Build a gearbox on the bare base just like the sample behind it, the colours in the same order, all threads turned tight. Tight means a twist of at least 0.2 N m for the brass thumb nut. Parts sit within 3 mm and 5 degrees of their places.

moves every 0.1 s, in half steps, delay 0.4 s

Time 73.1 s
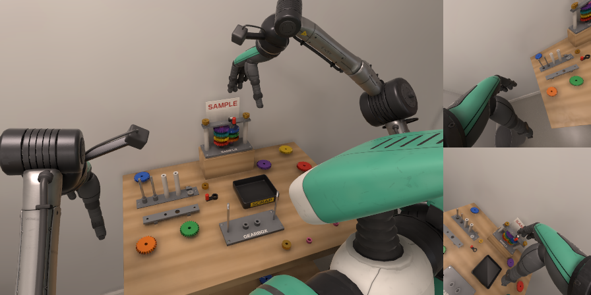C534 R516570409501600500446500584096t515488623i521606624m504606625r487607622l472604602e600569393 L443591332501600499554499416096t515512623i521394624m504394625r487393622l472396602e469597248

hold
R501492498 L501492498
R504476495502500501500e500484496 L504478495502500501500e505478494
R506460492e503466493 L505460494e508458486
R507446490e503452488 L505446494e512438483
R502442495e498450484 L504442495e515428487
R500448500e498452484 L500448500e515432487
R498458504e503456488 L497458501e512440488
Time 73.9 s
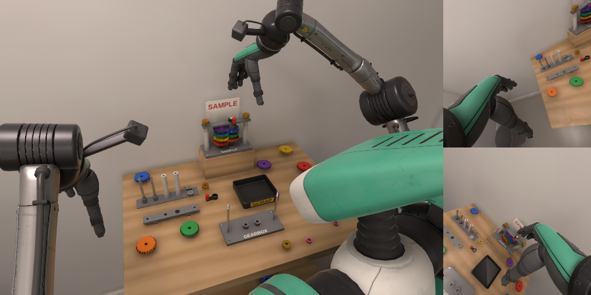C534 R516565408501600501446499584096t515488623i521606624m504606625r487607622l472604602e600565392 L443586331500600500554500416096t515512623i521394624m504394625r487393622l472396602e470592247

R498462504e502458490 L498462504e509444489
R499458502e503456488 L499458502e509442489
R500458500e503456488 L500458500e509442489
R499462502e502458490 L500460500e509444491
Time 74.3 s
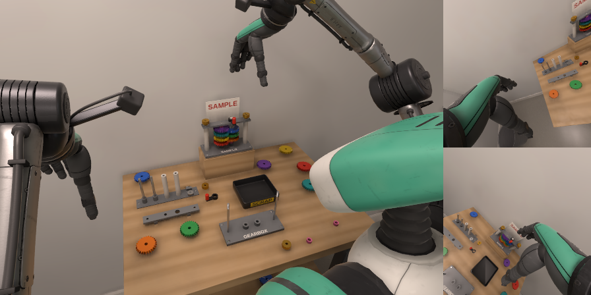C534 R517554407501600501446499584096t515488623i521606624m504606625r487607622l472604602e600555389 L444575330500600500554500416096t515512623i521394624m504394625r487393622l472396602e473578244

R498464505e500460489 L498464504e508444493
R497472507e502464495 L498470505e505450494
R498486505498500499500e504472500 L498484505500500500500e501464494
R498498505 L498496504e499484497
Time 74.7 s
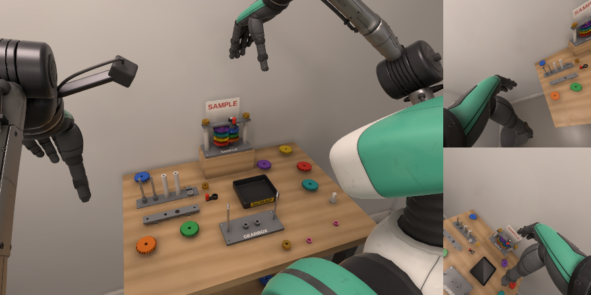C534 R517545407501600501446499584096t515488623i521606624m504606625r487607622l472604602e600545386 L444566330500600500554500416096t515512623i521394624m504394625r487393622l472396602e475565242

Le497498501
L499502502
L500496500500500500500
L501496498
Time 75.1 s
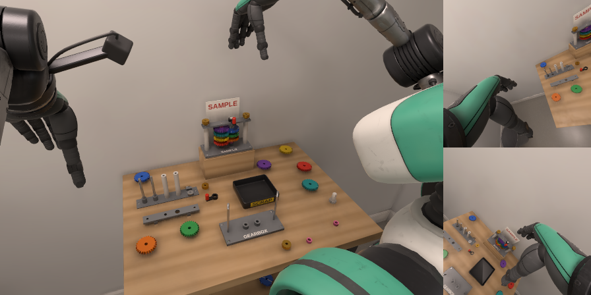C534 R516541408501600500446500584096t515488623i521606624m504606625r487607622l472604602e601539386 L443562331501600500554500416096t515512623i521394624m504394625r487393622l472396602e476557241

R502496496 B500502498
B499509491
B498519481
B497531470
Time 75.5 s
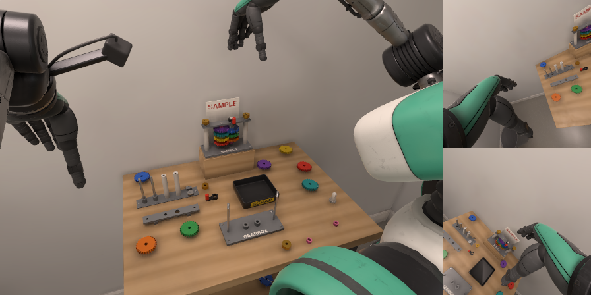C534 R516542409501600500446500584096t515488623i521606624m504606625r487607622l472604602e600540386 L443563332501600500554499416096t515512623i521394624m504394625r487393622l472396602e476557241

B497540461
B497545455
B498547453
B498546455
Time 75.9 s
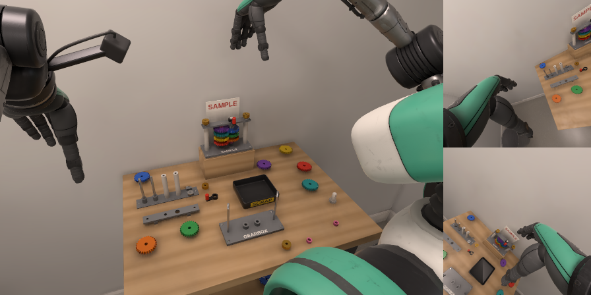C534 R517542408501600500451500587096t515488623i521606624m504606625r487607622l472604602e599540380 L440562335500600499550499413096t515512623i521394624m504394625r487393622l472396602e467557243

B498541459
B497533467
B498523477
B499511488
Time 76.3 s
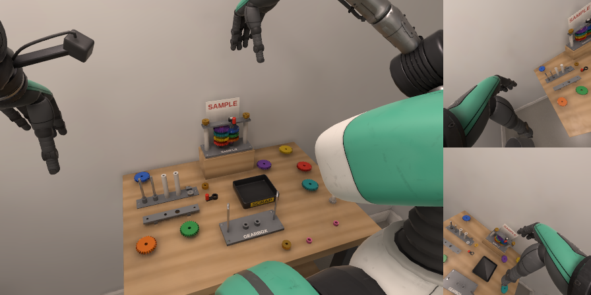C534 R516542405501600500463500593096t515488623i521606624m504606625r487607622l472604602e595540367 L430563343501600500537499407096t515512623i521394624m504394625r487393622l472396602e445557248

hold
hold
hold
hold
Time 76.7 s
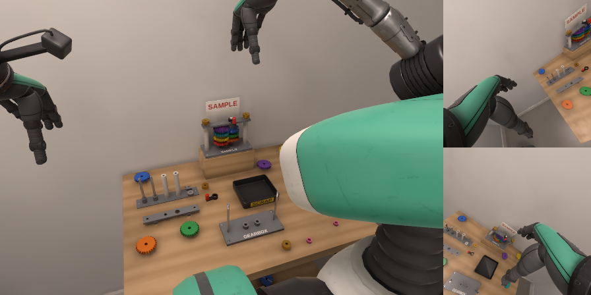C534 R515541403501600500470500595096t515488623i521606624m504606625r487607622l472604602e591540360 L424563348501600500530499405096t515512623i521394624m504394625r487393622l472396602e434557252

hold
hold
hold
hold
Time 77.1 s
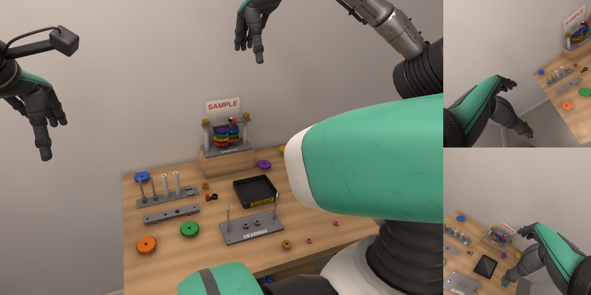C534 R517542404501600500470500595096t515488623i521606624m504606625r487607622l472604602e592540360 L426563348500600499530499405096t515512623i521394624m504394625r487393622l472396602e434557253

hold
L495502498501498498500
L485510495502496496500
L475518493502492495500e493520492
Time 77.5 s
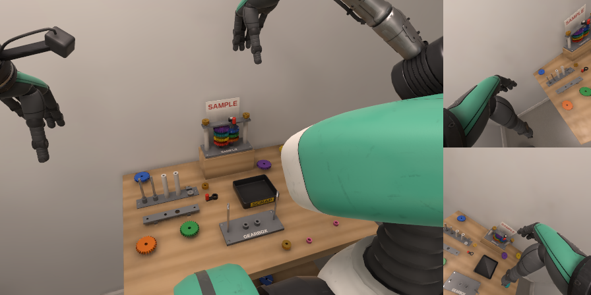C534 R516542404501600500470500595096t515488623i521606624m504606625r487607622l472604602e592540360 L426563348501600499531499405096t515512623i521394624m504394625r487393622l472396602e434557252

L466528489501488492500e492528490
L458538490502486490500e489538491
L457550494504486486500e485550495
L458560501503484484500e483558499
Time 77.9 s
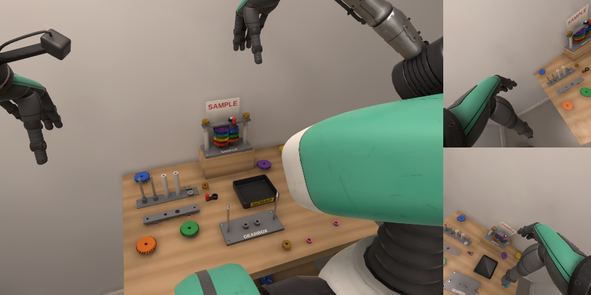C534 R516542404501600500470500595096t515488623i521606624m504606625r487607622l472604602e592539360 L423565347503600501533500406096t515512623i521394624m504394625r487393622l472396602e433560252

L465570509501486483500e482566505
L477578522500488485500e482564520
L492580538499492487500e482564529
L511582553499496487500e484566541
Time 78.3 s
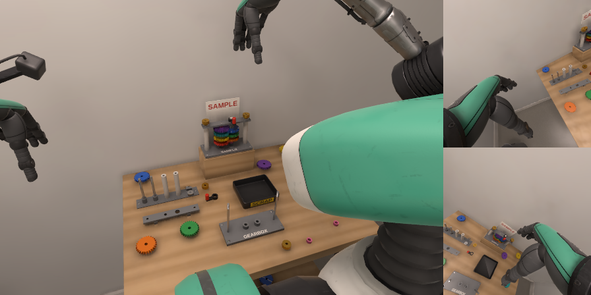C534 R516541404501600500470500595096t515488623i521606624m504606625r487607622l472604602e592539360 L414575346513599504543498410096t515512623i521394624m504394625r487393622l472396602e430570250

L531576567499500488500e485570561
L548566579496504494500e489550572
L563552588496508500500e494534576
L575540591498510505500e500522579
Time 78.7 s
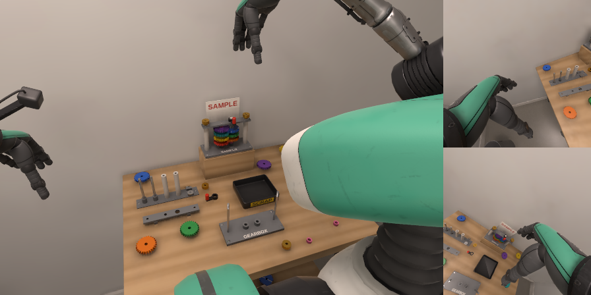C534 R516542404501600500470500595096t515488623i521606624m504606625r487607622l472604602e592539360 L413592354524597505548493413096t515512623i521394624m504394625r487393622l472396602e426584257

L586530587499512508500e503512580
L588514582499512513500e508498580
L585506574502512516500e511490577
L583500564503512519500e513482567
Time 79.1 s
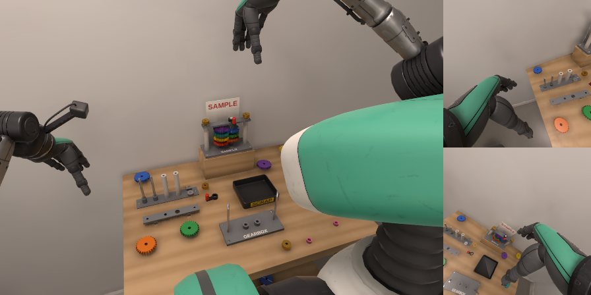C534 R516542404501600500470500595096t515488623i521606624m504606625r487607622l472604602e592540360 L425604372525597501544490411096t515512623i521394624m504394625r487393622l472396602e425593273

L575498553503512519500e515478559
L563492541503510519500e515476550
L550490531502506516500e514478542
L538494524502504514500e512482532
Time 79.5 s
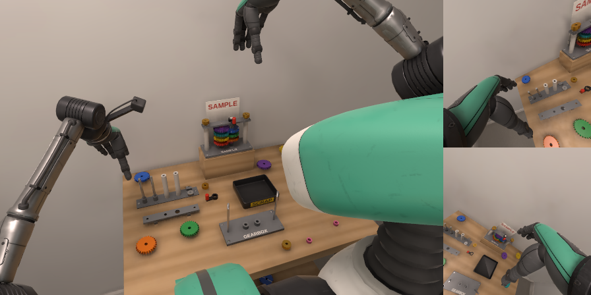C534 R516542404501600500470500595096t515488623i521606624m504606625r487607622l472604602e592539360 L443607388514599499536494407096t515512623i521394624m504394625r487393622l472396602e427592290

L526494516503504508500e507486519
L513496506
L504498502
L500498500500500500500
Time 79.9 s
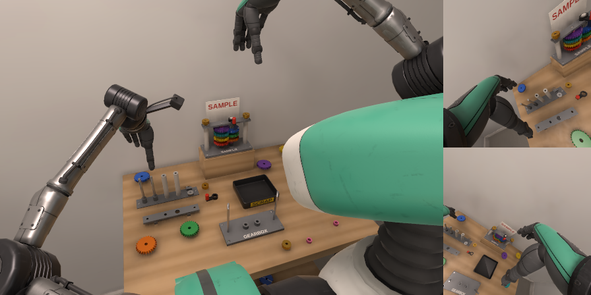C534 R516541404501600500470500595096t515488623i521606624m504606625r487607622l472604602e592539360 L453605396502600499532499405096t515512623i521394624m504394625r487393622l472396602e430587299

hold
hold
R500500500
R496502498499498502500
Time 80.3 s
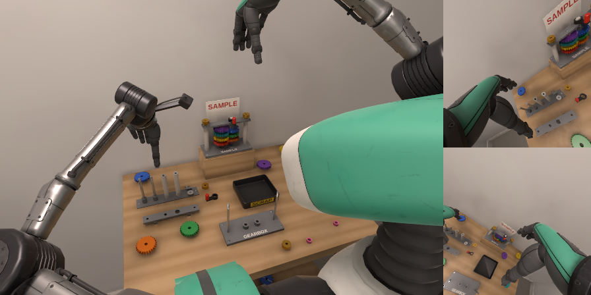C534 R516541404501600500470500595096t515488623i521606624m504606625r487607622l472604602e592540360 L455605397500600500530499405096t515512623i521394624m504394625r487393622l472396602e430586300

R491504496495496506500
R484506491492494514500
R478510486487492518500e516506507
R471510481482488525500e520506509
R466508474477486531500e522512514
R461506465472486538500e527520519
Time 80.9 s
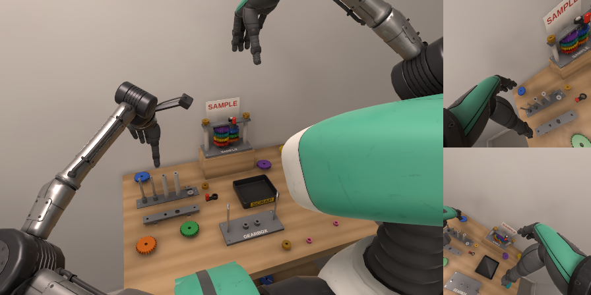C534 R515542403498600498468502595096t515488623i521606624m504606625r487607622l472604602e592541361 L455605397500600500530499405096t515512623i521394624m504394625r487393622l472396602e430586300

R461500456466486542500e529522519
R462492448460488545500e533526519
R466480443451488550500e537526519
R473464438442488555500e541532521
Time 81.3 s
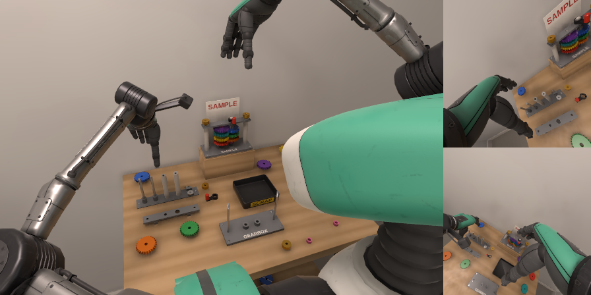C534 R507544398480596482459508591096t515488623i521606624m504606625r487607622l472604602e597543364 L455605397500600500530500405096t515512623i521394624m504394625r487393622l472396602e430586300

R485446436435490556500e546536521
R498434442424494556500e548540520
R512420453415496556500e553538515
R527412468407496555500e553544513
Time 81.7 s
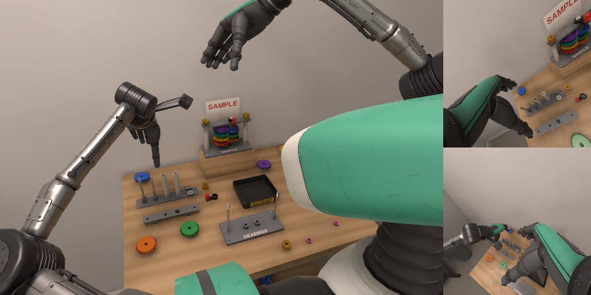C534 R498541385453574451446520582096t515488623i521606624m504606625r487607622l472604602e604549368 L455605397500600500530499405096t515512623i521394624m504394625r487393622l472396602e430586300

R544404489402498552500e555544509
R559404511395498547500e554546507
R569412536389498542500e556550503
R577430563382498539500e556552497
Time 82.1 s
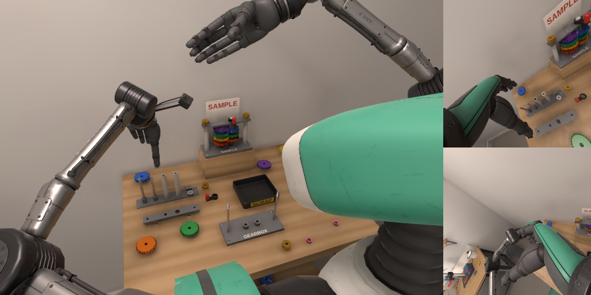C534 R498524372437514424432537563096t515488623i521606624m504606625r487607622l472604602e615557371 L455605397500600500530499405096t515512623i521394624m504394625r487393622l472396602e430586300

R582454590372498535500e561548492
R585486613366498530500e560550488
R585520624361498525500e561546481
R579558621362496523500
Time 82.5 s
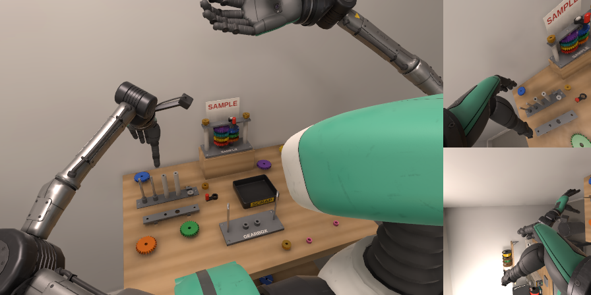C534 R510502378445439444417549528096t515488623i521606624m504606625r487607622l472604602e627566372 L455605397500600500530500405096t515512623i521394624m504394625r487393622l472396602e430586300

R570594608363498522500
R561624589366500519500e553532469
R554648564371500514500e550534468
R550664536374502511500e546532466
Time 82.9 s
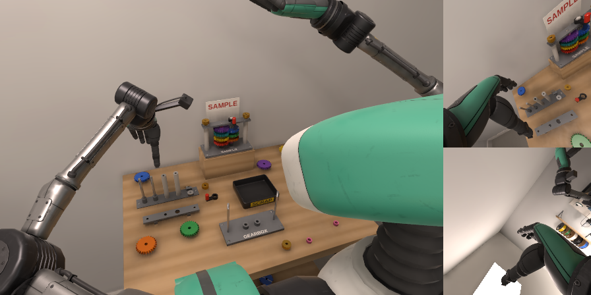C534 R528501405460412525408536482096t515488623i521606624m504606625r487607622l472604602e640576368 L455605397500600499530499405096t515512623i521394624m504394625r487393622l472396602e430586300

R545672507379504507500
R547678484382510504500
R555682466383516502500
R569682454385524503500
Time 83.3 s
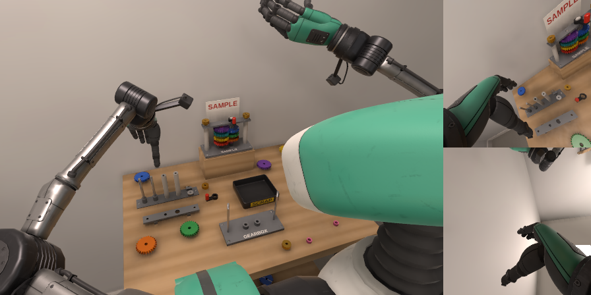C534 R541531425468468589406497465096t515488623i521606624m504606625r487607622l472604602e651583361 L455605397500600500530499405096t515512623i521394624m504394625r487393622l472396602e430586300

R576668444394530502500
R573644436405534501500
R564618430415534499500
R555596431427532498500
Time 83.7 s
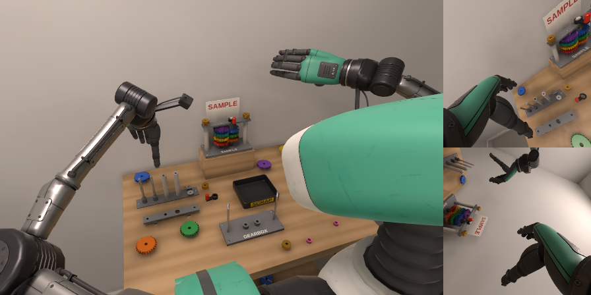C534 R553572420477548585404473489096t515488623i521606624m504606625r487607622l472604602e661586351 L455605397500600500530499405096t515512623i521394624m504394625r487393622l472396602e430586300

R547576434438528496500
R540558441449524497500
R532544453460520497500
R523530464471516496500
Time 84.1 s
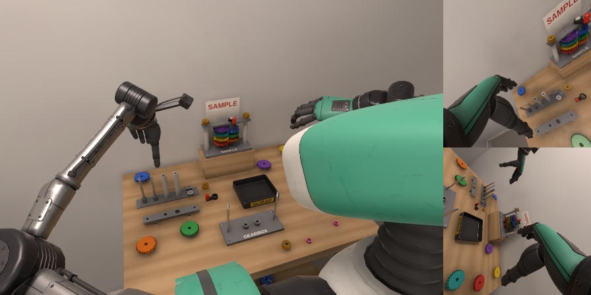C534 R569604404493591540407479531096t515488623i521606624m504606625r487607622l472604602e668586341 L455605397500600500530499405096t515512623i521394624m504394625r487393622l472396602e430586300

R513516477482510496500
R507506490490504498500
hold
R500500500
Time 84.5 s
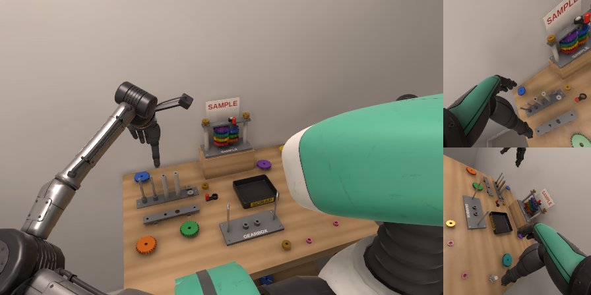C534 R577616392499600507414496551096t515488623i521606624m504606625r487607622l472604602e670586335 L455605397500600500530499405096t515512623i521394624m504394625r487393622l472396602e430586300

hold
hold
Lm500502500
Li498500500m500519499r500511501l500502501
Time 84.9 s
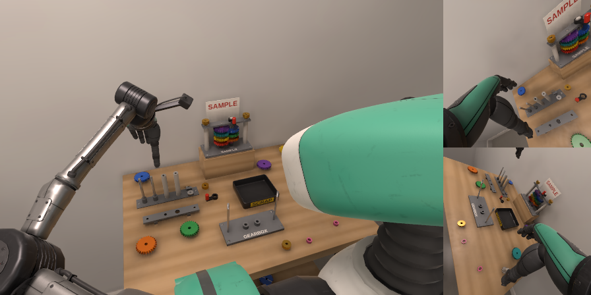C534 R579617389501600500415500553096t515488623i521606624m504606625r487607622l472604602e671586335 L455605397500600500530499405096t515512623i521394624m504394625r487393622l472396602e430586300

Li496500500m500544485r500542494l502524507
Li495500500m502555462r502563467l506554496
Lm502541456r503551448l507561468
Li498500500m502517469r502523457l505538455
Ll501510466
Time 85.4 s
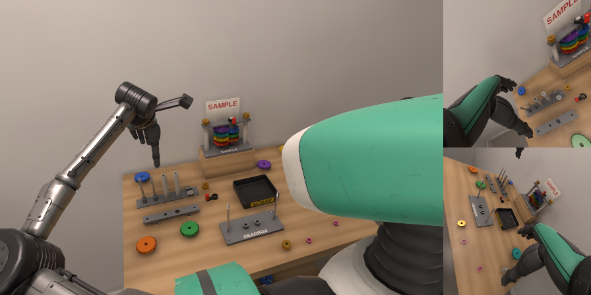C534 R579617389501600501415500553096t515488623i521606624m504606625r487607622l472604602e671586335 L455605397500600500530499405092t515512623i519394624m504416622r487410622l472403605e430586300

Lm500501494l500499484
Lm500500496r500500498
Lr500499496l501500496
Ri501500500r500489501l500498501 Lr500500498
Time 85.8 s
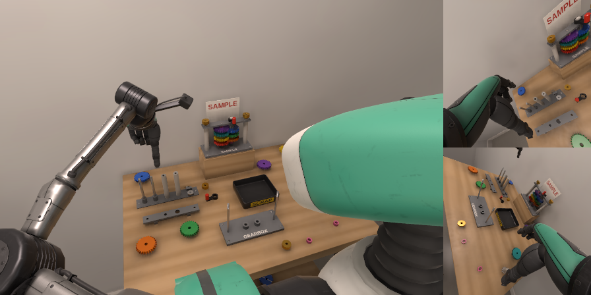C534 R579617389501600501415500553096t515488623i521606624m504606625r487607622l472604602e670586335 L455605397500600500530499405072t515512623i516395624m506456579r490461571l479462566e430586300

Ri502500500m501500500r500458494l502476507 Lr500500498
Ri502500500m502500500r502437467l506446496 Lr500500499
Rm502500500r503450448l507439468
Rr502477457l505462455
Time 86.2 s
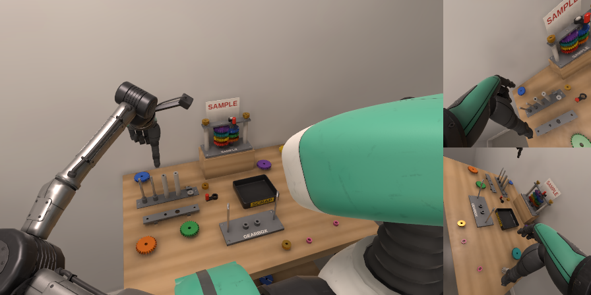C534 R579617389501600501415500553096t515488623i521606624m504606625r488604622l472604603e670586335 L455605397500600500530499405072t515512623i515394624m506456575r490460568l479461560e430586300

Rl501490466
Rl500501484
Ri501498501r500501495
R502506496500498500500t500506501i501491501m500494500l501500496 L497504501t500494501i500505501
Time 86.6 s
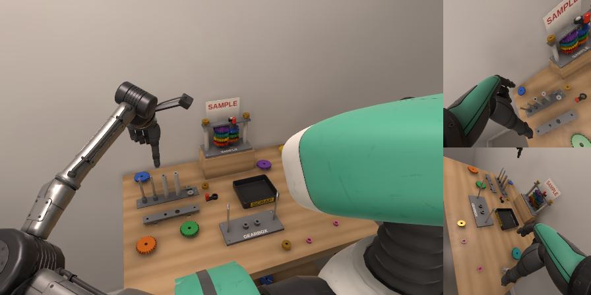C534 R579617389501600501415500553096t515488623i523606624m506606625r490540575l479538577e671586335 L455605397500600500530499405072t515512623i515394624m506456575r490460567l479461559e430586300

R503516493500492500500t500511501i500486501m500488500 L494512504t500489501i500511501
R507534490500486500500t500511501i500488500m500488500 L490524508t500488501i500512501
R511550485502480501500t500512500i500490500m500488500 L486534511499500502500t500487500i500513500
R513560482500476500500t500513500i500489500m500488500 L483542514t500487500i500513500
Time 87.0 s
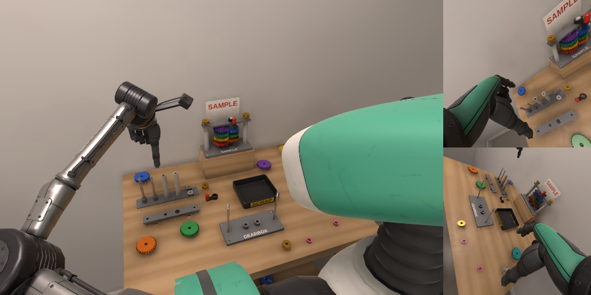C534 R579618389501600501415500553096t515489623i524602625m506605625r490540567l479539561e671586335 L455605397500600500530500405070t515511623i515396624m506456575r490460567l479461559e430586300

R514562480500474500500t500512500i500489500m500488500 L482544516t500487500i500513500
R512564479500474500500t500513500i500489500m500488500 L480542515t500487500i500513500
R512564479500476500500t500511500i500488500m500488500 L480544515t500489500i500512500
R514564480500476500500t500510500i500488500m500488500 L480544515502500501500t500491500i500512500
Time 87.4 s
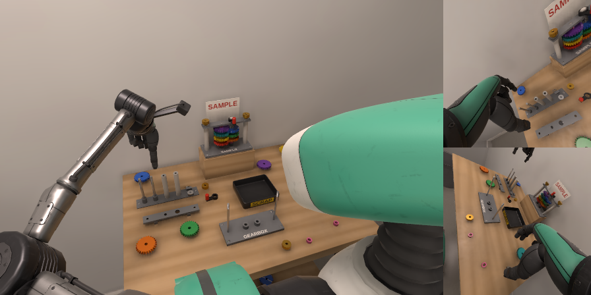C534 R581627386500600501409500541067t515505624i524586626m506589625r490540566l479539559e672585330 L452612399500600499530499405045t515494624i516413625m506456575r490460567l479461559e430589300

R513562482500476500500t500509500i500494500m500490500 L483542514t500492500i500510500
R509552484500480500500t500508500i500496500m500495500 L487536509t500491500i500504500
R507540490500486500500t500503500m500497500 L492526507t500501500
R504524495t500499500 L496516505t501489497i501513496m500500498r500499498l500500499
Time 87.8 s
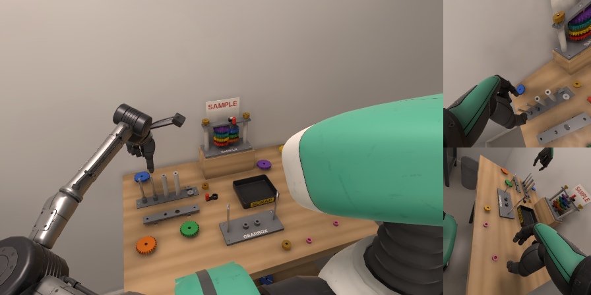C534 R583641381500600501403500523038t515519624i524571626m506573625r490540566l479539559e673585327 L448621402499600499530500405023t515480624i516429625m506456575r490460567l479461559e430592300

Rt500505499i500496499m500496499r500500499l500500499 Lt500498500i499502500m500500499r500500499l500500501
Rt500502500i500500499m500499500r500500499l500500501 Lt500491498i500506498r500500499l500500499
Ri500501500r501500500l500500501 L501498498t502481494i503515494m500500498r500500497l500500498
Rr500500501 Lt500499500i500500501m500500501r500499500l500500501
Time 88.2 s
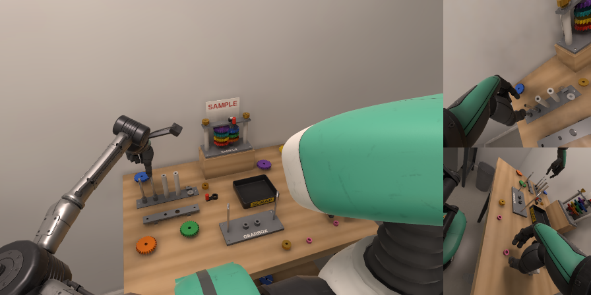C534 R585650379500600501401500512027t515525624i524567626m506567625r490540566l479539559e673585327 L446628404499600500530500405013t515474624i516436625m506456574r490460566l479461559e430594300

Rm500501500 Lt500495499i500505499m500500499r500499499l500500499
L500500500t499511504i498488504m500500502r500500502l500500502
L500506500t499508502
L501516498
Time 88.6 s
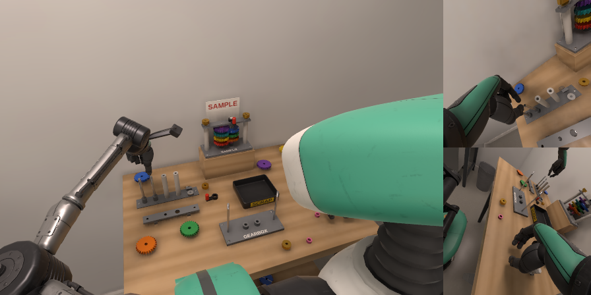C534 R585650379500600501401500513024t515527624i524567625m506566625r490540566l479539560e673585327 L446628404499600500530500405000t516460621i517447622m506456573r490460564l479461558e430594300

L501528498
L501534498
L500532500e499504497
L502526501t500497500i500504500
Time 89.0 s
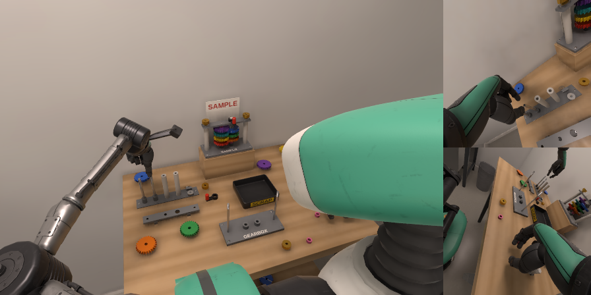C534 R585650379500600501401500513025t515527624i524567625m506567625r490540566l479539560e673585327 L446629404499600500530500405009t515470624i516436625m506456574r490460566l478461560e430595299

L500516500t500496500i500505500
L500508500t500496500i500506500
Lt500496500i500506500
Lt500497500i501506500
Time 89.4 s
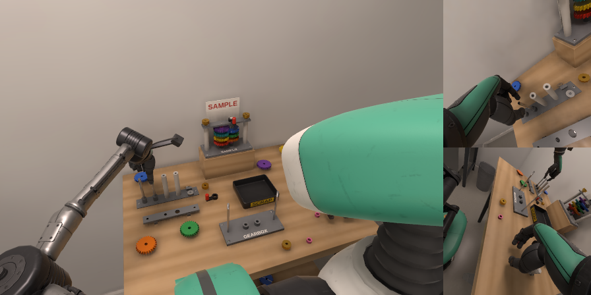C534 R585650379500600501401500513025t515527624i524567625m506567625r490540566l479539560e673585327 L446636404499600500530500405009t515470624i516436626m506456575r490460566l478461560e430596299

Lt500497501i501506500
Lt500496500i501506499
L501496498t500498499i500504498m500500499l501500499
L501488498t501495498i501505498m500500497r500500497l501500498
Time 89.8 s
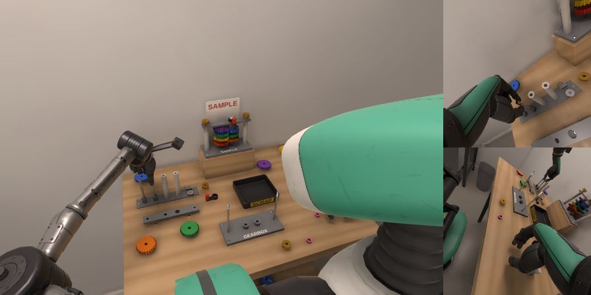C534 R585650379500600501401500513025t515527624i524567625m506567625r490540566l479539560e673585327 L446637404499600500530500405001t515465624i516444626m506456575r490460566l478461560e430597299

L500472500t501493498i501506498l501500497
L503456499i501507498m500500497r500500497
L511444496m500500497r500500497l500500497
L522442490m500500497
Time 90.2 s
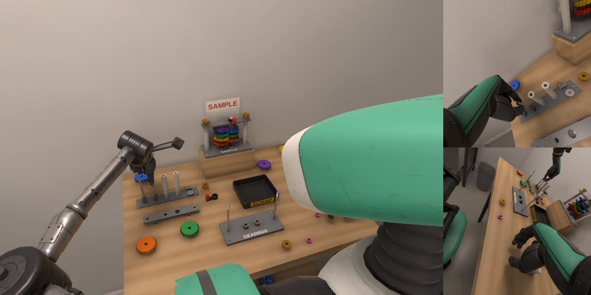C534 R585650379500600501401500513025t515527624i524567625m506567625r490540566l479539560e673585327 L446636404499600500530500405000t515465624i516446626m506456573r490460566l479461559e430596299

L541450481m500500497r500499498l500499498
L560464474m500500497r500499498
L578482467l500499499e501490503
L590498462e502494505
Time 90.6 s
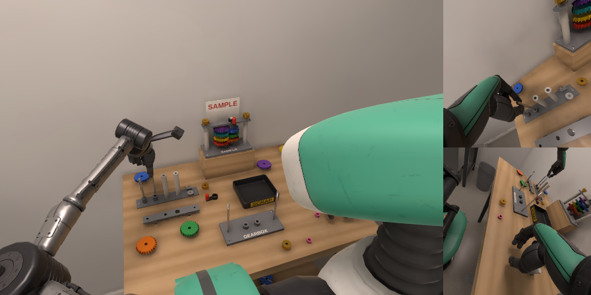C534 R585650379500600501401500513025t515527624i524567625m506567625r490540566l479539560e673585327 L448626403499600500530500405000t515465625i516446626m506456569r490460562l479461555e430593299

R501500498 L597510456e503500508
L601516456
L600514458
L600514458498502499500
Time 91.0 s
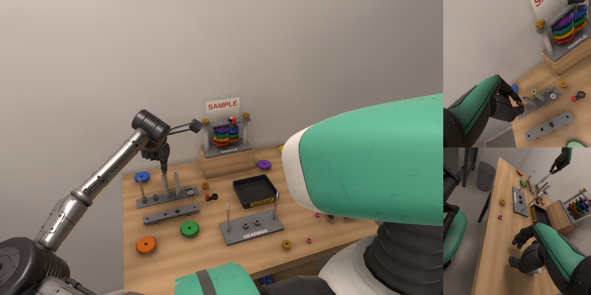C534 R585650379500600501401500513025t515527624i524567625m506567625r490540567l479539560e673585327 L464621397499600500530501405000t515465625i516446626m506456567r490459560l478460554e430592300

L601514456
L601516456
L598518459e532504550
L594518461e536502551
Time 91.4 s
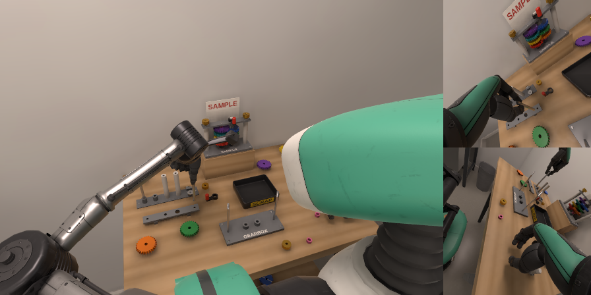C534 R585650379500600501401500513025t515527624i524567625m506567625r490540567l479539560e673585327 L485624388499600500530500405000t515465625i516446626m506456567r490459560l478459554e432593305

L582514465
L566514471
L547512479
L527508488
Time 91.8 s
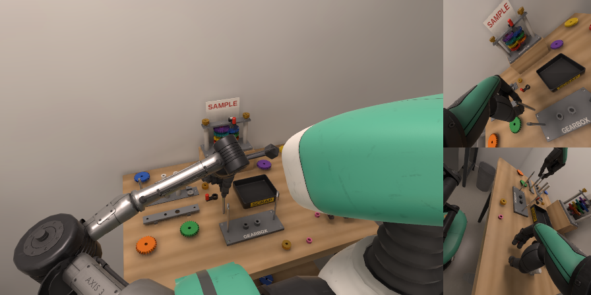C534 R585650379500600501401500513025t515527624i524567625m506567625r490540567l479539560e673585327 L506628379499600500530500404000t515465625i516446626m506456567r490459560l478459554e439594315

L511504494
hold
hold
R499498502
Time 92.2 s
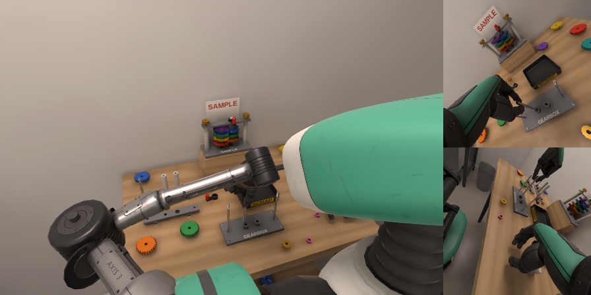C534 R585650379500600501401500513025t515527624i524567625m506567625r490540567l479539560e673585327 L517631374499600500530500405000t515465625i516446626m506456567r490459560l478459554e445596322

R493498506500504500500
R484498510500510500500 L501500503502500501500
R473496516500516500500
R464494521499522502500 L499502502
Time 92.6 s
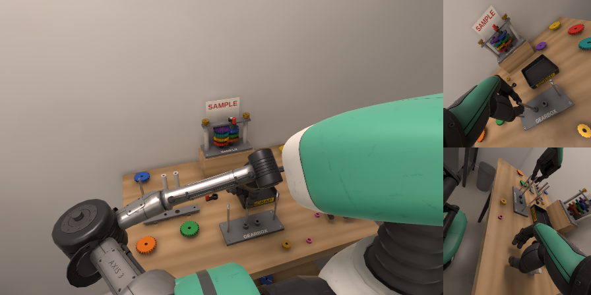C534 R585650379500600501401500513025t515527624i524567625m506567625r490540567l479539560e673585327 L517631374499600499530500404000t515465625i516446626m506456567r490459560l478459554e445596322

R461496524499526502500 L500506500
R463498523500524500500 L500510500
R472502518500518500500 L500514500
R484504510500510500500 L500516500
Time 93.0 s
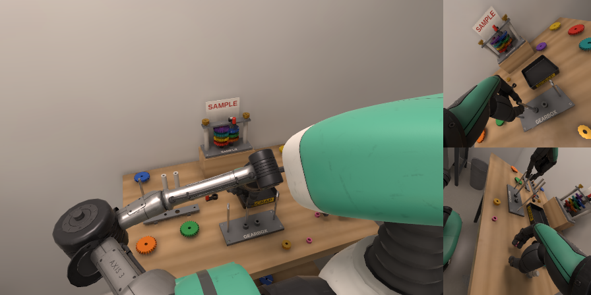C534 R580650382500600500403500523025t515527624i524567625m506567625r490540567l479539560e672587332 L517631374499600500530501404000t515465625i516446626m506456567r490459560l478459554e445596322

R494504504 L501514498
R499500502502502501500 L501508498
R500500500
R501500498500500500500
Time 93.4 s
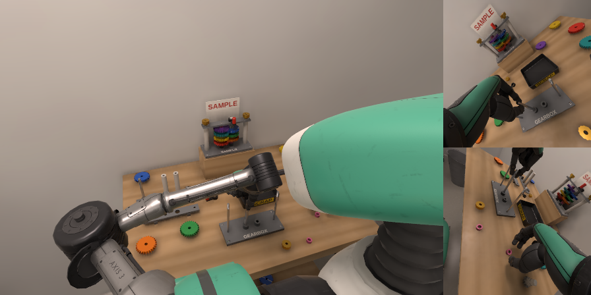C534 R574650386500600500407500536025t515527624i524567625m506567625r490540567l479539560e669590338 L517634375499600500530501404000t515465625i516446626m506456567r490459560l478459554e445598322

hold
hold
R500504500 Lt501494499i501505499r500499499
R501510498 L500498500t500498500i500502500r500500499
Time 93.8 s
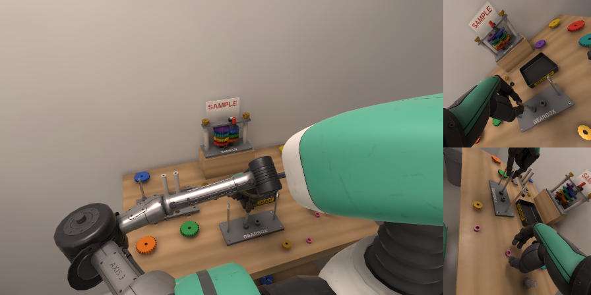C534 R574650386500600500407499537025t515527624i524567625m506567625r490540567l479539560e669591338 L517635374499600500530501404000t515465625i516446626m506456567r490459560l478459554e445598322

R499520497 Lt500501500i500500499r500501500
R499526497 L500498500t500502499i500499499r500500501
R501524498 Lt500502499i500498499
R500518500t500503500i500497500m500497500 L500498500t500501500i499495500
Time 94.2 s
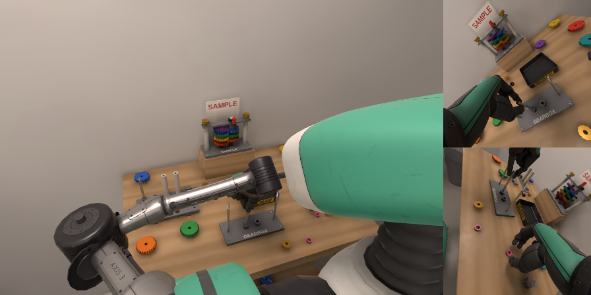C534 R574651386500600500407500537025t515527624i524567625m506567625r490540567l479539560e669591338 L517635374499600500530501404000t515465625i516445626m506456566r490459559l478459554e445598322

R500510500t500505500i500491500m500495500 L498490499t500504500i498487500m500500501r500500501l500500501
R500506500t500505500i500495500m500495500 L496480500t500507500i498483498m500500504r500500502l500501502
Rt500505500i500494500m500495500 L481466507t500505500i499490498m500500506r500500503l500501504
Rt500506500i500496500m500495500 L461458513t500501500i500497499r500500503
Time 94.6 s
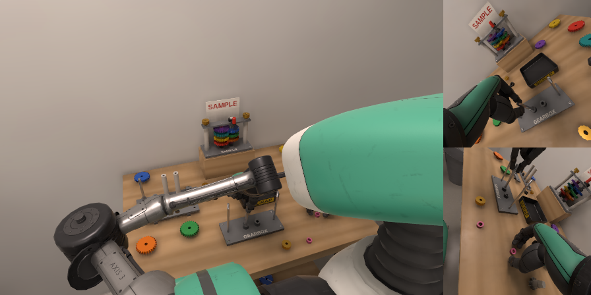C534 R574656386500600500407500537024t515527624i524567625m506566625r490540567l479539560e669592338 L517635375499600500530501404002t515468624i516447626m506456566r490459560l478459554e445598322

Rt500506500m500496500 L435464523t500498500m500501503l501501503e464478462
Rt500504499m500499500l500500499 L416478530m500500502r500500502l501500502e458482448
R498506499500500500500t500510497i499496499m500497499r500500498l500500498 L406490534e456492441
R498504499t500506499i500499500m500499500r500500499l500500499 L403496535e463498442
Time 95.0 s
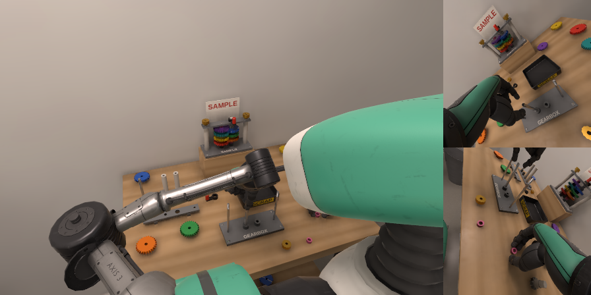C534 R574656386500600500407500537014t515530625i524559626m506560625r490540567l479539560e669592338 L513629376499600500530501404014t515474625i515433625m506456572r490459563l478461558e443596320

R498496499t500506498i500498499m500499499 L401500534m500500501r500501501e466498443
R494484499500502500500t501509498i499496499m500497499r500500499l501500499 L403500535
R480458495500506500500t501511497i499494498m500494498r500500497l501500497 L404500533
R462434492500508500500m500494497 L405500532500500500500
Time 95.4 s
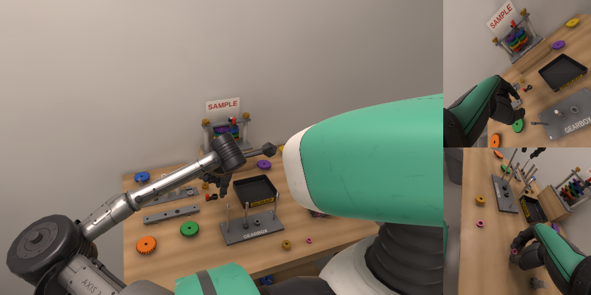C534 R574657386500600500407500537008t515534624i524556625m506557625r490540565l478539559e669592339 L494626382499600500529500404011t515472625i515435625m506456574r490459565l479461559e434594308

R444420488500512500500m500494497r500500497l501500497 L402500533
R433416487500514500500t500508498i499496499m500496498r500500497e466504555 L404500533
R427416487500514500500t500506498i499497499m500497499l500500498e454502567 L404500533
R427418487500516500500t500505498i499498499m500498499r500501497l500501498e446500572 L404502533
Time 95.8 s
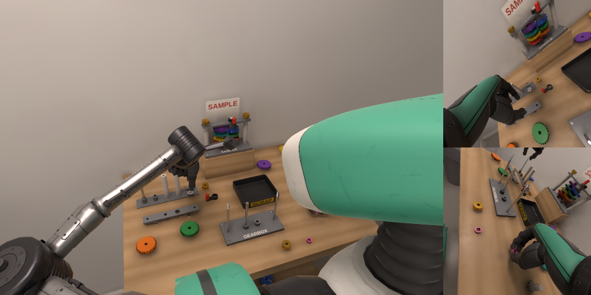C534 R569649385500600500408500540005t515536624i524555625m506557625r490540563l479539557e668592341 L474626389499600500529500404011t515472625i515435625m506457574r490460566l479461560e430593299

R423420485500516500500t500504499r500501498e434496578 L405502532500498500500
R421430484500516500500t500504499i499499499m500499499r500502499l500501500 L413504529
R419462485500518500500t500507498i499497499m500497499 L435506523500500500500
R419498485500518500500t500508498i499496499m500496499l500501500 L460508515
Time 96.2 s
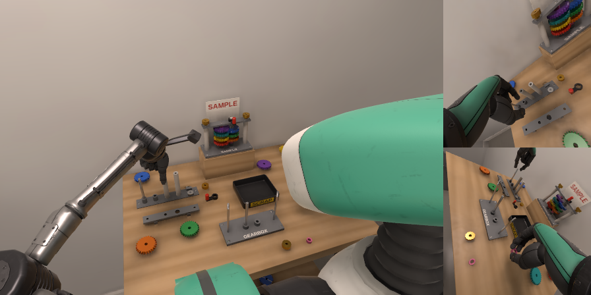C534 R555631382500600500413500550006t515535624i524555625m506557625r490540560l479540554e659593354 L453626396499600499529500404011t515472625i515435625m506457574r490460566l479461560e428593295

R431544487500514500500t501510497i499495498m500495498r499501498l500501498 L481506507
R448578490500510500500
R462600492500508500500t500508498i499496499m499496499
R470600493501506503500m499496498r500501499 L503498499
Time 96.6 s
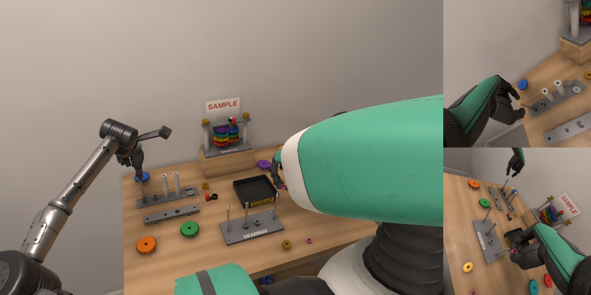C534 R538623379501600500420501561006t515535624i524556625m506557625r490542559l479541554e641592369 L438628401500600499530499404011t515472625i515435625m506457574r490460566l479461560e429594296

R480582495501504503500e486534498
R488556497502504501500t500506498i500497498m500497498
R495528498t500505498i500498499m500498499r500499501
R499510497500500500500t500504499m500499500r500499502l501499501
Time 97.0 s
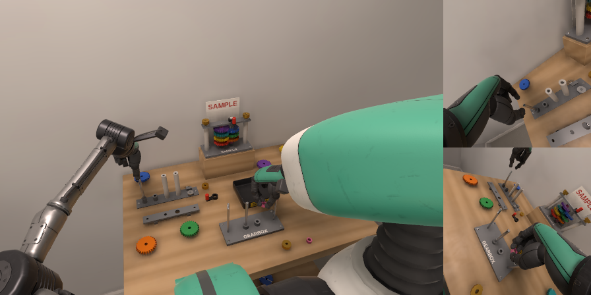C534 R528641377501600500424501565006t516535624i524556626m506557625r490543557l478542552e631601372 L438628401500600499530499405011t515472625i515435625m506457574r490460566l479461560e429594296

Rt500506498i499497499m500497499l501499502
Rt500509497i499495498m500495498l500500501
Rr500501499l500501499
Rt500508498r500501498
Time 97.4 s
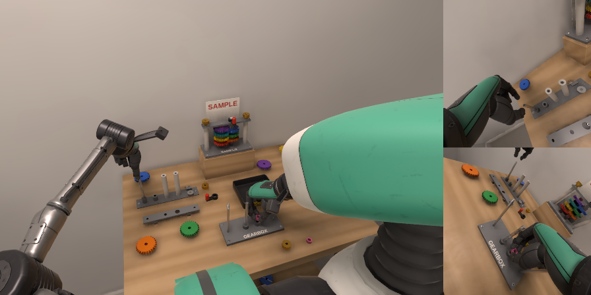C534 R526649376500600500425500567006t516535624i524556625m506557625r490542558l478541552e630604372 L438628401500600499530499405011t515472625i515435625m506457574r490460566l479461560e429594296

R500500500t500509498r500501498
R500504500t500510497m500494497l500500499
R501508498m500495498r500500499
R501510498502500501500t500508497i499497499m500496498
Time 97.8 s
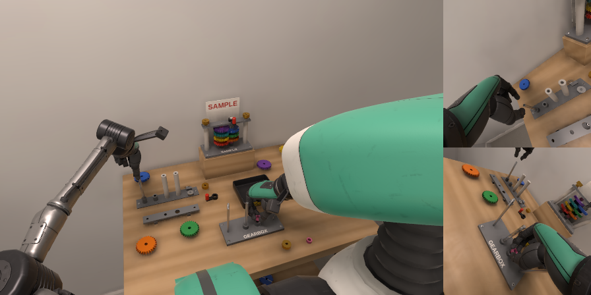C534 R527649376500600500425500566005t515536624i524555625m506557625r490543558l478542552e630604372 L438628401500600499530499405011t515472625i515435625m506457574r490460566l479461560e429594296

R500510500t500507498m500497499
Rt500506498
R498502499t500507498i499496499m500496498
hold
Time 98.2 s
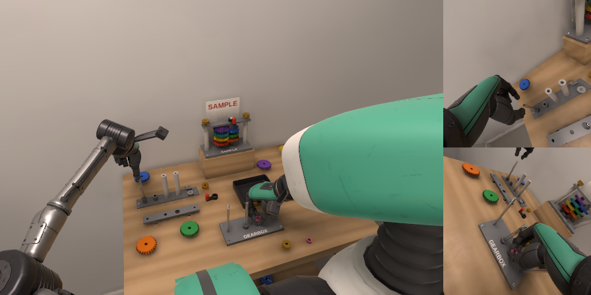C534 R527650376500600501425500567005t515536624i524555625m506557625r490543556l478542551e630605372 L438628401500600499530499405011t515472625i515435625m506457574r490460566l479461560e429594296

R501500498
hold
hold
Rt500504499i499498499m500498499 L500506500
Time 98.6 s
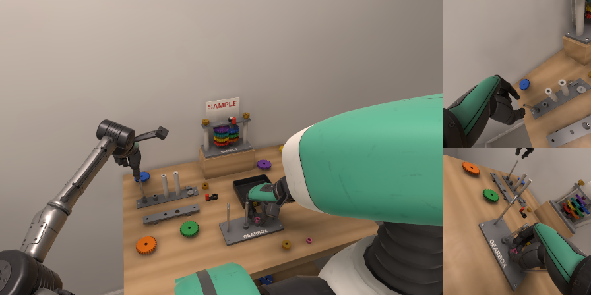C534 R526651376500600501425499566006t515535624i524555625m506557625r490543556l478542551e630606372 L438628401500600499530499405011t515472625i515435625m506457574r490460566l479461560e429594296

R500498500t500501500i500501500m500499500 L502514501
Rt500499500m500501500 L503526499
Rt500498500i500502500m500502500 L501532498
Rt500498500i500502500m500503500 L498532499
R500498500t500497500i500503500m500503500 L500526500t500497500i500501501
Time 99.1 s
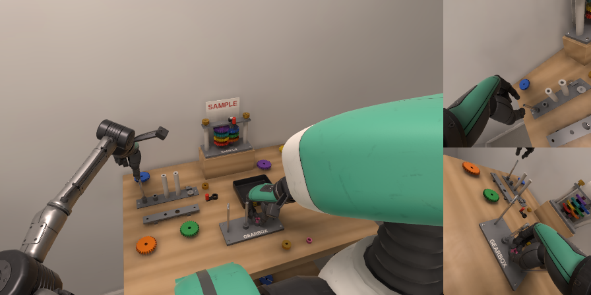C534 R526651376500600501425499566006t515535624i524556625m506557625r490543556l478542551e630605372 L438629401500600499530499405011t515472625i515435625m506457574r490460566l479461560e429594296

R502490501t500493500i500509500m500507500r500499502l500499501 L500518500t500494500i500503501
R503476503t500495500r500498506l501498505 L500508500i500504500
R507448508500502500500m500505500r500499505l500499504 Lt500495500i500507500
R513422515500504500500r500499503l500499503 Lt500495500i500507500
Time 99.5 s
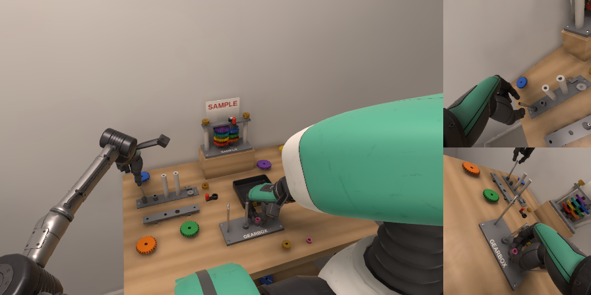C534 R526651376500600501425499566011t515533625i524558625m506560625r490543556l478542551e630605372 L438635401500600499530499405011t515472625i515435625m506457574r490460566l479461560e429596295

R517404521500504500500r500500502l500500502e508452506 Lt500495500i501506500
R521400527498506499500r500500502e511448505 Lt500495500i501507500e499492497
R529412537498508499500r500500502l501500502 L500494500t501498499i501504499
R540434549500508500500r500500502 L500486500t501494497i501508497m500500498r500500498l500500498
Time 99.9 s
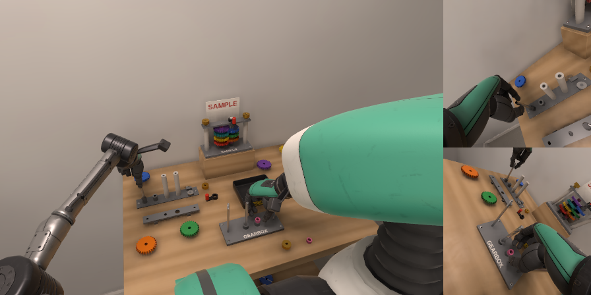C534 R528643378500600501426499567024t515527625i524566625m506566625r490541561l478540555e631601372 L438637401500600499530499405002t515465625i515440626m506457574r490460566l479461560e429597295

R553474563500512500500r500500502l500500502 L503476499m500500497r500500497
R560508575500514500500 L504458500t500491498i501508498m500500497l500500497
R564530582500516500500r500499501l500500501 L512446497t500492498i501507498m500500497r500500497
R566538582500516500500r500499501 L523442493m500500497r500500497l500500498
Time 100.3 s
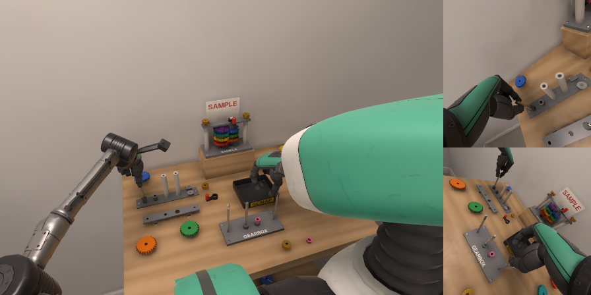C534 R533624385500600501429499571024t515527625i524567625m506567625r490541564l478540557e635593372 L438636401500600499530499405000t515464625i516444626m506457574r490460566l479461559e429595295

R567540581500516500500 L546450486m500500497l500499498
R567538581500516500500 L566464479
R567538581500516500500e524504480 L586480475m500500498r499499499l500499498
R564538582500516500500e517500486 L598494472500500500500
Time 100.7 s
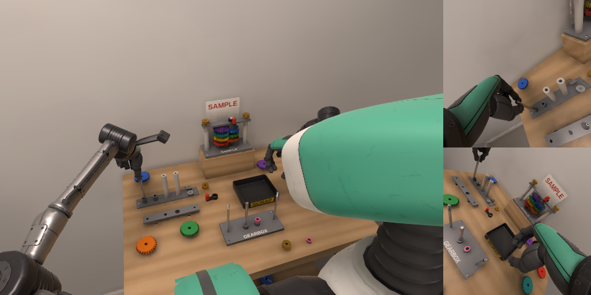C534 R545626401500600501437500578025t515527625i524567625m506567625r490540565l478540559e644594366 L439628401500600499530499405000t515463625i516444626m506456570r491460562l479461556e429593296

R564538582500516500500 L605506471
R566538582501516498500 L606510469t501493498r500499499
R565538580503516499500 L606508469e513498530
R559538573502516501500 L608508470e515496535
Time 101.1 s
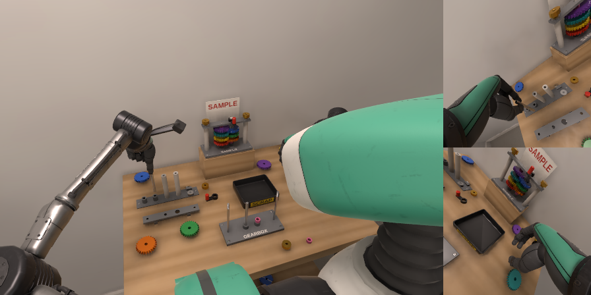C534 R559635419500600500447500585025t515527625i524567625m506567625r490540566l478540559e650596362 L454621397499600499530500405000t515463624i516444626m506456567r490459560l478459554e429592297

R545532555500512500500 L608508470
R528526535500506500500 L606508469
R510514516 L606506469
L607508467
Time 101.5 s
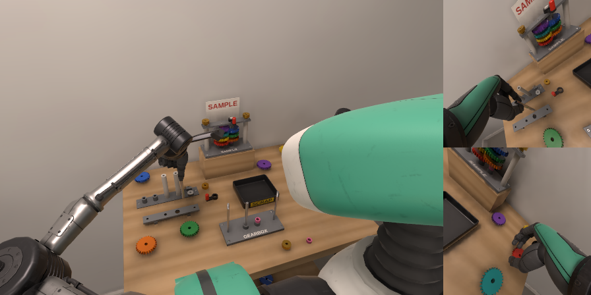C534 R572643436501600500457501590025t515527625i524567625m506567625r490540566l478540559e650597361 L477623390499600500530500405000t515463625i516444626m506456567r490458559l478459553e432592303

R500496500 L606508469
L601510471e552500561
R500498500 L588512474e550498553
L573510478e546502543
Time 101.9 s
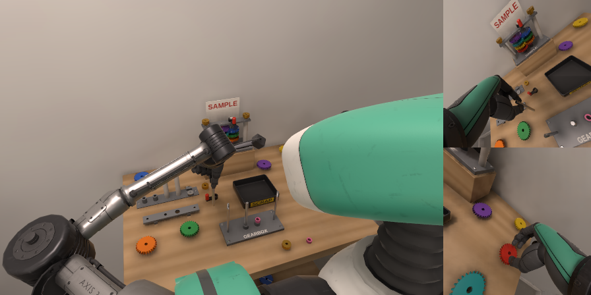C534 R578648443500600499460501592025t515527625i524567625m506567625r490540566l478540559e649599362 L500625384499600499530500405000t515463625i516444626m506456567r490458559l478459553e439593315

L551510484e535504529
L531506490
L513504495
hold
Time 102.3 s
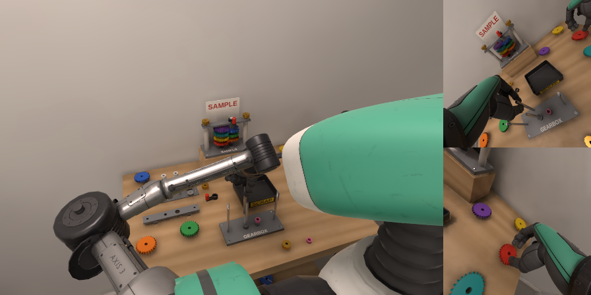C534 R578648443500600500460501592025t515527625i524567625m506567625r490540566l478540559e649599362 L520627378499600499530500405000t515463625i516444626m506456567r490458559l478459553e450594327

hold
hold
hold
hold
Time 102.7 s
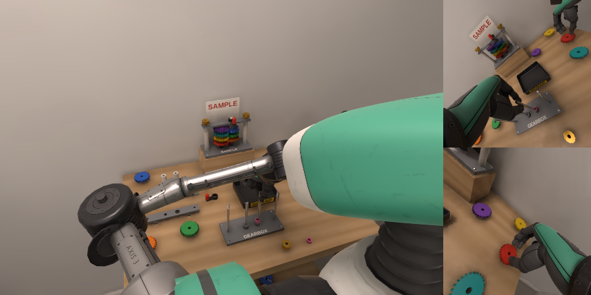C534 R578648443500600500460501592025t515527625i524567625m506567625r490540566l478540559e649598362 L526628377499600499530500405000t515463625i516444626m506456567r490458559l478459553e453594330

hold
hold
Rt500499500i500502501
Rt500491501i500512502m500506501r500499505l501499501
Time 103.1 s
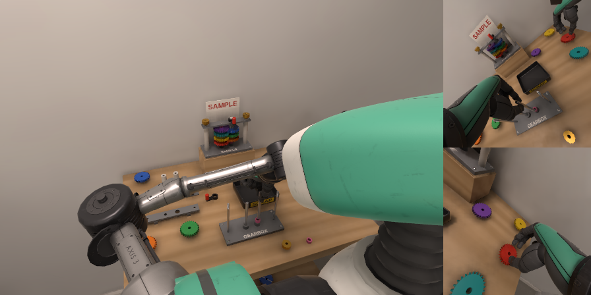C534 R578648443500600500460501592025t515527625i524567625m506567625r490540566l478540559e649598362 L526628377499600499530500405000t515463625i516444626m506456567r490458559l478459553e453594329

Rt499477502i499525502m500519503r499501525l502496513
Rt500467499i497529499m498531501r496527550l499509538
Rt500470497i497526497m498531499r497558549l493541547
Rm498521498r498558528l491563529
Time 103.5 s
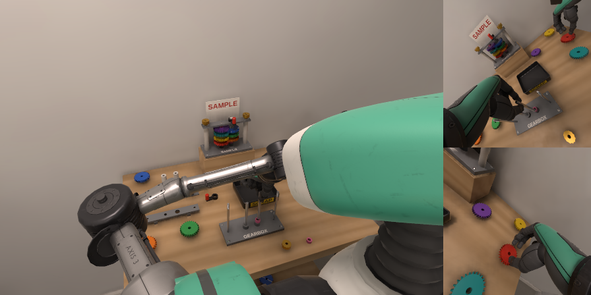C534 R578648443500600500460501592026t515526625i524568626m506567625r490540566l478539559e649598362 L526628377499600499530500405000t515463625i516444626m506456567r490458559l478459553e453594329

Rm499510498r501535507l494551506
Rr501516498l499526494
Ri500501500r500510498l501509496
Rl501505497 L501500498503500499500
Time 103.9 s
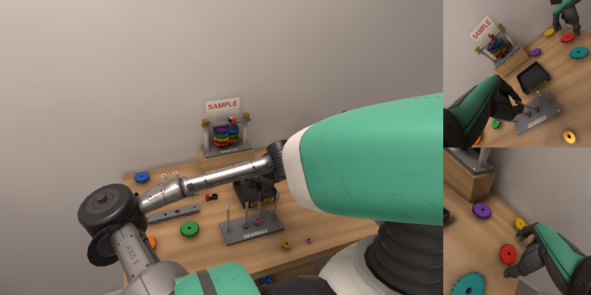C534 R578648443500600500460501592094t515492624i521602625m505600627r487578622l475561607e649598362 L526628377499600499530500405000t515463625i516444626m506456567r490458559l478459553e453594329

Rl500504498 L503500499506500501500
L503502499508500501500
L501504498506500501500
L500510500504500500500
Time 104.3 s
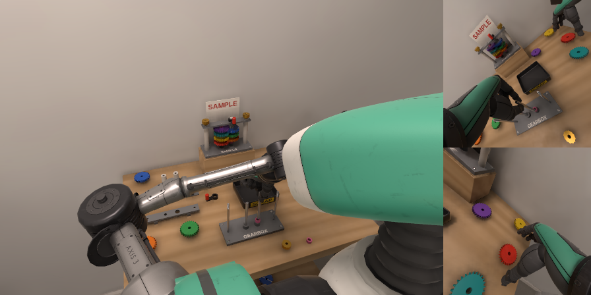C534 R578648443500600500460501592096t515488623i521606624m504606625r488605622l472602604e649598362 L526628377499600499530500405000t515463625i516444626m506456567r490458559l478459553e453594329

R498498499 L500512500502500501500
L500514500
L500514500
L499518497
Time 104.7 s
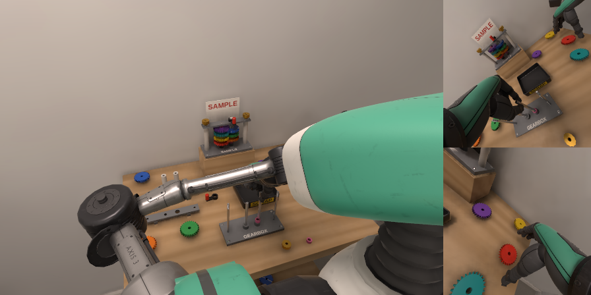C534 R578648443500600500460501592096t515488623i521605625m504606625r487607621l472605602e649598362 L527629377499600504530504405000t515463625i516444626m506456567r490458559l478459553e452595329

L499522497
L500522500
L500516500
L501510498
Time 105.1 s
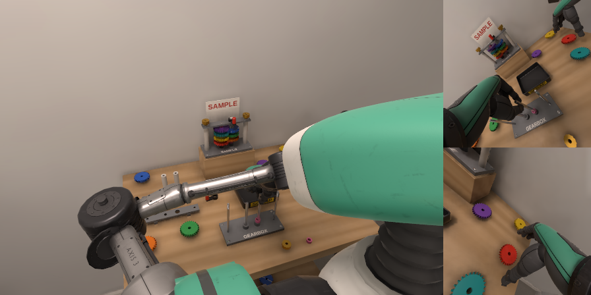C534 R577647443500600500460500592096t515488623i521605625m504606625r487607621l472605602e649598362 L527632377499600505530505405000t515463624i516444626m506456567r490458559l478459553e452596329

hold
hold
L500504500
hold
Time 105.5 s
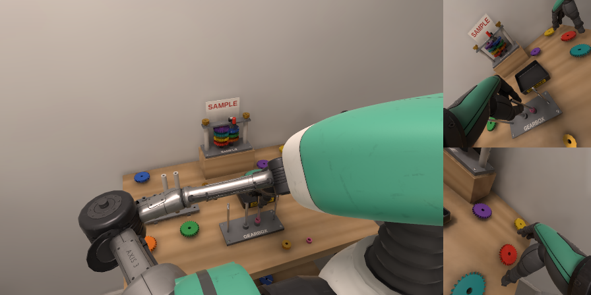C534 R577648443500600500460501592096t515488623i521605625m504606625r487607621l472605602e649598362 L526635377498600505530505405000t514463624i516444626m506456567r490458559l478459553e452597328

L500502500
L500498500
L500490500497500501500
L502476501
L502466501497500501500
L501470498499500502500
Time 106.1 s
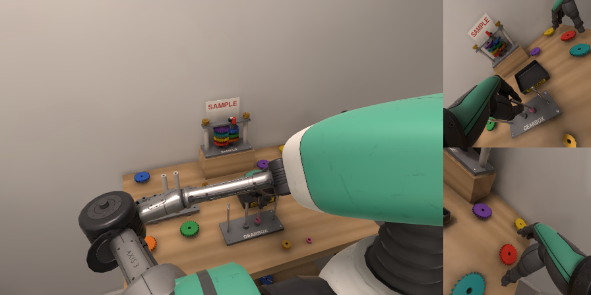C534 R577648443500600500460501592096t515488623i521605625m504606625r487607621l472605602e649598362 L526635377498600505530505405000t515463624i516444626m506456567r490458559l478459553e452597328

L501480498
L500490500
hold
Lt502493498
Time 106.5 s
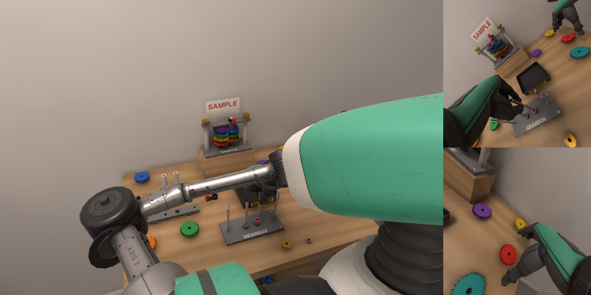C534 R577647443500600500460501592096t515488623i521605625m504606625r487607621l472605602e649598362 L527629377498600503530504405000t515463625i516444626m506456567r490458559l478459553e453595330

hold
L498500499499500497500
L498500499497500492500
L496500500494500489500
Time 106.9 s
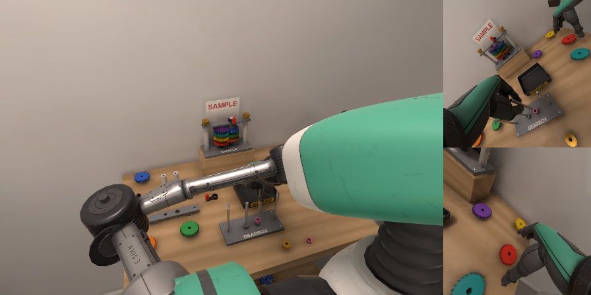C534 R577648443500600500460501592096t515488623i521605625m504606625r487607621l472605602e649598362 L527628377497600503530504405000t515463625i516444626m506456567r490458559l478459553e453594330

L496502500494500489500e485502489
L497506501495500491500
L500510500
L500512500
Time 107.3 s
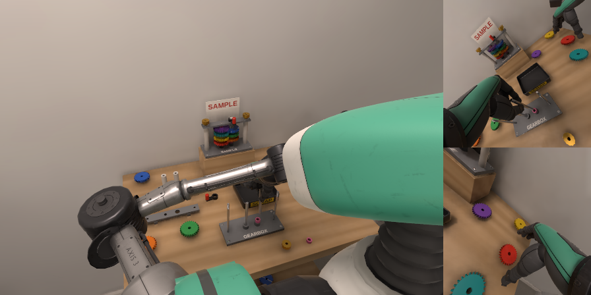C534 R577648443500600500460501592096t515488623i521605625m504606625r487607621l472605602e649598362 L526628377502600501530501405000t515463625i516444626m506456567r490458559l478459553e452596328

L498514499
L498516499
L500520500
L501518498
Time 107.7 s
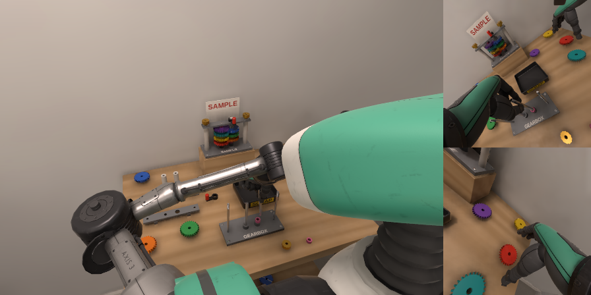C534 R577647443500600500460501592096t515488623i521605625m504606625r487607621l472605602e649598362 L526630377506600499530497405000t515463625i516444626m506456567r490458559l478459553e450596327

L500512500
L500506500
hold
hold
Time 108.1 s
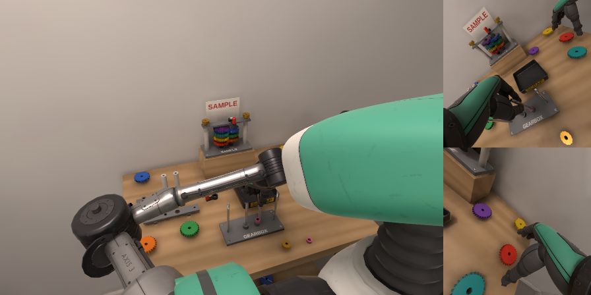C534 R577648443500600500460501592096t515488623i521605625m504606625r487607621l472605602e649598362 L526634377506600499530497405000t515463625i516444626m506456567r490458559l478459553e450598327

R501504498t500505501i500494501m500494500r500494500l500496502 Lt501496499i501504499
R501510498500502500500t500511501i500489501m500488500r500489500l500492504 L500500500t500501500i500501500
R501518498t500513501i500490500m500488500r500488500l500492504 Li500499500
R500522500t500513500i500494499m500488500r500488500 Lt500502500i500499500
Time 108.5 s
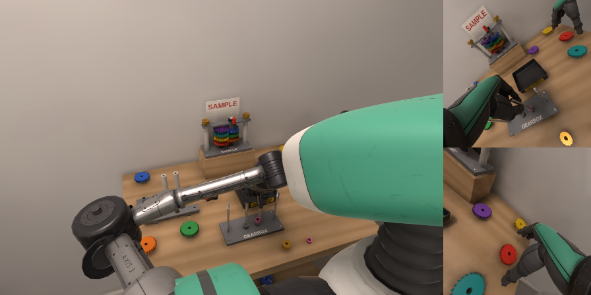C534 R577647443500600500460501592096t515488623i521605625m504606625r487607621l472605602e649598362 L526635377506600499530497405000t515463625i516444626m506456567r490458559l478459553e450599326

R500524500t500506500i500494499m500495500r500495500l501495503 Lt500502500i499498500
R501524498t500505500i500496500m500495500r500495500l501494503 L501498498t500503500i499497500
R501518498t500502500i500501500m500499500r500497500l500498501 L498492499t500507500i499491499m500500502r500500502l500500502
R500512500t500507500i500500501m500498500r500494500l500496501 L492484499t500505500i499493499m500501504
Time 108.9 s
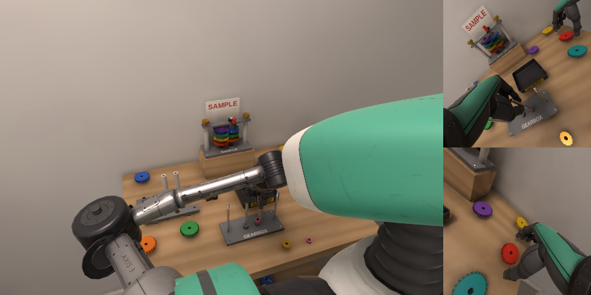C534 R577651442500600500461501592076t515502624i521592626m504593625r487593622l472596606e649600362 L526635377506600499530497405000t515465625i516443626m506456567r490458559l478459553e450599327

R500508500t500502500i500498500m500498500r500498500l500496501 L470472493500502500500
Rt500506500i500491499m500492500r500494500l500491501 L448462488m500501503r500500502l500500502
Rt500510500i500492499m500488500r500490500l500488500 L429458483499502502500m500500502
Ri500490500m500489500r500490500l500494500 L417460480499502502500m500500502r500500502e442476434
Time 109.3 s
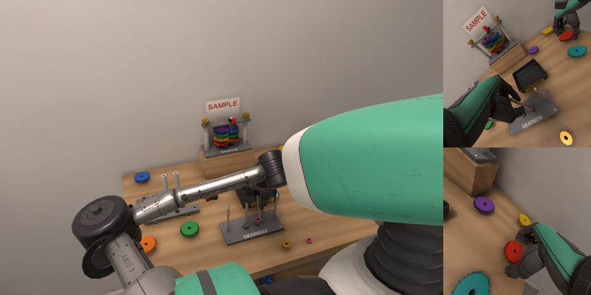C534 R578655442500600500461501592068t515507624i521591626m504589625r488588622l472592608e649601362 L525633377506600499530497405009t515470625i515437625m507457569r490458561l478459555e449598326

R500500500t500504500i500495500m500495500r500495500l500496500 L411474479501504503500m500499502r500500502l500500502
Rt500499500i501500500m500499500r500497500l500498500 L408492480501504503500r500500502
R499494497t500507499i500499499m500499499 L409514479498502504500
R496484494t501513498i500496499m500498499 L411530479498502504500r500501501l501501501
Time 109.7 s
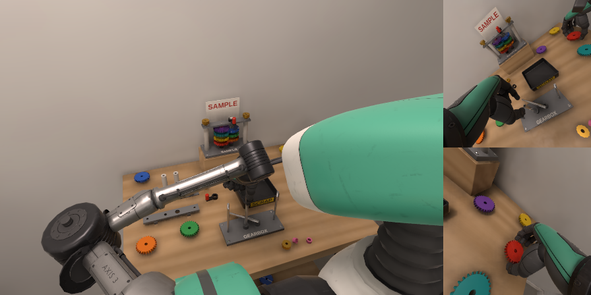C534 R578656442500600500461501592051t515514624i521581625m504579625r488578622l473579609e649601362 L512625374505600499528497404010t515471625i515435625m507457572r490458563l478459557e439594316

R482468481501502498500t501515498i499494500m500496499 L410538481501504503500r500501501
R466458463i499493500 L410540481
R449454444500504500500t500513499i500491500m500493499r500498500l500498500 L411538479499502502500r500501501
R438458433500506500500i500491499e494488508 L411540478499502502500l500501501
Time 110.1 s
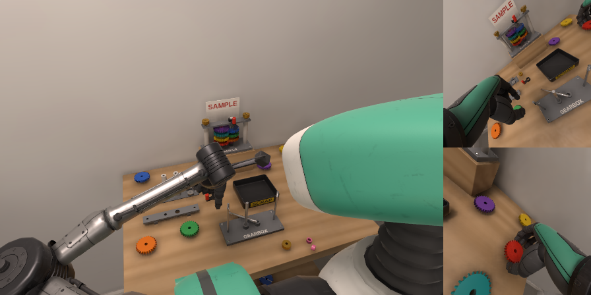C534 R577654442500600500461501592050t515515624i521581625m504580625r488575622l473577609e649600361 L492627369504600499526498404011t515471625i515435625m507457574r490459565l478460559e429594296

R433462426500506500500t500513498m501493499 L411540479501504503500
R433462426500506500500 L411540479
R433462426500506500500 L412538480501502503500
R433462426498506499500 L418538483500502504500
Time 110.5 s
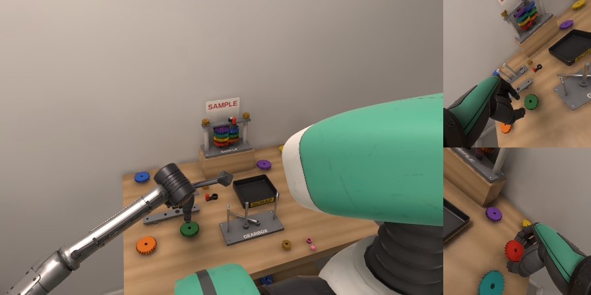C534 R568645431501600500464500593049t515516624i521580625m503579625r488573622l472576609e649598362 L473636365503600499524498403011t515471625i515435625m507457574r490460566l478461559e425593274

R433462426498506499500 L440534486
R434462428500504500500e451488531 L462526492
R434462428500504500500 L482512496
R433462426498506499500
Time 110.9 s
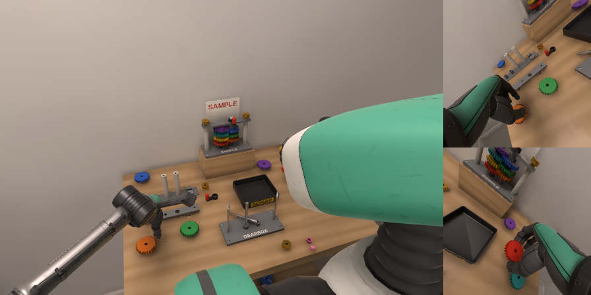C534 R554637415501600501469500595049t515515624i521579625m504579625r488573622l472575609e643598367 L455644360500600499522499402011t515471625i515435625m507457574r490460566l478461560e426589258

R432468423498506499500
R431472425500506500500
R433480426500506500500e417490524 L500500500
R435488429e419476518
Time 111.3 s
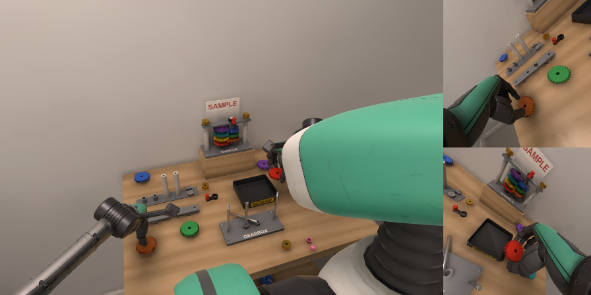C534 R540629399501600501473500596049t515515624i521579625m504579625r488573622l472575609e631596373 L450648359500600499522499402011t515471625i515435625m507457574r490460566l478461560e427588255

R452498446498504499500e440470512
R469504466e462480507
R487504485
R497502497499500502500
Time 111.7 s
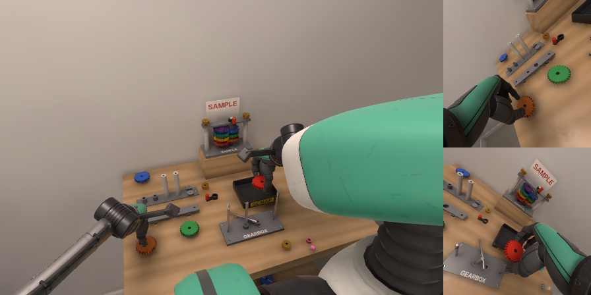C534 R525625383501600501476499597049t515515624i521579625m504579625r488573622l472575609e613593378 L449648359500600499522499402011t515471625i515435625m507457574r490460566l478461560e427588255

hold
hold
hold
Lt500504501i500494502m499500505r500500501
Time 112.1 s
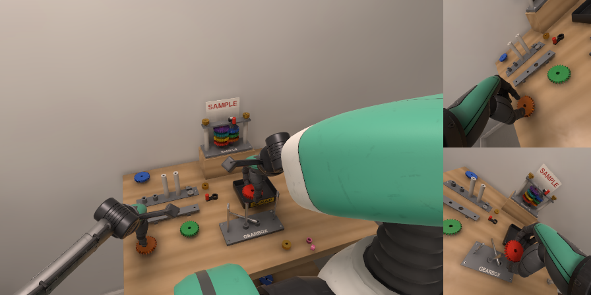C534 R521626379501600500478500598049t515515624i521579625m504579625r488573622l472575609e608591379 L449648359500600499522499402011t515471625i515435625m507457574r490460566l478461560e427588255

Lt500517502i499481502m499498520r500502512l501501504
Lt500530501i502472501m497478542r498487541l501499525
Lt500534497i505469497m497445544r496460553l497476545
Lt500525496i505478497m497447529r497435539l492441539
Li504488497m501461509r500452515l492438516
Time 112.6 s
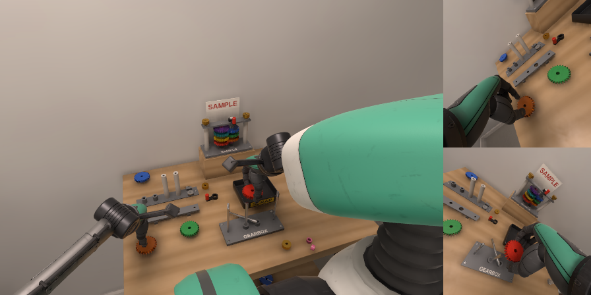C534 R521626379501600500478500598049t515515624i521579625m504579625r488573622l472575609e608591379 L449648359500600499522499402019t515477626i515427627m506457581r490461569l479462561e427588255

Lm501482500r501470500l496463497
Lr501488498l500485493
Lr500493499
hold
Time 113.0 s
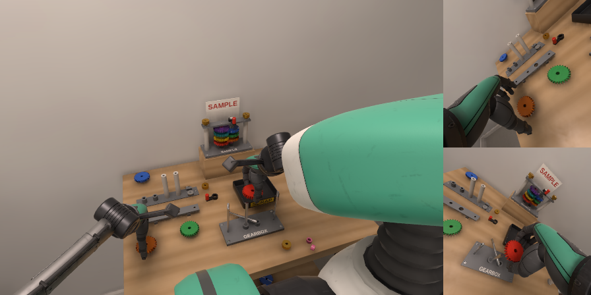C534 R521626379501600500478500598049t515515624i521579625m504579625r488573622l472575609e608591379 L450648359500600499522499402096t515511623i520396624m503402626r487405623l472411609e427588255

hold
hold
hold
hold
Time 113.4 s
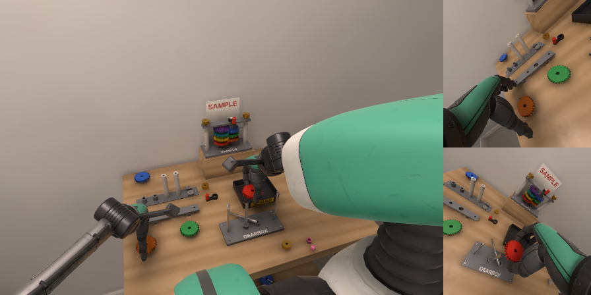C534 R521626379501600500478500598049t515515624i521579625m504579625r488573622l472575609e608591379 L450648359500600499522499402096t515512623i521394624m504394625r488393622l473399604e427588255

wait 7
R492498488e493484501 L502506501500502500500t500495501i500503501m500501500r500501500l499502501
R486500478e484472502 L502512501t500489501i500511501m500507500r500507500l500506503
R482502477e478478501 L500522500t500485501i500516501m500512500r500512500l500510505
R483506479e479484502 L501528498t500487500i501513500m500512500r500511500l500505502
R489510486e488484501 L501526498t500495500i501505500m500512500r500511500l500504502
R496516494e496488500 L500522500t500494500i500506500m500506500r500511500l500505501
R501528498e504502500 L500512500t500490500i500510500m500509500r500512500l500510501
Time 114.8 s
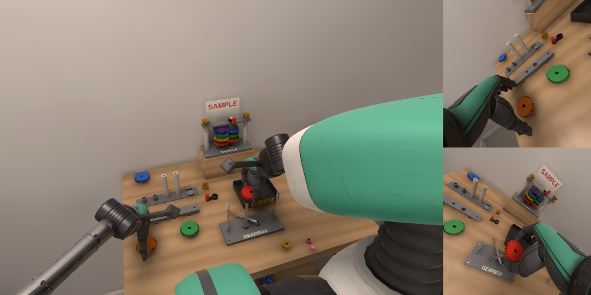C534 R520626376501600500478500598049t515515624i521579625m504579625r488573622l472575609e605587379 L450650359500600499521499402089t515504624i520402625m504398625r488398622l473404607e426588256

R503546499e504516500 L500506500t500487500i500513500m500511500r500512500l500511500
R500562500e502526501 L500502500t500490500i500505500m500512500r500510500
R500572500e502532501 Lt500502500m500505500r500505500l500501499
R500570500 Lt500501500m500499500r500504500l500502500
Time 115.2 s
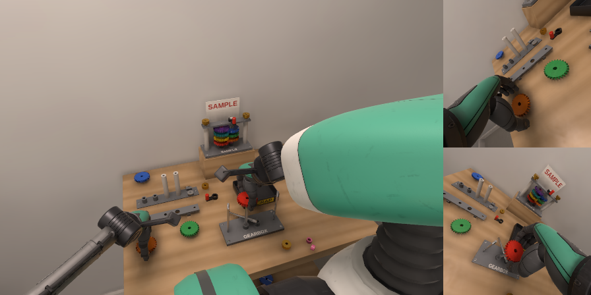C534 R518629374501600500478500598049t515515624i521579625m504579625r488573622l472575609e603585379 L450655359500600499521499402066t515494624i521413625m504411625r488413622l473413610e426589256

R500560500 Lt500495500i500504500m500500499
R500540500 Lt501487499i500506500m500503500
R500520500 Lt501485498i500508499m500504499
Lt501487498
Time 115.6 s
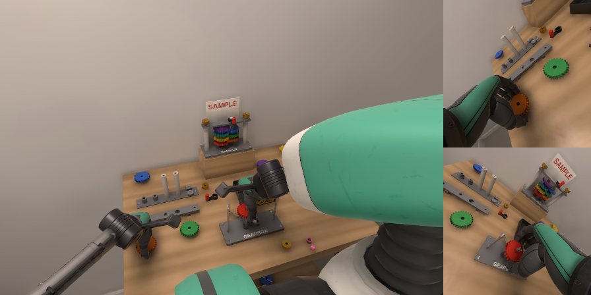C534 R518642374501600500478500597049t515515624i521579625m504579625r488573622l472575609e604591379 L450655359500600499521499402053t515488625i521420625m504421625r488424622l473421609e426589256

R500502500 Lt501486498i499511499m500507499r500502500l500503500
hold
hold
hold
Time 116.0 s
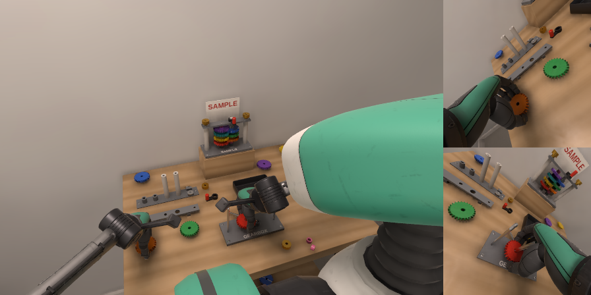C534 R518650374501600500478500597048t515515624i521579625m504579625r488573622l472575609e603594379 L450656359500600499521499402049t515485624i522421625m504420625r488426622l473423609e426589257

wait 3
Rt501507500i499496500m500497500
Rt500499500i500499500m500499500
Ri500501500m500501500r500501500l500501500
Rt500499500i500502500m500502500r500502500l500502500
Rt500499500i500502500m500503500r500503500l500503500
R501498498t500498500i500503500m500503500r500504500l500504500 L502498501
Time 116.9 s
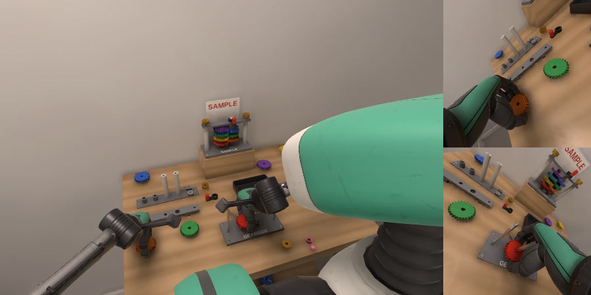C534 R518650374501600500478500597051t515514624i521580625m504579626r488573622l472575609e604594379 L450656359500600499521499402049t515485624i521422626m503421625r488428622l473426609e426589257

R502490501t500492500i500507500m500507500r500512500l500512500 L502492501
R503478503t500493500i500505500m500505500r500512500l501509500 L506482501
R508454512500502500500 L526464505
R512430523500504500500t500499500l500502499e517464501 L550448511500502500500
R517414534500506500500e524454500 L571442517500504500500
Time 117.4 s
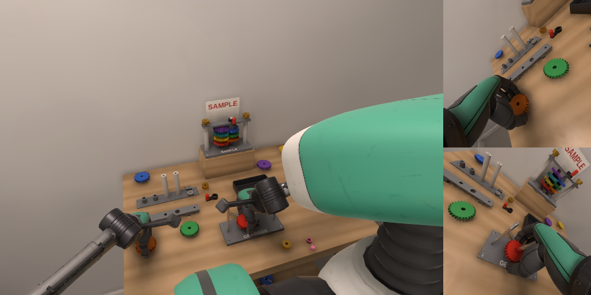C534 R518649374501600500478500597058t515511624i521584625m504584626r488579622l472582610e604594379 L450655359500600499521499402049t515485624i521422626m503421625r488428622l473426609e426589257

R522412543500506500500e529458498 L586444519
R528428554500508500500l500500501e535470496 L594444520500504500500e496516577
R536452567500510500500e537482495 L596442521t500486498m501505499e499512590
R541484580500512500500l500501500e543496493 L595444523500504500500e506510599
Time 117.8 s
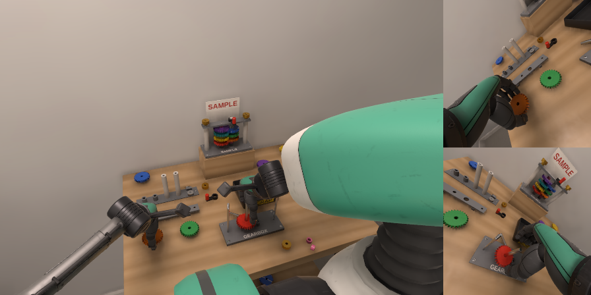C534 R520636378500600500480500598066t515506624i521587625m504587626r488588622l473589609e607588379 L459645361500600499520499402049t515485624i521422626m503421625r488428622l473426609e425590261

R546508589500514500500l500501500e543506493 L596446521e514508605
R548520592500514500500e539510491 L593442522500504500500e523500609
R548524592500514500500e534512493 L594446520e533496611
R547524591502514501500e527512493 L598454522500504500500e543492609
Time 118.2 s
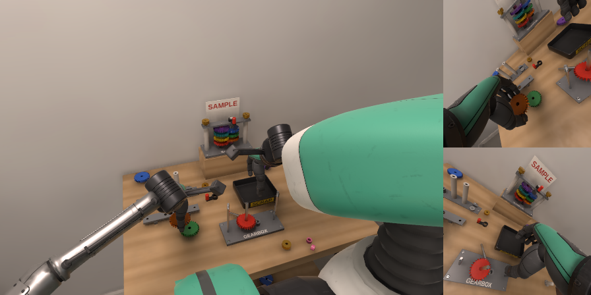C534 R527626392500600500487500599066t515506624i521587625m504587626r488588622l472589609e615584378 L479634366500600499517500402049t515485624i521422626m504421625r488428622l473426609e425593279

R547524591502514501500e520512494 L599468523e553492607
R547524589502516501500e515510496 L599492523500504500500e558498596
R547524589503516499500 L594516520e559506584
R547522591503514499500 L572522515501504498500e547508556
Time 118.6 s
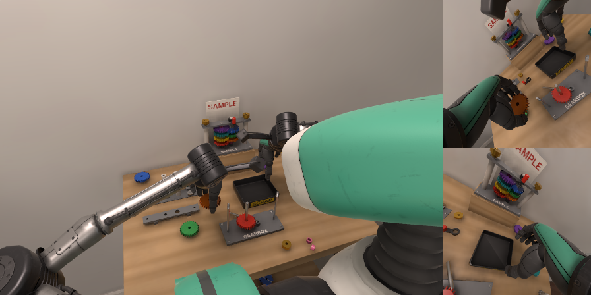C534 R537630412500600500498500600066t515506624i521587625m504587626r488588622l472590609e622586377 L499623371499600499515499401049t514485624i521422626m504421625r488428622l473426609e432593303

R547524591500514500500 L544522509
R545522590500514500500 L520512505
R545522590502514501500
R545524590503514499500
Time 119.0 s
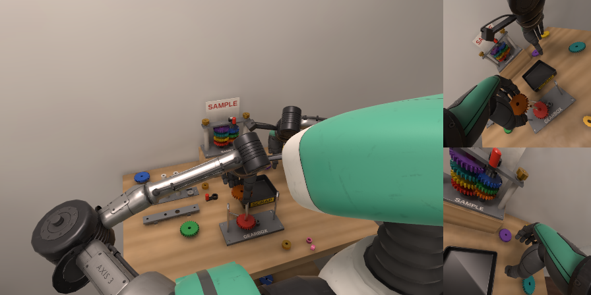C534 R547636432501600500509500600066t515506624i521587625m504587626r488588622l472590609e624588376 L518624376499600499513499401049t514485624i521422626m504421625r488428622l473426609e443593321

R547524591503514499500
R544524588502514501500e461506509
R540524582502514501500e455504508
R529520561503510499500
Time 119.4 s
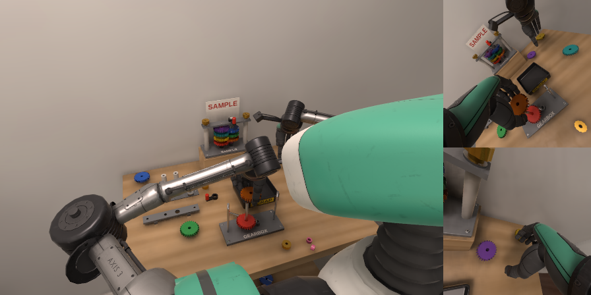C534 R556641452501600500519500598066t515506624i521587625m504587626r488588622l472590609e621591377 L521625376500600500512500401049t514485624i521422626m504421625r488428622l473426609e445594322

R518518539503506499500
R507510519
hold
hold
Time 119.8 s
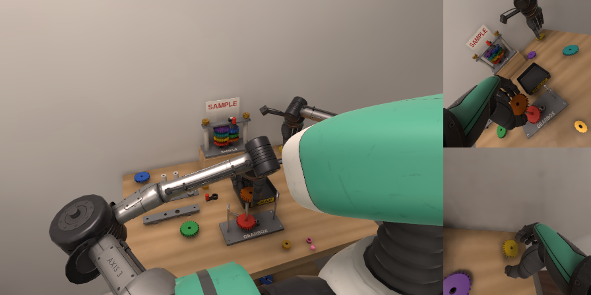C534 R565646469501600500528500596066t515506624i521587625m504587626r488588622l472590609e612592378 L521626377500600500512500401049t514485624i521422626m504421625r488428622l473426609e445594322

hold
hold
hold
R498498499
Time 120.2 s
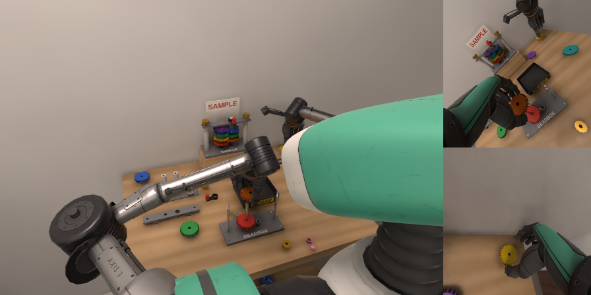C534 R566647471501600500529499596066t515506624i521587625m504587626r488588622l472590609e610593379 L521625377500600500512500401049t514485624i521422626m504421625r488428622l473426609e445594322

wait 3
R500504500499500502500 L512500499
R501512498 L524500500
R502522496 L531504503
R503530497 L530508502
R503530499 L520512500501500498500
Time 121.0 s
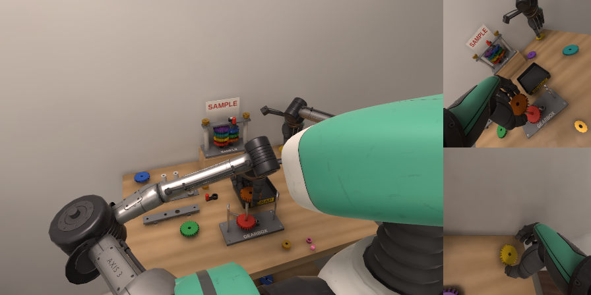C534 R566647471501600501529499596066t515506624i521587625m504587626r488588622l472590609e610593379 L521625377500600500512500401049t514485624i521422626m504421625r488428622l473426609e445594323

R500522500t500503500i500497500m500497500r500497500l500498500 L507514499
R498512499t500508500i500491500m500492500r500492500l500492500 L500524500
R500506500t500512500i500488500m500488500r500488500l500489500 L498538499
Rt500502500i500499500m500499500r500494500l500494500 L498552499t502485498
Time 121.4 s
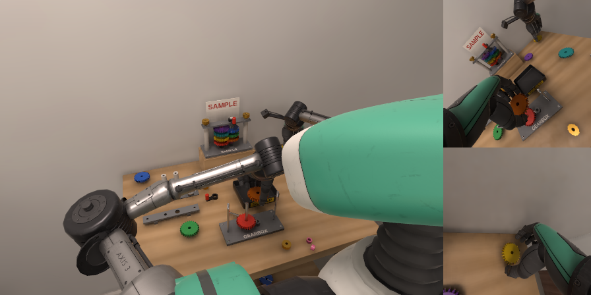C534 R566653471501600500529500596066t515506624i521587625m504587626r488588622l472590609e610596378 L527627377500600500512500401049t514485624i521422626m504421625r488428622l473426609e449595327

Rt500506499i500498499m500499499r500495500l500496500 L501562498e497522492
Rt500512499i499495500m500499499r500498500 L501560498
Rt501514498i499493499m500496499 L500548500
Rt501514498i500491499m500495499r500499500l500499500 L500534500
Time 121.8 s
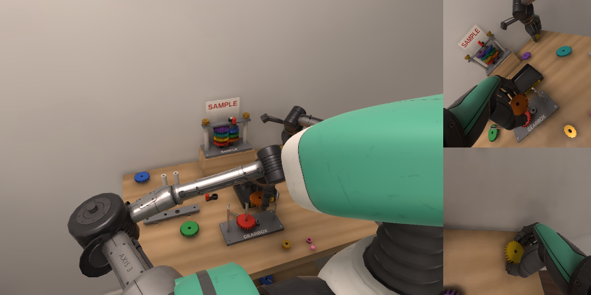C534 R566655471501600500529500596051t515513625i521579625m504579626r488578622l472580609e610596378 L527633377501600500512500401049t514485624i521422626m504421625r488428622l473426609e449599326

Ri500490499m500494499r500497500l500497500 L500522500
L501514498
L501510498
hold
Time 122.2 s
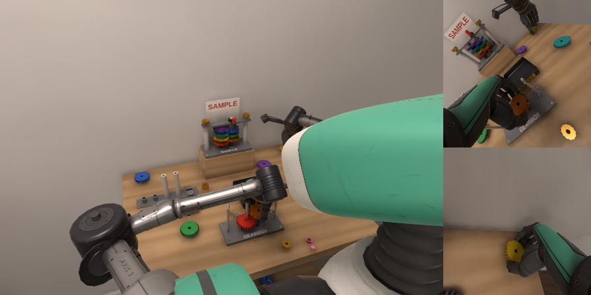C534 R566655471501600500529500596049t515516624i521580625m504580625r488576622l472578609e610596378 L527645377500600500512500401049t515485624i521422626m504421625r488428622l473426609e448603324

hold
hold
L500498500t500493499i500505499m500503499
Lt500499500i500501500m500501500
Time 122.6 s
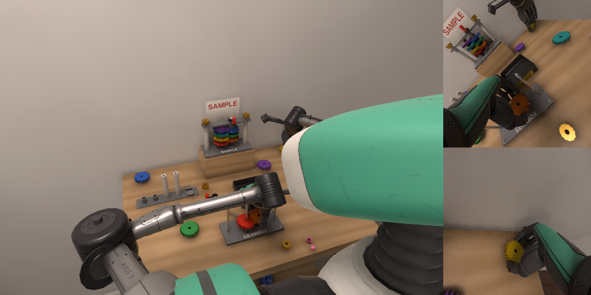C534 R566655471501600500529500596048t515516624i521579625m504579625r488573622l472575609e610596378 L527648377501600500512500401049t515485624i521422626m504421625r488428622l473426609e449604324

R499492497 L500498500t500501500i500499500m500499500r500499500l500499500
R495484491500498500500 Lt500501500i500498500m500498500r500498500l500498500
R485472471500492500500 Lt500501500i500497500m500497500r500497500l500497500
R472466446500486500500 L498498499t500502500i500497500m500497500r500496500l500496500
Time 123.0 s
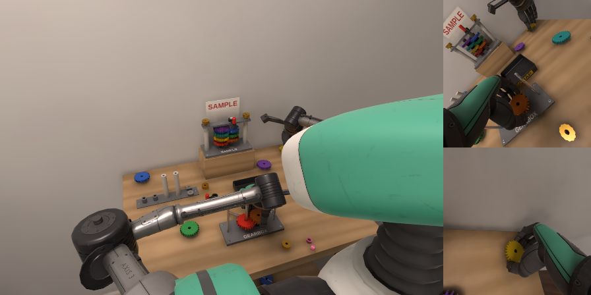C534 R566655471501600500529500596048t515516624i521579625m504579625r488573622l472575609e610596378 L527648377501600500512500401050t515486624i521422625m504421625r488428622l473426609e449604324

R462464424500482500500 L496492498500498500500t500507500i500493500m500493500r500488500l500488500
R453468411498478499500e549482489 L488486497500496500500t500506500r500488500l500488500
R449470404498476499500e539480491 L463480494499490502500
R449470404497476501500 L433476492499484502500t500501500l500497499
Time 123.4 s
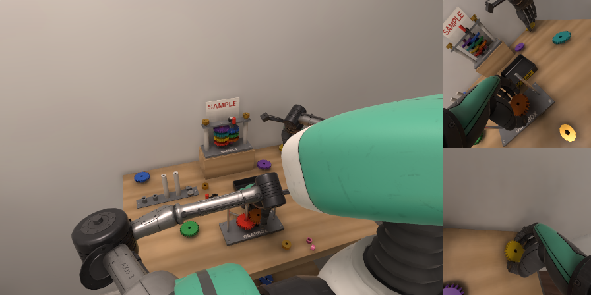C534 R564651467501600500525499597048t515516624i521579625m504579625r488573622l472575609e615595378 L527648377501600500512500401054t515488624i521419626m504419625r488425622l473424609e448604324

R447468404497476501500 L411476488500478500500e449480448
R448470402498476499500 L398480487500474500500e446478436
R448470402500476500500 L394488487499472502500
R447468404499476502500 L392498486497472501500
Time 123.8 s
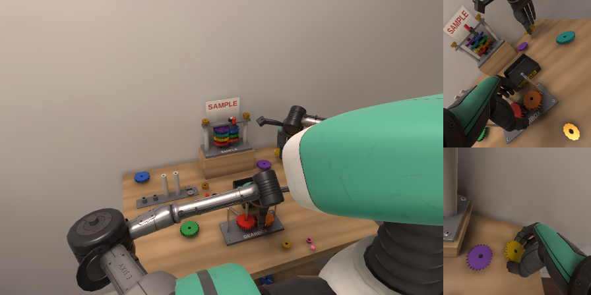C534 R554645448501600501510499600048t515515624i521579625m504579625r488573622l472575609e625591376 L522645376500600500517500401066t515494624i521413626m504413625r488413622l472411609e444602320

R449470404498476499500 L394512487497472501500
R449470404498476499500 L394518487499472502500
R449470404498476499500e487484505 L394522487499474502500
R450470403498476499500e477482507 L400522488500474500500
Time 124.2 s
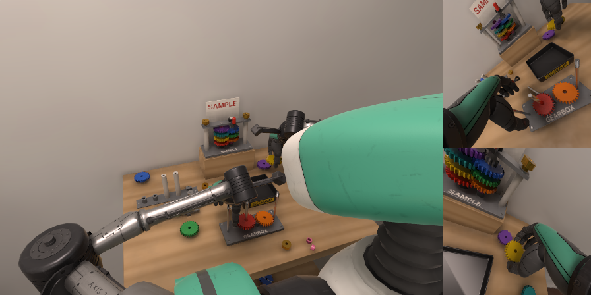C534 R543638427500600501493499600048t515515624i521579625m504579625r488573622l472575609e627589375 L500641373500600500535500406067t515494624i521413626m504412625r488413622l473414610e433599305

R449470404498476499500e474484508 L421516491500480500500
R449470404497476501500e465486509 L446512493499486502500
R450472407499476502500e461488509 L473506497
R454476413500478500500e461488509
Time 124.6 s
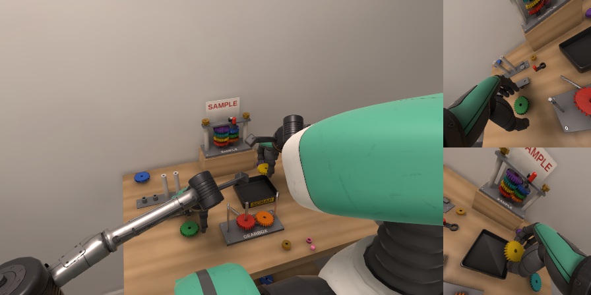C534 R533632407500600501475500597048t515515624i521579625m504579625r488573622l472575609e624586376 L478645370500600499553499415067t515494624i521413626m504412625r488413622l473414610e427598289

R465486436500484500500e464490506
R479494460498490499500t500514498
R491500481498494499500
hold
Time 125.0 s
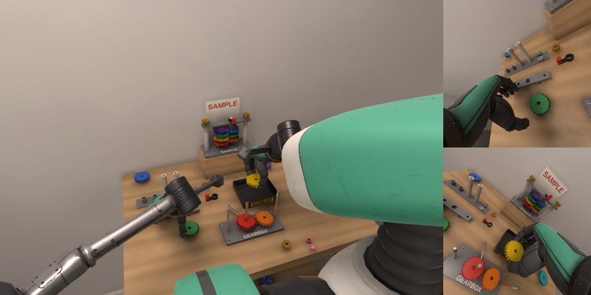C534 R523626387500600500459500591048t515515624i521579625m504579625r488573622l472575609e617584378 L468648369500600498560499420067t515494624i521413626m504412625r488413622l473414610e426597285

R500500500499500502500
hold
R502498501
R511496500500494500500
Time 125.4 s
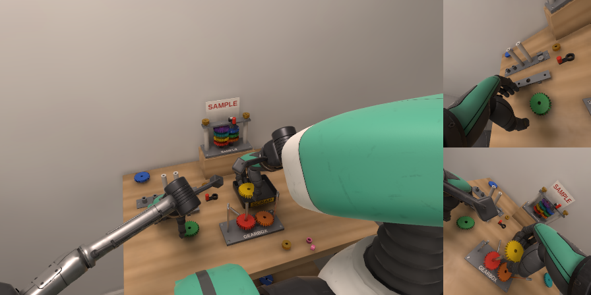C534 R519625379501600500453500588048t515516624i521579625m504579625r488573622l472575609e614583378 L468648369499600498560499420067t515494624i521413626m504412625r488413622l473414610e426597285

R522494501500486500500 L502496501
R540490503500476500500 L516488503500502500500
R554486502500470500500 L533478504500506500500
R562486504500466500500 L558462507500510500500e508494541
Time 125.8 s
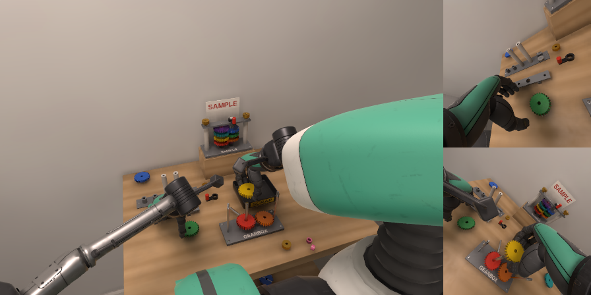C534 R519625379500600500453500588048t515516624i521579625m504579625r488573622l472575609e615583378 L468648369499600498560499420067t515494624i521413626m504412625r488413622l473414610e426597285

R562486504500464500500 L577448510500514500500e518488563
R562490504500464500500 L586442513500518500500e523488572
R560494503500464500500 L589442512500518500500e528488574
R560500503500466500500 L589448512500518500500e534488575
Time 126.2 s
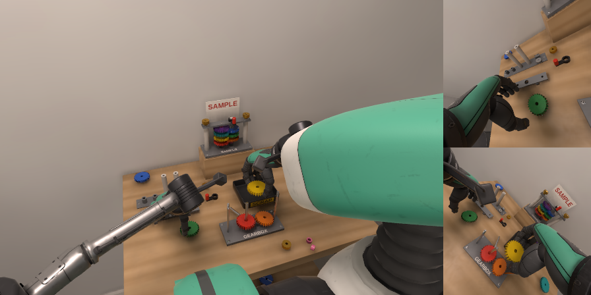C534 R528623380500600500437500578048t515516624i521579625m504579625r488573622l472575609e630584374 L473644370500600498558499419067t515494624i521413626m504412625r488413622l473414610e427597290

R560510503500466500500 L591456512500518500500e541488575
R558534502498466499500 L591484512500518500500e545498571
R553556504500468500500 L591514512500518500500e547508565
R547576504500472500500 L591536512500518500500e548518559
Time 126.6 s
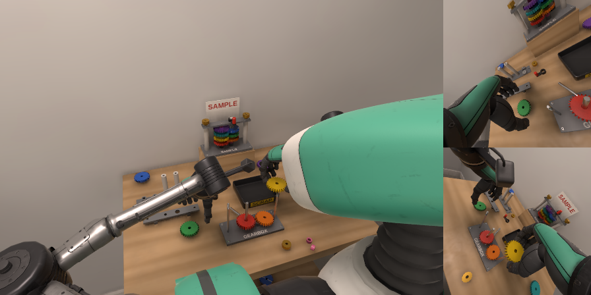C534 R541621381500600500419500559048t515516624i521579625m504579625r488573622l472575609e647586364 L491632373499600499548499412067t515494624i521413626m504412625r488413622l473414610e433594306

R540590503500476500500 L591548512501518498500e553524552
R536594503500478500500 L589552512501518498500e554528546
R532592501500480500500 L583552511501516498500e554524542
R524574500500486500500 L562542508501512498500
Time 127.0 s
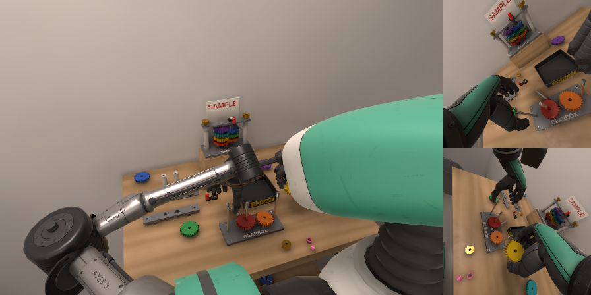C534 R553630382500600500407500538048t515516624i521579625m504579625r488573622l472575609e659590354 L510631376498600499535499406067t515494624i521413626m504412625r488413622l473414610e443595320

R515550500500492500500 L540530505501508498500
R506526501 L517516501
R503512499
R500504500 L498500499500500500500
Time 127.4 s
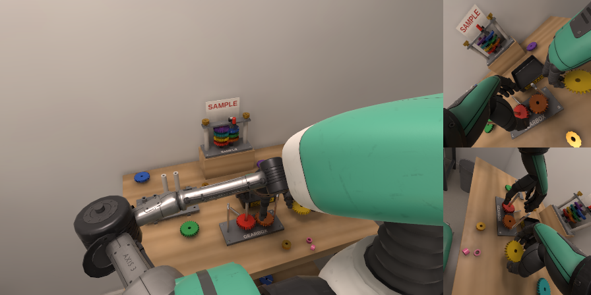C534 R560649382500600499403500523048t515516624i521579625m504579625r488573622l472575609e662593349 L528642378499600499524499403067t515494624i521413626m504412625r488413622l473414610e454600329

R500504500
hold
L500498500
hold
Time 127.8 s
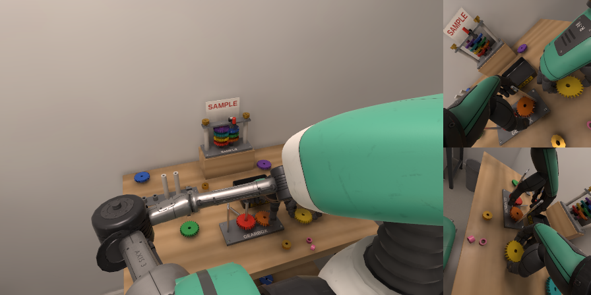C534 R561654382499600499402500521048t515516624i521579625m504579625r488573622l472575609e663594348 L532645379499600499521499402067t515494624i521413626m504412625r488413622l473414610e455601330

hold
L500506500
L500514500
L502522501
L502528501
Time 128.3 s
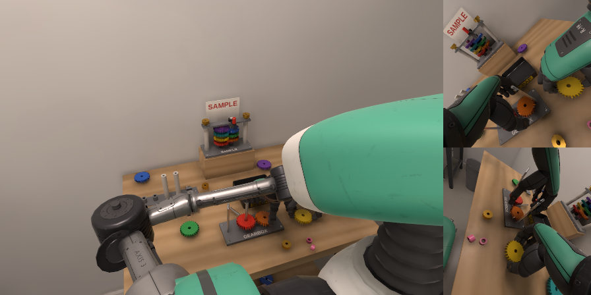C534 R561655382500600499402500521048t515516624i521579625m504579625r488573622l472575609e663594348 L532645379499600499521499402067t515494624i521413626m504412625r488413622l473414610e455601330

L501528498
L501522498503500499500t500497500i500502500m500503500r500502500l499498499
L500514500t500491500i500508500m500508500r500508500l499504499
Rt501510499i500493499m500497500 L500506500500500500500t500488500i500511500m500512500r500512500l499507499
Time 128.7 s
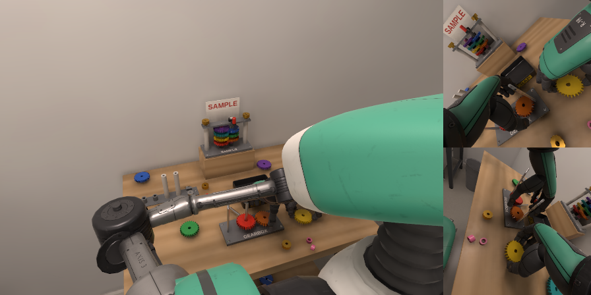C534 R561655382500600499402500521048t515516624i521579625m504579625r488573622l472575609e663594348 L532648379499600499521499402067t515494624i521413626m504412625r488413622l473414610e455603330

Rt500503500i500498500m500499500 Lt500499500i499500500m500501500r500505500l500504499
R501498498t500499500i500501500m500501500r500501500l500501500 L500500500t500495500i499501500m501500500r500503500l500503499
Rt500499500i500501500m500501500r500502500l500502500 Lt501489498i500504499m501501499
Rt500499500i500502500m500502500r500503500l500503500 Lt501485498i500508499m500504499r500502500
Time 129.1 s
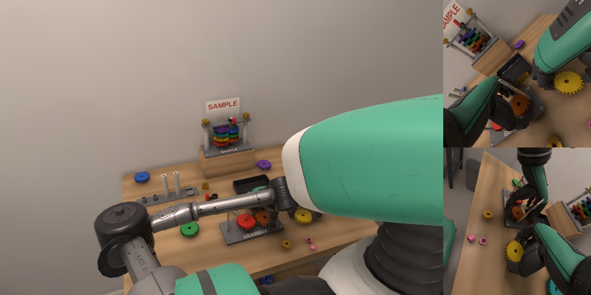C534 R561655382500600499402500521048t515515624i521579625m504579625r488573622l472575609e663594348 L532653379499600500521500402056t515489625i521418626m504418625r488418622l473417610e455605329

Rt500498500i500502500m500502500r500503500l500503500 L498494499m500505499
R498498499t500494500i500506500m500506500r500507500l500507500 L498488499t500487498i499509499m500507499r500503500l500502500
R498490499t500493500i500506500r500512500l501510500 L496472498
R496476500500502500500i500504500 L495454498e495474502
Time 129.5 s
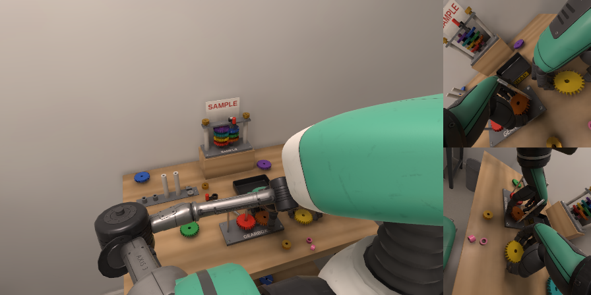C534 R561655382499600499402500521052t515513624i521581625m504581625r488574622l472577609e663594348 L532653379499600499521500402051t515484624i521419625m504419625r488423622l472422609e455605329

R490450498500508500500 L493432497e492464503
R482424496500514500500l500502500 L486418496e489462500
R474406495500518500500 L473412492e477462492
R469400495500522500500 L456414491500502500500e466462478
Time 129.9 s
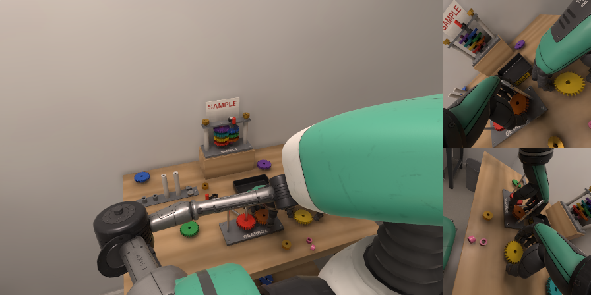C534 R561653382500600499402500521064t515508624i521587625m504586625r488584622l472586609e663594348 L531649379499600499521500402049t515484624i521420625m504420625r488425622l472423609e455603329

R464406492500526500500 L435430488e450472460
R459416493501530498500 L420446484500504500500e440478442
R454450490499532497500 L411468479e434490428
R451482491500536500500 L405482481500504500500e435496416
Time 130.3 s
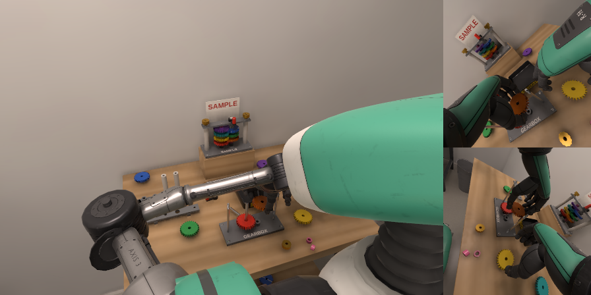C534 R557637381499600499405500532066t515506624i521587625m504587625r488588622l473590609e661590351 L527632378499600500521500402049t515484624i521420625m504420625r488426622l472424609e450595327

R449508490499538502500 L404504483e439504407
R449522490500538500500 L405524481499504502500e445508398
R449530490500538500500e432500548 L410540481
R449530490500538500500 L416550482500502500500
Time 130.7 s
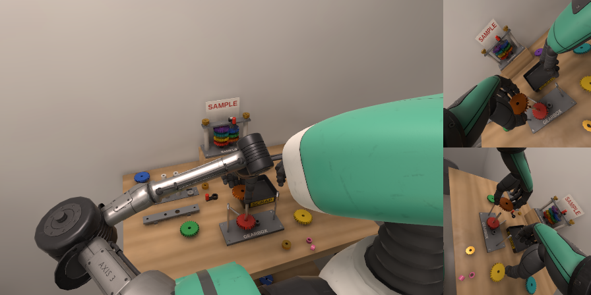C534 R548623380500600500415500552066t515506624i521587625m504587625r488588622l473589609e652587361 L510622374500600500519500402049t515484624i521420625m504420625r488426622l472424609e437592312

R449530490500538500500 L418558483500502500500
R449528490500536500500 L418560483500502500500
R449530490500536500500 L420562484500502500500
R449530490500538500500 L420560484500502500500
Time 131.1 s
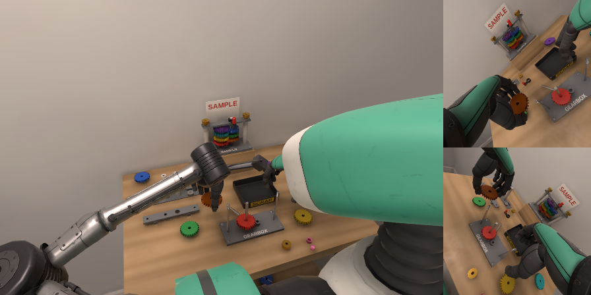C534 R538628378500600500432500574066t515506624i521587625m504587625r488588622l473589609e637587371 L490628370499600500517500401049t515484624i521420625m504420625r488426622l472424609e427594291

R449532490500538500500 L421562484500504500500
R454530490500534500500 L428560485
R466528493500524500500 L444548488
R480522495502516501500 L464534492
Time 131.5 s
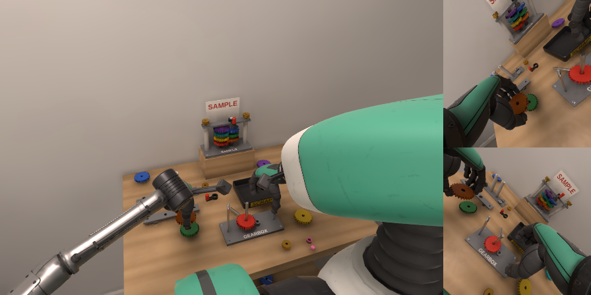C534 R527634376500600500455500589066t515506624i521587625m504587625r488588622l473589609e618590378 L473641366500600500515500401049t515484624i521420625m504420625r488426622l472424609e425594272

R492512499 L482516496
R498502499
Re500492500
hold
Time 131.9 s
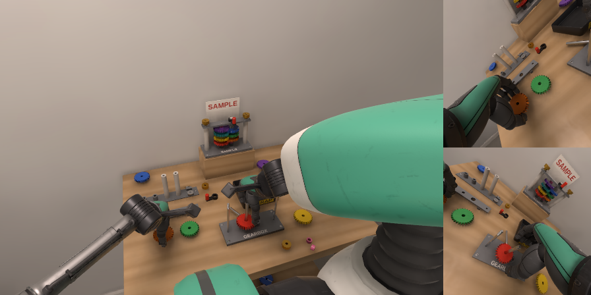C534 R518640374500600500475500597066t515506624i521587625m504587625r488588622l473589609e605593379 L459652363500600500513500401049t515484624i521420625m504420625r488426622l472424609e425592262

hold
hold
hold
R502500501
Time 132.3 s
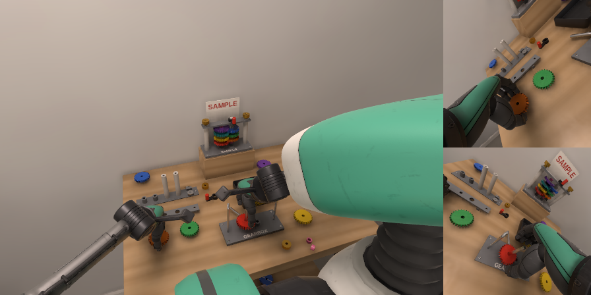C534 R517641374500600500477500597066t515506624i521587625m504587625r488588622l473589609e604592379 L458653363500600500513500401049t515484624i521420625m504420625r488426622l472424609e425592262

L500500500500502500500
hold
hold
hold
R501506498 L500502500
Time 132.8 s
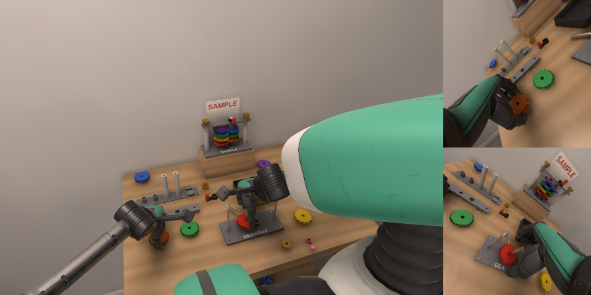C534 R518641374500600500477500597066t515506624i521587625m504587625r488588622l473589609e604593379 L458654363500600500513500401049t515484624i521420625m504420625r488426622l472424609e425592262

R501514498 L500506500
R501524498 L500510500
R501532498498502499500 L500510500t501490499i500506500m500505500
R501532498 Lt500497500i500502500m500502500
R501524498t500503500i500497500m500497500r500497500l500499500 Lt500501500i500499500m500499500r500499500l500499500
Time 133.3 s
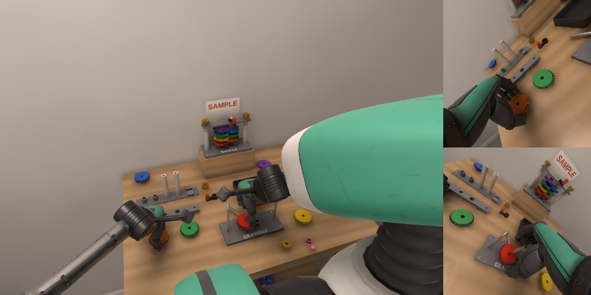C534 R518643374500600500477500597066t515506624i521587625m504587625r488588622l473589609e604593379 L458654363500600500512500401049t515484624i521420625m504420625r488426622l472424609e425592262

R500516500t500509500i500492500m500492500r500492500l500493500 Lt500501500r500498500l500498500
R500508500t500512500i500488500m500489500r500488500l500489500 Lt500501500i500498500m500498500r500497500l500497500
Rt500504500i500499500m500499500r500494500l500494500 L501498498t500502500i500497500m500497500r500497500l500497500
Rt501506500i500498500m500500499r500497500l500497500 L501496498t500507500i500494500m500494500r500493500l500493500
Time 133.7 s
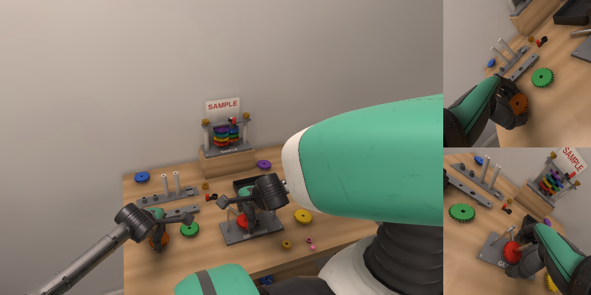C534 R518649373500600499478501597065t515506624i521587625m504586625r488587622l473589609e604596379 L458656363500600500512500401051t515485624i521419625m504419626r488426622l472423609e425592262

Rt501511499i499495499m501499499 L500492500t500508500r500489500l501492500
Rt501512498i499493499 L504488502t500506500i500497500
R500496500t501513498i500490499m500494500r500498500l500499500 L512484508496506498500
R500488500i500489499r500496500l500497500 L521482512495512496500l500500501
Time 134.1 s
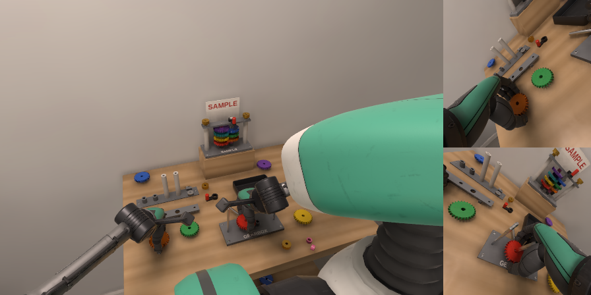C534 R518650374500600500478501597052t515514625i521581626m504581625r488578622l473580609e604597379 L458655363500600500512500401058t515488624i521415625m503415625r488421622l472419609e425592262

R500470500m500494499 L531484518494518493500
R500452500t500513498e499472502 L541486521492522490500l500498500
R500436500l500499500 L544486524492524490500l500498499
R500424500 L544486524492524490500
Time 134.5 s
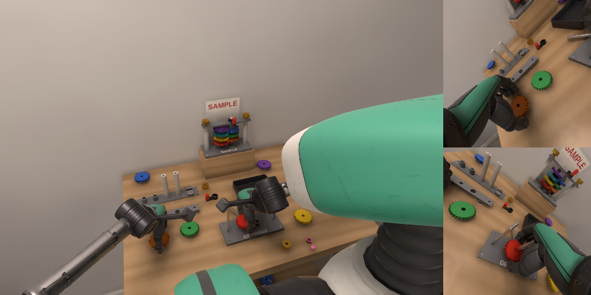C534 R518649374500600500478501598049t515516624i521581625m504579625r488576622l473578609e604597379 L461652364501600498508498400067t514494624i521413625m503412625r488412622l473412609e425593264

R500426500 L544490524492524490500e501506547
R500436500 L544492524494522489500
R500452500 L542492523494522489500
R502466501 L542494523492524488500
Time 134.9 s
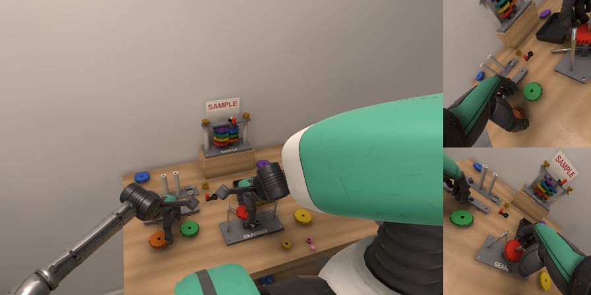C534 R518636374500600500478500598048t515516624i521580625m504579625r488573622l473576609e604591379 L470650369508599491491492401067t514494624i521413625m503412625r488412622l473413610e425595273

R511478509501498498500 L542494523495524487500
R527484519501496498500 L544494524495522487500
R552492536500492500500e573492493 L545494522495522487500
R572496550499488502500 L545492522495522487500
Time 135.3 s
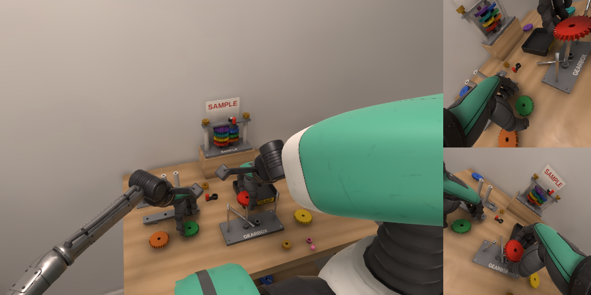C534 R518626374500600500478500598048t515516624i521580625m504579625r488573622l473576609e603586379 L479648374514598484473488404067t514494624i521413625m503412625r488412622l474414610e426597283

R584500558500488500500 L544492524496522485500
R587504559500488500500 L544494524496522485500
R585508560500488500500 L542494523496522485500
R585510560500488500500 L543494522496522485500
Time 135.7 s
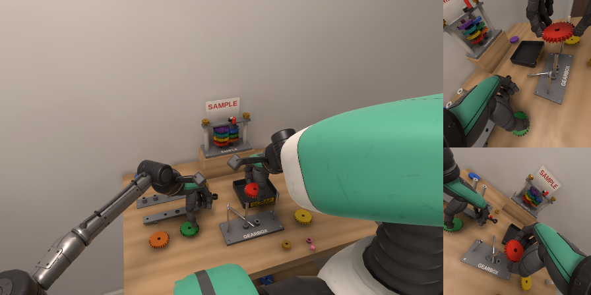C534 R527624381501600500472500596048t515516624i521580625m504579625r488573622l473576609e617585378 L488647379520595477456488411067t514494624i521413625m503412625r488412622l474414610e429600293

R584514558500488500500e590504446 L542494523497520483500
R586516558500488500500 L542494523498520484500
R583516559500488500500 L542496523498520484500
R580516556500490500500 L539500520498520484500
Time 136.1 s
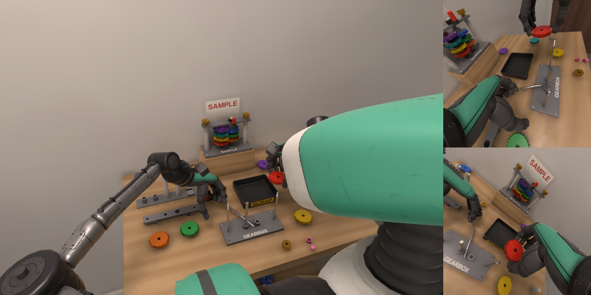C534 R545625394501600500464501593048t515516624i521580625m504579625r488573622l473576609e639588370 L498646384527592470441491420067t514494624i521413625m503412625r488412622l474414610e434604304

R564512544502492501500 L528504515499514488500e524508530
R541508530502494501500 L517504510499508493500
R520502514 L507502503
hold
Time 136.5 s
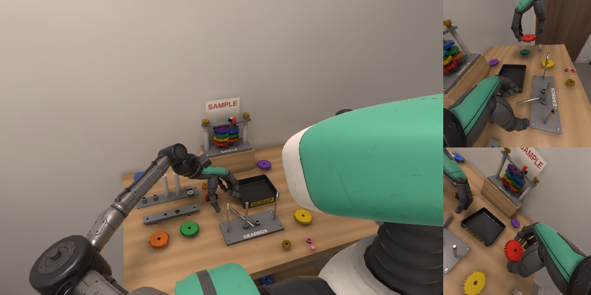C534 R563629407501600499456501590048t515516624i521580625m504579625r488573622l473576609e655589358 L507645388533588464429498430067t514494624i521413625m503412625r488412622l474414610e440608313

R500500500
hold
L500500500
hold
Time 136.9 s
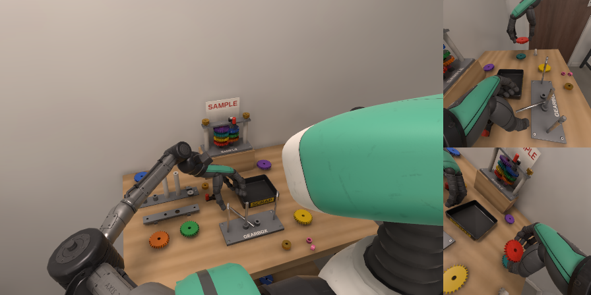C534 R569630411500600500453500588048t515516624i521580625m504579625r488573622l473576609e658590355 L509645390534586463426500432067t514494624i521413625m503412625r488412622l474414610e442608315

Li500499500m501501500
Rt502513498 Lt501504501i499495501m501513496r500507499
Lt500510500i496488500m501534480r500528489l501515501
Lt500515499i495485499m501539462r501545466l505541487
Lt500513498i495488498m502528459r502537450l506547462
Li498494498r502518461l503527452
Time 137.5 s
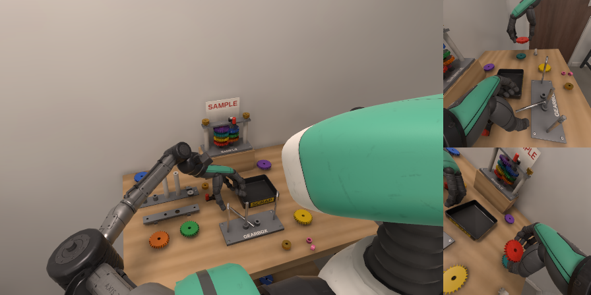C534 R568630411500600500453500589048t515516624i521580625m504579625r488573622l473576609e658590355 L509646390534586463427500432067t515495625i521411626m504416625r488414622l474414610e442608315

Lr501503482l500506466
Lm500501494l500499487
Lm500500496r500499496l501499495
Lt500501500l500499497
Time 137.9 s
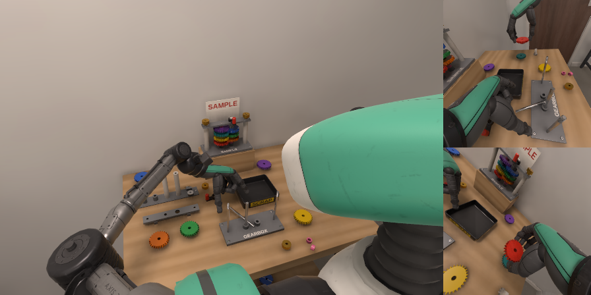C534 R568630411500600500453500589048t516516624i521580625m504578625r488573622l473576609e658590355 L509645390534586463427500432070t515511623i515396624m506456581r490460574l479463575e442608315

Ll500500498
Lr500500499l500500499
hold
Lt500495501i499505500
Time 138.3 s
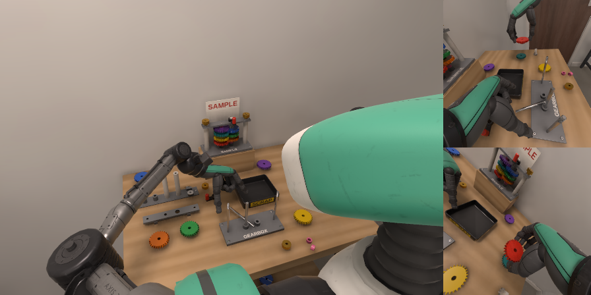C534 R568630411500600500453500589048t516516624i521580625m504578625r488573622l473576609e658590355 L509645390534586463427500432069t515512623i516399625m506457575r490460567l479461560e442608315

L500500500t500489501i499510500
Rt500513498 L500502500t500487501i500509500
L501506498t500487501i500505499
L501506498t500487500i500507499
L499506497502500501500t500488500i500510500
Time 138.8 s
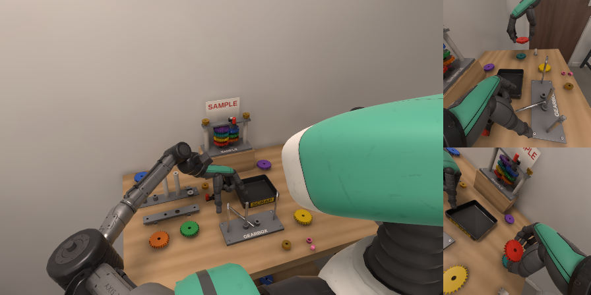C534 R568630411500600500453500589048t516516624i521580625m504578625r488573622l473576609e658590355 L509646390534586463427500432061t515507624i515405627m506457575r490460567l479461559e442608315

L498506499t500489500i500510500
L500506500t500489500i500512500
L500506500t500491500i500512500
L501508498t500491500i500513500
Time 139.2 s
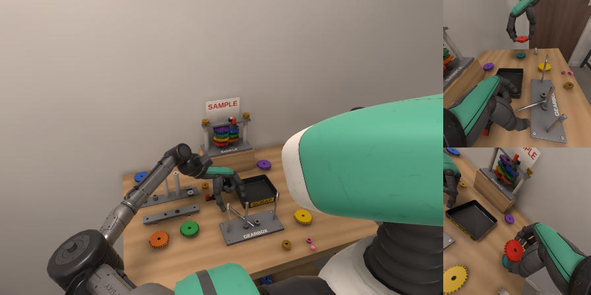C534 R568630411500600500453500589049t515516624i521580625m504578625r488573622l473576609e658590355 L509647390534587463426500432040t515491624i515415626m506457575r490460567l479461559e442609315

L501512498t500491500i500506500
L499518497t500501500
L498522499t501496499i501508498m500500498r500500498l500500499
L500522500t500498500i500503500m500500499r500500499l500500501
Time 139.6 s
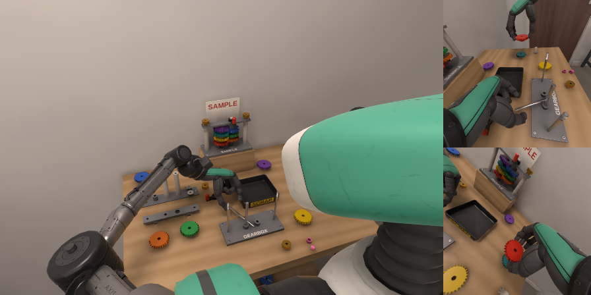C534 R568630411500600500453500589049t515516624i521580625m504578625r488573622l473576609e658590355 L509648390534587463427500432021t515479625i515430626m506457575r490460567l479461559e442609315

L502520501t500498500i500502500l500500501
L500518500t500495499i500504499m500500499r500500499l501500499
L500512500t500499500i499500500m500500501r500500501l501500500
L500506500t500498500i500498500
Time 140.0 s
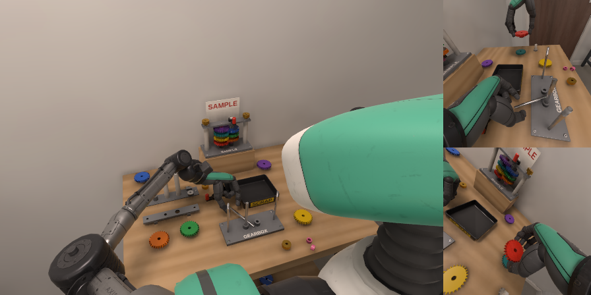C534 R568630411500600500453500589049t515516624i521580625m504578625r488573622l473576609e658590355 L509653389534587463426500432012t515474624i516437625m506457573r490460565l478461559e443611315

L500502500r500500501l500500501
hold
Lt500498500i500502500
Lt500495500i500504500
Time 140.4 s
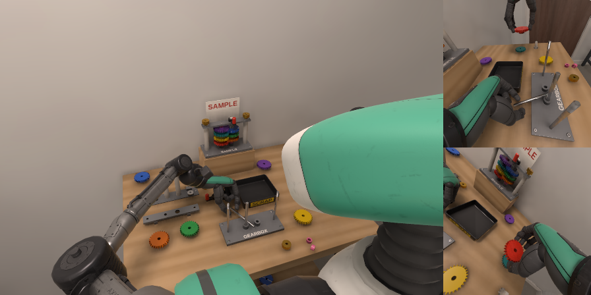C534 R568630411500600500453500589049t515516624i521580625m504578625r488573622l473576609e658590355 L509656389534587463426500432010t515472624i515437625m506457574r490460566l479461559e443612314

hold
Lt500496500i500504500
Lt499496500i500504500
Lt499496500i500504500
Lt500496500i501504500
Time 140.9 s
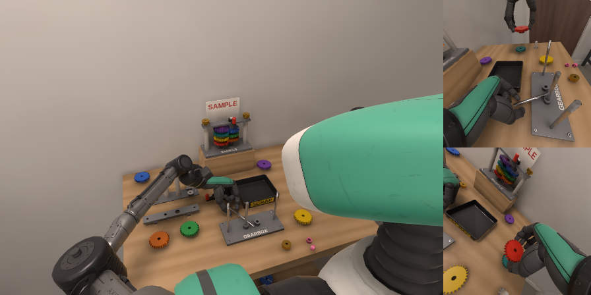C534 R568630411500600500453500589049t515516624i521580625m504578625r488573622l473576609e658590355 L509656389534587463426500432005t515468624i516438625m506457574r490460566l479461560e443612314

Lt500496500i500504500
Lt500499500i500501500
Lt501495498i501505498m500500498r500500498l500500498
Lm500500497r500500497
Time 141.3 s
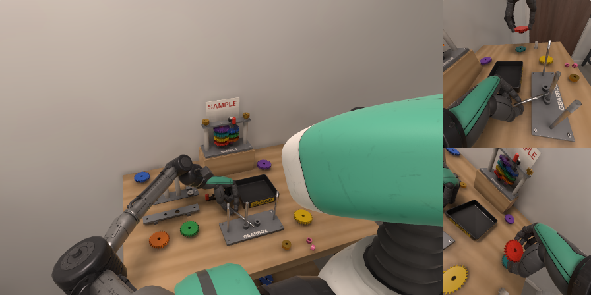C534 R568630411500600500453500589049t515516624i521580625m504578625r488573622l473576609e658590355 L509656389534587463426500432000t515464624i516442626m506457574r490460566l479461560e443612314

Lt501493498i501507498m500500497r500500497l501500497
Lm500500497r500500497
Lm500500497r500500497l501499497
Lm500500497
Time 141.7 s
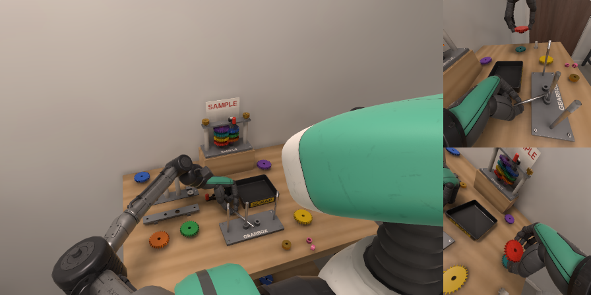C534 R568630411500600500453500589049t515516624i521580625m504578625r488573622l473576609e658590355 L509656389534587463426500432000t515463624i516444625m506457573r490460564l479461558e443612314

L501498498m500500497r500499498
L501494498r500499498l500499498
L501488498
L501482498
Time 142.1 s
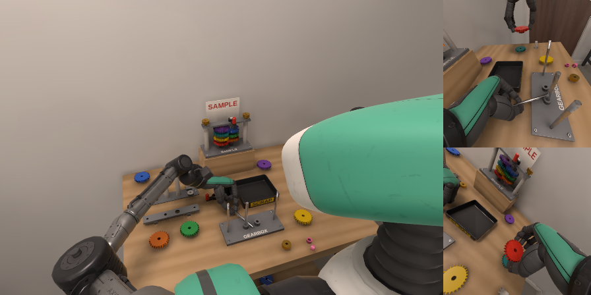C534 R568630411500600500453500589049t515516624i521580625m504578625r488573622l473576609e658590355 L509656389534587463426500432000t515463624i516444626m507457569r490460561l479460555e443612314

Rt499513498 L501478498
L503474497
L505472494
L507470490500502500500
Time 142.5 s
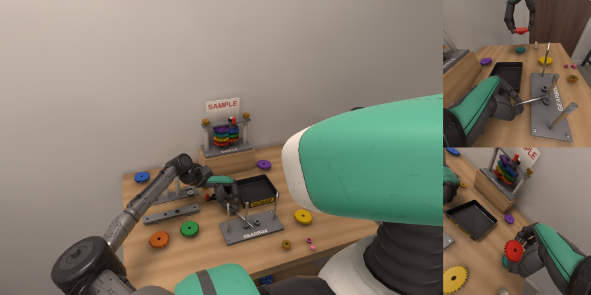C534 R568630411500600500453500589049t515516624i521580625m504578625r488573622l473576609e658590355 L509654389534587463426500432000t515463624i516444626m507457567r490459559l479459553e443612314

L509468489e494484499
Rt502513498 L513468486e493482497
L515468482
L518468480
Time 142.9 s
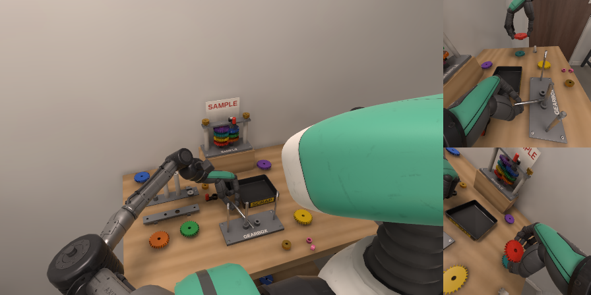C534 R568630411500600500453500589048t514516624i521580625m504579625r488573622l473576609e658590355 L510648388533587463426500432000t515463624i516444626m507457567r490459559l479459553e442610314

L517468481
L515468482
L511468485
L509468491
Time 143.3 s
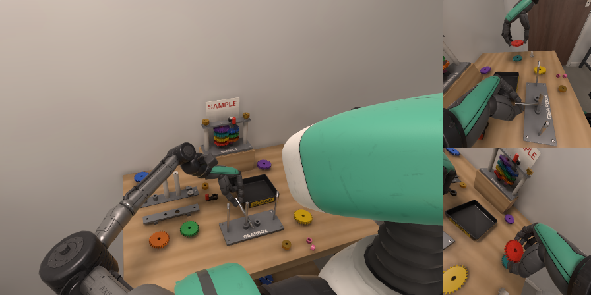C534 R568630411500600500453500589049t514516624i521580625m504578625r488573622l473576609e658589355 L513641385533587463426500433000t515463624i516444626m507457567r490459559l479459553e440607313

L504472495
L503478499
L500484500
L500488500
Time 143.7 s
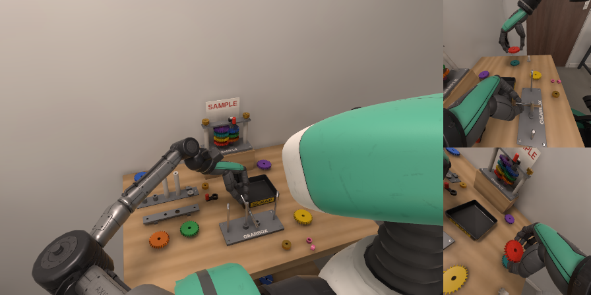C534 R568630411500600500453500589049t514516624i521580625m504578625r488573622l473576609e658589355 L516635382533587463426500433000t515463624i516444626m507457567r490459559l479459553e439605313

hold
hold
hold
L503498499501498503500
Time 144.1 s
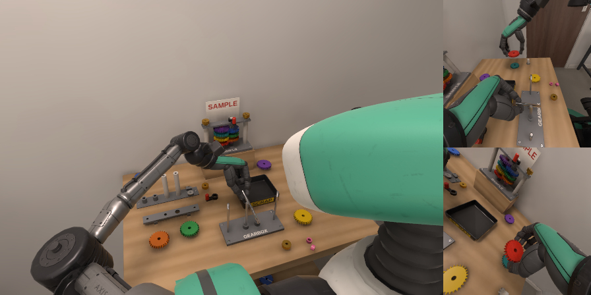C534 R568630411500600500453500589049t514516624i521580625m504578625r488573622l473576609e658589355 L516631382533587463426500433000t515463624i516444626m507457567r490459559l479459553e439603313

L505496498504496506500
L511494496509494513500
Rt502514499i499490499 L515492496513492519500
L518492495516490523500
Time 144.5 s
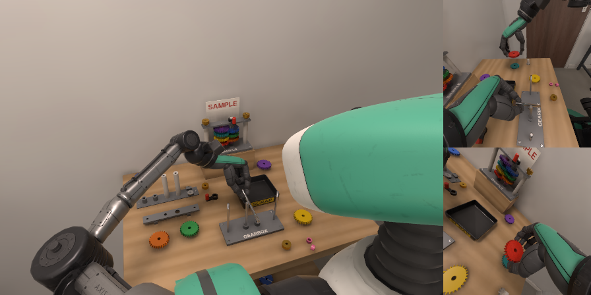C534 R568630411500600500453500589049t514516624i521580625m504578625r488573622l473576609e658589355 L516631382533587464426500432000t515463624i516444626m507457567r490459559l479459553e439603313

L520490494519488526500e495466502
L521492492521486527500e498464505
L522492490523486528500
L521494488523486526500
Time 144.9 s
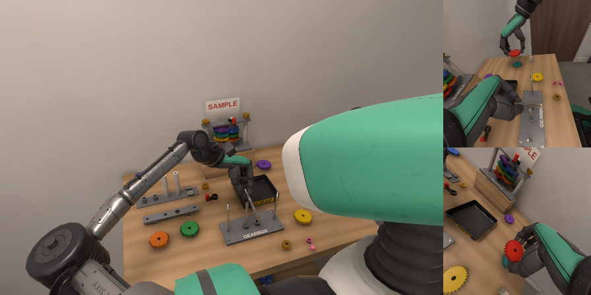C534 R568630411500600500453500589049t515515624i521580625m504578625r488573622l473576609e658589355 L519630381523593473430496428000t515463624i516444626m507457567r490459559l479459553e438600313

L519494487523486526500
L517498486524486524500
L517500486524486524500
L516502485523486521500
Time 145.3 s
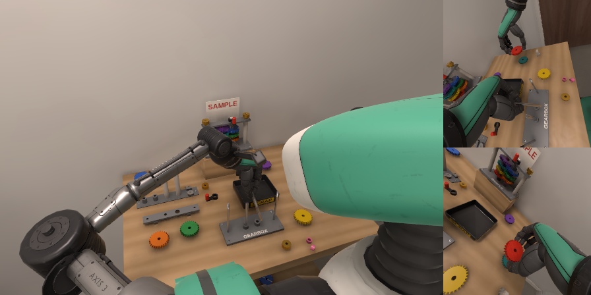C534 R568630411500600500453500589049t515515625i521580625m504578625r488573622l473576609e658589355 L522629380506599490439495421000t515463624i516444626m507457567r490459559l479459553e438593315

L515504487521488521500
L512506488517490516500
L509504491513492510500
L505504494508496506500
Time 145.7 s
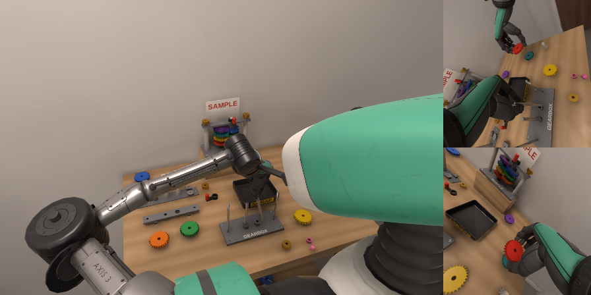C534 R568630411500600500453500589049t515515625i521580625m504578625r488573622l473576609e658589355 L525629378488599507448500414000t515463624i516444626m507457567r490459559l479459553e441589318

L503504497505498504500
hold
hold
hold
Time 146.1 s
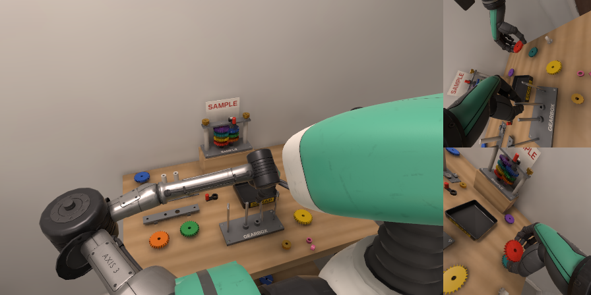C534 R568630411500600500453500589049t515515625i521580625m504578625r488573622l473576609e658589355 L527630376479597516453504412000t515463624i516444626m507457567r490459559l479459553e444589321

L498500499501500503500
L498500499502500505500e503490503
L501500498505500509500
L503500499508500510500
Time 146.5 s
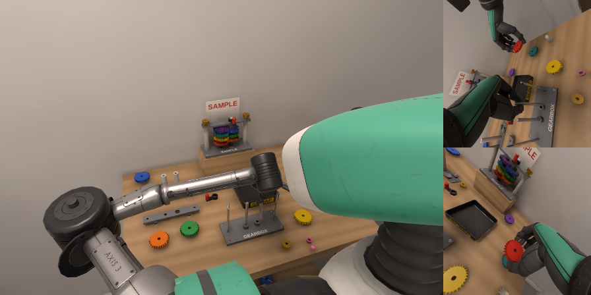C534 R568630411500600500453500589049t515515625i521580625m504578625r488573622l473576609e658589355 L527630376478596516453504412000t515463624i516444626m507457567r490459559l479459553e444589322

L503500499509500513500
L501502498509500513500
L501502498506500511500
Rt500514498m501497500 L501504498505500509500
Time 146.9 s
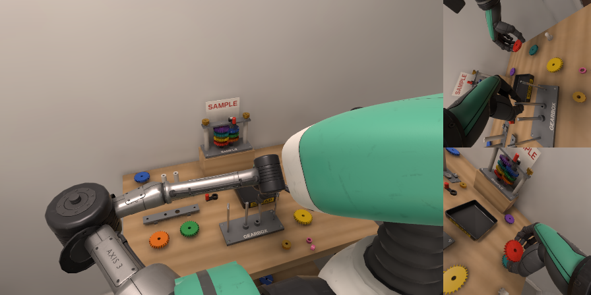C534 R568630411500600500453500589049t515515625i521580625m504578625r488573622l473576609e658589355 L527630376472594520453505412000t515463624i516444626m507457567r490459559l479459553e445587323

L500502500
L501502498501500503500
hold
hold
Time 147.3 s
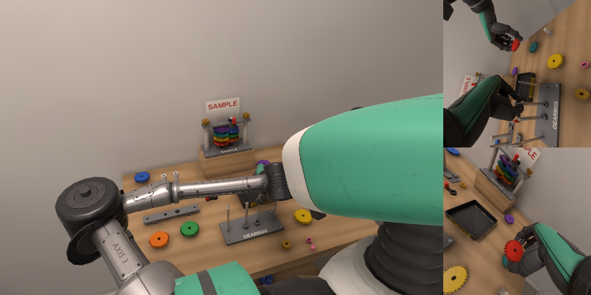C534 R568630411500600500453500589049t515515625i521580625m504579625r488573622l473576609e658589355 L527631377465590524453505412000t515463624i516444626m507457567r490459559l479459553e448586326

hold
hold
L502500501
L503502499
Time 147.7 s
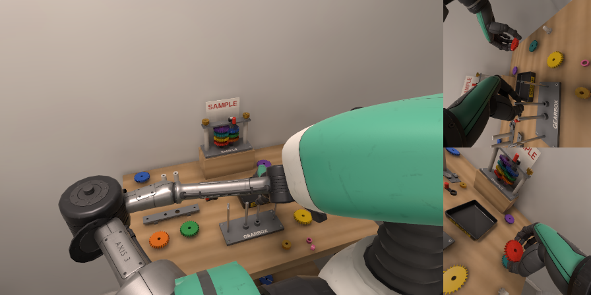C534 R568630411500600500453500589049t514516625i521580625m504579625r488573622l473576609e658589355 L527631376464590525453505412000t515463624i516444626m507457567r490459559l479459553e448586326

L503504499
L501504498
L500506500
L498508499
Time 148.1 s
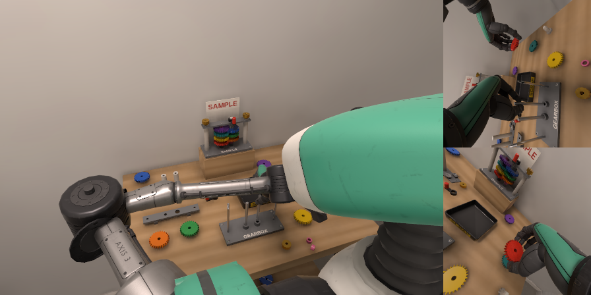C534 R568630411500600500453500589049t514516625i521580625m504579625r488573622l473576609e658589355 L527631376464590525453505412000t515463624i516444626m507457567r490459559l479459553e449586326

L498510499
L500510500
L500510500
L500508500
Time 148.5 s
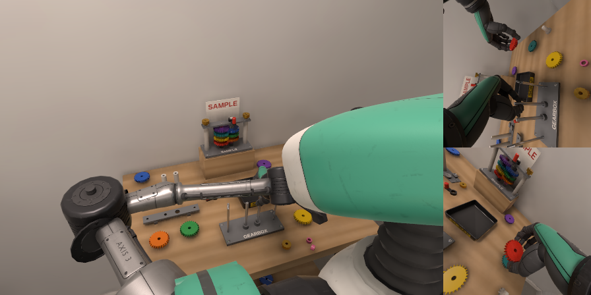C534 R568630411500600500453500589049t514516625i521580625m504579625r488573622l473576609e658589355 L527633376463590525453505412000t515463624i516444626m507457567r490459559l479459553e449587326

Rt502514498m500496499 L500506500
hold
hold
Lt500496499i501505499m500499499
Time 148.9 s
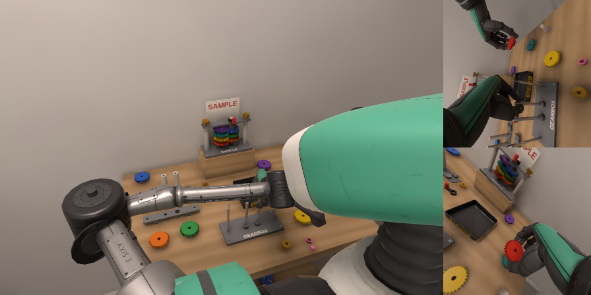C534 R568630411500600500453500589049t514516625i521580625m504579625r488573622l473576609e658589355 L527635376464590525453505412000t515463624i516444626m507457567r490459559l479459553e448588326

L500498500t500499500i500502500m500500499
Lt500501500i500499500m500501500
Lt500501500m500501501
Lt500502500i500498500
L500498500t500502500i499497500
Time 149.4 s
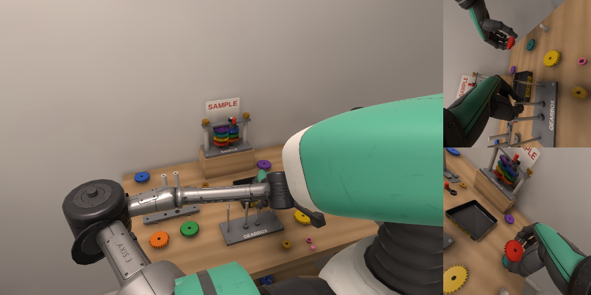C534 R568630411500600500453500589049t515516625i521580625m504579625r488573622l473576609e658589355 L527635377464590525453505412000t515463624i516444626m507456567r490459559l479459553e449588326

L501492498t500505500i499494500m500500501r500500501l500500501
L503482497498502499500t500506500i499493500m500500502r500500503l500501502
L517464492493508497500t501505500m500500502r500500504
L529452489489516495500m500500502e505474504
L541458483484522491500m500500502l500500502e506480505
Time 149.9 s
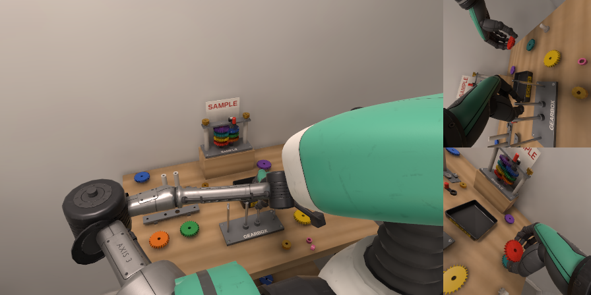C534 R568630411500600500453500589049t515516625i521580625m504579625r488573622l473576609e658589355 L527635377464590525453505412002t514466625i516441626m507457568r490459559l479459553e449588326

L546476481481524489500m500500502r500500502e512492508
R500498500 L550506481481526489500m500500502
L551532479482526487500m499500502r500500502l500500502
L551546479482526485500m499500502
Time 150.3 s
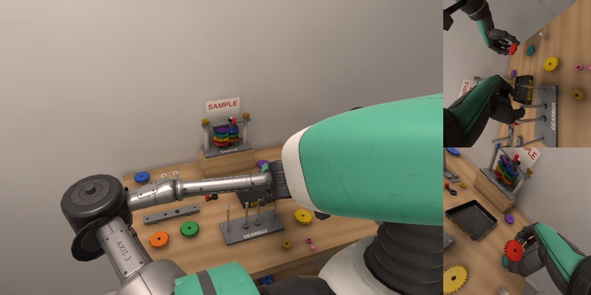C534 R568630411500600500453500589049t515516625i521580625m504579625r488573622l473576609e658590355 L531628375468592522446501416010t515471625i515435626m507457570r490459563l479460555e449584327

L549550478482526485500r500501501
L549554478484528486500m500499502
L548554480485528484500m500499501l501501501
L548554480487526485500
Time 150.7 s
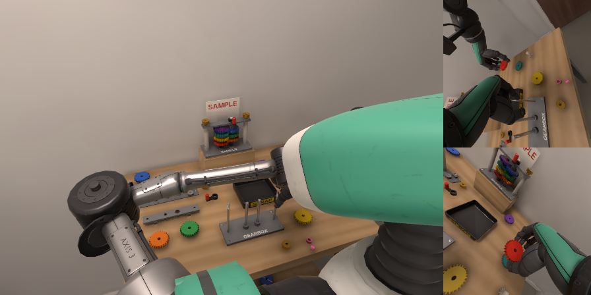C534 R569630411500600500453500589049t515516625i521580625m504579625r488573622l473576609e658589355 L543630370480597514431496428011t515471625i515435626m506457573r490459565l478460558e452589329

L546552481489524486500
L535542485492518488500
L522530490495512491500
L509516495498506495500e500506500
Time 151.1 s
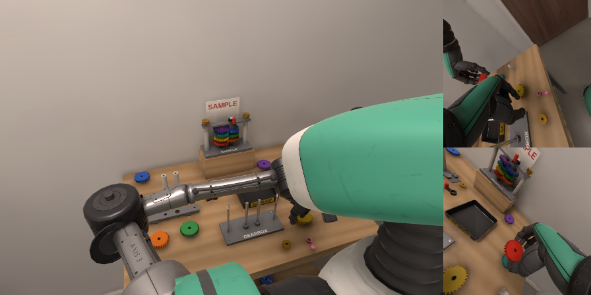C534 R568630411500600500453500589049t515516625i521580625m504579625r488573622l473576609e658589355 L554642366492600505417496444011t515471625i515435626m506456574r490460566l479461559e455598331

hold
hold
hold
hold
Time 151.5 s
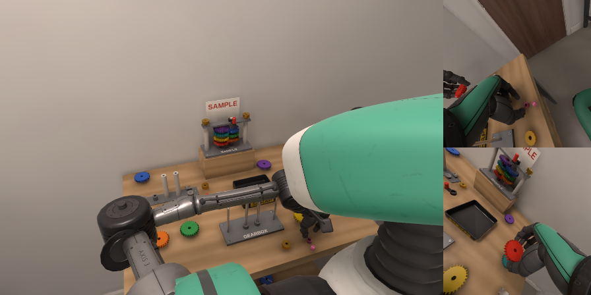C534 R568630411500600500453500589049t515516625i521580625m504579625r488573622l473576609e658590355 L561650363500600500411500454011t515471625i515435626m506456574r490460566l479461559e457603331

hold
Lt500501500i500499500m500500501
Lt499509502i500488502m500499512
Lt499524502i502475502m499491532
Lt500534499i506467499m498463546
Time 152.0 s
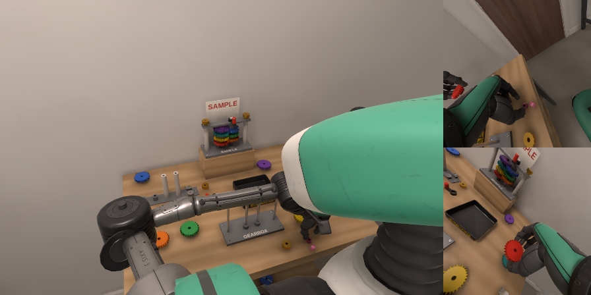C534 R568630411500600500453500589049t515516625i521580625m504579625r488573622l473576609e658590355 L561650363500600500411500454011t515471625i515435626m506456574r490460566l479461559e457603331

Lt501531497i505473496m499442537
Li507484496m501455517
Lm502472502
Lm502488499
hold
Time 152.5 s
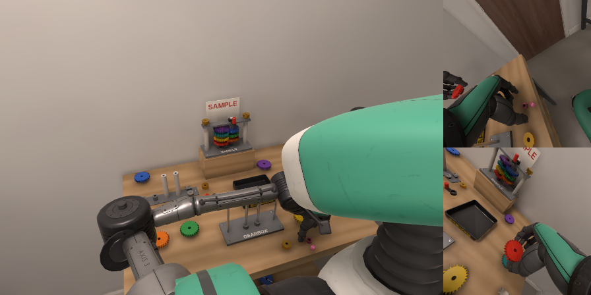C534 R568630411500600500453500589049t515516625i521580625m504579625r488573622l473576609e658590355 L561650363500600500411500454064t515499626i519405627m505435617r490460566l479461559e457603331

Li500498499m500497500
Rt500514497
hold
hold
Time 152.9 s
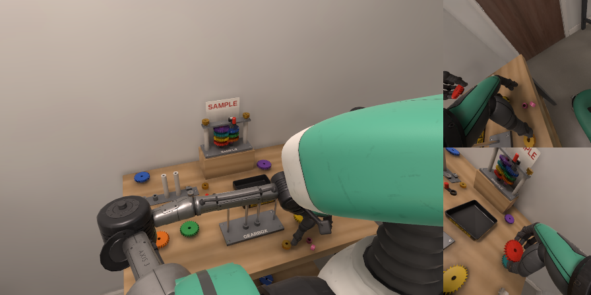C534 R568630411500600500453500589049t515516625i521580625m504579625r488573622l473576609e658590355 L561650363500600500411500454096t515512623i524396625m506395625r490460566l479461559e457603331

hold
hold
hold
hold
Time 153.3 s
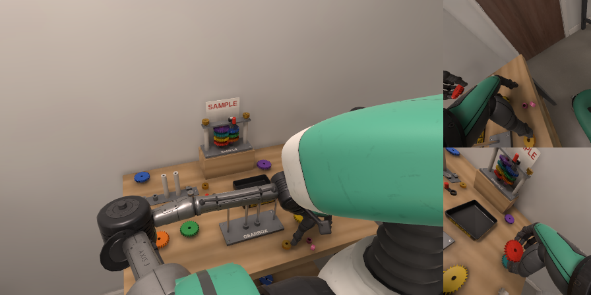C534 R568630411500600500453500589049t515516624i521580625m504579625r488573622l473576609e658590355 L561650363500600500411500454096t515512623i523399626m506393625r490460566l479461559e457603331

L500502500t500496501i500498499m500502500
L500506500t500489501i500504499m500507500
L500510500499500502500t500484501i500509499m500512500
L500512500t500486500i500508499m500512500
L500514500t500488500i500510500m500512500
L500514500498500499500t499487500i500512500m500512500
L500514500t499486500i500512500m500512500
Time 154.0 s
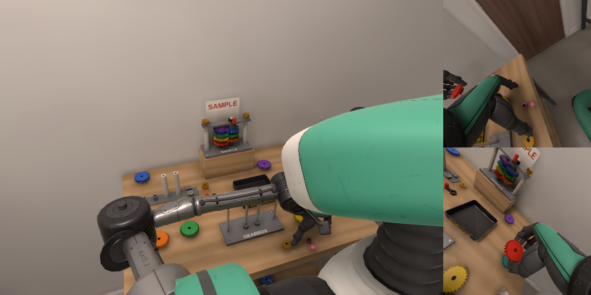C534 R568630411500600500453500589049t514516624i521580625m504579625r488573622l473576609e658590355 L561651363500600500411500454089t515504624i523402626m506398625r490460566l479461559e457603331

L500514500t500488500i500511500m500512500
L500512500t500490500i500512500m500512500
L500508500t500492500i500512500m500512500
L500504500t500501500i500501500m500501500
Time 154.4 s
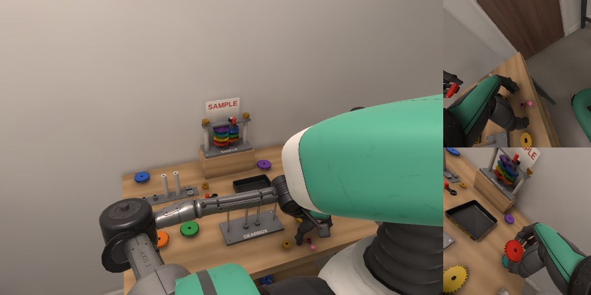C534 R568630411500600500453500589049t514516624i521580625m504579625r488573622l473576609e658590355 L561654363500600499411499454057t515487624i523416625m506414625r490460566l479461559e457605331

Rt502513498m500496499 L500504500t501495499i500502499m500503499r500500499l500500499
Lt500498500i500503500m500504500r499500500l500500501
Lt500491500i500510500m500511500
Lt500490500i500511500m500511500r500500501l500500501
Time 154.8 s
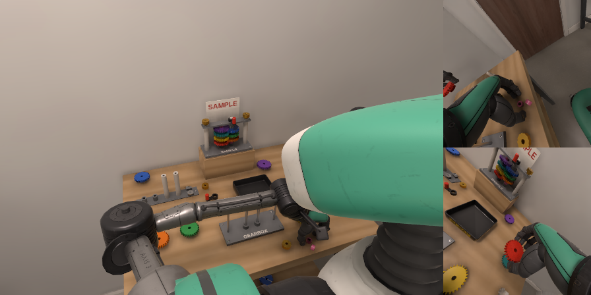C534 R568630411500600500453500589049t514516624i521580625m504579625r488573622l473576609e658590355 L561657363500600499411499454031t515475624i523431625m506429625r490460566l479461559e457606331

L500504500t500493500i500506500m500505500
Lt501494498i500502499m500501499r500500499l500500499
Lt501490497i500503499m500503499r500500497l500500497
Lt501488496i499505498m500505498l501500497
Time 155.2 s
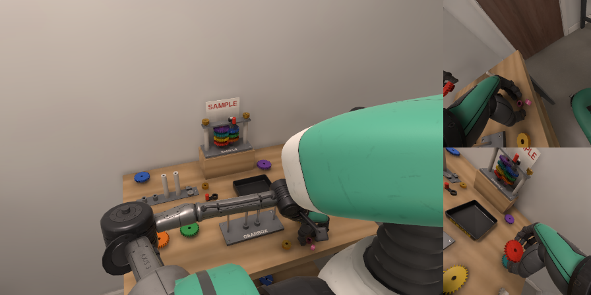C534 R568630411500600500453500589049t515516624i521580625m503578625r488573622l473576609e658590355 L561657363500600499411499454022t515473625i523436625m506435625r490460566l479461560e457606331

Lt501491498i499504499r500500497
Lr500500497l501499497
Lr500500497
Li500504499m500504499r500500497l500500498
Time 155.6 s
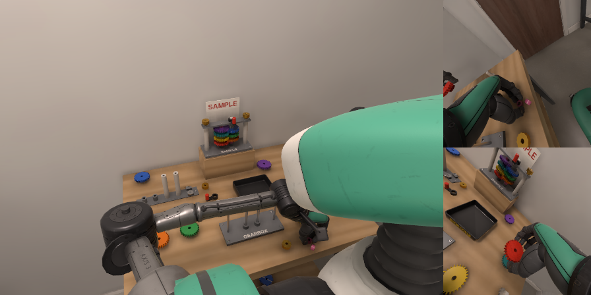C534 R568630411500600500453500589049t515516624i521580625m503578625r488573622l473576609e658590355 L561657363500600499411499454009t515464623i523441624m506440624r490460564l479461558e457606331

Rt500514498 Lr500500497l500500498
Lt500494498l500500498
hold
Lt500493498i499504499r500499498l500499498
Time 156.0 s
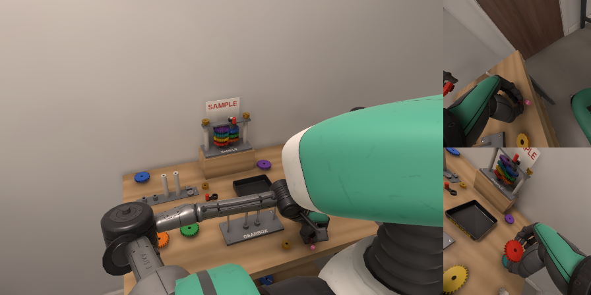C534 R568630411500600500453500589049t515516624i521580625m503578625r488573622l473576609e658590355 L561657363500600499411500454007t516463623i523441624m506441624r490460561l479460555e457606331

L498498499
L498492499
L491476505500494500500m500504499r499499499l500499499
L478454510502488501500
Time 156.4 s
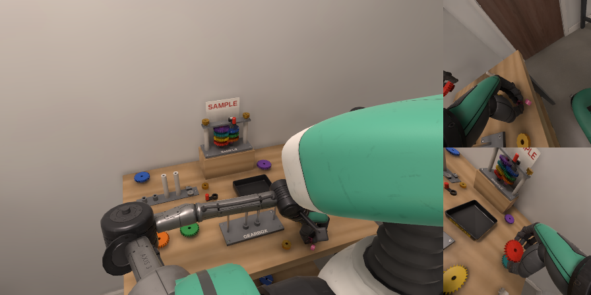C534 R568630411500600500453500589049t515516624i521580625m503579625r488573622l473576609e658590355 L561657363500600499411500454006t516463623i524442624m506441624r490460558l479460553e457606330

L465436515500482500500
L456426520500476500500i499505499m499505498r500498499
L450424523500472500500e470456484
L448422523499472502500
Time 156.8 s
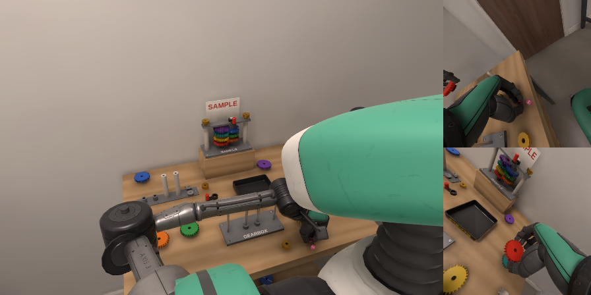C534 R568630411500600500453500589048t515516624i521580625m503579625r488573622l473576609e658590355 L559654364500600499412500452007t515463623i523442625m507441625r490459557l478459551e455604330

L448424523499472502500
L448426523500470500500t501491497
L447440524500470500500
L445464525500470500500
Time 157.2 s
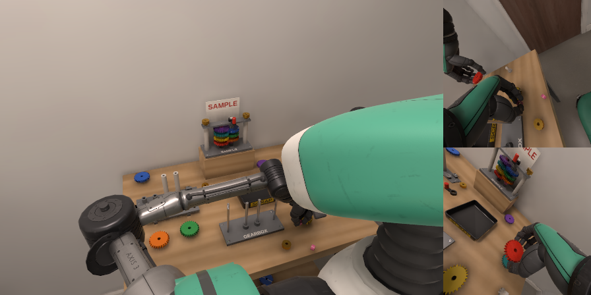C534 R568630411500600500453500589048t515516624i521580625m503579625r488573622l473576609e658590355 L550638368500600500423500437006t515463623i523443625m506442625r490457556l478458551e449595326

L442488526499468502500
L443506525499468502500
L453516522500474500500
L467518514500482500500
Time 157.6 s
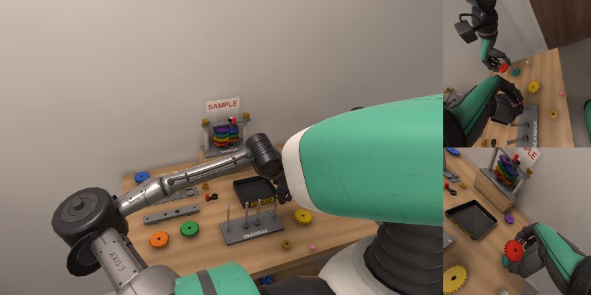C534 R568630411500600500453500589048t515516624i521580625m503579625r488573622l473576609e658590355 L538624373500600500438500422006t515463623i523442625m506442625r490457556l478458551e444590322

L481512507e492498490
hold
L500500500502498501500
hold
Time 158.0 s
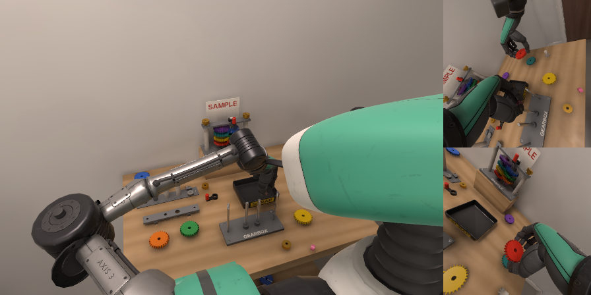C534 R568630411500600500453500589049t515516624i521580625m503579625r488573622l473576609e658590355 L527626378500600499456499410006t515463623i523442625m506442625r490457556l478458551e441591318

hold
L500500500
L502500496
L502502490t500492498
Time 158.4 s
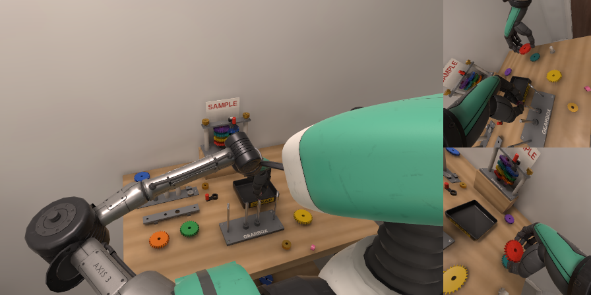C534 R568630411500600500453500589049t515516624i521580625m503579625r488573622l473576609e658589355 L526627378500600500458500409006t515463623i523442625m506442625r490457556l478458551e440590317

L503504488
L502506490
L501510494
L499514497
L501522498
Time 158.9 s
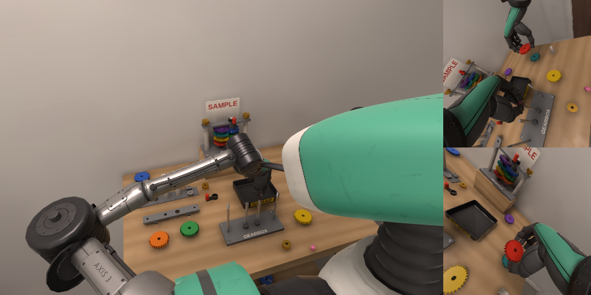C534 R568630411500600500453500589049t515516624i521580625m503579625r488573622l473576609e658589355 L526627377500600500458500409006t515463623i523443625m506442625r490457556l478458551e440590317

L501532498
L500542500
L500548500
L498552499
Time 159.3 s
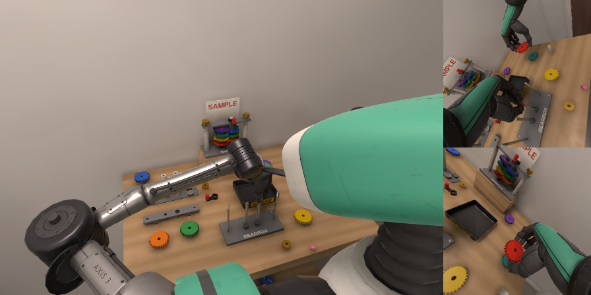C534 R568630411500600500453500589049t515516624i521580625m503579625r488573622l473576609e658589355 L526630376500600500458500409006t515463624i523443625m506442625r490457556l478458551e440592317

L499552497
L501550498e498518495
L500546500e498516495
L500534500e499512497
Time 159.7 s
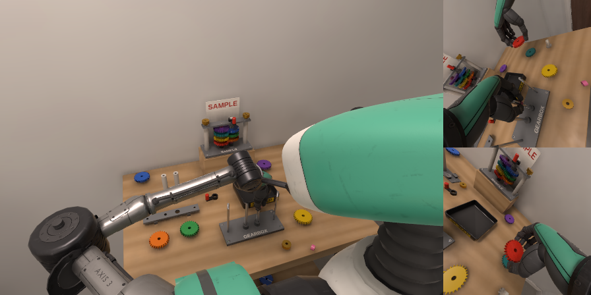C534 R568630411500600500453500589049t515516624i521580625m503579625r488573622l473576609e658589355 L526639376500600500458499409006t515463624i523443625m506442625r490457556l478458551e440597316

L500520500
L500508500t501491497i499506498m500505498
hold
hold
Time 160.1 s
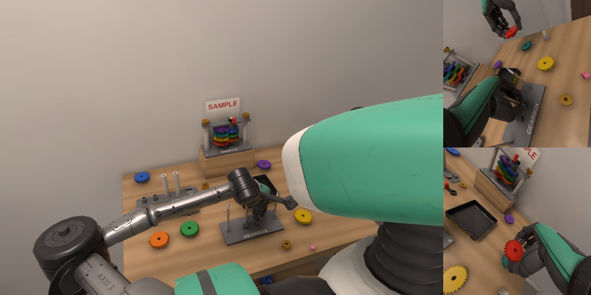C534 R568630411500600500453500589049t515516624i521580625m503579625r488573622l473576609e658589355 L526650376500600500458499409006t515463624i523443625m506442625r490457556l478458551e440600315

hold
Li499505498
Lt500496499i500502499m500502499
L500498500t500501500i500499500m500499500
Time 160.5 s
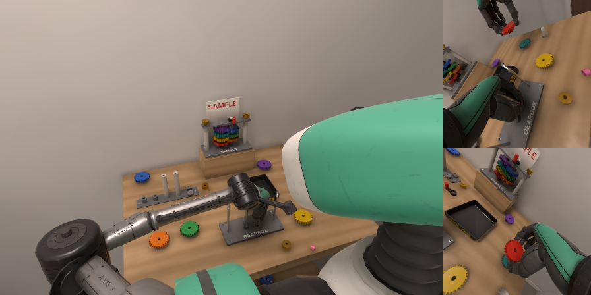C534 R568630411500600500453500589049t515516624i521580625m503579625r488573622l473576609e658590355 L526651376500600500458500409006t515463624i523443625m506442625r490457556l478458551e440601315

hold
Lt500502500i500498500m500498500
Lt500502500i500498500m500498500
L501498498t500503500i500496500m500497500
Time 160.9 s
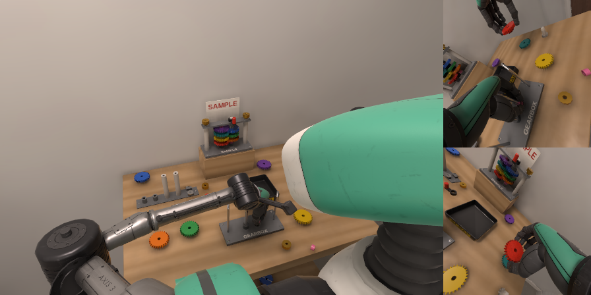C534 R568630411500600500453500589049t515516624i521580625m503579625r488573622l473576609e658590355 L526651376500600500458500409007t515464624i524443625m506442625r490457556l478458551e440601315

L501490498t500506500i500493500m500494500r500501502l500501501
L500476500t500506500r500502506l501502505
L497450501r500501504l500501504
L496424498r500501507l500501503
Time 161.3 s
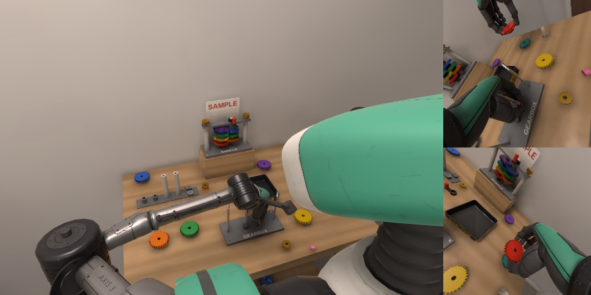C534 R568630411500600500453500589049t515516624i521580625m503579625r488573622l473576609e658590355 L526651376500600500458500409012t515466624i524440625m506439625r490457556l478458551e440601315

R497494497 L492406499500498500500l501502503
R489490491 L484400497r500501505l501502503e493452497
R469486477500504500500 L469408495498494499500r500500502e487454485
R447484461500508500500 L451428491498490499500l500500501e477466468
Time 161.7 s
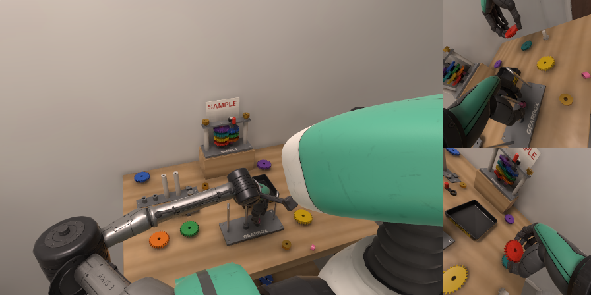C534 R568630411500600500453500589049t515516624i521580625m503579625r488573622l473576609e658590355 L526644376500600500458500409023t515472624i524434625m506434625r490459560l478460555e439597315

R427484447501512498500 L427462487500484500500l500499501e466484445
R417486441499514497500 L407496482500480500500e458498424
R413486439498514499500 L399520481500478500500l500499501
R414486437500512500500e416486554 L400532483499478502500
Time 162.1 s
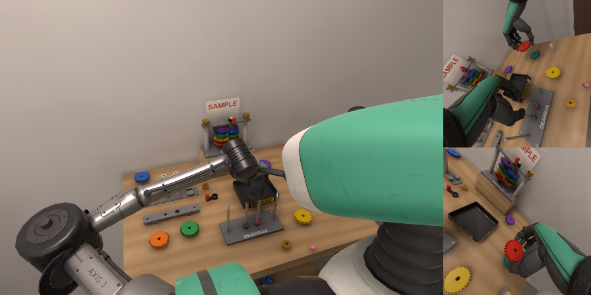C534 R564628408500600500455500589048t515516624i521580625m503579625r488573622l473576609e654589358 L521624375500600500462500408024t515472624i524434625m506434625r490460566l479462558e436588312

R416488438500512500500e407484550 L404540483497480501500
R418490439500512500500e401486545 L404544483498480499500
R417498441500512500500 L405546481500480500500
R423504443500512500500 L405546481499478502500
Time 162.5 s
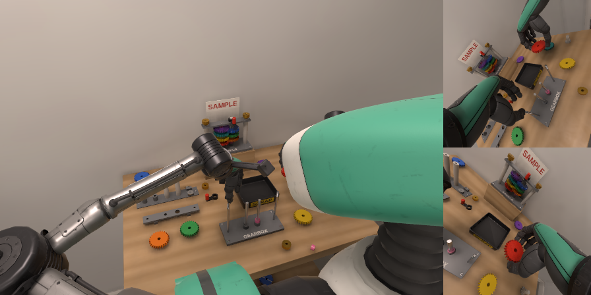C534 R547625395501600500464501593048t515516624i521580625m503579625r488573622l473576609e639588370 L502624372500600500476500403024t515472624i524434625m506434625r490460566l478461559e428589294

R442508458500510500500 L404544483499478502500
R464510473500506500500 L404546483500480500500
R485508489 L406544484502480501500
R497502497 L411542484499480502500
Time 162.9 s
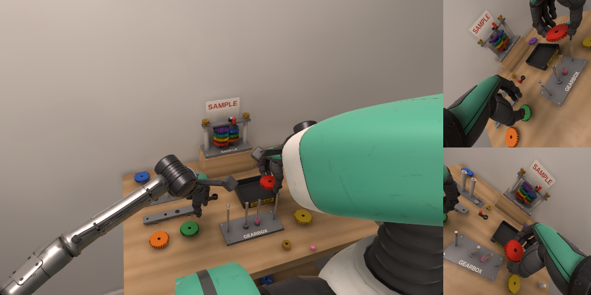C534 R530624382501600500473500596048t515516624i521580625m503579625r488573622l473576609e617586378 L482633368500600499490499400024t515472624i524434625m506434625r490460566l478461559e425590276

L430532486499484502500
L452522489500490500500
L476512496
hold
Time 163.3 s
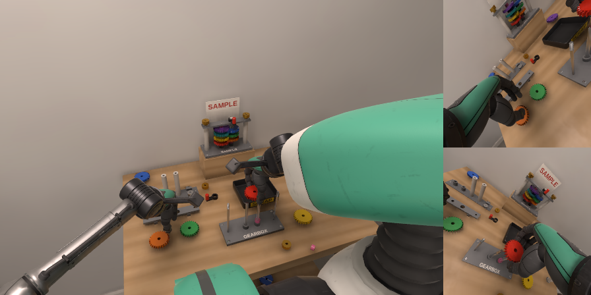C534 R523625377501600500477500597048t515516624i521580625m503579625r488573622l473576609e610586379 L461643364500600499506499400024t515472624i524434625m506434625r490460566l478461559e425590262

hold
hold
hold
L500498500
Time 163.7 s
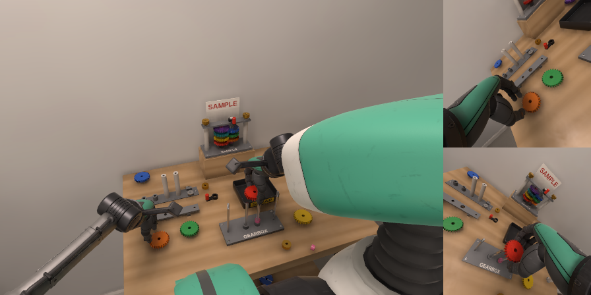C534 R523625377501600500477500597048t515516624i521580625m503579625r488573622l473576609e610586379 L453648362500600499512499401024t515472624i524434625m506434625r490460566l478461559e426589258

L500496500
hold
hold
hold
Lt500502501i500498501m500499501
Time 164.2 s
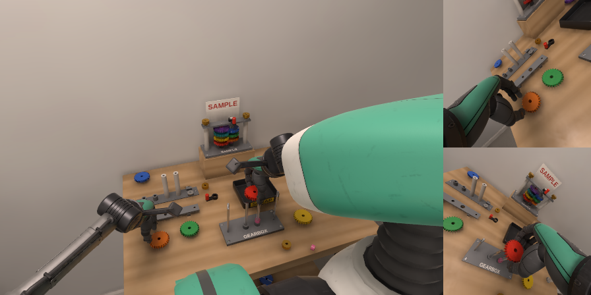C534 R523625377501600500477500597048t515516624i521580625m503579625r488573622l473576609e610586379 L453648362500600499512499401024t515472624i524434625m506434625r490460566l478461559e426589258

Lt500510502i500488503m500493502r500501505l501501501
Lt500523502i499478502m500481502r499499525l501503515
Lt500532499i498468499m499471501r497474550l499490538
Lt501529497i497473496m498470499r497446549l494457546
Lm498479498r498437528l492435527
Lm499489498r500464507l492447505
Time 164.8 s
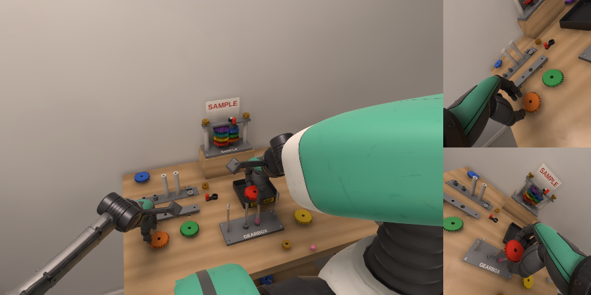C534 R523625377501600500477500597048t515516624i521580625m503579625r488573622l473576609e610586379 L453647362500600499512499401036t515478625i524426627m506429626r490461569l479462560e426589258

Li500496499r501483498l499476495
Lt500501500r500493498l501492496
hold
Ll500497498
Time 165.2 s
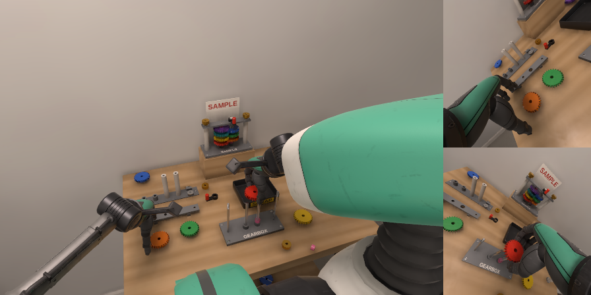C534 R523625377501600500477500597048t515516624i521580625m503579625r488573622l473576609e610586379 L453647362500600499512499401096t515510623i521399626m504396626r487404624l472411609e426589258

Lr500499500
R495500496t502513499i500490499 L506500501t500495501i500506501m500506500r500506500l500504502
R485502489499500502500 L515498505t500490501i500511501m500511500r500512500l500507504
R478504486498500504500 L524498506t500488501i500510500m500512500r500512500l500510505
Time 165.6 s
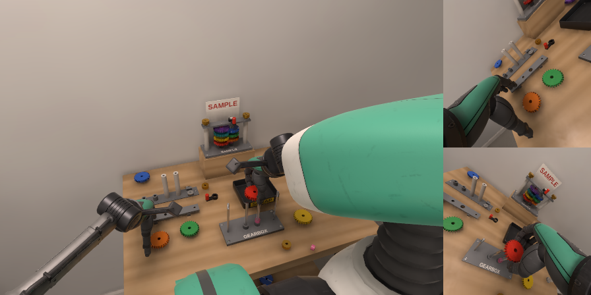C534 R523625377501600500477500597048t515516624i521580625m503579625r488573622l473576609e610586379 L453647362500600499512499401096t515512623i521396625m504394625r487394621l472396603e426589258

R478508486500500504500 L524500506t500487500i500506499m500512500r500512500l500505502
R483510490500500504500 L515502505t499495500i500506499m500505500r500505500l500504502
R492512494 L507500503t499495500i500504500m500505500r500505500l500501501
R498522499e498504499 Li500503500m500503500r500502500
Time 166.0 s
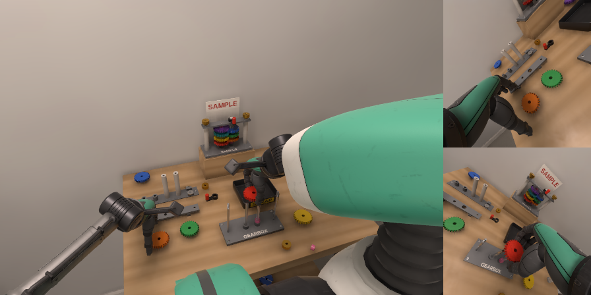C534 R521626376500600500476500597049t515515624i522580625m503578625r488573622l473576609e607587379 L455647363500600499512499401086t515505624i521405627m504402625r487403621l473403606e426590260

R501538498e504510500 Lt500494500i500499500m500501500
R500554500e503520499 Lt500499500i500501500m500501500
R500566500 Lt501496500i500502500m500502500
R500570500 Lt500501500i500501500m500501500
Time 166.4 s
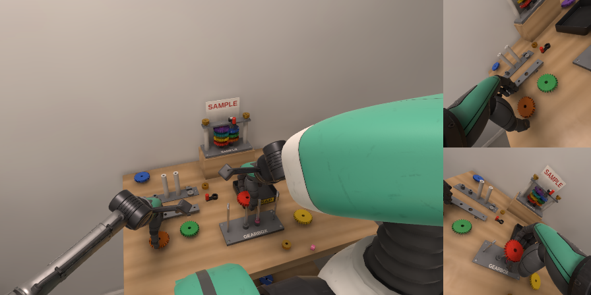C534 R518628374498600500477500597049t516515624i522580625m503578625r488573622l473576609e605588379 L458647364500600499512499401070t515496624i521412626m504411625r487411621l473410609e425590262

R500568500t500514498
R500552500 Lt500502500
R501530498
R501514498
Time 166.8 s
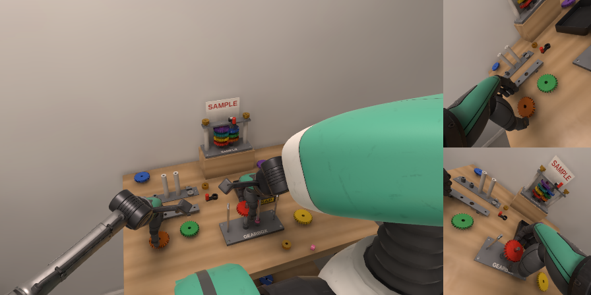C534 R518641374498600499476500597049t516515624i522580625m503578625r488573622l473576609e606594379 L458647364500600499512499401064t515492624i520413626m504413625r487412622l473412609e425590262

hold
hold
hold
hold
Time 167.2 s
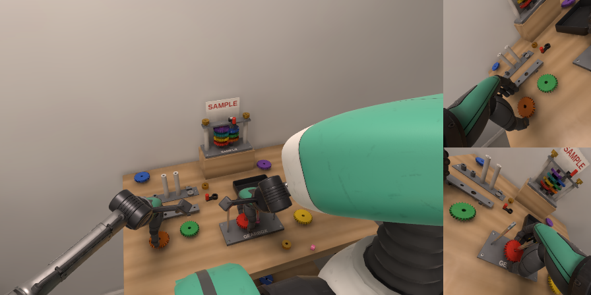C534 R518650374498600499476500597048t515516624i522580625m503578625r488573622l473576609e606598378 L458647364500600499512499401066t515493624i520413626m504413625r487412622l473412609e425590262

L500500500
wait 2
R500500500t501507500i500495500m500498500 L501506498
R500498500t500501500i500500501m500499500 L501514498499498502500
Rt500499500i500501500m500501500r500501500l500501500 L501524498
Rt500499500i500502500m500502500r500502500l500502500 L500530500502498501500
Rt500498500m500503500r500503500l500503500 L500528500
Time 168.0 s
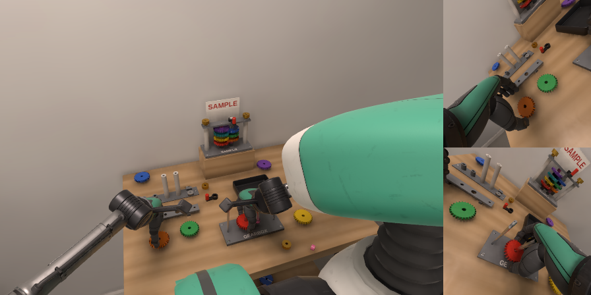C534 R518650374498600500476500597049t514515624i522580625m503579625r488573622l473576609e606598378 L458648363500600499512499401066t515493624i520413626m504413625r487412622l473412609e425590262

Rt500497500i500503500m500503500r500504500l500504500 L501522498t500498500i501502500m500503500r500503500l499500500
R503492499t500492500i500507500m500507500r500512500l500509500 L501514498t500492500i501508500m500508500r500509500l499506500
R506484501500496500500i499505500r500512500 L500508500t500488500i500511500m500512500r500512500l500509500
R521470503500488500500t501496500i499502500m501504500r500508500l501505500e533476500 Lt500499500i499500500m500501500r500505500l500505499
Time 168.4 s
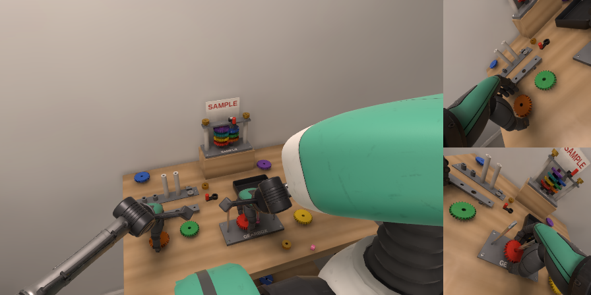C534 R518650374498600499476500597053t514513625i522582626m503581625r488575622l473578609e606598378 L458654363499600499513499401066t515493624i520413626m504413625r487412622l473412609e425591263

R536460508501478498500 L500500500t500495500i500501500m500500499r500503500l500503499
R551454510501470498500l500502500 Lt501489498i500504499m500501499r500501500
R557454510500464500500l499503499 Lt501485498i500508499m500505499r500502500l500502500
R559452509500462500500 L502492501r500502500
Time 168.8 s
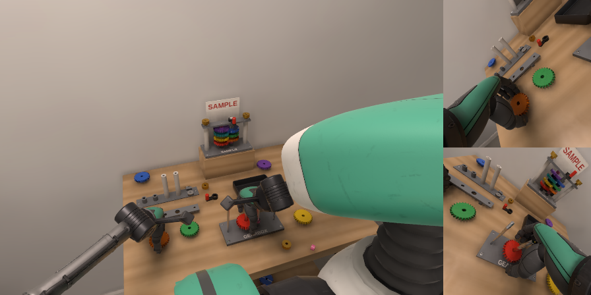C534 R520647374498600499473500596066t514506625i521588626m503587625r488587622l473587610e609596378 L457656363500600499513499401052t515487625i521420626m504421626r487422622l473420610e425592263

R559452509500462500500 L506482501t500487498i500509499m500507499r500503500l500503500
R559452509501464498500 L523466504
R559454511501464498500 L544452509
R560464512500462500500e581480442 L564444514t501487498
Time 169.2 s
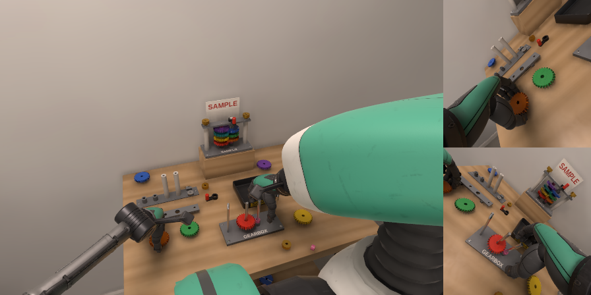C534 R531637376499600499450500587066t515506625i521587626m504587625r487588622l473588610e628590375 L458655363500600499513499401049t515484624i521419625m504420625r487424622l473422609e425592263

R560480512500462500500e577490441 L576440517e501498562
R559514511500464500500 L581440519
R557550510501466498500 L581440519
R554576511501466498500 L582440517
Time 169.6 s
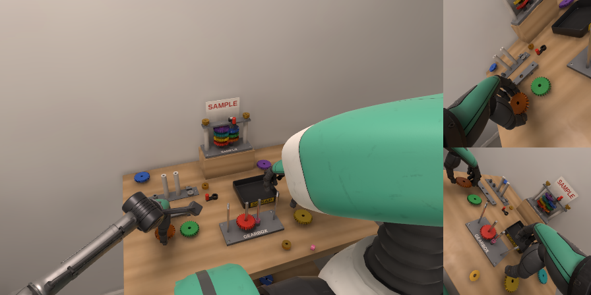C534 R544628379499600500428500570066t515506625i521587626m504587625r487588622l473587610e647586364 L466646365499600499513500401049t515484624i521420625m504420625r487426622l473424609e425592268

R551584510501468498500 L582440517
R539570507500476500500 L584442518e525484595
R523550504500484500500 L584446518e532478594
R510526502 L588462520e540482595
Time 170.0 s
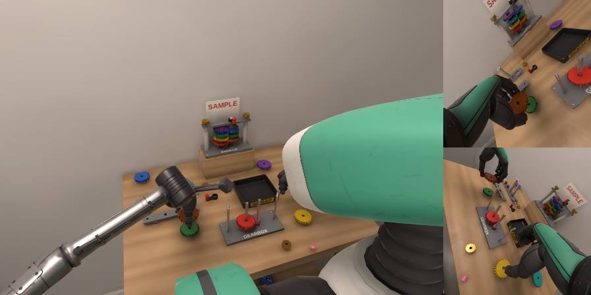C534 R556636381500600500413500549066t515506625i521587626m504587625r487588622l473587610e660589352 L483633369499600499513500401049t515484624i521420625m504420625r487426622l473424609e426591285

L591480521e549490595
L594502520e556496589
L588514520
L567520513
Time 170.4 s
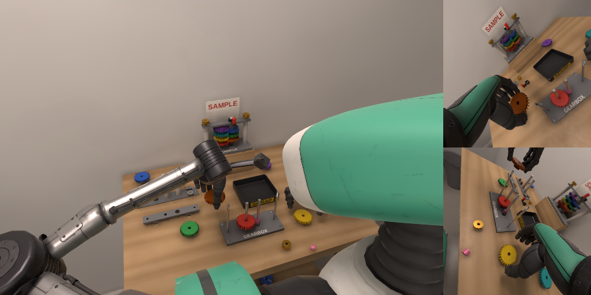C534 R561648382500600500407500537066t515506625i521587626m504587625r487588622l473587610e664591347 L501623374499600499513500401049t515484624i521420625m504420625r487426622l473424609e432588305

L542518508
L518510504
hold
hold
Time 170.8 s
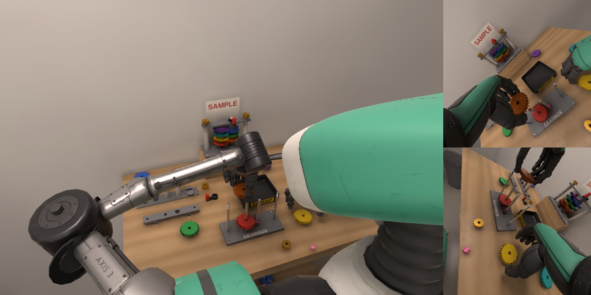C534 R561648382500600500407500538066t515506625i521587626m504587625r487588622l473587610e664591347 L519625378499600499513499401049t515484624i521420625m504420625r487426622l473424609e444588321

L500498500
L503498499
R500506500 L511498496
R500512500 L521500492499500502500
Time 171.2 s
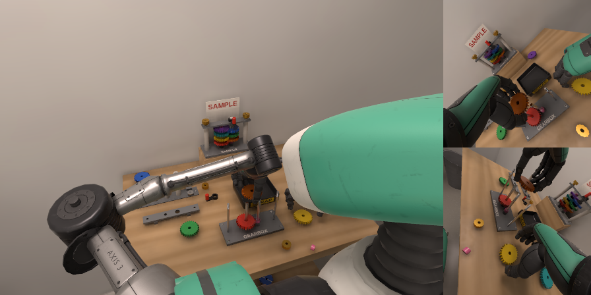C534 R561648382500600500407500538066t515506625i521587626m504587625r487588622l473587610e664591347 L521626378499600499513499401049t515484624i521420625m504420625r487426622l473424609e445589323

R500522500 L526502490
R500528500 L526504492498500504500
R501528498 L516508494
R500520500t500502500i500499500m500497500r500498500l499502499 L505512498
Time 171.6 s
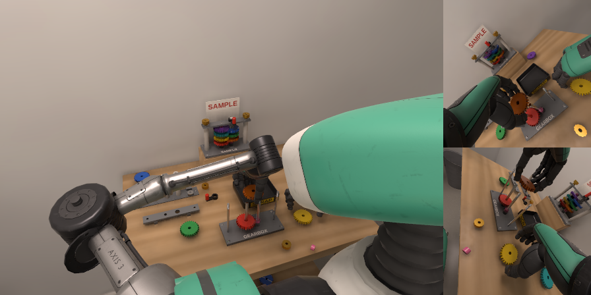C534 R561649382500600500407500538066t515506625i521587626m504587625r487588622l473587610e664592347 L523626378499600499513499401049t515484624i521420625m504420625r487426622l473424609e447588325

R500512500t500508500i500494500m500492500r500492500l499496499 L501524498
R500506500t500511500i500490500m500488500r500488500l500493499 L501536498
Rt500510500i500490500m500495500r500494500l500493499 L500552500e495518496
R500500500t500499500i500496500r500495500l500498499 L500562500
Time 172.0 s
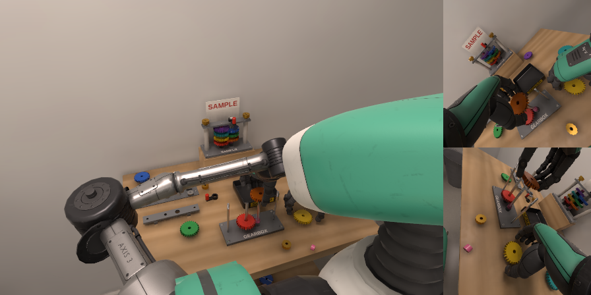C534 R561654382500600500407500537065t515507625i521587626m504587625r488587622l473586610e663593348 L527628377497600498514499401049t515484624i521420625m504420625r487426622l473424609e450589328

Rt500502500i500499500m500499500r500497500l500497500 L500560500
Rt501508499i500497499m500497499 L500552500
Rt501515498i500494499m500496499 L498536499
R500500500500498500500t501515498m500496499 L499524497
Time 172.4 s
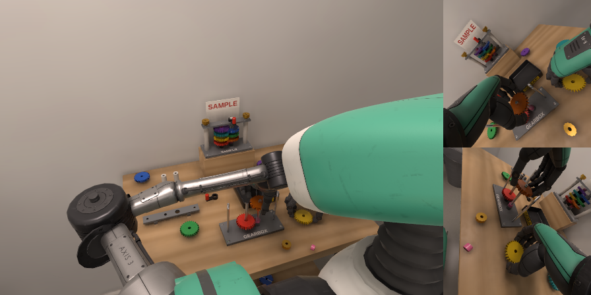C534 R561655382500600500407500538051t515513625i521579626m504579625r488578622l473579609e663593348 L527638376497600498513499401049t515484624i521420625m504420625r487426622l473424609e450593327

Rt500515498i500492499m500494499r500498500l500498500 L501514498
Ri499491499m500493499r500497500 L500508500
Rt501514498l500498500 L500504500
hold
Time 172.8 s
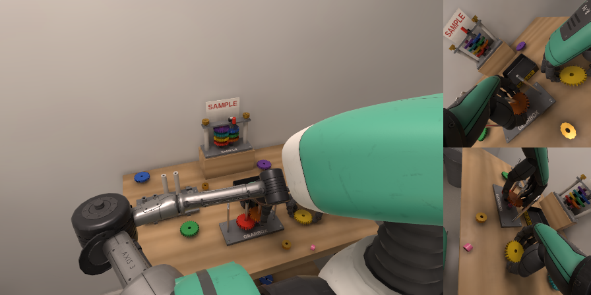C534 R561655382500600500407500537049t515515624i521579625m504579625r488575622l473577609e663593348 L527647376497600498513499401049t515484624i521420625m504420625r487426622l473424609e449597326

hold
hold
L500498500t500493500i500504500m500503500
L500496500t500501500i500501500m500501500
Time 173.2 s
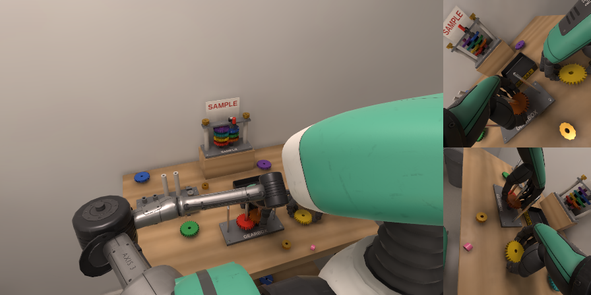C534 R561655382500600500407500537048t515515624i521579625m504578625r488572622l473574609e663593348 L527648376497600498513499401049t515484624i521420625m504420625r487426622l473424609e449598326

Li500499500m500499500r500499500l500499500
R498498499 Lt500501500i500498500m500498500r500498500l500498500
R498492499500502500500 Lt500501500i500497500m500497500r500497500l500497500
R496480498 Lt500502500i500497500m500497500r500496500l500496500
R488454497500506500500 L496494498t500508500i500494500m500494500r500489500l500489500
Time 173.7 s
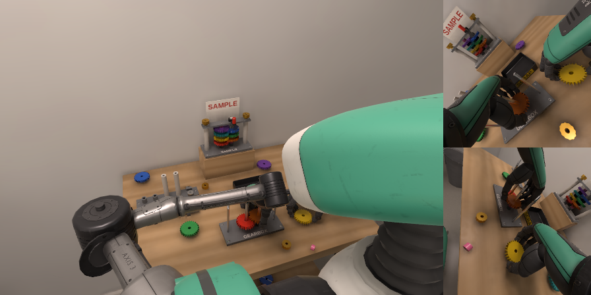C534 R561655382500600500407500537048t515515624i521579625m504578625r488572622l473574609e663593348 L527648376497600498513499401052t515486624i521419625m504420625r487426622l473424609e449598326

R477430496500510500500 L488486497500498500500t500507500i500496500m500496500r500489500l500489500
R469412497500514500500 L462480496501490498500m500497500
R465404495498516499500e476474533 L435476493501484498500e459482464
R460402495500518500500 L412478491500478500500e447480448
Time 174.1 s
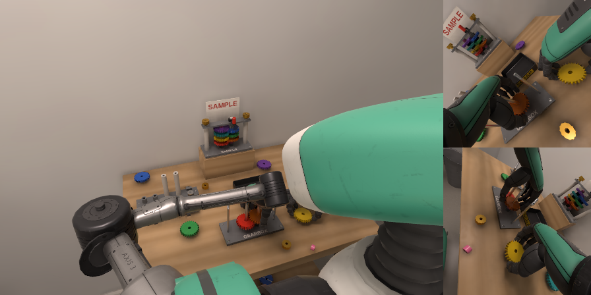C534 R560651382500600500408500539048t515515624i521579625m504578625r488572622l473574609e663592348 L527647376497600498513499401058t515489624i521415625m504416625r487420622l472418609e449598326

R455410493501520498500 L398480489500474500500e444486435
R444430492500524500500 L393490489501474498500e446492425
R433456492500530500500 L393502489501474498500e453494424
R424480492500534500500 L393512489500474500500
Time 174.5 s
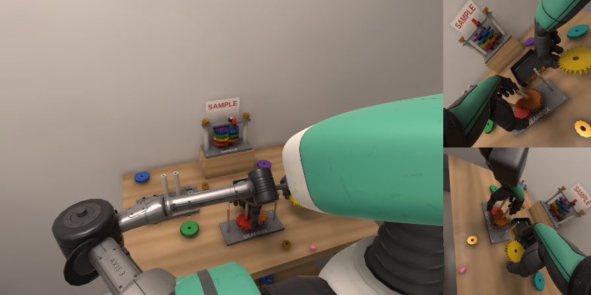C534 R553631381500600500413500549048t515515624i521579625m504578625r488572622l473574609e658588355 L514643375498600499524499403066t515493624i521413625m504413625r487412622l472410609e442595319

R421500491500536500500 L393518489500472500500
R421512491500536500500 L396522488500474500500
R428518489500532500500 L402520489500476500500
R447520491500524500500 L421516491500480500500
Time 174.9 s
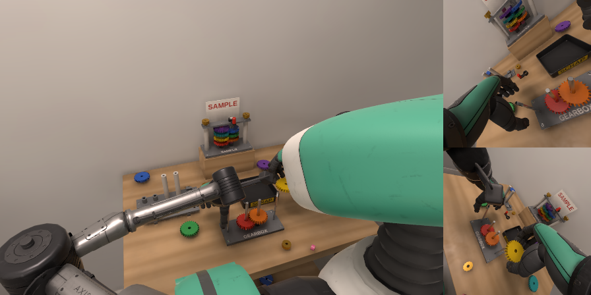C534 R540621379501600500425500566048t515515624i521579625m504578625r488572622l473574609e643583367 L492643372499600499542499409066t515493624i521413625m504413625r487412622l472410609e431593302

R468518494502516501500t500514498i500492499 L445510495500486500500
R486510498 L475504497500492500500
L494500499
hold
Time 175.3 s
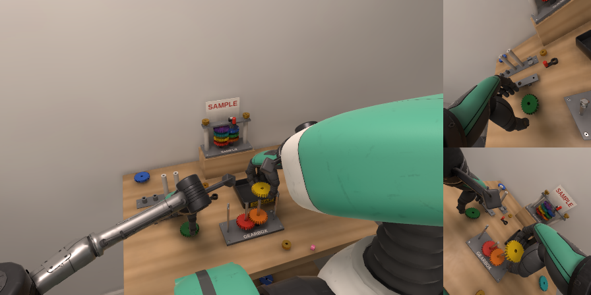C534 R525624377501600500442501582048t515515624i521579625m504578625r488572622l473574609e623582376 L471647370500600499558499418066t515493624i521413625m504413625r487412622l472410609e426594288

hold
R490500493
R480500486
R474502484501500498500
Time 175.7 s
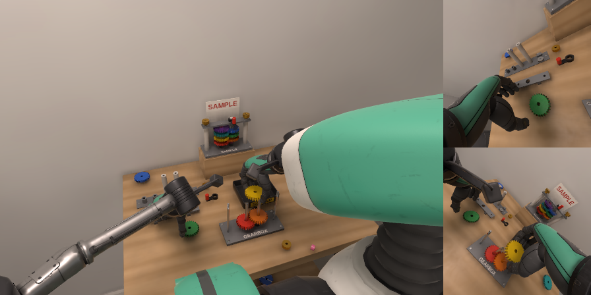C534 R523626377501600501445500583048t515515624i521579625m504578625r488572622l473574609e620582377 L468648369500600499560499420066t515493624i521413625m504413625r487412622l472410609e426594285

R474504484
R483508488501500498500
R495512496
R500518500
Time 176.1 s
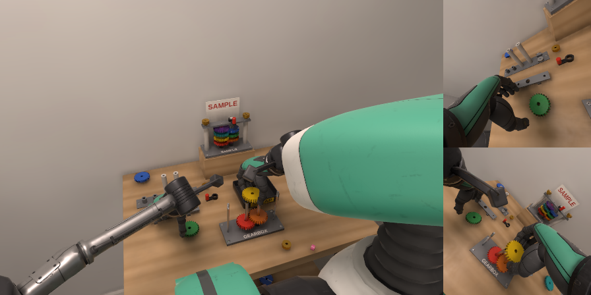C534 R519626375501600501445500583048t515515624i521579625m504578625r488572622l473574609e615582378 L468648369500600499560499420066t515493624i521413625m504413625r487412622l472410609e426594285

R500528500e500506500
R501544498
R501554498
R501556498
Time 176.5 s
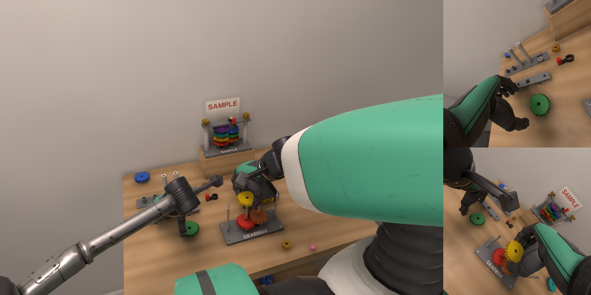C534 R517628374502600501445500583048t515515624i521579625m504578625r488572622l473574609e612583378 L468648369500600499560499420066t515493624i521413625m504413625r487412622l472410609e426594285

R500550500
R500536500
R500524500
R500514500
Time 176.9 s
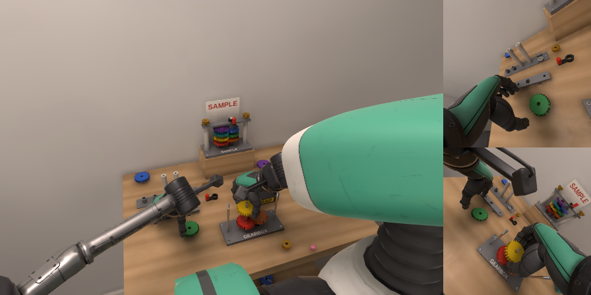C534 R518639373502600501445500583048t515515624i521579625m504578625r488572622l473574609e612587378 L468648369500600499560499420066t515493624i521413625m504413625r487412622l472410609e426594285

R500508500
hold
hold
Rt500511498i500494499m500495499
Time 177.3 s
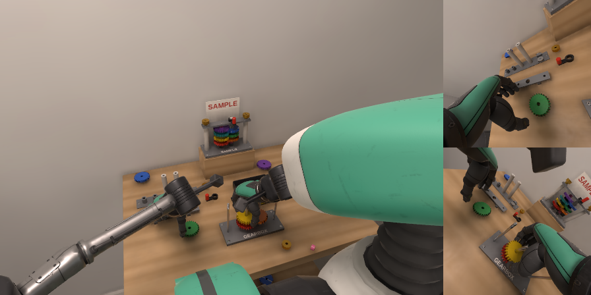C534 R517645374502600501445500583048t515515624i521579625m504578625r488572622l473574609e612590378 L468648369500600499560499420066t515493624i521413625m504413625r487412622l472410609e426594285

R500498500t500504500i500498500m500498500
Rt500499500i500501500m500501500r500501500l500501500
Rt500499500i500501500r500502500l500502500
Rt500499500i500502500m500502500r500503500l500503500
R501498498t500498500i500503500m500503500r500503500l500503500 L502498501
R503492499t500494500i500506500m500506500r500507500l500507500 L510498502
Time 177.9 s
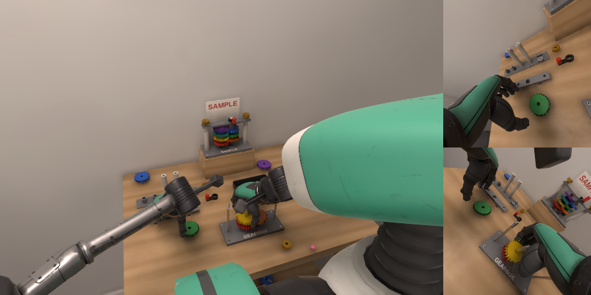C534 R517645374502600501445500583051t515513624i521580625m504579625r488572622l473574609e612591378 L468648369500600499560499420066t515493624i521413625m504413625r487412622l472410609e426594285

R507482503t500493500i500506500m500507500r500513500l501510500e507484499 L522496505
R519462515t500495500m500505500 L535496509
R535444525 L543496513e513498545
R549432533l500501500 L537500510
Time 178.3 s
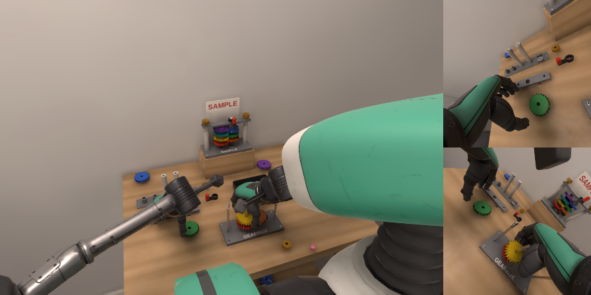C534 R517645373502600501445500583057t515511624i521583625m504583625r488576622l473579609e612590378 L469647370500600499560499420066t515493624i521413625m504413625r487412622l472410609e426594286

R556430541l499502500 L524504506
R560434542 L510504502
R562444543l499502500
R566474547497502501500e572492467
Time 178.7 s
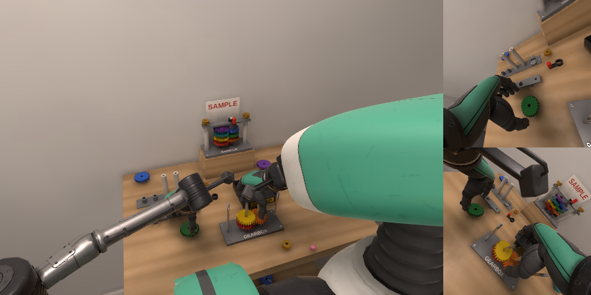C534 R524634378502600501445500583066t515506624i521587625m504587625r487587622l473587609e621585377 L476647372500600499560499420066t515493624i521413625m504413625r487412622l472410609e428594294

R573506553
R575532553l500501500
R575542553
R575546553
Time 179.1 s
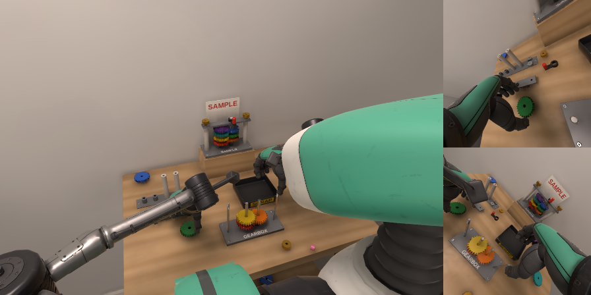C534 R537624388501600500445500584067t515506624i521587625m504587625r487588622l472589609e636582371 L478648372500600499560499420066t515493624i521413625m504413625r487412622l472410609e429595295

R575546553
R575546553
R575546553
R572546550
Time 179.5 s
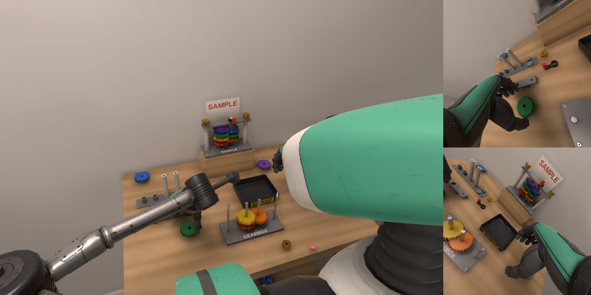C534 R553632400501600499445501584067t515506624i521587625m504587625r487588622l472590609e650586362 L478648372500600499560499420066t515493624i521413625m504413625r487412622l472410609e429595295

R566544547501500503500
R552538536
R532528521
R514514508
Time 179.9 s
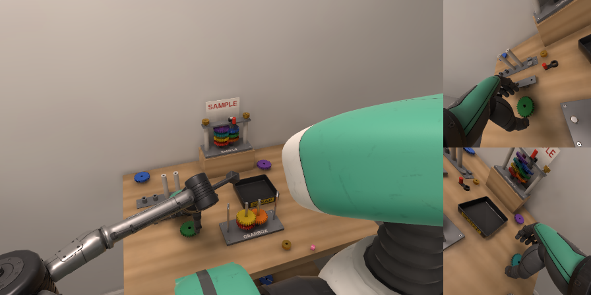C534 R568642411501600499445501584066t515506624i521587625m504587625r487588622l472590609e658590354 L478648372500600499560499420066t515493624i521413625m504413625r487412622l472410609e429595295

hold
hold
R500498500
hold
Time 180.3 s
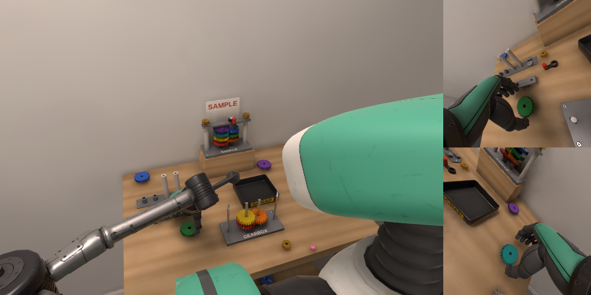C534 R576648417500600499445500584066t515506624i521587625m504587625r487588622l472590609e661591351 L478648372500600499560499420066t515493624i521413625m504413625r487412622l472410609e429595295

L500504500
L500512500
L498522499502500501500
L498530499
L501528498
L501522498t500497500i500503500m500503500r500503500l500502500
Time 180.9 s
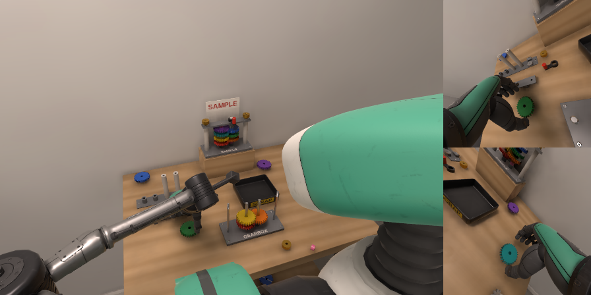C534 R576648417500600500445500584066t515506624i521587625m504587625r487588622l472590609e661591351 L478648372500600499560499420066t515493624i521413625m504413625r487412622l472410609e429595295

R500500500 L500514500t500491500i500509500m500508500r500508500l500507500
L500506500t500488500i500512500m500512500r500512500l500511500
L500502500t500495500i500502500m500501500r500506500l500505500
Lt501492499i500503500m500500499r500504500l500503500
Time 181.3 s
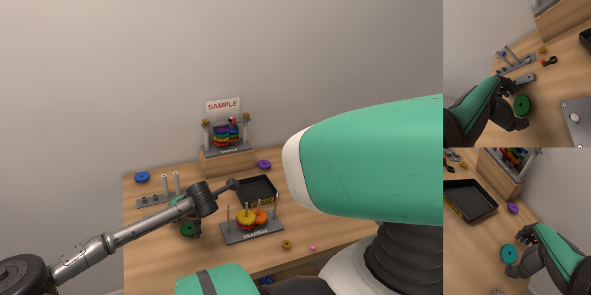C534 R576648417500600500445500584066t515506624i521587625m504587625r487588622l472590609e661591351 L478654372500600500560500420066t515493624i521413625m504413625r487412622l472410609e429597295

Lt501486498i499505499m500501499r500501500
L500498500i499507499
L503494499t501487498i500510499m500505500r500503500l500503500
L506484501i500511499
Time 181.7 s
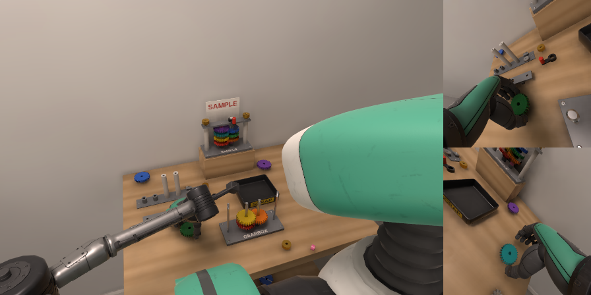C534 R576648417500600500445500584066t515506624i521587625m504587625r487588622l472590609e661591351 L478655372500600500560500420052t515486625i521420625m504420625r487422622l472420609e429598295

L517462501500506500500
L530442502500510500500m500505499
L542428504500514500500e506472525
L549420504500516500500
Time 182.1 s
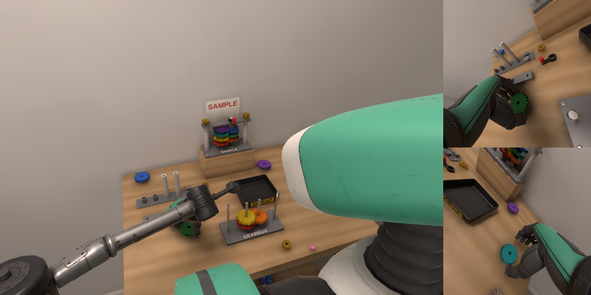C534 R576648417500600500445500584066t515506624i521587625m504587625r487588622l472590609e661591351 L478655372500600500560500420049t515483624i521420625m504420625r487425622l472422609e429597296

L549416503500518500500
L551418503500518500500
L555424505500520500500
L559432505500522500500
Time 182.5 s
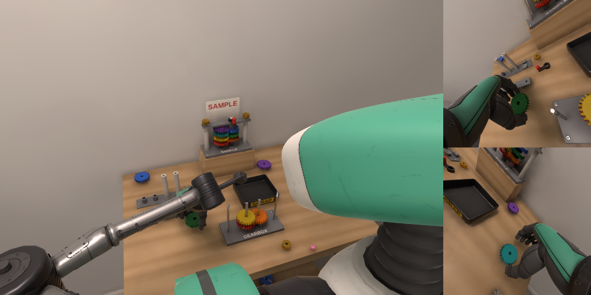C534 R576648417500600500445500584066t515506624i521587625m504587625r487588622l472590609e661591351 L485642373500600500554500416049t515484624i521420625m504420625r487426622l472423609e430592300

L572456506498524499500e526474545
L583482507498528499500
L587504506500530500500
L583518507500530500500
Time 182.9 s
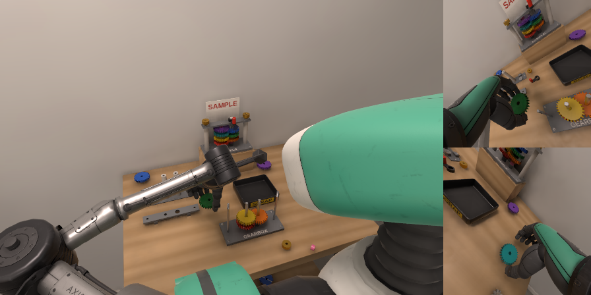C534 R576648417500600500445500584066t515506624i521587625m504587625r487588622l472590609e661591351 L496625374500600500541500409049t515484624i521420625m504420625r487426622l472423609e434587308

L563520506500522500500
L540516503500514500500
L517508501
L504502500501502498500
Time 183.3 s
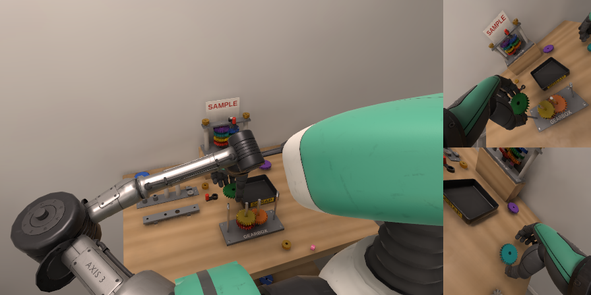C534 R576648417500600500445500584066t515506624i521587625m504587625r487588622l472590609e661591351 L513623376499600499522500402049t515484624i521420625m504420625r487426622l472423609e442586319

hold
hold
R500506500 L512500499t500487498i500509499
R500512500 L523502497503500499500
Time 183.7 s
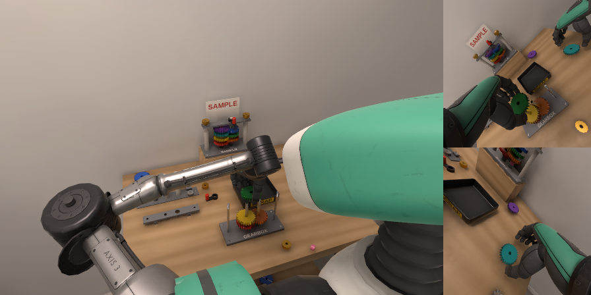C534 R576648417500600500445500584066t515506624i521587625m504587625r487588622l472590609e661591351 L521625377499600499513499401049t515484624i521420625m504420625r487426622l472423609e444587322

R500522500 L529504498
R500528500501500498500 L527508499
R500528500 L515510500
R500522500t500503500i500497500m500497500r500498500l500498500 L504516500
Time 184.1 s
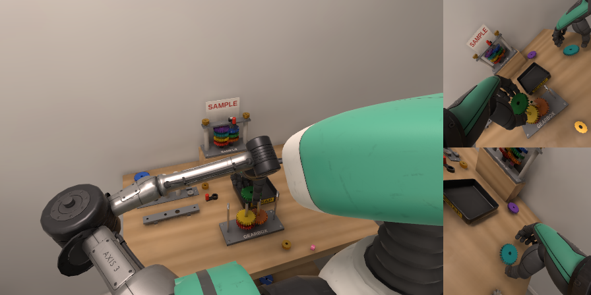C534 R576649417500600500445500584066t515506624i521587625m504587625r487588622l472590609e661591351 L522626377500600500513500401049t515484624i521420625m504420625r487426622l472423609e445587323

R500514500t500509500i500492500m500492500r500492500l500492500e499496502 L501528498e500506500
R500506500t500512500i500488500m500488500r500489500l500488500 L501542498e498512499
R500500500t500502500i500499500m500499500r500494500l500495500 L500552500e499520497
Rt501506500i500498500m500500499r500496500l500497500 L500556500
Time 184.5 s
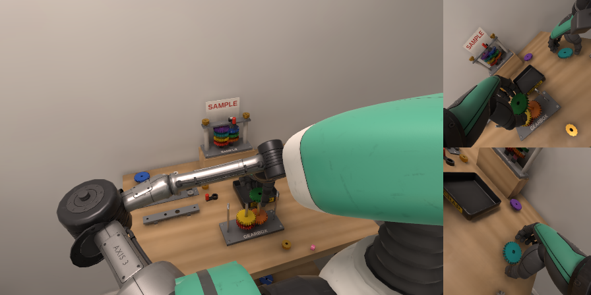C534 R576654417501600500445501584066t515506624i521587625m504587625r487588622l472590609e660592352 L527627377500600501513501401049t514484624i521420625m504420625r487426622l472423609e448589326

Rt501512498i500495499m500499499 L500544500
Rt501514498i500492499m500496499 L500530500
L500516500
Rt501513498i500489499m501494499r500497499l500497500 L500510500
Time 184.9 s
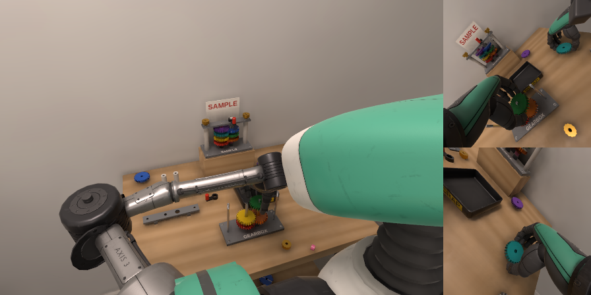C534 R576655417501600500445500584053t515512625i521581626m504580626r488578622l472580609e660592352 L527637377500600500513500401049t514484624i521420625m504420625r487426622l472423609e448592325

hold
hold
hold
Lt501493500i500505500m500502500
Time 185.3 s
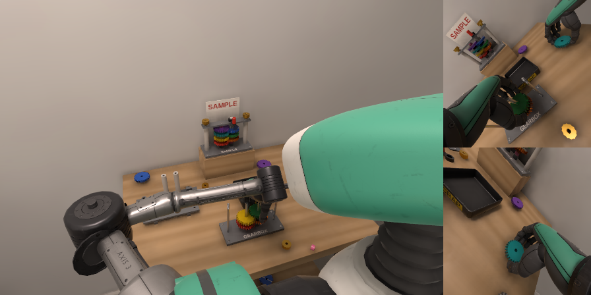C534 R576656417501600500445501584050t515516624i521581625m504580625r488577622l472578609e660592352 L527643377500600500513501401049t514484624i521420625m504420625r487426622l472423609e448595325

L501498498t501500500i500501500m500501500
Lt500501500i500499500m500499500r500499500l500499500
Lt500501500i500498500m500498500r500498500l500498500
Lt500501500i500497500m500497500r500497500l500497500
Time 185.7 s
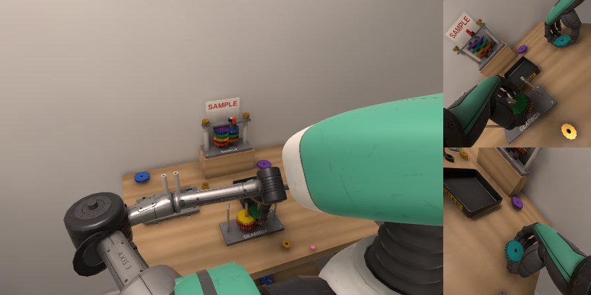C534 R576656417501600500445500584049t515515624i522580625m504579625r488574621l472576609e660592352 L527643377500600501513501401049t514484624i521420625m504420625r487426622l472423609e448595325

L500498500t500502500i500497500m500497500r500496500l500496500
R498492499 L497490501t500507500i500494500m500494500r500489500l501491500
R495484496 L494478504500498500500t500507500i500496500r500489500
R481468485 L483456508500494500500m500497500
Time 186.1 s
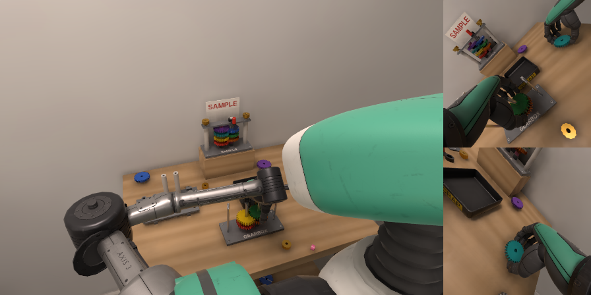C534 R576656417501600500445500584049t515515624i522580625m504579625r488574621l472576609e660592352 L527643376500600501513501401053t515486624i521418625m504418625r487424622l472421609e448595325

R462456472 L469438515500492500500l500498500
R445446462 L454428525500488500500l499498500e482462485
R433446454 L441434533500484500500
R427446452 L426456541502478501500
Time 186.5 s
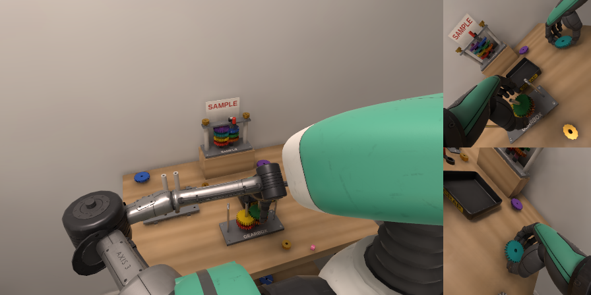C534 R574652416501600500445500584049t515515624i522580625m504579625r488574621l472576609e660591352 L525638377500600501515501401065t515493624i521413625m504413625r487413622l473413609e447593325

R427446452 L416482545502476501500
R427446452e455480541 L410498549502474501500
R428446450e448476542 L407504550502474501500
R428446450e444476543 L407506550502474501500
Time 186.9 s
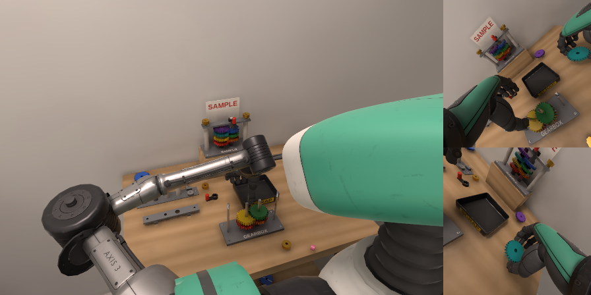C534 R561641407501600500446500584049t515515624i522580625m504579625r488574621l472576609e655589357 L513626384500600501526501403066t515494624i521413625m504413625r487412622l472411609e443587321

R428448450e437476542 L409508551502474501500
R425458448e431476541 L409508551502474501500
R423470448 L409506551503474499500
R424488446 L407506550503474499500
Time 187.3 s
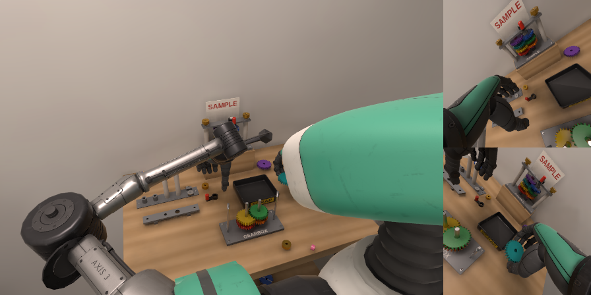C534 R546630396501600500446500584049t515515624i522580625m504579625r488574621l472576609e645585366 L493626395499600502544502410066t515494624i521413625m504413625r487412622l472411609e439587316

R426502449 L407506550502474501500e503496503
R443512461 L410506549502474501500
R465514475 L412506550502474501500
R485510489 L414518549502474501500
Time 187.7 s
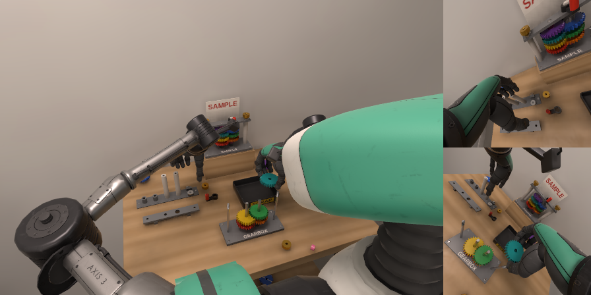C534 R530623385501600500446500584049t515515624i522580625m504579625r488574621l472576609e629581374 L473628405499600502560502420066t515494624i521413625m504413625r487412622l472411609e438589315

L417530548504476502500
L422542546504478500500
L423550544503478499500
L426556543502478501500
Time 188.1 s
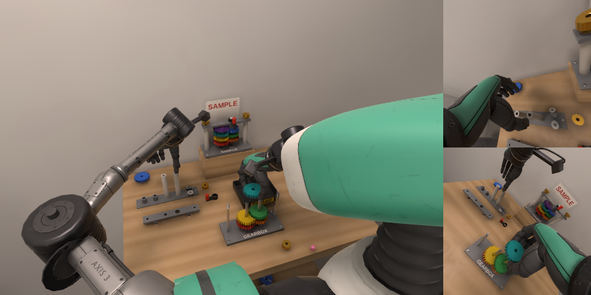C534 R522626379501600500446500584049t515515624i522580625m504579625r488574621l472576609e619581377 L454630416499600502574502433066t515494624i521413625m504413625r487412622l472411609e441589318

L431554541504478502500
L448546532504484502500
L469532519502490501500
R499498497 L488516508
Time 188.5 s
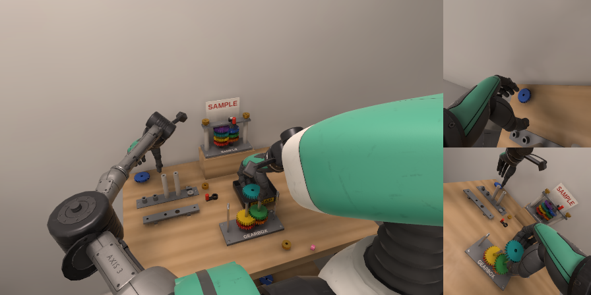C534 R522626379501600500446500584049t515515624i522580625m504579625r488574621l472576609e619581377 L437640425499600503584503446066t515494624i521413625m504413625r487412622l472411609e447593324

hold
hold
Rt502514499i498491499
hold
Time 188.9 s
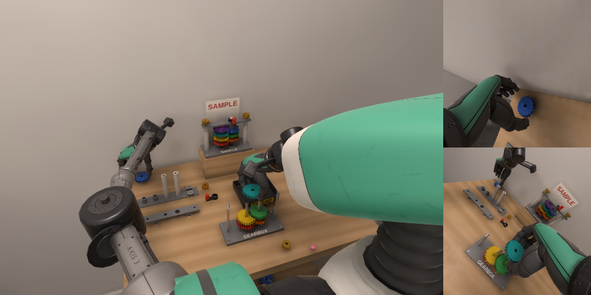C534 R522626379501600500446500584049t515515624i522580625m504579625r488574621l472576609e619581377 L429648429498600504589503454066t515494624i521413625m504413625r487412622l472411609e453595330

hold
R493500490 L501504503
R487502481499500502500 L501512503
R483504475 L501522503
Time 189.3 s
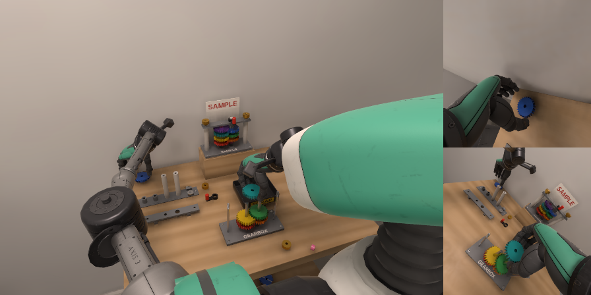C534 R521626379501600500446500584049t516515624i521580625m504579625r488574621l472576609e619581377 L429648429498600504589504454066t515494624i521413625m504413625r487412622l472411609e453596330

R483508475499500502500 L502528501
R490512484 L502528501e504506502
R496516494e496500500 L502522501t500497500i500503500m500503500r500503500l500501500e502502501
R500526500t500514498 L500512500t500491500i500508500m500508500r500508500l500507500e502502501
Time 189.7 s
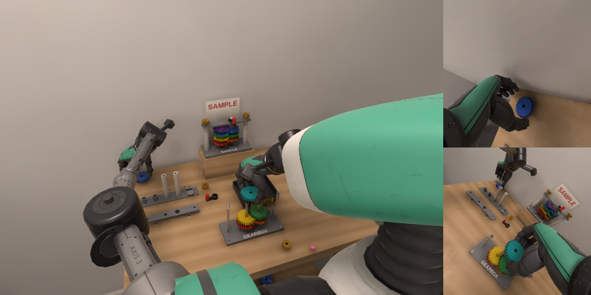C534 R519626376500600500446500584049t516515625i520580625m504579625r488574621l472576609e616582378 L429650430498600504589504454066t515494624i521413625m504413625r487412622l472411609e454597330

R500536500 L501506498t500493500m500508500r500508500l500508500
R503546499 Lt500495500i499502500m500501500r500506500
R500546500 Lt500499500i500502500m500501500r500502500l500500499
R500536500 L500500500t500501500i500505500m500505500r500505500l500504500
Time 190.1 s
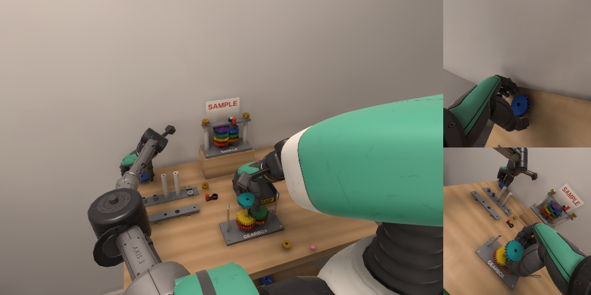C534 R518630374499600500446500584049t516515625i520580625m504579625r488574621l472576609e614582378 L429655430498600504589504454060t515491624i521416625m504416625r487415622l472414610e455598331

R500524500 Li500505500m500505500r500504500
R500514500 L500500500t500499500i499500500m501500500r500504500
R500508500 Lt501492500i500501500m500499500l500502500
R501504498t499514498i500491499 Lt501485499i500503500m500500499
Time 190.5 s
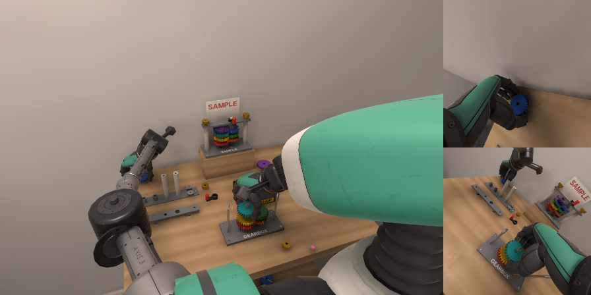C534 R518639374500600499446500584049t516515625i520580625m504579625r488574621l472576609e614587378 L429655430498600504589504454052t515488624i521421625m504420625r487422622l472419609e455598331

Lt501484498i500507499m500503499
Li500508499m500505499
Li500511498m500507499r500502500l500502500
Rt500510499i500493500m500497500
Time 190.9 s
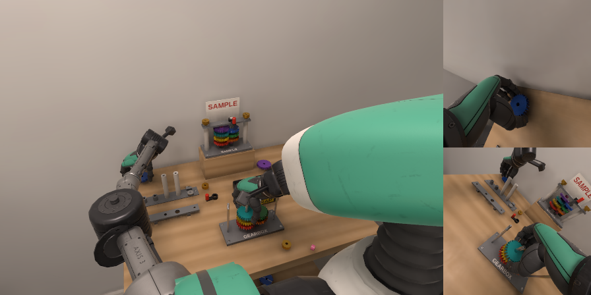C534 R518641374499600500446500584049t515515625i520580625m504579625r488574621l472576609e614588378 L429655430498600504589504454050t515486625i521421626m504420625r487425622l472423609e455598331

R500500500t500503500i500498500m500499500 Lt500487498i499509499
Rt500499500i500501500m500501500r500501500l500501500 Lt500486498
R500500500t500499500i500501500m500501500r500502500l500502500
Rt500498500i500502500m500502500r500503500l500503500 L500498500
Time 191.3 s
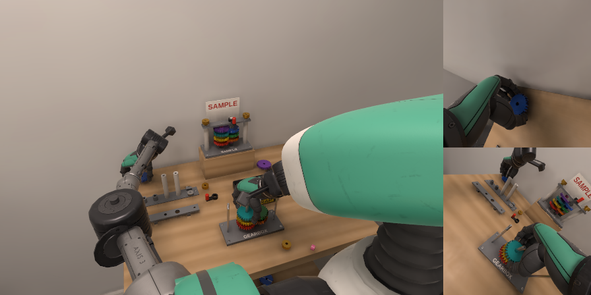C534 R518641373499600500446500584049t514515625i521580625m504580625r488574621l472576609e614588378 L429655430498600504589504454048t515485624i522422625m503421625r488427622l472425609e455598331

Rt500498500i500502500m500502500r500503500l500503500 L501492498
R500498500t500493500i500505500m500506500r500507500l500507500 L506482496500502500500
R502490501i500505500r500511500l500511500 L521462488500508500500
R508480506 L539446476500512500500
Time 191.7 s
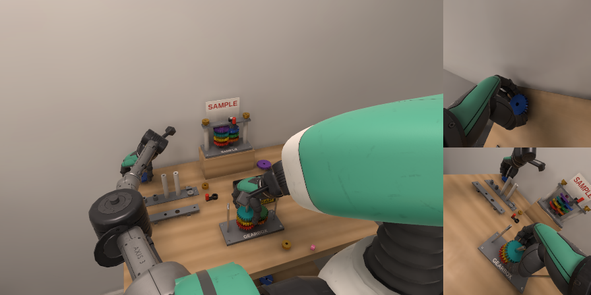C534 R518641374500600500446500584053t514513625i521582625m504581625r488576621l472578609e614588378 L429655430498600504589504454048t515485624i522422625m503421625r488427622l472425609e455598331

R523462517t501498500 L556434468500516500500
R538448532e547472488 L567430462500520500500
R549436546 L574430459498522499500
R556434556 L574434457498522499500
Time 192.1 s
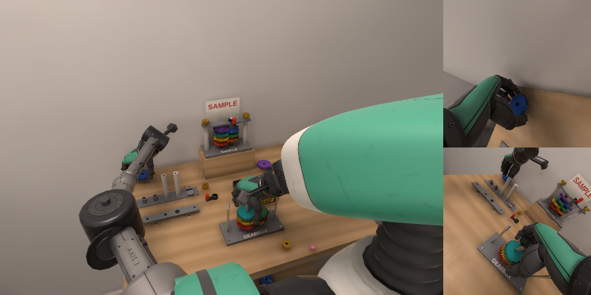C534 R518639374499600500446500584065t514507625i521587626m504587625r487586621l472589609e615587378 L433649428498600505586504450048t515485624i522422625m503421625r488427622l472425609e449596327

R556448565 L580444455498524499500e477476474
R555470573 L582456454498526499500e480478476
R551500578 L588472450498528499500
R545526584 L593484450498528499500
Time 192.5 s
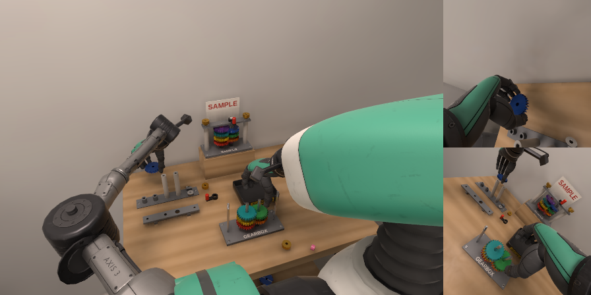C534 R528627383499600500446500584066t515506625i521587625m504587625r487588621l472590609e627582375 L448635420499600505578504437048t515485624i522422625m503421625r488427622l472425609e442591319

R538542590 L594492448498528499500
R532544594 L594494448498528499500
R523544594e497514503 L594494448498528499500e495494496
R515544594e485512509 L595492446498530499500
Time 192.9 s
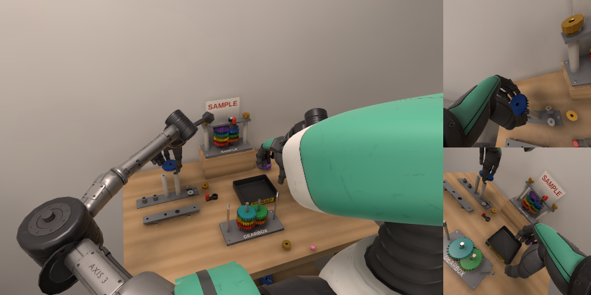C534 R538626400500600499445500584066t515506625i521587625m504587625r487588621l472590609e637583370 L467628409499600505564504423048t515485624i522422625m503421625r488427622l472425609e438588315

R505542596503500499500e471514515 L595492446498530499500
R498542596e460516519 L594492448501528498500
R490542594e451518522 L594494448501528498500
R484540589e444518521 L594494448498528499500
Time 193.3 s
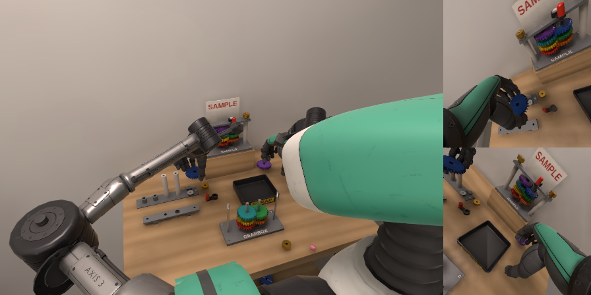C534 R543636420500600499445501584066t515506625i521587625m504587625r487588621l472590609e637587371 L486627399500600504547504412048t515485624i522422625m503421625r488427622l472425609e437588314

R486534566 L591494449498528499500
R488526541 L585498453500526500500
R492512518 L565502463500520500500
L539504476500512500500
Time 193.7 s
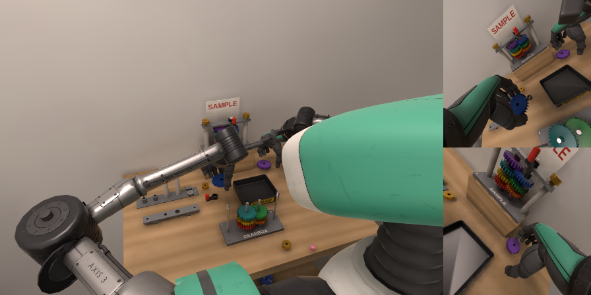C534 R542645440501600499445501584066t515506625i521587625m504587625r487588621l472590609e627591375 L506625388502600504528504404048t515485624i522422625m503421625r488427622l472425609e440587317

L518504489499506497500
hold
hold
hold
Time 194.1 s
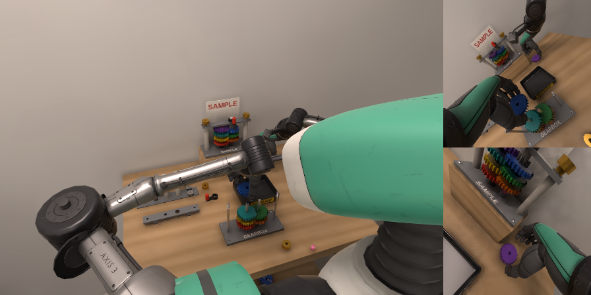C534 R541648446500600500445500584066t515506625i521587625m504587625r487588621l472590609e623593376 L520625380502600504514504401048t515485624i522422625m503421625r488427622l472425609e443587321

R500506500 L509498495499500502500
R500512500 L520498489
R501522498 L530502487499500502500
R501528498 L530504487
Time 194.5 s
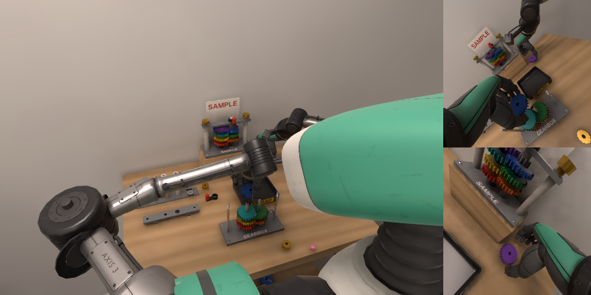C534 R540648446500600500445500584066t515506625i521587625m504587625r487588621l472590609e623593376 L521626380503600504513503401048t515485624i522422625m503421625r488427622l472425609e443588321

R500528500 L519506491499500502500
R500520500t500502500i500498500m500497500r500497500l501499500 L506510496
R499512497t500507500i500492500m500492500r500491500l501493500 L500520500
R498506499t500511500i500488500m500488500r500488500l500489500 L498530499
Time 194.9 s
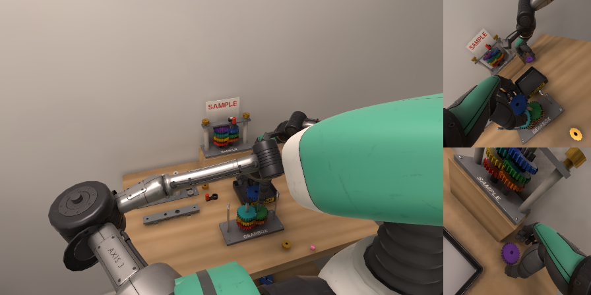C534 R541652446500600500445500584066t515506625i521587625m504587625r487588621l472590609e623594376 L526626378502600503513503401048t515485624i522422625m503421625r488427622l472425609e447587325

R500502500t500510500m500495500r500495500l500491500 L498538499
Rt500503500m500495500r500496500l500497500 L500540500
Rt500503500i500499500m500500499r500496500l500497500 L501534498e498510499
Rt501509499i499496500m500498500 L500524500
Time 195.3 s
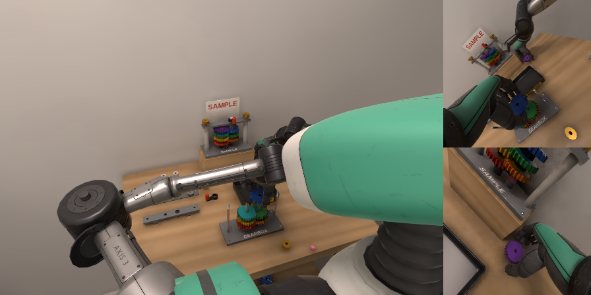C534 R540656446500600500445500584053t515512625i521580626m504580625r487580621l473582610e622596376 L527630377501600503513503401048t515485624i522422625m503421625r488427622l472425609e448589326

Rt501515498i499494499m500498500 L500514500
Ri500493499m500497500 L500506500
Rt500514498i500489498m500493499r500497500l500497500 L501502498
hold
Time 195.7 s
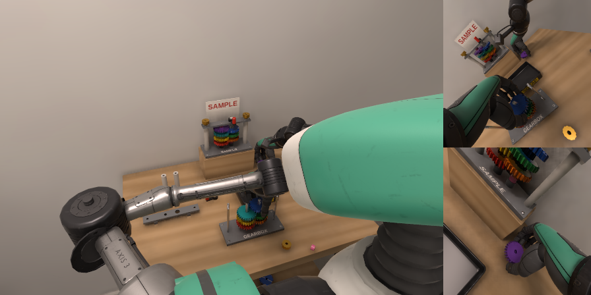C534 R540656446500600500445500584050t515513625i521578626m504578625r488574621l473577609e622596376 L527638377501600503513503401048t515485624i522422625m503421625r488427622l472425609e447592325

Rl500497500 L500500500
Rt501515498
Lt500489498i499506499m501505499
L500498500t500496500i500502500m501502500
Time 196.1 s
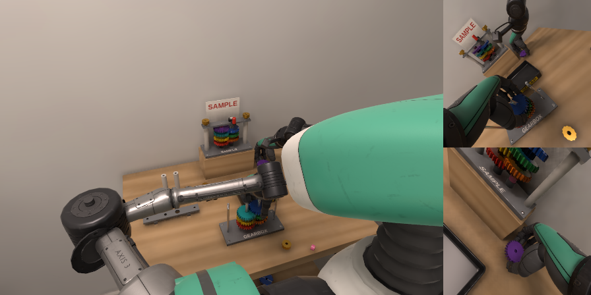C534 R540656446500600500445500584048t515514624i521578625m504578626r488571621l472574609e622596376 L527639377501600503513503401048t515485624i522422625m503421625r488427622l472425609e447593325

Lt500501500i500499500m500499500r500499500l500499500
Lt500501500i500499500r500498500l500498500
L501498498t500501500i500498500m500498500r500497500l500497500
Lt500502500i500498500m500497500r500497500l500497500
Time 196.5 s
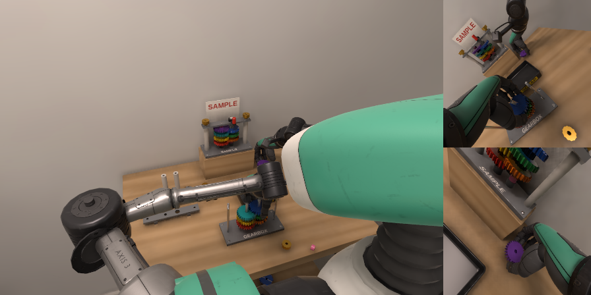C534 R540656446500600500445500584048t515514625i521578625m504578625r488571621l472573609e622596376 L527639377501600503513503401049t515485624i522422625m504421625r488427622l472425609e447593325

L500496500t500506500i500494500m500494500r500493500l500493500
L497492501t500507500i500493500m500494500r500488500l501491500
L494482504t500505500i499494500
R501492498 L480464511498498499500
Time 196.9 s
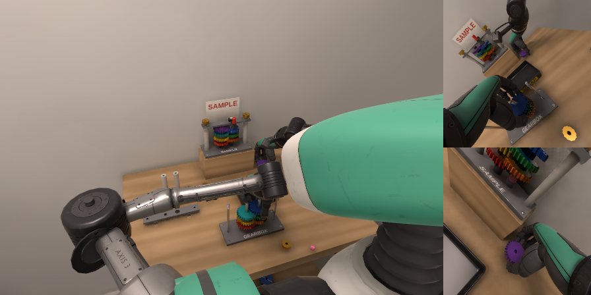C534 R540656446500600500445500584048t515514625i521578625m504578625r488571621l472573609e622596376 L527639377501600503513503401054t515488624i522420625m503418625r487424622l472422609e447593325

R499480497 L463448518
R495454491e504476500 L446446528500496500500
R494430484e506466501 L432456535499494502500
R493412477e509462500 L420474541499492502500l500499500
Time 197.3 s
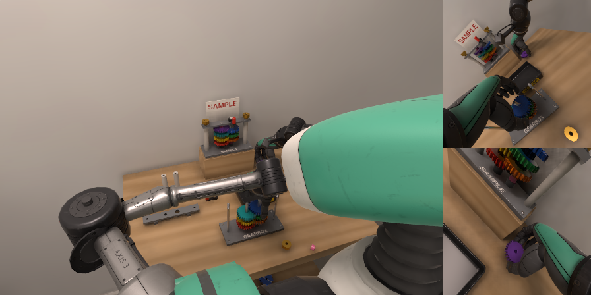C534 R541655446500600500445500584048t515514625i521578625m504578626r488571621l472573609e623596376 L525635378501600503513502401066t515494624i521413626m503413625r487413622l473414609e446591324

R491408472 L414492545497492501500
R485414460 L411500547500494500500
R481430445 L411502547500494500500l500499500
R475456425 L411504546499492502500e483498475
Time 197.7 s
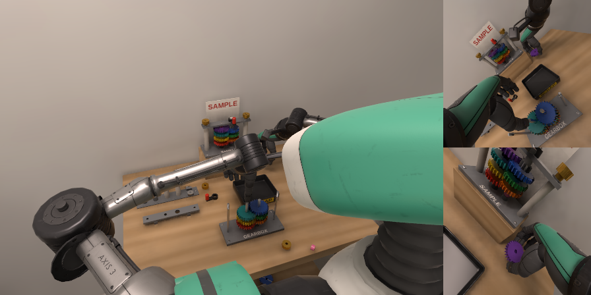C534 R539642443500600500445500584048t515514625i521578625m504578626r488571621l472573609e624590376 L511626385501600502517502401067t515494624i521412626m503412625r487413622l473413609e441587318

R470476412 L411502546499492502500l500498500e489496482
R468492405 L411502547499492502500e490498484
R467494404 L411504547500492500500
R467494404e490486502 L413504546500494500500
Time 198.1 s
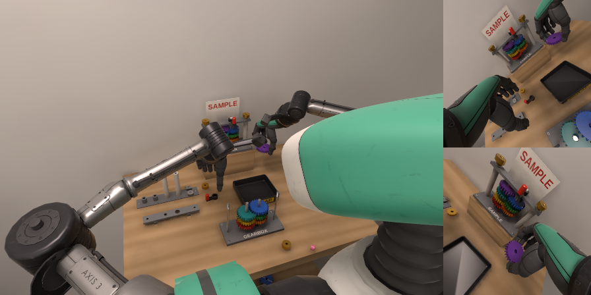C534 R535627432500600501446500584048t515514625i521578625m504578626r488571621l472573609e627585375 L492626395501600500522500402067t515494624i521412626m503412625r487413622l473412609e436588311

R465494403 L419504543499494502500
R466494401 L440508530499494502500
R467496402 L465510519
R468496405 L485506509502498501500
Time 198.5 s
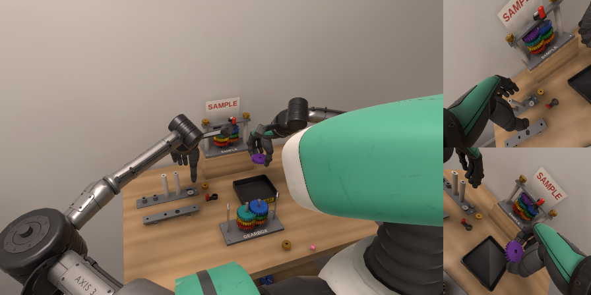C534 R529626411500600501446500584048t515514625i521578625m504578626r488571621l472573609e627583375 L473627405500600499527499404067t515494624i521412626m503412625r487413622l472410609e434588309

R470498412e459486508 L497500503
R478502433
R486504458
R493504481498500499500
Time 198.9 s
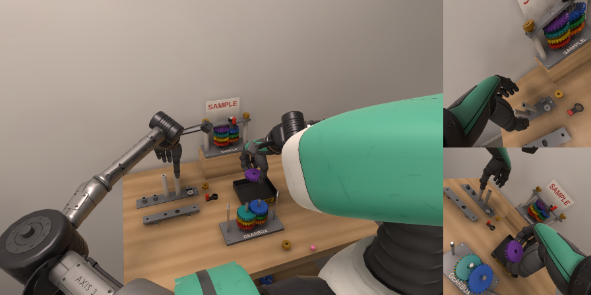C534 R522625390500600501446500584048t515514625i521578625m504578626r488571621l472573609e621581376 L464629410500600499530499405067t515494624i521412626m503412625r487413622l472410609e435589309

L500500500
hold
hold
hold
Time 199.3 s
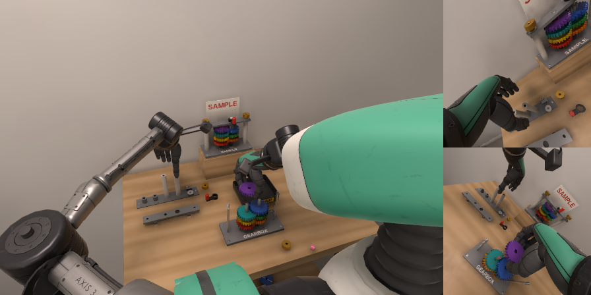C534 R519626380500600500446500584048t515514625i521578625m504577626r488571621l472573609e616580377 L464629410500600499530500405067t515494624i521412626m503412625r487413622l472410609e435589309

hold
Li500499500m501500500
Lt500504501i501495501m501497501r500506499l500502500
Lt500511501i502490501m501491501r501528489l502519502
Lt500515499i502485499m502485500r502545466l506544488
Lt501513498i502489498m502485499r502537451l507548463
Li501493498r502518461l503527453
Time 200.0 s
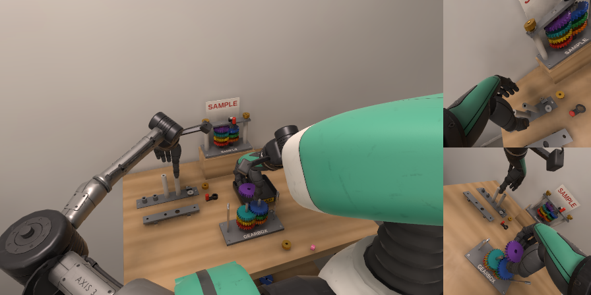C534 R519626380501600500446500584048t515514625i521578625m504578626r488571621l472573609e616580377 L464629410500600499530500405069t515495625i521410626m504412626r487414622l473411609e435589309

Ll500506465
Ll500499487
Lr500499496l501500495
hold
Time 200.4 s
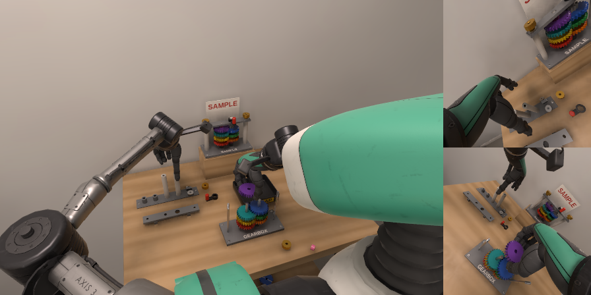C534 R519626380501600500446500584048t515514625i521578625m504578626r488571621l472573609e616580377 L464629410500600499530500405096t515511623i523397625m506395625r490460574l479463575e435589309

Lr500500498
Lr500500499l500499499
hold
hold
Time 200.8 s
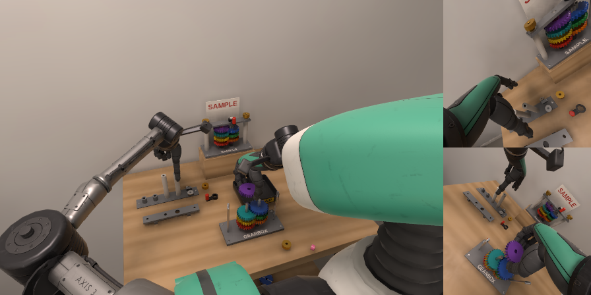C534 R519626380501600500446500584048t515514625i521578625m504577626r488571621l472573609e616580377 L464629410500600499530500405096t515512623i523396625m506394625r490460567l479462560e435589309

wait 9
Rt500515498i500491499m500493498
hold
Lt499495501i500501500m500501500
R500500491501500498500 L501502498t499489501i500507500m500507500
R496500480503500497500 L503504499t500484501i500511500m500512500
R493502471504500495500 L503510499t500487500i500509499m500512500
R492504468504500495500 L501514498t500488500i500510500m500512500
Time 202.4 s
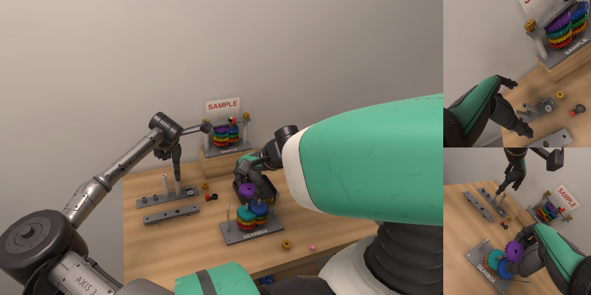C534 R519626380501600500446500584048t515514625i521577625m504577625r488571621l472573609e616580377 L464629410500600499530500405096t515511623i523396625m506394625r490460566l479461559e435589309

R495508476502500496500 L501518498t500487500i500512500m500512500
R497510488 L500518500t500485500i500513500m500512500
R499516497 L502518501t500487500i500511500m500512500
R500520500 L502518501t500490500i500512500m500512500
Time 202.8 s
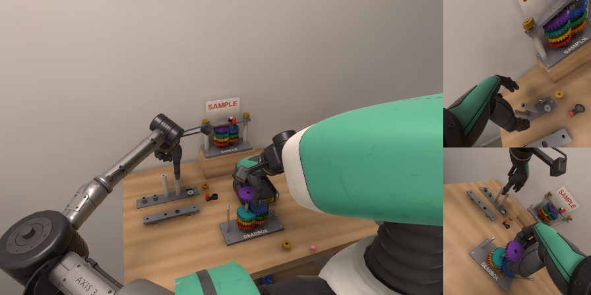C534 R518626375503600503446500584048t515514625i521577625m504577625r488571621l472573609e612579378 L464631410500600499530500405070t515494624i523409625m506408625r490460566l479461559e435590309

R500526500 L500516500t500493500i500511500m500512500
R500532500 L498514499t500498500i500505500m500505500
R500530500e502506501 L499510497t500498500i500504500m500505500
R500522500e502502501 L501506498t500498499m500502499r500500499
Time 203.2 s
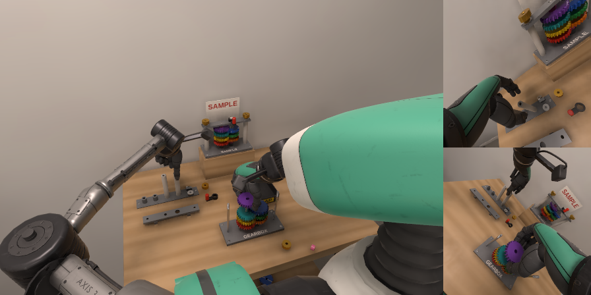C534 R517629374504600503446500584048t515514625i521577625m504577625r488571621l472573609e611580378 L464635410500600499530500405039t515478624i523425625m506424625r490460566l479461559e435591309

R500514500 L500502500t500501500i500501500m500501500
R500510500 L500504500t500496500i500505500m500505500
R500504500 Lt500490500i500510500m500510500
Lt500496499i500502499m500501499
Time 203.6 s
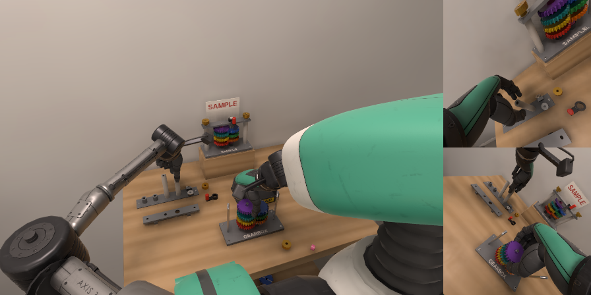C534 R517635374504600503445500584048t515514625i521577625m504577625r488571621l472573609e611582378 L464637409499600499530500405027t515474624i523432625m506432625r490460566l479461559e435592309

Lt500501500i500501500m500501500
Lt500498500i500503500m500504500
Lt500498501i500504501m500504501
Lt500496500i500504500m500505500
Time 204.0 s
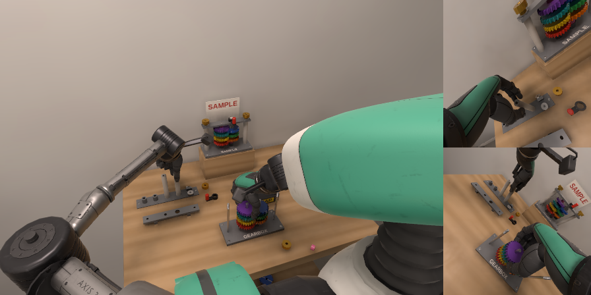C534 R517637374504600503445500584048t515514625i521577625m504577625r488571621l472573609e611583379 L464638410500600499530500405014t515467624i523439625m506438625r490460566l479461559e435592309

Rt500514498i500492499m500494498 Lt500499500m500501500
Rt500506500i500496500m500497500 Lt500495498i500503498m500502498
R500498500t500499500i500501500m500500501 Lt501490497i499505498m500504498r500500497l500500497
Rm500501500r500501500l500501500 Lt501488496i499506498m500505498
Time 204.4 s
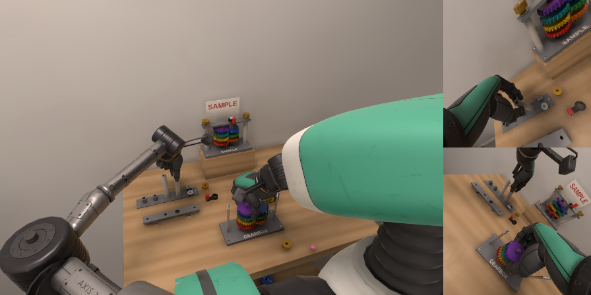C534 R517637374504600503445500584048t515514625i521577625m504577625r488571621l472573609e611583379 L464638410500600499530500405012t515467625i523441626m506441625r490460566l479461559e435592309

Rt500499500i500502500m500502500r500502500l500502500 Lr500500497l501500497
Rt500498500i500502500m500502500r500503500l500504500 Lt501490497r500500497l501499498
Rt500496500i500504500m500504500r500505500l500505500 Ll501499498
R503494499t500494500i500507500m500508500r500514500l500514500 L500496500r500500497l500500498
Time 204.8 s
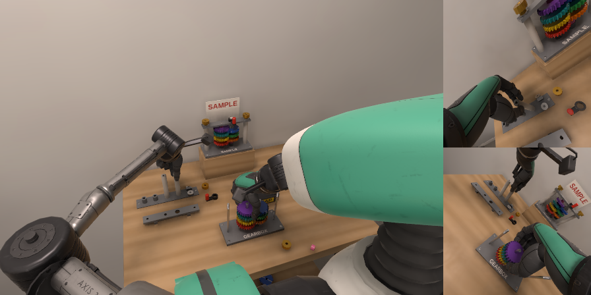C534 R517637374504600502445500584051t515512625i521579625m504578626r488571621l472573609e611583378 L464638410500600499530500405009t515466624i524442625m506441625r490460563l479461557e435592309

R503486499500498500500r500514500l500513500 L500492500r500500497l500500498
R508478497499488497500t500498500i500504500 L503480499
R516472494495478496500 L503468499t501491497r500499498l500499498
R524468491494472495500l500501500 L504454495
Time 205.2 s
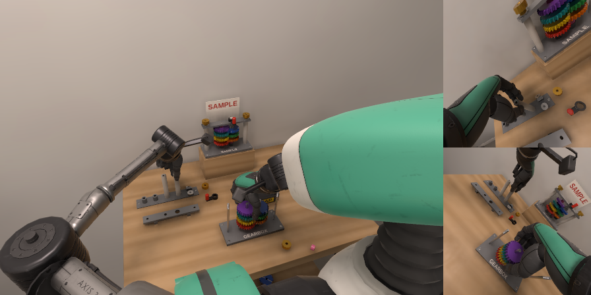C534 R518636374504600502445500584060t515508625i521583625m504583626r488578621l472581610e611583378 L464638410500600499530500405009t515465624i524443625m506441625r490460560l479460554e435592309

R527468488492466494500 L511444490e498474499
R527472488492462494500 L522442475500496500500r499499499l500499499
R526476490492462494500 L534444463500492500500
R528484491491464496500 L548450452500490500500
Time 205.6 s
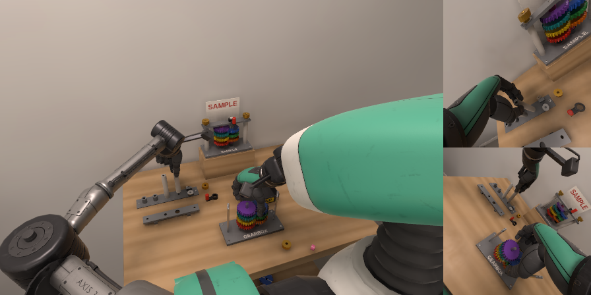C534 R521631373506600501435504576066t515506625i521587625m504587626r487588621l472589609e617581378 L465632409500600500530500405009t515465624i524443625m506441625r490459558l479459552e435590309

R529492489489464495500e539502487 L559456443497490501500r500499499
R529498489489464495500e534502487 L566464437497488501500
R528498491489462495500 L567466434500488500500
R528500491489462495500 L568470432500488500500
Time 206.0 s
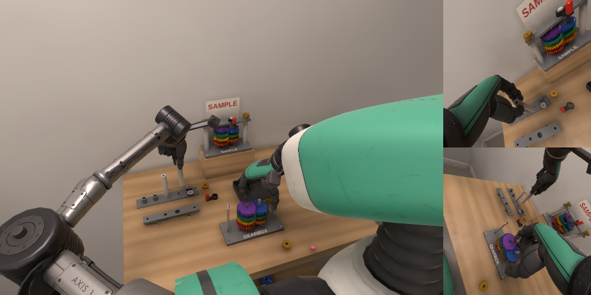C534 R527626370511599497417511555066t515506625i521587625m504587626r487588621l472590609e626581375 L472620402499600500534500406009t515465624i524443625m506442625r490459557l478458551e434585308

R529500489488464497500 L568468432498488499500
R529502489488464497500 L567470434498488499500e518476523
R529508489486464496500 L566472436498488499500e520470524
R526512490486464496500 L559478443498488499500e522464523
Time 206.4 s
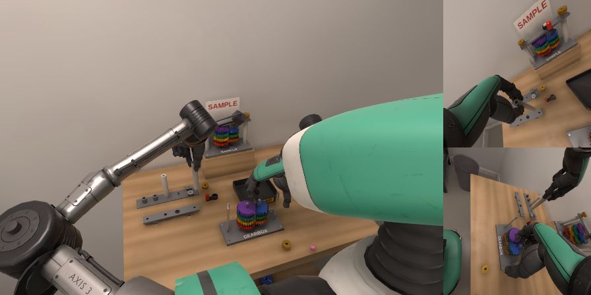C534 R533626368516598493406518529066t515506625i521587625m504587626r487588621l472590609e632582373 L486613389499600500542501409009t515465624i524443625m506442625r490458556l478458551e435582309

R528516491486464498500 L551482451498490499500e522448514
R529524489486464498500 L538490464e520454509
R528526491486464498500 L524492476498496499500e510468502
R526528490486464498500 L512496488e509486504
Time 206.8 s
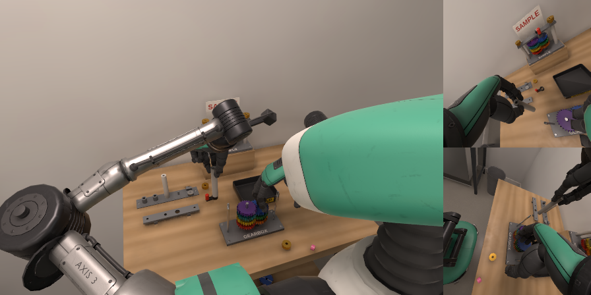C534 R539627366521597488402521501066t515506625i521587625m504587626r487588621l472590609e636585371 L499607376499600500550500414009t515465624i524443625m506442625r490458556l478458551e438576313

R526528490485464500500 Le504494502
R528528491485464500500 L500500500
R528528491485466500500
R527528488483466499500
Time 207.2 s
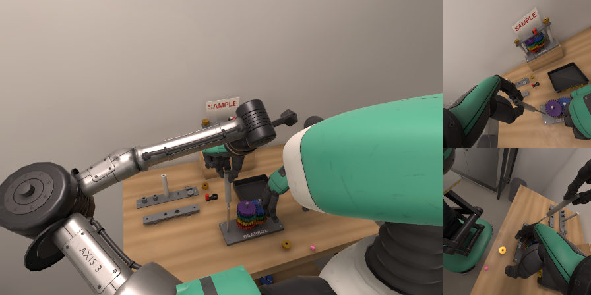C534 R545632363526595484406521473066t515506625i521587625m504587626r487588621l472590609e638590371 L505605370499600499554500416009t515465624i524443625m506442625r490458556l478458551e441569314

R527528488482466501500
R529528489482464501500
R528528491484466502500e490514502
R526528490482466501500e490514502
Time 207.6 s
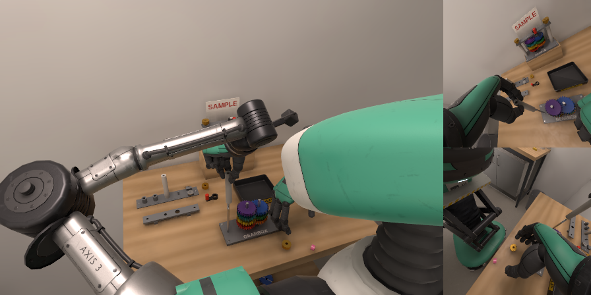C534 R552638361531593480416516448066t515506625i521587625m504587626r487588621l472590609e637594370 L505605370500600499553499415009t515465624i524443625m506442625r490458556l478458551e441569314

R526528490481468503500e488514503
R522528490486474502500e490518502
R513522495491484500500
R506514496496492500500
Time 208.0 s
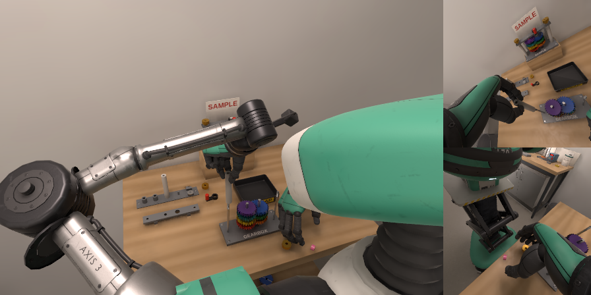C534 R558644359535591476433507427066t515506625i521587625m504587626r487588621l472590609e635598371 L505605370500600499553499415009t515465624i524443625m506442625r490458556l478458551e441568314

L500498500
hold
hold
hold
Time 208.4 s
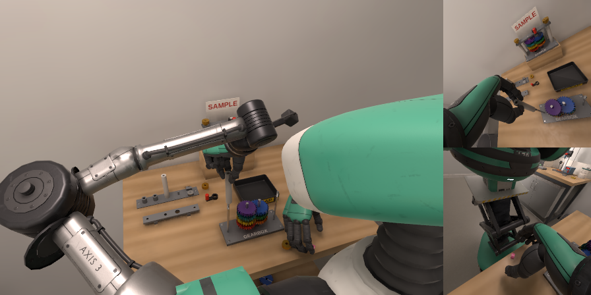C534 R561649358538589474443500418066t515506625i521587625m504587626r487588621l472590609e634601371 L505605370500600499553499415009t515465624i524443625m506442625r490458556l478458551e441569314

Rt500499500i499502500m500498499
Rt501494500i498507500m501483493r500490499l501497501
Rt500488500i496513500m501466478r501469487l503475500
Rt500484499i495515499m502464461r502455464l507453484
Rt500488498i496511498m502475462r502465451l506454459
Rr501485461l502476455
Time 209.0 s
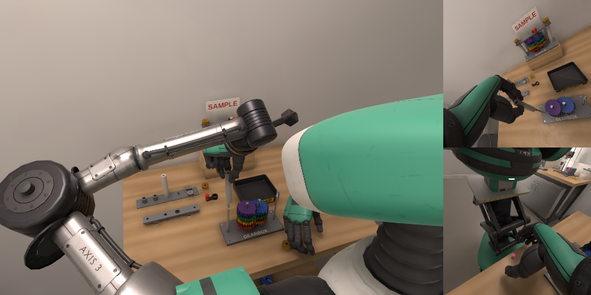C534 R561649357538589474443500418066t515505625i520590626m504582624r488586621l472589609e634601371 L505605370500600499553499415009t515465624i524443625m506442625r490458556l478458551e441569314

Rl500497470
Rm500499494r500500494l500502490
Rt500499500m500500495l501500498
Rl501500498
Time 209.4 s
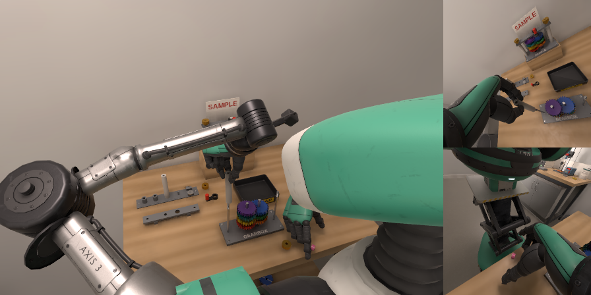C534 R561649357538589474443500418070t515489623i516605624m506544581r490540573l479536573e634601371 L505605370500600499553499415009t515465624i524443625m506442625r490458556l478458551e441569314

hold
Rt500509501i500496501l500501497 L500500500502500501500t502492498i499504499r500499499
R500500500t500512502i500491502 L501502498503500503500e503492499
R502502501t500512501i500489501 L503504499505500504500t502493498e505484498
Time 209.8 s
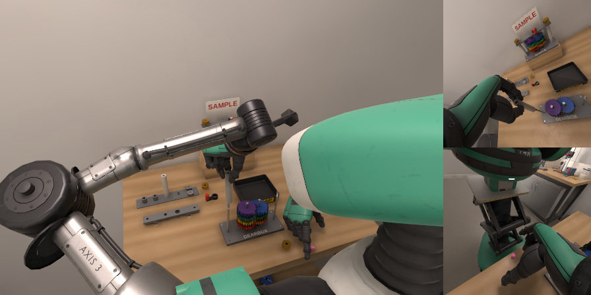C534 R561649357538589474443500418072t515487623i515606624m506543575r490540567l479538562e634601371 L505605370500600499553499415009t515465624i524443625m506442625r490458556l478458551e441569314

R502504501500498500500t500512500i500487500 L503506499505500504500t501493498e502486496
R500506500t500510500i500488500 L501512498504500502500t500493498e500492496
R500506500t500511500i500488500 L501516498502500501500m500503498
R500504500t500513500i500487500 L500520500
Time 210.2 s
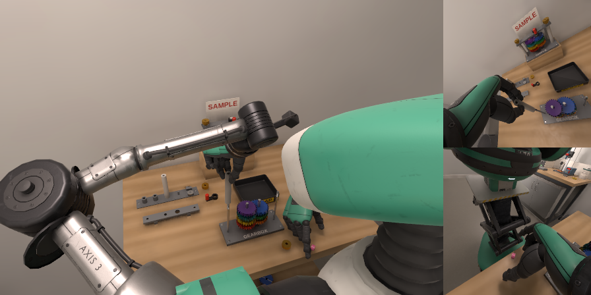C534 R561649358538589474443500418056t515499625i515597626m506543574r490540567l478539560e634601371 L505606370498600501553502416009t516466624i524442626m506442625r490457556l478458551e441567314

R501506498t500511500i500488500 L501536498
R500504500t500509500i500488500 L500544500
R500506500500498500500t500508500i500495500 L500550500
R500508500t500507500i500495500 L498552499m499503499
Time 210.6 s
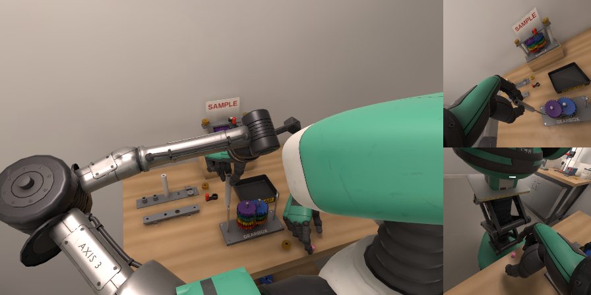C534 R562651358538589474444500417034t515512625i515581625m506543574r490540567l478539560e634602371 L505609370497600503553504416009t516466624i524442626m507442624r490457556l478458551e441567314

R500512500t500503500i499496500 L498552499e498518504
R500516500i499498500 L500552500e497514503
R500518500t500506499i500493499m500500498r500501498l501500499 L500550500
R500516500t500502500i500499500m500501500r500501500l501500500 L501550498
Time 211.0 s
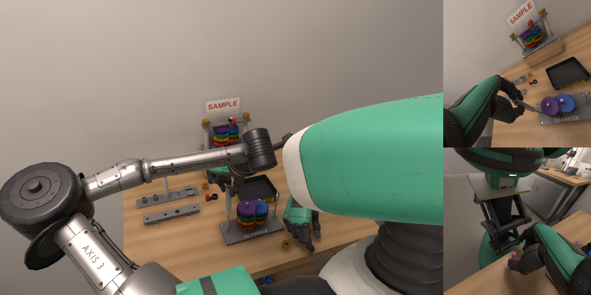C534 R562652358538589475445500417018t515523625i516571625m506543574r490540567l478539560e633602371 L505619370497600502553504416009t516466624i524442626m506442624r490457556l478458551e441571315

R498514499t500501500m500500501 L501546498
R498510499 L500538500
R500506500 L500524500
L500512500t499494499
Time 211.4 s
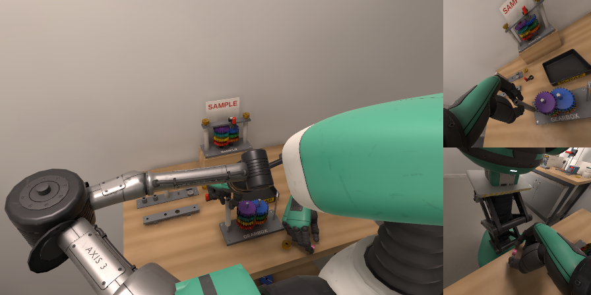C534 R562656358538589475445500417012t515528624i515565625m506543573r490540566l479539559e633604371 L505630370497600502553504416009t516466624i523442626m506442625r490457556l478458551e440575316

R503506499
hold
Rt499503500i500496500
Rt499505500i500495500
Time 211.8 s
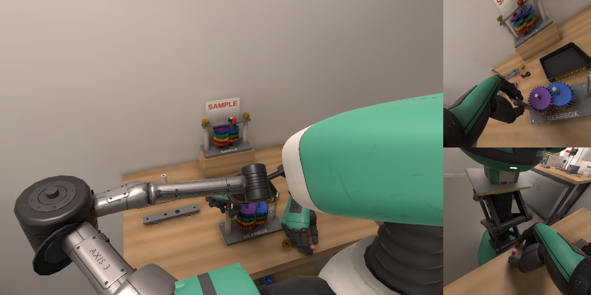C534 R561657358538589475445500417013t516527624i515567626m506543575r490541566l479539560e633604371 L505636370497600503553504416009t515466624i523442625m506442625r490457556l478458551e440578317

Ri500494500
Rt499506500i500493500
Rt499505500i501492500
Rt499505500i501491499
Rt500505500i501489499
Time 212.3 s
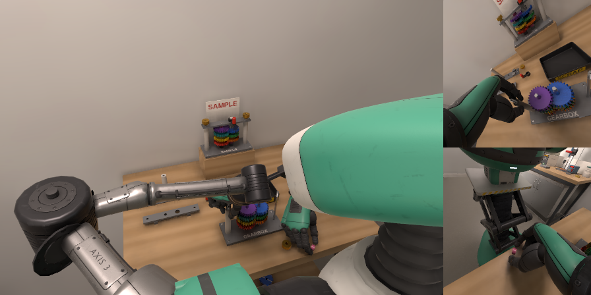C534 R561656358538589475445500417009t516530625i515566626m506543575r490541566l479539560e633604371 L505636370497600503553504416009t515466624i523443625m506442625r490457556l478458551e440578317

Rt499501500i500494499
Rt500505498i501491497m500500499r500500499l500500499
Rt501509496i502488495m500500497r500500497l500500497
Rl501500497
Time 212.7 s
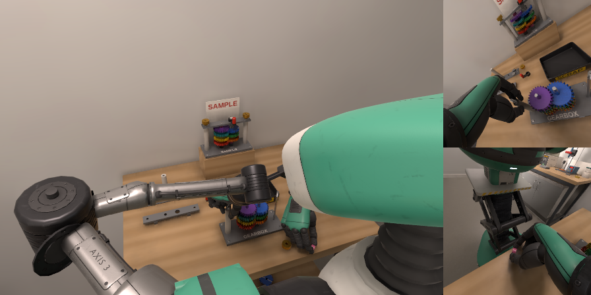C534 R561656358538589474445500417002t516535625i516560627m506543575r490541566l479539560e633604371 L505636370497600503553504416009t515466624i523443625m506442625r490457556l478458551e440578317

Rt500509497i501490496m500500497r500500497
Ri501490497m500500497r500500497l501501497
hold
Rm500500497r500500497l500500498
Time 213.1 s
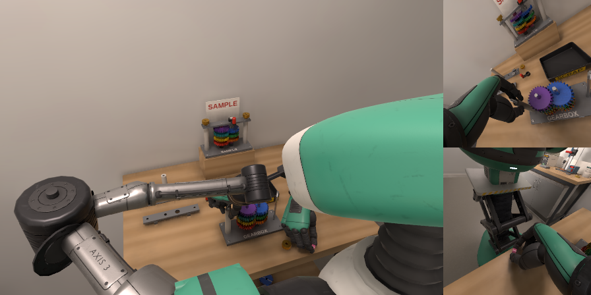C534 R561657358538589475445500417001t516535624i516558626m506543572r490540564l479539557e633604371 L505636370497600503553504416009t515466624i523443625m506442625r490457556l478458551e440578317

Rm500500497r500501497l500500498
hold
Rm500500497r500501497l500501498
hold
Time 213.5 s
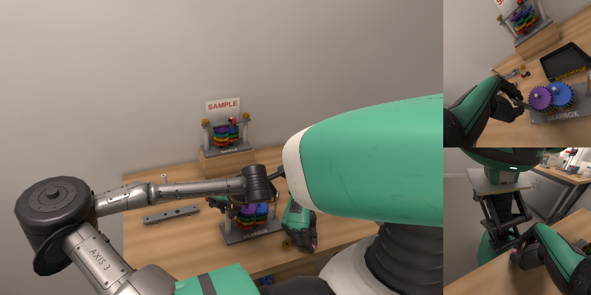C534 R561657358538589475445500417001t515534624i516558626m506544569r490540561l479540554e633604371 L505636370497600503553504416009t515466624i523443625m506442625r490457556l478458551e440578317

R502504501m500500497r500501498 Lt500496499i500503499m500502500
R502502501l500501499 L500500500t500499500i500501500m500501500
R502498501 L500498500t500501500i500499500m500499500
R503492503505502504500m500501498r500501499 Lt500502500i500498500m500498500
R502486505511502509500t501507499i501492498m500501499 Lt500502500i500498500
R504482511518504515500t501504499i501495498m500500501r500500501l501500501 Lt500503500i500497500m500497500
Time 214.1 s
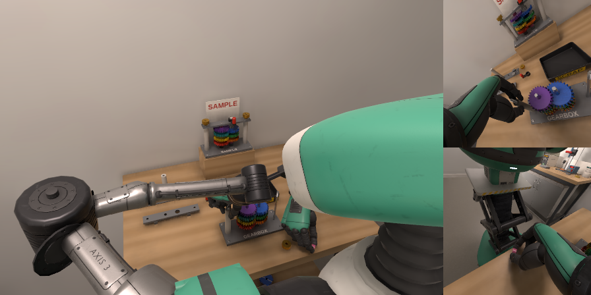C534 R561657358538589475445500417001t515534624i516558626m506544565r490542557l478541552e633604371 L505636370497600503553504416009t515466624i524443625m506441625r490457556l478458551e440578317

R505484513524506520500t501506499m500500503r500499502l501499502 L500496500t500506500i500492500m500493500r500501502l500501501
R506490516528506521500m500499504r500499503l501499503 L500490500m500494500r500502506l500500503
R506494516527506523500 L500476500r500501504l500501503
R506496516526508525500 L497452503r500503504l501502506
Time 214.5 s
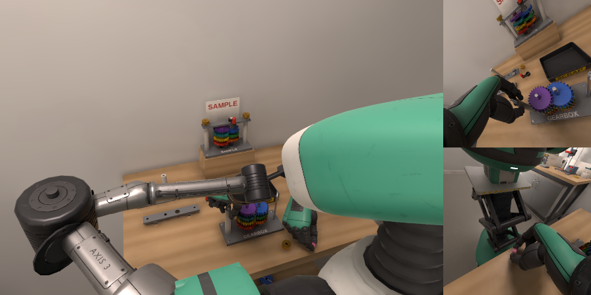C534 R561655359534592479444502417002t515534625i516558626m506545563r490543556l478542551e637602369 L505636370497600502553504416014t515468625i524440626m506439625r490457556l478458551e440578317

R506498516526508525500 L490432508500502500500r500501505e492470483
R507500514524508524500e547484464 L474430519500504500500l500500503e487470470
R506500516524506524500 L457444533498506499500r500499503l500500502
R505498518526506525500 L437472546498510499500r500500502
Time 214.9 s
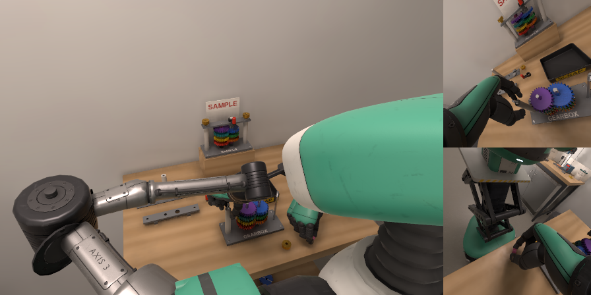C534 R562653363517598496439507421002t515534625i516559626m507544567r490541559l479541554e647600363 L505633370497600503553504416026t515474624i524433626m506433625r490459560l478459554e440576316

R506502516525508527500 L427498555498512499500r500500501
R506502516523508526500 L421510559498512499500
R506502516523506526500 L421514559500512500500e483514470
R506502516523506528500 L423516559500512500500
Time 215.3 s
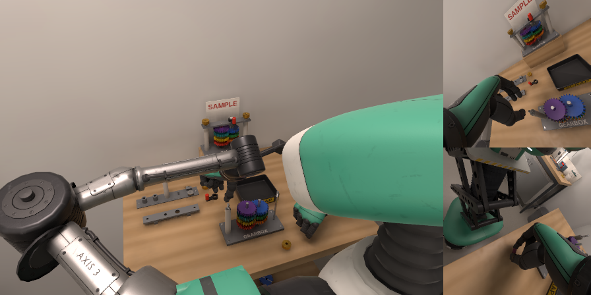C534 R562653367499599514433510426002t515534625i516559626m507544567r490541560l479541554e657597355 L498620375497600502550503414026t515474624i524433626m506433625r490460565l478460559e436573309

R506502516523506528500 L423516559500512500500
R506504516523506528500 L421516559500512500500
R505508518523506528500 L421516559501510498500
R505512518523506528500 L424516558501510498500
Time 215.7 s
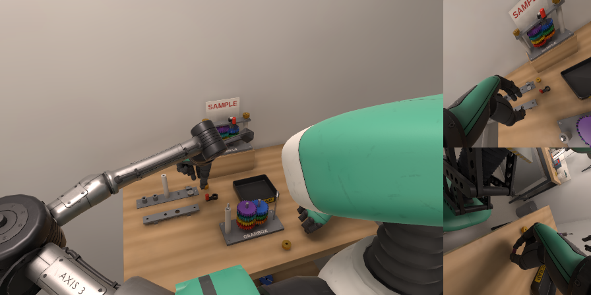C534 R563653371481593531428508431002t515534625i516559626m507544567r490541560l479541554e665594345 L481622387498600501542501409026t515474624i524433626m506433625r490460566l478461559e432576303

R504516515519504526500 L432518553500510500500
R504516511515504520500 L451518540500508500500e504504511
R503514508510502511500 L471516524
R501510503
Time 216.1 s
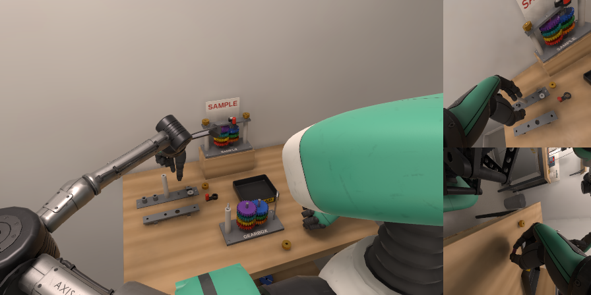C534 R563654376465581547423503436002t515534625i516559626m507544567r490541560l479541554e670591336 L464625400499600500535500406026t515474624i524433626m506433625r490460566l478461559e431580302

Rt501504499i500497500r500500501 L499502502
R501502498500500500500t500501500i500499500r500500501
Rt500499500i500501500r500500499
Rt500498500i500501500r500500499 L500500500
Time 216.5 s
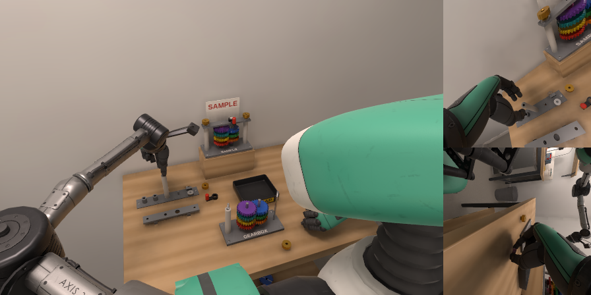C534 R563657378456571555422500438002t515534625i516559626m507544567r490541560l479541554e671591333 L455629407499600499530500405026t515474624i524433626m506433625r490460566l478461559e432581303

Rt500498500i500502500
Rt500498500i500503500
Rt500494499i499508499m500500502r500500502l500500501
Rt501491499i500512499m500499503l500499502
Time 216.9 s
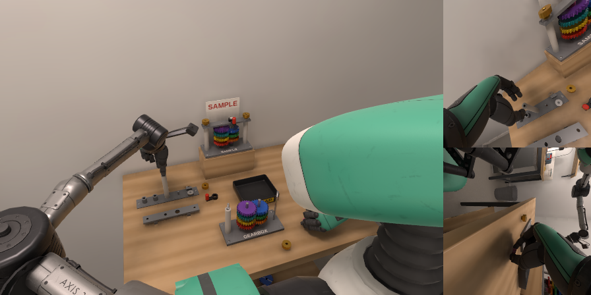C534 R563657378456571555422500438004t515533625i516560626m507544567r490541560l479541554e671591333 L455629407499600500530500405026t515474624i524433626m506433625r490460566l478461559e432581303

Ri500512499m500499504
Ri500509500m500499503r500500502l500500502
Ri500507500m500501504r500499505l500499504
Rt501504500i500498500m500501502r500499504l500499503
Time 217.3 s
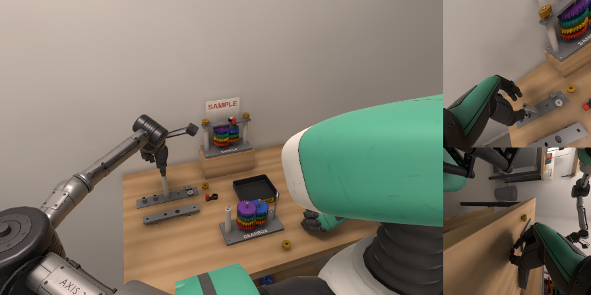C534 R563657378456571555422500438010t514529624i515564625m507544568r490541560l479540555e671591333 L455629407499600500530500405026t515474624i524433626m506433625r490460566l478461559e432581303

Rt500505500i500494500m500501499r499500500l501500500
Rt501505500m500500497r499500497l501501498
Rm500500497l501500497
Rm500500497r500500497l500500498
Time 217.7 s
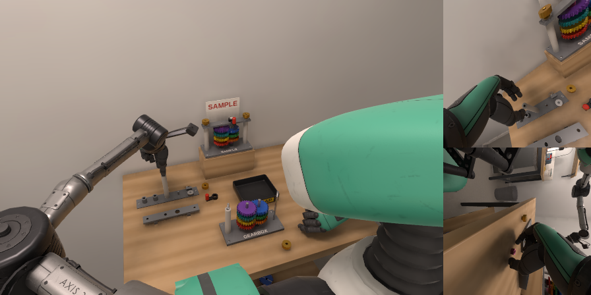C534 R563657378456571555422500438020t515523624i515575625m507543573r491541565l479539558e671591333 L455629407499600500530500405026t515474624i524433626m506433625r490460566l478461559e432581303

R500498500
R500492500i500499500l500501499
R500484500t500496501i500501501m500500502r500500502l500500501
R498476499496502498500l500500502
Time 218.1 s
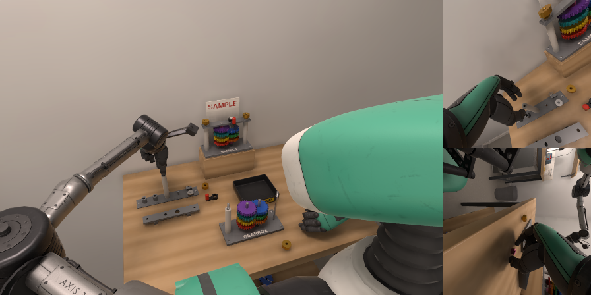C534 R563657378456571555422500438013t515528624i515569625m507544570r490540562l479539556e671591333 L455629407499600500530500405026t515474624i524433626m506433625r490460566l478461559e432581303

R497472501491504496500
R498478504484504493500t500499500m500500502r500500502l500500502
R498486504476506489500m500500502r500500502
R498492504471508487500m499500502r500500502
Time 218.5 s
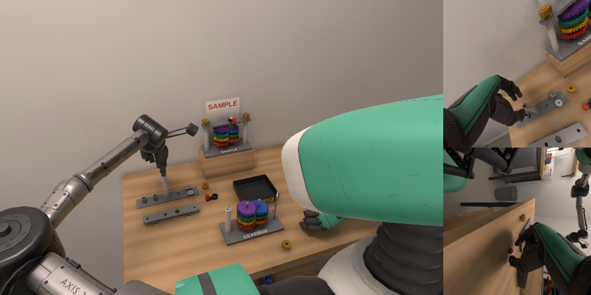C534 R563654378457572554421500438016t515525625i515570626m507543570r490541563l478540557e672590333 L455629407499600500530500405026t515474624i524433626m506433625r490460566l478461559e432581303

R496494505472510485500m499500502l501500501
R496496505472510485500r500500501
R497494503472510485500
R497494503470510484500
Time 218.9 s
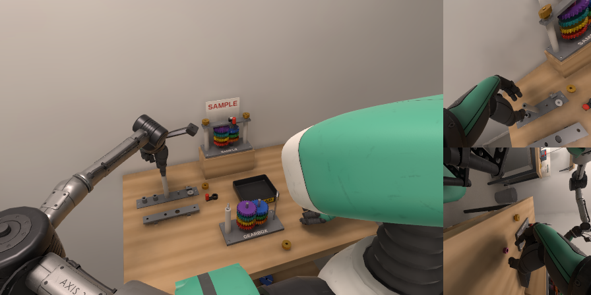C534 R563651378465583544419496442017t515525625i515570626m507543572r490541565l478540559e670591336 L455629407499600500530500405026t515474624i524433626m506433625r490460566l478461559e432581303

R498494505471510482500
R498496505472510483500
R497498503473510481500e475504537
R497496503475510482500
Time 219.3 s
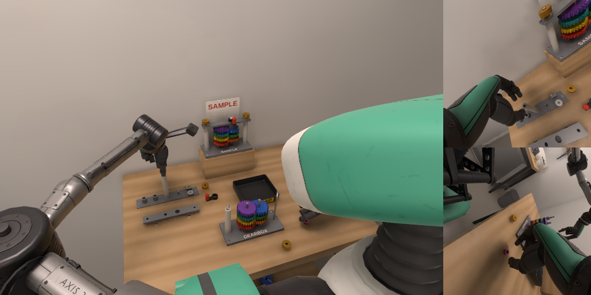C534 R563651379478594527414495449017t515525625i515570626m506543574r490541566l479539559e666594343 L455629407499600500530500405026t515474624i524433626m506433625r490460566l478461559e432581303

R496496505477510483500
R497498503482508487500
R499498502489504491500
R500498500495502496500
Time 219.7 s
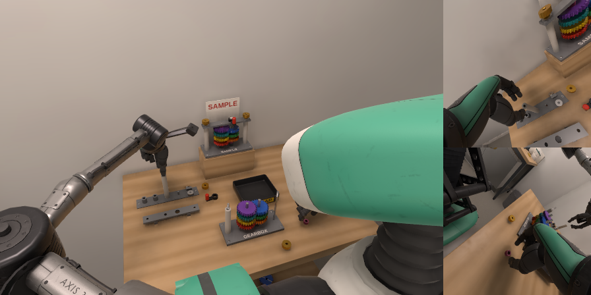C534 R563650379493599509410497456017t515525625i515570626m506543574r490541566l479539559e661595351 L455629407499600500530500405026t515474624i524433626m506433625r490460566l478461559e432581303

hold
hold
hold
hold
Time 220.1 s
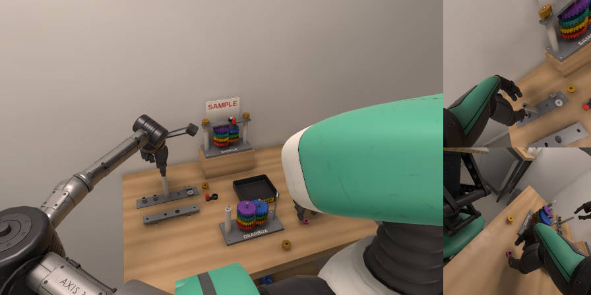C534 R563650379500600500408500460017t515525625i515570626m506543574r490541566l479539559e658596354 L455629407499600500530500405026t515474624i524433626m506433625r490460566l478461559e432581303

Rt500498500i500502500m500500502
Rt500489502i500511502m500502516
Rt500478501i504524501m499520539
Rt501474500i505523501m498544547
Rt501475497i506520498m500554533
Ri505511498m502539512
Rt500491498i503509498m502518501
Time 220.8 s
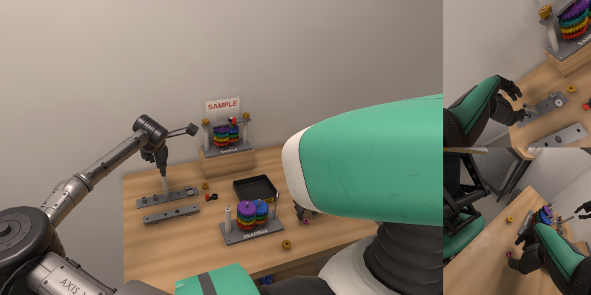C534 R563650379500600500408500460027t515518626i515578627m506543584r490541566l479539559e658596354 L455629407499600500530500405026t515474624i524433626m506433625r490460566l478461559e432581303

Rm501511499
Ri501503499
hold
R500500500t500504501i500493501m500494500
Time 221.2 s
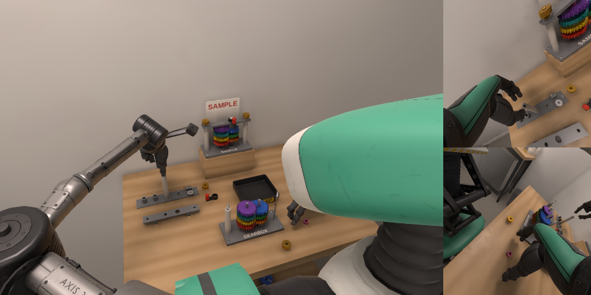C534 R563650379500600500408500460094t515490624i523602626m506598626r490541566l479539559e658596354 L455629407499600500530500405026t515474624i524433626m506433625r490460566l478461559e432581303

R500504500t500509501i500488501m500488500
R502508501t500514501i500487500m500488500
R502510501t500513500i500489500m500488500
R502512501t499512500i500488500m500488500
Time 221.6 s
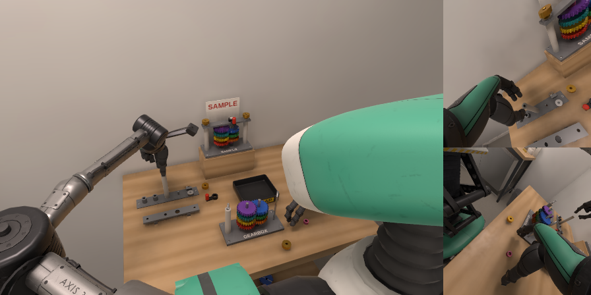C534 R563650379500600500408500460096t515488623i524606624m506606625r490541566l479539559e658596354 L455629407499600500530500405026t515474624i524433626m506433625r490460566l478461559e432581303

R502516501499500502500t499512500i500487500m500488500
R502516501t500513500i500488500m500488500
R500514500t500511500i500488500m500488500
R498512499t500510500i500488500m500488500
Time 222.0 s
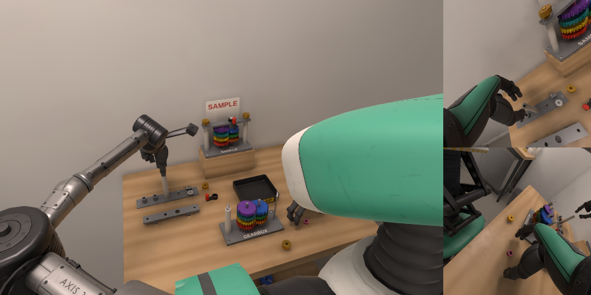C534 R563652379500600500408500460071t515504624i524589625m506590625r490541566l479539559e658597354 L455629407499600500530500405026t515474624i524433626m506433625r490460566l478461559e432581303

R498510499t500509500i500495500m500495500
R501506498t500508500i500496500m500495500
R501504498t500503500m500497500
R500504500m500498500
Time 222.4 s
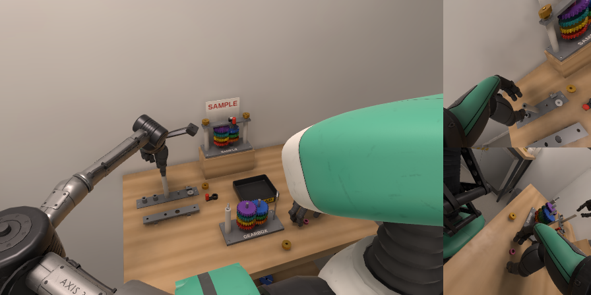C534 R563655379499600499408499460041t515518624i524573625m506574625r490541566l479539559e658598354 L455629407499600500530500405026t515474624i524433626m506433625r490460566l478461559e432581303

Rt501506499i500496499m500497499r500500499l500500499
Rt501510498i499494499m500495499r500500497l500500497
R500504500t501511497i499494498m500495498l501500497
Rt501509498i500495499m500495499r500500497
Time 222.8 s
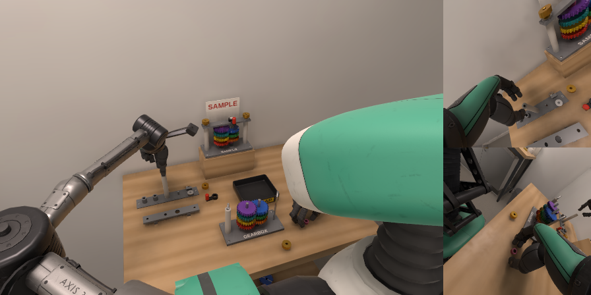C534 R563657379499600500408499460027t515525625i524567625m506568625r490541566l479539559e658598354 L455629407499600500530500405026t515474624i524433626m506433625r490460566l478461559e432581303

Rr500500497l501501498
Rl500500498
Rt500504499i499497500m500498500r500500497l500500498
Ri499496500m500498500l500500498
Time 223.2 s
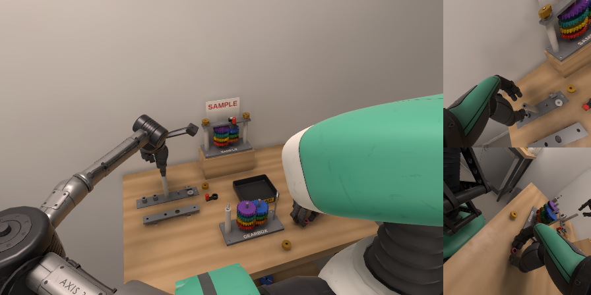C534 R563657380500600499408499460013t516534622i523561624m506563624r490540563l479540557e658598354 L455629407499600500530500405026t515474624i524433626m506433625r490460566l478461559e432581303

Rt500505499r500501497l500501498
Ri500496499m500498500l500501498
Rt501506499i500496499r500501498l500501498
Ri500495499m500497500r500501498
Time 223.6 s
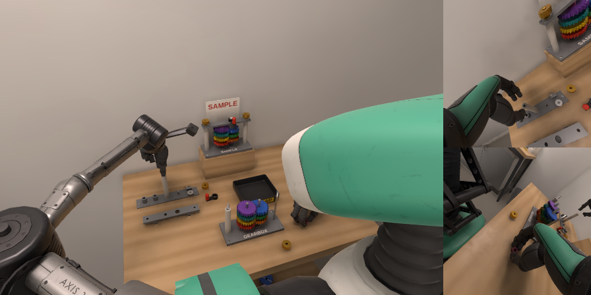C534 R563657379499600499408499460009t516536622i523560624m506560624r490540560l479540554e658598354 L455629407499600500530500405026t515474624i524433626m506433625r490460566l478461559e432581303

Rt501507498i499495499m500497499l500501499
R501496498i499494499r499501499
R498488499500502500500t501508498m500497499r499501499
R489462500500506500500i499494498
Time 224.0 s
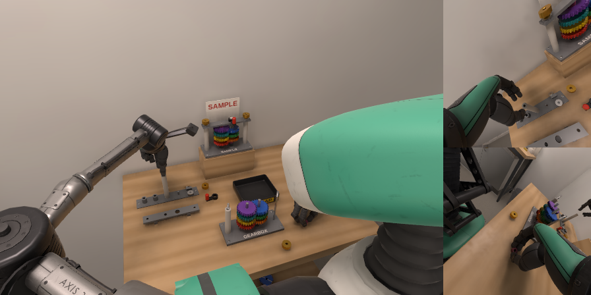C534 R563657379499600499408499460008t515536623i524559625m506559624r490541557l478541552e658598354 L455629407499600500530500405026t515474624i524433626m506433625r490460566l478461559e432581303

R479434497500510500500
R469412497500512500500t500504499i500497499m500497499r500501500
R462404496500514500500e484474521
R458404496500518500500t499494503i501503502m500501502r500498510l501497509
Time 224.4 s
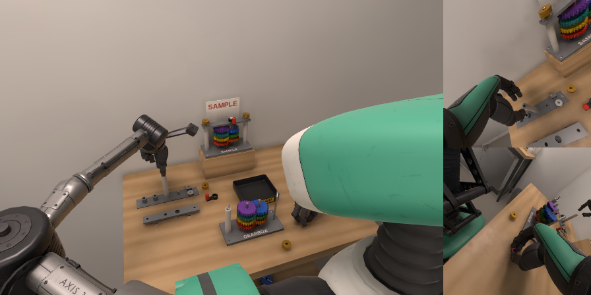C534 R563655379499600499408499461005t516537623i523557625m506558624r490542556l478542551e658597354 L455629407499600500530500405026t515474624i524433626m506433625r490460566l478461559e432581303

R453408496498520499500t499496502i500503501m500502502l501497508
R441424495498524499500t499494502i500503501m500502502r500498508l501498507 L500498500500502500500
R427446496500530500500t500498501r500500502l500500502
R439474494500526500500r500500501
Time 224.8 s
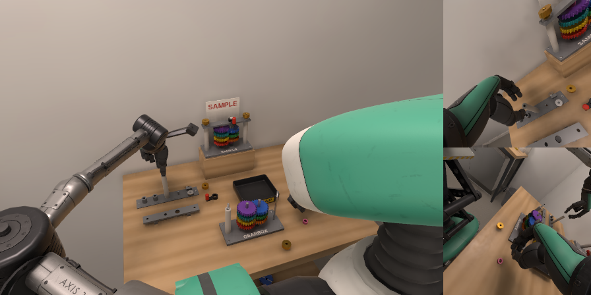C534 R556637379499600500404499471000t516543622i523554624m506554623r490543556l478542551e655593358 L455629407499600500530500405026t515474624i524433626m506433625r490460566l478461559e432581303

R469492497
hold
hold
R517498501500504500500
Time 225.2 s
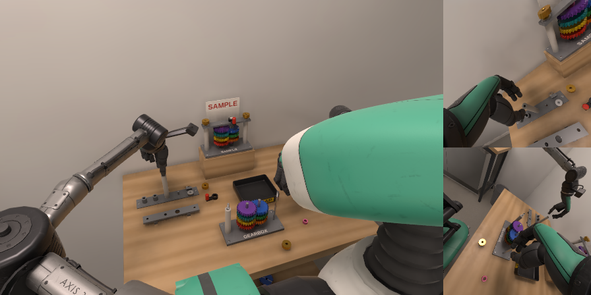C534 R543623378500600499401500489005t515537624i523557625m506557625r490540566l479539559e646589366 L455629407499600500529500404026t515474624i524433626m506433625r490460566l478461559e432581303

R532502501500508500500t500497500i500502500m500503500
R554518502500514500500t500492500i500508500m500508500
R568538504500518500500t500490500i500509500m500510500
R564560505500516500500
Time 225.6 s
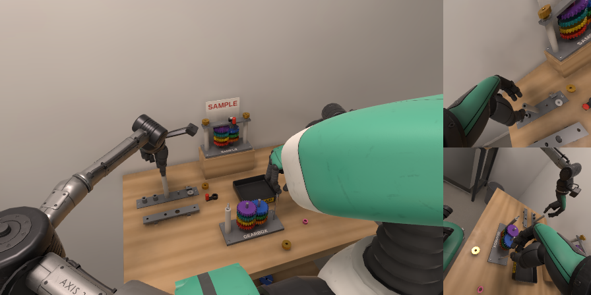C534 R541622378500600499400500492005t515537624i523557625m506557625r490540566l478539560e646589365 L455629407499600500529500404026t515474624i524433626m506433625r490460566l478461559e432581303

R553578504500512500500
R542588504500512500500t500499500
R536586503501510498500
R526570501501506498500
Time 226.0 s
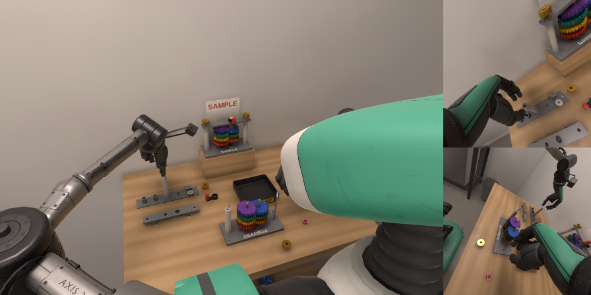C534 R553628379500600499400500503021t515529625i523565625m506565625r490540566l478539560e658591355 L455629407499600500529500404026t515474624i524433626m506433625r490460566l478461559e432581303

R518548499500504500500
R509522500
hold
R500500500
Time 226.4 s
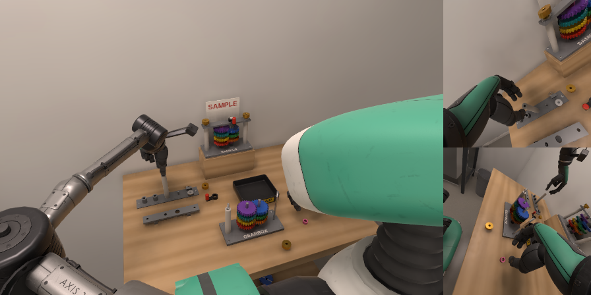C534 R561646379500600499401500511025t515527625i523566625m506567626r490540566l478539560e663593348 L455629407499600500530500404026t515474624i524433626m506433625r490460566l478461559e432581303

hold
hold
R498504499
R498512499503500499500
R500520500
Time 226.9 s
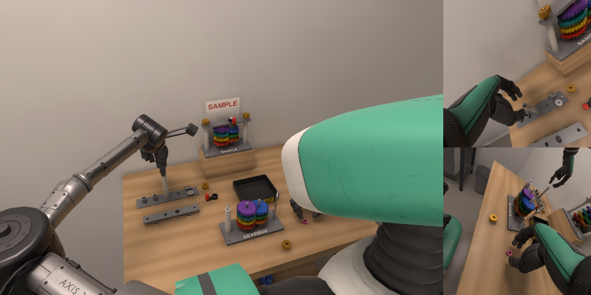C534 R563650379500600499401500512025t515527625i523566625m506567626r490540566l478539560e664594346 L455629407499600500530500404026t515474624i524433626m506433625r490460566l478461559e432581303

R500524500
R500524500
R500520500t500504500i500498500m500497500
R500512500t500506500i500492500m500495500
R500506500i500496500m500495500
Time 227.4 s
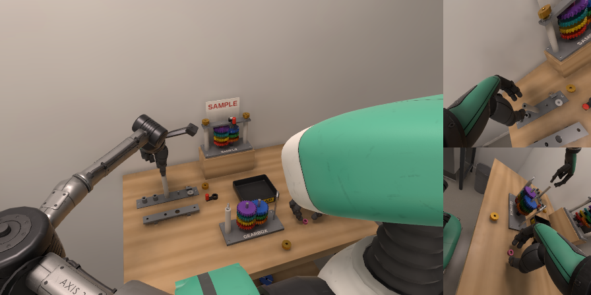C534 R563653379500600500401500512025t515527625i523566625m506567626r490540566l478539560e664595347 L455629407499600500530500404026t515474624i524433626m506433625r490460566l478461559e432581303

Rt500506500i500495500m500494500
Rt500507499i500496500m500494500
Rt500506499i500498500m500498500
Rt501509498i500498499m500498499r500500499
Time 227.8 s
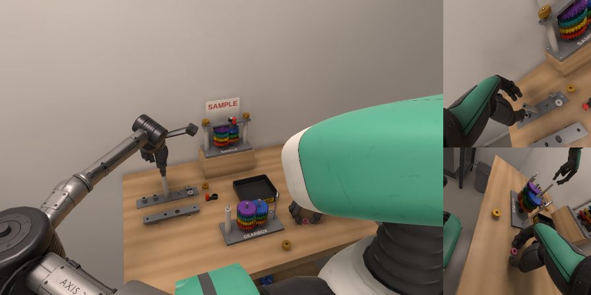C534 R563656379500600500401500512019t515528625i524562625m506564626r490540566l478539560e663595347 L455628407499600500529500404026t515474624i524433626m506433625r490460566l478461559e432581303

Rt501512497i499496499m500496498r500500497l501500498
Rt501514496i499495498m500495497
R498498499r500500497l501501497
R496486498i499495498r500500497
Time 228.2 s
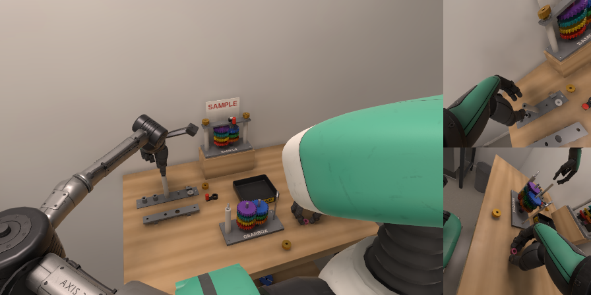C534 R563657379501600500401500512011t515532625i524558625m506558626r490540566l478539560e663595347 L455629407499600500529500404026t515474624i524433626m506433625r490460566l478461559e432581303

R487460499499502502500t501510497l501500498
R477434498r500500497l500500498e491482516
R469416497500504500500m499495499l500500498e485480524
R467408496
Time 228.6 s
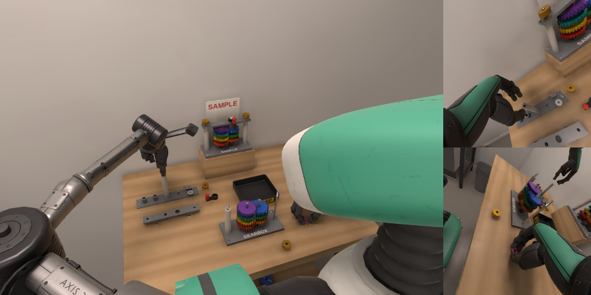C534 R563656379500600500401500512006t515536624i523557625m506557624r490540563l479540557e663595347 L455629407499600500530500404026t515474624i524433626m506433625r490460566l478461559e432581303

R462408496500504500500r500501497l500501498
R456410495500506500500
R443424494500508500500
R428444494500508500500r500501498l500501498
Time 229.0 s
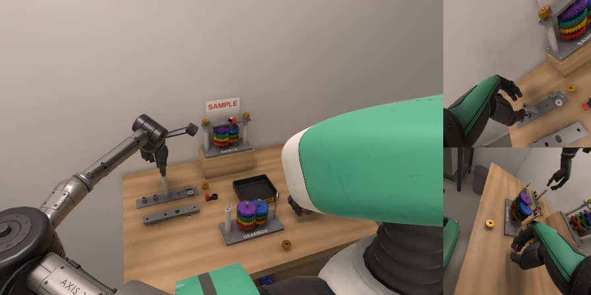C534 R557642379500600500401500514006t515536624i523557625m506557625r490540560l479540554e661592351 L455628407499600500530500404026t515474624i524433626m506433625r490460566l478461559e432581303

R413470494500508500500
R407494493500510500500e416492561
R405512492500512500500e414494554
R411520493502512501500
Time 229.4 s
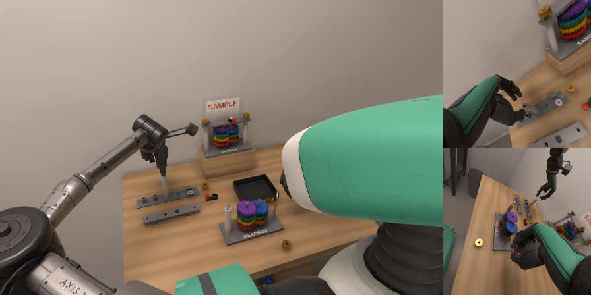C534 R547625378500600501402500519006t515536624i523557625m506557625r490541557l478541552e651589362 L455629407499600500530500404026t515474624i524433626m506433625r490460566l478461559e432581303

R433522494501508503500
R460518497501504503500
R483510499
hold
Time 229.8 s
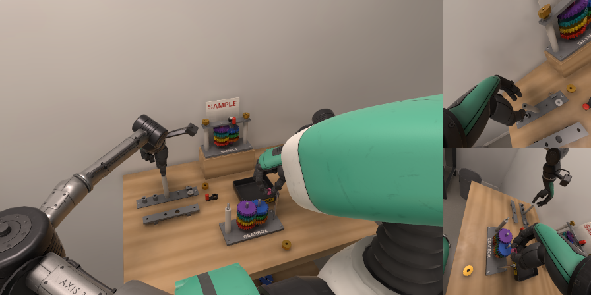C534 R527624376501600500403501526006t515536624i523557625m506557625r490542556l478542551e632589373 L455629407499600500530500404026t515474624i524433626m506433625r490460566l478461559e432581303

R500502500500500500500
hold
R501500498
R499500493 L500506500
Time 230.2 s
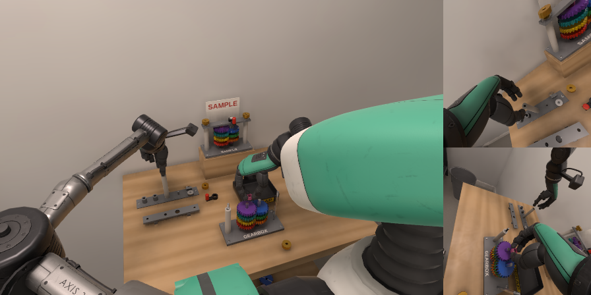C534 R519627376500600501404500529006t515536624i523557625m506557625r490542556l478542551e627590375 L455629407499600500529500404026t515474624i524433626m506433625r490460566l478461559e432581303

R494502489 L501514498
R494506489 L499526497
R495508491502500501500 L499534497
R498510495 L501532498
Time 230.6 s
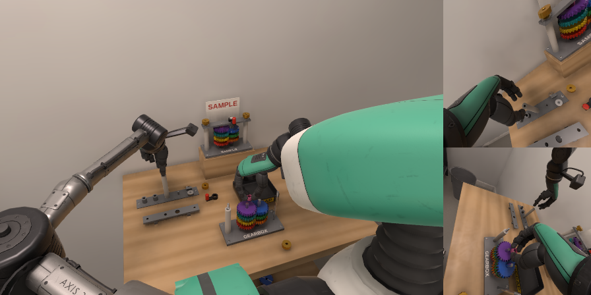C534 R519627375500600501404500529006t515536624i523557625m506557625r490542556l478542551e627590375 L455629407499600500529500404026t515474624i524433626m506433625r490460566l478461559e432581303

R499512497 L500526500t500497500i500504500m501503500
R500518500 L500516500t500494500i500506500m501505500
R499522502 L500508500i500506500
R499518502 L502502501t500495500i500506500m500505500
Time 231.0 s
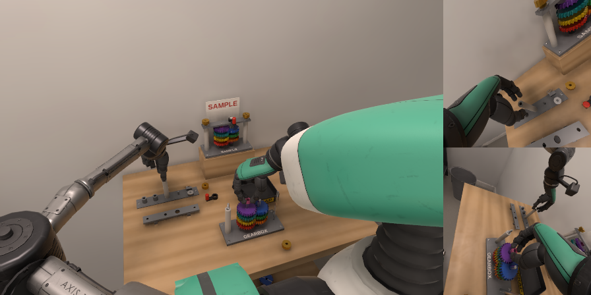C534 R518629373500600501404499529006t515536624i523557625m506557625r490542556l478542551e626590376 L455635407499600500529500404026t515474624i524433626m506433625r490460566l478461559e431583303

R500512500 Lt500495500i500505500m500505500
Lt500499500i500502500m500501500
R500502500 Lt501495498i499504499m500502499r500500499
Lt501490497i499505498m499504498r500500497l500500497
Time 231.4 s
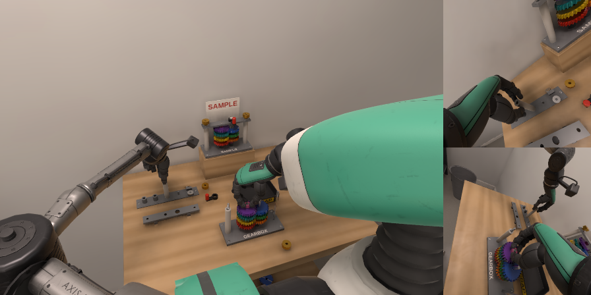C534 R518633374500600501404500529006t515536624i523557625m506557625r490542556l478542551e626592375 L455638407499600500529500404014t515468625i524439626m507438625r490460566l478461559e431584303

Lt501488497i499506498m499505498l501500497
Rt500507498i499496499m500497498r500501500 Lt501490497r500500497
Rt500502499i500499499m500499499 L500494500t502489497i499507498m500505498r500500497l501499498
R500500500t500499500i500501500m500501500r500499500 L500488500l501499498
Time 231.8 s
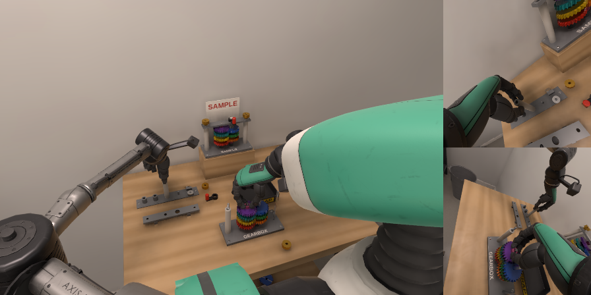C534 R518633374500600501404499529006t515536624i523557625m506557625r490542556l478542551e626593375 L455638407499600500529500404010t515466624i524442626m507441625r490460565l478461559e432584303

Rt500499500m500501500r500499500 L500476500r500500497l500500498
Rt500498500i500502500m500502500 L503462499r500500497l500500498
Rt500498500i500503500m500503500 L511450494498498499500
R501498498t500494500i500506500m500507500r500500501l500499501 L526442490t502491497r500499498l500499498e504474502
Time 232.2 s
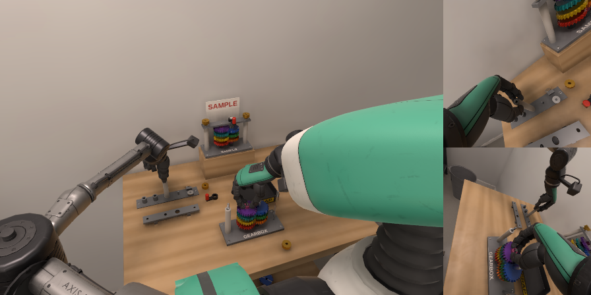C534 R518633374500600501404499529007t515535624i523558625m506557625r490542556l478542551e626593375 L455637407499600500529500404007t514464624i525442626m506442625r490460561l479460555e432584303

R503490499t500492500i500507500m500507500r500499504 L547444484500500500500e506470505
R508480501t500495500i500503500m500503500l501498505 L566452479
R528466511t500497500i500503500m501503500r500499507l501498505 L584462474m500504499r499499499l500499499
R551458519l500499503 L595472470
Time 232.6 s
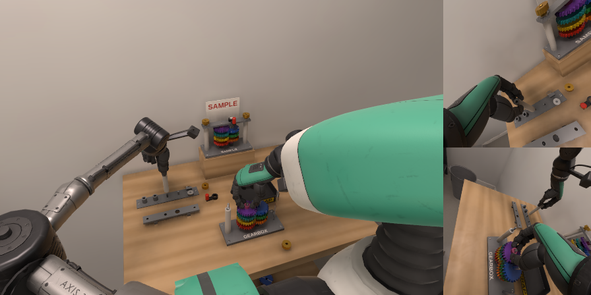C534 R518633374500600501404500529014t515533624i523562625m506561625r490542556l478541551e626593375 L458627406500600499530499405007t514464624i525442626m506442625r490460558l479460553e432581304

R577460528i500502501r500500504l500500502 L600476468t503490497i498507497r500499499
R595470532498500499500r500500502l501500502 L601474466t503491497r500498499e522478530
R603486535r500500502l501500502 L603474467e526474534
R603500535l500500502e585496438 L601476466e531472538
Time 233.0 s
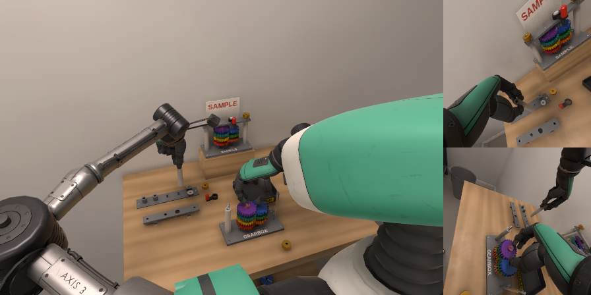C534 R524627376500600502404499529024t514527624i523567625m506566625r490540563l478539556e631590373 L474619401499600500530500405007t514464624i525442626m506442625r490459557l478458551e434576306

R602518537e579498432 L600478468e537474541
R598530535l500500501e569500430 L600474468t503489497i498506498m500504498e543472541
R597542533 L600478468e547476546
R597540533 L600474468e557468543
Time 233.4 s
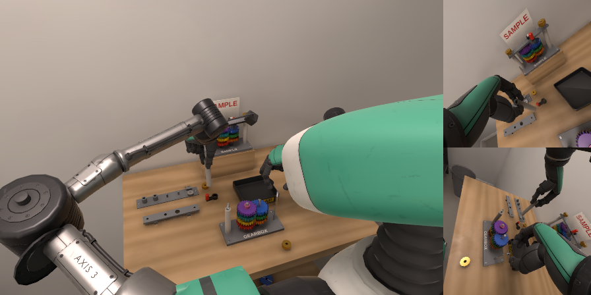C534 R544624383500600501404500529025t514527624i523568626m507567625r490540566l479539558e650589362 L496614394499600500530500405007t514465624i524443625m506442625r490457556l478458551e439572313

R599544534498500499500 L598480467
R596542535 L595480470
R594544534 L582486473
R589542531 L567490478
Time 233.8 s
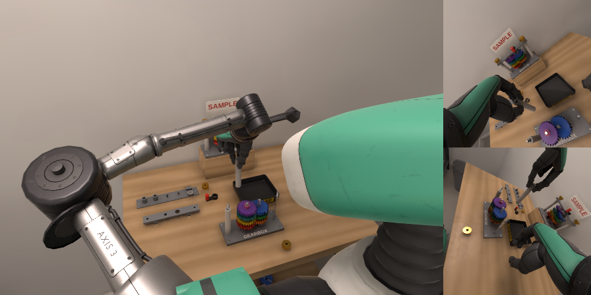C534 R565631391500600501404500529025t514527624i523568626m507567625r490540566l479539559e663590348 L517609388499600500530500405007t514465624i524442625m506442625r490457556l478458551e450565323

R566534523 L546492486
R539524515 L528496491
R519514506 L513498495
hold
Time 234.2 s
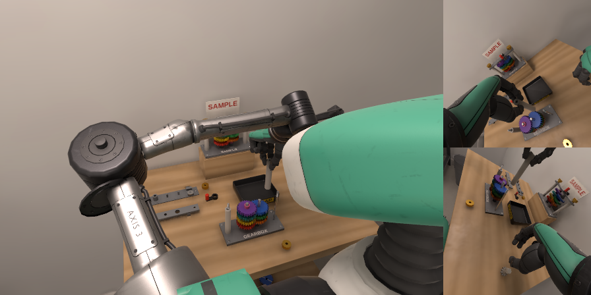C534 R585641398500600500404500529025t514527624i523568626m507567625r490540566l479539559e670589337 L535605382499600500530500405007t515465624i524442625m506442625r490457556l478458551e462561330

hold
hold
hold
R497506501 L499504497502500501500
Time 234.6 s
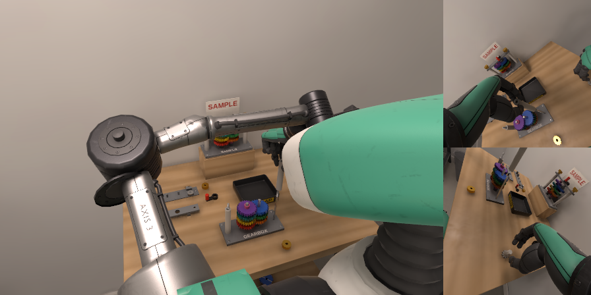C534 R591644400500600500404500529025t514527624i523568626m507567625r490540566l479539559e671588334 L539605381499600499530500405007t515465624i524442625m506442625r490457556l478458551e465561332

R496514500 L499506497505500502500
R497526501 L499510497
R497534501500502500500 L501514498504500502500
R500534500 L501522498e500500500
R500528500t501502501i500496500m500498501 L501530498
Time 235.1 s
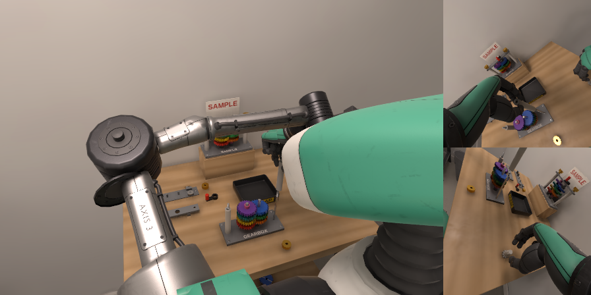C534 R590646400500600500404500529025t514527624i523568626m507567625r490540566l479539559e671589335 L539606381498600501530502405007t515465624i524442625m506442625r490457556l478458551e465561332

R500518500t501504501i500494500m500496501 L500542500
R500508500t500504500i500494499m500495500 L500554500
Rt500506500i500494500m500494500 L500560500
Rt500506500i500494500m500494500 L501560498
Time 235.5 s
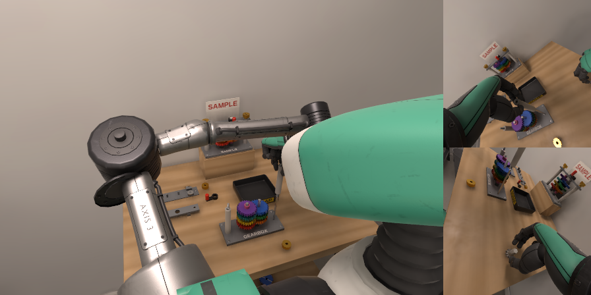C534 R590652400500600499404500530025t515527624i523567626m507567625r490540566l479539559e670590336 L539610381498600503530503405007t515465624i524442625m506442625r490457556l478458551e465561332

Rt500505500m500495500 L501560498
Rt500502499i500498499m500498499 L500558500e501520507
Rt500506498i500496499m500497499r500500499 L498554499e504516506
Rt501509497i499496498m499496498r500500497l501500497 L498548499
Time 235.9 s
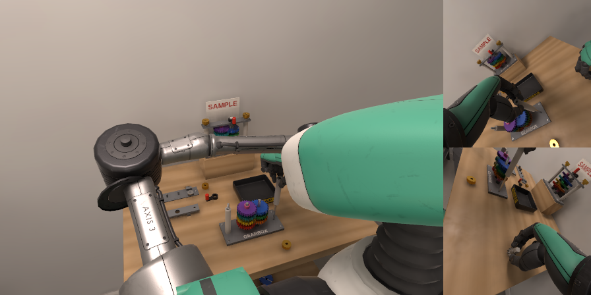C534 R590654400500600500404500530011t515533625i523559626m507560626r490540566l479539559e670590336 L539623381498600503530503405007t515464624i524442625m506442625r490457556l478458551e465567334

Ri499496499 L501534498
Ri499496499r500500497 L500516500
Rr500500497l500500498 L500506500
Ri499495498l500500498
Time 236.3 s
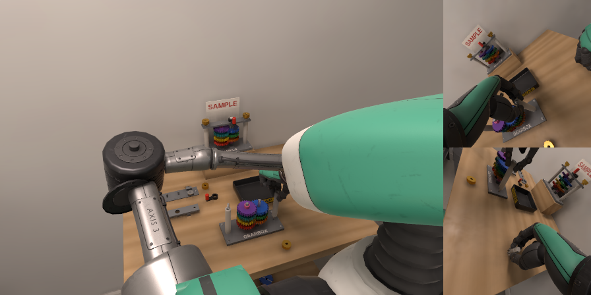C534 R590654400500600500405500530006t515536624i524557625m506557625r490540565l479539558e670590336 L539634381498600503530503405007t515465624i524442625m506442625r490457556l478458551e465571336

Rr500500497l500501498
Rt501508498m500496499r500500497l501501498
Rl500501498 Lt502492498i499505499m500503499
Rr499501498l500501498 L500500500t501497499i500502499m500501499
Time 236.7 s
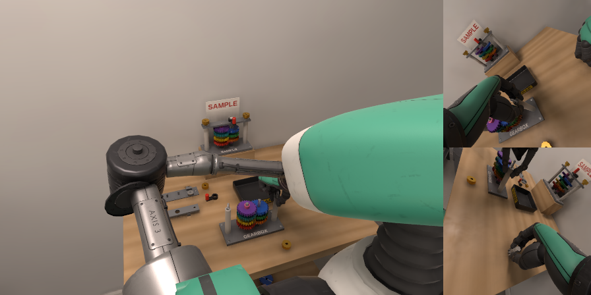C534 R590653400500600500404500530005t515536624i524556625m506557625r491540561l479539555e670590336 L539636381498600503530503405007t515464624i524442625m506442625r490457556l478458551e465572336

Rt501509497i499495498r499501498 L500498500t500501500i500499500m500499500
Rm500496498l500501499 Lt500501500m500499500
Rr500501499l500501499 Lt500502500i499498500m500498500
Lt500502500i500498500m500497500
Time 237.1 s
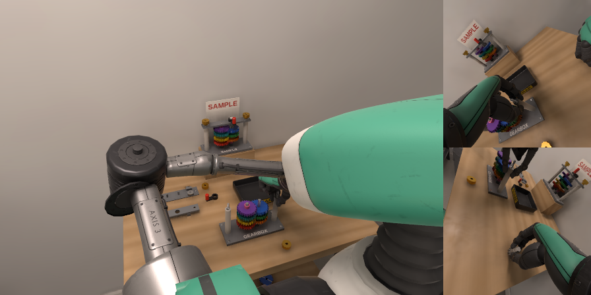C534 R590654400500600500404500530005t515536624i523556625m506556625r490540558l479540552e670590336 L539636381498600503530503405008t514465624i524442626m506442625r490457556l478458551e465572336

Rt501509497i499494498r500501499 L501498498t500506500i500493500m500494500r500501501l500501501
R498494499t501510497r500501499 L498490499t501506500i500492500m500493500r500500503l500500503
R495484498 L495480502t501502500i500498500m500498500r500501504l500502505
R477468492500502500500 L484460510t501505500i500495500m500495501r500502507l500501503
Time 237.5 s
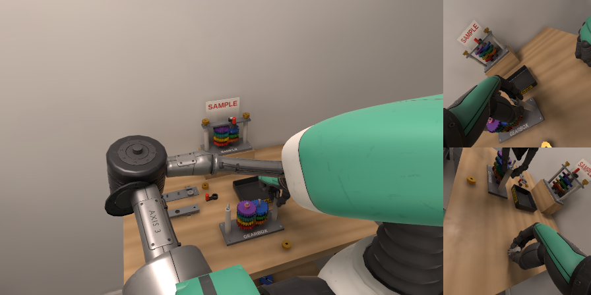C534 R590654400500600500404500530005t515536624i523556625m506556625r490541557l478542551e670590336 L539636381498600503530503405013t514467624i524440626m506440625r490457556l478458551e465572336

R456454485500506500500 L469450521t500508500i500493500m500492501l501502504
R436446478500510500500 L446464533502500501500i500492500r500501505
R422446474500512500500 L427490544m500495500r500500502l501501503e450498469
R416444473500512500500 L417512553503500499500r500500502e450510469
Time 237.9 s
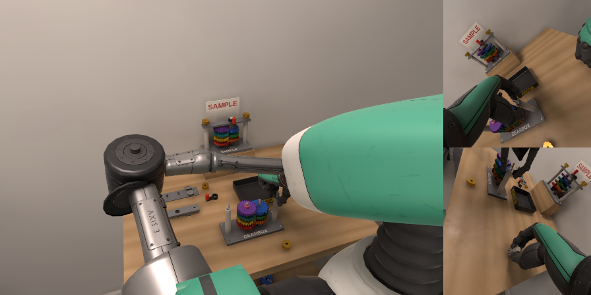C534 R588650400500600500405500530004t515537624i524556625m506556625r490542556l478542551e670590336 L538632382498600503530503405023t515472624i524434626m506434625r490459561l478460555e464571335

R416446471500510500500e472500549 L415524556e452518470
R418446472500512500500e466494555 L414530555l500500501e459524470
R418444472500512500500 L414528555502500501500e462520472
R417446469498512499500 L414534554502500501500e469524477
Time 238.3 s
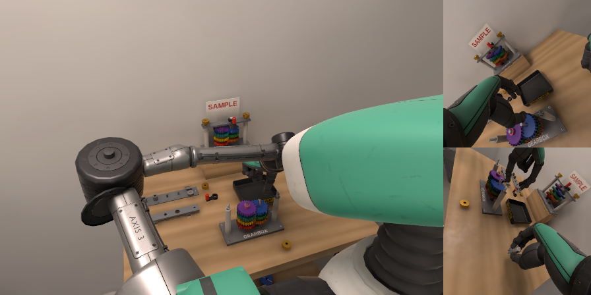C534 R573639395500600500407500538004t515537624i524556625m506556625r490542556l478542551e667590342 L524629390498600504530504405039t515480624i524426626m506426626r490460565l479461559e455570329

R416444471500512500500 L414528555504500500500e474522480
R416452471499512502500 L414530555e476522480
R416460471499512502500 L414528555504500502500e482520485
R416482471500512500500 L414530554e487522490
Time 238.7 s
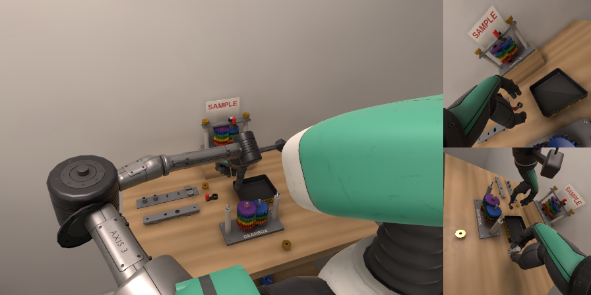C534 R556627388501600500411501545004t515537624i524556625m506556625r490542556l478542551e658589355 L505635402498600504530505405039t515480624i524426626m506426626r490460566l479461560e447575323

R421506471500512500500 L414530554e492522494
R440522477500508500500 L416530554503500499500e496518498
R465524486500506500500 L422530551504500500500
R485516493 L443526538
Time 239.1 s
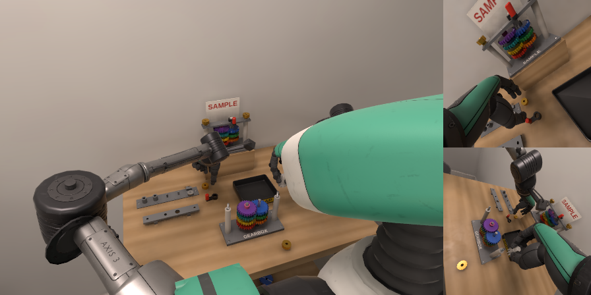C534 R538619382501600500415501553004t515537624i524556625m506556625r490542556l478542551e642586368 L487642413497600506530506405039t515480624i524426626m506426626r490460566l479461560e443580320

L467520525
L486510511
hold
R500500500
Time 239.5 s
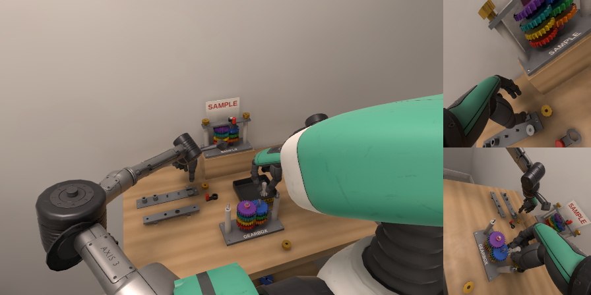C534 R529624379501600500418501557004t515537624i524556625m506556625r490542556l478542551e633587373 L470648424497600507529508405039t515480624i524426626m506426626r490460566l479461560e443584321

hold
hold
hold
hold
hold
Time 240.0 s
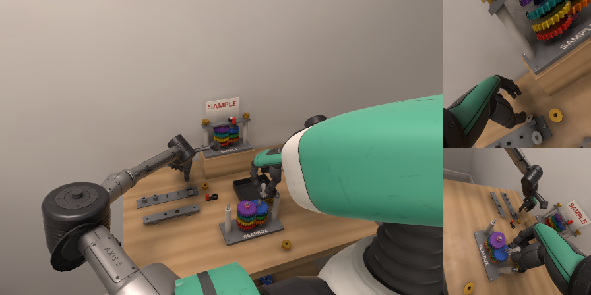C534 R529624379501600500418501557004t515537624i524556625m506556625r490542556l478542551e633587373 L468650425497600508529508405039t515480624i524426626m506426626r490460566l479461560e443585321

L503498499
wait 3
R494500493501500503500 L497510501
R491500487503500503500 L497520501
R491504487505500504500 L497524503
R492508490 L497522503
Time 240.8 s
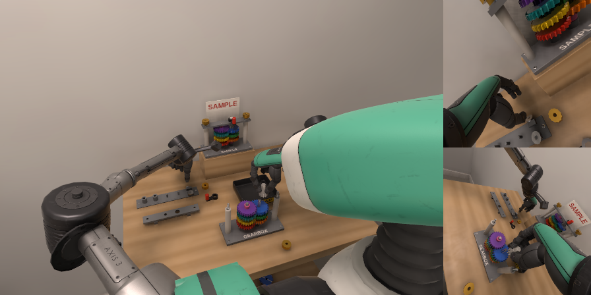C534 R529624379501600500418501557004t515537624i524556625m506556625r490542556l478542551e633587373 L469650425497600508530508405039t515480624i524426626m506426626r490460566l479461560e443585321

R496512494501500503500 L497516503501500503500
R499516497 L499512502
R500520500 L499508502
R500524500 L498506504
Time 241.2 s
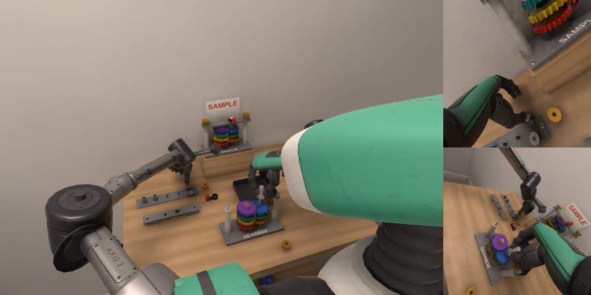C534 R527625377498600502418497557004t515537624i524556625m506556625r490542556l478542551e632588373 L468654426497600508529508405039t515480624i524426626m506426626r490460566l479461560e444587322

R500524500 L498506505
R500520500 L498504505t500502501
R500512500 L498502510
R500508500 L496500514
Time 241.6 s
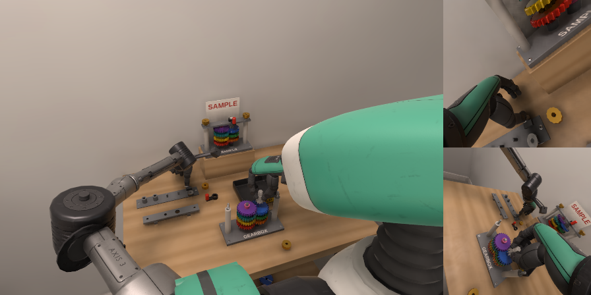C534 R527629376497600502418497557004t515537624i524556625m506556625r490542556l478542551e633590373 L468656426496600508529509405038t515479624i524426626m506426626r490460566l479461560e444588322

L495500515
R500502500 L494498517
L497488512e506490505
L498478504t500499499
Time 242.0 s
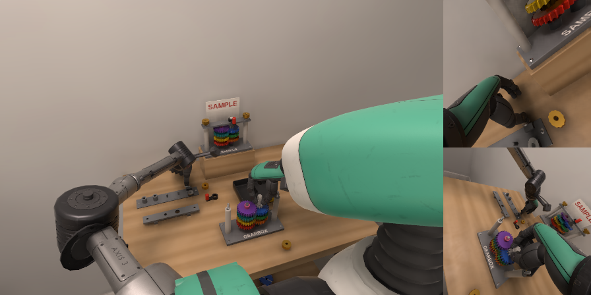C534 R527632376497600502418497557004t515537624i524556625m506556625r490542556l478542551e633592373 L467656428496600508529508405041t515482625i524426626m506426626r490460566l479461560e446589324

L501466498
L501466494
L502476496
hold
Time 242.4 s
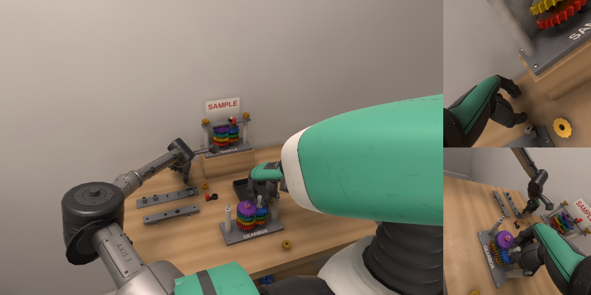C534 R527632376497600502418497557004t515537624i524556625m506556625r490542556l478542551e633592373 L466654431496600508529509405040t515481625i524426626m506426626r490460566l479461560e447587325

hold
R500498500t500507498i499495498r500501500 L497498481498500499500
R500496500t500502499i500498499m500499499 L495496458
Rt500499500i500501500m500501500r500499500 L489494427496498498500
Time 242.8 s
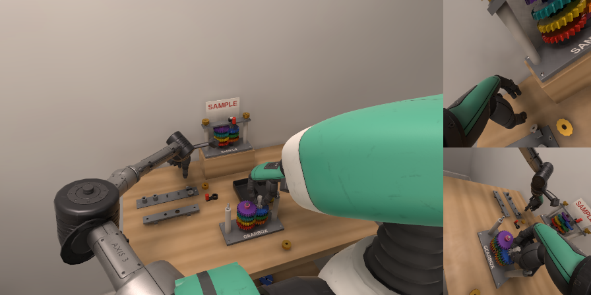C534 R527632376497600502418497557004t515537624i524556625m506556625r490542556l478542551e633592373 L467649430496600508529509405040t515481624i524426626m506426626r490460566l479461560e446586324

Rt500499500i500502500m500502500r500499500 L486494404495500498500e447484432
Rt500499500i500502500m500502500 L487492393493500497500e446484421
R501498498t500498500i500503500m500503500 L487492389493500497500e452490417
R503490499t500495500i500506500m500506500r500500501l500499501 L488494391493500497500e456496412
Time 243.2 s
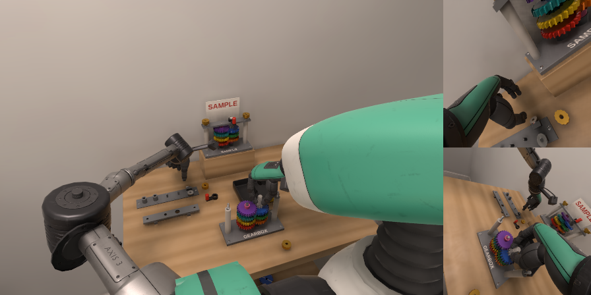C534 R527632376497600502418497557006t515535624i524556625m506557625r490543556l478542551e633592373 L466649422497600506530507405040t515481624i524426626m506426626r490460566l479461560e441585318

R503480497500498500500t500497500i500503500m500503500r500499502l501498503 L487496398493500497500e466500419
R511466494501492498500t500493500i500507500m500507500r500499506l500498505 L491504422492500499500e476504437
R521452492501482498500t500490500i500510500m500510500l500500504 L495504454e490502465
R532462488500474500500l500500502 L497506477
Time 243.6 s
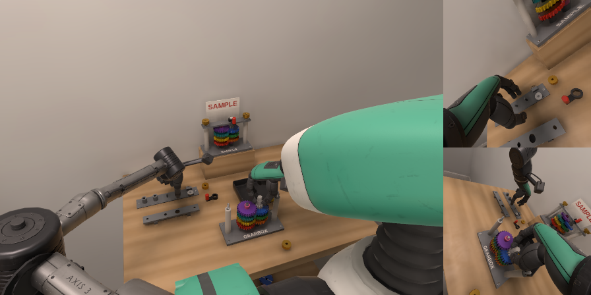C534 R527631376497600502418497557013t515533624i524560625m506561625r490542557l478541551e633591373 L463647399499600503530503405040t515481624i524426626m506426626r490460566l479461560e430582300

R540482485500468500500r500500502l500500502
R543506482499464497500r500500502 L501500498498500499500
R543522482499464497500l500500502
R541538483498464499500r500500502
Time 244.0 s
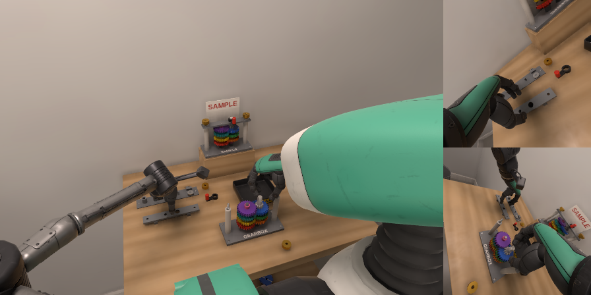C534 R531623375498600502412497547033t514523624i524571625m506571625r490541562l478540556e638588370 L462648387500600500530500405040t515481624i524426626m506426626r490460566l479461560e427583290

R541544483500464500500l501500501
R543546482501464498500r500500502l501500501
R543548482499464497500
R543550482499464497500l500499501
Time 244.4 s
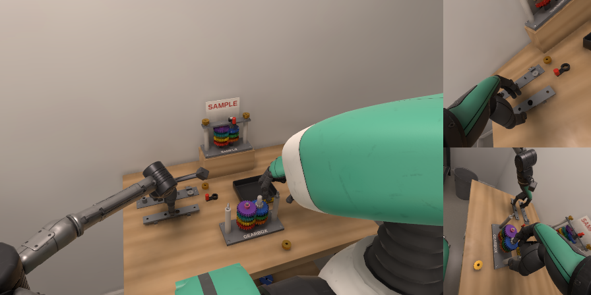C534 R540627371498600501403498522036t514521624i524572625m506572625r490541564l478540558e649591363 L462648387500600499530499405040t515481624i524426626m506426626r490460566l479461560e427583290

R542548484501464498500
R541548483500464500500
R539546482498466499500
R533536486498474499500
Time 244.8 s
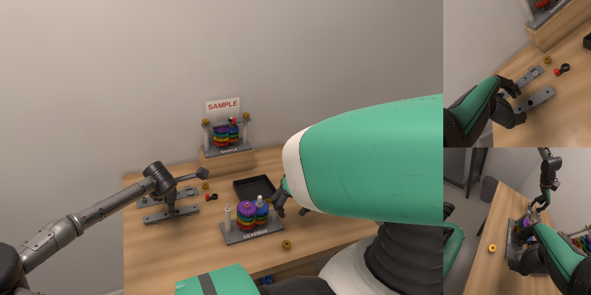C534 R549638367499600501400499496036t514521624i524572625m506572625r490541566l479539559e656593356 L462648387500600499530499405040t515481624i524426626m506426626r490460566l479461560e427583290

R522524490501482498500
R511512496501490498500
hold
hold
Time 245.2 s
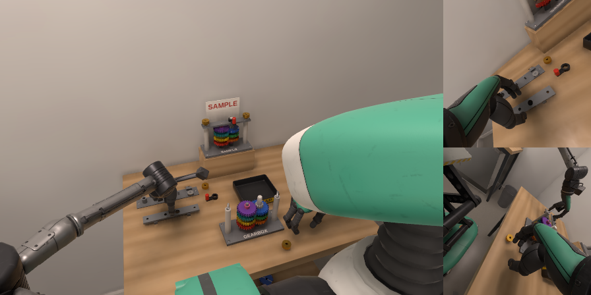C534 R557647364499600500404499473036t514521624i524572625m506572625r490541566l479539560e661595351 L462648387500600499530499405040t515481624i524426626m506426626r490460566l479461560e427583290

hold
L500506500
L500512500
L500522500
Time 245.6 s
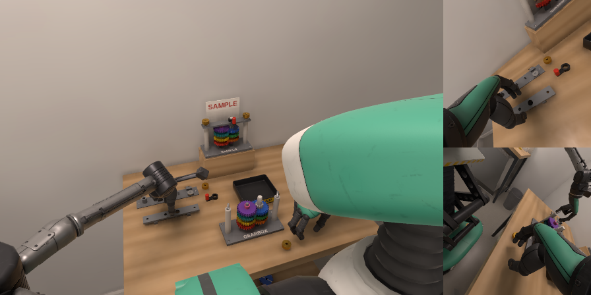C534 R559649363500600500405500469036t514521624i524572625m506572625r490541566l479539560e661595350 L462648387500600499530499405040t515481624i524426626m506426626r490460566l479461560e427583290

L500528500499502502500t500498500i500504500m500503500
L500526500t500496500i500506500m500506500
L500520500t500496500i500506500
L498514499t500496501i500506500m500506500
L499508497t500496500i500506500m500506500
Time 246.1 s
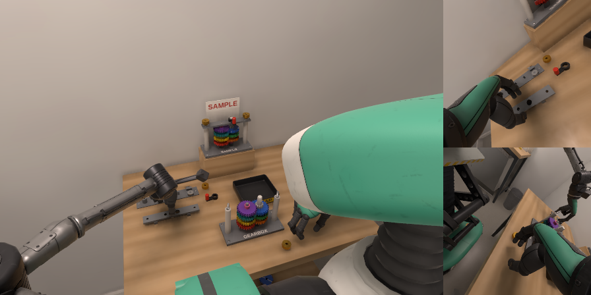C534 R559649363500600500405500469036t514521624i524572625m506572625r490541566l479539560e661595351 L462652387500600499530499405040t515481624i524426626m506426626r490460566l479461560e427584291

Lt500496500i500506500m500506500
L500500500t500495500i500506500m500506500
Lt500498499i500502499m500501499
L500498500t500493498i499503498m500502498r500500499l500500499
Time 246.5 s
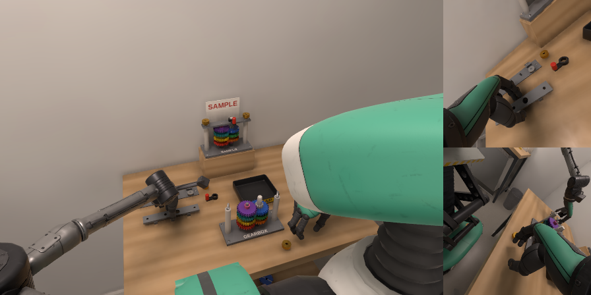C534 R559649363500600500405500469036t514521624i524572625m506572625r490541566l479539560e661595351 L462656387499600499529499404028t515476625i524434626m506433626r490460566l479461560e427585292

L503492499t501488497i499504498m500504498r500500497l501500497
L505482498t501487497i499505498m499505498
L522466495r500500497l501499497
L543452493i499506499r500500497l501500497
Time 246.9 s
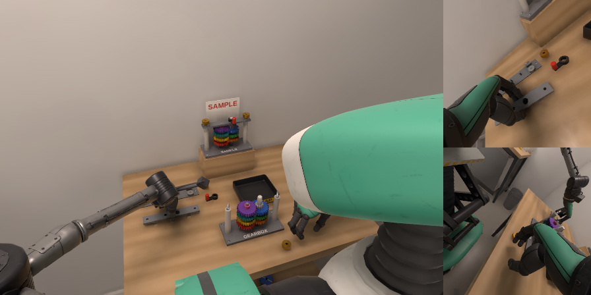C534 R559649363500600500405500469036t514521624i524572625m506572625r490541566l479539560e661595351 L462656387499600499529499404024t515476625i524437626m507437626r490460566l479461560e427586292

L564444489r500500497l500500498e508476521
L577442484r500500497l500500498e510470526
L584442483e515474535
L584442483r500499497l500499498e518474539
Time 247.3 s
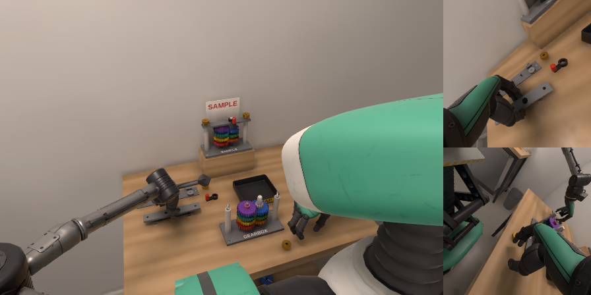C534 R559649363500600500405500469036t514521624i524572625m506572625r490541566l479539560e661595351 L465651386499600499530499404022t515474624i524437625m506437625r490460563l479461556e427584292

L584444483e522470543
L586444484e529466548
L587448482r499499498l500499499e534464551
R501500498 L589456483e538466552
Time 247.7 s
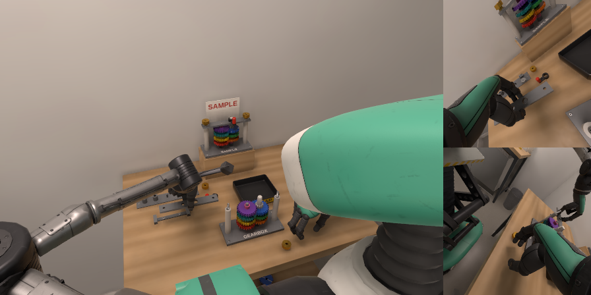C534 R559649363500600500405500469036t514521624i524572625m506572625r490541566l479539560e661596351 L481639383499600499530500404022t515474624i524437626m506437625r490460560l479461554e430578299

L591468484e544468557
L587482482
L566494486r500498499l500499499
L542502490
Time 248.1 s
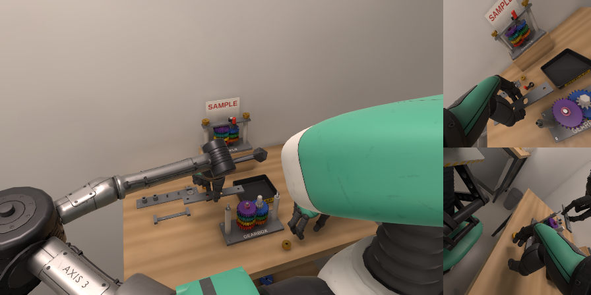C534 R559649363500600500405500469036t514521624i524572625m506572625r490541566l479539560e661596351 L500627380499600499530500405022t515474624i524437626m506437625r490459557l479459552e437571310

L520504496
hold
hold
hold
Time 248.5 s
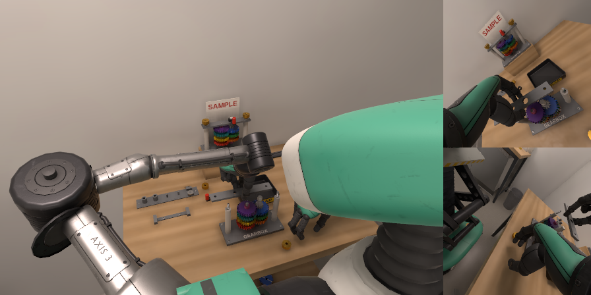C534 R559649363500600500405500469036t514521624i524572625m506572625r490541566l479539560e661595351 L516624377499600499530499405022t515474624i524437626m506437625r490457556l478458551e445567319

L510500498501498498500
L521500496
L523504497501498498500
L519508497501498498500
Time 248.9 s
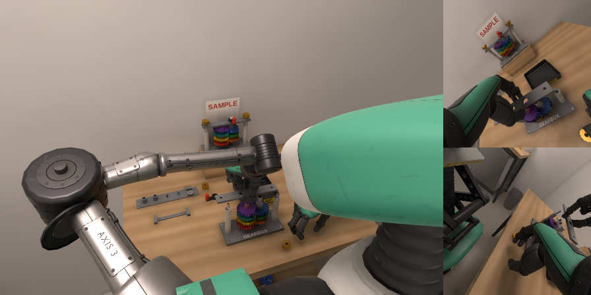C534 R559649363500600500405500469036t514521624i524572625m506572625r490541566l479539560e661595351 L517625377499600499530499405022t515474624i524437626m506437625r490457556l478458551e446567320

L510510498
L503512499
L500516500
L500518500
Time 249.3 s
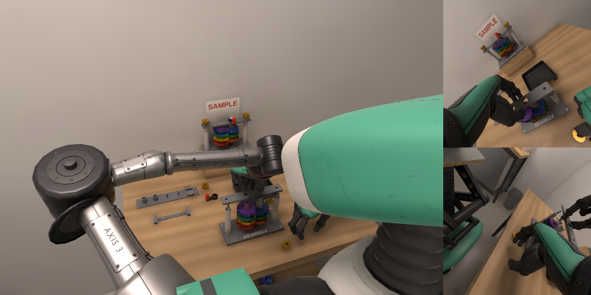C534 R559649363500600500405500469036t514521624i524572625m506572625r490541566l479539560e661595350 L521626376500600500531500405022t515474624i524437626m506437625r490457556l478458551e449568323

L500518500
L501518498
L504514502
L502510505
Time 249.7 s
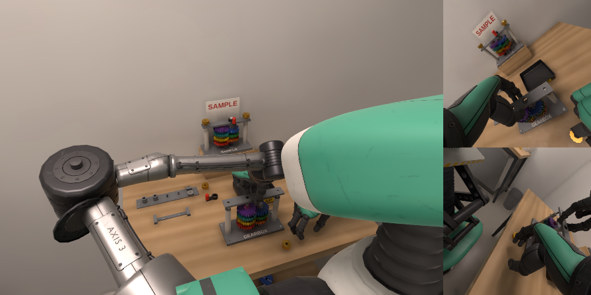C534 R559649363500600500405500469036t514521624i524572625m506572625r490541566l479539560e661595351 L522629376501600500531499405022t515474624i524437626m506437625r490457556l478458551e449569324

L498506499
L497504492e498492495
L495504498500500500500e498492495
L496504505e496502498
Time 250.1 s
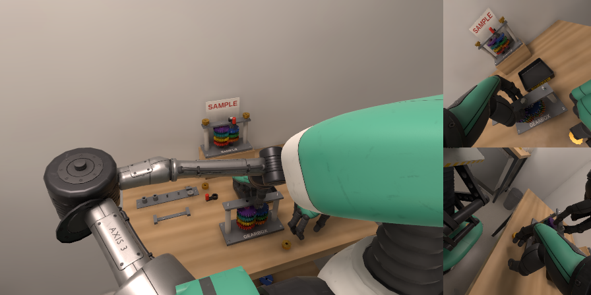C534 R559648363500600500405500469036t514521624i524572625m506572625r490541566l479539560e661595351 L522631377501600500531500405022t514474624i524438626m506437625r490457556l478458551e449571324

Re499492502 L502504501e502504505
L508504497
L505506498
L497506501
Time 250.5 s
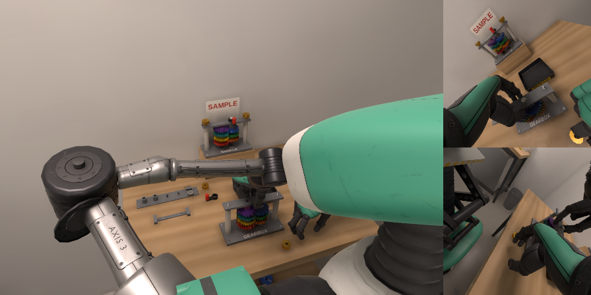C534 R559649363500600500405500469036t514521624i524572625m506572625r490541566l479539560e661596351 L522632376501600500531500405022t515474624i524438626m506437625r490457556l478458551e449570324

Lt502489498i499507498
hold
hold
hold
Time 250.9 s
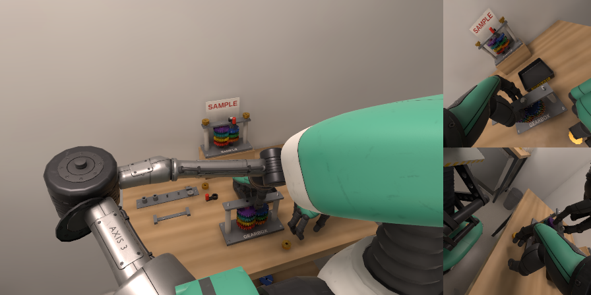C534 R559649363500600500405500469036t514521624i524572625m506572625r490541566l479539560e661594351 L522632376501600500531500405022t514474624i524437626m506437625r490457556l478458551e449570324

L500506500500500500500
L501506498501500498500
hold
L501504498501500498500
L503504503503500499500
L505504504
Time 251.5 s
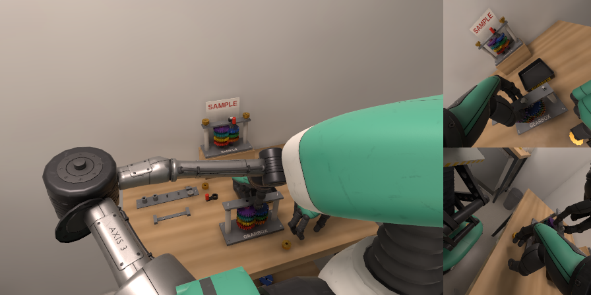C534 R559649363500600500405500469036t514521624i524572625m506572625r490541566l479539560e661594351 L522632376501600501531500405022t514474624i524438626m506437625r490457556l478458551e449570324

L499504497m501503500
L496504489
L494504495
L496504505m500505498
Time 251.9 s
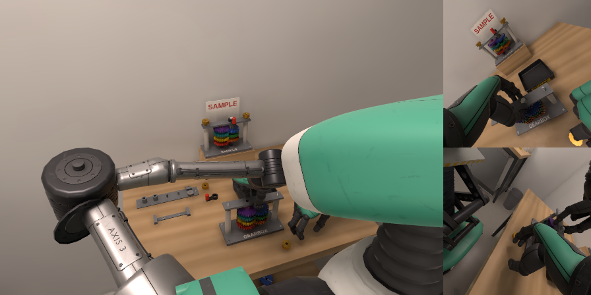C534 R559649363500600500405500469036t514521624i524572625m506572625r490541566l479539560e661594351 L522632377502600502532502405022t514474624i523438625m506438625r490457556l478458551e449570324

L504504502
L511504496
L505504498
L499506502
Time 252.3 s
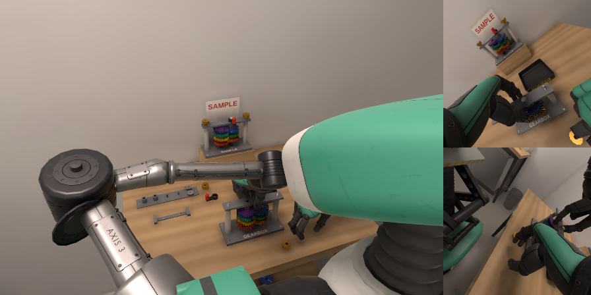C534 R559649363500600500405500469036t514521624i524572625m506572625r490541566l479539560e661594351 L521632376502600502531502405022t515474624i524437626m507437626r490457556l478458551e448570323

L497504501
hold
hold
hold
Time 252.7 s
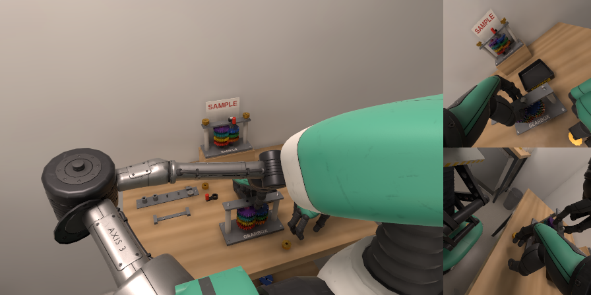C534 R559649363500600500405500469036t514521624i524572625m506572625r490541566l479539560e661594351 L522632376502600502532502405022t514474624i524437626m507437625r490457556l478458551e448570324

L500502500499500497500
L501498498
L501496498499500497500
L500496500502500496500
L500500500t503489498m499504499
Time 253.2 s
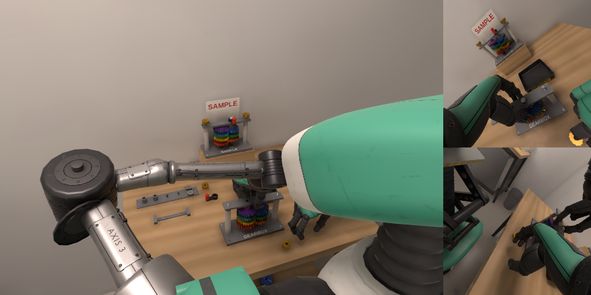C534 R559649363500600500405500469036t514521624i524572625m506572625r490541566l479539560e661594351 L522632376502600502531502405022t515474624i524437626m507437625r490457556l478458551e448571323

L501504498
L501506498
L502506501
L503502503
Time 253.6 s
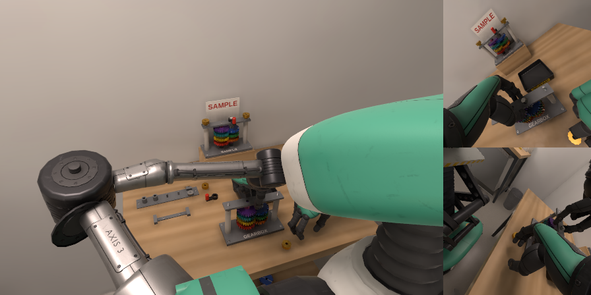C534 R559649363500600500405500469036t514521624i524572625m506572625r490541566l479539560e661594351 L522631376504600503532501405022t515474624i524437626m507437625r490457556l478458551e447571323

L504500506
L501500498
L495500491
L493500497
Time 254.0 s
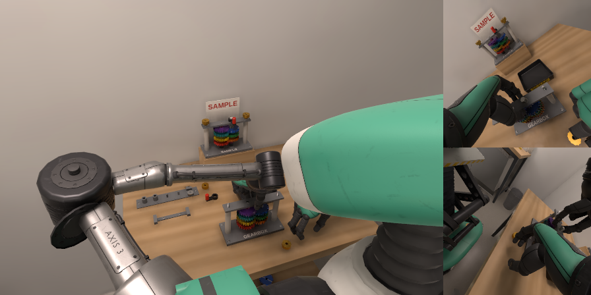C534 R559649363500600500405500469036t514521624i524572625m506572625r490541566l479539560e661594351 L522632376504600503532501405022t515474625i524438626m506437626r490457556l478458551e447572323

L496500505
L504500502e507490503
L511500496e508490506
L506498496
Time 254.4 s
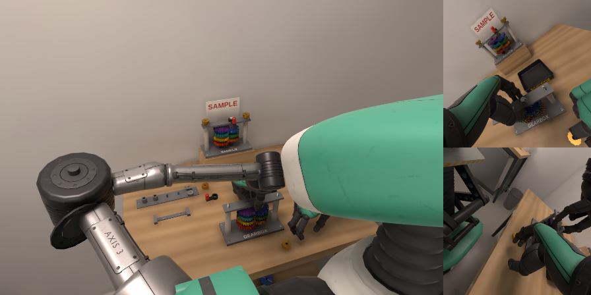C534 R559649363500600500405500469036t514521624i524572625m506572625r490541566l479539560e661594351 L522632376505600503531501405022t516473625i524437626m506436626r490457556l478458551e447572322

L500502500
L497500501
hold
hold
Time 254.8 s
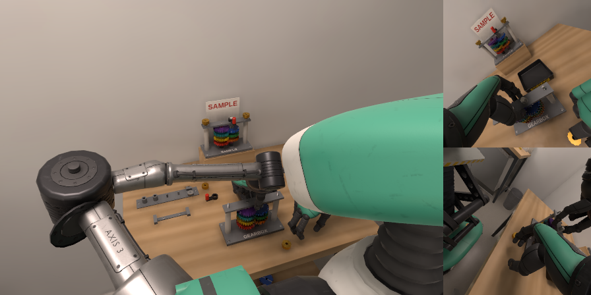C534 R559649363500600500405500469036t514521624i524572625m506572625r490541566l479539560e661594351 L522632376504600503532501405022t515473625i524437626m506436626r490457556l478458551e448571323

hold
hold
hold
L500498500t500494499i499504499m500503499
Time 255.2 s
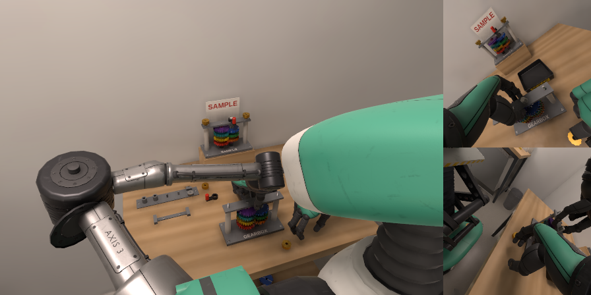C534 R559649363500600500405500469036t514521624i524572625m506572625r490541566l479539560e661594351 L522632376505600503531501405022t516473625i524437626m506436626r490457556l478458551e447571323

Lt499500500i500501500m500501500
L500498500t500501500i500499500m500499500
Lt501501500i500498500m500498500
Lt501502500i500497500m500497500
L500498500t500502500i500497500m500497500
L500490500t500507500i500491500m500491500r500502504l500502503
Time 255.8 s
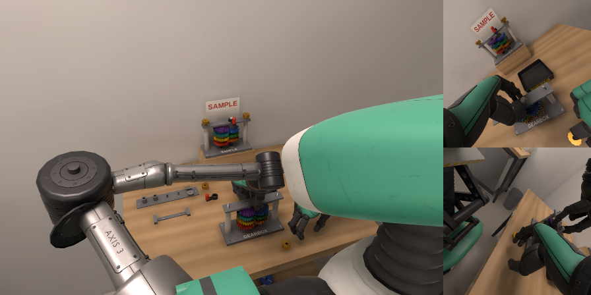C534 R559649363500600500405500469036t514521624i524572625m506572625r490541566l479539560e661594351 L522632376505600503532501405024t515475625i524436626m506436626r490457556l478458551e447571322

L495482502500502500500t500504499m500492499r500501503l500501503
L478474514499510502500m500495499r500502507l501502506
L458470529499518502500r500500504l501500504
L438484545499526502500i500500499r500500504l500500503
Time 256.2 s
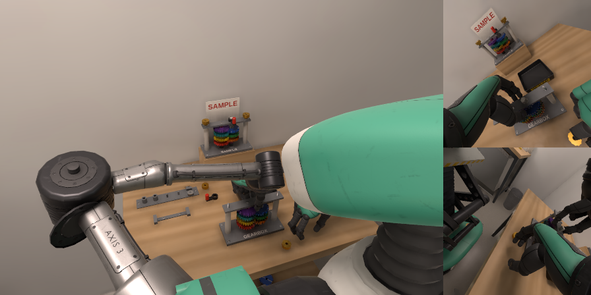C534 R559649363500600500405500469036t514521624i524572625m506572625r490541566l479539560e661594351 L522631376505600503532501405032t515478625i524432626m506431626r490457557l478459551e447570322

L426506552501530503500r500500502l500500502
L423528555501532503500r500500502e462528457
L423540553501532503500e469528462
L425544554501532503500r500501501l501500501e477528472
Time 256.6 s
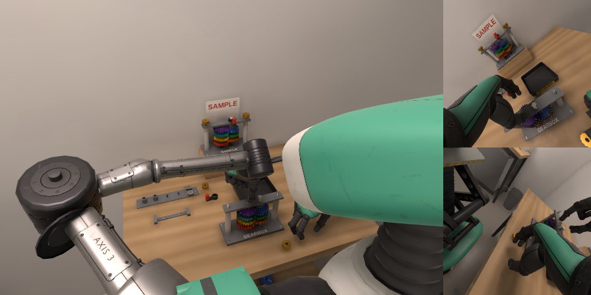C534 R559649363500600500405500469036t514521624i524572625m506572625r490541566l479539560e661594351 L514627382504600501520501402039t515480624i524426626m506426625r490458563l478460557e441571316

L425548554501532503500r500501501e483526479
L425548554501532503500
L426548552501532503500r500500501l500501501
L427550550501532503500r500500501
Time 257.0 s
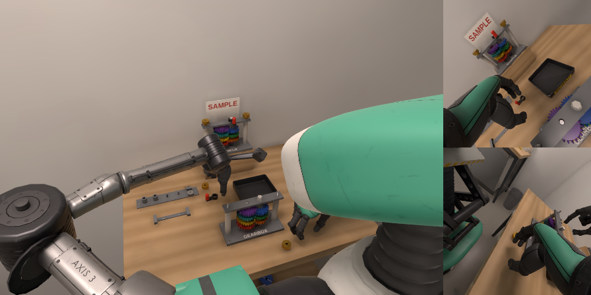C534 R559649363500600500405500469036t514521624i524572625m506572625r490541566l479539560e661594351 L497634393502600501496501400039t515480624i524426625m506426625r490459565l478460558e435577308

L432548548501530503500
L450538537501522503500
L470528524501514503500
L485514509
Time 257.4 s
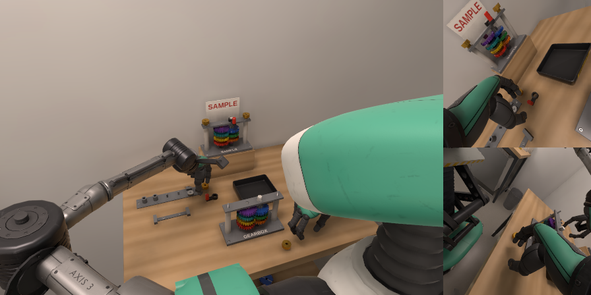C534 R559649363500600500405500469036t514521624i524572625m506572625r490541566l479539560e661594351 L481645404501600500473500404039t515480624i524426625m506426625r490460566l479461560e434583307

L495504502500502500500
hold
hold
hold
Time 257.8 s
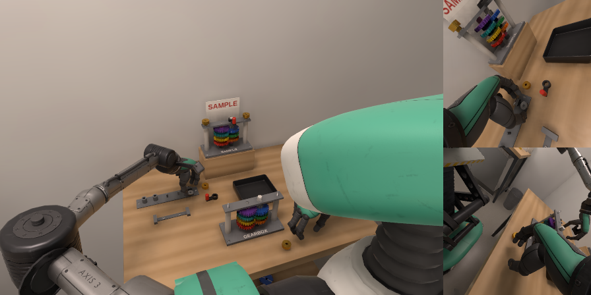C534 R559649363500600500405500469036t514521624i524572625m506572625r490541566l479539560e661594351 L473651410500600500462500408039t515480624i524426625m506426625r490460566l478461560e435587310

Lt499503501i499495501m500504498
L501498498t499513502i497485502m499517488
Lt499523501i495475501m499529468
Lt500526498i494477498m500524459
Lt501519497i495484496m501511465
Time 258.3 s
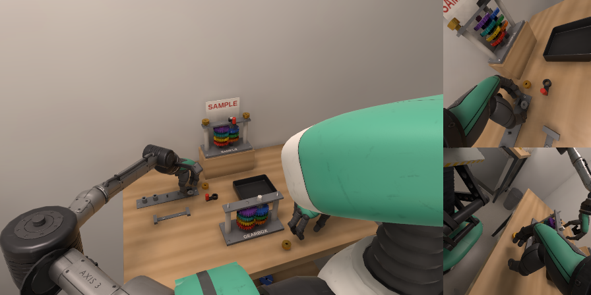C534 R559649363500600500405500469036t514521624i524572625m506572625r490541566l479539560e661594351 L473651410500600500462500408039t515481624i524426625m506426625r490460566l478461560e435587310

Lm501503484
Li498494498m500501494
Lm500500497
hold
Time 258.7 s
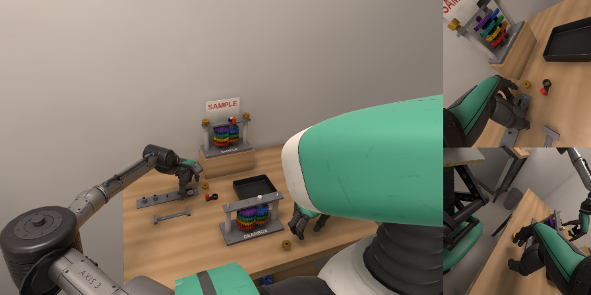C534 R559649363500600500405500469036t514521624i524572625m506572625r490541566l479539560e661594351 L473651410500600500462500408062t514506625i518401626m506456587r490460566l478461560e435587310

hold
L500502500t500495501i500501500
L500504500t500489502i500507502
L502506501t500485501i500511502
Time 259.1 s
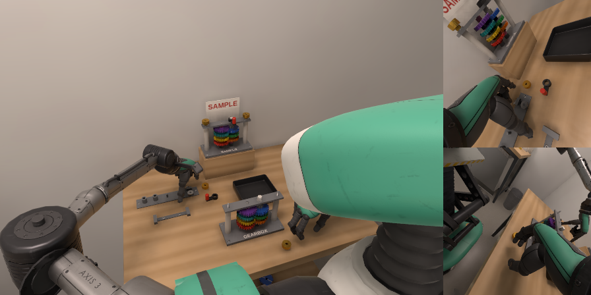C534 R559649363500600500405500469036t514521624i524572625m506572625r490541566l479539560e661594351 L473651410500600500462500408071t515512623i515395624m506457575r490460566l478461560e435587310

L502508501t500487497i500515498
L500510500t500490492i500512495
L500510500t500490486i500510489
L500510500t501491485i501510484
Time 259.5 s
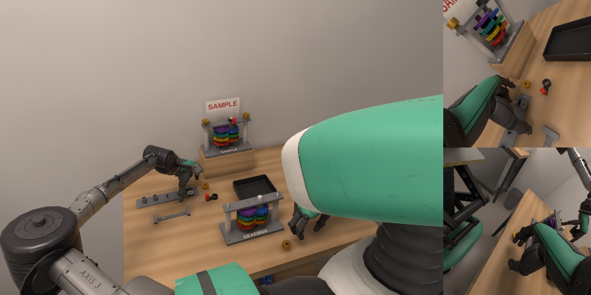C534 R559649363500600500405500469036t514521624i524572625m506572625r490541566l479539560e661594351 L474652410500600500462500408058t515502625i515401626m506457575r490460566l478461560e435588310

L500510500t501489490i501510488
L500510500t501488495i501510494
L501510498t501490498i501509499
L501510498t499499499i500502499m500500499r500500499l500500499
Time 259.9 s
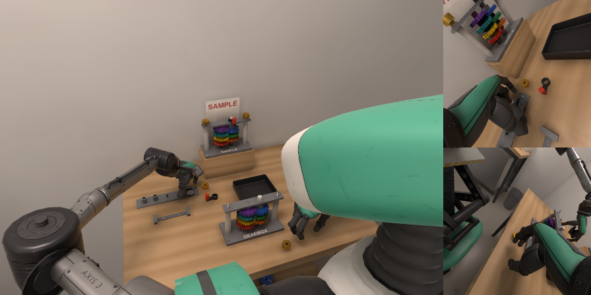C534 R559649363500600500405500469036t514521624i524572625m506572625r490541566l479539560e661594351 L474654410500600500462500408034t516487612i516419614m506457575r490460566l478461560e435589310

L500508500t499503500i500502500r500501500l501500500
L500506500t500501500i500502500r500501500
L500504500r500500501
L500504500i500501500
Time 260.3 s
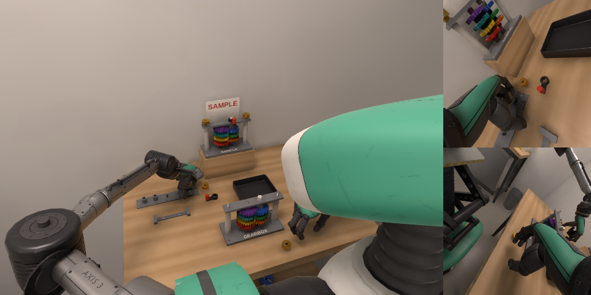C534 R559649363500600500405500469036t514521624i524572625m506572625r490541566l479539560e661594351 L474657410500600500462500408018t517476606i517430608m506457575r490460566l478461560e435590311

Lt500497499i500503499m500500499r500499499l500500499
L500502500t500498500i500501500m500500501r500500499l500499500
L500502500t500499500i500502500m500500501
Lt500498499i500503499m500500498r500500498l500500498
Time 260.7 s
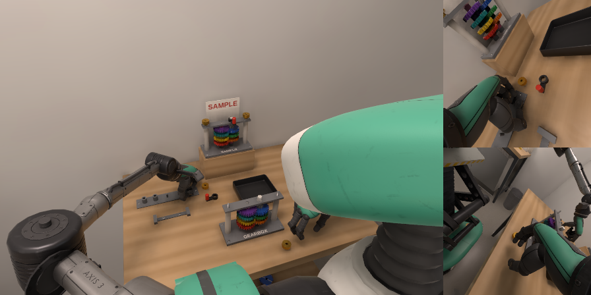C534 R559649363500600500405500469036t514521624i524572625m506572625r490541566l479539560e661594351 L474658410500600500462500408018t517477606i517431608m506457574r490460567l479461560e435590311

L501502498t501496500i501505500m500499500r500500501l500501500
Lt501496500i501505500m500500501r500500501
Lt500496501i500504501l500500501
Lt500497500i500505500
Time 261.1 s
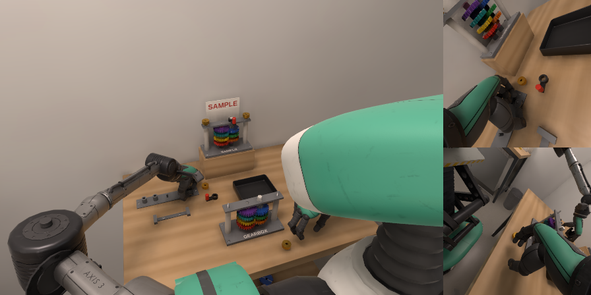C534 R559649363500600500405500469036t514521624i524572625m506572625r490541566l479539560e661594351 L474659410500600500462500408015t517475606i517434608m506457574r490460565l479460559e436590311

Lt500497500i500505500
Lt500497500i501505500
Lt500500499i500502498m500500499
L498500499t501498498i501503497m500500497r500500497l500499498
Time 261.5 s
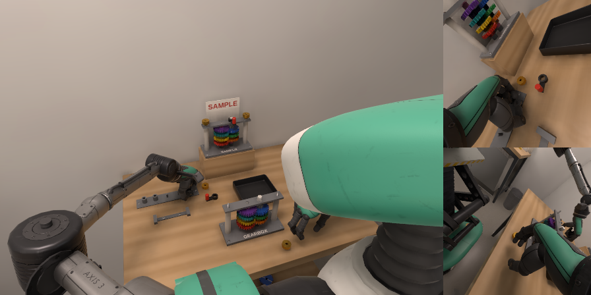C534 R559649363500600500405500469036t514521624i524572625m506572625r490541566l479539560e661594351 L474659410500600500462500408007t517470606i518439608m506457574r490460566l479461559e435590311

Ll501500497
Lt500497499i501505498m500500497r500500497l501500497
Lm500500497r500500497l501500498
Lm500500497r500500497l500500498
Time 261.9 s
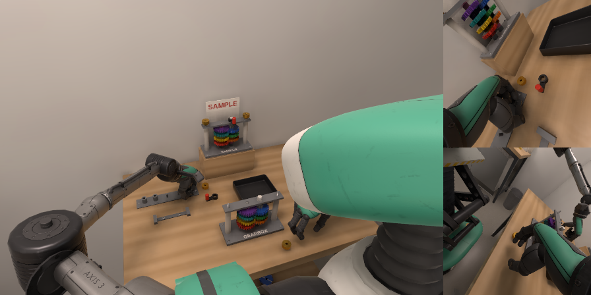C534 R559649363500600500405500469036t514521624i524572625m506572625r490541566l479539560e661594351 L474659410500600500462500408007t517470606i518440608m506457573r490460565l478461559e436590311

Lm500500497l500499498
hold
Lm500499498r500499499l500499499
L501494498e501490503
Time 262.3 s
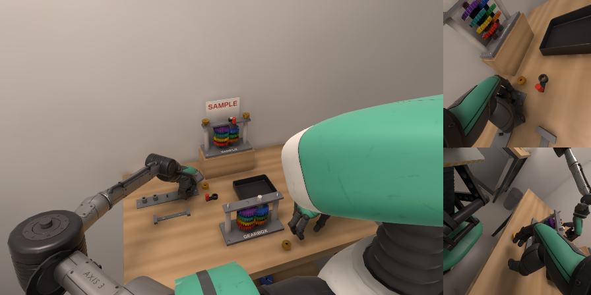C534 R559649363500600500405500469036t514521624i524572625m506572625r490541566l479539560e661594351 L474659410500600500462500408006t518469607i518439608m506457569r490460561l479460556e435590311

L506484496
L525470489r499499499
L545460479
L566454471
L580456464
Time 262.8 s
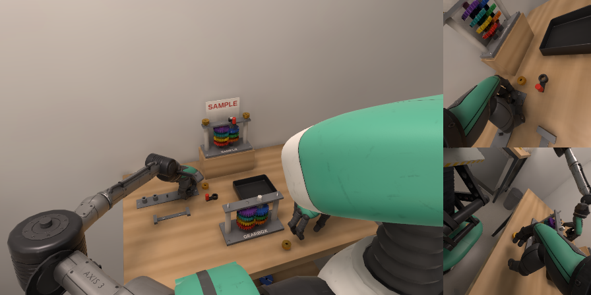C534 R559649363500600500405500469036t514521624i524572625m506572625r490541566l479539560e661594351 L474658409500600500462500408007t518469607i518439609m506456567r490459560l479459554e435589311

L588456461
L588456461e508472510
L588458461e511472514
L586458460e516470518
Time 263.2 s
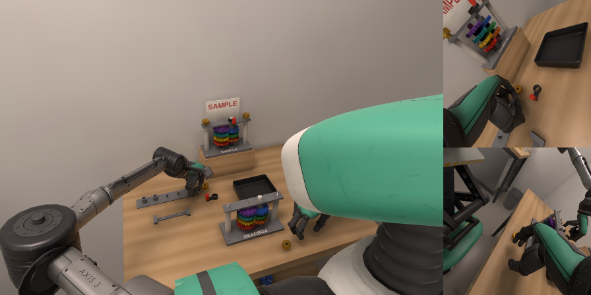C534 R559649363500600500405500469036t514521624i524572625m506572625r490541566l479539560e661594351 L485650405500600500462500408007t518469607i518439609m506456567r490459559l478459554e435585310

L586458460
L585458462
L588460461
L588462461
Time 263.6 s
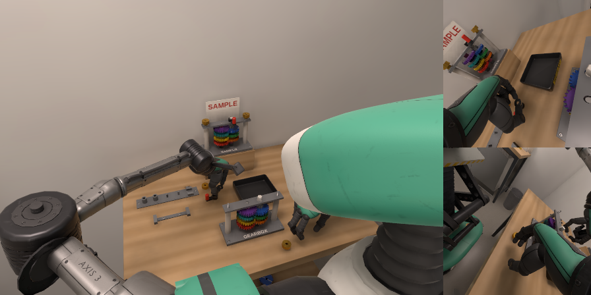C534 R559649363500600500405500469036t514521624i524572625m506572625r490541566l479539560e661594351 L503641397500600500462500408007t518469607i518439609m506456567r490459559l478459554e437579313

L588470461
L583478463e544476538
L563490472e534478526
Re501502498 L539500482e523490517
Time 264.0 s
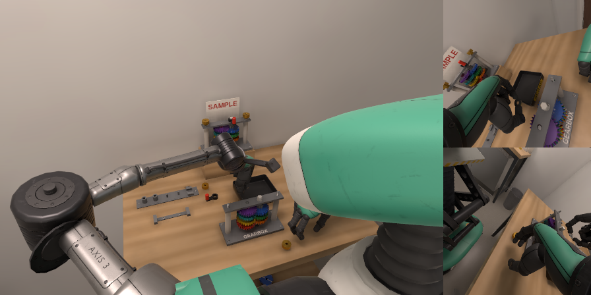C534 R559649363500600500405500469036t514521624i524572625m506572625r490541566l479539560e661594351 L522632389500600500462500408007t518469607i518439609m506456567r490459559l478459554e443574319

L518500490
hold
L500498500
hold
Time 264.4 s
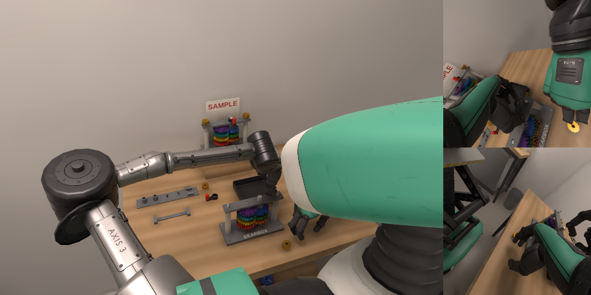C534 R559648363500600500405500469036t514521624i524572625m506572625r490541566l479539560e661594351 L537628382500600500462500408007t518469607i518439609m506456567r490459559l478459554e450569325

hold
L502502501
L501504503497500501500
L499508502
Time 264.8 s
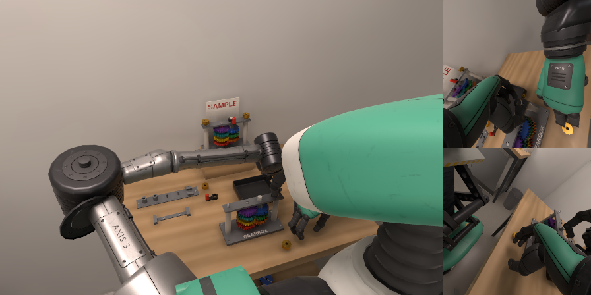C534 R559649363500600500405500469036t514521624i524572625m506572625r490541566l479539560e661595351 L538629381500600500462500408007t518469607i518439609m506456567r490459559l478459554e450570325

L500512500
L500518500
L501522498
L500518500
L500510500
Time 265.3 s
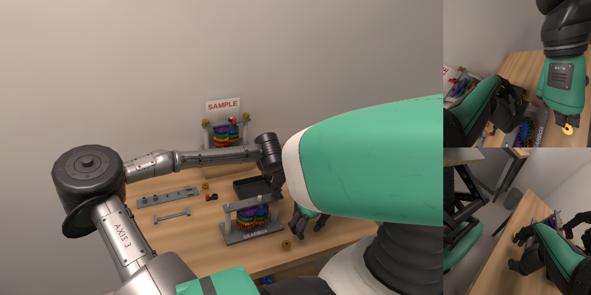C534 R559649363500600500405500469036t514521624i524572625m506572625r490541566l479539560e661595351 L539630382499600499462498408007t518469607i518439609m506456567r490459559l478459554e451571326

hold
hold
Lt499499499i500503499
L500500500t500501500i500501500
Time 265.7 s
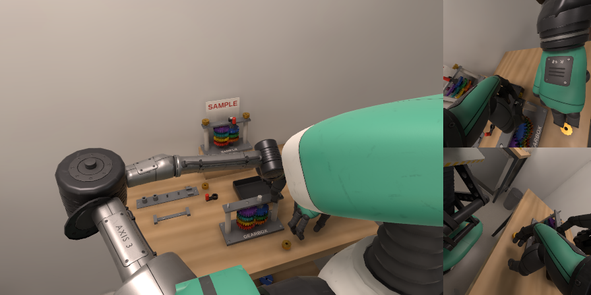C534 R559649363500600500405500469036t514521624i524572625m506572625r490541566l479539560e661595351 L539634382499600499462498408007t518469607i518440608m506456567r490459559l478459554e451572327

Li500499500
Lt500502500i500498500
Lt500503500i500496500
R498500499 L500498500t500503500i500496500
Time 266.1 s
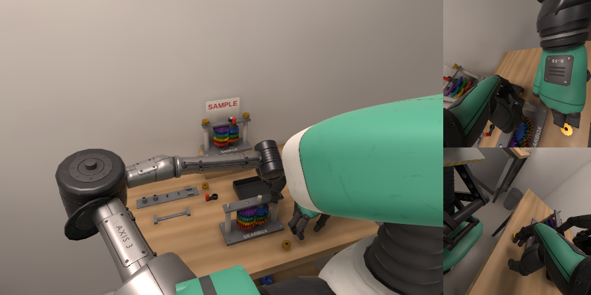C534 R559649363500600500405500469036t514521624i524572625m506572625r490541566l479539560e661595351 L539634382500600499462499408007t518469607i518440608m506456566r490459559l478459554e451572327

R486498496 L497492501t500505500i499492500m500501503r500500502l500500502
R469496490 L494482504500498500500t500503500m500501505r500502503l501502503
R449496486 L471474515500492500500t499501500i499497500m500500506r501502503
R437496480 L447474529500486500500m500500504r500501503l501501503
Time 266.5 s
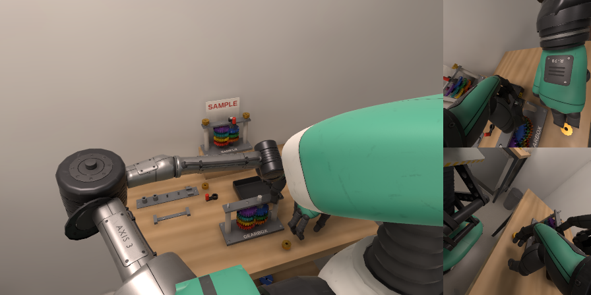C534 R559649363500600500405500469036t514521624i524572625m506572625r490541566l479539560e661595351 L539634382499600499462499408011t518472607i518437608m506456566r490459559l478459554e451572327

R446500482 L425488541500478500500t500499499m500500503r500500502l500500502
R466504489 L412506548500474500500r500500502l500500502e474504475
R485504495 L407524550500474500500r500500502e474508475
L409532551502474501500l500500501
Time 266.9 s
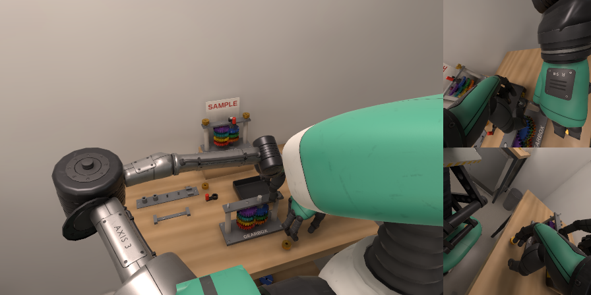C534 R551648361500600500405500469036t514521624i524572625m506572625r490541566l479539560e654597358 L535630384499600499465499406017t517475607i517431608m506456572r490461562l479461557e448571324

L409536551502472501500r500499501
L408538548502472501500
L408538548502474501500
L407538550499474502500
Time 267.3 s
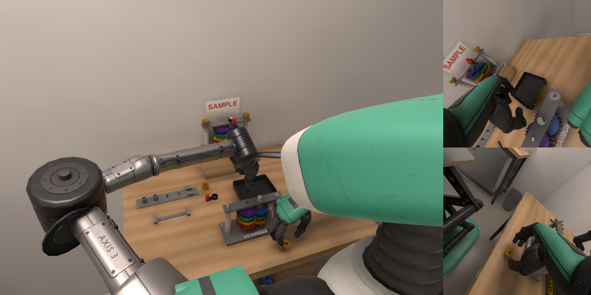C534 R544649359500600500405500469036t514521624i524572625m506572625r490541566l479539560e650599361 L516633394500600498483498401015t517474606i517431608m506457574r490460565l479461559e443573319

L409536551499472502500e499514502
L412536550502472501500e502512505
Re500494500 L412536548502474501500e503516508
L417538544502476501500e505522509
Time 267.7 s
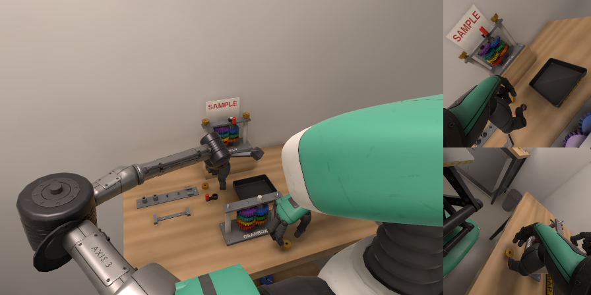C534 R545649359500600500405500469036t514521624i524572625m506572625r490541566l479539560e650599361 L496641404500600499503499400015t517474606i517431608m506457574r490460566l478461559e440579317

L438530536502482501500e507516510
L461526522502488501500
L484512510
hold
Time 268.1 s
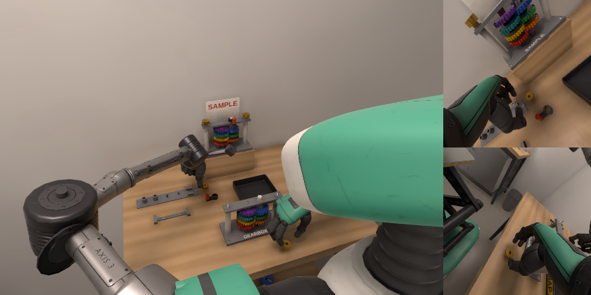C534 R545649359500600500405500469036t514521624i524572625m506572625r490541566l479539560e650598361 L477649414499600498522499403015t517474606i517431608m506457574r490460566l478461559e441582318

hold
R498506499 L498506499
R498514499 L497516501
R498522499 L499524502500498500500
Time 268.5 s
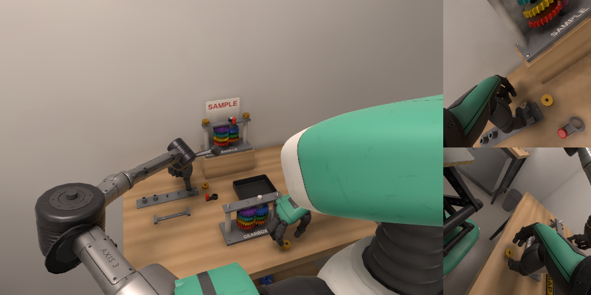C534 R545649359500600500405500469036t514521624i524572625m506572625r490541566l479539560e650598361 L470653419499600499529500404015t517474606i517431608m506457574r490460566l478461559e442584319

R498526499 L500524500
R501526498 L500518500
R501520498t501502500i500499500m500498500 L498510504
R500512500t501508500i500493500m500492500 L499502508
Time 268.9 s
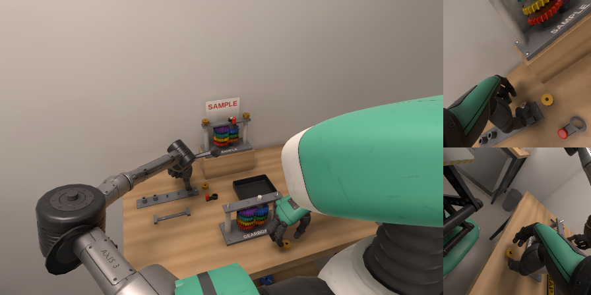C534 R544651359500600500405500469036t514521624i524572625m506572625r490541566l479539560e650599361 L469656419499600499530500404015t517474606i517431608m506457574r490460566l478461559e442586320

R500506500t500511500i500489500m500489500 L497500512
Rt500505500i500495500m500496500 L496500514
Rt500504499i499499500m500498499r500500499l500500499 L495500515
R500500500t501507498i499499499m500497498r500500497l501500498 L493500521
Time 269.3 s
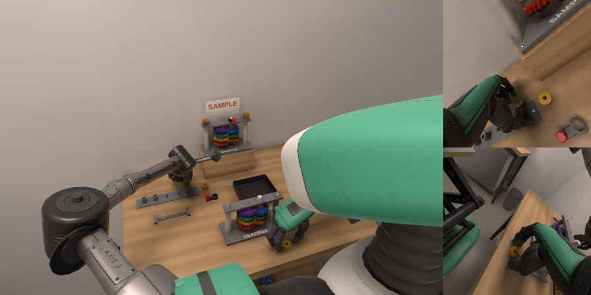C534 R544656358500600500405500469034t515522624i524572625m506571625r490541566l479539560e650601361 L469659419499600500530500405015t517474606i517431608m506457574r490460566l478461559e443587321

Rt501510497i499497499m500495498l501501497 L493500525t499500501
R499494502t501508498r500500497 L493502525500500500500
R498482504497502501500t500508498i500496499r500500497l501500497 L494504524
R497456512497506501500m500495498l500500498 L495506520
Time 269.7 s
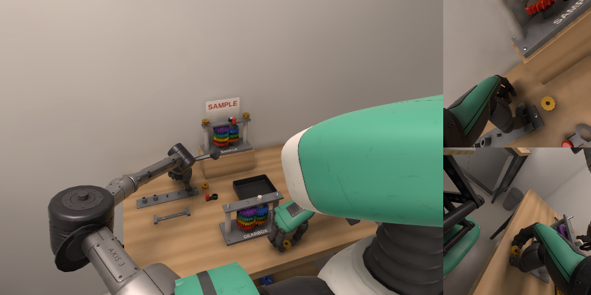C534 R544656359500600500405500469020t515530624i524565625m506565625r490541566l478539559e650601361 L468659422499600499530500405015t517474606i517431608m506457574r490460566l478461559e445588323

R496434523500510500500r500500497l500500498e500472504 L495508515
R495418531501516498500i499496499r499500497l500500498e499464508 L497510507
R492410538500518500500
R491410544500520500500m500495499r500501497l500501498 L498504499
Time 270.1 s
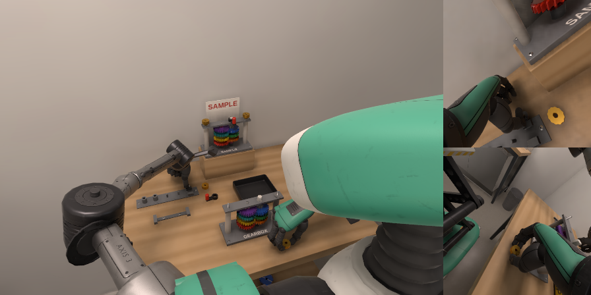C534 R544654359499600499405499470018t515531623i524564625m506564625r491541562l479539556e650600361 L467660428499600499530499405016t517474607i517431608m506457574r490460566l478461559e448589326

R490414551500522500500
R488430556500526500500 L500500500
R487448558500528500500r499501499l500501499
R490472546500522500500
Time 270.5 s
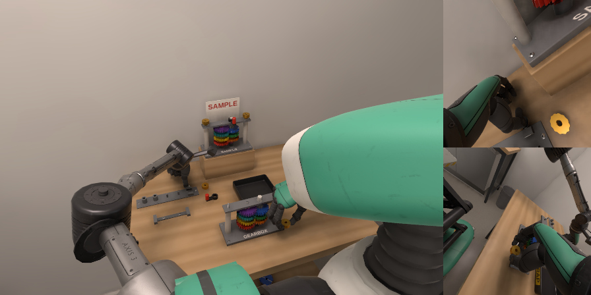C534 R542636367499600499402499481018t515531624i524564625m506564624r490540559l479539553e649593363 L466662429499600499530500405016t517474607i517431608m506457574r490460566l478461559e449590327

R494492528500512500500
R497502512r500501499l500501499
Li500501500
hold
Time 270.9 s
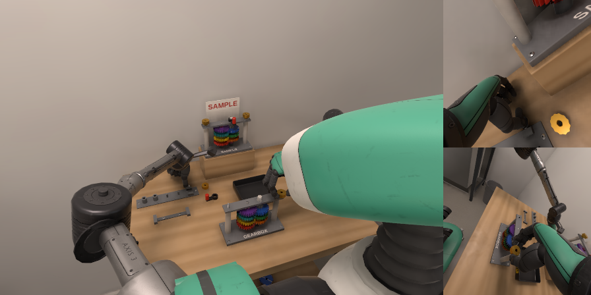C534 R540623378500600500400500500018t515531624i524564625m506564625r490542557l478541552e645590366 L466662429499600499530500405016t517474607i517432608m506457574r490460566l478461559e449590327

hold
hold
R503502499504502502500 L500496500505500502500
R503506499506502501500 L502494501514500504500e489490491
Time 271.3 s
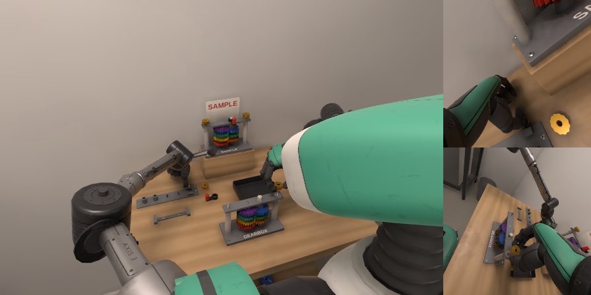C534 R539623381500600499400500503018t515531624i524564625m506564625r490543556l478542551e644590366 L466662429499600499530500405015t517474607i517432608m506457574r490460566l478461559e449590327

R502510496e506496496 L503490499524500506500
R501512498504500502500 L504490500531500510500
R500512500 L504492500531500510500t501500499
R501516498 L503498499525502507500
R500512500 L501502503515500505500
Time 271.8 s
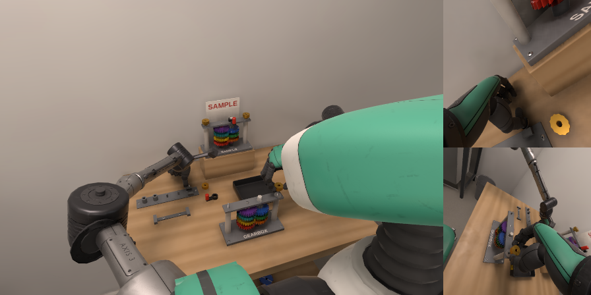C534 R540624381499600502400499504018t515531624i524564625m506564625r490543556l478542551e645590366 L466661430496600509530509405015t516474607i517432608m506457574r490460566l478461559e447589325

R500508500 L499506508
L495506515502500501500
L492506518t501500501
L493506521
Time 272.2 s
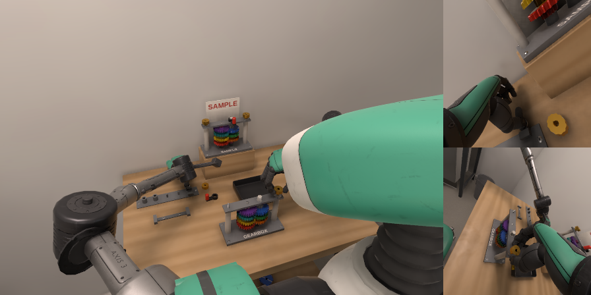C534 R540627381499600503400498504018t515531624i524564625m506564625r490543556l478542551e646591365 L467659431491596526528528408014t517474606i517432608m506457574r490460566l478461559e444591322

L493502521
L494492517498500499500
L498486510495502498500
L500480500490506498500t499500500
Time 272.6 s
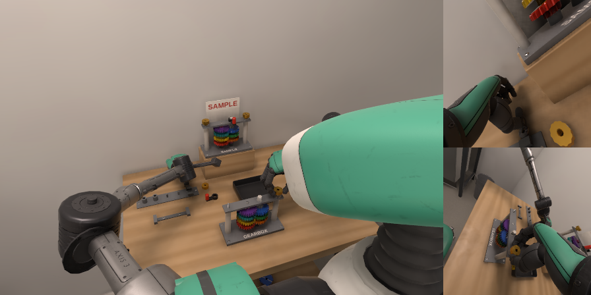C534 R540628381498600503400498504018t515531623i523564625m506564625r490543556l478542551e646591365 L465660434491596527528528408015t518474607i517432608m506457574r490460566l478461559e446592324

L501482492483512499500
L501486487482522501500e497474497
L503492484486532502500e493478492
L503494484488536501500
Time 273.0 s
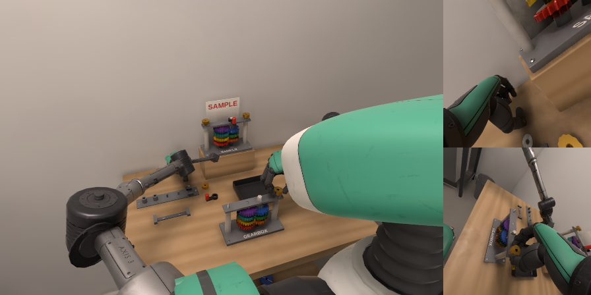C534 R540628381498600503400498504018t515531623i523564625m506564625r490543556l478542551e646591365 L465657436492597523527524407015t518474607i517432608m506457574r490460566l478461559e447590325

L503496484490536502500
L503496484490536502500
Rt501508498m500494497 L503496484488536501500
L505496485489536500500
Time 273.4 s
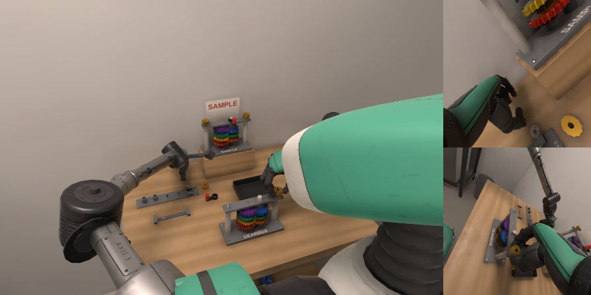C534 R540628381498600503400498504018t515531623i523564625m506564625r490543556l478542551e646590365 L465655433495599513507514401015t517474607i517432608m506457574r490460566l478461559e446586324

L505496485489538500500
L504498482489538500500
L505496485492536499500
L503498488494528499500
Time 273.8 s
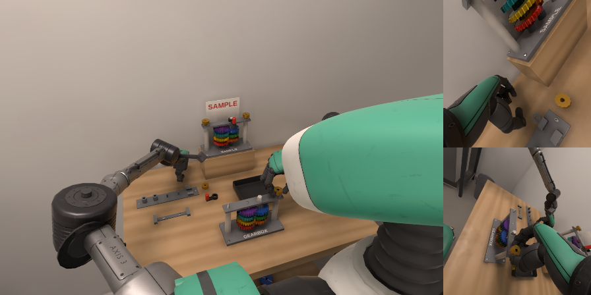C534 R540628381498600503400498504017t515531624i523564625m506564625r490543556l478542551e646591365 L466655429497600507481506402015t517474607i517432608m506457574r490460566l478461559e445588323

L502498490495518498500
L502498495496510498500
hold
hold
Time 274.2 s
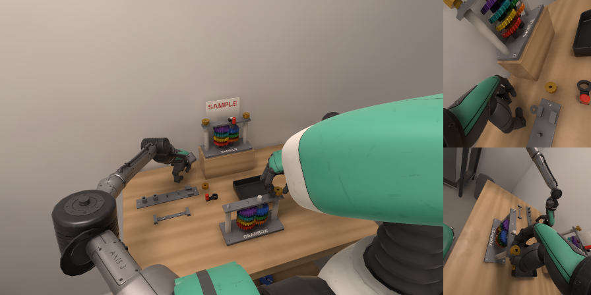C534 R540628381499600503400498504018t515531624i523564625m506564624r490543556l478542551e646590365 L467654426499600501458500409015t517474607i517432608m506457574r490460566l478461559e445591323

hold
L501500498502506501500t500498499i500502499
L502500496502512501500t501496499i501504499m500500498r500500499l501500499
L503502493500520500500t500499500i500501500m500499500r499500500l501500500
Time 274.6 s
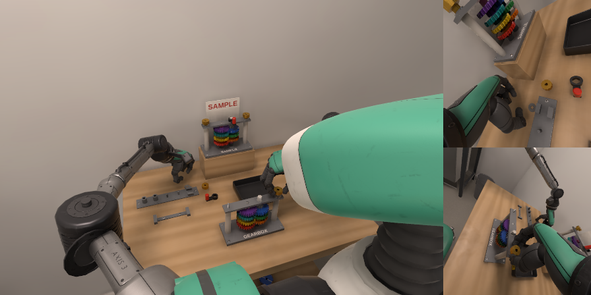C534 R540628381499600503400498504017t515531624i523564625m506564624r490543556l478542551e646590365 L468654425500600499454499411015t517474607i517432608m506457574r490460566l478461559e445592323

L504504491500528500500t500497499i500502499m500500499r500500499l500500499e506506507
L505504489500532500500t500501500i500499500m500500501r500500501l500500501
L505504489500532500500m500500501
L507502490500532500500i500499501
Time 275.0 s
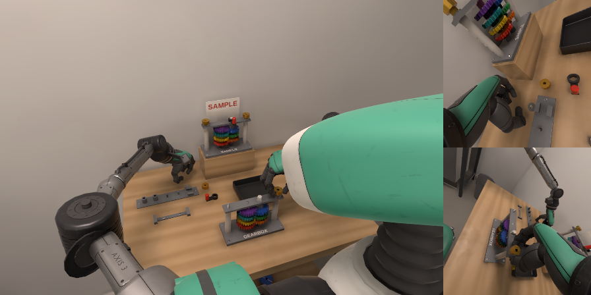C534 R540628381499600503400498504018t515531624i523564625m506564624r490543556l478542551e646590365 L468654425499600500446500416011t517472606i518435607m506456573r490460565l479461559e446593323

L505506489500532500500
L505504489500532500500
L507504490500530500500
L503502493500524500500
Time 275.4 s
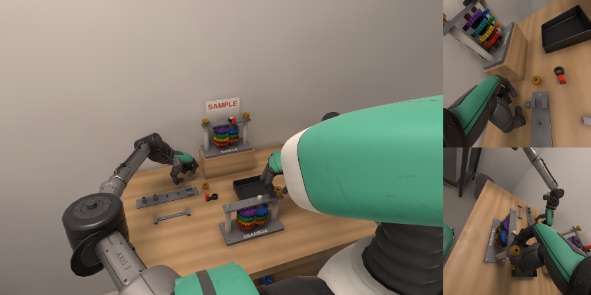C534 R540628381499600503400498504018t515531624i523564625m506564624r490543556l478542551e646591365 L469656423499600500428500431012t517472606i518434607m506456574r490460566l479461560e448596325

L502502495500516500500
hold
hold
hold
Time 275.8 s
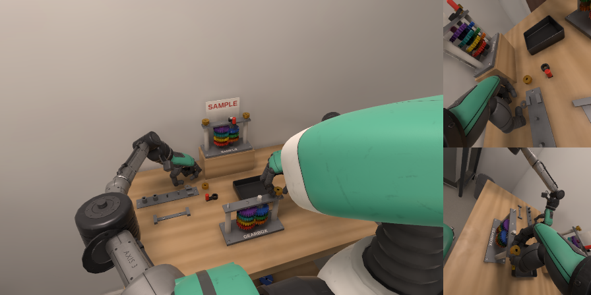C534 R540628381499600503400498504018t515531624i523564625m506564624r490543556l478542551e646591365 L470656421500600501415500448013t517472606i518434608m506456574r490460566l479461560e451598328

L502506501497502501500
L502512501
L501518498
L499520497
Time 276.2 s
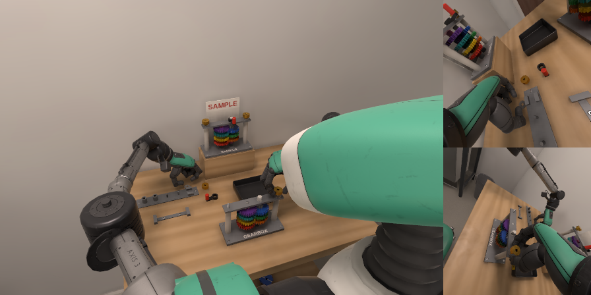C534 R540628381499600503400498504018t515531624i523564625m506564624r490543556l478542551e646591365 L470657420500600501413500450013t517472606i518434608m506456574r490460566l479461560e452598329

L500516500
L502508501
L500502500
hold
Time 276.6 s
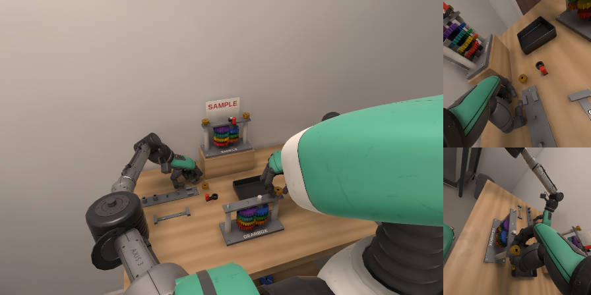C534 R540628381499600503400498504018t515531624i523564625m506564624r490543556l478542551e646591365 L470660420499600499413499451013t517472606i518434608m506456574r490460566l479461560e454599330

L500500500t500498500i500503500
Lt500495500i500505500
Li500505500
Li500505500
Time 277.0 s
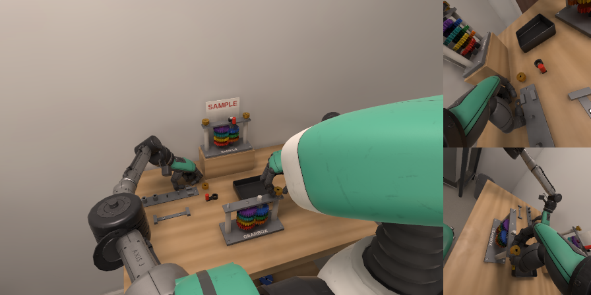C534 R540628381499600503400498504018t515531624i523564625m506564624r490543556l478542551e646591365 L470661420499600499413499451013t517472606i518434608m506456574r490460566l479461560e454600330

Lt500498500i500505500
Lt500502499i500502499
Lt501499498i501503497m500500497r500500497l500500498
Lt501498498l501500497
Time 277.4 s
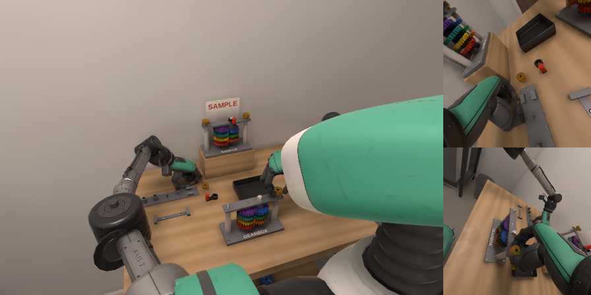C534 R540628381499600503400498504018t515531624i523564625m506564624r490543556l478542551e646591365 L470661420499600499413499451006t517468606i518438608m506456574r490460566l479461560e454600330

Lt501495499i501503499m500500497r500500497
Rm500495499 Lt500497499m500500497r500500497l501499497
Lm500500497r500500497
Li500505498m500500497r500500497l500500498
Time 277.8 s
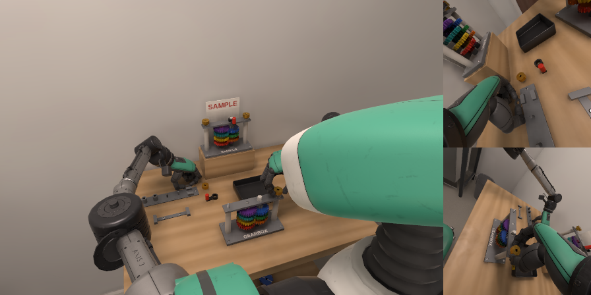C534 R540628381499600503400498504018t515531624i523564625m506564624r490543556l478542551e646591365 L470662420499600499413499451007t518469606i518439607m506456572r490460564l479461558e454600330

Lm500500497r500500497l500500498
hold
Lm500500497r500499498l500499498
L500494500
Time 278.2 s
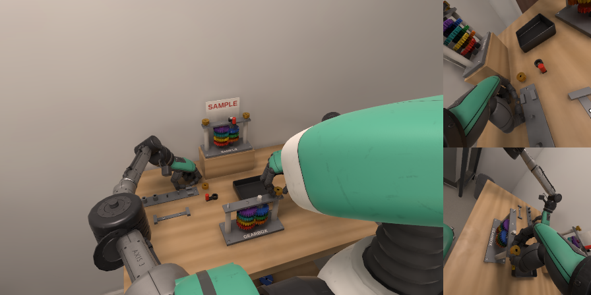C534 R540628381498600503400498504018t515531624i523564625m506564625r490543556l478542551e646591365 L470661420499600499413499451006t518468606i518439608m506456568r490460561l479460555e454600330

L501482498
L502458495500498500500m500499500r499499499l500499499
L508438488500496500500e471466481
L520434470500488500500e448460459
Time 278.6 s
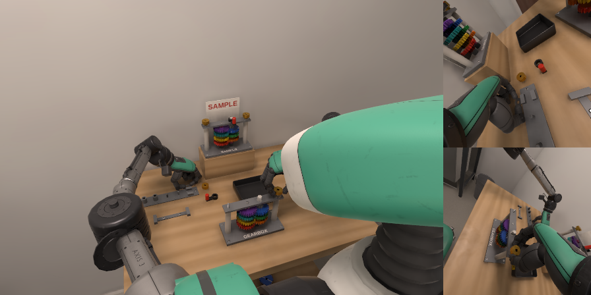C534 R540628381498600503400498504018t515531624i523564625m506564625r490543556l478542551e646591365 L470661420499600499413499451006t518468606i518439608m506456565r490459558l479460553e454600330

L534442449500480500500e432462436
L544456432500474500500e430466427
L550460424499472497500e441466427
L556462420499472497500e453466433
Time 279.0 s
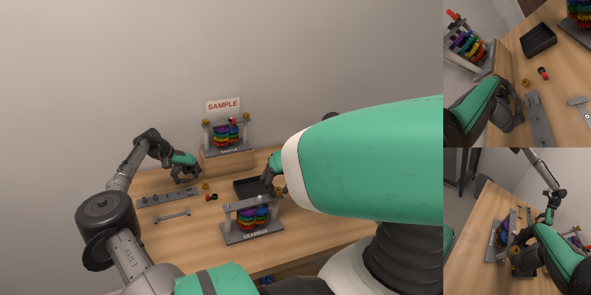C534 R540628381498600503400498504018t515531624i523564625m506564625r490543556l478542551e646590365 L472650418499600500415499447006t518468606i518439608m506455565r490458557l478459552e447594325

L555460422498472499500e465464441
L555462422498472499500
L553462421498470499500
L553464421498470499500
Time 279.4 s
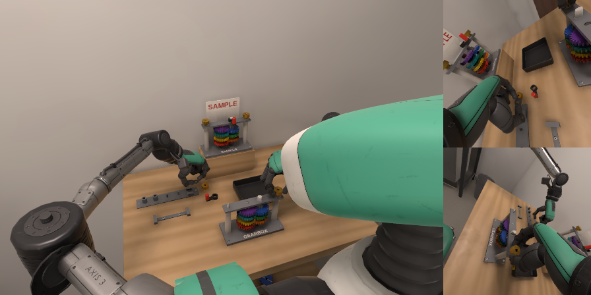C534 R540628381498600503400498504018t515531624i523564625m506564625r490543556l478542551e646591365 L482641403499600500427499431007t518468606i518439608m506455565r490458557l478459552e435586310

L552464423498472499500
L551466426498472499500
L546472431498474499500e496476480
L534486449498480499500
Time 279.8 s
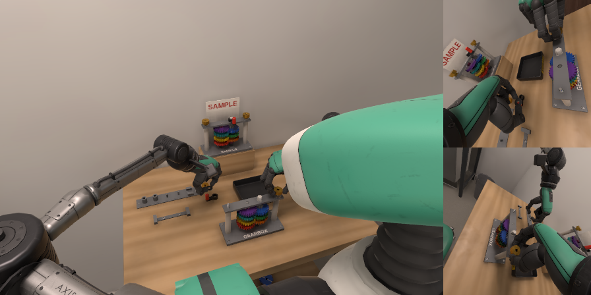C534 R540628381498600503400498504018t515531624i523564625m506564625r490543556l478542551e646591365 L494633386499600500444499417007t518468606i518439608m506455565r490458557l478459552e430580299

L520498470498488499500
Ri500496499m499494497 L510502487
hold
hold
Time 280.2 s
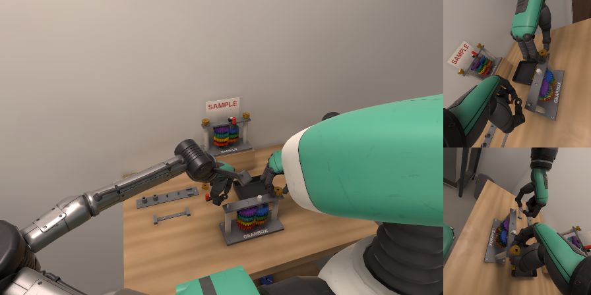C534 R540628381498600503400498504018t515531624i523564625m506564625r490543556l478542551e646591365 L503628372499600500460499409007t518468606i518439608m506455565r490458557l478459552e429576294

L500500500
hold
hold
L501502498
L501506498
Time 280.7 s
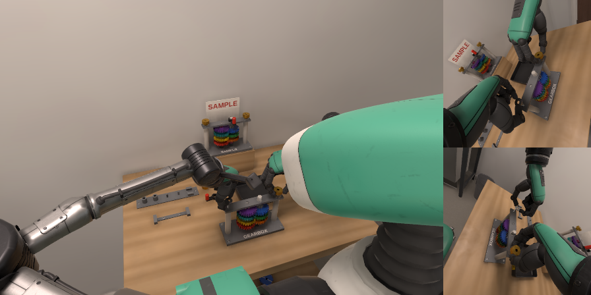C534 R540628381499600503400498504017t515531624i524564625m505563624r490543556l478542551e646591365 L504628371500600499461499408007t518468606i518439608m506455565r490458557l478459552e429576294

L499510497t499498499l501500501
L499512497r500499501
L500518500
L500522500i501504498m500501501
L500518500
L500510500
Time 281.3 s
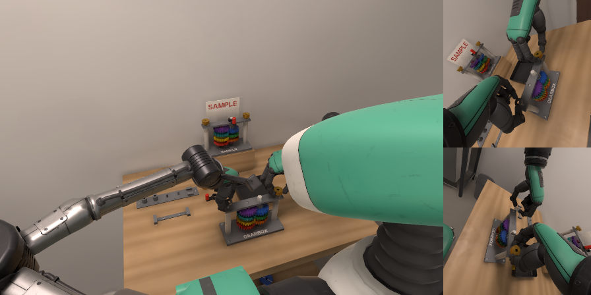C534 R540628381499600503400498504017t515531624i524564625m505563624r490543556l478542551e646591365 L504630371500600499461499408006t517468607i518439608m506455565r490458557l478459552e429577294

L500504500
hold
hold
Lt500499499i500503499
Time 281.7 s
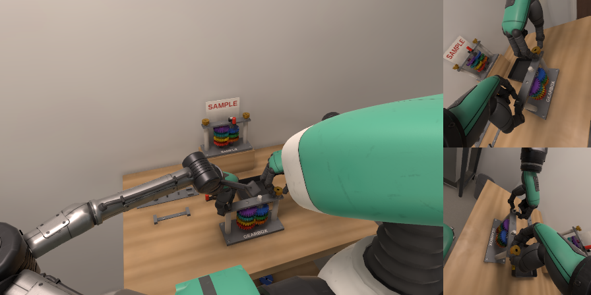C534 R540628381499600503400498504017t515531624i524564625m505563624r490543556l478542551e646591365 L504634371500600499461499408006t517468607i518439608m506456566r490458558l479458553e429579295

L501500498i500501500
Lt500501500i500499500
L500500500
Lt500503500i500498500
L500498500t500503500i500497500
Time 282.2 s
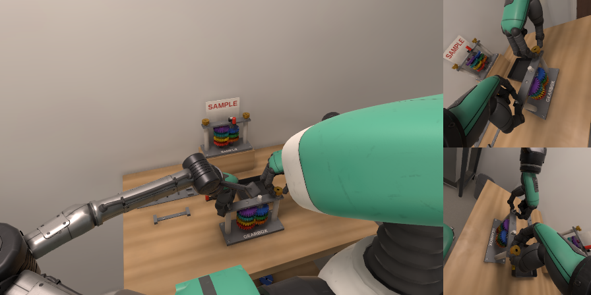C534 R540628381499600503400498504017t515531624i524564625m505563624r490543556l478542551e646591365 L504634371500600499461499408006t517468607i518439608m506456566r490458558l479458553e429579295

L499490502t499505500i499493500m500500501r500500501l500500501
L498482505502496501500t500503500i499493500m500500504r500500502l500502503
L494478519502488501500i499496500m500500506r500499503l500501503
Ri499496499m500495499 L489478534500478500500m500500506r500499503l500500503
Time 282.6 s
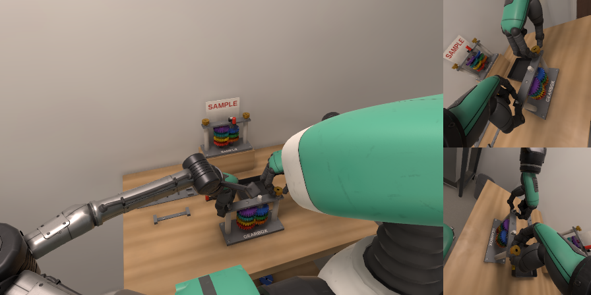C534 R540628381499600503400498504017t515531624i524564625m505563624r490543556l478542551e646591365 L504634370500600499461499408009t517470606i518438608m506456566r490458558l479458553e429579295

L481492551500470500500i500501500m500500504r500500502l500500502e513488530
L479508561500466500500r500503504e518490539
L478518563500464500500m500500501l500500501e519496541
L478520563502462501500m500500501l500500501e520498542
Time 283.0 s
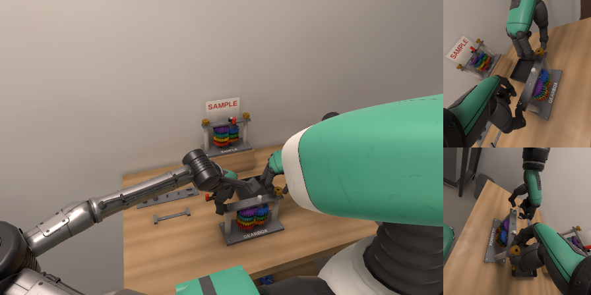C534 R540628381499600503400498504017t515531624i524564625m505564624r490543556l478542551e646591365 L503630373500600499467499406015t517474606i517431608m506456571r490457561l478460556e430577297

L477522562502462501500r500500501
L477522562502464501500
L477522562502464501500
L478520564502462501500l501501501
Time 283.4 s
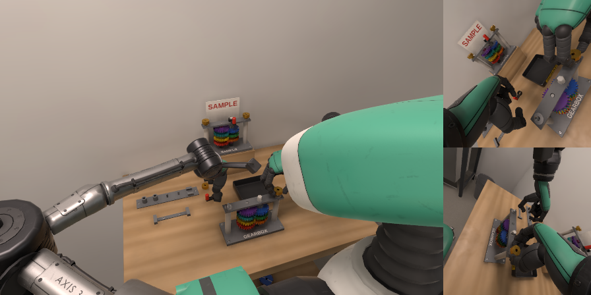C534 R540628381499600503400498504017t515531624i524564625m505564625r490543556l478542551e646591365 L498632386500600499492499400015t517474606i517432608m506456573r490460565l478460558e434576305

L478522564502462501500
L478522563502462501500e537504545
L477522560500464500500
L479520556502466501500l500500501
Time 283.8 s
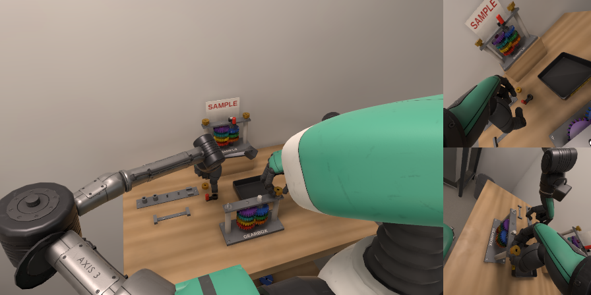C534 R540628381499600503400498504017t515531624i524564625m505564625r490543556l478542551e646591365 L493637399500600499519499402015t517474606i517432608m506456574r490460566l478460558e439577315

L483522543501474503500
L490518526501484503500
L495510511
hold
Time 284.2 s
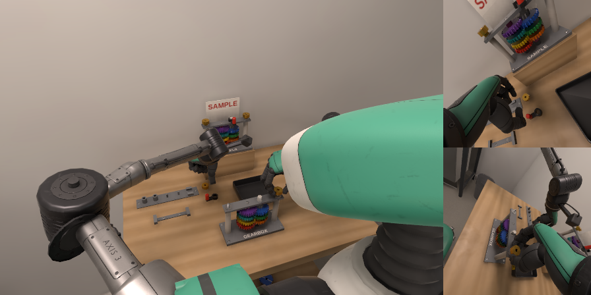C534 R540628381498600503400498504017t515531624i524564625m505564625r490543556l478542551e646591365 L488642412500600499545499411015t517474606i517432608m506456574r490460566l479461559e447579325

hold
hold
Lt500501501i500499502m500500501
Lt501506509i500491511m499499512
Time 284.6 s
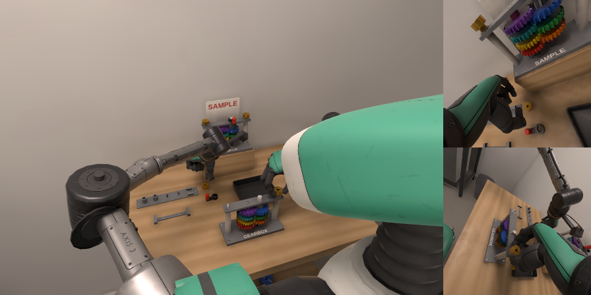C534 R540628381498600503400498504017t515531624i524564625m505564625r490543556l478542551e646591365 L486645418499600499554500416015t517474606i517432608m506456574r490460566l478461560e450581328

Lt500519517i501477517m498491532
Lt500530515i504469513m499463546
Lt501531507i506477505m501441537
Lt499519500i505489500m502454517
Lt498509499i503494499m502472502
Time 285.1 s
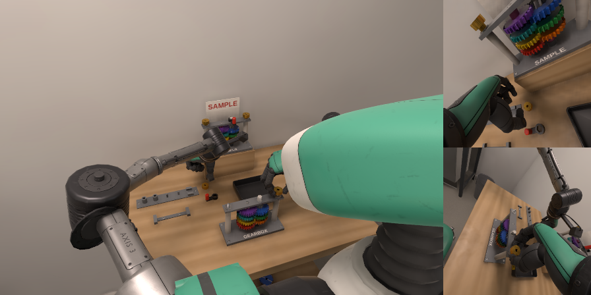C534 R540628381498600503400498504017t515531624i524564625m505564625r490543556l478542551e646591365 L486645417498600500553501416028t518481616i517421620m506456589r490460566l478461560e450581328

Rt500507499m501494498 Lm500489499
hold
Lt499499500i500504501m500502500
L502502501t499493501i500510501m500510500
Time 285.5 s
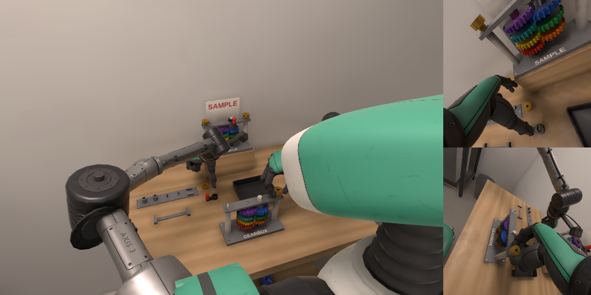C534 R540628381498600503400498504017t515531624i524564625m505564625r490543556l478542551e646591365 L486645417498600500553501415096t517511623i523396625m506400625r490460566l478461560e450581328

L502506501t500488501i500512501m500512500
L500510500499500497500t500485501i500512500m500512500
L500514500t500487500i500511500m500512500
L500518500t500487500i500511500m500512500
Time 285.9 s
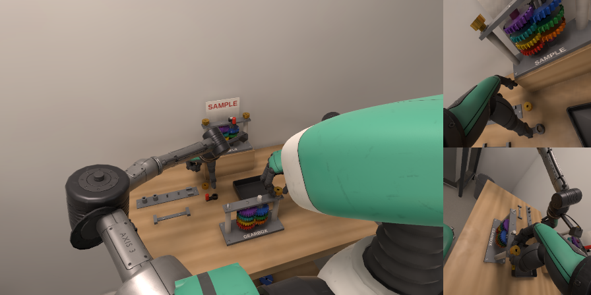C534 R540628381498600503400498504018t515531624i524563625m507564625r490543556l478542551e646591365 L486645417498600500553501415096t515510623i523399625m506399625r490460566l478461560e450581328

L502520501t500486500i501511500m500512500
L500518500t500487500i500511500m500512500
L500518500t500499500i500501500m500501500
L500518500t500496500i500502500m500502500r500500499l501500499e505502504
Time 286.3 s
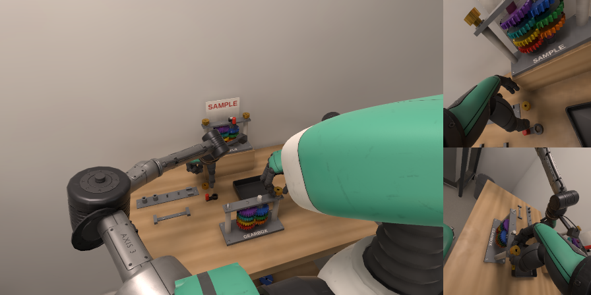C534 R539628381499600503400498504018t515531624i524563625m507564625r490543556l478542551e646591365 L486648418500600499553500415063t515493624i523415626m506415625r490460566l478461560e450583328

L500518500t500499500i500504500m500504500r500500501l501500500
L500514500t500496500m500505500
L501514498t500499500i500501500m500501500
L503510499t500494499i500502499m500502499r500500499l500500499
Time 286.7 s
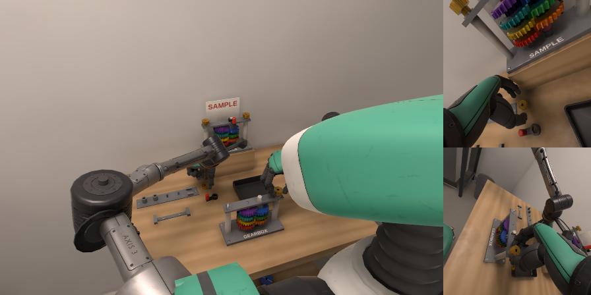C534 R539628381499600503400498504018t515531624i524563625m507564625r490543556l478542551e646591365 L486653418500600499553499415047t515484624i524422626m506422625r490460566l479461560e451584328

L502508501t500497500i500503500m500503500r500500499l500501500
L500504500t500492500i500509500m500509500
L500502500t500490500i500511500m500511500
L501502498t500495500i500505500m500504500
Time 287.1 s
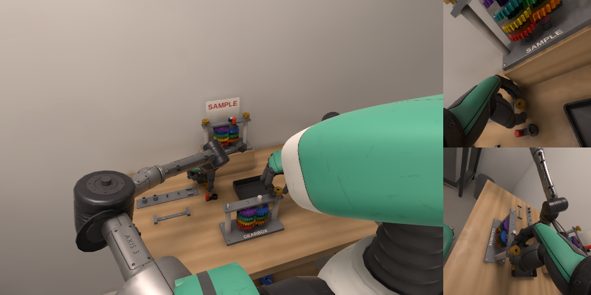C534 R540628381499600503400498504018t515531624i524563625m507564625r490543556l478542551e646591365 L486656418500600499553500415039t515480624i524426625m506426625r490460566l479461560e451585329

Rt501508498 Lt500496499i500502499m500502499l500499499
Lt500493498i500503499m500503499r500500497l501500498
L500498500t501491497m500505498l501500497
L500494500i499504499r500500497l501500497
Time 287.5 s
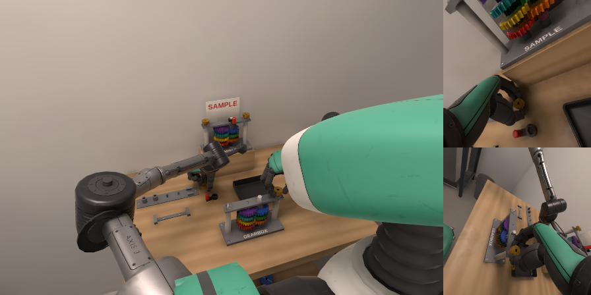C534 R540628381499600503400498504018t515531624i524563625m507564625r490543556l478542551e646591365 L486657418500600499553500415021t515471624i524436625m506436625r490460566l479462560e451586329

L501486498500502500500t501492498i499505499m500505498r500500497
L506474487500510500500r500500497l501500497
L509464475500520500500r500500497
L510462467500528500500t500491498r500500497l500500498
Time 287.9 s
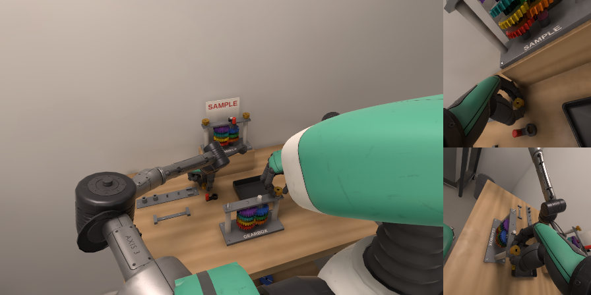C534 R540628381499600503400498504017t515531624i524563625m507564625r490543556l478542551e646591365 L486656418500600499553500415019t516469623i524436625m506436625r490460563l479461557e451586329

L513464462500534500500
L515468461500536500500m500505499r500499498l500499498e466480463
L516470459500536500500e469478462
L516472459498536499500
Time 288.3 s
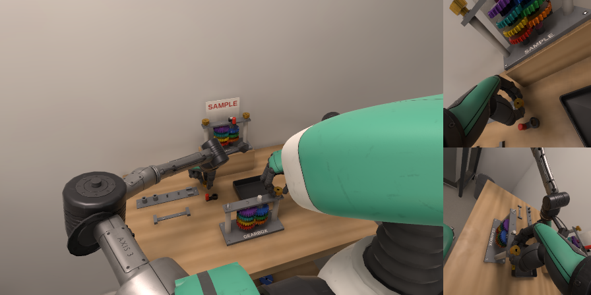C534 R540628381498600503400498504017t515531624i524563625m507564625r490543556l478542551e646591365 L488650413499600499542500409018t515470624i524437625m506436625r490460559l479461554e447583325

L514472458498536499500t501491498r499499499l500499499
L514474458500536500500
L515472461501536498500
L515472461499536497500r500498499l500499499
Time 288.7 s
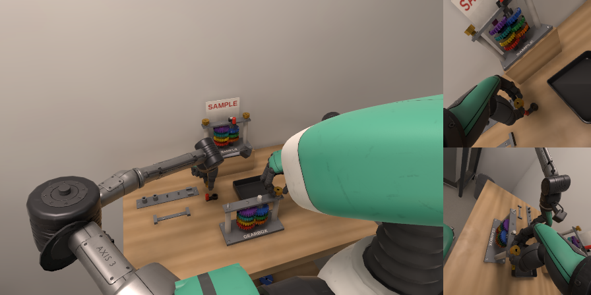C534 R540628381498600503400498504017t515531624i524564625m507564625r490543556l478542551e646590365 L491644405499600500517500401018t515470624i524437625m506436625r490460557l479460552e440579317

L514472458498536499500
L516472459500536500500
L515472461500536500500
L515474461500536500500e488490473
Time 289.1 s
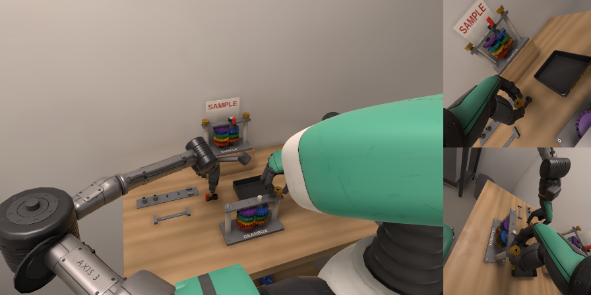C534 R540628381498600503400498504017t515531624i524563625m507564625r490543556l478542551e646591365 L495638396500600500490500401018t515470624i524437625m506436625r490458557l478459551e435578309

L514474458500536500500
L514472458498536499500
L514472458498536499500
L516472459500536500500
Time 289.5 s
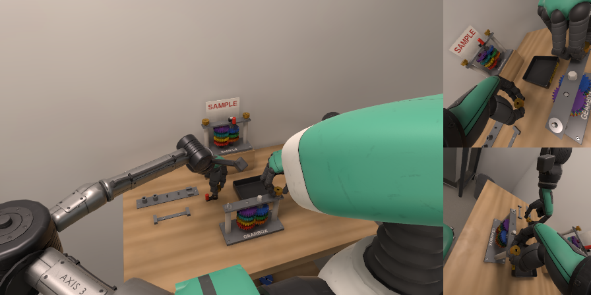C534 R540628381499600503400498504017t515531624i524563625m507564625r490543556l478542551e646591365 L498632388500600500464500407018t515470624i524437625m506436625r490457556l478458551e432577302

L515474461500536500500
L515478461498536499500
L515480463498534499500
L511488470500526500500
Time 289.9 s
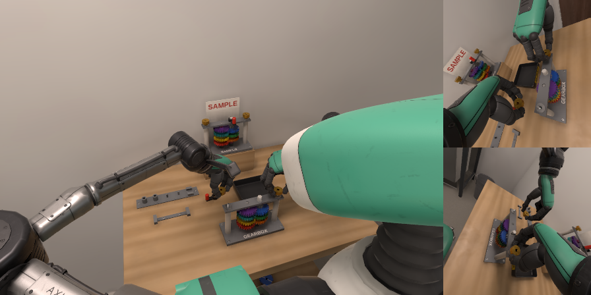C534 R540628381499600503400498504017t515531624i524563625m507564625r490543556l478542551e646591365 L501626379500600500441500419018t515470624i524437625m506436625r490457556l478458551e430577297

L507496479500518500500
hold
hold
hold
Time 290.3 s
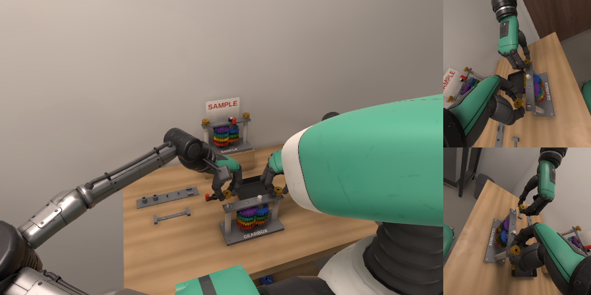C534 R540628381499600503400498504017t515531624i524563625m507564625r490543556l478542551e646591365 L504622372501600500424500436018t515470624i524437625m506436625r490457556l478458551e429578295

L502504496500502500500
L502508495502502501500
L502512496504500502500t502491498m499506498
L501514498
L501514498
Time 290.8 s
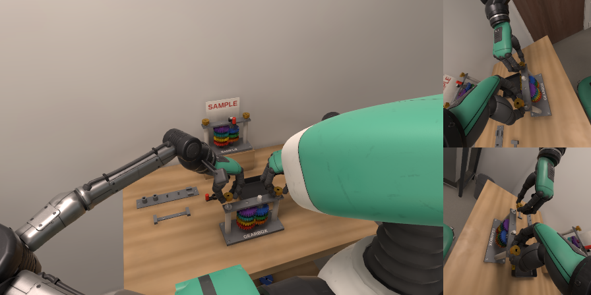C534 R540628381499600503400498504017t515531624i524563625m507564625r490543556l478542551e646591365 L505623370501600500421500439018t515470624i524437625m506436625r490457556l478458551e429578294

L501514498e499498497
L500512500
L500508500
hold
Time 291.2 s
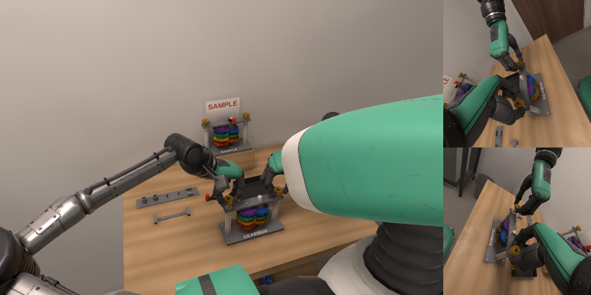C534 R540628381499600503400498504017t515531624i524563625m507564625r490543556l478542551e646591365 L505625370500600501421501439018t516470624i524437625m505437625r490457556l478458551e428579294

hold
R500502500496538498500 L500500500497538501500t499494498i500502499m501503498e504518520
R499502502495576498500 L499502502496576500500
R499502502495598498500t502508498i499497499m499493497 L499502502496598500500
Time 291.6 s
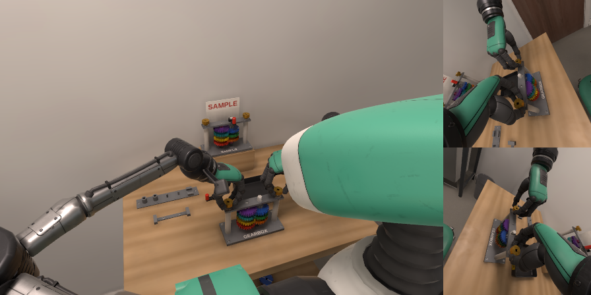C534 R540628381499600503400498504017t515531624i524563625m507564625r490543556l478542551e646591365 L505628370500600501421501439018t516470624i524438625m505437625r490457556l478458551e428579294

R499502502498604499500 L499500502498604499500t499492498i499503499
R502502501500610500500 L499500502498610499500t499491498i499504499m500505498
R500502500502614501500e420486545 L501500503500612500500e555508586
R500502500502616501500t500504499i500498500m500497499 L501502503500614500500t500496499i500502500m500503499
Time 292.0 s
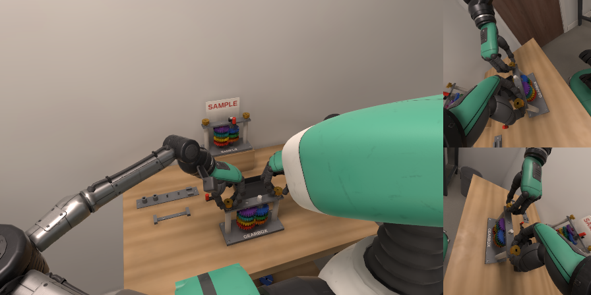C534 R539628381501600501407500538017t515531624i524563625m507564625r490543556l478542551e645589366 L505628370500600499405500470018t516470624i524437625m506436624r490457556l478458551e431583302

R500502500503616499500t499500500i500499500m501500500e386480543 L501500503500614500500t500500499i500499500m500499500e569498580
Rt500499500i500501500m500501500 L502500501500566500500t500501500
R500500500501478498500t500498500i500502500m500502500 L502500501501478503500t499501500i500498500m500498500
R502500501500412500500t501498500i500503500m500502500e588504470 L501500498501412503500t499502500i500498500m500497500e448498441
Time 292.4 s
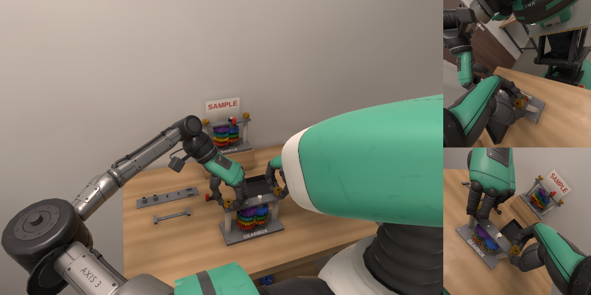C534 R539628381501600500462501593017t516531624i523564625m506563624r490543556l478542551e630587374 L504628370500600499412501548018t516470624i524438625m506437624r490457556l478458551e441586319

R503498499500390500500t500498500i500503500m500503500 L499498497501388503500t500503500i500497500m500497500
R503496499500386500500t500495500i500504500m500505500r500500503l500498503 L499498497500386500500t500503500i500497500m500496500
R499496502501388503500r500499504l500499503e575510455 L498498499500388500500t500503500i500497500r500501502l500501502e447486413
R499498502500390504500t499497500m500503501r500498507l501498506 L500498500502390501500t499502500i500497500r500501504l500501503
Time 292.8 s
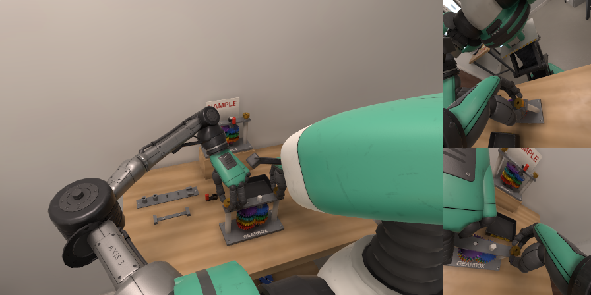C534 R539628381501600499482501598022t516528624i524565625m506565625r490543556l478542551e630585374 L505628370500600499424501565022t516472624i524435625m506435624r490457556l478458551e441586319

R499496502499392502500l501500504 L500498500502392501500m500499501l501502506
R501496503499396502500i500501501r500500504l500500503 L501498498503396499500m500499501r500501506l500500504
R498498504498400504500r500500502l500500502 L501498498503400499500t500501501l500500502e489474460
R498498504498404504500r500500502 L503500499502402501500i500499500r500501504l500500502
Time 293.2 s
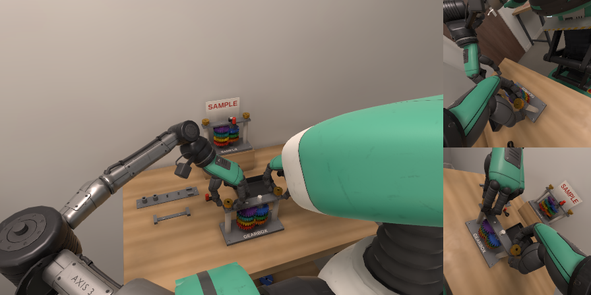C534 R540628381502600500416502554031t516523624i524570625m506570625r490542559l478541553e645588366 L504628370499600498401499489029t516475624i524432625m506431624r490458557l478459552e431583302

R499498502499402502500 L503500499500404500500
R500500500500400500500r500500502l501500501e433512536 L502500501500402500500r500500502e512494532
R498500499500398500500t500506500i500493500m500494500l501499501 L501498503500396500500t500494500i500504501m500505500l501501502
R497500501500392500500 L502498501502390501500i500510501r500500501
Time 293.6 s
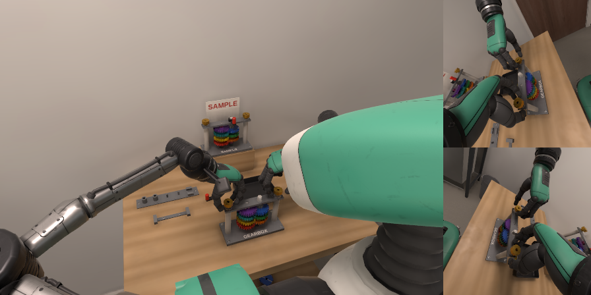C534 R539628381501600500402501483032t515523624i524571626m506570626r490541564l478540558e641591368 L505628370499600499435499424032t515477624i524430625m506430625r490459563l478460556e428579293

R498500499500388500500i500493500m500494500e400498532 L502498501501386503500t499494500i500510500m500505500
R500500500500386500500t500505500i500495500m500494500 L502500501499386502500t499495500m500505500e571472600
Rt500500499i500498500m500498500e444474512 L500500500499436502500t500495500i499501500m500505500
R500498500503524499500t500504499i499496499m500498499r500500499 L499498497499524502500t501496498i499504499m500502499
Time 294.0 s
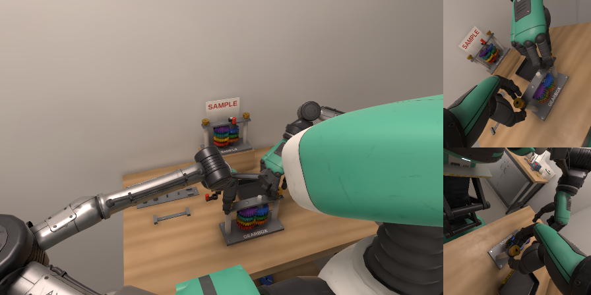C534 R539628381501600500439500421026t515526625i524567626m506567626r490541566l479539559e625594376 L505628370500600498503498400028t516474625i524431626m506432625r490459566l479461559e433576304

R501500498503590497500t501508498i499494498m500496498r500500497l500500498 L500500496499588502500t502491497i499505498m500503498r500500497l500499498
R502500501501614498500t501511497i499493497m500495497 L500500496500612500500t501489496i499507498m500503498l501500497e442526406
R502498501500614500500t502511497r500500497l501500497 L499498497500612500500t500489497i499508498m500504498r500500497l501500497
R502498501502608501500t502512497i499493498m500494498r500500497 L499498497501606498500r500500497l501500498
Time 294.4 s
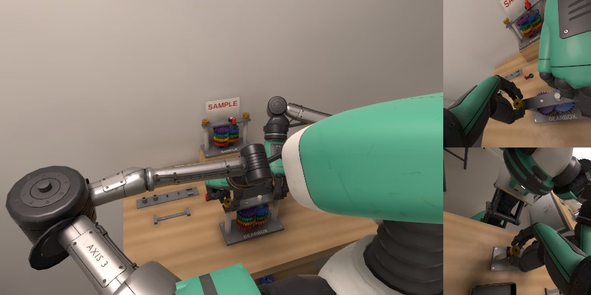C534 R539628381500600499492499400020t515528624i524564626m506563626r490541566l479539559e615591378 L505628370500600499556499417019t514471625i524438626m506436626r490460566l479461559e439574314

R502498501502602501500r500500497l501501498e579484461 L498498499501602498500t499491497r500500497l500500498
R502498501501600503500i498492498r500500497l500500498 L498498499501600498500r500500497l500500498
R503498499501598503500 L500498500501598498500
R501498498502600501500t502510498r500501497l500500498 L499498502499598497500r500499497l500499498
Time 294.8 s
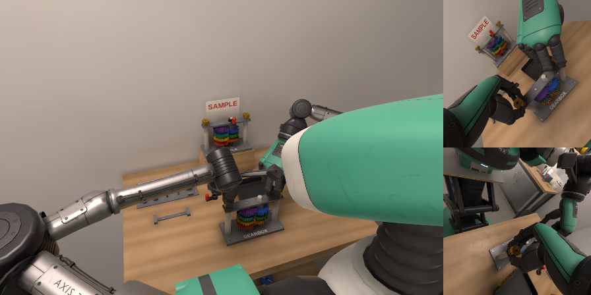C534 R539628381501600500424501435018t514530624i524562625m506563625r490540563l479539557e634591372 L505628370499600498483498402018t516469624i524438626m506436625r490460563l479461556e429579297

R501498498502600501500 L499498502499600497500
R501498498502602501500 L499498502499602497500
R501498498502604501500r500501498l500501498 L499496502499604497500r499499498l500499498
R501498498502606501500 L499496502499606497500
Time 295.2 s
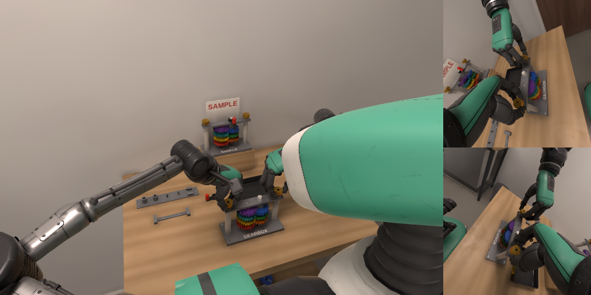C534 R539628381501600499400501500017t515531624i524563626m506563626r490540560l479539554e645587366 L505628370499600499422499437018t515469624i524438626m506436625r490460560l479461554e429583296

R501498498502610501500 L499496502501610498500
R500498500502614501500t501506498i499495498m500496498e400480547 L502498501501614498500t500494499i499505499m500503499
R498498499503616499500t500501500i500499500m500499500r500500501l500500501 L502496501500616500500t500499500i500501500m500501500r500500501l500500501e569496581
R501498498504582500500t500499500i500501500m500501500e415478528 L502496501498582499500t500501500i500499500m500499500
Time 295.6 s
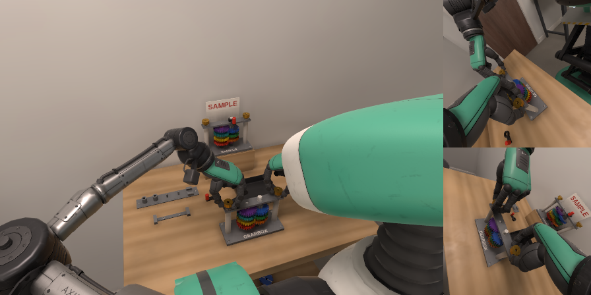C534 R539628381501600499427501568017t515530624i524563626m506563626r490542557l479540552e641585368 L504628370500600499400500506018t515469624i524438626m507436625r490458557l478459552e435588310

R501496498503496499500t500499500i500502500m500502500 L502496501498496499500t500501500i500498500m500498500
R501498498500422500500t500499500i500502500m500502500e579502472 L501498498499422502500t500502500i500498500m500497500e454500451
R501498498500390500500t500498500i500503500m500503500 L502498496499390502500t500503500i500498500m500497500
R501498498501386503500t500494500i500507500m500507500r500500502l500500502 L501498498500386500500t500506500i499492499m500495500r500500502l501501502
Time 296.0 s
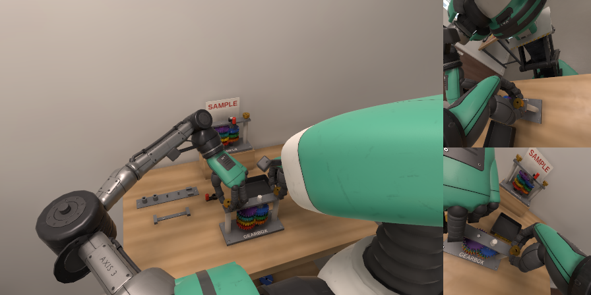C534 R539628381501600499497501600019t515529625i524563626m506563626r490542557l478541552e622581376 L505628370500600499435501576019t515471624i525438626m507436625r490458557l478459552e446589325

R500498500501390503500t500495500r500498503e578516454 L500498500501390498500t500504500i499493499m500497500r501502503l501501504e445490414
R499498502501394503500m500504500r500497504l501498503 L500498500503394499500t500503500i499496499r500501506l500500503
R499496502501396503500i499501500r500498504l501498503 L501498498502398501500l500500503
R499498502499398502500r500500502l501499503 L502498496501400498500r500500504l500500502
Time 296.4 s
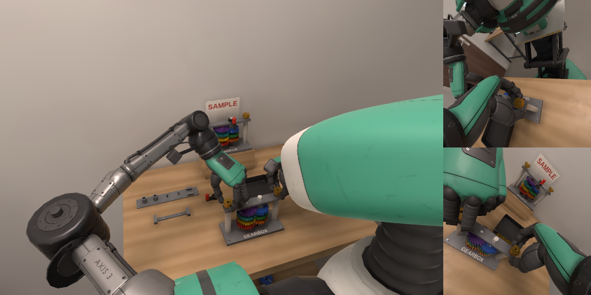C534 R540628381502600500448502585024t515527625i524566626m506566626r490542558l478541552e639583369 L505628370499600498405500532025t515473624i525434626m507432625r490458557l478459552e436589311

R501498503499400502500r500500502 L503498499501400498500r500500502e485476456
R499498502498400504500r500500502l500500502 L503498499500400500500r500500502l500500502
R497498501498400504500l500500502 L503498499500402500500
R497500501499400502500e435514537 L500500500502400501500e509496524
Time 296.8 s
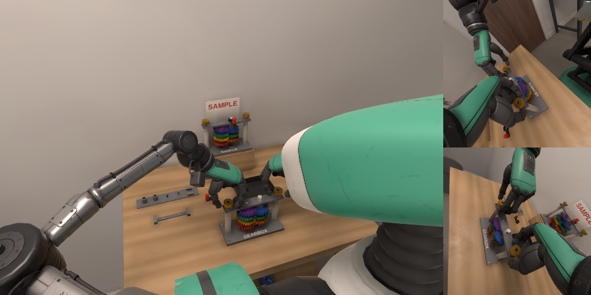C534 R540628381502600500403502525034t515523625i524571626m506571626r491539563l479539556e646586366 L504628370499600499410498457032t515477624i524429625m507430625r490460563l478460556e429585297

R497500501500398500500t500505500i500495500m500495500r499501502 L499500502502398501500t500497500i500503500m500504500l501501501
R500500500500394500500t500506500i500494500m500490500l500500501 L501498503500392500500t500491500i500509500m500509500
R500500500500388500500t500506500i500494500m500494500r500501501e404502533 L501498503500388500500t500498500i500501500m500501500
R500498500500386500500t500505500i500493500m500494500 L502498501499386502500i500501500m500501500
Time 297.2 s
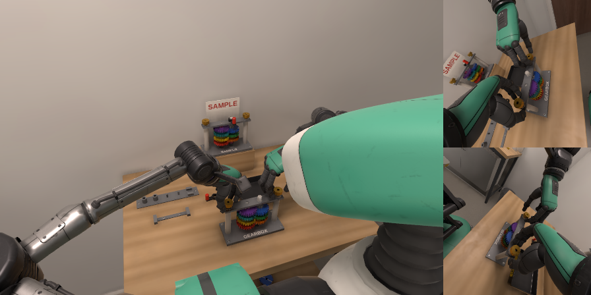C534 R539628381501600500411500454034t515522625i523571626m506571626r491539565l479539559e636590371 L505628369500600498460498408033t515477624i524429625m507430625r490460566l478460559e429582296

R500498500501414498500t500505500m500499500 L502500501498412504500t500497500i500504500e560468580
R500500500501496498500t500501499i500498499m500498499 L502498501498494504500t500496500i500505500e510466507
R500500500503574499500t500505498i500497498m500497498r500500499l500500499 L501498498499572502500t500496500i500505500e457502439
R501500498503610499500t500509497i499494498m500494497r500500497l501500497 L500498496500608500500i500500499m500502499
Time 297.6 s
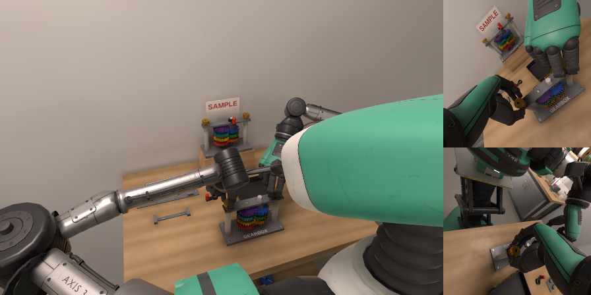C534 R539628381500600499470499404021t515528625i523565626m506564626r490540566l479539560e616591378 L505628370501600499537499407024t515472624i524434625m507434625r490460566l479461559e437580313

R500500500502616501500t501511497m500493497e603494467 L497500497500614500500t500494498i499502499m500504499r500500498l500500499
R502498501500612500500t502511497r500500497l501501497 L496500498501612498500t501490497i499505498m499506498r500500497l500500497
R502498501499608502500r500500497l501500497 L498500499501608498500l501500497
R502498501501604503500l500500498 L498500499501604498500i499507498r500500497
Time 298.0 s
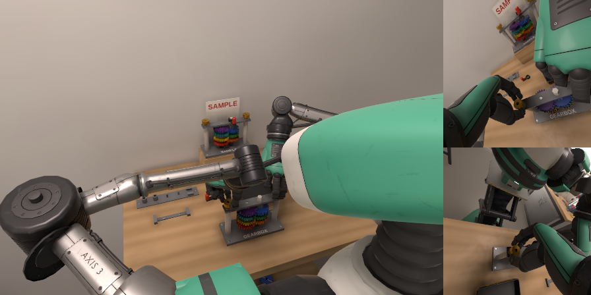C534 R539628381501600500462500408019t515530624i524563625m506564626r490540566l479539559e624591376 L505628370500600498529499404020t515471625i524437626m507434625r490460566l479461559e434579306

R502498501502602501500i499494498r500500497l500500498e556476464 L500500500501602498500r500500497l501499498e496512494
R500498500502600501500 L499500502499602497500t499491498l500500498
R501498498502600501500r500500497l500501498 L499498502499602497500r500500497l500500498
R503500499502600501500 L499500502499600497500l500500498
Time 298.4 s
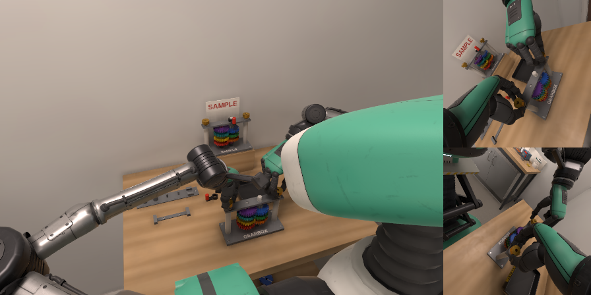C534 R539628381501600499407501463017t515530624i524563626m507563625r491540561l479539555e641589369 L505628370499600499452498412018t516469624i524436625m506436625r490460563l479461557e428584294

R500500500502602501500 L499500502499602497500r500499497l500499498
R500498500502604501500r499501499l500501499 L499500502499606497500e541510575
R500498500500610500500 L499500502500610500500
R500500500500614500500t501507499i499496499m499496499r500501499 L501498503500612500500t500494498i500504499m500503499l500500499
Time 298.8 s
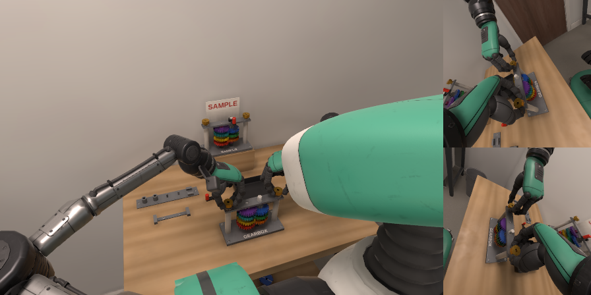C534 R539628381501600500406501535017t515530624i524563625m507563625r491540559l479540553e646584365 L505628370499600499405499467018t516469624i524437625m506436625r490460560l479460554e431587301

R500498500500614500500t500502500i500499500m500499500r501499500l500499500e387482546 L501500503498614499500t500499500i500501500m500501500l500501500e570500582
R501498498501600498500t500499500i500501500m500501500l500499501e398466531 L502500501498602499500t500501500i500499500m500499500r500500501l500500501
R501498498501560498500i500502500m500502500 L502498501499560502500t500501500i500498500m500498500
Rt500499500i500502500m500502500 Lt499502500i500498500m500497500
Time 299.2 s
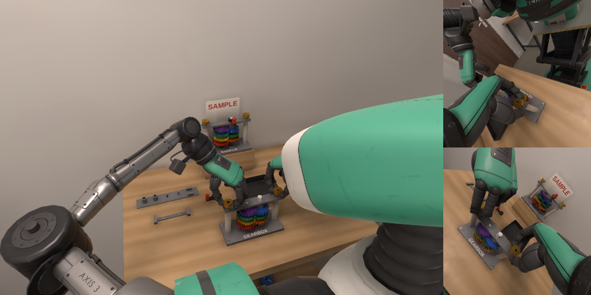C534 R539628381501600500458501591017t515530624i524563625m507563625r490541557l478541552e632581373 L504628370500600499410500543018t515469624i524437625m506436625r490459558l479459552e440589318

Rt500498500i500503500m500503500 Lt499502500i500498500m500497500
R500500500500500500500t500494500i500506500m500506500r500500502l501500502 Lt499506500i500496500m500496500r500501502l500500501
R500500500t500495500r499500504l500500503 L500500500500500500500i500496500r500500503l501501504
Rr499499504l500500503 Lr500500504
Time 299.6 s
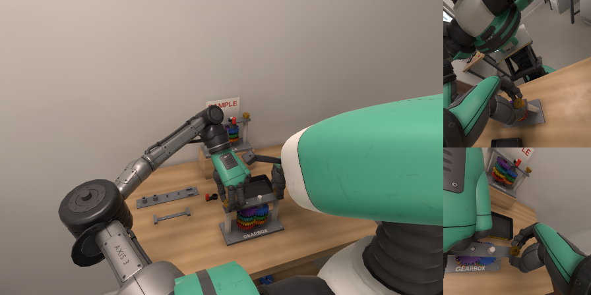C534 R539628381501600500514500599021t515528624i524564625m507564625r491540558l478540553e618577377 L505628370501600498448502585022t516471624i524435625m505434625r490459558l478460553e449588327

Ri499501500r499501504l500500503 Lt500501500i500498500m501499500r500500504l500501504
R501500498500470500500r500501504e530496492 L501500498500470500500r500500504l500500502
R501500498500426500500l500500502 L501500498500426500500r500500502l500500502
R501498498500396500500r500500502l500500502 L501498498500396500500r500500502e436502432
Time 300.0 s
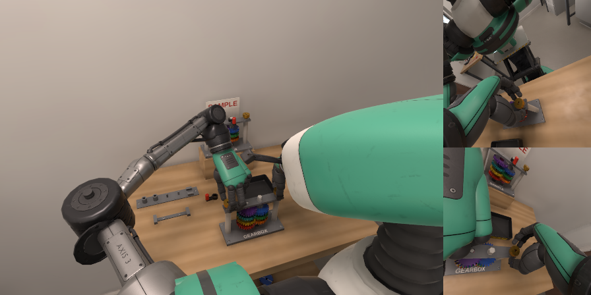C534 R540628381501600500514499599032t515523624i524570625m507570625r490540560l478540555e618577377 L505628370500600498448501585031t515477624i524431625m506430625r490460561l479460556e449588327

R501498498500386500500r500500502 L499498497500386500500
R502498501499388502500r500500501e592518452 L499498497500388500500
R502500501499392502500l501499501 L501498498500392500500
R501498503499396502500 L501498498502396501500e460480423
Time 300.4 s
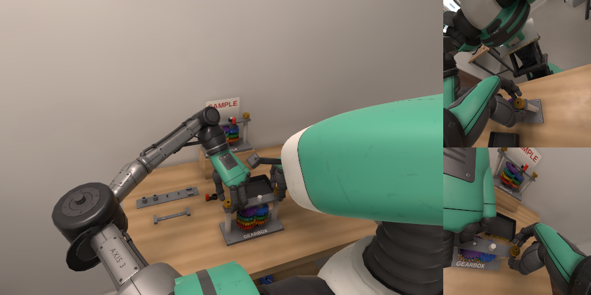C534 R539628381501600500480500598033t515523624i523571625m507571625r490540565l478540558e631578373 L505628370500600499422501563033t515477624i524429625m506430625r490460565l479461559e441589319

R499498502499398502500 L501500498502398501500
R499498502499400502500 L501498498503400499500
R499500502498400504500 L501500498501400498500
R499500502499400502500 L501498498500400500500
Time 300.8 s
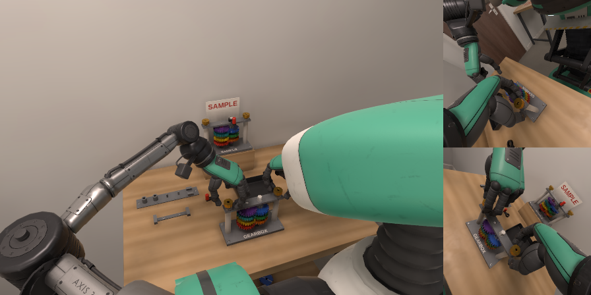C534 R540628381502600500416502554033t515523624i523571625m507571625r490540566l479539559e646582365 L505628370499600498401499488033t515477624i524429625m507430625r490460566l479461559e431587302

R499498502499400502500 L502498501500400500500
R498498499499400502500e433510538 L502498501502400501500
R498500499500396500500t500506500i500494500m500495500 L502500501502396501500t500494500i500505500m500505500
R498500499500392500500t500511500i500490500 L502500501500392500500t500489500i500511500m500510500
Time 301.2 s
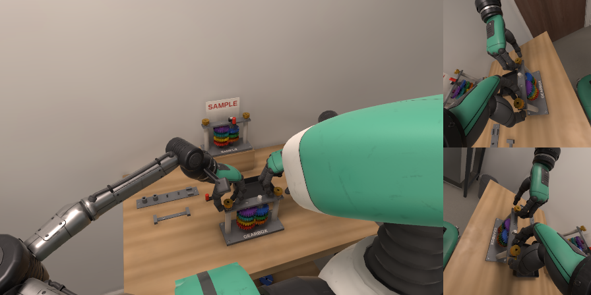C534 R540628381501600500401501484033t515523624i523571625m507571625r490540566l479539560e642586368 L505628370500600499435499424033t515477624i524429625m507430625r490460566l479461559e428583294

R498500499500388500500t500505500i500494500m500494500e400502532 L501498503499388502500t500495499i499502500m500502500r500500499
R499500502501386498500i500495500m500494500 L501498503499384502500t501493498i499502499m500503499r500500497l500500498
R500500500501434498500t500501500i500498500m500499500 L500498500501434503500t502491497i499502499m499503498l501500497e546474558
R500502500501524498500t500506499i500495499m500499499r500500499l500500499e521498496 L501500498499524502500r500500497
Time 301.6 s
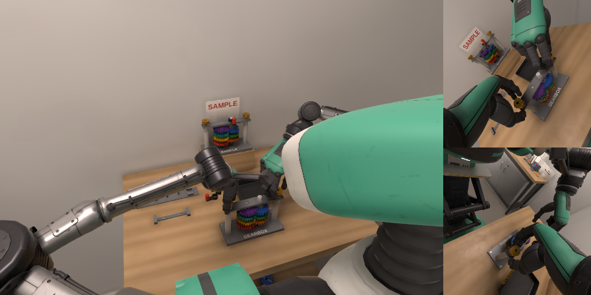C534 R539628381500600500439500421027t515525624i523568626m507568626r490540566l479539560e626589376 L505628370500600499503499400027t515474624i524432625m507432625r490460566l479461559e432580304

R502500501503590499500t501511497i499494498m500498498r500500497l500500497 L499500497497588501500t500491498i500504499m500505498r500500497l501499498
R502498501503612499500t502513497i499493498m499495498l501500497 L497498497499612502500t499491498l500500498
R500498500500614500500t503511497r500500497e600492464 L496500498500614500500r499500497l500500498
R500498500499610502500t503512497i499492498m500494498r500500497l501501497 L498500499500610500500m500505498l500500498
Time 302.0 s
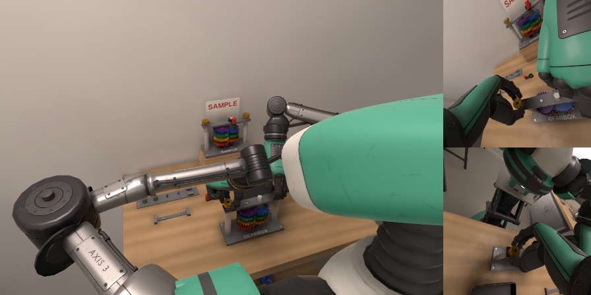C534 R539628381500600499492499400020t515528625i524563626m507564626r490540566l479539560e616589378 L505628370500600499556499417019t516470624i523436625m506435625r491460563l479461557e439576314

R502498501501606503500 L497500501501606498500r500499497l500499498
R503498499502604501500r500500497l500500498 L497500501499604497500t498492498l500499498
R501498498502602501500i498492497r500500497l500500498e551474466 L497498503499600497500
R501500498502600501500 L498500504501598498500r500499498l500499498
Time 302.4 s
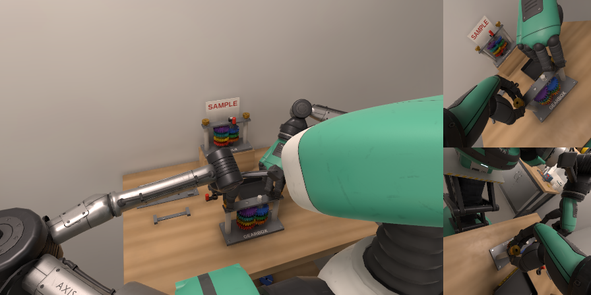C534 R539628381501600500424501435018t514530624i524563626m506564625r490540563l479539557e635588372 L505628370499600498482498402018t517469624i524437625m506435625r490460560l479460555e429582297

R501498498502596501500 L499498502502598496500
R501498498502596501500r499501498l500501498 L498498504500600496500
R500500500502600501500e477498518 L500500504499600497500t497491498m500505499r499499499e532512569
R501498498502604501500 L501500503499602497500
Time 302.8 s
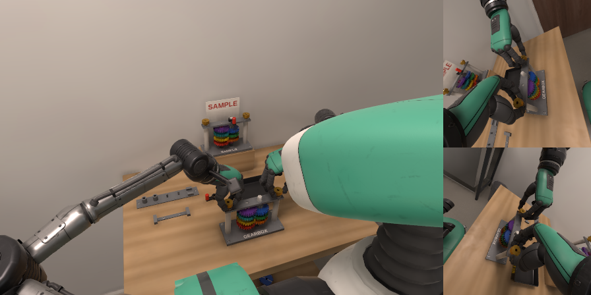C534 R539628381501600500400501504017t514530624i525562626m507564625r491540559l479540553e646583365 L505628369499600498421498439018t516469624i524437625m506435625r490459558l479459552e429585296

R501498498502608501500r500502499l500501499 L503498503499610497500
R500498500502612501500t502507499i499494499m500497499r500501500 L503500503499616497500t498495499i500502500m500503499e565502589
R500498500502614501500t500501500i500499500m500499500r500499500l500500501e391474543 L504500502498616499500t500499500i500501500m500501500
R501498498503582499500t500499500i500501500m500501500l500499501e414462525 L504498502498582499500t501501500i500499500m500499500
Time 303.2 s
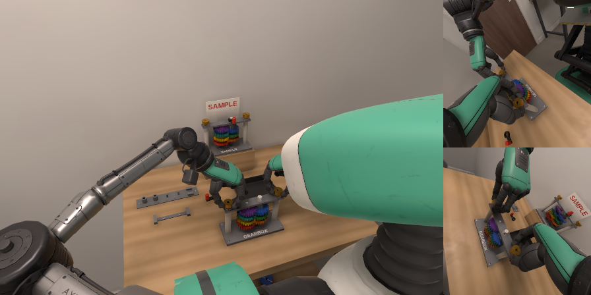C534 R539628381501600500427501569017t515531624i525563626m507564625r490541557l479541551e641582368 L504628370499600499400499506018t516469624i524437625m506435625r490458556l478459551e435588309

R501498498501496498500t500499500i500502500m500502500r500499500 L504500500498496499500t500502500i500498500m500499500
R500498500501422498500t500498500i500502500m500502500 L503500499500422500500i500498500m500498500
R503498499500390500500t500498500i500502500m500503500 L502498496500392500500t500502500i500498500m500497500e435502425
R503498499500386500500t500494500i499506500m500506500r500500502l501500502 L501496498501388498500t500505500i500495500m500496500r501502502l500501502
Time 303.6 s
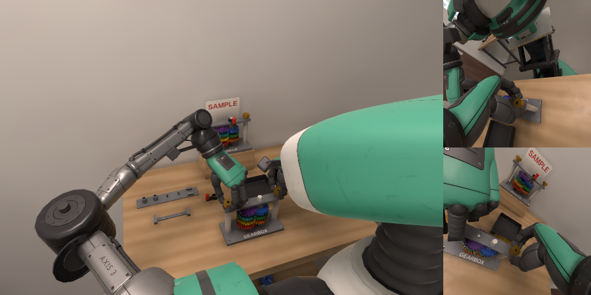C534 R539628381500600500497500600019t514529625i525563626m507564625r490541557l478541551e622577376 L504628370500600499434500575019t516470625i524437625m506435625r490458556l478458551e447588325

R500498500501390503500m500504500r500501505l501499504 L501498498501390498500i500496500r500501503l500501503
R499498502501392503500t501497499i499504499r500500505l500499503 L501498498501394498500t499504500r500501507l501503504e457484419
R499498502501396503500l500499505 L501498498501398498500i500499500r500501506l501501505
R499498502501398503500r500500502 L501496498503400499500
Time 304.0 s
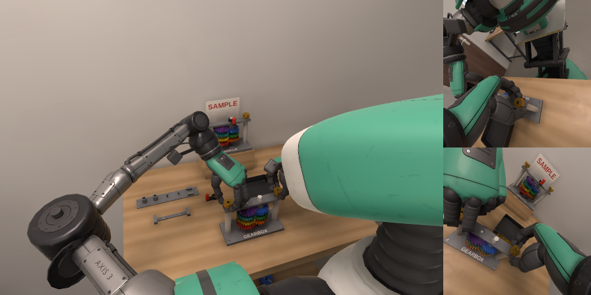C534 R540628381502600499448502585025t514527625i525566626m507567625r490540557l478540552e640580369 L505628370499600499405500532025t516472625i524434625m507432625r490458556l478459551e436589311

R499500502499400502500r500500502l501500503 L501500498500402500500r500500502l500500503
R499498502499400502500r500500502e468514523 L502498501500402500500r500500502
R499498502499400502500i500499500r500500502l501500501 L502500501500400500500r500500502l500500502
R499498502499400502500r500500502 L502498501500400500500r500500502
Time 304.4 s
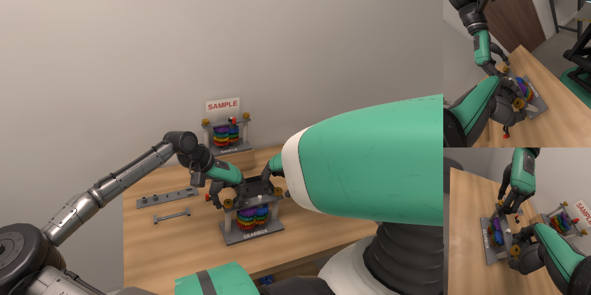C534 R540628381502600500403502525033t515523624i524571625m507570625r490540562l478539557e646584365 L505628370500600499410499457032t515477625i524430625m507430625r490460563l479461556e429585296

R498500499499398502500t500503500i500497500m500496500 L502498501502398501500t500495500i500503500m500504500e522496554
R498500499500394500500t500508500i500492500m500495500e413506537 L501500503502392501500t500494500i500508500m500510500
R497502501500388500500t500510500i500490500m500495500 L501500503500386500500i500509500m500505500
R499498502500386500500t500503500i500496500m500495500e395494527 L499498502499384502500t500495500i499504500m500505500
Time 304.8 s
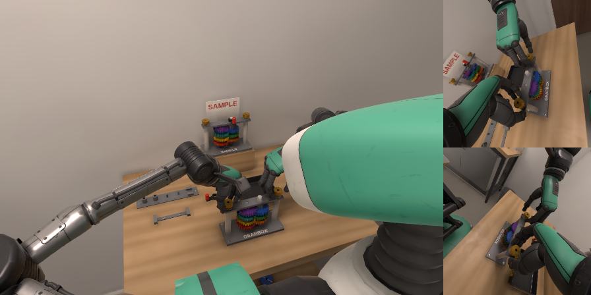C534 R540628381501600500411501454032t515523624i524571625m507570625r490540565l479539559e636588371 L505628370500600498460498408032t515477625i524430625m507430625r490460565l478461559e429582296

R501500498501414498500t500497500i500501500m500495500 L501500498498412504500t500499499i499499500m500502499e558466576
R501500498501496498500t500502499i499499499m500499499 L501498498498496504500t500495499i499501500m500504499r500500499
R501500498501574498500t500508498i499496499m499498498r500500498l500500498 L501498498499574502500t501491497i500503499m499505498r500500497l501500497
R503500499501610498500t501511498i499494499m499497498r500500497e597500476 L500500496500608500500
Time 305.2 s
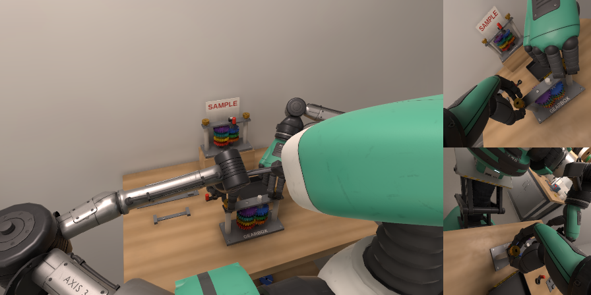C534 R539628381500600499470499405020t515529624i524564625m507565625r490540566l479539559e617589378 L505628370501600499537499407021t515472625i524437625m507435626r490460566l478461559e438580314

R502498501503614499500t501510498l501500497 L499500497500614500500i500503499m500505498r500500497
R502498501502612501500t502510498r500500497 L499498497500610500500t500492498i499504499r500500497l501500498
R503498499502608501500t502510498i499494499m500495499r500500497l501501497e584484459 L498498499501606498500t499491498i499505499m500506498r500500497l501500498
R503498499499604502500i499493498 L500498500499604497500r500500497l500500498
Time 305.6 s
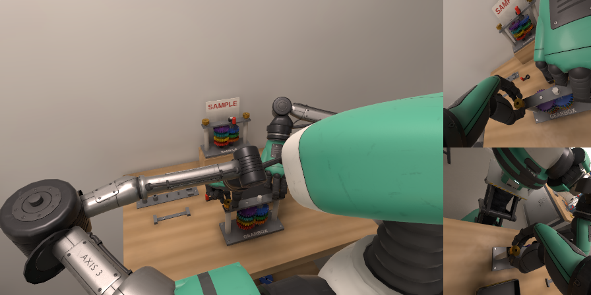C534 R539628381501600499461499408019t514529624i524563625m506563625r490540565l479539558e624589376 L505628370500600499528499404018t516470624i524437625m506437626r490460564l479461558e433579306

R501500498501602503500r500500497l500500498 L500498500499602497500r500500497l500500498
R501500498502600501500l500500498 L499498502499600497500l500500498
R503500499502596501500r500501497l500500498 L499498502499596497500e511512534
R503500499500596500500 L500498500501596498500r500499498l500499498
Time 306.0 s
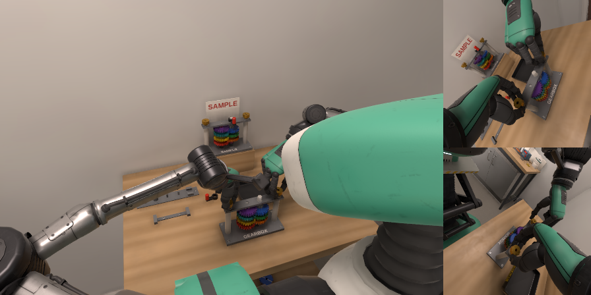C534 R540628381501600500407501463017t514531624i524564626m506563625r490540561l479540555e641586368 L505628370499600499452498412018t516469624i524437625m506437625r490460561l479461555e428584294

R501500498500598500500t503510497l500501498 L500498500501598498500
R501500498502600501500e459498528 L499500502501602498500
R501500498503606499500r499501499 L499500502500606500500r499499499l500499499e549506581
R501500498501612498500t501507498i499495498m500496498 L501498503500610500500t499493498i499503499m500504498
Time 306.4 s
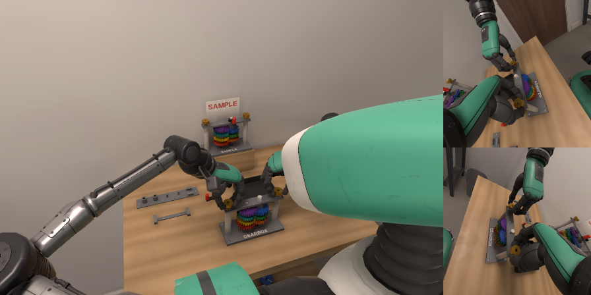C534 R540628381501600500406501533017t514531624i524563625m506563625r490541558l479540553e646582365 L505628370500600499406499465018t516469624i524437625m506437626r491460558l479460553e430587301

R500500500501614498500t500502500i500498500m500499500r500501500e389478547 L502498501500614500500t500498500i500501500m500501500r500499500e569496581
R501498498501600498500t499500500i500501500m500501500r501499501l500500501e400462532 L502498501500600500500t500501500i500499500m500499500r501501501l500501501
R501498498503522499500t500499500i500502500m500502500 L502498501499522502500t500501500i500499500m500498500
R501500498501438498500t501499500i500502500m500502500 L501500498501438503500t499501500i500498500m500498500
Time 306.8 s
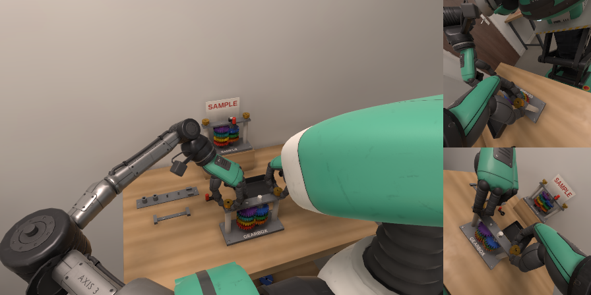C534 R540628381500600500454501589017t515531624i524563625m506563625r490542557l479541551e634581372 L505628370500600499408501539018t516470624i524437625m506437626r490459557l478459551e440589317

R503500499501396498500t501498500i500503500m500503500 L499500497501394503500t499502500i500498500m500497500e437500430
R503498499500386500500t500495500i500506500m500506500r500500501l500499501 L499500497501386503500t500506500i500495500m500494500r500500501l501500501
R500498500500388500500t500495500r499499504l501499504 L499500497500388500500t500506500i500495500r499500503e444490415
R500498500499392502500l500499503 L501498498501392498500t500504500r499501504l501501505
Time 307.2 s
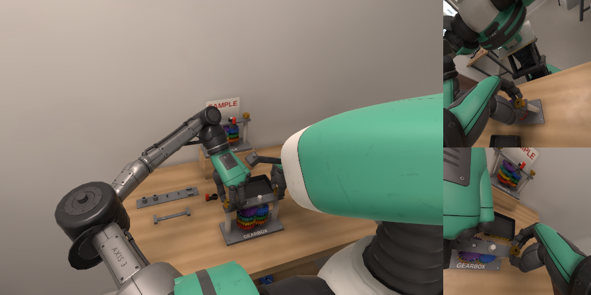C534 R539628381500600500491500600021t515528625i524565625m506564625r491541557l478541552e628577374 L505628370501600498430502571021t516471624i524435626m506435626r491460557l478460552e443590321

R499498502499396502500r500498503 L500498500502396501500r499499505
R501498503501398503500r500501504l500500502 L500500500502398501500r500499504l500501503
R501498503501398503500r500501504e492512507 L501500498502400501500r500499503l500500502e482474448
R499498502499400502500 L501500498502402501500t500499500r500500502l500500502
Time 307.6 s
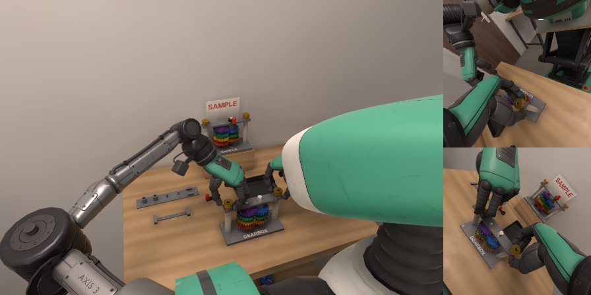C534 R540628381502600500423502563031t515524625i524570625m506570625r490540560l479540554e645582366 L505628370500600498400500499032t516477625i524430626m506430626r490460559l479460553e432588304

R497498501497400501500r500500502l500500502 L503498499502402501500r500500502
R497500501497400501500 L502498501501400498500l500500502
R497500501499400502500t500503500i500498500m500498500l501499502e428512538 L502498501501400498500t500497500i500503500m500503500l500500501e516500542
R498500499500396500500t500505500i500492500m500493500 L502500501500394500500t499494500i500506500m500506500
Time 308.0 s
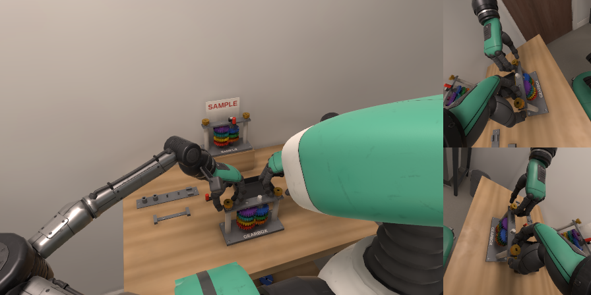C534 R540628381501600501400501494032t515523624i524571625m506570625r490540565l478540557e644585367 L505628370499600499427498432034t515478625i524430626m506429626r490459564l479461558e428583294

R500500500500390500500t500505500i500490500m500490500 L500500500499388502500
R500500500500386500500t500505500i499495500m500495500e399500529 L502498501501386503500t500495500i500506500m500506500e563480603
R500500500500390500500t500505500i499496500m500496500 L502498501499390502500t500495500i500505500m500506500e574476599
R500498500501428498500t500501500i499498500m500499500 L502498501498426504500t500500499i500502500m500502500
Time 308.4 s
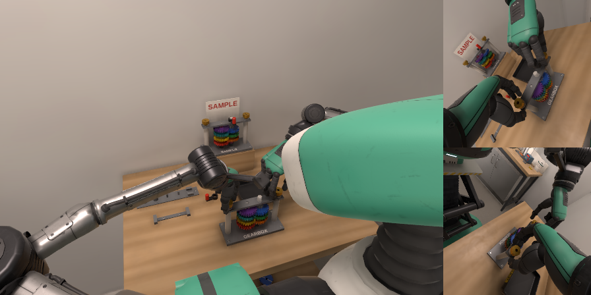C534 R539628381501600500430500429030t515524624i524570625m506569625r490540566l479539559e629589375 L505628370500600498491499400030t516476625i524431626m506431626r490459566l479461560e431582302

R500500500501472498500t500504499i500496499m500497499r500500499 L501500498498470504500t501495498i499502499m500503498e525488527
Rt500509497i499494498m500495498r500500497l500500498 Lt502490497i499503498m500504497r500500497l500500498
Rt500510497i499493498l501500497 Lt502488497i499504498m500506497l501500497
R500500500500500500500t500508498i499495498r500500497 Li499505499r500500497
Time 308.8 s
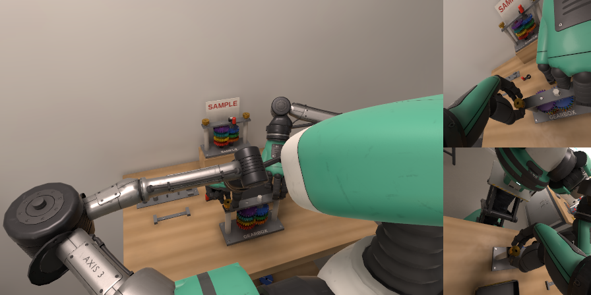C534 R539628381500600499501499400019t515528625i524563626m506563626r490540566l479539559e611589379 L505628370501600499564499423020t515471625i524437626m506436627r490459566l479461560e442578320

Rt500507498m500497498r500500497l501501497 Lt500490498i499506499r500500497l501499497
R500498500502520501500r500500497 L500500500500520500500r500500497
R500498500502564501500r500500497l500500498 L500500500498564499500r500500497l500500498
R502498501500600500500m500496499r500500497l500500498e587502482 L501500498499600497500r500500497l500500498
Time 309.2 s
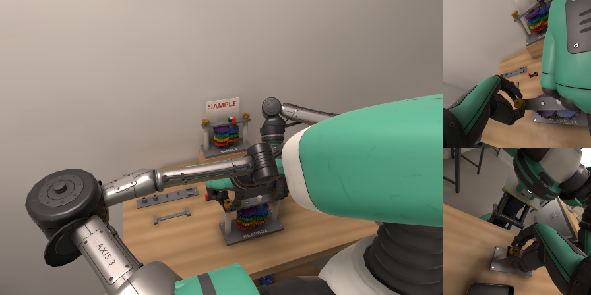C534 R539628381501600499506499400018t515529624i524562626m506562625r490540563l479539557e610588379 L505628370499600499568500427018t515469624i524437625m506436625r490459563l479461557e443578320

R502498501500612500500t501508498i499495499m500495499l500500498 L501500498501614498500
R502498501500612500500t501509498i499494499m500494498r500501498l500501498 L501500498501614498500t501490497r500499497l500499498e450518407
R502498501501610503500e592488461 L501500498501608498500
R502500501501606503500i499494498r499501498l500501499 L501500498501604498500
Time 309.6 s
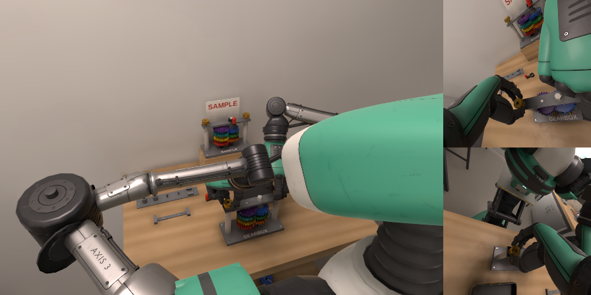C534 R539628381501600500476500403018t515530624i524562625m506563625r491540560l479539554e620589377 L505628370499600498544498410018t515470624i524438625m506437625r490459560l479460555e436579310

R502498501501604503500r499501499l500501499 L500500500501602498500r499499499l500499499
R502498501500602500500 L500500500501600498500
R502500501500598500500e536472474 L499500502501598498500
R503500499502596501500t502509497r500501499l500501500 L499500502501598498500
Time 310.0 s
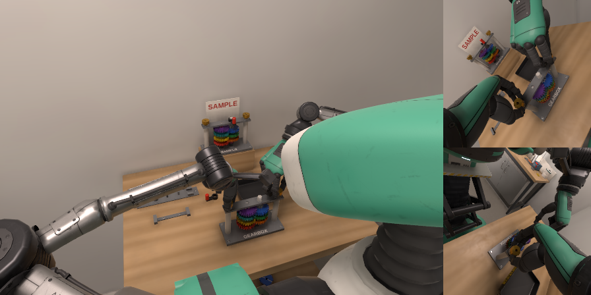C534 R539628381501600500414501450017t514530624i524562626m506563625r491541558l479540552e639587370 L505628370499600498465498406018t515470624i524438626m506437625r490459557l479460552e428583295

R503500499502596501500 L500500500501598498500
R503500499502598501500e477502516 L500500500500598500500
R503498499500602500500 L499500502500602500500e541508575
R503500499500608500500 L501500503500608500500
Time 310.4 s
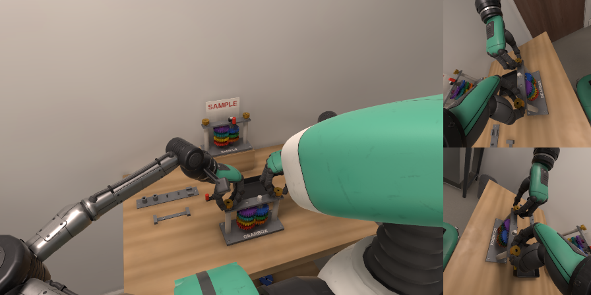C534 R539628381501600500402501520017t514530624i524562625m506562625r490541557l478541551e646582365 L505628370500600499412499453018t516470624i524438626m506437625r490458556l478459551e429587299

R501500498501612498500t501505499i499495499m500496499r500501500 L502500501500612500500t499493498i500503499m500503499
R501498498501614498500t500501500i500499500m500499500r500501500e385478547 L502500501500614500500t499498500i500501500m500501500e569496581
R501498498501588498500t500499500i500501500m500501500r500499500e406462528 L502500501499588502500t499501500i500499500m500499500
R501498498501504498500t500499500i500502500m500502500r500499500 L502500501501506503500t499501500m500498500
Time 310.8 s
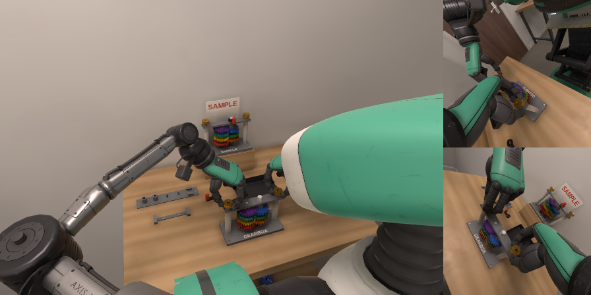C534 R539628381500600499440501580017t515530624i524563625m506563625r490542556l478542551e638581370 L505628370501600499403501524018t516470624i524437626m506437625r490458556l478459551e437589314

R503498499501426498500t500499500i500502500m500502500 L501500498500428504500t499502500i499498500m500497500
R503500499501392498500t500498500i500503500m500503500 L500498496499390502500t500502500i499498500m500497500e435500425
R503500499501386498500t500495500i500506500m500506500r500499502l500499501 L499498497499386502500t500506500i500493500m500494500r500501502l500501501
R500498500500388500500i499506500r500498503l501498505 L498500499500390500500t500506500i500495500l500501504
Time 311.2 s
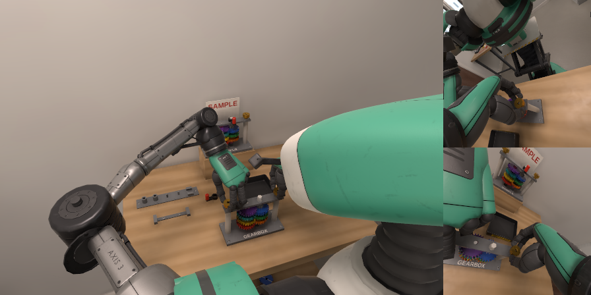C534 R539628381500600500502500600020t515528624i524564626m506564626r490542556l478542551e624576375 L505628370501600499438502579021t516472625i524436626m506437625r490458556l478459551e446589324

R500498500499392502500i499504500r500499506l500499503 L499500497500394500500t500503500r500501506l500501503e457484421
R501498503499396502500r500500504l501498503 L499500497502396501500r500501504l501502503
R501498503501398503500r500500503l501498503 L501498498502398501500l501501504
R499498502498400504500r500500502 L501500498500400500500r500500502l501501504
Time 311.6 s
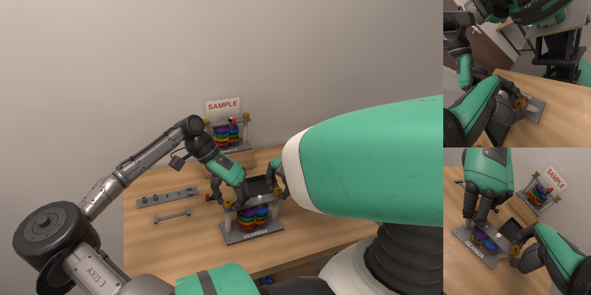C534 R540629381502600500433501575028t515525624i524568626m506569625r490541557l478541552e643581367 L505628370500600498401500515030t515476625i523431626m506431625r490459557l478459552e434589308

R497500501499400502500r500500502l500500502e468516523 L503498499500402500500r500500502l500499503
R499500502499400502500r500500502 L502498501502402501500r500500502l500500502
R499500502499400502500r500500502l500500501 L500500500502400501500r500500502
R499500502499398502500t500502501i500496500m500496500l500500502e425512539 L500500500500398500500t500496500i500505499m500503500r500500502e518498548
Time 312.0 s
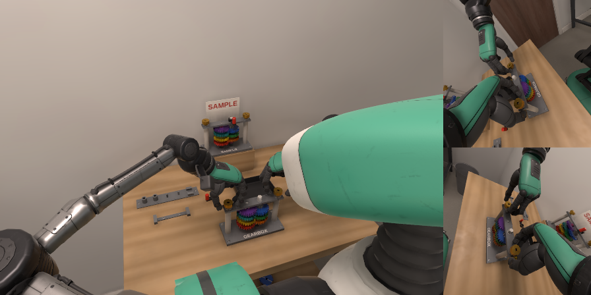C534 R540628381502600501400501509033t515523624i523571626m506571625r490540563l479539557e645585366 L505628370500600499418499443033t515478625i523429626m506429625r490460562l478461557e428585295

R497500501500394500500t500508501i500494500m500495500 L502498501500392500500t500491500i500507499m500509500l501500500
R498500499500388500500t500510500i500494500m500495500 L502498501499388502500t500495500m500507500
R498500499500386500500t500506500i500494500m500494500e397498528 L501498503499386502500t500495500i500504500m500505500e566480602
R500500500501408498500t500500499i500494500m500495500 L502500501499406502500t500496500i500504501m500500499e564464582
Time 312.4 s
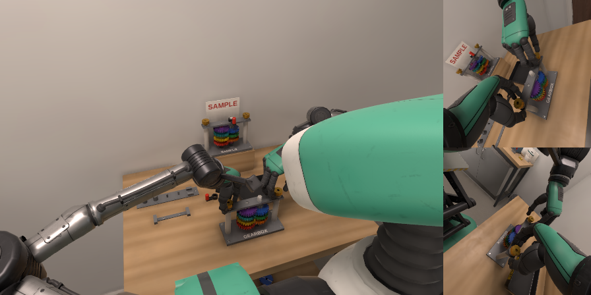C534 R540628381500600500420500440033t515523624i523571626m506570625r490540565l479539558e633589373 L505629370500600499476499403033t515477625i523430626m506429625r490460565l478461560e430582298

R500498500501488498500t500505498i500498499m500499499l500500499 L501500498501486503500t500499499i500499500m500501499
R501498498503568499500t500510497i499497498m500498498r500501498l500501498 L500500496499568502500t501495498i500500499m500503499r500500499l500500499
R503500499503608499500t501512497i499496498m500497498r500500497l501500497e596502477 L500500496497606501500t501490497i500502498m500506498r500500497l500500497
R500498500500614500500t502512497i499495498m500496498l501501497 L499498497500614500500t500489497i500504499m500506498l501500497
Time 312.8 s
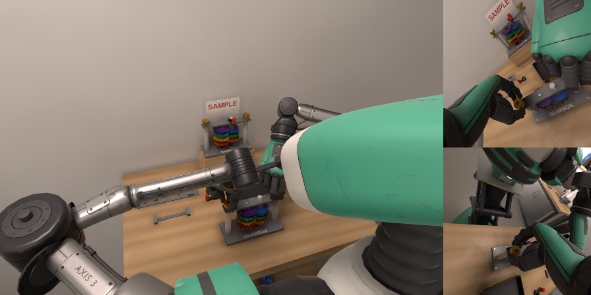C534 R539628381500600499487499401020t515529625i524565626m506564626r490540566l479539560e614589378 L505628370501600499553498415021t515472625i523437625m506436626r490460566l479461560e440578317

R500498500500612500500r500500497 L498498499500612500500m500506498r500500497
R503498499502608501500t502509498i499496499r500500497l501500498e585484457 L498498499501606498500m500506498r500500497l501499497e474514440
R503498499501604503500t502508498m500498499r500500497l500500498 L498498499501602498500
R501498498501600503500t502509498m500496499r500500497l500500498 L498498499502600496500i499503499r500500497l500500498
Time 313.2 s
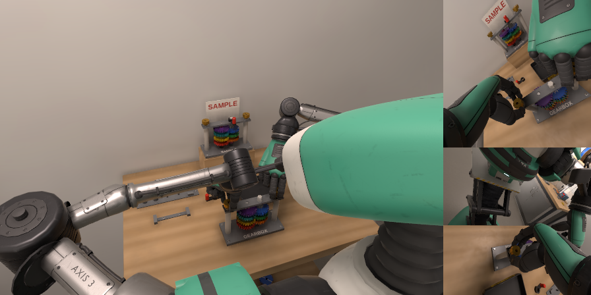C534 R539629381501600500445501417018t514531624i524564625m506564625r490540563l479539557e629589375 L505629370500600498510498401018t516470624i524437625m506436625r490460564l479461558e431581302

R500498500499598502500t502510497i499494498l500500498 L499500502501600498500r500499497l500500498
R500498500499598502500r500501497l500501498e521474483 L499500502501598498500
R501498498500598500500l500501498 L499498502501596498500
R501498498500598500500e483496512 L499498502498598499500t498490497r500499498l500499498e528512563
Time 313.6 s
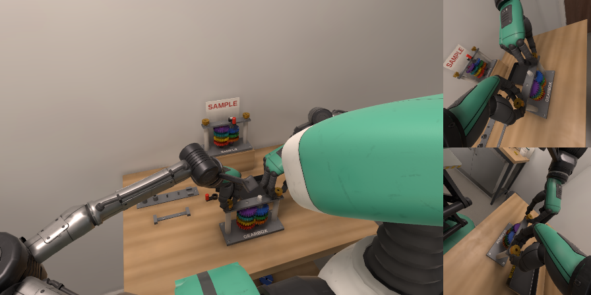C534 R540629381501600500402501480018t515531624i524564625m506564625r491540560l479540555e644586367 L505628370499600499438498422018t516469624i524437625m506436625r490460560l479460555e428585294

R500498500500600500500m499495498r499501499l500501499 L501500503498600499500
R500500500500606500500 L501500503500606500500
R500500500501612498500t501508498i499495499m500496498 L502498501500612500500t498493498m500504498r500499499e560502586
R500498500501614498500t500503500i500498500m500499500 L501498503499616502500t499497500i500501500m500501500r500499500
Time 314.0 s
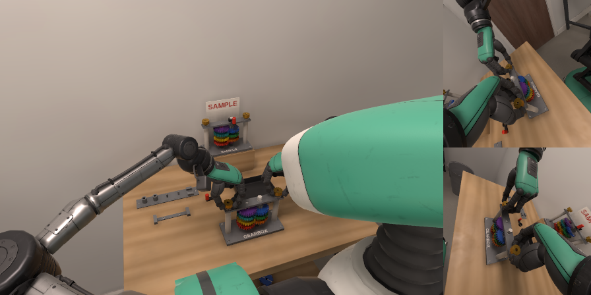C534 R540629381501600500412501548018t515531624i524565625m507564625r491541557l479541552e645582366 L505628370500600499402500481018t517470624i523437625m506437625r490459558l479460553e432588304

R500498500501604498500t500499500i500501500m501501500r501499500l500499500e390470536 L501498503499606502500t500501500i500499500m500499500r500500501l500500501
R502498501501532498500i500502500m500502501e464470508 L502498501499532502500i500499500m500499500
R502498501501446498500t500499500i500502500m500502500 L501500498499444502500t500502500i500499500m500498500
R503500499499398497500t501499499i500503500m500503500 L500500496501398503500t500502500i500498500m500497500e439498431
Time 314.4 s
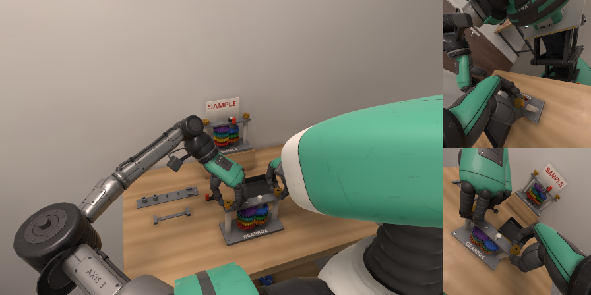C534 R539629381500600500471500596018t516531624i524564625m506564625r490542556l478542551e628580374 L505628370501600499417501555018t517470624i524437625m506437625r490458556l478459551e443590321

R503500499501386498500t500496500i500505500m500505500r500500501l501500501 L500498496499388502500t500505500i500495500m500494500r500501501
R502500501500388500500t500495500i500503500r499500504 L499498497499388502500t499505500r500502503l500500502
R502500501499392502500i500502500r500499504l501499505 L499502497500392500500r500501506l500500503e453486420
R499498502499396502500r499500506l500499504 L500500500500396500500t498502500l500501504
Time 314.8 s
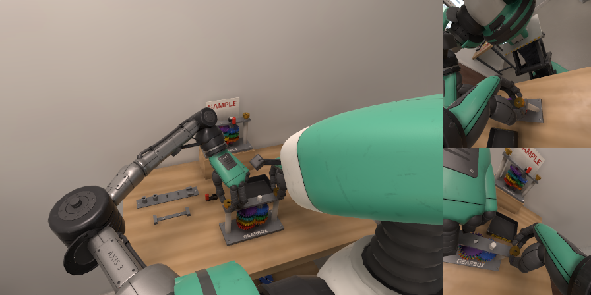C534 R539628381501600500474500597023t515528624i524566625m506566625r491541557l478541551e633578372 L505629370501600499418501558022t517472624i524435625m506435625r490458557l478459552e440590318

R499500502499398502500 L501498498500398500500r500500504l500500503
R499498502499400502500r500501503l500500502 L501498498500400500500t499500500
R499500502497400501500r500500502 L501500498502402501500r500500503l501501503
R499500502497400501500r500500502l500500502e456514529 L501500498500402500500e498478490
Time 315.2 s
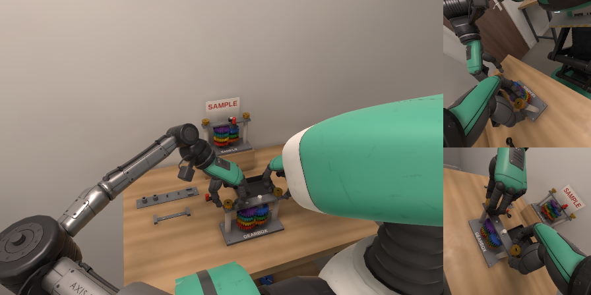C534 R540629381501600501413501549031t515524624i524570625m506571626r491540560l479540555e646583365 L505629370500600499402500482032t516477624i524430625m506430625r491460562l478459554e430587301

R499500502497400501500l500500502 L503500499500400500500
R499498502499400502500t500501500i500499500m500498500r500500501 L502498501500400500500t500498500i500502500m500501500e518498543
R498500499500396500500t500507500i500493500m500494500 L502500501502396501500t500493500i500507500m500507500
R498500499500390500500t500510500i500490500e405504536 L501500503499388502500t500497500i500503500m500502500
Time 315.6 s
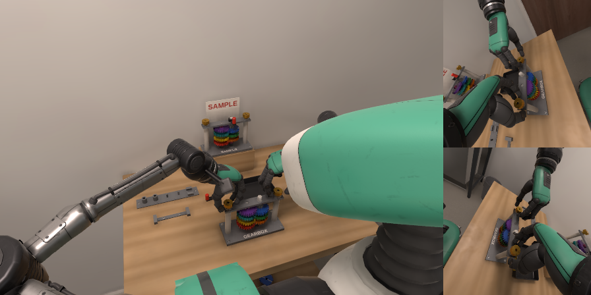C534 R540629381501600500402501478032t515523624i524570625m506571626r490540565l479540557e641587369 L505629370500600499439499421033t515477624i524430625m506429625r491460565l478460558e428583294

R498500499500386500500t500504500i500495500m500494500 L501500503499384502500t500495499i499502499m500503499r500500499
R500500500500392500500t499500500i500498500 L502498501499390502500t500498500i500503500m500503500r499500500e567464594
R500500500501460498500t499503499i499499499m500498499 L501498498499460502500t500497500i500504500m500504500
R500498500503548497500t500509497i499496498m500498498r500500497l501500498e541496492 L499498497498548504500t500497500m500504500
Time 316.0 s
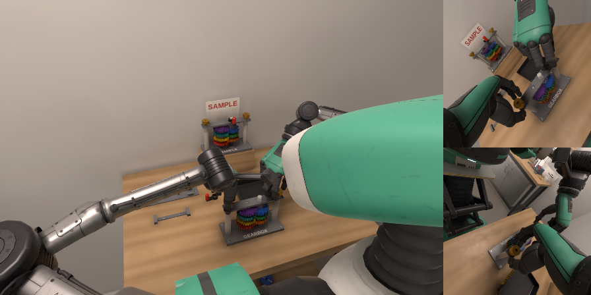C534 R539629381500600500444500417025t515527624i524566625m506567626r490540566l478540559e624589376 L505629370500600499509499400025t515473624i524434625m506433625r491460566l479461559e433582306

R503500499503600499500t501512497i499494498m500496498 L498500495499600502500t500499500i500499500m500501500
R503498499500614500500t502510497r500500497l501500497e602496469 L499500497500614500500t499495498i500501499m500501499r500500499
R502498501500614500500m500495499r500500497 L499500497500612500500t500491498i499504499m500503499r500500497l500500497
R502498501502610501500t503510498l500500498 L498500499501608498500t500490497i499506498m500505498l501500497
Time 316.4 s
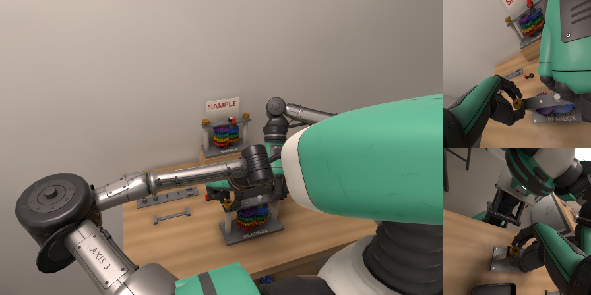C534 R539629381500600499487499401020t515529624i524564625m506564626r490540566l478540559e617589378 L505628370500600499553499415020t516471624i524437625m506436625r490460566l479461559e438578313

R500498500502606501500m500495498r500500497l500500498e575482459 L497498501501604498500i499505499r500500497
R500498500501602503500i499494499r500500497l500501498 L497498501501602498500t499491498i499505499m500506498r500500497l501499498
R502498501501600503500 L499498502499600497500l501499498
R503498499502598501500r500501497l500501498 L498498504499598497500r500500497l500500498
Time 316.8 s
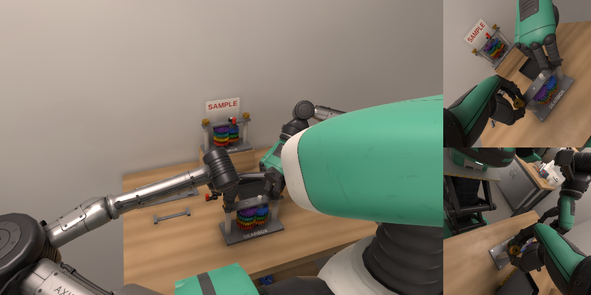C534 R540629381501600500420501440018t514531624i524563625m506564625r490540562l479540556e637588371 L505629370499600498476498403018t516469624i524437625m506435625r490460564l478461558e429583296

R501500498502596501500 L498498504499598497500t498491497r500499497l500500498e517514545
R501500498500596500500 L498500504499600497500
R500500500500598500500t503509497i499493498r500501499l500501499e468496523 L501498503499600497500r500499497l500499498
R500500500500604500500 L501498503499604497500
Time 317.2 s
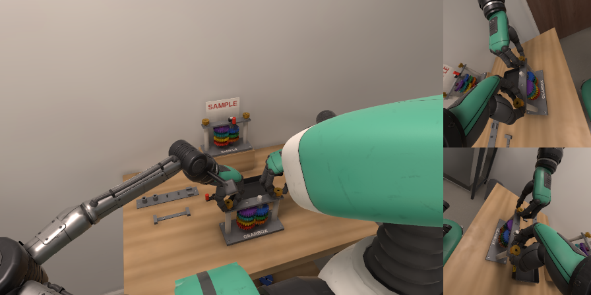C534 R540629381501600500400501510017t515531624i524564626m507564625r490540559l479541553e646584365 L505629370499600499418499443018t516469624i523438625m506436625r490460561l479460555e429587297

R500500500502610501500m499495498 L501498503501610498500e556504585
R500500500503614499500t501504499i499497499m500498499 L503498503498616499500t499496499i500502499m500502499
R501498498501614498500t499500500i500501500m500501500r500499500l500499500e382470543 L503498503498616499500t500501500i500499500m500499500r500500501l500500501e573494581
R500498500501586498500t499500500i500502500m501502500e408462524 L503498503498588499500t500501500
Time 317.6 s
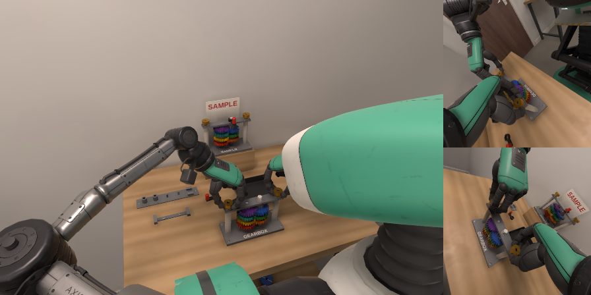C534 R540629381501600499431501572017t515531624i524563626m507564625r490541557l478541552e641582369 L504629370500600499401500511018t517469624i523438625m506436625r490459558l478459552e435590311

R500498500502542496500t500499500i500502500m500503500 L504498502498542499500t499502500i500499500m500498500
Rt501499500i500503500m500503500 Lt500502500i500499500m500498500
Rt501498500i500504500m500504500 L501498498500502500500t500504500i500498500m500497500
Rt501495500i500506500m500505500r500500503l501499503 Lt499505500i500494500m500495500r500500502l500500502
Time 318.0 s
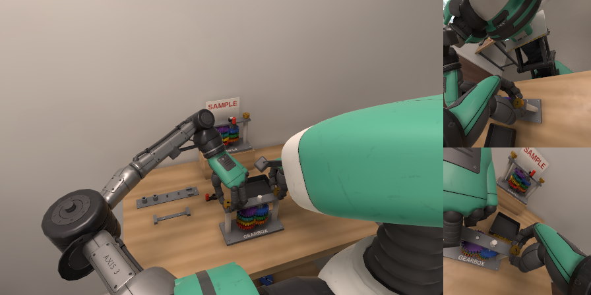C534 R540629381500600500504500600020t515529624i524564626m507564625r490541557l478541551e620577376 L504629370500600499439501579020t517470624i524436625m506435625r490459558l478459552e448589326

Ri499504500r500499504 Li500495500m500496500r500502503
Rt500497500r500500507l501499506 Lr500501505l501502503
R501500498500480500500 L501500498500480500500r500500504l501502503
R501500498497436501500l500499504 L501500498500436500500r500499503l500500503
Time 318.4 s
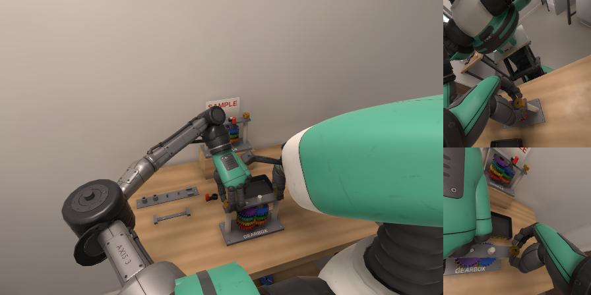C534 R540628381501600501514499599026t515527624i524568626m507568625r491541557l478541552e618576377 L505628370500600499448501585026t517473624i524434626m506432625r490459558l478459553e449589327

R501500498497400501500r499500502l500500502e603512465 L501500498500400500500r500500502l500500503e437502434
R501498498500386500500r499500502 L499498497500386500500r500500502
R501496498502386501500l500500501 L500498496500388500500
R502498501501392503500r500500501 L501498498500392500500e446490414
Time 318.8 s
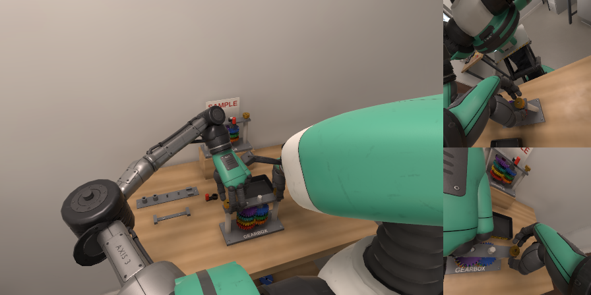C534 R539629381501600500503500600033t515523624i523571626m507571625r491540564l479539558e624577375 L505629370500600499439501579032t516476624i524429626m506429625r490460563l479461557e445590324

R501500503499396502500 L500498500500394500500
R501498503499400502500 L500498500501400498500
R499498502498402504500e503510497 L501500498501404498500
R499498502499404502500 L501500498502404501500
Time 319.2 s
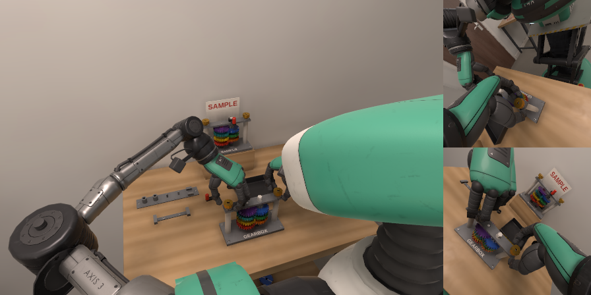C534 R540629380502600500430501571033t515523624i523571626m507571625r490540566l479539559e644581367 L505629370499600499401500511033t516477624i524429626m506429625r490460566l478461559e433589307

R499498502499402502500 L503498499500402500500
R500500500497400501500 L503500499500400500500
R497500501499400502500 L500500500500400500500
R497500501500398500500t500504500i500496500m500497500e425510539 L502498501502398501500t499498501i500504500m500504500
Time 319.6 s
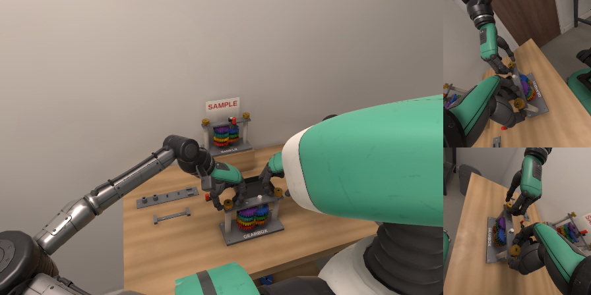C534 R540629381501600500400501507033t515523624i523571626m507571625r490540566l478539560e645584366 L505629370500600499419499442033t516477624i524429626m506429625r490460566l478461559e428585295

R498500499500392500500t500509500i500490500m500491500 L502498501502392501500t499492501i500510500m500510500
R500500500500388500500t500502500i500499500m499500500 L501498503499388502500t499490500i500506500m500505500
R500500500500386500500t500506499i500497499m499498500r500500499l501500499e400496527 L501500503499386502500t500494500i500506500m500505500
R498500499501414498500t501510497i500497498m500497498r500500497l501500497 L503500499499412502500t501498499i500502499m500502499e558470576
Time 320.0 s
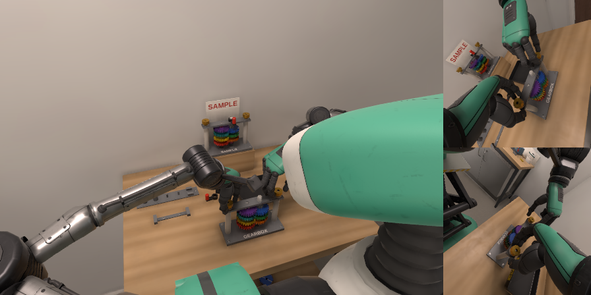C534 R539629381500600500421500439033t515523624i523571626m507571625r490540566l478539560e632588373 L505629370500600498478498403032t516477624i524429626m506429625r490460566l478461559e430582299

R500498500501496498500t501512497i499494499m500494499 L501500498499494502500t502494498i499503499m500504498r500500499
R501498498503574499500r500500497l501500497 L499498497499572502500t502490497i499504499m500506498r500500497l501500497
R502498496503610499500i499495499r500500497l501500497 L498498495499608502500t501489497
R501498498501614498500m500497499e598494467 L498498495500614500500t499489497i500504499m500506498r500500497
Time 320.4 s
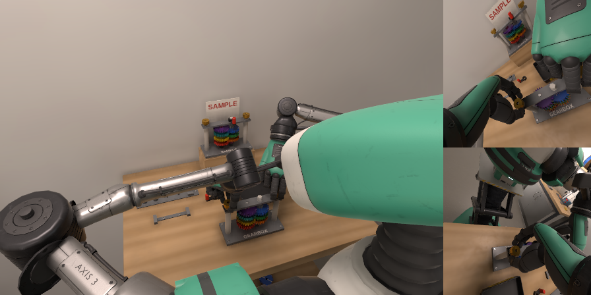C534 R539629381500600499489499401023t515529624i524565625m506567625r490540565l479539559e614588378 L505629370501600499554499416020t514471625i524437626m506435626r490460566l478461559e440578317

R500500500500610500500r500500497l500500498 L498500499500612500500i499505498r500500497l501500498
R501500498502606501500m500497499r500501497l500500498 L498500499501608498500t498491497l501499498
R501498498502602501500e571480460 L497498501501604498500r500500497l500500498
R500500500501600503500r500501498l500501498 L497498501499600497500t497490497r500500497l500500498
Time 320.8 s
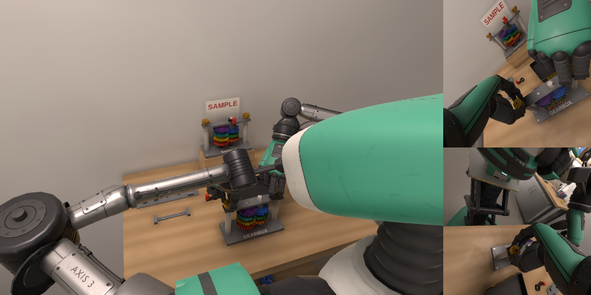C534 R539629381501600500442500418018t515531624i523564625m506564624r490540561l479539555e630588374 L505629370499600498508498400017t517469624i524438626m506436626r490460563l479461557e431581302

R500500500499598502500 L497498503499598497500
R501498498500596500500 L497498503499598497500r500499498l500499498
R500500500500596500500r500501499l500501499 L498498504499598497500e521514551
R500500500500598500500e481492513 L498498504499598497500
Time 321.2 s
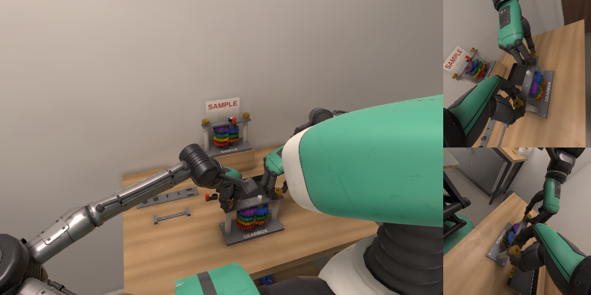C534 R540629381501600500402501481018t515531624i524564625m506564624r490541558l479539553e644584366 L505629370499600499436498423017t517469624i523438625m506436625r490460560l479460554e428585295

R500500500500602500500 L498498504499602497500t496490497r499499499l500499499
R500500500500608500500i499495499r499501499l500501499 L500498504499608497500e548510579
R499500502501612498500t501506499i499496499l500501500 L500498504499612497500t497493498i500503499m500505498r500499499
R499500502501614498500t500502500i500499500m500499500r500501500l500500501 L503498503501614498500t499498500i500501500m500502500r501500500
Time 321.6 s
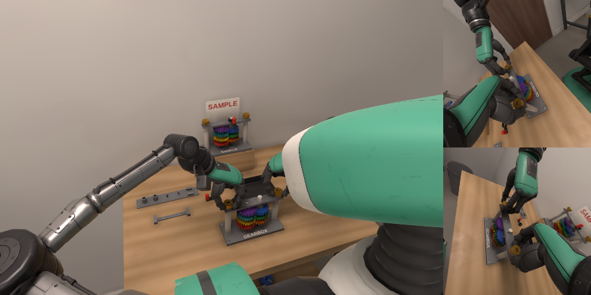C534 R540629381500600500413500549018t515531624i524564625m506564625r490541557l478541552e645581366 L505629370499600499402499483017t517469624i523438625m506436625r491460557l479460552e432588304

R500500500501600498500t500500499i500501500m500501500r501499501l500499501e395474534 L503498503498602499500t500501500i500499500m500499500l500501501e564494568
R502500501499524497500t500500499i500502500m500502500e472470505 L503498503498524499500t500501500r500501501
R502500501499440497500t500499500i500503500m500503500 L504498502499440502500t500502500i500498500m500498500
R503498499499396497500t500499500i500503500m500503500 L502498496499396502500t500502500i499499500m500498500
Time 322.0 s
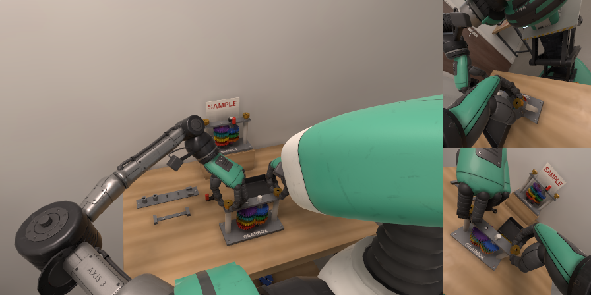C534 R539629381500600500473500596018t515531624i523564625m506564625r490542556l478542551e628579374 L504629370500600499418501557017t516469624i524438625m506436625r490459557l478459551e443590321

R503498499500386500500t500497500i500504500m500504500 L502498496500388500500t500505500i499495500m500495500r500500501l501500501e438496419
R502500501500388500500t500496500r500500502l501500501 L501498498501390498500t499505500r500500503l501501504
R502500501499392502500t500496500r500498503l500500503 L501498498501392498500i500496500r500501504
R501498503499396502500i500501500r499499505l501499503 L501498498501398498500t499502500r500500506l500501502e463482426
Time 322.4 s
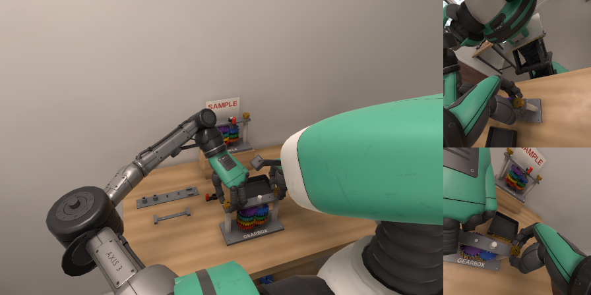C534 R539629381501600500473500596023t515528624i524567625m506567625r491541557l478541552e633577372 L505629370499600499417500556022t517471624i524435625m506434626r491460557l478460552e440590317

R501498503499400502500l501497504 L501498498501402498500t499501500r499499504l500500502
R499498502499402502500r500499503l501498503 L501498498500404500500r499499503l500500502
R499498502499402502500r500500502l501499503 L503498499500402500500r500500502
R499500502499402502500t501499500r500500502e456514529 L503498499500402500500l500500502
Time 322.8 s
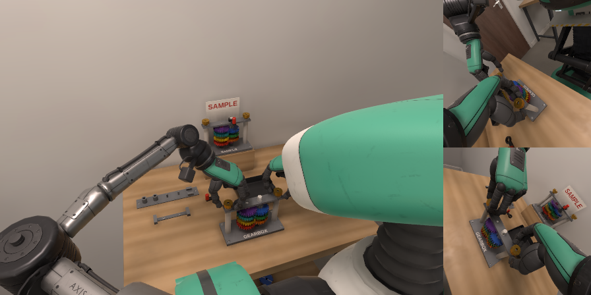C534 R540629381502600500412501548030t515524624i524570625m506570625r491540560l478541554e646582365 L505629370499600499402499480032t516476624i523430625m506429626r491460561l479461556e430587301

R499500502497400501500r500500502 L502498501500400500500r500500501
R497498501499400502500t500500501i500499500r500500502l500501502 L502498501502400501500t500498500i500502500m500503500e513496539
R497500501500396500500t500506500i500493500m500494500 L501500503502394501500t500493500i500505500m500506500
R499500502500390500500t500505500i500495500m500495500e405504536 L501500503500388500500t500490500i500505500
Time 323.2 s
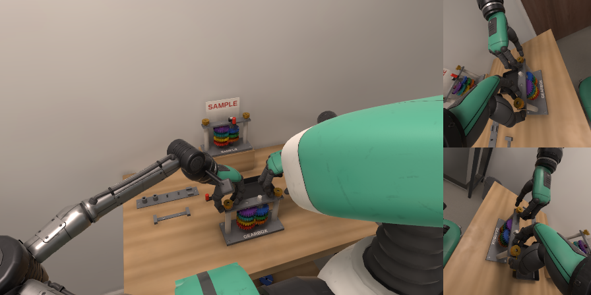C534 R540629381501600500402501478031t514524624i524570625m506570625r490540564l479538558e642586368 L505629370499600498439498421033t515477624i523430625m506429626r490460565l479461558e428583294

R500500500500386500500t500505499i500498500m500498500r500501499l500500499 L501500503499386502500t500496500i500505500m500506500
R500500500500392500500t500502500i500498500m500499500r500501500l500500499 L502500501499392502500i500505500m500506500e571468596
R500502500501460498500t500503500i500495500m500496500l500499500 L500498500499460502500t500498499i500501500m500502499
R500500500501548498500t500498500r500500501l500500501e541496492 L499498497499548502500t501493498i500502499m500503498r500500498l501500499
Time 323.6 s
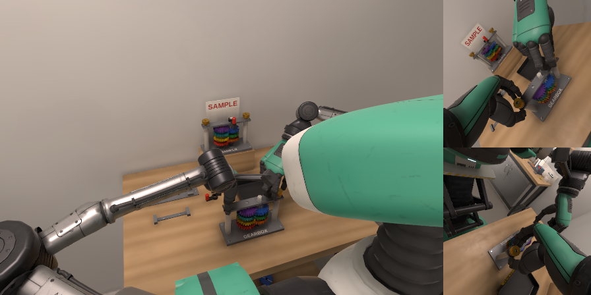C534 R539629381500600500444500417026t515526624i524567625m506567625r490540566l479539560e625589376 L505629370500600499509499400025t515473624i523433626m506433626r490460566l478461559e433582306

R501500498503600499500i500500499m500499501 L500500496499598502500t501488497i500502498m500504497r500500497l501500497
R503498499503614499500t500503499i499498499m500500499l500501500 L499498497499612502500i500503499
R502498501500614500500t501509499i499497499m500498499r500500497l500500498e598490463 L498498499500612500500i499505499m500506498r500500497l501500497
R502500501500610500500t501512498i499494499m500496498l501500497 L498498499501608498500r500500497
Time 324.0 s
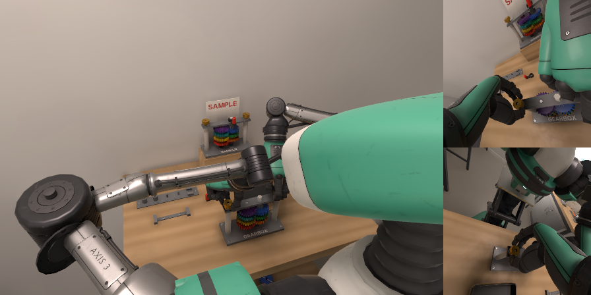C534 R539629381500600499487499401020t515529624i524564626m506564625r490541566l479539559e617588378 L505629370500600499552499415020t515472624i523437626m506436626r490460566l478461559e438579313

R502500501502606501500r500500497 L498498499501604498500l500500498e486510458
R502500501502602501500t501510497i499493498m500495498r500500497l501501497 L499498502499602497500t499490497r500500497l500500498
R502500501501598503500r500500497 L499498502499600497500
R500500500501596503500t502509498r500500497l500500498 L499498502499598497500r500499497l500499498
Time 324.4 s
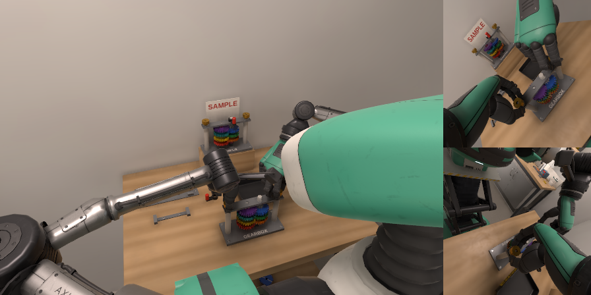C534 R539629381501600499420501440018t515530624i524563625m506564625r490540565l479539559e637587371 L505629370499600498477498403018t516469624i524437625m506436625r490460562l479461556e429584296

R500498500500596500500r500500497l500500498 L499498502501598498500
R502500501500598500500 L501498503501598498500
R502500501500600500500r500501497l500501498e469496521 L501498503501598498500r500499498l500499499e534510570
R502500501500604500500 L501498503500604500500
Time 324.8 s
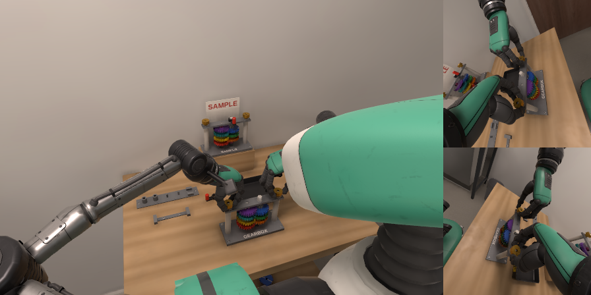C534 R540629381501600500400501509017t514531624i524563625m506564625r490540561l479540555e647583365 L505629370499600499417499444018t516469624i523437625m506436626r490460559l479461553e429586297

R502500501500610500500t503507498i499494499m500496499l500500498 L501498503500610500500t498491498
R502500501503614499500t502503499i499497499m500498499r499500500l501500500e395478547 L501498503500614500500t498496499i500502499m500502499r499500500e565500584
R500500500501616498500t501500500i499500500m500499500r500499501l500500501e384476542 L501498503500614500500t499500500i500499500m500499500r500501501l500501501
R501498498501588498500t501500500i500501500m500501500e407476526 L504498502499586502500t498501500
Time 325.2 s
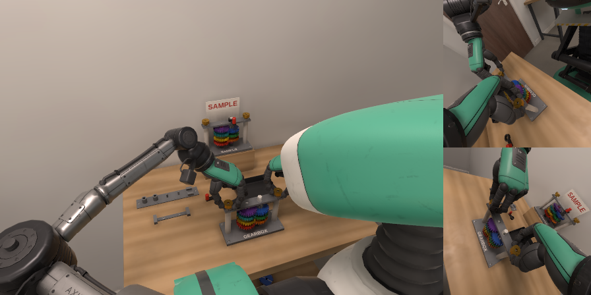C534 R539629381501600499431501572017t514531624i524563625m506564625r491541558l479540553e640581369 L504629370500600499401500512018t517469624i523437625m506436626r490459557l478459552e435590311

R501498498501542498500t501499500i500502500m500503500 L502500501499542502500t498502500i500498500m500498500
Rt501499500i500502500m500503500 Lt498502500i500498500m500497500
R501500498500500500500t501497500i500503500m500504500 Lt499503500i500497500m500496500
R500500500t501495500i500505500m500504500r500500503l500500502 Lt499505500i500495500m500495500r500500502l501500502
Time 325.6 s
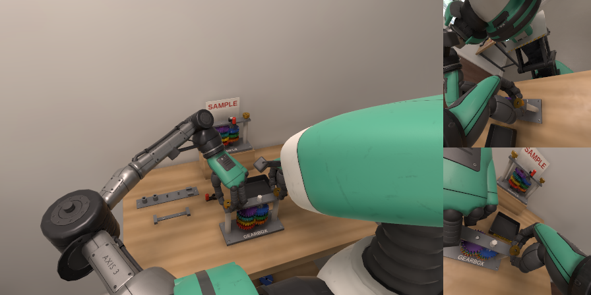C534 R539629381501600500504500600019t513529624i524564625m507564625r490541558l479540553e620577376 L505628370502600499440502580020t518470624i524436625m506436626r490459557l478459552e448589326

Rr500500504 Lt499504500r500499505
Rt501497500r500499503l501498503 Lt499503500r500500505l501501505
Ri499501500m500501501r500500502l501498503
Rr500500502l501499503 Lt499501500r500500502l500500503
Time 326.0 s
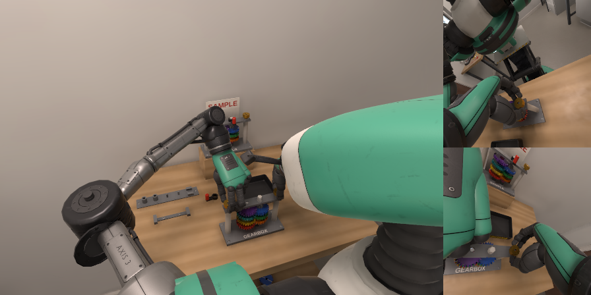C534 R540629381501600500514499599025t514527624i524567626m507568625r491540558l478540553e618576377 L505629370501600499448502585026t517473624i524433625m506432626r490459557l478460552e449589327

Rl500500502 Lr500500502l500500502
Rr500500502 Ll500500502
Rr499500502l500500501 L498500499r500500502
Rl500500501
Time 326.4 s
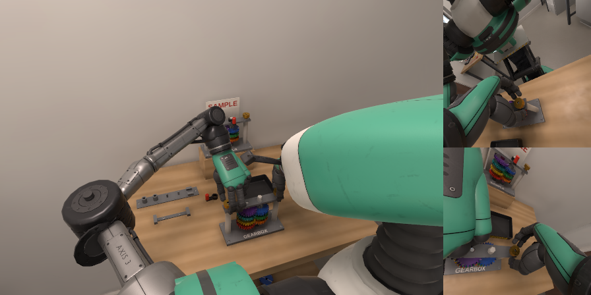C534 R540629381501600500514500599032t515523624i524570626m507571626r491540563l479539557e618576377 L505629370501600499448502585033t516477624i524429625m506429626r490459563l479461557e449589327

R501498498500492500500t500498501i500502500m500502500r500500502l500500501 L500500500500492500500t500502500i500498500m500499500
R500500500500456500500 L501500498499456502500
R500500500500420500500t500499500e581506475 L501500498499418502500i500499500
R501500498500402500500 L501498498502400501500
R501498498499398502500 L499498497502398501500e440494425
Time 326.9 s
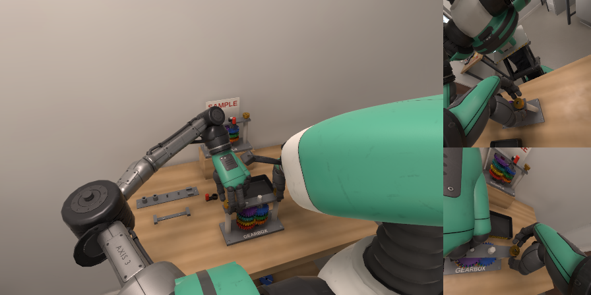C534 R540629381501600500513500599032t515523624i523570626m507571626r490540565l479539559e619576377 L504629370501600499447501585033t515477624i524429625m506429626r490459565l479461559e448589326

R501498498499398502500 L499498497500398500500
R502498501499400502500 L501498498501398498500
R502500501499402502500e544512471 L501500498501400498500e461486425
R499498502499404502500 L501500498501402498500
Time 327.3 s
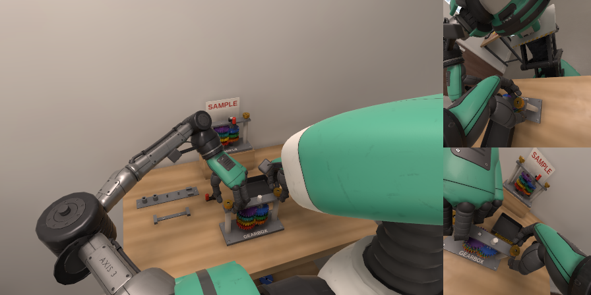C534 R539629381502600500458501591035t515522624i523572626m507573626r490540566l479539559e637579370 L505629370499600499409500542036t515479624i524428625m506428626r490459565l479461559e438590314

R499498502499404502500 L501498498502404501500
R499498502499404502500 L501498498502404501500
R499500502499404502500 L502498501500404500500
R499500502499404502500 L502500501501402498500e502480501
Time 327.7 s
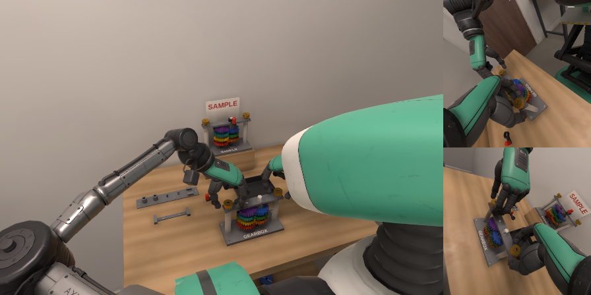C534 R540629381502600500408502540036t515522624i523572626m507573626r490540566l479539559e646582365 L505629370500600498404499470036t515479624i524428625m506428626r490459565l479461559e429587299

R499500502499404502500 L502500501500400500500
R500502500499404502500e432510535 L500502500500402500500
R498502499500432500500 L502502501502432501500
R498500499500470500500 L499500502502470501500
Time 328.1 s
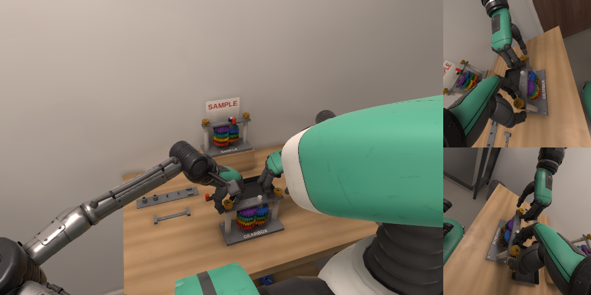C534 R540629381501600500404501472036t515522624i523572626m507573626r490540566l479539559e640587369 L505629370499600498446498416036t515479624i524428625m506428626r490459565l479461559e428583294

hold
R501500498t500502500i500498500m500497500 Lt500498500i500502500m500502500
Rt500505500i500494500m500494500 Lt500494500i500505500m500506500
hold
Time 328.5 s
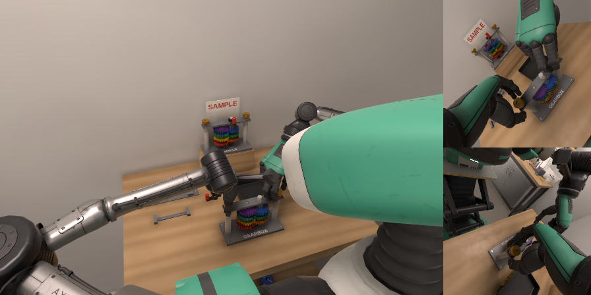C534 R539629381500600499434500425036t515522624i523572626m507573626r490540566l479539559e630588374 L505629370500600499500499400036t515479624i524428625m506428626r490459565l479461559e431581301

Rt500505500i500494500m500494500 Lt500495500i500505500m500506500
Rt500504500i500494500m500494500 Lt500496500i500505500m500506500
Rt500504500i500494500m500494500 Lt500496500i500505500m500506500
Rt500504500i500499500m500498500 Lt500496500i500505500m500501500
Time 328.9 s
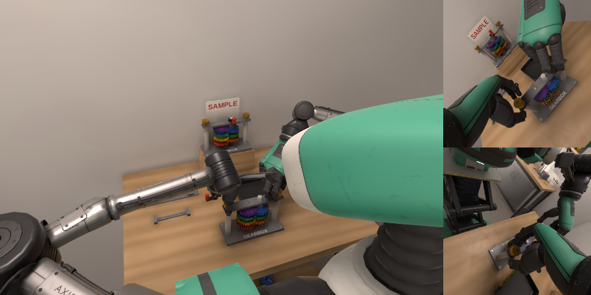C534 R539629381500600499435500424029t515525624i523569626m507569626r490540566l479539559e630588374 L505629370500600499501499400029t515475624i524431625m506432626r490459565l479461559e431581301

Rt501508498i499496498m499495498r500501499 Lt500497499i500502499m500503498
Rt502518494i499491496m499491495r500500497l500501498 Lt501487496i499506498m500508496r500500499l500500499
Rt503526490i498486495m499486493l501500497 Lt501481493i498509496m499511495r500500497l500500497
Rr500500497l501501497 Li498509497l501500497
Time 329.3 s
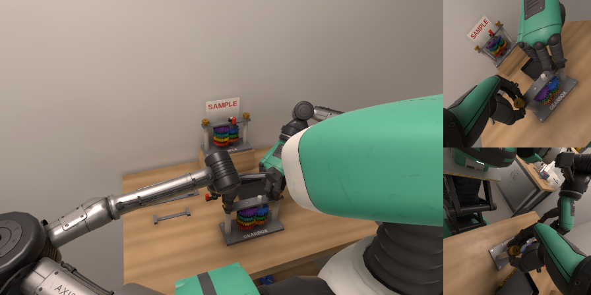C534 R539629381500600499434500424020t515528625i524563626m507563626r490540566l479539559e630588374 L505629370500600499501499400020t515472625i524436626m506437626r490459565l479461559e431581301

Rt503524491m500488495r500500497l501501497 Lt501482494r499500497
Rt502517495i498489497m500491497r500500497 Lm500509497r499500497l501499498
Rr500500497l500500498 Ll500500498
Rr500500497l500500498 Lr500500497l500500498
Rt503518494l500500498 Ll500500498
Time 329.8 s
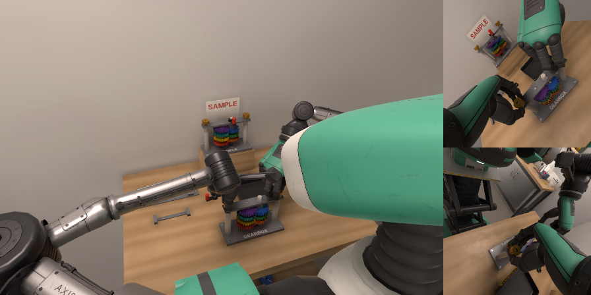C534 R539629381500600499434500424016t514531624i524563625m506562625r491540563l479540556e630588374 L505629370500600499501499400017t515470624i523437625m505438625r491459563l479461557e431581301

Rr499501498l500501498 Lt502481494i499509497r500499497l500499498
Rr499501498
Lt502480494i499510497m500510496r500499498l500499498
Rr500501499l500501499 L503498499r500499498
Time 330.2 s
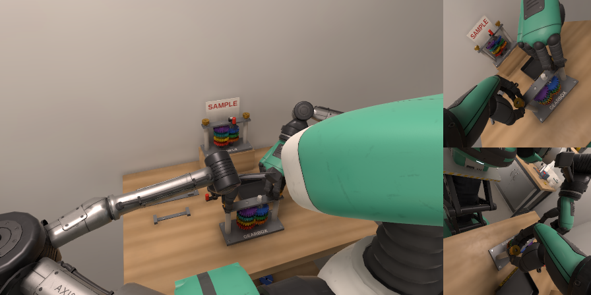C534 R539629381500600499434500424017t514530624i524563625m506562625r491540559l479540553e630588374 L505629370500600499501499400017t515470624i523437625m505438625r490459560l479460554e431581301

Ll500499499
Lt502480493r500499499
Rr500501499 L503498497t502479492i498510497m500511495
hold
L503498499t502477491i498512496m500512494
R503498499500506500500 L503498499500506500500t503475491i498513496m500513494
R503500499500520500500 L503498499500520500500
R501500498502532501500t503519494r500501499 L503498499500532500500
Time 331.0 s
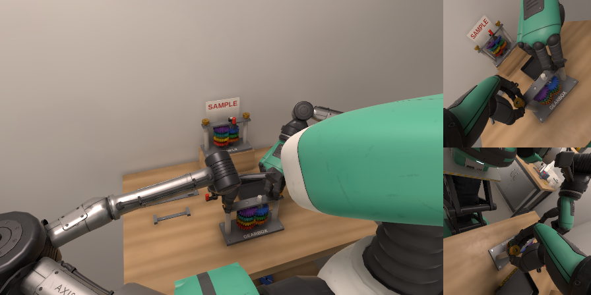C534 R539629381500600499434500424017t515530624i524563625m506562625r490542556l478542551e630588374 L505629370500600499501499400017t515469624i524437625m506438625r490458556l478458551e431581302

R503500499502538501500 L503498499500538500500
R502500501500540500500t503518494 L503498499500540500500
R500500500500538500500t504520494m500490496e529490485 L503498499500540500500
R500500500500532500500t506522492i498489496m499489495 L503498499501532498500
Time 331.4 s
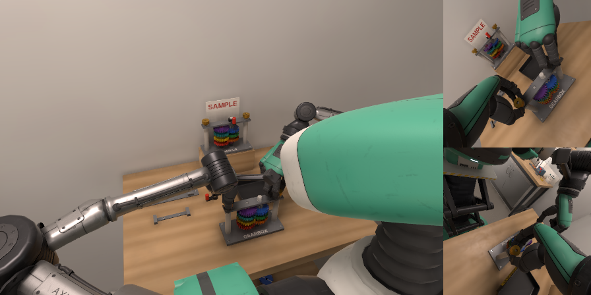C534 R539629381500600500425500433017t514530624i524562625m506562626r490542556l478542551e633588373 L505629370500600499489499401016t516469624i524438625m506439625r490458556l478458551e430582299

R502498501500518500500t507525491i498488496m499488494 L503498499501518498500t498475491
Rt508526490m499487494
hold
Rt508525490i497487495
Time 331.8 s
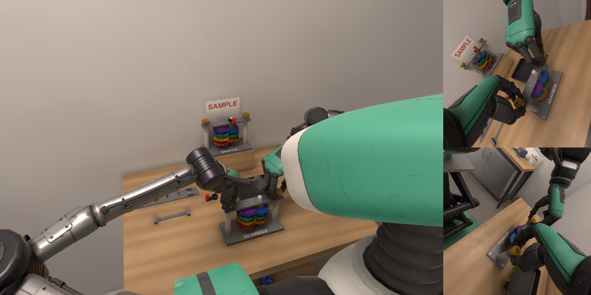C534 R539629381500600500410500455016t511530624i524561625m507562626r490543556l478542551e639587370 L505629370500600500463499407016t519469624i524438625m506439625r490458556l478458551e428583295

R500500500500506500500 L503498497498506499500
R500500500500516500500 L503498497498516499500t497475490m500511495
R502500501502524501500 L503498497500524500500
R502500501502526501500 L503498497500526500500
R502500501500526500500t509525490 L503498497500526500500
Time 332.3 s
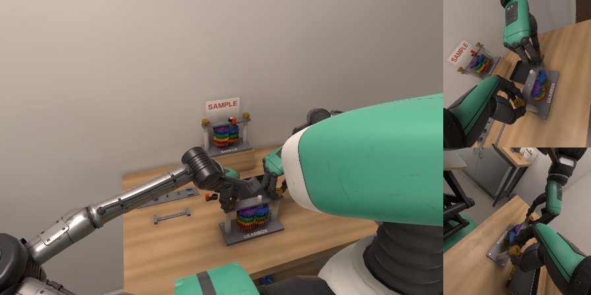C534 R539629381500600499409500458015t512531624i524561625m506562625r490543556l478542551e639587370 L505629370500600500460500408016t518469624i524438625m506439625r490458556l478458551e428583294

R502498501500524500500 L503498499500524500500
R502498501500520500500 L503498497500522500500e500496500
R502500501500512500500
Re503494499
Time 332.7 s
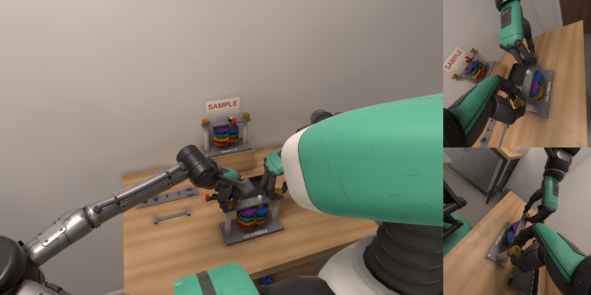C534 R539629381500600500404500473015t513531624i524561625m506562625r490543556l478542551e643586368 L505629370500600499446499416016t517469624i524438625m506438625r490458556l478458551e428584294

hold
Lt498476490
hold
R500500500500506500500 L503498499498506499500
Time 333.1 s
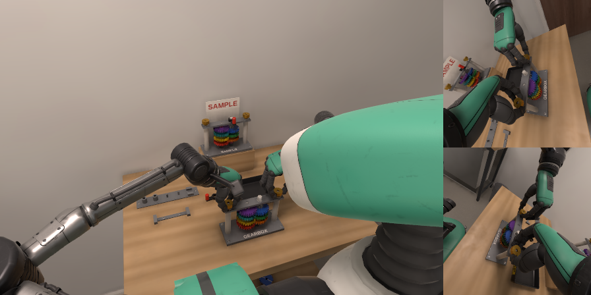C534 R539629381500600499401500484016t515531624i524562625m506562625r490543556l478542551e644586367 L505629370500600500437499423016t516469624i524438625m506438625r490458556l478458551e428584293

R501500498500516500500 L501498498498516499500
R501500498500524500500 L501498498500524500500
R500500500500526500500 L501498498500526500500
R501500498500524500500 L501498498500526500500
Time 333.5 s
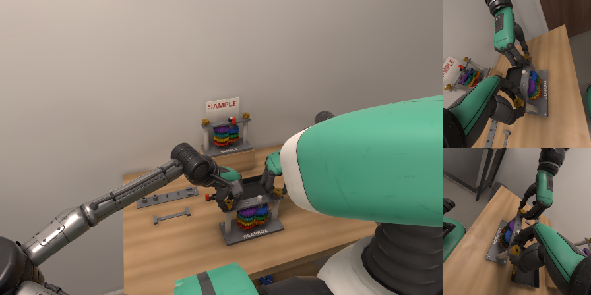C534 R539629381500600500401500485016t515531624i524562625m506562625r490543556l478542551e644585367 L505629370500600499436500423016t516469624i524438625m506438625r490458556l478458551e428584294

R502500501502524501500 L501498498500524500500
R502500501503522499500 L503498497500520500500
L503498499500512500500
R500500500500504500500
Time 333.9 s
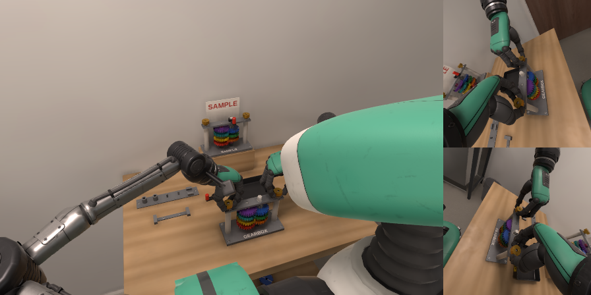C534 R539629381500600499400500501016t514531624i524561625m506562625r490543556l478542551e646584366 L505629370500600499425500434016t516469624i524438625m506439625r490458556l478458551e428585294

hold
hold
R502500501500512500500 L502498496498512499500
R502498501500524500500 L502498496498524499500
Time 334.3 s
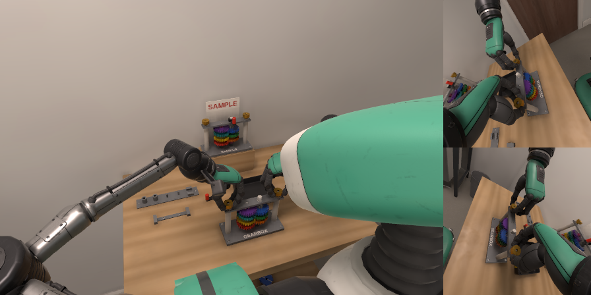C534 R539629381500600500401500512016t514531624i524561625m506562625r490543556l478542551e647584365 L505629370500600500418500443016t515469624i524438625m506439625r490458556l478458551e428586295

R500498500500528500500 L502498496500528500500e507498514
R500500500500526500500 L502498496500526500500
R503500499500524500500 L502498496500524500500
R502500501500524500500 L501498498499522502500
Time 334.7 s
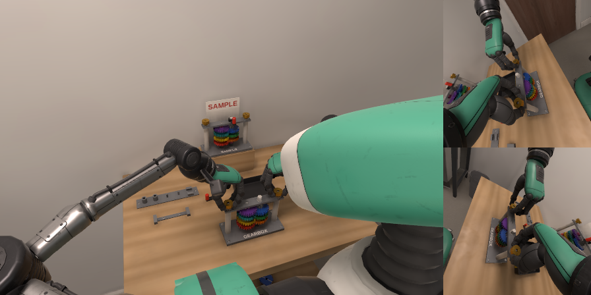C534 R539629381500600500402500517016t514531624i524562625m506562625r490543556l478542551e647584365 L505629370501600499415500448016t515469624i524438625m506438625r490458556l478458551e428587296

R502498501501516498500 L503498497499516502500t498476491i497513495
hold
L502498496
hold
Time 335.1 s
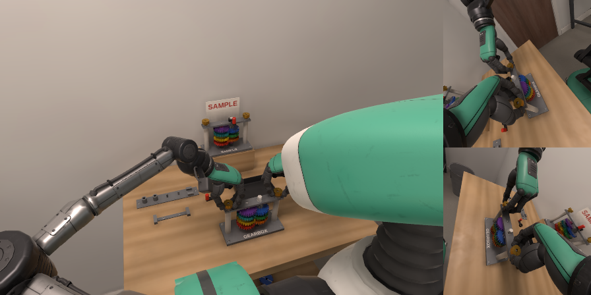C534 R539629381500600500406500535016t514531623i524561625m506562625r490543556l478542551e647583364 L505629370501600500407500464016t515469624i524438625m506438625r490458556l478458551e430587299

hold
R502500501500512500500 L501498498498512499500
R503500499500524500500e497490501 L501498498498524499500
R503500499500528500500 L500500500500528500500
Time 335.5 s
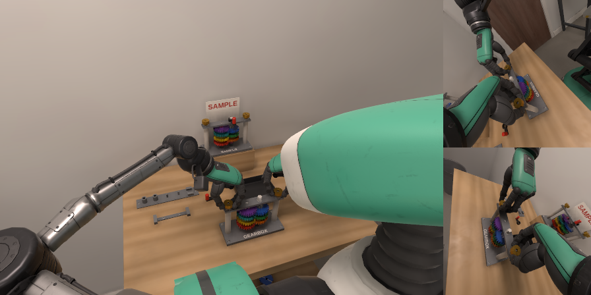C534 R539629381500600500408500539016t515531624i524562625m506562625r490543556l478542551e647583365 L505629370500600499405500468016t515469624i523438625m506438625r490458556l478458551e430587299

R502500501500526500500 L501498498500526500500
R502500501500524500500 L501498498500524500500
R502500501500522500500 L501500498500522500500
R502500501501516498500t509525491i497486495 L501498498499514502500
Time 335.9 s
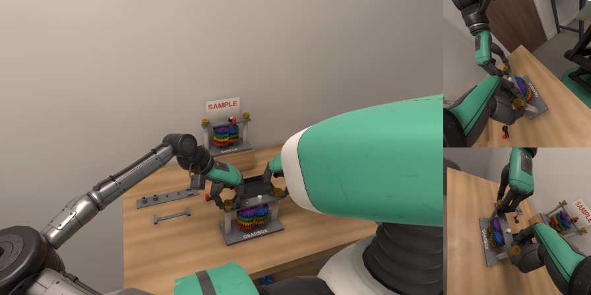C534 R539629381500600500413500549016t514531623i524562625m506562625r490543556l478542551e646581365 L505629370501600499402500478016t515469624i523438625m506439625r490458556l478458551e431588302

L501498498
hold
L501498498500502500500
Rt511526490
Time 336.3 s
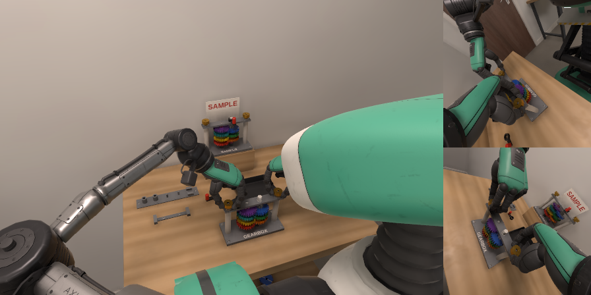C534 R539629381500600500421500562016t513531623i524561625m506562625r490543556l478542551e645581366 L505629370501600499400501494016t516469624i523438625m506439625r490458556l478458551e432588305

Lt495475490i499513495
Rt508520494i498489497m499490496 Lt496481494i499510497m500508497
R503498499t503507499i499496499m500496499 Lt499494498i500503499m500503499
Rt500499500i500501500m500501500 L501496498t500501500i499499500m500499500
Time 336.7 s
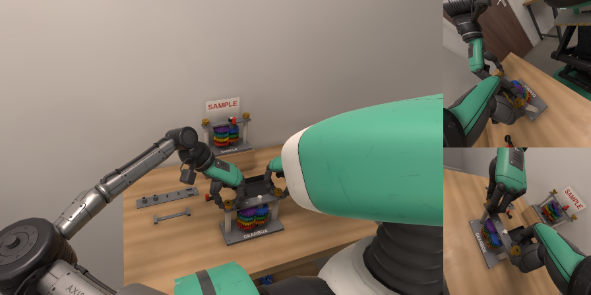C534 R539629381500600500422500563016t513531624i524561625m506562625r490543556l478542551e644581366 L505629370500600499400500495016t517469624i523438625m506439625r490458556l478458551e432588305

Rt500499500m500501500 Lt500501500i500499500m500499500
Rt500498499i499502499m500502499 Lt500502500i500498500m500498500
Rt500498500i499502500 Lt500502500i500498500m500498500
R500498500t500495500i499505500m500506500r500499501l500499501 Lt499505500i500494500m500493500r500501502l500501501
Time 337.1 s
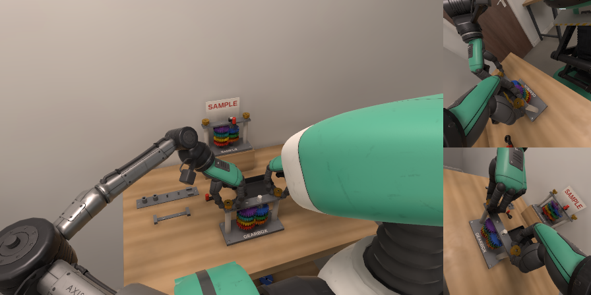C534 R539629381500600500422500563017t513530624i525562626m506563626r490543556l478542551e644581366 L505629370500600499400500495017t517470624i523437625m505439625r490458556l478458551e432588305

R500490500t501493501i500508500m500508500r500499502l500500503 L498492499t499506500i500493500m501490499r500503503l500500503
R497482501t502497500i500504500m500503500r500498506l500499504 L496484498t499505500m501493500r500501505l500501504
R485468509500498500500t502498500i500502500m500501500r500499504l501497504 L484470493t499503500i501497500r500501504l501503504
R468460518500496500500t501500500r500498504l501498504 L466460487l501502504
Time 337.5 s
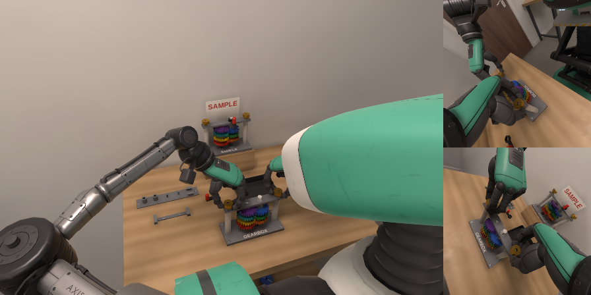C534 R540629381501600500423500563023t513528624i524566625m506565625r490543556l478542551e644581366 L505629370500600499400500496023t517473624i523435625m505435626r490458556l478458551e432588305

R447474531500492500500r500499505l501499504 L446458478r500500502l501501504e482484461
R432502539500490500500e439492534 L431462473r500500502e479484449
R426528541500490500500 L424466470r500500502
R428544542500490500500l500500501 L425468471r500500502l500500501
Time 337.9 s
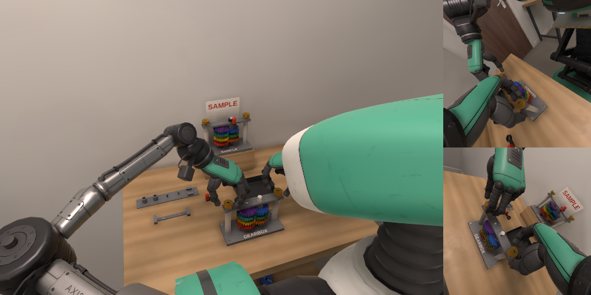C534 R538624382501600500422500563032t515523624i524571625m506570625r490541561l479539556e641578368 L503624369500600499400500496036t516478624i523428625m506427626r490460561l478461556e431587303

R430552543501490503500r500501501 L443476476r500500502
R430554543501492503500 L462484483r500500502
R431556541501492503500 L482490492
R431556541502490501500e428524514 L495496498
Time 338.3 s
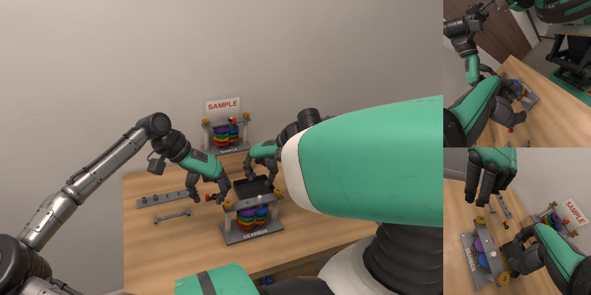C534 R523626390501600500418501557033t515523624i524571625m506570625r490540565l479539559e627579375 L488616363501600500400501496036t516479624i524428625m506427626r490460564l479461559e427585291

R431556541502490501500e428524509
R436552539502492501500
R453546527502494501500
R470532517
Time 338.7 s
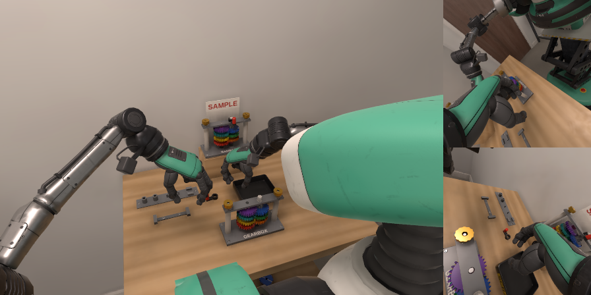C534 R508638399501600500414501551033t515523624i524571625m506570625r490541566l479539560e612585379 L481613360501600499400500496036t516479624i524428625m506427626r490460566l478461559e426584288

R488518508501498503500
hold
R502500501
hold
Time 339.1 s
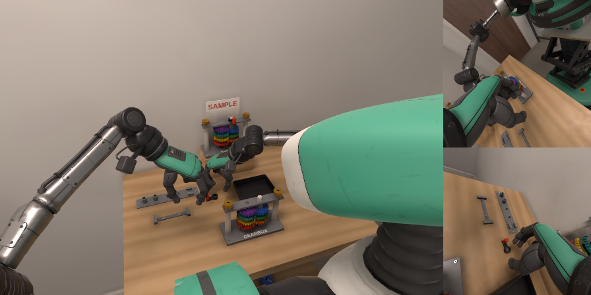C534 R496648406501600500411501546033t515523624i524571625m506570625r490541566l479539560e600590379 L481613360500600499400500496036t516479624i524428625m506427626r490460566l478461559e426584288

hold
R500506500
R498512499
R499522497
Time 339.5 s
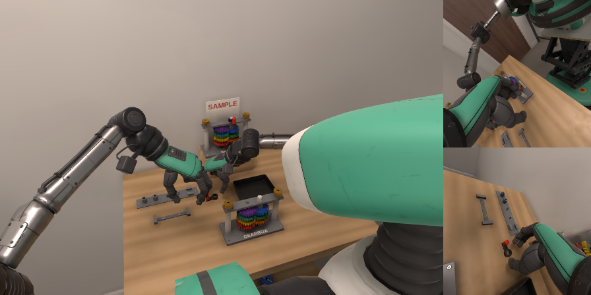C534 R495649407500600500411500546033t515523624i524571625m506570625r490541566l479539560e600590379 L481613360500600499400500496036t516479624i524428625m506427626r490460566l478461559e426584288

R498528499
R500528500
R500524500t500502500i500497500m500497500
R500514500t500508500i500491500m500491500
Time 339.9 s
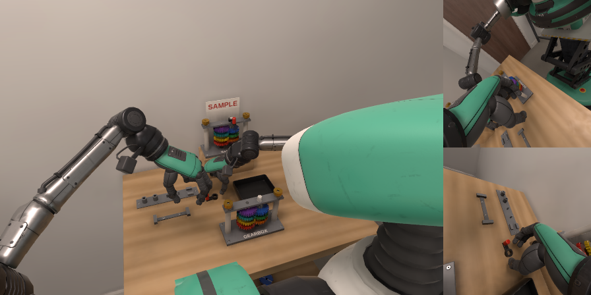C534 R495652406500600500411500546033t515523624i524571625m506570625r490541566l479539560e599592379 L481613360500600499400500496036t516479624i524428625m506427626r490460566l478461559e426584288

R500506500t500504500i500496500m500497500
Rt501506499i500498499m500498499r500500499l500500499
Rt501511498i499496499m500496498r500500497l500500497
Rt501512497i499494499m500494498l501500497
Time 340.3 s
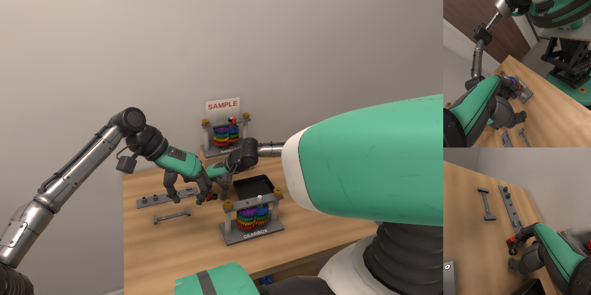C534 R495657406500600500411500546027t515525624i524568626m506567626r490541566l479539560e599594379 L481613360500600499400500496036t516479624i524428625m506427626r490460566l478461559e426584288

Rr500500497
Rt501507498m500497499r499500497l501501498
Ri499495499l500500498
R501496498500498500500i499494499r500500497l500500498
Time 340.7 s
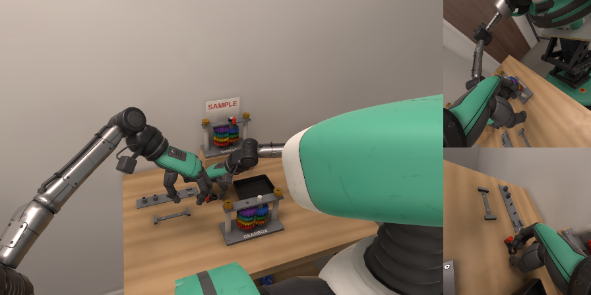C534 R495657406500600500411500546015t515533623i523564625m506562624r491541564l479539557e599594379 L481613360500600499400500496036t516479624i524428625m506427626r490460566l478461559e426584288

R502488496500496500500t502507498m500498500l500500498
R505476494500488500500t501505499i500494498m500499500r500501497l500501498
R512468488500480500500t501504499i500495498l500501498e516482503
R518466484500472500500r500501498
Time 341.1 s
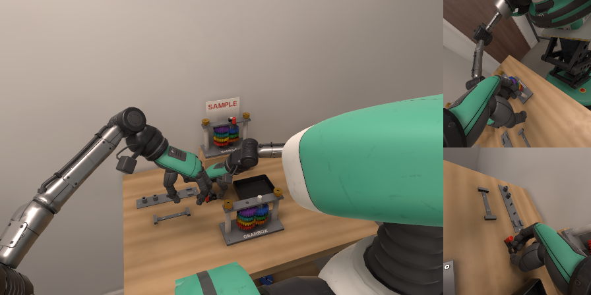C534 R495657406500600500411500545013t515534623i523564625m506560623r490540561l479539555e599594379 L481613360500600499400500496036t516479624i524428625m506427626r490460566l478461559e426584288

R520470480500466500500t501502500i499497499m500502501r500501499l500501499
R520470480500464500500r500501500l500501500
R519470478500464500500m500501501l500500501
R521472479500464500500r500500501
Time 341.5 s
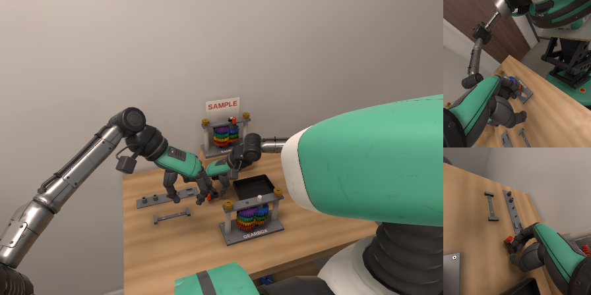C534 R497651404500600500406500533013t515533623i524563625m506559624r490541558l479540552e602592379 L481613360500600499400500496036t516479624i524428625m506427626r490460566l478461559e426585288

R521472479500464500500t501505499m500499500
R521472479498464499500t501506498i500496499m500498499
R521472479498464499500t501504499m500499499r499501499l500501499e507496499
R521472479500464500500t501505499e507494499
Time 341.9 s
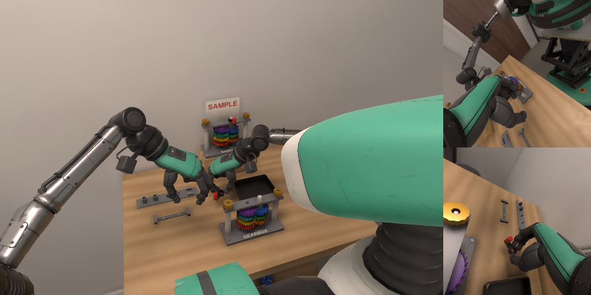C534 R502645400500600501400500507015t515532624i523563625m506561625r490542558l478541553e607592379 L481613360500600499400500496036t516479624i524428625m506427626r490460566l478461559e426585288

R521470479500464500500t501506499i499495499m500499500r500501498e504496500
R521474479498464499500t501505499i499496499l501500499
R520472480500464500500i499495499
R520472480500464500500t501506498i499494498m500499499
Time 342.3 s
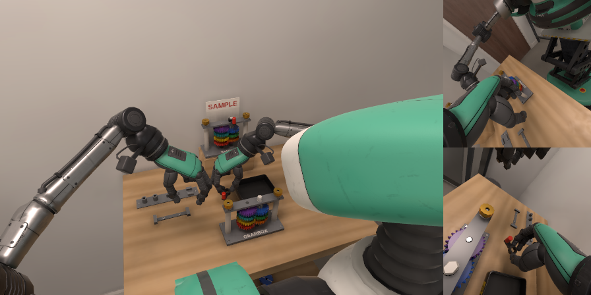C534 R506639395499600501402500480014t515533624i524563625m506559624r490542558l478542552e610592379 L481613360500600499400500496036t516479624i524428625m506427626r490460566l478461559e426584288

R521472479499464497500t501505498
R519472478499464497500t500504499i499495499m499500500
R519472478500464500500t500503499i499496499m500501501
R521474479500464500500t500502500i500497499m500502501r500500501e493490501
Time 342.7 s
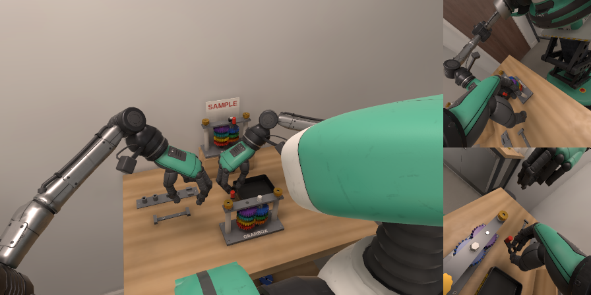C534 R510633391499600500411500455013t515533624i524564625m506559624r490543556l479542551e610592379 L481613360500600499400500496036t516479624i524428625m506427626r490460566l478461559e426584288

R521480479500464500500m500501500l500499501e493488501
R521484479500464500500r500499502l500499502
R519488478498464499500t501504499m500499500
R519488478499466497500i499496499
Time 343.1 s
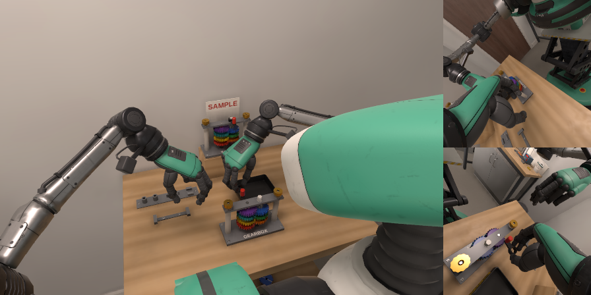C534 R515628386500600500426500433014t515532624i523563625m506560624r490543557l479542551e608591379 L481613360500600499400500496036t516479624i524428625m506427626r490460566l478461559e426584288

R521488479501466498500
R520492480500466500500r500500501
R518496480498466499500
R514500484498474499500
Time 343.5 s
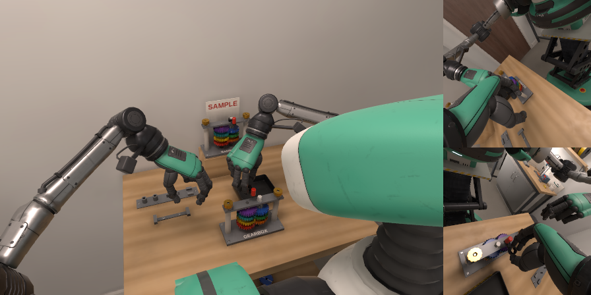C534 R519625382500600500446500416014t515532624i524563625m506560624r490542559l478541553e607590379 L481613360500600499400500496036t516479624i524428625m506427626r490460566l478461559e426584288

R509504491500484500500
hold
hold
hold
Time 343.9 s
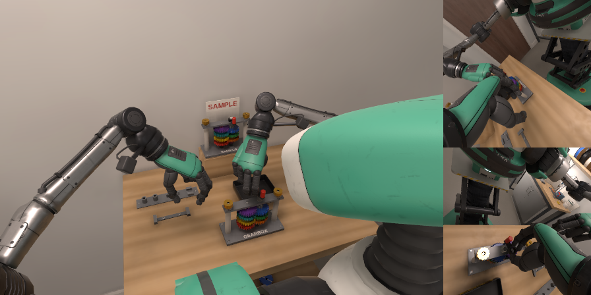C534 R523624378500600499467499406014t515532624i524563625m506559624r490542559l478541553e605590379 L481613360500600499400500496036t516479624i524428625m506427626r490460566l478461559e426584288

R503500499501506498500
R507500499499512497500e516494498
R512500499498518499500
R512500499498520499500
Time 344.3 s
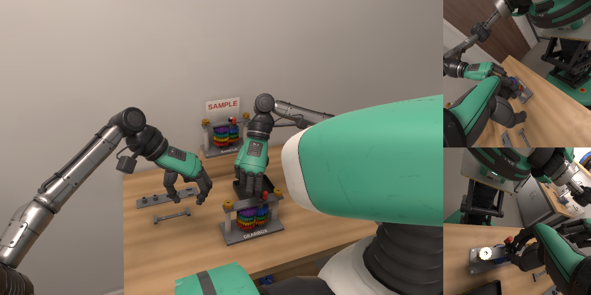C534 R523624378500600500469500405014t515532624i524563625m506559624r490542559l478541553e605591379 L481613360500600499400500496036t516479624i524428625m506427626r490460566l478461559e426584288

R509506500498516499500
R504510500500508500500
R501512498500504500500
R500510500
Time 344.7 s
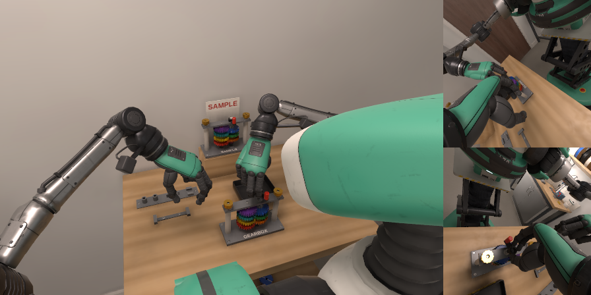C534 R525624377501600499459499409014t515532624i524563625m506559624r490542559l478541553e609590379 L481613360500600499400500496036t516479624i524428625m506427626r490460566l478461559e426584288

R500512500
R502514501
R501514498
R501508498
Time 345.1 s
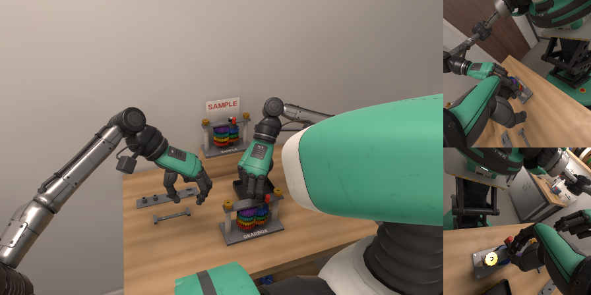C534 R526627377501600499455499411014t515532624i524563625m506559624r490542559l478541553e611591379 L481613360500600499400500496036t516479624i524428625m506427626r490460566l478461559e426584288

R500504500501504498500t502504499l501500501
R502500501501510498500
R502500501500518500500
R502500501499524502500
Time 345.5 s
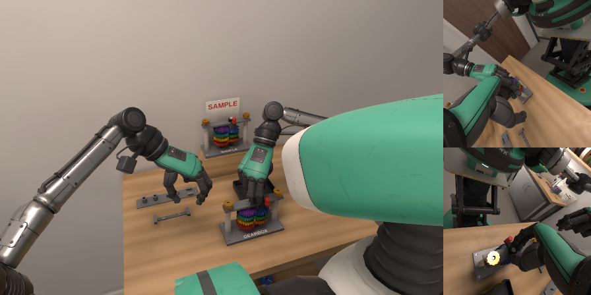C534 R526629377501600498455499411014t515532624i524563625m506559624r490542559l478541553e611593378 L481613360500600499400500496036t516479624i524428625m506427626r490460566l478461559e426584288

R500500500500528500500e526494496
R500500500500526500500
R501500498500520500500
R501500498500514500500
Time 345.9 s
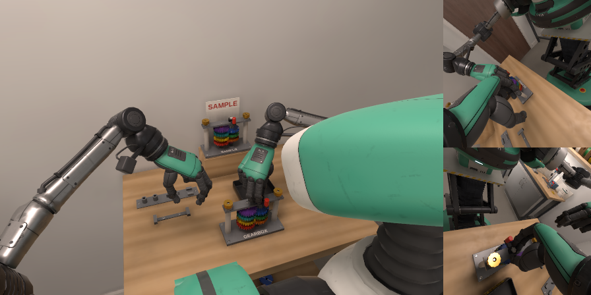C534 R526629378501600499444499417014t515533624i524563625m506559624r490542560l479541554e614593378 L481613360500600499400500496036t516479624i524428625m506427626r490460566l478461559e426584288

R502500501500508500500
Rt502505499
Rt502504499
hold
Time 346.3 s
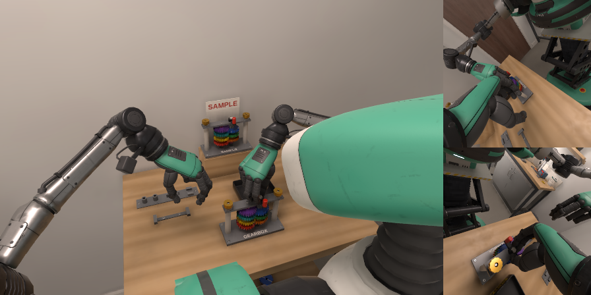C534 R526629378501600499432500426014t515532624i524563625m506559624r490542560l479541554e619592377 L481613360500600499400500496036t516479624i524428625m506427626r490460566l478461559e426584288

hold
Rt501502500i500498500
R501498498t500501500i500499500
Rt500499500i500501500m500501500
Rt500499500i500501500m500502500
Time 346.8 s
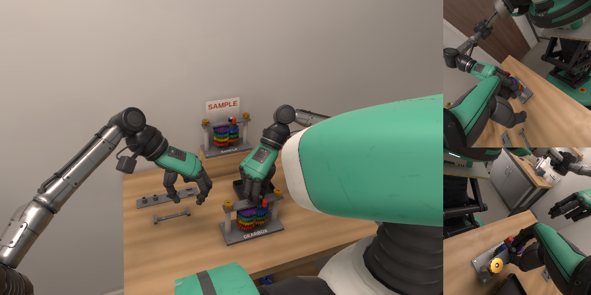C534 R526629378501600499431500427014t515532624i524563625m506559624r490542560l479541554e619592377 L481613360500600499400500496036t516479624i524428625m506427626r490460566l478461559e426584288

Rt500498500i500502500m500503500
R500498500t500497500i500503500m500503500
R500492500t500493500i500507500m500508500r500499502l500499501
R500482500i500505500m500508501r500498503l500499502
R510464502t500495500r500499505
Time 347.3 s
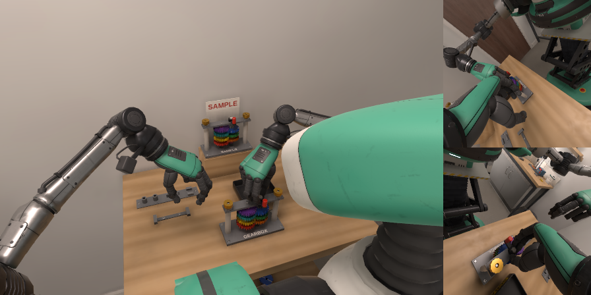C534 R526629378501600498431500427017t515531624i524565625m506561624r490542560l479541554e619592377 L481613360500600499400500496036t516479624i524428625m506427626r490460566l478461559e426584288

R524450504l500500502
R548450511m500501500r500500502e537478490
R568460515r500500502l500500502e553482484
R582472517502500501500e563492478
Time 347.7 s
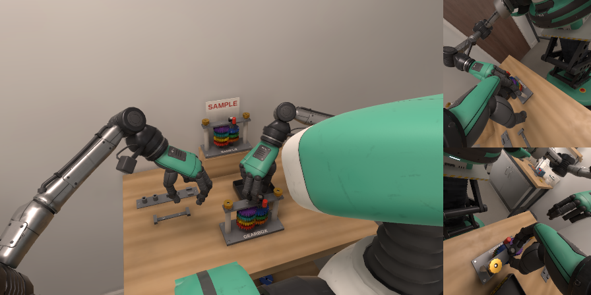C534 R527625378501600498431500427031t515524624i524571625m506570625r491540563l479540556e619591377 L481613360500600499400500496036t516479624i524428625m506427626r490460566l478461559e426584288

R588482518l500500502e564498474
R589484521e564498470
R583486520e554498472
R566486514
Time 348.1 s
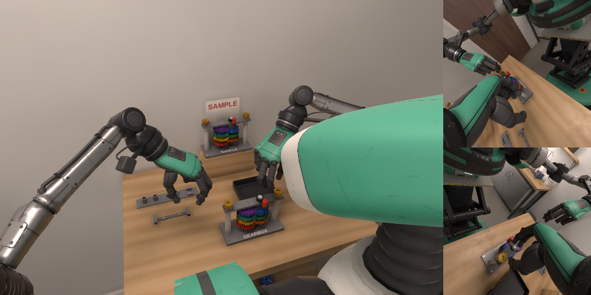C534 R540617381501600499431500427032t515523624i524571625m506570625r491540566l478540558e629587374 L481613360500600499400500496036t516479624i524428625m506427626r490460566l478461559e426584288

R544492509
R522496505
hold
R500500500500500500500
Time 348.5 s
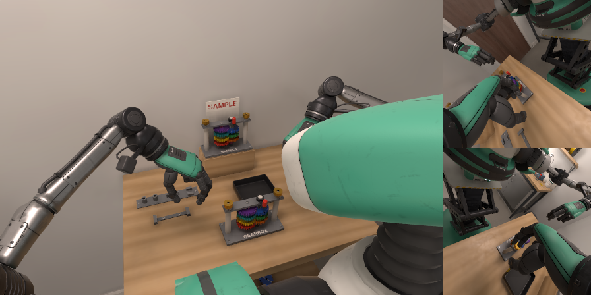C534 R557614385500600499431500428032t515523624i524571625m506570625r490540566l478540559e641587369 L481613360500600499400500496036t516479624i524428625m506427626r490460566l478461559e426585288

hold
hold
hold
hold
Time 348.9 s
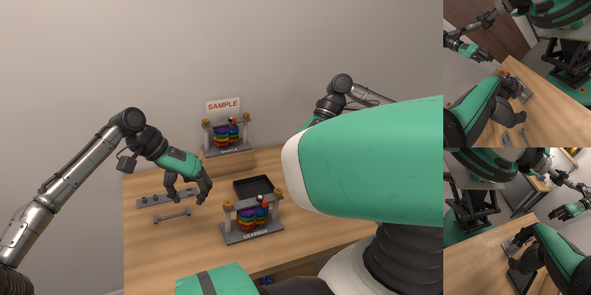C534 R560613386500600499431500427032t515523624i524571625m506570625r490540566l478540559e643587368 L481613360500600499400500496036t516479624i524428625m506427626r490460566l478461559e426585288

hold
hold
hold
hold
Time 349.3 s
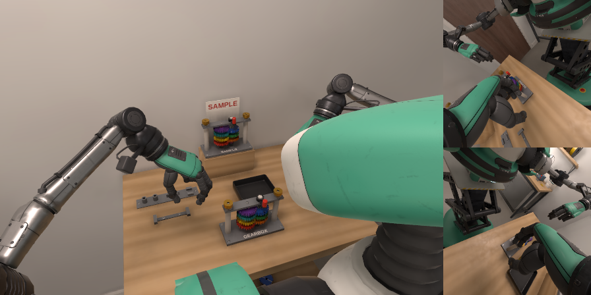C534 R560613386500600499431500427032t515523624i524571625m506570625r490540566l478540559e643587368 L481613360500600499400500496036t516479624i524428625m506427626r490460566l478461559e426585288

hold
hold
hold
hold
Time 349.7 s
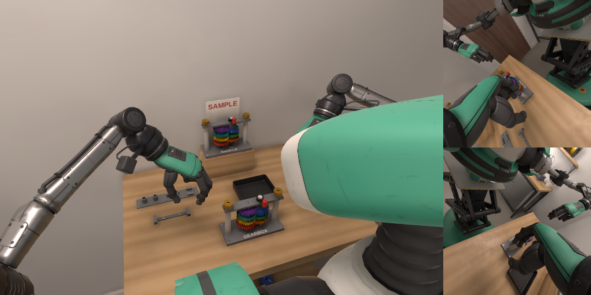C534 R560613386500600499431500427032t515523624i524571625m506570625r490540566l478540559e643587368 L481613360500600499400500496036t516479624i524428625m506427626r490460566l478461559e426585288

done
